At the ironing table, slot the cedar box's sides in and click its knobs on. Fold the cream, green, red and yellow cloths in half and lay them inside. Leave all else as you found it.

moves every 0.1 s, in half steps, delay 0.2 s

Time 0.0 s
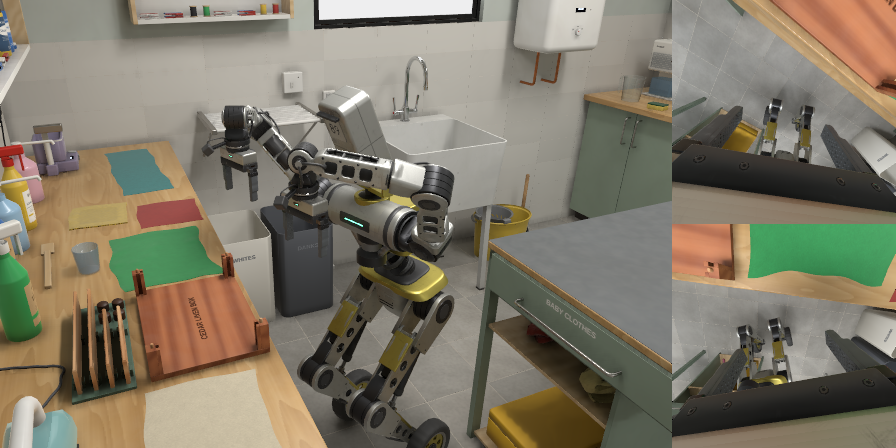C525 R436648610500600500431500573110e439615678 L484653539500600500431500573110e555611529

hold
R500496500 L500496500
R500486500e500484500 L500484500e500484500
R500470500e500468500 L500470500e500468500
R500458500e500458500 L500458500e500458500
R500448500e500456497 L500450500e498456501
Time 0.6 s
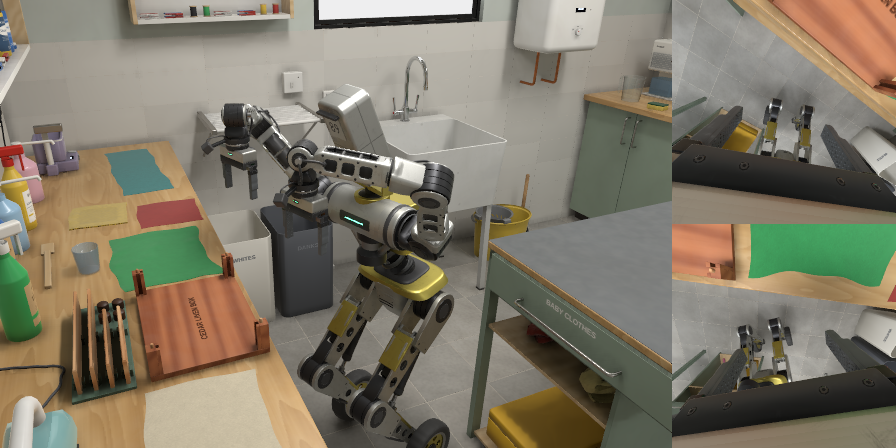C525 R436646610500600500431500573110e439614678 L484650539500600500431500573110e555610529

R500448500e500456497 L500448500e498456501
R500456500e500458500 L500456500e500458500
R500458500e500458500 L500458500e500458500
R500460500e500458500 L500460500e500458500
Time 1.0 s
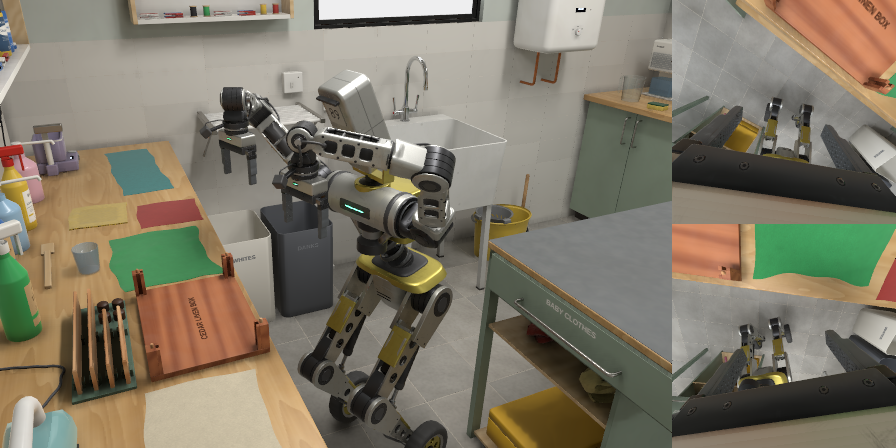C525 R436635610500600500432500573110e439605678 L484639539500600500431500573110e554601529

R500458500e500458500 L500458500e500458500
R500460500e500458500 L500460500e500458500
R500458500e500458500 L500458500e500458500
R500460500e500458500 L500460500e500458500
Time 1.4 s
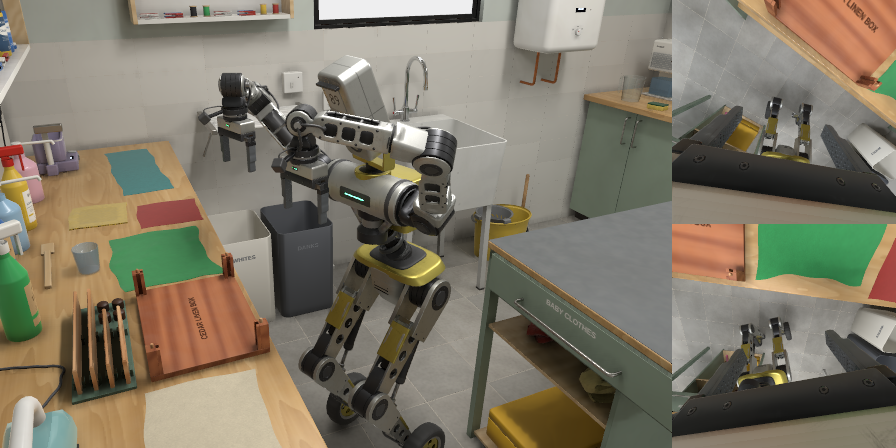C525 R436626610500600500431500573110e440596678 L484630538500600500431500573110e554592529

R500468500e500460503 L500468500e500460497
R500482500e498472504 L500482500e502472496
hold
hold
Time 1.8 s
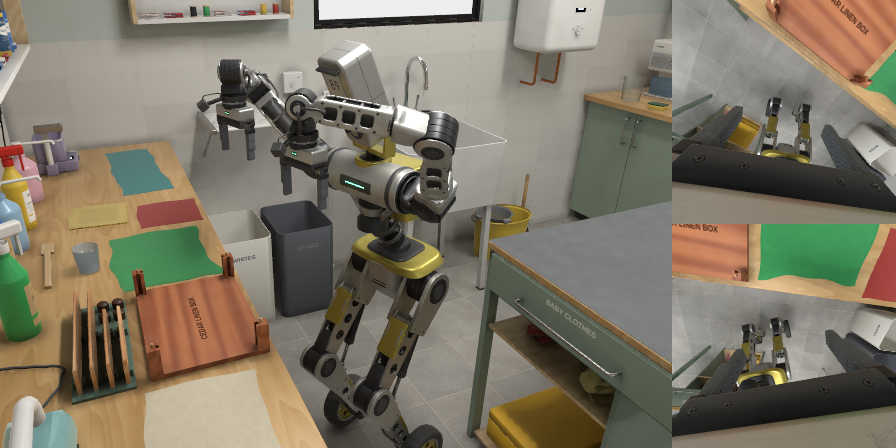C525 R436618610500600500431500573110e440587678 L484623539500600500431500573110e554583529

R500500500
hold
hold
B504500502
B515500507
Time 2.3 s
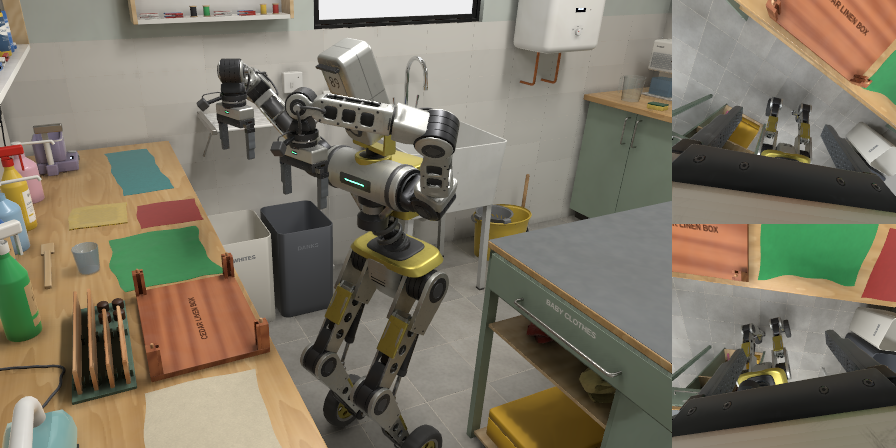C525 R436618610500600500431500573110e439585679 L484623539500600500431500573110e555581528

B531500515
B545501521
B553501525
B555501526
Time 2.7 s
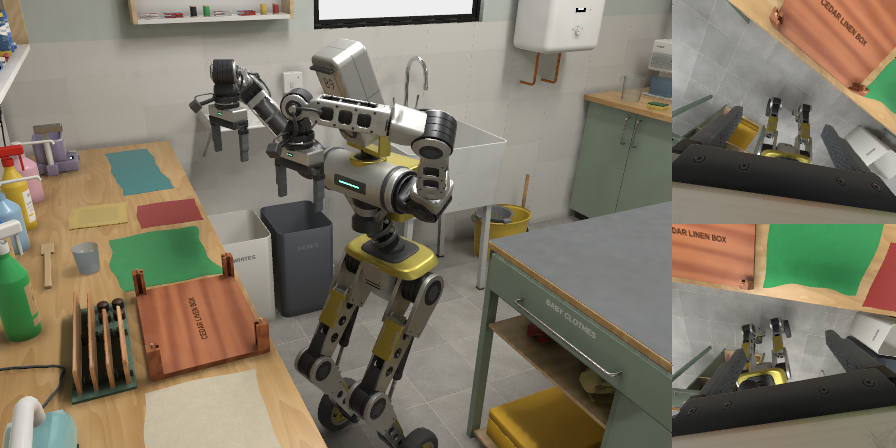C525 R432618604500600500430500571110e434585672 L482622534500600500430500571110e552581525

R502500499 B552501525
B543501520
B529501514
R502498506 B512501506
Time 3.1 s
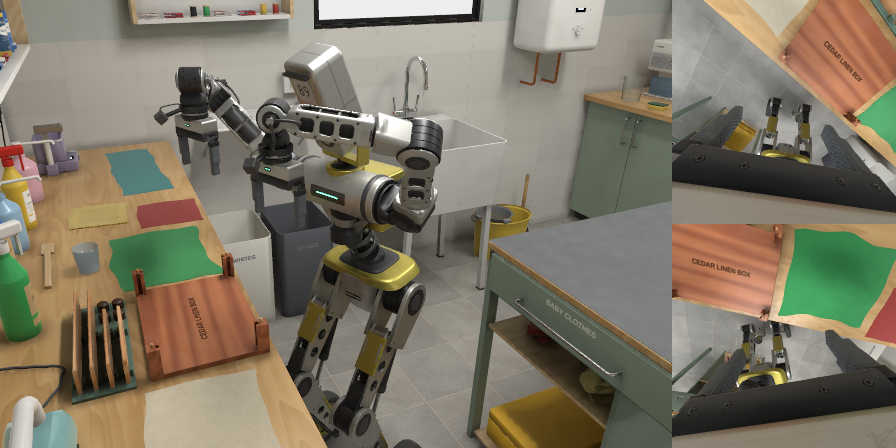C525 R416618576500600500424500565110e414585648 L472623511500600500424500565110e544581510

hold
B498500497
B501499496
B503500495
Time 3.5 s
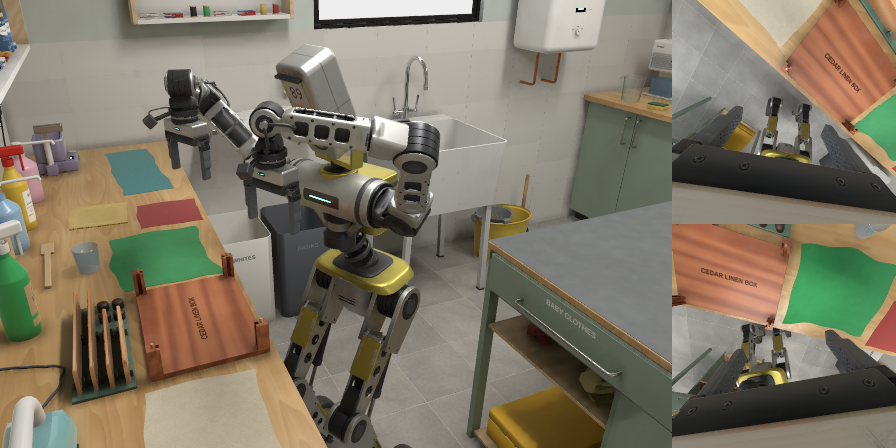C525 R413618571500600500423500564110e408585639 L470623506500600500423500564110e541581504

B504500494
B504500492
B504500490
B505500489
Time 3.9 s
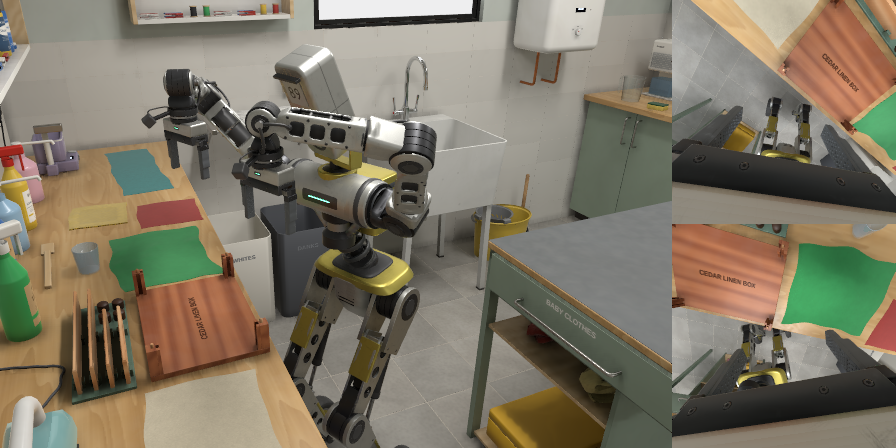C525 R412618572500600500424500565110e408585640 L468622506500600500424500565110e539581504

B506500488
B506500487
B506500486
B506500485
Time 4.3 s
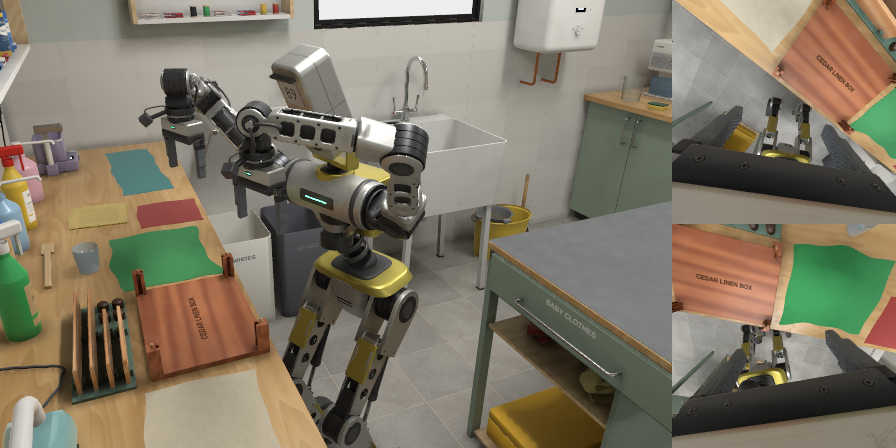C525 R410618574500600500427500568110e408585642 L463622506500600500426500568110e535581501

B507500484
B507500483
B508500483
B508500483
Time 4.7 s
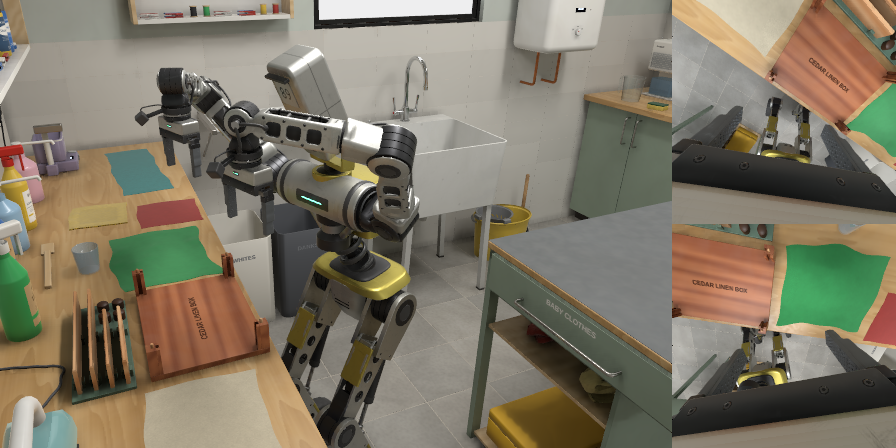C525 R407618576500600500430500571110e409585645 L457622506500600500430500571110e529581498

B508499483
B508499482
R500500500 B508500482
B507500482
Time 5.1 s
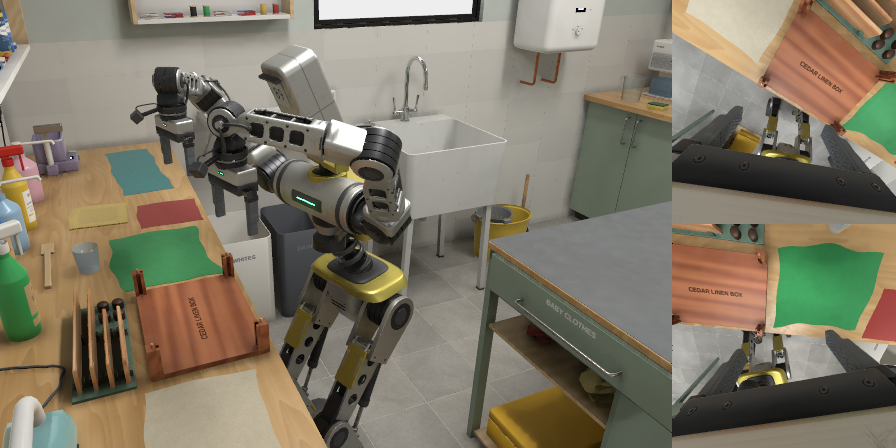C525 R404618579500600500434500575110e409585647 L450622506500600500433500575110e521581495

B507500483
B507500483
B507500484
B507500485
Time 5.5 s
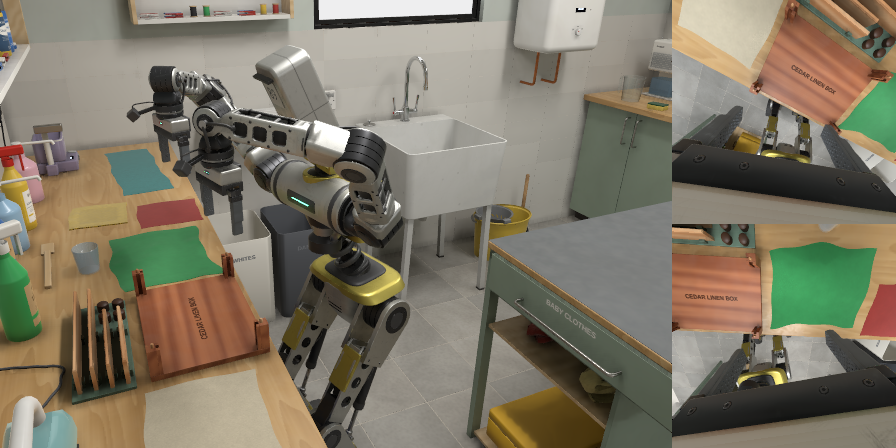C525 R401618583500600500438500578110e410585650 L443622507500600500438500578110e513581492

B507500485
B506500486
B505500487
B505500489
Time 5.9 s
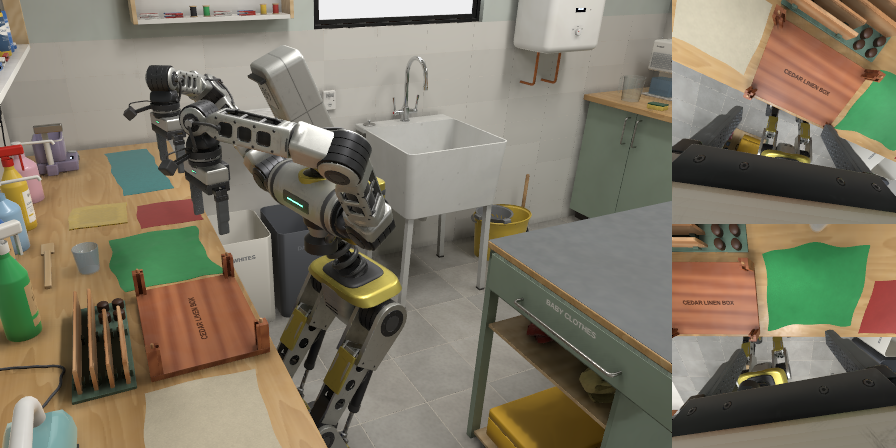C525 R398618585500600500441500581110e410585653 L437622508500600500441500581110e506581490

B505500490
B504500491
B503500492
B503500494
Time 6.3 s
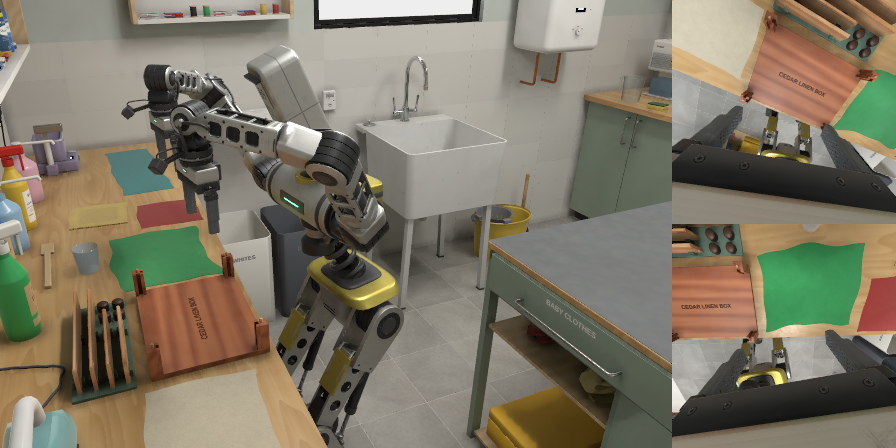C525 R396618587500600500444500583110e411585654 L433622509500600500444500583110e501581488

B502500496
B501500497
hold
hold
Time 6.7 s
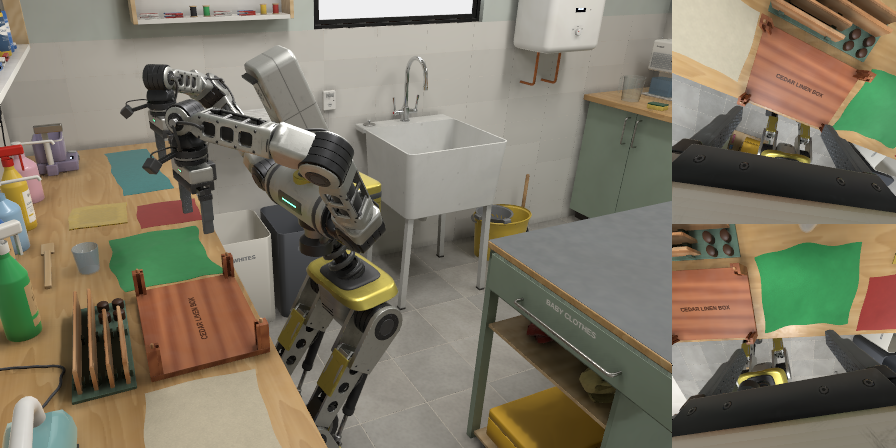C525 R395618588500600500445500584110e411585655 L431623510500600500445500584110e498581487

hold
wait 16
B500500495
B499500482
B498500466
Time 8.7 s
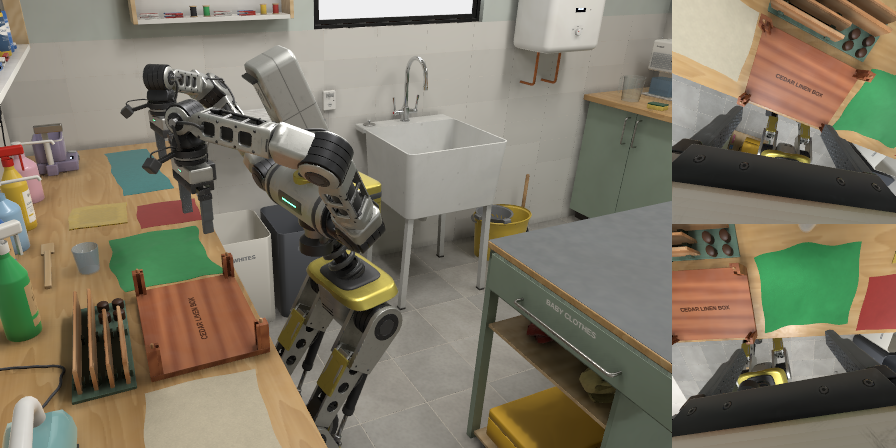C525 R396618589500600500446500584110e411585656 L430622510500600500446500584110e498581487

R500500503 L500500503 B498500452
B497500441
R500500503 L498500501 B497500433
B497500430
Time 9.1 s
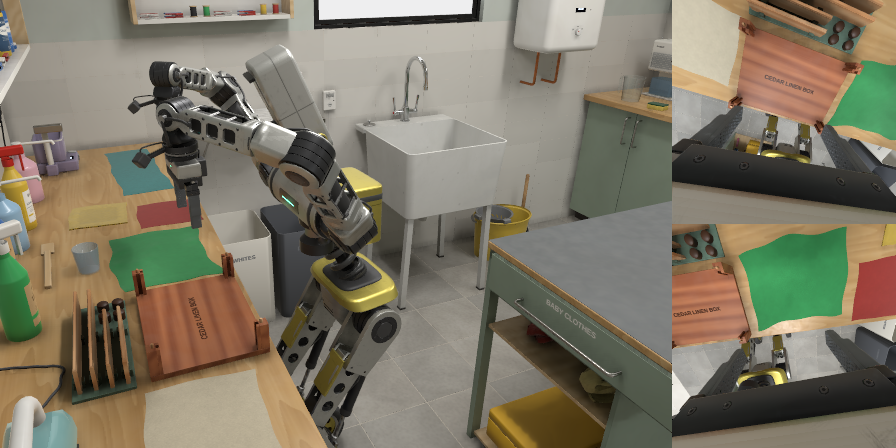C525 R397618600500600500455500590110e418585663 L423622518500600500455500589110e489581488

B497500431
B497500436
L500500500 B497501444
B498501457
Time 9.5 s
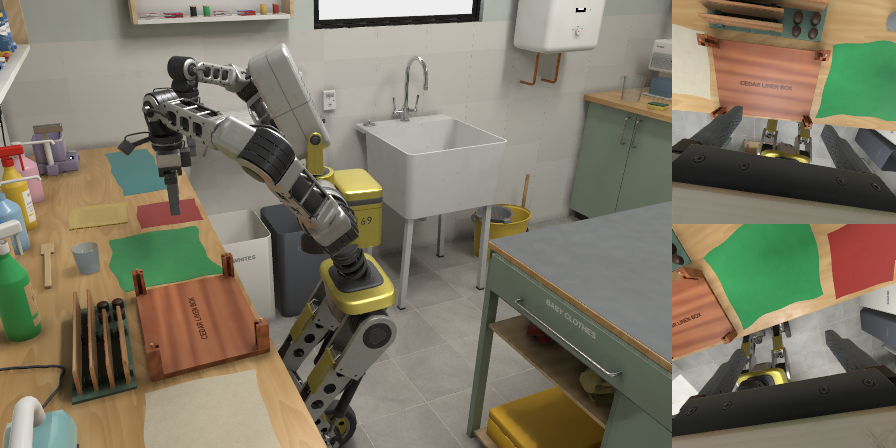C525 R403618622500600500475500597110e437586679 L411622536500600500475500597110e470581492

R500500497 B498500472
L500500497 B499500487
R499500498
L500500497
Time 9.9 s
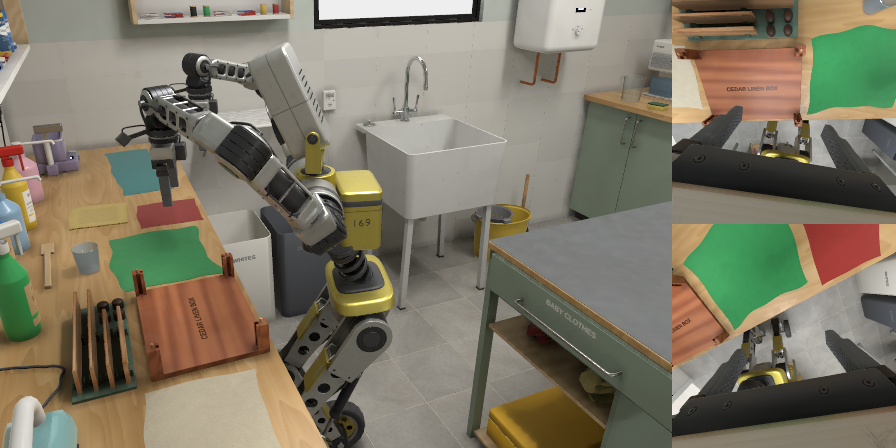C525 R409618632500600500486500599110e451586686 L407622546500600500486500599110e459581497

R499500498
hold
hold
hold
L498504491500506500500
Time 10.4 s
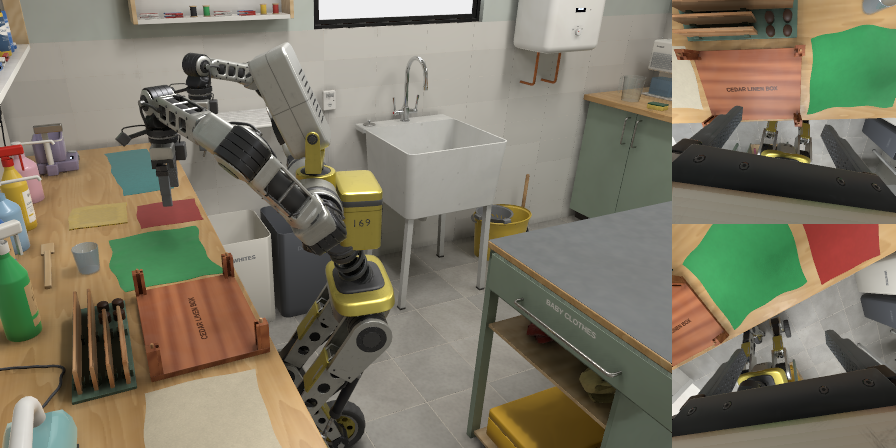C525 R409618632500600500486500599110e451585686 L407622546500600500486500599110e459581497

L495508484500514500497
L491512472500522500500
L489514463500528500494
L488516461500532500500
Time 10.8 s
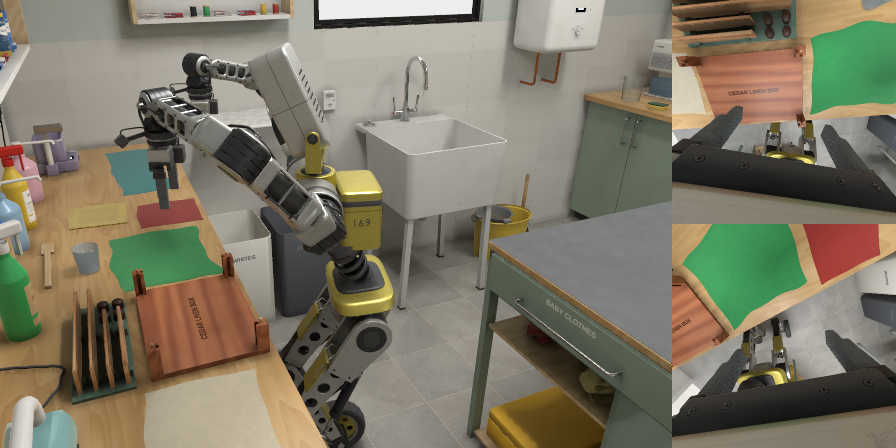C525 R409618632500600500486500599110e451585686 L406624543500600500493500600107e458582496

L489516463500532500500
L489516463500532500500
L488516461500532500496e503516478
L488518461500532500500
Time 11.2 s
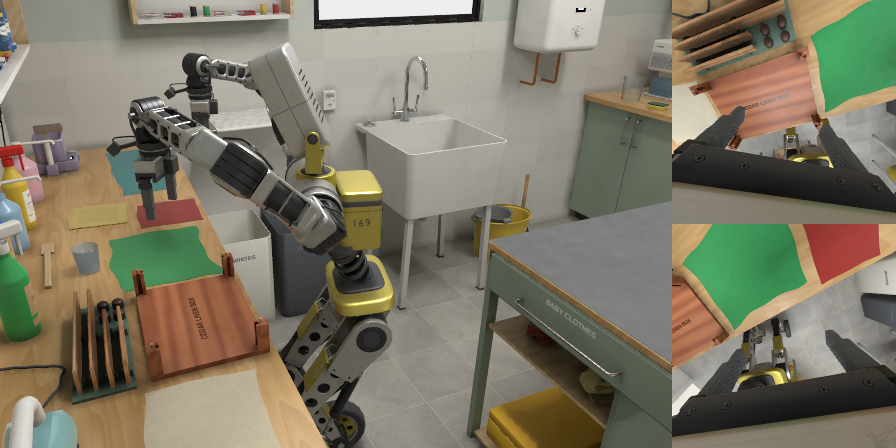C525 R409618632500600500486500599110e451585686 L404627536500600500513500599104e457587490

L489516460498532501500
L489516460500532500500
L488516461500530500495
L488516461500530500500
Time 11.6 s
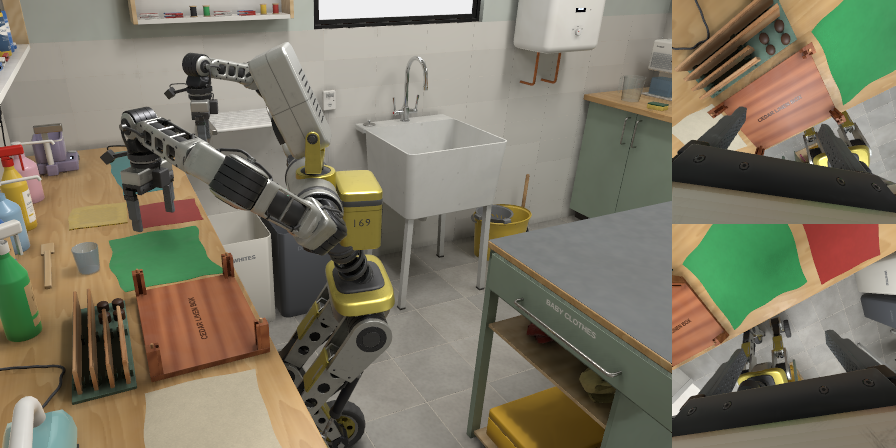C525 R409618632500600500486500599110e451585686 L402630528500600500537500593100e458591485

L489516463500532500500
L488516461500532500500
L488516461498532501496
L488516461498532501500e506512488
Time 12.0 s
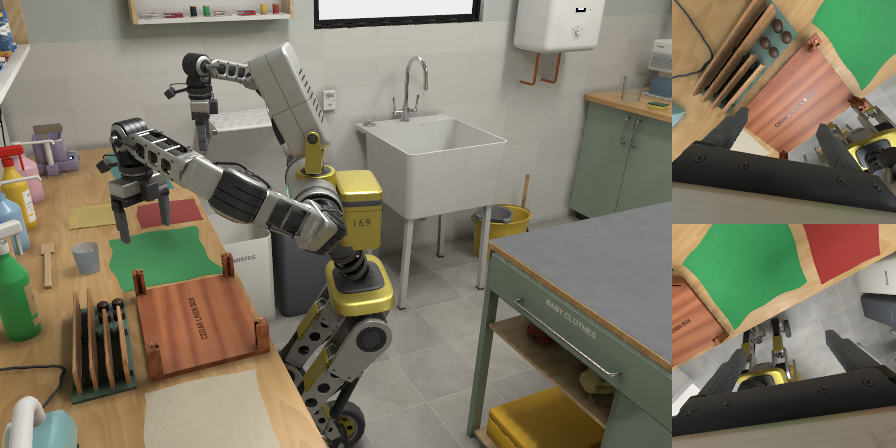C525 R409618632500600500486500599110e451585686 L399634518500600501560499580095e458596480

L489518463500532500500
L488516461500530500500
L488516461500530500495
L488516461500532500500
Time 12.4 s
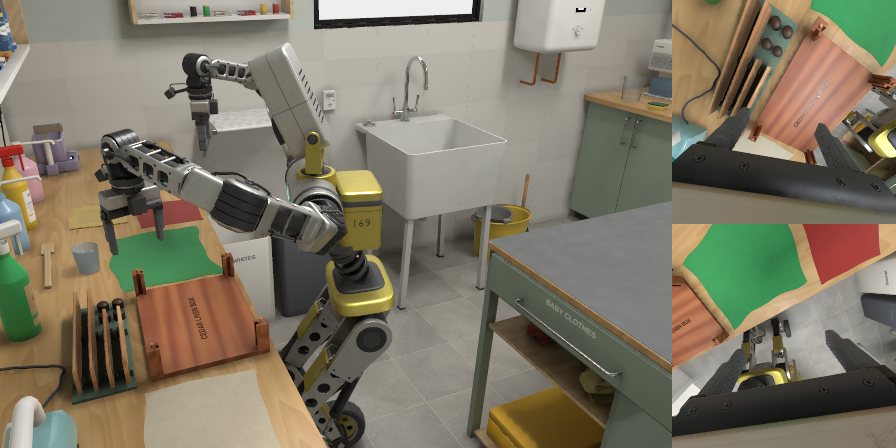C525 R409618632500600500486500599110e451586686 L397638510500600500577500563091e458600477

L489516463500532500500
L491512469498524501500
L494510479498518501500
L497504490
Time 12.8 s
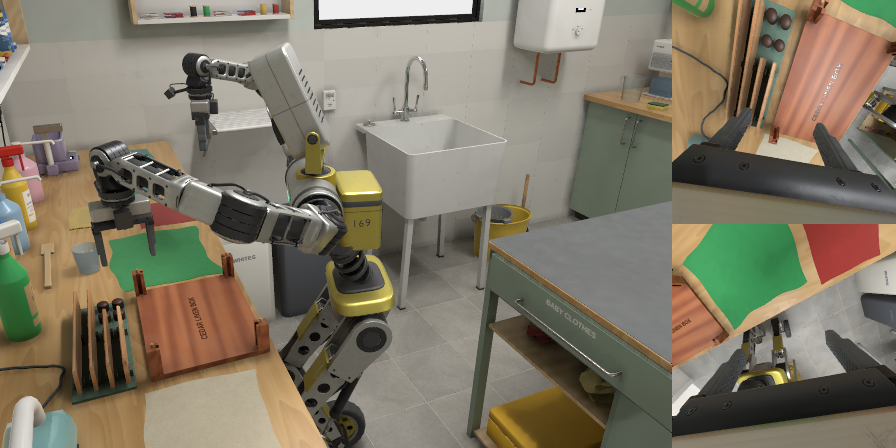C525 R409618632500600500486500599110e451585686 L394641502500600501590500544086e458604475

hold
L500500500
hold
L499504498500500500488
L497518492
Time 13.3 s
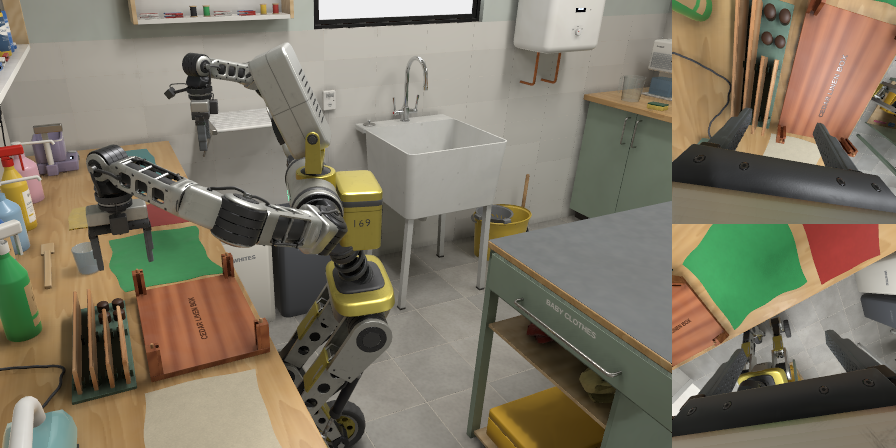C525 R409618632500600500486500599110e451585686 L394642500500600500592500539086e459605474

L492536486500500500479
L487560477e500518490
L485578471500500500479
L486584468
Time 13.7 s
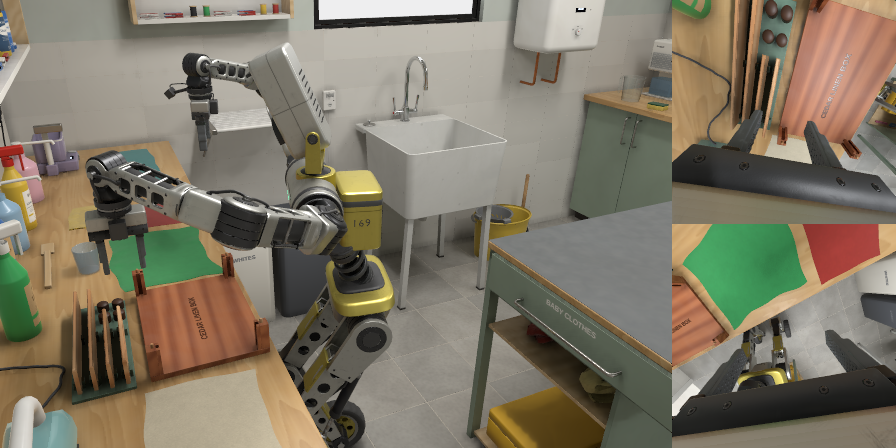C525 R409618632500600500486500599110e451585686 L393646498500600500592500539053e458607473

L484582469500502500490
L488566474
L490548480500500500500
L494524489
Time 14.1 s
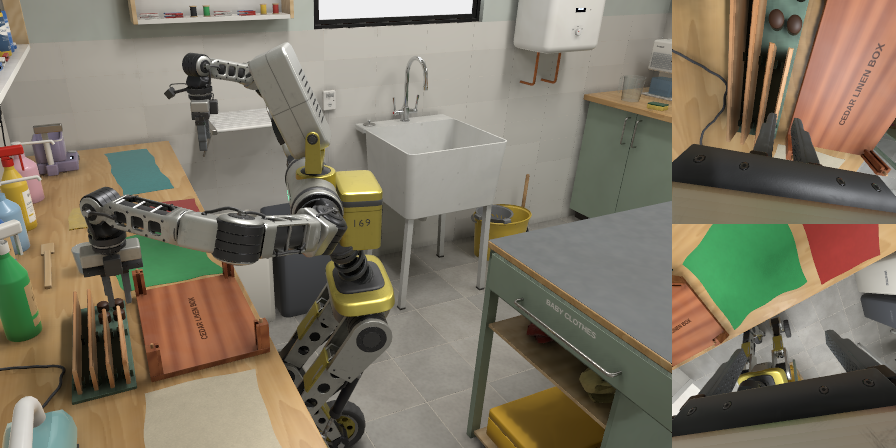C525 R409618632500600500486500599110e451585686 L390663492500600500592500538022e458614470

hold
hold
hold
L500500500
L500504500
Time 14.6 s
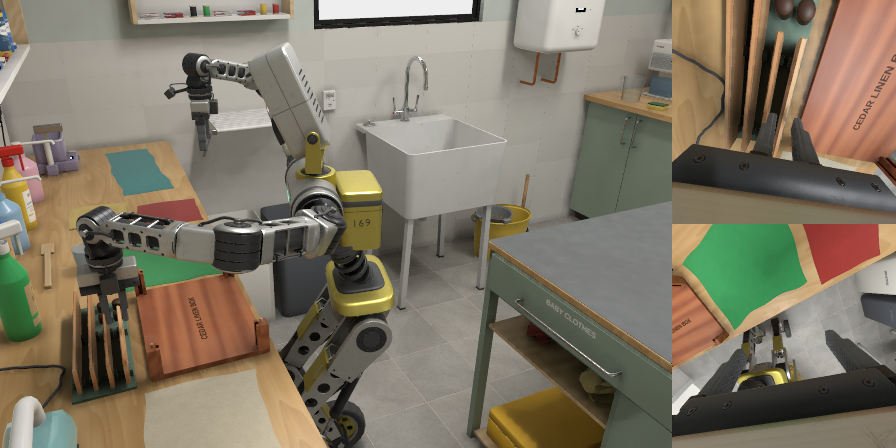C525 R409618632500600500486500599110e451585686 L388670489500600500592500538022e457616469

L501512502
L501524502500498500496e500500500
L501534502
L501538502
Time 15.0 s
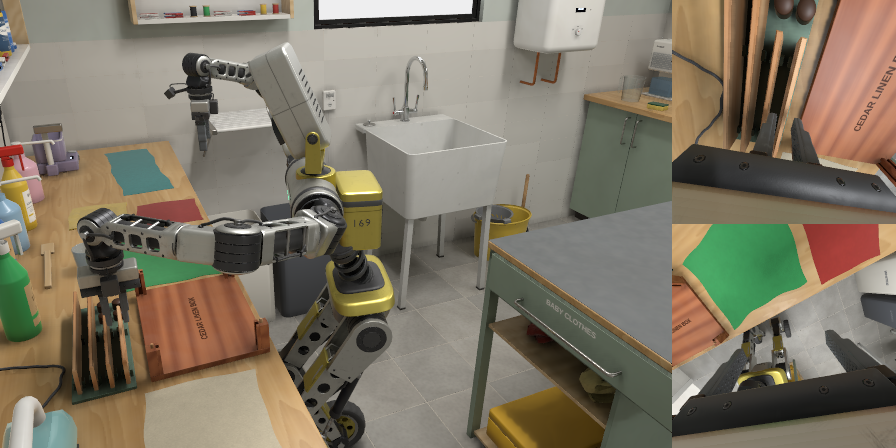C525 R409618632500600500486500599110e451585686 L388671489500600500592500538022e458617469

L502540499
L500536500
L500528500
L500516500
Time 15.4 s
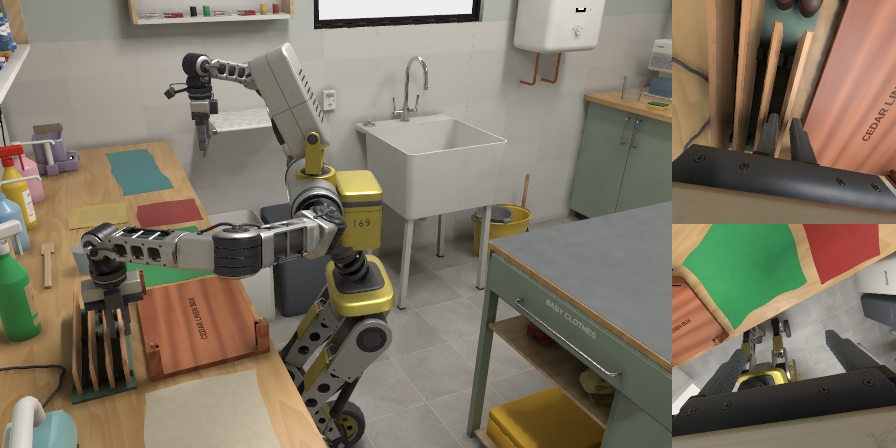C525 R409618632500600500486500599110e451585686 L389679489500600500592500539018e457619468

hold
hold
L500500500500500500482
hold
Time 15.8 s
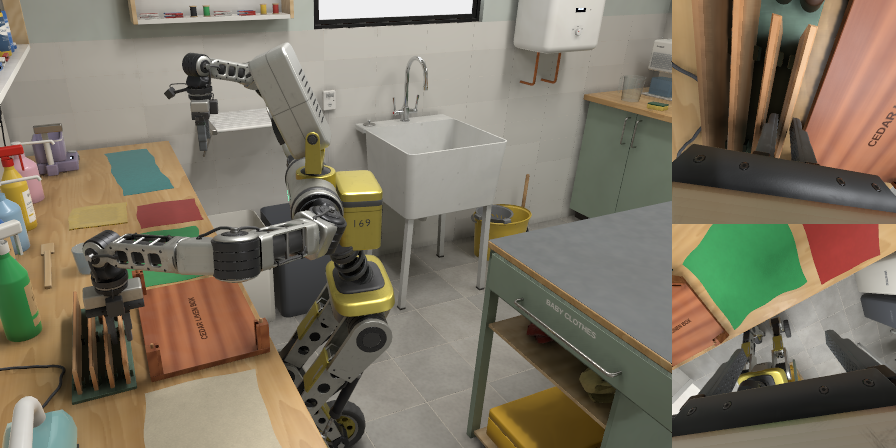C525 R409618632500600500486500599110e451585686 L389683489500600500592500539018e457620468

hold
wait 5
L500482500
L500460500
L498436501
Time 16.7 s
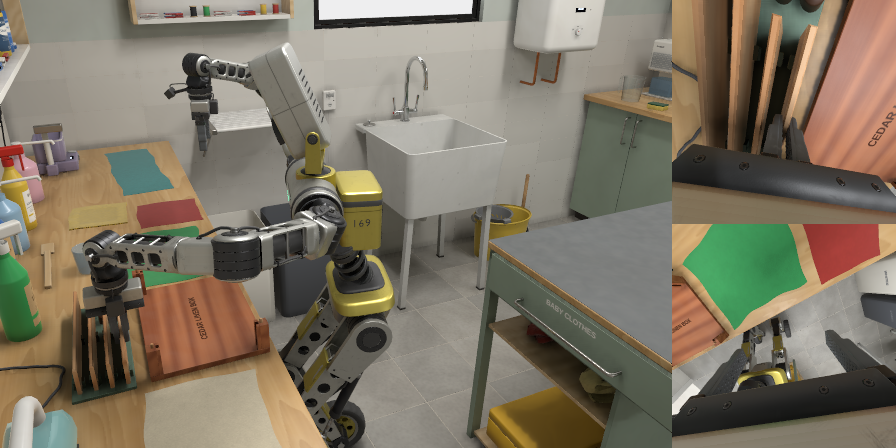C525 R409618632500600500486500599110e451585686 L389683489500600500592500539007e457620468

L500422503e502468509
L503420500e503464510
L507428499500496500500
L516454498500484500500
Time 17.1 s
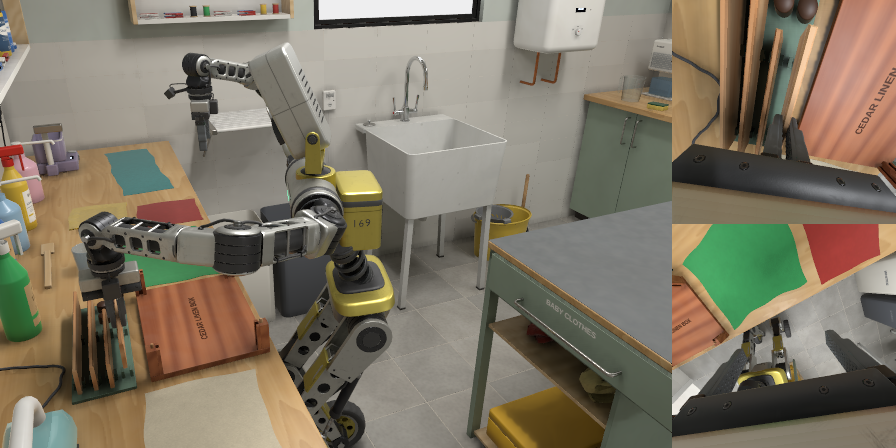C525 R409618632500600500486500599110e451585686 L388670489500600500592500539007e458616469

L525478496499472498500
L531492494500466500500
L532498496500464500500
L532500496500464500500
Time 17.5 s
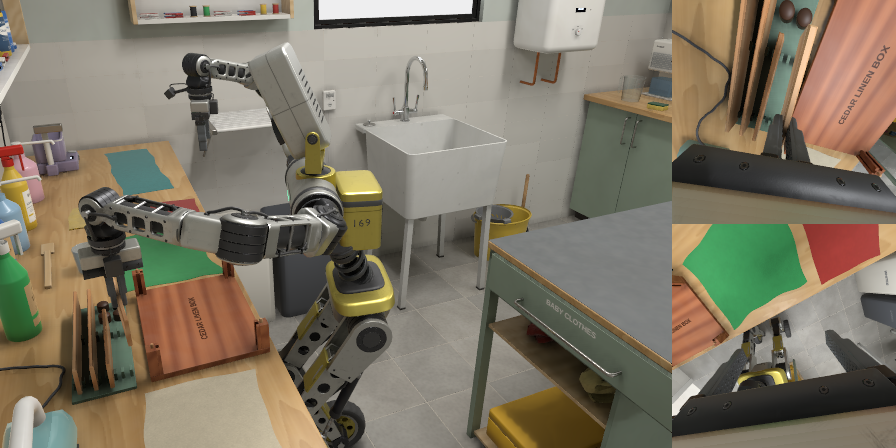C525 R409618632500600500486500599110e451585686 L391660489500600500589500546007e460612469

L532500496500464500500
L534498494500464500500
L535498496502464499500e529500488
L535500496502466499500
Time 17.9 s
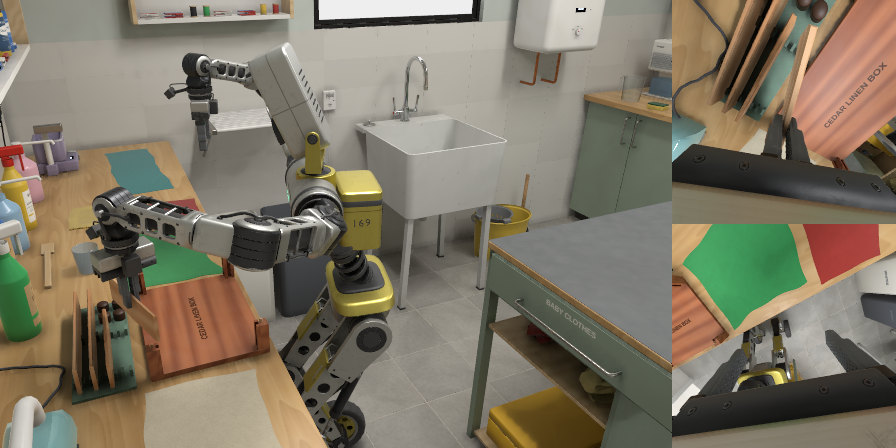C525 R409618632500600500486500599110e451585686 L399659488500600500571501571007e467613466

L533500497500466500500
L534500494499464498500
L534500494500464500500
L532498496500466500500
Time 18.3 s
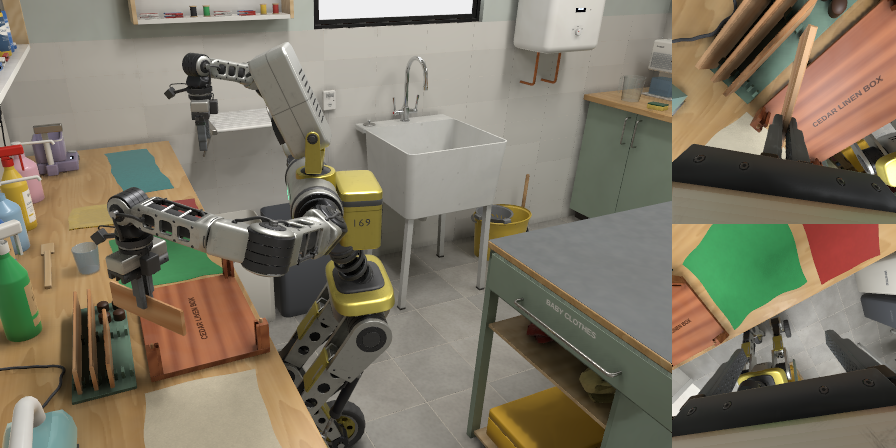C525 R409618632500600500486500599110e451585686 L406659487500600500550500587007e473614463

L532498496500466500500
L532498496502464499500
L532500496502464499500
L534500494500466500500
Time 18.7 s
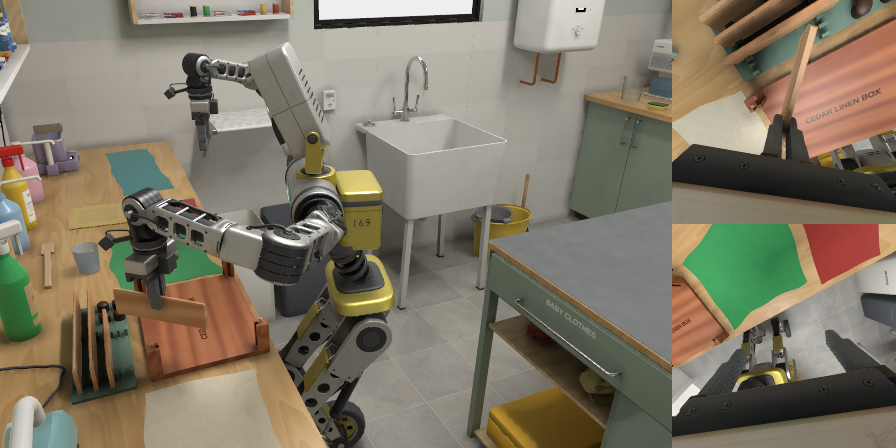C525 R409618632500600500486500599110e451585686 L413659486500600500525500597007e479617460

L534498494500466500500
L533498497500464500500
L533500497499464498500
L534500494499464498500
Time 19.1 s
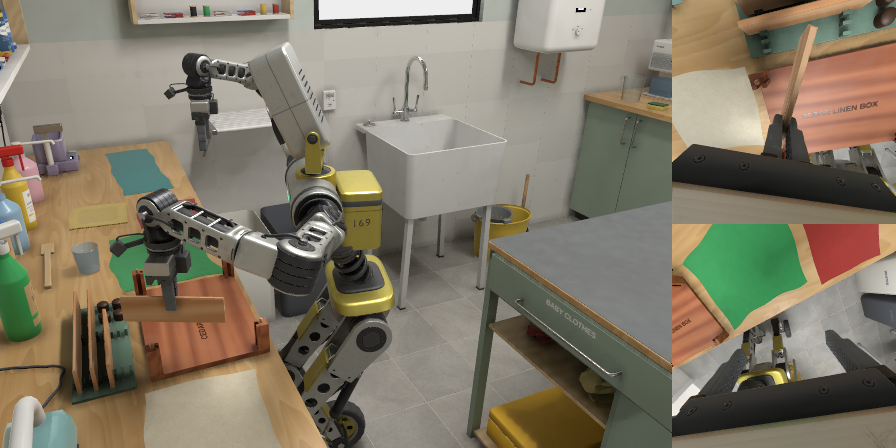C525 R409618632500600500486500599110e451585686 L419659485500600500502500600007e485621458

L534500494500466500500
L538506496500470500500
L540514497500474500500
L538520496502484499500
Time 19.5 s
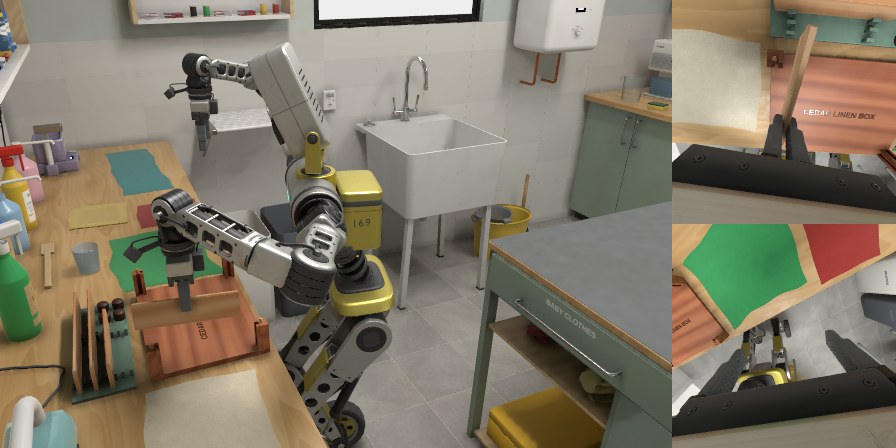C525 R409618632500600500486500599110e451585686 L427659484500600500475500597007e491625457

L533522497
L519514498
hold
L500500500
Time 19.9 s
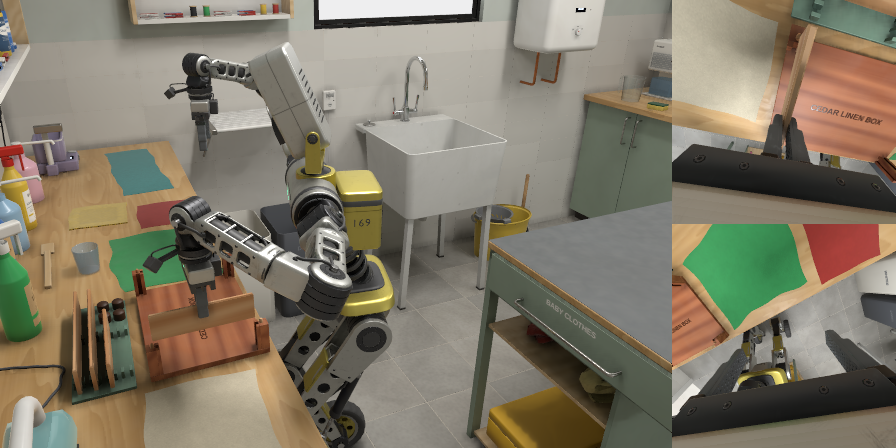C525 R409618632500600500486500599110e451585686 L436663483500600500461500592007e498632456

hold
L500502500
L500504500498500501500
L500508497
L500510497
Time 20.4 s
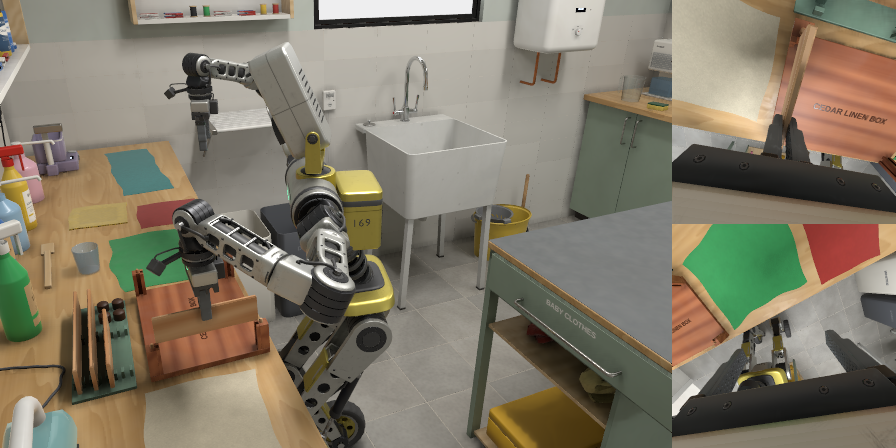C525 R409618632500600500486500599110e451585686 L436664483500600500461500592007e498633456

L499512498
L500512500
L500512500
L500512500
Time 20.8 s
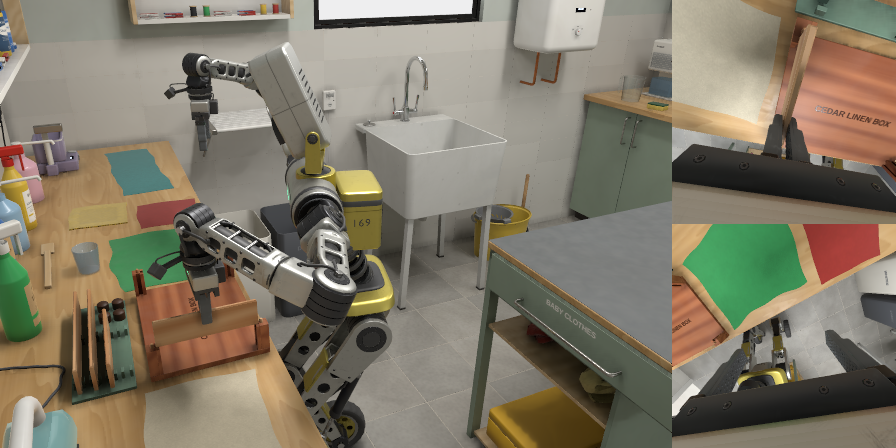C525 R409618632500600500486500599110e451585686 L436666483500600499461501592007e499634456

L500510500
L500510500
L500512500
L500512500
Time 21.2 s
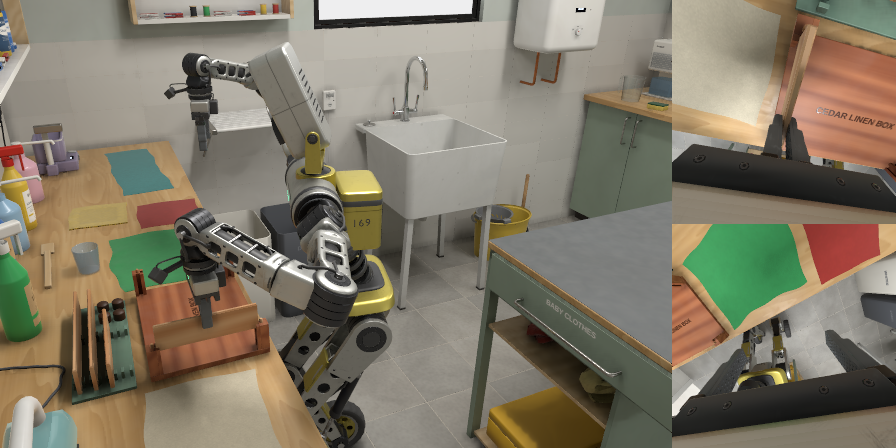C525 R409618632500600500486500599110e451585686 L436668483500600499461500592007e499635456

L500512500
L500510500
L500510500
L500510500
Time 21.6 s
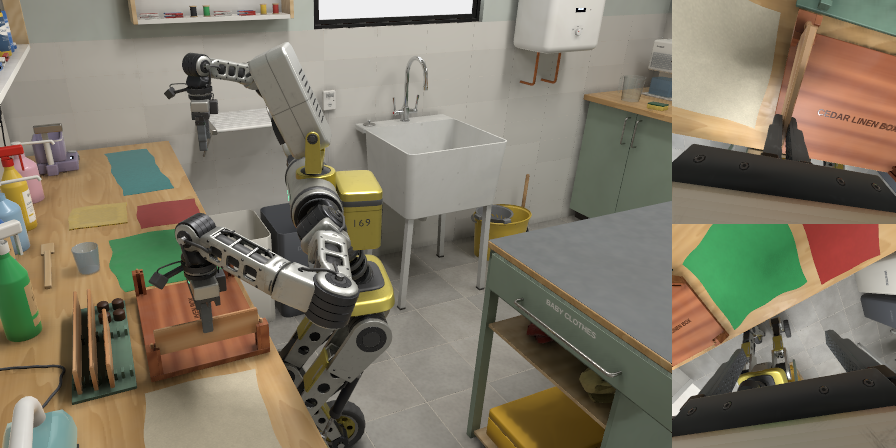C525 R409618632500600500486500599110e451585686 L436671483500600500461500592007e500636456

L500512500
L500512500
L500512500
L500510500
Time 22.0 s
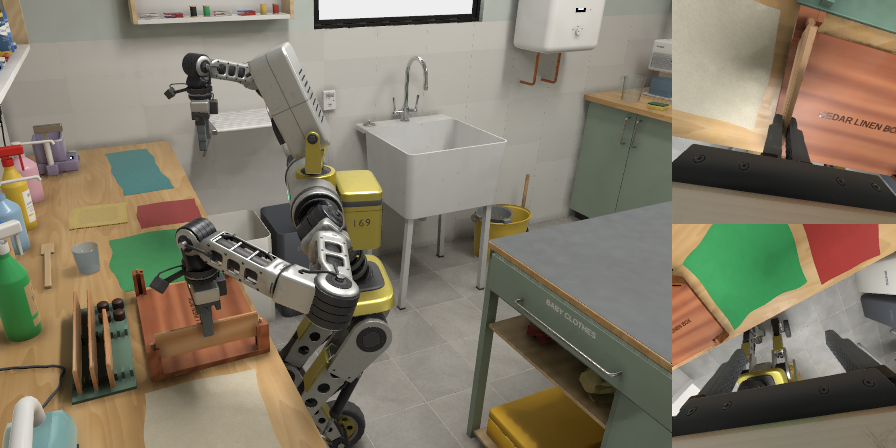C525 R409618632500600500486500599110e451585686 L436674483500600499461500592007e501636456

L500510500
L500512500
L500512500
L500512500
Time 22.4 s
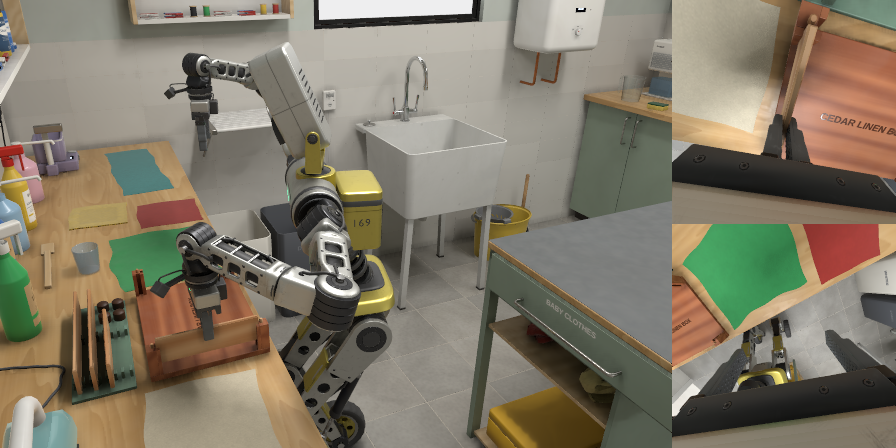C525 R409618632500600500486500599110e451585686 L436676483500600499461501592007e501637456

L500510500
L500510500
L500510500
L500512500
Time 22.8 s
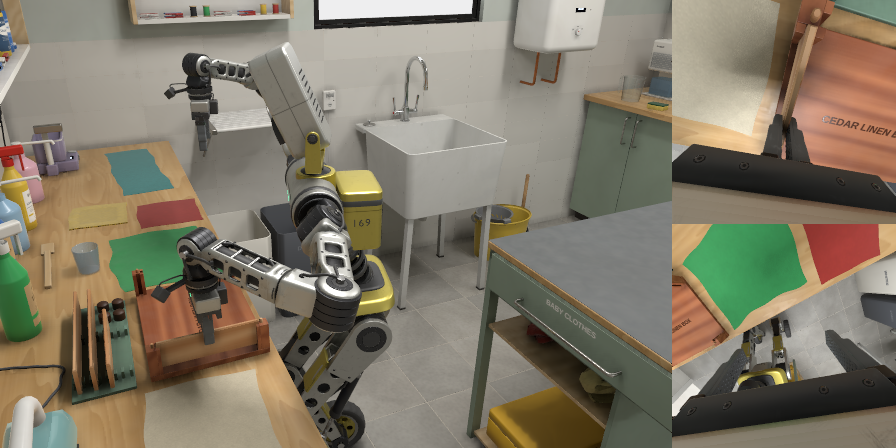C525 R409618632500600500486500599110e451585686 L436678483500600500461500592007e502638456

L500512500
L500512500
L500512500
L500500500
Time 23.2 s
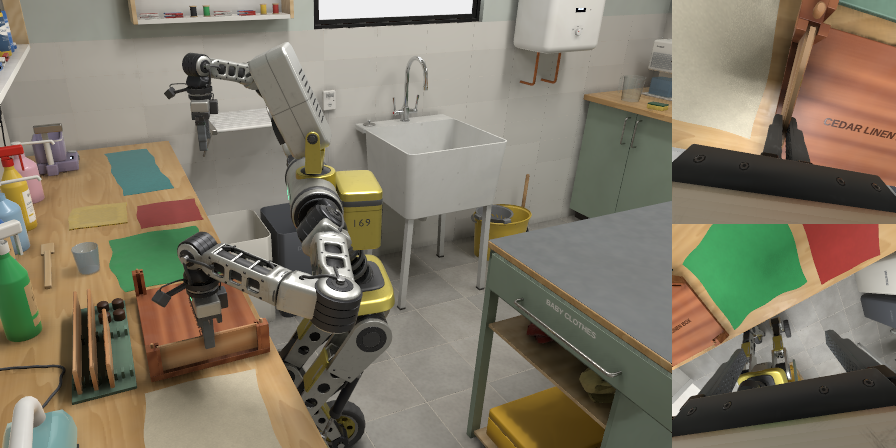C525 R409618632500600500486500599110e451585686 L436681483500600500461500592007e502638456

hold
hold
hold
hold
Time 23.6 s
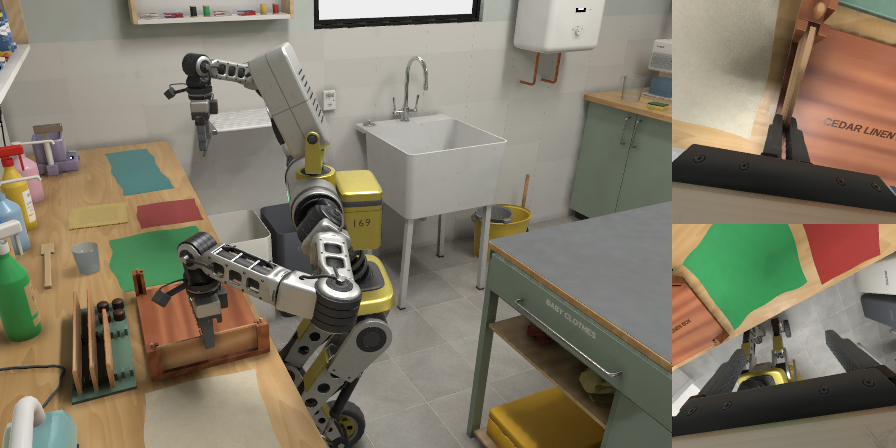C525 R409618632500600500486500599110e451585686 L436681483500600500461500592007e502638456

hold
L500500500500500500513
hold
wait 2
L500498500
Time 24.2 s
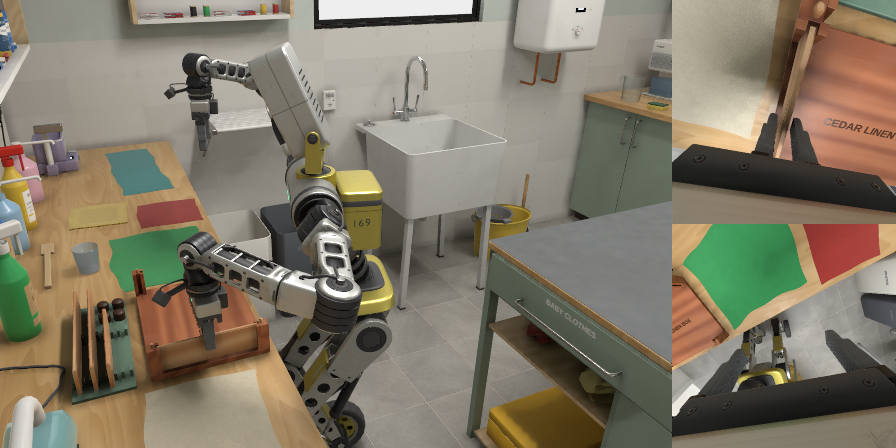C525 R409618632500600500486500599110e451585686 L436681483500600500461500592020e502638456

L500486500
L500470500
L500454500
L500446500
L500452500
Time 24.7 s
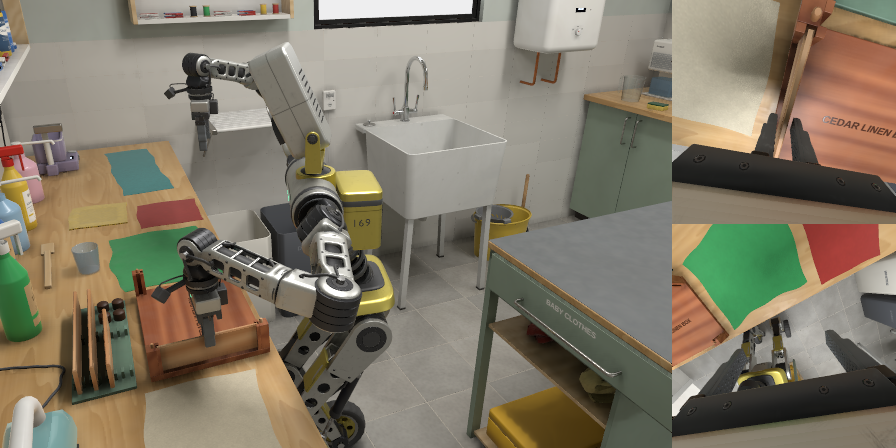C525 R409618632500600500486500599110e451585686 L436677483500600500461500592020e502637456

L500466500501500502500
L500484500
L500496500
hold
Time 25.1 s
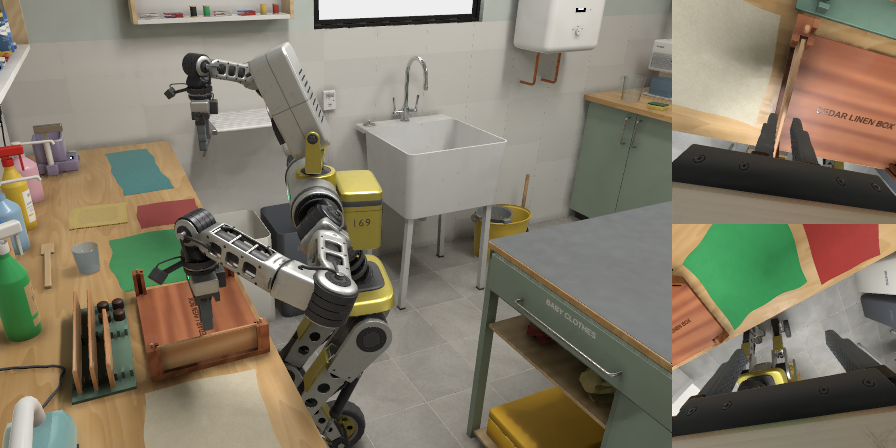C525 R409618632500600500486500599110e451585686 L436668483499600500461500592020e500635456

hold
L491498502500508500500
L481496502500518500500
L471496502499526498500
L464496503499534498500
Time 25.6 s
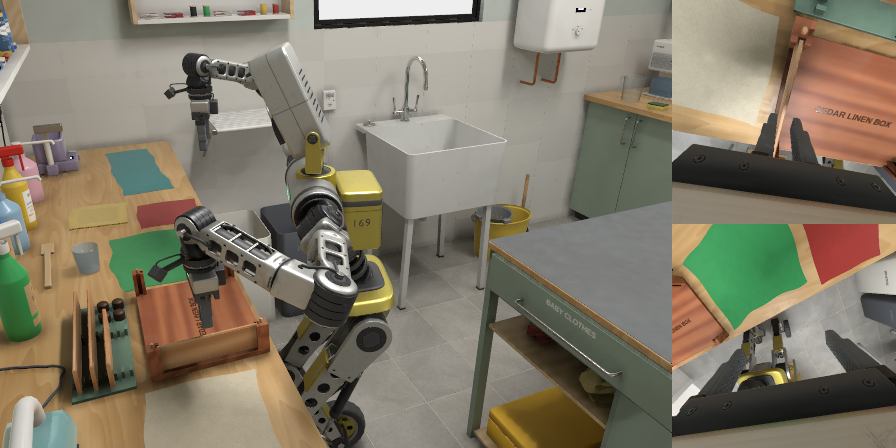C525 R409618632500600500486500599110e451585686 L436667483499600500463500593020e499634456

L461494502500536500500
L458492502500536500500
L458492502500538500500
L460494503500538500500e468470507
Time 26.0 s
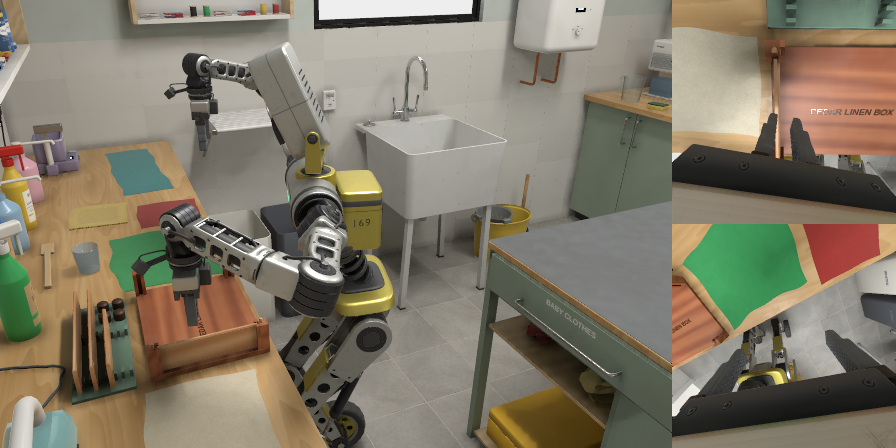C525 R409618632500600500486500599110e451585686 L428666483500600500485500599020e493629456

L461494502500536500500
L460492501500536500500
L457496503500536500500
L457498503500536500500
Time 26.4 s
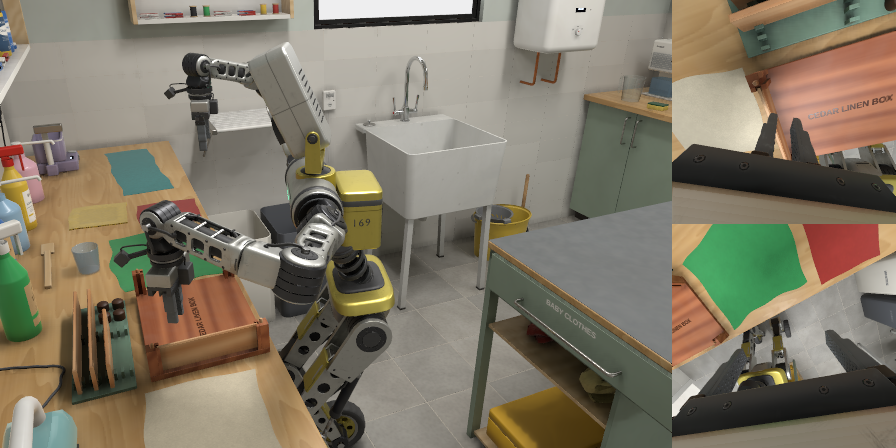C525 R409618632500600500486500599110e451585686 L420664484500600500513500599020e485623458

L455500504500538500500
L454502505501538502500
L452504504500536500500
L452504504498536501500
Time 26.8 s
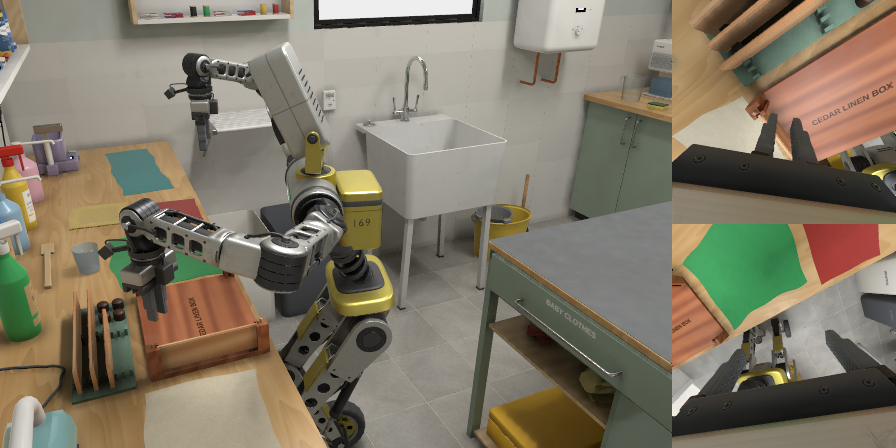C525 R409618632500600500486500599110e451585686 L410664484501600500540500592020e477620460

L452504504498536501500
L452504504500536500500e462488519
L452504504501538502500e463486521
L452504504501538502500e462492522
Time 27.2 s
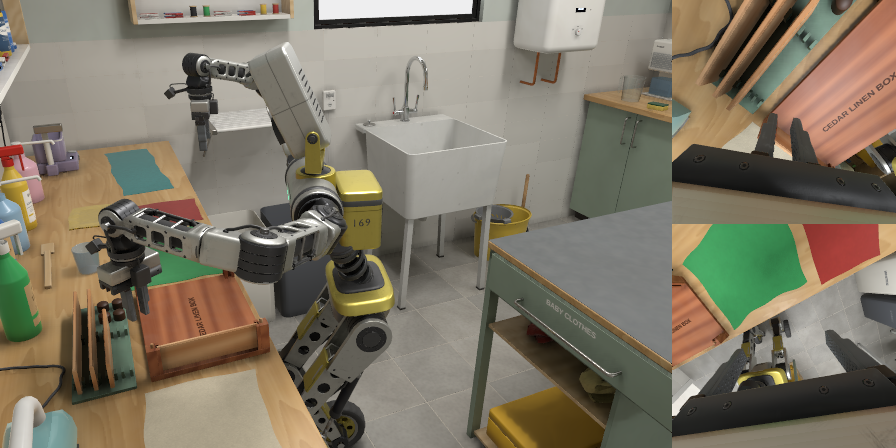C525 R409618632500600500486500599110e451585686 L400664485501600500563500578020e468618464

L452504504500536500500
L452506504500536500500
L457514503498534501500
L464522503498530501500
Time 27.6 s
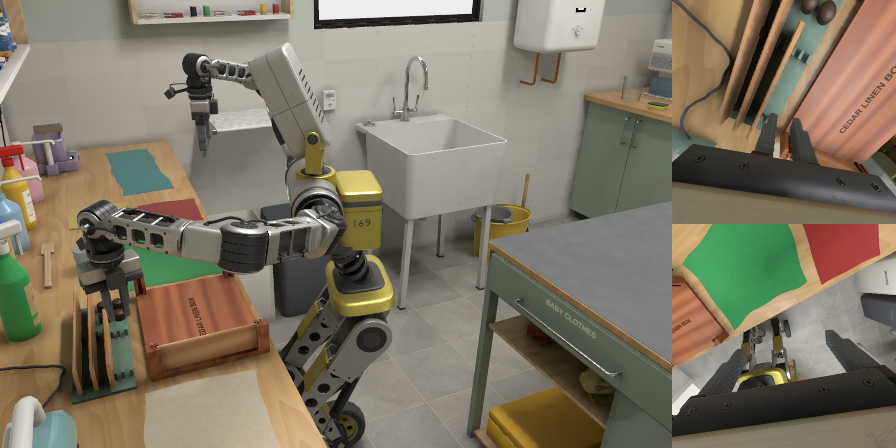C525 R409618632500600500486500599110e451586686 L390665486501600500582499557020e459616469

L478528502500518500500
L488530501
L497520500501502502500
hold
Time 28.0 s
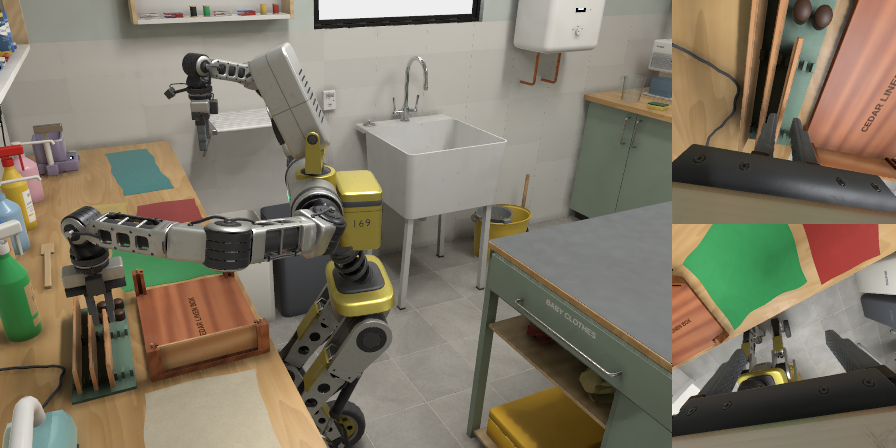C525 R409618632500600500486500599110e451585686 L382670487501600500592499539020e452618472

L500500500
hold
hold
L499506498498498501500
L500514497
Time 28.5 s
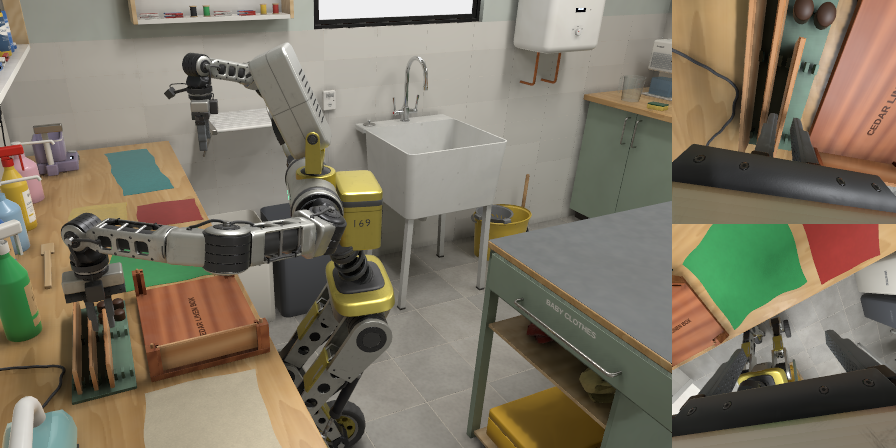C525 R409618632500600500486500599110e451585686 L382672487500600500592500538020e452619472

L500524497
L500530500
L500532500
L500532500
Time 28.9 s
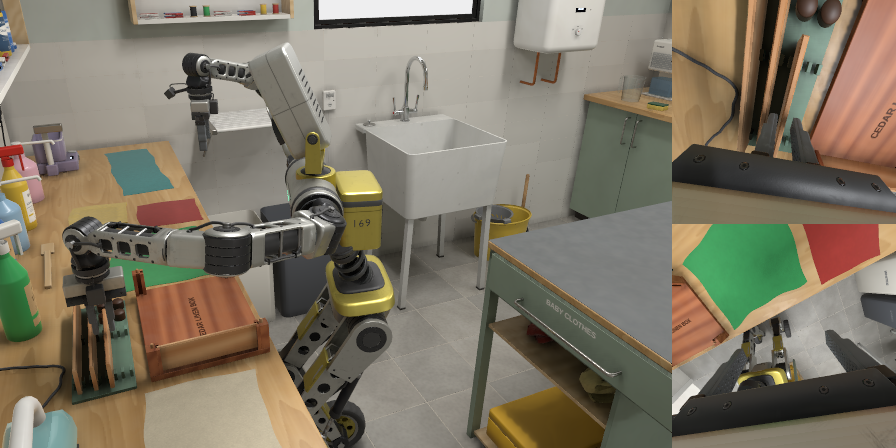C525 R409618632500600500486500599110e451585686 L381675486500600500592500539020e452620472

L500526500e496502501
L500518500
L500508500
hold
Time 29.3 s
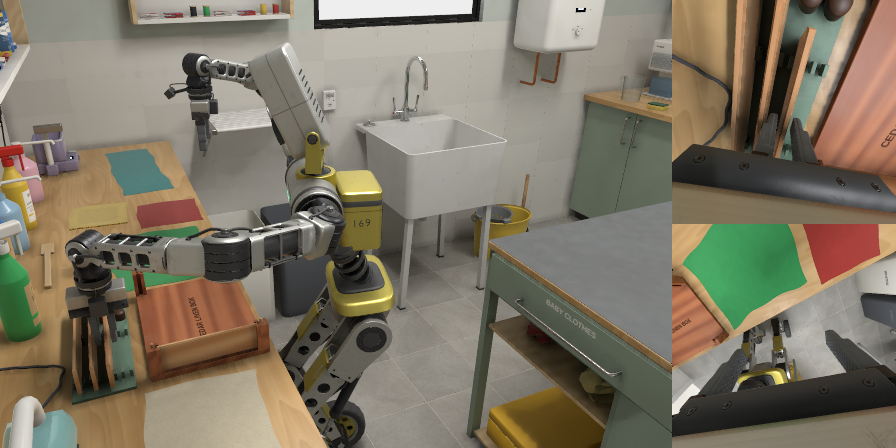C525 R409618632500600500486500599110e451585686 L381682486500600500592500539020e452622471

hold
L500500500500500500480
hold
hold
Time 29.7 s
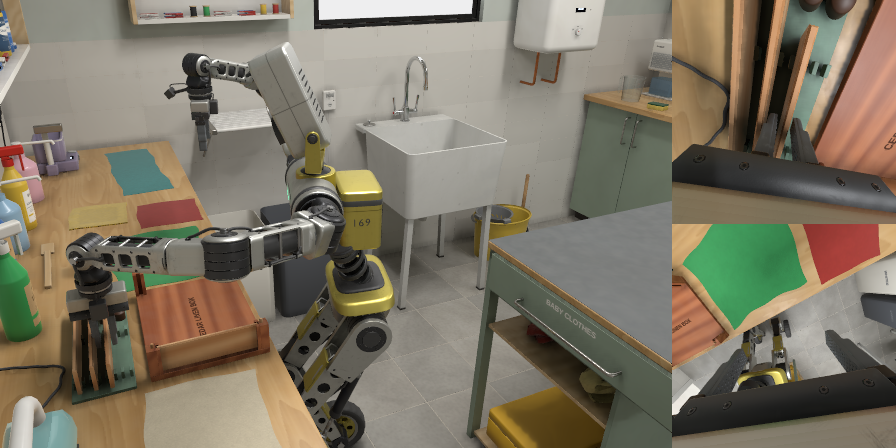C525 R409618632500600500486500599110e451585686 L381683486500600500592500539020e452622471

hold
hold
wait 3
L500482500
L500460500
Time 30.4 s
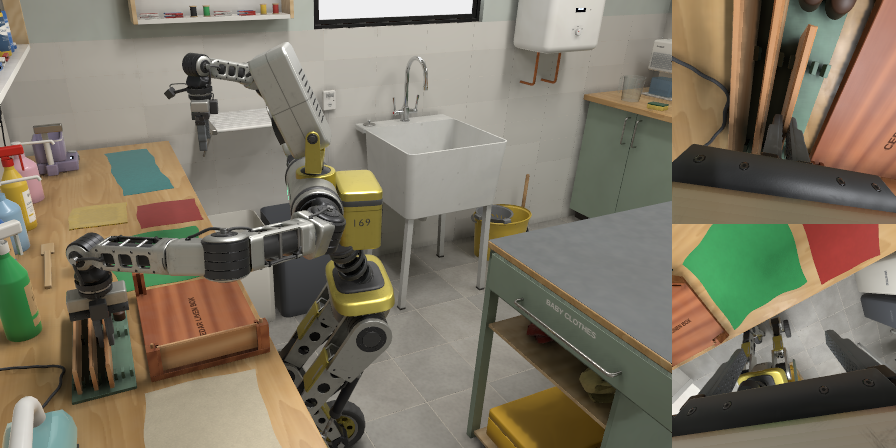C525 R409618632500600500486500599110e451585686 L381683486500600500592500539007e452622471

L500434503
L500420503
L501420504502498499500
L505430509502496499500e501468512
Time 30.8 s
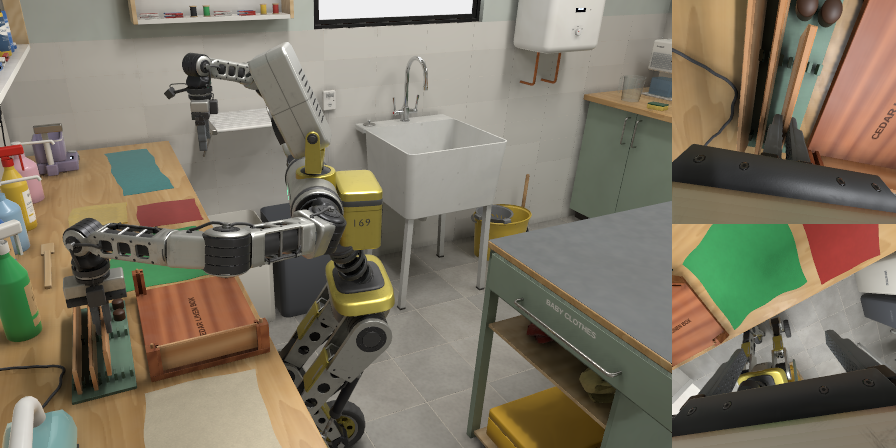C525 R409618632500600500486500599110e451585686 L381673487500600500592501539007e452620472

L508454524500484500500
L513476540499472498500
L517492548499466498500
L516498551500464500500
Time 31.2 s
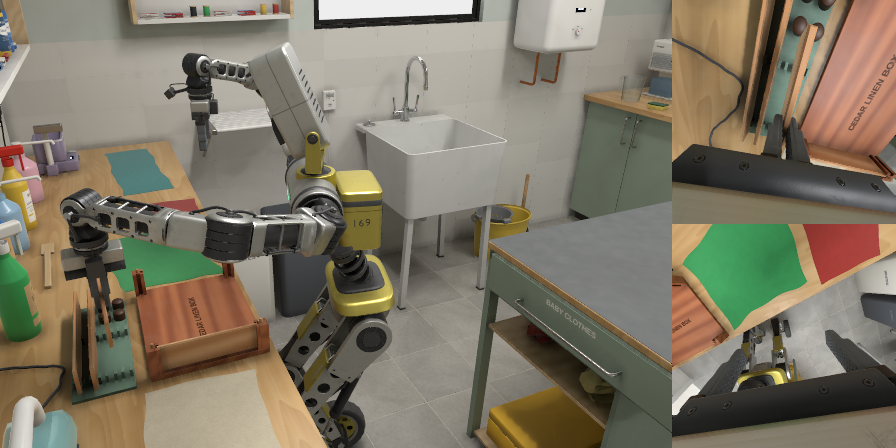C525 R409618632500600500486500599110e451585686 L383660490500600500589500546007e452613474

L515498552501464502500
L516498553500464500500
L518500552502464499500
L518500552502464499500e499486508
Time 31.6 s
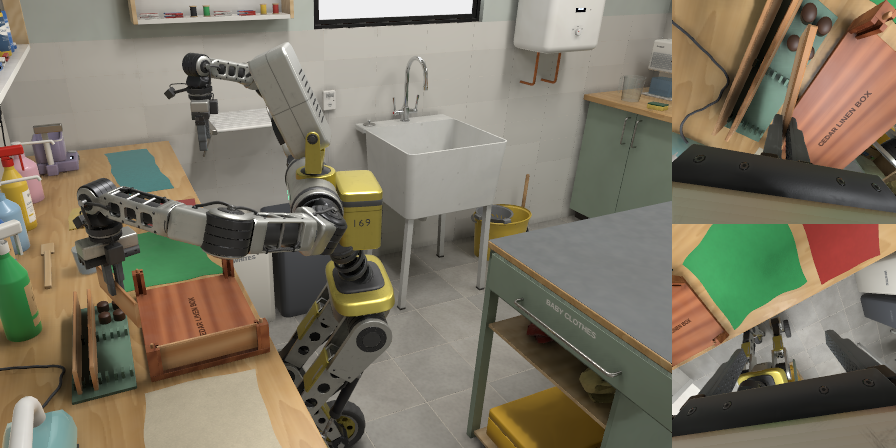C525 R409618632500600500486500599110e451585686 L386659501500600500573500568007e453612474

L516500551500464500500e499480511
L516498551500464500500
L518498552500464500500
L516500553500466500500
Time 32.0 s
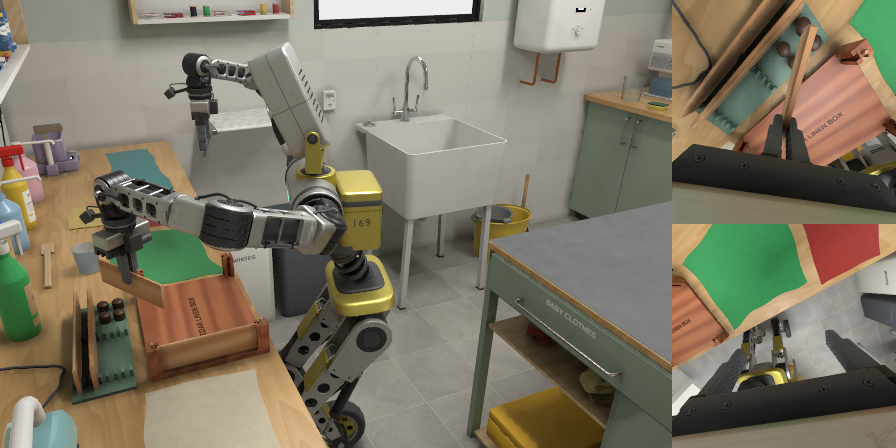C525 R409618632500600500486500599110e451585686 L390659512500600500552500585007e452609476

L516500553500466500500
L518500552502464499500
L516498551501464502500
L516498551500464500500
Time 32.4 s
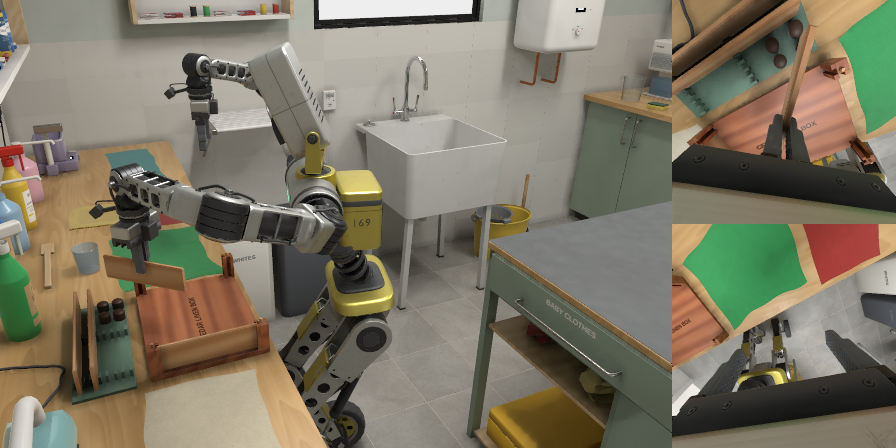C525 R409618632500600500486500599110e451585686 L393659524500600499529500596007e450606479

L518498552500464500500e491478525
L516500553500464500500
L518500552500464500500
L516498551502466499500
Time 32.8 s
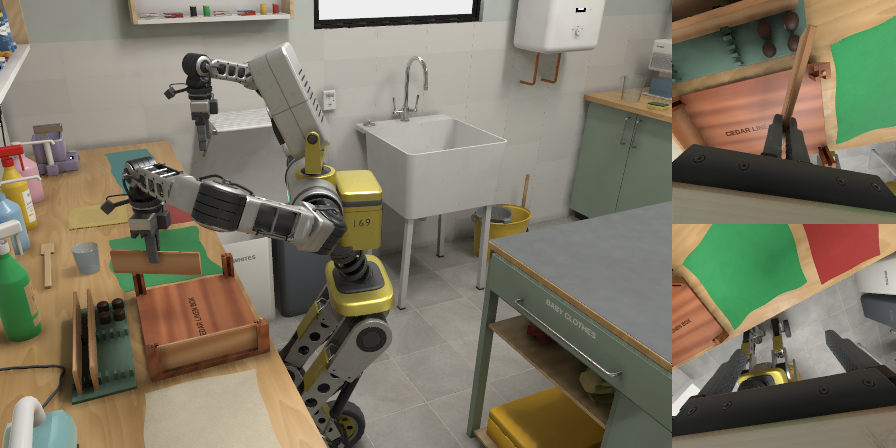C525 R409618632500600500486500599110e451585686 L396659534500600500505500600007e448602484

L516498551502466499500
L516502553500466500500
L517508555501468502500e490480533
L518514552501472502500e490482533
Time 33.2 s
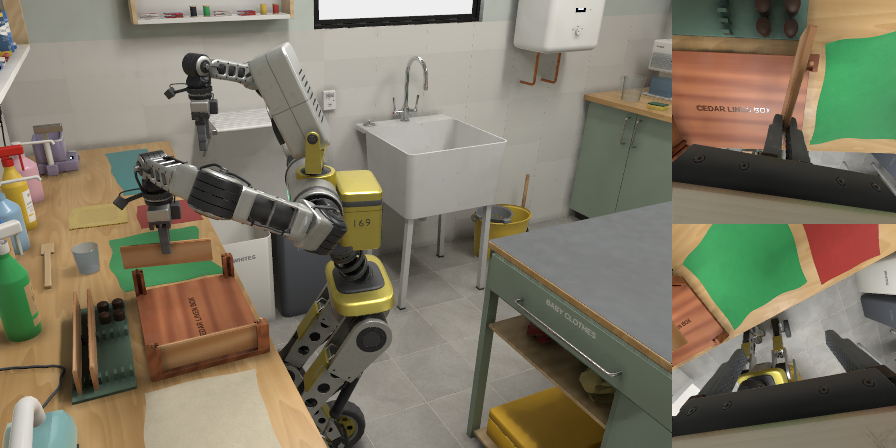C525 R409618632500600500486500599110e451585686 L400659546501600500476500597007e445599489

L517520542500484500500
L512522531
L506514518
hold
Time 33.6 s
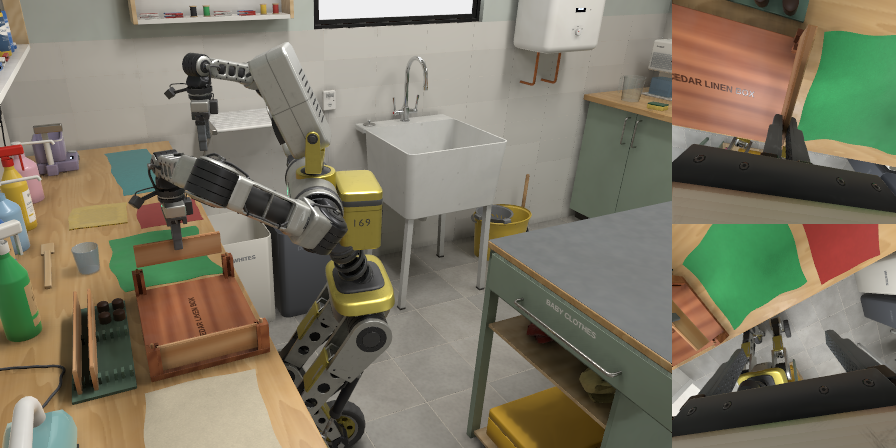C525 R409618632500600500486500599110e451585686 L404662557500600500461500592007e443596496

hold
hold
L502502499
L502504496
L502506496
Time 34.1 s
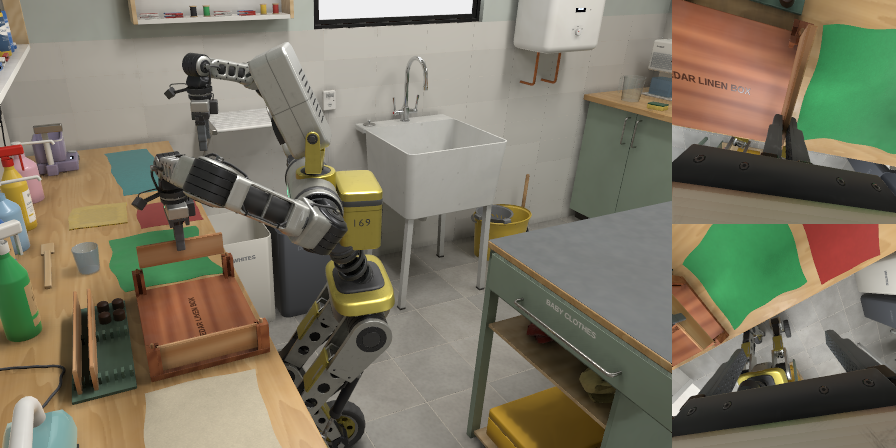C525 R409618632500600500486500599110e451585686 L405663558500600500461500592007e442596498

L500508497
L500508500
L500506500
L500508500
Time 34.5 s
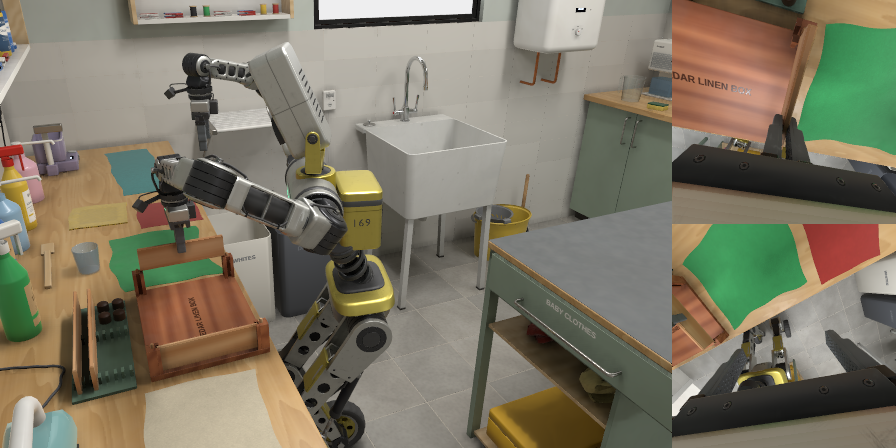C525 R409618632500600500486500599110e451585686 L405665557500600500461500592007e442596497

L500510500
L500510500
L500512500
L500512500
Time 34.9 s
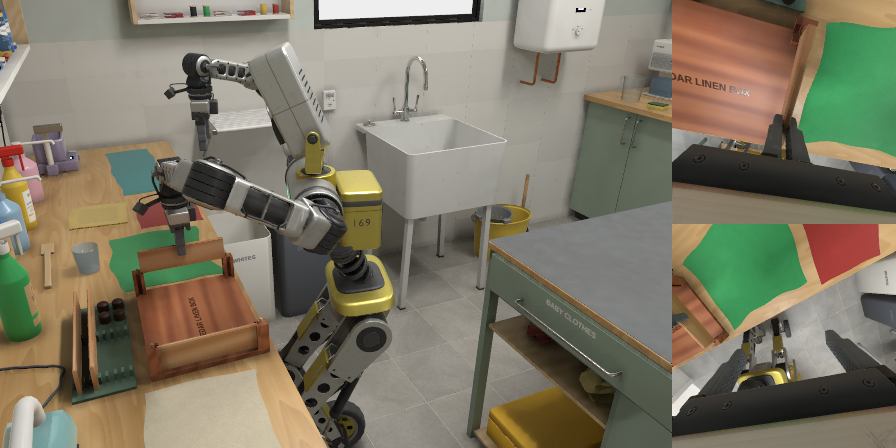C525 R409618632500600500486500599110e451585686 L405667557500600500461500592007e441597497

L500512500
L500510500
L500510500
L500510500
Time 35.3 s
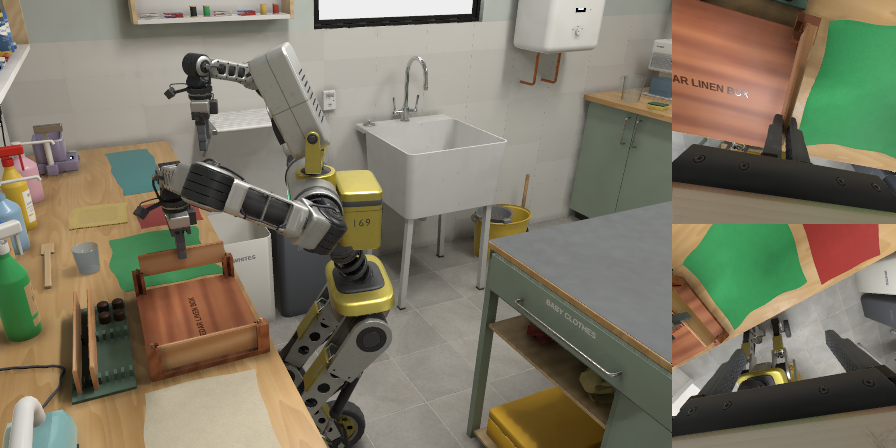C525 R409618632500600500486500599110e451585686 L405669557500600500461500592007e441598497

L500512500
L500512500
L500512500
L500510500
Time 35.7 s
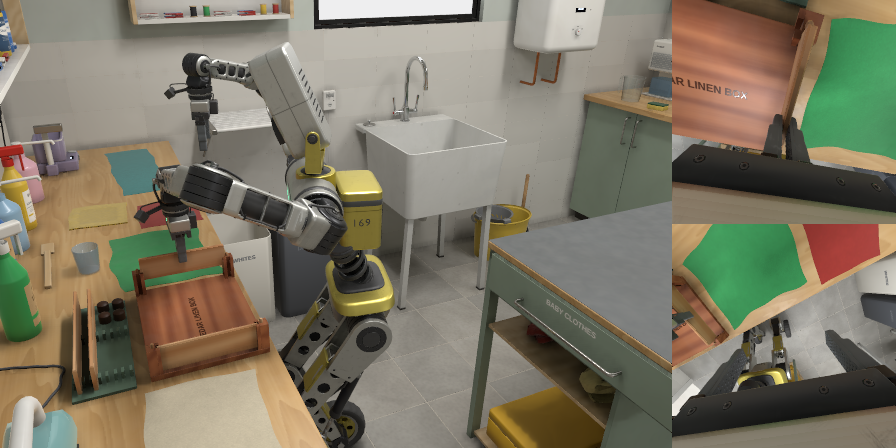C525 R409618632500600500486500599110e451585686 L405672557500600500461500592007e440599497

L500510500
L500512500
L500512500e500498503
L500512500
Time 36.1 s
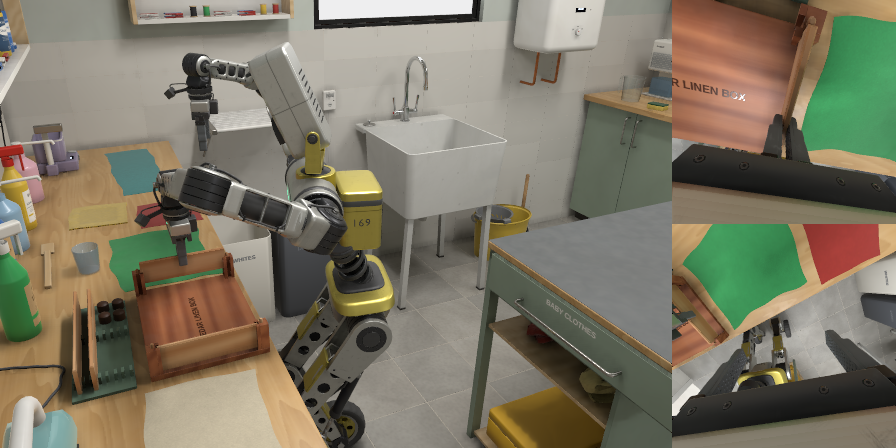C525 R409618632500600500486500599110e451585686 L405674557500600500461500592007e439600497

L501510502
L500510500
L500510500
L500512500
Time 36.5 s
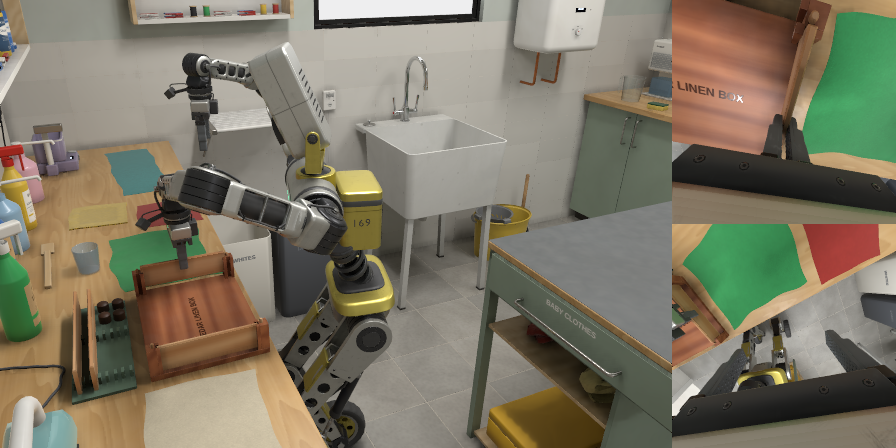C525 R409618632500600500486500599110e451585686 L405677558500600500461500592007e439600498

L500512500
L500512500
L500510500
L500510500
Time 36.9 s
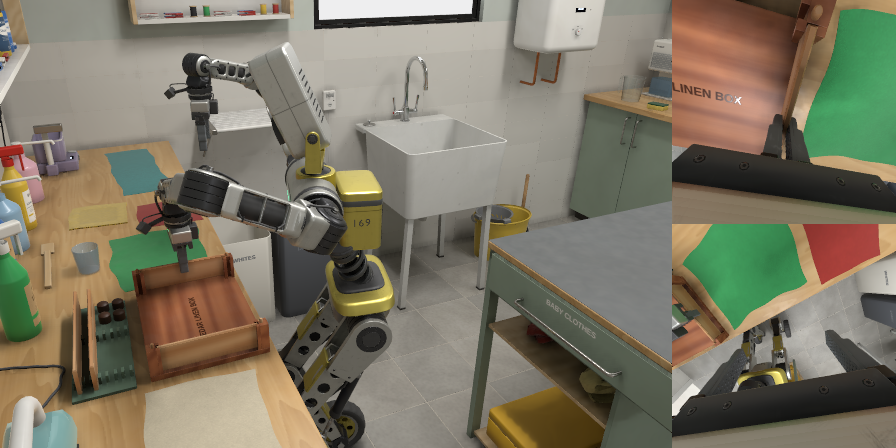C525 R409618632500600500486500599110e451585686 L405679558500600500461500592007e438601498

L500512500
L500512500
L500500500
hold
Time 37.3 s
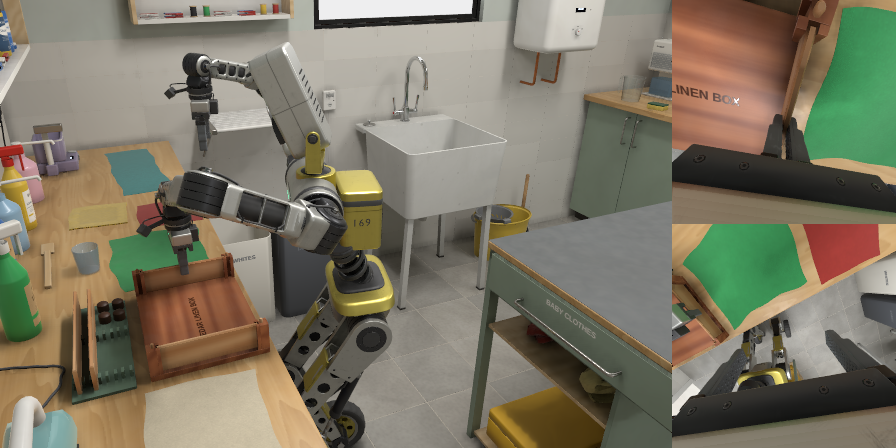C525 R409618632500600500486500599110e451585686 L405681558500600500461500592007e437602498

hold
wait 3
L500500500500500500512
hold
hold
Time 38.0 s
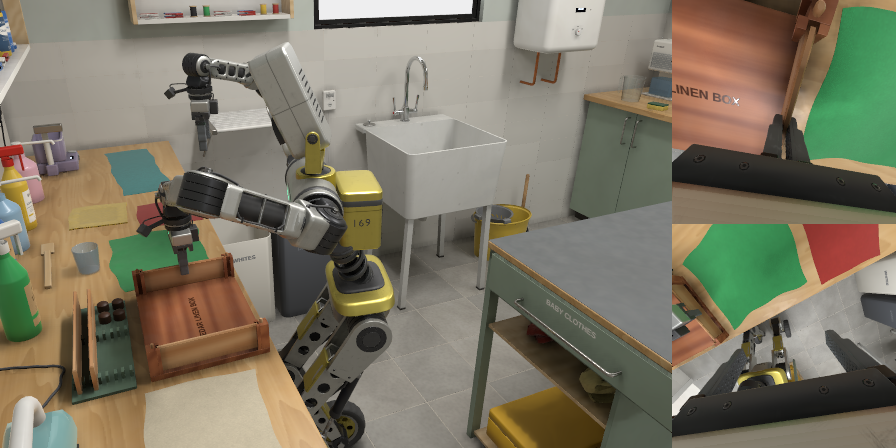C525 R409618632500600500486500599110e451585686 L405681558500600500461500592007e437602498

hold
hold
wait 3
L500498500
L500488500
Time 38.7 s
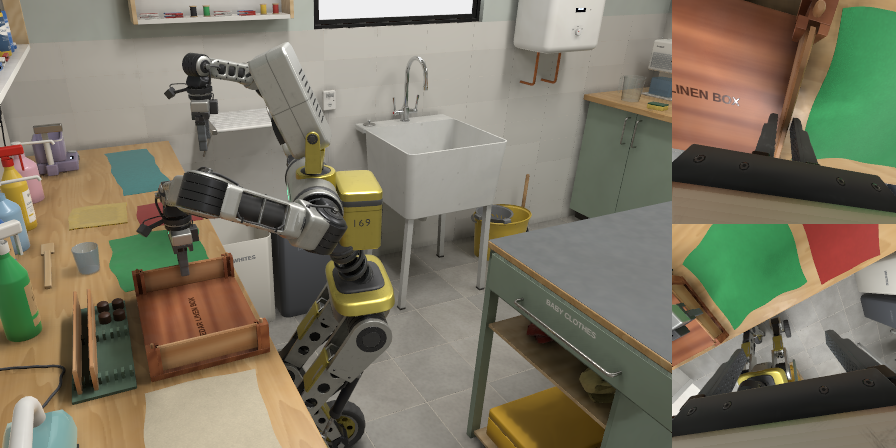C525 R409618632500600500486500599110e451585686 L405681558500600500461500592019e437602498

L499472498
L499454498
L500444500501500502500
L501452502
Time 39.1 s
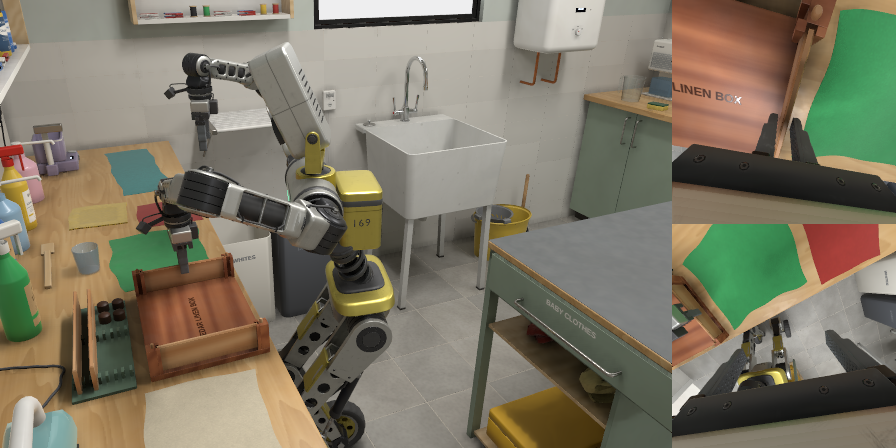C525 R409618632500600500486500599110e451585686 L405679558500600500461500592019e438601497

L500466500
L500482500
hold
hold
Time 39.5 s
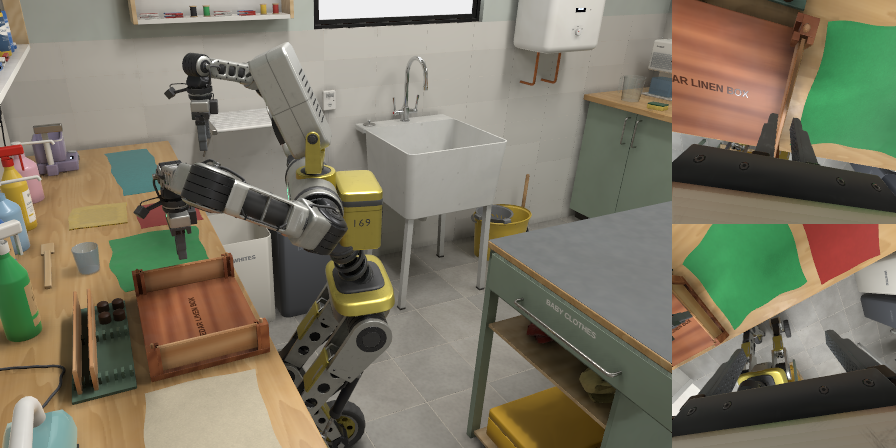C525 R409618632500600500486500599110e451585686 L405668557499600500461499592019e441598496

hold
L494498489500508500500
L488498479500516500500
L483496468500526500500e507508482
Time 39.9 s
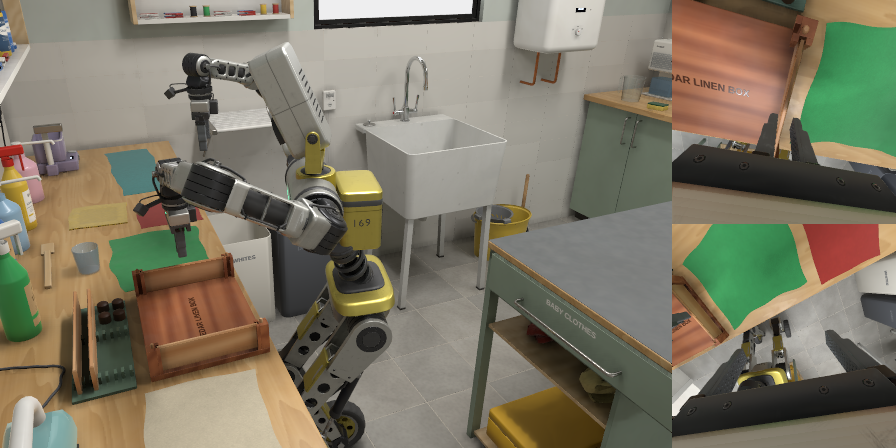C525 R409618632500600500486500599110e451585686 L405667557499600500462499592019e441598496

L478494462499534498500e507510479
L473492458499536498500e506514478
L471494456500536500500e506516478
L473494455500536500500
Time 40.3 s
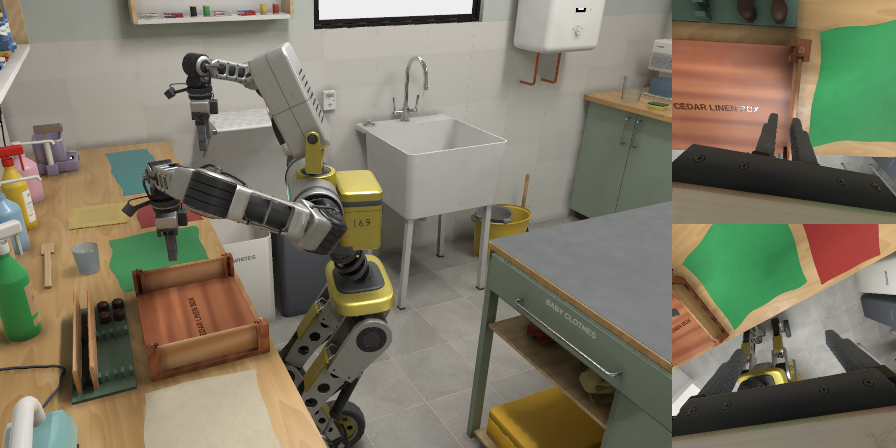C525 R409618632500600500486500599110e451585686 L401666550500600500482500598019e442600493

L474494457500538500500
L474494457500538500500
L473494455500536500500
L472496454498536501500
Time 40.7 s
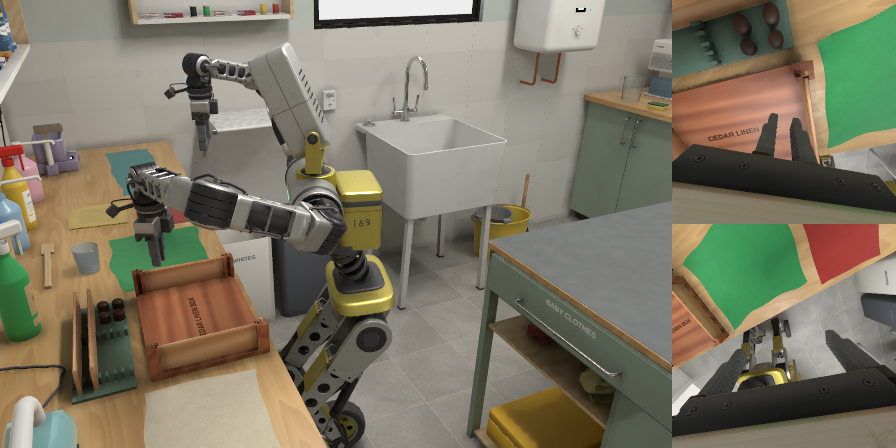C525 R409618632500600500486500599110e451585686 L396665542500600501506499600019e443604488

L473498452498538501500
L471500449500538500500
L470502448500536500500e501510492
L468504446500536500500
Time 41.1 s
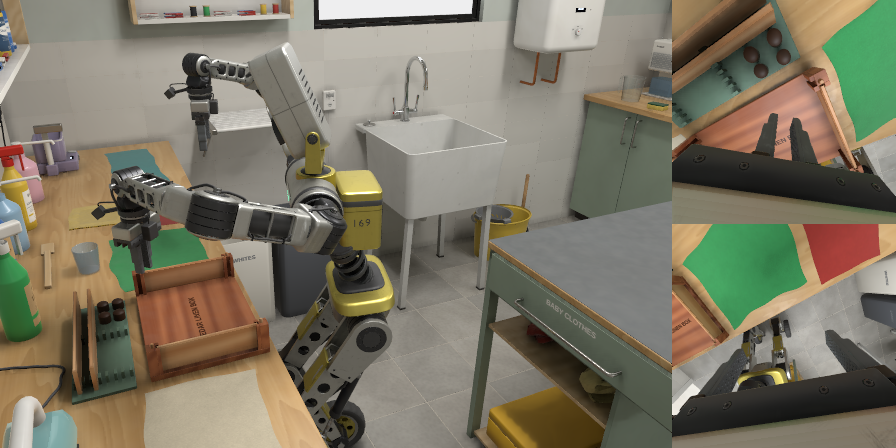C525 R409618632500600500486500599110e451585686 L389664530500600500536500593019e444607484

L468504446498538501500
L468504446498538501500
L468504446500536500500
L467504444500536500500
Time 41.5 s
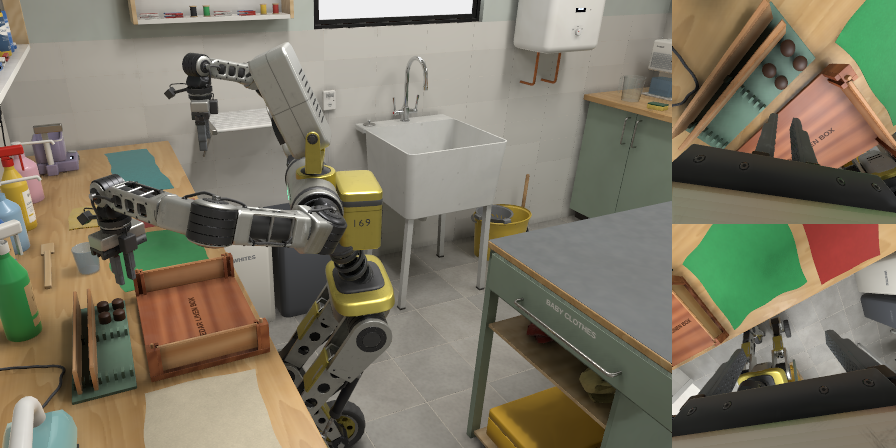C525 R409618632500600500486500599110e451585686 L382664519500600500560500580019e444610482

L470504445500538500500
L468504446498538501500
L470506448498536501500e486508508
L473514452500536500500e489508509
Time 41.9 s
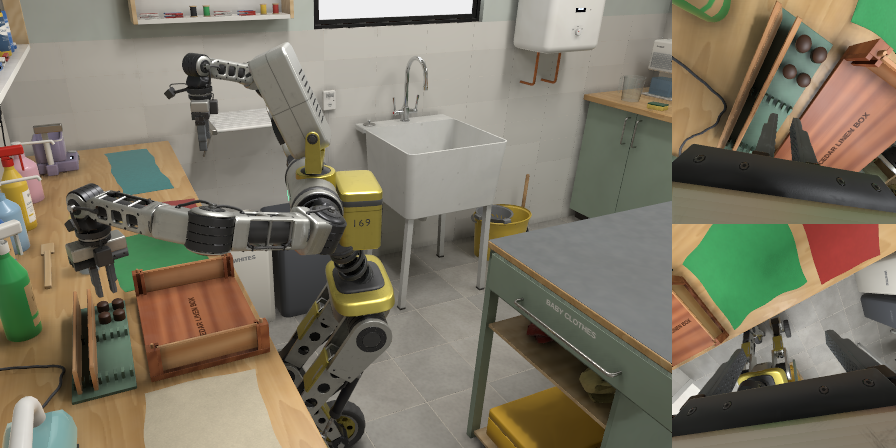C525 R409618632500600500486500599110e451585686 L376665507501600501580499561019e443614482

L477524460500532500500
L485530474498520501500
L492528486
L496518495
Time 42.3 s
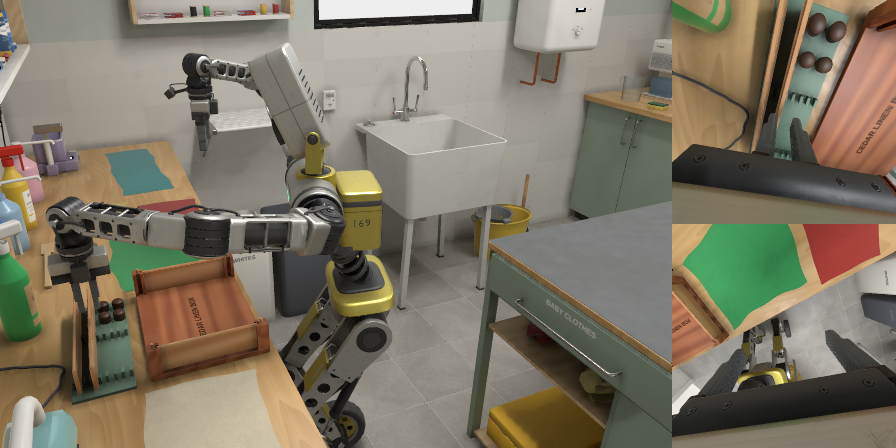C525 R409618632500600500486500599110e451586686 L370669497501600500592499540019e441617483

L499506498
hold
L500500500
hold
L500506500
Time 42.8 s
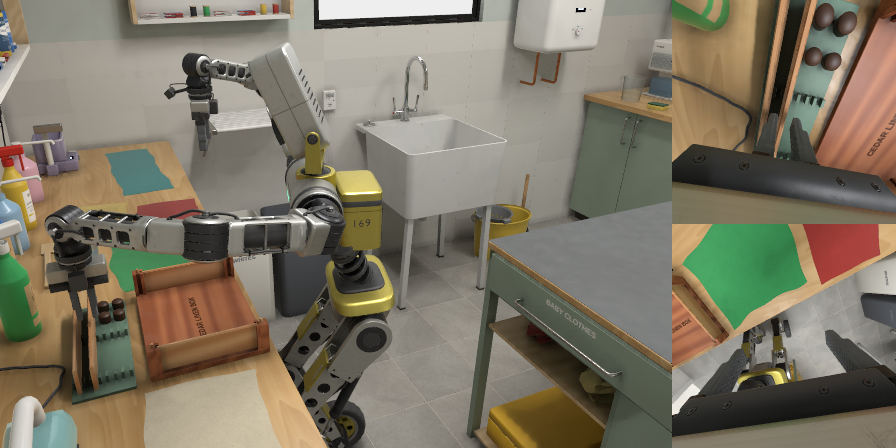C525 R409618632500600500486500599110e451586686 L369672496500600500592500539019e440619483

L500514500
L500524500
L498530501
L500532503
L501530502
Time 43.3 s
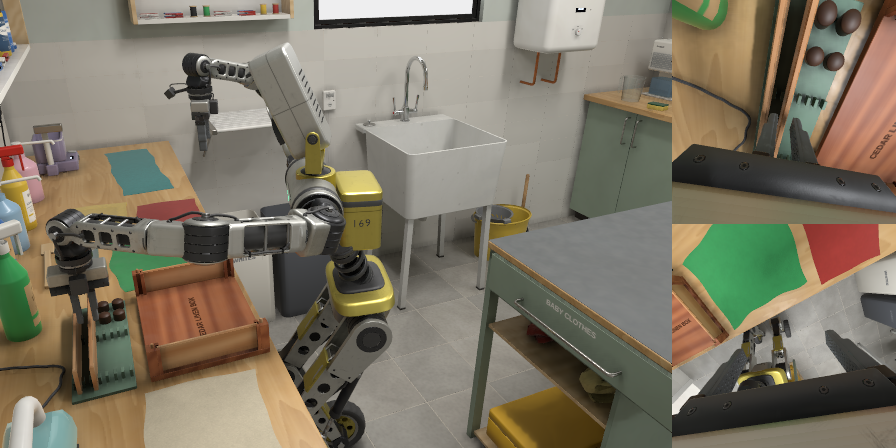C525 R409618632500600500486500599110e451586686 L369675496500600500592500539019e440620483

L500526500
L499518498
L500510500
hold
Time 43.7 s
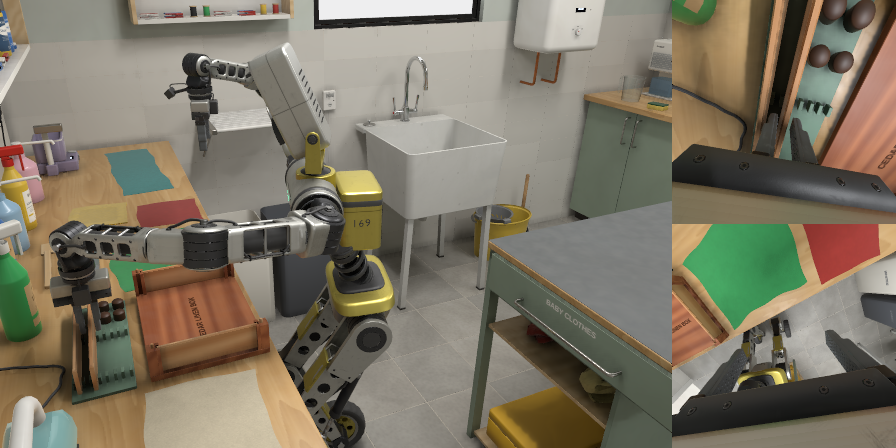C525 R409618632500600500486500599110e451586686 L369681496500600500592500539019e440623482

hold
L500498500500498500481
hold
L500500500
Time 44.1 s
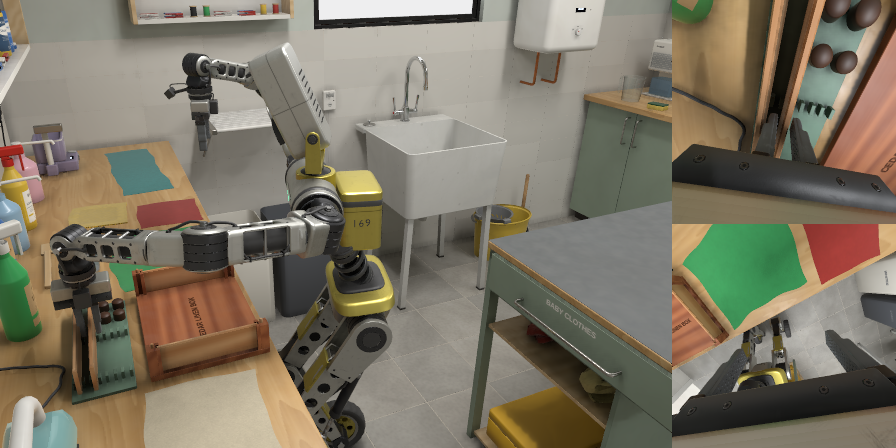C525 R409618632500600500486500599110e451586686 L369683496500600500592500539019e440624482

hold
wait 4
L500482500
L500464500503502500500
L503440500e505468504
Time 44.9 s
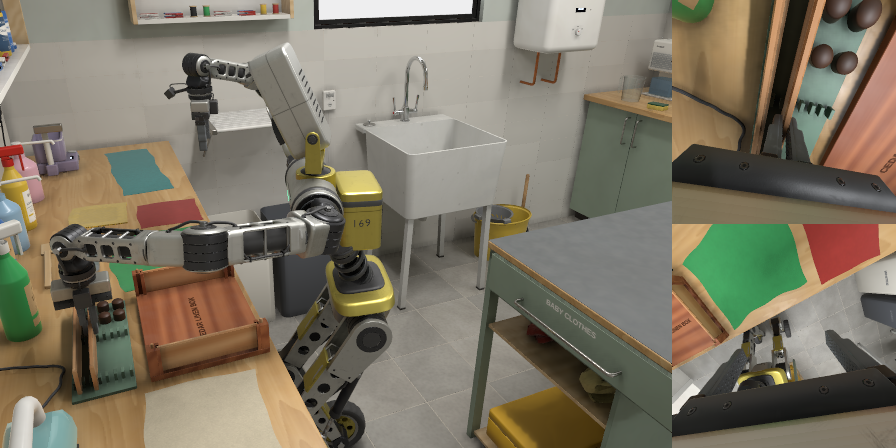C525 R409618632500600500486500599110e451586686 L369683496500600500592500539007e440624482

L506428501
L511422504
L517430509
L533448517
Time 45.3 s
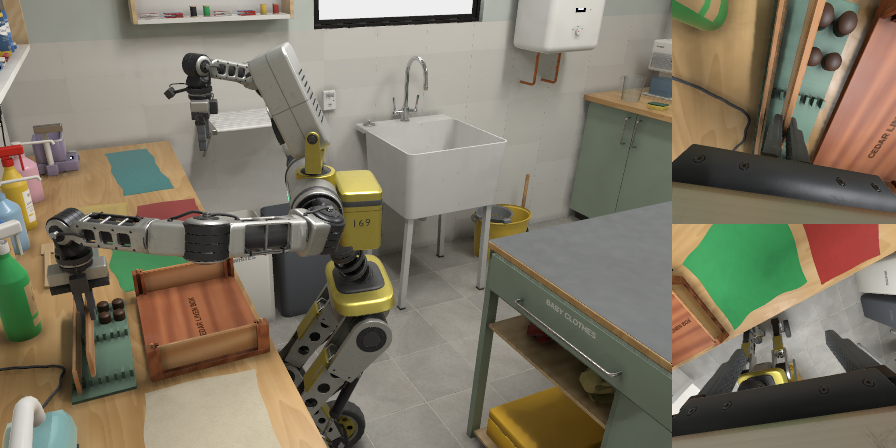C525 R409618632500600500486500599110e451585686 L370673496500600501592500539007e441618482

L550468525
L562486531
L567496537e541490468
L568504539e539492472
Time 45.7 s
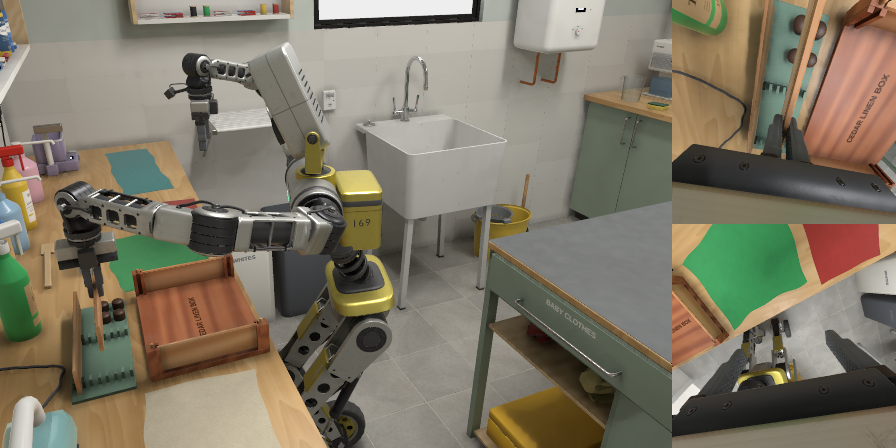C525 R409618632500600500486500599110e451585686 L377660500500600501592500539007e446613479

L564510534e536496475
L548518523e523508480
L529522515e513508487
L513516507
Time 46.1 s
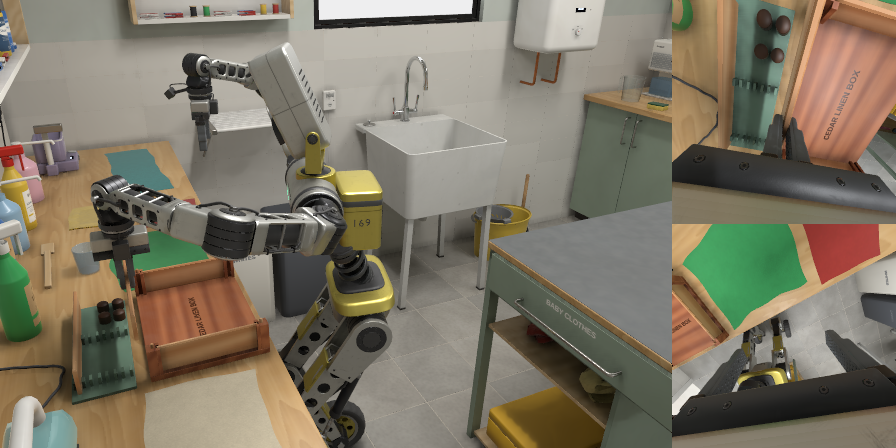C525 R409618632500600500486500599110e451585686 L391660507499600500592500539007e454612473

hold
hold
hold
L500502500
L500504500497500500500
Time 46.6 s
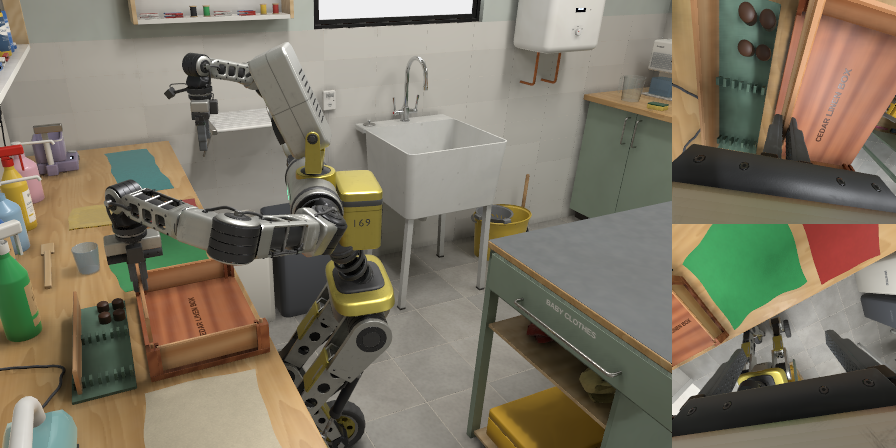C525 R409618632500600500486500599110e451585686 L395663509500600501592500539007e456613471

L500506500
L498508501
L498508501
L500506500
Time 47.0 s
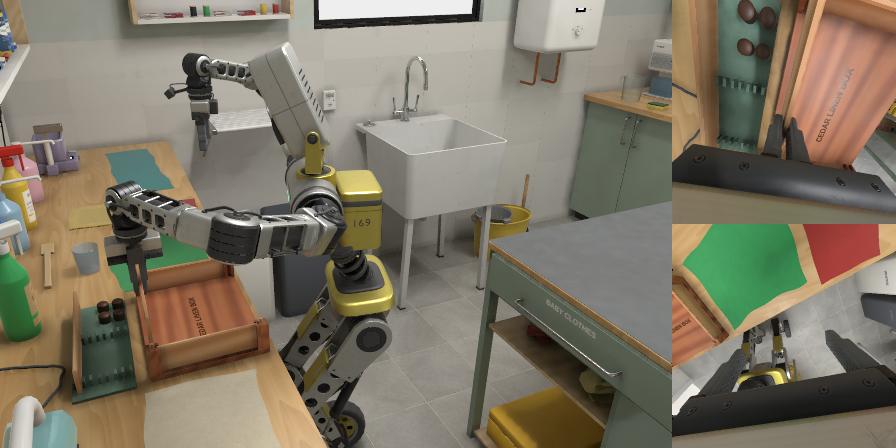C525 R409618632500600500486500599110e451585686 L395664510500600500592500539007e456613471

L500506500
L500510500
L500512500
L500512500
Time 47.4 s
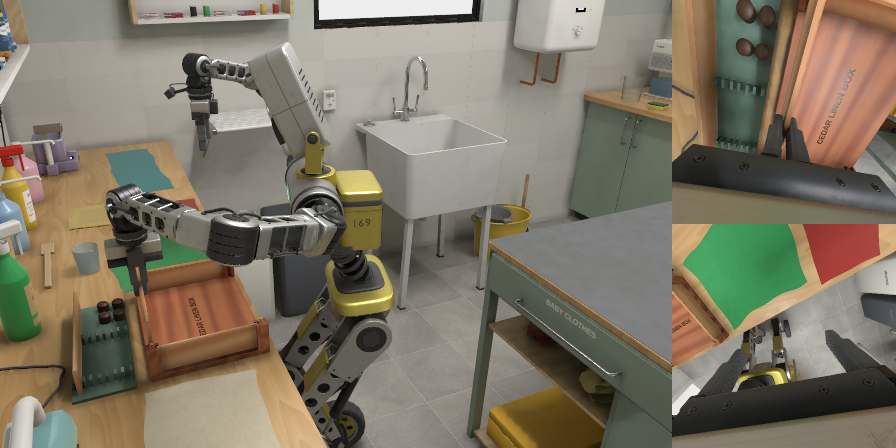C525 R409618632500600500486500599110e451585686 L395666510500600500592500539007e456614471

L500510500
L500510500
L500512500
L500512500
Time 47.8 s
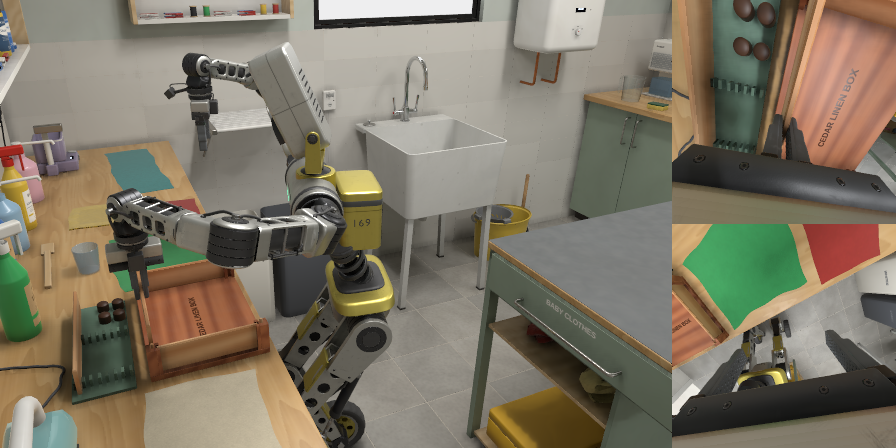C525 R409618632500600500486500599110e451585686 L395669510500600500592500539007e455615471

L502510499
L502510499
L500512500
L500512500
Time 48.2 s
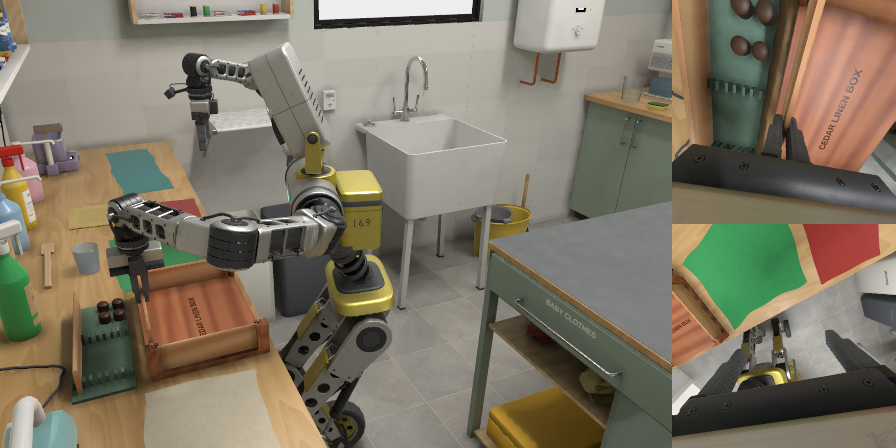C525 R409618632500600500486500599110e451585686 L395671510500600500592500539007e455616471

L500510500
L500510500
L500512500
L500512500
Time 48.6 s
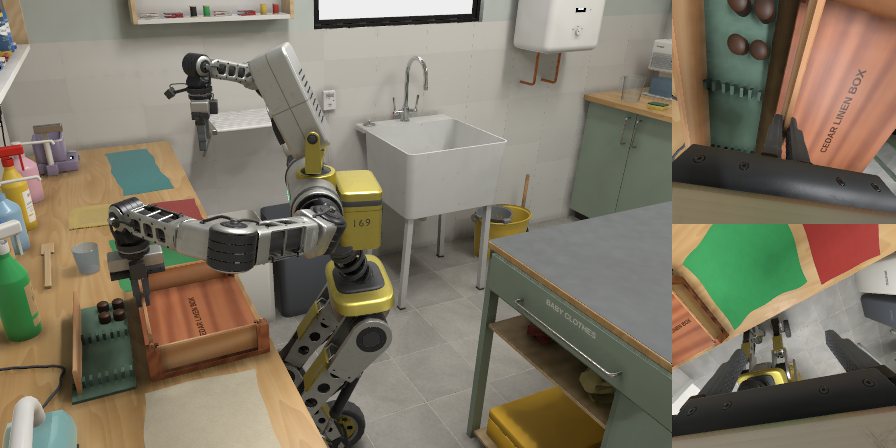C525 R409618632500600500486500599110e451585686 L395674510500600500592500539007e455617470

L500510500
L500510500
L500512500
L500512500
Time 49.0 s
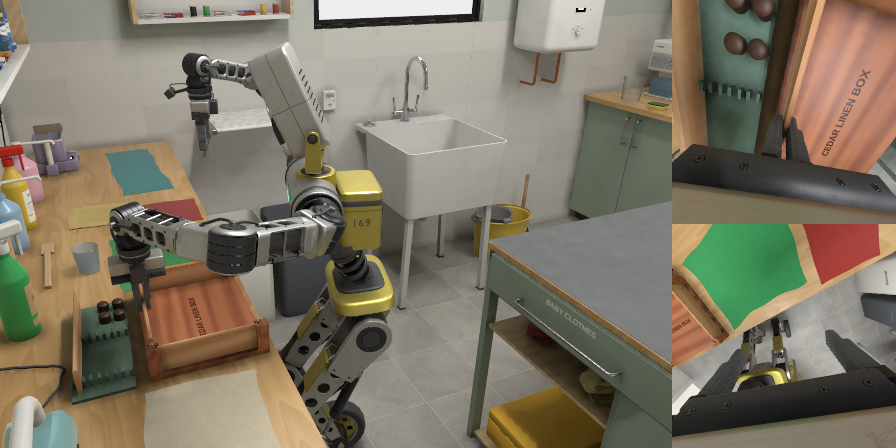C525 R409618632500600500486500599110e451585686 L395676510500600500592500539007e455618470

L500510500
L500510500
L500510500
L500512500
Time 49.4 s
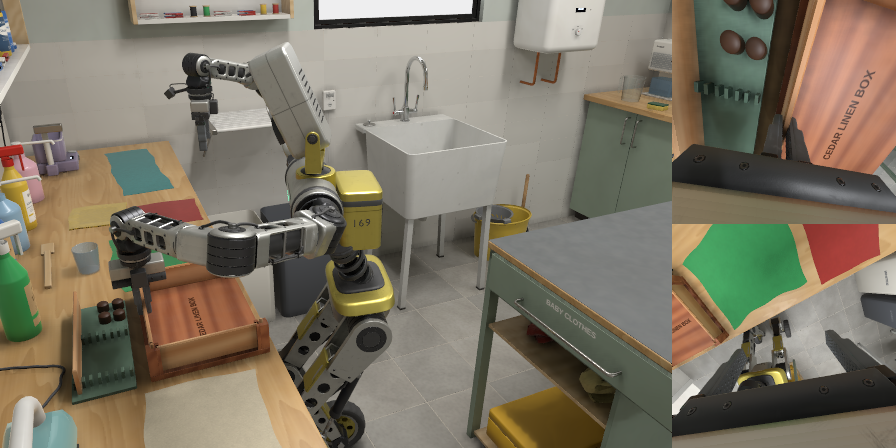C525 R409618632500600500486500599110e451585686 L395679510500600500592500539007e455619470

L500512500
L500512500
L500512500
L500500500
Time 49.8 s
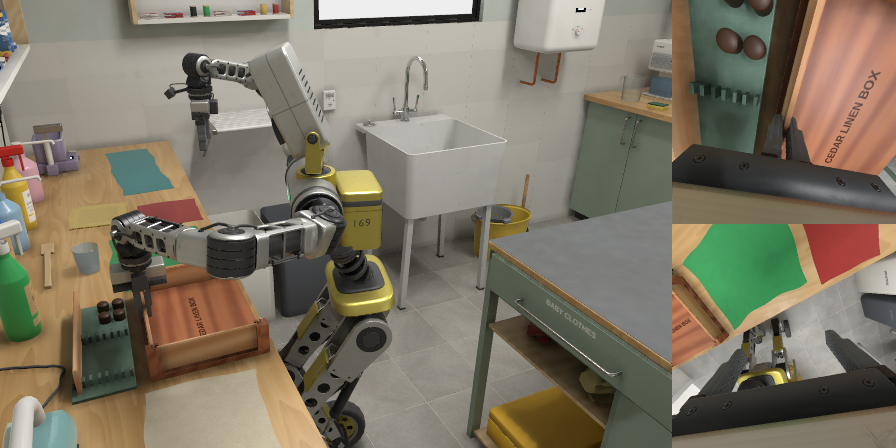C525 R409618632500600500486500599110e451585686 L395681509500600500592500539007e455620470

hold
hold
hold
hold
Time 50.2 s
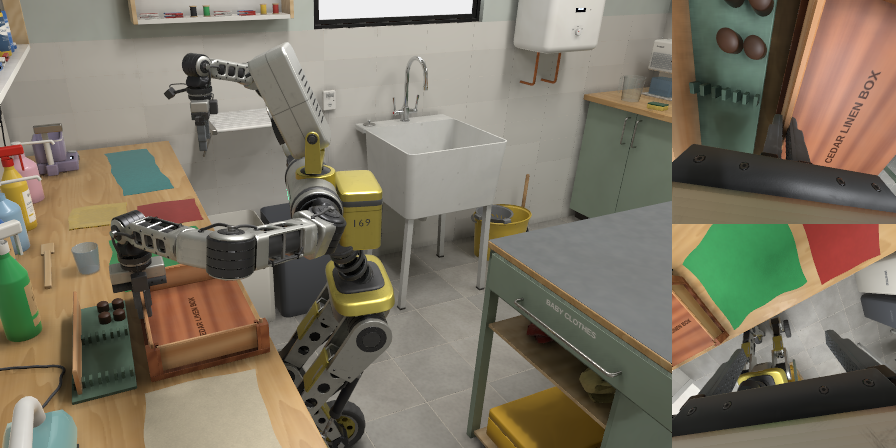C525 R409618632500600500486500599110e451585686 L395681509500600500592500539007e455620470

hold
L500500500500500500512
hold
hold
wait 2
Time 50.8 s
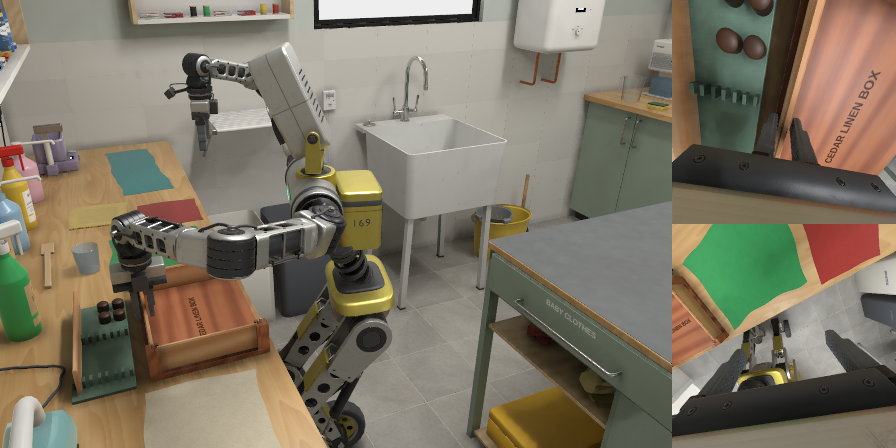C525 R409618632500600500486500599110e451585686 L395681509500600500592500539019e455620470

L500488500
L500474500
L500456503
L500446503
L500448500
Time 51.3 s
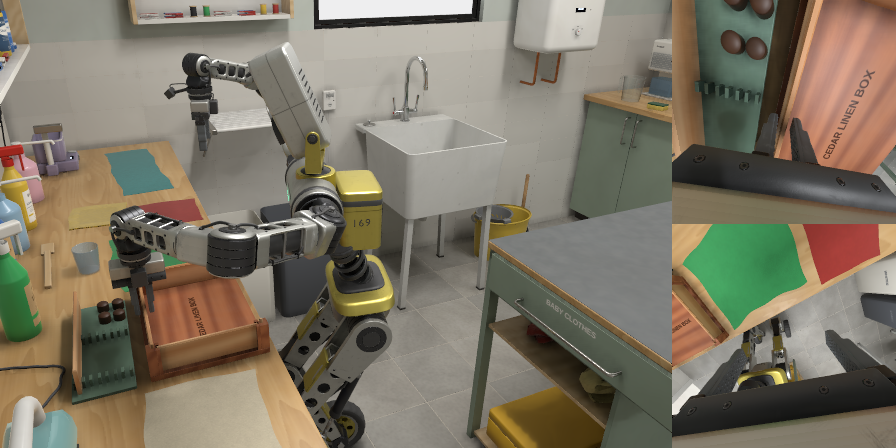C525 R409618632500600500486500599110e451585686 L395677509500600500592500539019e455619470

L502462499
L500480500
hold
hold
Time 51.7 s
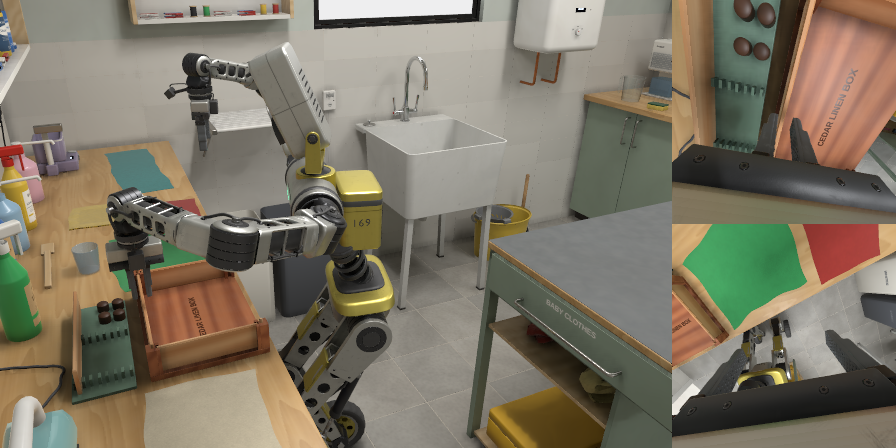C525 R409618632500600500486500599110e451585686 L395667510500600500592500539019e455616471

L500500500
L499500498
L484500492
L467500483
L445500472e475496520
L429498464e465496530
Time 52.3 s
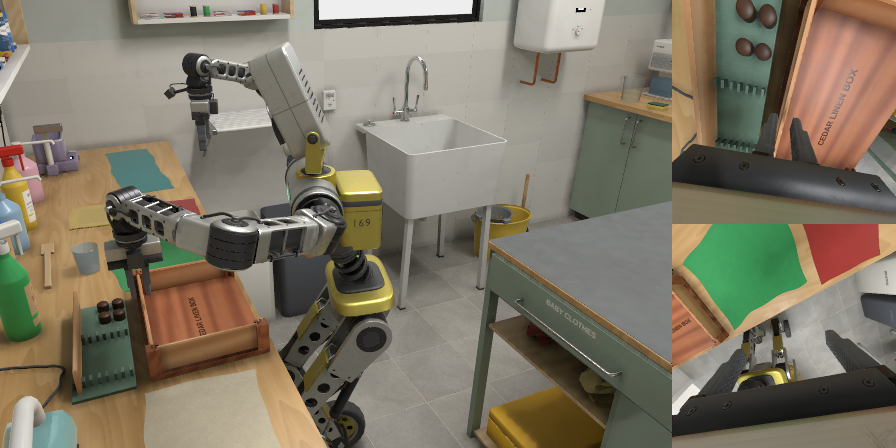C525 R409618632500600500486500599110e451585686 L394667509500600500592500539019e455616471

L420498458e457502536
L418500460e452508542
L422508462500500503500e449512545
L429516464e448518548
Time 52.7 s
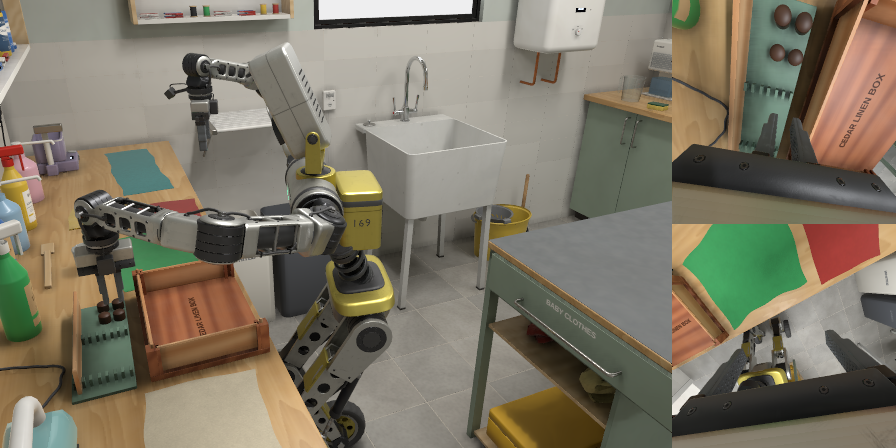C525 R409618632500600500486500599110e451585686 L382667503500600500592500539019e447616477

L445524472e461518541
L464526483
L481518492
hold
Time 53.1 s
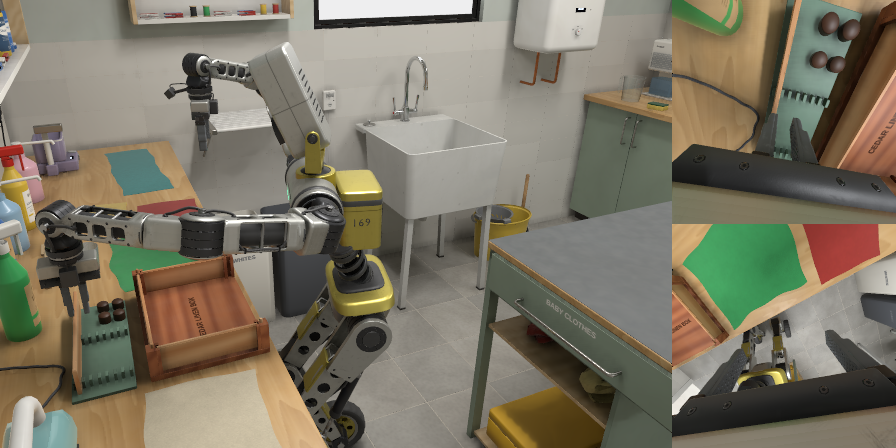C525 R409618632500600500486500599110e451585686 L365670494500600500592500539019e437619487

hold
hold
L499506498500498500500
L499514498
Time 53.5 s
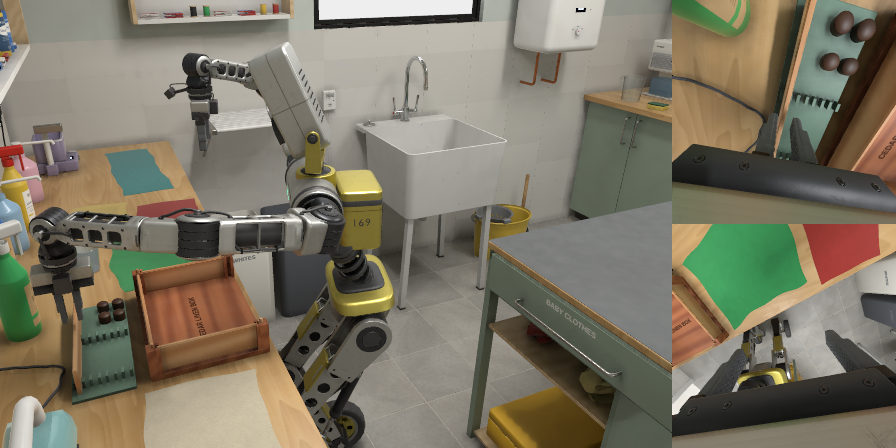C525 R409618632500600500486500599110e451585686 L363672493499600500592501539019e435621489

L498524501500500497500
L500530500
L500534500
L499532498
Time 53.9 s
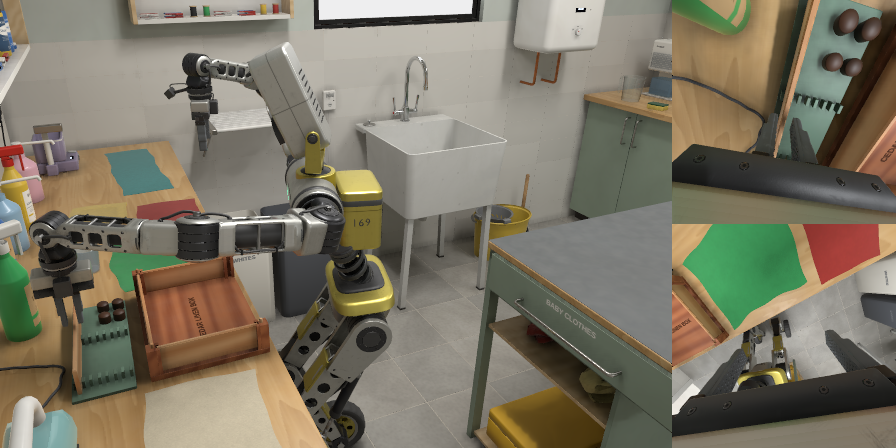C525 R409618632500600500486500599110e451585686 L362675493500600500592500539019e434622489

L500526500
L500518500
L500510500
hold
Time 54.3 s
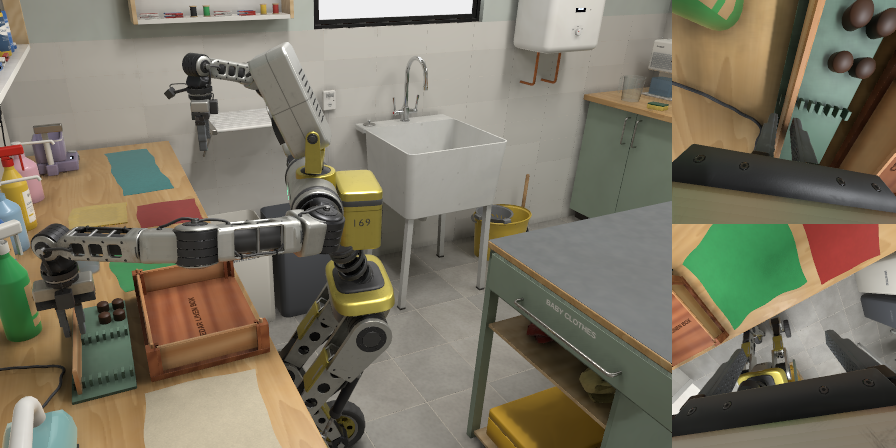C525 R409618632500600500486500599110e451585686 L362681493501600500592499539019e434625488

hold
L500500500500500500481
hold
hold
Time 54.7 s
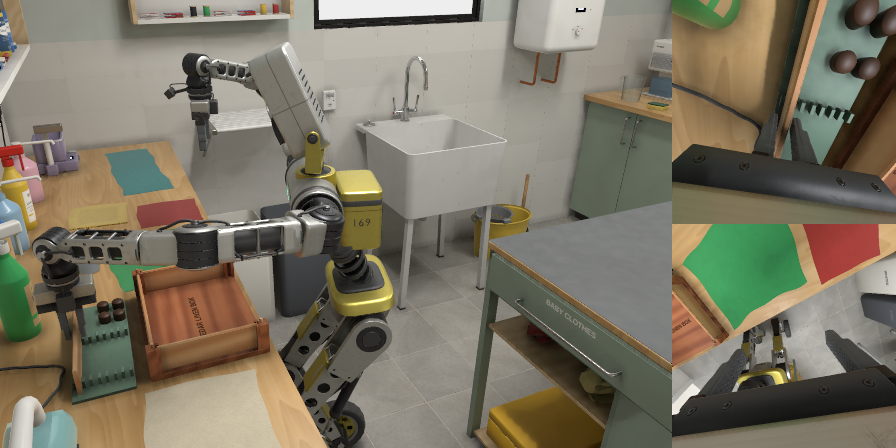C525 R409618632500600500486500599110e451585686 L362683493501600500592500539019e434626488

hold
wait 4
L500480500
L503460500
L508436504500500503500
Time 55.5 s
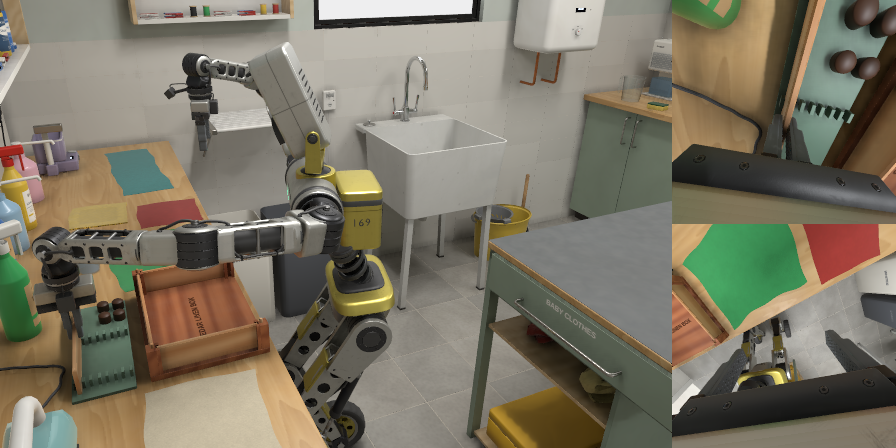C525 R409618632500600500486500599110e451585686 L362683493501600500592499539007e434626488

L516422508
L524418512e519454493
L530424520
L540442532500504500500
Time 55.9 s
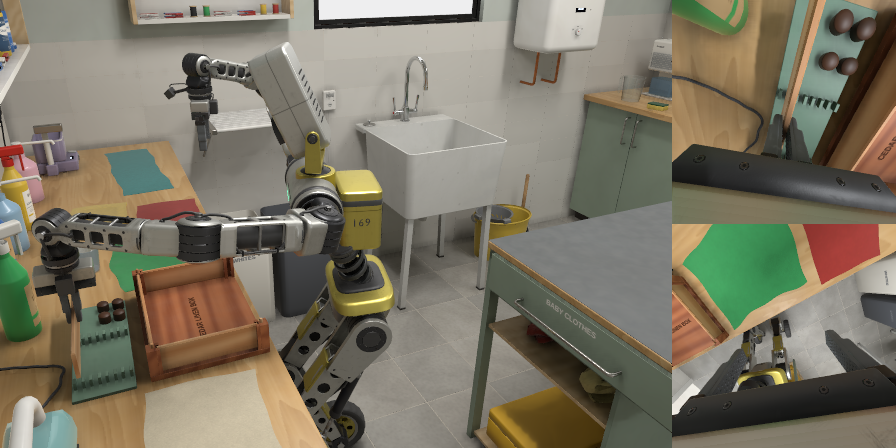C525 R409618632500600500486500599110e451585686 L364670494499600500592501539007e436620487

L548462549502508499500
L551478559502508499500
L553486565499508498500
L555490568500510500500e520482487
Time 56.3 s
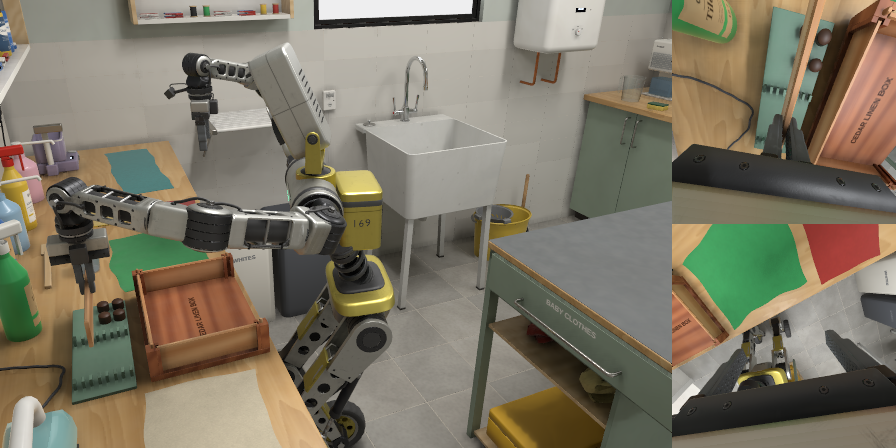C525 R409618632500600500486500599110e451586686 L372658501499600500593501537007e442613483

L557490570502510499500
L555490568502508499500
L555490568502508499500
L555488568500510500500
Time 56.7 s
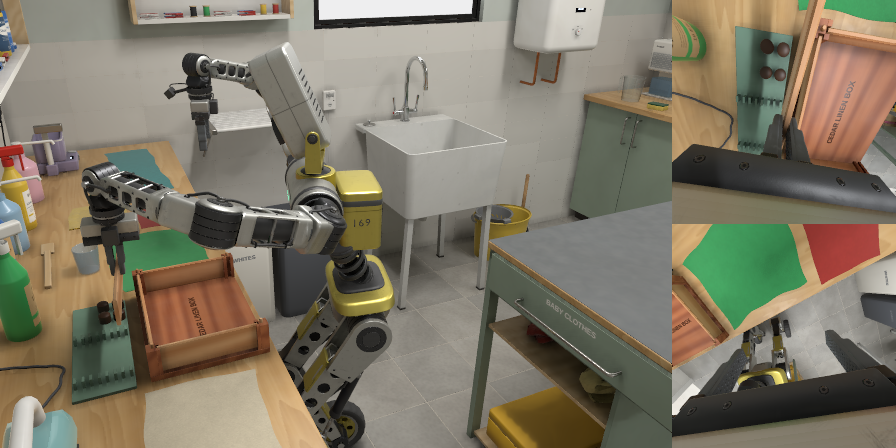C525 R409618632500600500486500599110e451585686 L384655515499600500595501530007e447610480

L554488570500510500500e502482509
L554488570502510499500e500478513
L554490567502508499500e498478517
L544492554499508498500
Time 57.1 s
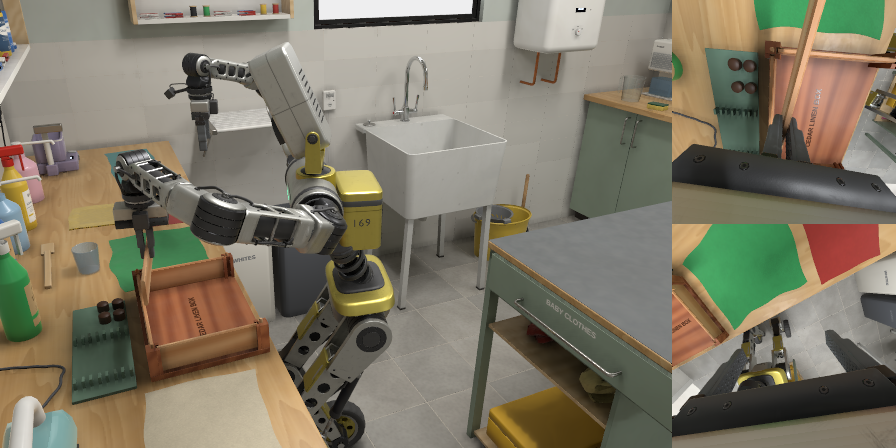C525 R409618632500600500486500599110e451585686 L396653530499600499597501524007e448607481

L529494538500506500500
L516496521
hold
hold
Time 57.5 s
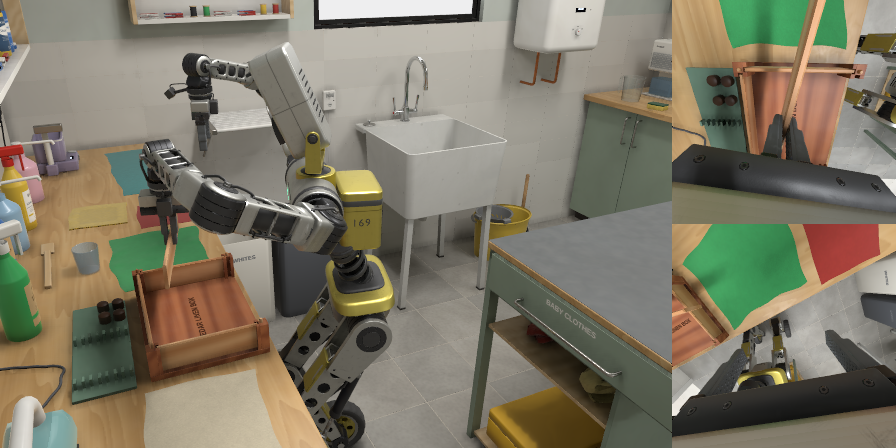C525 R409618632500600500486500599110e451585686 L405651541499600499598501519007e447603484

hold
hold
B500500501
B500500511
B500500528
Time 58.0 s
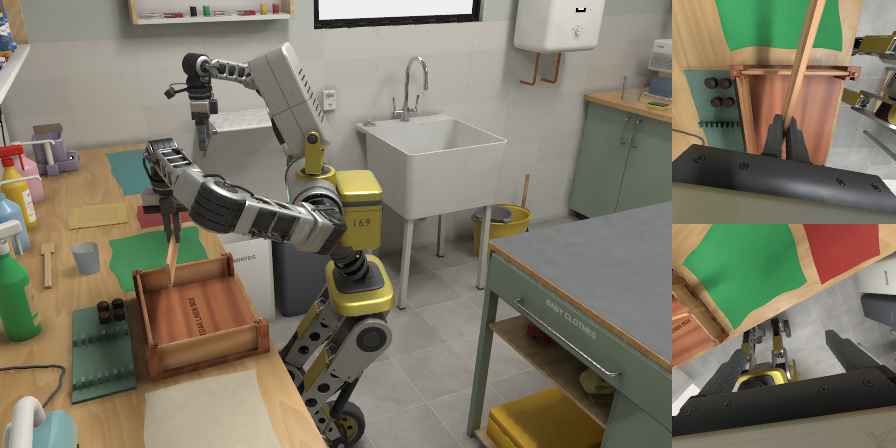C525 R409618632500600500486500599110e451585686 L406651543499600500598501518007e447603484

L500500497 B500500545
R499500496 B500500555
B500500555
B500500547
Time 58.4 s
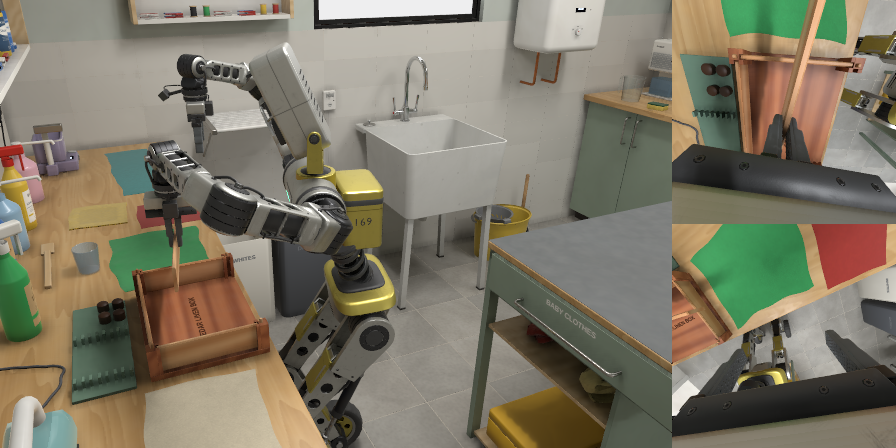C525 R406618625500600500479500598110e444585682 L409651536499600500597501526007e455603480

B500500531
R500500503
R501500504 L500500503
hold
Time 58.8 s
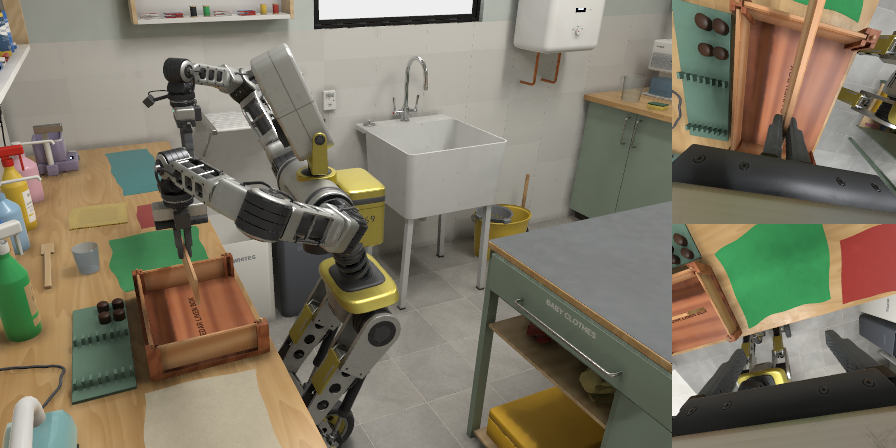C525 R401618611500600500465500594110e431585673 L418651524499600500592501539007e471603475

hold
hold
L512502503
L528506506
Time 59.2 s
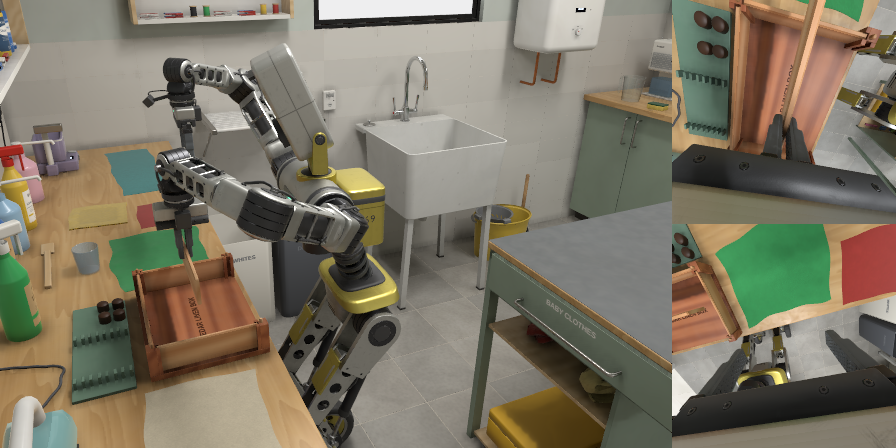C525 R401618612500600500465500594110e431585674 L417651524499600500592501539007e470603475

L543512510
L554514514
L559516515
L559516515500500497500e526498488
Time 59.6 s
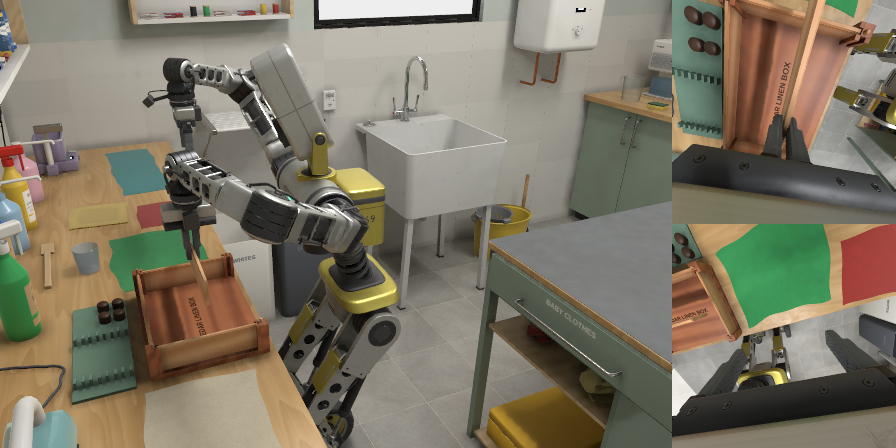C525 R401618612500600500465500594110e431585674 L421652525499600500592501539007e473604473

L559516515
L558516513
L554522514
L547528515
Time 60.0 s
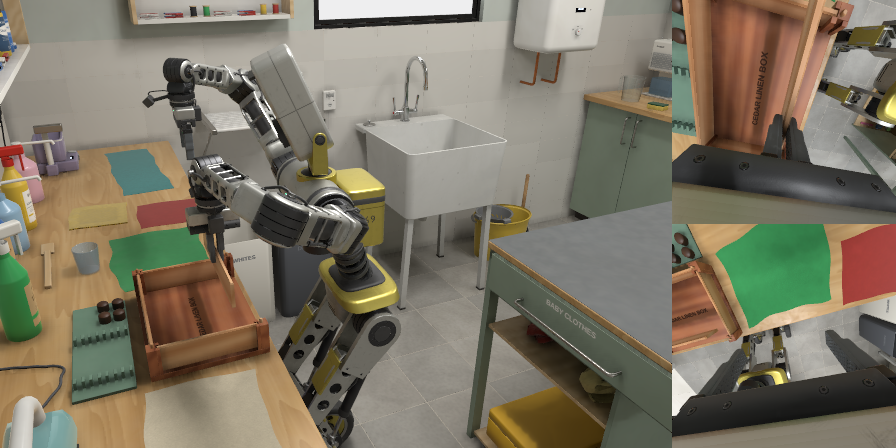C525 R401618612500600500465500594110e431586674 L435656529500600500592500539007e478604471

L533530510
L519526505
L510514503
L501504502
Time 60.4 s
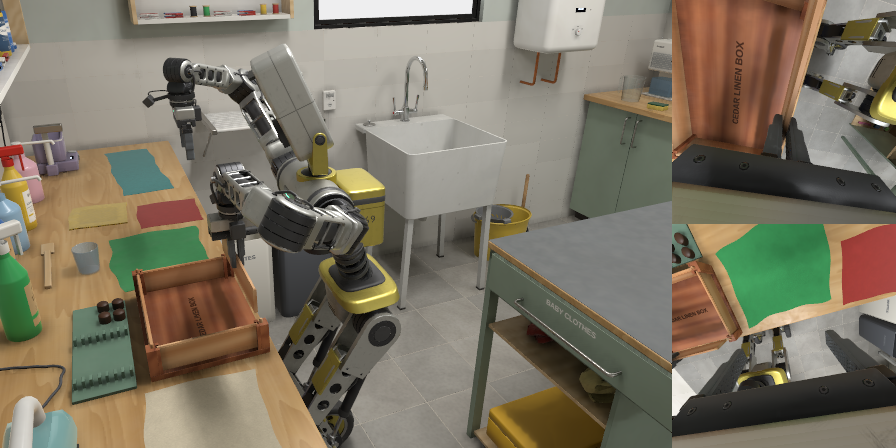C525 R401618612500600500465500594110e431585674 L445662531500600500592500539007e481605469

hold
hold
hold
L502502499
L500504497
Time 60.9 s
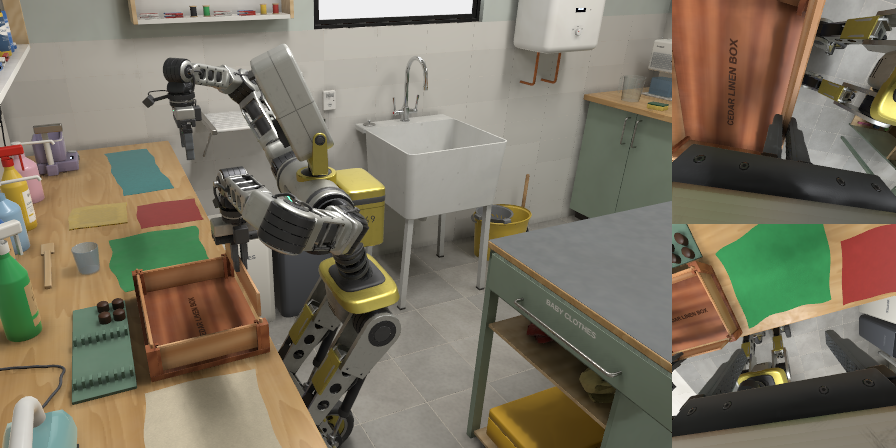C525 R401618612500600500465500594110e431585674 L446664532500600500592500539007e481606468

L500506497
L500508500
L500508500
L500506500
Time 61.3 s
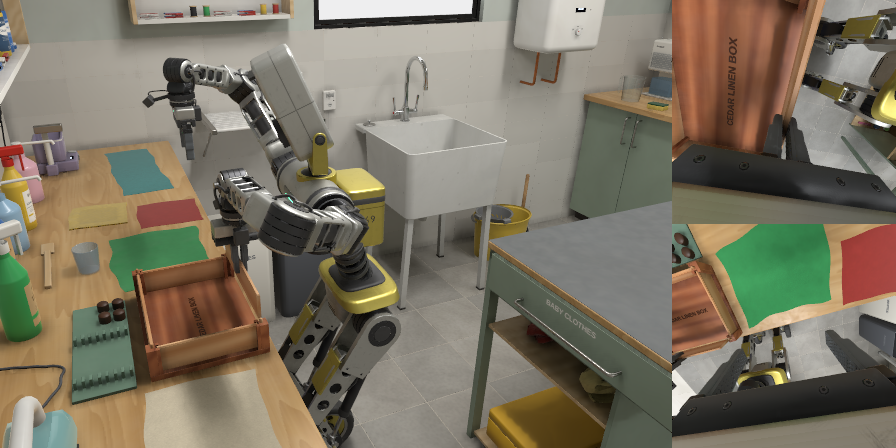C525 R401618612500600500465500594110e431585674 L446665531500600500592500539007e481606468

L500508500
L500510500e500498500
L500510500e500498500
L500510500e498500501
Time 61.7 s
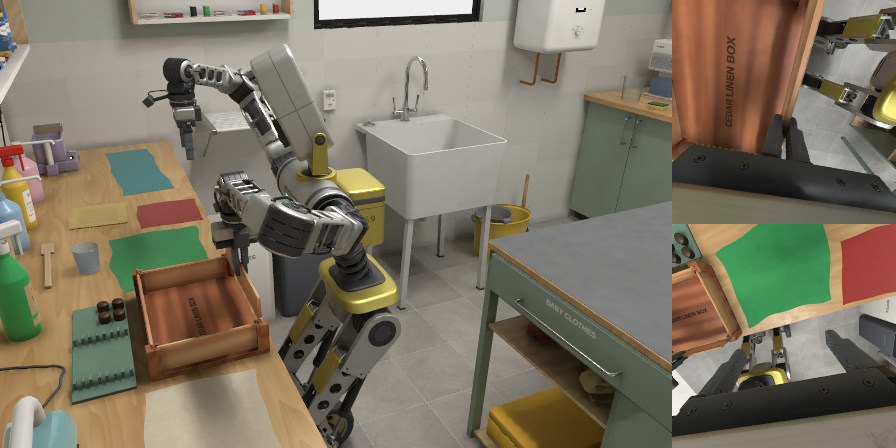C525 R401618612500600500465500594110e431585674 L447666531500600500592500539007e480607468

L500512500
L500512500
L500510500
L500510500
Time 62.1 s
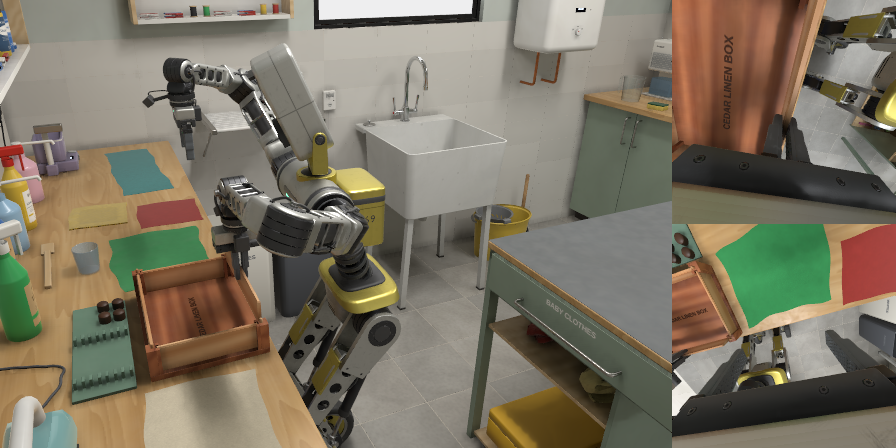C525 R401618612500600500465500594110e431585674 L446669531500600500592500539007e480607468

L500512500
L500512500
L500510500
L500510500
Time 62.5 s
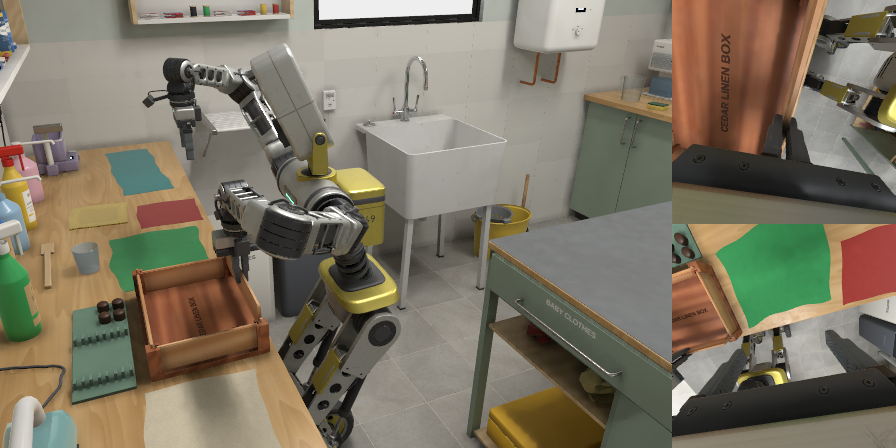C525 R401618612500600500465500594110e431585674 L446671531500600500592500539007e479608468

L500512500
L500512500
L500510500
L500510500
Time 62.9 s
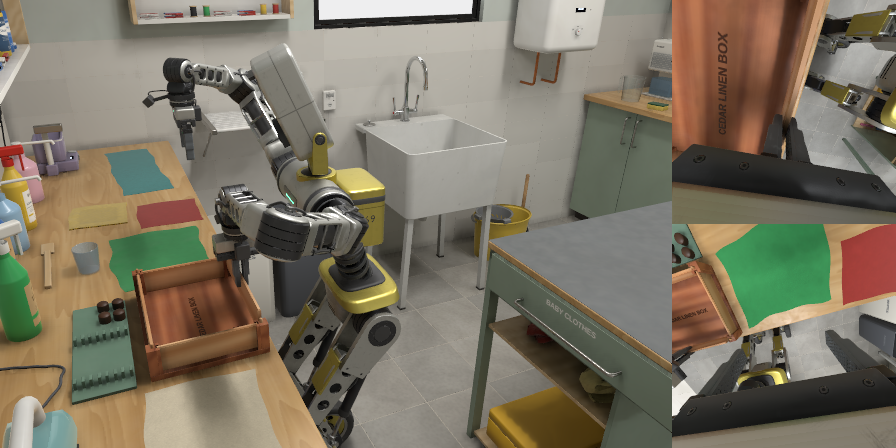C525 R401618612500600500465500594110e431585674 L446674531500600500592500539007e479609468

L500512500
L500512500
L500510500
L500510500
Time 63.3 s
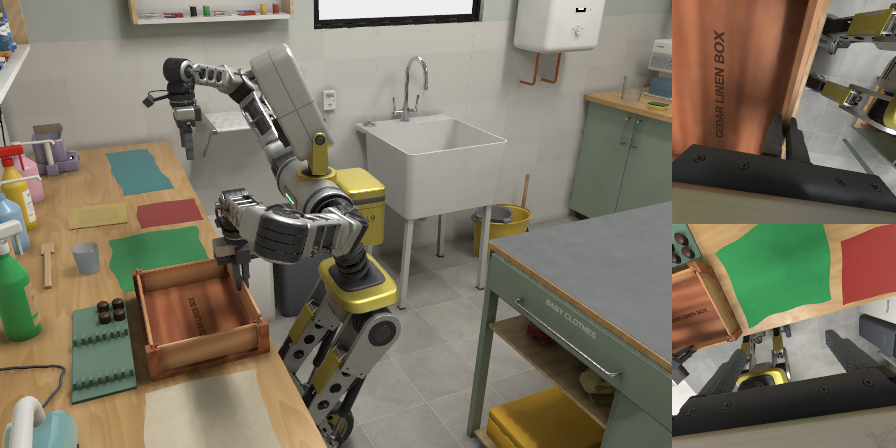C525 R401618612500600500465500594110e431585674 L446676531500600500592500539007e478610467

L500512500
L500512500
L500510500
L500510500
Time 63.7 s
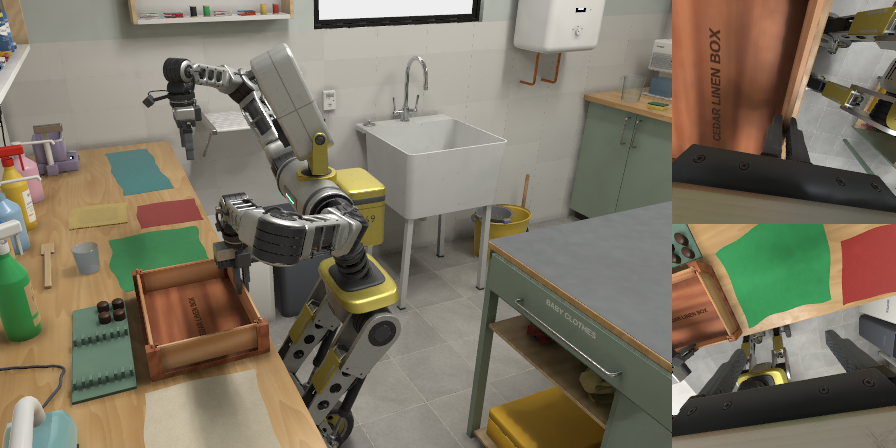C525 R401618612500600500465500594110e431585674 L446679531500600500592500539007e477612467

L501510502
L500512500
L500500500
hold
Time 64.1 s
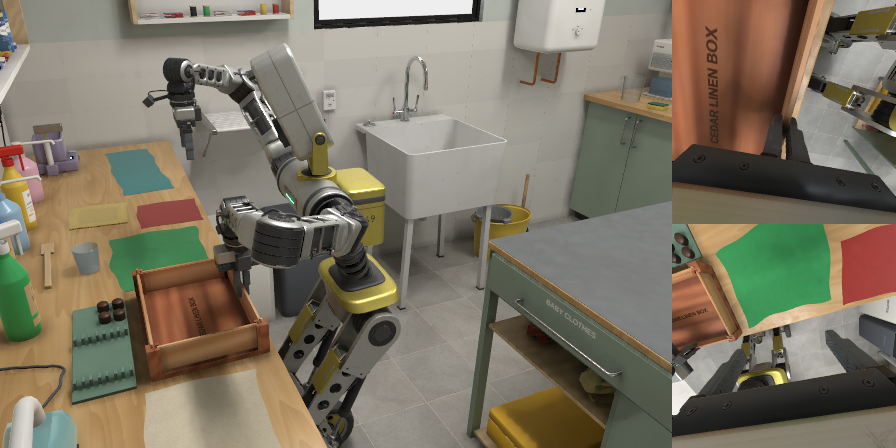C525 R402618612500600500465500594110e431585674 L446681531500600500592500539007e476613467

hold
hold
hold
hold
L500500500500500500512
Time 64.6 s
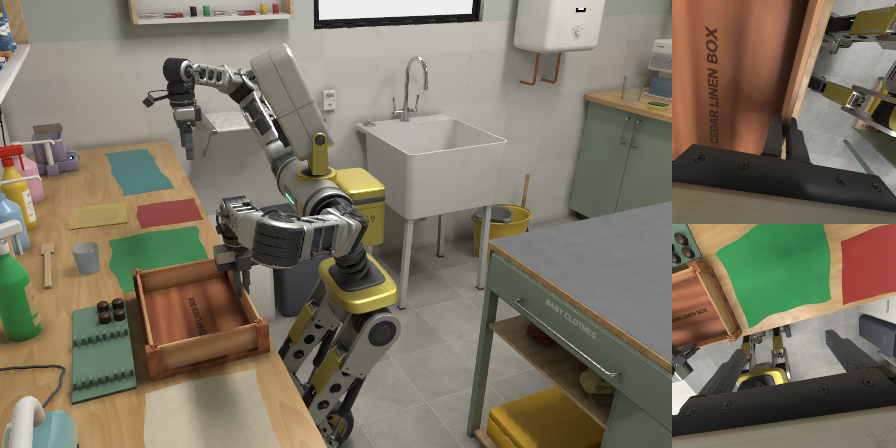C525 R401618612500600500465500594110e431585674 L446681531500600500592500539007e476613467

hold
hold
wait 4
L500492500
L500478500
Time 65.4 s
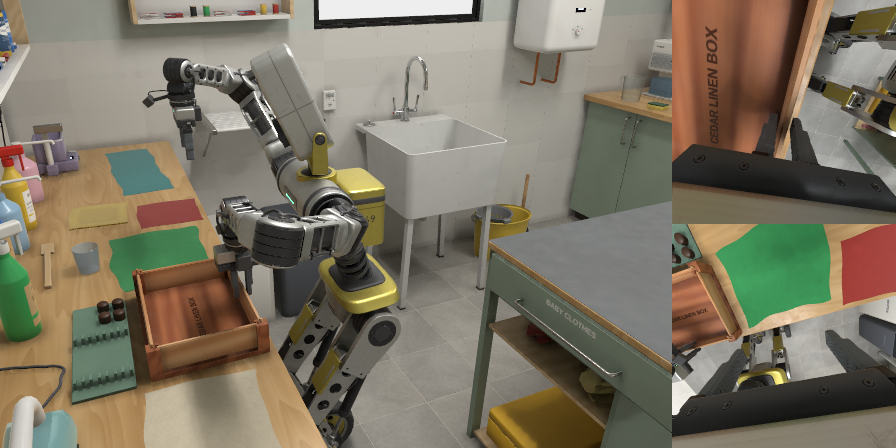C525 R401618612500600500465500594110e431585674 L446681531500600500592500539019e476613467

L500462500
L498448501
L500448500
L500458500502500499500
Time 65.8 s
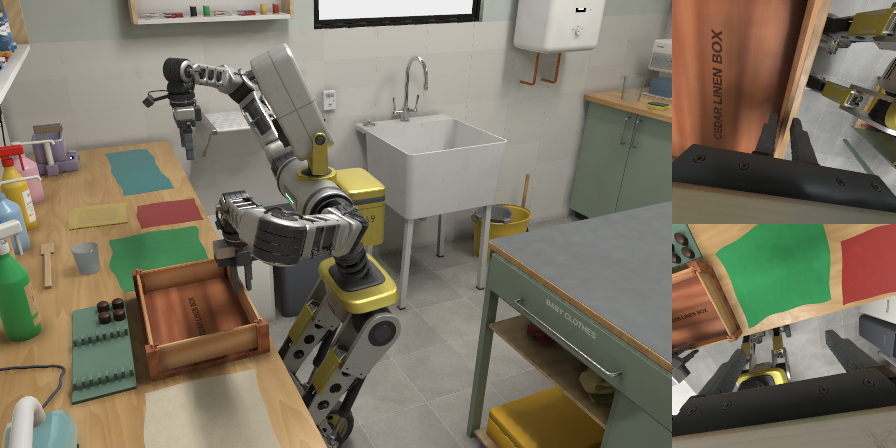C525 R401618612500600500465500594110e431585674 L446676531500600500592500539019e478611467

L500474500
hold
hold
hold
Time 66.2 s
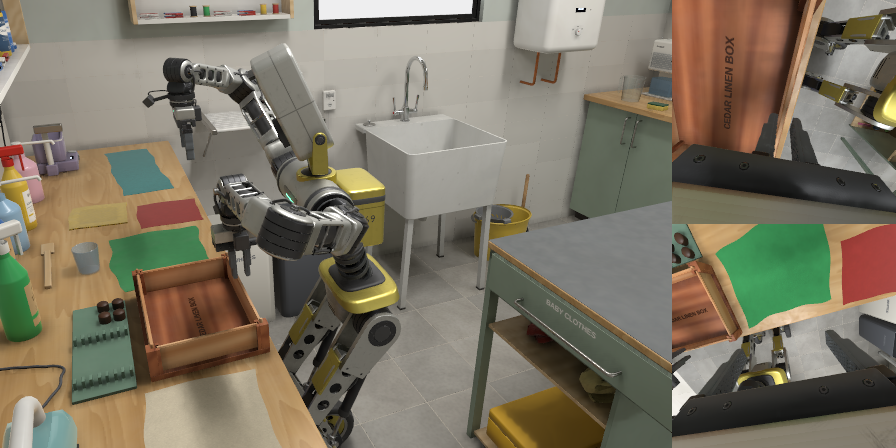C525 R401618612500600500465500594110e431585674 L446667531500600501592499539019e480608468

L497500500500498500500
L489500499500492500500
L478498497500484500505
L465496497500476500500e489488511
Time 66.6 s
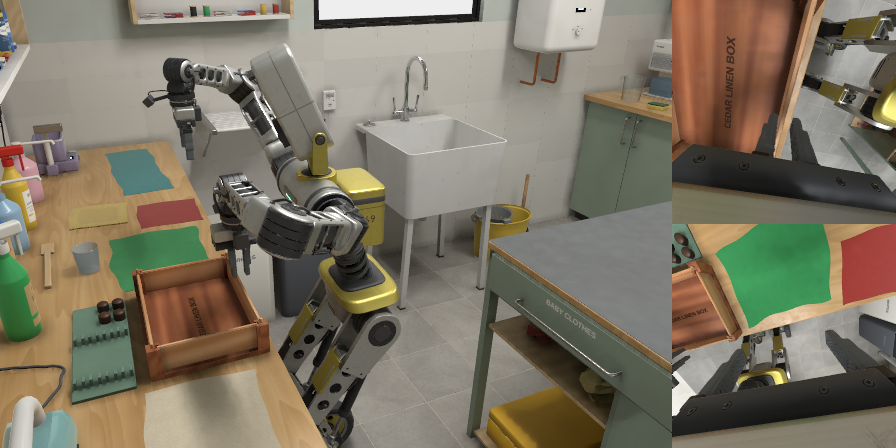C525 R401618612500600500465500594110e431585674 L446667531500600501592499540019e480608468

L454494495498468501504
L450492494498464501500
L450494494500464500503
L448494495500464500500
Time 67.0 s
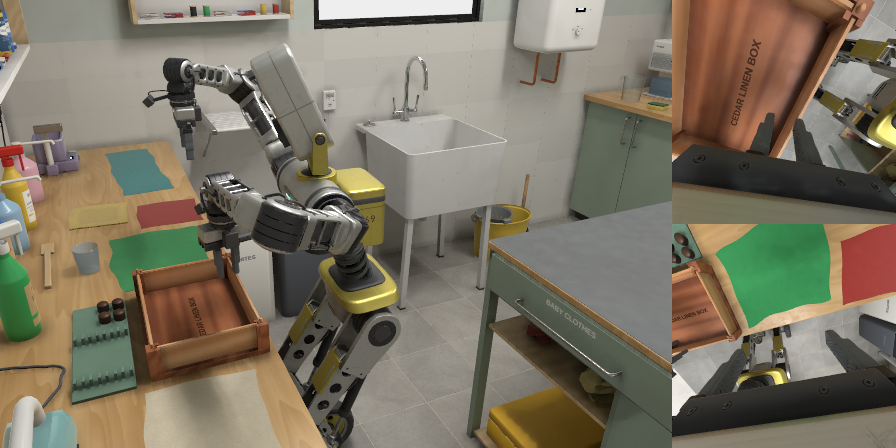C525 R401618612500600500465500594110e431585674 L438666530500600500582500557027e477606470

L448494495500464500503
L448494495498466501500
L450494494498466501500
L447494493501464502500e479492519
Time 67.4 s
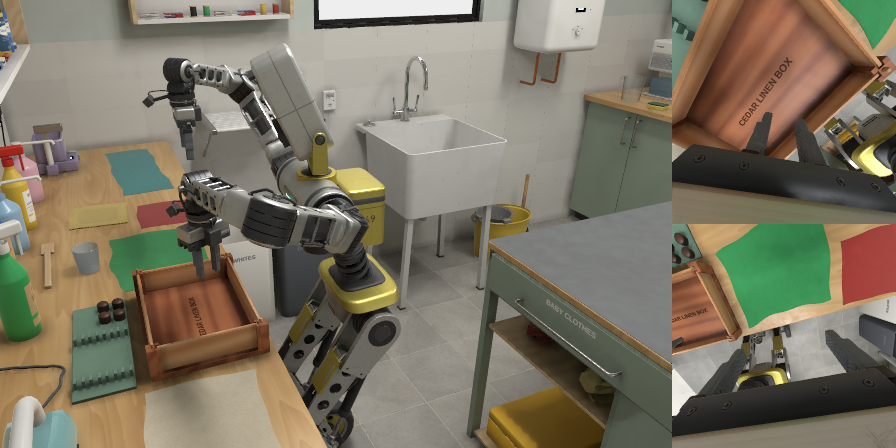C525 R401618612500600500465500594110e431585674 L427664529501600500564500577033e472605473

L447496493501464502500e479490522
L445498494498464501500
L444500496498464501503
L441502495500466500500
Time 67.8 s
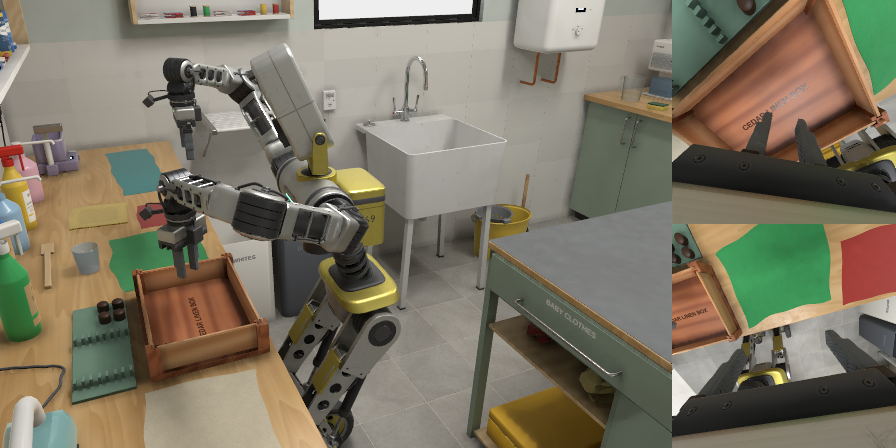C525 R401618612500600500465500594110e431585674 L415663528500600500541500591033e467604477

L441502495501466502500
L441502495501464502500
L441502495500464500500
L441502495500464500500e468500534
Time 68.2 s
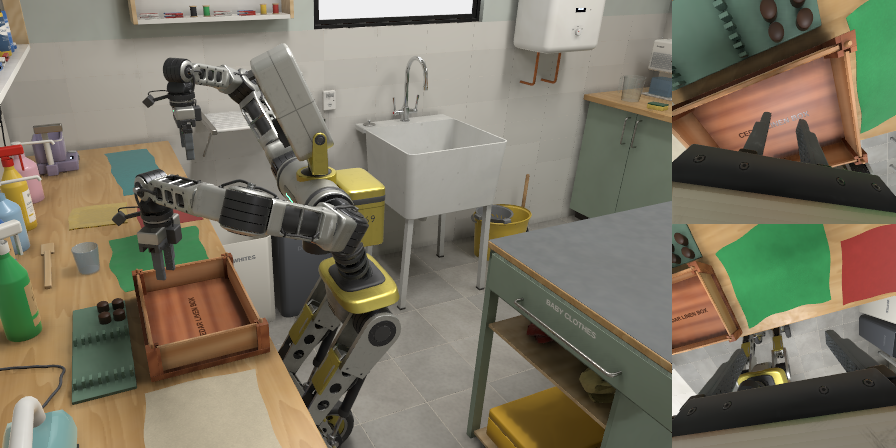C525 R401618612500600500465500594110e431585674 L404664527500600500519500598036e461604482

L441502495498464501500
L442500494498466501500
L442504494500466500500
L444508496501464502500
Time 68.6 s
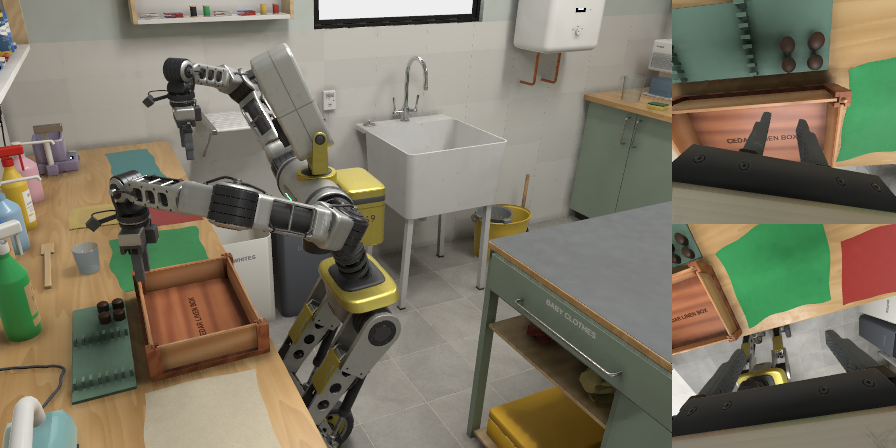C525 R401618612500600500465500594110e431585674 L390664525500600500488500599036e453605490

L446514496500466503500
L457532493498478501500
L467552493500488500500
L478554494e486526511
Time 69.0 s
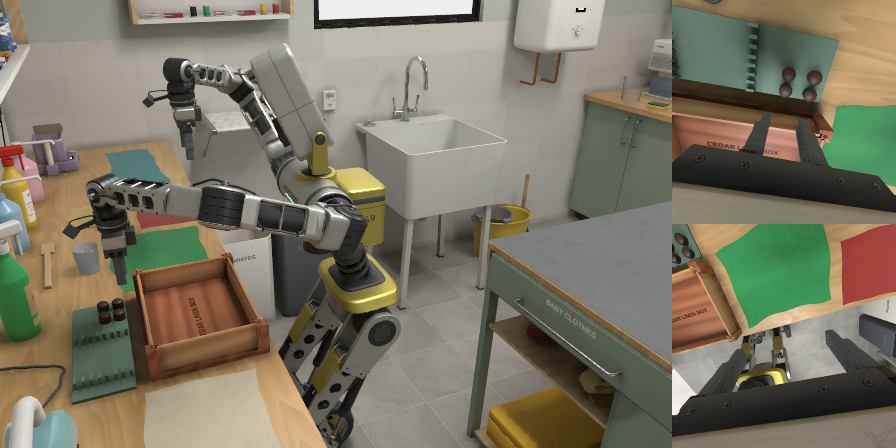C525 R401618612500600500465500594110e431585674 L378666524500600500464500593036e446609498

L488544497
L496522498
L500508500
hold
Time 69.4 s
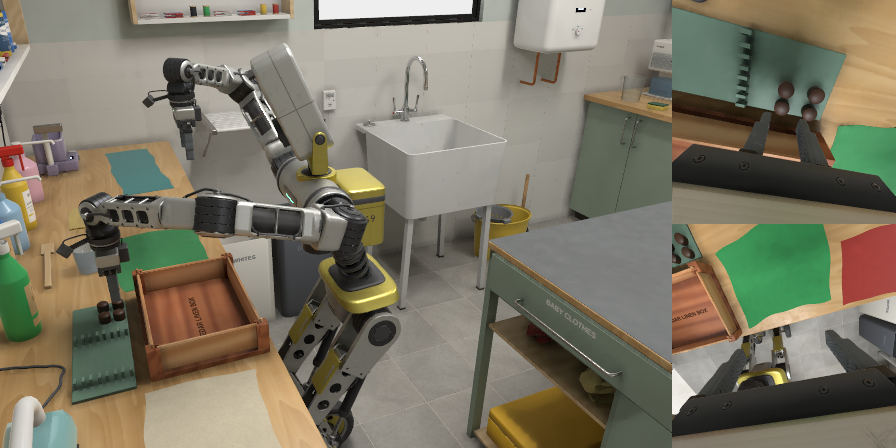C525 R401618612500600500465500594110e431585674 L374677523500600500461500592036e442615501

hold
L500508497
L500518497
L502530496
L500536497
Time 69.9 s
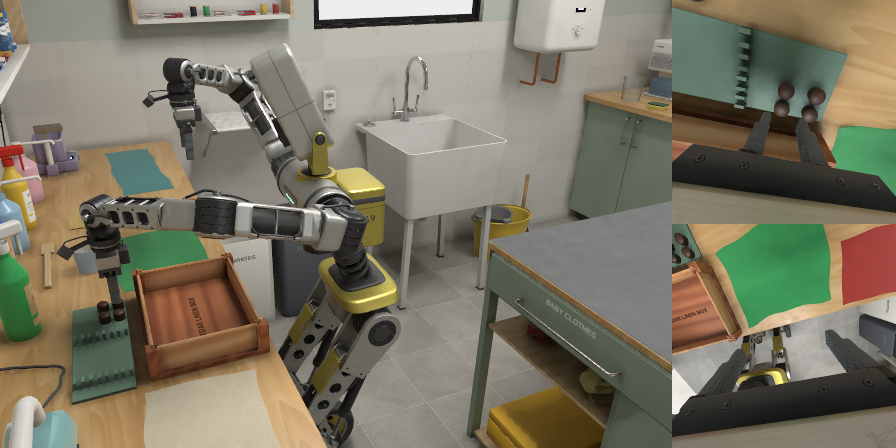C525 R401618612500600500465500594110e431585674 L374678523500600500461500592036e442616500

L500540497
L500540500
L500532500
L500522500
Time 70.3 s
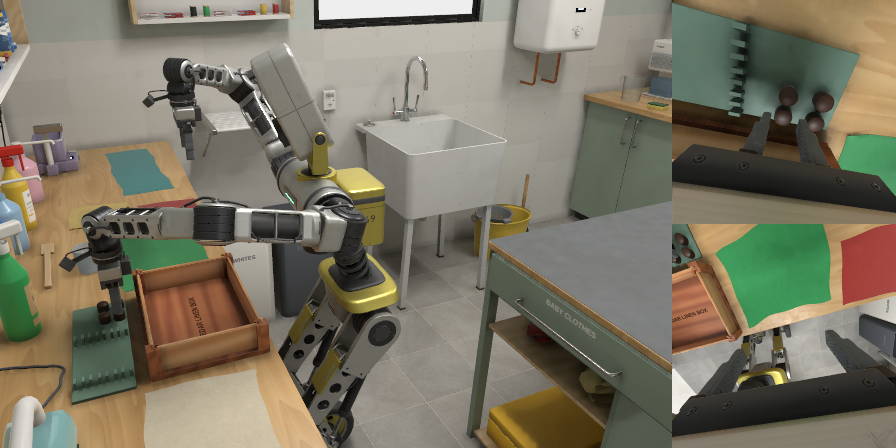C525 R401618612500600500465500594110e431585674 L374684522500600500461500592036e441620499

L500512500
hold
hold
L500498500498500501464
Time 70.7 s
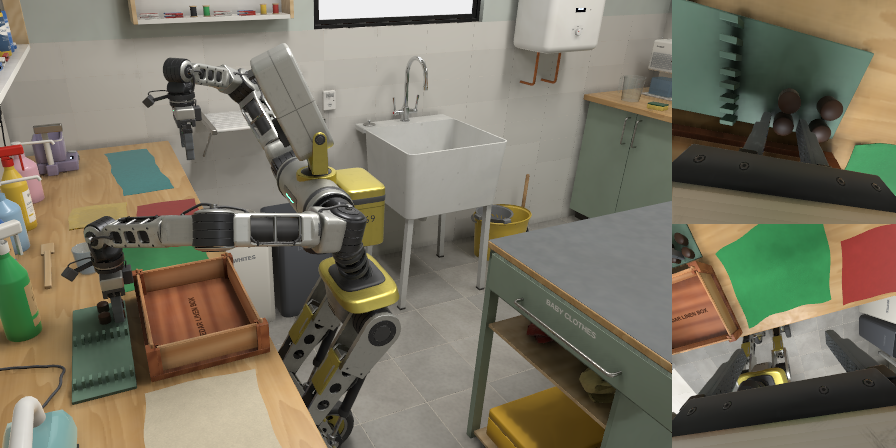C525 R401618612500600500465500594110e431585674 L374690522500600500461500592036e441622499

hold
L500500500
hold
hold
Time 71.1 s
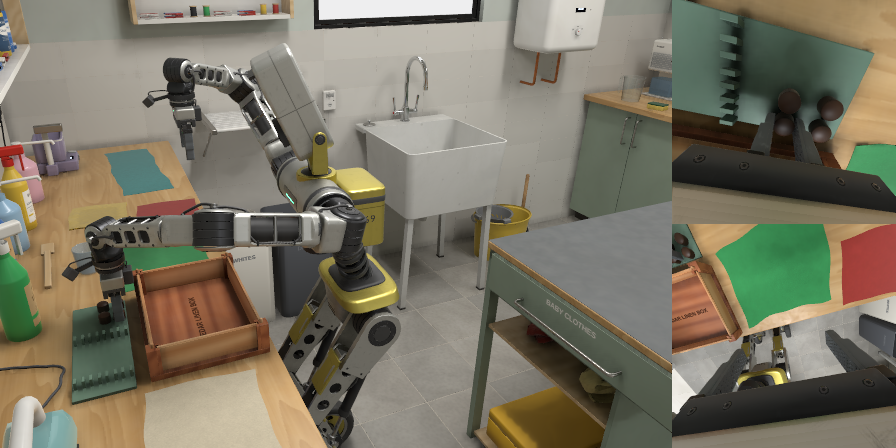C525 R401618612500600500465500594110e431585674 L374690522500600499461500592026e441622499

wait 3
L500478500502500499500
L501454502e505474504
L506428501e511460501
L513414500e516454498
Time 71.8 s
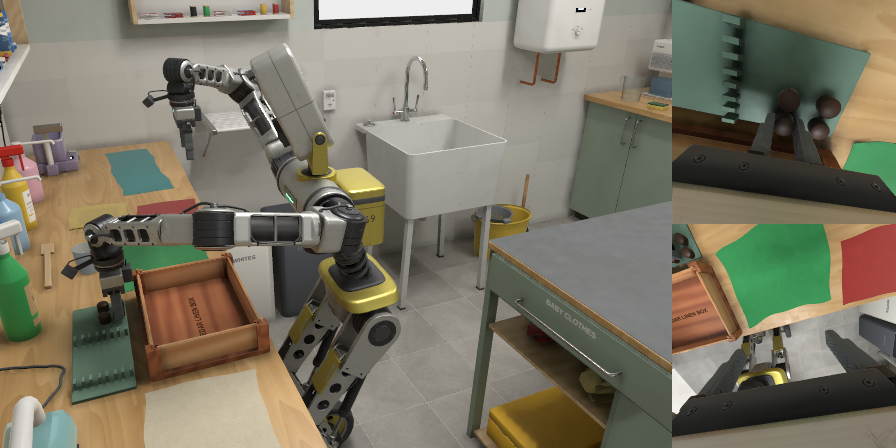C525 R401618612500600500465500594110e431585674 L374687522500600500461500592026e441621499

L524410494e524450489
L535416493
L553438487
L570462479502498499500
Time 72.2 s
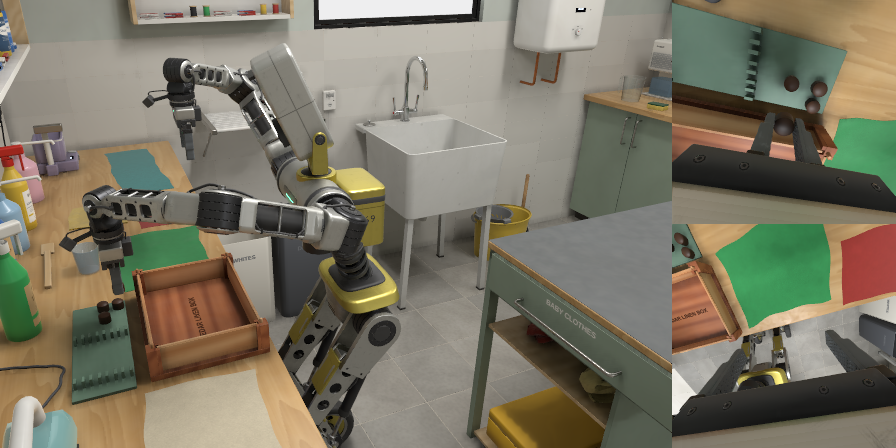C525 R401618612500600500465500594110e431585674 L378669522500600500461500592026e445612498

L582482472
L590492469e571478435
L594498468e576482438
L596500467e579492442
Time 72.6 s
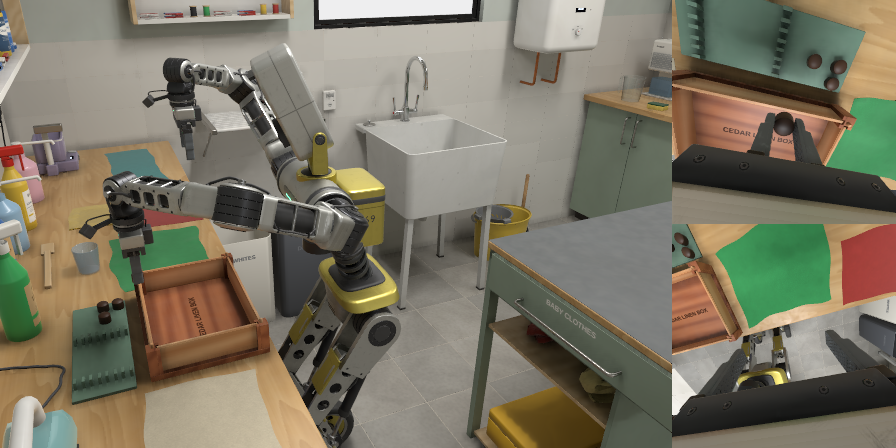C525 R401618612500600500465500594110e431585674 L393662517499600501461499592026e456604487

L594500465e580500446
L594500465e582504449
L596500467
L596500467
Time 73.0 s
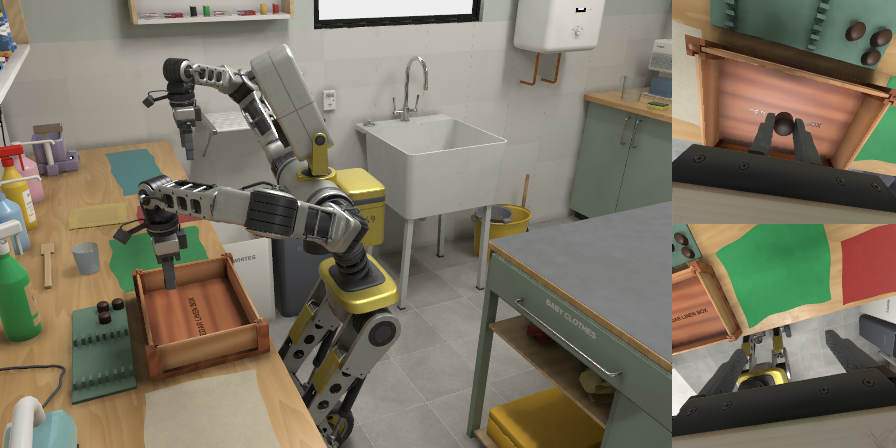C525 R401618612500600500465500594110e431586674 L413661510499600501461499592026e473602474

L594500465
L594500465
L594500465
L596500467
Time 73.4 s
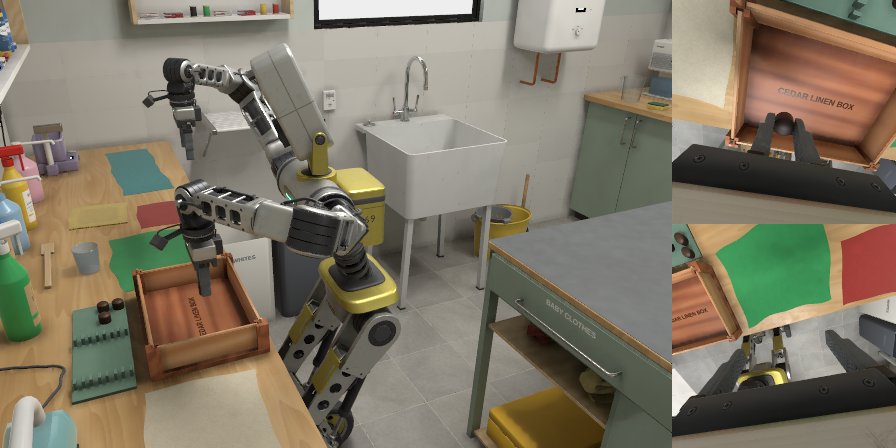C525 R401618612500600500465500594110e431585674 L434661503499600501461499592026e492606464

L592504469
L586506471
L567510479
L544512489
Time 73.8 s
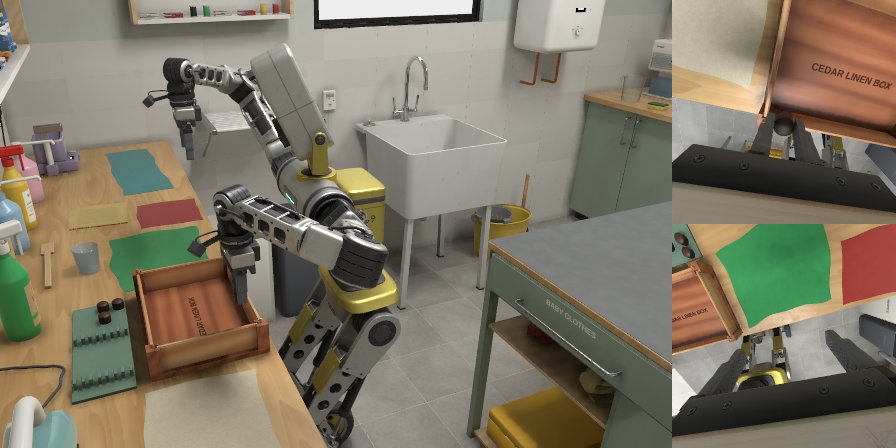C525 R401618612500600500465500594110e431585674 L452661497499600501461499592026e512618459

L521510494
L506504498
hold
hold
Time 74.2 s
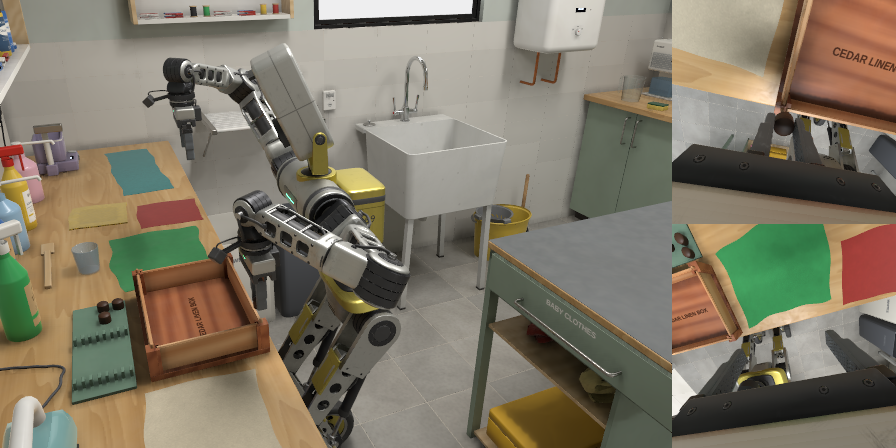C525 R401618612500600500465500594110e431585674 L462663494500600501461499592026e522627458

L502502499
L500506497
L502510496500502500500
L503512498
L502512499
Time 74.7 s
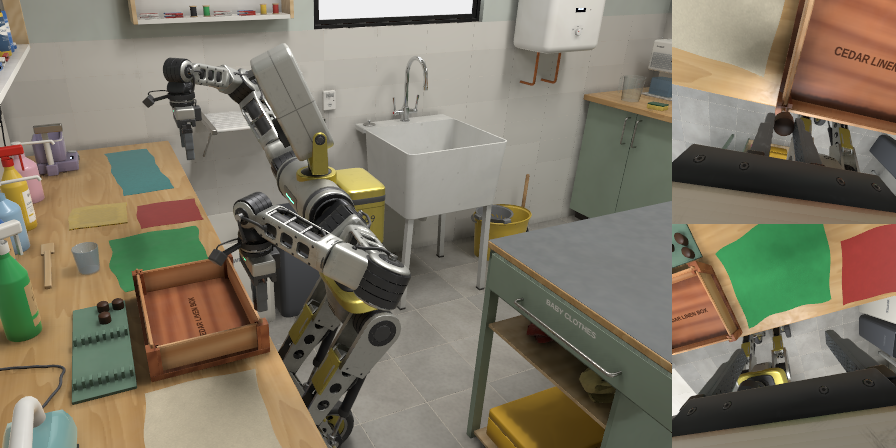C525 R401618612500600500465500594110e431585674 L462664494500600501461499592026e522628458

L500510500
L500510500
L500512500
L500512500
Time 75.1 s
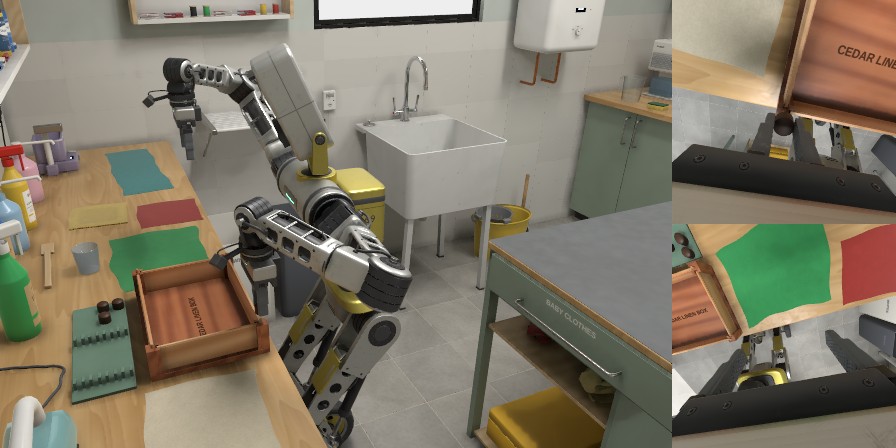C525 R401618612500600500465500594110e431585674 L463667494500600501461500592026e523629458

L500512500
L500510500
L499508498
L499506498
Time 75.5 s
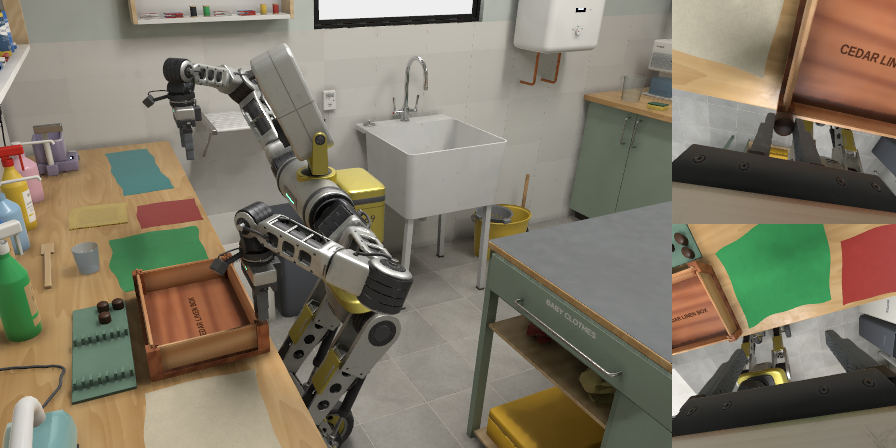C525 R401618612500600500465500594110e431585674 L463669494500600501461499592026e524630458

L500506500
hold
L500504500
L500504500
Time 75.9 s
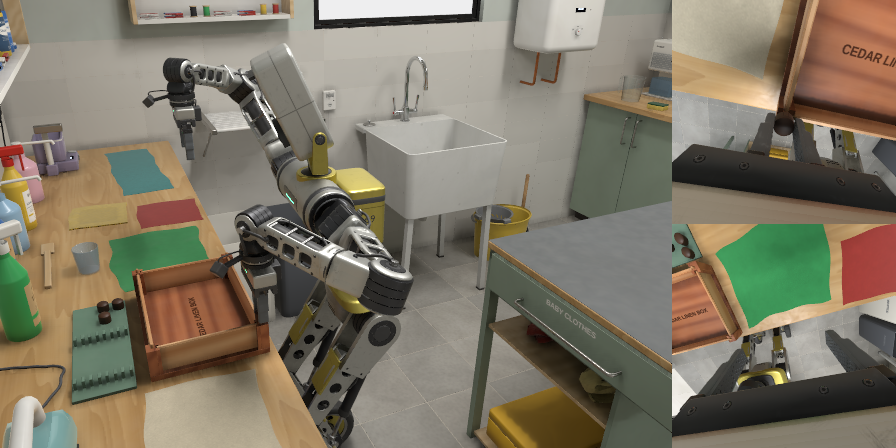C525 R401618612500600500465500594110e431585674 L463671494500600501461500592026e524631458

L500506500
L502506499
L502508499499500498500
L502506499
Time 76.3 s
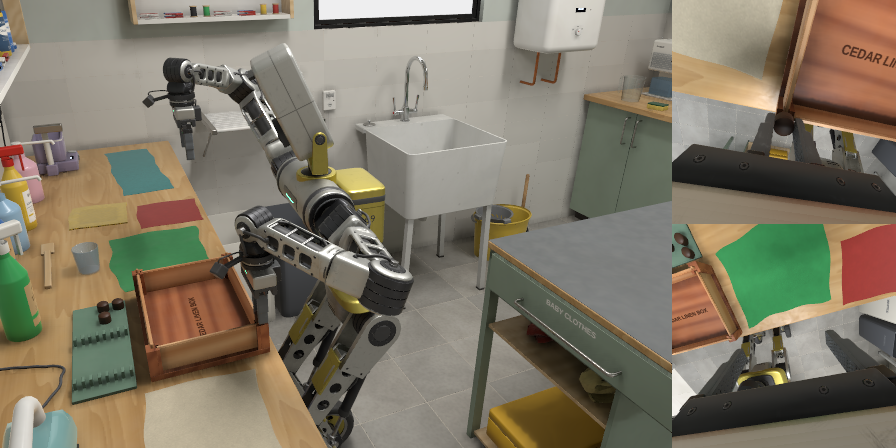C525 R401618612500600500465500594110e431585674 L462671494500600501461499592026e524631458

L502506499
L503506500
hold
L503506500
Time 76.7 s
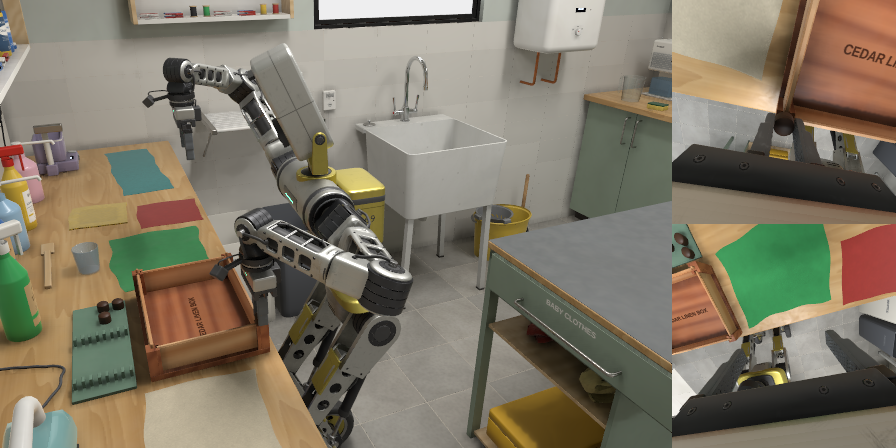C525 R401618612500600500465500594110e431585674 L462673494500600500461500592026e524631458

L502508499
L500500500500500500500
L502500499
hold
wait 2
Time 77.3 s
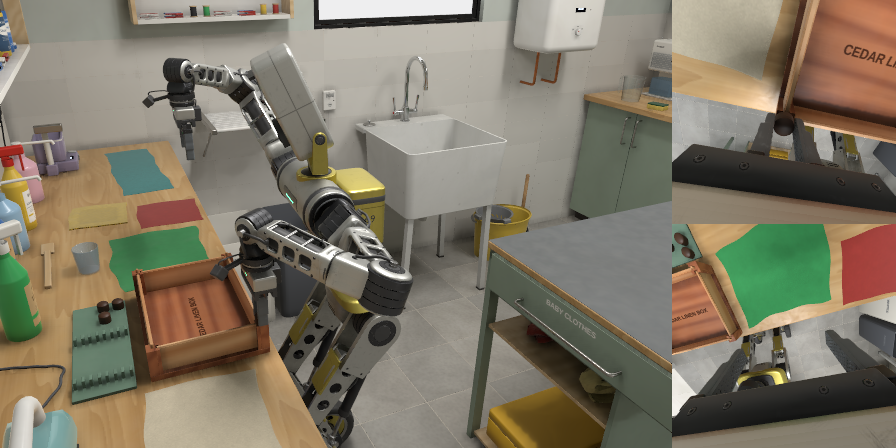C525 R401618612500600500465500594110e431585674 L462673494500600500461500592026e524631458

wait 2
L503506500
L503512500
L503516500
L502520499
hold
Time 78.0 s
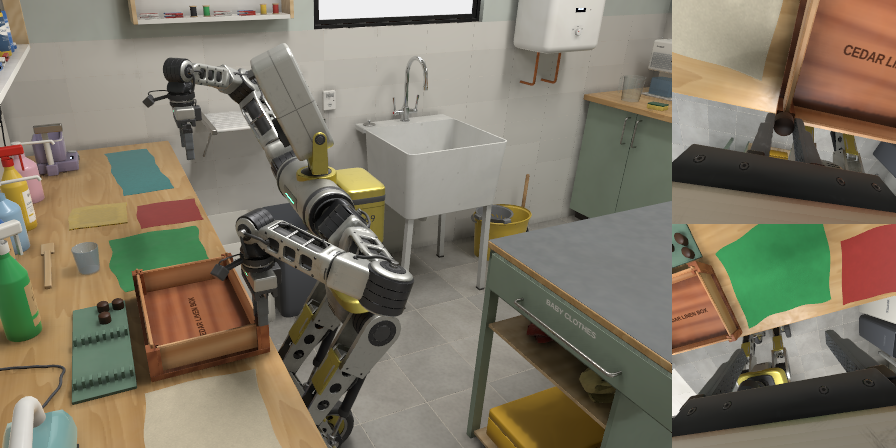C525 R401618612500600500465500594110e431585674 L462673494499600500461500592026e524632458

L504520499
hold
hold
L504520499
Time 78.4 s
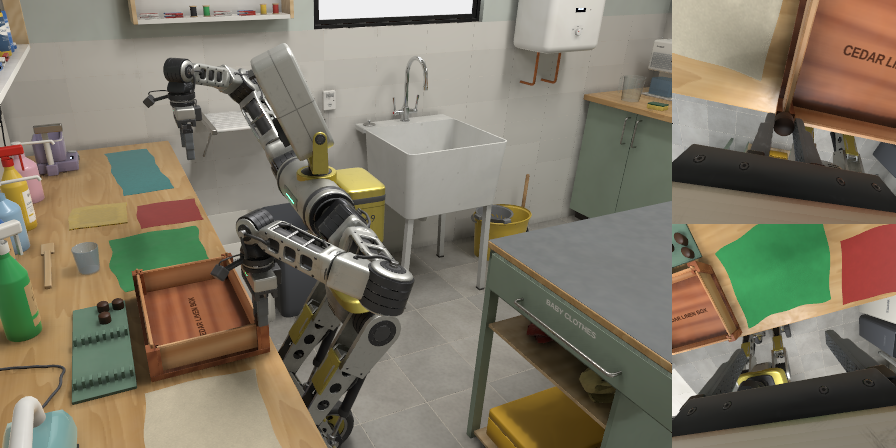C525 R402618612500600500465500594110e431585674 L462673494499600500461500592026e524632458

hold
L504522499
hold
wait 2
L504516499501500494500
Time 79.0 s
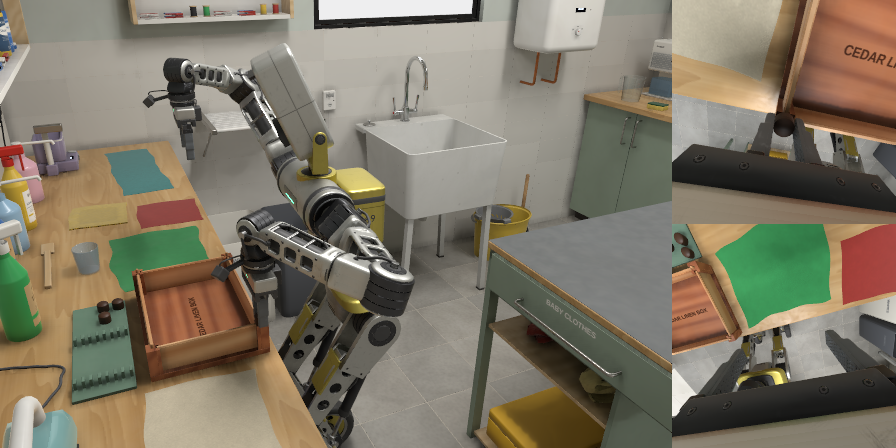C525 R401618612500600500465500594110e431585674 L462674494499600500461500592026e525632459

L504512499502500493500
hold
L504510499
hold
hold
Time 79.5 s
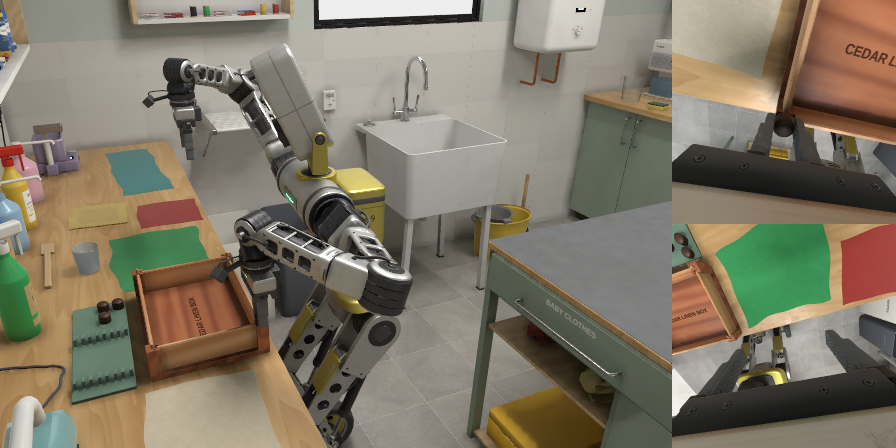C525 R401618612500600500465500594110e431585674 L462674494500600500461500592026e524632458

L504508499
L504504499
L504502499
hold
L504500499
hold
hold
L500500500500500500500
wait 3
L502500499500500500510
L502500499500500500509
hold
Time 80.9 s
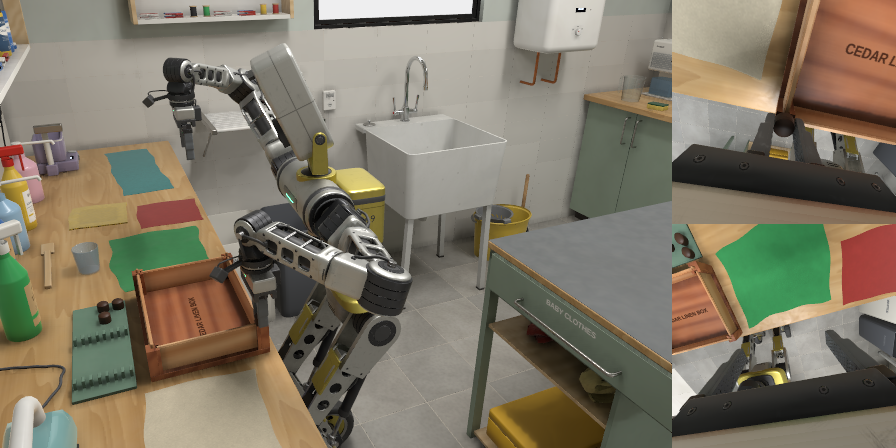C525 R401618612500600500465500594110e431585674 L462674494501600500461500592026e524631458

hold
L500492500
L503476500
L503460500
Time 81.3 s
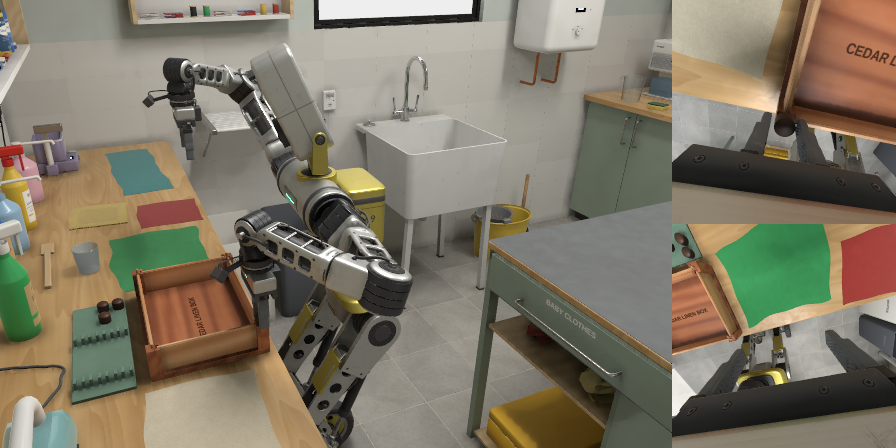C525 R401618612500600500465500594110e431585674 L463674494501600500461500592035e524631458

L500454500
L499462498
L500480500
hold
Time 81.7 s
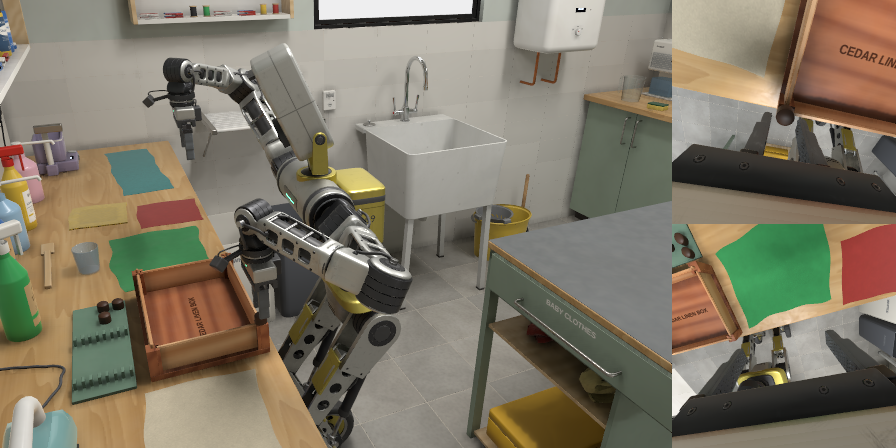C525 R401618612500600500465500594110e431585674 L463666494501600500461500592035e523629458

hold
L479502506
L454502513
L430500521
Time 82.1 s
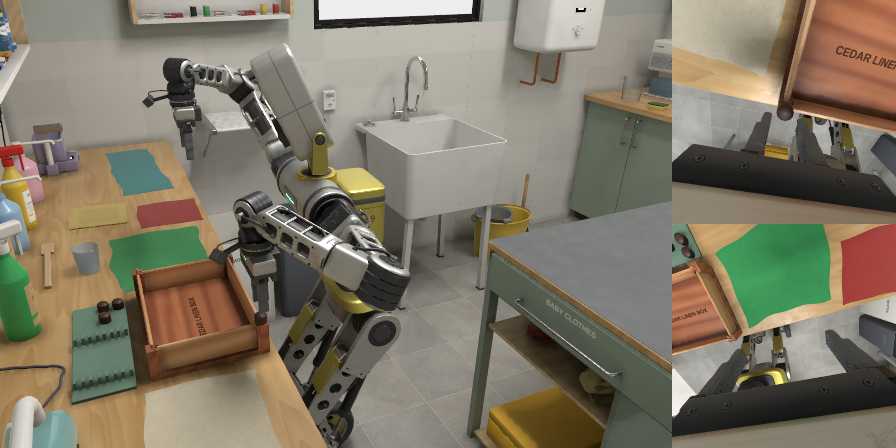C525 R401618612500600500465500594110e431585674 L463664494501600500461500592035e522628458

L412500527e413434509
L402500530e404438516
L401500529e404448523
L401500529e406458529
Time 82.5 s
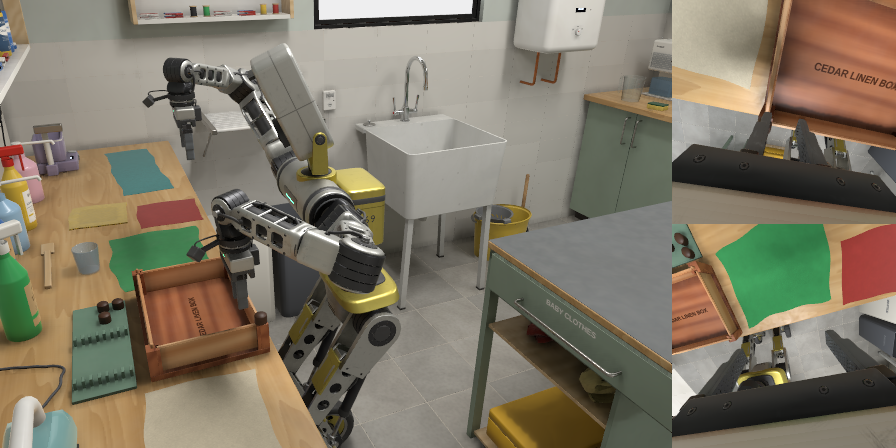C525 R401618612500600500465500594110e431585674 L449664498501600500461500592035e509618459

L402500530
L402500530
L401500529
L401500529
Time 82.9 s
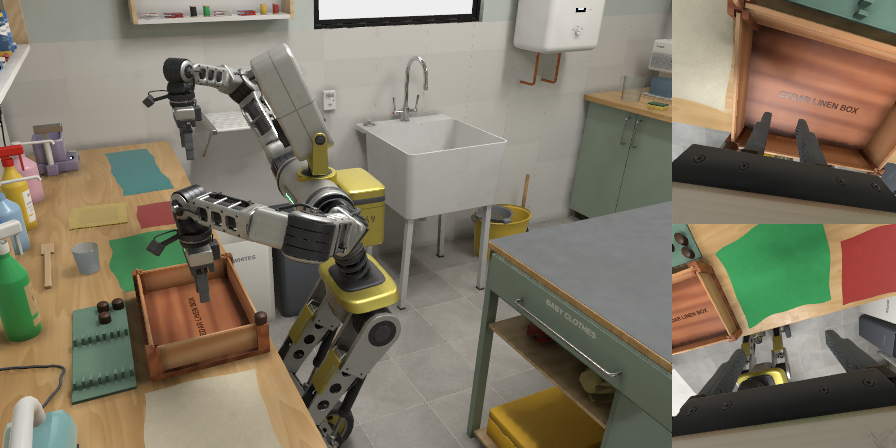C525 R401618612500600500465500594110e431585674 L428664504502600500461500592035e488608465

L401500529e416494552
L401500529e420498557
L401498529e422504563
L401498529e424510569
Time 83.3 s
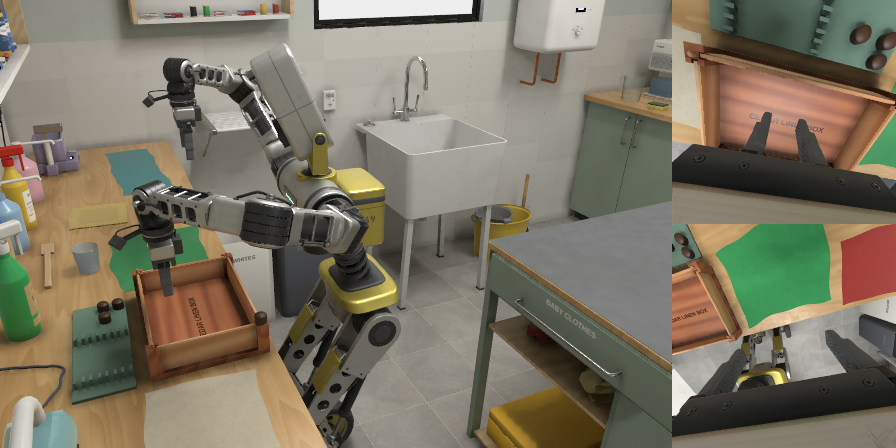C525 R401618612500600500465500594110e431585674 L407664510501600500461500592035e469606475

L401500529
L404506526
L409514523
L423534514
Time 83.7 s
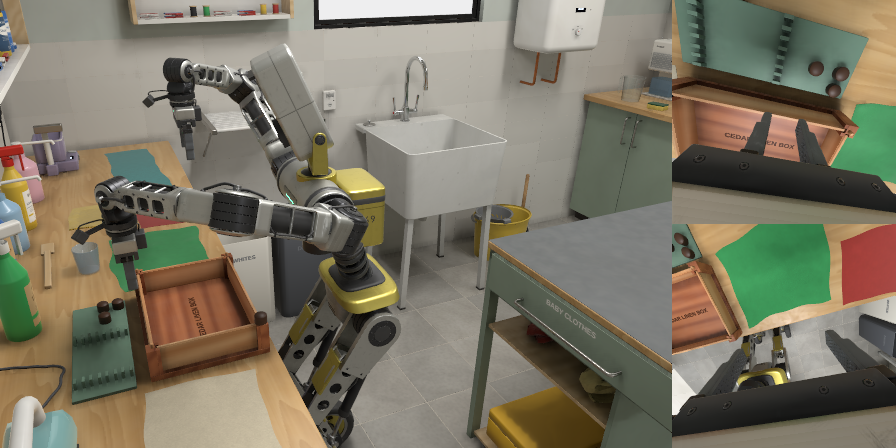C525 R401618612500600500465500594110e431585674 L385664516501600500461500592035e452608490

L441554505
L463558498
L482550496
L493528498
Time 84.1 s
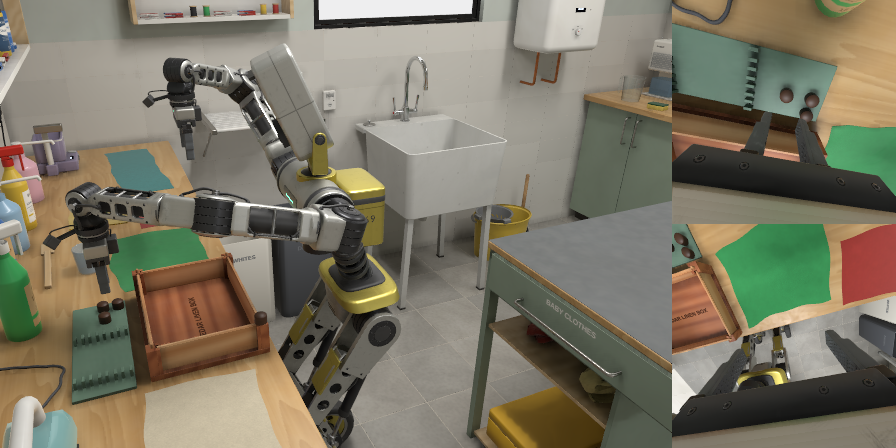C525 R401618612500600500465500594110e431585674 L369671520501600501461500592035e439618506

hold
hold
L500508497
L500518497500500503500
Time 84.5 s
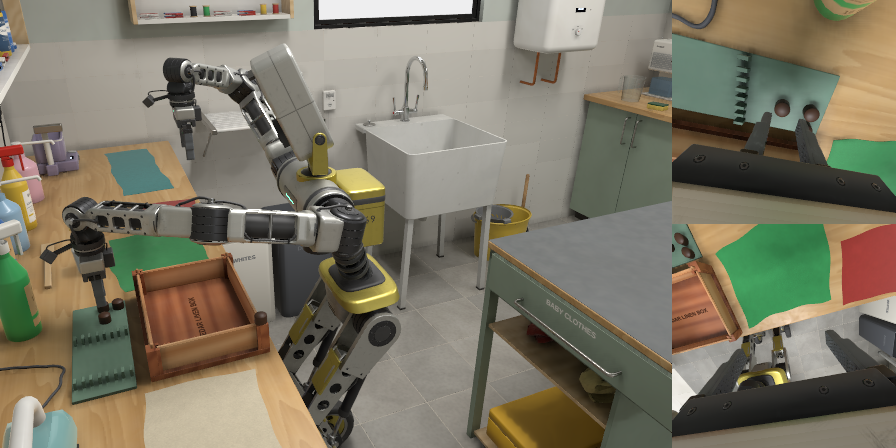C525 R401618612500600500465500594110e431585674 L367678520501600500461500592035e437623508

L499528498
L499534498e500506497
L500540500e499510498
L500538500
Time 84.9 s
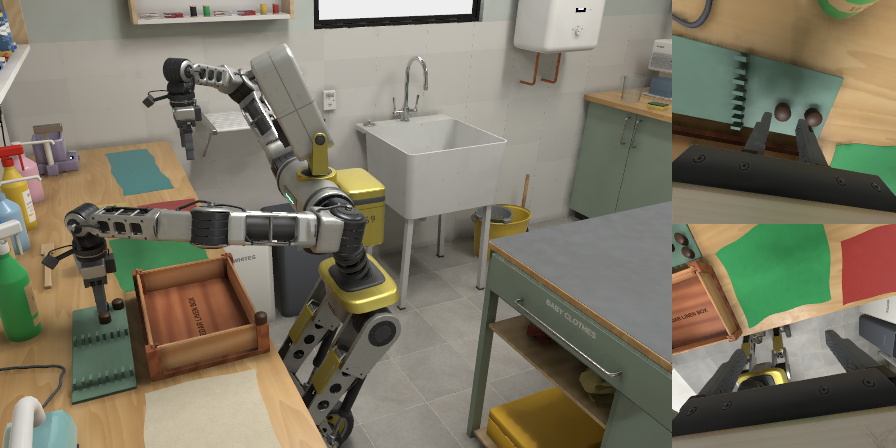C525 R401618612500600500465500594110e431585674 L366682520500600500461500592035e438624506

L502532499
L499522498
L500510500
hold
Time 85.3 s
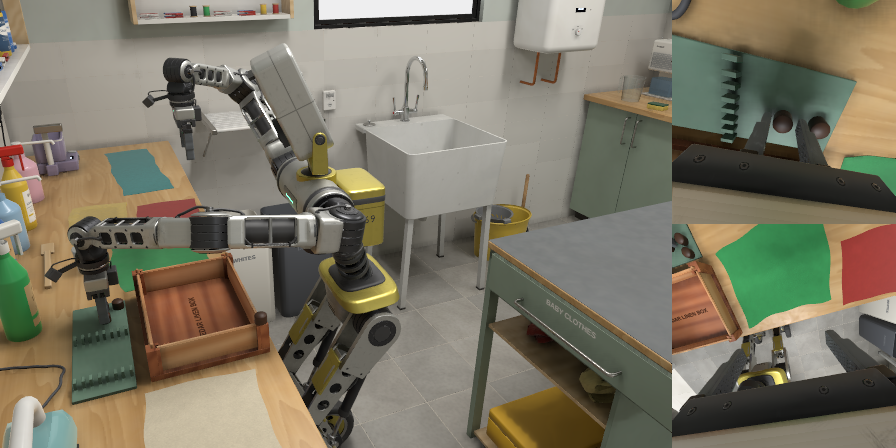C525 R401618612500600500465500594110e431585674 L367689519500600500461500592035e437627506

L500500500
hold
L500500500500500500465
hold
hold
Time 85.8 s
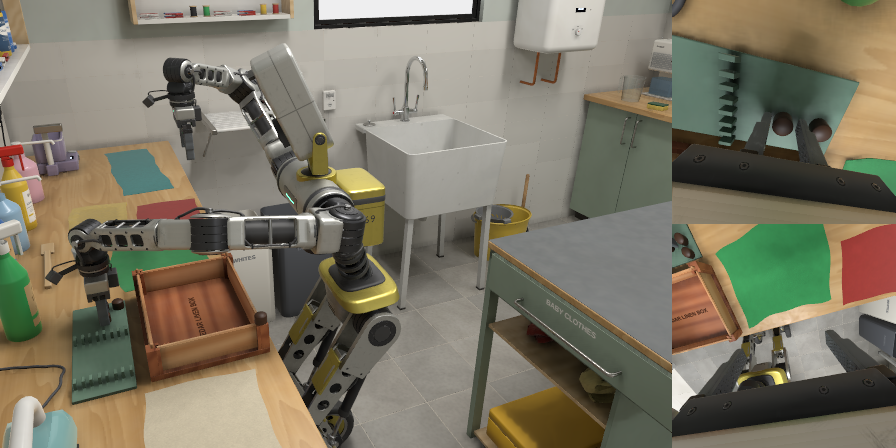C525 R401618612500600500465500594110e431585674 L366690519500600500461500592035e437627506

hold
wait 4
L500480500
L501456502
L504430502
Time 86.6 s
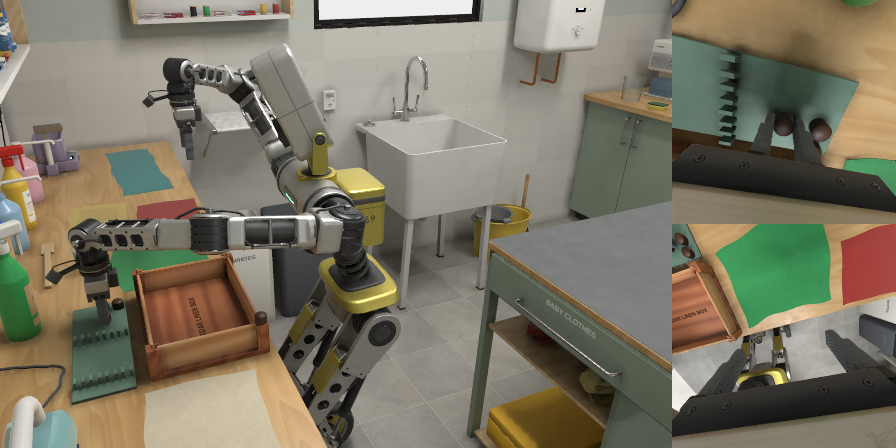C525 R401618612500600500465500594110e431585674 L367690519500600500461500592026e437627506

L508414504
L516410501
L523418497e515448491
L534438479
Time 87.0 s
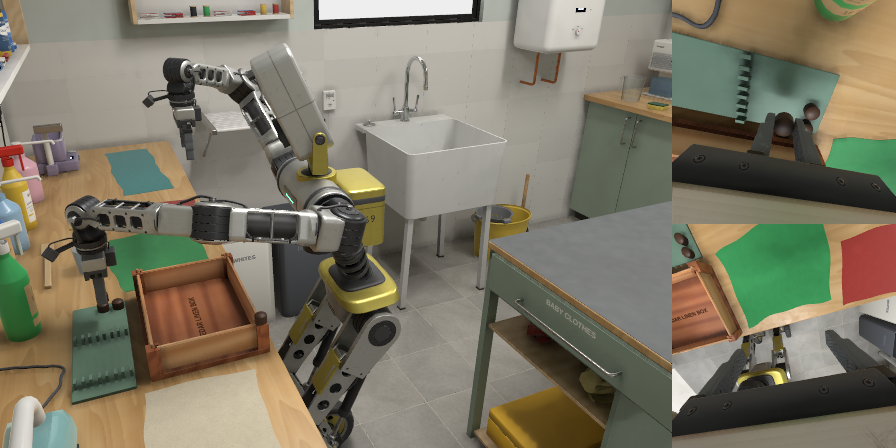C525 R401618612500600500465500594110e431585674 L368674520499600500461500592026e438621505

L544460459
L552480440
L557492430
L559498426
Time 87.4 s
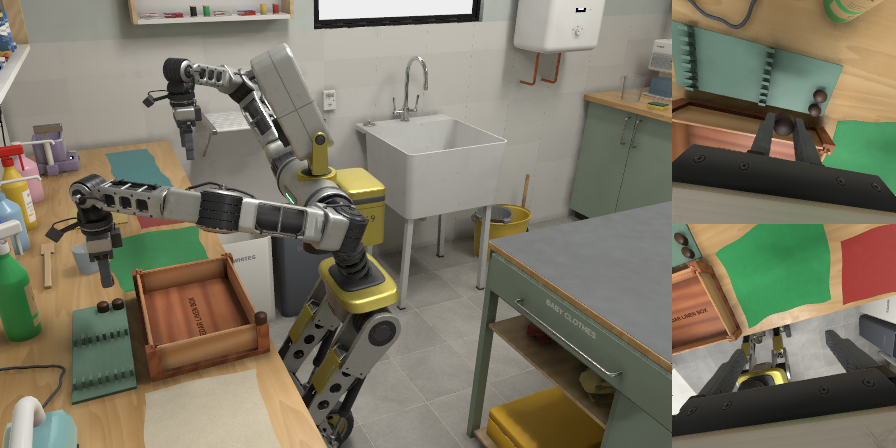C525 R401618612500600500465500594110e431585674 L376662514499600500461500592026e445611498

L558498425e558490438
L560498424e560492444
L561498425e561498445
L560498424e562502449
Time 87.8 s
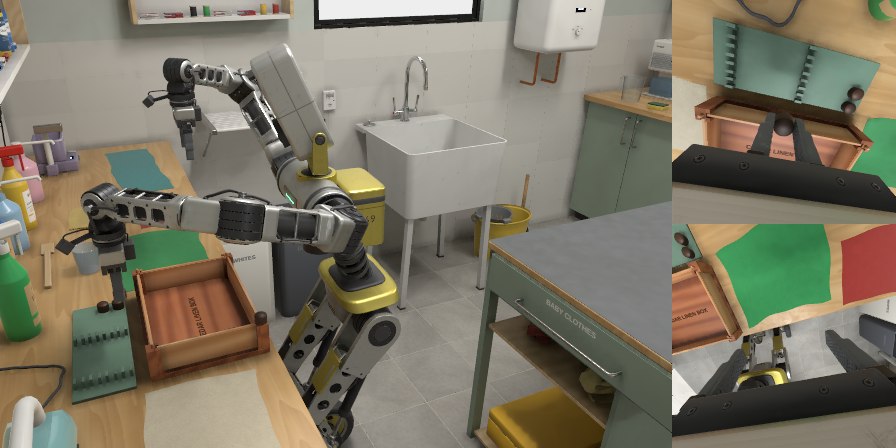C525 R401618612500600500465500594110e431585674 L388662498499600500461499592026e457609483

L560500424e561504455
L561502428499500498500
L557504433
L543506451
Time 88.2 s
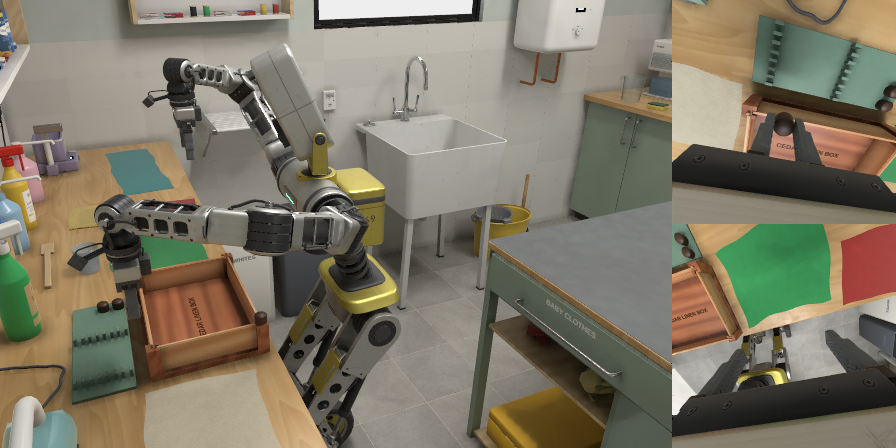C525 R401618612500600500465500594110e431585674 L402661482499600500461500592026e471609471

L530510470
L515508486
hold
hold
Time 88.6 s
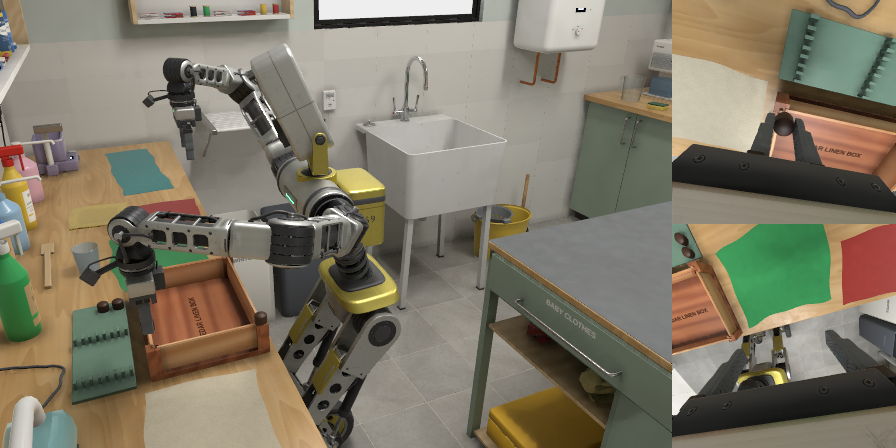C525 R401618612500600500465500594110e431585674 L410663472500600500461500592026e482612465

hold
L500502500
L502506499
L502510499
L502512499
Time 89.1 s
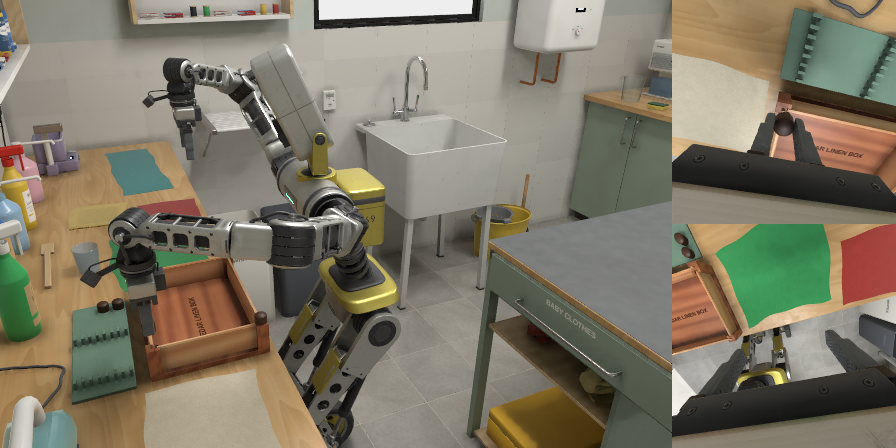C525 R401618612500600500465500594110e431585674 L410663472500600500461500592026e482612465

L502512499
L502512499
L500512500
L500512500
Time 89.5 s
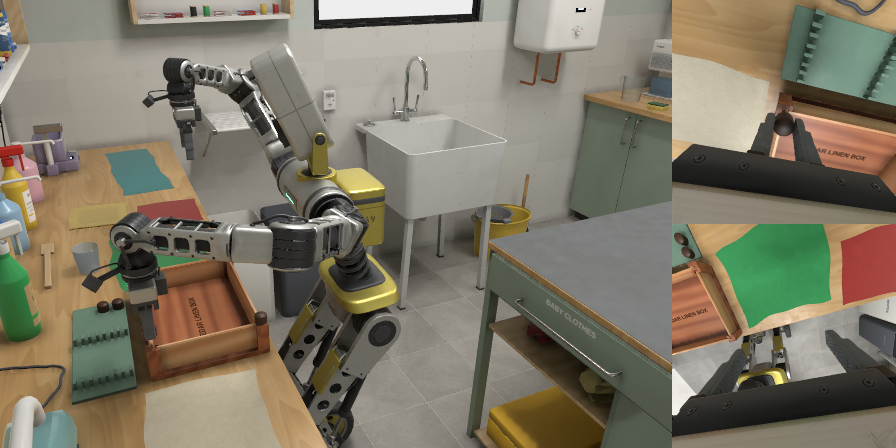C525 R401618612500600500465500594110e431585674 L411666472500600500461500592026e482613464

L500512500
L500512500
L500510500
L500508500
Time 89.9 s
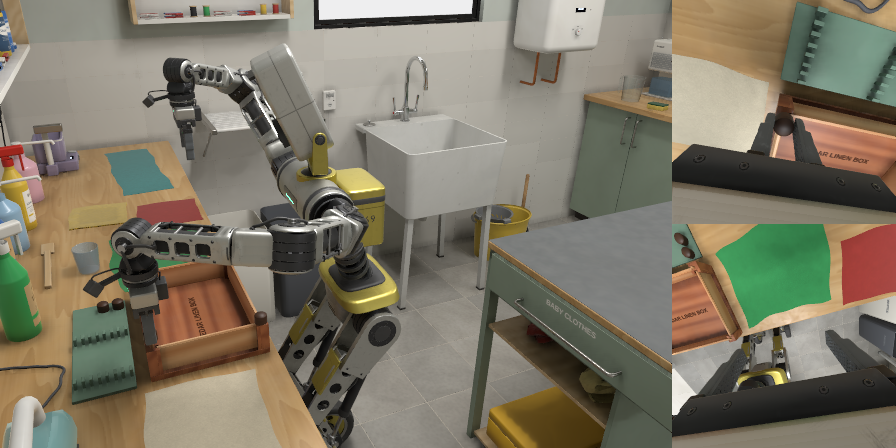C525 R401618612500600500465500594110e431585674 L411668472500600500461500592026e482614464

L500508500
L500506500
L500504500
L500504500
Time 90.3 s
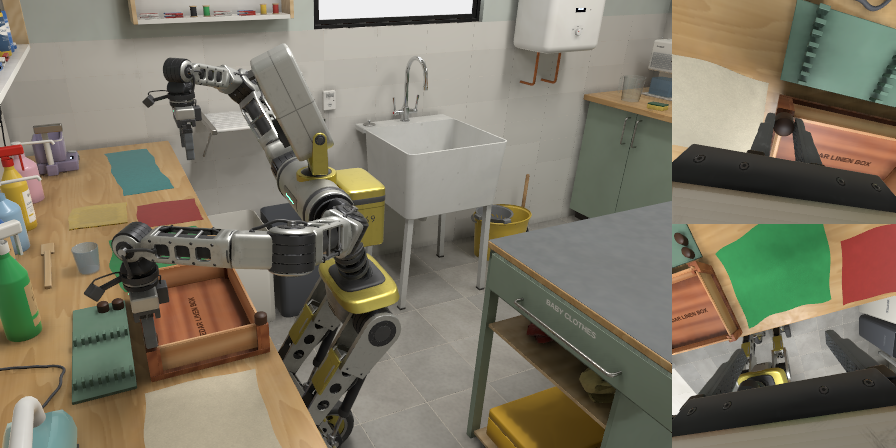C525 R401618612500600500465500594110e431585674 L411670472500600500461500592026e482615464

L500506500
hold
L500504500
L500504500
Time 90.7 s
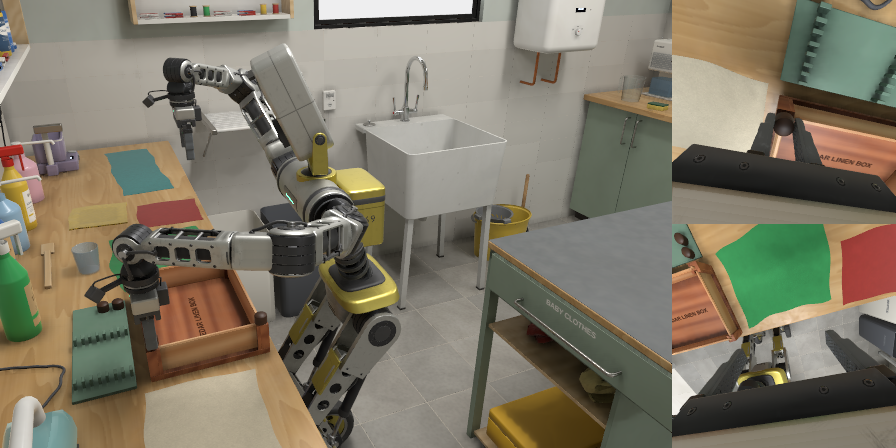C525 R401618612500600500465500594110e431585674 L411671472500600500461500592026e482615464

L500506500
L500506500e497494502
L500504500
L500502500
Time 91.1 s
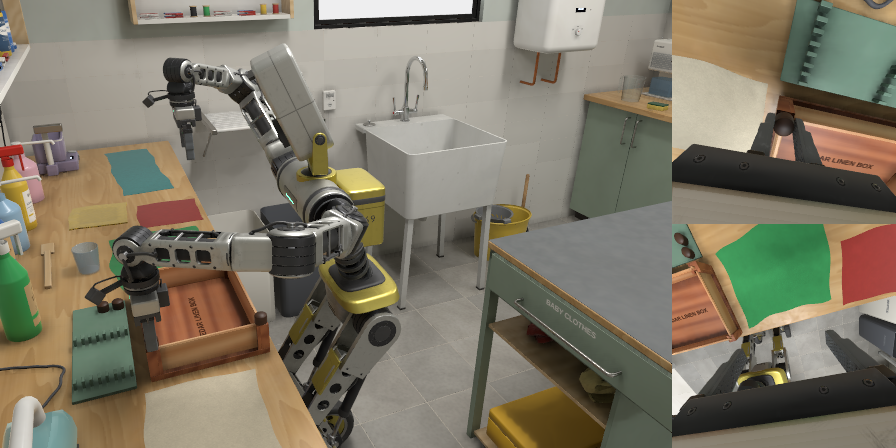C525 R401618612500600500465500594110e431585674 L411672472500600500461500592026e482616464

L500504500
L500506500502500499500
L500508500
hold
hold
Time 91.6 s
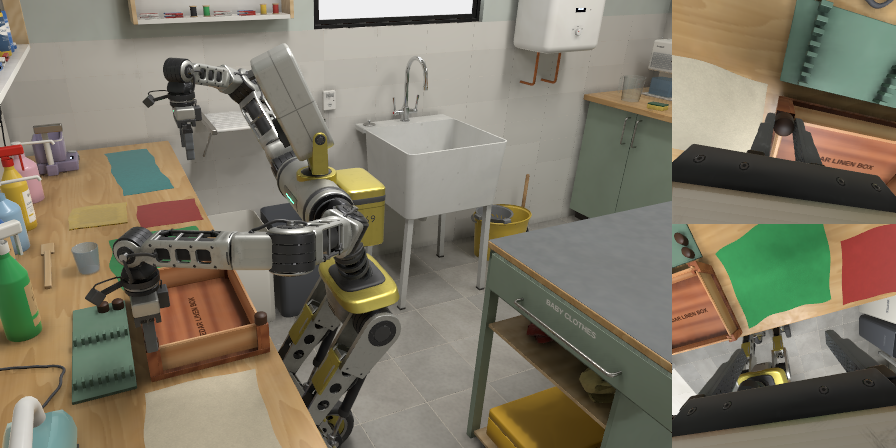C525 R402618612500600500465500594110e431585674 L411673472500600500461500592026e482615464

L500512500
L500518500
L500522500
L500526500
L500528500
L500528500
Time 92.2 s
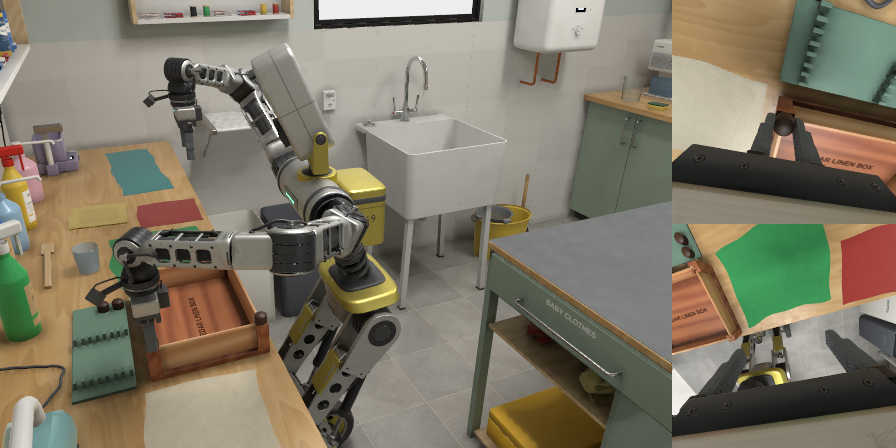C525 R402618612500600500465500594110e431585674 L411673472499600500461500592026e482615464

hold
L501530502
hold
hold
L501528502
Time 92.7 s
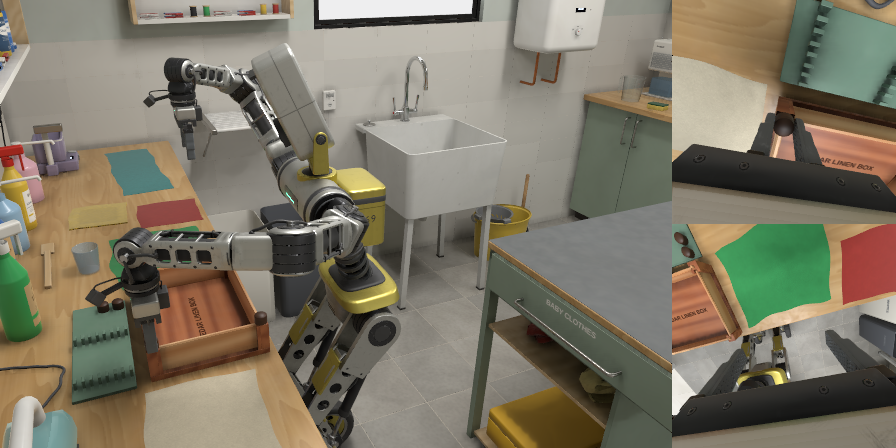C525 R402618612500600500465500594110e431585674 L411673472499600500461500592026e482616464

L501530502
hold
hold
hold
L501522502
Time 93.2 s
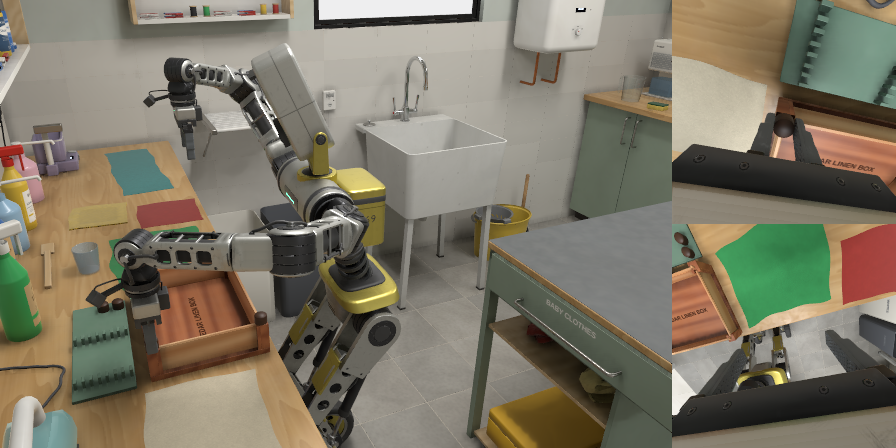C525 R402618612500600500465500594110e431585674 L411674472499600499461500592026e482616464

L501516502
L501512502
L501510502
L501508502
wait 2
L501504502
L501498502
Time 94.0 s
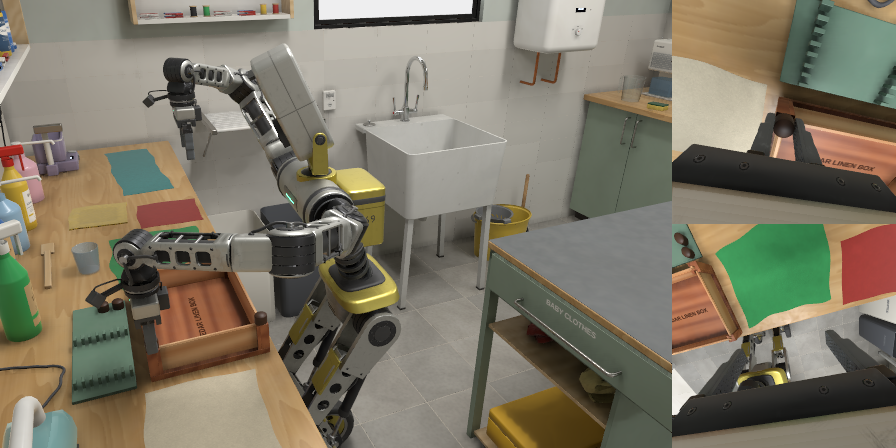C525 R402618612500600500465500594110e431585674 L411674472500600500461500592026e482616464

hold
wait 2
L501498502500500500510
L501498502500500500509
hold
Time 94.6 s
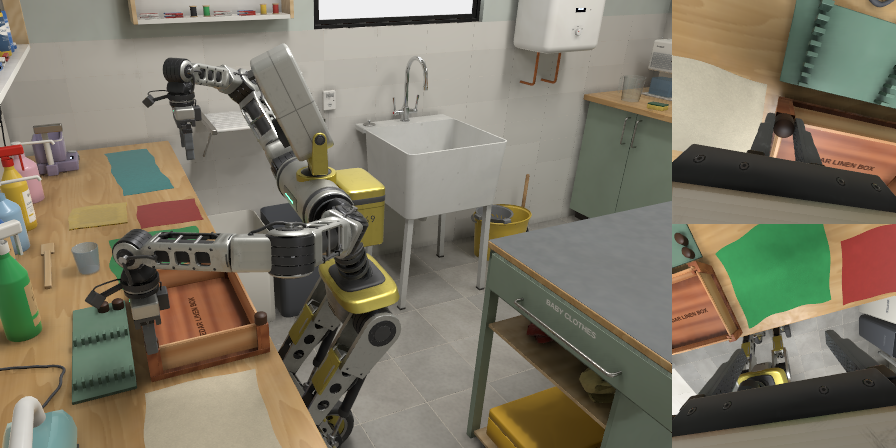C525 R401618612500600500465500594110e431585674 L411674472500600500461500592026e482616464

hold
L499490498
L499472498
L500456500
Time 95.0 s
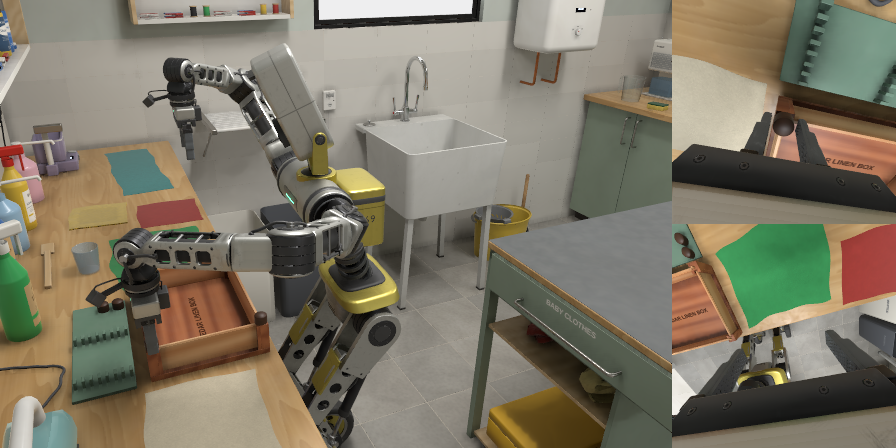C525 R401618612500600500465500594110e431585674 L411673472500600500461500592035e482616464

L501452502500502500500
L500464500
L500484500
hold
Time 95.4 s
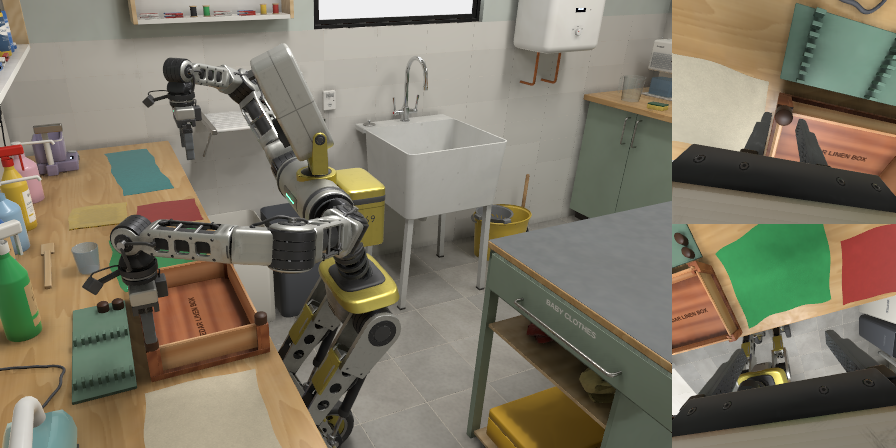C525 R401618612500600500465500594110e431585674 L411665472500600500462500592035e482613464

hold
hold
L491500517
L477500538e474488515
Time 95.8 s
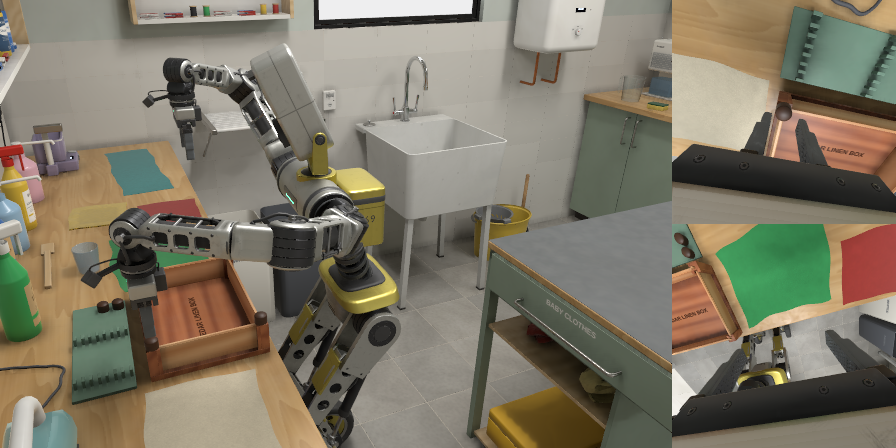C525 R401618612500600500465500594110e431585674 L411663472500600500462500592035e482613465

L462500565e457484526
L453500579e446482534
L449502588
L449500588
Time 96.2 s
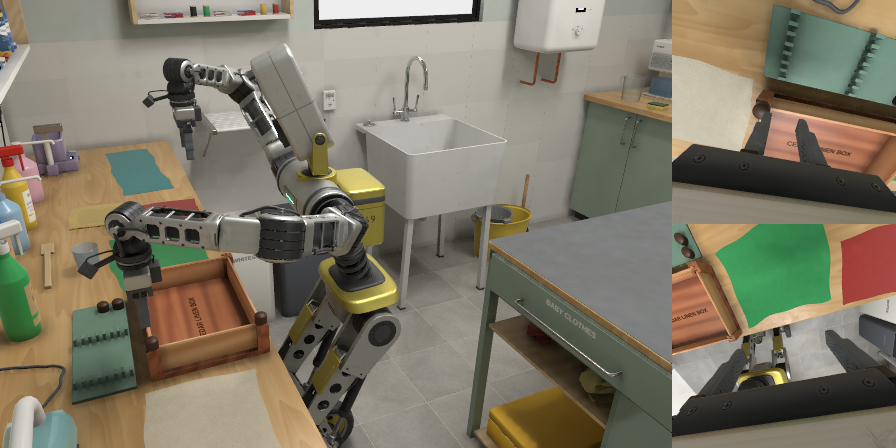C525 R401618612500600500465500594110e431585674 L405663482500600500462500592035e477611468

L450500589
L450500589
L449500588e441494558
L449500588e442494565
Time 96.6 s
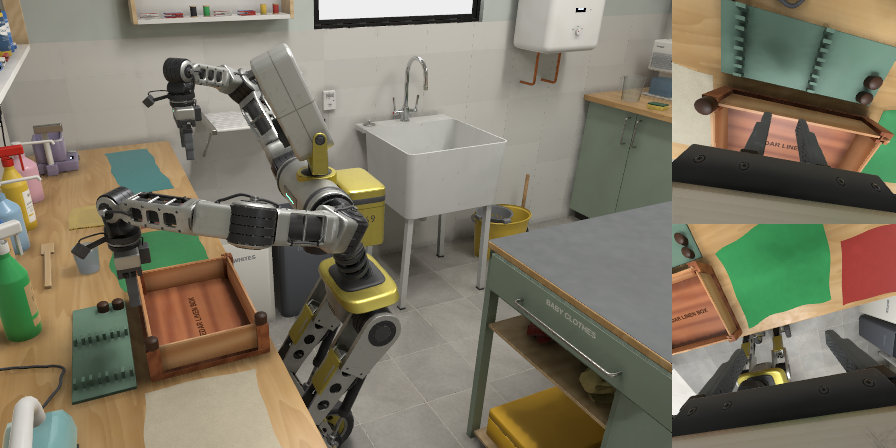C525 R401618612500600500465500594110e431585674 L394663501500600500462500592035e464609477

L449500588501498502500e447498569
L449502588
L448504580
L449514572
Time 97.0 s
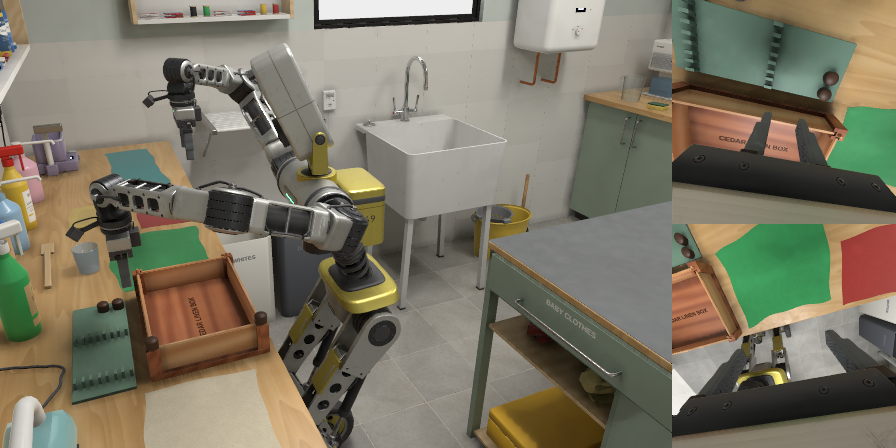C525 R401618612500600500465500594110e431585674 L383663520500600500461500592035e451608491

L452536549
L458554527
L472558509
L484548502
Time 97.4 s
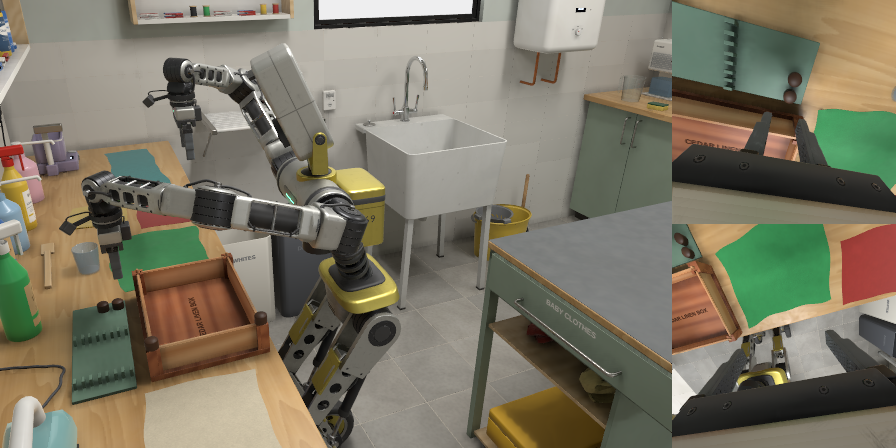C525 R401618612500600500465500594110e431585674 L372669533500600500461500592035e440613507

L494528499
hold
hold
hold
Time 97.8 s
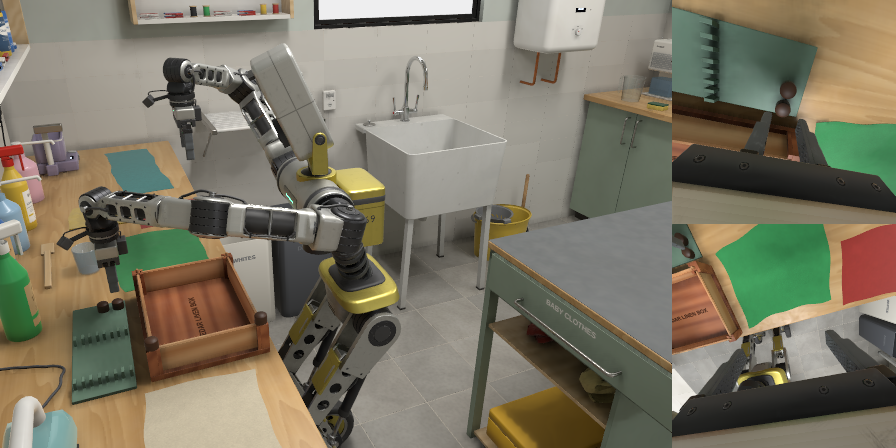C525 R401618612500600500465500594110e431585674 L369677534500600500461500592035e437620510

L500508500
L500518500
L500530500499500498500e498508504
L502536499
L500540500
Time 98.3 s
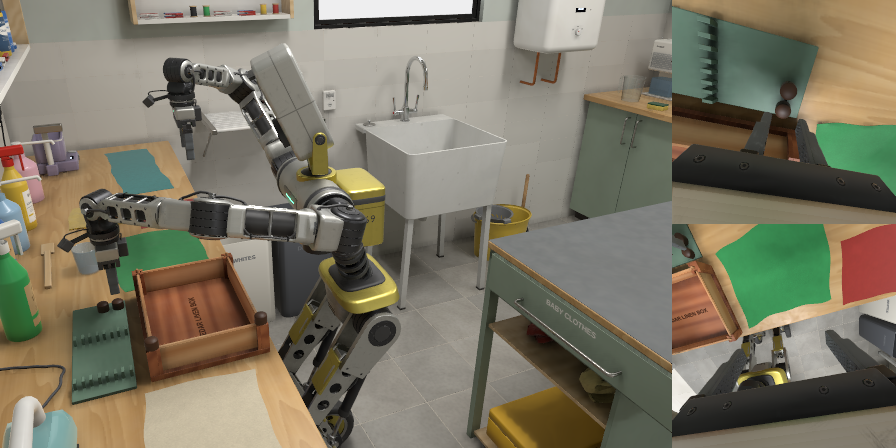C525 R401618612500600500465500594110e431585674 L369679534500600500461499592035e437621510

L500540497
L500532500
L500522500
L500512500
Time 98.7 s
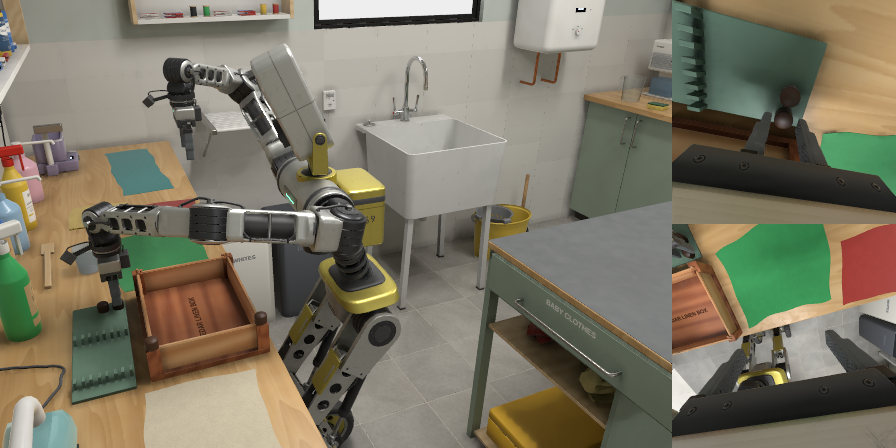C525 R401618612500600500465500594110e431585674 L369687534500600500461500592035e436624510

L500504500
hold
L500500500500500500465
hold
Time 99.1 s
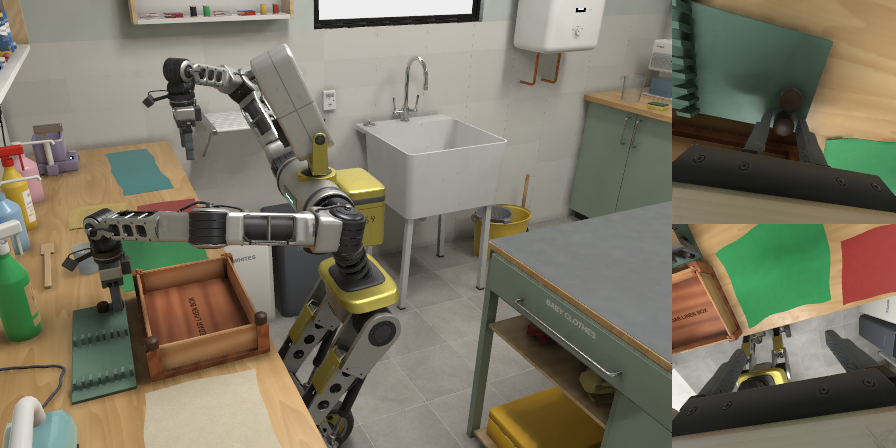C525 R401618612500600500465500594110e431585674 L369690534500600500461500592035e436626509

hold
hold
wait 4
L500478500
L501454502
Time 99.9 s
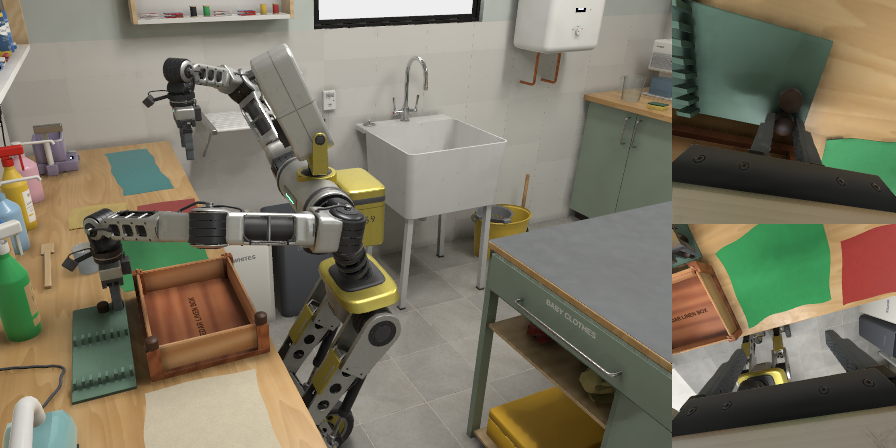C525 R401618612500600500465500594110e431585674 L369690534501600500461500592026e436626509

L504428502
L509414505e514450502
L517408509501500502500
L527416515
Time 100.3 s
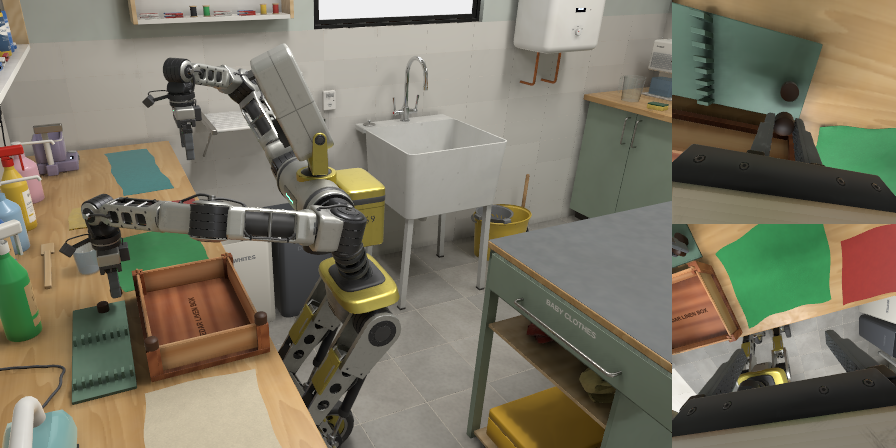C525 R401618612500600500465500594110e431585674 L370679534500600500461500592026e437622509

L544438524
L561462534
L576482540e531458468
L583494545
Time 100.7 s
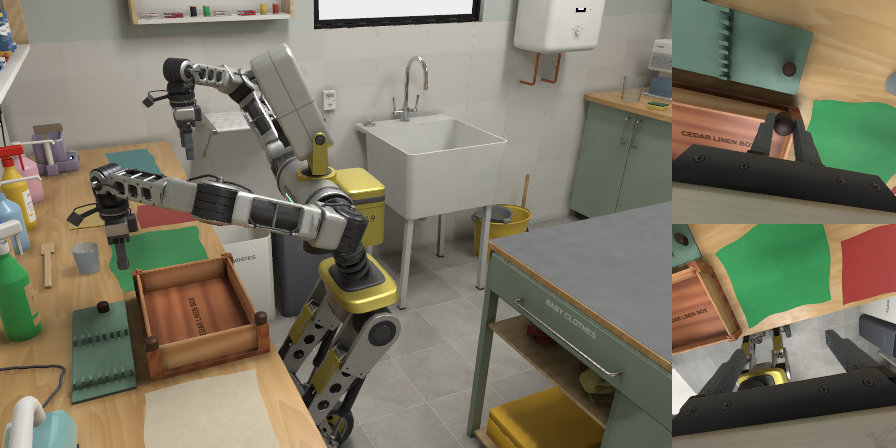C525 R401618612500600500465500594110e431585674 L377663539499600500461500592026e441611507

L587498547
L588498548
L586498550e523472490
L586500550e522470498
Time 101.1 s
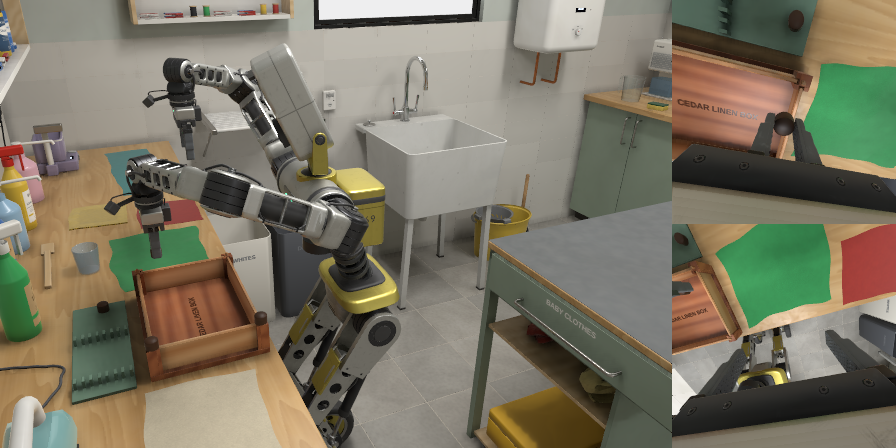C525 R401618612500600500465500594110e431585674 L395661548499600500461500592026e448603500

L588500548e518472501
L588500548e515476506
L585502548e511476511
L581504546e508478517
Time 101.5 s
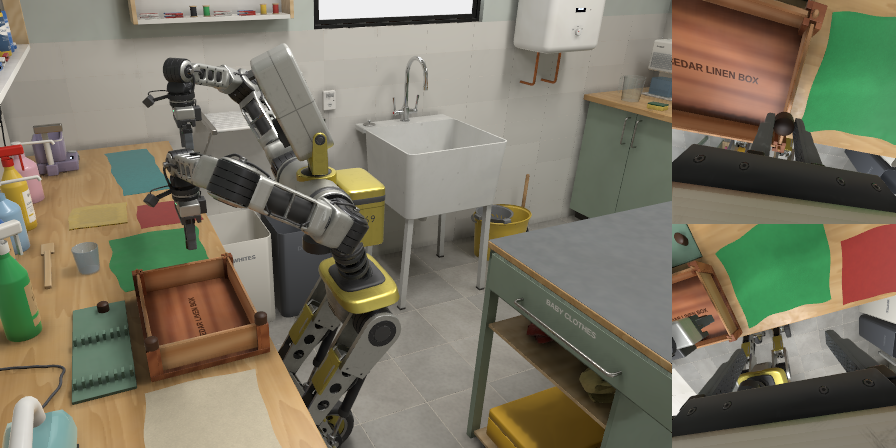C525 R401618612500600500465500594110e431585674 L412661558499600500461500592026e453597499

L564508537e505484516
L542510525
L521506514
hold
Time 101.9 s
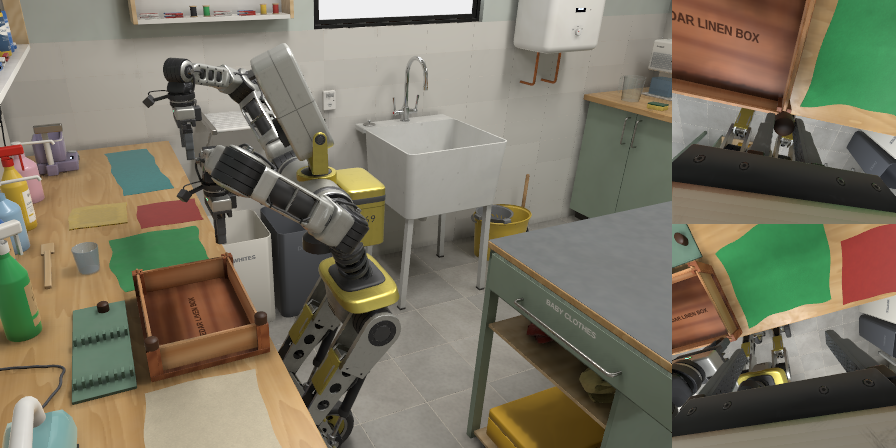C525 R401618612500600500465500594110e431585674 L429663568499600500461500592026e455592502

L500500500
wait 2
L499504498
L499510498499502498500
L500512500
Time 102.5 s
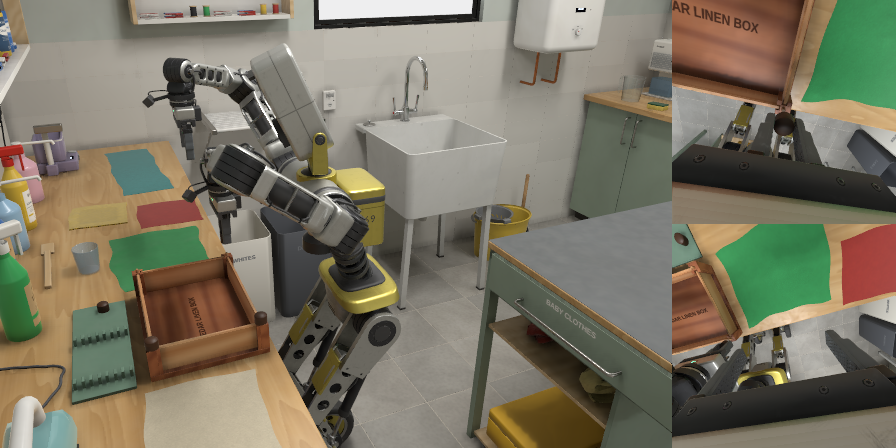C525 R401618612500600500465500594110e431585674 L431663569500600500461500592026e455591503

L500512500
L500512500
L500512500
L500512500
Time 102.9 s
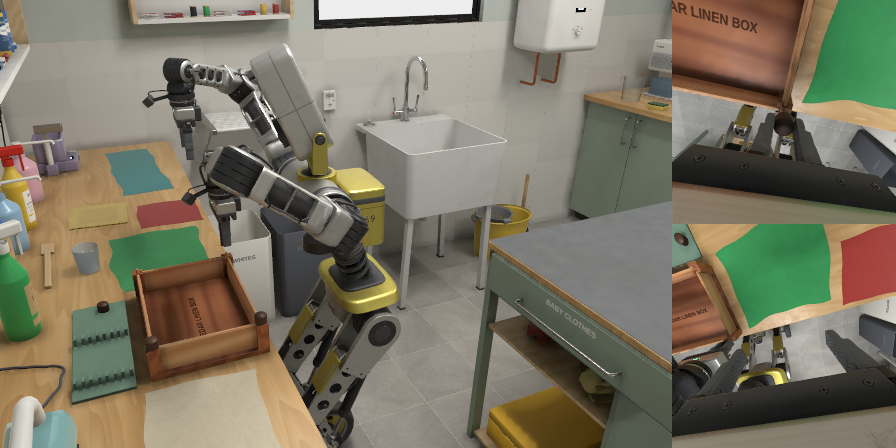C525 R401618612500600500465500594110e431585674 L431665569500600500462500592026e454592503

L500510500
L500510500
L500512500
L500512500
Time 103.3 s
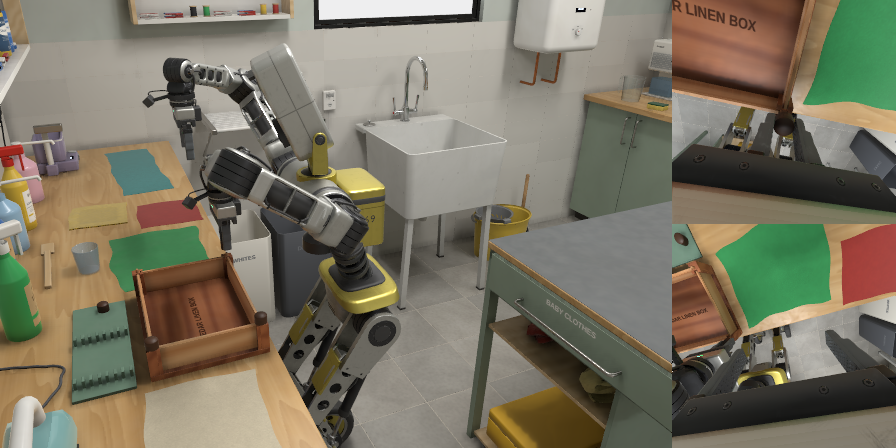C525 R401618612500600500465500594110e431585674 L431668569500600500462500592026e453593503

L500510500
L500506500
L500506500
hold
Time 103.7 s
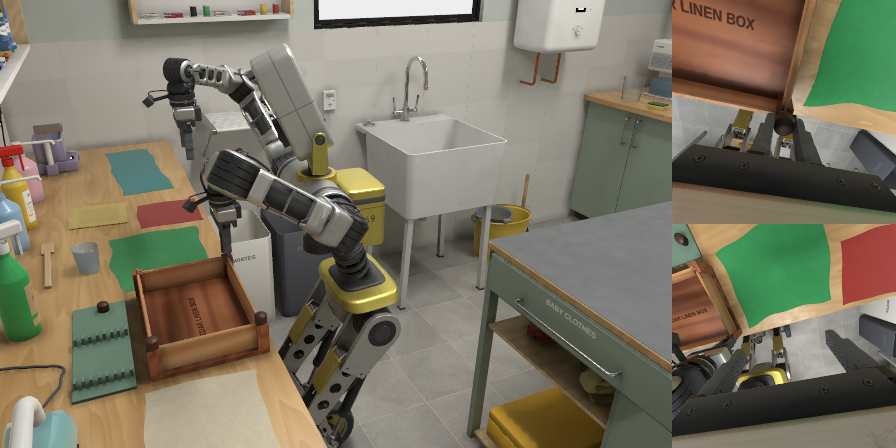C525 R401618612500600500465500594110e431585674 L431670569500600500462500592026e452594503

L500504500
L500504500
L500506500
hold
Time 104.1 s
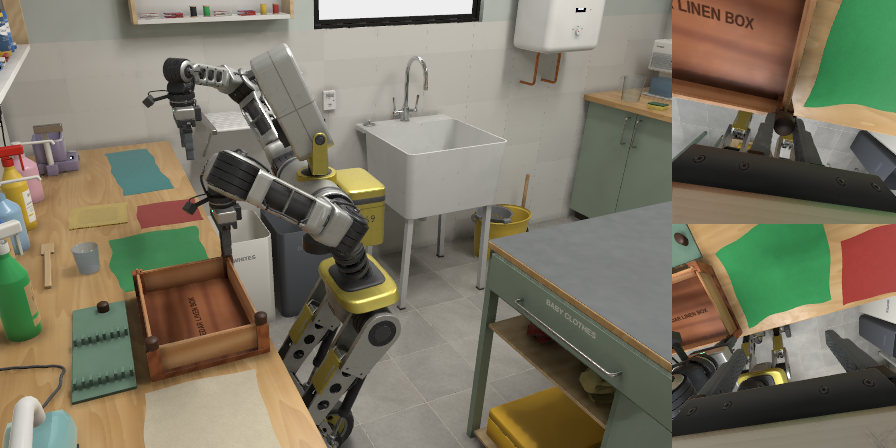C525 R401618612500600500465500594110e431585674 L431671569500600500462500592026e452595503

L500504500
L500504500
L500506500
hold
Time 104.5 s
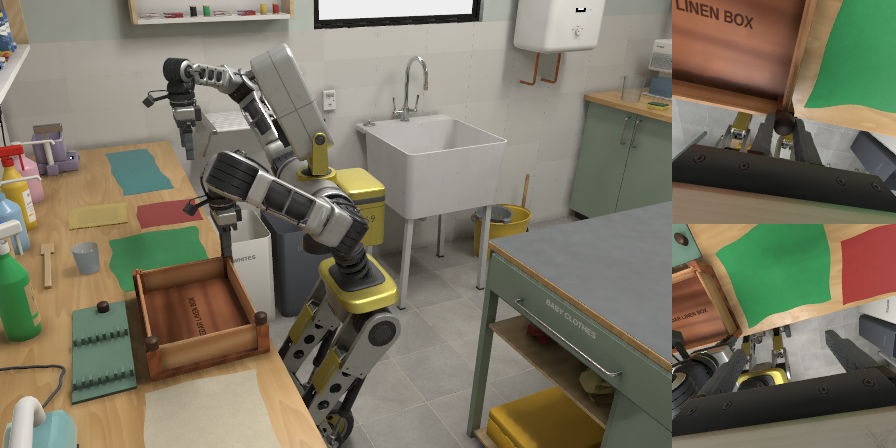C525 R401618612500600500465500594110e431585674 L431672569500600500462500592026e452595503

L500504500
L500506500
L500508500
L500500500
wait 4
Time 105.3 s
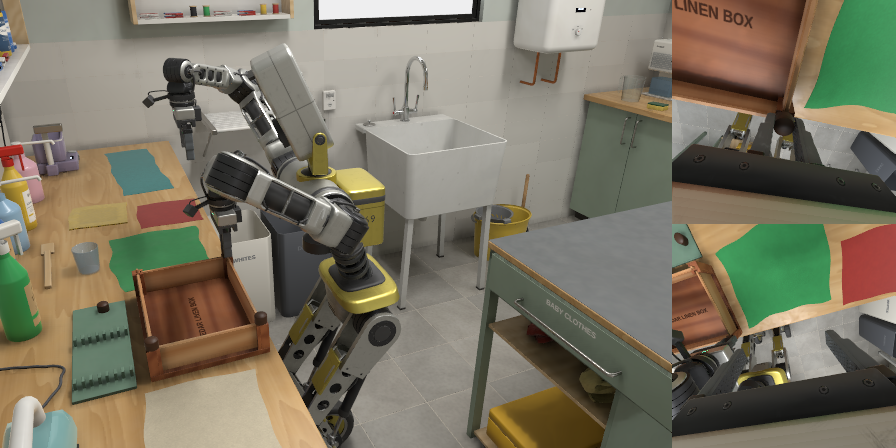C525 R401618612500600500465500594110e431585674 L431673569500600500462500592026e451595503

hold
hold
L498504501
L498510501
L500516500
L500520500
L500522500
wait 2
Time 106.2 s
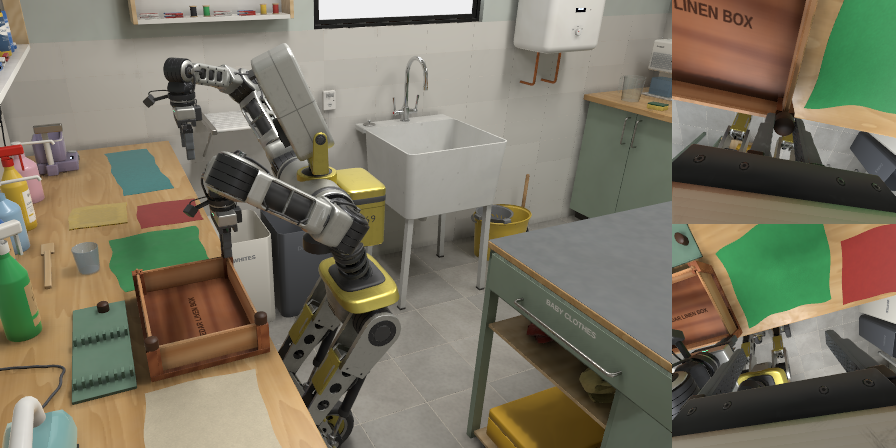C525 R402618612500600500465500594110e431585674 L431673568500600500462500592026e451595503

L498522501
L498524501
hold
hold
hold
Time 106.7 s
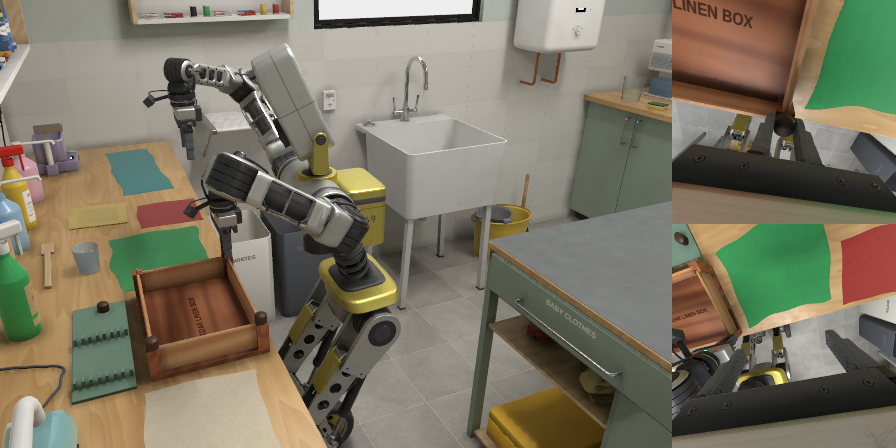C525 R402618612500600500465500594110e431585674 L431674568500600500462500592026e451596503

L500522503
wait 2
L500518503
L500510503
L500502503
L500498503
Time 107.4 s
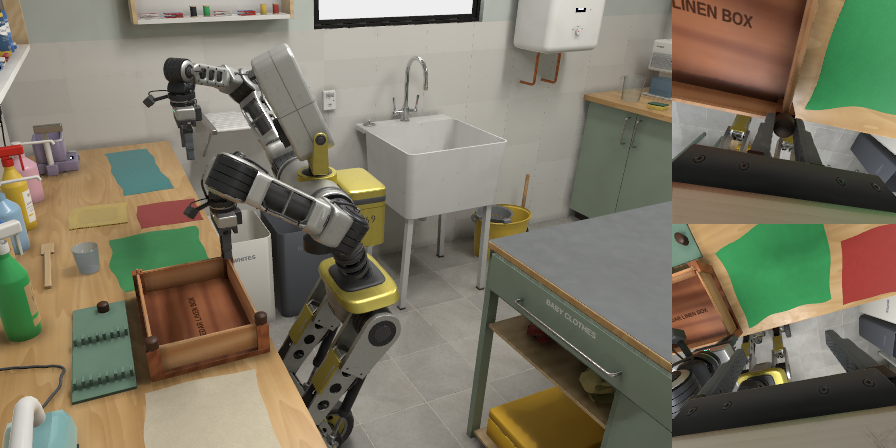C525 R402618612500600500465500594110e431585674 L431674568500600499462500592026e451596504

L500496503
L500494503
hold
hold
hold
L500500500
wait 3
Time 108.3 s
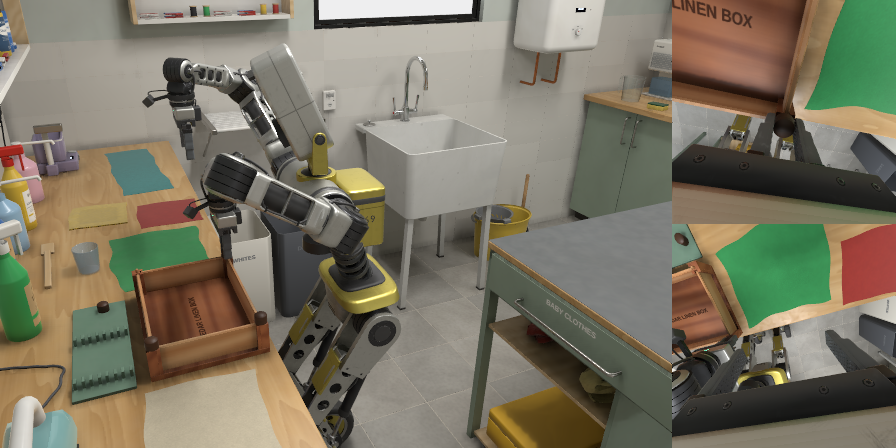C525 R401618612500600500465500594110e431585674 L431674568500600500462500592026e451596503

L500500500
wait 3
L500500500500500500510
L500500500500500500509
hold
hold
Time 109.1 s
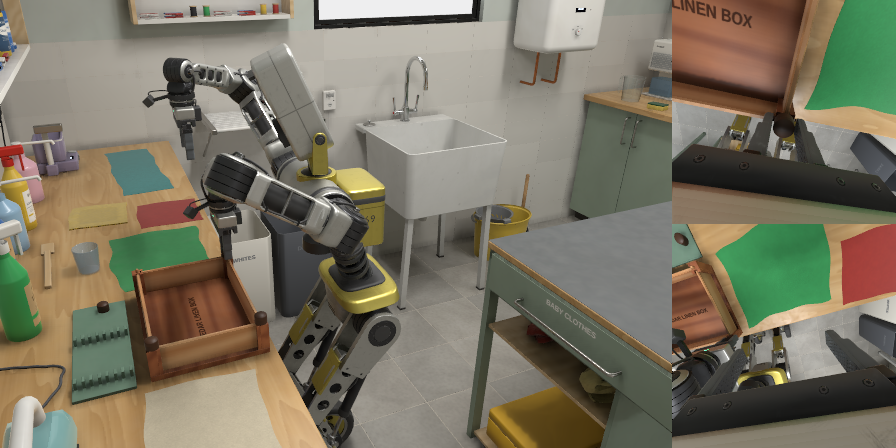C525 R401618612500600500465500594110e431585674 L431674568500600500462500592036e451596503

L500496500
L500476500
L501456502
L501450502500498500500
L500458500
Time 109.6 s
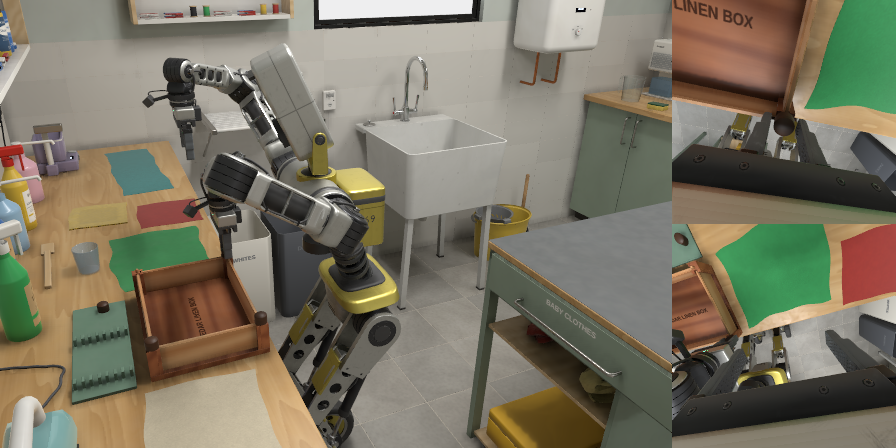C525 R401618612500600500465500594110e431585674 L431672568500600500462500592035e452595503

L500476500
hold
hold
L496500498
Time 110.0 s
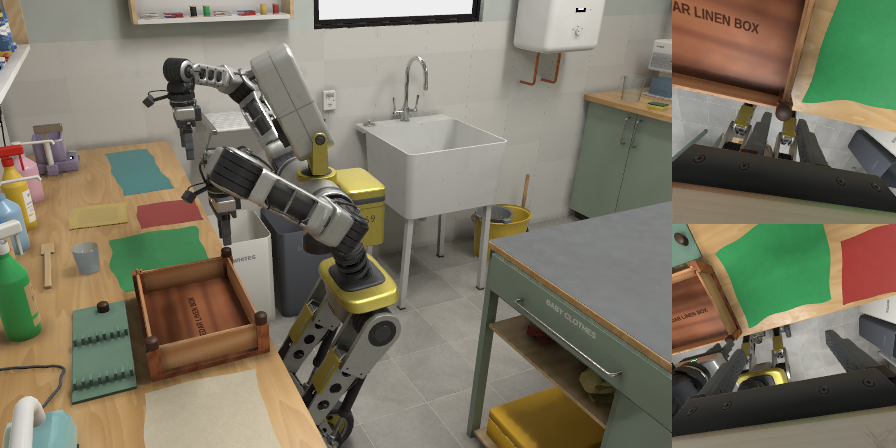C525 R401618612500600500465500594110e431585674 L431663569500600500461500592035e454593502

L481500489
L460500478
L435500465e496516485
L419502454e493520485
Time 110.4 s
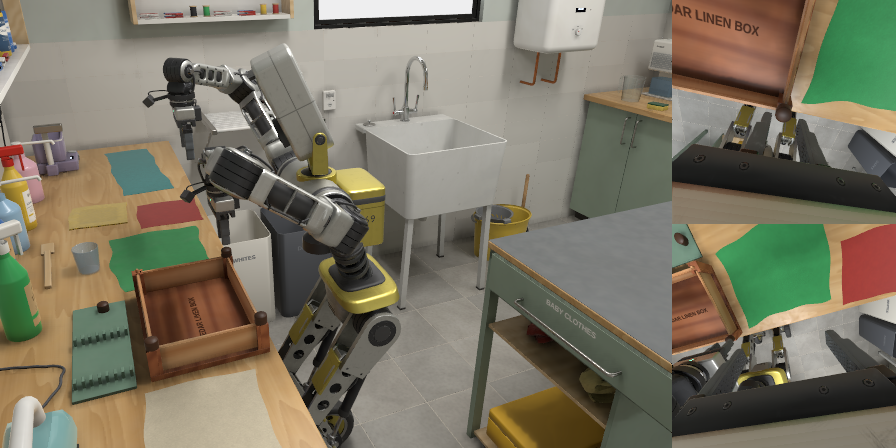C525 R401618612500600500465500594110e431585674 L429663568500600500461500592035e454593502

L411500450e489524489
L410500449e484526492
L408500450e483526498
L410502449e481526505
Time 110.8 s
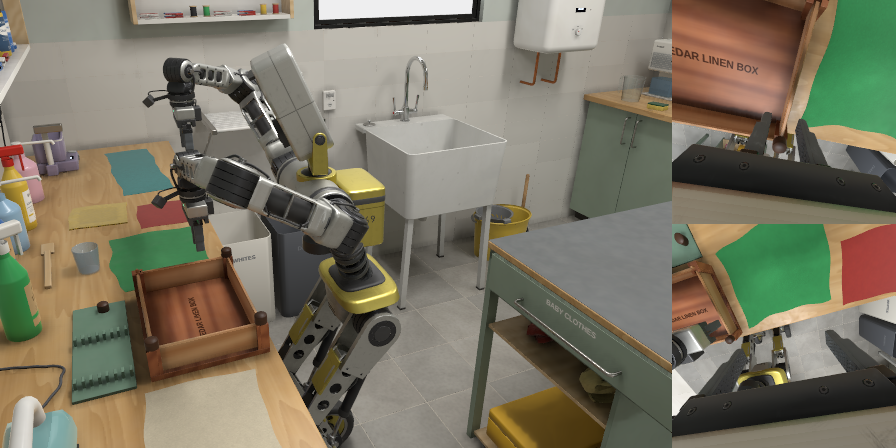C525 R401618612500600500465500594110e431585674 L413663559501600500461500592035e452598499

L410500449e479528512
L409500451500500503500e475528520
L409500451e474528528
L411502450e468532537
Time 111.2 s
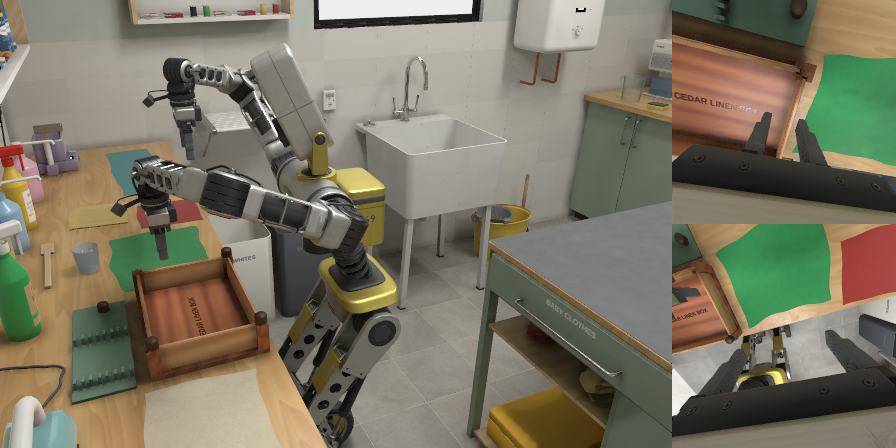C525 R401618612500600500465500594110e431585674 L394663547501600500461500592035e447604500

L415504455e467536548
L421510460e464540561
L435522472
L450538481
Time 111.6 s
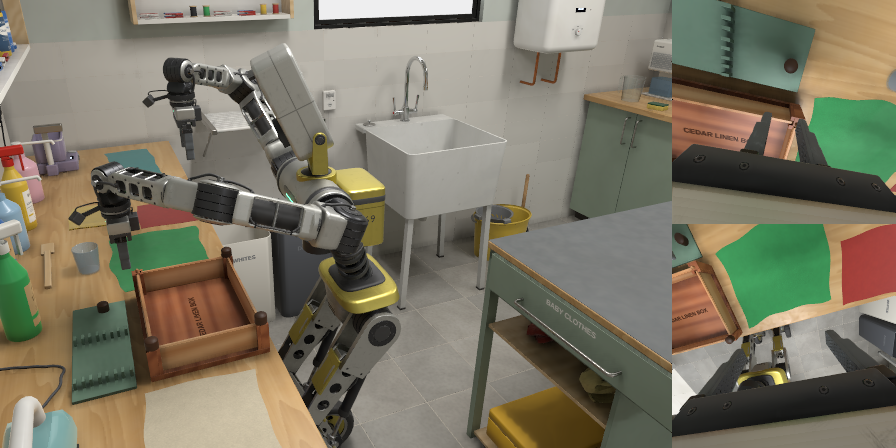C525 R401618612500600500465500594110e431585674 L375663537500600500461500592035e441611508

L457550487
L471552492
L484544499
L493524498
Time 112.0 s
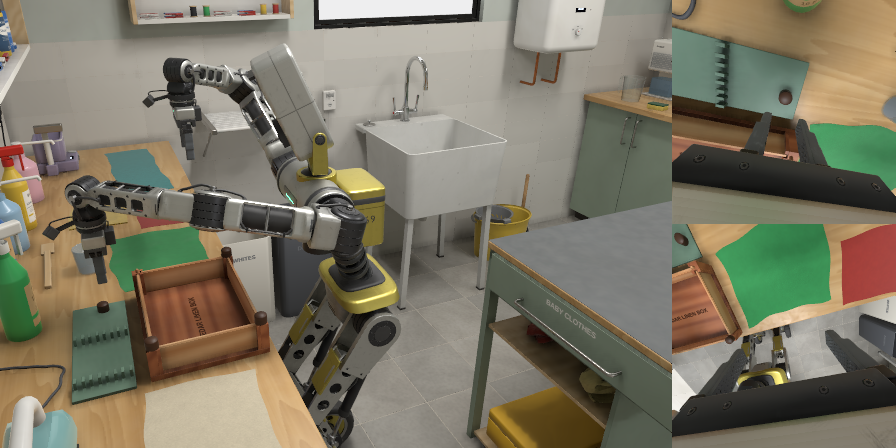C525 R401618612500600500465500594110e431585674 L363671531500600500461500592035e434622522

hold
hold
hold
hold
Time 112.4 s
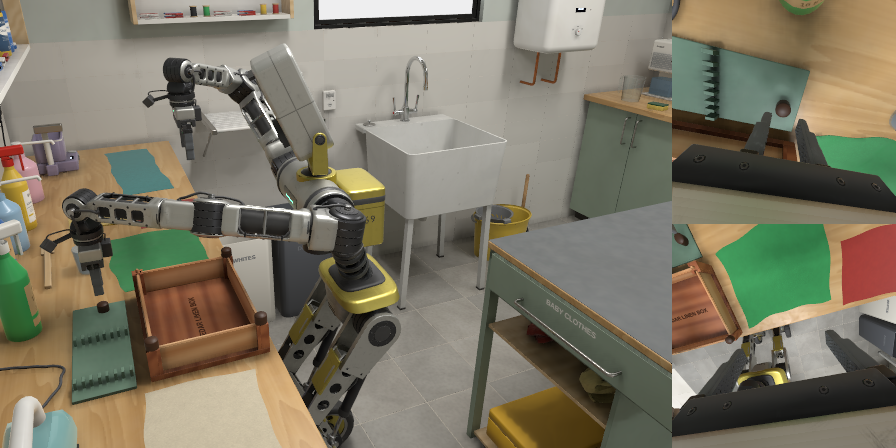C525 R401618612500600500465500594110e431585674 L361677531500600500461500592035e433627525

L498508501
L498518501
L501530502
L502538499
L502542499
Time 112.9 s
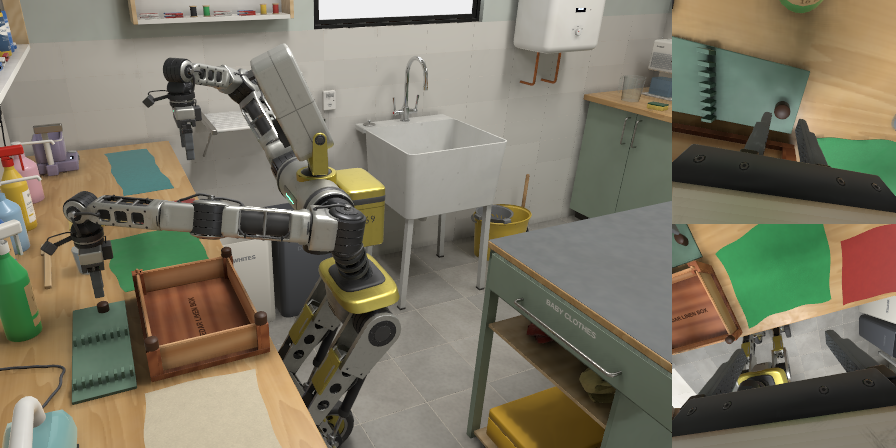C525 R401618612500600500465500594110e431585674 L361679531500600500461500592035e433628525

L498540501502502499500
L498532501
L500524500500500500500
hold
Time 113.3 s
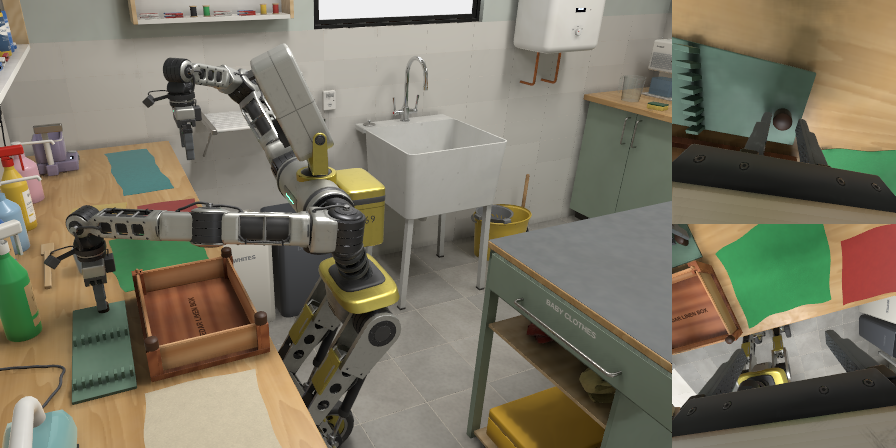C525 R401618612500600500465500594110e431585674 L361688531500600501462499592035e433631523

L500504500
hold
L500500500500500500465
hold
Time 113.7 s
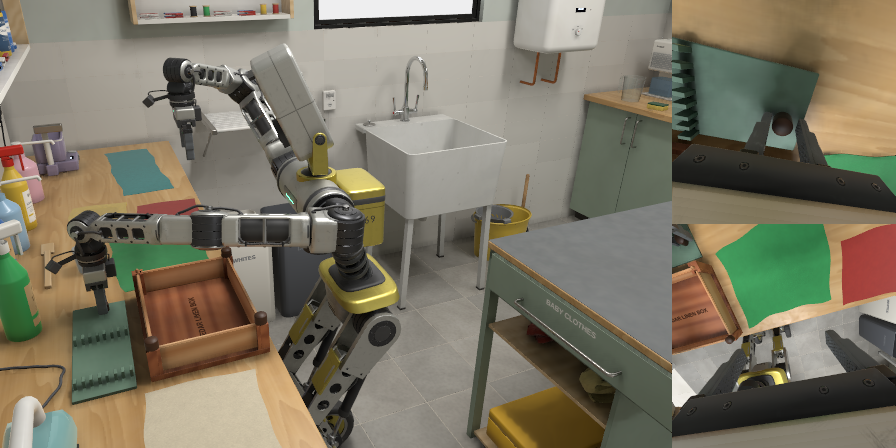C525 R401618612500600500465500594110e431585674 L361690531500600500461500592035e433633522

hold
hold
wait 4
L500480500
L501458502
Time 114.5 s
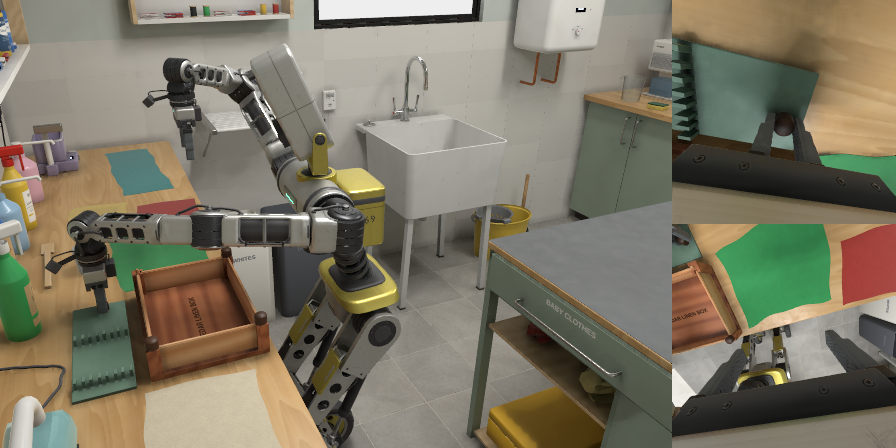C525 R401618612500600500465500594110e431585674 L361690531500600500461500592025e433633522

L504432502
L507418502499500498500
L515412506
L522418516e514440482
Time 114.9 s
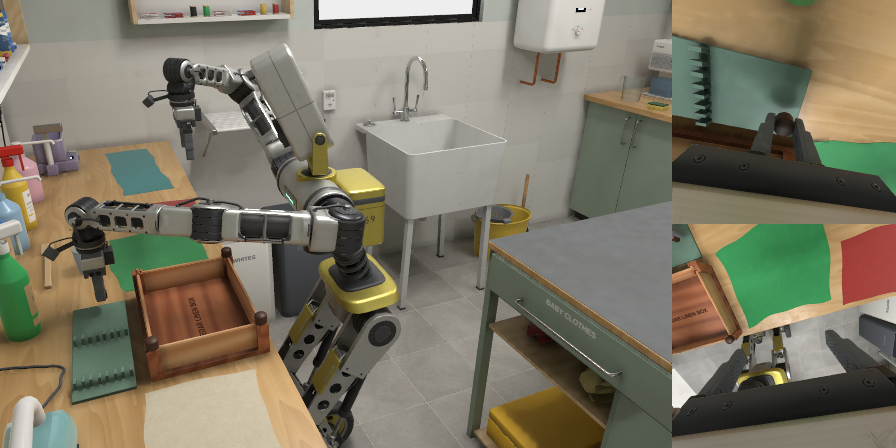C525 R401618612500600500465500594110e431585674 L361682531500600500461499592025e433629522

L532434526
L544454537
L554478550
L557494554
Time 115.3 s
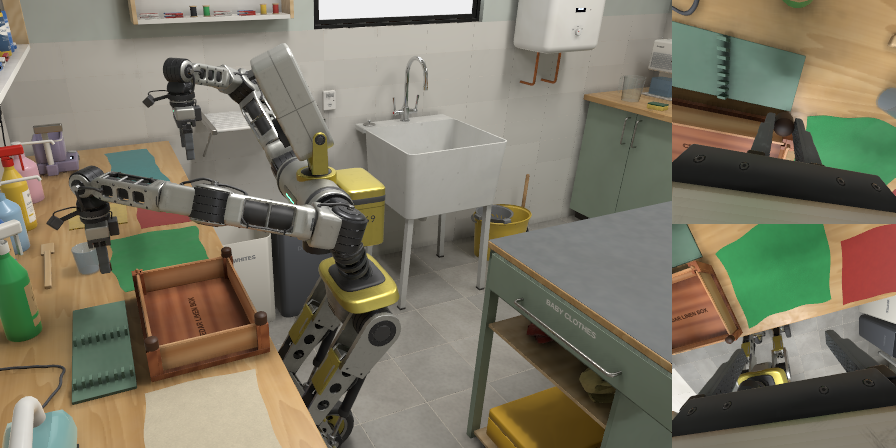C525 R401618612500600500465500594110e431585674 L367664536500600500461500592025e436617519

L549504548
L534508534e511482489
L516506518e506490498
hold
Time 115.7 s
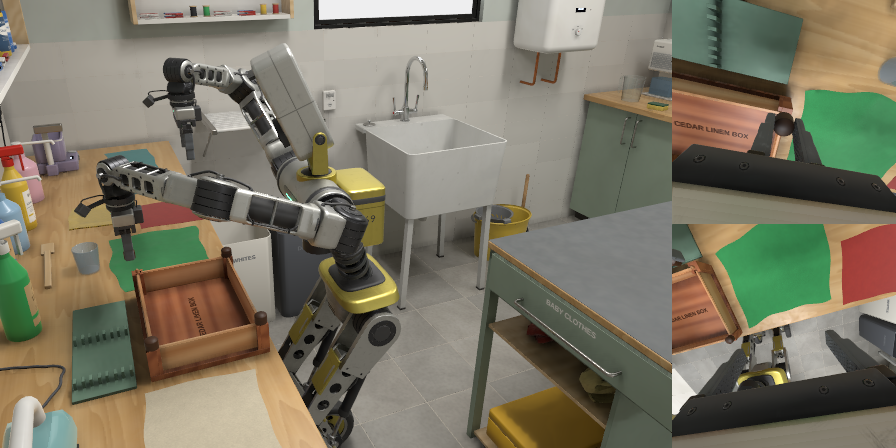C525 R401618612500600500465500594110e431585674 L378662546500600500461500592025e440610511

hold
L500502500
hold
L500506500
L499510498
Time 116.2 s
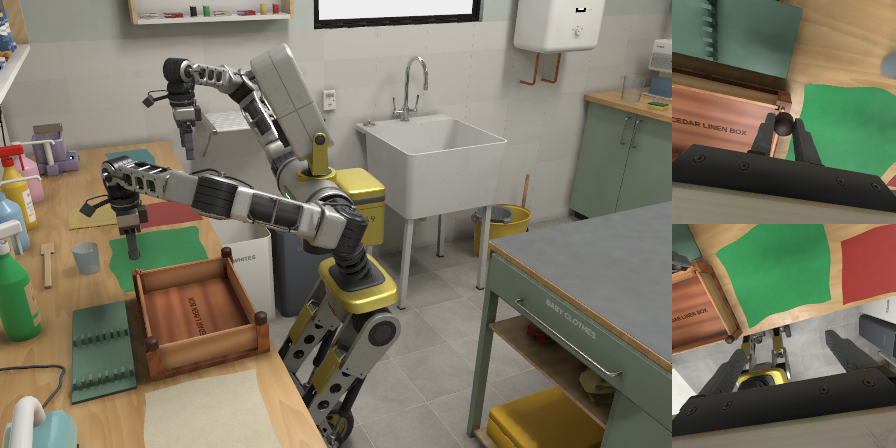C525 R401618612500600500465500594110e431585674 L379663547500600500461500592025e441609510

L499512498
L499510498
L502510499500500503500
L502512499
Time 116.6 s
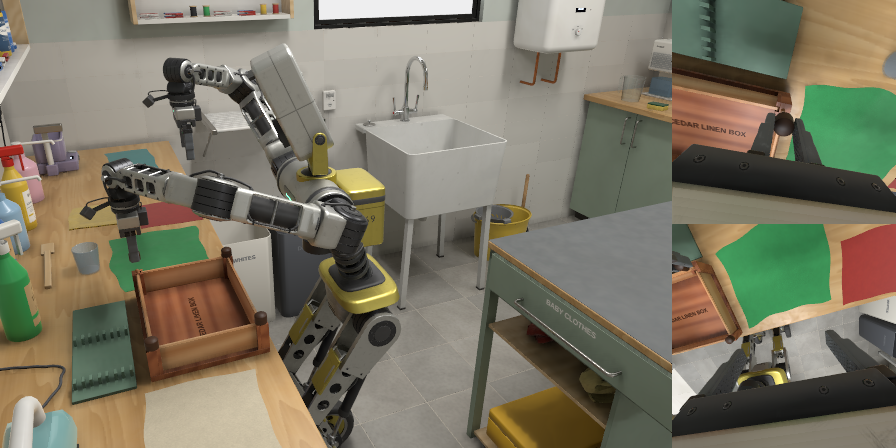C525 R401618612500600500465500594110e431585674 L379665547501600500461500592025e441610510

L500512500
L498512501
L500512500
L500512500
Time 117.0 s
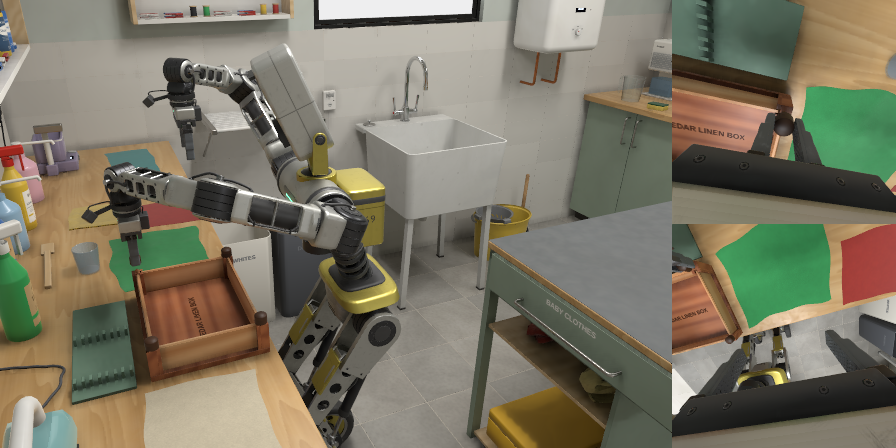C525 R401618612500600500465500594110e431585674 L379667547499600500461500592025e441610509

L500512500
L500510500
L500506500
L500504500
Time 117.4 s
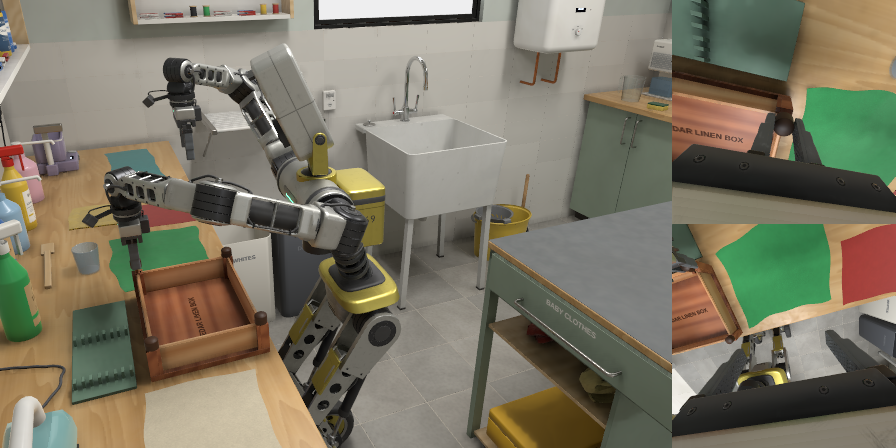C525 R401618612500600500465500594110e431585674 L379670547499600500461500592025e440612509

L500504500
L500506500
hold
L500504500
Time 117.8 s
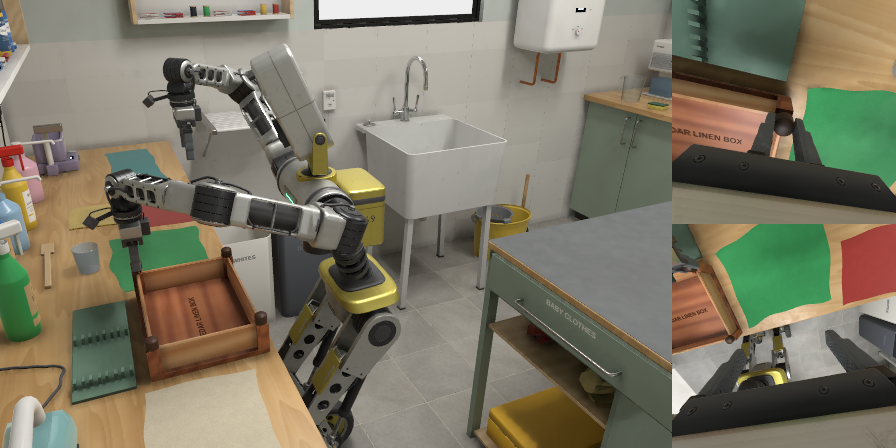C525 R401618612500600500465500594110e431585674 L379671547499600500461500592025e440612508

L500506500
L500508500
L500506500
L500504500
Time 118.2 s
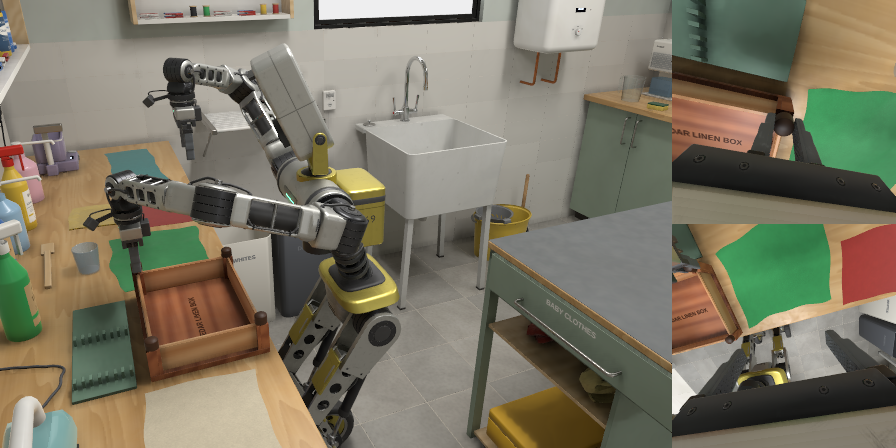C525 R402618612500600500465500594110e431585674 L379671547499600500461500592025e440613508

L498504501
L498506501
hold
L500508500
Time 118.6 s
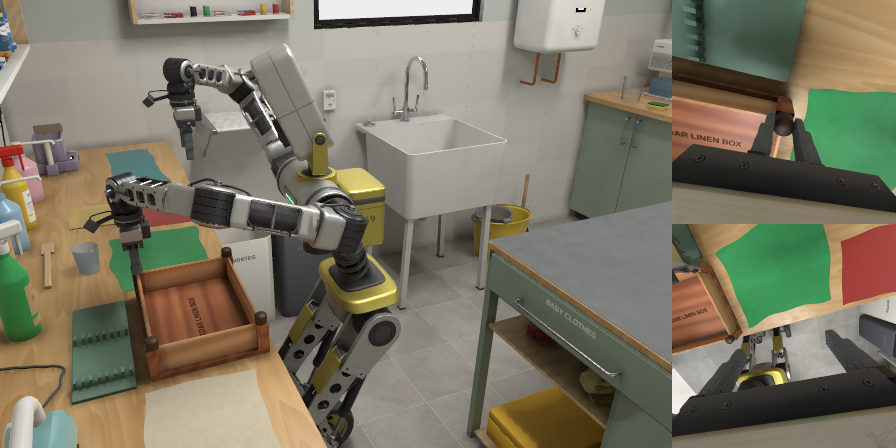C525 R402618612500600500465500594110e431585674 L379673547499600500461500592025e440613508

L500510500
L500500500
hold
hold
hold
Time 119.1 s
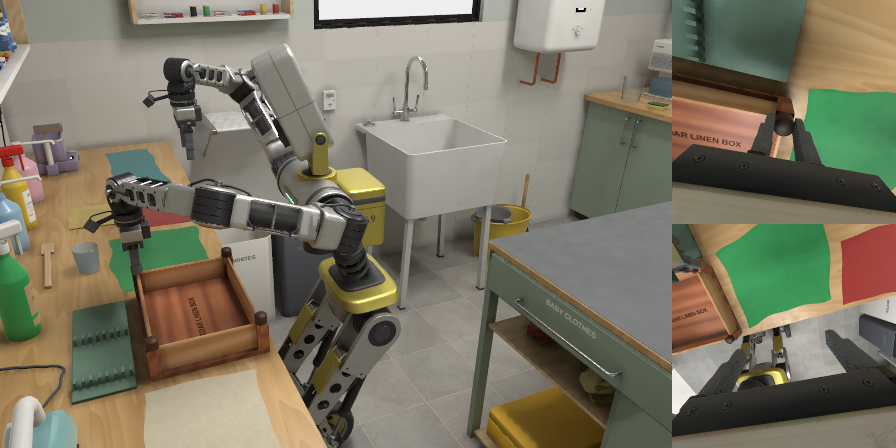C525 R402618612500600500465500594110e431585674 L379673547499600500461500592025e440613508

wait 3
L498506501
L498512501
L498516501
L498522501
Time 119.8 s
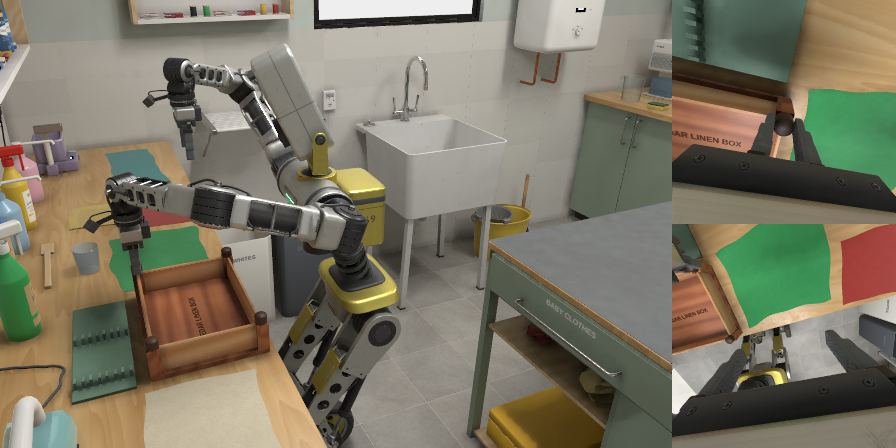C525 R402618612500600500465500594110e431585674 L379673547499600500461500592025e440613508

L500526500
hold
L500526503
L500528503
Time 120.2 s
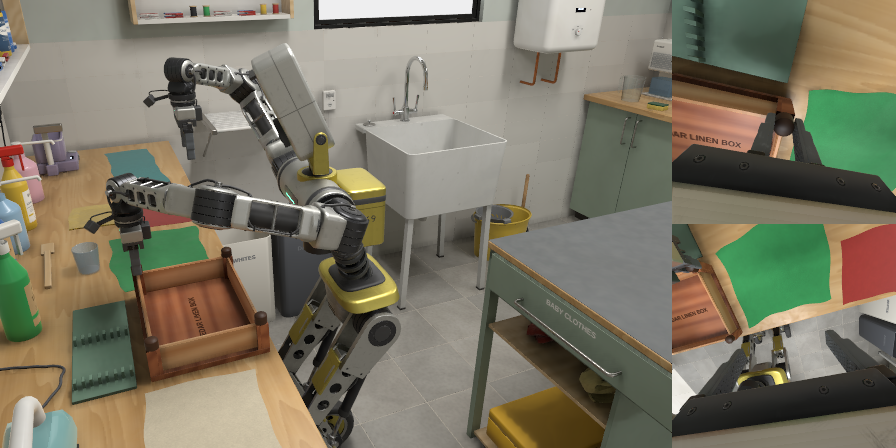C525 R402618612500600500465500594110e431585674 L379673547499600500461500592025e440614508

hold
L500528503
hold
L500528503
hold
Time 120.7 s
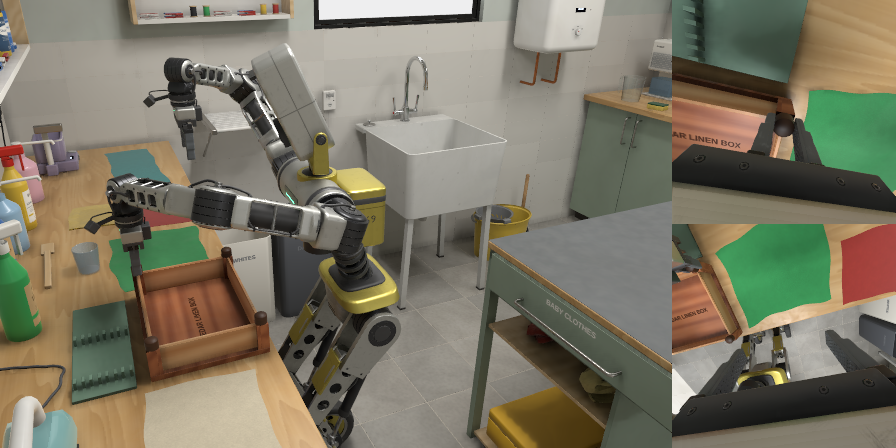C525 R402618612500600500465500594110e431585674 L379673547498600500461500592025e440614508

hold
hold
L500516503
L500506503
L500500503
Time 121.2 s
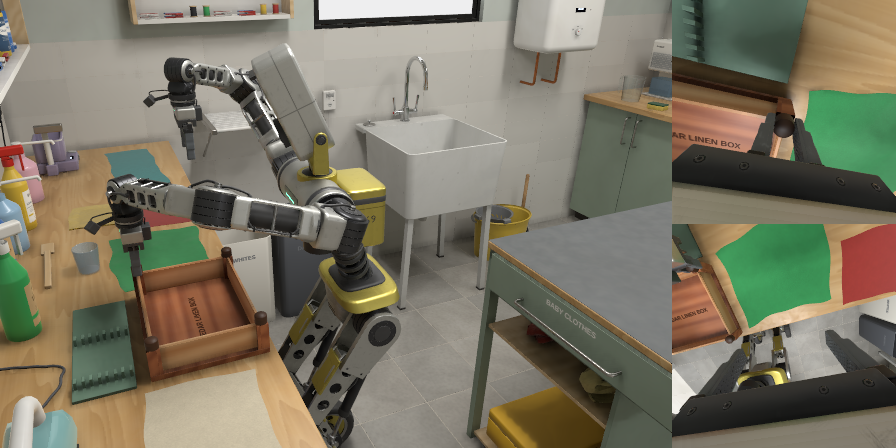C525 R402618612500600500465500594110e431585674 L379674547498600500461500592025e440614508

L500494503
hold
hold
L500500500
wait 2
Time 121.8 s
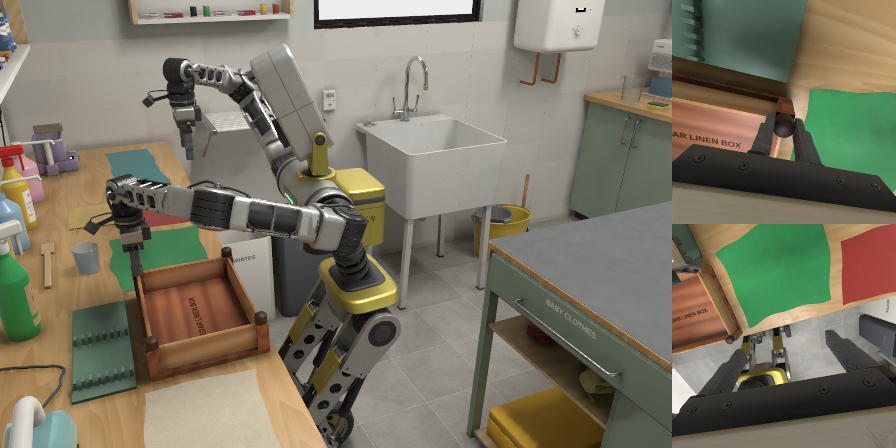C525 R401618612500600500465500594110e431585674 L379674547499600500461500592025e440614508

hold
L500500500500500500515
hold
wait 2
L500498500
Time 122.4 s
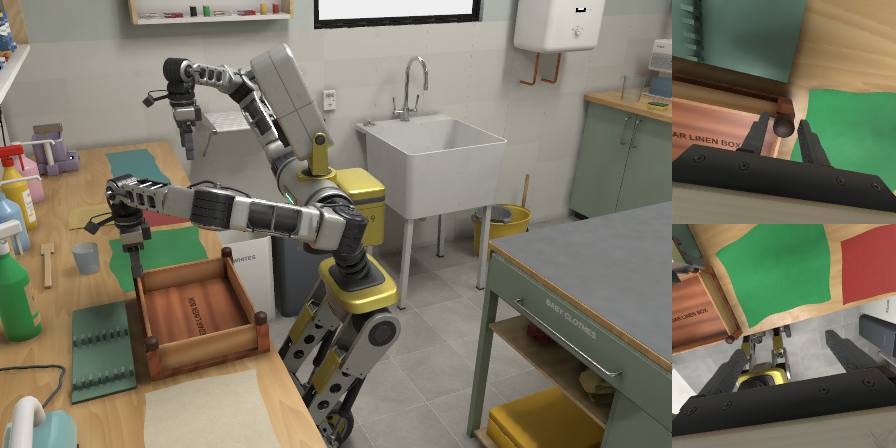C525 R401618612500600500465500594110e431585674 L379674547499600500461500592040e440614507

L500482500
L498460501
L498448501500500497500
L500450500
L501468502
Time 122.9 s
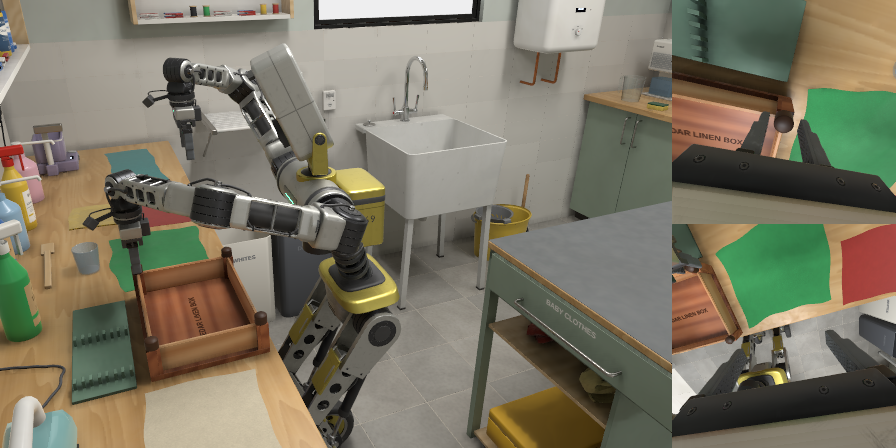C525 R401618612500600500465500594110e431585674 L379670547499600500461500592040e440612508

hold
L500500500
hold
hold
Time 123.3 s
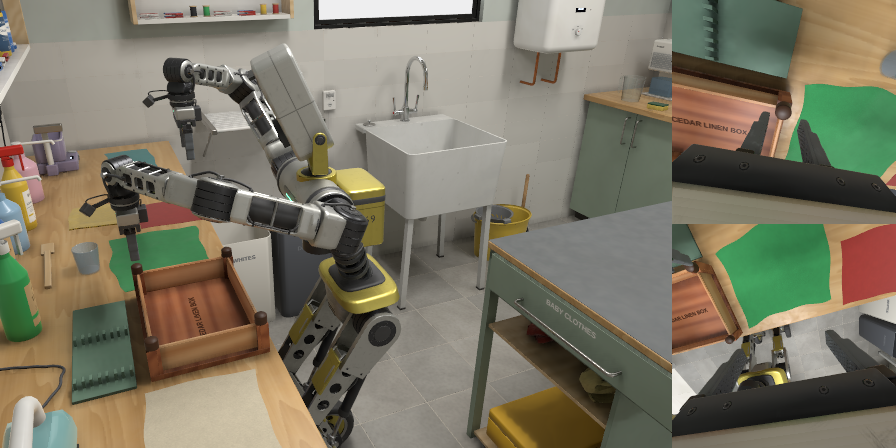C525 R401618612500600500465500594110e431585674 L379662547501600500461500592040e440610510

R500492500e500492500 L500492500e503488500
R500476500e500478500 L500478500e503472500
R500462500e500462500 L500462500e502460499
R500454500e500456500 L500454500e502456499
R500456500e500456500 L500454500e502456499
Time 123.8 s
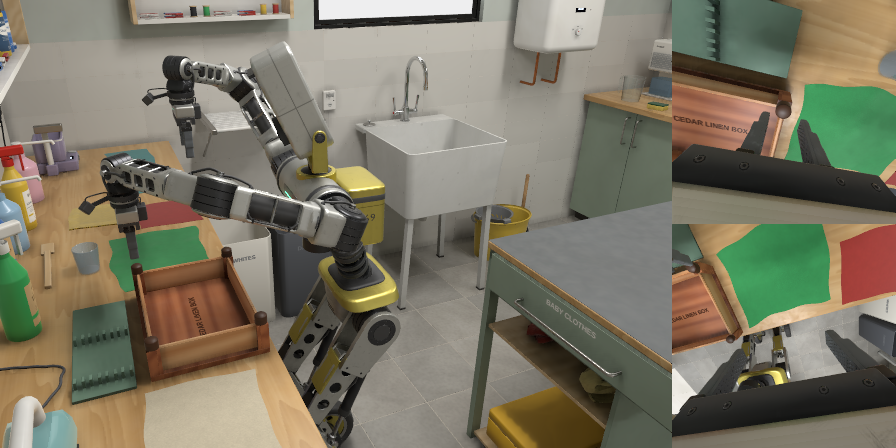C525 R401617612500600500465500594110e431583674 L379661547501600500461500592040e441607510

R500464500e500460500 L500462500e500460497
R500480500e501476502 L500478500e500476497
hold
hold
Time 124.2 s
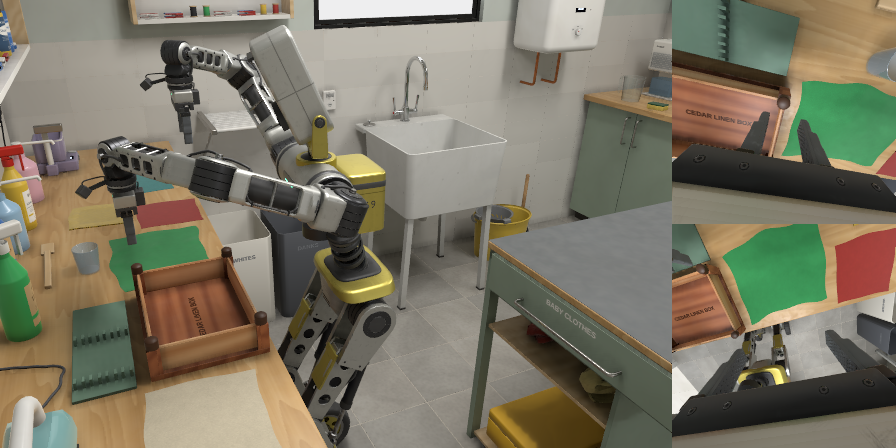C525 R401606612500600500465500594110e431574673 L379651547501600500461500592040e441598510

hold
hold
hold
B499500494
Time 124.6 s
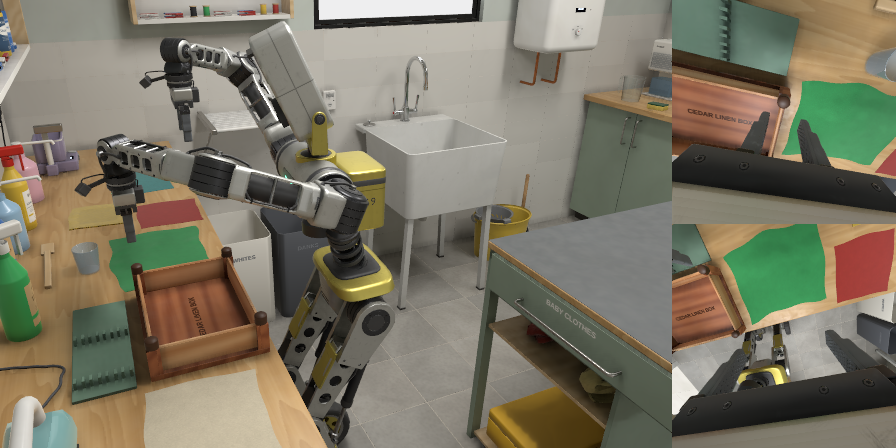C525 R401606612500600500465500594110e431573674 L379650547501600500461500592040e441597510

B497500480
L500500503 B494500462
R501500504 B492500448
B491501441
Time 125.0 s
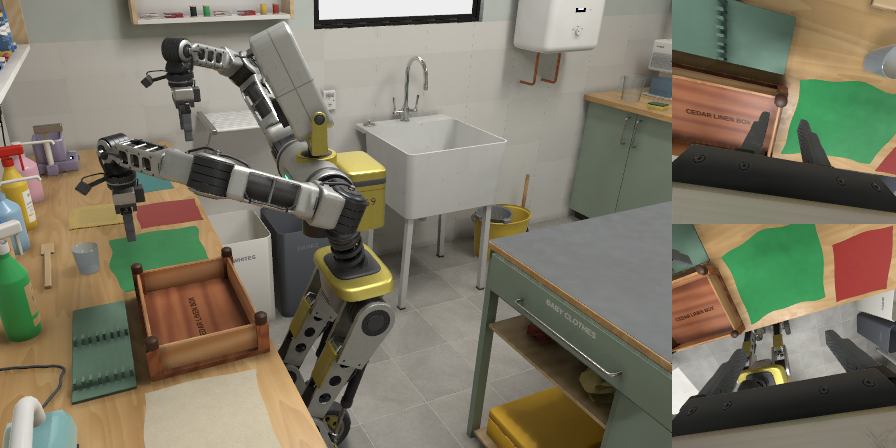C525 R402606614500600500468500595110e434573675 L379650550501600500463500593040e439597511

R501500502 B491501442
L500500500 B493500451
B495500467
R499500498 L499502498 B498500485
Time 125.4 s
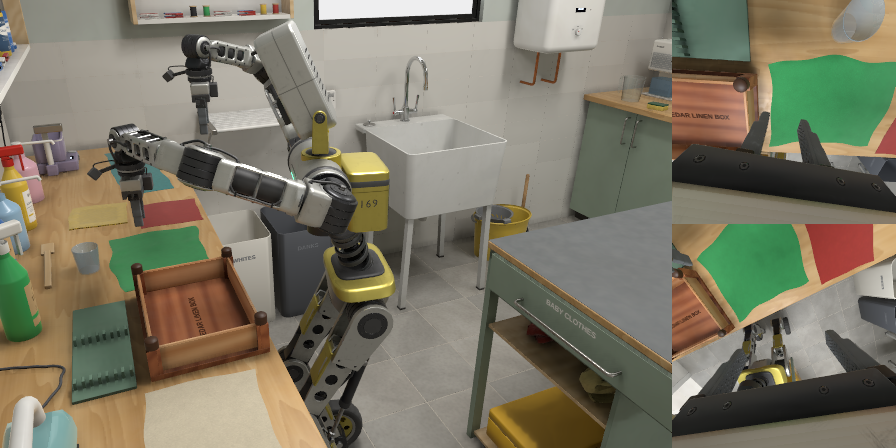C525 R412606631500600500484500599110e453573686 L378650572501600500479500598040e431597524

B500500490
L499500496 B501500479
B500500462
L501498504 B500500447
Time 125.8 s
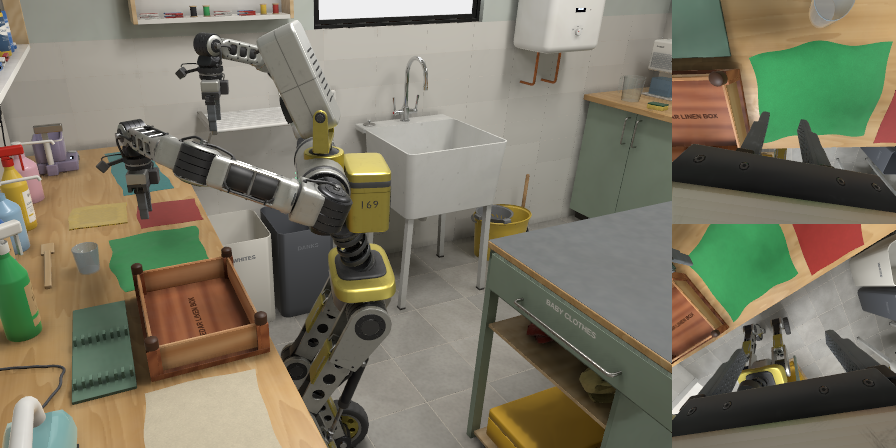C525 R417605637500600500491500600110e461573690 L378650580501600500486500599040e428597529

B500500437
L500500503 B500500431
R501500502 B500500430
B500500433
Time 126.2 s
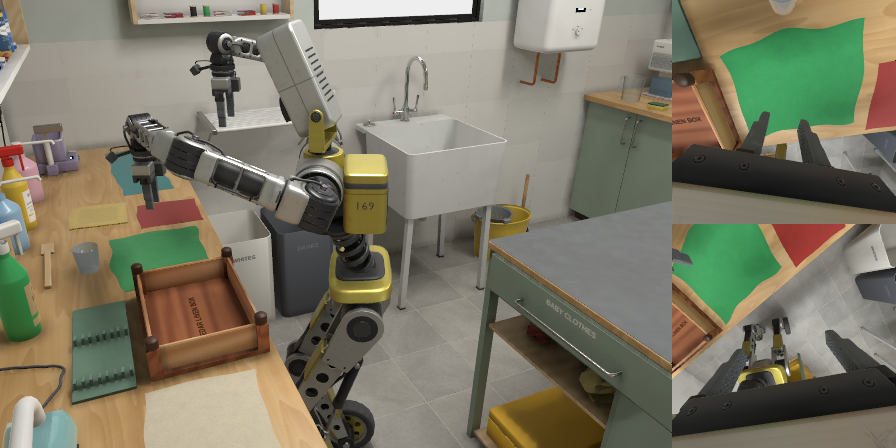C525 R424605650500600500505500600110e476573695 L378650599501600500501500600040e420597541

B500500440
R499500498 B500500451
B500500465
L500500497 B500500481
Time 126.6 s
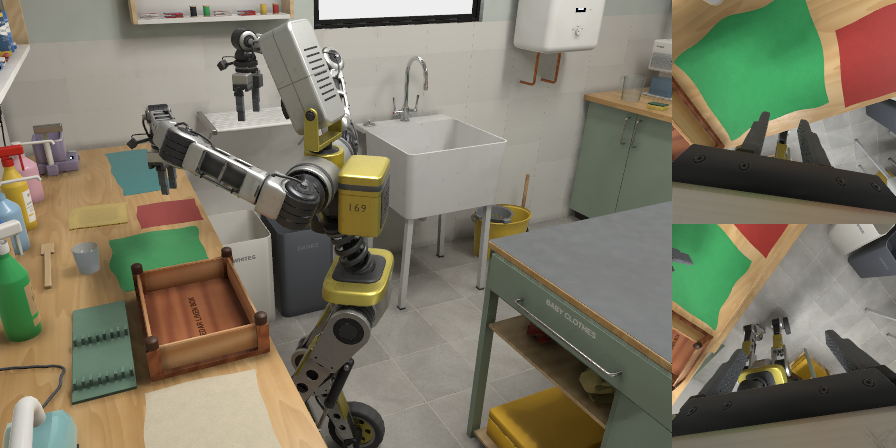C525 R437605663500600500523500597110e498573698 L382650622501600499519500598040e412598559

R498500497 L499500496
hold
hold
hold
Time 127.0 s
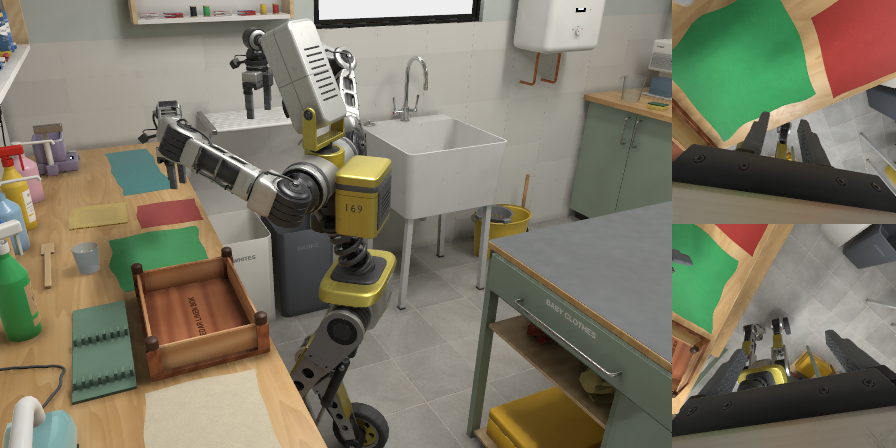C525 R444606669500600500532500595110e506573698 L386650632501600499527501596040e410597565

L500500500
hold
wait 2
R495506494500508500500 L496502495500508500500
R490514487500516500493e487502500 L491502489500516500500
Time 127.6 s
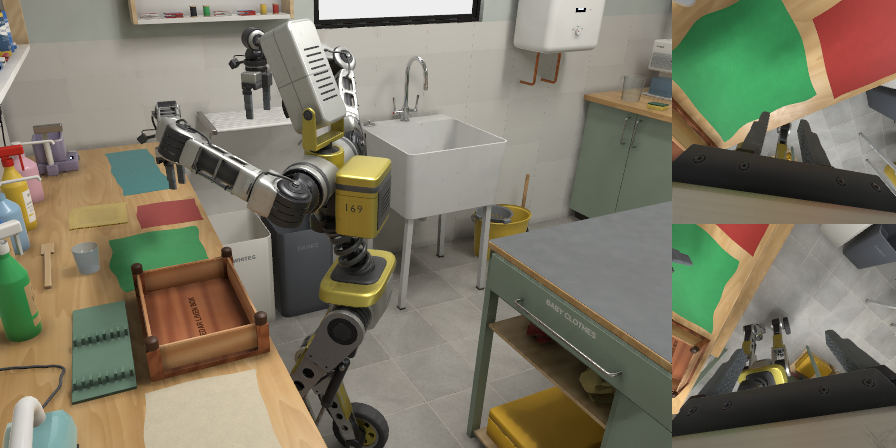C525 R443606669500600500531500595110e505573698 L385650632501600500527500596040e410597565

R483522481500526500500e477504503 L485504484500526500500
R478526474500532500495e473504501 L483506481500534500500
R475530471500536500500e472498494 L483506478500536500500
R475530471500536500495e474498492 L482506476500536500500
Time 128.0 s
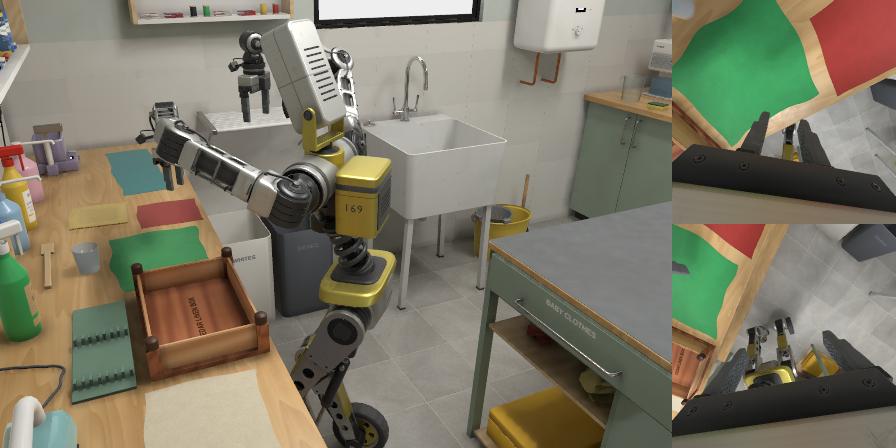C525 R441608666500600500542500591103e503573698 L384650630500600500538500593040e409598563

R476528473500536500500e474496490 L480504477500536500500
R476528473500534500495e474498490 L480504477500536500500
R475530471500536500500 L480504477500536500500
R475530471498536501496 L480506477500536500500
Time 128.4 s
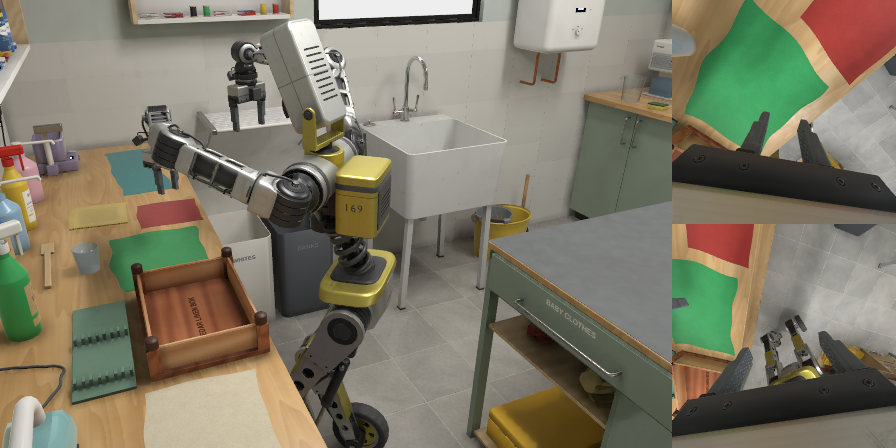C525 R436615660500600500565500576093e497573697 L380652625500600500561500579040e408600559

R476530473498536501500e473496488 L481506479500536500500
R476530473500536500495e468502492 L483506478500536500500
R475530471500536500500e467500487 L482506476500536500500
R475528471500534500495 L480506477500536500500
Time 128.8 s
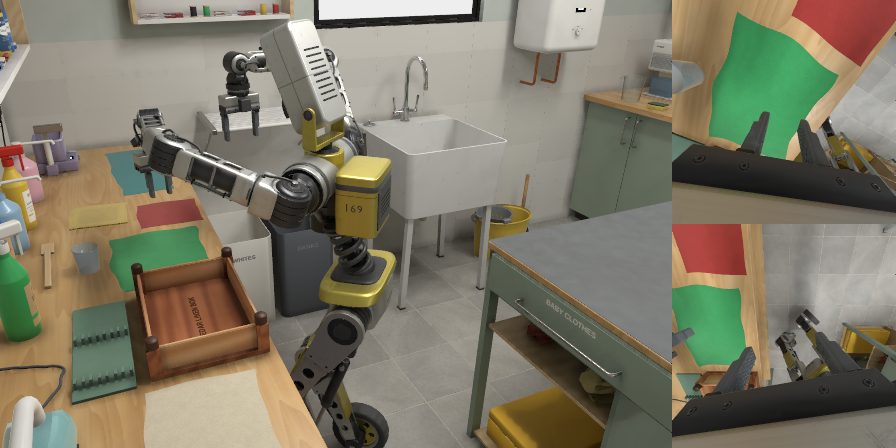C525 R432620655500600500581500559084e491572694 L376653621500600500578500562040e406601555

R476528473500534500500 L481504479500538500500
R476530473501536502495 L481504479500538500500
R476530473500536503500 L480506477500536500500
R475528471498536501495 L482506476500536500500
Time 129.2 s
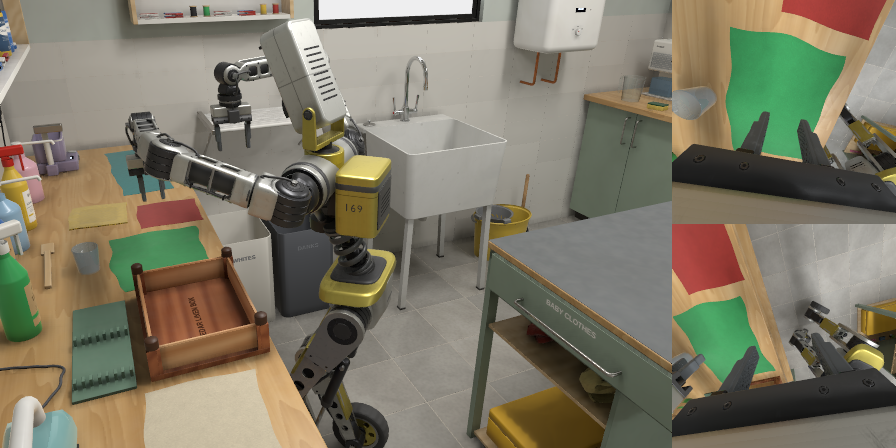C525 R426627648501600500594499533074e484571690 L371654615500600500594500535040e405603552

R475528471500536500500e474492467 L482506476500536500500
R475530471500536500495e475490464 L480504477500536500500e499500488
R478530472500536500500 L480504477500536500500
R476528473498536501496 L481504479498536501500
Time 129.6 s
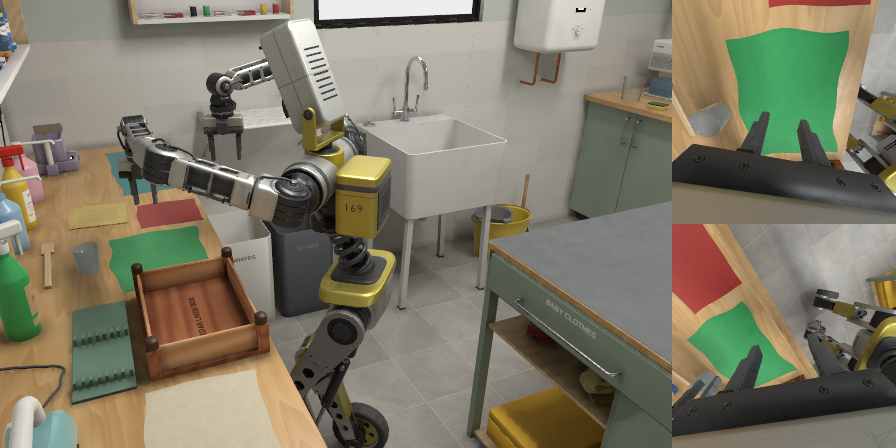C525 R420634642500600500600500506064e478570684 L367655610500600500600500509040e404605548

R476530473498534501500 L483508478498536501500
R476530473500534500495 L480506477500536500500
R475528471500536500500 L480504477500536500500
R475528471500536500495 L480504477500536500500
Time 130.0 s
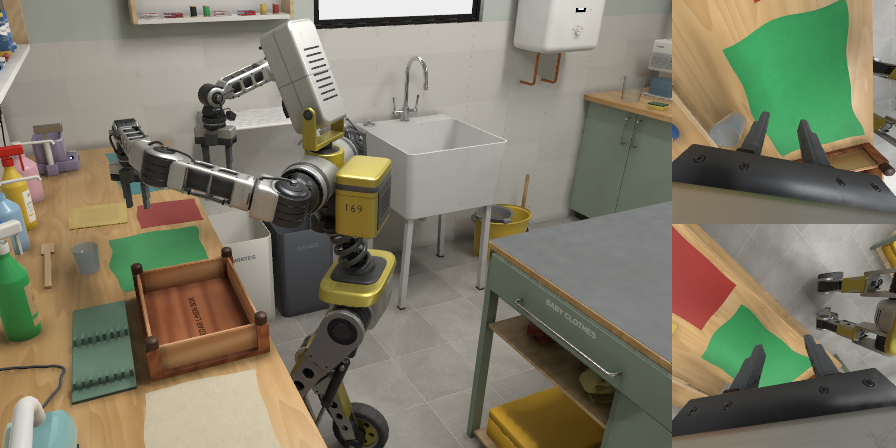C525 R416639636500600500598500482055e472569677 L364656606500600499599500485040e403606546

R476530473500536500500 L483506478500536500500
R476532473500536500497e469516476 L483508478500536500500
R477538470500534500500e466520476 L481514479500538500500
R474544470500534500500 L481520482500536500500
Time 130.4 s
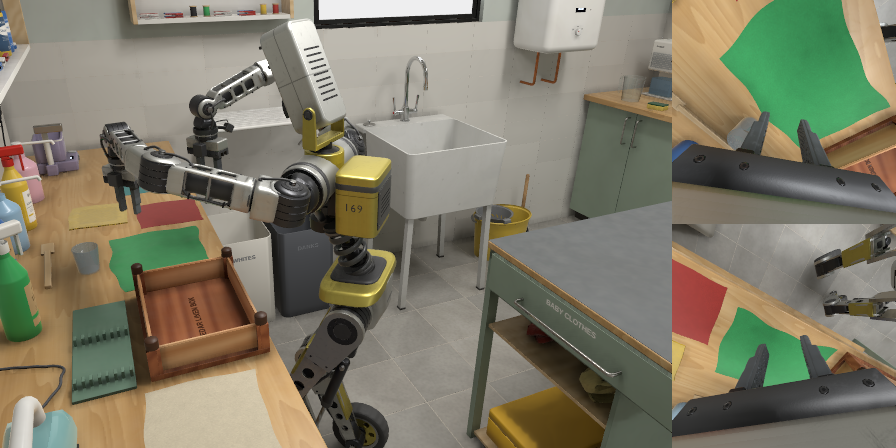C525 R411646630500600500590500457045e466570669 L360657601500600499591500459040e403608544

R474552470501536502500 L482530483500536500500e500510490
R474560470500536503500e459532476 L486540485500536500500
R474564470498536501500e458540479 L487546487500536500500
R474566470498536501500e459544476 L486550488500536500500
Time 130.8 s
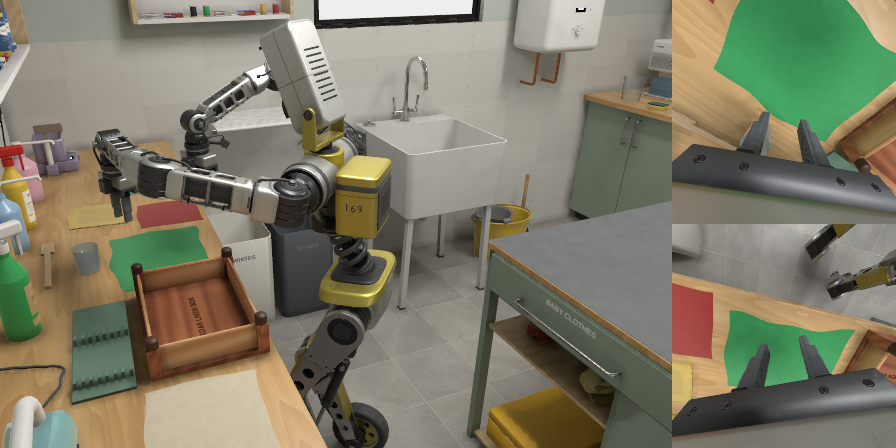C525 R405655624501600500576500435042e458574662 L356661597500600500577500436040e402610542

R475568471500536500500e459548476 L487552487500536500500
R478570474500534500500e459554483 L487554487500536500500
R483578481500524500500e463560491 L491566492500526500500
R489582486500512500500e467564500 L494576495500514500500
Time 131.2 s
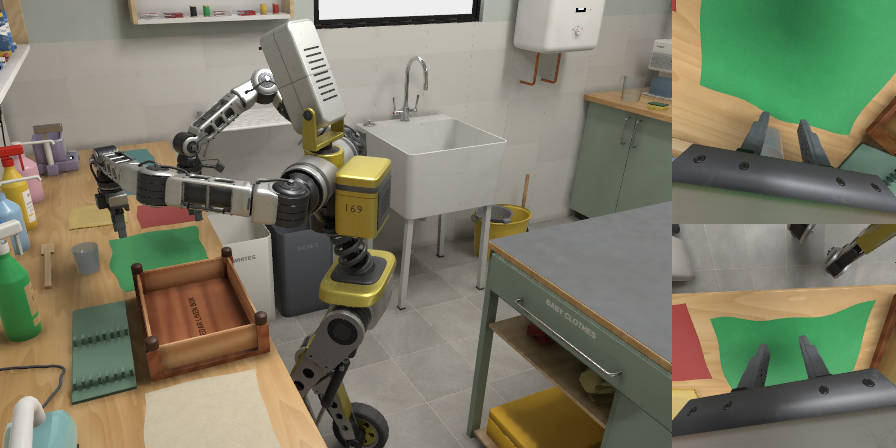C525 R399670616500600500552500415042e449584658 L353672594500600499553499415040e401615541

R495572494e475554504 L498568497
R499554498e484540505 L500552500
R500528500500500503500e492520503 L500528500501500502500
Re500504503 L500510500
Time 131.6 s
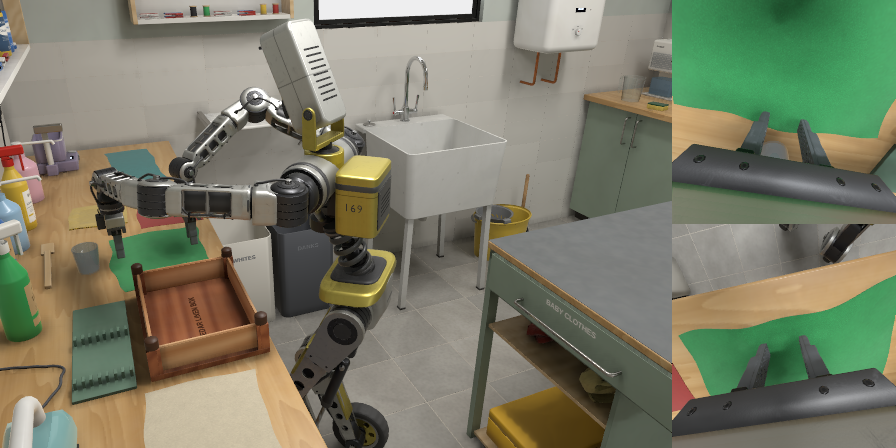C525 R397687613501600500542500409042e442597657 L351687592500600499542499409040e400623541

hold
hold
R500500500
hold
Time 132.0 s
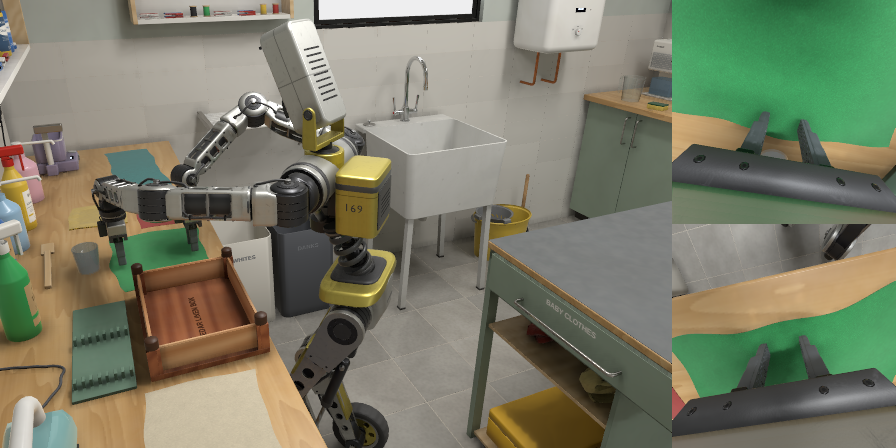C525 R397691613500600500542500409042e441599657 L351691592500600500542500409040e400625541

R500502500 L500502500
R500504500 L500504500
R500506500 L500506500
R500508500 L500506500
R500508500 L500508500
R500506500 L500508500
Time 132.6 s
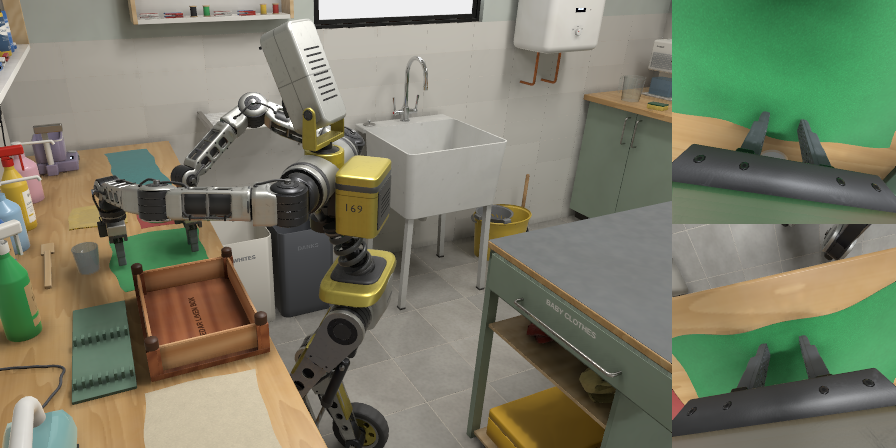C525 R397691613500600500542500409042e441600657 L351691592500600500542500409040e400625541

R500506500 L500508500
R500508500 L500506500
R500508500 L500508500
hold
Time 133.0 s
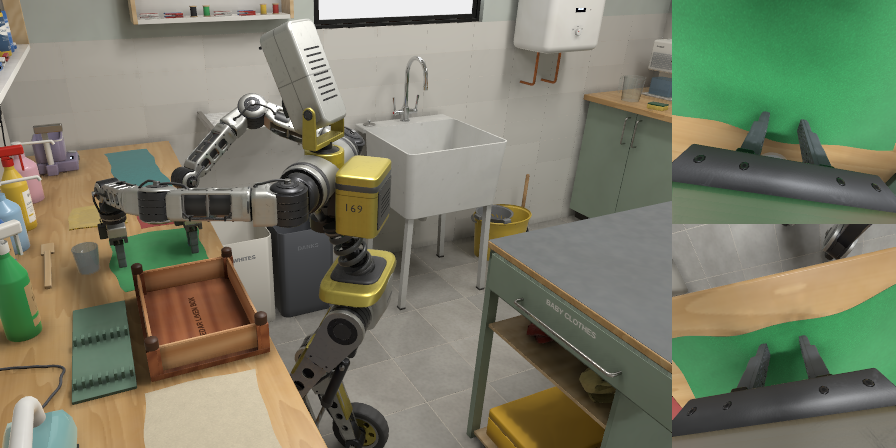C525 R397693613500600500542500409042e441600657 L351693592500600500542500409040e400626541

L500510500
R500506500
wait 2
R500506500500500500494 L500510500500500500496
L500508500
hold
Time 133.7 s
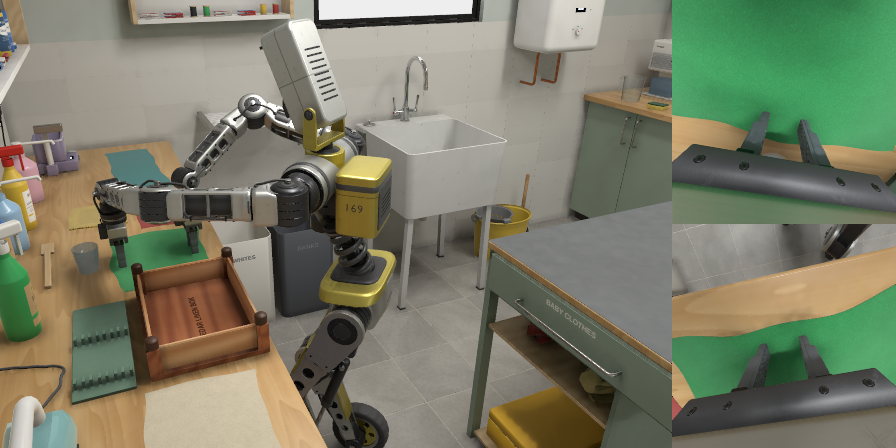C525 R397693613499600500542500409042e440601657 L351693592499600500542500409040e400626541

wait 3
L500510500
hold
hold
L500510500500500497500
R500508500
hold
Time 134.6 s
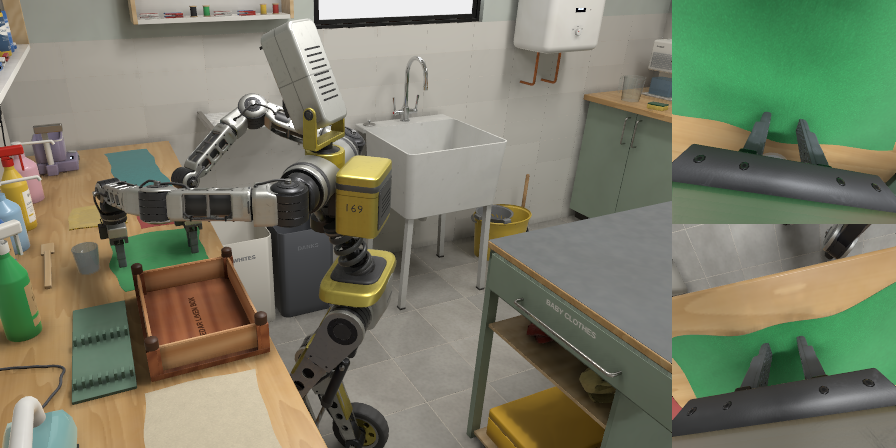C525 R397693613499600500542500409036e441601657 L351693592499600500542500409036e400626541

R500506500
hold
hold
L500508500
R500508500
hold
R500506500 L500510500
hold
hold
hold
R500508500
hold
hold
R500506500
hold
hold
R500508500
hold
R500506500
hold
hold
R500508500
hold
L500508500
R500506500
L500510500
hold
hold
R500508500
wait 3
R500506500
hold
hold
R500508500
hold
R500506500
R500506500500500497495 L500508500500500500495
hold
R500508500500500500500 L502510499
hold
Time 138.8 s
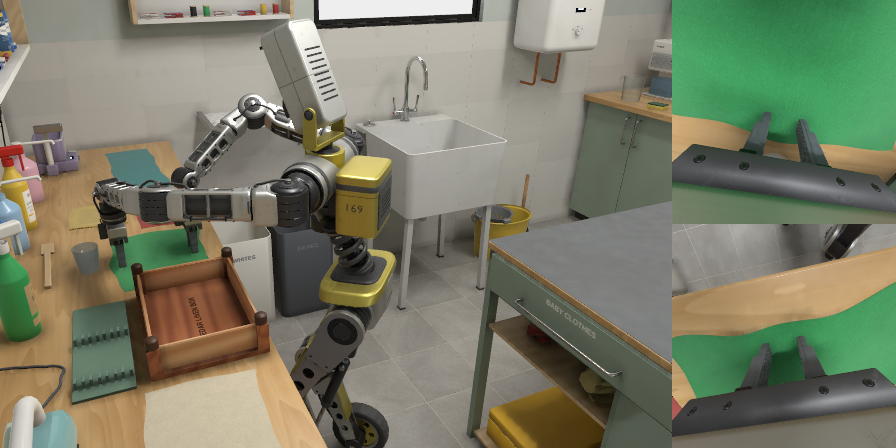C525 R397693613500600500542500409034e440601657 L351693592499600500542500409031e400626541

R501506502
hold
hold
hold
hold
R500508500
hold
R501506502
hold
hold
R500508500
hold
hold
R500506500
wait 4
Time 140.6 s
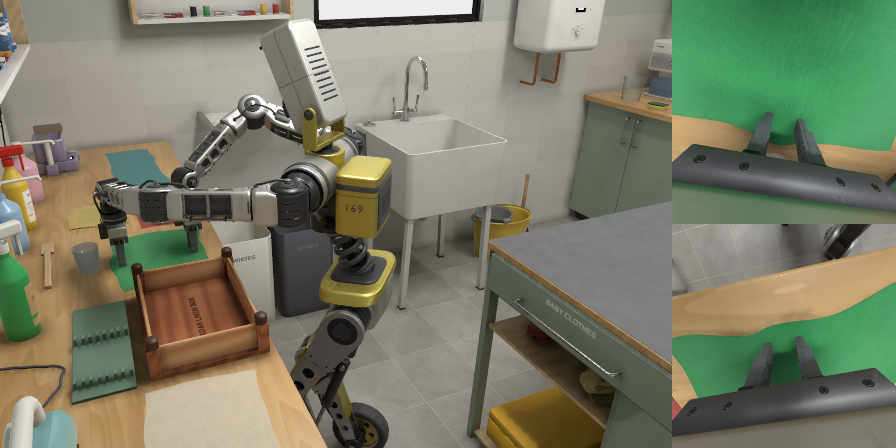C525 R397693613500600500542500409031e440601657 L351693592499600500542500409032e400626541

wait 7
R500508500
hold
R501506502
hold
hold
hold
hold
R500508500
hold
hold
hold
R500506500
hold
hold
R500508500
hold
hold
R500506500
hold
hold
hold
R500508500500500500495 L500510500500500497495
hold
L502510499500500500497
R501506502 L502510499500500500500
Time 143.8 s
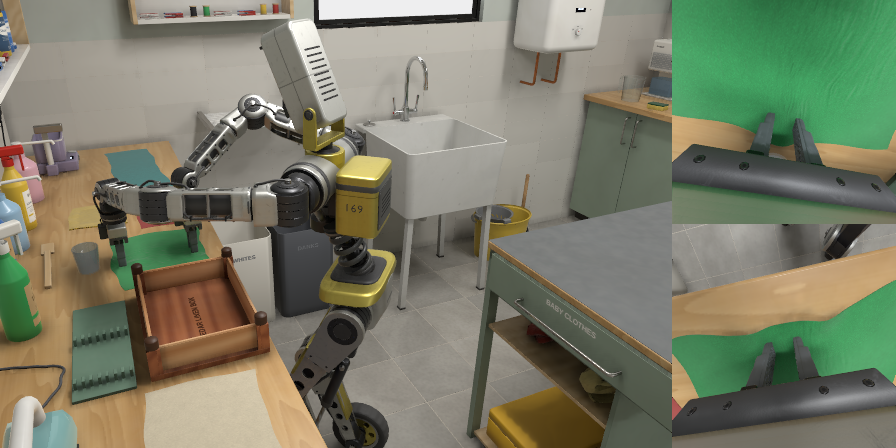C525 R397693613500600500542500409027e440601657 L351693592500600500542500409027e400626541

R501506502500500500494 L500510500500500497497
hold
R500508500 L500508500500500500500
hold
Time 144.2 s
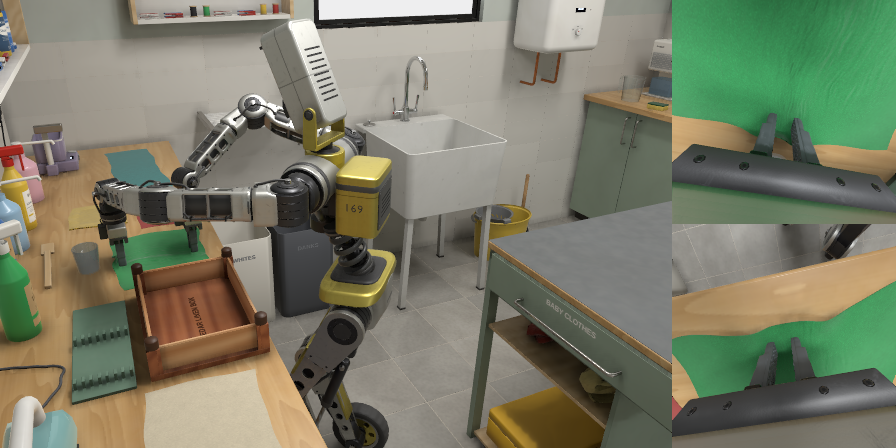C525 R397693613499600500542500409021e440601657 L351693592500600500542500409022e400626541

R500508500500500497495 L500510500500500500494
hold
R500506500500500500500
hold
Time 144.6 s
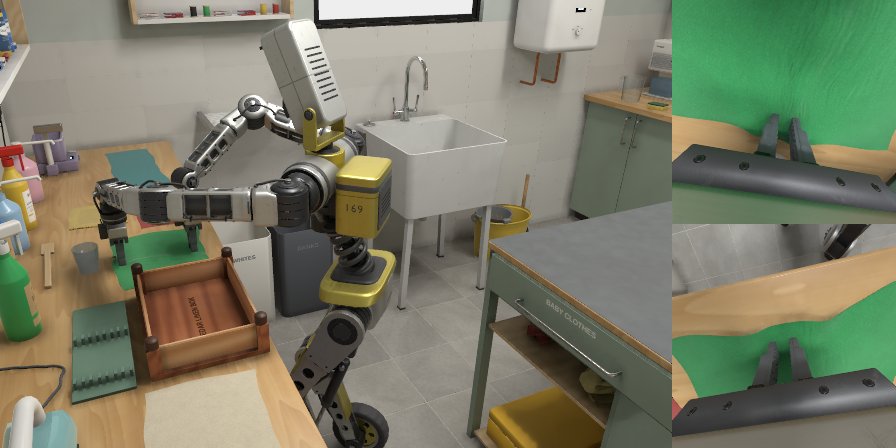C525 R397693613500600500542500409017e440601657 L351693592499600500542500409016e400626541

R501508502500500500495 L500510500502500499495
hold
R500506503500500500497
L500508500499500498500
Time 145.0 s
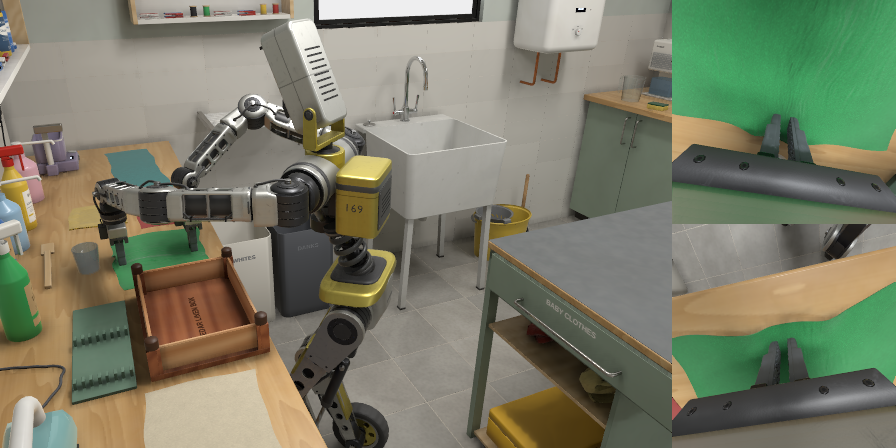C525 R397693613500600500542500409012e440601657 L351693592499600500542500409012e400626541

R500508500502500499497 L500508500499500498496
hold
R500506500500500500507 L500510500
hold
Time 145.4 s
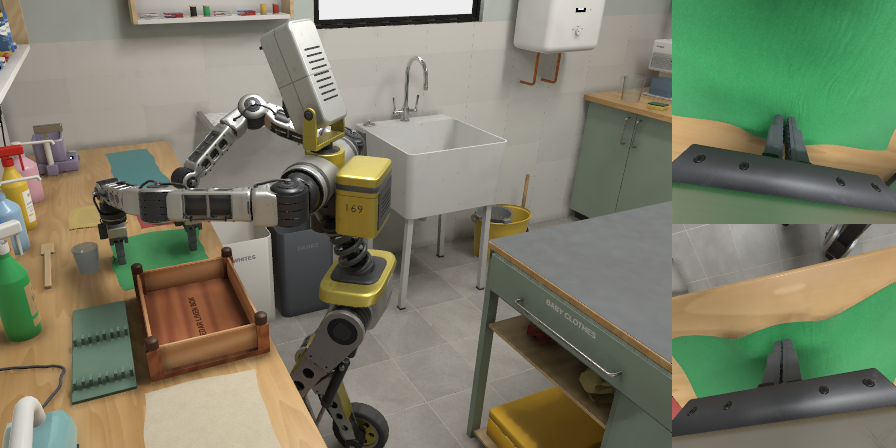C525 R397693613500600500542501409001e440601657 L351693592500600500542500409005e400626541

hold
R500508500499500498497
hold
R501506502500500500507 L500508500
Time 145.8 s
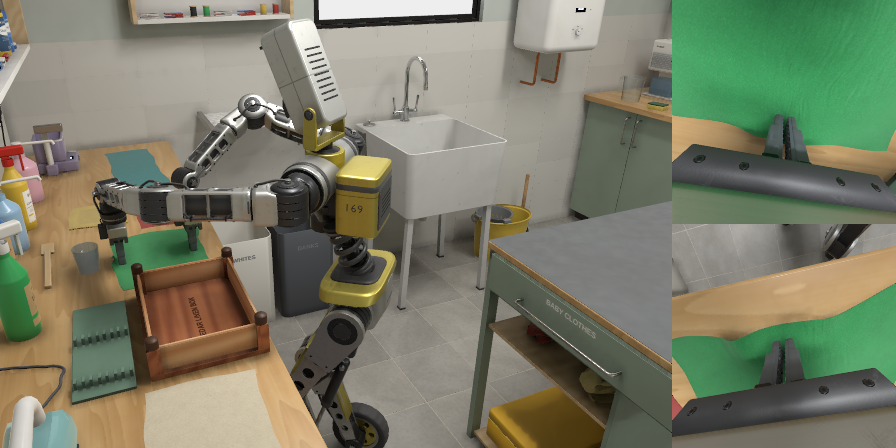C525 R397693613499600500542500409006e440601657 L351693592500600500542500409006e400626541

hold
L500510500
R500508500502500499495 L500510500500500500495
L500508500
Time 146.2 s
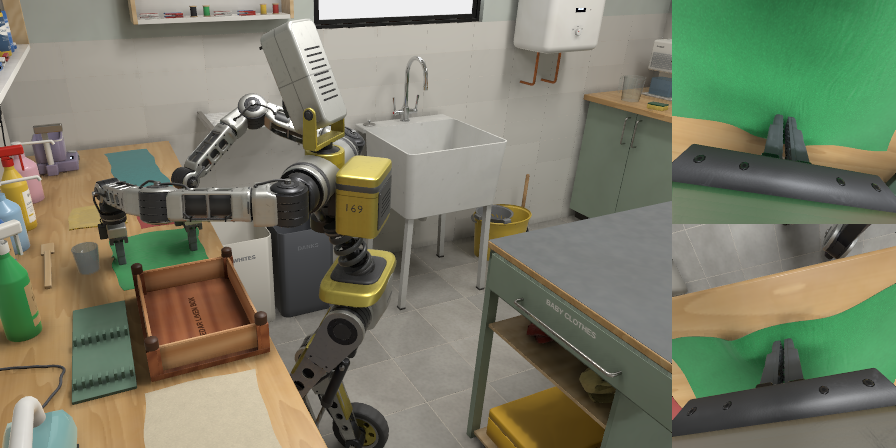C525 R397693613499600500542500409004e440601657 L351693592500600500542500409006e400626541

hold
R500508503499500498500
hold
L499510498
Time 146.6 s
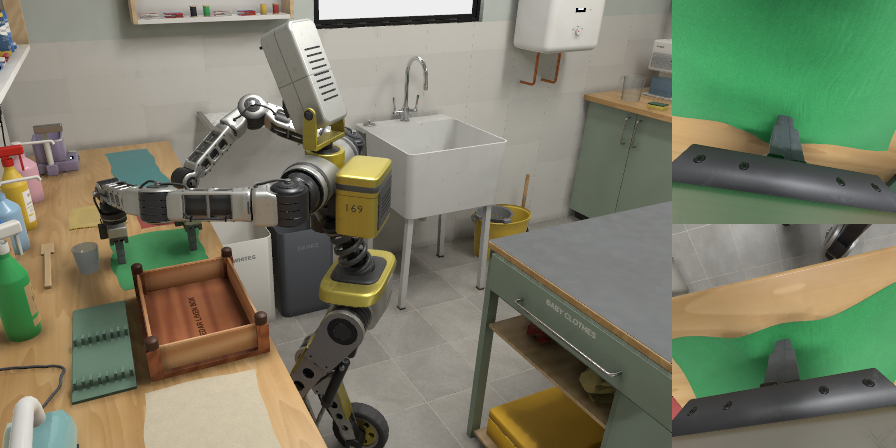C525 R397693613500600500542501409000e440601656 L351693592499600500542500409000e400626541

hold
hold
R501496502 L502498499
R501486502500500500540 L502488499500500500540
R500484500500500500540 L499486498500500500540
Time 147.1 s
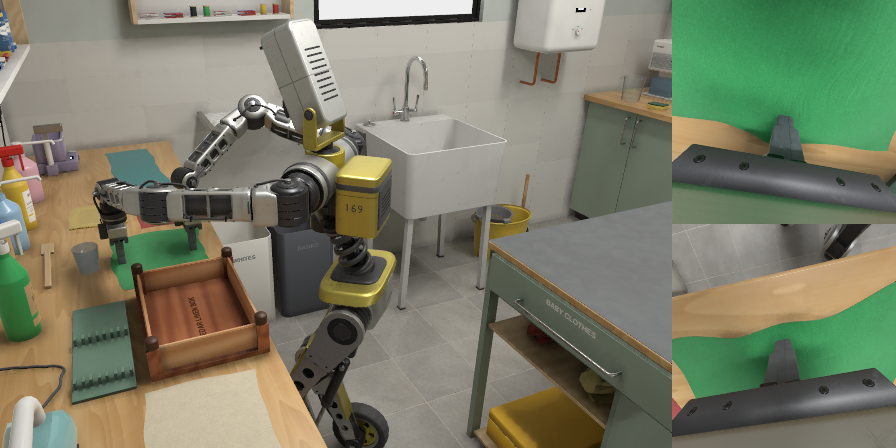C525 R397693613500600500542500409000e440601657 L351693592499600500542500409000e400626541

R500490500500500500540 L500490500500500500540
R499498498500500500540 L500498503500500500540
R497500500500500500527 L498500501500500500530
R500500500 L500500500
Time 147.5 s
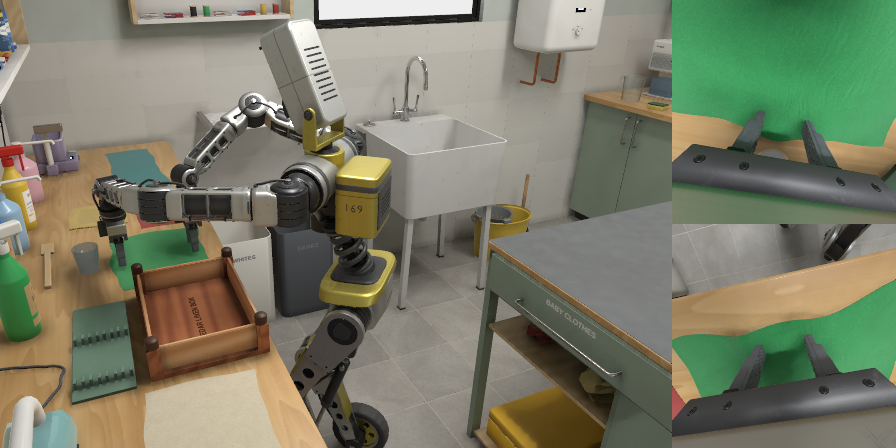C525 R397690613500600500542500409070e441599657 L351691592500600500542500409067e400625540

hold
R500502500 L500502500
R500512503 L500510500502500499500
R500520503 L500518503
R500518503 L500518503
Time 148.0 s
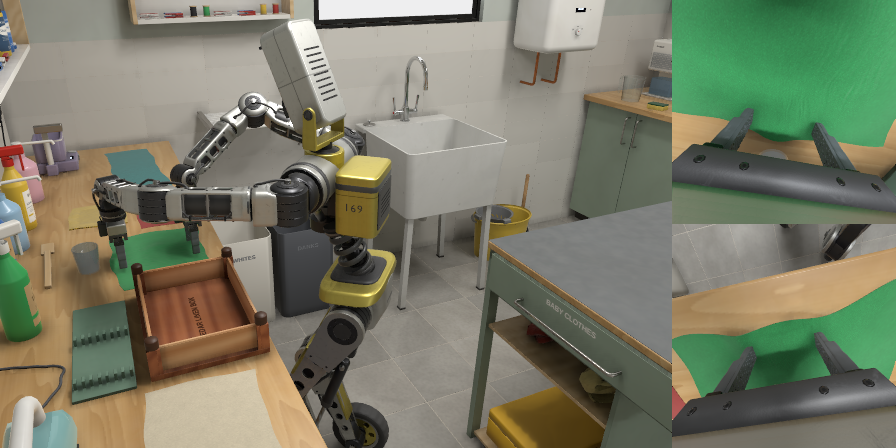C525 R397691613500600500542500409082e441599657 L351691592500600500542500409082e400625541

R500510500 L501512502
R500510500 L501512502
R500508500500498500500
hold
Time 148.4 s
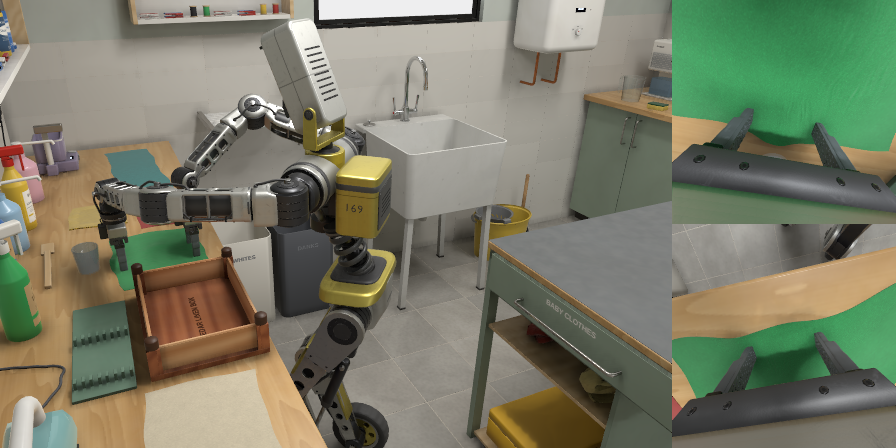C525 R397693614500600500542500409082e440601657 L351693593500600500542500409082e400626541

hold
hold
L501510502
hold
hold
R501508502500500500493 L500510500502500499493
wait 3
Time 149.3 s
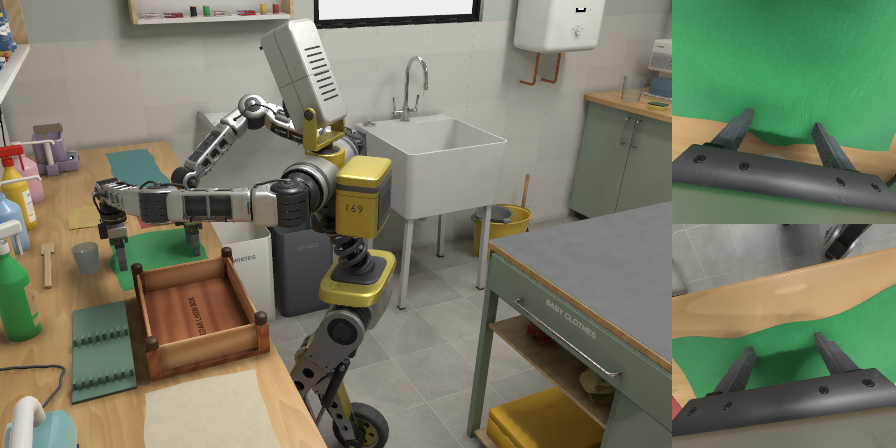C525 R397693614499600500542500409075e440601657 L351693593500600500542500409075e400627541

hold
hold
hold
hold
hold
hold
R498510501
hold
R500508500
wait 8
R498510501
hold
R500508500
L500512500
hold
L500510500
hold
hold
hold
hold
hold
hold
R498510501
hold
R500508500
L500512500
hold
L500510500
hold
hold
hold
hold
hold
R498510501
hold
R500508500
L500512500
hold
hold
R498510501500500500493 L500510500500500500493
hold
R501508502502500499497 L500510500502500499497
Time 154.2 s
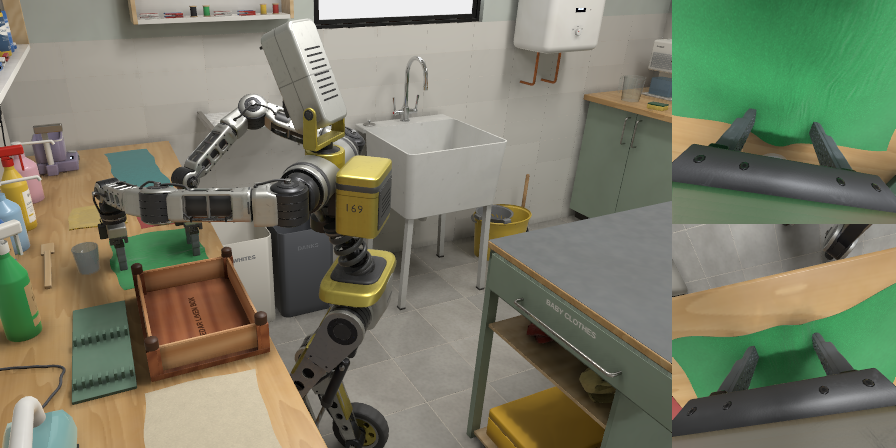C525 R397693613499600500542500409075e440601657 L351693593500600500542500409073e400627541

R501508502502500499490
R500508500500500500496 L500510500499500498495
hold
hold
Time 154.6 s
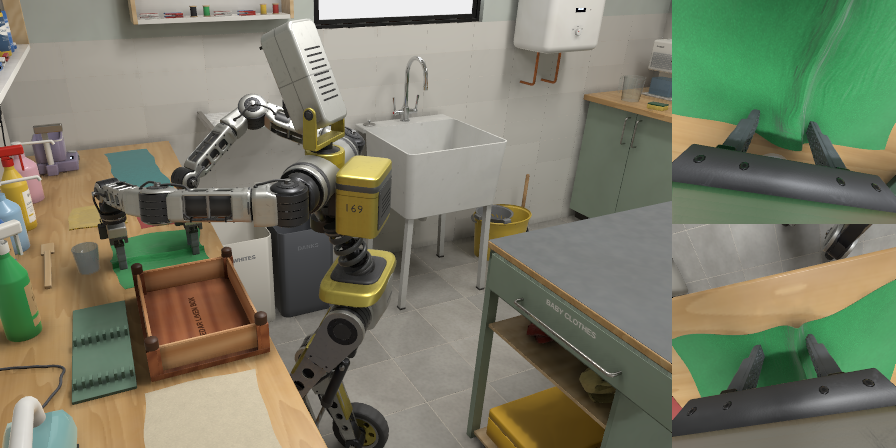C525 R397693613500600500542500409058e440601657 L351693593500600500542500409061e400627541

L500512500502502499500
hold
R498510501 L500510500
hold
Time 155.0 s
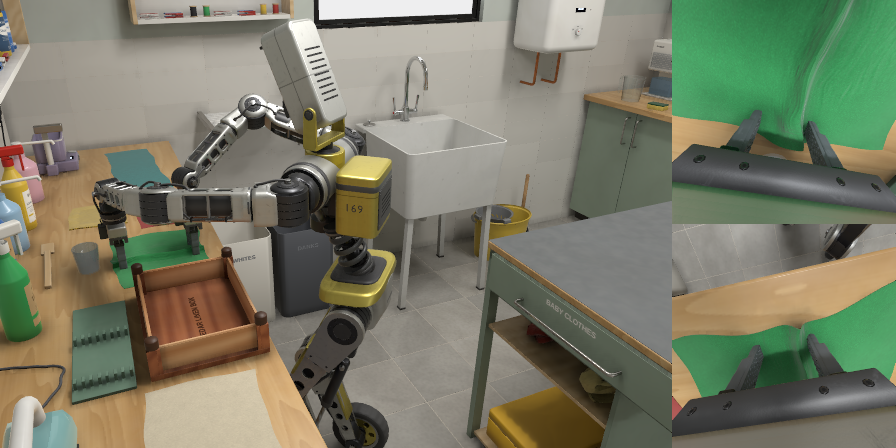C525 R397693613499600500542500409062e440601657 L351693593500600500542500409061e400627542

L500510500500500500500
L500512500
hold
R498508501
L500510500
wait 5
R498510501500500500497 L500512500
R498510501500500500490
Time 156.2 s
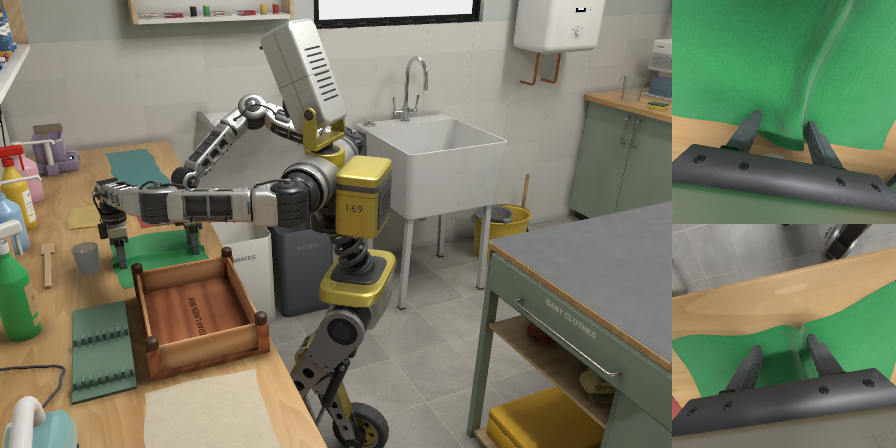C525 R397693613500600500542500409062e440601657 L351693593500600500542500409061e400627542

R500508503500500500505 L500510500
R501508502502500499509
hold
R500508500500500500494 L500512500500500500493
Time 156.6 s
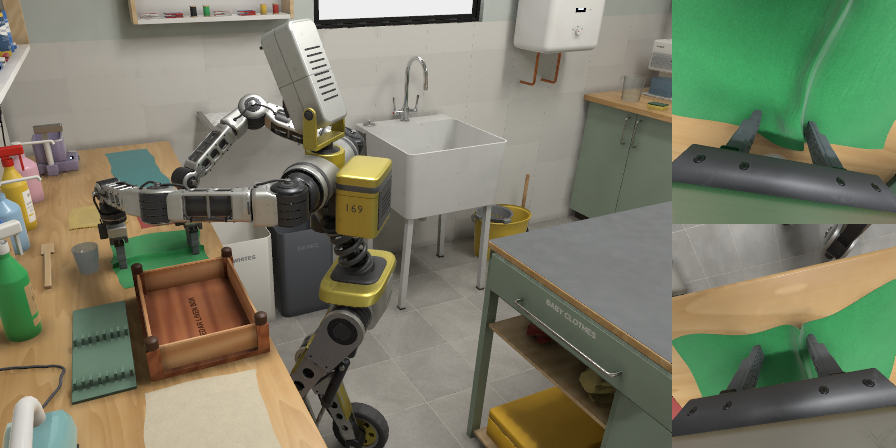C525 R397693614499600500542500409065e440601657 L351693593500600500542500409061e400627542

L500510500
R498510501500500500497
L500510500502500499504
R500508503
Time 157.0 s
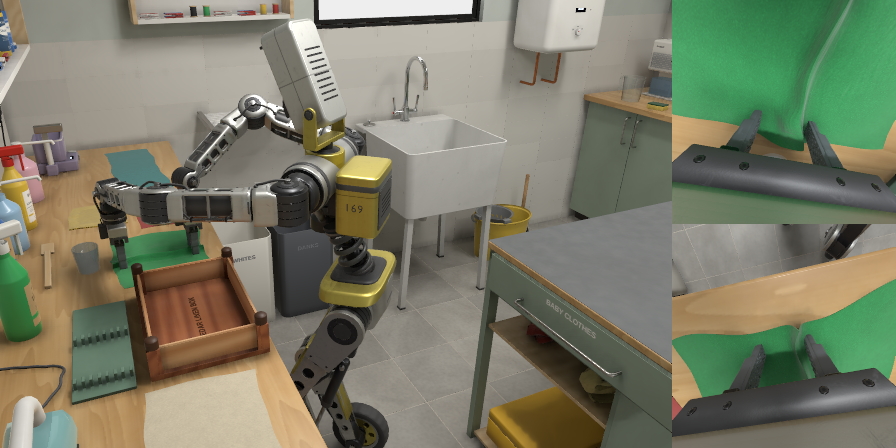C525 R397693613499600500542500409052e440601657 L351693593500600500542500409061e400627541

L500512500500500497497
hold
L500510500500502500500
R498508501502500499495 L500510500500502500495
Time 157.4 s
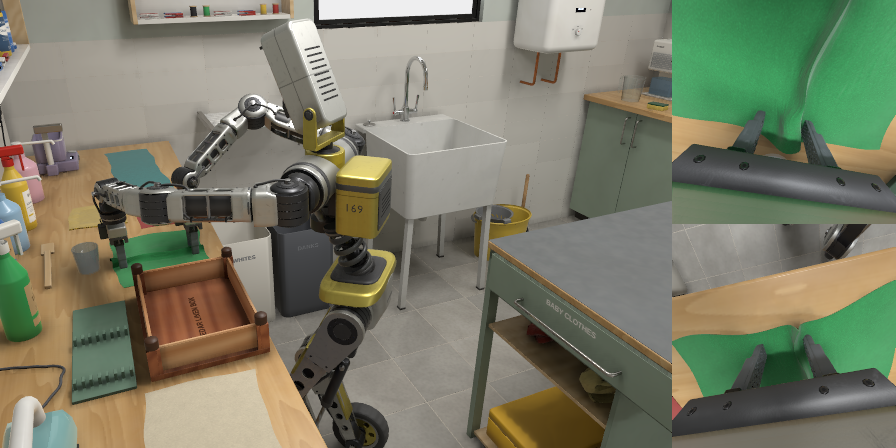C525 R397693613499600500542500409052e440601657 L351693593500600500542500409052e400627542

hold
L500512500
hold
R501508502500498500493 L500512500500500500493
hold
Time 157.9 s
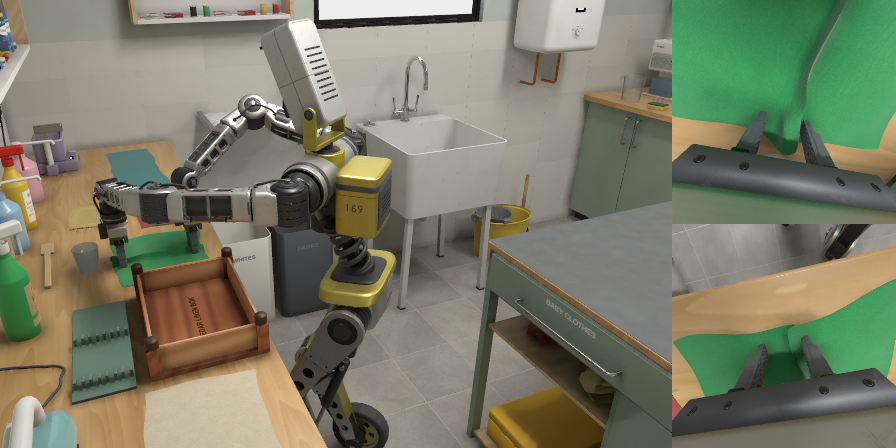C525 R396693613500600500542500409047e440601657 L351693593500600500542500409047e400627542

L499510498
hold
R501508502500500500493 L500510500500500500493
hold
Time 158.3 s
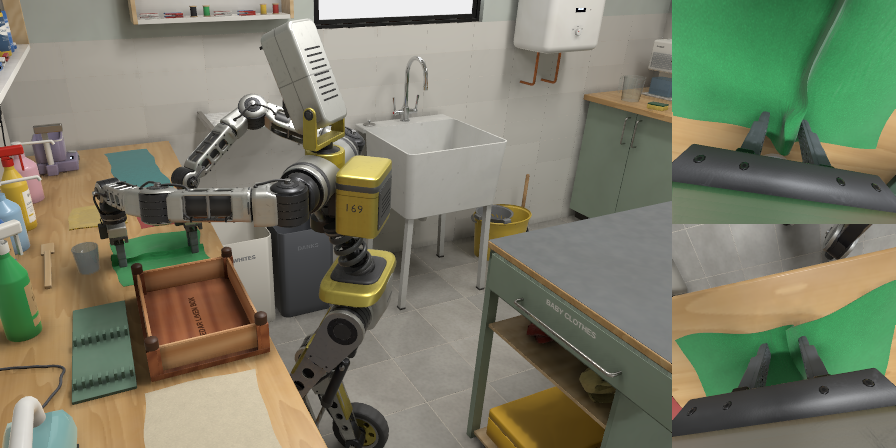C525 R397693613499600500542500409040e440601657 L351693593500600500542500409040e400627542

hold
L499512498500500497500
hold
hold
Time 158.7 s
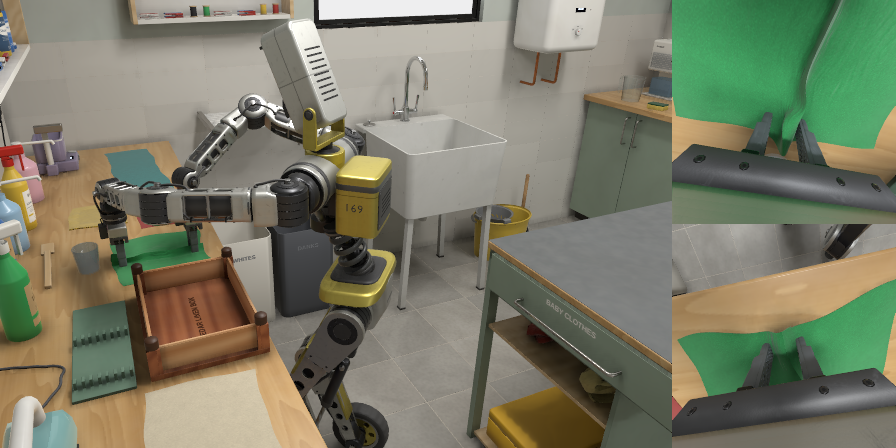C525 R397693613499600500542500409033e441601658 L351693593500600500542500409033e400627541

L500510500
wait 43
R498508501502500499493 L499512498500500500493
hold
hold
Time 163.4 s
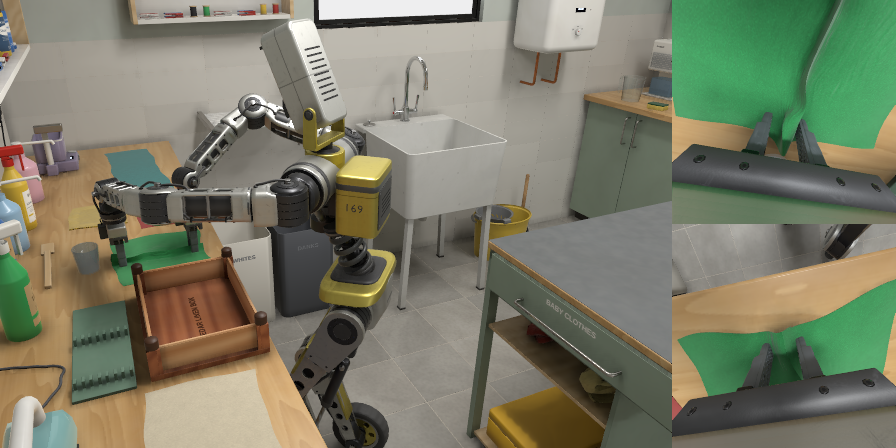C525 R397693613499600500542500409033e441601658 L351693593500600500542500409033e400627542

L502510499
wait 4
L499512498
hold
hold
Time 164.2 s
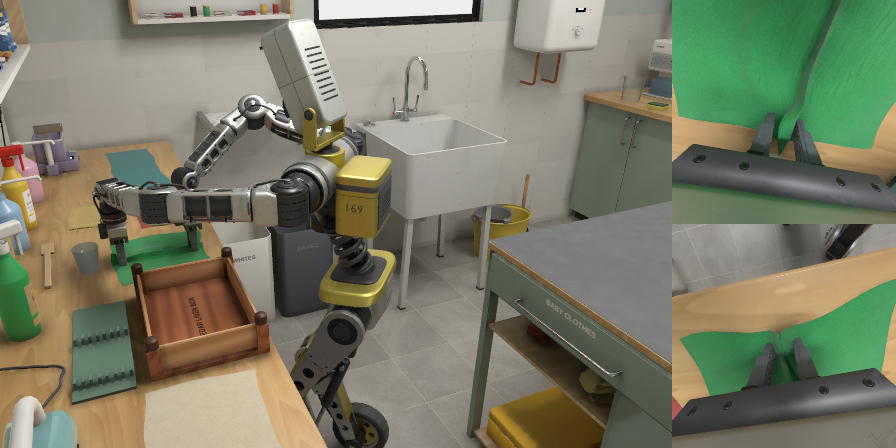C525 R396693613500600500542500409026e440601657 L351693593500600500542500409026e400627541

hold
L500510497
hold
hold
hold
hold
L499512498
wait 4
L500510497
hold
hold
L499512498
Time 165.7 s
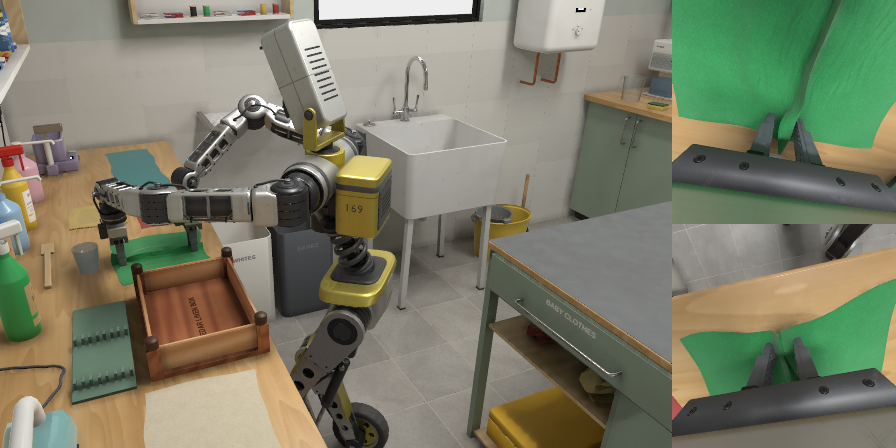C525 R396693613500600500542500409026e440601657 L351693593500600500542500409026e400627541

R501506502
hold
R498508501
L500510497
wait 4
L499512498
hold
hold
hold
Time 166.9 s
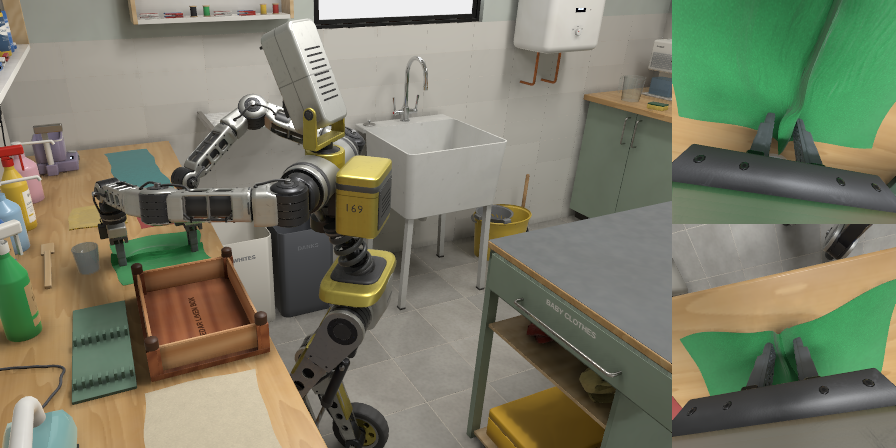C525 R397693613500600500542500409026e440601657 L351693593500600500542500409026e400627542

hold
hold
L500510497
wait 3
L499512498
R498506501
hold
R498508501
hold
L500510497
R498508501500500500493 L500510497500500500493
hold
L499512498
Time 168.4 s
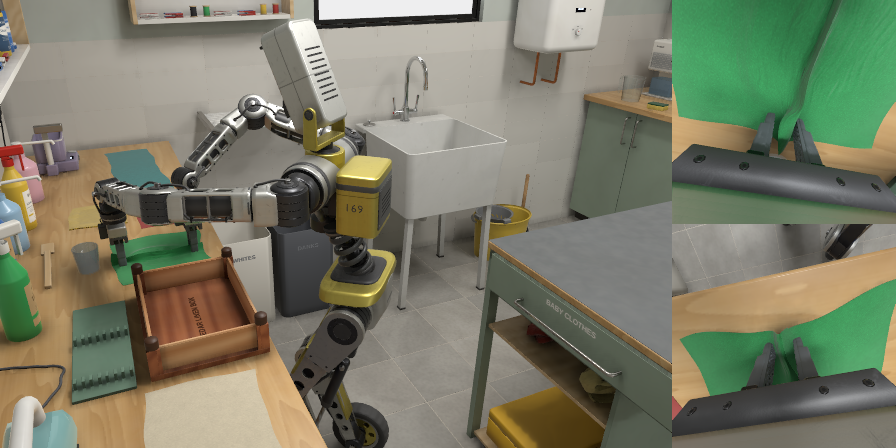C525 R397693613500600500542500409026e440601657 L351693593500600500542500409026e400627541

L499512498499500498500
L499510498499500498497
L499510498499500498490
R501506502500500500493 L500512500500500500495
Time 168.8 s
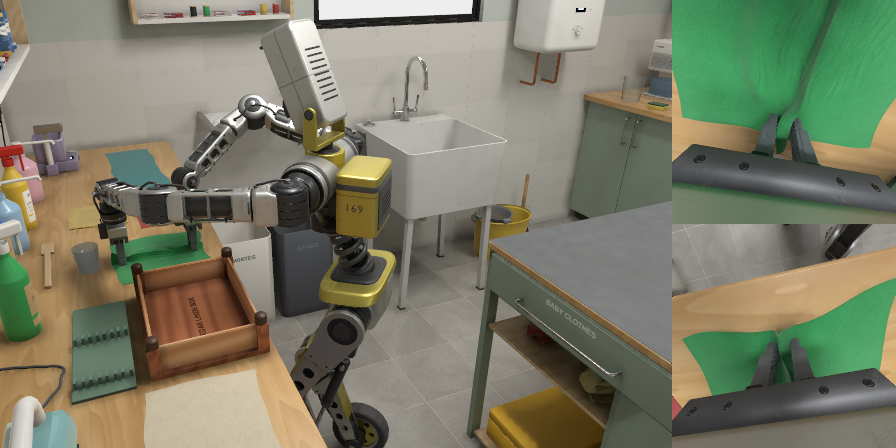C525 R396693613499600500542500409019e440601657 L351693593500600500542500409020e400627541

hold
R498508501
L500510497
hold
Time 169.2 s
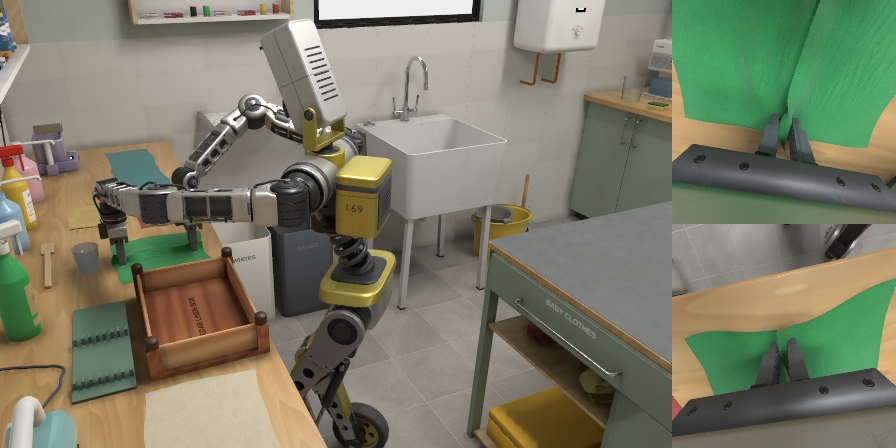C525 R397693613499600500542500409012e440601657 L351693593500600500542501409016e400627541

hold
R498506501
hold
L499512498
hold
hold
L500510497
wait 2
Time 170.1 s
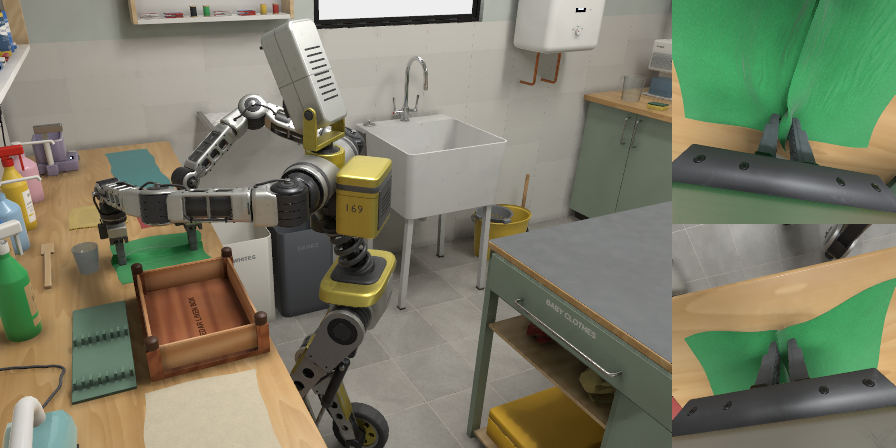C525 R396693613499600500542500409012e440601657 L351693593500600500542500409016e401627541

hold
L499512498
hold
hold
R500508500
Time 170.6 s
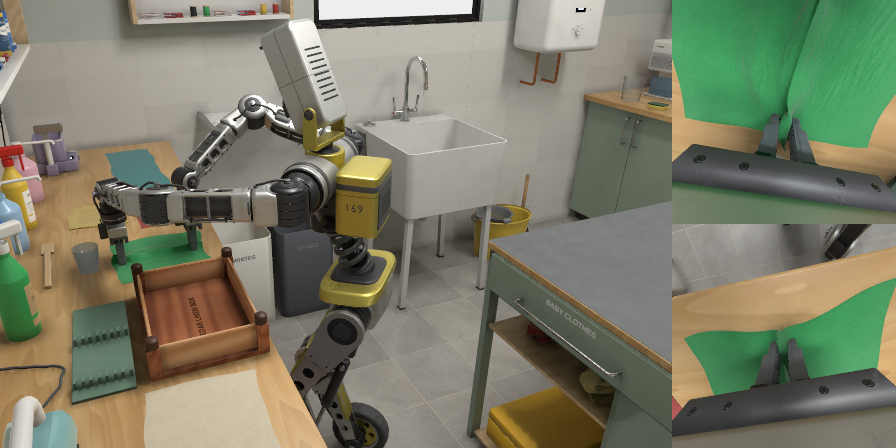C525 R396693613499600500542500409012e440601657 L351693593500600500542500409016e400627541

L500510497
hold
R498506501
hold
L499512498
hold
L500510497
hold
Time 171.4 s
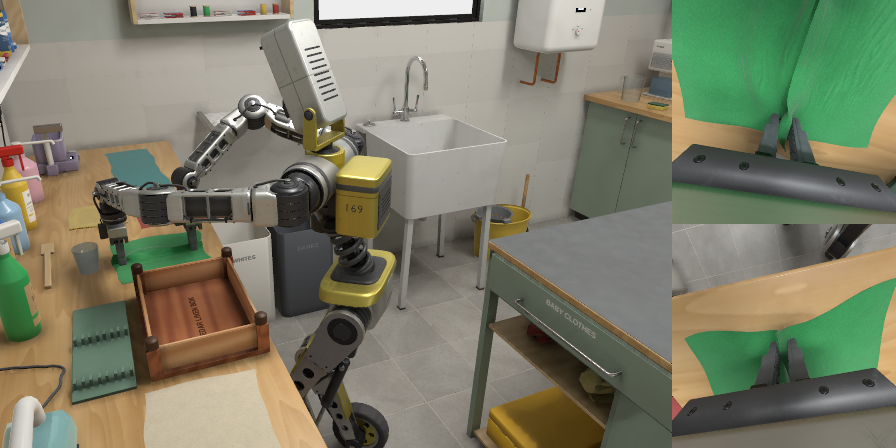C525 R396693613499600500542500409012e440601657 L351693593500600500542501409016e400627541

hold
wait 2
L499512498
hold
hold
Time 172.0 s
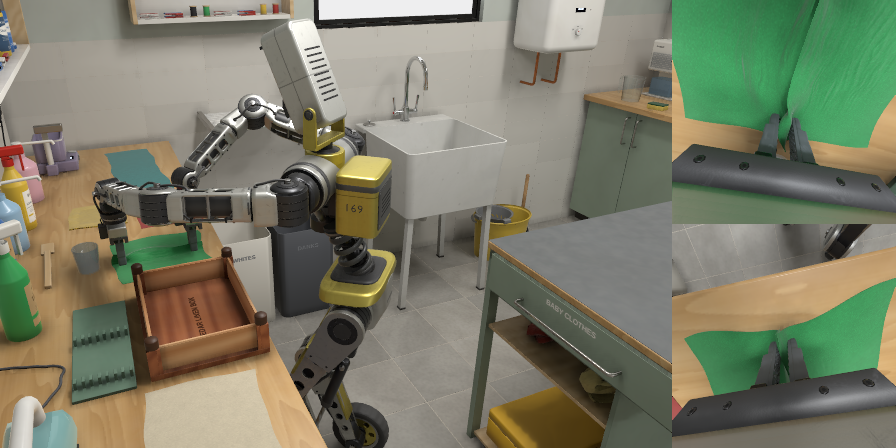C525 R396693613499600500542500409012e440601657 L351693593500600501542501409016e400627541

L500510497
R500508500
hold
R500506503
L499512498
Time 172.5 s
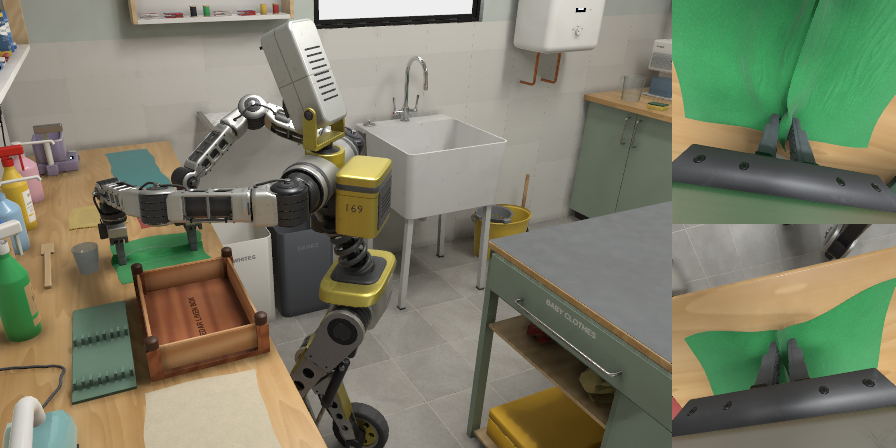C525 R396693613499600500542500409012e440601657 L351693593500600500542501409016e400627541

hold
hold
L500510497
R500508500
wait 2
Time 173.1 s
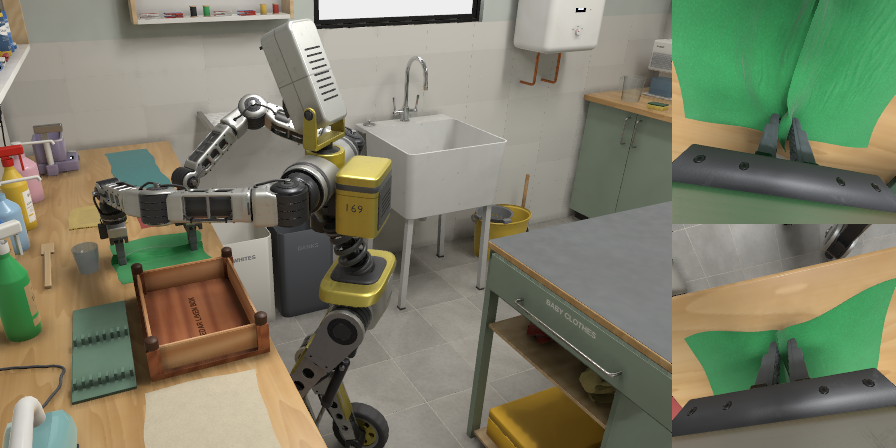C525 R396693613499600500542500409012e440601658 L351693593500600500542501409016e400627541

R498506501
L499512498
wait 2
R500508500 L500510497
hold
R500508500502500499496 L499512498499500498490
hold
R500506503500500500497 L500510497499500498494
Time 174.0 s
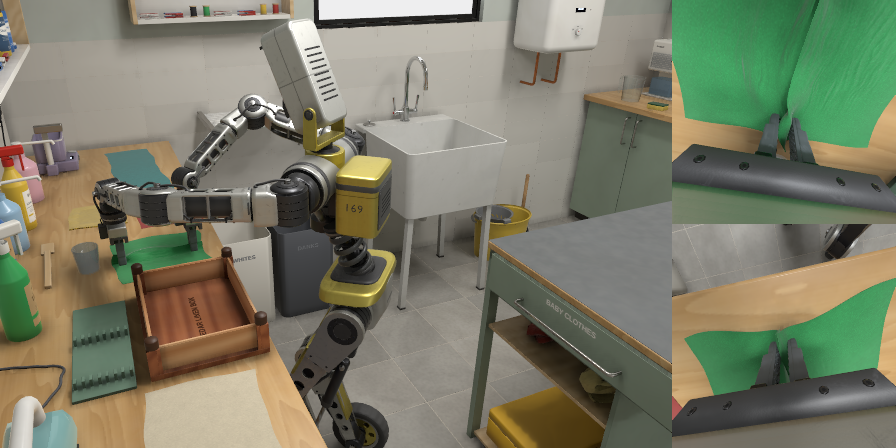C525 R396693613499600500542500409012e440601657 L351693593500600500542501409016e400627541

hold
R501508502 L499512498500500500493
hold
L500510497
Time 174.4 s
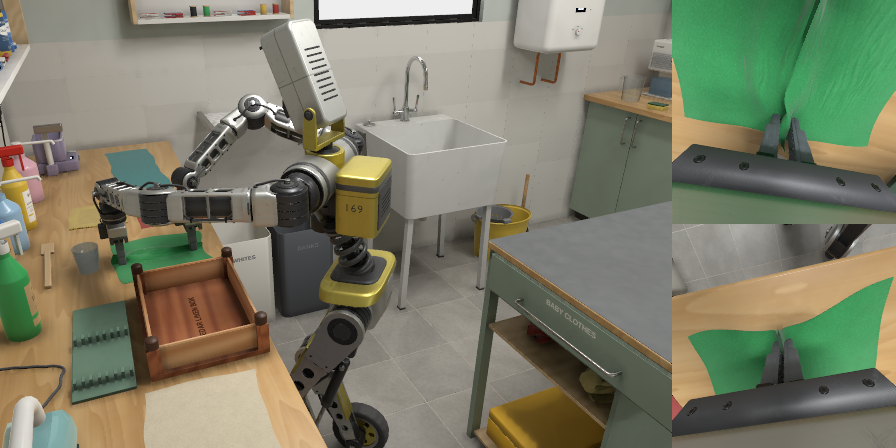C525 R396693613499600500542500409004e440601657 L351693593500600500542500409013e401627542

hold
hold
hold
R501502502 L499506498
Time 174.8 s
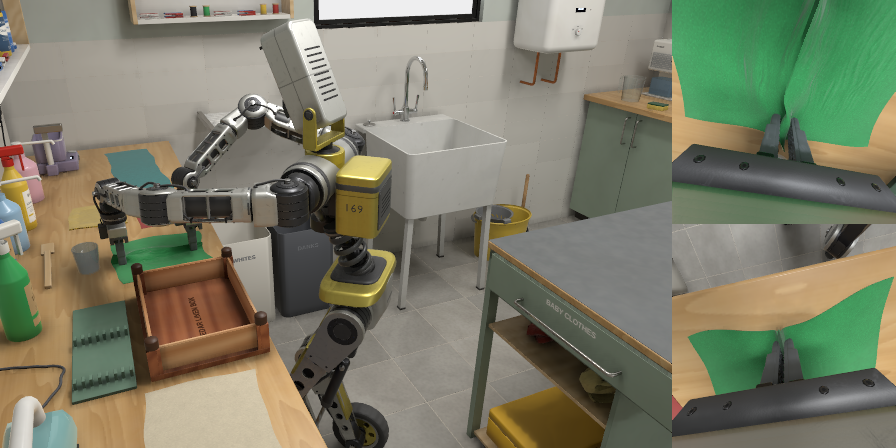C525 R396693613499600500542500409004e440601657 L351693593500600500542501409013e400627541

R501496502 L499500498
R500490500 L499492498
R500484500 L499486498
R500480500 L500482500
R500480500 L500480500
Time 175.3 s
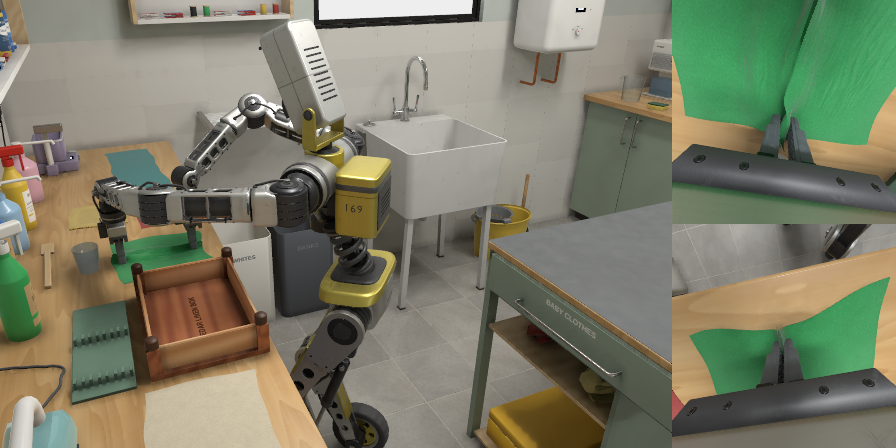C525 R396691613499600500542500409004e441600658 L351692593500600500542500409012e400627541

R500480500 L500480500
R501484502 L500482500
R501490502 L500490500
hold
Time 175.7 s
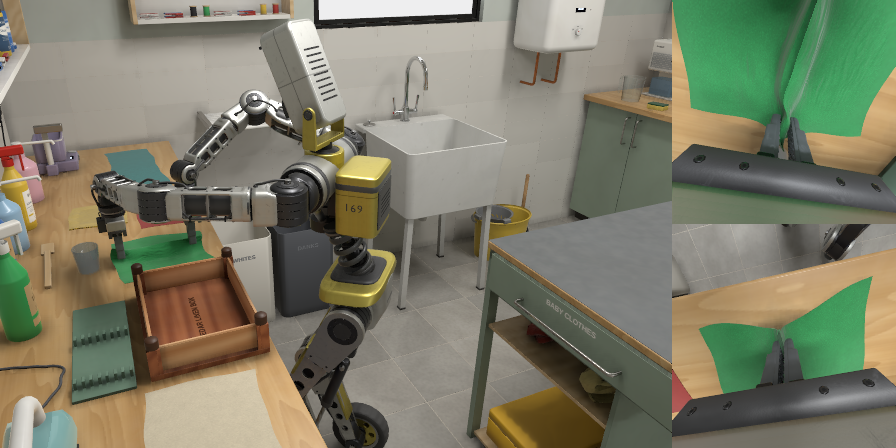C525 R396687613499600500542500409004e442598658 L351688593500600500542500409012e400625541

hold
hold
R500492500 L502490499
R502480499500500497500 L503476500
R503466500 L504462502
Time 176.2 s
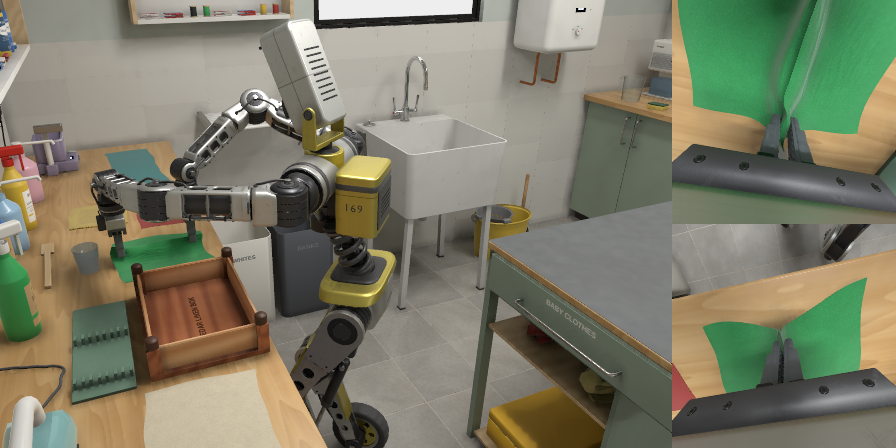C525 R396686614499600500542500409004e442597658 L351687593500600500542500409012e400624541

R504456502500500500500 L504454502
R504452502 L504452502
R504450502 L504450502
R504452502 L504452502e502470503
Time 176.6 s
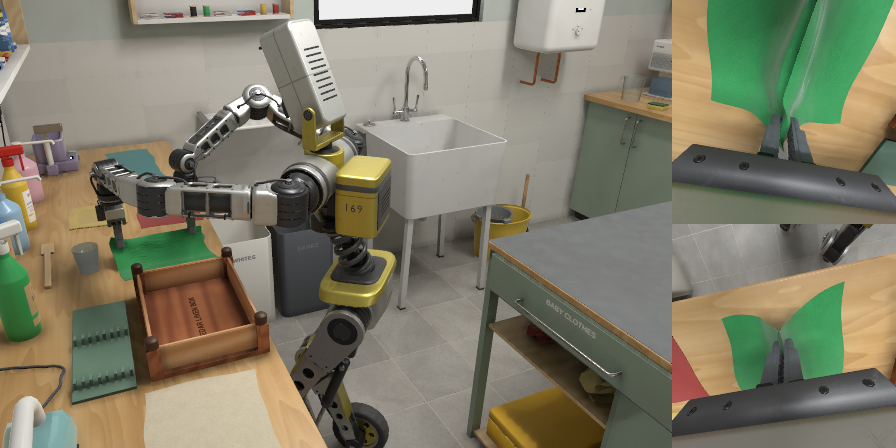C525 R397678614500600500542500409004e444594659 L352678593500600500542500409012e401621540

R504450502 L503450500
R504450502 L504450502
R504452502 L504452502
R504452502 L504452502
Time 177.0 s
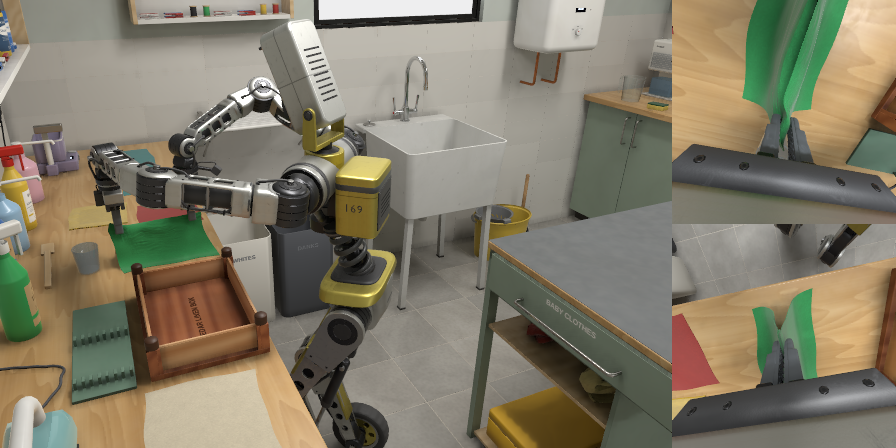C525 R398667614500600500542500409004e447589661 L353667593500600500542500409012e401615540

R504452502 L504452502
R502454503500498500500e514478499 L504454499499498498500
R502460506500494500500 L505458496499496498500
R500464510500490500500 L507464492500490500500
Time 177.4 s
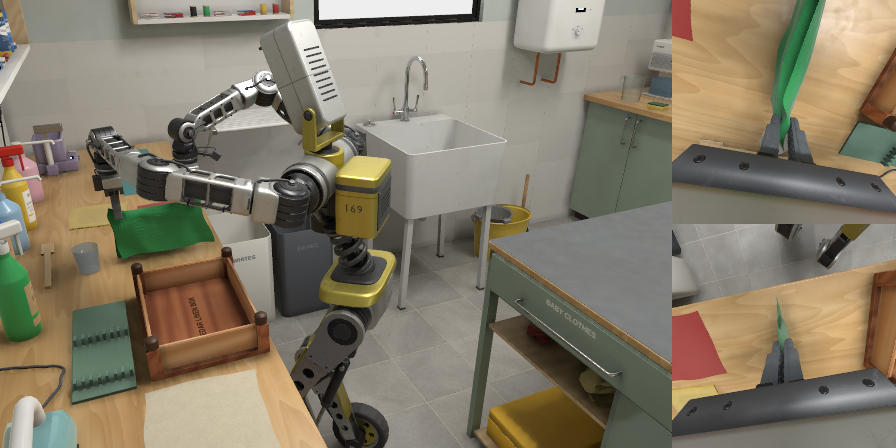C525 R399658614500600500542500409004e450585662 L353658594500600500542500409012e402611541

R499468511500486500500 L510468487500484500500
R496470511502482499500 L511470484500482500500
R494470512502480499500 L512472486500482500500
R495472514500482500500 L512472486500482500500
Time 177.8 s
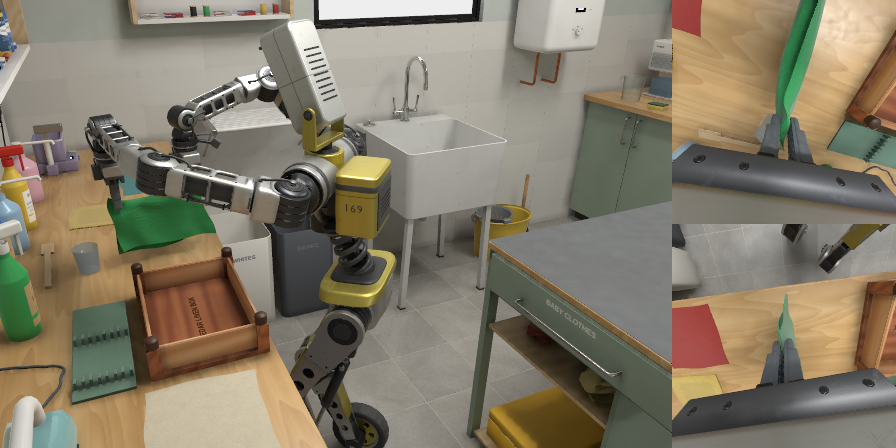C525 R399649617500600500550500413004e452582663 L355649592500600500550500413012e403607539

R495472514500482500500 L513472487500482500500e506478485
R494472512500482500500 L513472487500482500500
R494472512500482500500 L515470486500482500500
R493472511500482500500 L515472486499482498500
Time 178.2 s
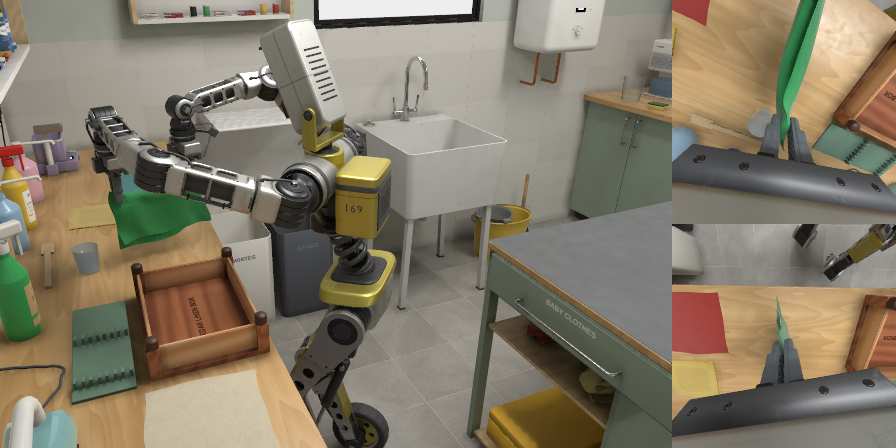C525 R398643619500600500561500421004e453581664 L358643589500600500561500421012e404603536

R493474511500482500500 L514474489499482498500
R493478511500480500500 L513478487500482500500
R493482511500480500500 L515482486500482500500
R492486509500482500500 L516486488500482500500
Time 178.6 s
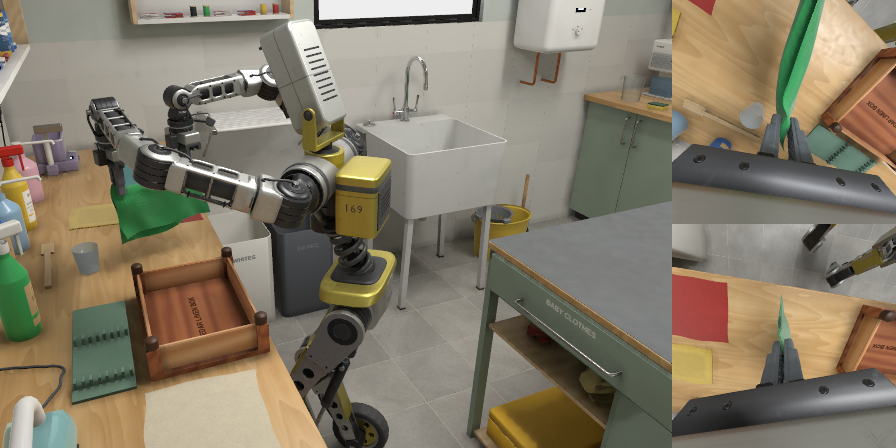C525 R396637622500600500571500430004e453581665 L361637586500600500571500430012e405600533

R491490507500482500500 L514488489500482500500
R491492507500482500500 L514490489500482500500
R491492507500482500500 L514492489499482498500
R491490507500482500500 L517492489499482498500
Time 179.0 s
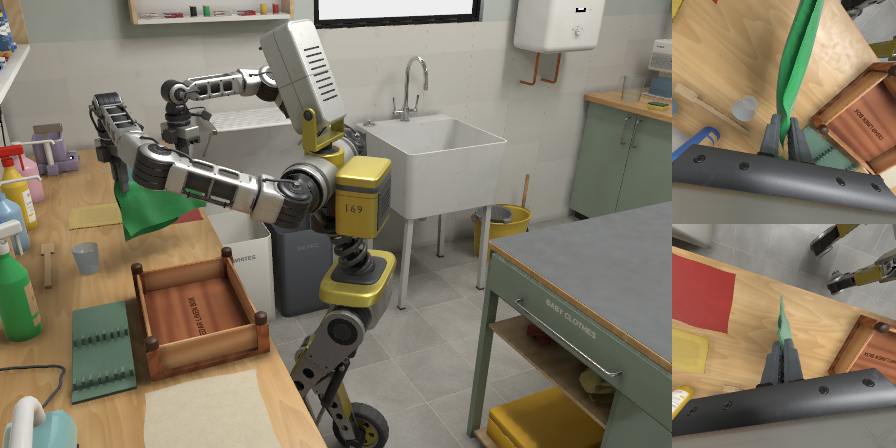C525 R394634623500600500581500441004e453582665 L364634583500600500580500440012e406599529

R488490507500482500500 L517490489500482500500
R489492506500482500500 L515490491500482500500
R489492506500482500500 L515490491500482500500
R488490504500482500500 L517492492500482500500
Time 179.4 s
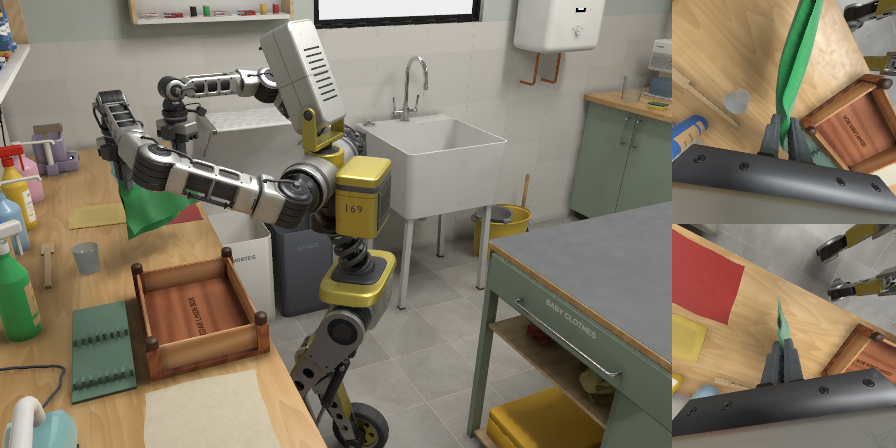C525 R392632625500600500588500452004e452583665 L368632581500600500588500452012e407598525

R488490504502482499500 L517492492500482500500
R490492503500484500500 L514492492499486498500e507488489
R492496503500490500500 L509494495499490498500
R497498502500494500500 L504496499500494500500
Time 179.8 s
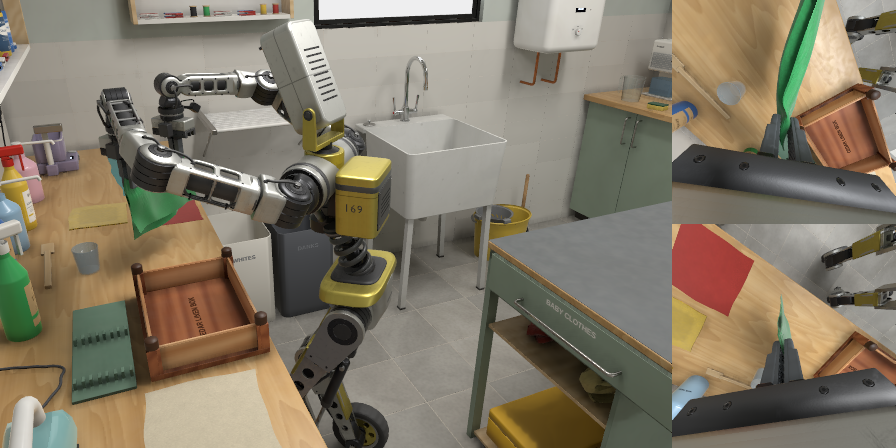C525 R389630626500600500593500464004e450584663 L371630579500600500593500464012e408597522

hold
hold
hold
hold
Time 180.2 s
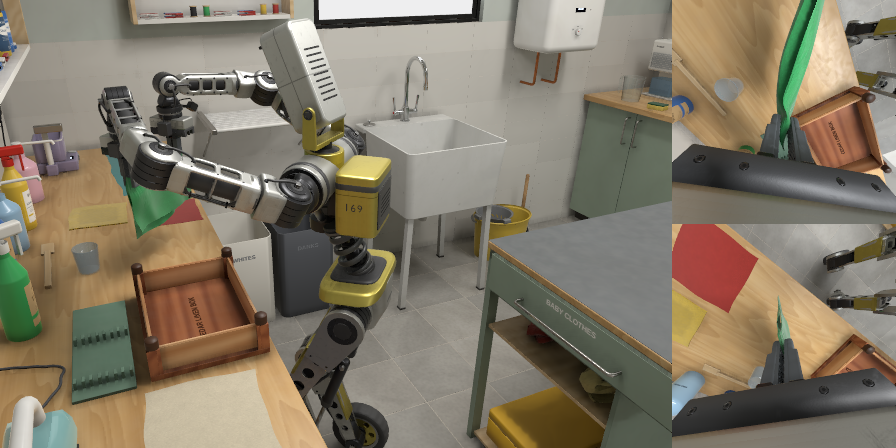C525 R389630626500600500595500468004e450584663 L372629579500600500594500467012e409596521

hold
hold
hold
hold
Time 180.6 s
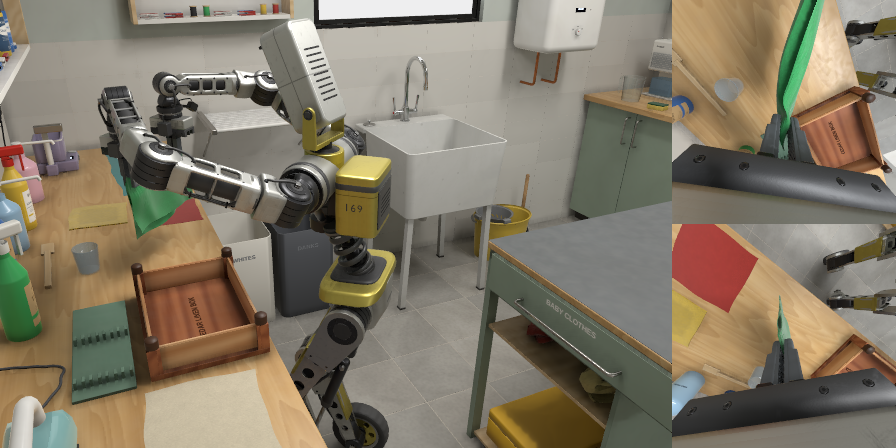C525 R389630626500600500595500468004e450584663 L372629579500600500594500467012e409596521

hold
hold
hold
hold
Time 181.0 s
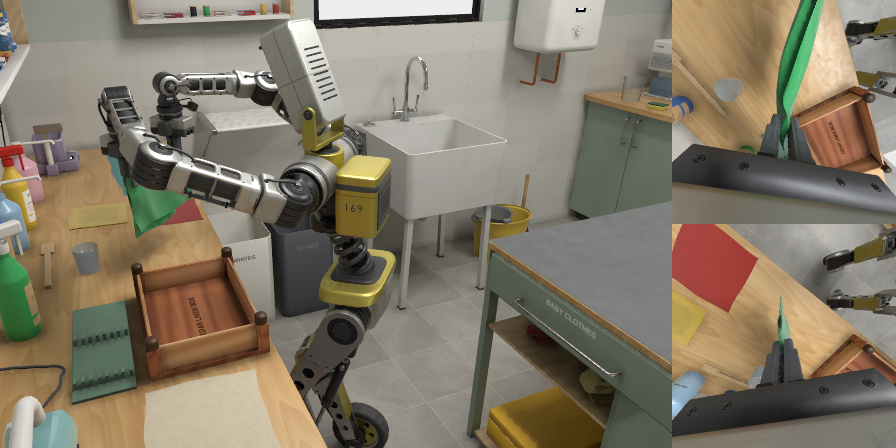C525 R389630626500600500595500468004e450584663 L372629579500600500594500467012e409596521

hold
hold
hold
hold
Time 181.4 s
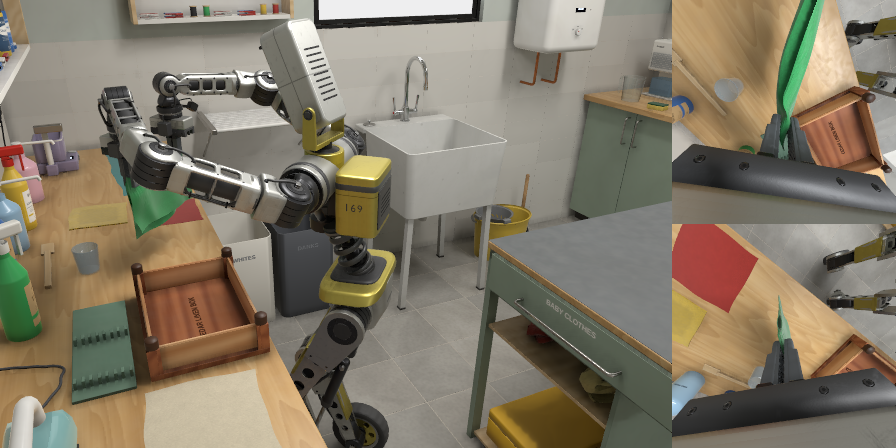C525 R389630626500600500595500468004e450584663 L372629579500600500594500467012e409596521

B500500505
B500500514
B500500526
L500500497 B500500537
R500500497 B500500548
L500500497 B500500557
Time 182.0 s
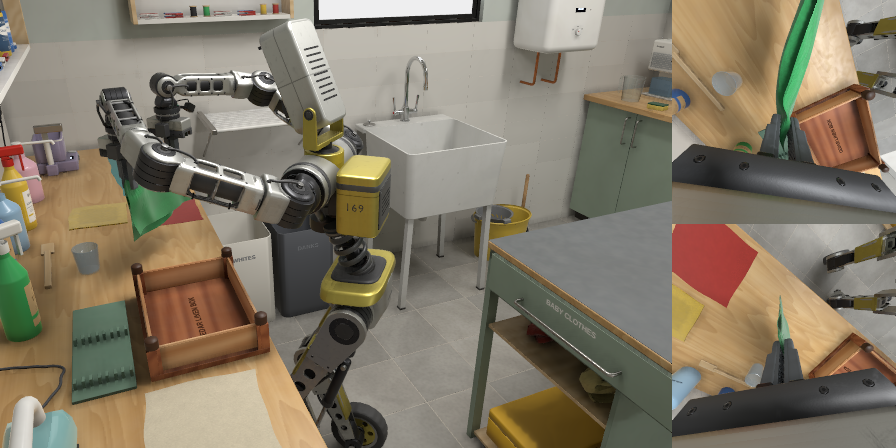C525 R387630622500600500596500471004e447584661 L373629574500600500596500471012e412596517

B500500565
L500500497 B500500571
R499500498 B500500575
B500500577
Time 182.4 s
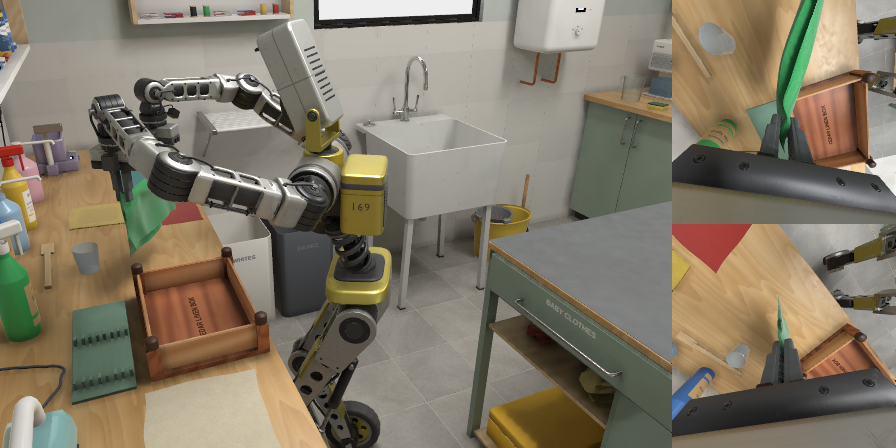C525 R383630602501600500599499488004e436584650 L377629552500600500599500487012e425596503

B500500578
B500500577
B500500574
B500500569
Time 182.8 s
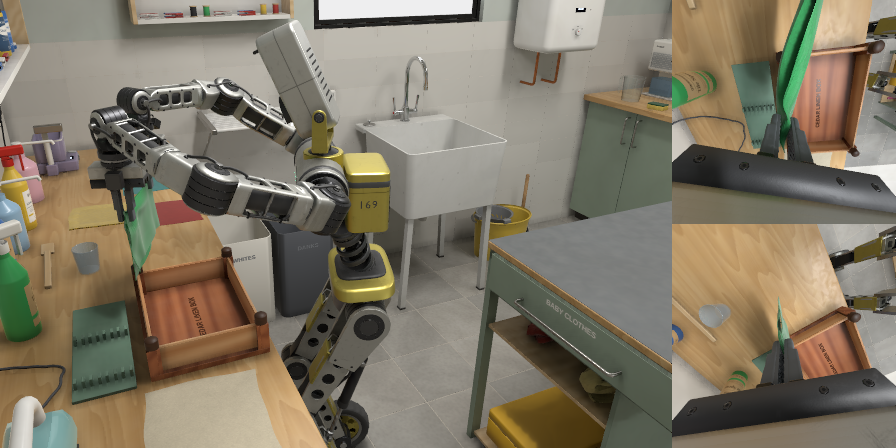C525 R383630573501600500599499511004e424585632 L389629524500600500599500510012e447596487

L501500502500500500495 B500500562
B500500553
B500500543
R500500503 L498500501 B500500533
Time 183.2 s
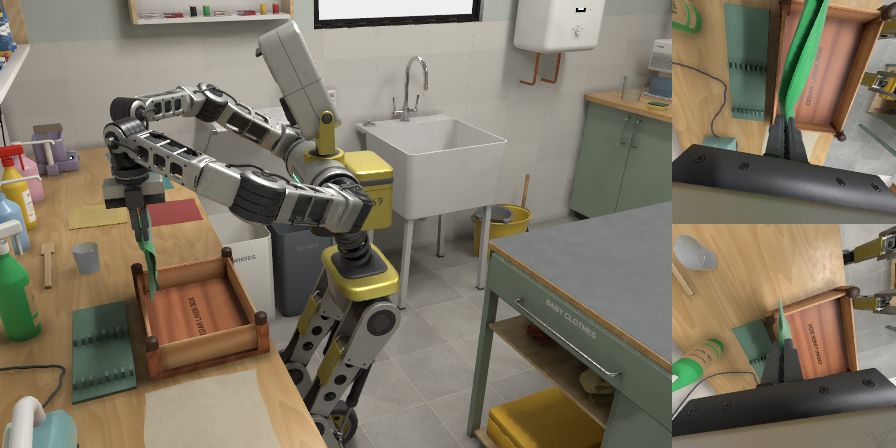C525 R389630548500600500595500531004e416584614 L405630501500600500595500531003e469596477

B500500522
L498500501 B500500510
R500500503 L497500502
hold
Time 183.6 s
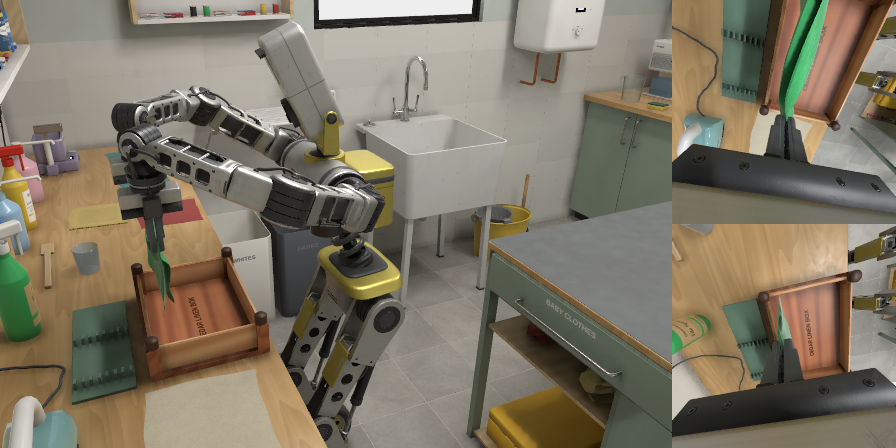C525 R394630537500600500591500541004e414584605 L415630491500600500591500540003e481596474

hold
hold
hold
hold
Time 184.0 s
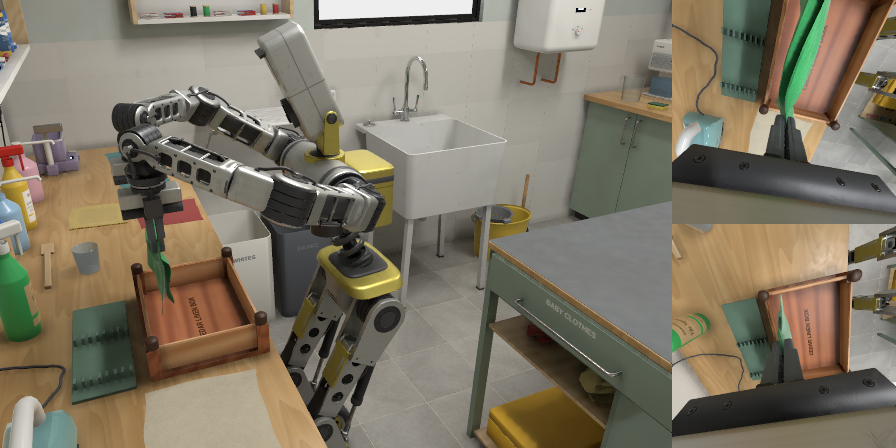C525 R394630537500600500591500541004e414584605 L414630491500600500591500541003e481596474

hold
hold
hold
hold
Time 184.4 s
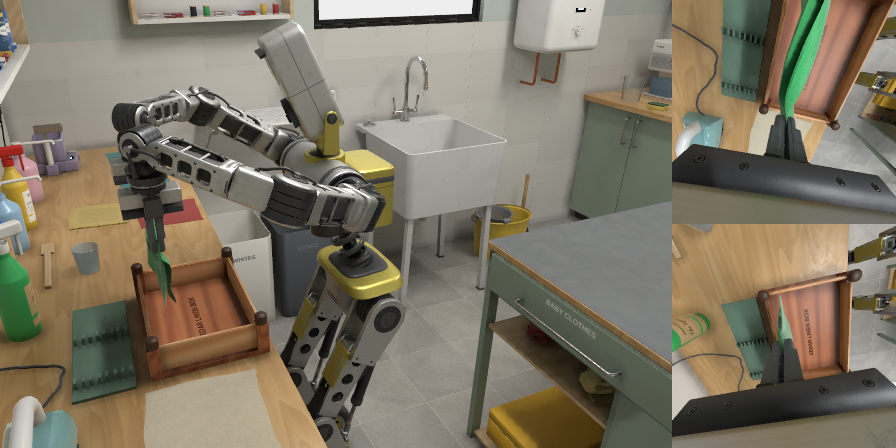C525 R394630537500600500591500541004e414584605 L415630491500600500591500541003e481596474

hold
hold
hold
hold
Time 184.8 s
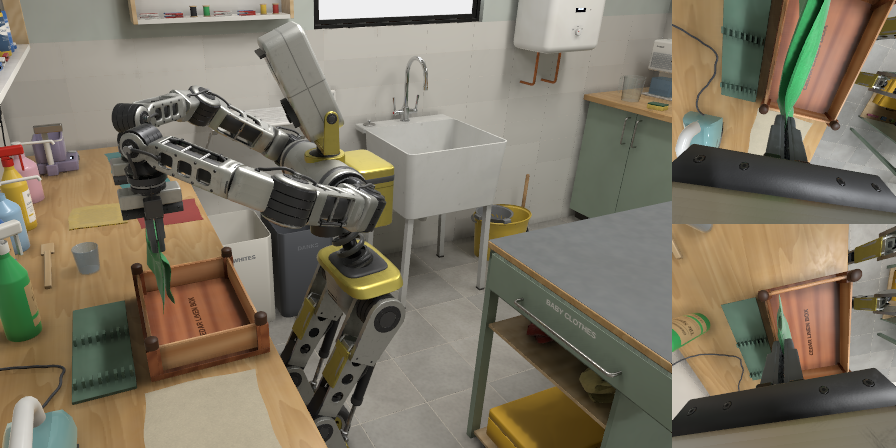C525 R394630537500600500591500541004e414584605 L415630491500600500591500541003e481596474

hold
hold
hold
hold
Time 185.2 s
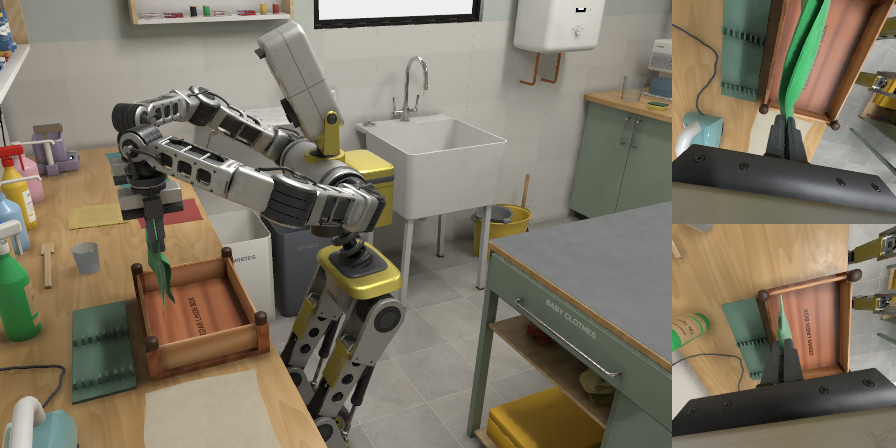C525 R394630537500600500591500541004e414584605 L415630491500600500591500541003e481596474

hold
R500508497 L500508497
R499516496500502500500 L499518496
R499526493 L498528491500502500500
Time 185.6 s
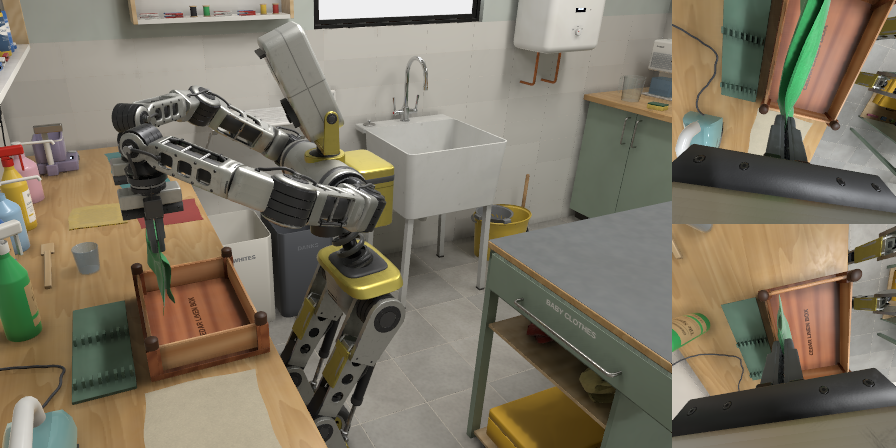C525 R394630537500600500591500541004e414584605 L415630491500600500591500541003e481596474

R501532492500502500500 L499532488
R501536492 L499536488
R501538492 L500536490
R501536489498502501500 L500536490
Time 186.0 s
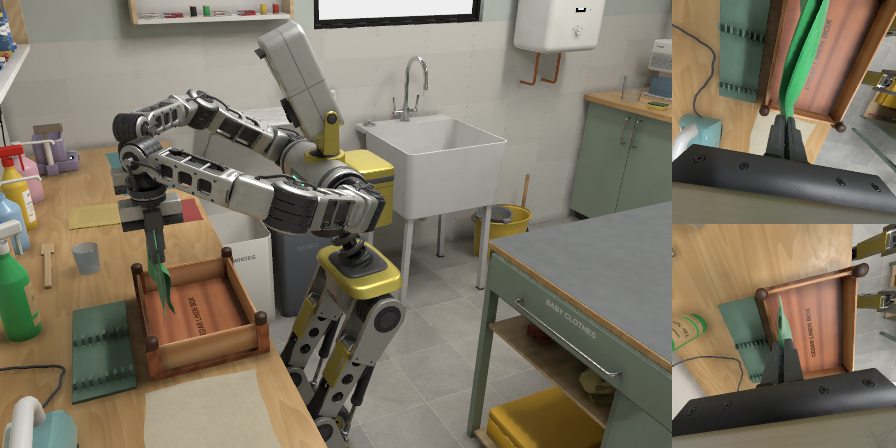C525 R394636535500600500592499540004e413586605 L414636489500600500592500540003e482598472

R501536489 L499536488498502501500
R501536492 L498536491
R499536493 L498538491500500500500
R499538496 L501538494e504510495
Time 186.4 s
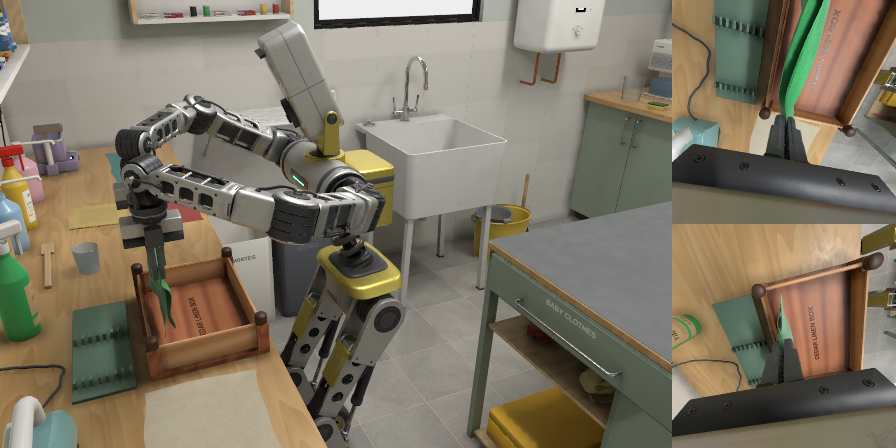C525 R395644533500600500592500539004e411589603 L414644487500600500592500539003e483602470

R500538497 L500536497
R503534500 L503534500
R505530504 L505532504
R515522506500500503500 L515522506500500503500
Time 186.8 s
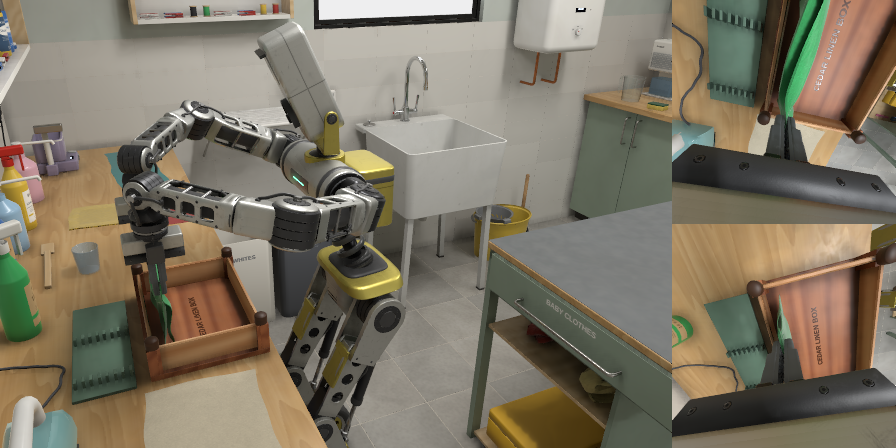C525 R395652532500600500592500539004e410593603 L414652486500600500592500539003e484605469

R523514510498500504500 L523514510498500504500
R530506512496500505500 L530508512498500507500
R531504514496500505500e505476519 L533504513498500507500
R534506514499500506500 L533504513496500505500
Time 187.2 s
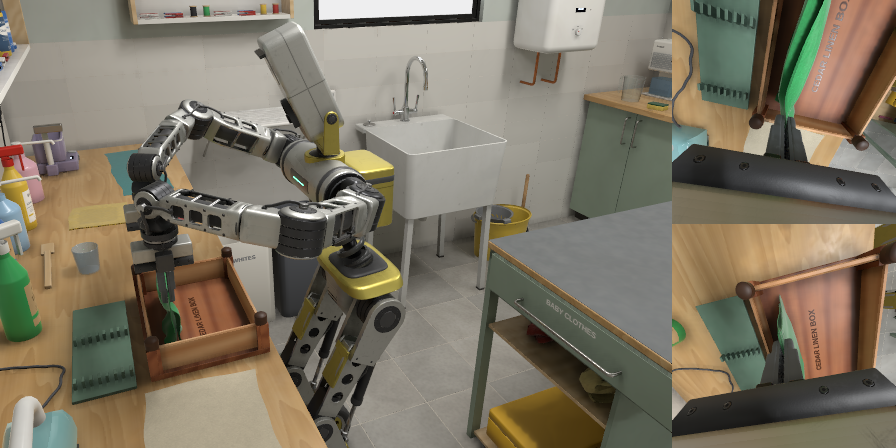C525 R398656533498600499592502539004e409593605 L417656487498600499592502539003e487608467

R534508514499500506500 L533508513498500504500
R531510514498500507500 L531510514499500506500
R531512514496500505500 L531512514498500507500
R530512512496500505500 L533514513496500505500e531498491
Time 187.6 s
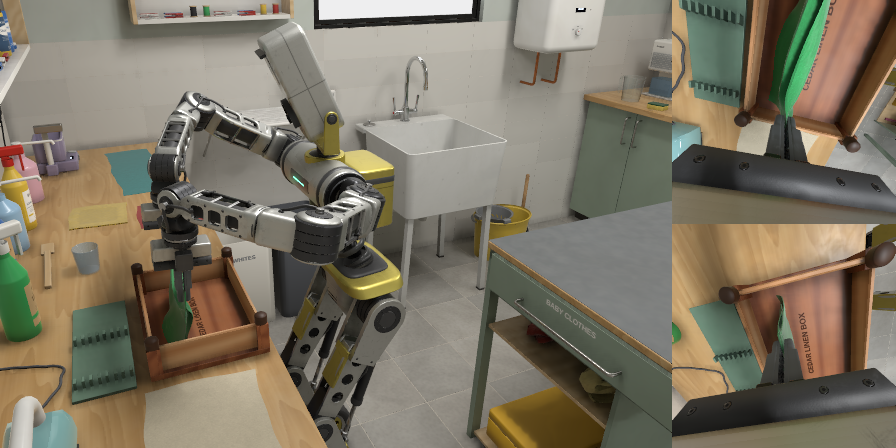C525 R406658537493600497592507539004e410588608 L425658491493600497592507538003e493609464

R530514512499500506500 L530516512498498504500e531498491
R530518512499500506500 L529516511498498507500e527510492
R529520511498500507500 L529518511498500507500e527514492
R526520510498500507500 L529520511498500507500e524512494
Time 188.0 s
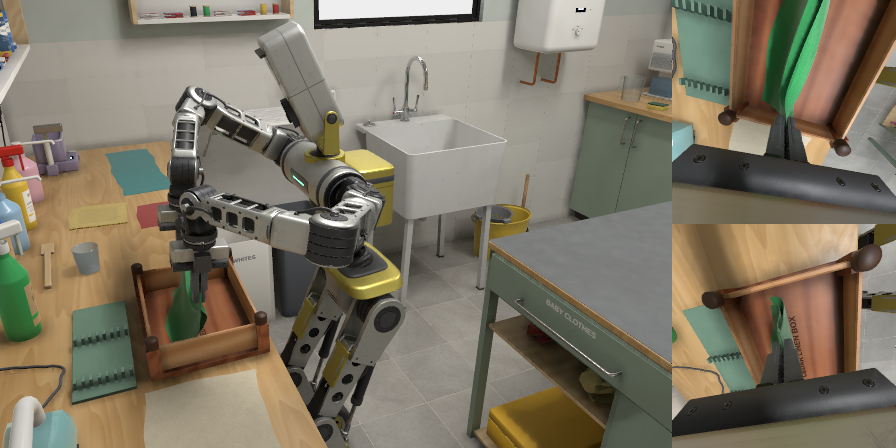C525 R412661539489599496592512538004e411586610 L431661493489599495591512539003e500609462

R527522512496500505500 L526522510498500504500e524506494
R526524510496500505500 L523524510498500504500e521512494
R523526510496500505500 L523526510498500507500e522512496
R522526508499498506500 L523528510
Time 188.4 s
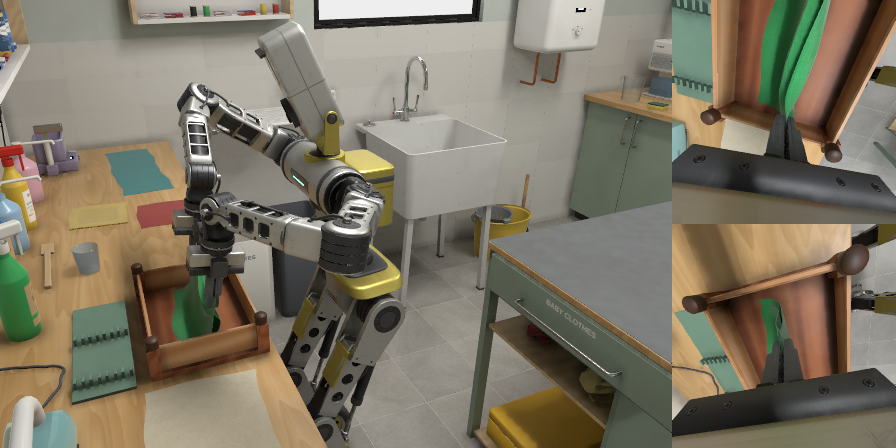C525 R418666542485599493591517538004e412583610 L437665496485599494591517538003e506612460

R522528508 L522528508498500504500
R519532508500500503500 L518530507
R516534508 L518534507
R515534506 L515534506
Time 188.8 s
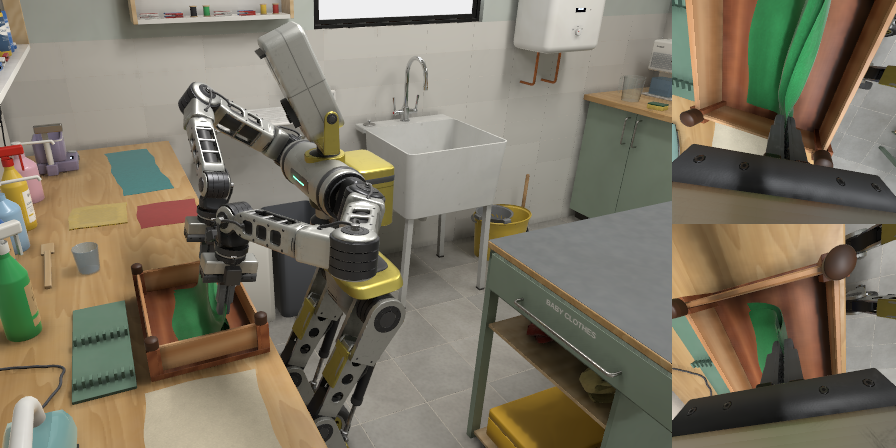C525 R423671544481598492590520538004e413583608 L442671498481598492590521538003e510614459

R512534506 L511534504
R508536504 L510536503
R507536502 L507536502
R506530501 L504530502
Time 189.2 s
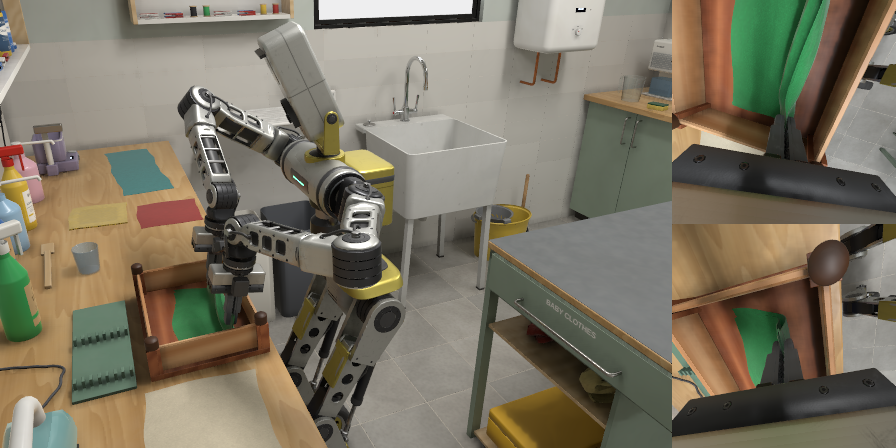C525 R425679545481598492590521538004e413585605 L445679499481598492590521538003e511617459

R503520500 L504522502
R501510502
hold
hold
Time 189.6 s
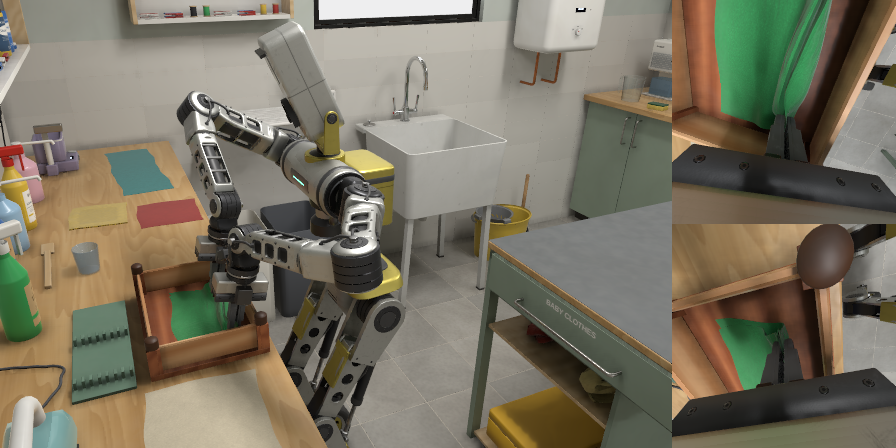C525 R427685545481598492590521538004e413587602 L446684500481598492590521538003e511620459

L500500500
hold
R498502501500500500520 L499500498500500500521
hold
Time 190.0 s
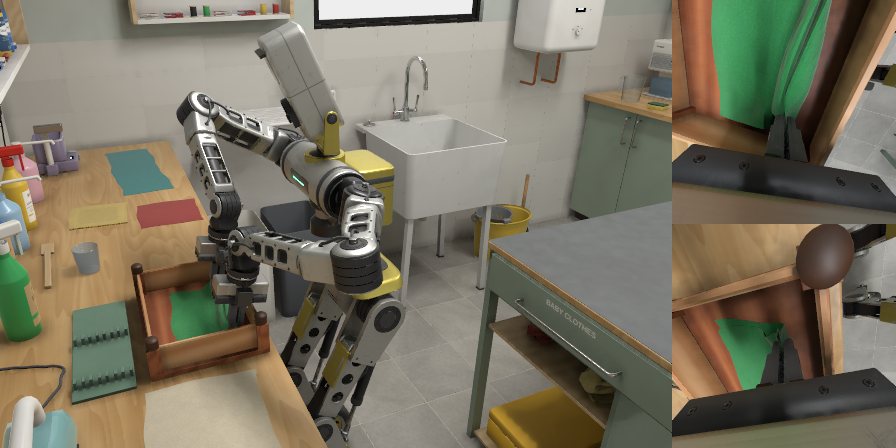C525 R427684545481598492590521538004e413587602 L446685500481598492590521538003e511620459

hold
L500500500498500501500
R502496499 L503496500
R506490501 L507490502
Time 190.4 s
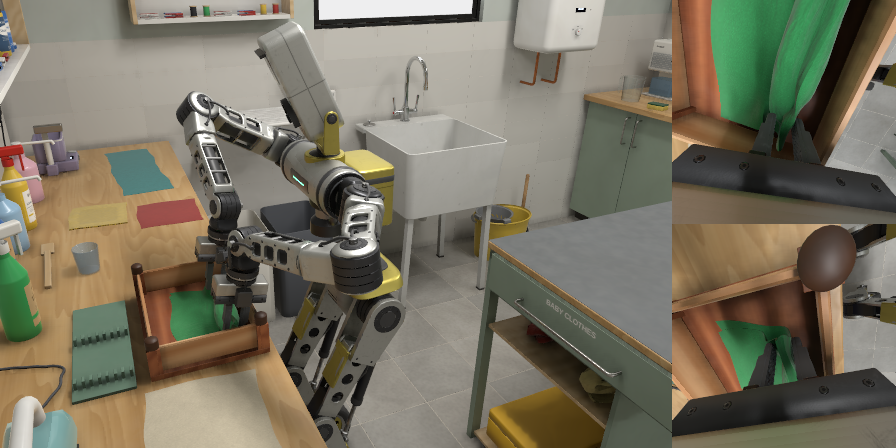C525 R426685546481598492590521538024e413588602 L446685499481598492590521538024e511620459

R511478504 L511478504502500499500
R514468505502500496500 L512468506502500496500
R514462505502500493500 L512462506502500493500
R508460504504500492500 L508460504504500492500
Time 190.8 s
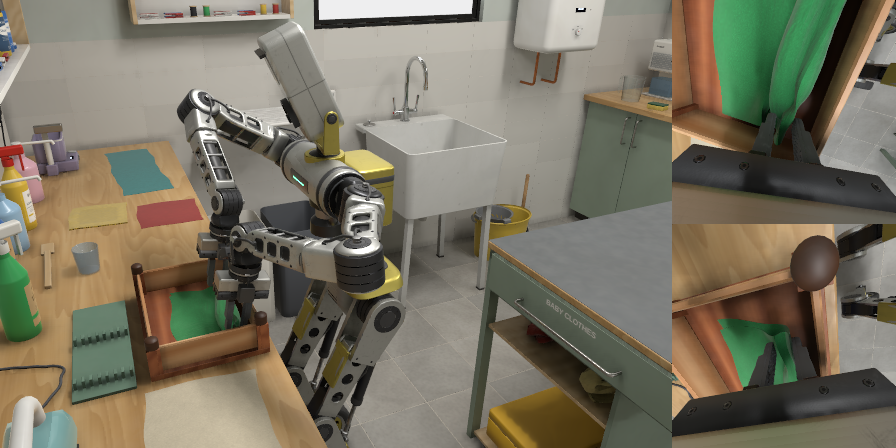C525 R428681546481598492590520538024e414586603 L447681500481598492590520538024e513619459

R504460502504500492500e499488521 L504460502503500490500
R500458500504500489500e497490520 L500458500504500489500
R497458500504500489500 L497458500504500489500
R495458496504500489500 L496460498504500489500
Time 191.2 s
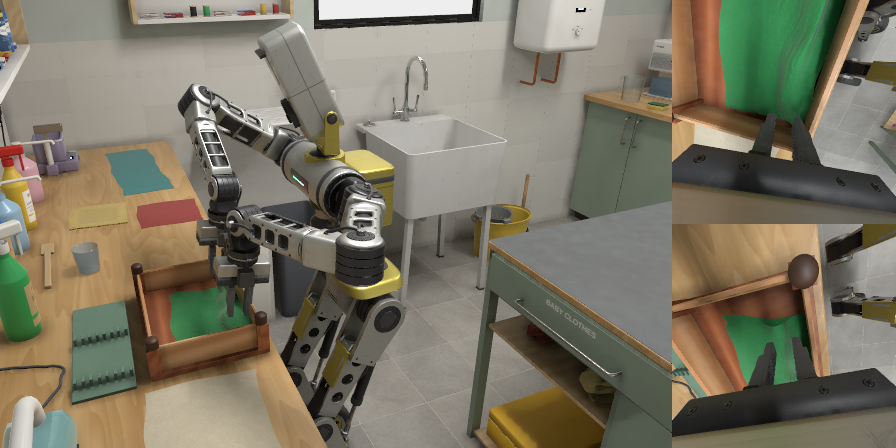C525 R430673547487599495591514538024e413584608 L449673501487599494591514538024e512616459

R495460496504500489500 L494460499504500489500
R495460496504500489500 L493458498504500489500e484478505
R496464498504500492500 L495464496504500492500e488478507
R497472500502500493500 L497472500502500493500
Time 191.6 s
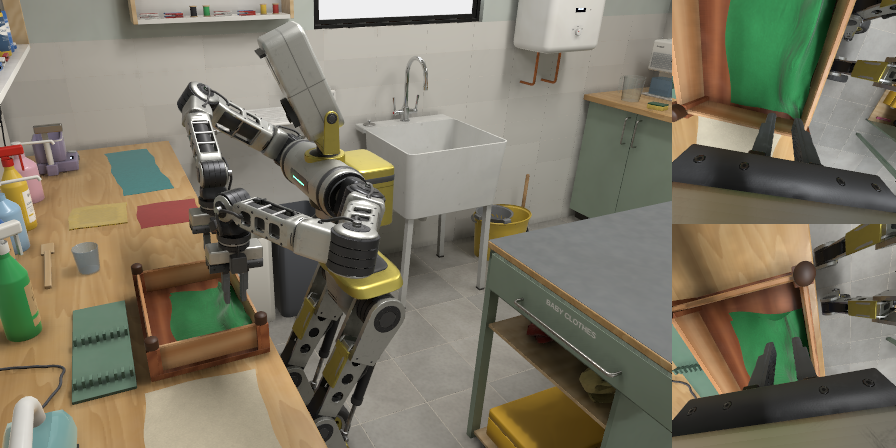C525 R429664546496600498592505539024e412583612 L448664500495600498592505539024e509613460

R497482500502500496500 L500482500502500496500
R497492500
R500500500502500499500
R500500500
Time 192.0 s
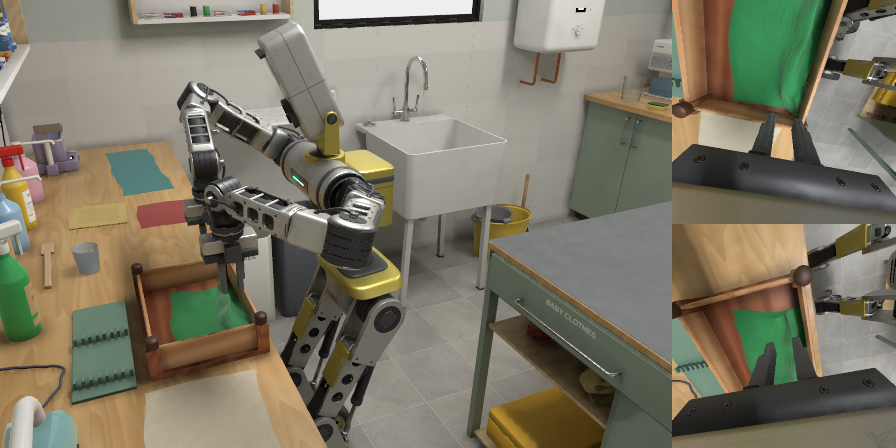C525 R428658546500600500592500539024e411583613 L447658500500600500592500539024e507609460

hold
hold
hold
B500500503
B500500510
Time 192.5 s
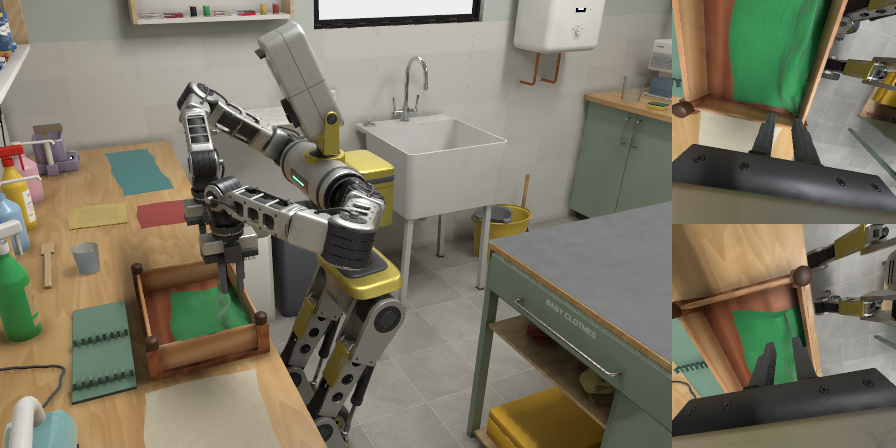C525 R428658546500600500592500539024e411583613 L447658500499600500592501539024e507609460

B499500517
B499500524
R502500499 B499500531
B499500538
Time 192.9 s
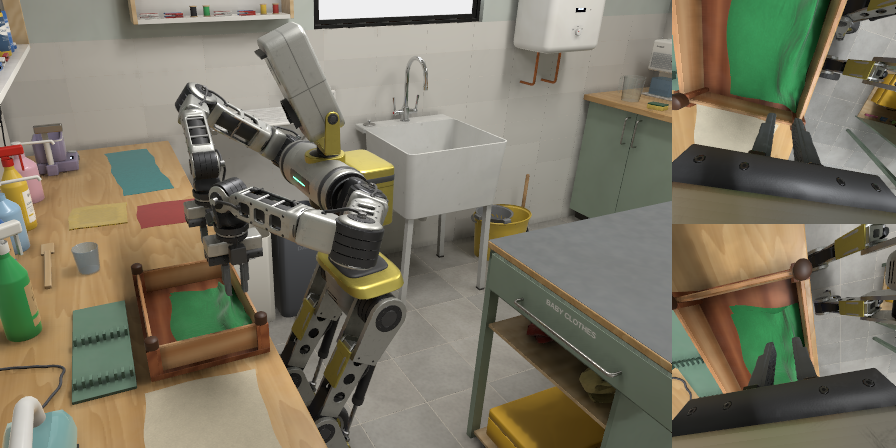C525 R430658543500600500591500542024e411583611 L451658498500600500591501542024e511609461

B499500545
L502500499 B499500550
B498500556
B498500561
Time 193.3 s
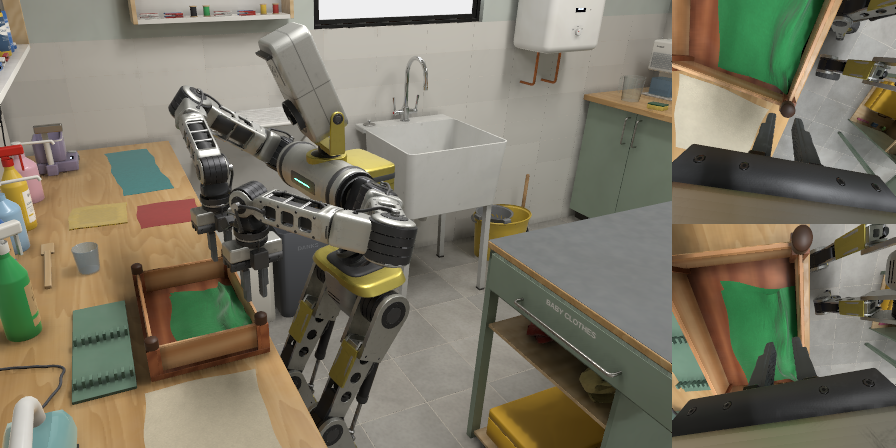C525 R436658535500600500585500553024e409583600 L462658493500600500585501553024e526609462

R502500499 B498500566
B498500570
B498500574
B498499577
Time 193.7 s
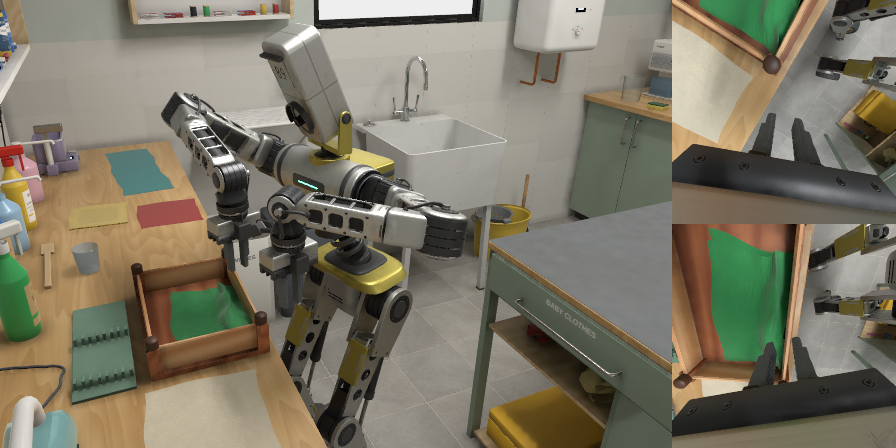C525 R448658523500600500574500568024e409583583 L482658487500600500574501568024e549609469

B497499580
B497500582
B498500584
L502500499 B498500584
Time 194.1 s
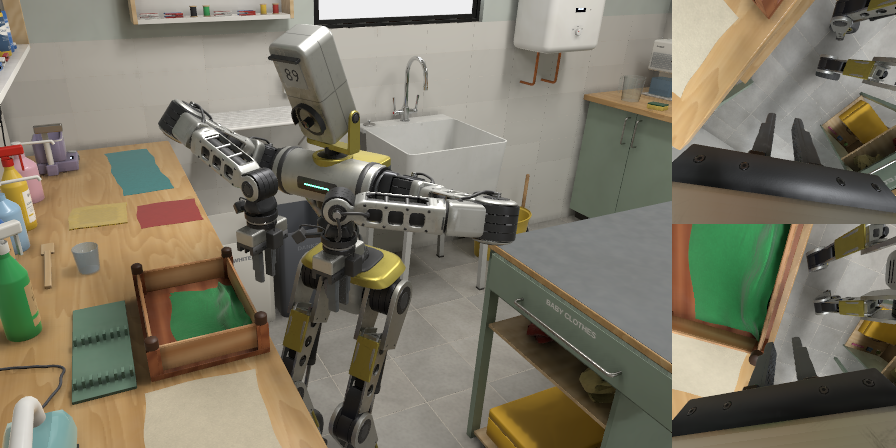C525 R466658513500600500556500583024e414583562 L507658485500600499556501583024e576609483

R500500500 B498500585
B497500584
B497500583
B497500582
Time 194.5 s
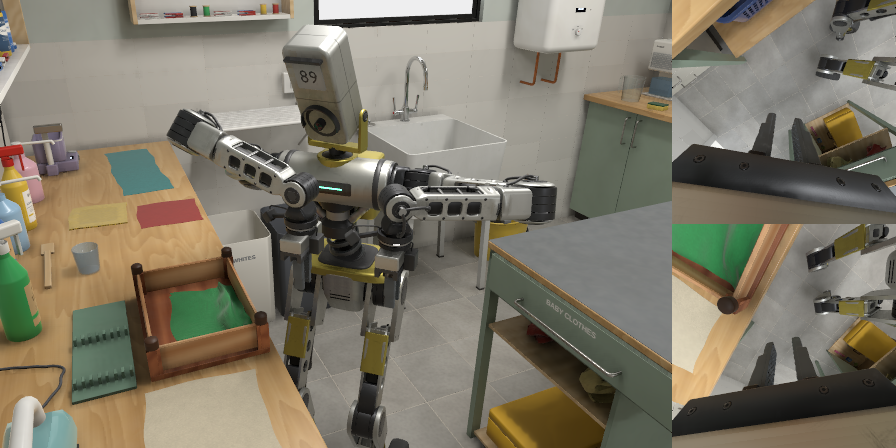C525 R487658506500600500533500594024e424583541 L534658489500600499533501594024e601609505

B498500580
B498500577
B498499574
B498499570
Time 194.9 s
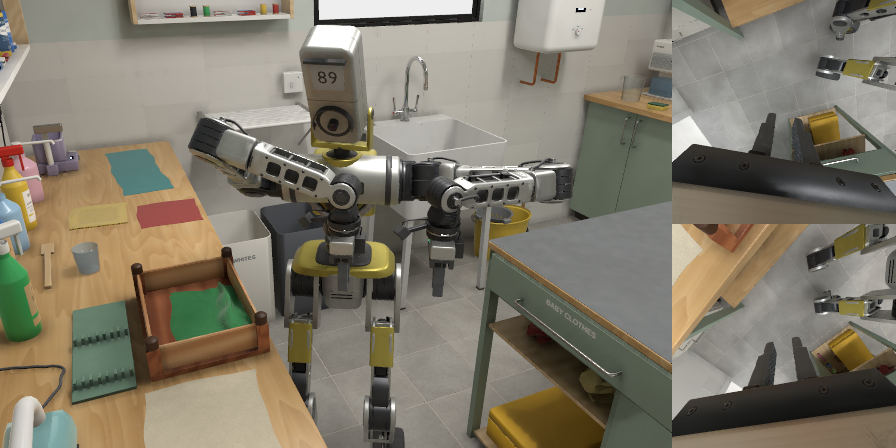C525 R509658505500600500509500600024e440583523 L559658500500600499509501600024e620609532

B498500565
B498500560
L500500500 B498500555
R497500500 B499500550
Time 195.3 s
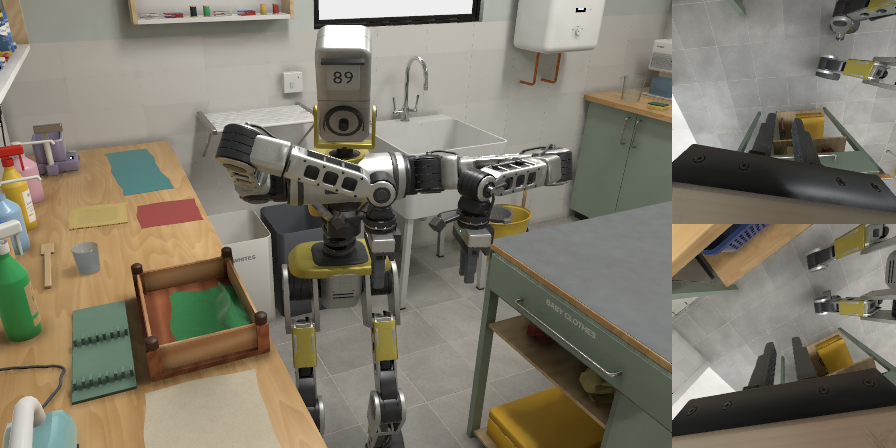C525 R527658508500600500488500599024e456583511 L576658514500600499488501599024e630609558

B499500544
L499500498 B499500537
B499500530
B499500524
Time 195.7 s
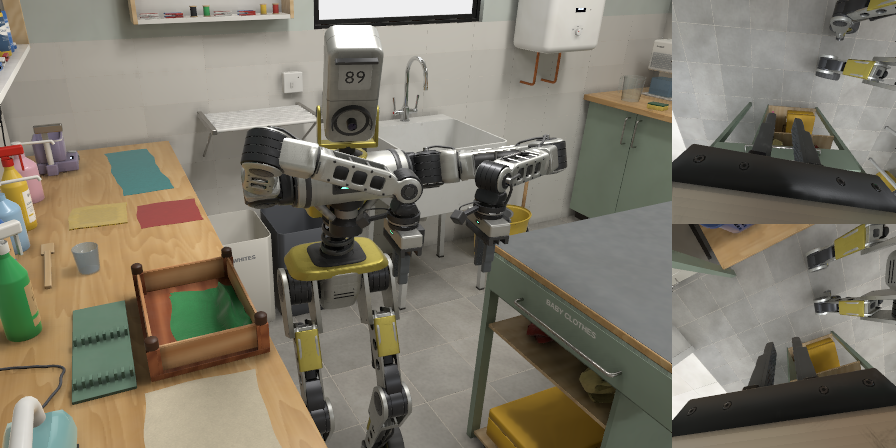C525 R538658512500600500474500597024e468583505 L587658525500600499474501597024e634609578

B500500517
L499500498 B500500509
R499500498 B502500503
B511500500
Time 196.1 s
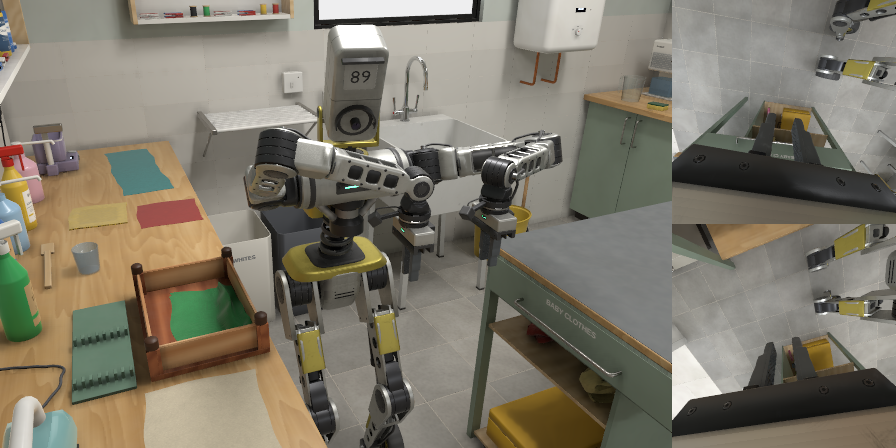C525 R544658515500600500468500595024e475583503 L591658531500600499468501595024e634609587

B525500500
B539500500
B550500501
B558500501
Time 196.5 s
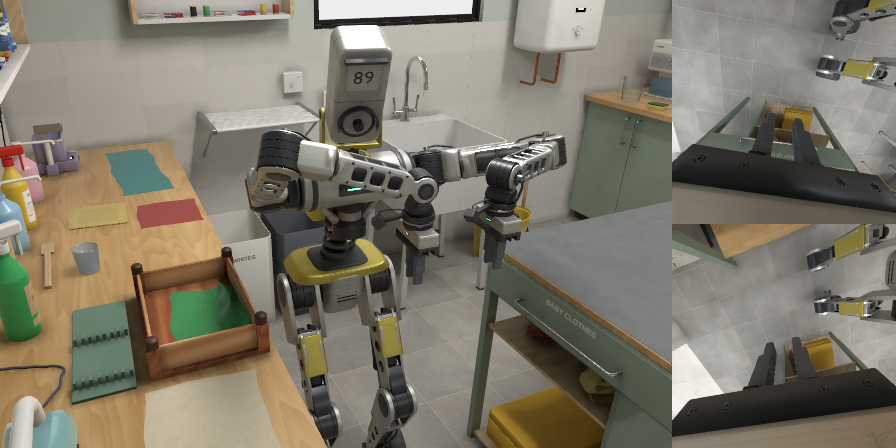C525 R546658508500600500468500595024e477583498 L593658525500600499468501595024e636609583

B561500501
B559500500
B554500500
B546500501
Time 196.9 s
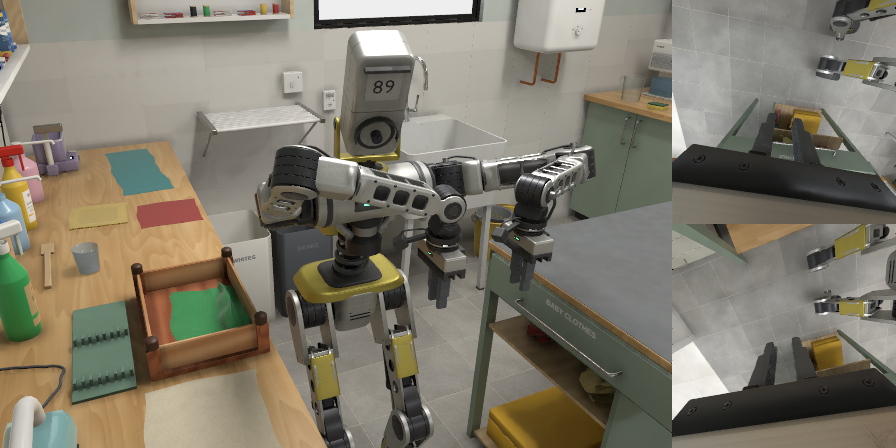C525 R554658488500600500468500595024e486583476 L601658504500600499468501595024e645609561

B534500501
B519500500
L498498504500500500500 B506500499
B499500494
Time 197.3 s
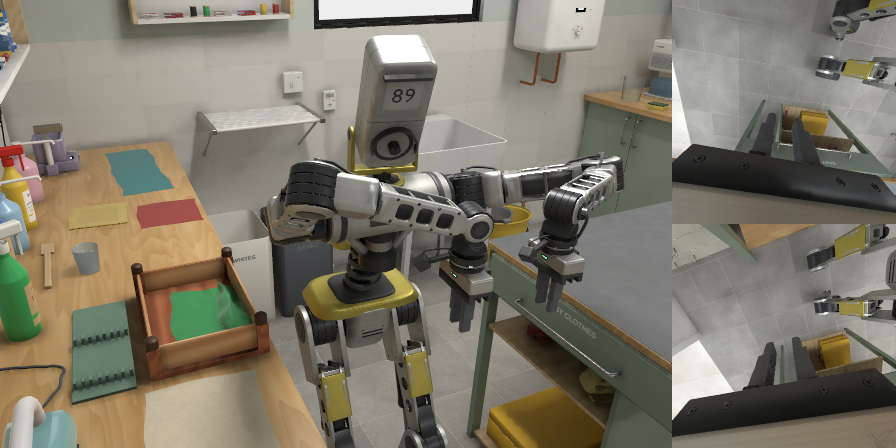C525 R562659467500600501467499595024e493583457 L609658484500600500467500595024e652609543

B498500487
B500500479
B501500472
B501500465
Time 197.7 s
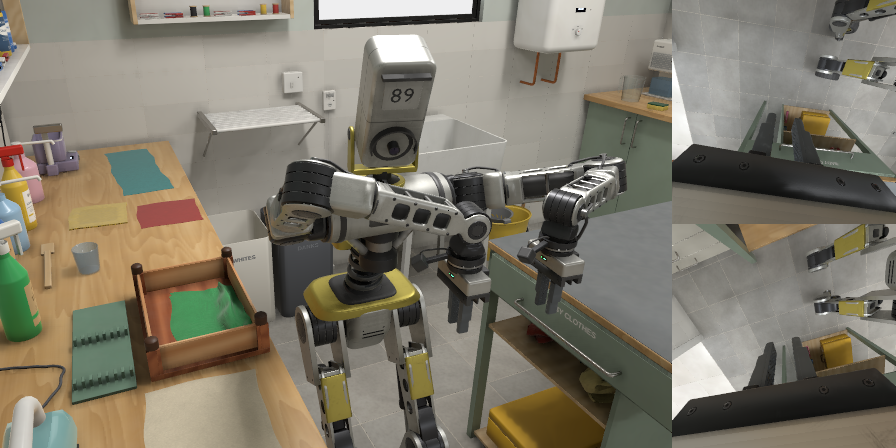C525 R560658467500600500470500595024e492583456 L607658482500600500470500595024e652609539

R498500501 L499500498 B500500457
B500500451
R499500498 B500500445
R499500498 B500500439
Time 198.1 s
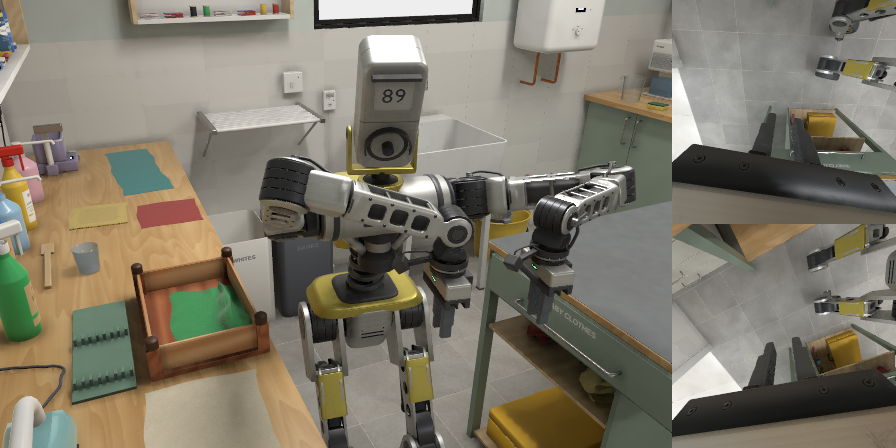C525 R550658463500600500481500598024e483583460 L599658473500600500481500598024e651609526

B500500434
B500500430
B500500426
B500500422
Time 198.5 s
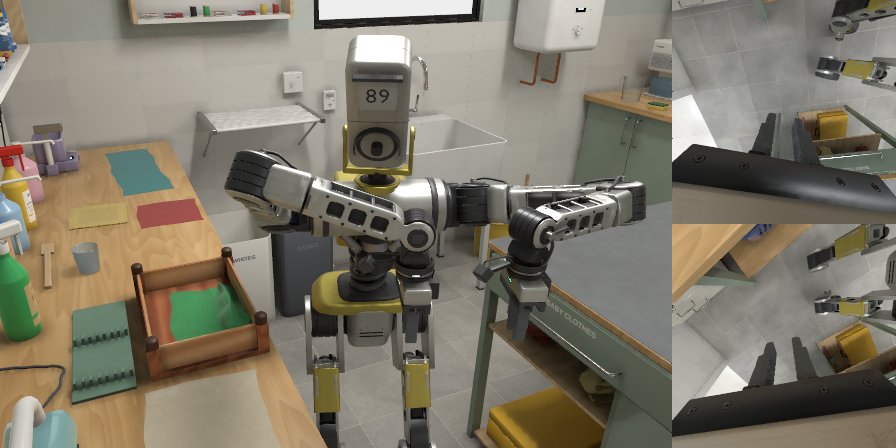C525 R534658460500600500500500600024e468583469 L584658460500600500500500600024e645609503

B500500419
B500500417
B500500416
B500500416
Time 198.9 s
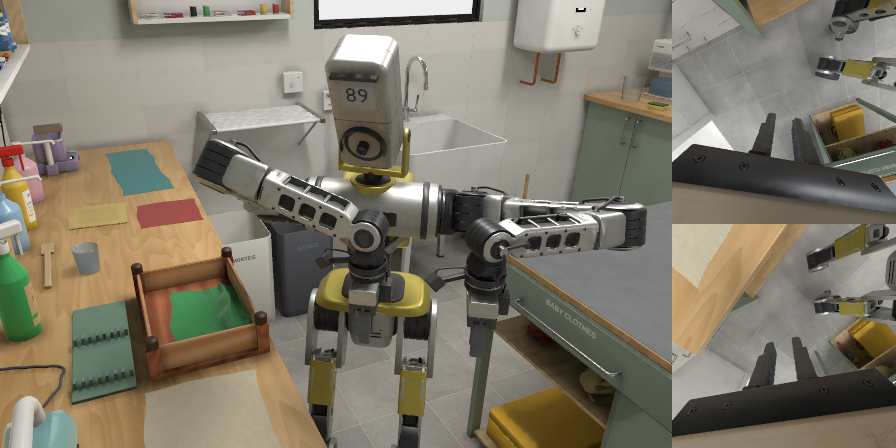C525 R513658460500600500523500597024e451583484 L562658448500600500523500597024e632609477

B500500417
B500500418
B500500419
B500500421
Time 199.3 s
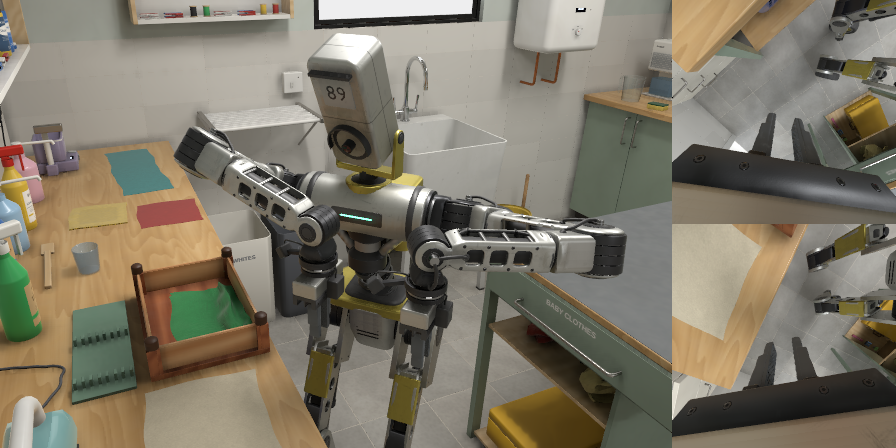C525 R492658466500600500547500588024e438583504 L536658442500600500547500588024e610609452

B500500424
B500500428
B500500432
B500500437
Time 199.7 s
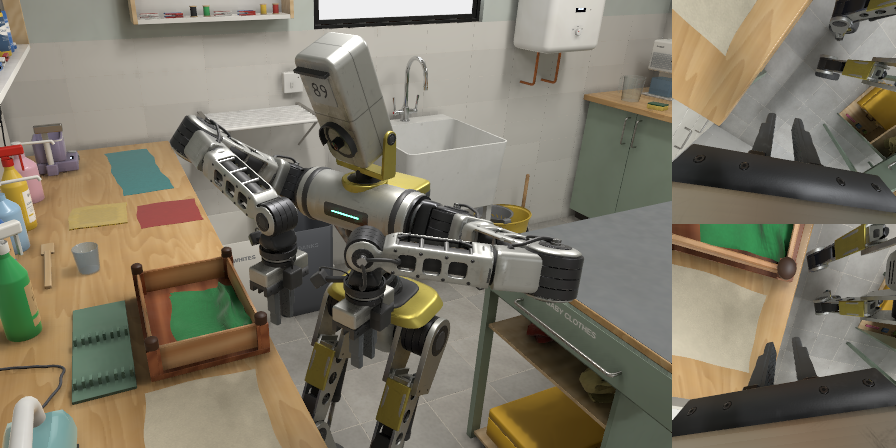C525 R474658475500600500566500575024e430583526 L511658442500600500566500575024e586609434

B500500442
B500500448
B500500455
B500500462
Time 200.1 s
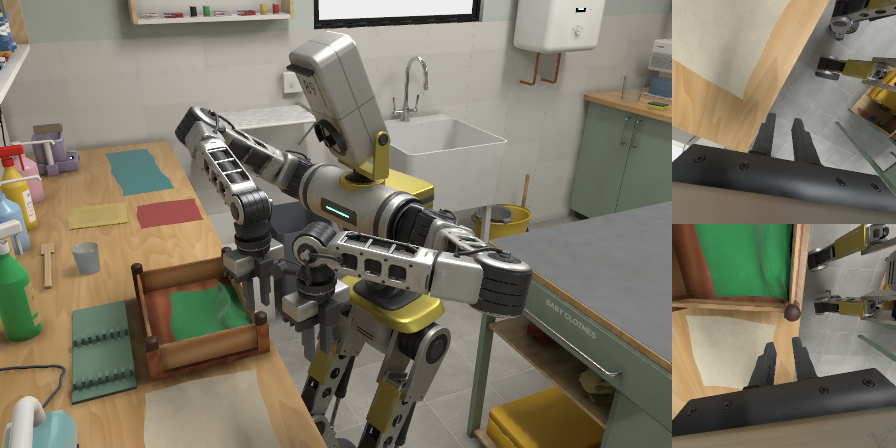C525 R462658486500600500579500561024e428583545 L492658447500600500579500561024e563609425

B500500469
B500500476
R502500499 L502500499 B500500484
B500500491
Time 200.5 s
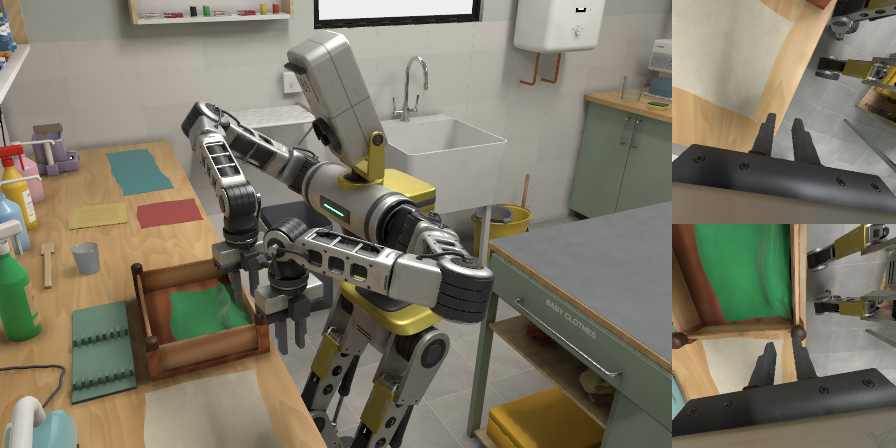C525 R455658493500600500585500552024e428583556 L481658451500600500585500552024e548609421

hold
hold
hold
R493502488500502500507 L489502489500502500506
R484504472500506500519 L476504473500504500518
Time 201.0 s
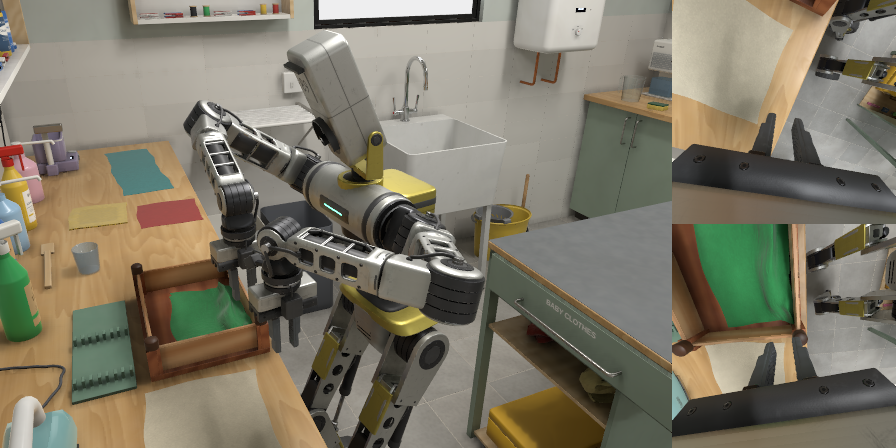C525 R454658495500600500586500550024e429583559 L479658452500600500586500550024e544609420

R473506452500508500500 L461506457500508500500
R468508442500510500513 L453508445500510500511
R464508437500512500500 L448508442500512500500
R464508437500512500512 L446508440500512500512
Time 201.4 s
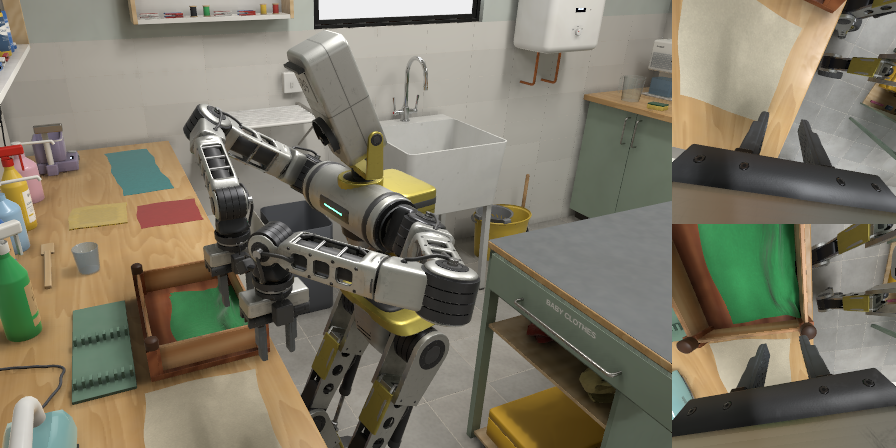C525 R451659489500600500588500547043e429586555 L475659446500600500588500548042e542610420

R465508439498512501500 L446506440500510500500e461498505
R465510439498512501510 L446508440498510501512e462496507
R467516444498512501500 L449510444498512501500
R472526454498510501500 L455518449498510501500
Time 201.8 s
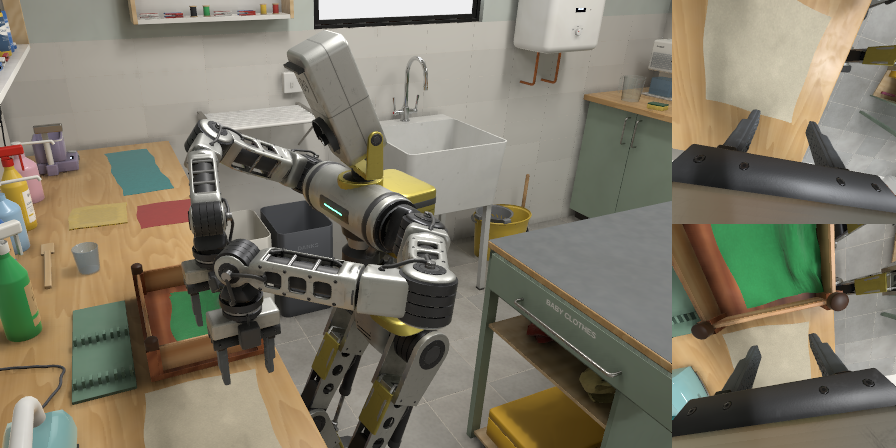C525 R444661477501600501591499540068e432592545 L465660435500600501591499541065e534611421

R477542467 L463534463498506501500
R483556481500502500500 L473552475
R488566491 L482566486500502500500
R494570495 L487574493
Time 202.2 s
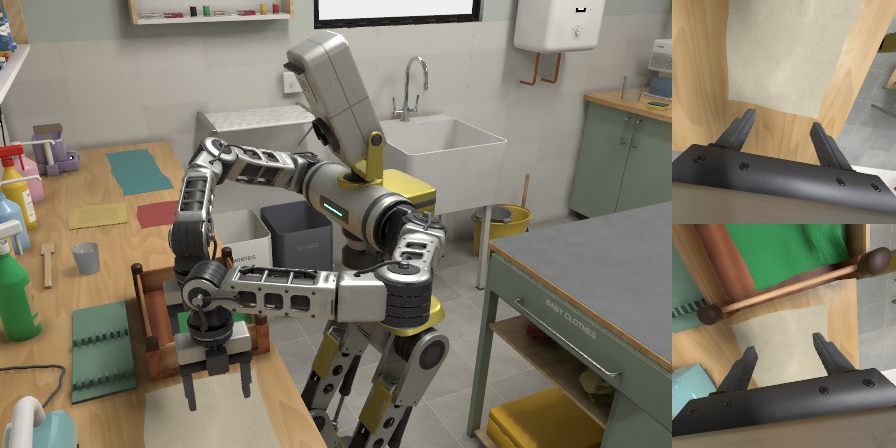C525 R437667466500600500594500533078e435600537 L454665423500600500594500534077e526612422

R496572498 L493578498e490524500
R497570500 L497578500
R499556498 L499562498
R500540500 L500546500
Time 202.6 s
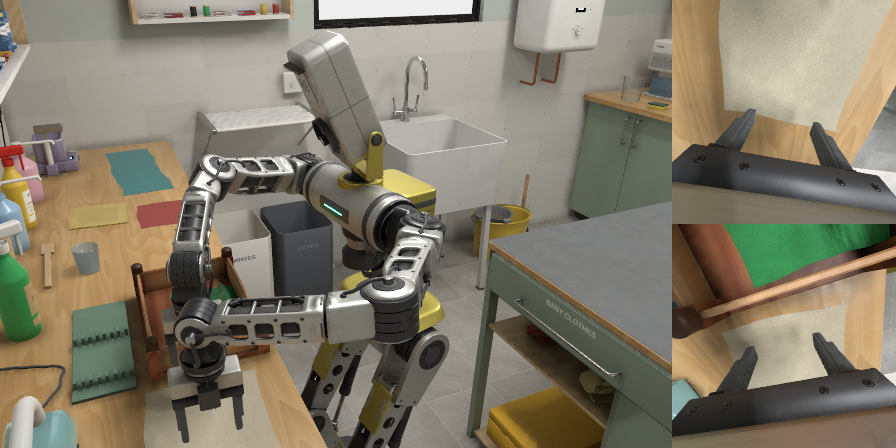C525 R436682464500600500594500533078e434609534 L451680421501600500595499533077e522618422

R500520500 L500522500
hold
R500500500 L500500500
hold
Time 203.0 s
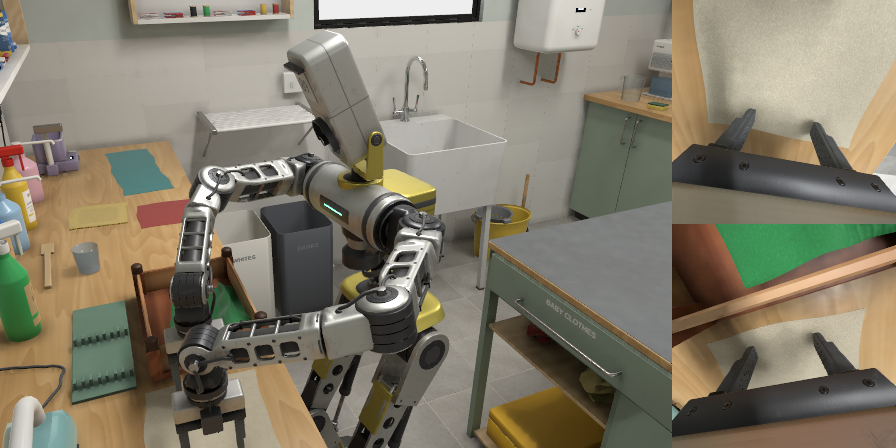C525 R435691464500600500594500533078e434614533 L451691421500600500594500533077e521623422

R500502500
R500508500 L498508501
R501516502 L498516501
R501516502 L500516500
R500510500 L500510500
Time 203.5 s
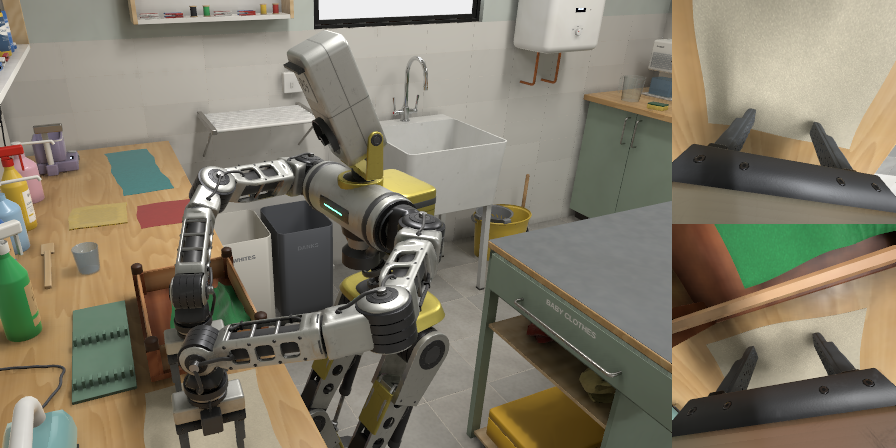C525 R435691464500600500594500533078e434614533 L451691421500600500594500533077e521623422

R500510500 L500510500
R500508500500500500500
hold
hold
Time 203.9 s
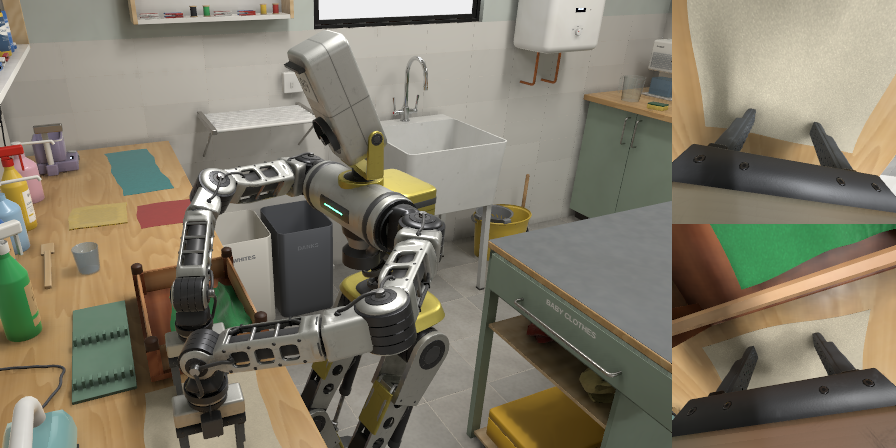C525 R436693464500600500595500533077e434615532 L450693421500600500594500533077e521624422

hold
L500508500
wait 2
R500508500500500500490 L500508500501500502490
hold
L500508500500500500500
R500508500500500500497
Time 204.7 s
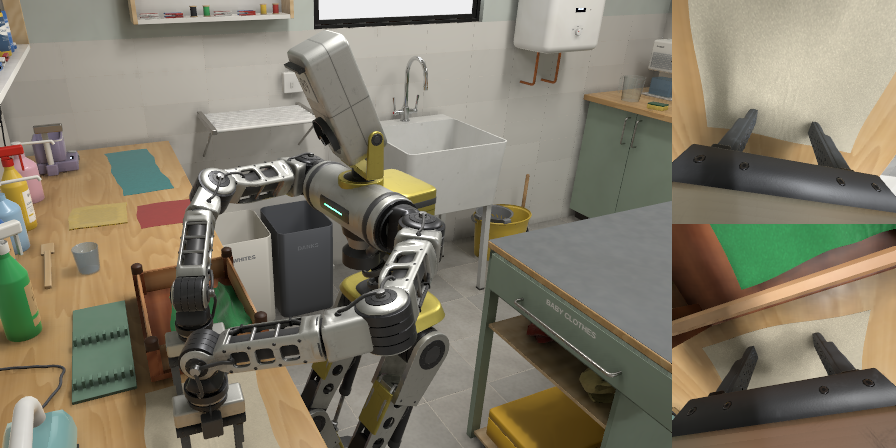C525 R436693464500600500595500533068e434615533 L450693421500600500594500533067e521624422

hold
hold
R499506498500500500491 L500508500500500500490
R499508498
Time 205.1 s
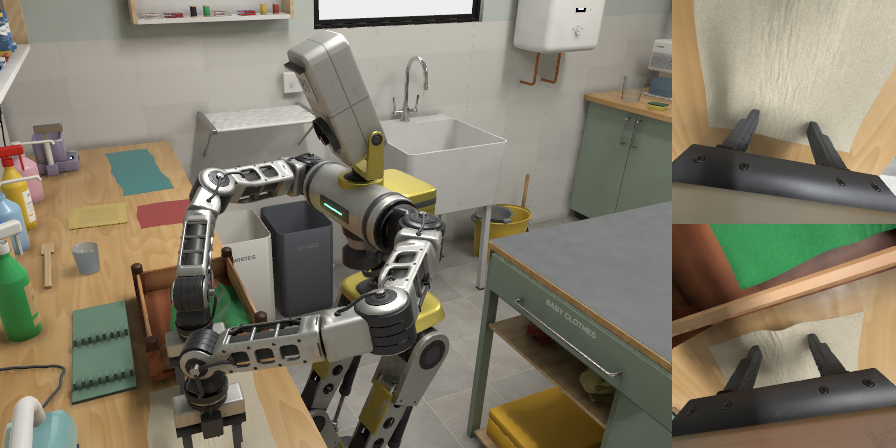C525 R436693464500600499595500533065e434615533 L450693421500600500594500533067e521624422

L500508500500500500497
hold
R497508500500500500490 L500510500501500502490
hold
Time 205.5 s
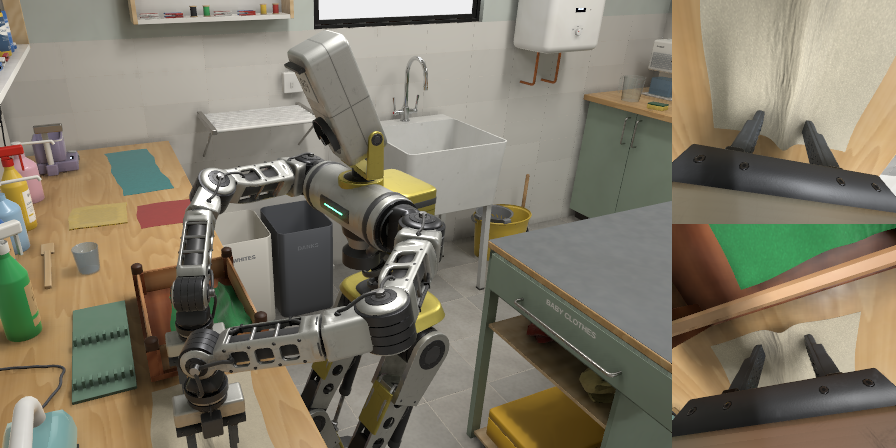C525 R436693464500600499595500532056e434615533 L450693421500600500594500533054e521624422

R500508500500500500497
L500508500
R500508500501498502490 L500508500500500500490
hold
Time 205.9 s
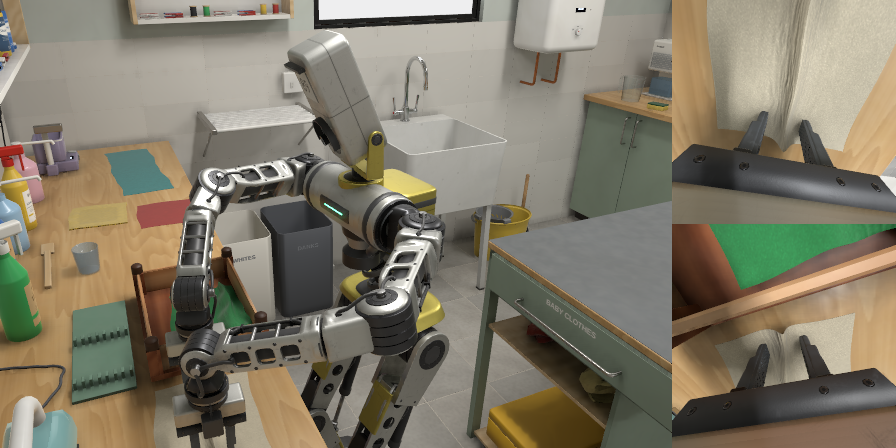C525 R436693464500600499595500532043e434615533 L450693421500600500594500533044e521624422

R497506500500500500500
hold
hold
R498508501
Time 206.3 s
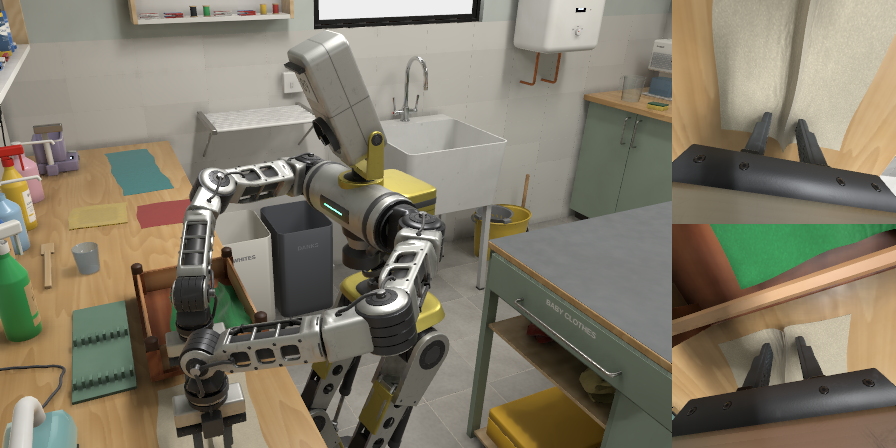C525 R436693464500600500595500533033e434615533 L450693421500600500594500533034e521624422

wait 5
L500510500
hold
L500508500
R497508500503500500490 L500508500500500500490
hold
R498508501500500500500
L500508500500500500497
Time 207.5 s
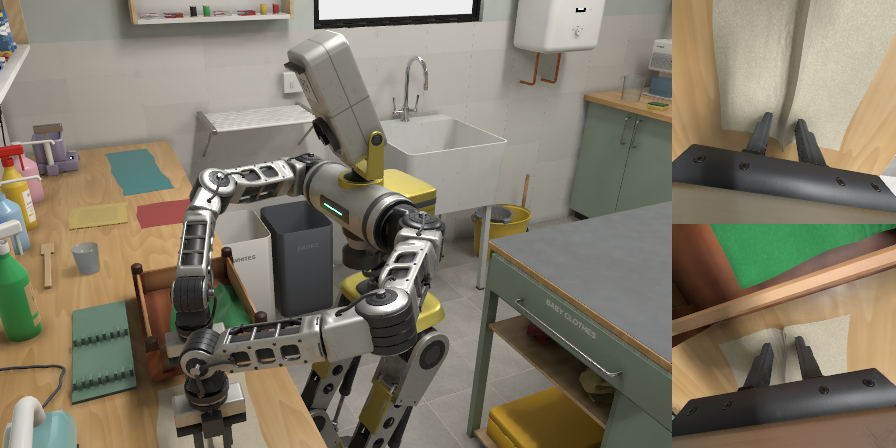C525 R435693464500600500595500532023e434615532 L450693421500600500594500533024e521624422

R500508500
hold
R500506500500498500490 L500508500502500499490
hold
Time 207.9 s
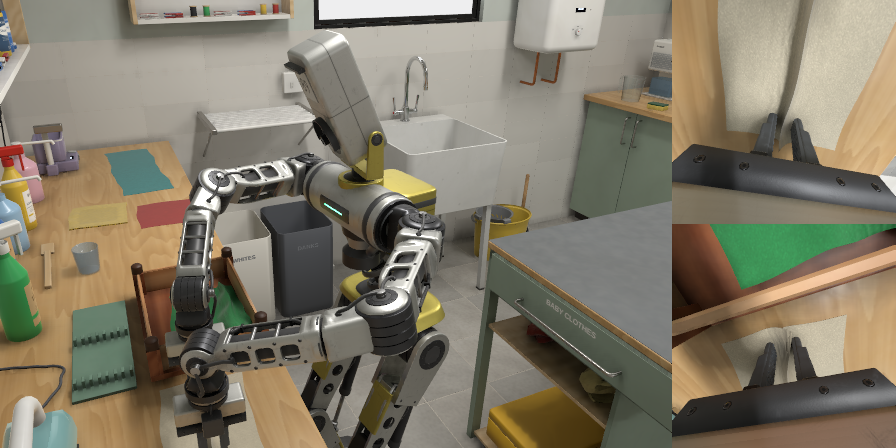C525 R436693464500600500595500532023e434615533 L450693421500600499594501533022e521624422

R500508500500500500497
hold
R500508500502500499494 L499508498500500500494
R500508500502500499494 L499510498500500500494
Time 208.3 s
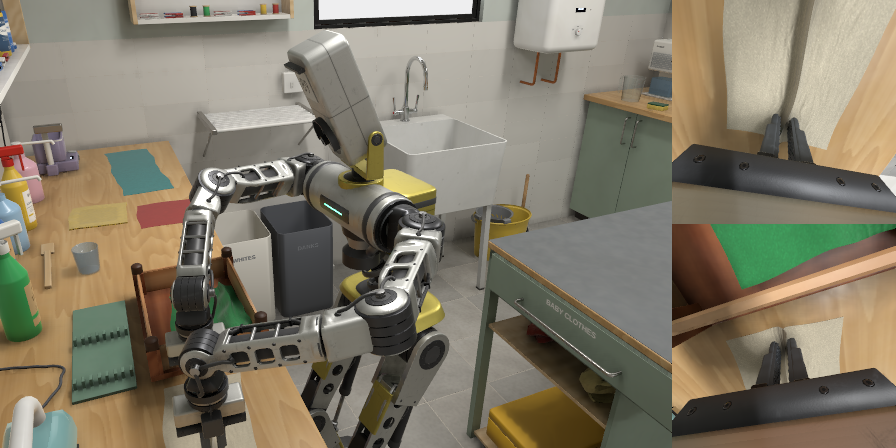C525 R436693464500600499594500533011e434615533 L450693421500600500594500533012e521624422

hold
L502508499
hold
R500510500
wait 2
R498508501
L502510499
hold
R500510500
L502508499
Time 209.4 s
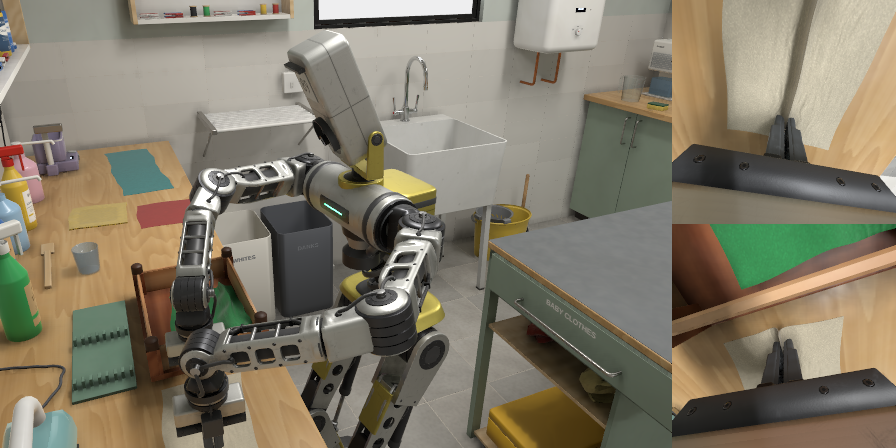C525 R436693464500600500595500533002e434615533 L450693421500600500594501533003e521624422

hold
hold
R498508501
L502510499
hold
L502508499
R500510500
hold
hold
hold
R498508501 L502510499
hold
hold
R500510500 L502508499
hold
hold
R498508501
L502510499
hold
hold
R500510500 L502508499
hold
hold
hold
R498508501 L502510499
hold
hold
L502508499
R500510500
hold
hold
R498508501
L502510499
hold
hold
R500510500 L502508499
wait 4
R498508501
R500504500 L502502499
R500496500 L502496499
R500488500 L500488500
R498478501 L500478500
R498472501 L500472500
R500472500 L500472500
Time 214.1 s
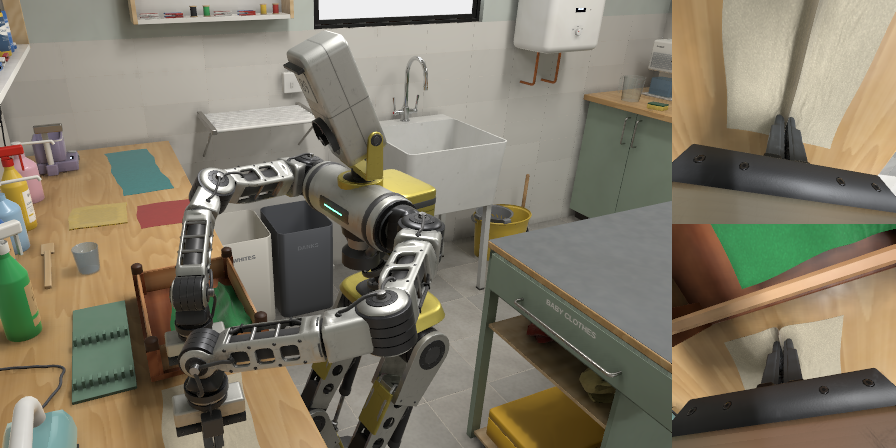C525 R436692464500600500595500533002e434614533 L451692421500600500594500533003e521624422

R502482499 L500482500
hold
R500500500
hold
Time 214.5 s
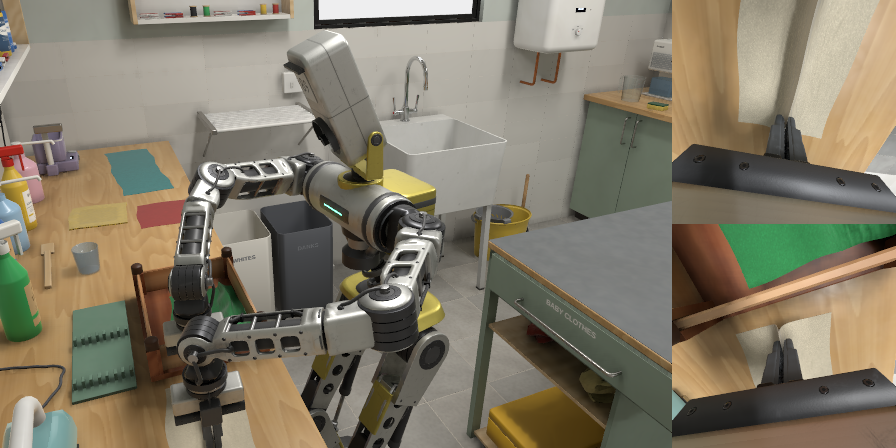C525 R436686464500600500595500533002e434611534 L451687421500600500594500533003e522622422

R500498500 L500498500
R500490500 L500488500
R500478500 L500476500
R500462500 L500460500
R500450500 L500450500
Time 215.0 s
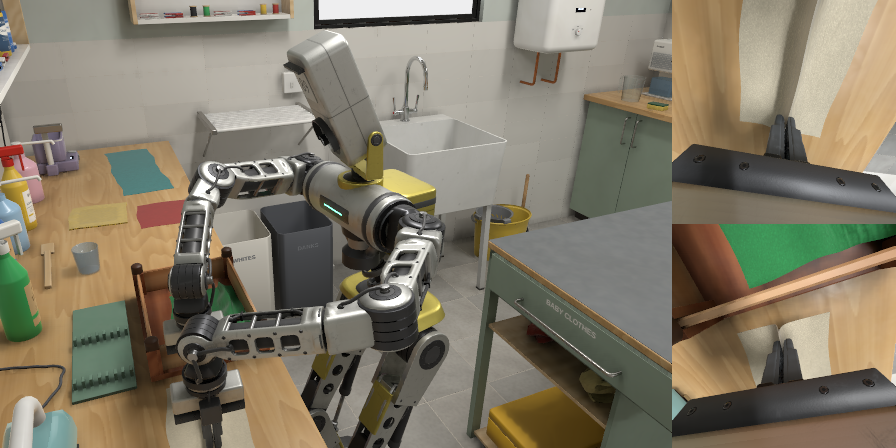C525 R436686464500600500595500533002e434611534 L450686421500600500594500533003e522621422

R500444500 L500446500
R500446500 L500446500e502470503
R500446500 L500446500e502474503
R500446503 L498446501e498478504
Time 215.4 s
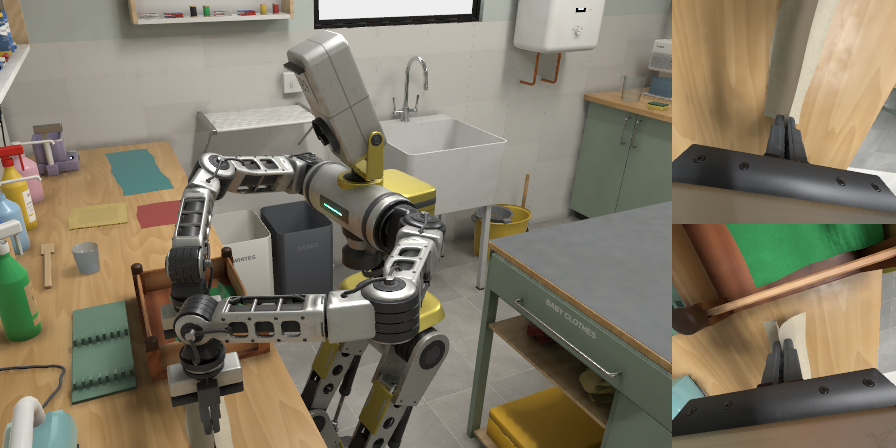C525 R436676464500600500595500533002e434606535 L450676421500600500594500533003e523618422

R498446504 L497446502e496478505
R496446505 L496444505
R493446508 L495446509
R495448509 L493448511
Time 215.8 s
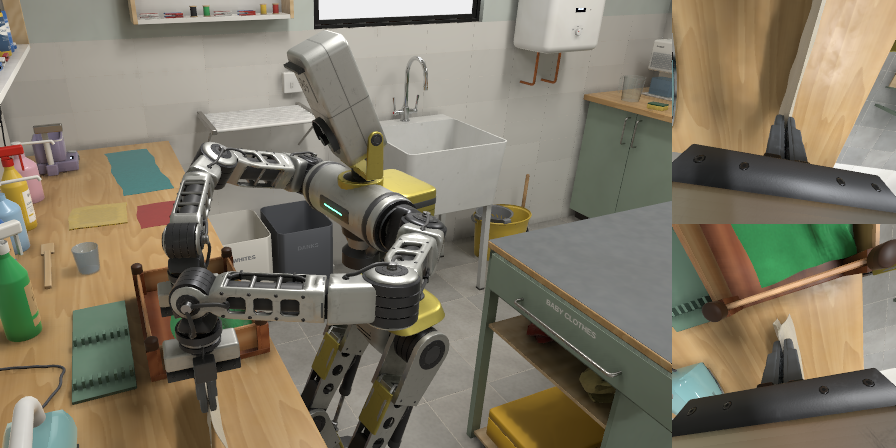C525 R436665464500600500595500533002e435600536 L450665421500600500594500533003e522612423

R493448511 L493448511
R491448512 L493448511
R490450513 L490452513
R488458517 L488458517
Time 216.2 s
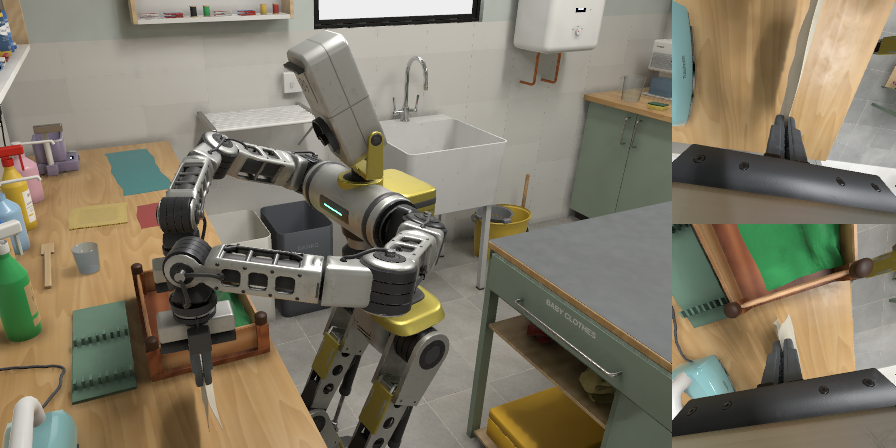C525 R434652466500600500595500533002e436595539 L449652423500600500594500533003e520608425

R482470526 L485470527
R478482534501498502500 L480480536e481482515
R475490542 L476490544500498500500
R471496545500498500500e477484546 L474496545
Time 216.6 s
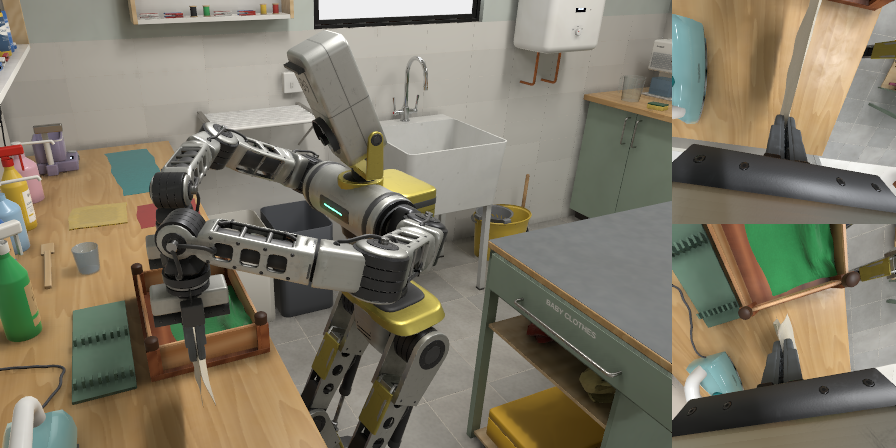C525 R431643470500600500595500533002e435591543 L446643427500600500594500533003e517604427

R470498546 L474500548500498500500
R471498548500498500500 L474500548500498500500
R471500548500498500500 L474498548
R470498546500498500500 L473498546501498502500
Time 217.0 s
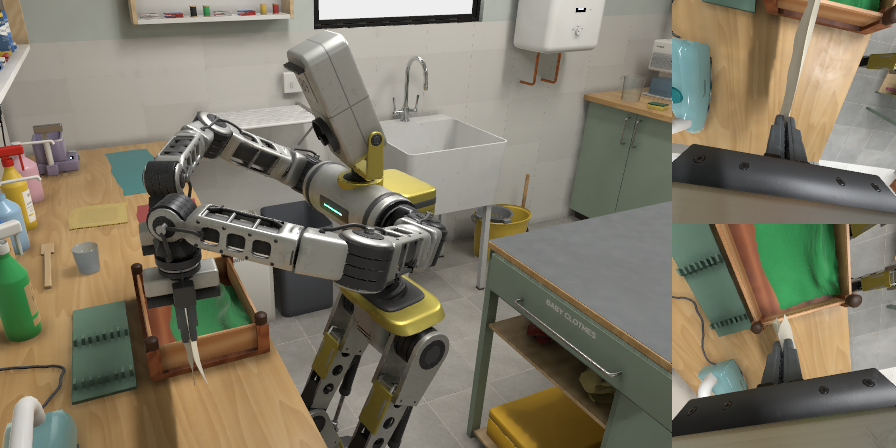C525 R426642478500600500594500534002e430588552 L442642436500600500594500534003e511602430

R470498546502498499500 L474498548
R471498548502498499500 L474500548500498500500e470492523
R471498548500498500500 L474500548500498500500e470488526
R470498546500498500500 L474498548500496500500
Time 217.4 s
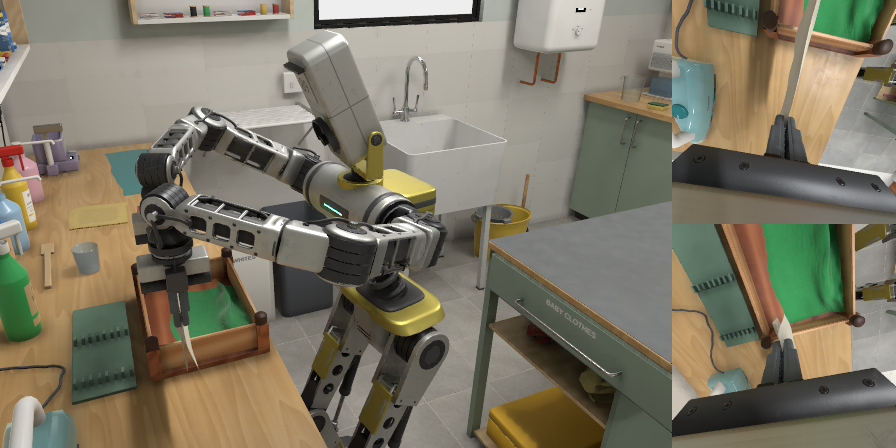C525 R419641490500600500593500536002e425587562 L435641447499600500594500535003e505601434

R470500546501498502500 L474496548
R471500548501498502500 L474498548
R471500548500498500500 L474500548500498500500
R471502548e493500543 L474502548
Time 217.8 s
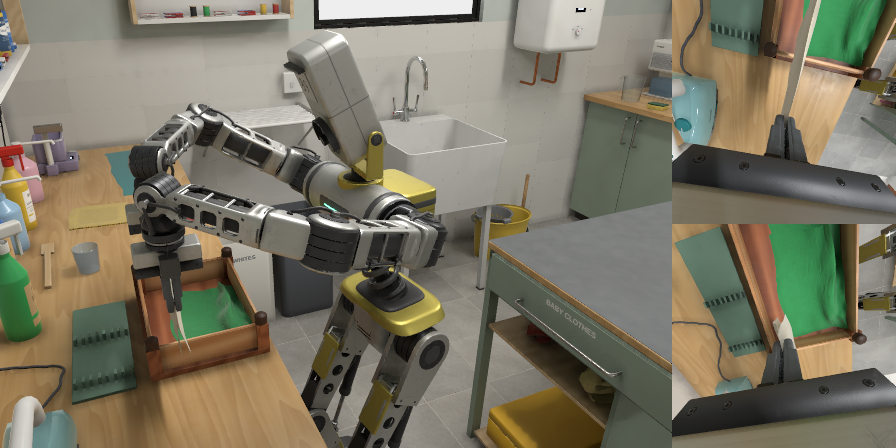C525 R413641500500600500593500537002e422587572 L429641458500600500593500537003e498599440

R473504546502498499500 L474506548
R474506548 L475508550
R474510548 L475510547
R474510548 L474510548e474498535
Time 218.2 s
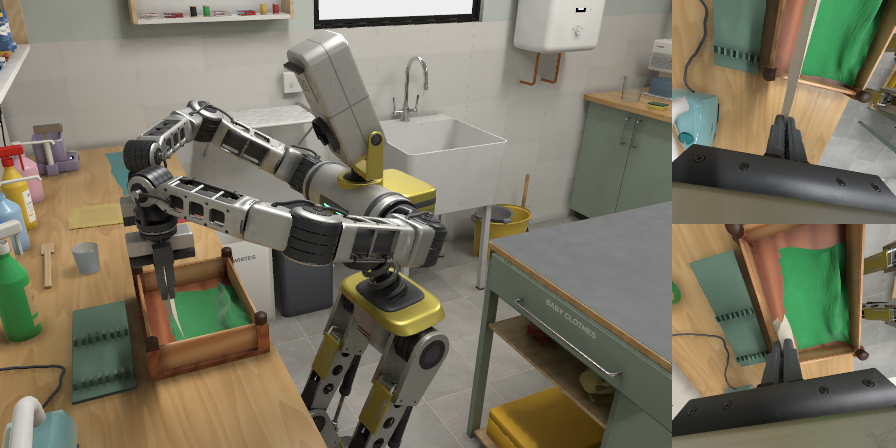C525 R406641510500600500592500538002e420588581 L424641468500600500592500538003e491599447

R475510547 L474510548
R477510548 L477508548
R475510550 L477510548
R475508547 L475510547
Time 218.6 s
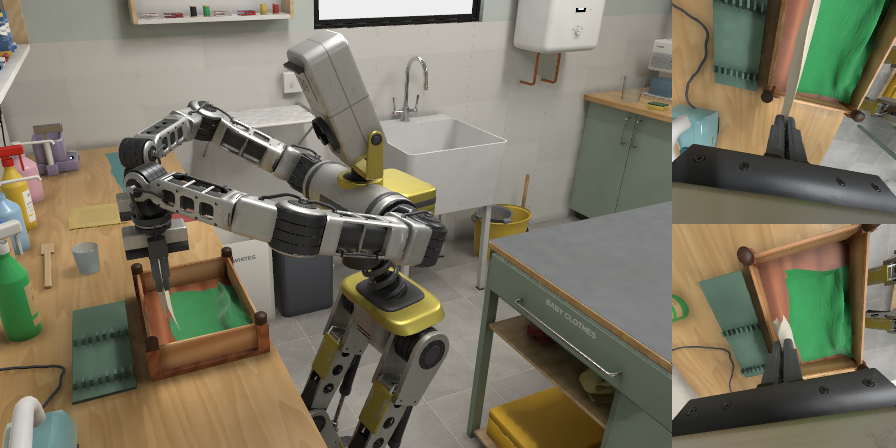C525 R401643521500600500592500538002e418590590 L418643478500600500592500538003e485600454

R481508537 L479508539
R485506527 L485506527
R493502513 L494502512
L498500504
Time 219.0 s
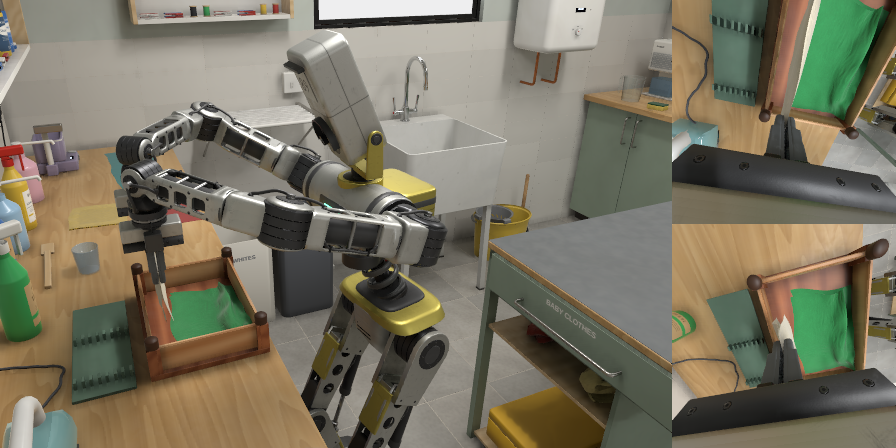C525 R396645530500600500592500538002e418593599 L413645488500600500592500538003e480601463

R500500500
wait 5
R500506500498500501500 L500506500
R497512500 L497514500
R496520501 L494522502
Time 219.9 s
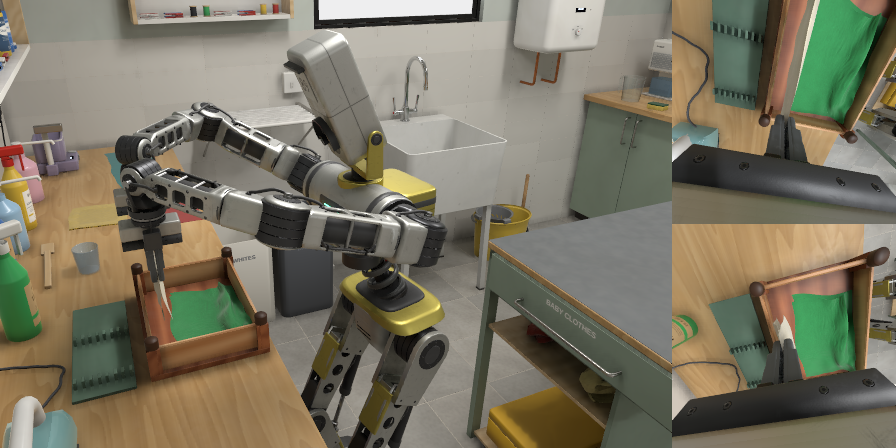C525 R395646532500600500592500538002e418593600 L412646490500600500592500538003e479602464

R494526502e498504501 L494526502
R494528502e498506501 L495528504
R494526502e498508501 L495528504
R494528502 L494528502e495508504
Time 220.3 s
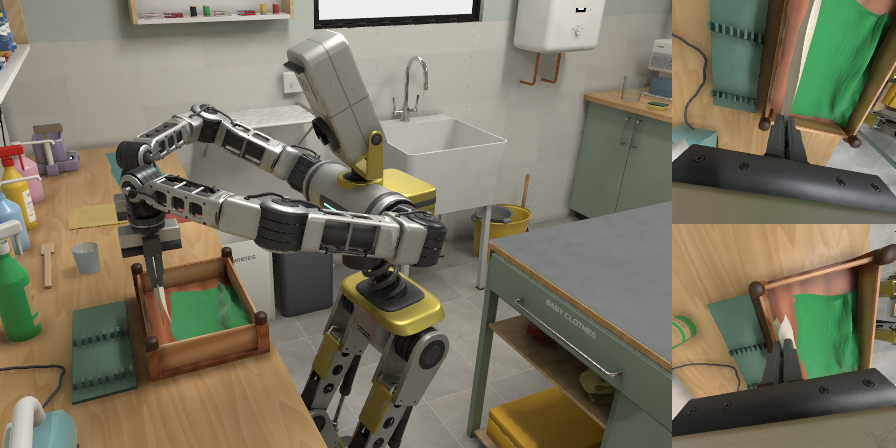C525 R394650532500600500592500538002e417595601 L411650490500600500592500538003e478604464

R494528502 L494528502
R494528502 L494528502
R494528502 L494530502
R495528504 L494528502
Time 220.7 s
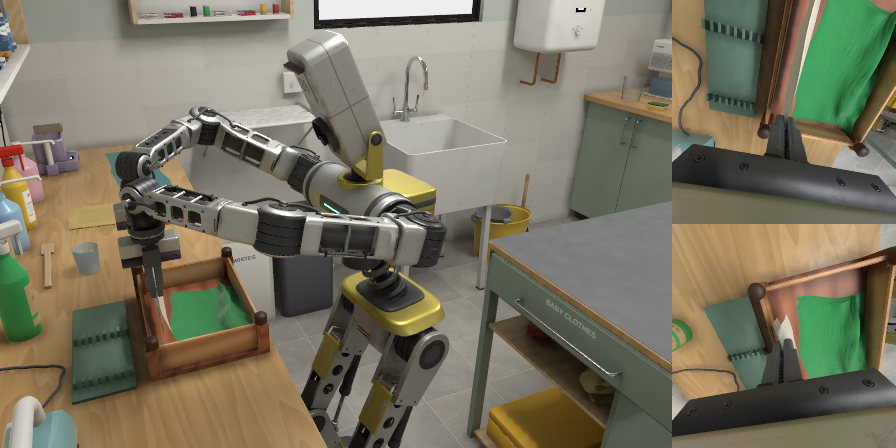C525 R393656533500600500592500538002e417596601 L410656491500600500592500538003e477606465

R497528502 L497528502
R498528501 L498528501
R497528500 L499528498
R498530501 L500528500
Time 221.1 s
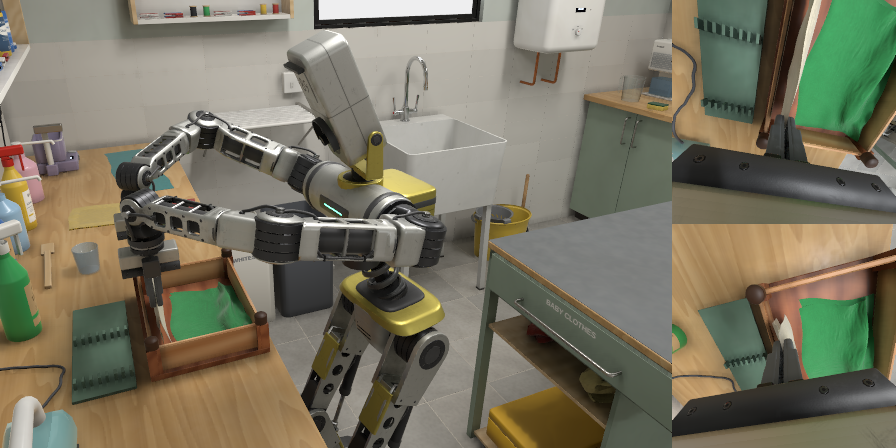C525 R392662533500600500592500538002e416599601 L409662491500600500592500538003e477610465

R501528502 L501528502
R504524502498500501500 L504524502498500501500
R510520503498500504500 L507518502498500504500
R515512506496500508500 L515512506498500507500
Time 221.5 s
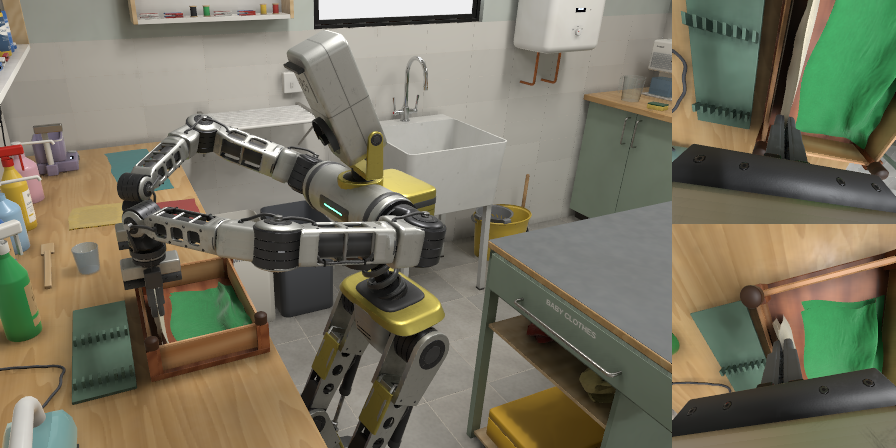C525 R392667533500600500592500538002e415601601 L409668491500600500592500538003e476613464

R521506507496500511500 L521508507497500510500e516482472
R522504508496500511500 L523506510496500511500e518480474
R522506508496500511500 L523506510494500512500
R522508508496500511500 L522508508496500511500
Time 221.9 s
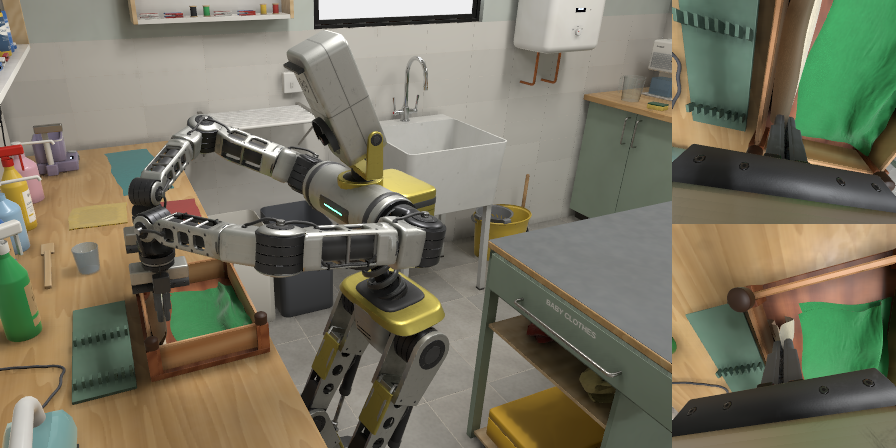C525 R394671534495600498592505538002e415602604 L411671492496600498592504538003e478612460

R522510508496500511500e507496519 L522508508496500511500
R520512510494500512500e507496519 L521512507496500511500
R520514510494500512500 L519514508496500511500
R519518508496500511500 L519516508496500511500
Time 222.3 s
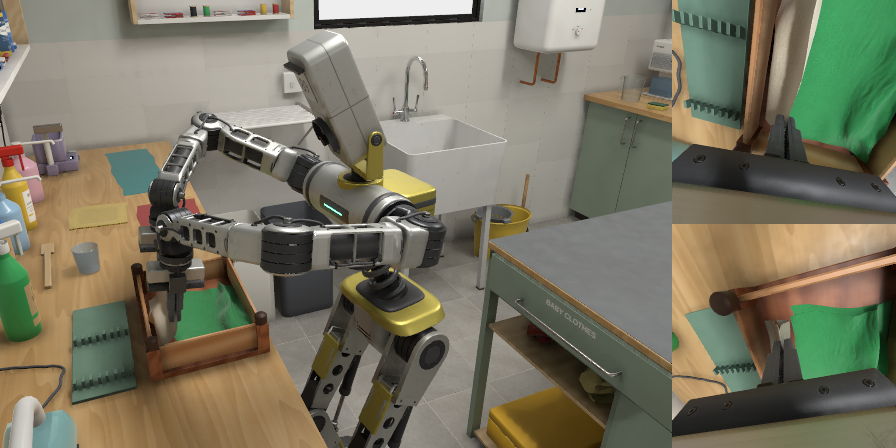C525 R399673536486599494591515538002e417602609 L417673494486599494591515538003e482610455

R518520507497500510500e500516513 L518518507496500511500
R515520506498500507500e499520511 L515520506498500507500
R512522506498500504500e497522510 L513522507498500504500
R511524504 L512526506
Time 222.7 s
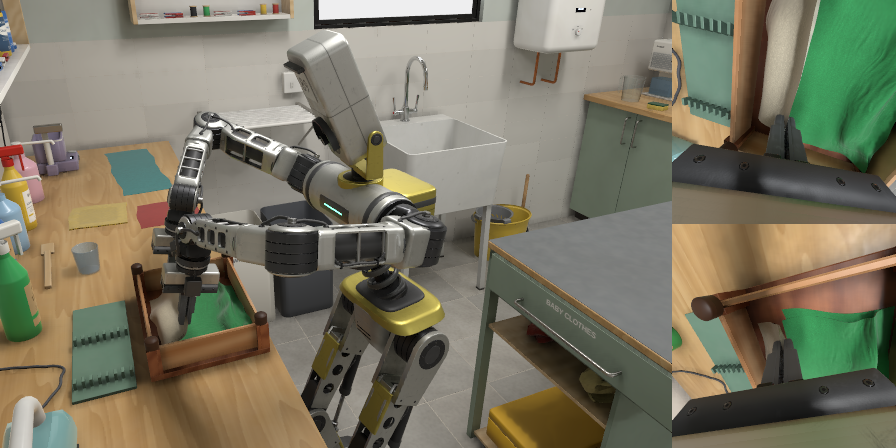C525 R403677538478597491590524537002e418603612 L421676496478597491590524537003e484609452

R510526503 L510526503
R506522501 L506522501
R503516500 L503516500
R501508502 L501508502
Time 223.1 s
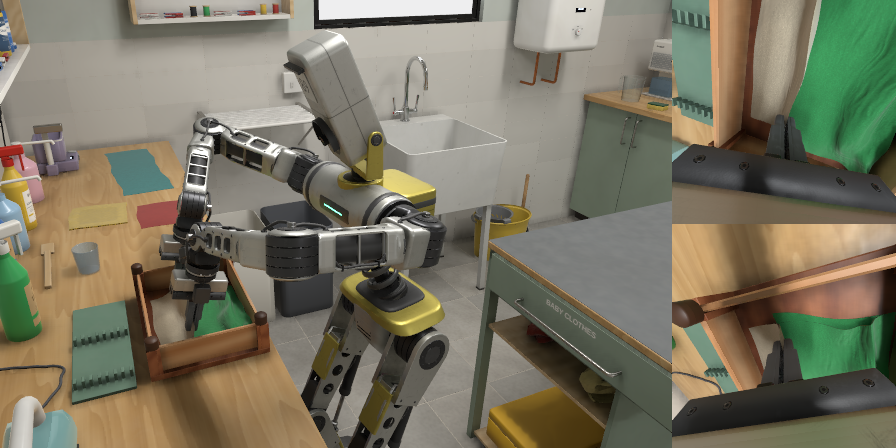C525 R406682539476596490589526537002e417607613 L423682497476597490589526537003e484611451

hold
hold
hold
R500502500500500500526 L500500500500500500526
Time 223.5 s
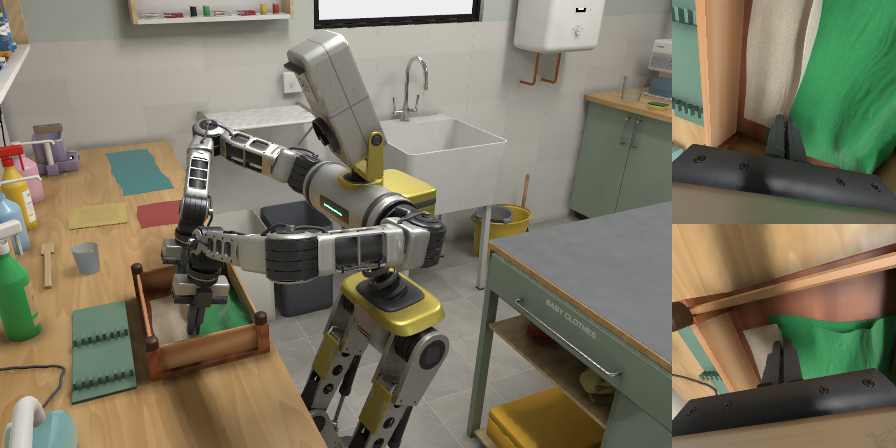C525 R406684539476596490589526537002e417608613 L424684497476597490589526537003e484612451

R500500500
R507498502 L507498502
R515494506 L515494506
R523488510 L522488508
R527482512 L526482510
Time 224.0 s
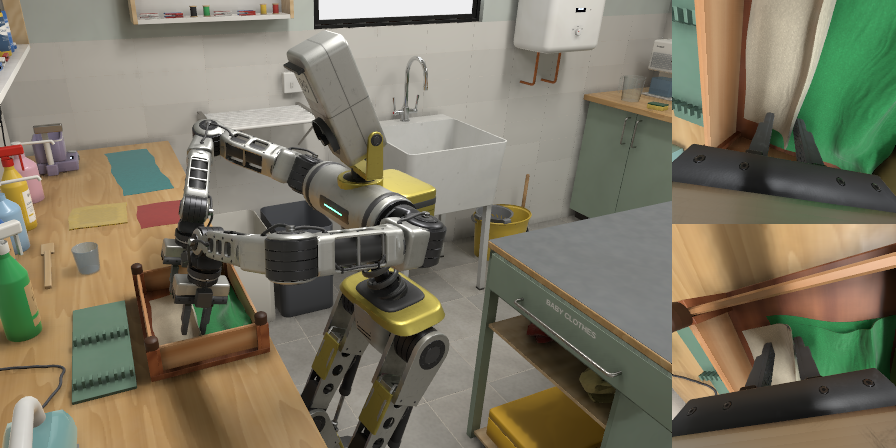C525 R407684539476597490589526537028e417608613 L424684498476597490589526537029e484611451

R525474509500500497500 L526474510502498499500
R519468508502500496500 L522470508502498496500
R515466506504500492500 L515466506503500490500
R511464504506498488500 L511462504505502486500e504482502
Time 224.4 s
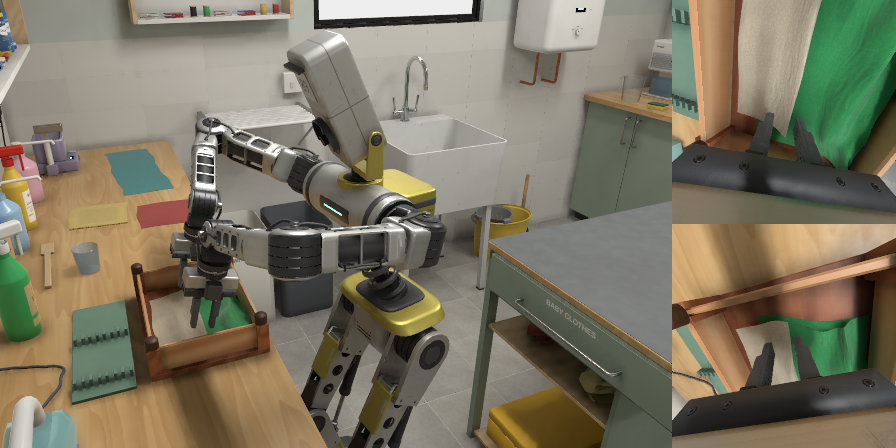C525 R412680542477597490589526537028e418607616 L429680500476597490589526538029e485609450

R507462502506500485500 L507462502506500485500e504482502
R506462501506500485500 L504462502506500485500
R503460500506500485500 L501460502506500488500
R500460500506500488500 L501460502506500488500
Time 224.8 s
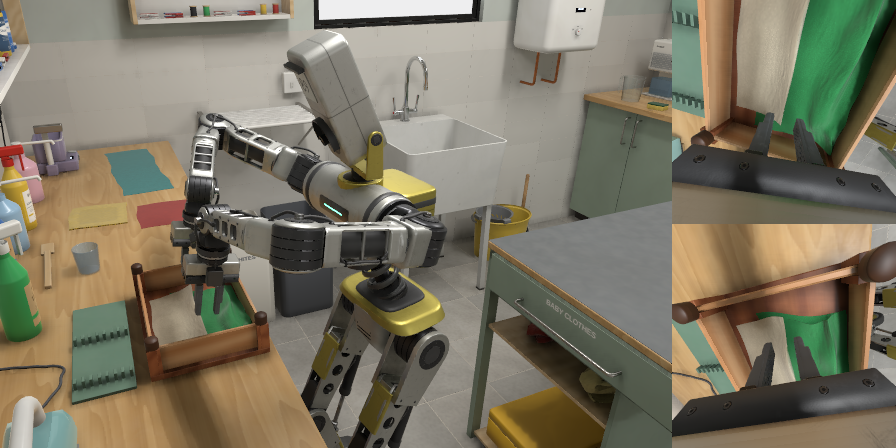C525 R414672543484599493591517538028e419604617 L432672501485599494591517538029e486605450

R500460500506500488500e504482495 L500462500505500486500
R500462500506500488500e503482490 L500464500505500486500
R500470500504500489500e502486493 L500468500504500489500
R500478500502500493500 L500478500502500493500
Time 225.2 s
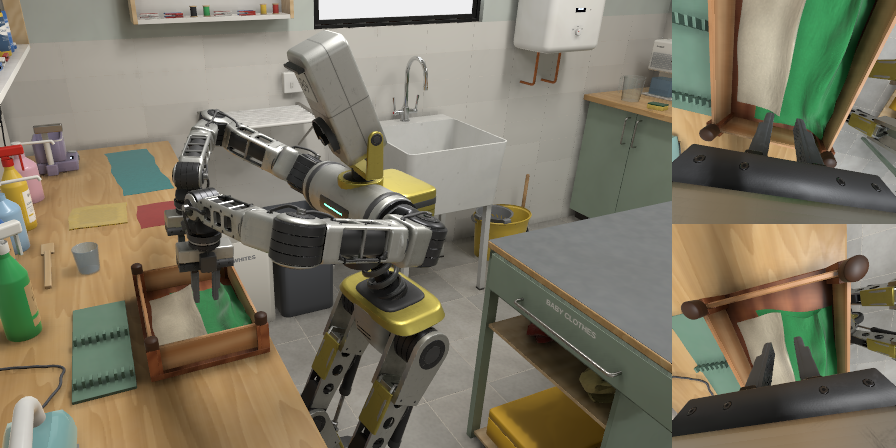C525 R415663543494600497592506539028e420601616 L432663501494600498592506538029e486603451

L500488500
R500496500
hold
hold
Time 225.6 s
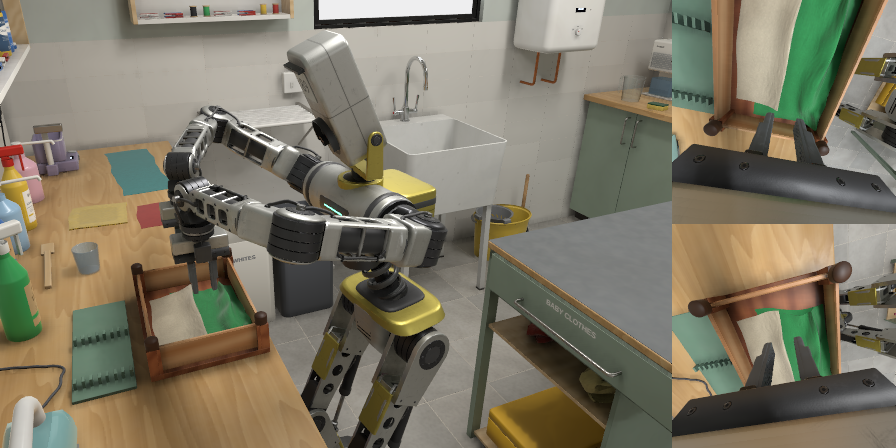C525 R415658543500600499592501539028e420599615 L432658501500600500592500538029e486602453

B500500499
B500500496
B500500491
B500500485
B500500479
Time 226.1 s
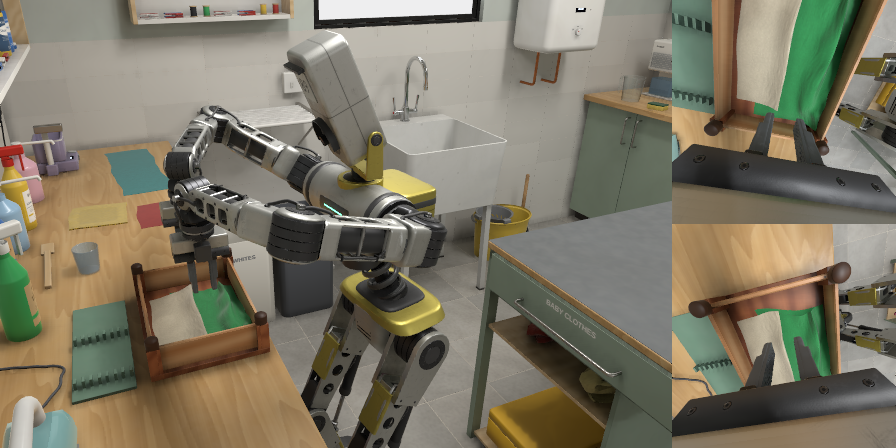C525 R415658543499600500592501538028e421599615 L432658501500600500592500538029e485602453

R500500503 B500500472
B500500466
L500500503 B500500460
B500500455
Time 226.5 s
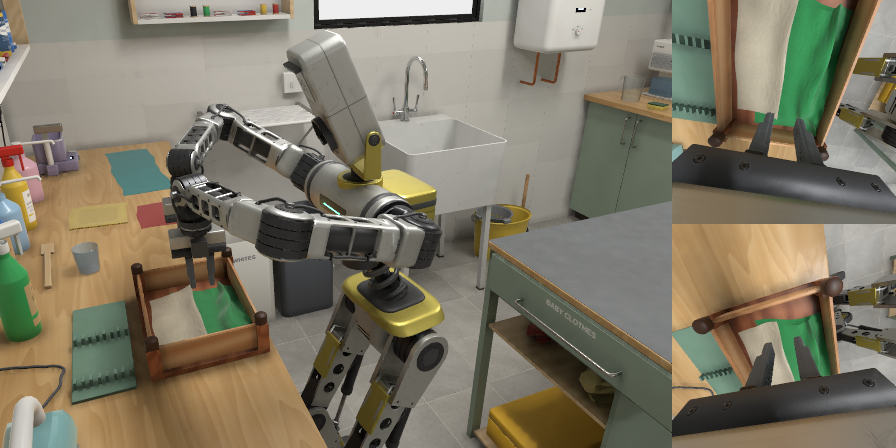C525 R415658550499600500595501533028e425599622 L430658507500600500595500532029e480602455

B500500449
B500500444
R501500502 B500500440
B500500435
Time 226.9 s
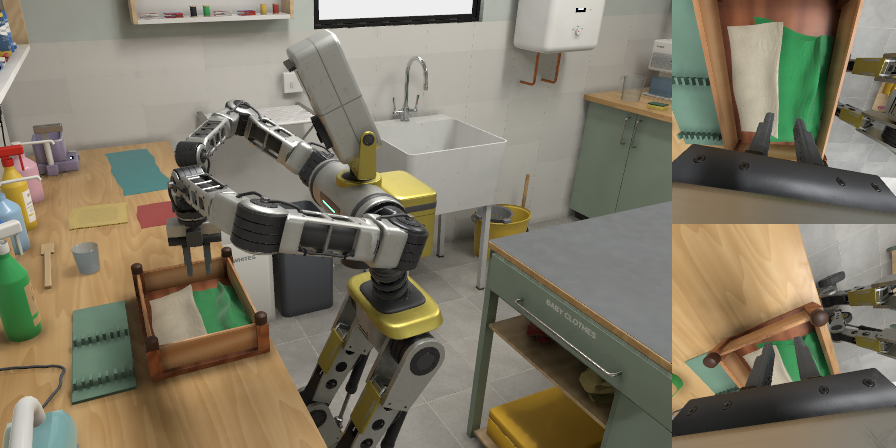C525 R416658565499600500598501520028e436599634 L425658520500600500598500520029e468602462

B500500431
B500500428
B500500425
B500500421
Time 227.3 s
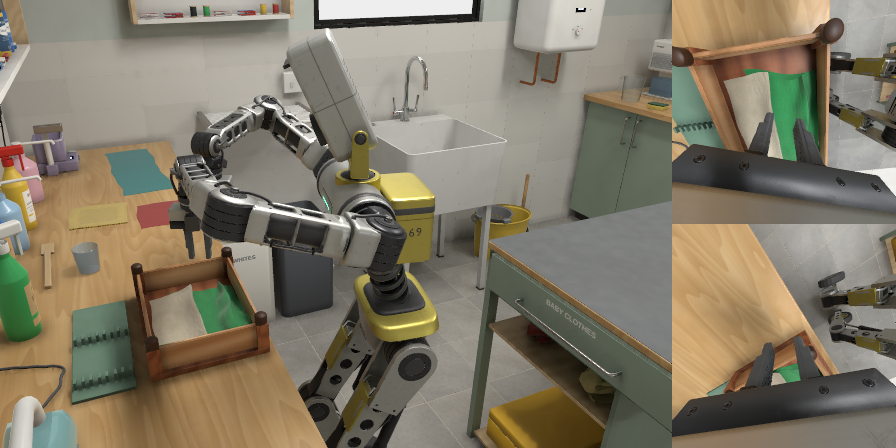C525 R422658585499600500600501500028e455599650 L422658540500600500600500500029e453602475

L501500502 B500500419
B500500417
B500500416
L500500500 B500500415
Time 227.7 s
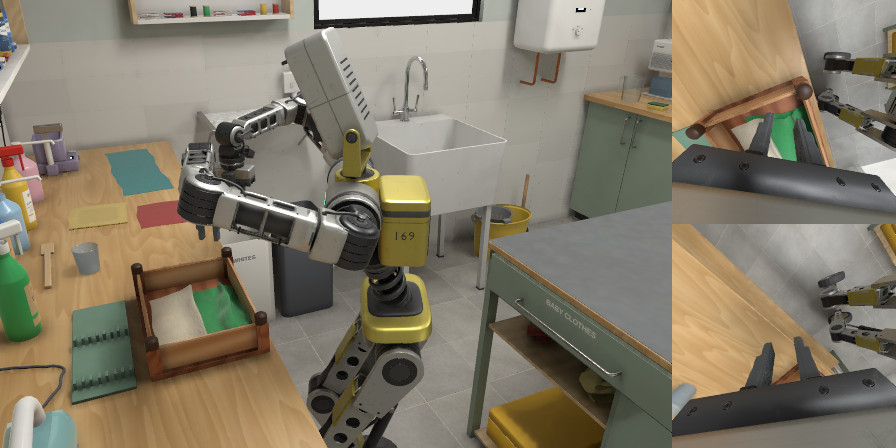C525 R434658608499600500597501477028e481599664 L423658564500600500597500477029e438602494

B500500414
B500500414
B500500415
B500500416
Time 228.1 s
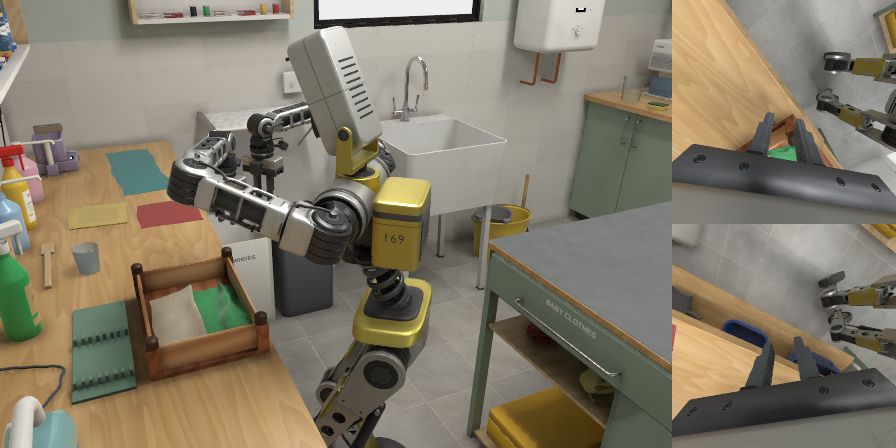C525 R452658629499600500588501453028e512599671 L431658589500600500588500453029e427602518

B500500417
B500500419
B500500422
B500500425
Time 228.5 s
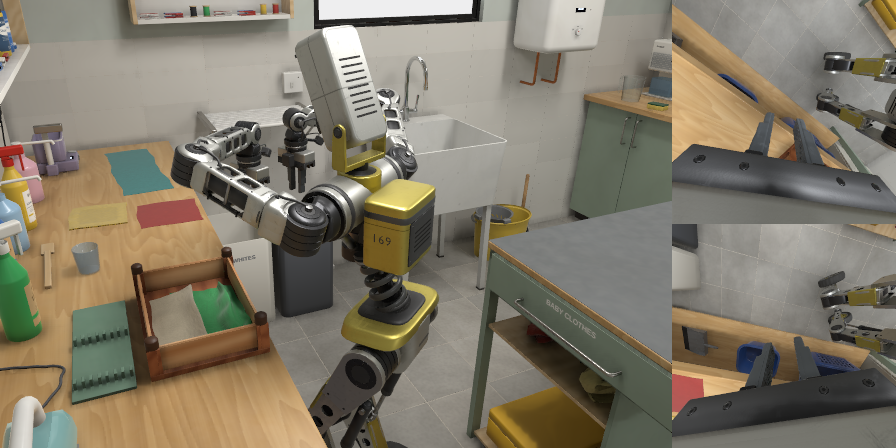C525 R476658645499600500574501432028e544599670 L445658612500600500573500432029e423602543

B500500428
B500500432
B500500436
B500500440
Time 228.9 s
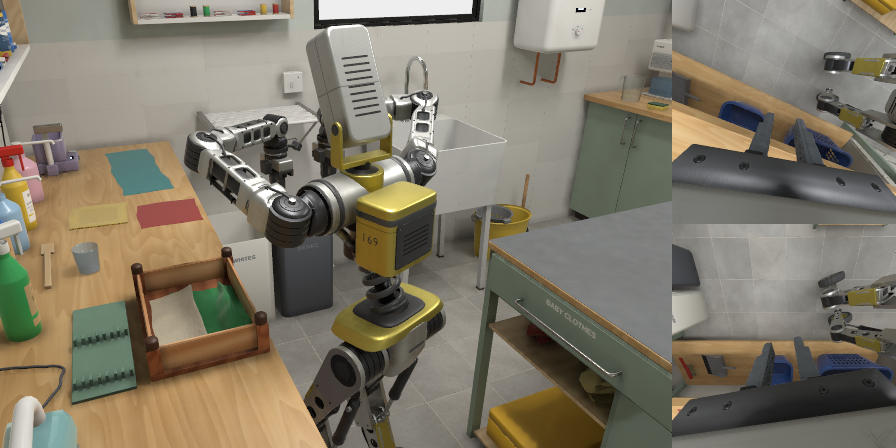C525 R499658653499600500556501417028e571599663 L462658628500600500556500417029e425602566

B500500444
B500500450
B500500455
L497500500 B500500461
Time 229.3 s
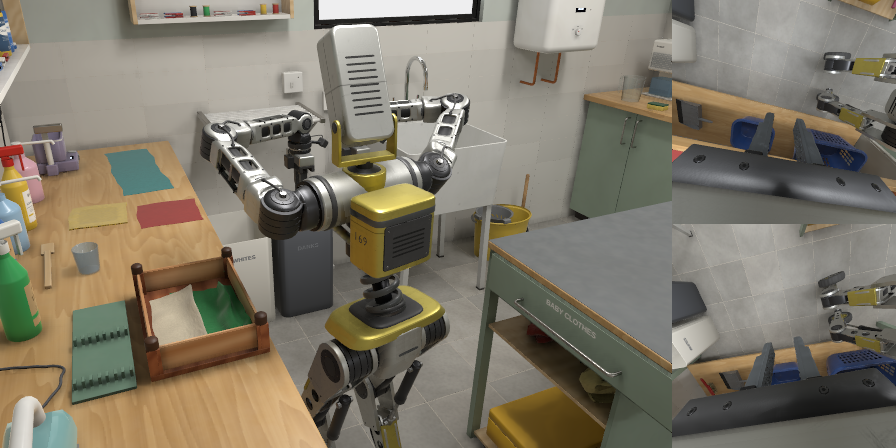C525 R517658656499600500542501409028e592599652 L476658637500600500542500409029e430602584

B500500467
R498500501 B500500473
B500500479
B500500485
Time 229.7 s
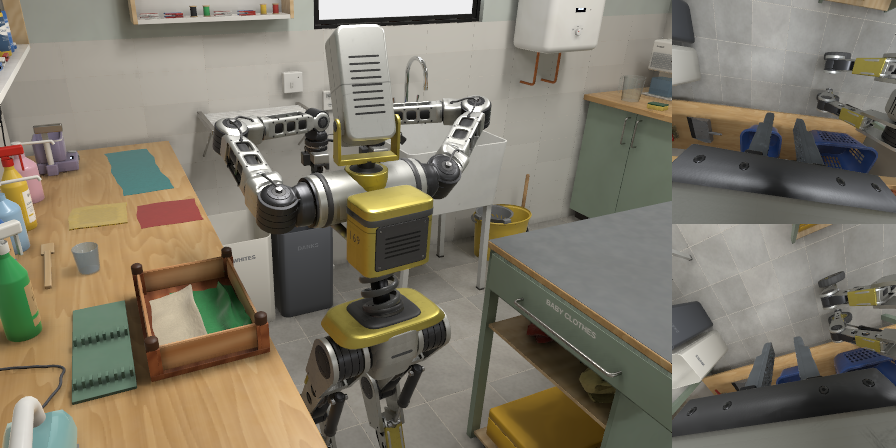C525 R533658656499600501529501404028e604599643 L489658643500600500529500404029e435602595

R497500500 L499500498 B500500491
B501500497
B507500500
B516500501
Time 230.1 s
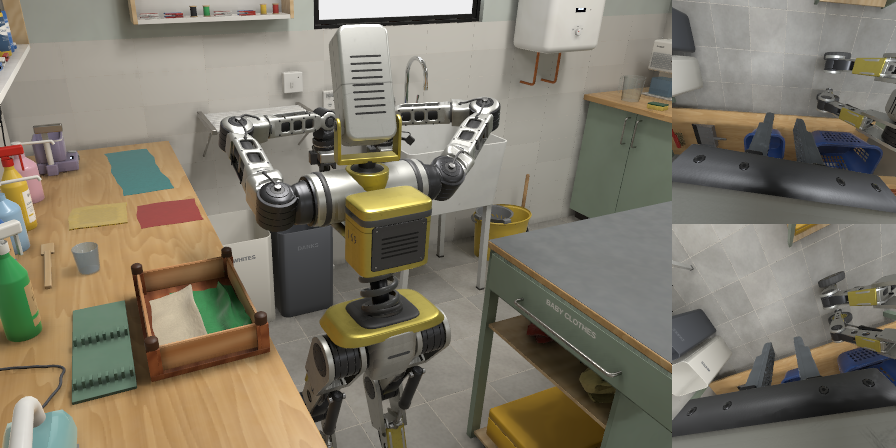C525 R538658656500600501524501403028e608599639 L494658645500600500524500403029e437602600

B527500500
L498502504 B536500500
B544500500
B551500500
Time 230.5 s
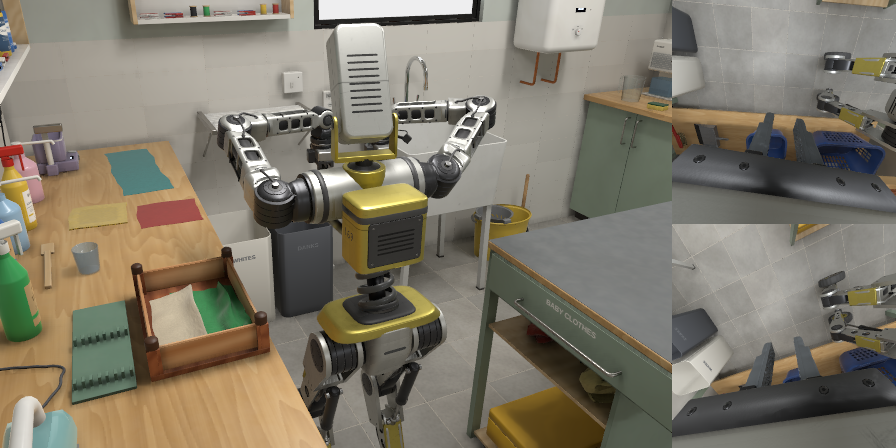C525 R535658661499600501524501403028e605599645 L491658650500600500524500403029e435602605

B557500500
B562500500
R500502500 B566500500
B569500500
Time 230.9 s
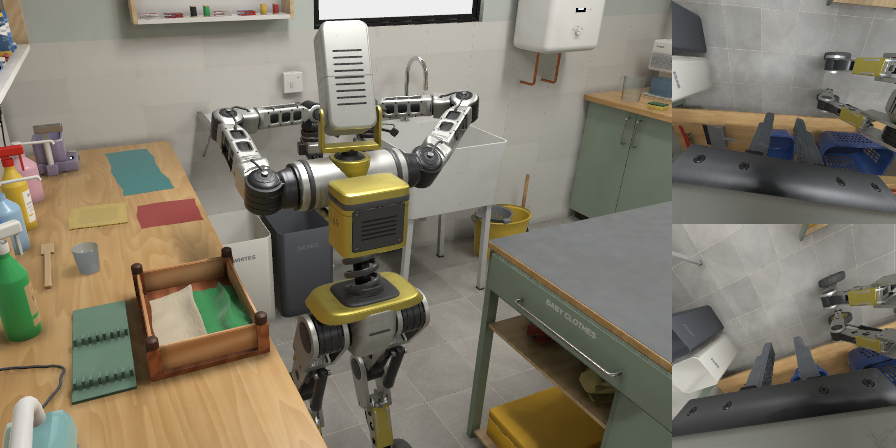C525 R526658681500600501524501403028e597599665 L482658670500600500524500403029e426602625

B569500500
B568500500
B566500500
B564500500
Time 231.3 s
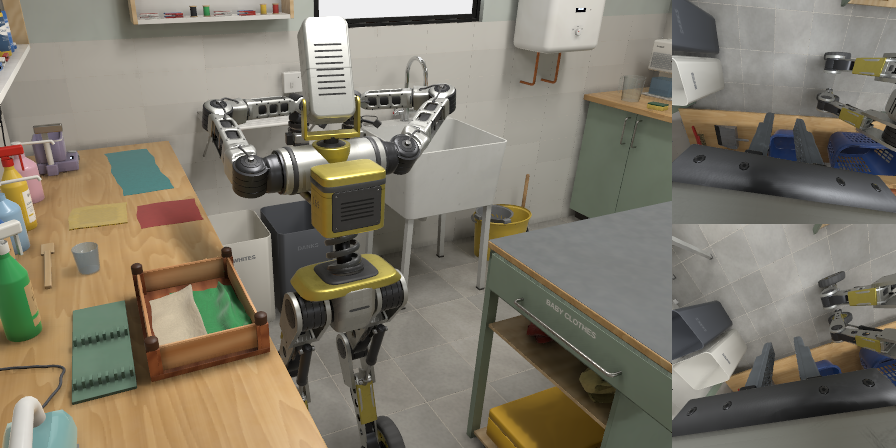C525 R514658708500600501524501403028e585599692 L470658697500600500524500403029e414602652

B559500500
B553500500
B545500500
B537500500
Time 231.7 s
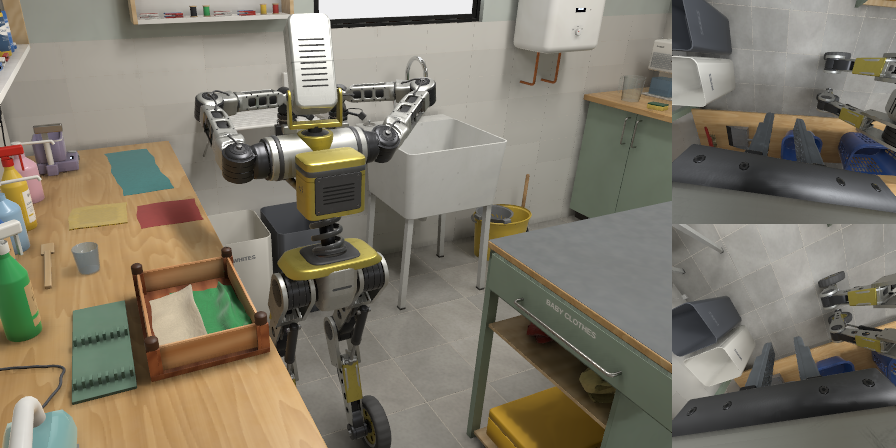C525 R503659733500600500524501403028e574599717 L459658723500600500524500403029e403602677

B529500500
B520500500
B510500500
R502498499500500500500 B502500502
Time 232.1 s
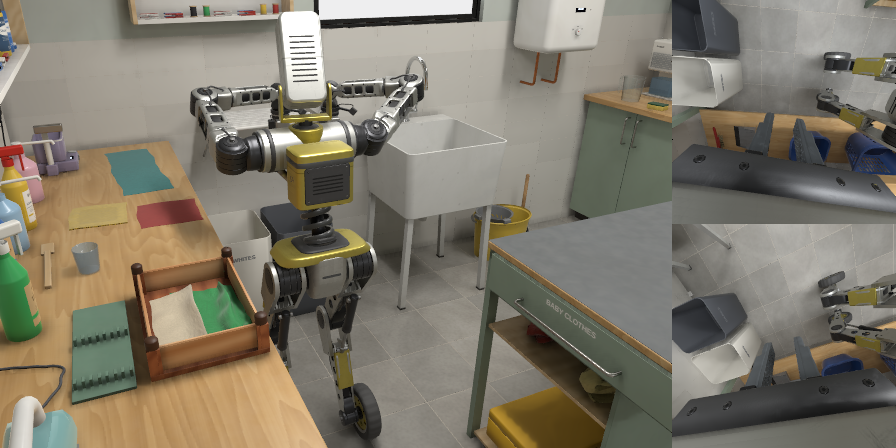C525 R497659749500600500524500403028e567599733 L452658738500600500524500403029e396602693

B499500509
B500500519
B500500529
R497500500 B500500538
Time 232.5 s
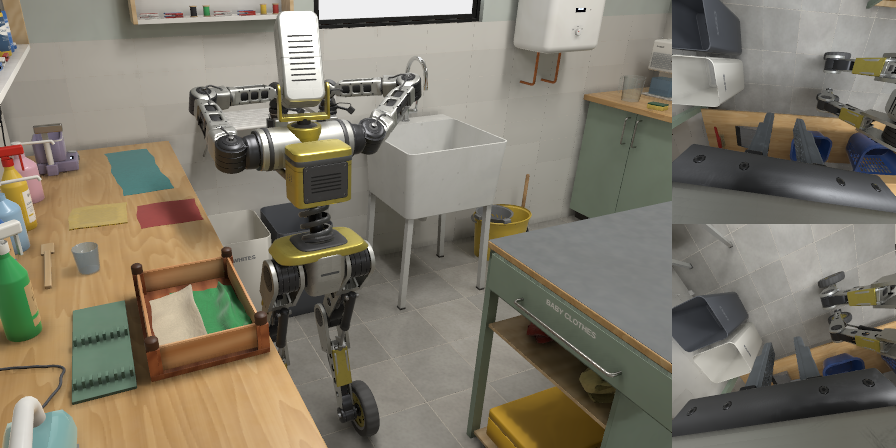C525 R495658751500600500525500403028e565599736 L451658740500600500525500403029e395602694

L499500498 B500500547
R497500500 B501500555
L497500500 B501500561
B500500567
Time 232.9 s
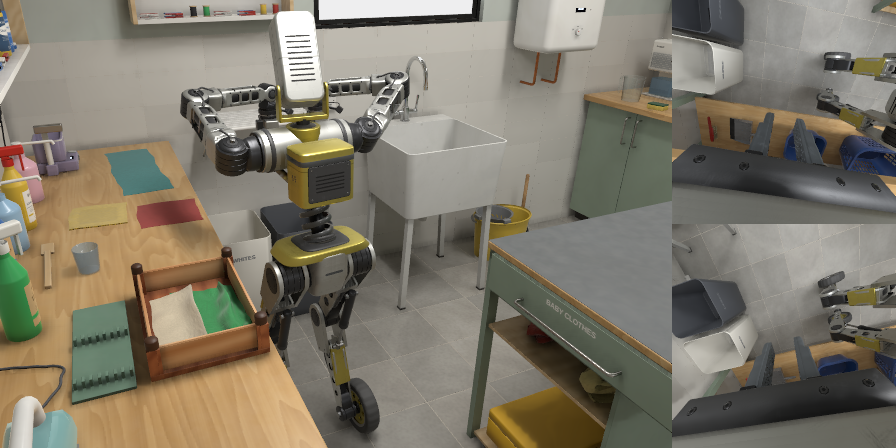C525 R483658751500600500536500407028e554599744 L440658735500600500535500406029e390602684

B500500572
B500500577
B500500580
B500500581
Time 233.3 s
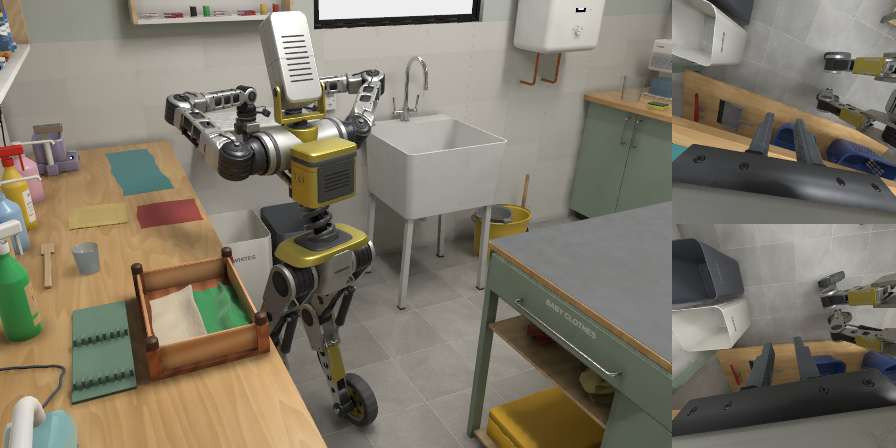C525 R461658750500600500553500415028e532599756 L422658725500600500553500415029e383602665

B500500581
B500500581
B500500579
B500500576
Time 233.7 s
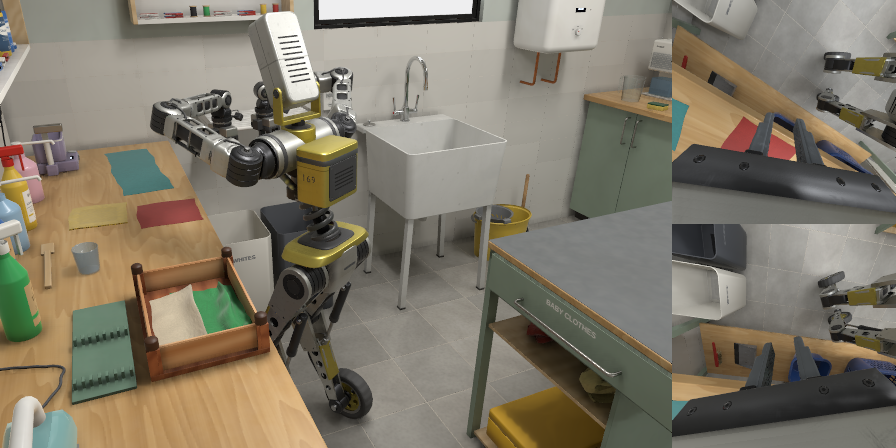C525 R435658741500600500572500431028e503599765 L404658708500600500572500431029e381602640

B500500572
B500500567
B500500561
B500500553
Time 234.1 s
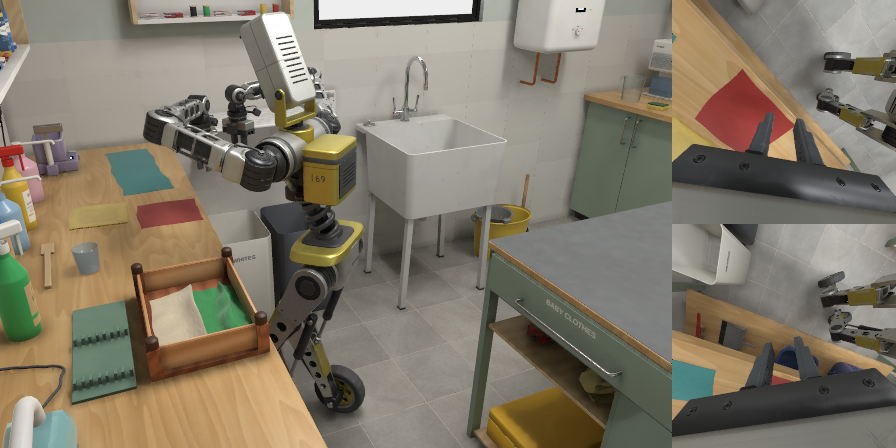C525 R414658727500600500586500449028e475599766 L391658688500600500586500449029e384602617

B500500545
B500500537
B500500529
R501500502 L501500502 B500500519
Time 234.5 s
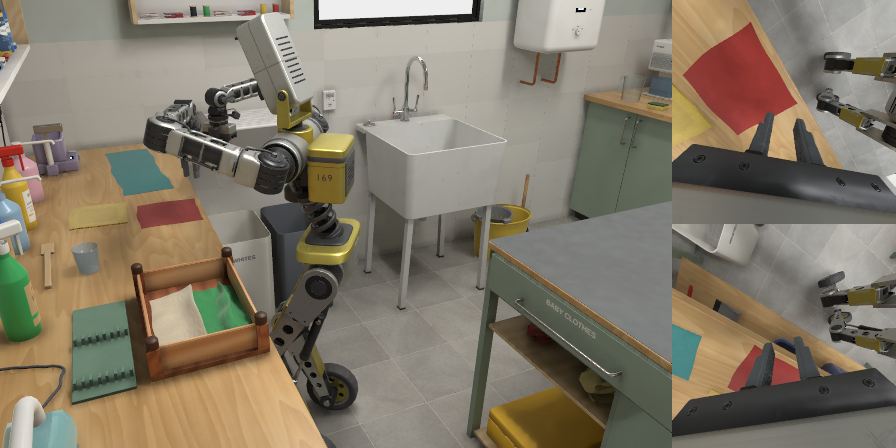C525 R401658715500600500593500464028e454599763 L384658673500600500593500464029e389602601

B500500509
L500500503
R501500502
hold
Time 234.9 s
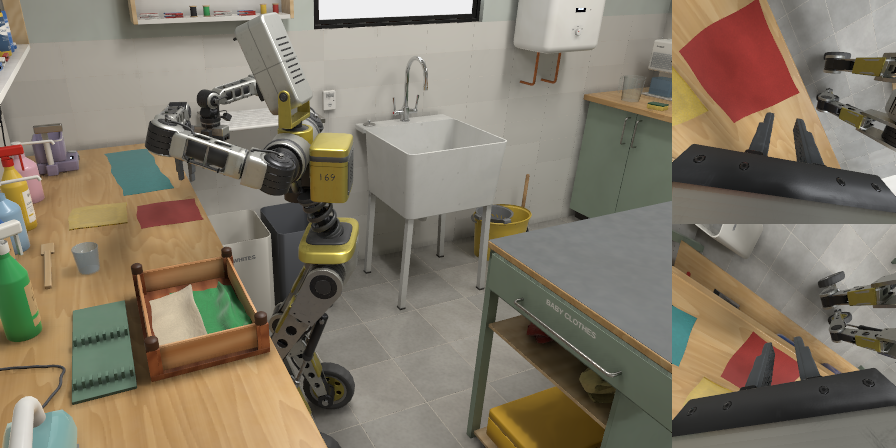C525 R396658710500600500595500470028e447599761 L383658666500600500595500470029e392602595

hold
R486500498500494500507 L496500498500494500507
R472502496500488500522 L491502495500488500521
R455504491500480500500 L485502491500480500500
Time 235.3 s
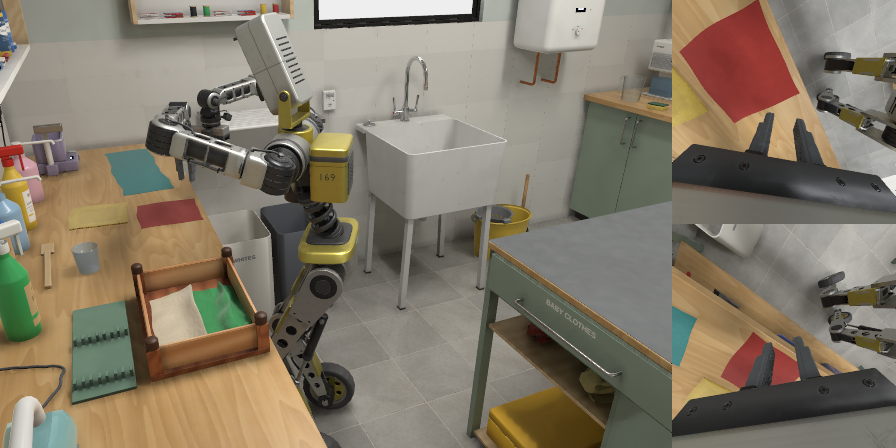C525 R397658710500600500595500470028e447599762 L383658667500600500595500470029e392602595

R443502491500474500514 L483504491500474500515
R437502491500472500500 L481504489500472500500
R437504491500472500514 L481504489500472500514
R439506489500472500500 L483504491500472500500
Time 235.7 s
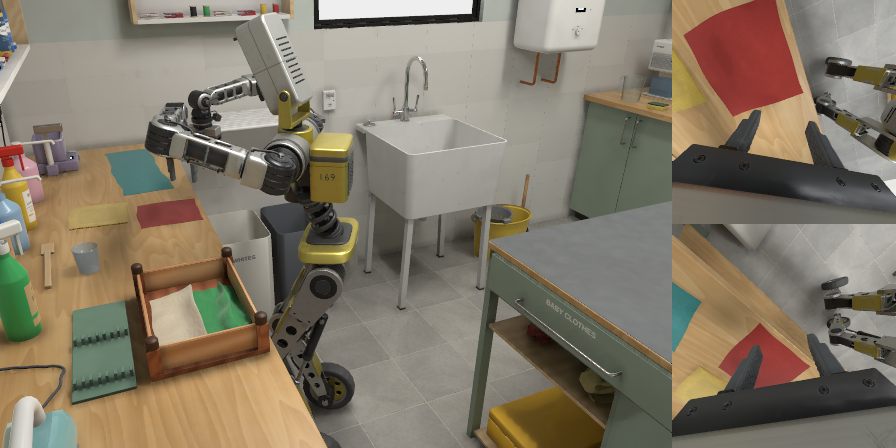C525 R388659709500600500599500483064e441599758 L380659665500600500599500483065e392602594

R439506486500472500500 L481508492500472500500
R441512485500472500500e458502462 L479512493500472500500
R442518484501474502500 L479518496500472500500
R442520484501474502500 L479520499500472500500e499502506
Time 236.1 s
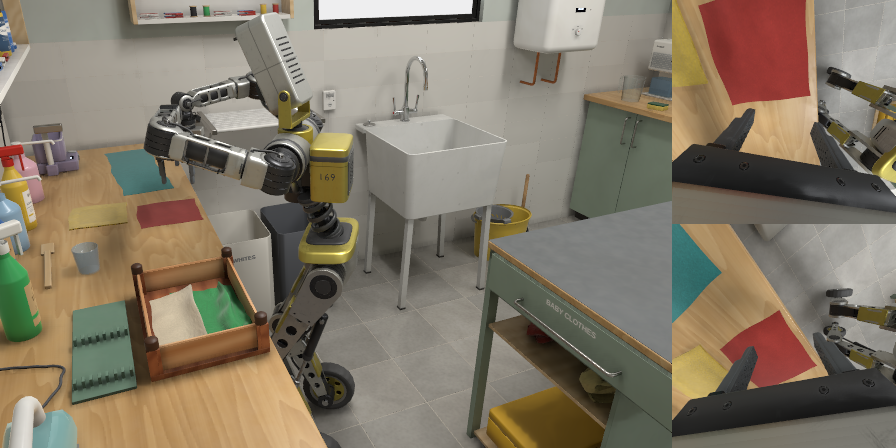C525 R374660706501600500600500505078e431600751 L376660663500600500600500504079e392603593

R444522483498474501500 L478522502500472500500
R447526483498472501500 L480526500500474500500
R452530484501474502500 L482534499500476500500
R465540484501484502500 L484542499500486500500
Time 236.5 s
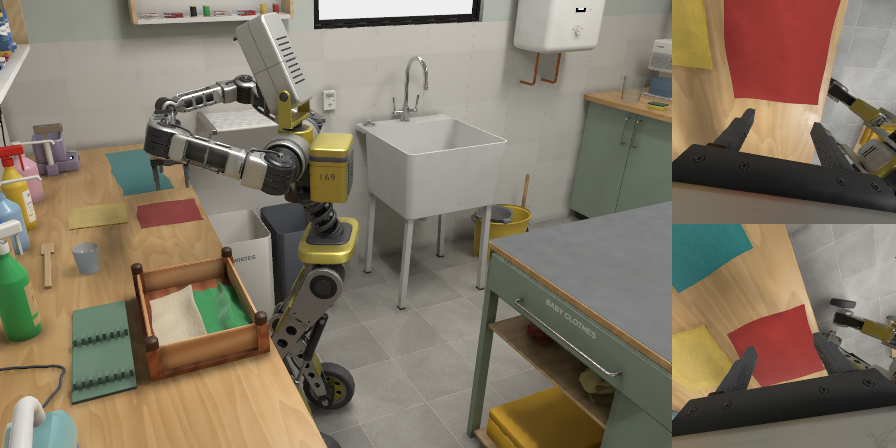C525 R363663703501600500598499522078e422602742 L372663663500600500597500523079e391604594

R477550487 L486550501
R487558493 L490556503
R492560493 L493560501501500502500
R496562495 L496562498e495526504
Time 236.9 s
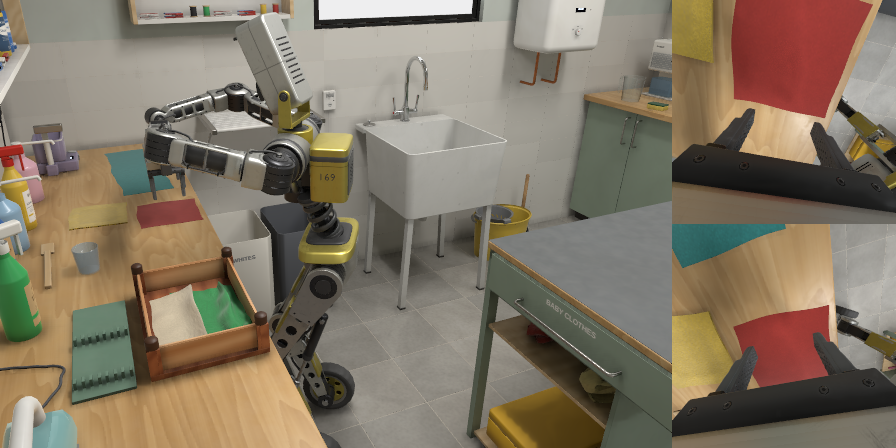C525 R354673699500600500593500536078e415608736 L368673663500600500593500536079e390609595

R499560498 L497560500
R500550500 L498548501
R500536500 L500534500
R500518500 L502518499
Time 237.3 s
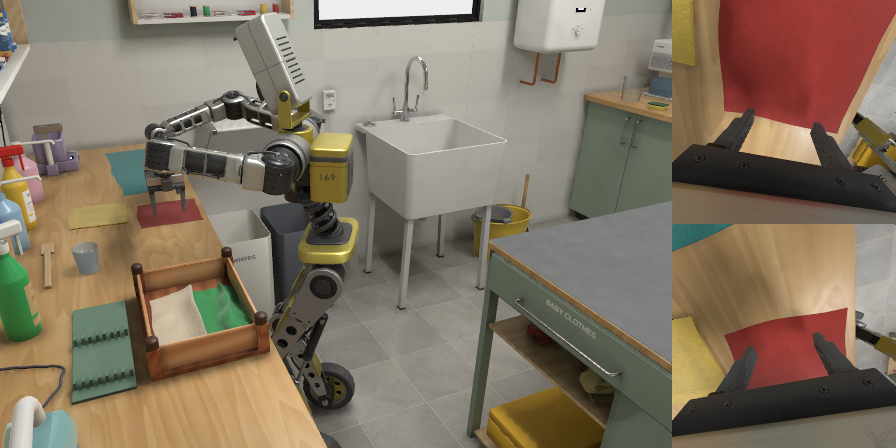C525 R353686698500600500593500536078e413615734 L367686663500600500593500536079e389616596

hold
hold
hold
R503504500 L501504502
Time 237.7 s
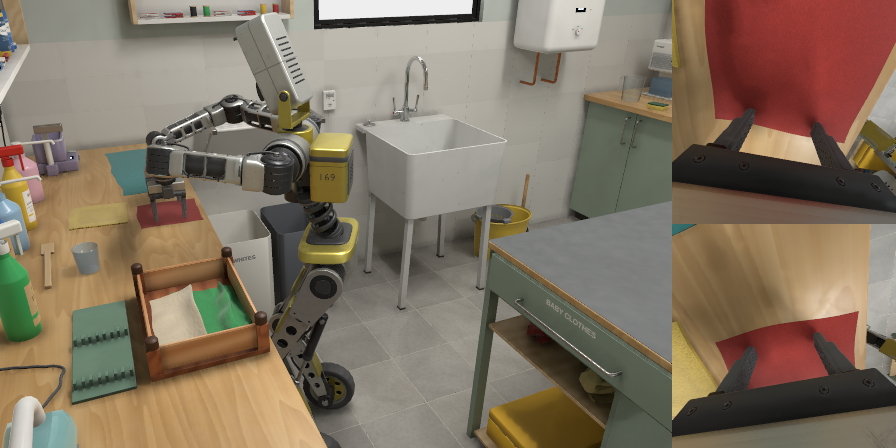C525 R353691698500600500593500536078e413617734 L367691663500600500593500536079e389618596

R503514500 L502512503500498500500
R503518500 L502516503
R501514502 L500512500
R501508502 L502508499
R500510500
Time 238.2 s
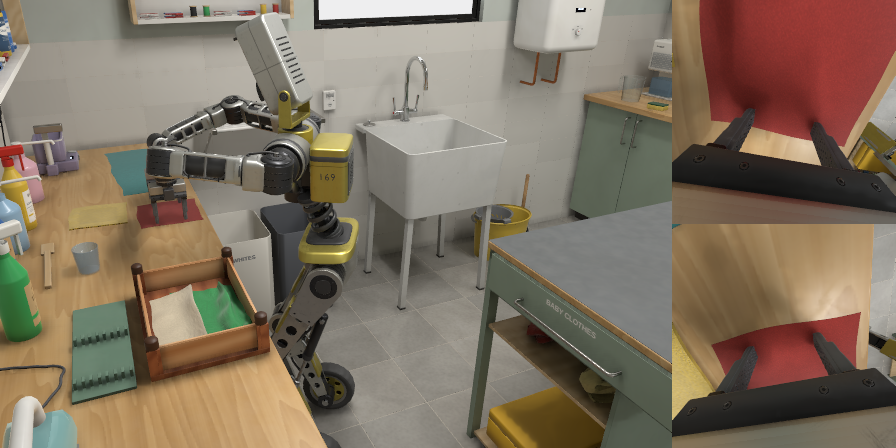C525 R353693698500600500593500536078e413618734 L367693663500600500593500537079e389620597

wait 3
R501508502
hold
hold
R500508500499500498490 L500508500499500498490
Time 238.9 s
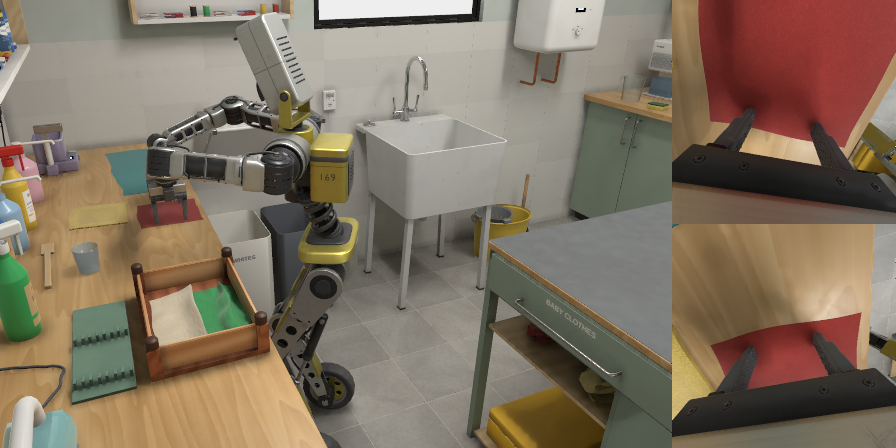C525 R353693698500600500593500536078e413618734 L367693663500600501593500537079e389620596

hold
R501510502
R501510502500500500497 L502508499500502500497
R501508502
L502506499499500498500
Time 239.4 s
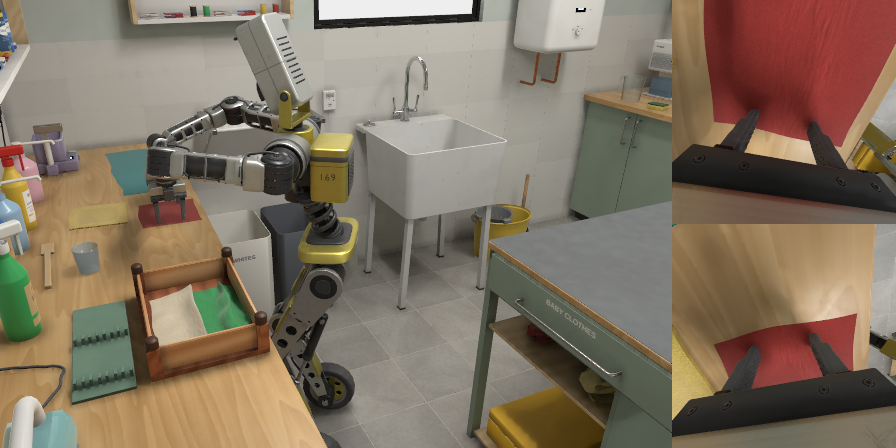C525 R353693698500600500593500536068e413618734 L367693663500600500593500537069e389620597

R501508502500500500490 L502506499499500498490
hold
L500508500
hold
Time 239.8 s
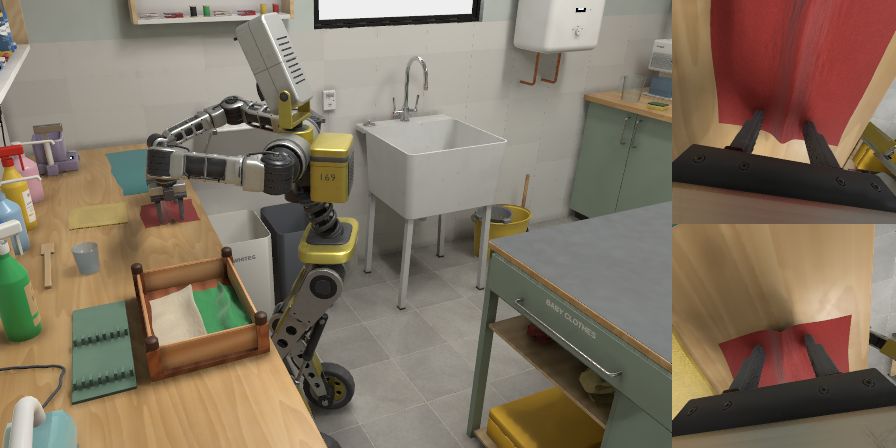C525 R353693698500600500593500536055e413618734 L367693663500600500593500537056e389620597

R500510500500500500490 L500508500499500498490
L500506500
R500510500499498498497 L500506500500500500497
L500508500
R500510500500500500500
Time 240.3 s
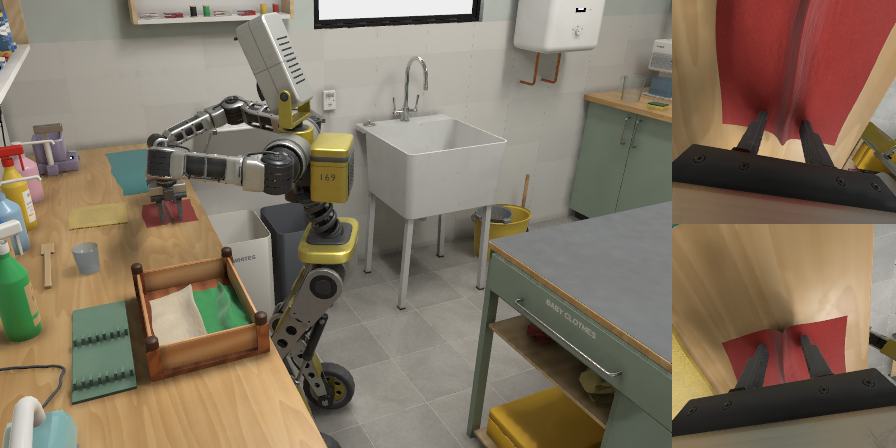C525 R353693698500600500593500536046e413618734 L367693663500600500593500537046e389620597

hold
R500508500500500500492 L499506498499500498491
hold
R500510500500500500497
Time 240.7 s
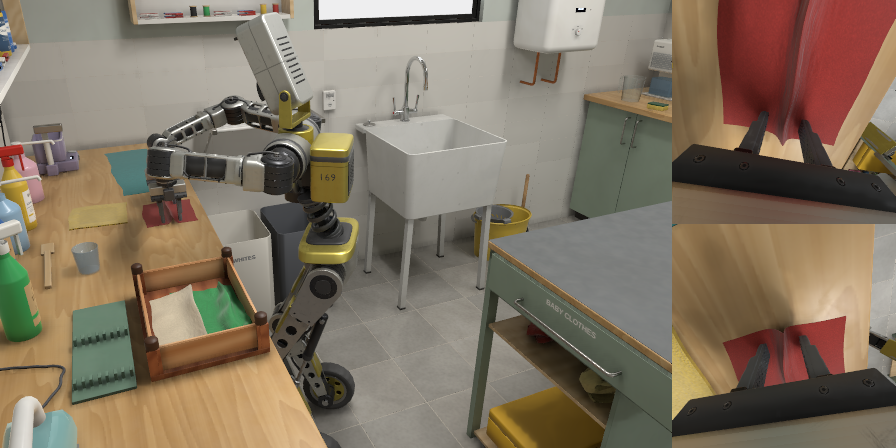C525 R353693698500600500593500536043e413618734 L367693663500600500593500537043e389620597

L499508498
R500508500499500498490 L499508498500500500490
hold
R500510500 L500508500500500500497
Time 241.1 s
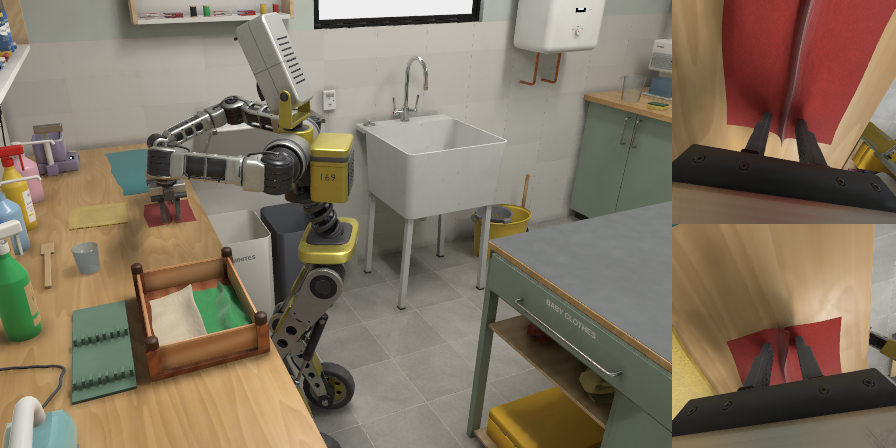C525 R353693698500600500593500536032e413618734 L367693663500600500593500537034e389620597

hold
R500510500500500500490 L499508498499500498490
hold
L499506498
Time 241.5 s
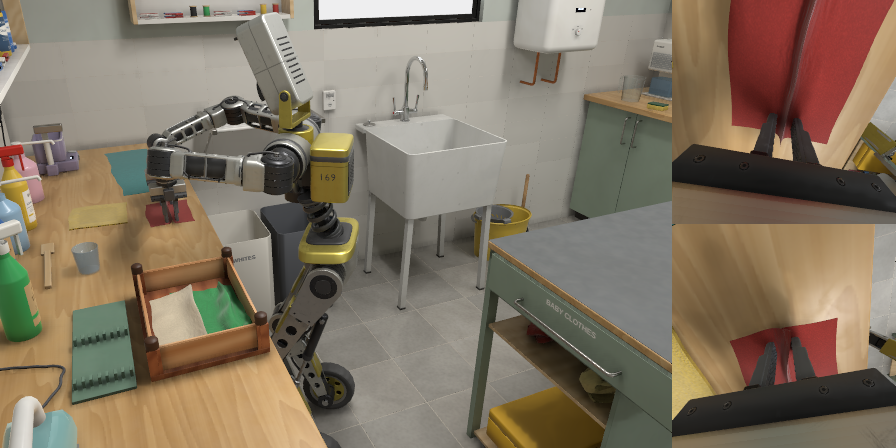C525 R353693698500600500593500536022e413618734 L367693663500600500593500537021e389620597

L499508498
R501508502500500500494 L499508498500500500494
R501508502500500500494 L499508498500500500494
R501510502
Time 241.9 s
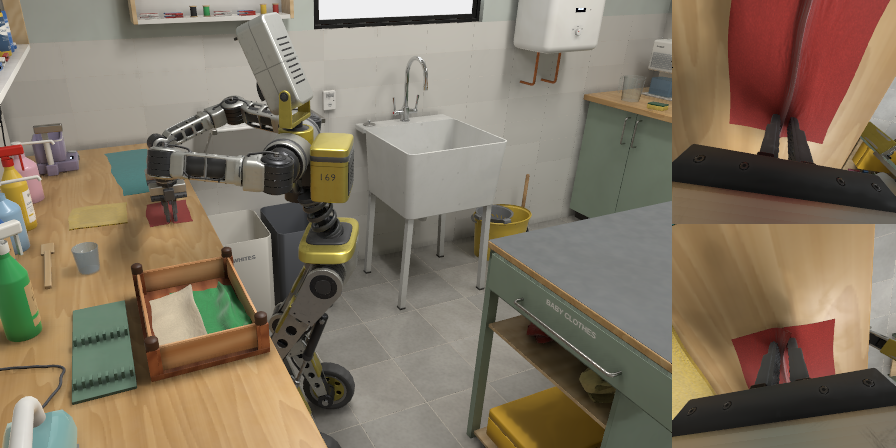C525 R353693698500600500593500536004e413618734 L367693663500600500593500537003e389620597

hold
hold
hold
hold
hold
R501508502
hold
R501510502
hold
hold
hold
hold
R501508502
hold
R501510502
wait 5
R501508502
hold
R501510502
hold
hold
hold
hold
R501508502
L502510499
R501510502
L502508499
hold
hold
hold
R501508502
hold
hold
R501510502
hold
hold
R501508502
L502510499
R501510502
L502508499
hold
hold
R501508502
hold
hold
hold
R501506502 L502506499
R501502502 L502502499
R501496502 L500496500
R501488502499500498495 L500488500
R500478500 L500478500
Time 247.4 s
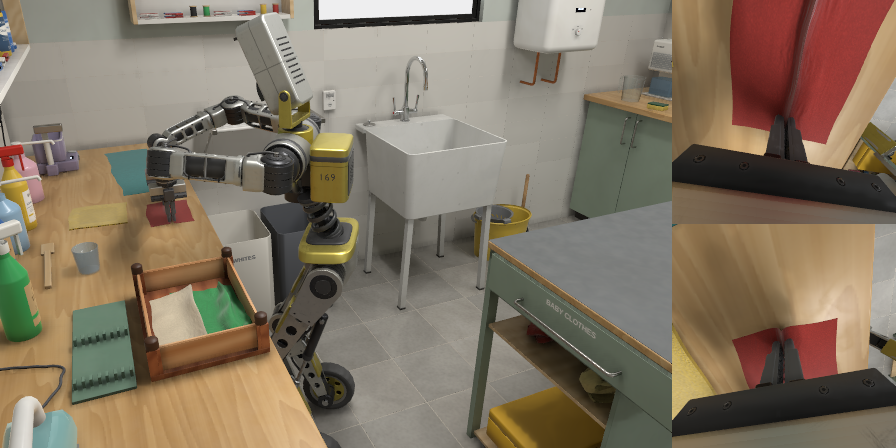C525 R353693698499600500593501536004e413618735 L367693663500600500593500537003e389620596

R500472500 L500472500
R500468500 L499470498
R500466500 L499466498
R500464500 L500464500
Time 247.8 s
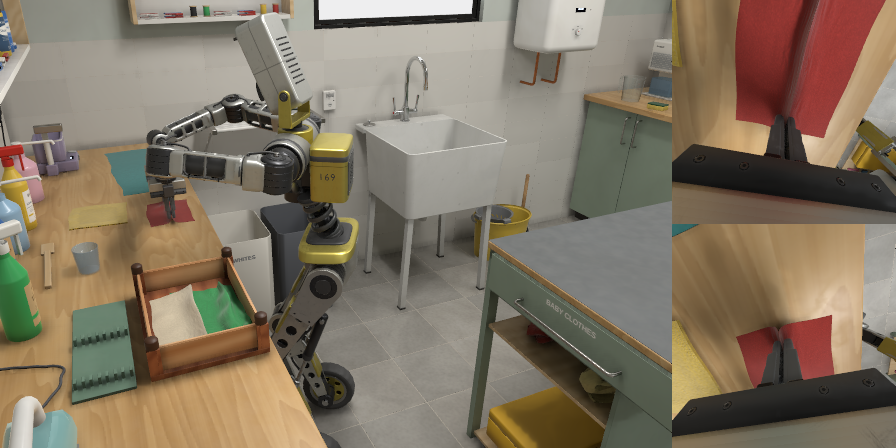C525 R354689698500600499593500536002e413616735 L367689663500600500593500537003e389618596

R498464501 L500464500
R500464500 L500464500
R500464500 L500464500
R500464500 L502464499e504476499
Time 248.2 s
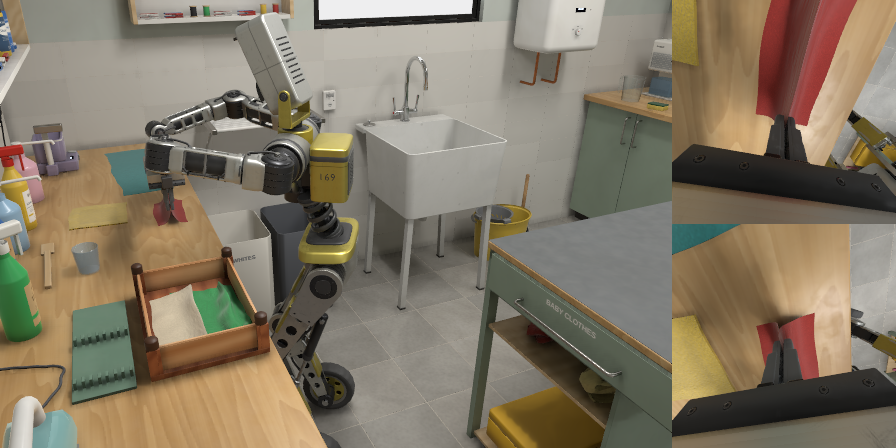C525 R354681698500600499593500536002e414613736 L367681663500600500593500537003e389615595

R500468500 L500468500
R500472500 L500474500
R498484501 L500484500
hold
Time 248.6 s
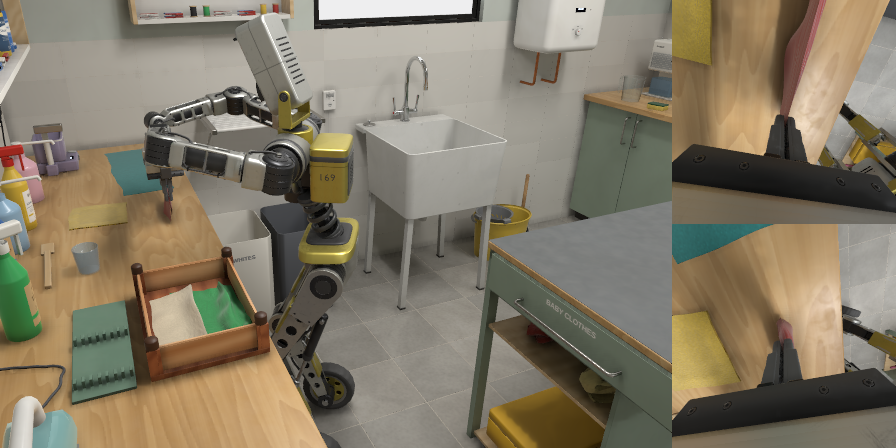C525 R354674698500600499593500536002e415610736 L367674663500600500593500537003e390610595

hold
hold
hold
hold
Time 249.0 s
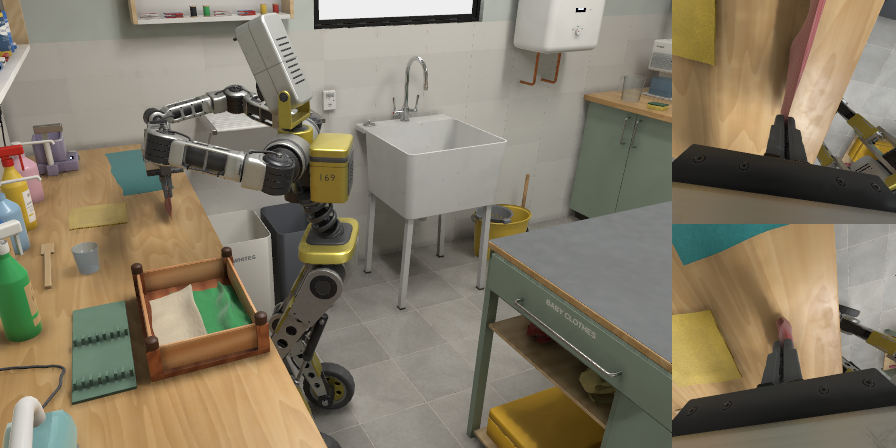C525 R353671698500600499593500536002e415609735 L367671663500600500593500537003e390609595

hold
R500500500
hold
R503490498503502500500 L499490496500504500500
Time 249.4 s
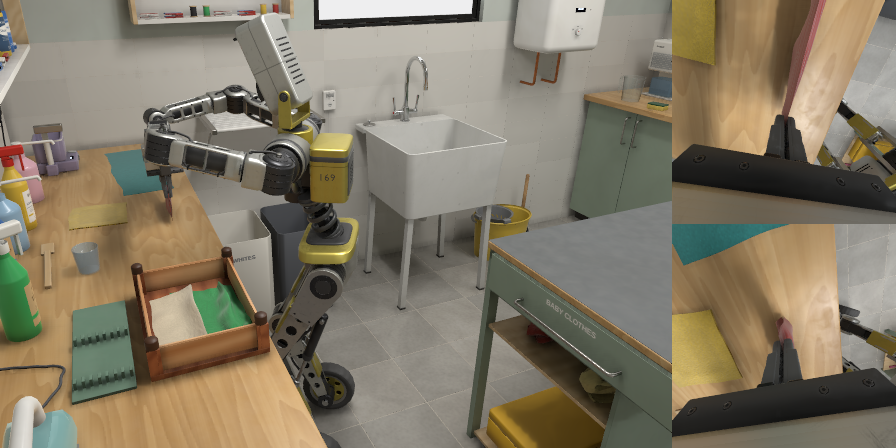C525 R353671698500600499593500536002e415609735 L367671663500600500593500537003e390609595

R506478495503504500500 L498478491500508500500
R510464490501508502500 L499464486498510501500
R513456487500512500500 L499456483497512500500
R516456485500516500500 L497454480499514498500
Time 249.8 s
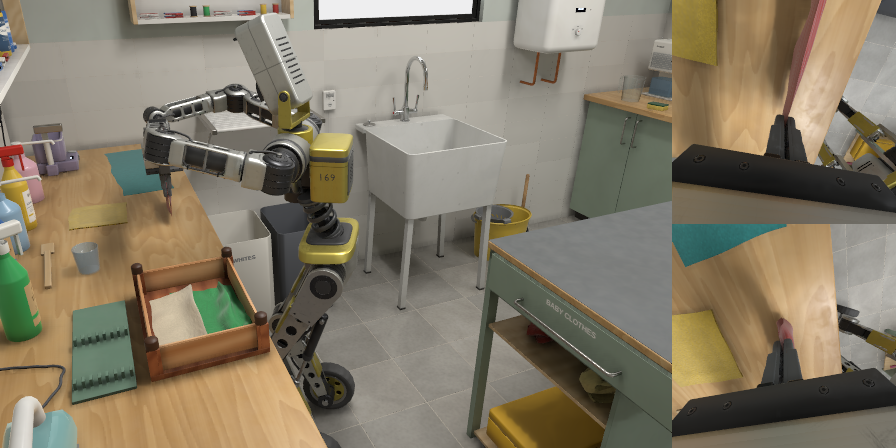C525 R354670698500600500594500535002e415607735 L367670662500600500594500535003e390608594

R515460481500516500500 L493460475500516500500
R514468476500518500500e503474490 L491468469500518500500
R515474471500520500500 L490474467500520500500
R516478468500522500500 L489478466500520500500
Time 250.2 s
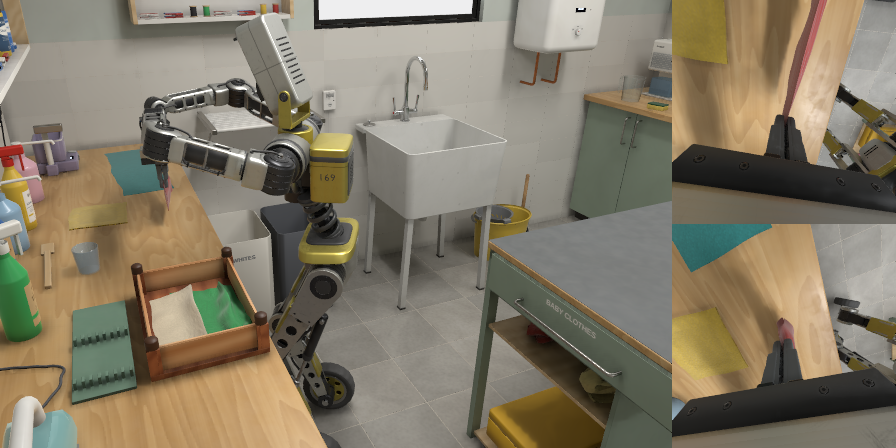C525 R357660695499600501597500525002e417603735 L366660658500600499597500524003e391605590

R516480468500522500500 L487480464500520500500e505488471
R516482468500520500500 L487480464500522500500
R517482467499520498500 L487480464500522500500
R516480465499522498500 L489482466499520498500
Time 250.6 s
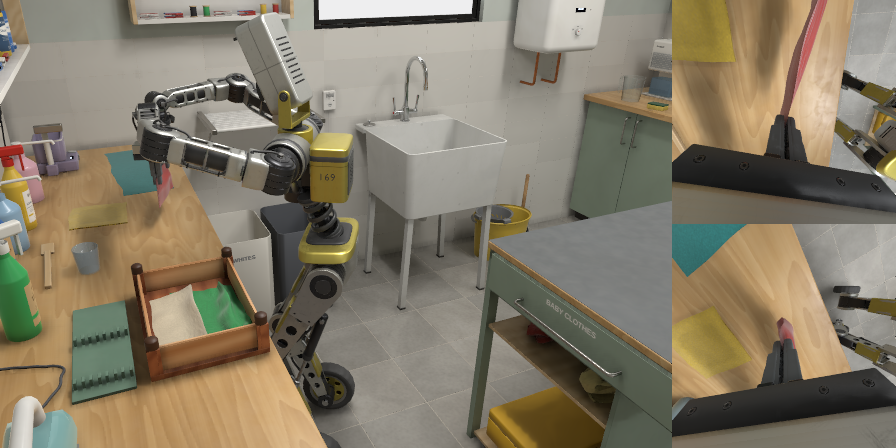C525 R360655688499600501600501509002e417598733 L364655650500600500600500510003e392603584

R514480466500522500500 L487482467500520500500
R516484465500520500500 L487482467500520500500
R517486464500520500500 L487484467500522500500
R517488464500520500500 L490488467500522500500
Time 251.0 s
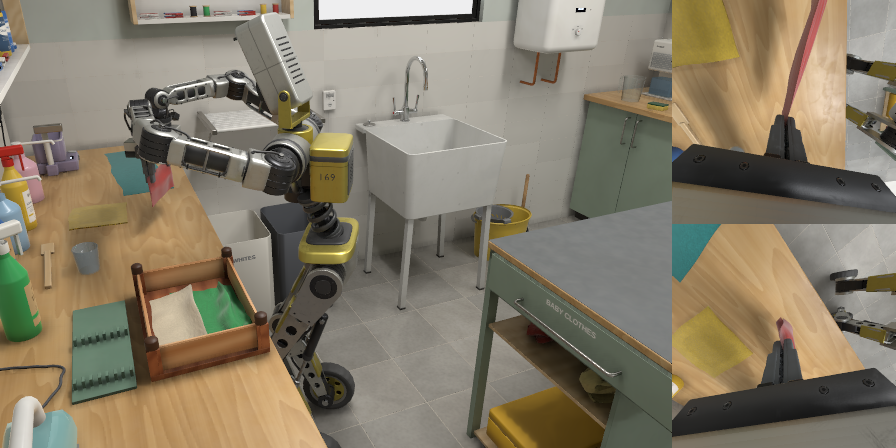C525 R363651682500600500600500495002e417595729 L362651644501600500600499496003e393602578

R516492462500522500500 L490492467498520501500
R516494462500522500500 L491494469498520501500
R518496461500520500500 L490496470500520500500
R518496461500520500500 L491496469500520500500
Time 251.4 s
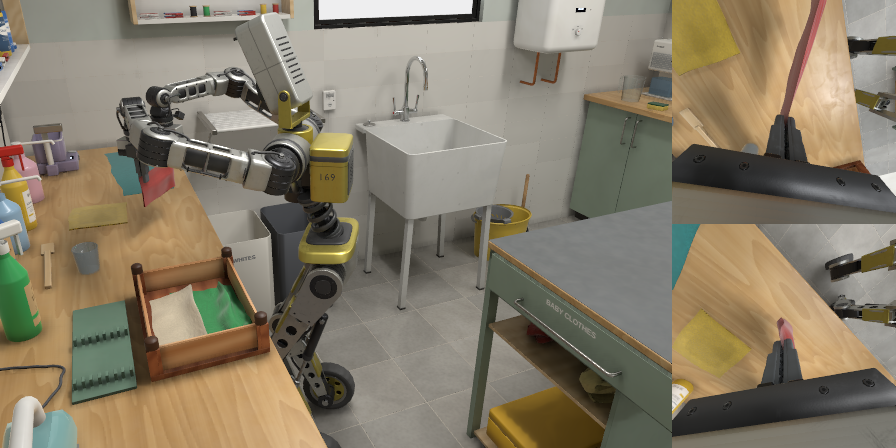C525 R368648673500600501598500478002e416592726 L359648636500600500598500478003e394602573

R517498459500522500500 L491496469500522500500e505498481
R517498459500522500500 L490496470500522500500e508496478
R517498459500520500500 L491496472500520500500
R517496459500520500500e501484472 L491498472500520500500
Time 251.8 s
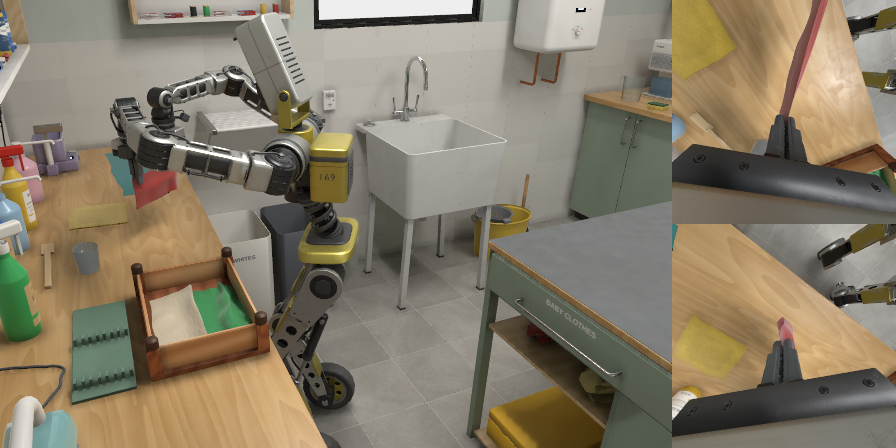C525 R371647665500600501594500465002e416590721 L357647630500600500594500465003e395602569

R517496459500522500500e501484469 L492498471500522500500
R515496458500522500500e500488470 L492496471500522500500
R515496458500520500500e500490470 L492496473499520498500
R512498466500516500500 L493498478499516498500
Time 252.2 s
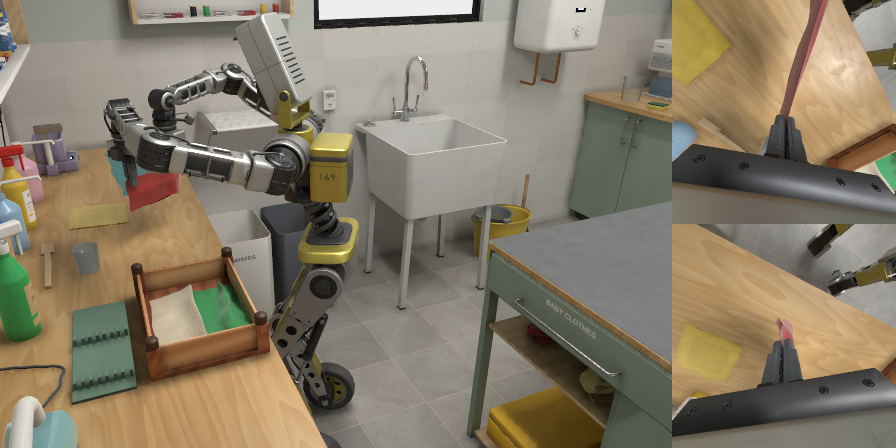C525 R375647655500600501586501449002e416587714 L355646623500600500586500448003e396603564

R509500475500512500500 L495498484500512500500
R505500486498508501500
L500500497498502501500
hold
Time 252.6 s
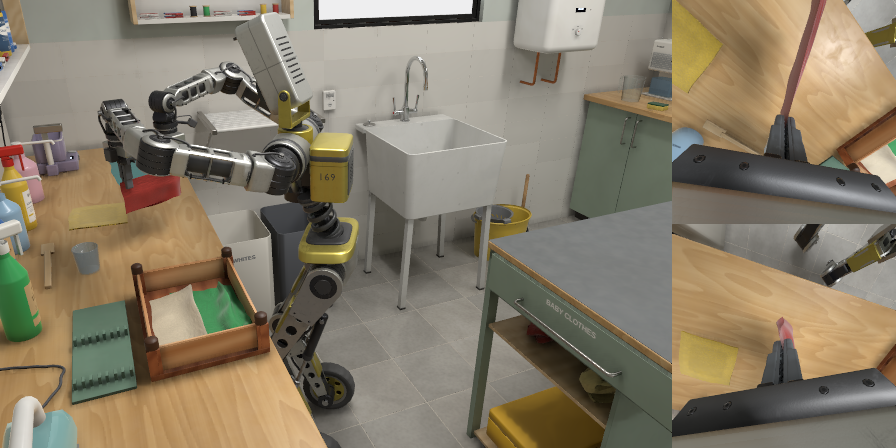C525 R378646648500600501579501439002e415585709 L354646618501600500579499438003e397603562

hold
hold
B500500502
B500500507
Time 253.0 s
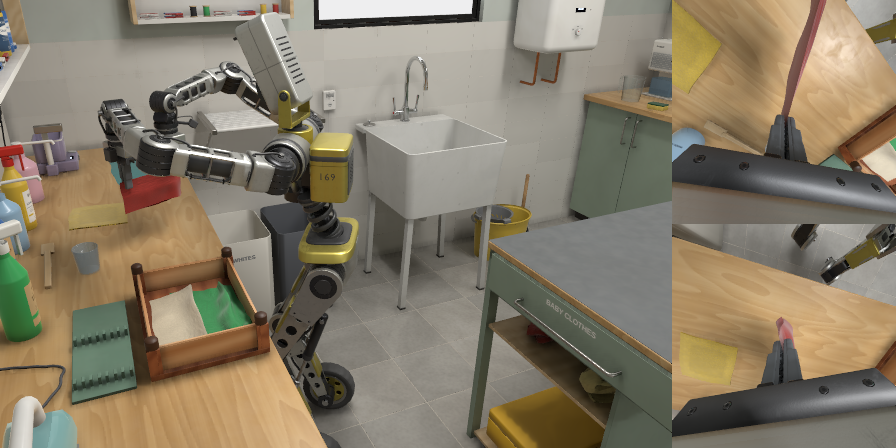C525 R378646647499600500578501437002e416585709 L354646618500600499578499437003e397603561

B500500516
R502500499502500499500 B500500526
L499500498 B500500536
R500500497 L500500497 B500500544
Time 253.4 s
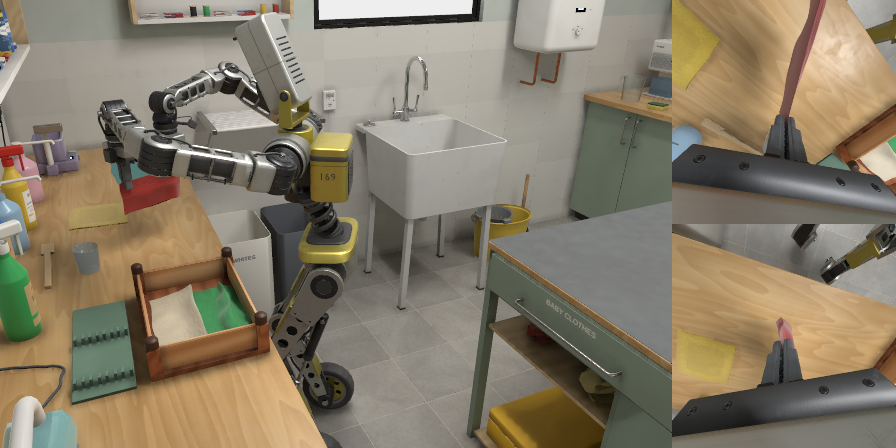C525 R378646646499600500579501439002e414585707 L354646616500600499579499438003e399603560

L500500497 B500500552
B500500559
B500500565
B500500570
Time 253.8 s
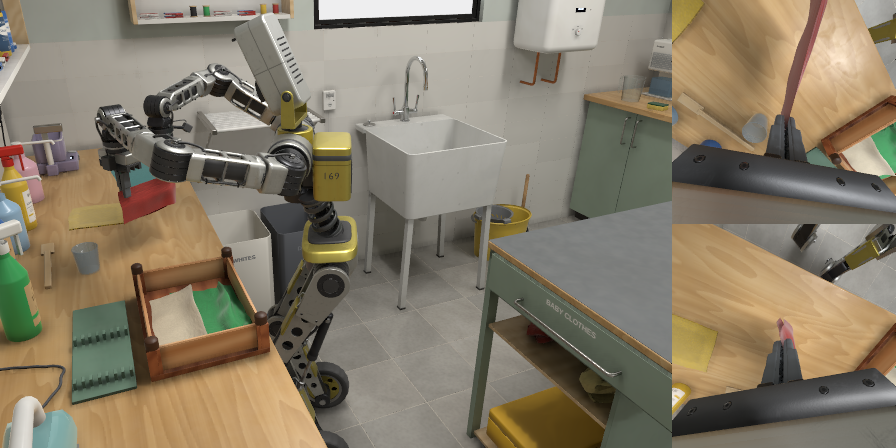C525 R378646631500600501586501450002e406585697 L359646599500600499586499450003e410603549

L500500497 B500500574
B500500578
B500500581
R502500499500498500500 B500500582
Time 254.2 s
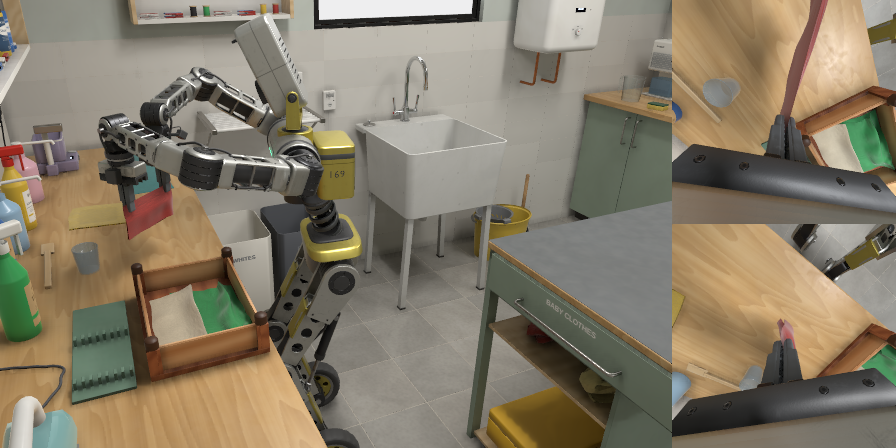C525 R383646610500600501595501469002e397585680 L371646574500600499595499469003e431603536

B500500582
B500500581
B500500579
B500500575
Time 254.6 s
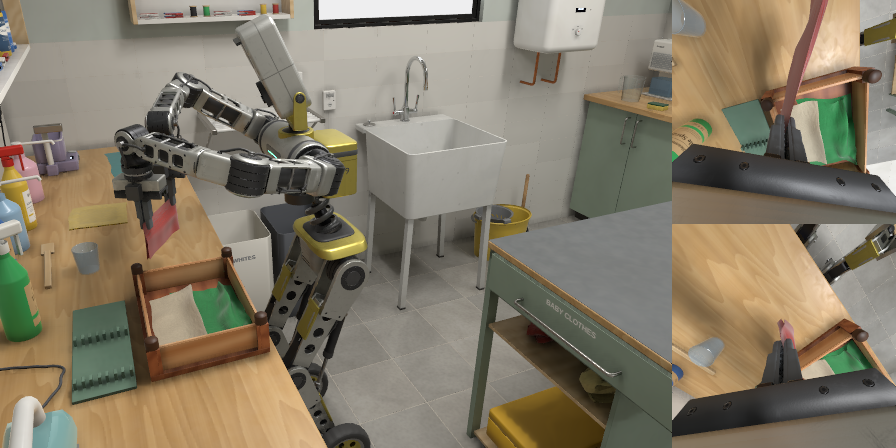C525 R394646586499600501600501494002e390585658 L391646548500600500600500493003e458603527

B500500571
B500500566
R498498501 B500500560
L498500501 B500500553
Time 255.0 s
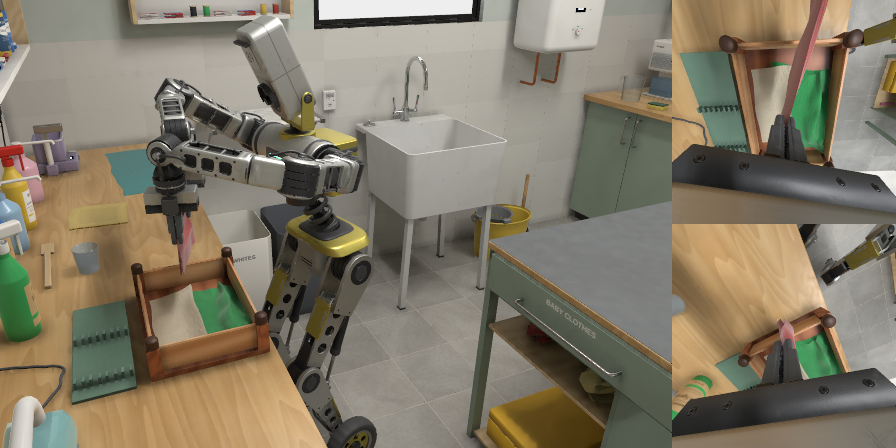C525 R409646567499600501599501516002e389585636 L415646530500600500599500516003e485603524

R498500501 B500500545
B500500537
R498500501 B500500528
L498500501 B500500519
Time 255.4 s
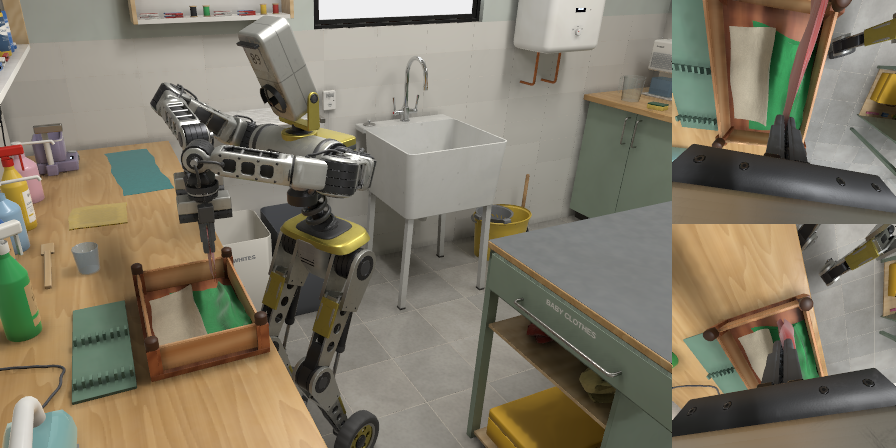C525 R422646556499600500595501532002e391585621 L434646520500600500595500532003e504603526

R498500501 B500500510
R498500501500502500500
R498500501
hold
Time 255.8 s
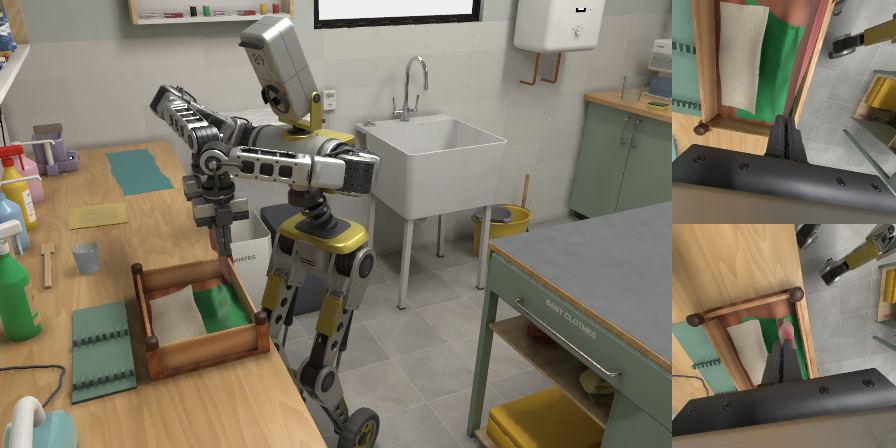C525 R427646553499600500592501538002e392585615 L441646518501600500593500538003e511603528

hold
hold
L500500500
hold
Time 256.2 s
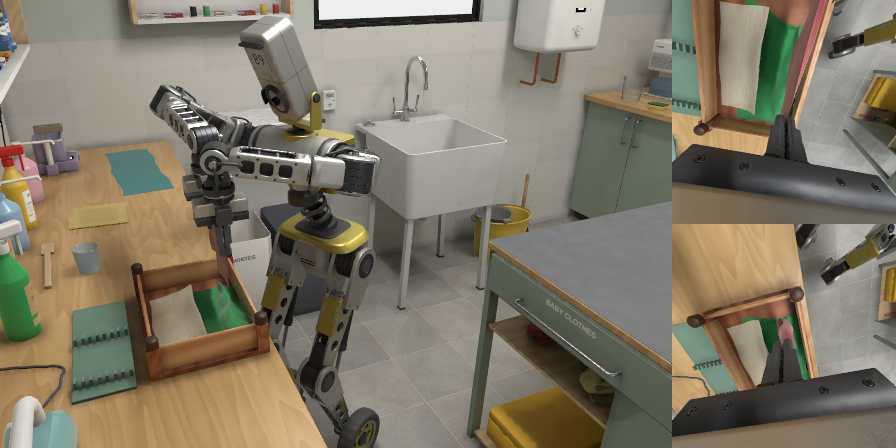C525 R427646553499600500593501537002e392585616 L441646518501600500593499537003e511603528

hold
hold
hold
hold
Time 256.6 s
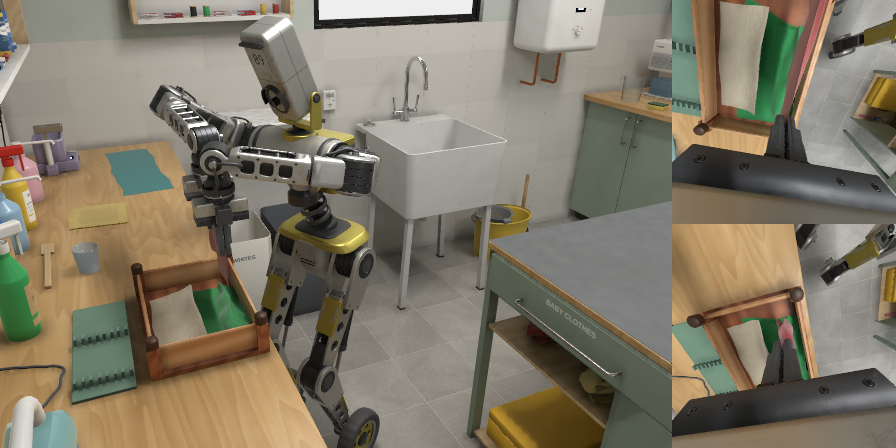C525 R427646553499600500593501537002e392585616 L441646518501600500593499538003e511603528

hold
hold
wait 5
R503504498 L502506496
R505510494499500498500 L505512494
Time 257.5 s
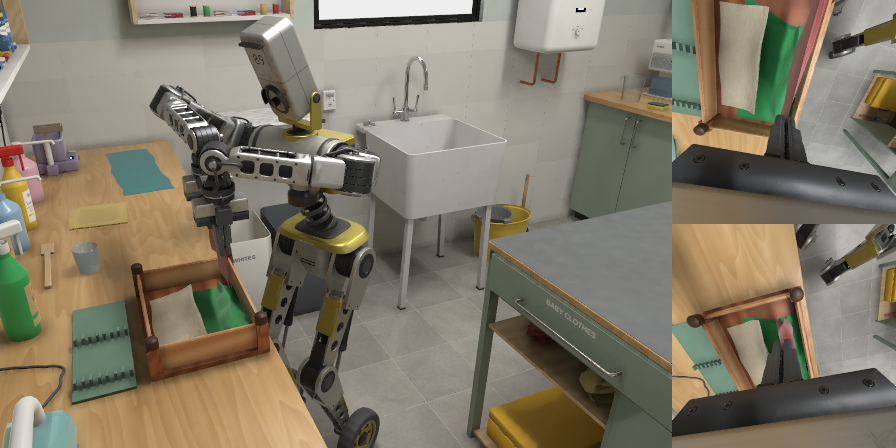C525 R427646553499600500593501537002e392585616 L441646518501600500593499538003e511603528

R507518489 L508518491501500502500
R509522488502498499500 L510522490
R510524487 L510524487500498500500
R507524487500498500500 L512524486
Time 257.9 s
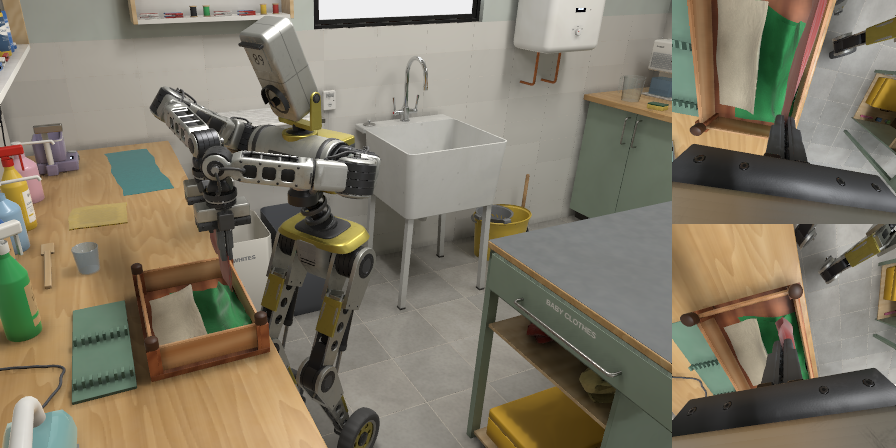C525 R428649552500600500593500537002e393586614 L442649516500600500593500538003e512605527

R509524488 L510524487
R510524487 L510524487
R509524488 L510524487
R509524488500498500500 L511524489500498500500
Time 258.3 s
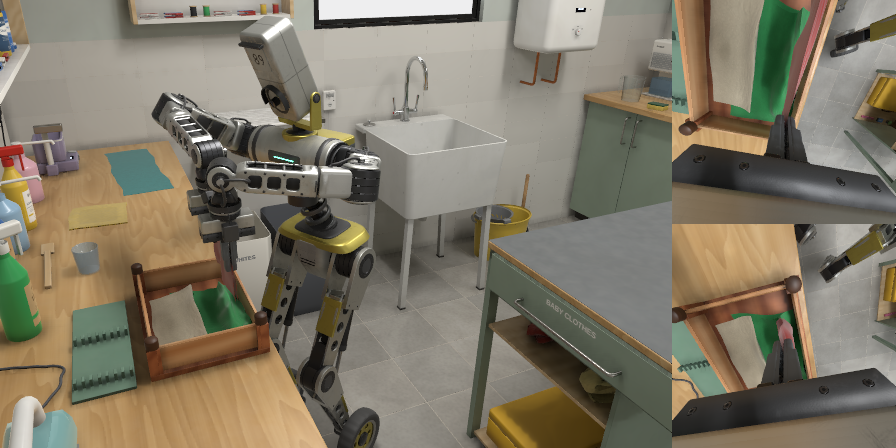C525 R430654549500600500592500538002e394589611 L445654514500600500592500538003e515607526

R505526491 L508526491
R504526495 L504528495
R502528499 L502528499
R500528500 L500528500
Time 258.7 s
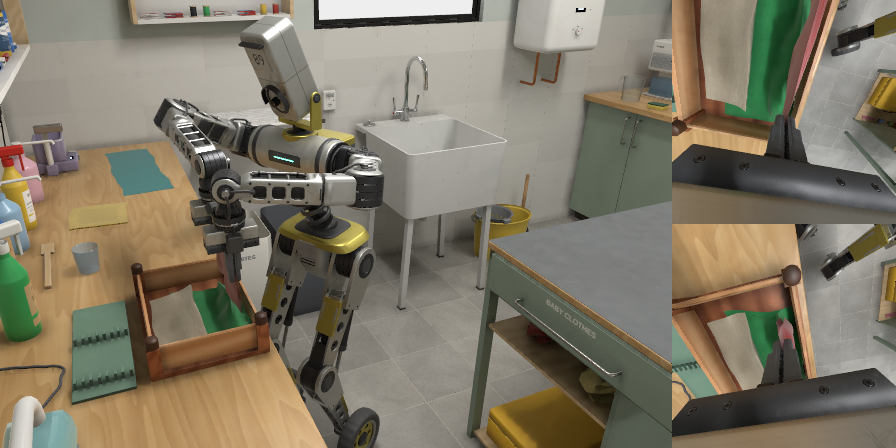C525 R432659547500600500592500539002e396593608 L447659512500600500592500539003e517610526

R499526498 L499528498
R496524498 L496524498e494502499
R489518496502500496500 L489516496502500496500
R484510495503500490500 L484508492503500490500
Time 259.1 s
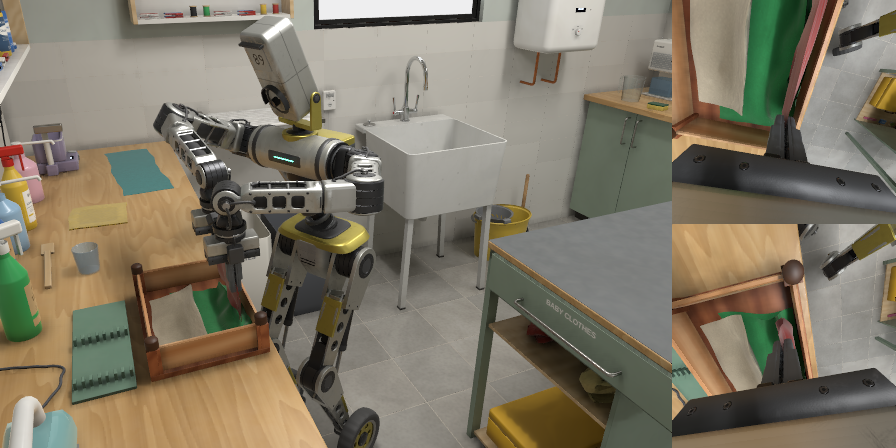C525 R432665546500600500592500539002e396595607 L447666511500600500592500539003e517613525

R478506492505500486500 L480508490505500486500
R478506492506500488500 L478508492506500488500
R478508492506500488500 L480508490504500489500
R481508492504500489500 L481508492504500489500
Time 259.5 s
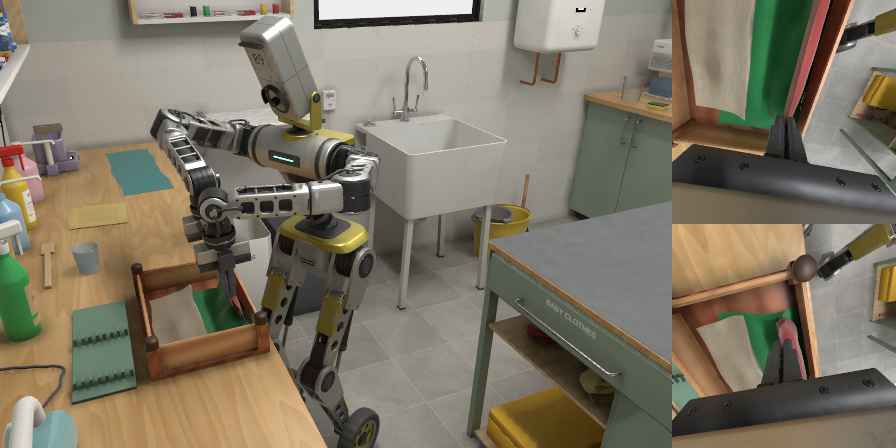C525 R429667545506600502592494539002e393599607 L444667510506600503592493539003e510613526

R481510492504500489500 L481510492503500488500
R481512492506500488500 L481512492503500488500
R482516493506500488500 L481516492504500489500
R482518493504500489500 L482518493504500489500
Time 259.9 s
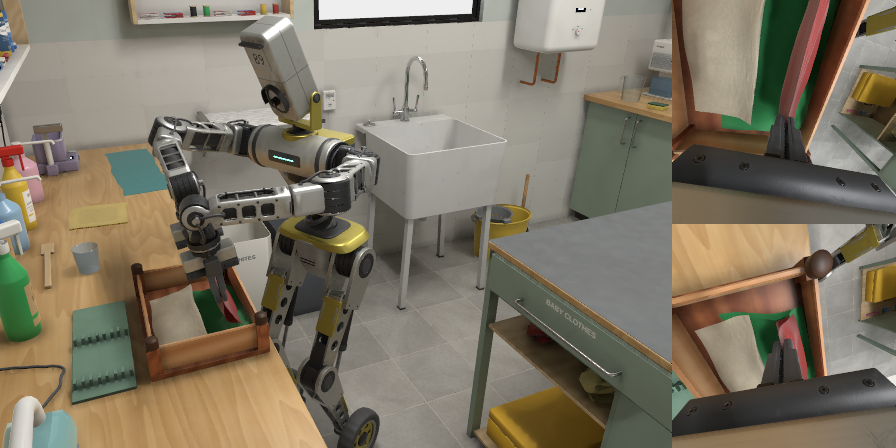C525 R424669543514599506591484538002e391604606 L439669508515599506591484539003e500614528

R485520494503500490500 L485520494503500490500
R486522495502500493500 L488522494501500494500
R489524496 L489524496500500497500
R492526496 L492526496
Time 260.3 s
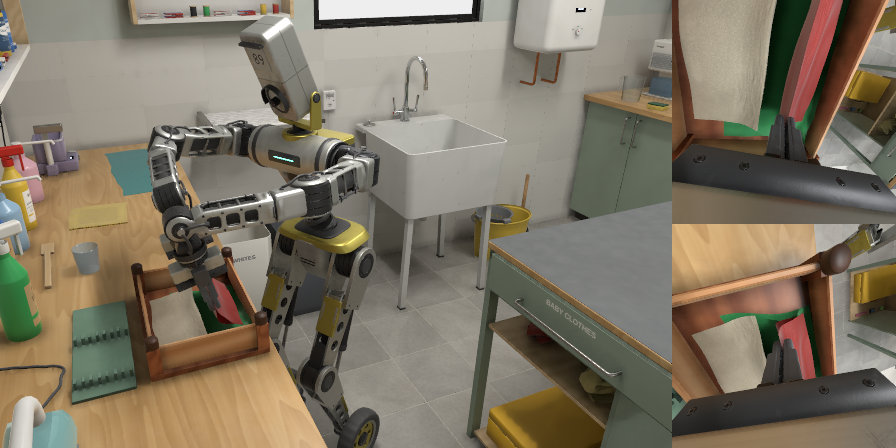C525 R420674541523597510589475538002e390610605 L435674506523597510589475538003e489618531

R495522496 L495522496
R496516498 L498516497
hold
hold
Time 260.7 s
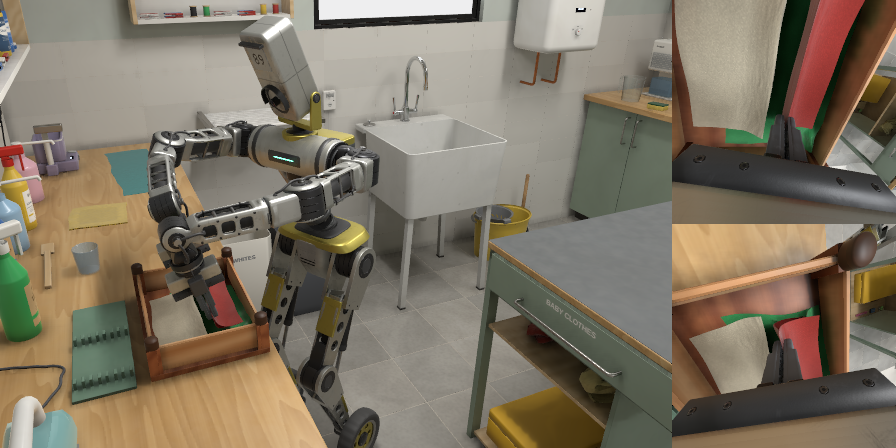C525 R419679541524597510589474538002e390613604 L434679506524597510589474538003e485621533

hold
R500500500500498500526 L500500500501500502526
L497500500
R493498498 L492498496502500499500
R485494494502500499500 L484494495
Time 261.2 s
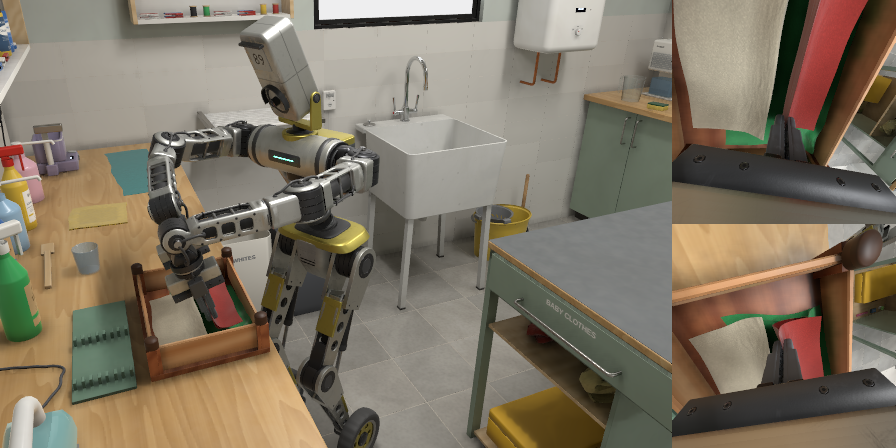C525 R419679541524597510589474538010e390614604 L434679506524597510589474538008e485621533

R477488490 L477488493
R474484490 L474482490
R477476490500500503500 L476474488500500503500
R481468492496500505500 L478470492496500505500
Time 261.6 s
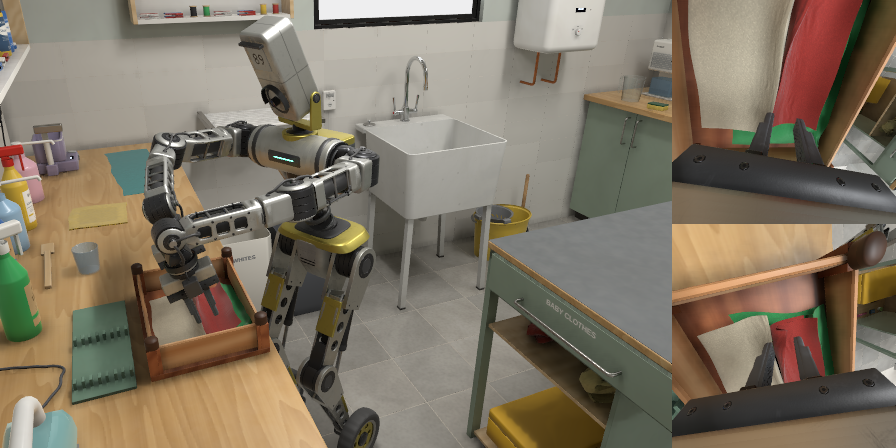C525 R416678539524596511589474538028e390614604 L431678504524596511589474538029e479622536

R487464493495500509500 L485464494495500509500
R488462497495500514500 L491462495494500512500
R492462499494498515500 L494462499494498515500
R491462502492496516500 L496462505492496516500e559464465
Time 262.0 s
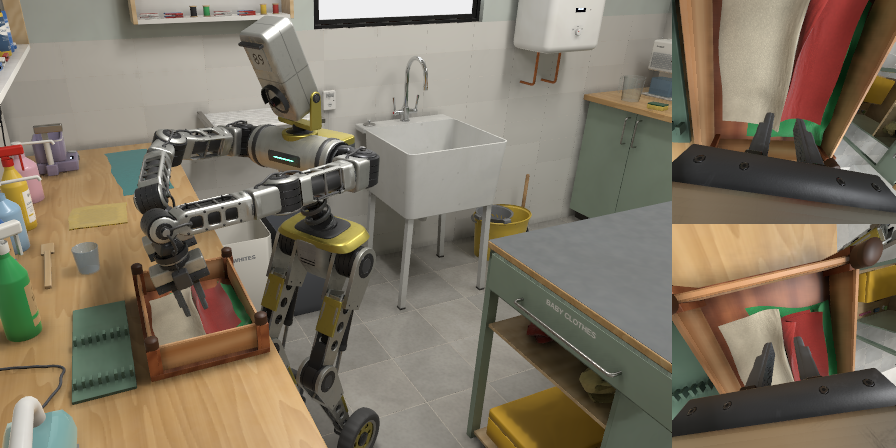C525 R411672538521597509589478539028e391611604 L426672503520598509590478538029e472620541

R491464507492494516500e499456516 L499462511492494516500
R490464510492492516500e498456517 L501464514493492518500
R490468513494490515500 L503468520495490516500
R489476519496488511500 L505476526496488511500
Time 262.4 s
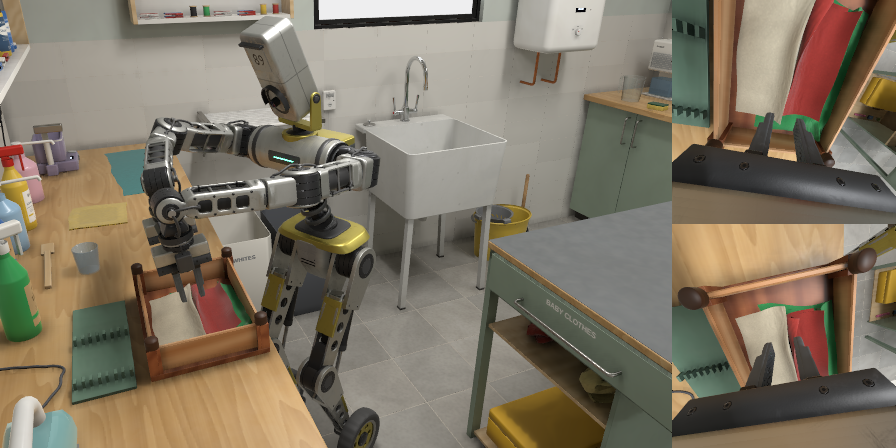C525 R409664538509600504590490542028e391603607 L425663503509600504590490541029e484613534

R488484527498486507500 L504484535496486505500
R486490531498484501500 L505492542500484503500
R487496533500482500500 L507496545500482500500
R487498533500482500500 L507496545502482499500
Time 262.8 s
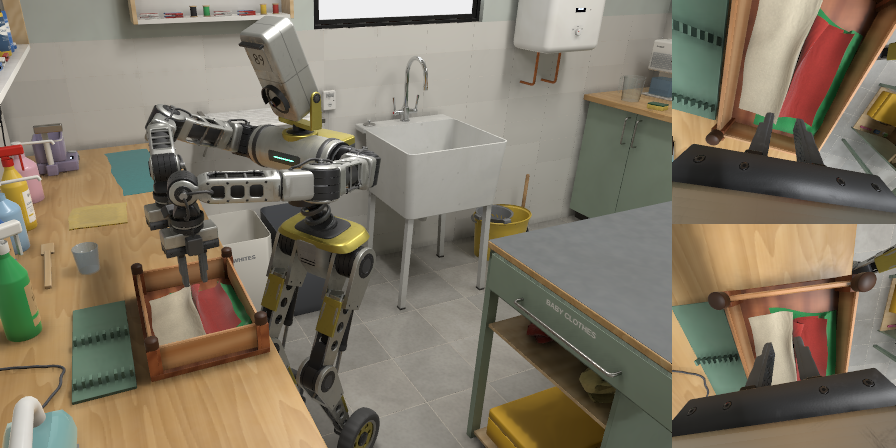C525 R407658542500600500587500550028e388597611 L426658509500600500587500550029e494609530

R490496533500484500500 L505496546502484499500
R488494534500484500500 L505496546500484500500
R487496533502482499500 L505496546500482500500
R489496531502482499500 L505496546500482500500
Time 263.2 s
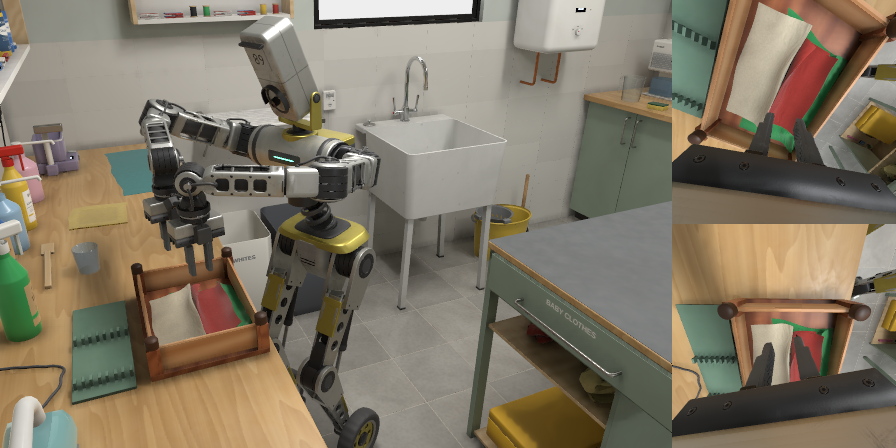C525 R405657548500600500580500560028e382595618 L427657518500600500581500559029e498607529

R489496531500484500500 L505496546502484499500e507486502
R489496531500484500500 L507496545502484499500
R492498526500486500500 L505496539500486500500
R493498518500490500500 L502498526500490500500
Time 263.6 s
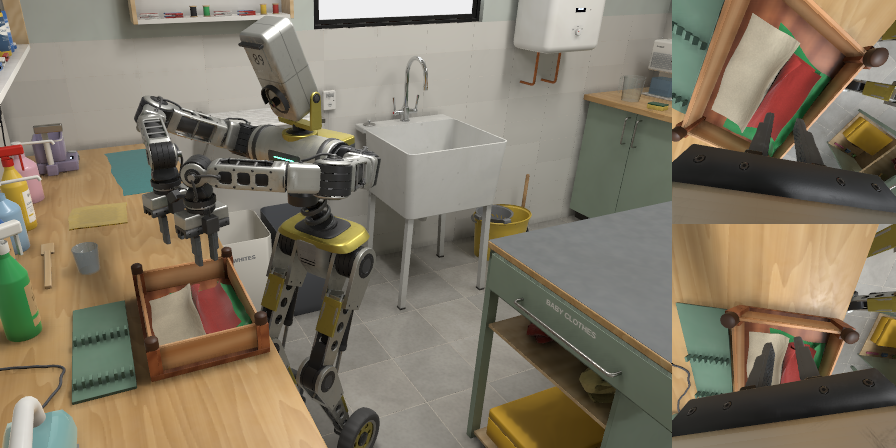C525 R402656555500600500572500570028e377594624 L428656528500600500572500569029e500605529

R496498508 L501498514
hold
hold
hold
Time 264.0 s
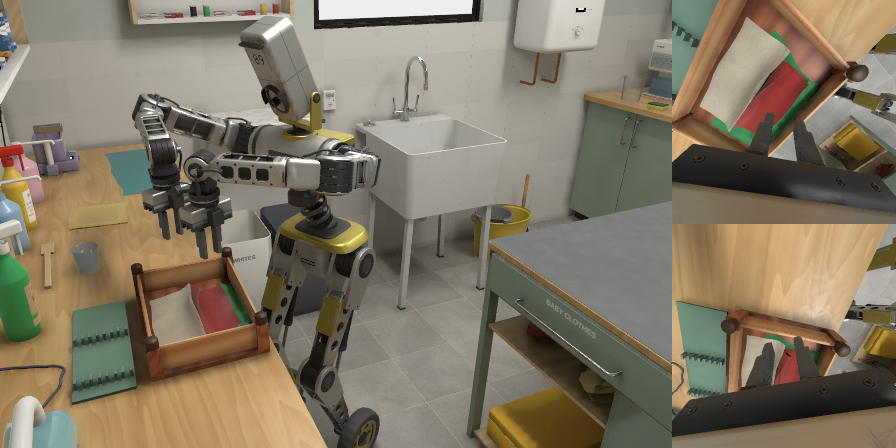C525 R400656560500600500565500576028e375593628 L429655535500600500566500575029e501604530

R494500512 L498508504500506503496
R485498527 L495514509498510504489
R475496542 L491520515498516504500
R470496549 L488524517496522505493
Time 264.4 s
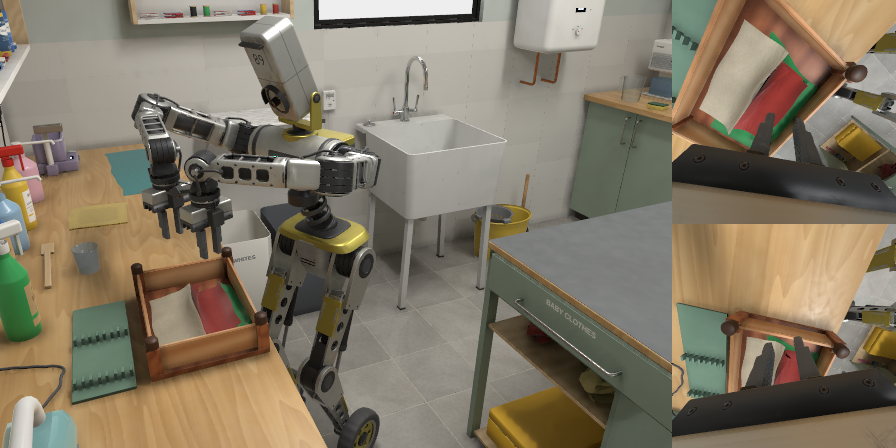C525 R399656562500600500565500576028e374593628 L429657536499600500568501573017e501604530

R473496544 L489528519495524506500
R482496532 L489528519496524508497
R491498517 L489530519498524507500
L489532519496524505495
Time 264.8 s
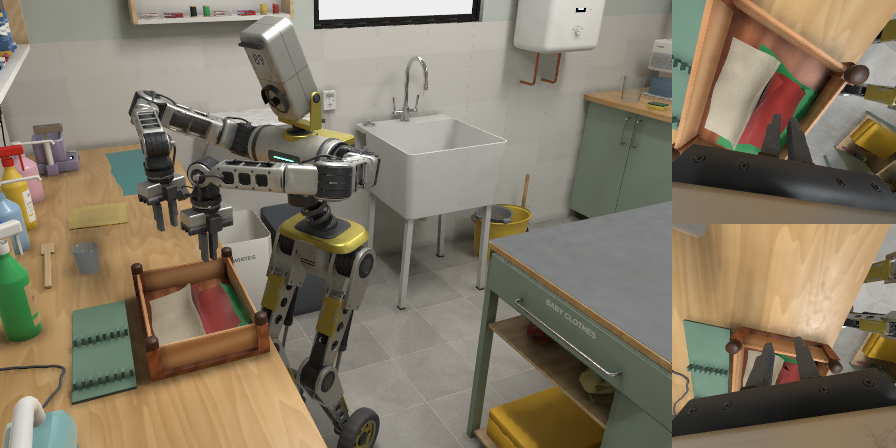C525 R394655571500600499565500576028e369593638 L426662540495600497578506562005e500607529

L489534516495522506500
L491538515495520509500e505512496
Re506492498 L493544511495518509500
L493546508495516509500
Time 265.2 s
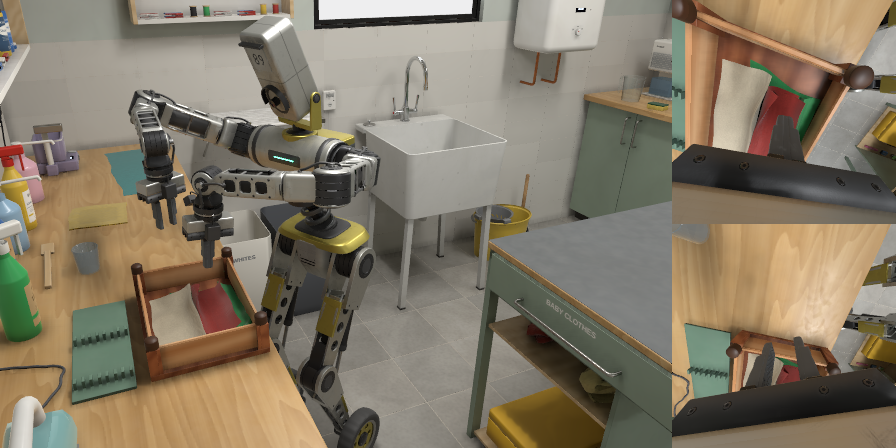C525 R393655572500600500565500576028e368593640 L424669543489599496587512547000e500610528

L494548505496510505500
L497548502
L497540500
L497530500
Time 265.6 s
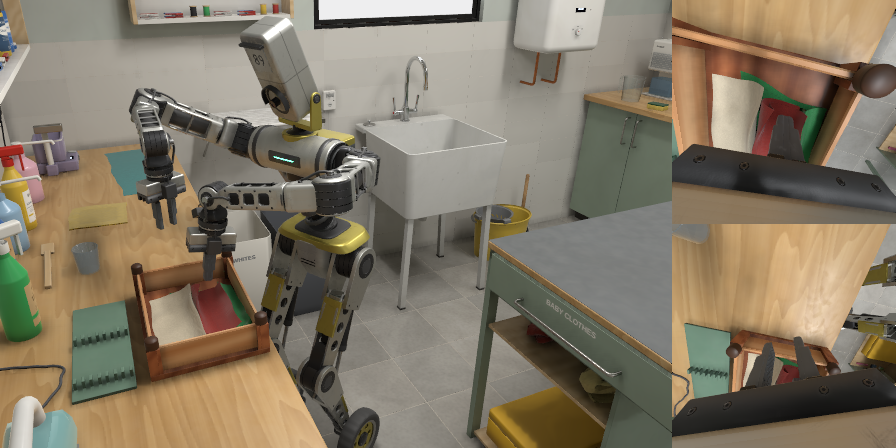C525 R393654572500600500566500576028e369592640 L423679545484598494591517538000e500615527

hold
L500504500
hold
hold
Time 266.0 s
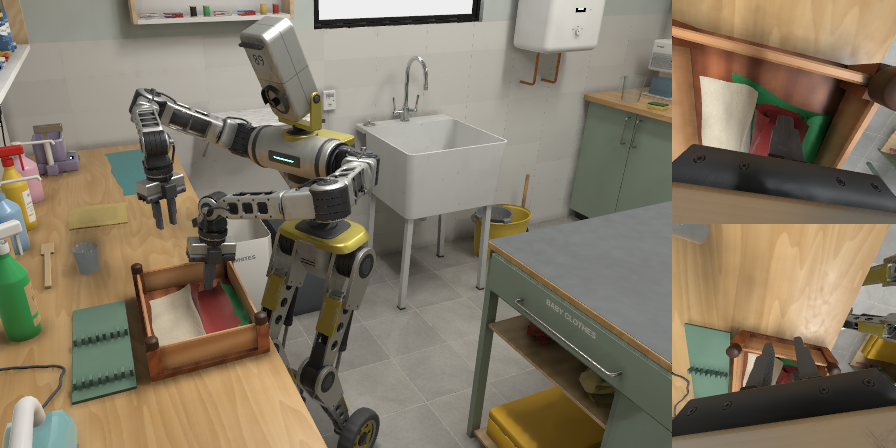C525 R393654572500600500566500576028e369592640 L422684545484598494591517538000e499618527

L496500498
L492500496
L488500494
L487500493
L485500494
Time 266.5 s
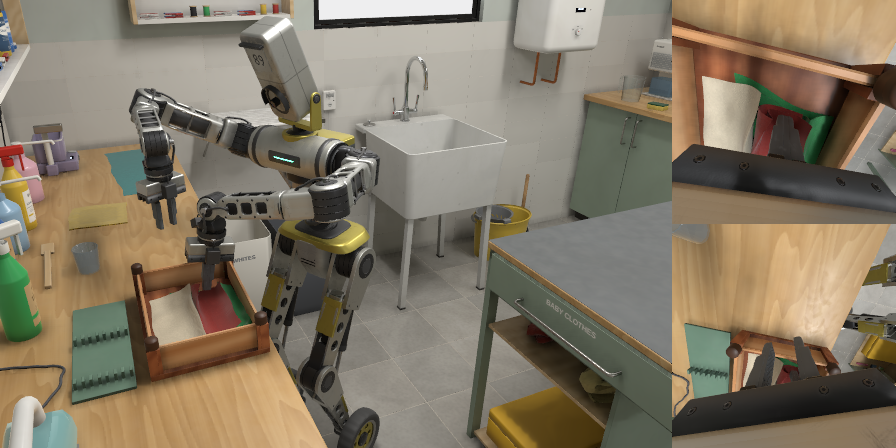C525 R393655572500600500566500576028e369592640 L421684544484598494591517538000e499618527

L485498494
L485494494497500500500
L486492495
L486490495500500500500
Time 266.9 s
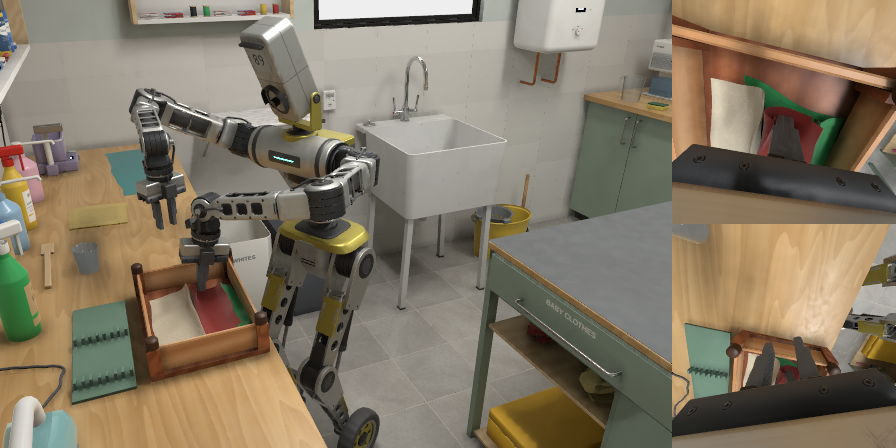C525 R393655572500600500566500576028e369592640 L418684543484598494591517538000e496619528

L488488494
L487490493
L485492494
L485494494
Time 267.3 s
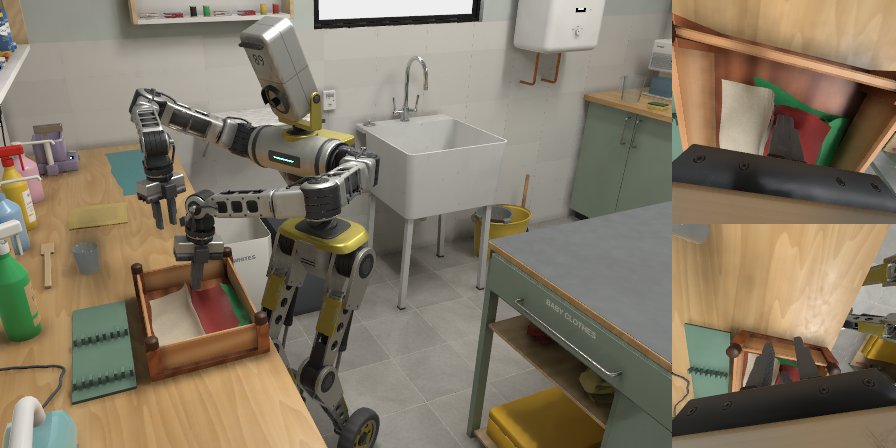C525 R393654572500600500566500576028e369592640 L415682542484599493591517538000e494618529

L485496494
L485500494e485494507
L482502493
L482502493
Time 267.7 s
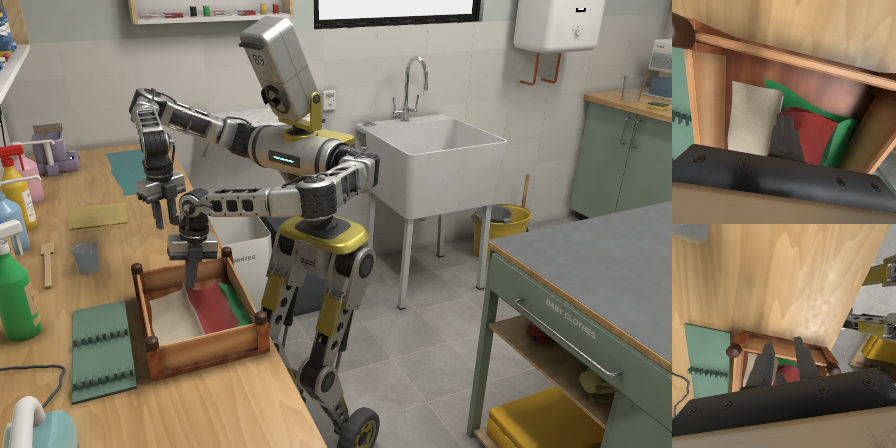C525 R393654572500600500566500576028e369592640 L412681540484598493591517538000e491618530

L484502492
L485500494
L485498494
L488494494
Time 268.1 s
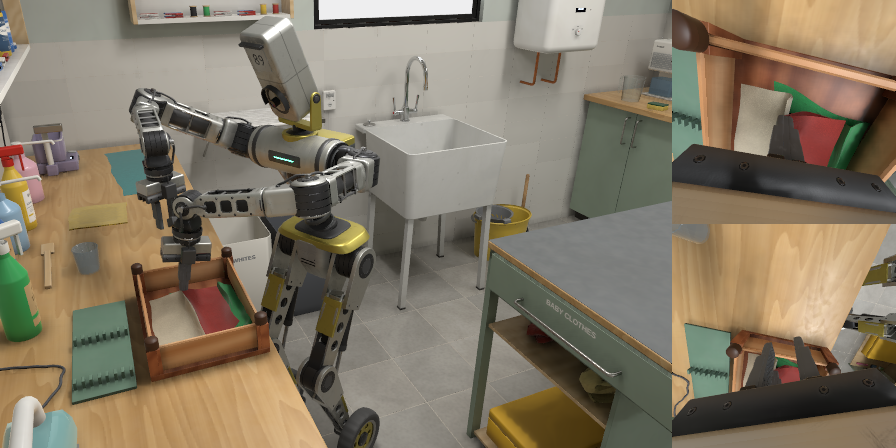C525 R393655572500600500566500576028e369592640 L408681539484599493591517538000e488618531

L489490496
L490486497500500497500
L493484498502500496500
L496488498502500496500
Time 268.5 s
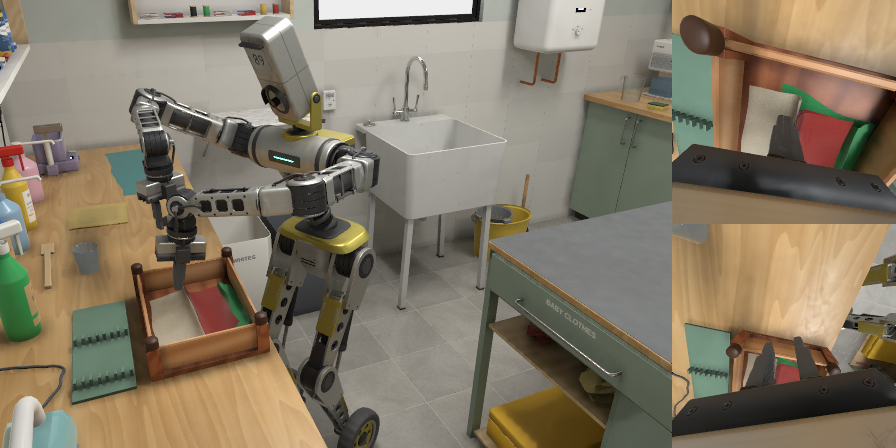C525 R393655572500600500566500576028e369592640 L406680538484599493591517538000e486618533

L499488498500498497510
L503480500502496496508
L507468502504494495515
L512452506504490492500
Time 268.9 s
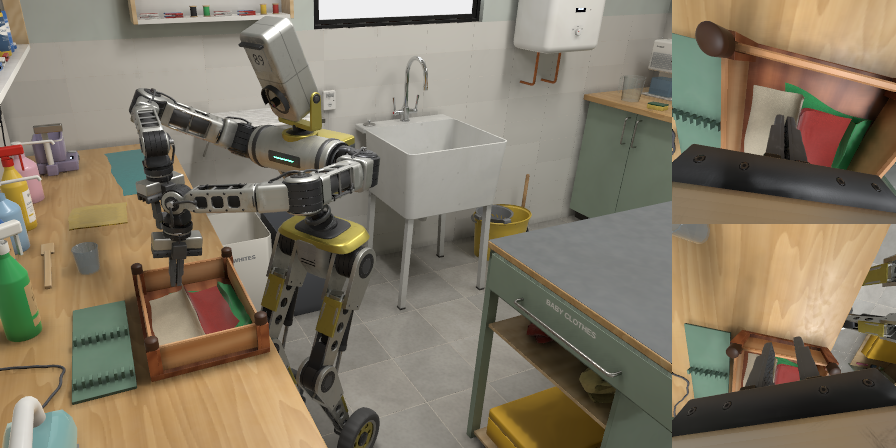C525 R393655572500600500566500576028e369592640 L405677537487599494591514539010e484617534

L517442509505484491512
L526444510505480491500
L533454513504476492514e514468499
L539464515504474495500e525470493
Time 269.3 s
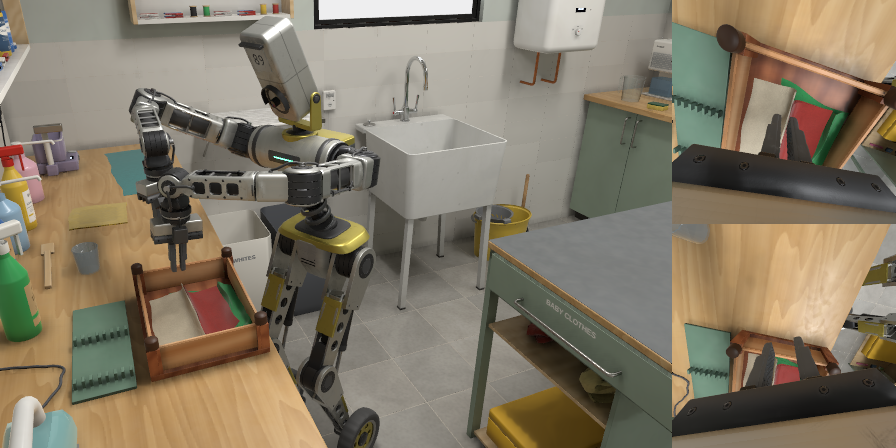C525 R393654572500600500566500576028e369592640 L408666539493600497587507548022e484612535

L543470517504472495503e533478490
L545474519502472496500e533482490
L545476519502472496500e534480492
L538480516503478498500
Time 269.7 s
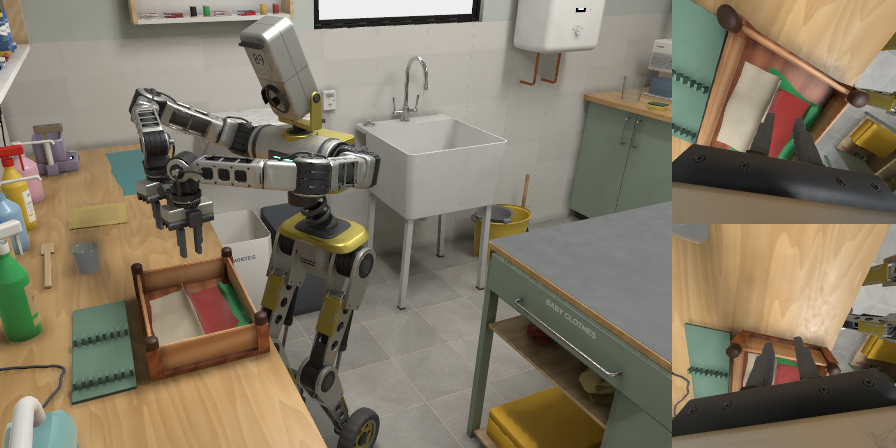C525 R393655572500600500566500576028e369592640 L417658542498600499576503564027e489606533

L527486512503484498500
L514494505
L504498502
hold
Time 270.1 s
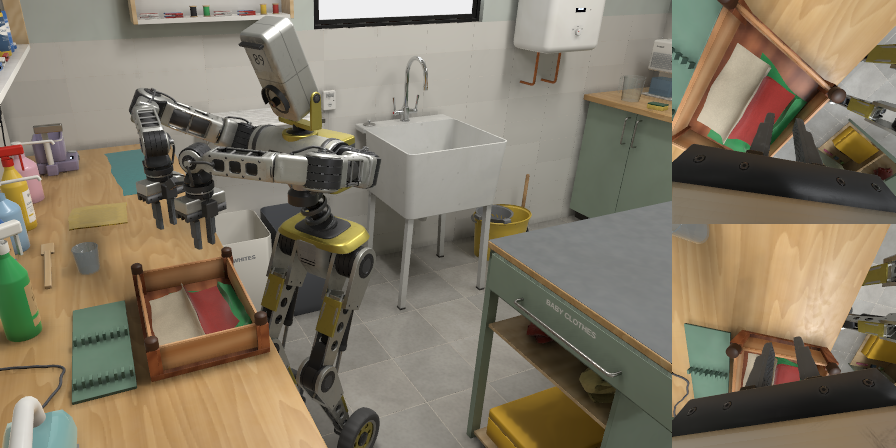C525 R393655572500600500566500576028e369592640 L424654545499600500566501575027e495603532

L498500501500500500500
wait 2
B500500505
B500500513
B500500523
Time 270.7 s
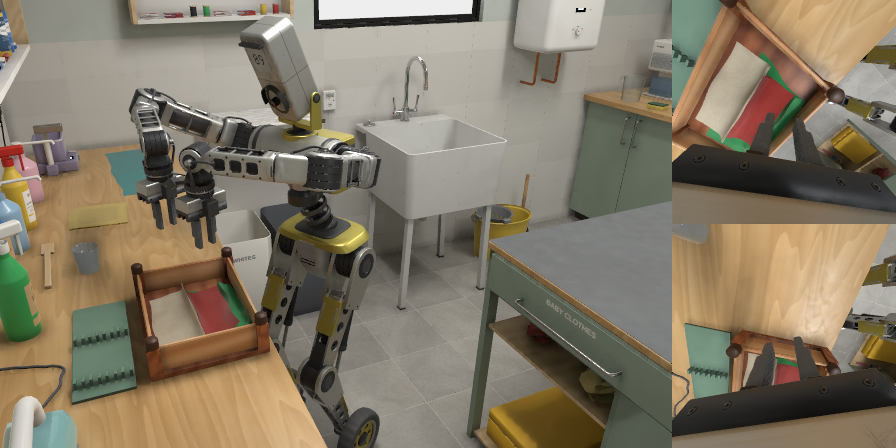C525 R393654572500600500566500576028e369592640 L424654545500600500566500575027e495603532

R502500499 L502500499 B500500532
B500500542
L502500499 B500500550
R502500499 B500500557
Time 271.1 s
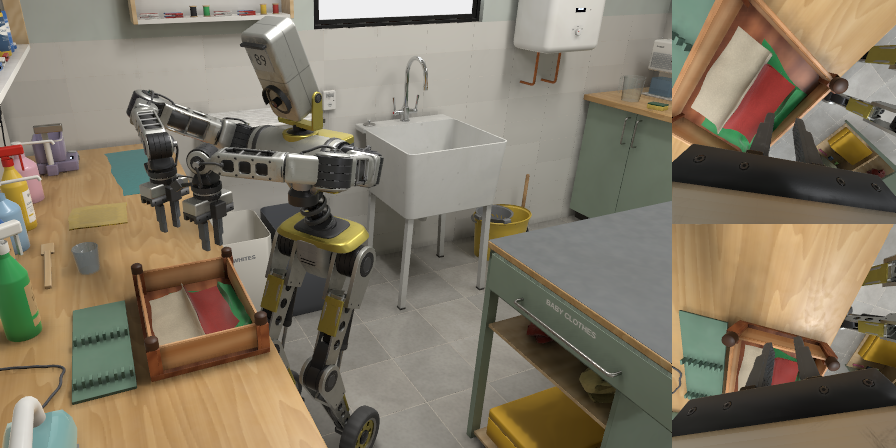C525 R398655567500600500561500580028e369592633 L430654542500600500561500579027e502603533

L502500499500498500500 B500500563
B500500569
B500500574
R502500499 B500500578
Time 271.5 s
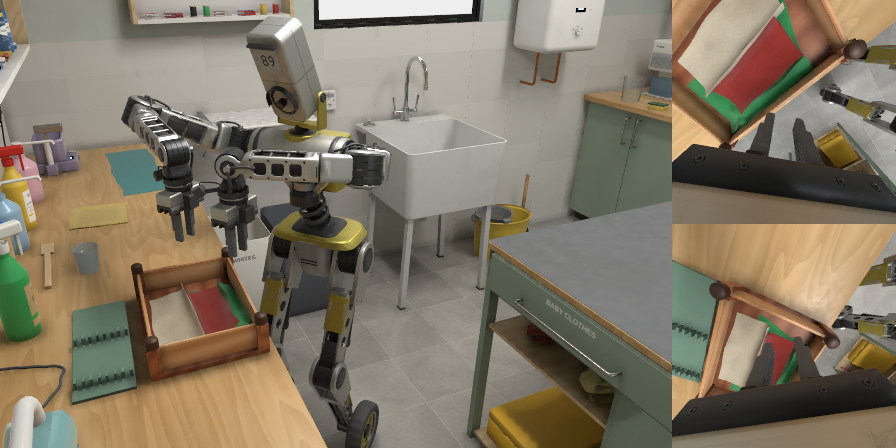C525 R411655554500600500547500588028e372592614 L448654534500600500547500589027e520603537

B500500580
R500500500500498500500 L501500502 B500500581
B500500582
B500500581
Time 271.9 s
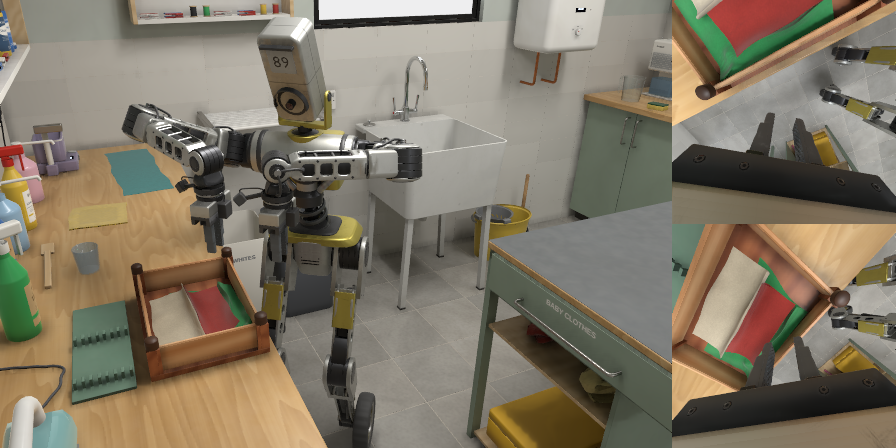C525 R431655541500600500528500596028e382592589 L470654529500600500527500596027e543603549

B500500578
L500500500 B500500575
B500500571
B500500566
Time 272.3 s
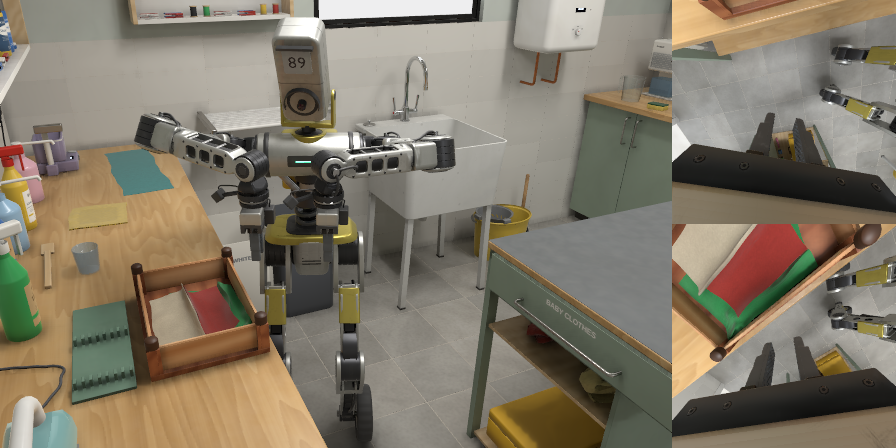C525 R460655531500600500500500600028e398592566 L501654530500600500500500600027e564603566

B500500559
B500500552
B500500543
L499500498 B500500535
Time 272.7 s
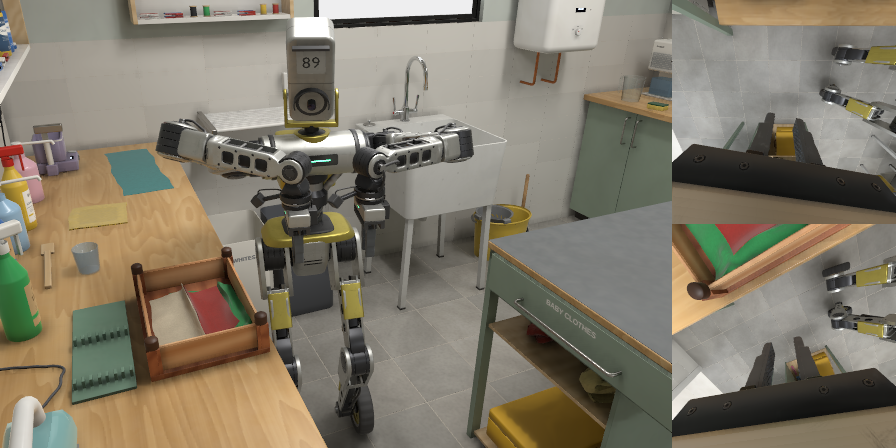C525 R480655528500600500482500598028e415592551 L521654536500600499482501598027e578603584

R497500500500502500500 B500500526
B500500517
R497500500 L497500500
B495500501
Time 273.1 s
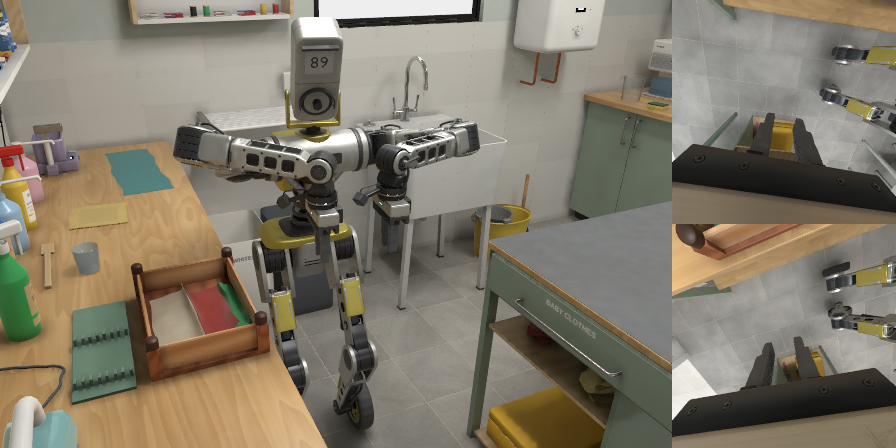C525 R495655529500600500470500595028e425592544 L535654541500600499470500595027e583603595

B486500500
L500498503500502500500 B474500500
B463500500
B454500500
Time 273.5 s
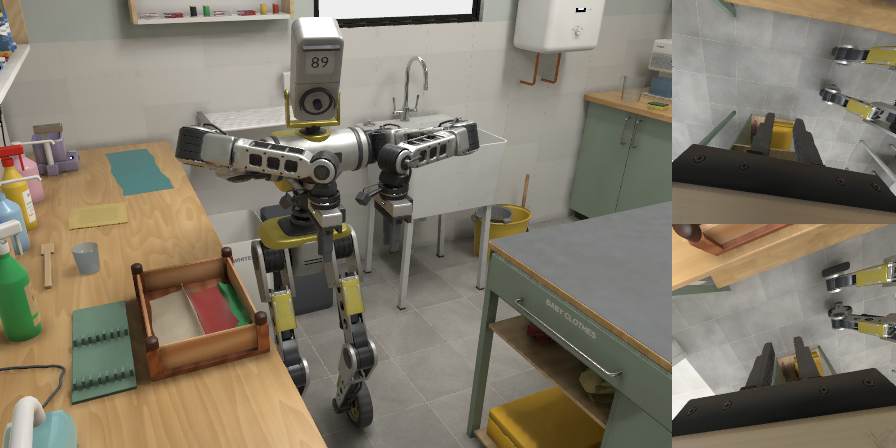C525 R496655531500600500469500595028e425592546 L535655544500600500469500595027e583603598

B446500500
B440500500
B436500501
B434500501
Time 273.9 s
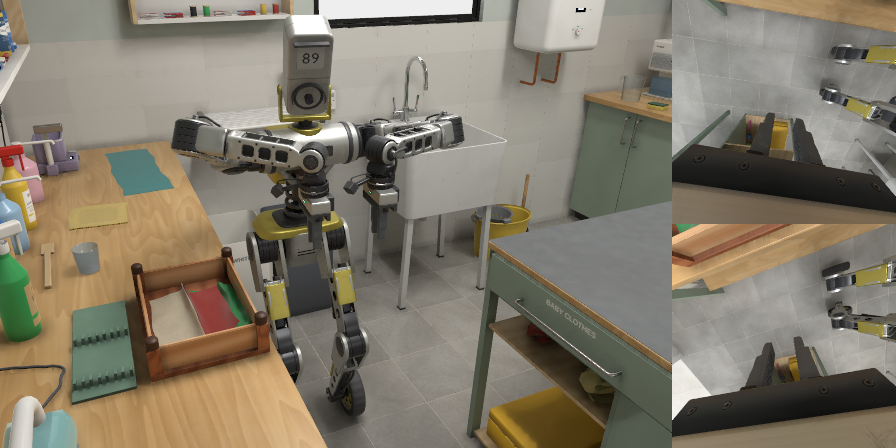C525 R488655549500600500469500595028e418592563 L528655562500600500469500595027e576603616

B433500500
B434500500
B438500500
B443500500
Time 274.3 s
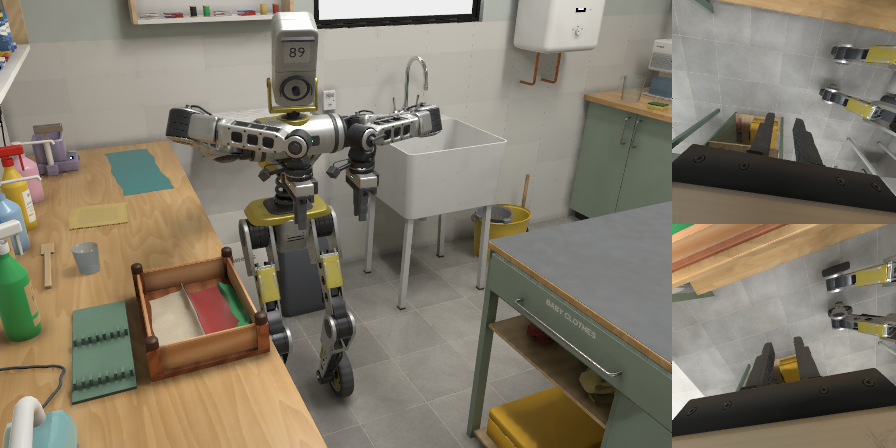C525 R478655575500600500469500595028e407592589 L517654588500600500469500595027e565603642

L500502497 B450500500
B459500500
B468500500
B479500500
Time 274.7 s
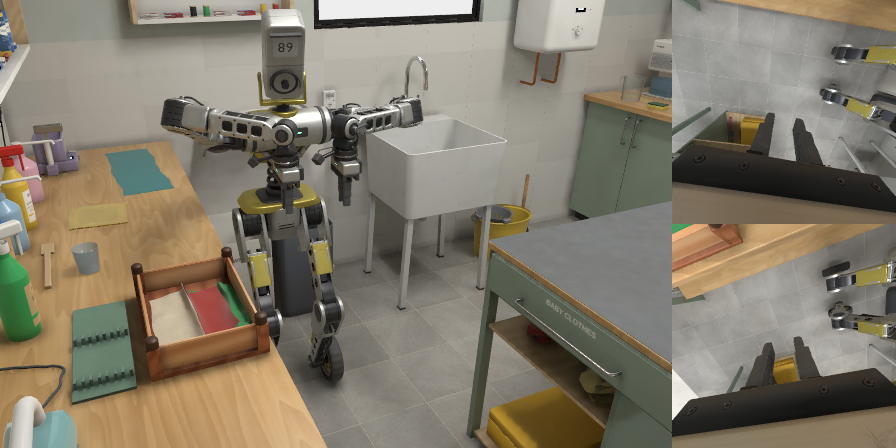C525 R468654599500600500469500595028e398592613 L508654612500600499469500595027e556603665

B490500500
B498500498
B501500491
B500500482
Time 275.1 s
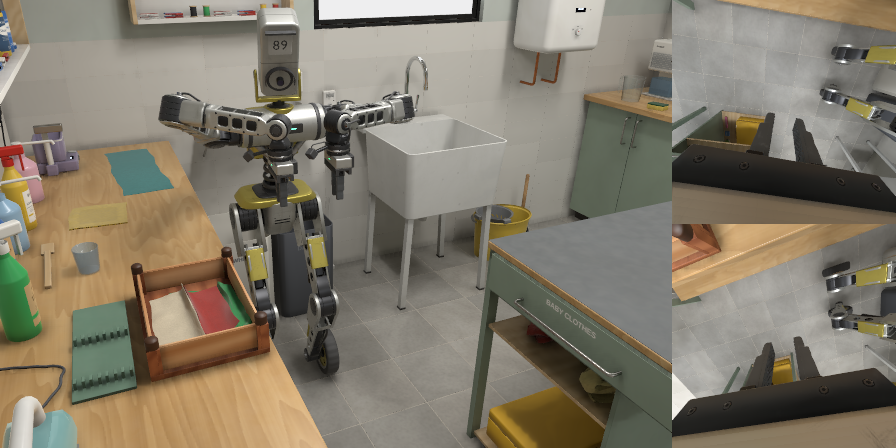C525 R464654608500600500469500595028e394592622 L504654621500600499469501595027e552603675

B499500474
R498500501 B499500466
B500500458
R497500500 L499500498 B500500451
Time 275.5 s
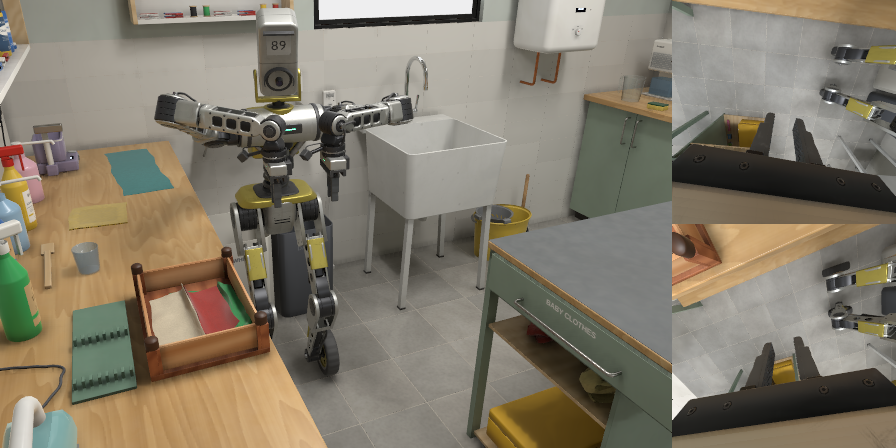C525 R459654607500600500473500596028e390592625 L499654618500600500474500597027e550603670

R497500500 L497500500 B500500445
B500500439
B500500433
B500500428
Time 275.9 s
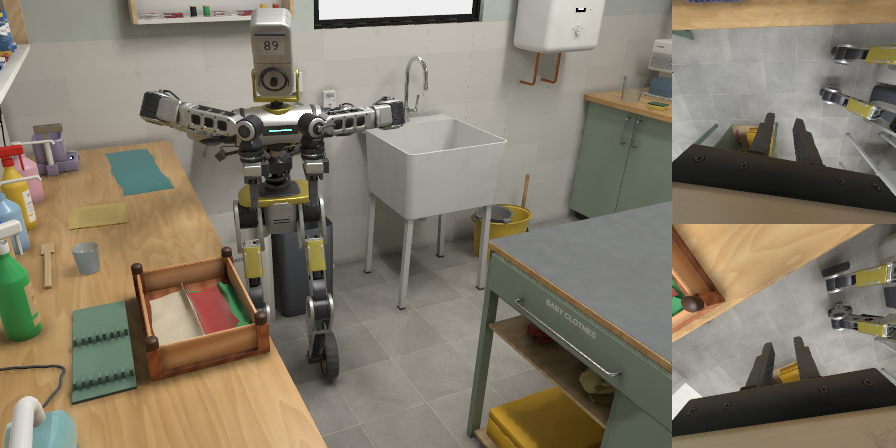C525 R445655607500600500485500599028e376592634 L486655613500600500486500599027e541603656

B500500424
R498500501 B500500421
B500500419
B500500417
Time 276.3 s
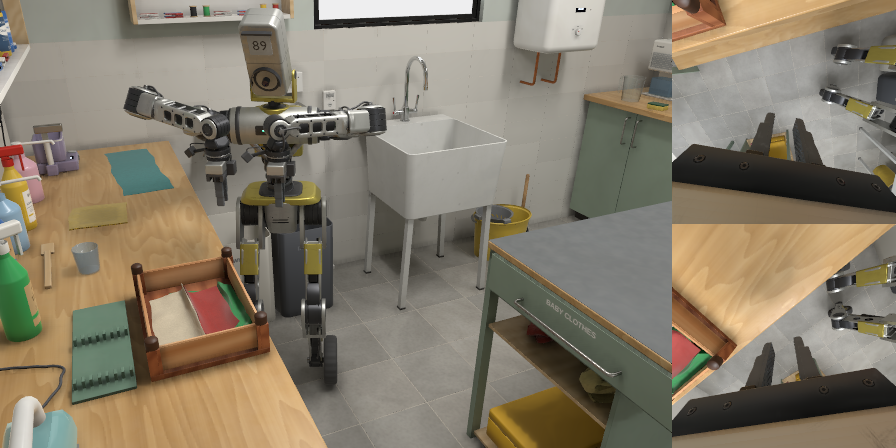C525 R419655612500600500509500600028e360592652 L460655608500600500509500600027e525603638

B500500417
L498500501 B500500417
B500500418
B500500420
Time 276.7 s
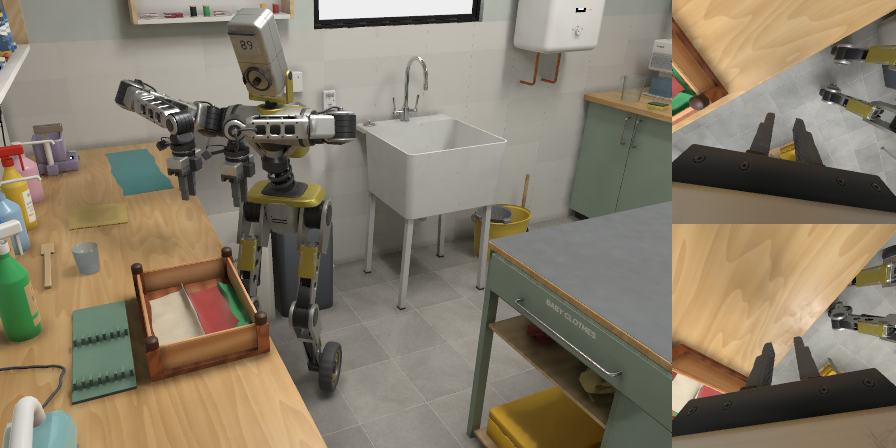C525 R393655623500600500533500594028e345592677 L432655609500600500533500594027e503603623

B500500423
B500500427
B500500431
B500500436
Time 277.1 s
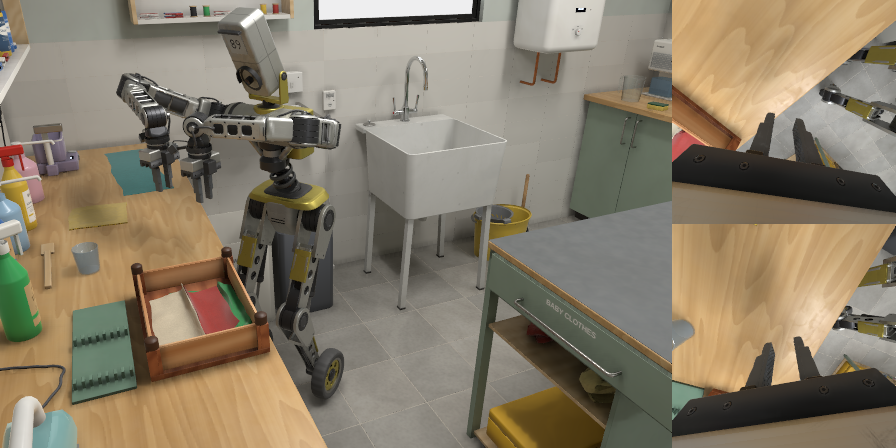C525 R373655638500600500552500585028e338592704 L408655616500600500553500585027e477603613

B500500442
L502500499 B500500449
R502500499 B500500455
B500500463
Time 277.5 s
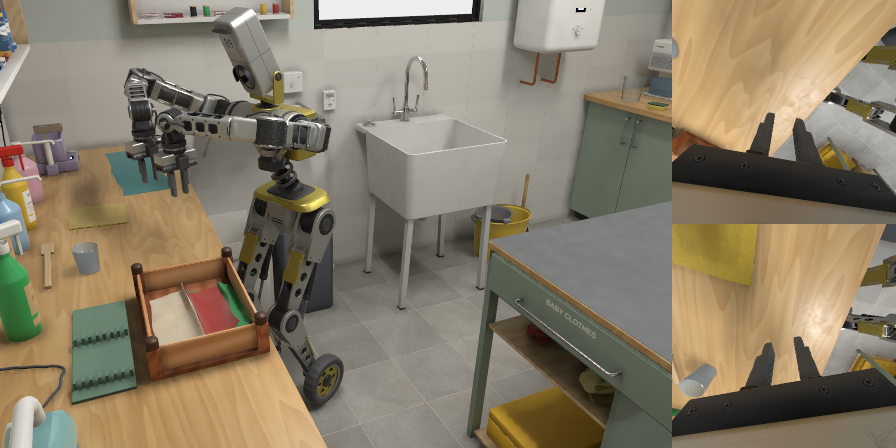C525 R357655657500600500570500571028e337592726 L386655628500600500570500571027e456603610

B500500471
B500500479
R500500497 L502500499 B500500487
B500500493
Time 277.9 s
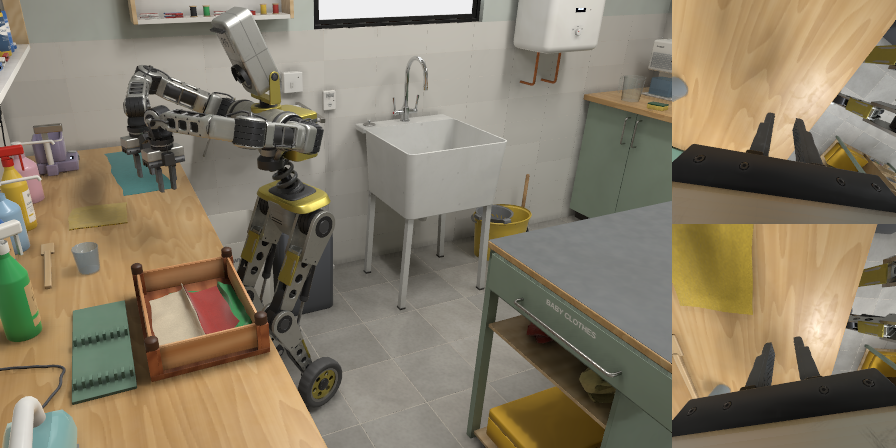C525 R350655668500600500578500563028e338592739 L376655636500600500578500563027e443603610

L500500497 B501500490
B503500476
L498500501 B506500460
R497500502 B508499446
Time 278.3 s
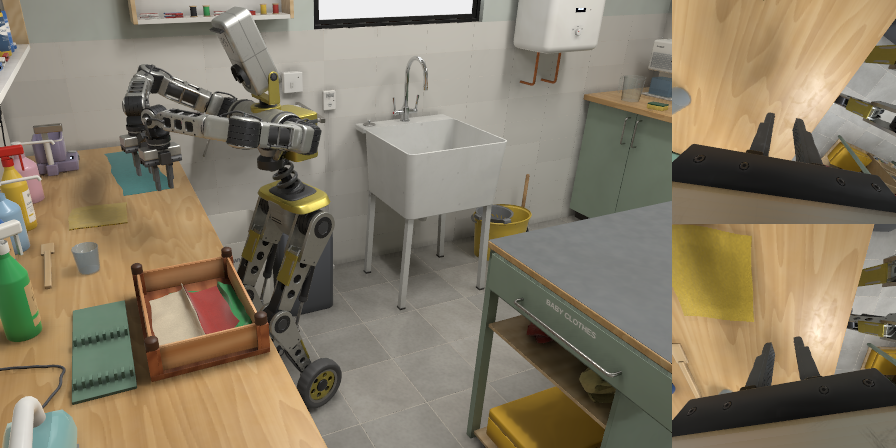C525 R349655671500600500580500561028e339592742 L374655638500600500580500560027e440603610

B509499436
R500500503 L498500501 B509499430
B509500430
B509500434
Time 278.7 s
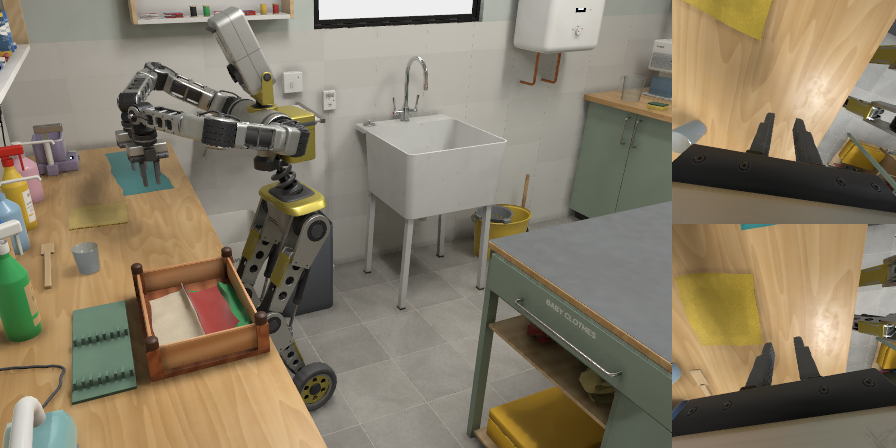C525 R339655685500600500588500548028e341592757 L359655649500600500588500547027e421603611

L500500500 B508500441
B507499452
B505499466
L502498499 B502500482
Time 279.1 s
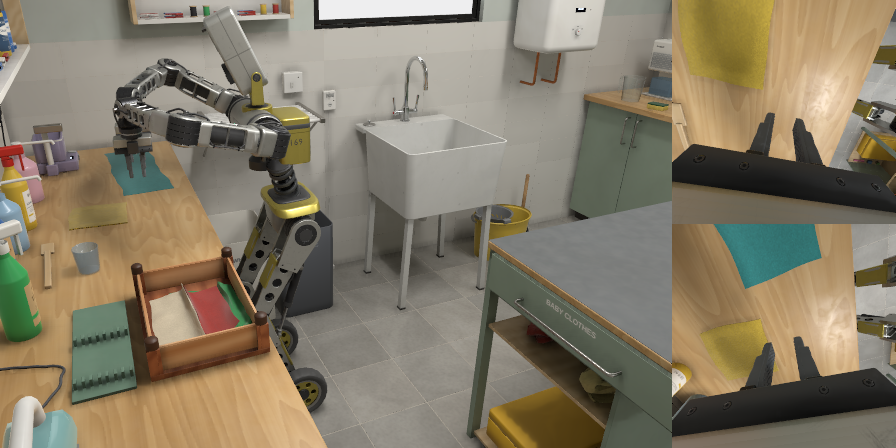C525 R332655706500600500596500529028e347592776 L343655666500600500596500529027e396603617

R500500497
R502498496 L502500496
hold
hold
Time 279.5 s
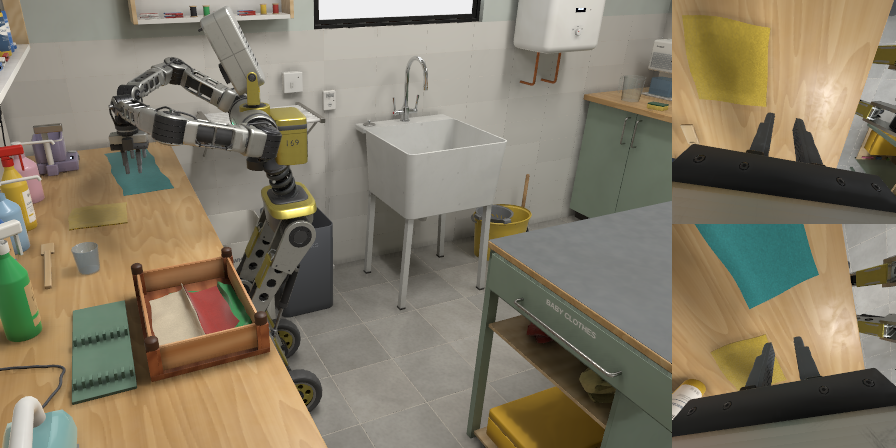C525 R330655713500600500597500523028e350592782 L339654673500600500597500522027e389603620

hold
hold
R489504493500500500505 L491504495500498500506
R479510486500498500515 L480510487500498500517
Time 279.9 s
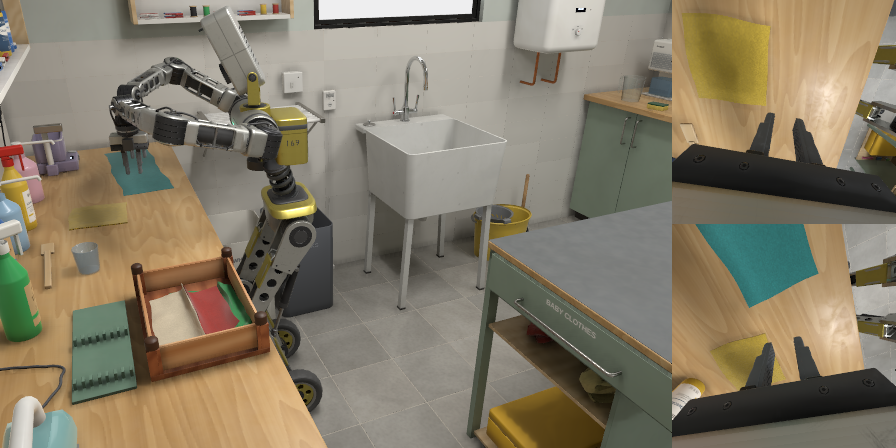C525 R330654713500600500597500523028e350592782 L339655673500600500597500522027e389603620

R466516478500496500500 L467516480500498500500
R456520473500496500510 L459520476500496500510
R453522468500496500500 L455522474500494500500
R452520467500496500510 L455522474500494500511
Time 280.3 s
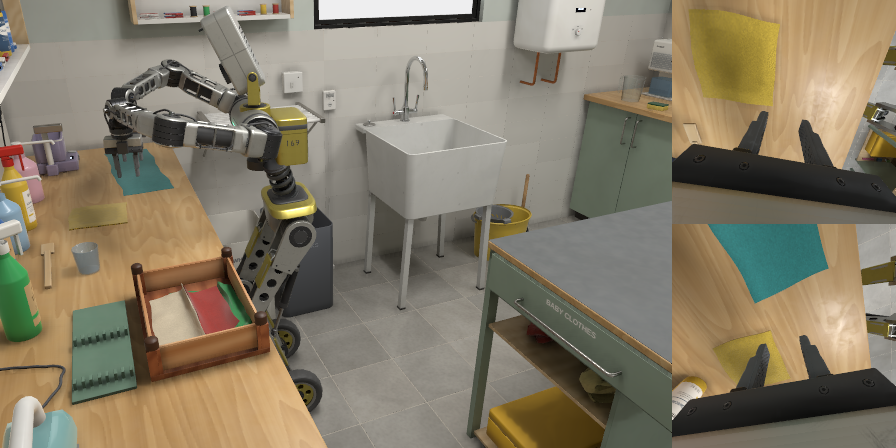C525 R325657709500600500597500525053e349594778 L334657669500600500597500524054e388605621

R453520468498496501500 L455522474500496500500
R451520470498494501510 L455522474500496500510
R451522470 L456524476500496500500
R454524470501496502505 L458526475498496501503
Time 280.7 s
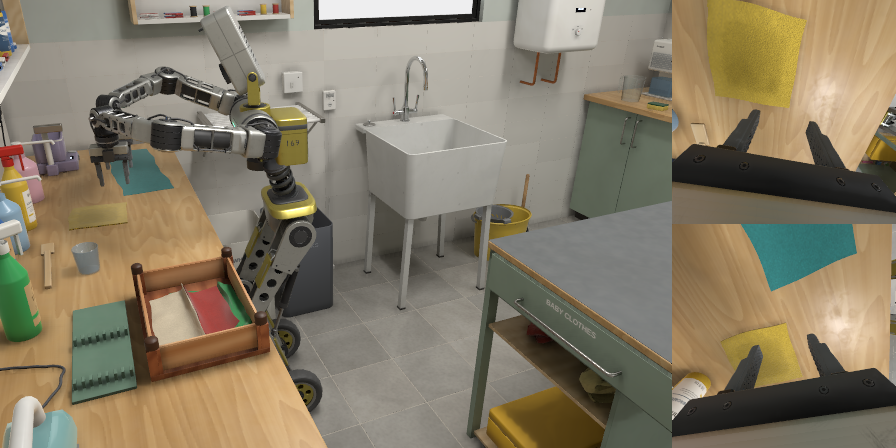C525 R314661702501600500596500527073e346599768 L324662664500600500596500528075e385609624

R458528472501496502500 L461530479498496501500e484514525
R461532472 L465534484500496500500e487514525
R464540477498498501500 L469540486
R470546480498496501500 L473548488498498501500
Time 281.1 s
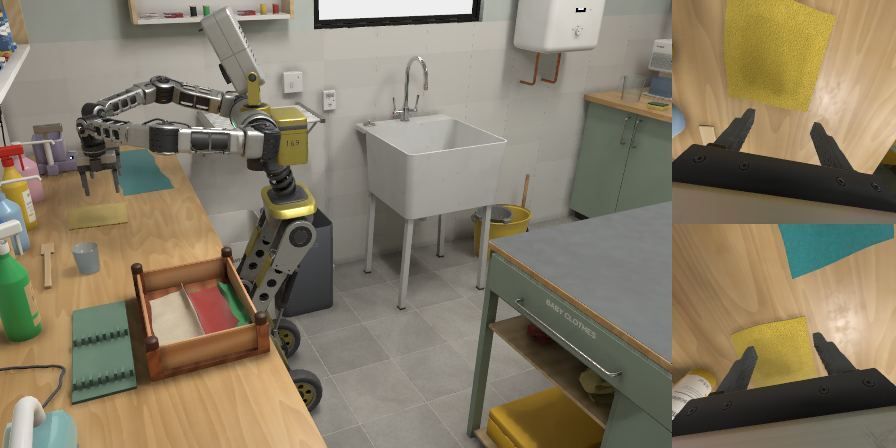C525 R305667696500600500595499530078e344605757 L316668659501600500595499531078e382613628

R475552484 L478550492
R482554486 L485550497501498502500
R491556492 L492552496
R495556496 L496552498
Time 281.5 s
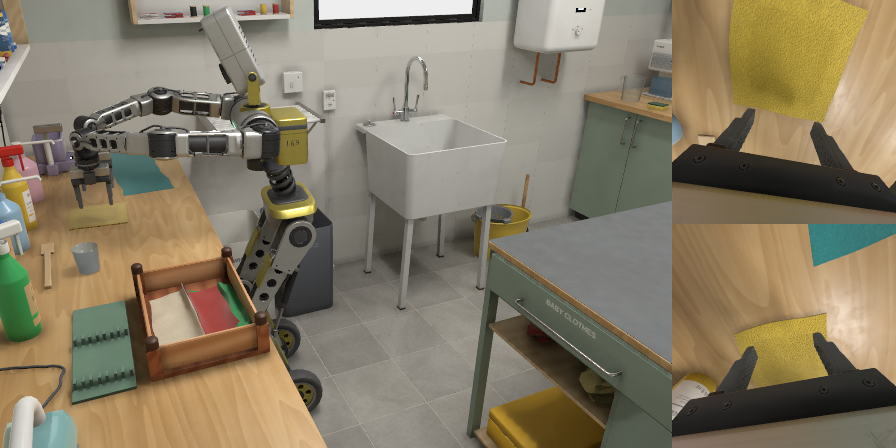C525 R299677692500600500595500532078e344613748 L310678657500600500595500532078e379619633

R497548500 L498544501
R500534500 L500532500
R503518500 L500516500
R500504500
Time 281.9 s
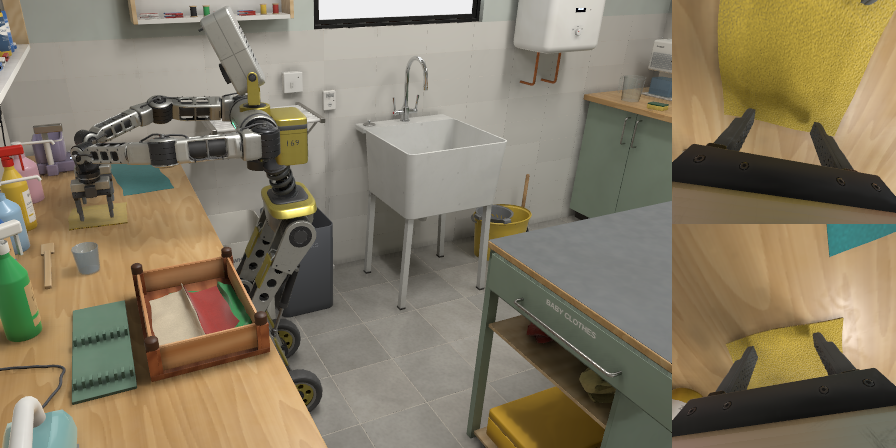C525 R298688691500600500595500532078e344620745 L310688657500600500595500532078e378625635

hold
hold
R502502499 L500502500
R502510499 L502510499
R500520497500498500500 L500520497499500498500
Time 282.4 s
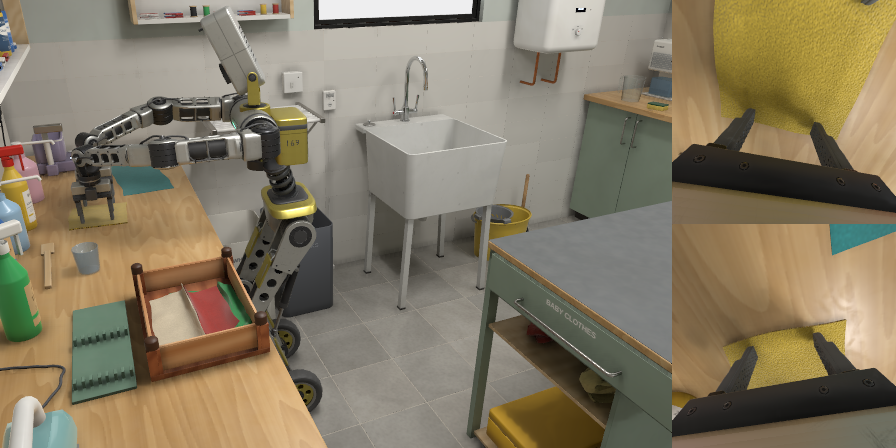C525 R298689691500600500595500532078e344621745 L310690657500600500595500533078e378626635

R499518498 L499518498
R500510500 L500512500
L500510500
L500510500
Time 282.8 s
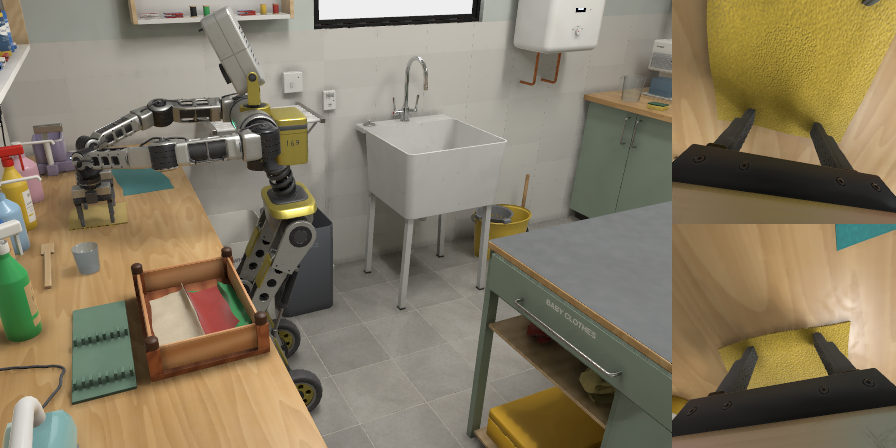C525 R298692691500600500594500533078e344623744 L310692656500600500595500533078e378627636

R498506501502500499500 L500510500
R498508501
hold
hold
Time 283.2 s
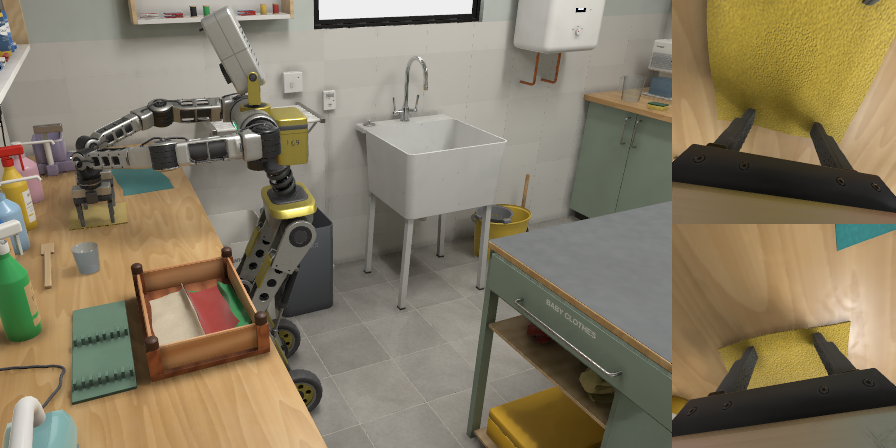C525 R298692691500600500594500533078e344623744 L310692656500600500595500533078e378628636

R500508500 L500512500
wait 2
R498508501500500500490 L500510500500500500490
hold
L500510500499500498497
R500510500502500499497
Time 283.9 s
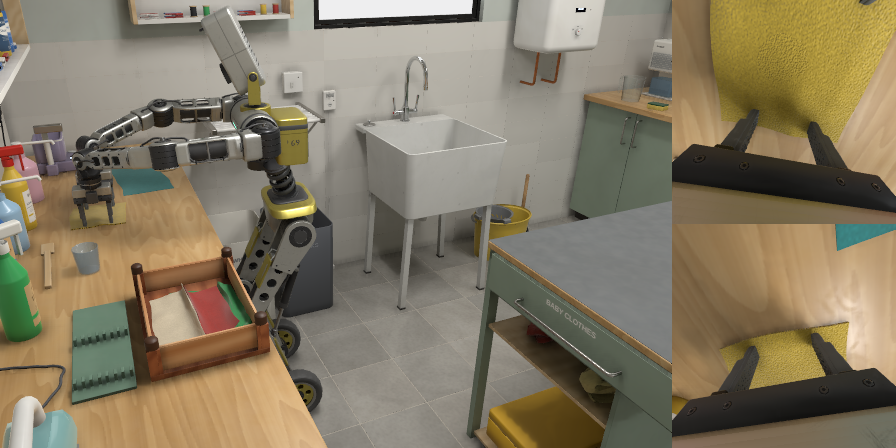C525 R298692691500600500594500533068e344623744 L310692656500600500595500533068e378628635

L500512500
R500508500
R500508500500500500490 L500512500500500500490
hold
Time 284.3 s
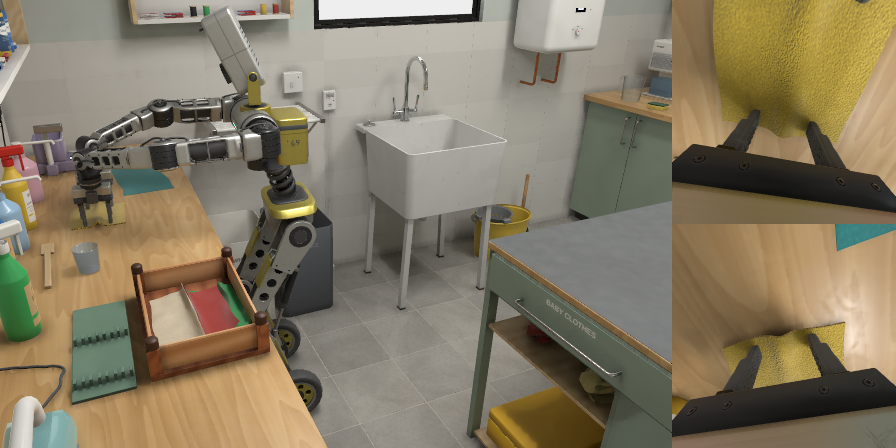C525 R298692691500600500594500533065e344623744 L310692656500600500595500533066e378628636

R500510500
L500510500
R500510500502500499490 L500510500502500499490
L500512500
R500510500500500500497 L500512500499500498497
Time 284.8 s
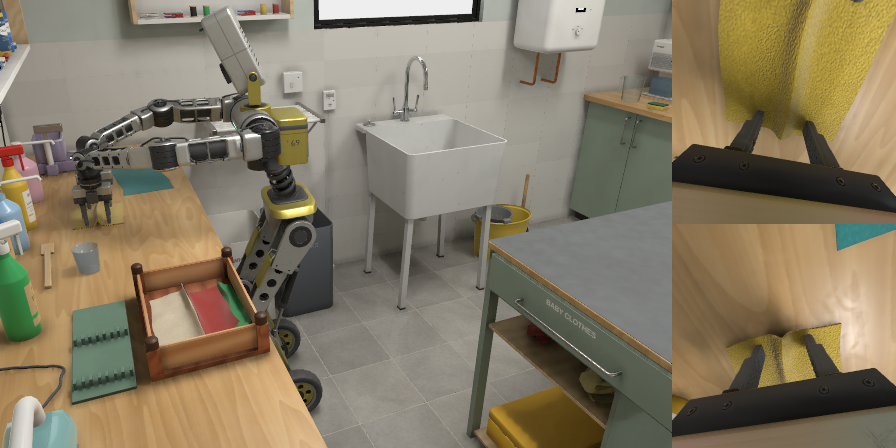C525 R298692691500600500594500533056e344623744 L310692656500600500595501533056e378628635

hold
R498510501502500499490 L500512500499500498490
R500508500502500499500
R500510500
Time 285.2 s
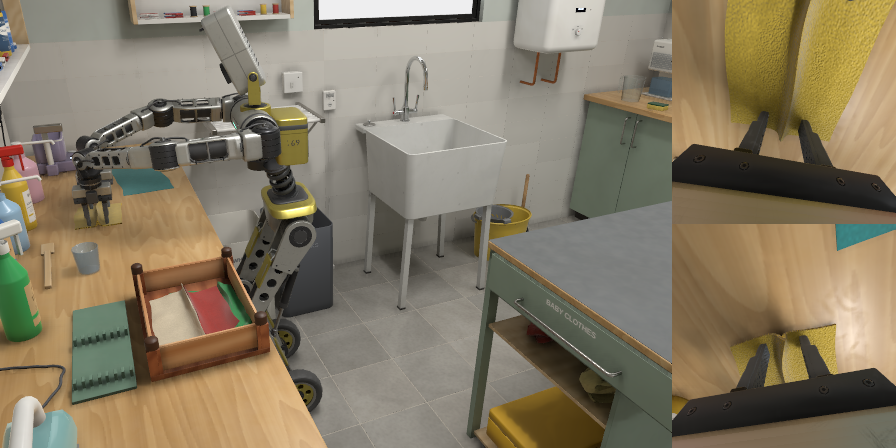C525 R298692691500600500594501533043e344623744 L310692656500600500594500533043e378628636

hold
R500510500500500500490 L500510497500500500490
hold
L500512500
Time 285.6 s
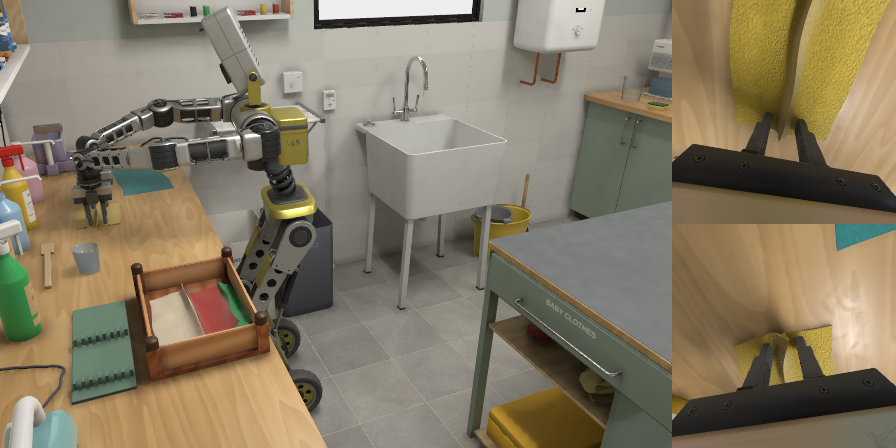C525 R298692691500600500594500533033e344623744 L310692656500600499594500533033e378628636

hold
R498508501502500499490 L502512499500500497490
R498510501502500499490 L500512497500500497490
R500510500502500499497 L500512497500500500497
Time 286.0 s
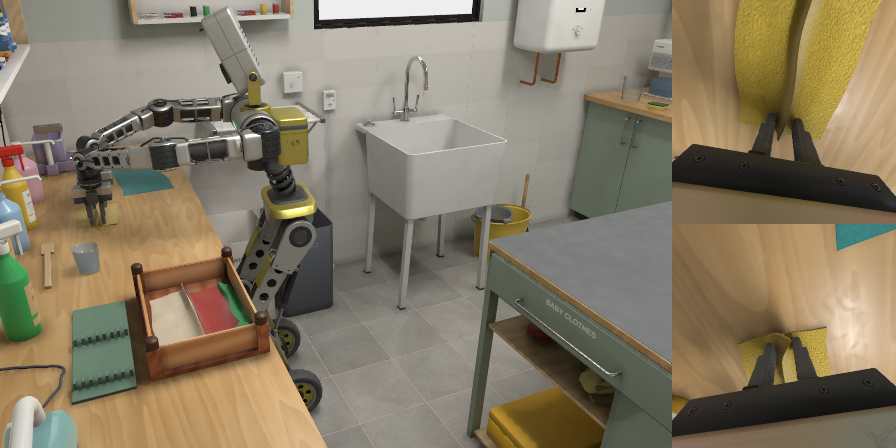C525 R298692691499600500594501533015e344623744 L310692656499600500594501533015e378628635

hold
hold
hold
R500510500500500500494 L502512499500500497494
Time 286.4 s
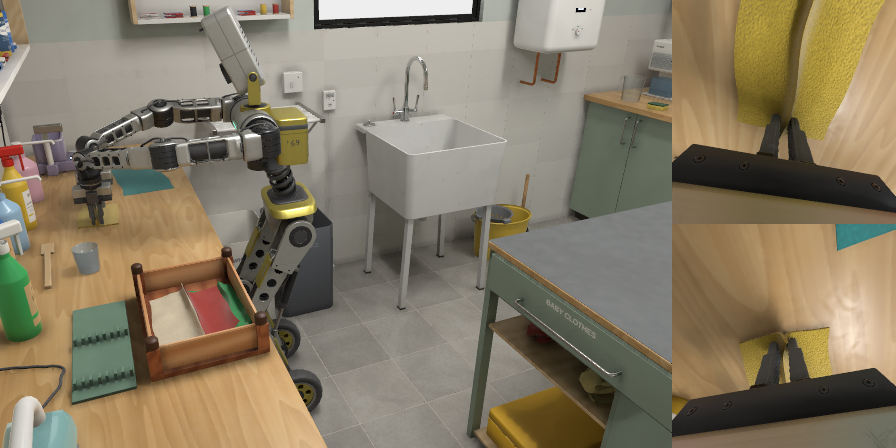C525 R298692691500600500594500533013e344623744 L310692656499600500594501533013e378628635

R500510500500500500494 L502512499500500497494
hold
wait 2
L500512500499500498490
hold
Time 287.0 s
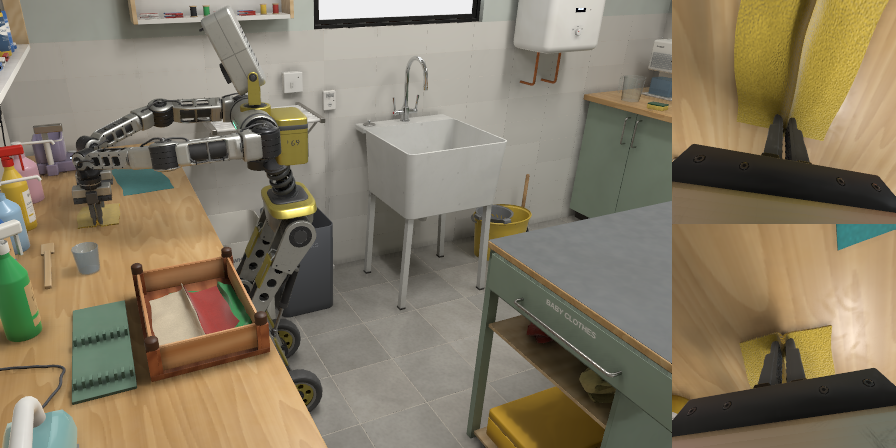C525 R298692691499600500594501533007e344623744 L310692656500600500594500533006e378628635

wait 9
R501512502
hold
hold
hold
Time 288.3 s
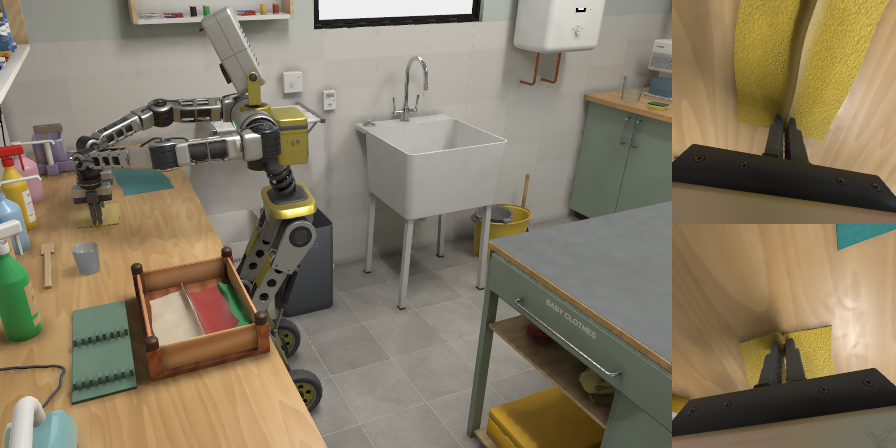C525 R298692691499600500594501533007e344623744 L310692656500600500594500533005e378628635

R500510500
hold
hold
R501512502
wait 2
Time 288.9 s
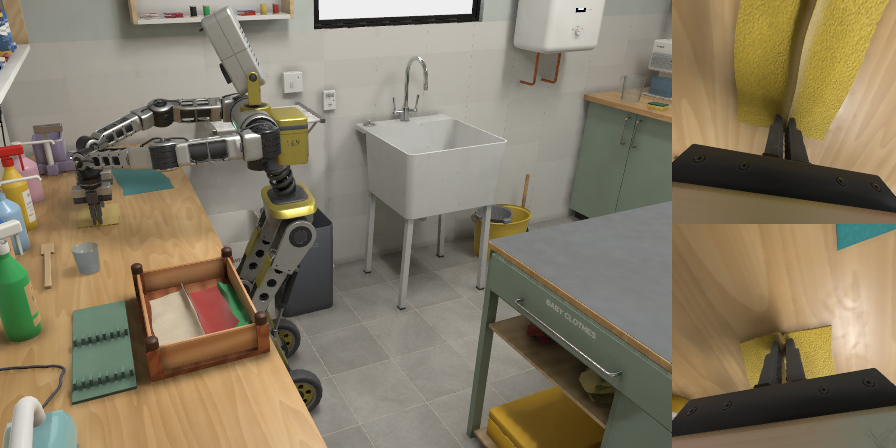C525 R298692691499600500594501533007e344623744 L310692656500600500594500533005e378628635

R500510500
hold
hold
hold
hold
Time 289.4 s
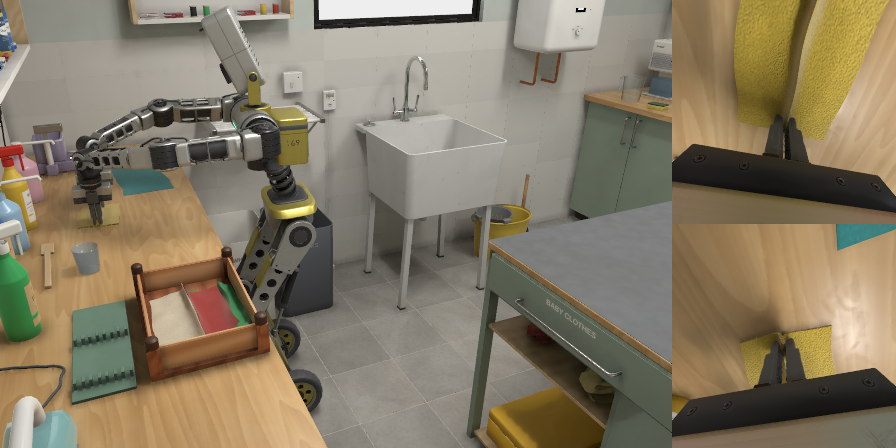C525 R298692691499600500594501533007e344623744 L310692656500600500594500533005e378628635

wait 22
R501508502 L502510499
R501504502 L502506499
R498498501 L502500499
R498490501 L502492499
R500482500 L500482500
R500474500 L500474500
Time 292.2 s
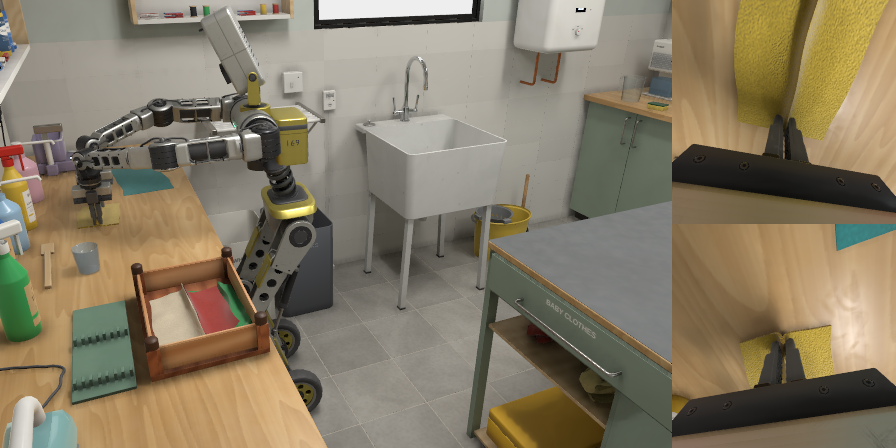C525 R298692691499600500594500533007e344623744 L310692656500600500594500533005e378628635

R501468502500500500490 L500468500
R501464502 L500466500
R498464501 L500464500
R498464501 L499464498
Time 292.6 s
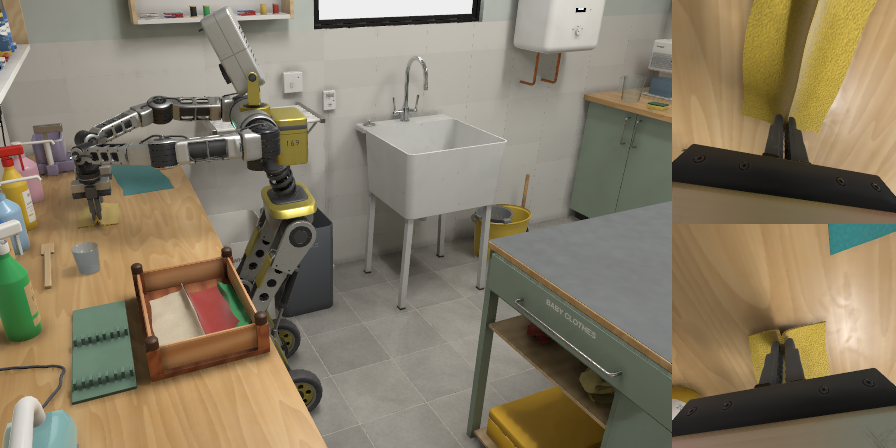C525 R298687691500600500594500533005e344620745 L310687656500600500594500533005e378625635

R500464500 L499462498
R500464500 L502464499
R500464500 L502464499
R500468500 L500468500
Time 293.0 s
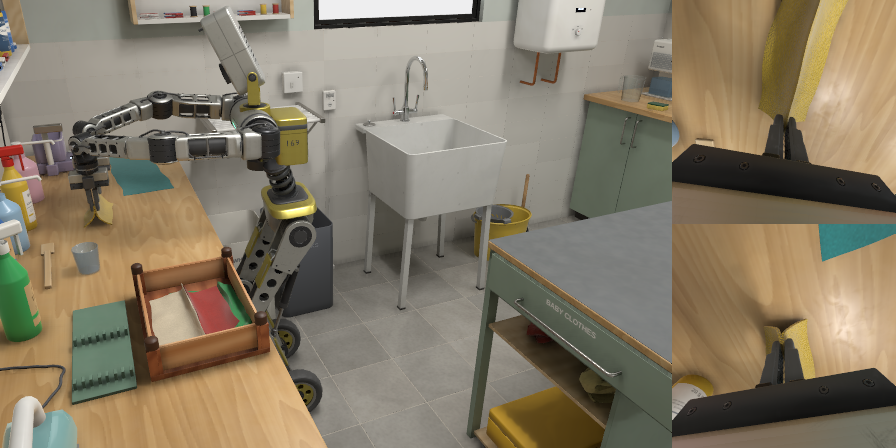C525 R298679691500600500594500533005e344616746 L309679656500600500594500533005e378621635

R500474500 L500474500
R500484500 L500484500
R500494500
hold
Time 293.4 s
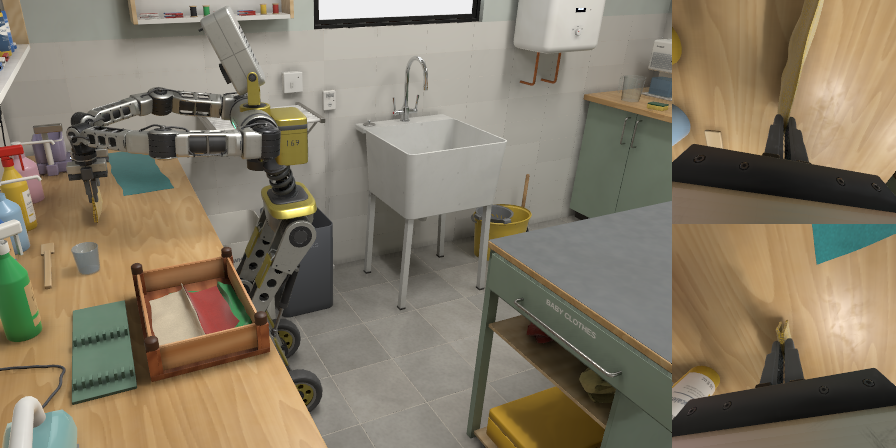C525 R298672691500600500594500533005e345613746 L310672656500600500594500533005e378618635

hold
hold
hold
hold
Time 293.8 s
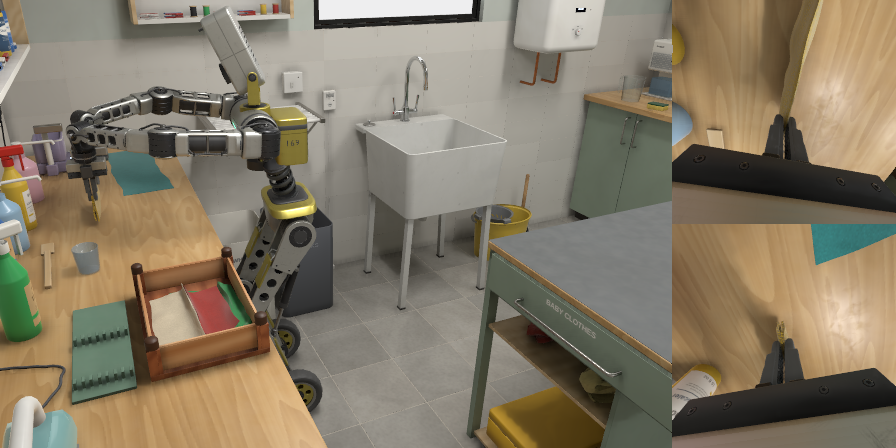C525 R298671691500600500594500533005e345612745 L310671656500600500594500533005e378618635

hold
hold
hold
hold
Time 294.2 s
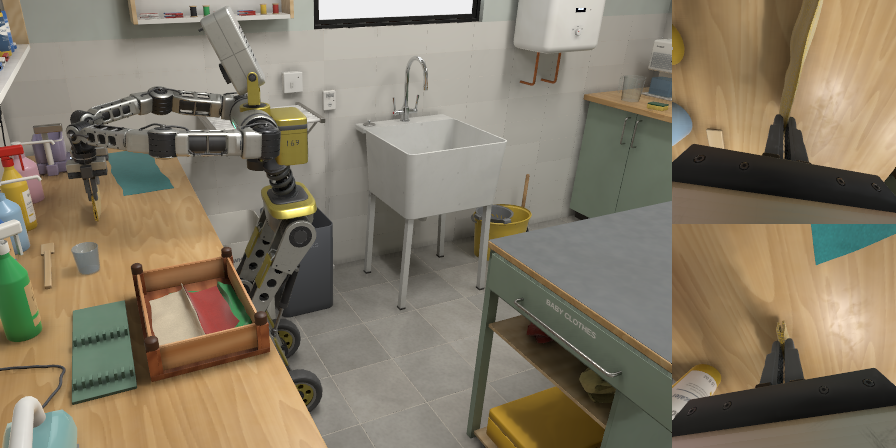C525 R298671691500600500594500533005e345612745 L310671656500600500594500533005e378618635

hold
R506492501500504497500 L503490500500502500500
R511480501500506497500 L507478499500506500500
R517466502500506500500 L512464499500508500500e507474489
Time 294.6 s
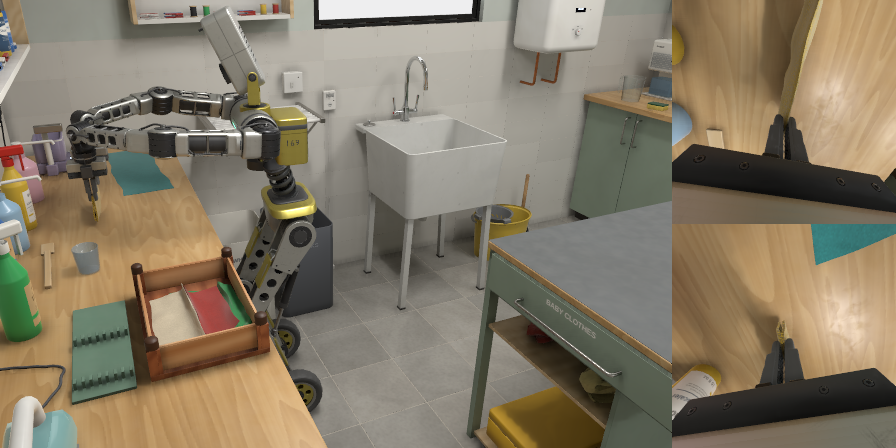C525 R298671691500600500594500533005e345612745 L310671656500600500594500533005e378618635

R522456503500508500500 L513456497500508500500
R527454502500508500500 L516454498500508500500
R528456501500510500500 L519456498500508500500
R536460500502512499500 L520460497500512500500
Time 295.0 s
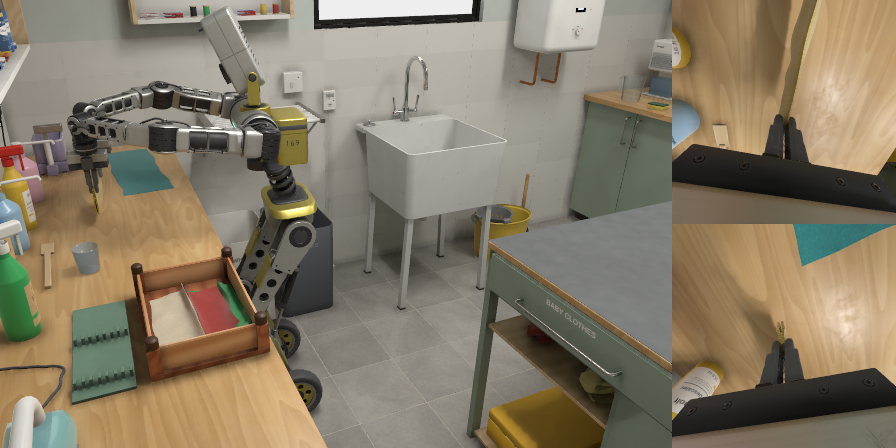C525 R302663691500600500596500528005e345608748 L312663656500600500596500528005e380613633

R541462501502516499500 L524462494500516500500
R547464499500518500500 L526464495500518500500
R549466498500518500500 L528466494500518500500
R549468498500518500500 L529468495500518497500
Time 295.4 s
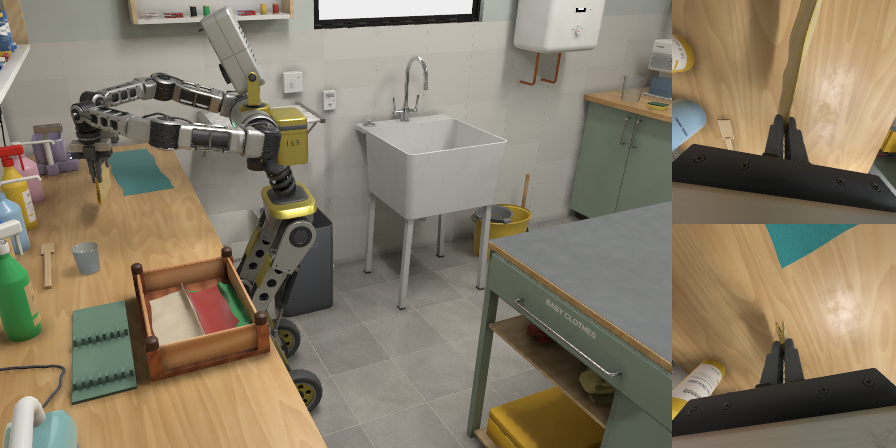C525 R310655691500600500598500519005e346601753 L317655655499600500598501518005e383609628

R547470499500518497500e511468514 L526468495502516499500
R539474498500514497500 L522474496500514500500
R529480498500510500500 L516482498500510500500
R514490499500506500500 L509492498499506498500
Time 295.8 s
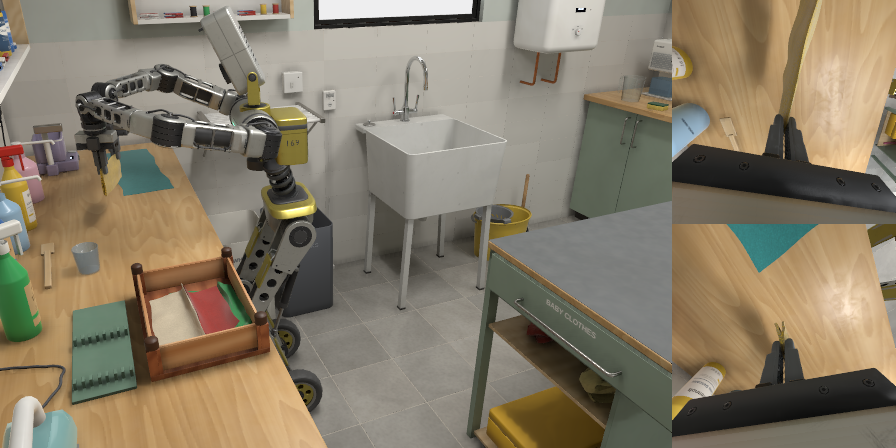C525 R319648691500600500600500508005e348595757 L322648654500600500600500508005e386606623

hold
hold
hold
hold
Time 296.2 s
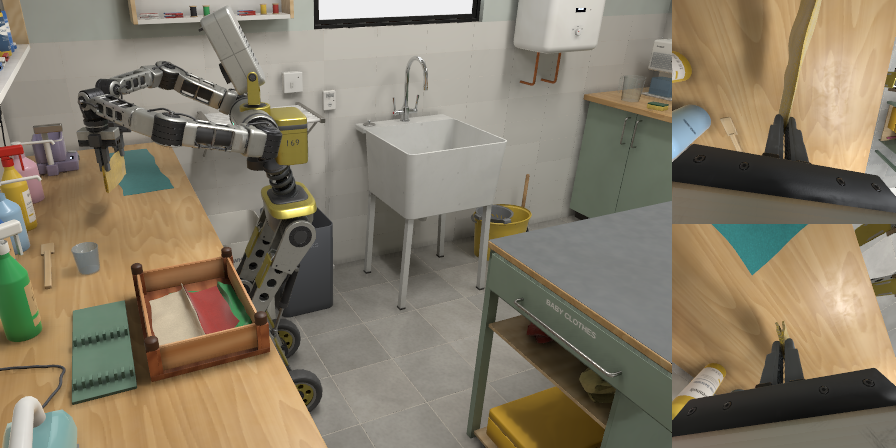C525 R323646690501600500600499503005e349592758 L324646654500600500600500503005e387605622

B499500504
B498500515
B496500530
B494500546
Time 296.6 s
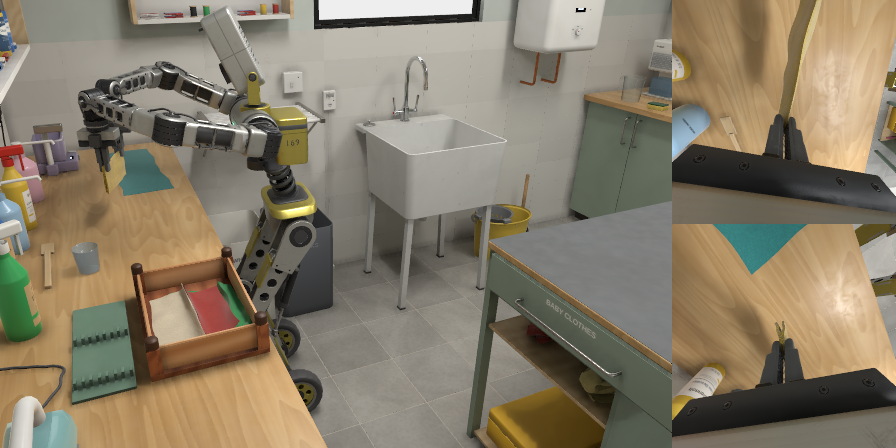C525 R323646690501600500600499504005e349592757 L325646653501600500600499504005e388605622

R503500498 L502500496 B493500558
R503500498 B492499566
B491499569
R500500500 B491499569
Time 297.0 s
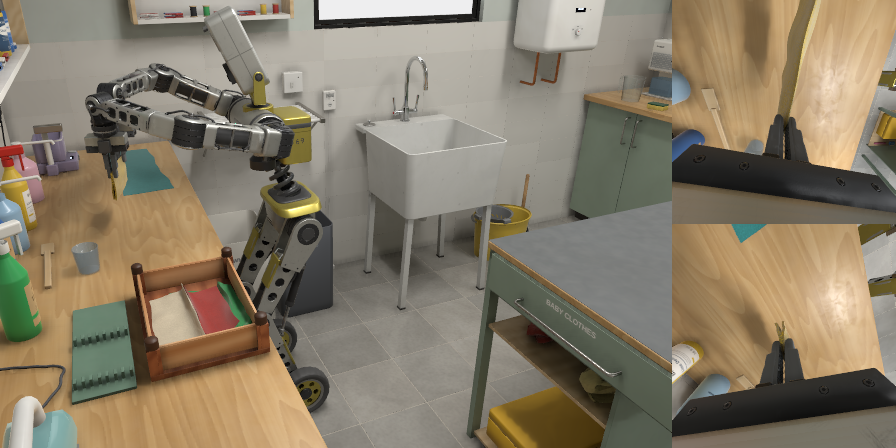C525 R331646673501600500598499518005e347592746 L338646637500600500598500518005e402605616

B492500566
L500500500500498500500 B493500558
B494500546
B496500531
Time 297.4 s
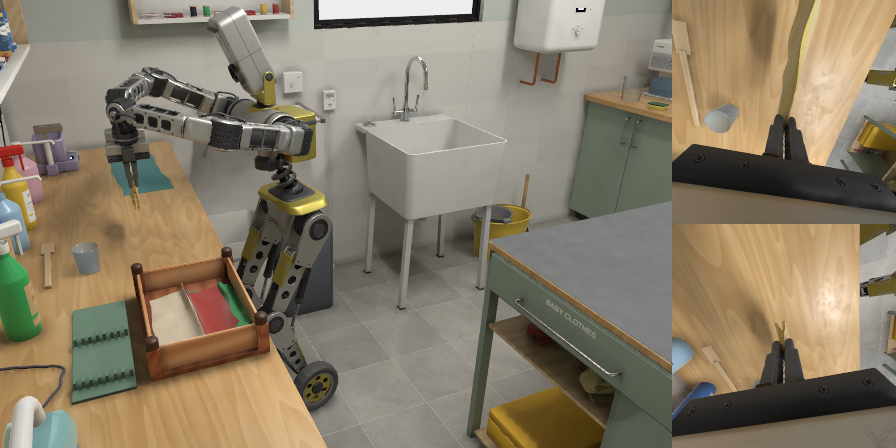C525 R346646652501600500593499537005e346592726 L360646619500600500593500537005e427605611

R497500502 B498500515
R495500504 L496500501 B500500506
B500500508
B500500517
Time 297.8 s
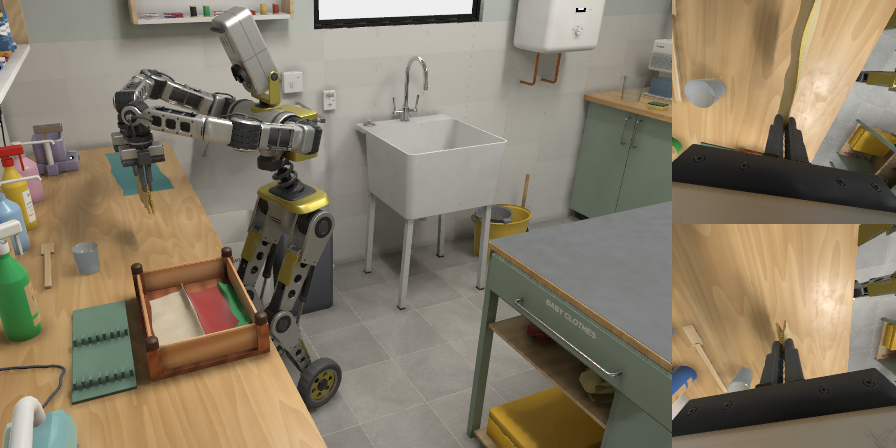C525 R353646645501600500590499545005e348592717 L369646613500600500589500545005e440605610

B500500527
R503500498 L503500498 B500500535
B500500542
B500500549
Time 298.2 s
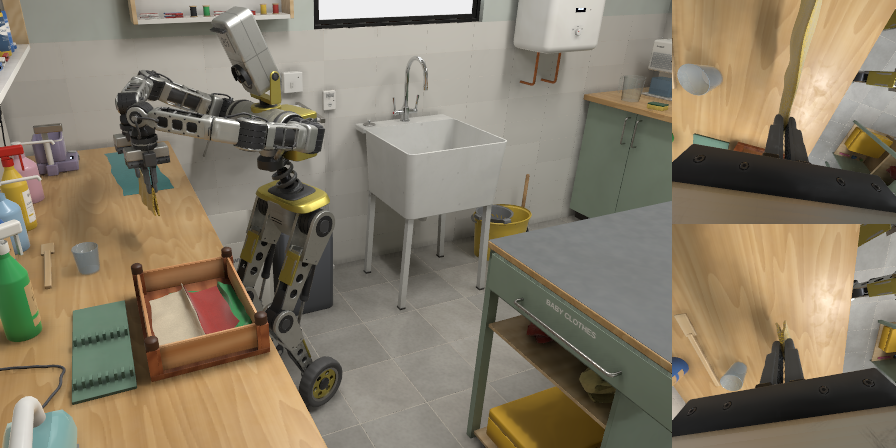C525 R356646641501600500587499549005e347592713 L374646610500600500587500549005e445605610

L502500499 B500500556
R502500499 B500500563
B500500568
B500500572
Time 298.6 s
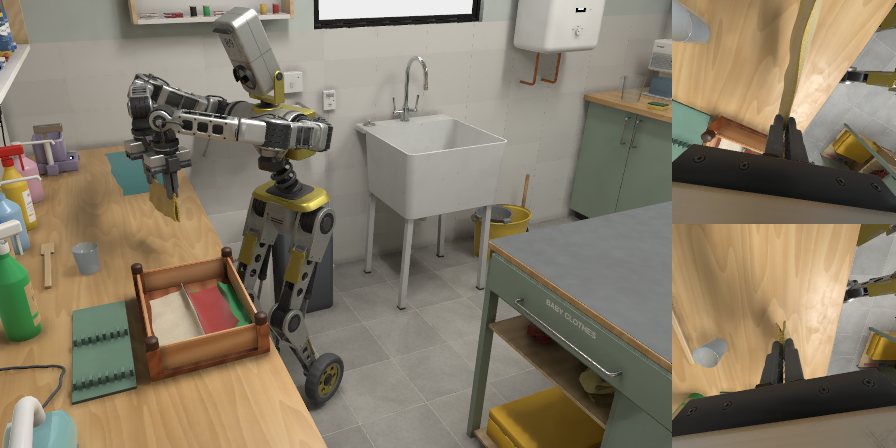C525 R371646626501600501578499563005e350592698 L394646598500600500578500563005e461605611

B500500576
L503500500 B500500579
R500500500500498500500 B500500582
B500500583
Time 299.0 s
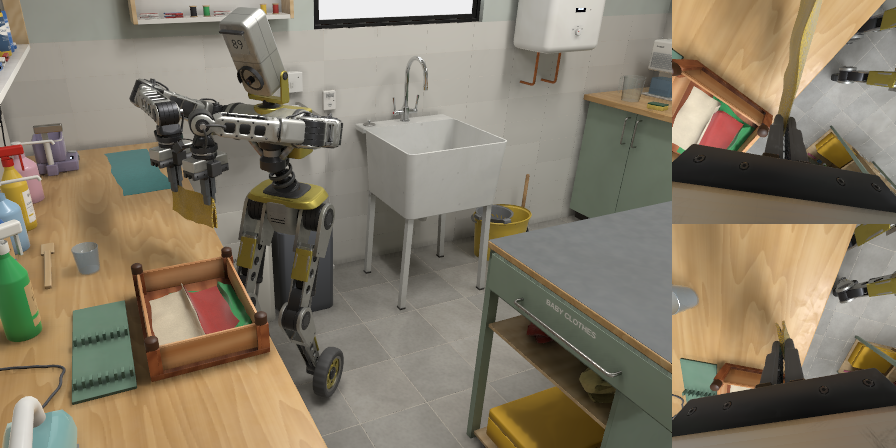C525 R394646611500600501562499578004e357592676 L422646589500600500562500578005e484605615

B500500583
B500500583
B500500582
B500500579
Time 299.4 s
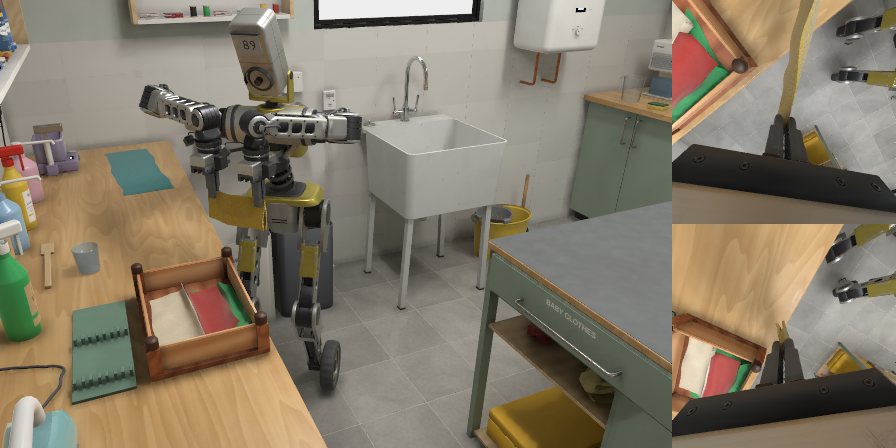C525 R423646600500600501541499591004e371592655 L456646586500600500541500591004e510605627

B500500576
B500500572
B500500568
L499498498 B500500562
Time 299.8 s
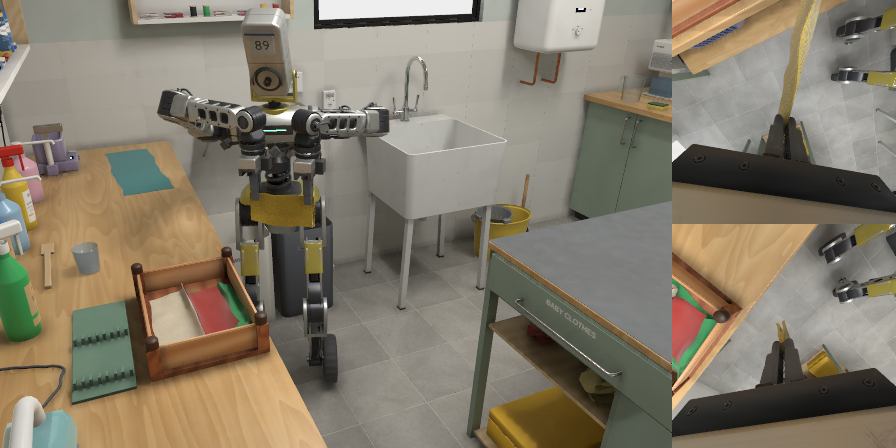C525 R452646597500600501518499598004e389592638 L488646591500600500518500598004e530605644

B500500556
B500500549
B500500542
B500500534
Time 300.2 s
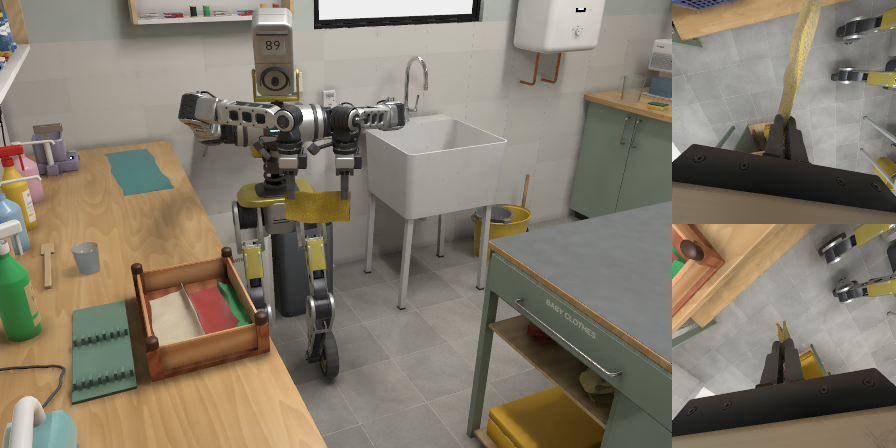C525 R474646599500600501500499600004e406592627 L511646600500600500500500600004e543605660

R497500500 L497500500 B500500527
B500500518
B500500510
R497500500 L499500498 B501500503
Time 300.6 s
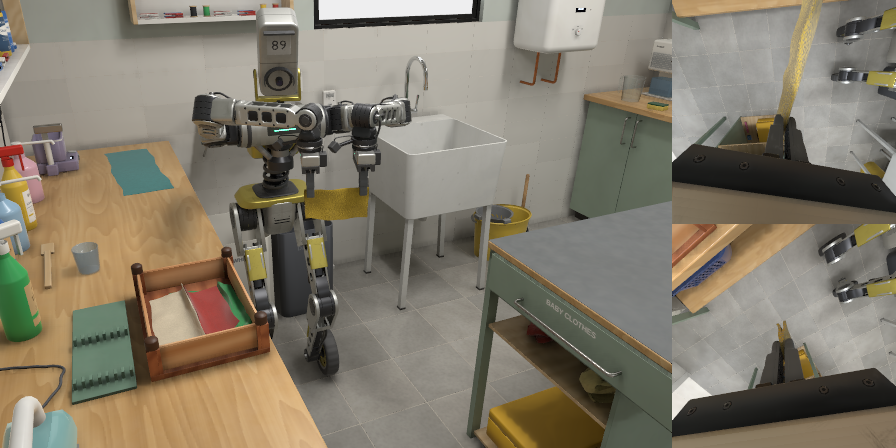C525 R486646602500600501490499600004e416592623 L522646606500600500490500600004e549605670

B506500500
B514500499
B523500499
B531500500
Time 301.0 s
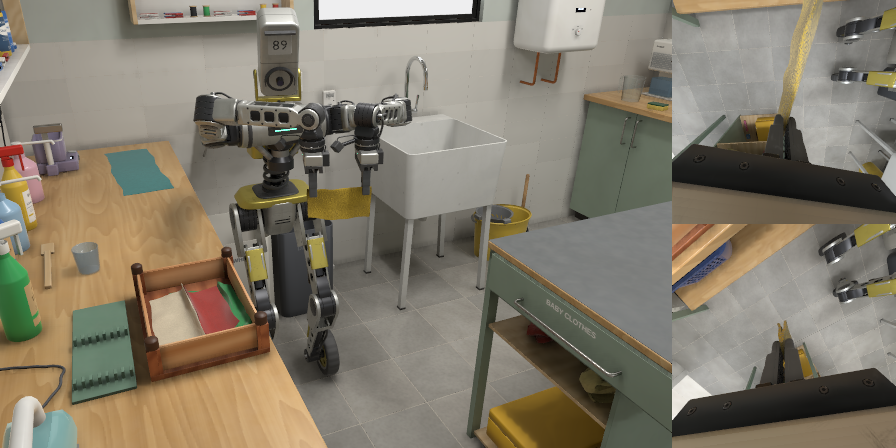C525 R487646602500600501489499599004e418592622 L523646606500600500489500599004e550605671

B538500500
B544500500
B549500499
B555500499
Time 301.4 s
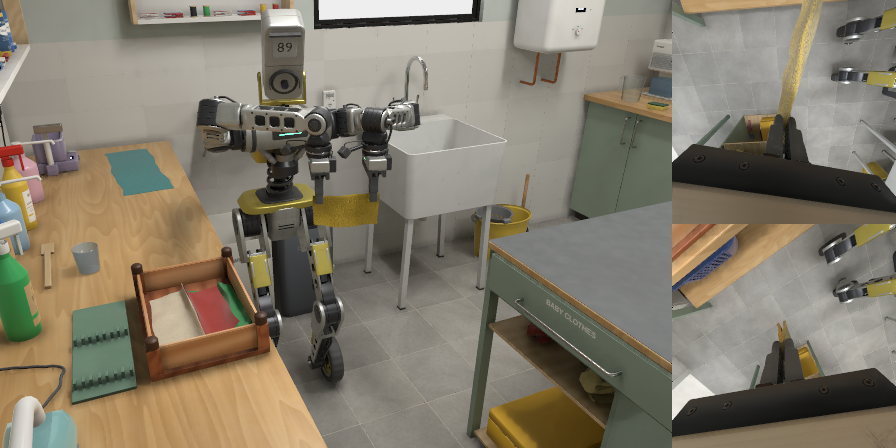C525 R492646588500600501489499599004e422592610 L528646592500600500490500599004e554605659

B560500499
B564500499
B567500499
B569500500
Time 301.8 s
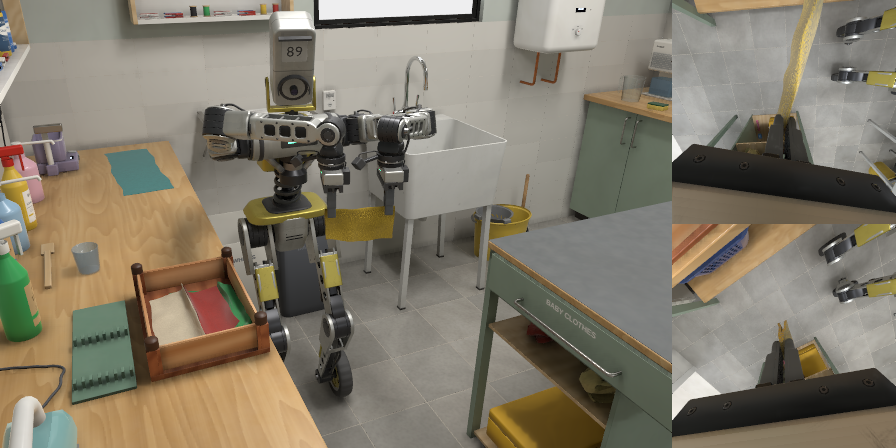C525 R501646565500600501490499599004e431592589 L537646569500600500490500599004e563605637

B571500500
B572500499
B572500499
B570500499
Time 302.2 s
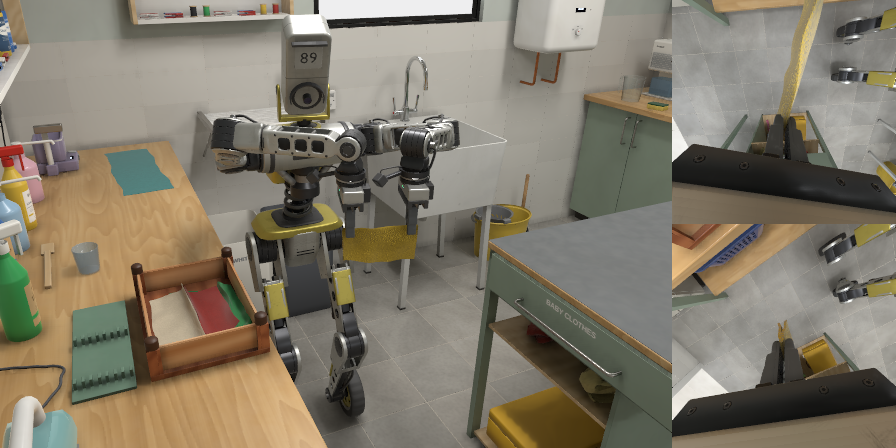C525 R512646537500600501490499599004e441592561 L548646541500600500490500599004e574605609

B569500499
B566500499
B563500499
B559500499
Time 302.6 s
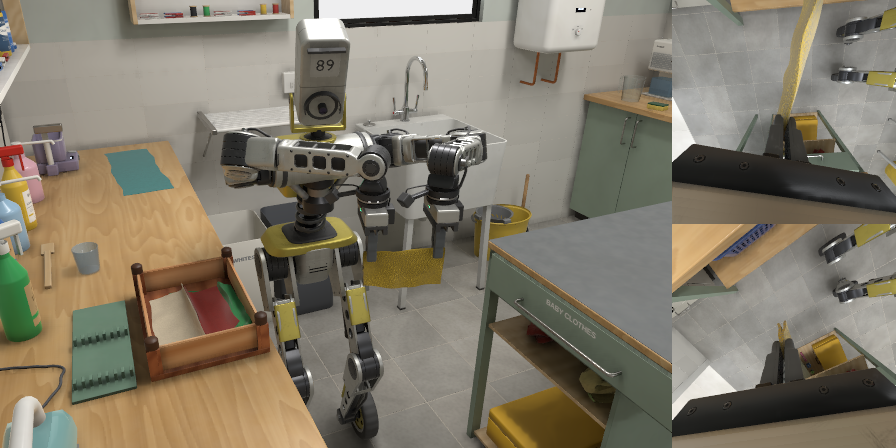C525 R522646508500600501490499599004e452592532 L559646512500600500490500600004e585605581

B554500500
B548500500
B542500500
B535500499
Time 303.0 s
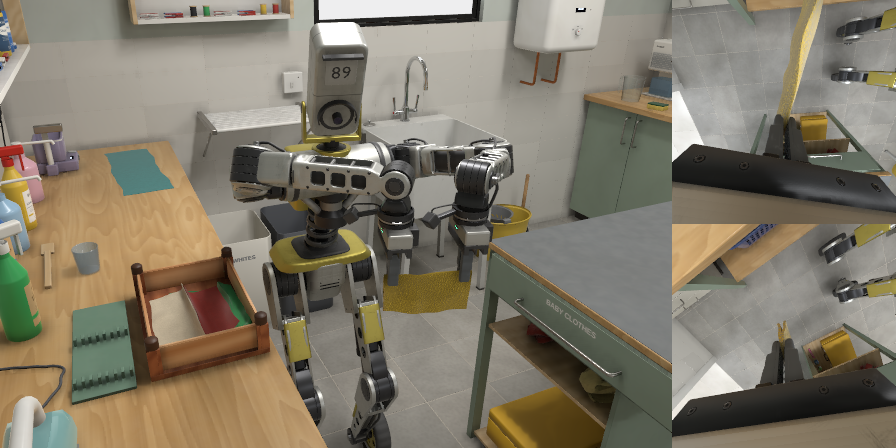C525 R531646485500600501490499600004e461592508 L568646489500600501490499600004e594605556

B528500499
B521500500
B513500500
B506500500
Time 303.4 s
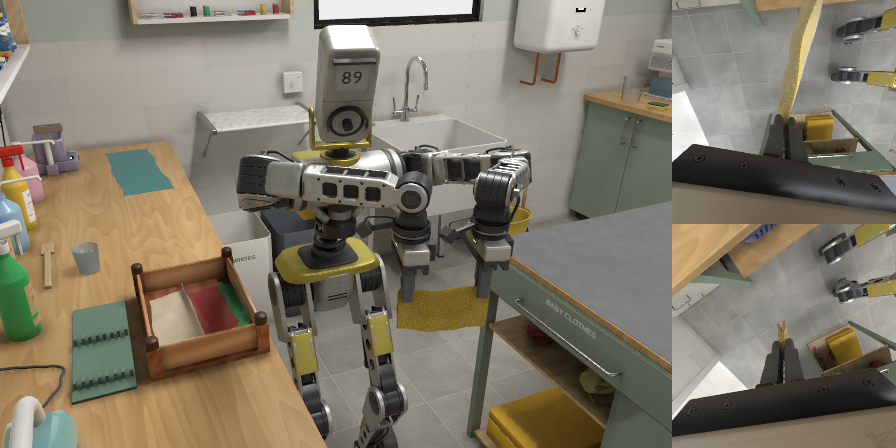C525 R536646471500600501490499600004e467592494 L573646475500600501491499600004e600605541

B501500496
B499500490
B500500482
B501500474
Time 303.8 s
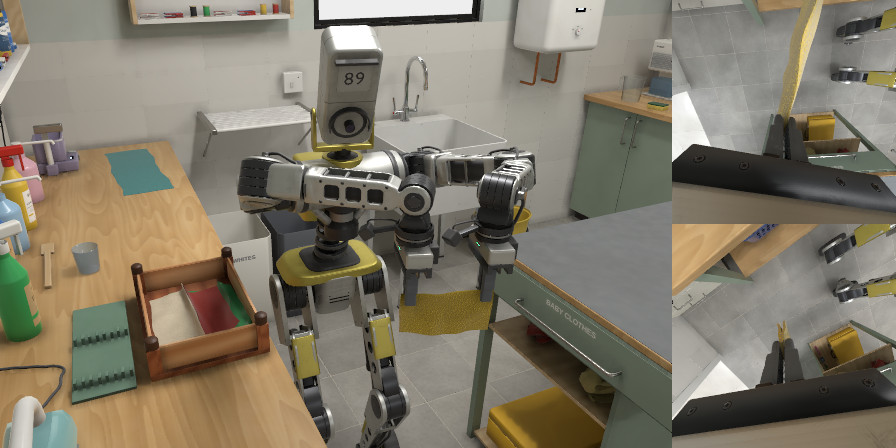C525 R536646469500600501491499600004e468592490 L573646473500600500491500600004e601605538

R499500498 L499502498 B501500467
B500500460
B500500453
R497500500 B500500446
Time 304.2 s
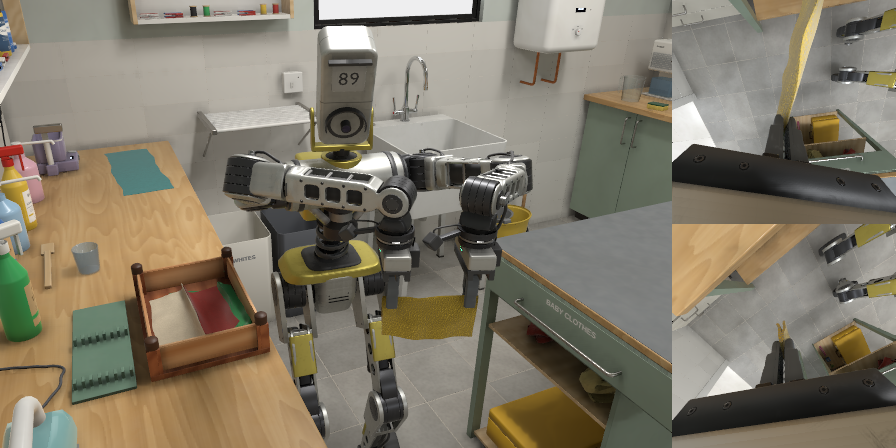C525 R528646467500600501498499600004e461592493 L565646468500600500498500600004e597605531

R497500500500502500500 L497500500 B500500440
L497498500500502500500 B500500435
B500500431
B500500427
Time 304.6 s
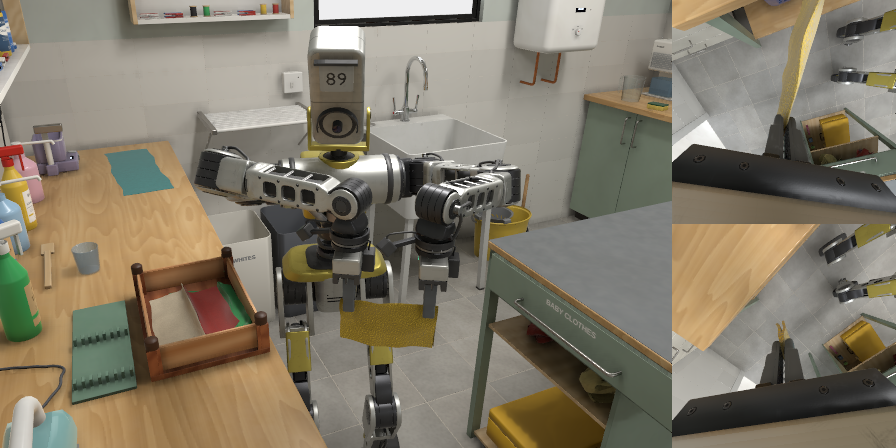C525 R505646464500600501516499599004e446592501 L541646459500600501516499599004e587605516

B500500423
R499500498498502501500 L500500500498502501500 B500500420
B500500418
B500500416
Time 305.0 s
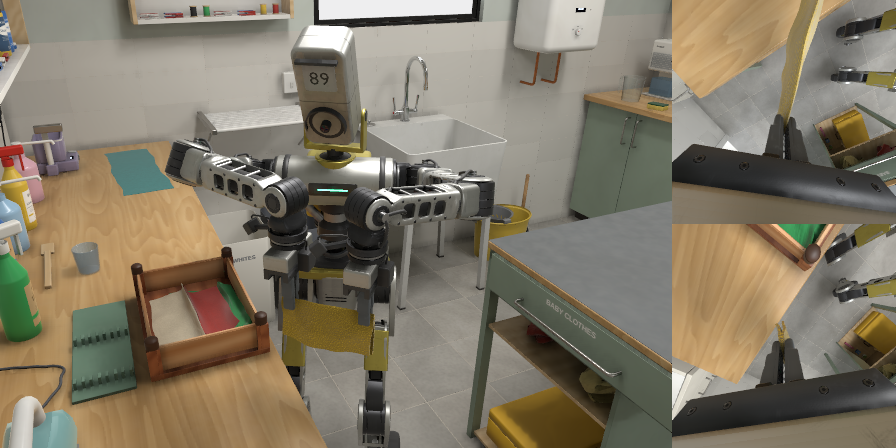C525 R478646467500600501538499593004e429592515 L511646453500600500538500593004e569605500

B500500416
L498500501 B500500416
B500500417
R501500502 B500500419
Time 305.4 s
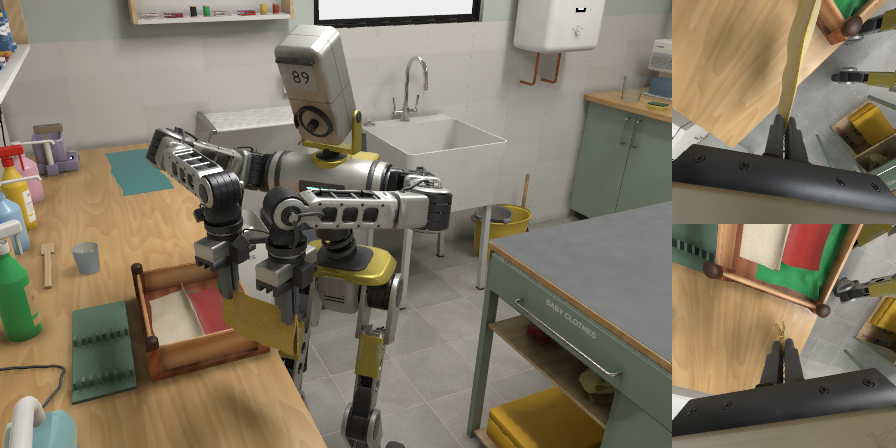C525 R448646477500600500560500580004e413592536 L477646455500600500560500580004e545605486

B500500421
B500500424
B500500428
L502500499 B500500432
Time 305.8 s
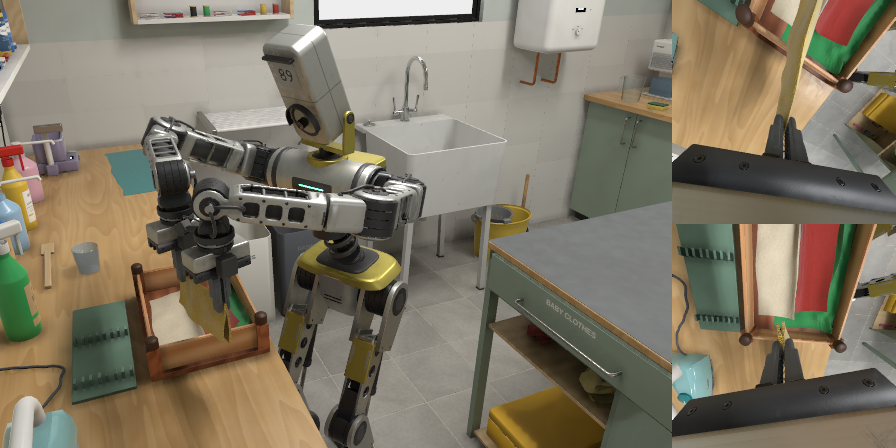C525 R423646494500600500578500563004e403592560 L446646466500600500578500563004e519605479

B500500437
B500500443
B500500449
L502500499 B500500455
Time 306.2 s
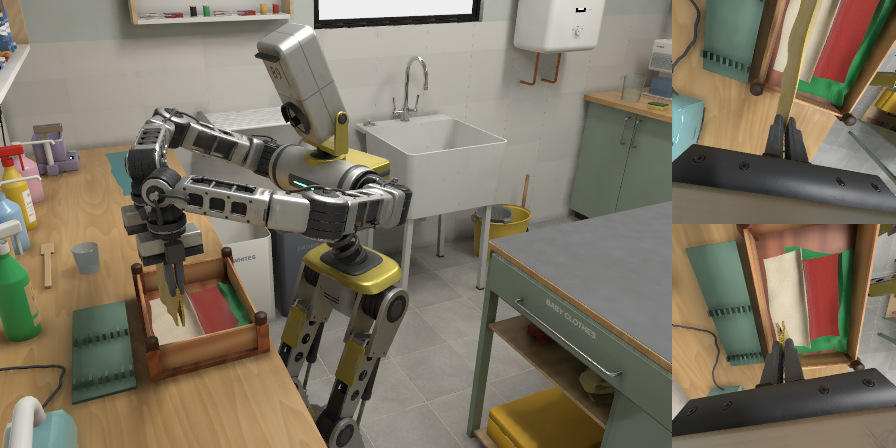C525 R406646511500600500589500546004e399592581 L423646479500600500589500546004e496605478

B500500462
R502500499 L502500499 B500500470
B500500478
Le501492502 B500500485
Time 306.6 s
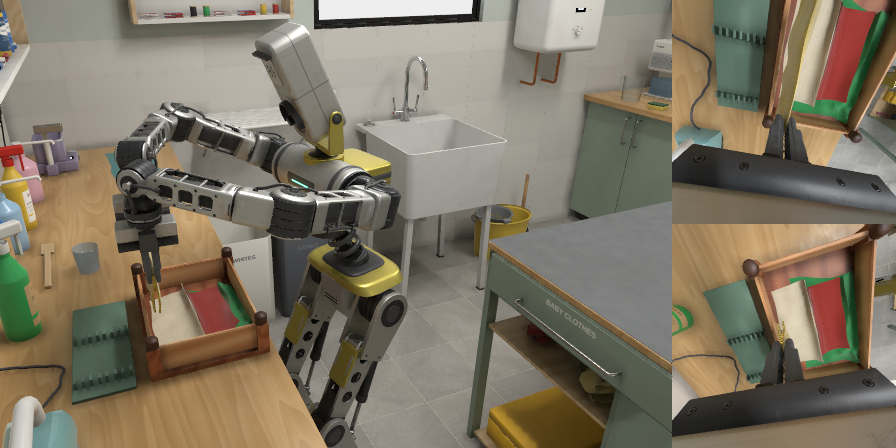C525 R397646523500600500593500536004e399592595 L411646489500600500593500536004e481605480

R500500497 L503500498 B500500493
hold
L500500497500500500500
hold
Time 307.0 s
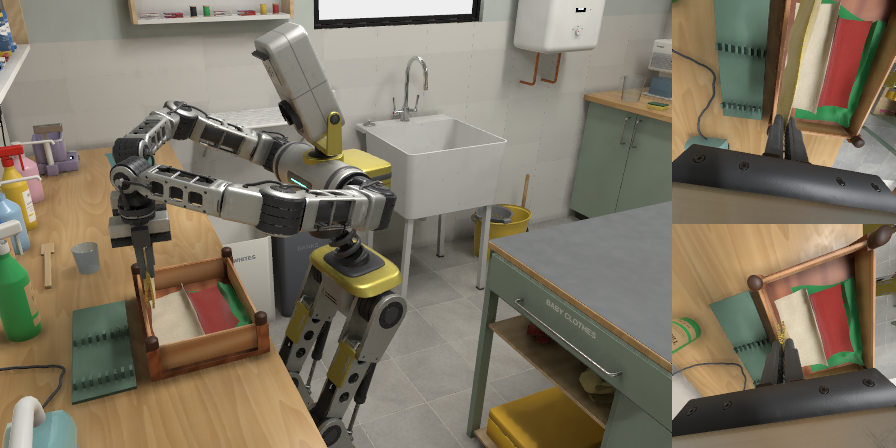C525 R394646528500600500595500531004e400592600 L406646494500600500595500531004e476604481

hold
hold
hold
R500500500
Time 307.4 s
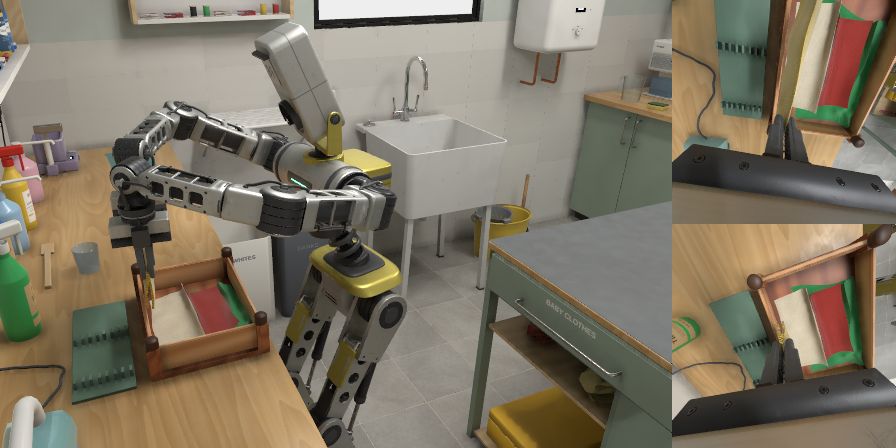C525 R395646528500600500595500531004e400592600 L406646493500600500595500532004e476604481

hold
hold
hold
hold
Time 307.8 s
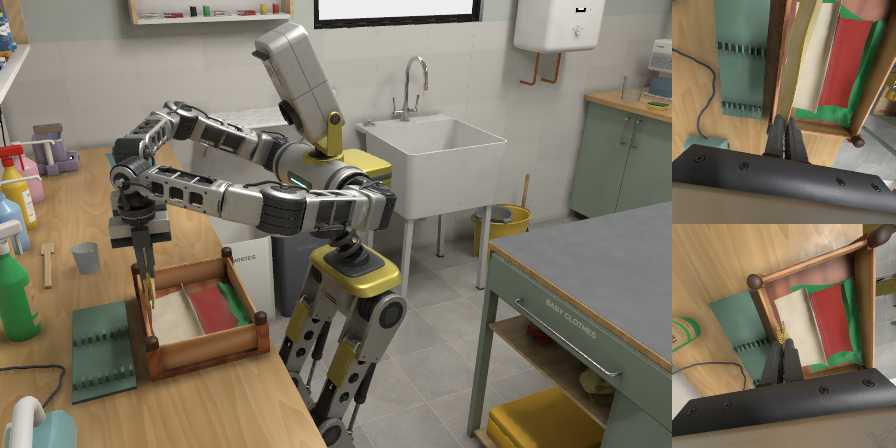C525 R395646528500600500595500531004e400592600 L406646493500600500595500531004e476604481

hold
hold
hold
hold
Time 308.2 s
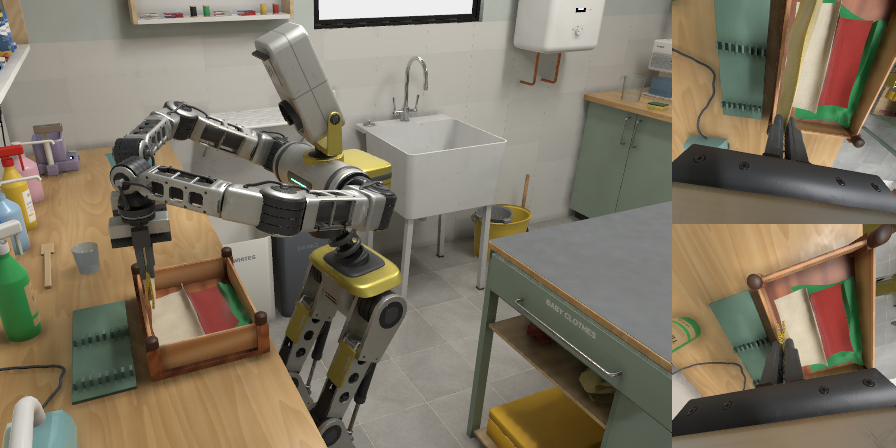C525 R395646528500600500595500531004e400592600 L406646493500600500595500531004e476604481

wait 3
R502506499500498500500 L503504498500500500500
R504512495 L506510495500498500500
R505518491500496500500 L509518493499496498500
R507522489500496500500 L513524490499496498500
R509524488500496500500 L515526491500496500500
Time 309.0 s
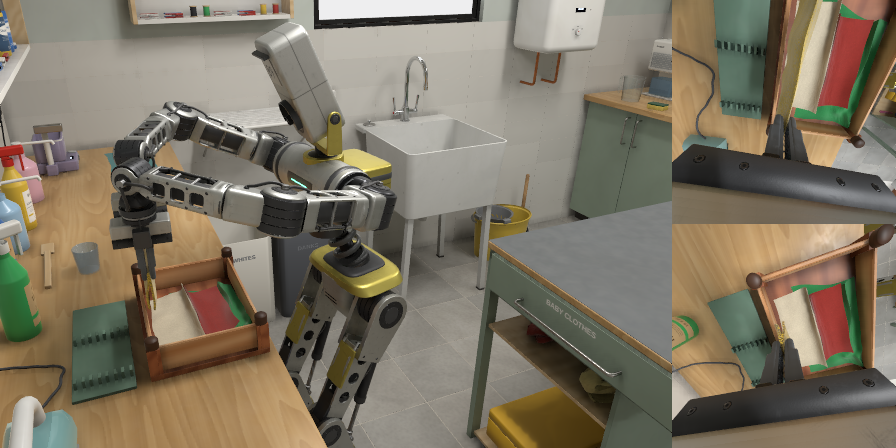C525 R395647527500600500595500532004e400593599 L407647493500600500595500532004e477604480

R509524488500496500500 L515524491500496500500
R507526489500496500500 L511524491500496500500
R504526492 L507526492
R501526492500498500500 L505528494500498500500
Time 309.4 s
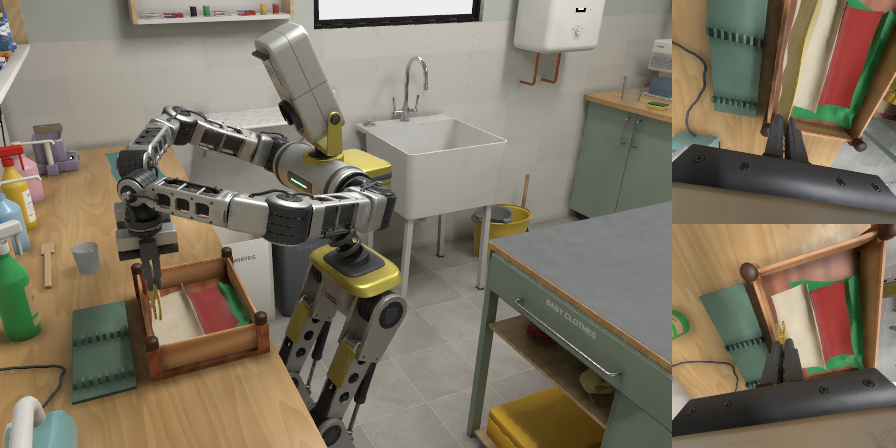C525 R397652525500600500593500536004e400595597 L410652491500600500593500536004e480607477

R499528493 L505528494500498500500
R498528494498498501500 L502528493500498500500
R498528494 L499528496500498500500
R495528496 L496528495
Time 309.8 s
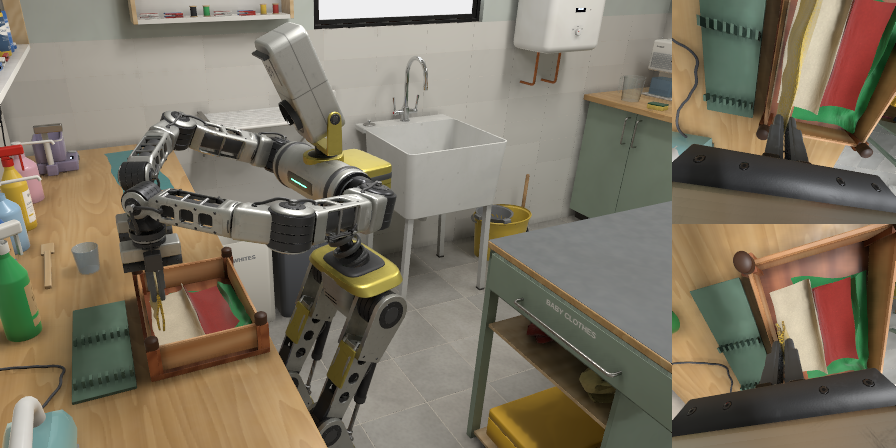C525 R397657523500600500593500538004e400598595 L411657490500600500593500537004e481610475

R492528496 L494528495
R492528496 L492528496
R493528498 L493526498e492506503
R496526498 L496528498e496508501
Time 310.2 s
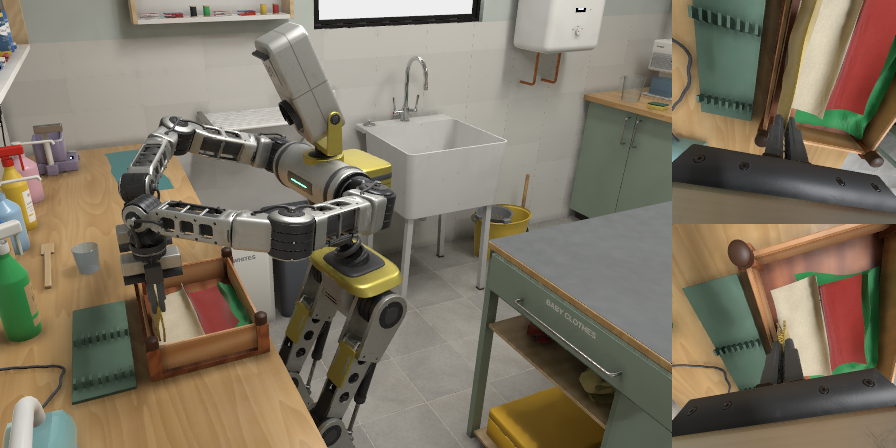C525 R397663522500600500592500538004e399601594 L411663489500600500592500539004e481613475

R499526498 L499526498e497508500
R504522502500500503500 L503522500500500503500
R509516505499500506500 L508514504498500507500
R515508506496500508500 L515508506497500510500
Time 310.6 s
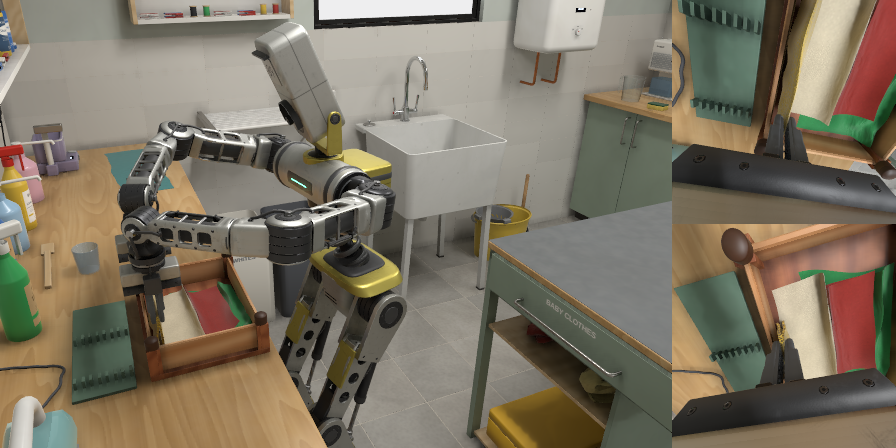C525 R395669522500600500592500538004e398604593 L410669488500600500592500538004e480615475

R518504507494500512500 L519506508496500511500
R519504508495500514500 L519504508494500512500
R517506509495500514500 L519504508494500512500
R516508508494500512500 L518506507494500512500
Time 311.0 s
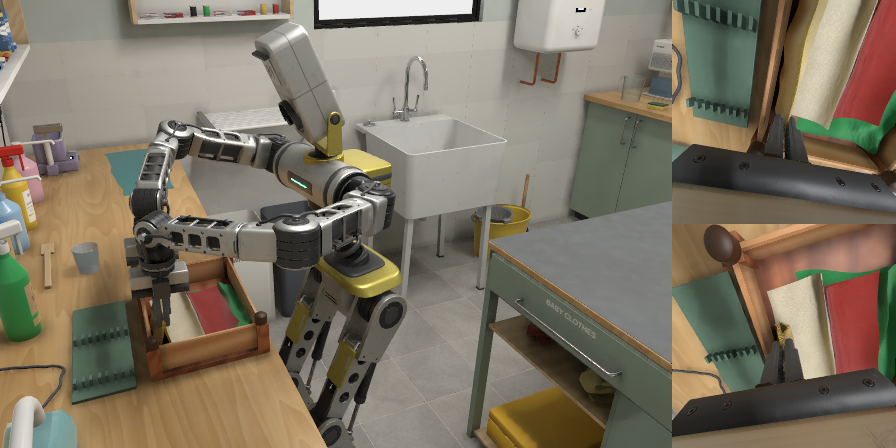C525 R398672523494600497592507538004e398603595 L412673489494600497592507539004e485616472

R518508507494500512500 L518510507495500514500
R518510507494500512500e507482499 L518510507495500514500
R518512507495500514500e509482498 L516512505496500511500
R515514506497500512500e508488497 L515514506496500511500
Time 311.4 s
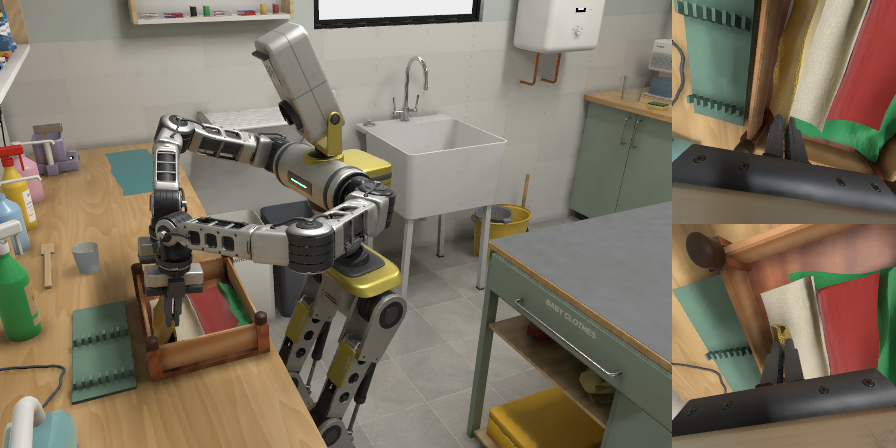C525 R402674525485599494591516538004e398600596 L416674491485599493591517538004e492616468

R512516506497500510500e505492496 L515518506496500511500
R512520506496500505500e502498496 L512520506
R512524506 L511524504
R508522504 L507522502
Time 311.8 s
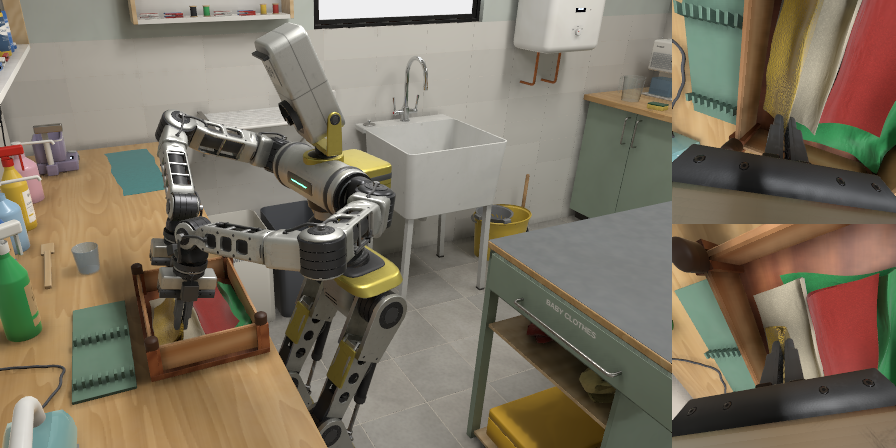C525 R405677526477597491589525537004e400597596 L420677492477597490589525538004e497617466

R504516502 L504516502
R500508500
R500502500 L500502500
hold
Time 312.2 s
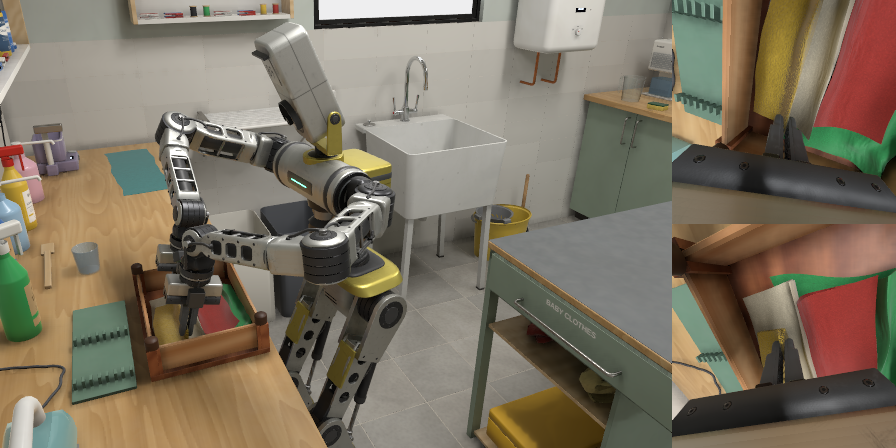C525 R407681527476597490589526537004e400598595 L421681493476597490589526537004e498619465

hold
R500500500500500500519 L500500500500500500519
hold
hold
hold
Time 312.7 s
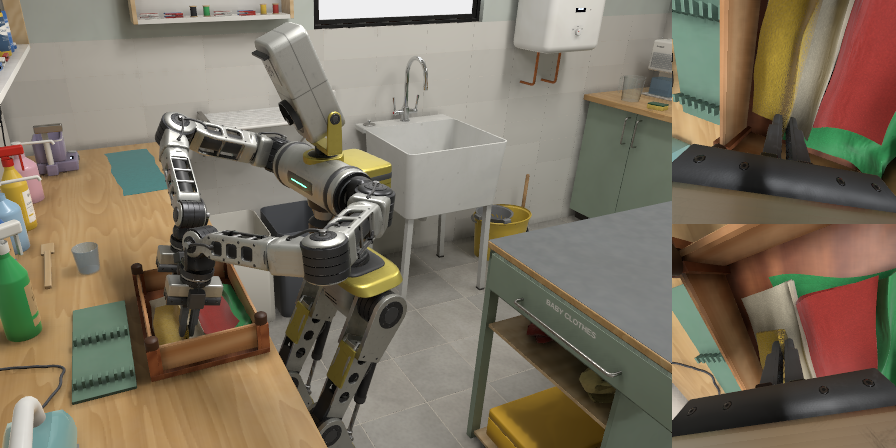C525 R407682527477597490589525537013e399599595 L421682493477597490589525537022e498620465

R504496502 L504496502
R515488506501500502500 L515488506
R522482508 L523484510
R526480510 L526482510498500501500
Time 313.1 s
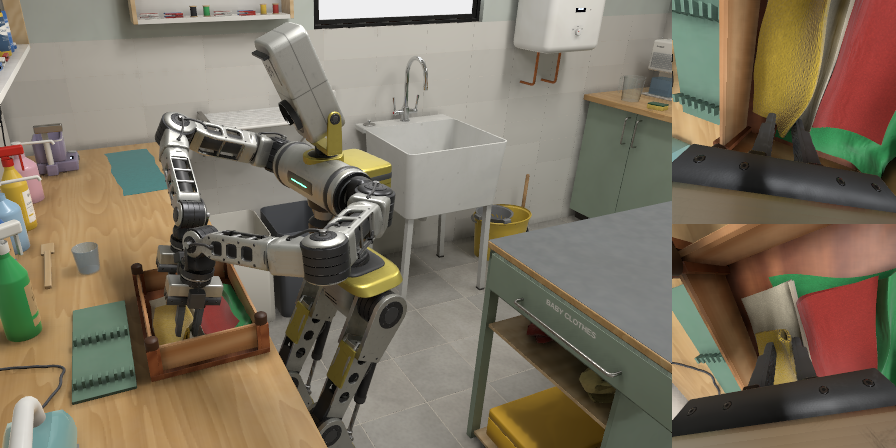C525 R407682527477597490589526537023e400599595 L421682493476597490589526537023e498619465

R523482510 L525480509
R522480508 L522478508502500499500
R518476507502500496500 L518478507502500496500
R515472506502498493500 L512474506502500493500
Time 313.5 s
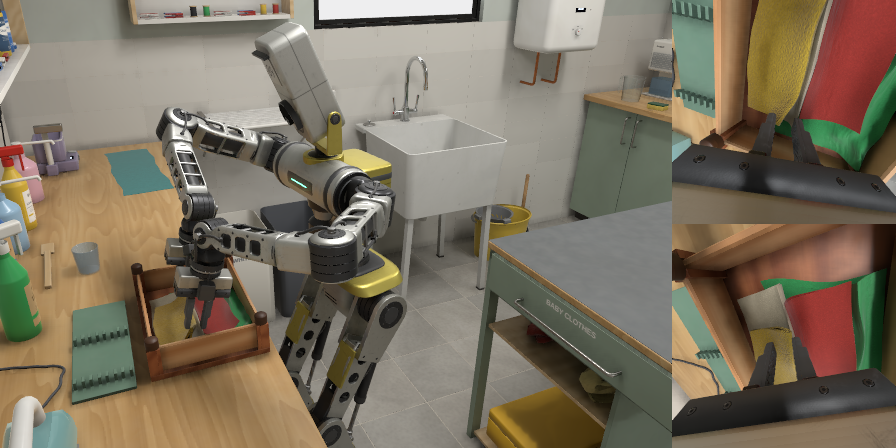C525 R412678529476597490589526537023e401595595 L427678495476596489589527537023e501618464

R509470505504500492500 L509470505504500492500e498478504
R508470504504500492500 L509468505504500492500
R510470503504500492500 L510468503504500492500
R510468503504500492500 L508470504504500492500
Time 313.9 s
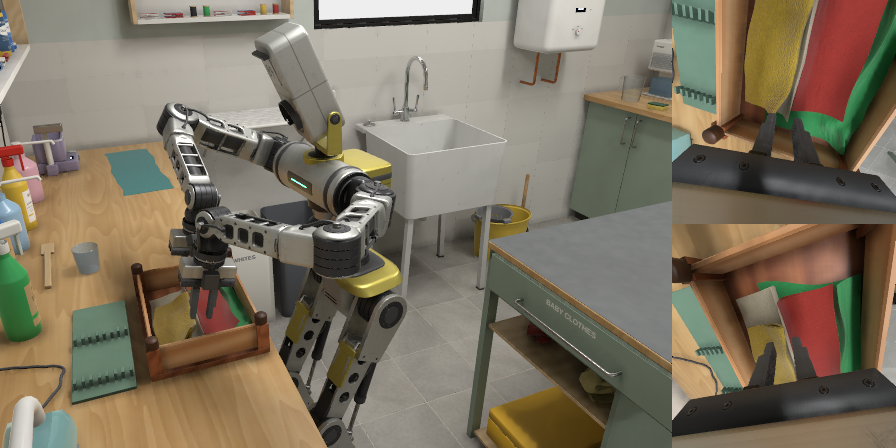C525 R416672530480598492590522538023e401593597 L430672497480598491590522538023e503615464

R508468504504500492500 L510470503503500490500
R508470504502500493500 L508470504504500492500
R506472511502500493507 L510472503502500493507
R503478520 L516478501502498496500
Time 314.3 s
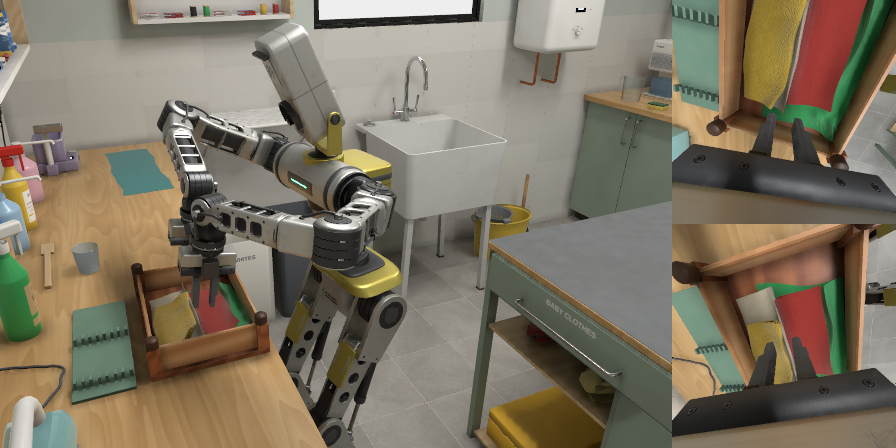C525 R418665531486599494591515539023e401591599 L432665498486599494591515538023e502611465

R500478533502498496520 L523476497502498496521
R498470547502496496500e494482548 L532470496502496496500
R498464557502494496514 L538466496502496496515
R499464561504496495500 L540464497502496496500
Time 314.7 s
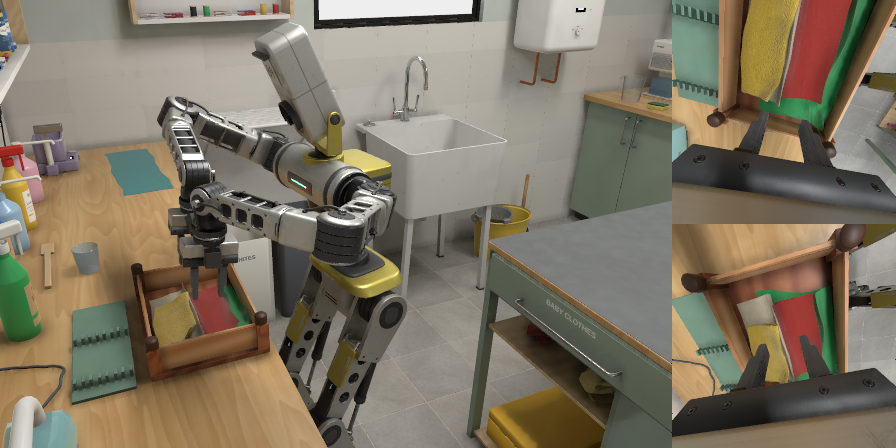C525 R418660535489599496591512539045e400590604 L435660498490599496591511539044e504609465

R498464560504496495515 L539464495501496494514
R498464560504496495500 L539464495502494493500
R498464560504494495514 L539464498504494495515
R498464560504496495500 L539464498504496495500e528482501
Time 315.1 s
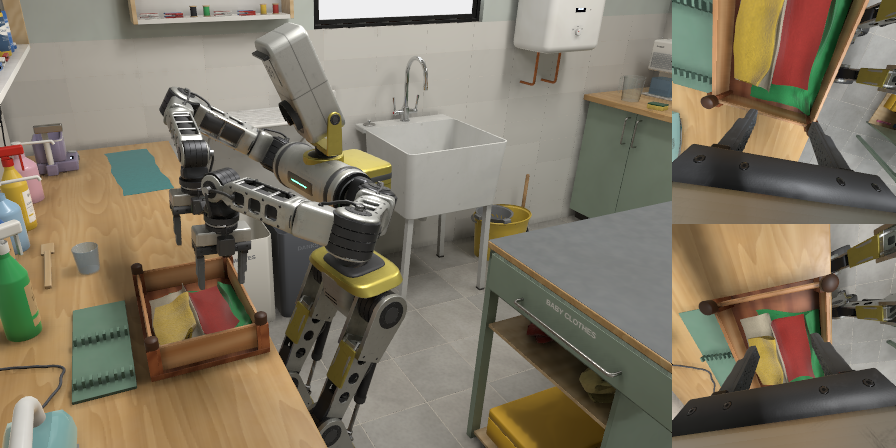C525 R418652548493600497590508543074e398587617 L444652497493600497590508542073e510607464

R500464558504496495515 L539464495502496493515
R498464557504496495500 L539464495501496494500
R498468552502496496507 L535468496502496496507
R499474541502496496500 L526476498502496496500
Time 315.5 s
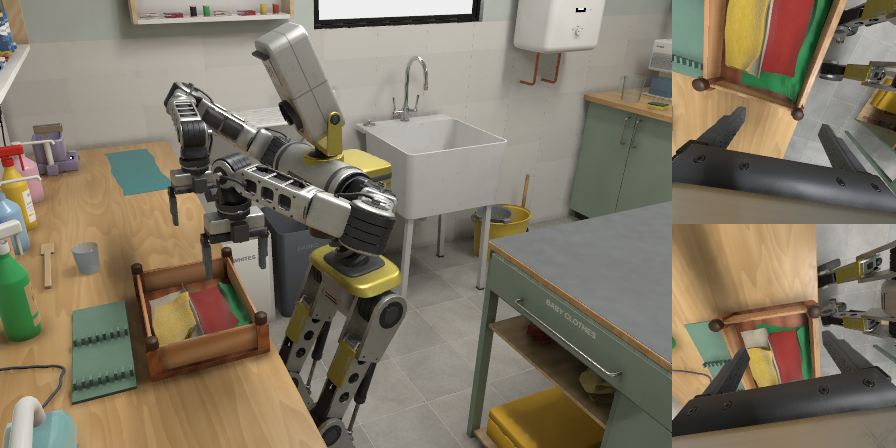C525 R418644561497600499589504546103e398586630 L452644496497600499589503546103e516604464

R500486526 L516484498
hold
R500498500
hold
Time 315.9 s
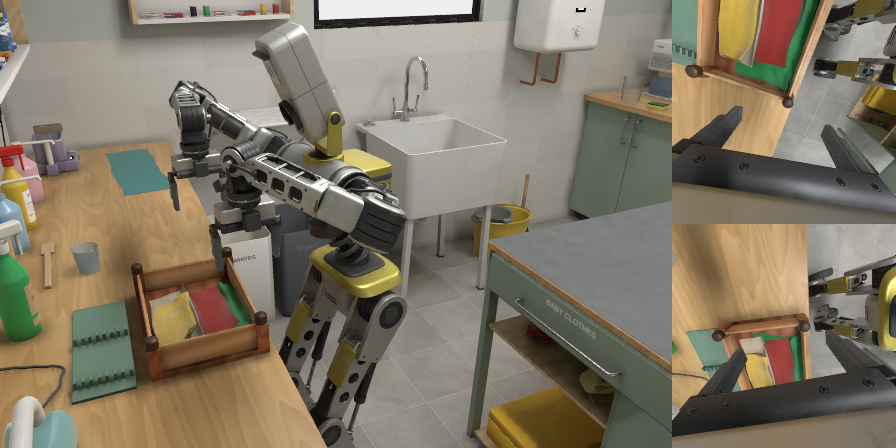C525 R417638570500600500588501548110e398587639 L458638496499600500588501548110e520603464

R500500500
L493504501500500500464
L479510499500502500500
L462520497500502500460
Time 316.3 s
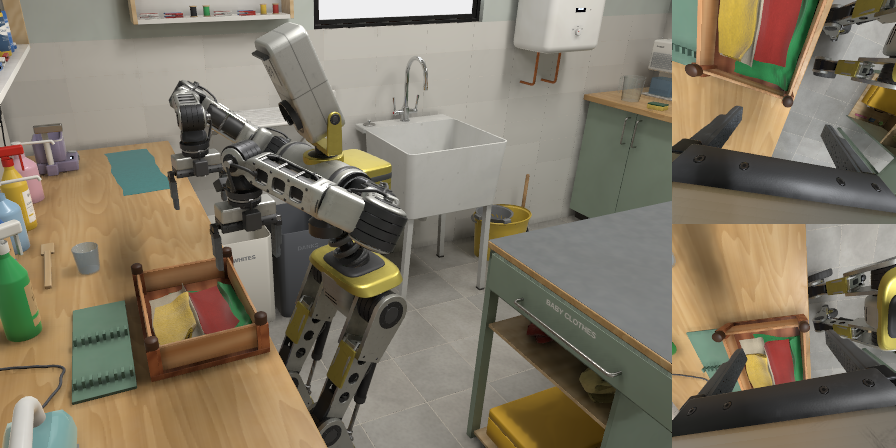C525 R417638570500600500588500548110e398587639 L458638495499600500588501548110e520603464

L446528496500504500463
L438532495500504500460
L435532495500504500463
L435534495500506500500
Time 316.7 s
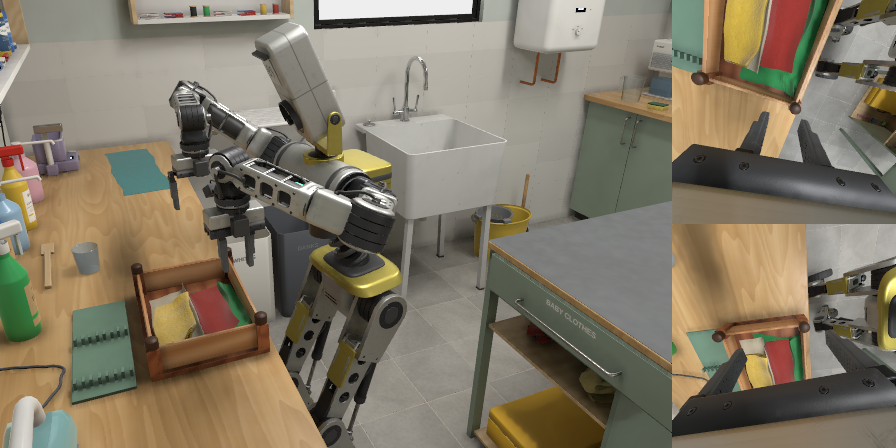C525 R417638570500600500588500548110e398587639 L451642495500600500589500546037e514603464

L436534496500506500500e447504513
L436534496500504500500
L436534496500504500500
L439538496500504500500
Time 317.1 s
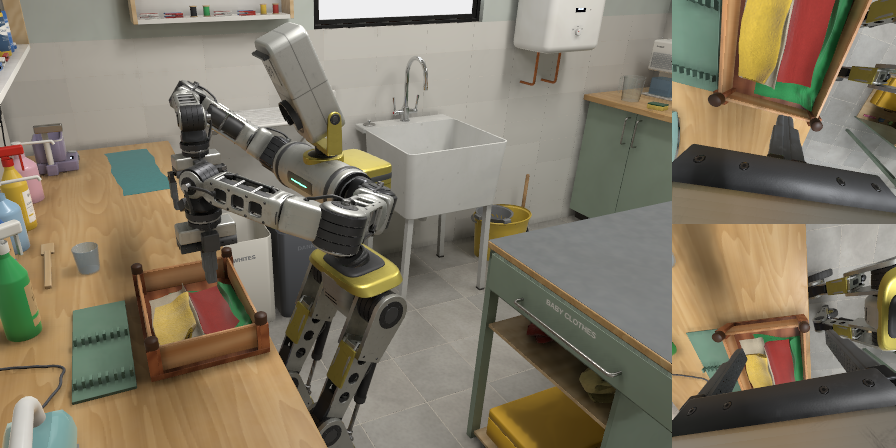C525 R417638570500600500588500548110e398587639 L437650494501600500590500543000e502605466

L446544496501504502500
L454552495500504503500
L464558495
L473564498500502500500
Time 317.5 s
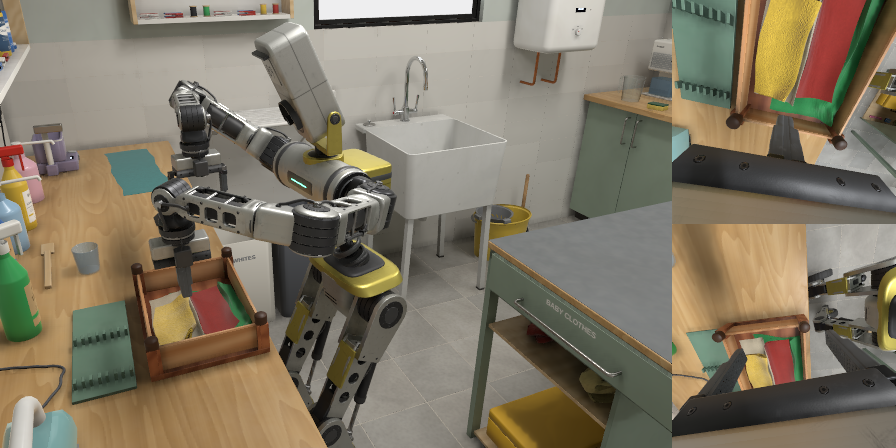C525 R417638570500600500588500548110e398587639 L424658493501600501592499540000e491609469

L482568499e484526505
L490562500
L496548501
L501532502
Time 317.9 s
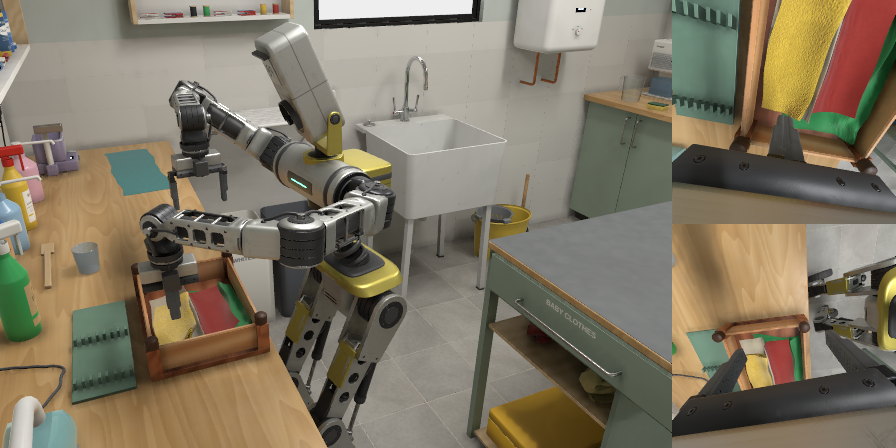C525 R417638570500600500588500548110e398587639 L417672492501600501592499539000e486615471

L507520502
L511512504
L514508505
L514506505
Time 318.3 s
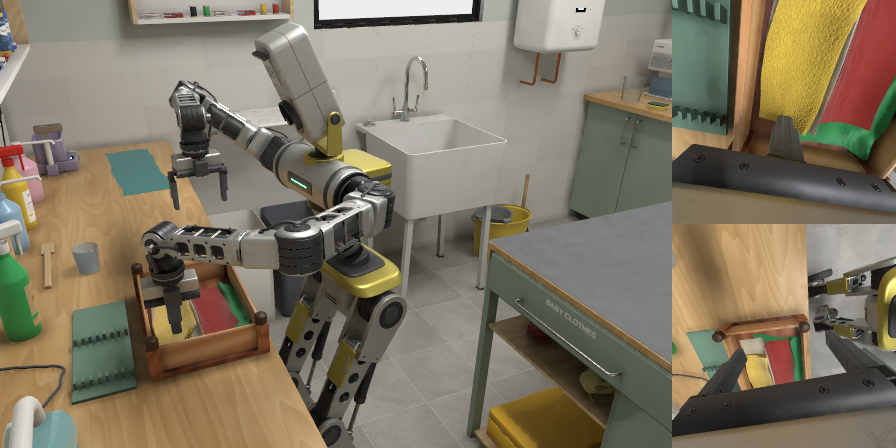C525 R417638570500600500588500548110e398587639 L417679492501600500592499539000e486618471

L515504506
L515504506
L515504506
L515504506
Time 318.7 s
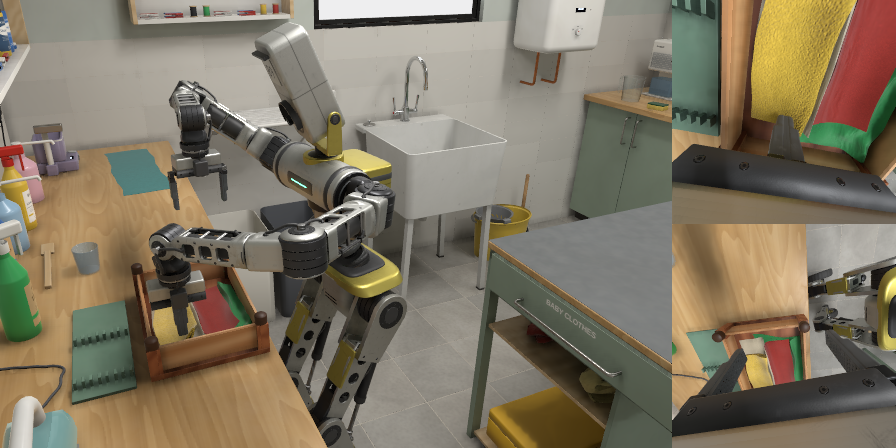C525 R417638570500600500588500548110e398587639 L420681493500600500592499539000e488619470

L515504506
L515506506
L515508506
L511506504
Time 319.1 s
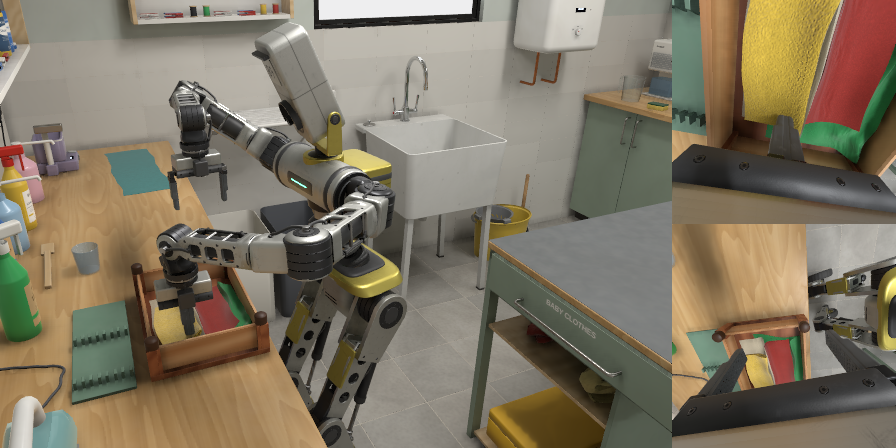C525 R417638570500600500588500548110e398587639 L424682495500600500592499539000e490619468

L506502501
hold
hold
hold
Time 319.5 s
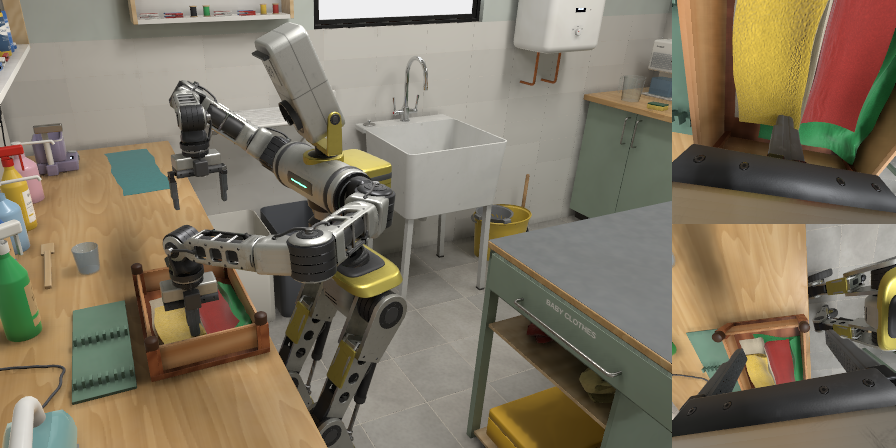C525 R417638570500600500588500548110e398587639 L426683496501600500592499539000e492620468

L501484502
L503466500498500501510e503480500
L507448499498500501507e512466499
L513436497
L521432494500498500500
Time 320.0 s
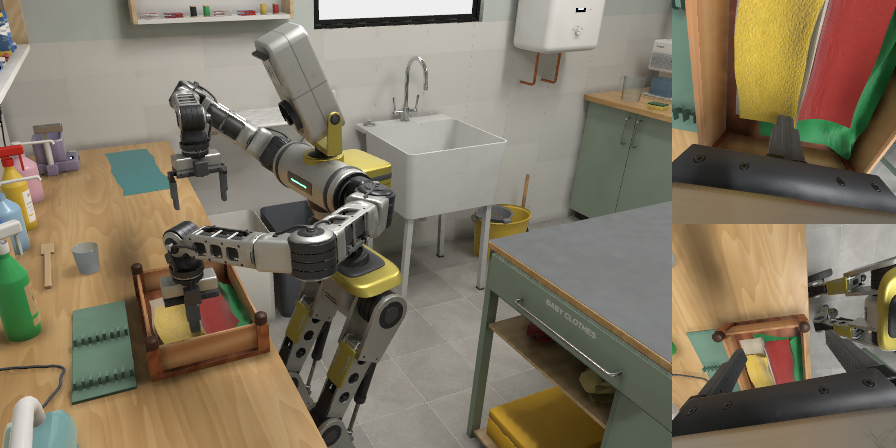C525 R417638570500600500588500548110e398587639 L426679496500600500592500539011e492618468

L527434492500496500520
L535440490500494500500
L544446489500494500531
L551452488
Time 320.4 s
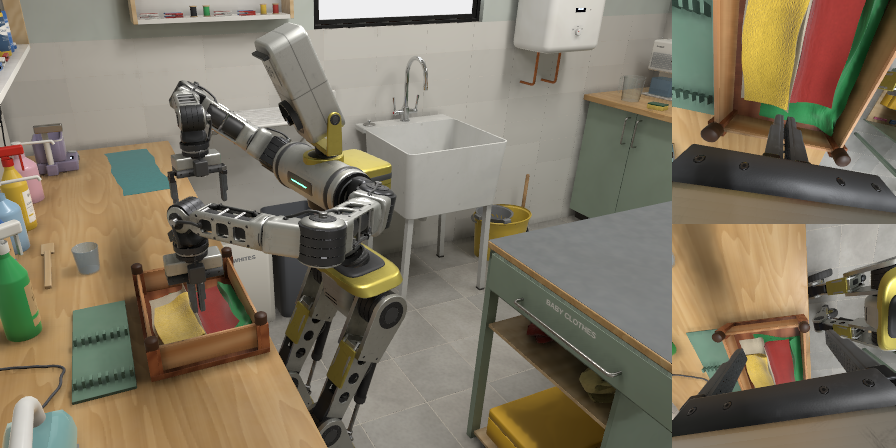C525 R417638570500600500588500548110e398587639 L430667495500600500592500540004e497611467

L556456487500496500519
L559458488
L560460486499496498519
L560460486
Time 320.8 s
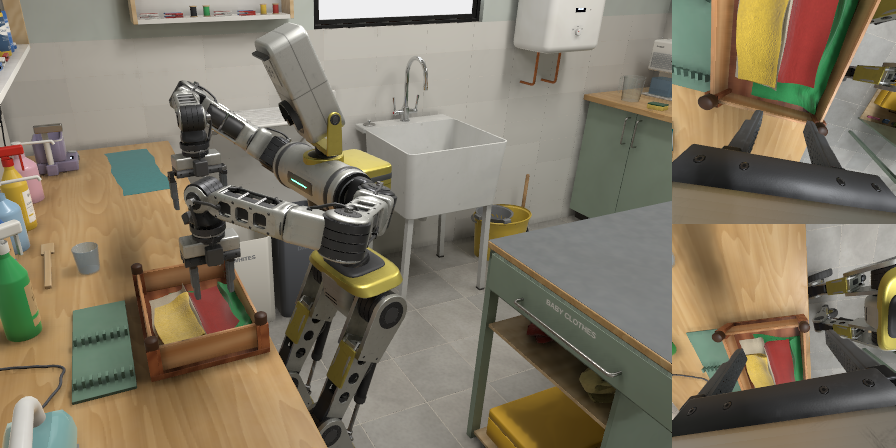C525 R417638570500600500588500548110e398587639 L441655492499600500590501543062e507608464

L559460488502496499519e556488497
L559458488502496499500
L557460486500496500510
L547468489
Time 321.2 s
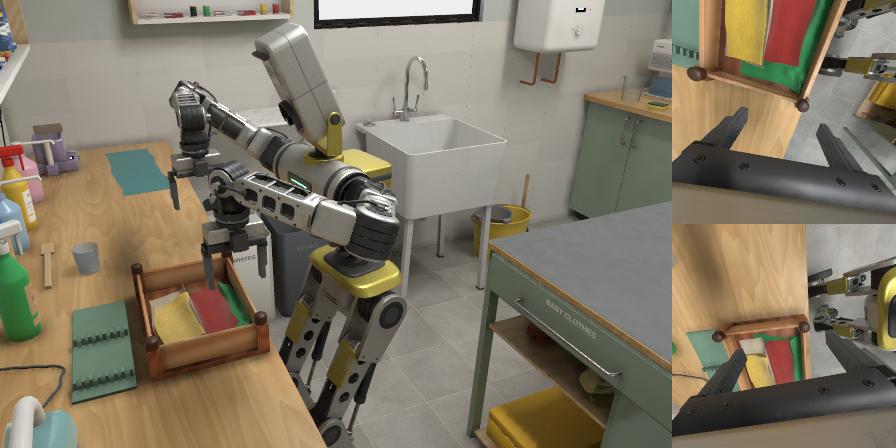C525 R417638570500600500588500548110e398587639 L452647490499600499589501545096e519606463

L534478492
L518488497
L504496499500498497500
hold
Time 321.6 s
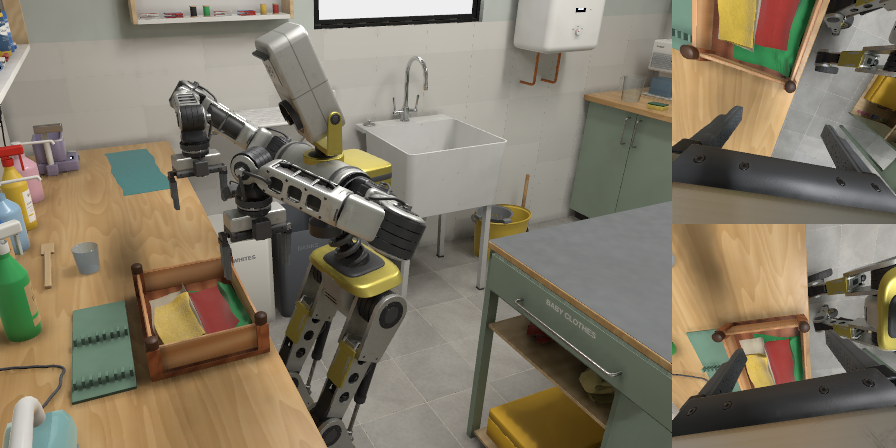C525 R417638570500600500588500548110e398587639 L464639487499600499588501547110e529606463

L498500501500500500500
L500500500
hold
hold
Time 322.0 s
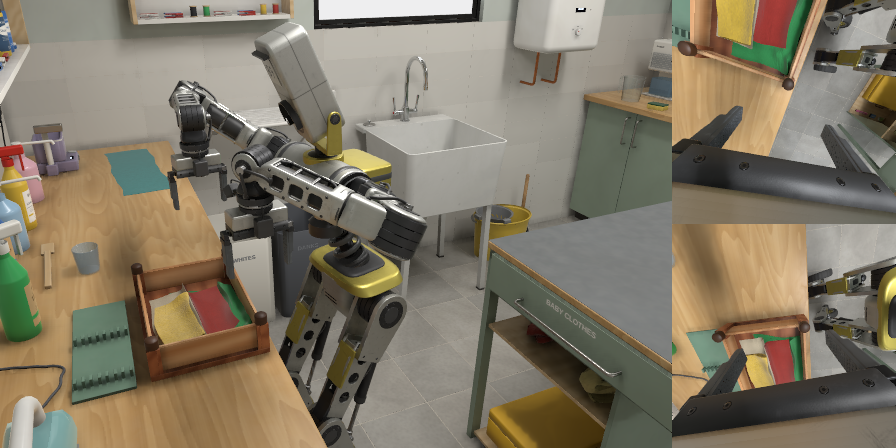C525 R417638570500600500588500548110e398587639 L465638487500600500588500548110e529606463

hold
hold
hold
hold
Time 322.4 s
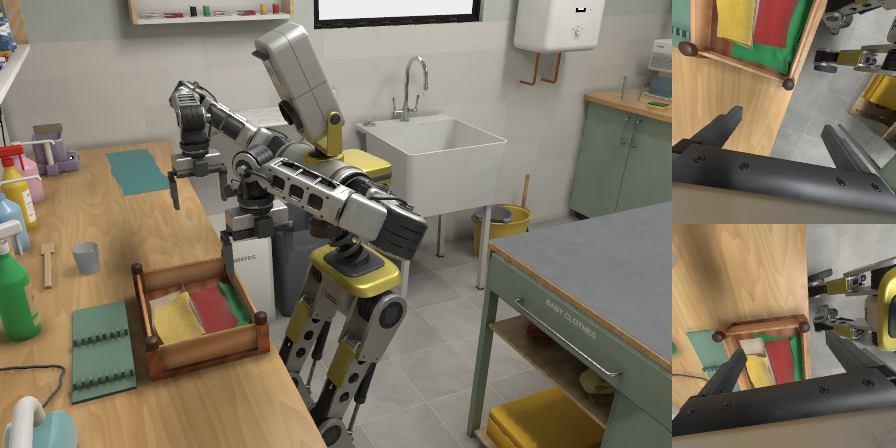C525 R417638570500600500588500548110e398587639 L465638487500600500588501548110e529606463

hold
hold
hold
hold
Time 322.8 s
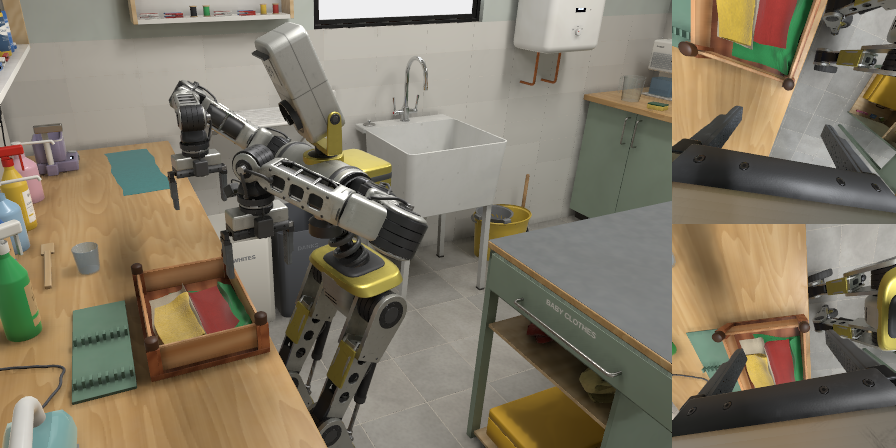C525 R417638570500600500588500548110e398587639 L465638487500600500588501548110e529606463

done
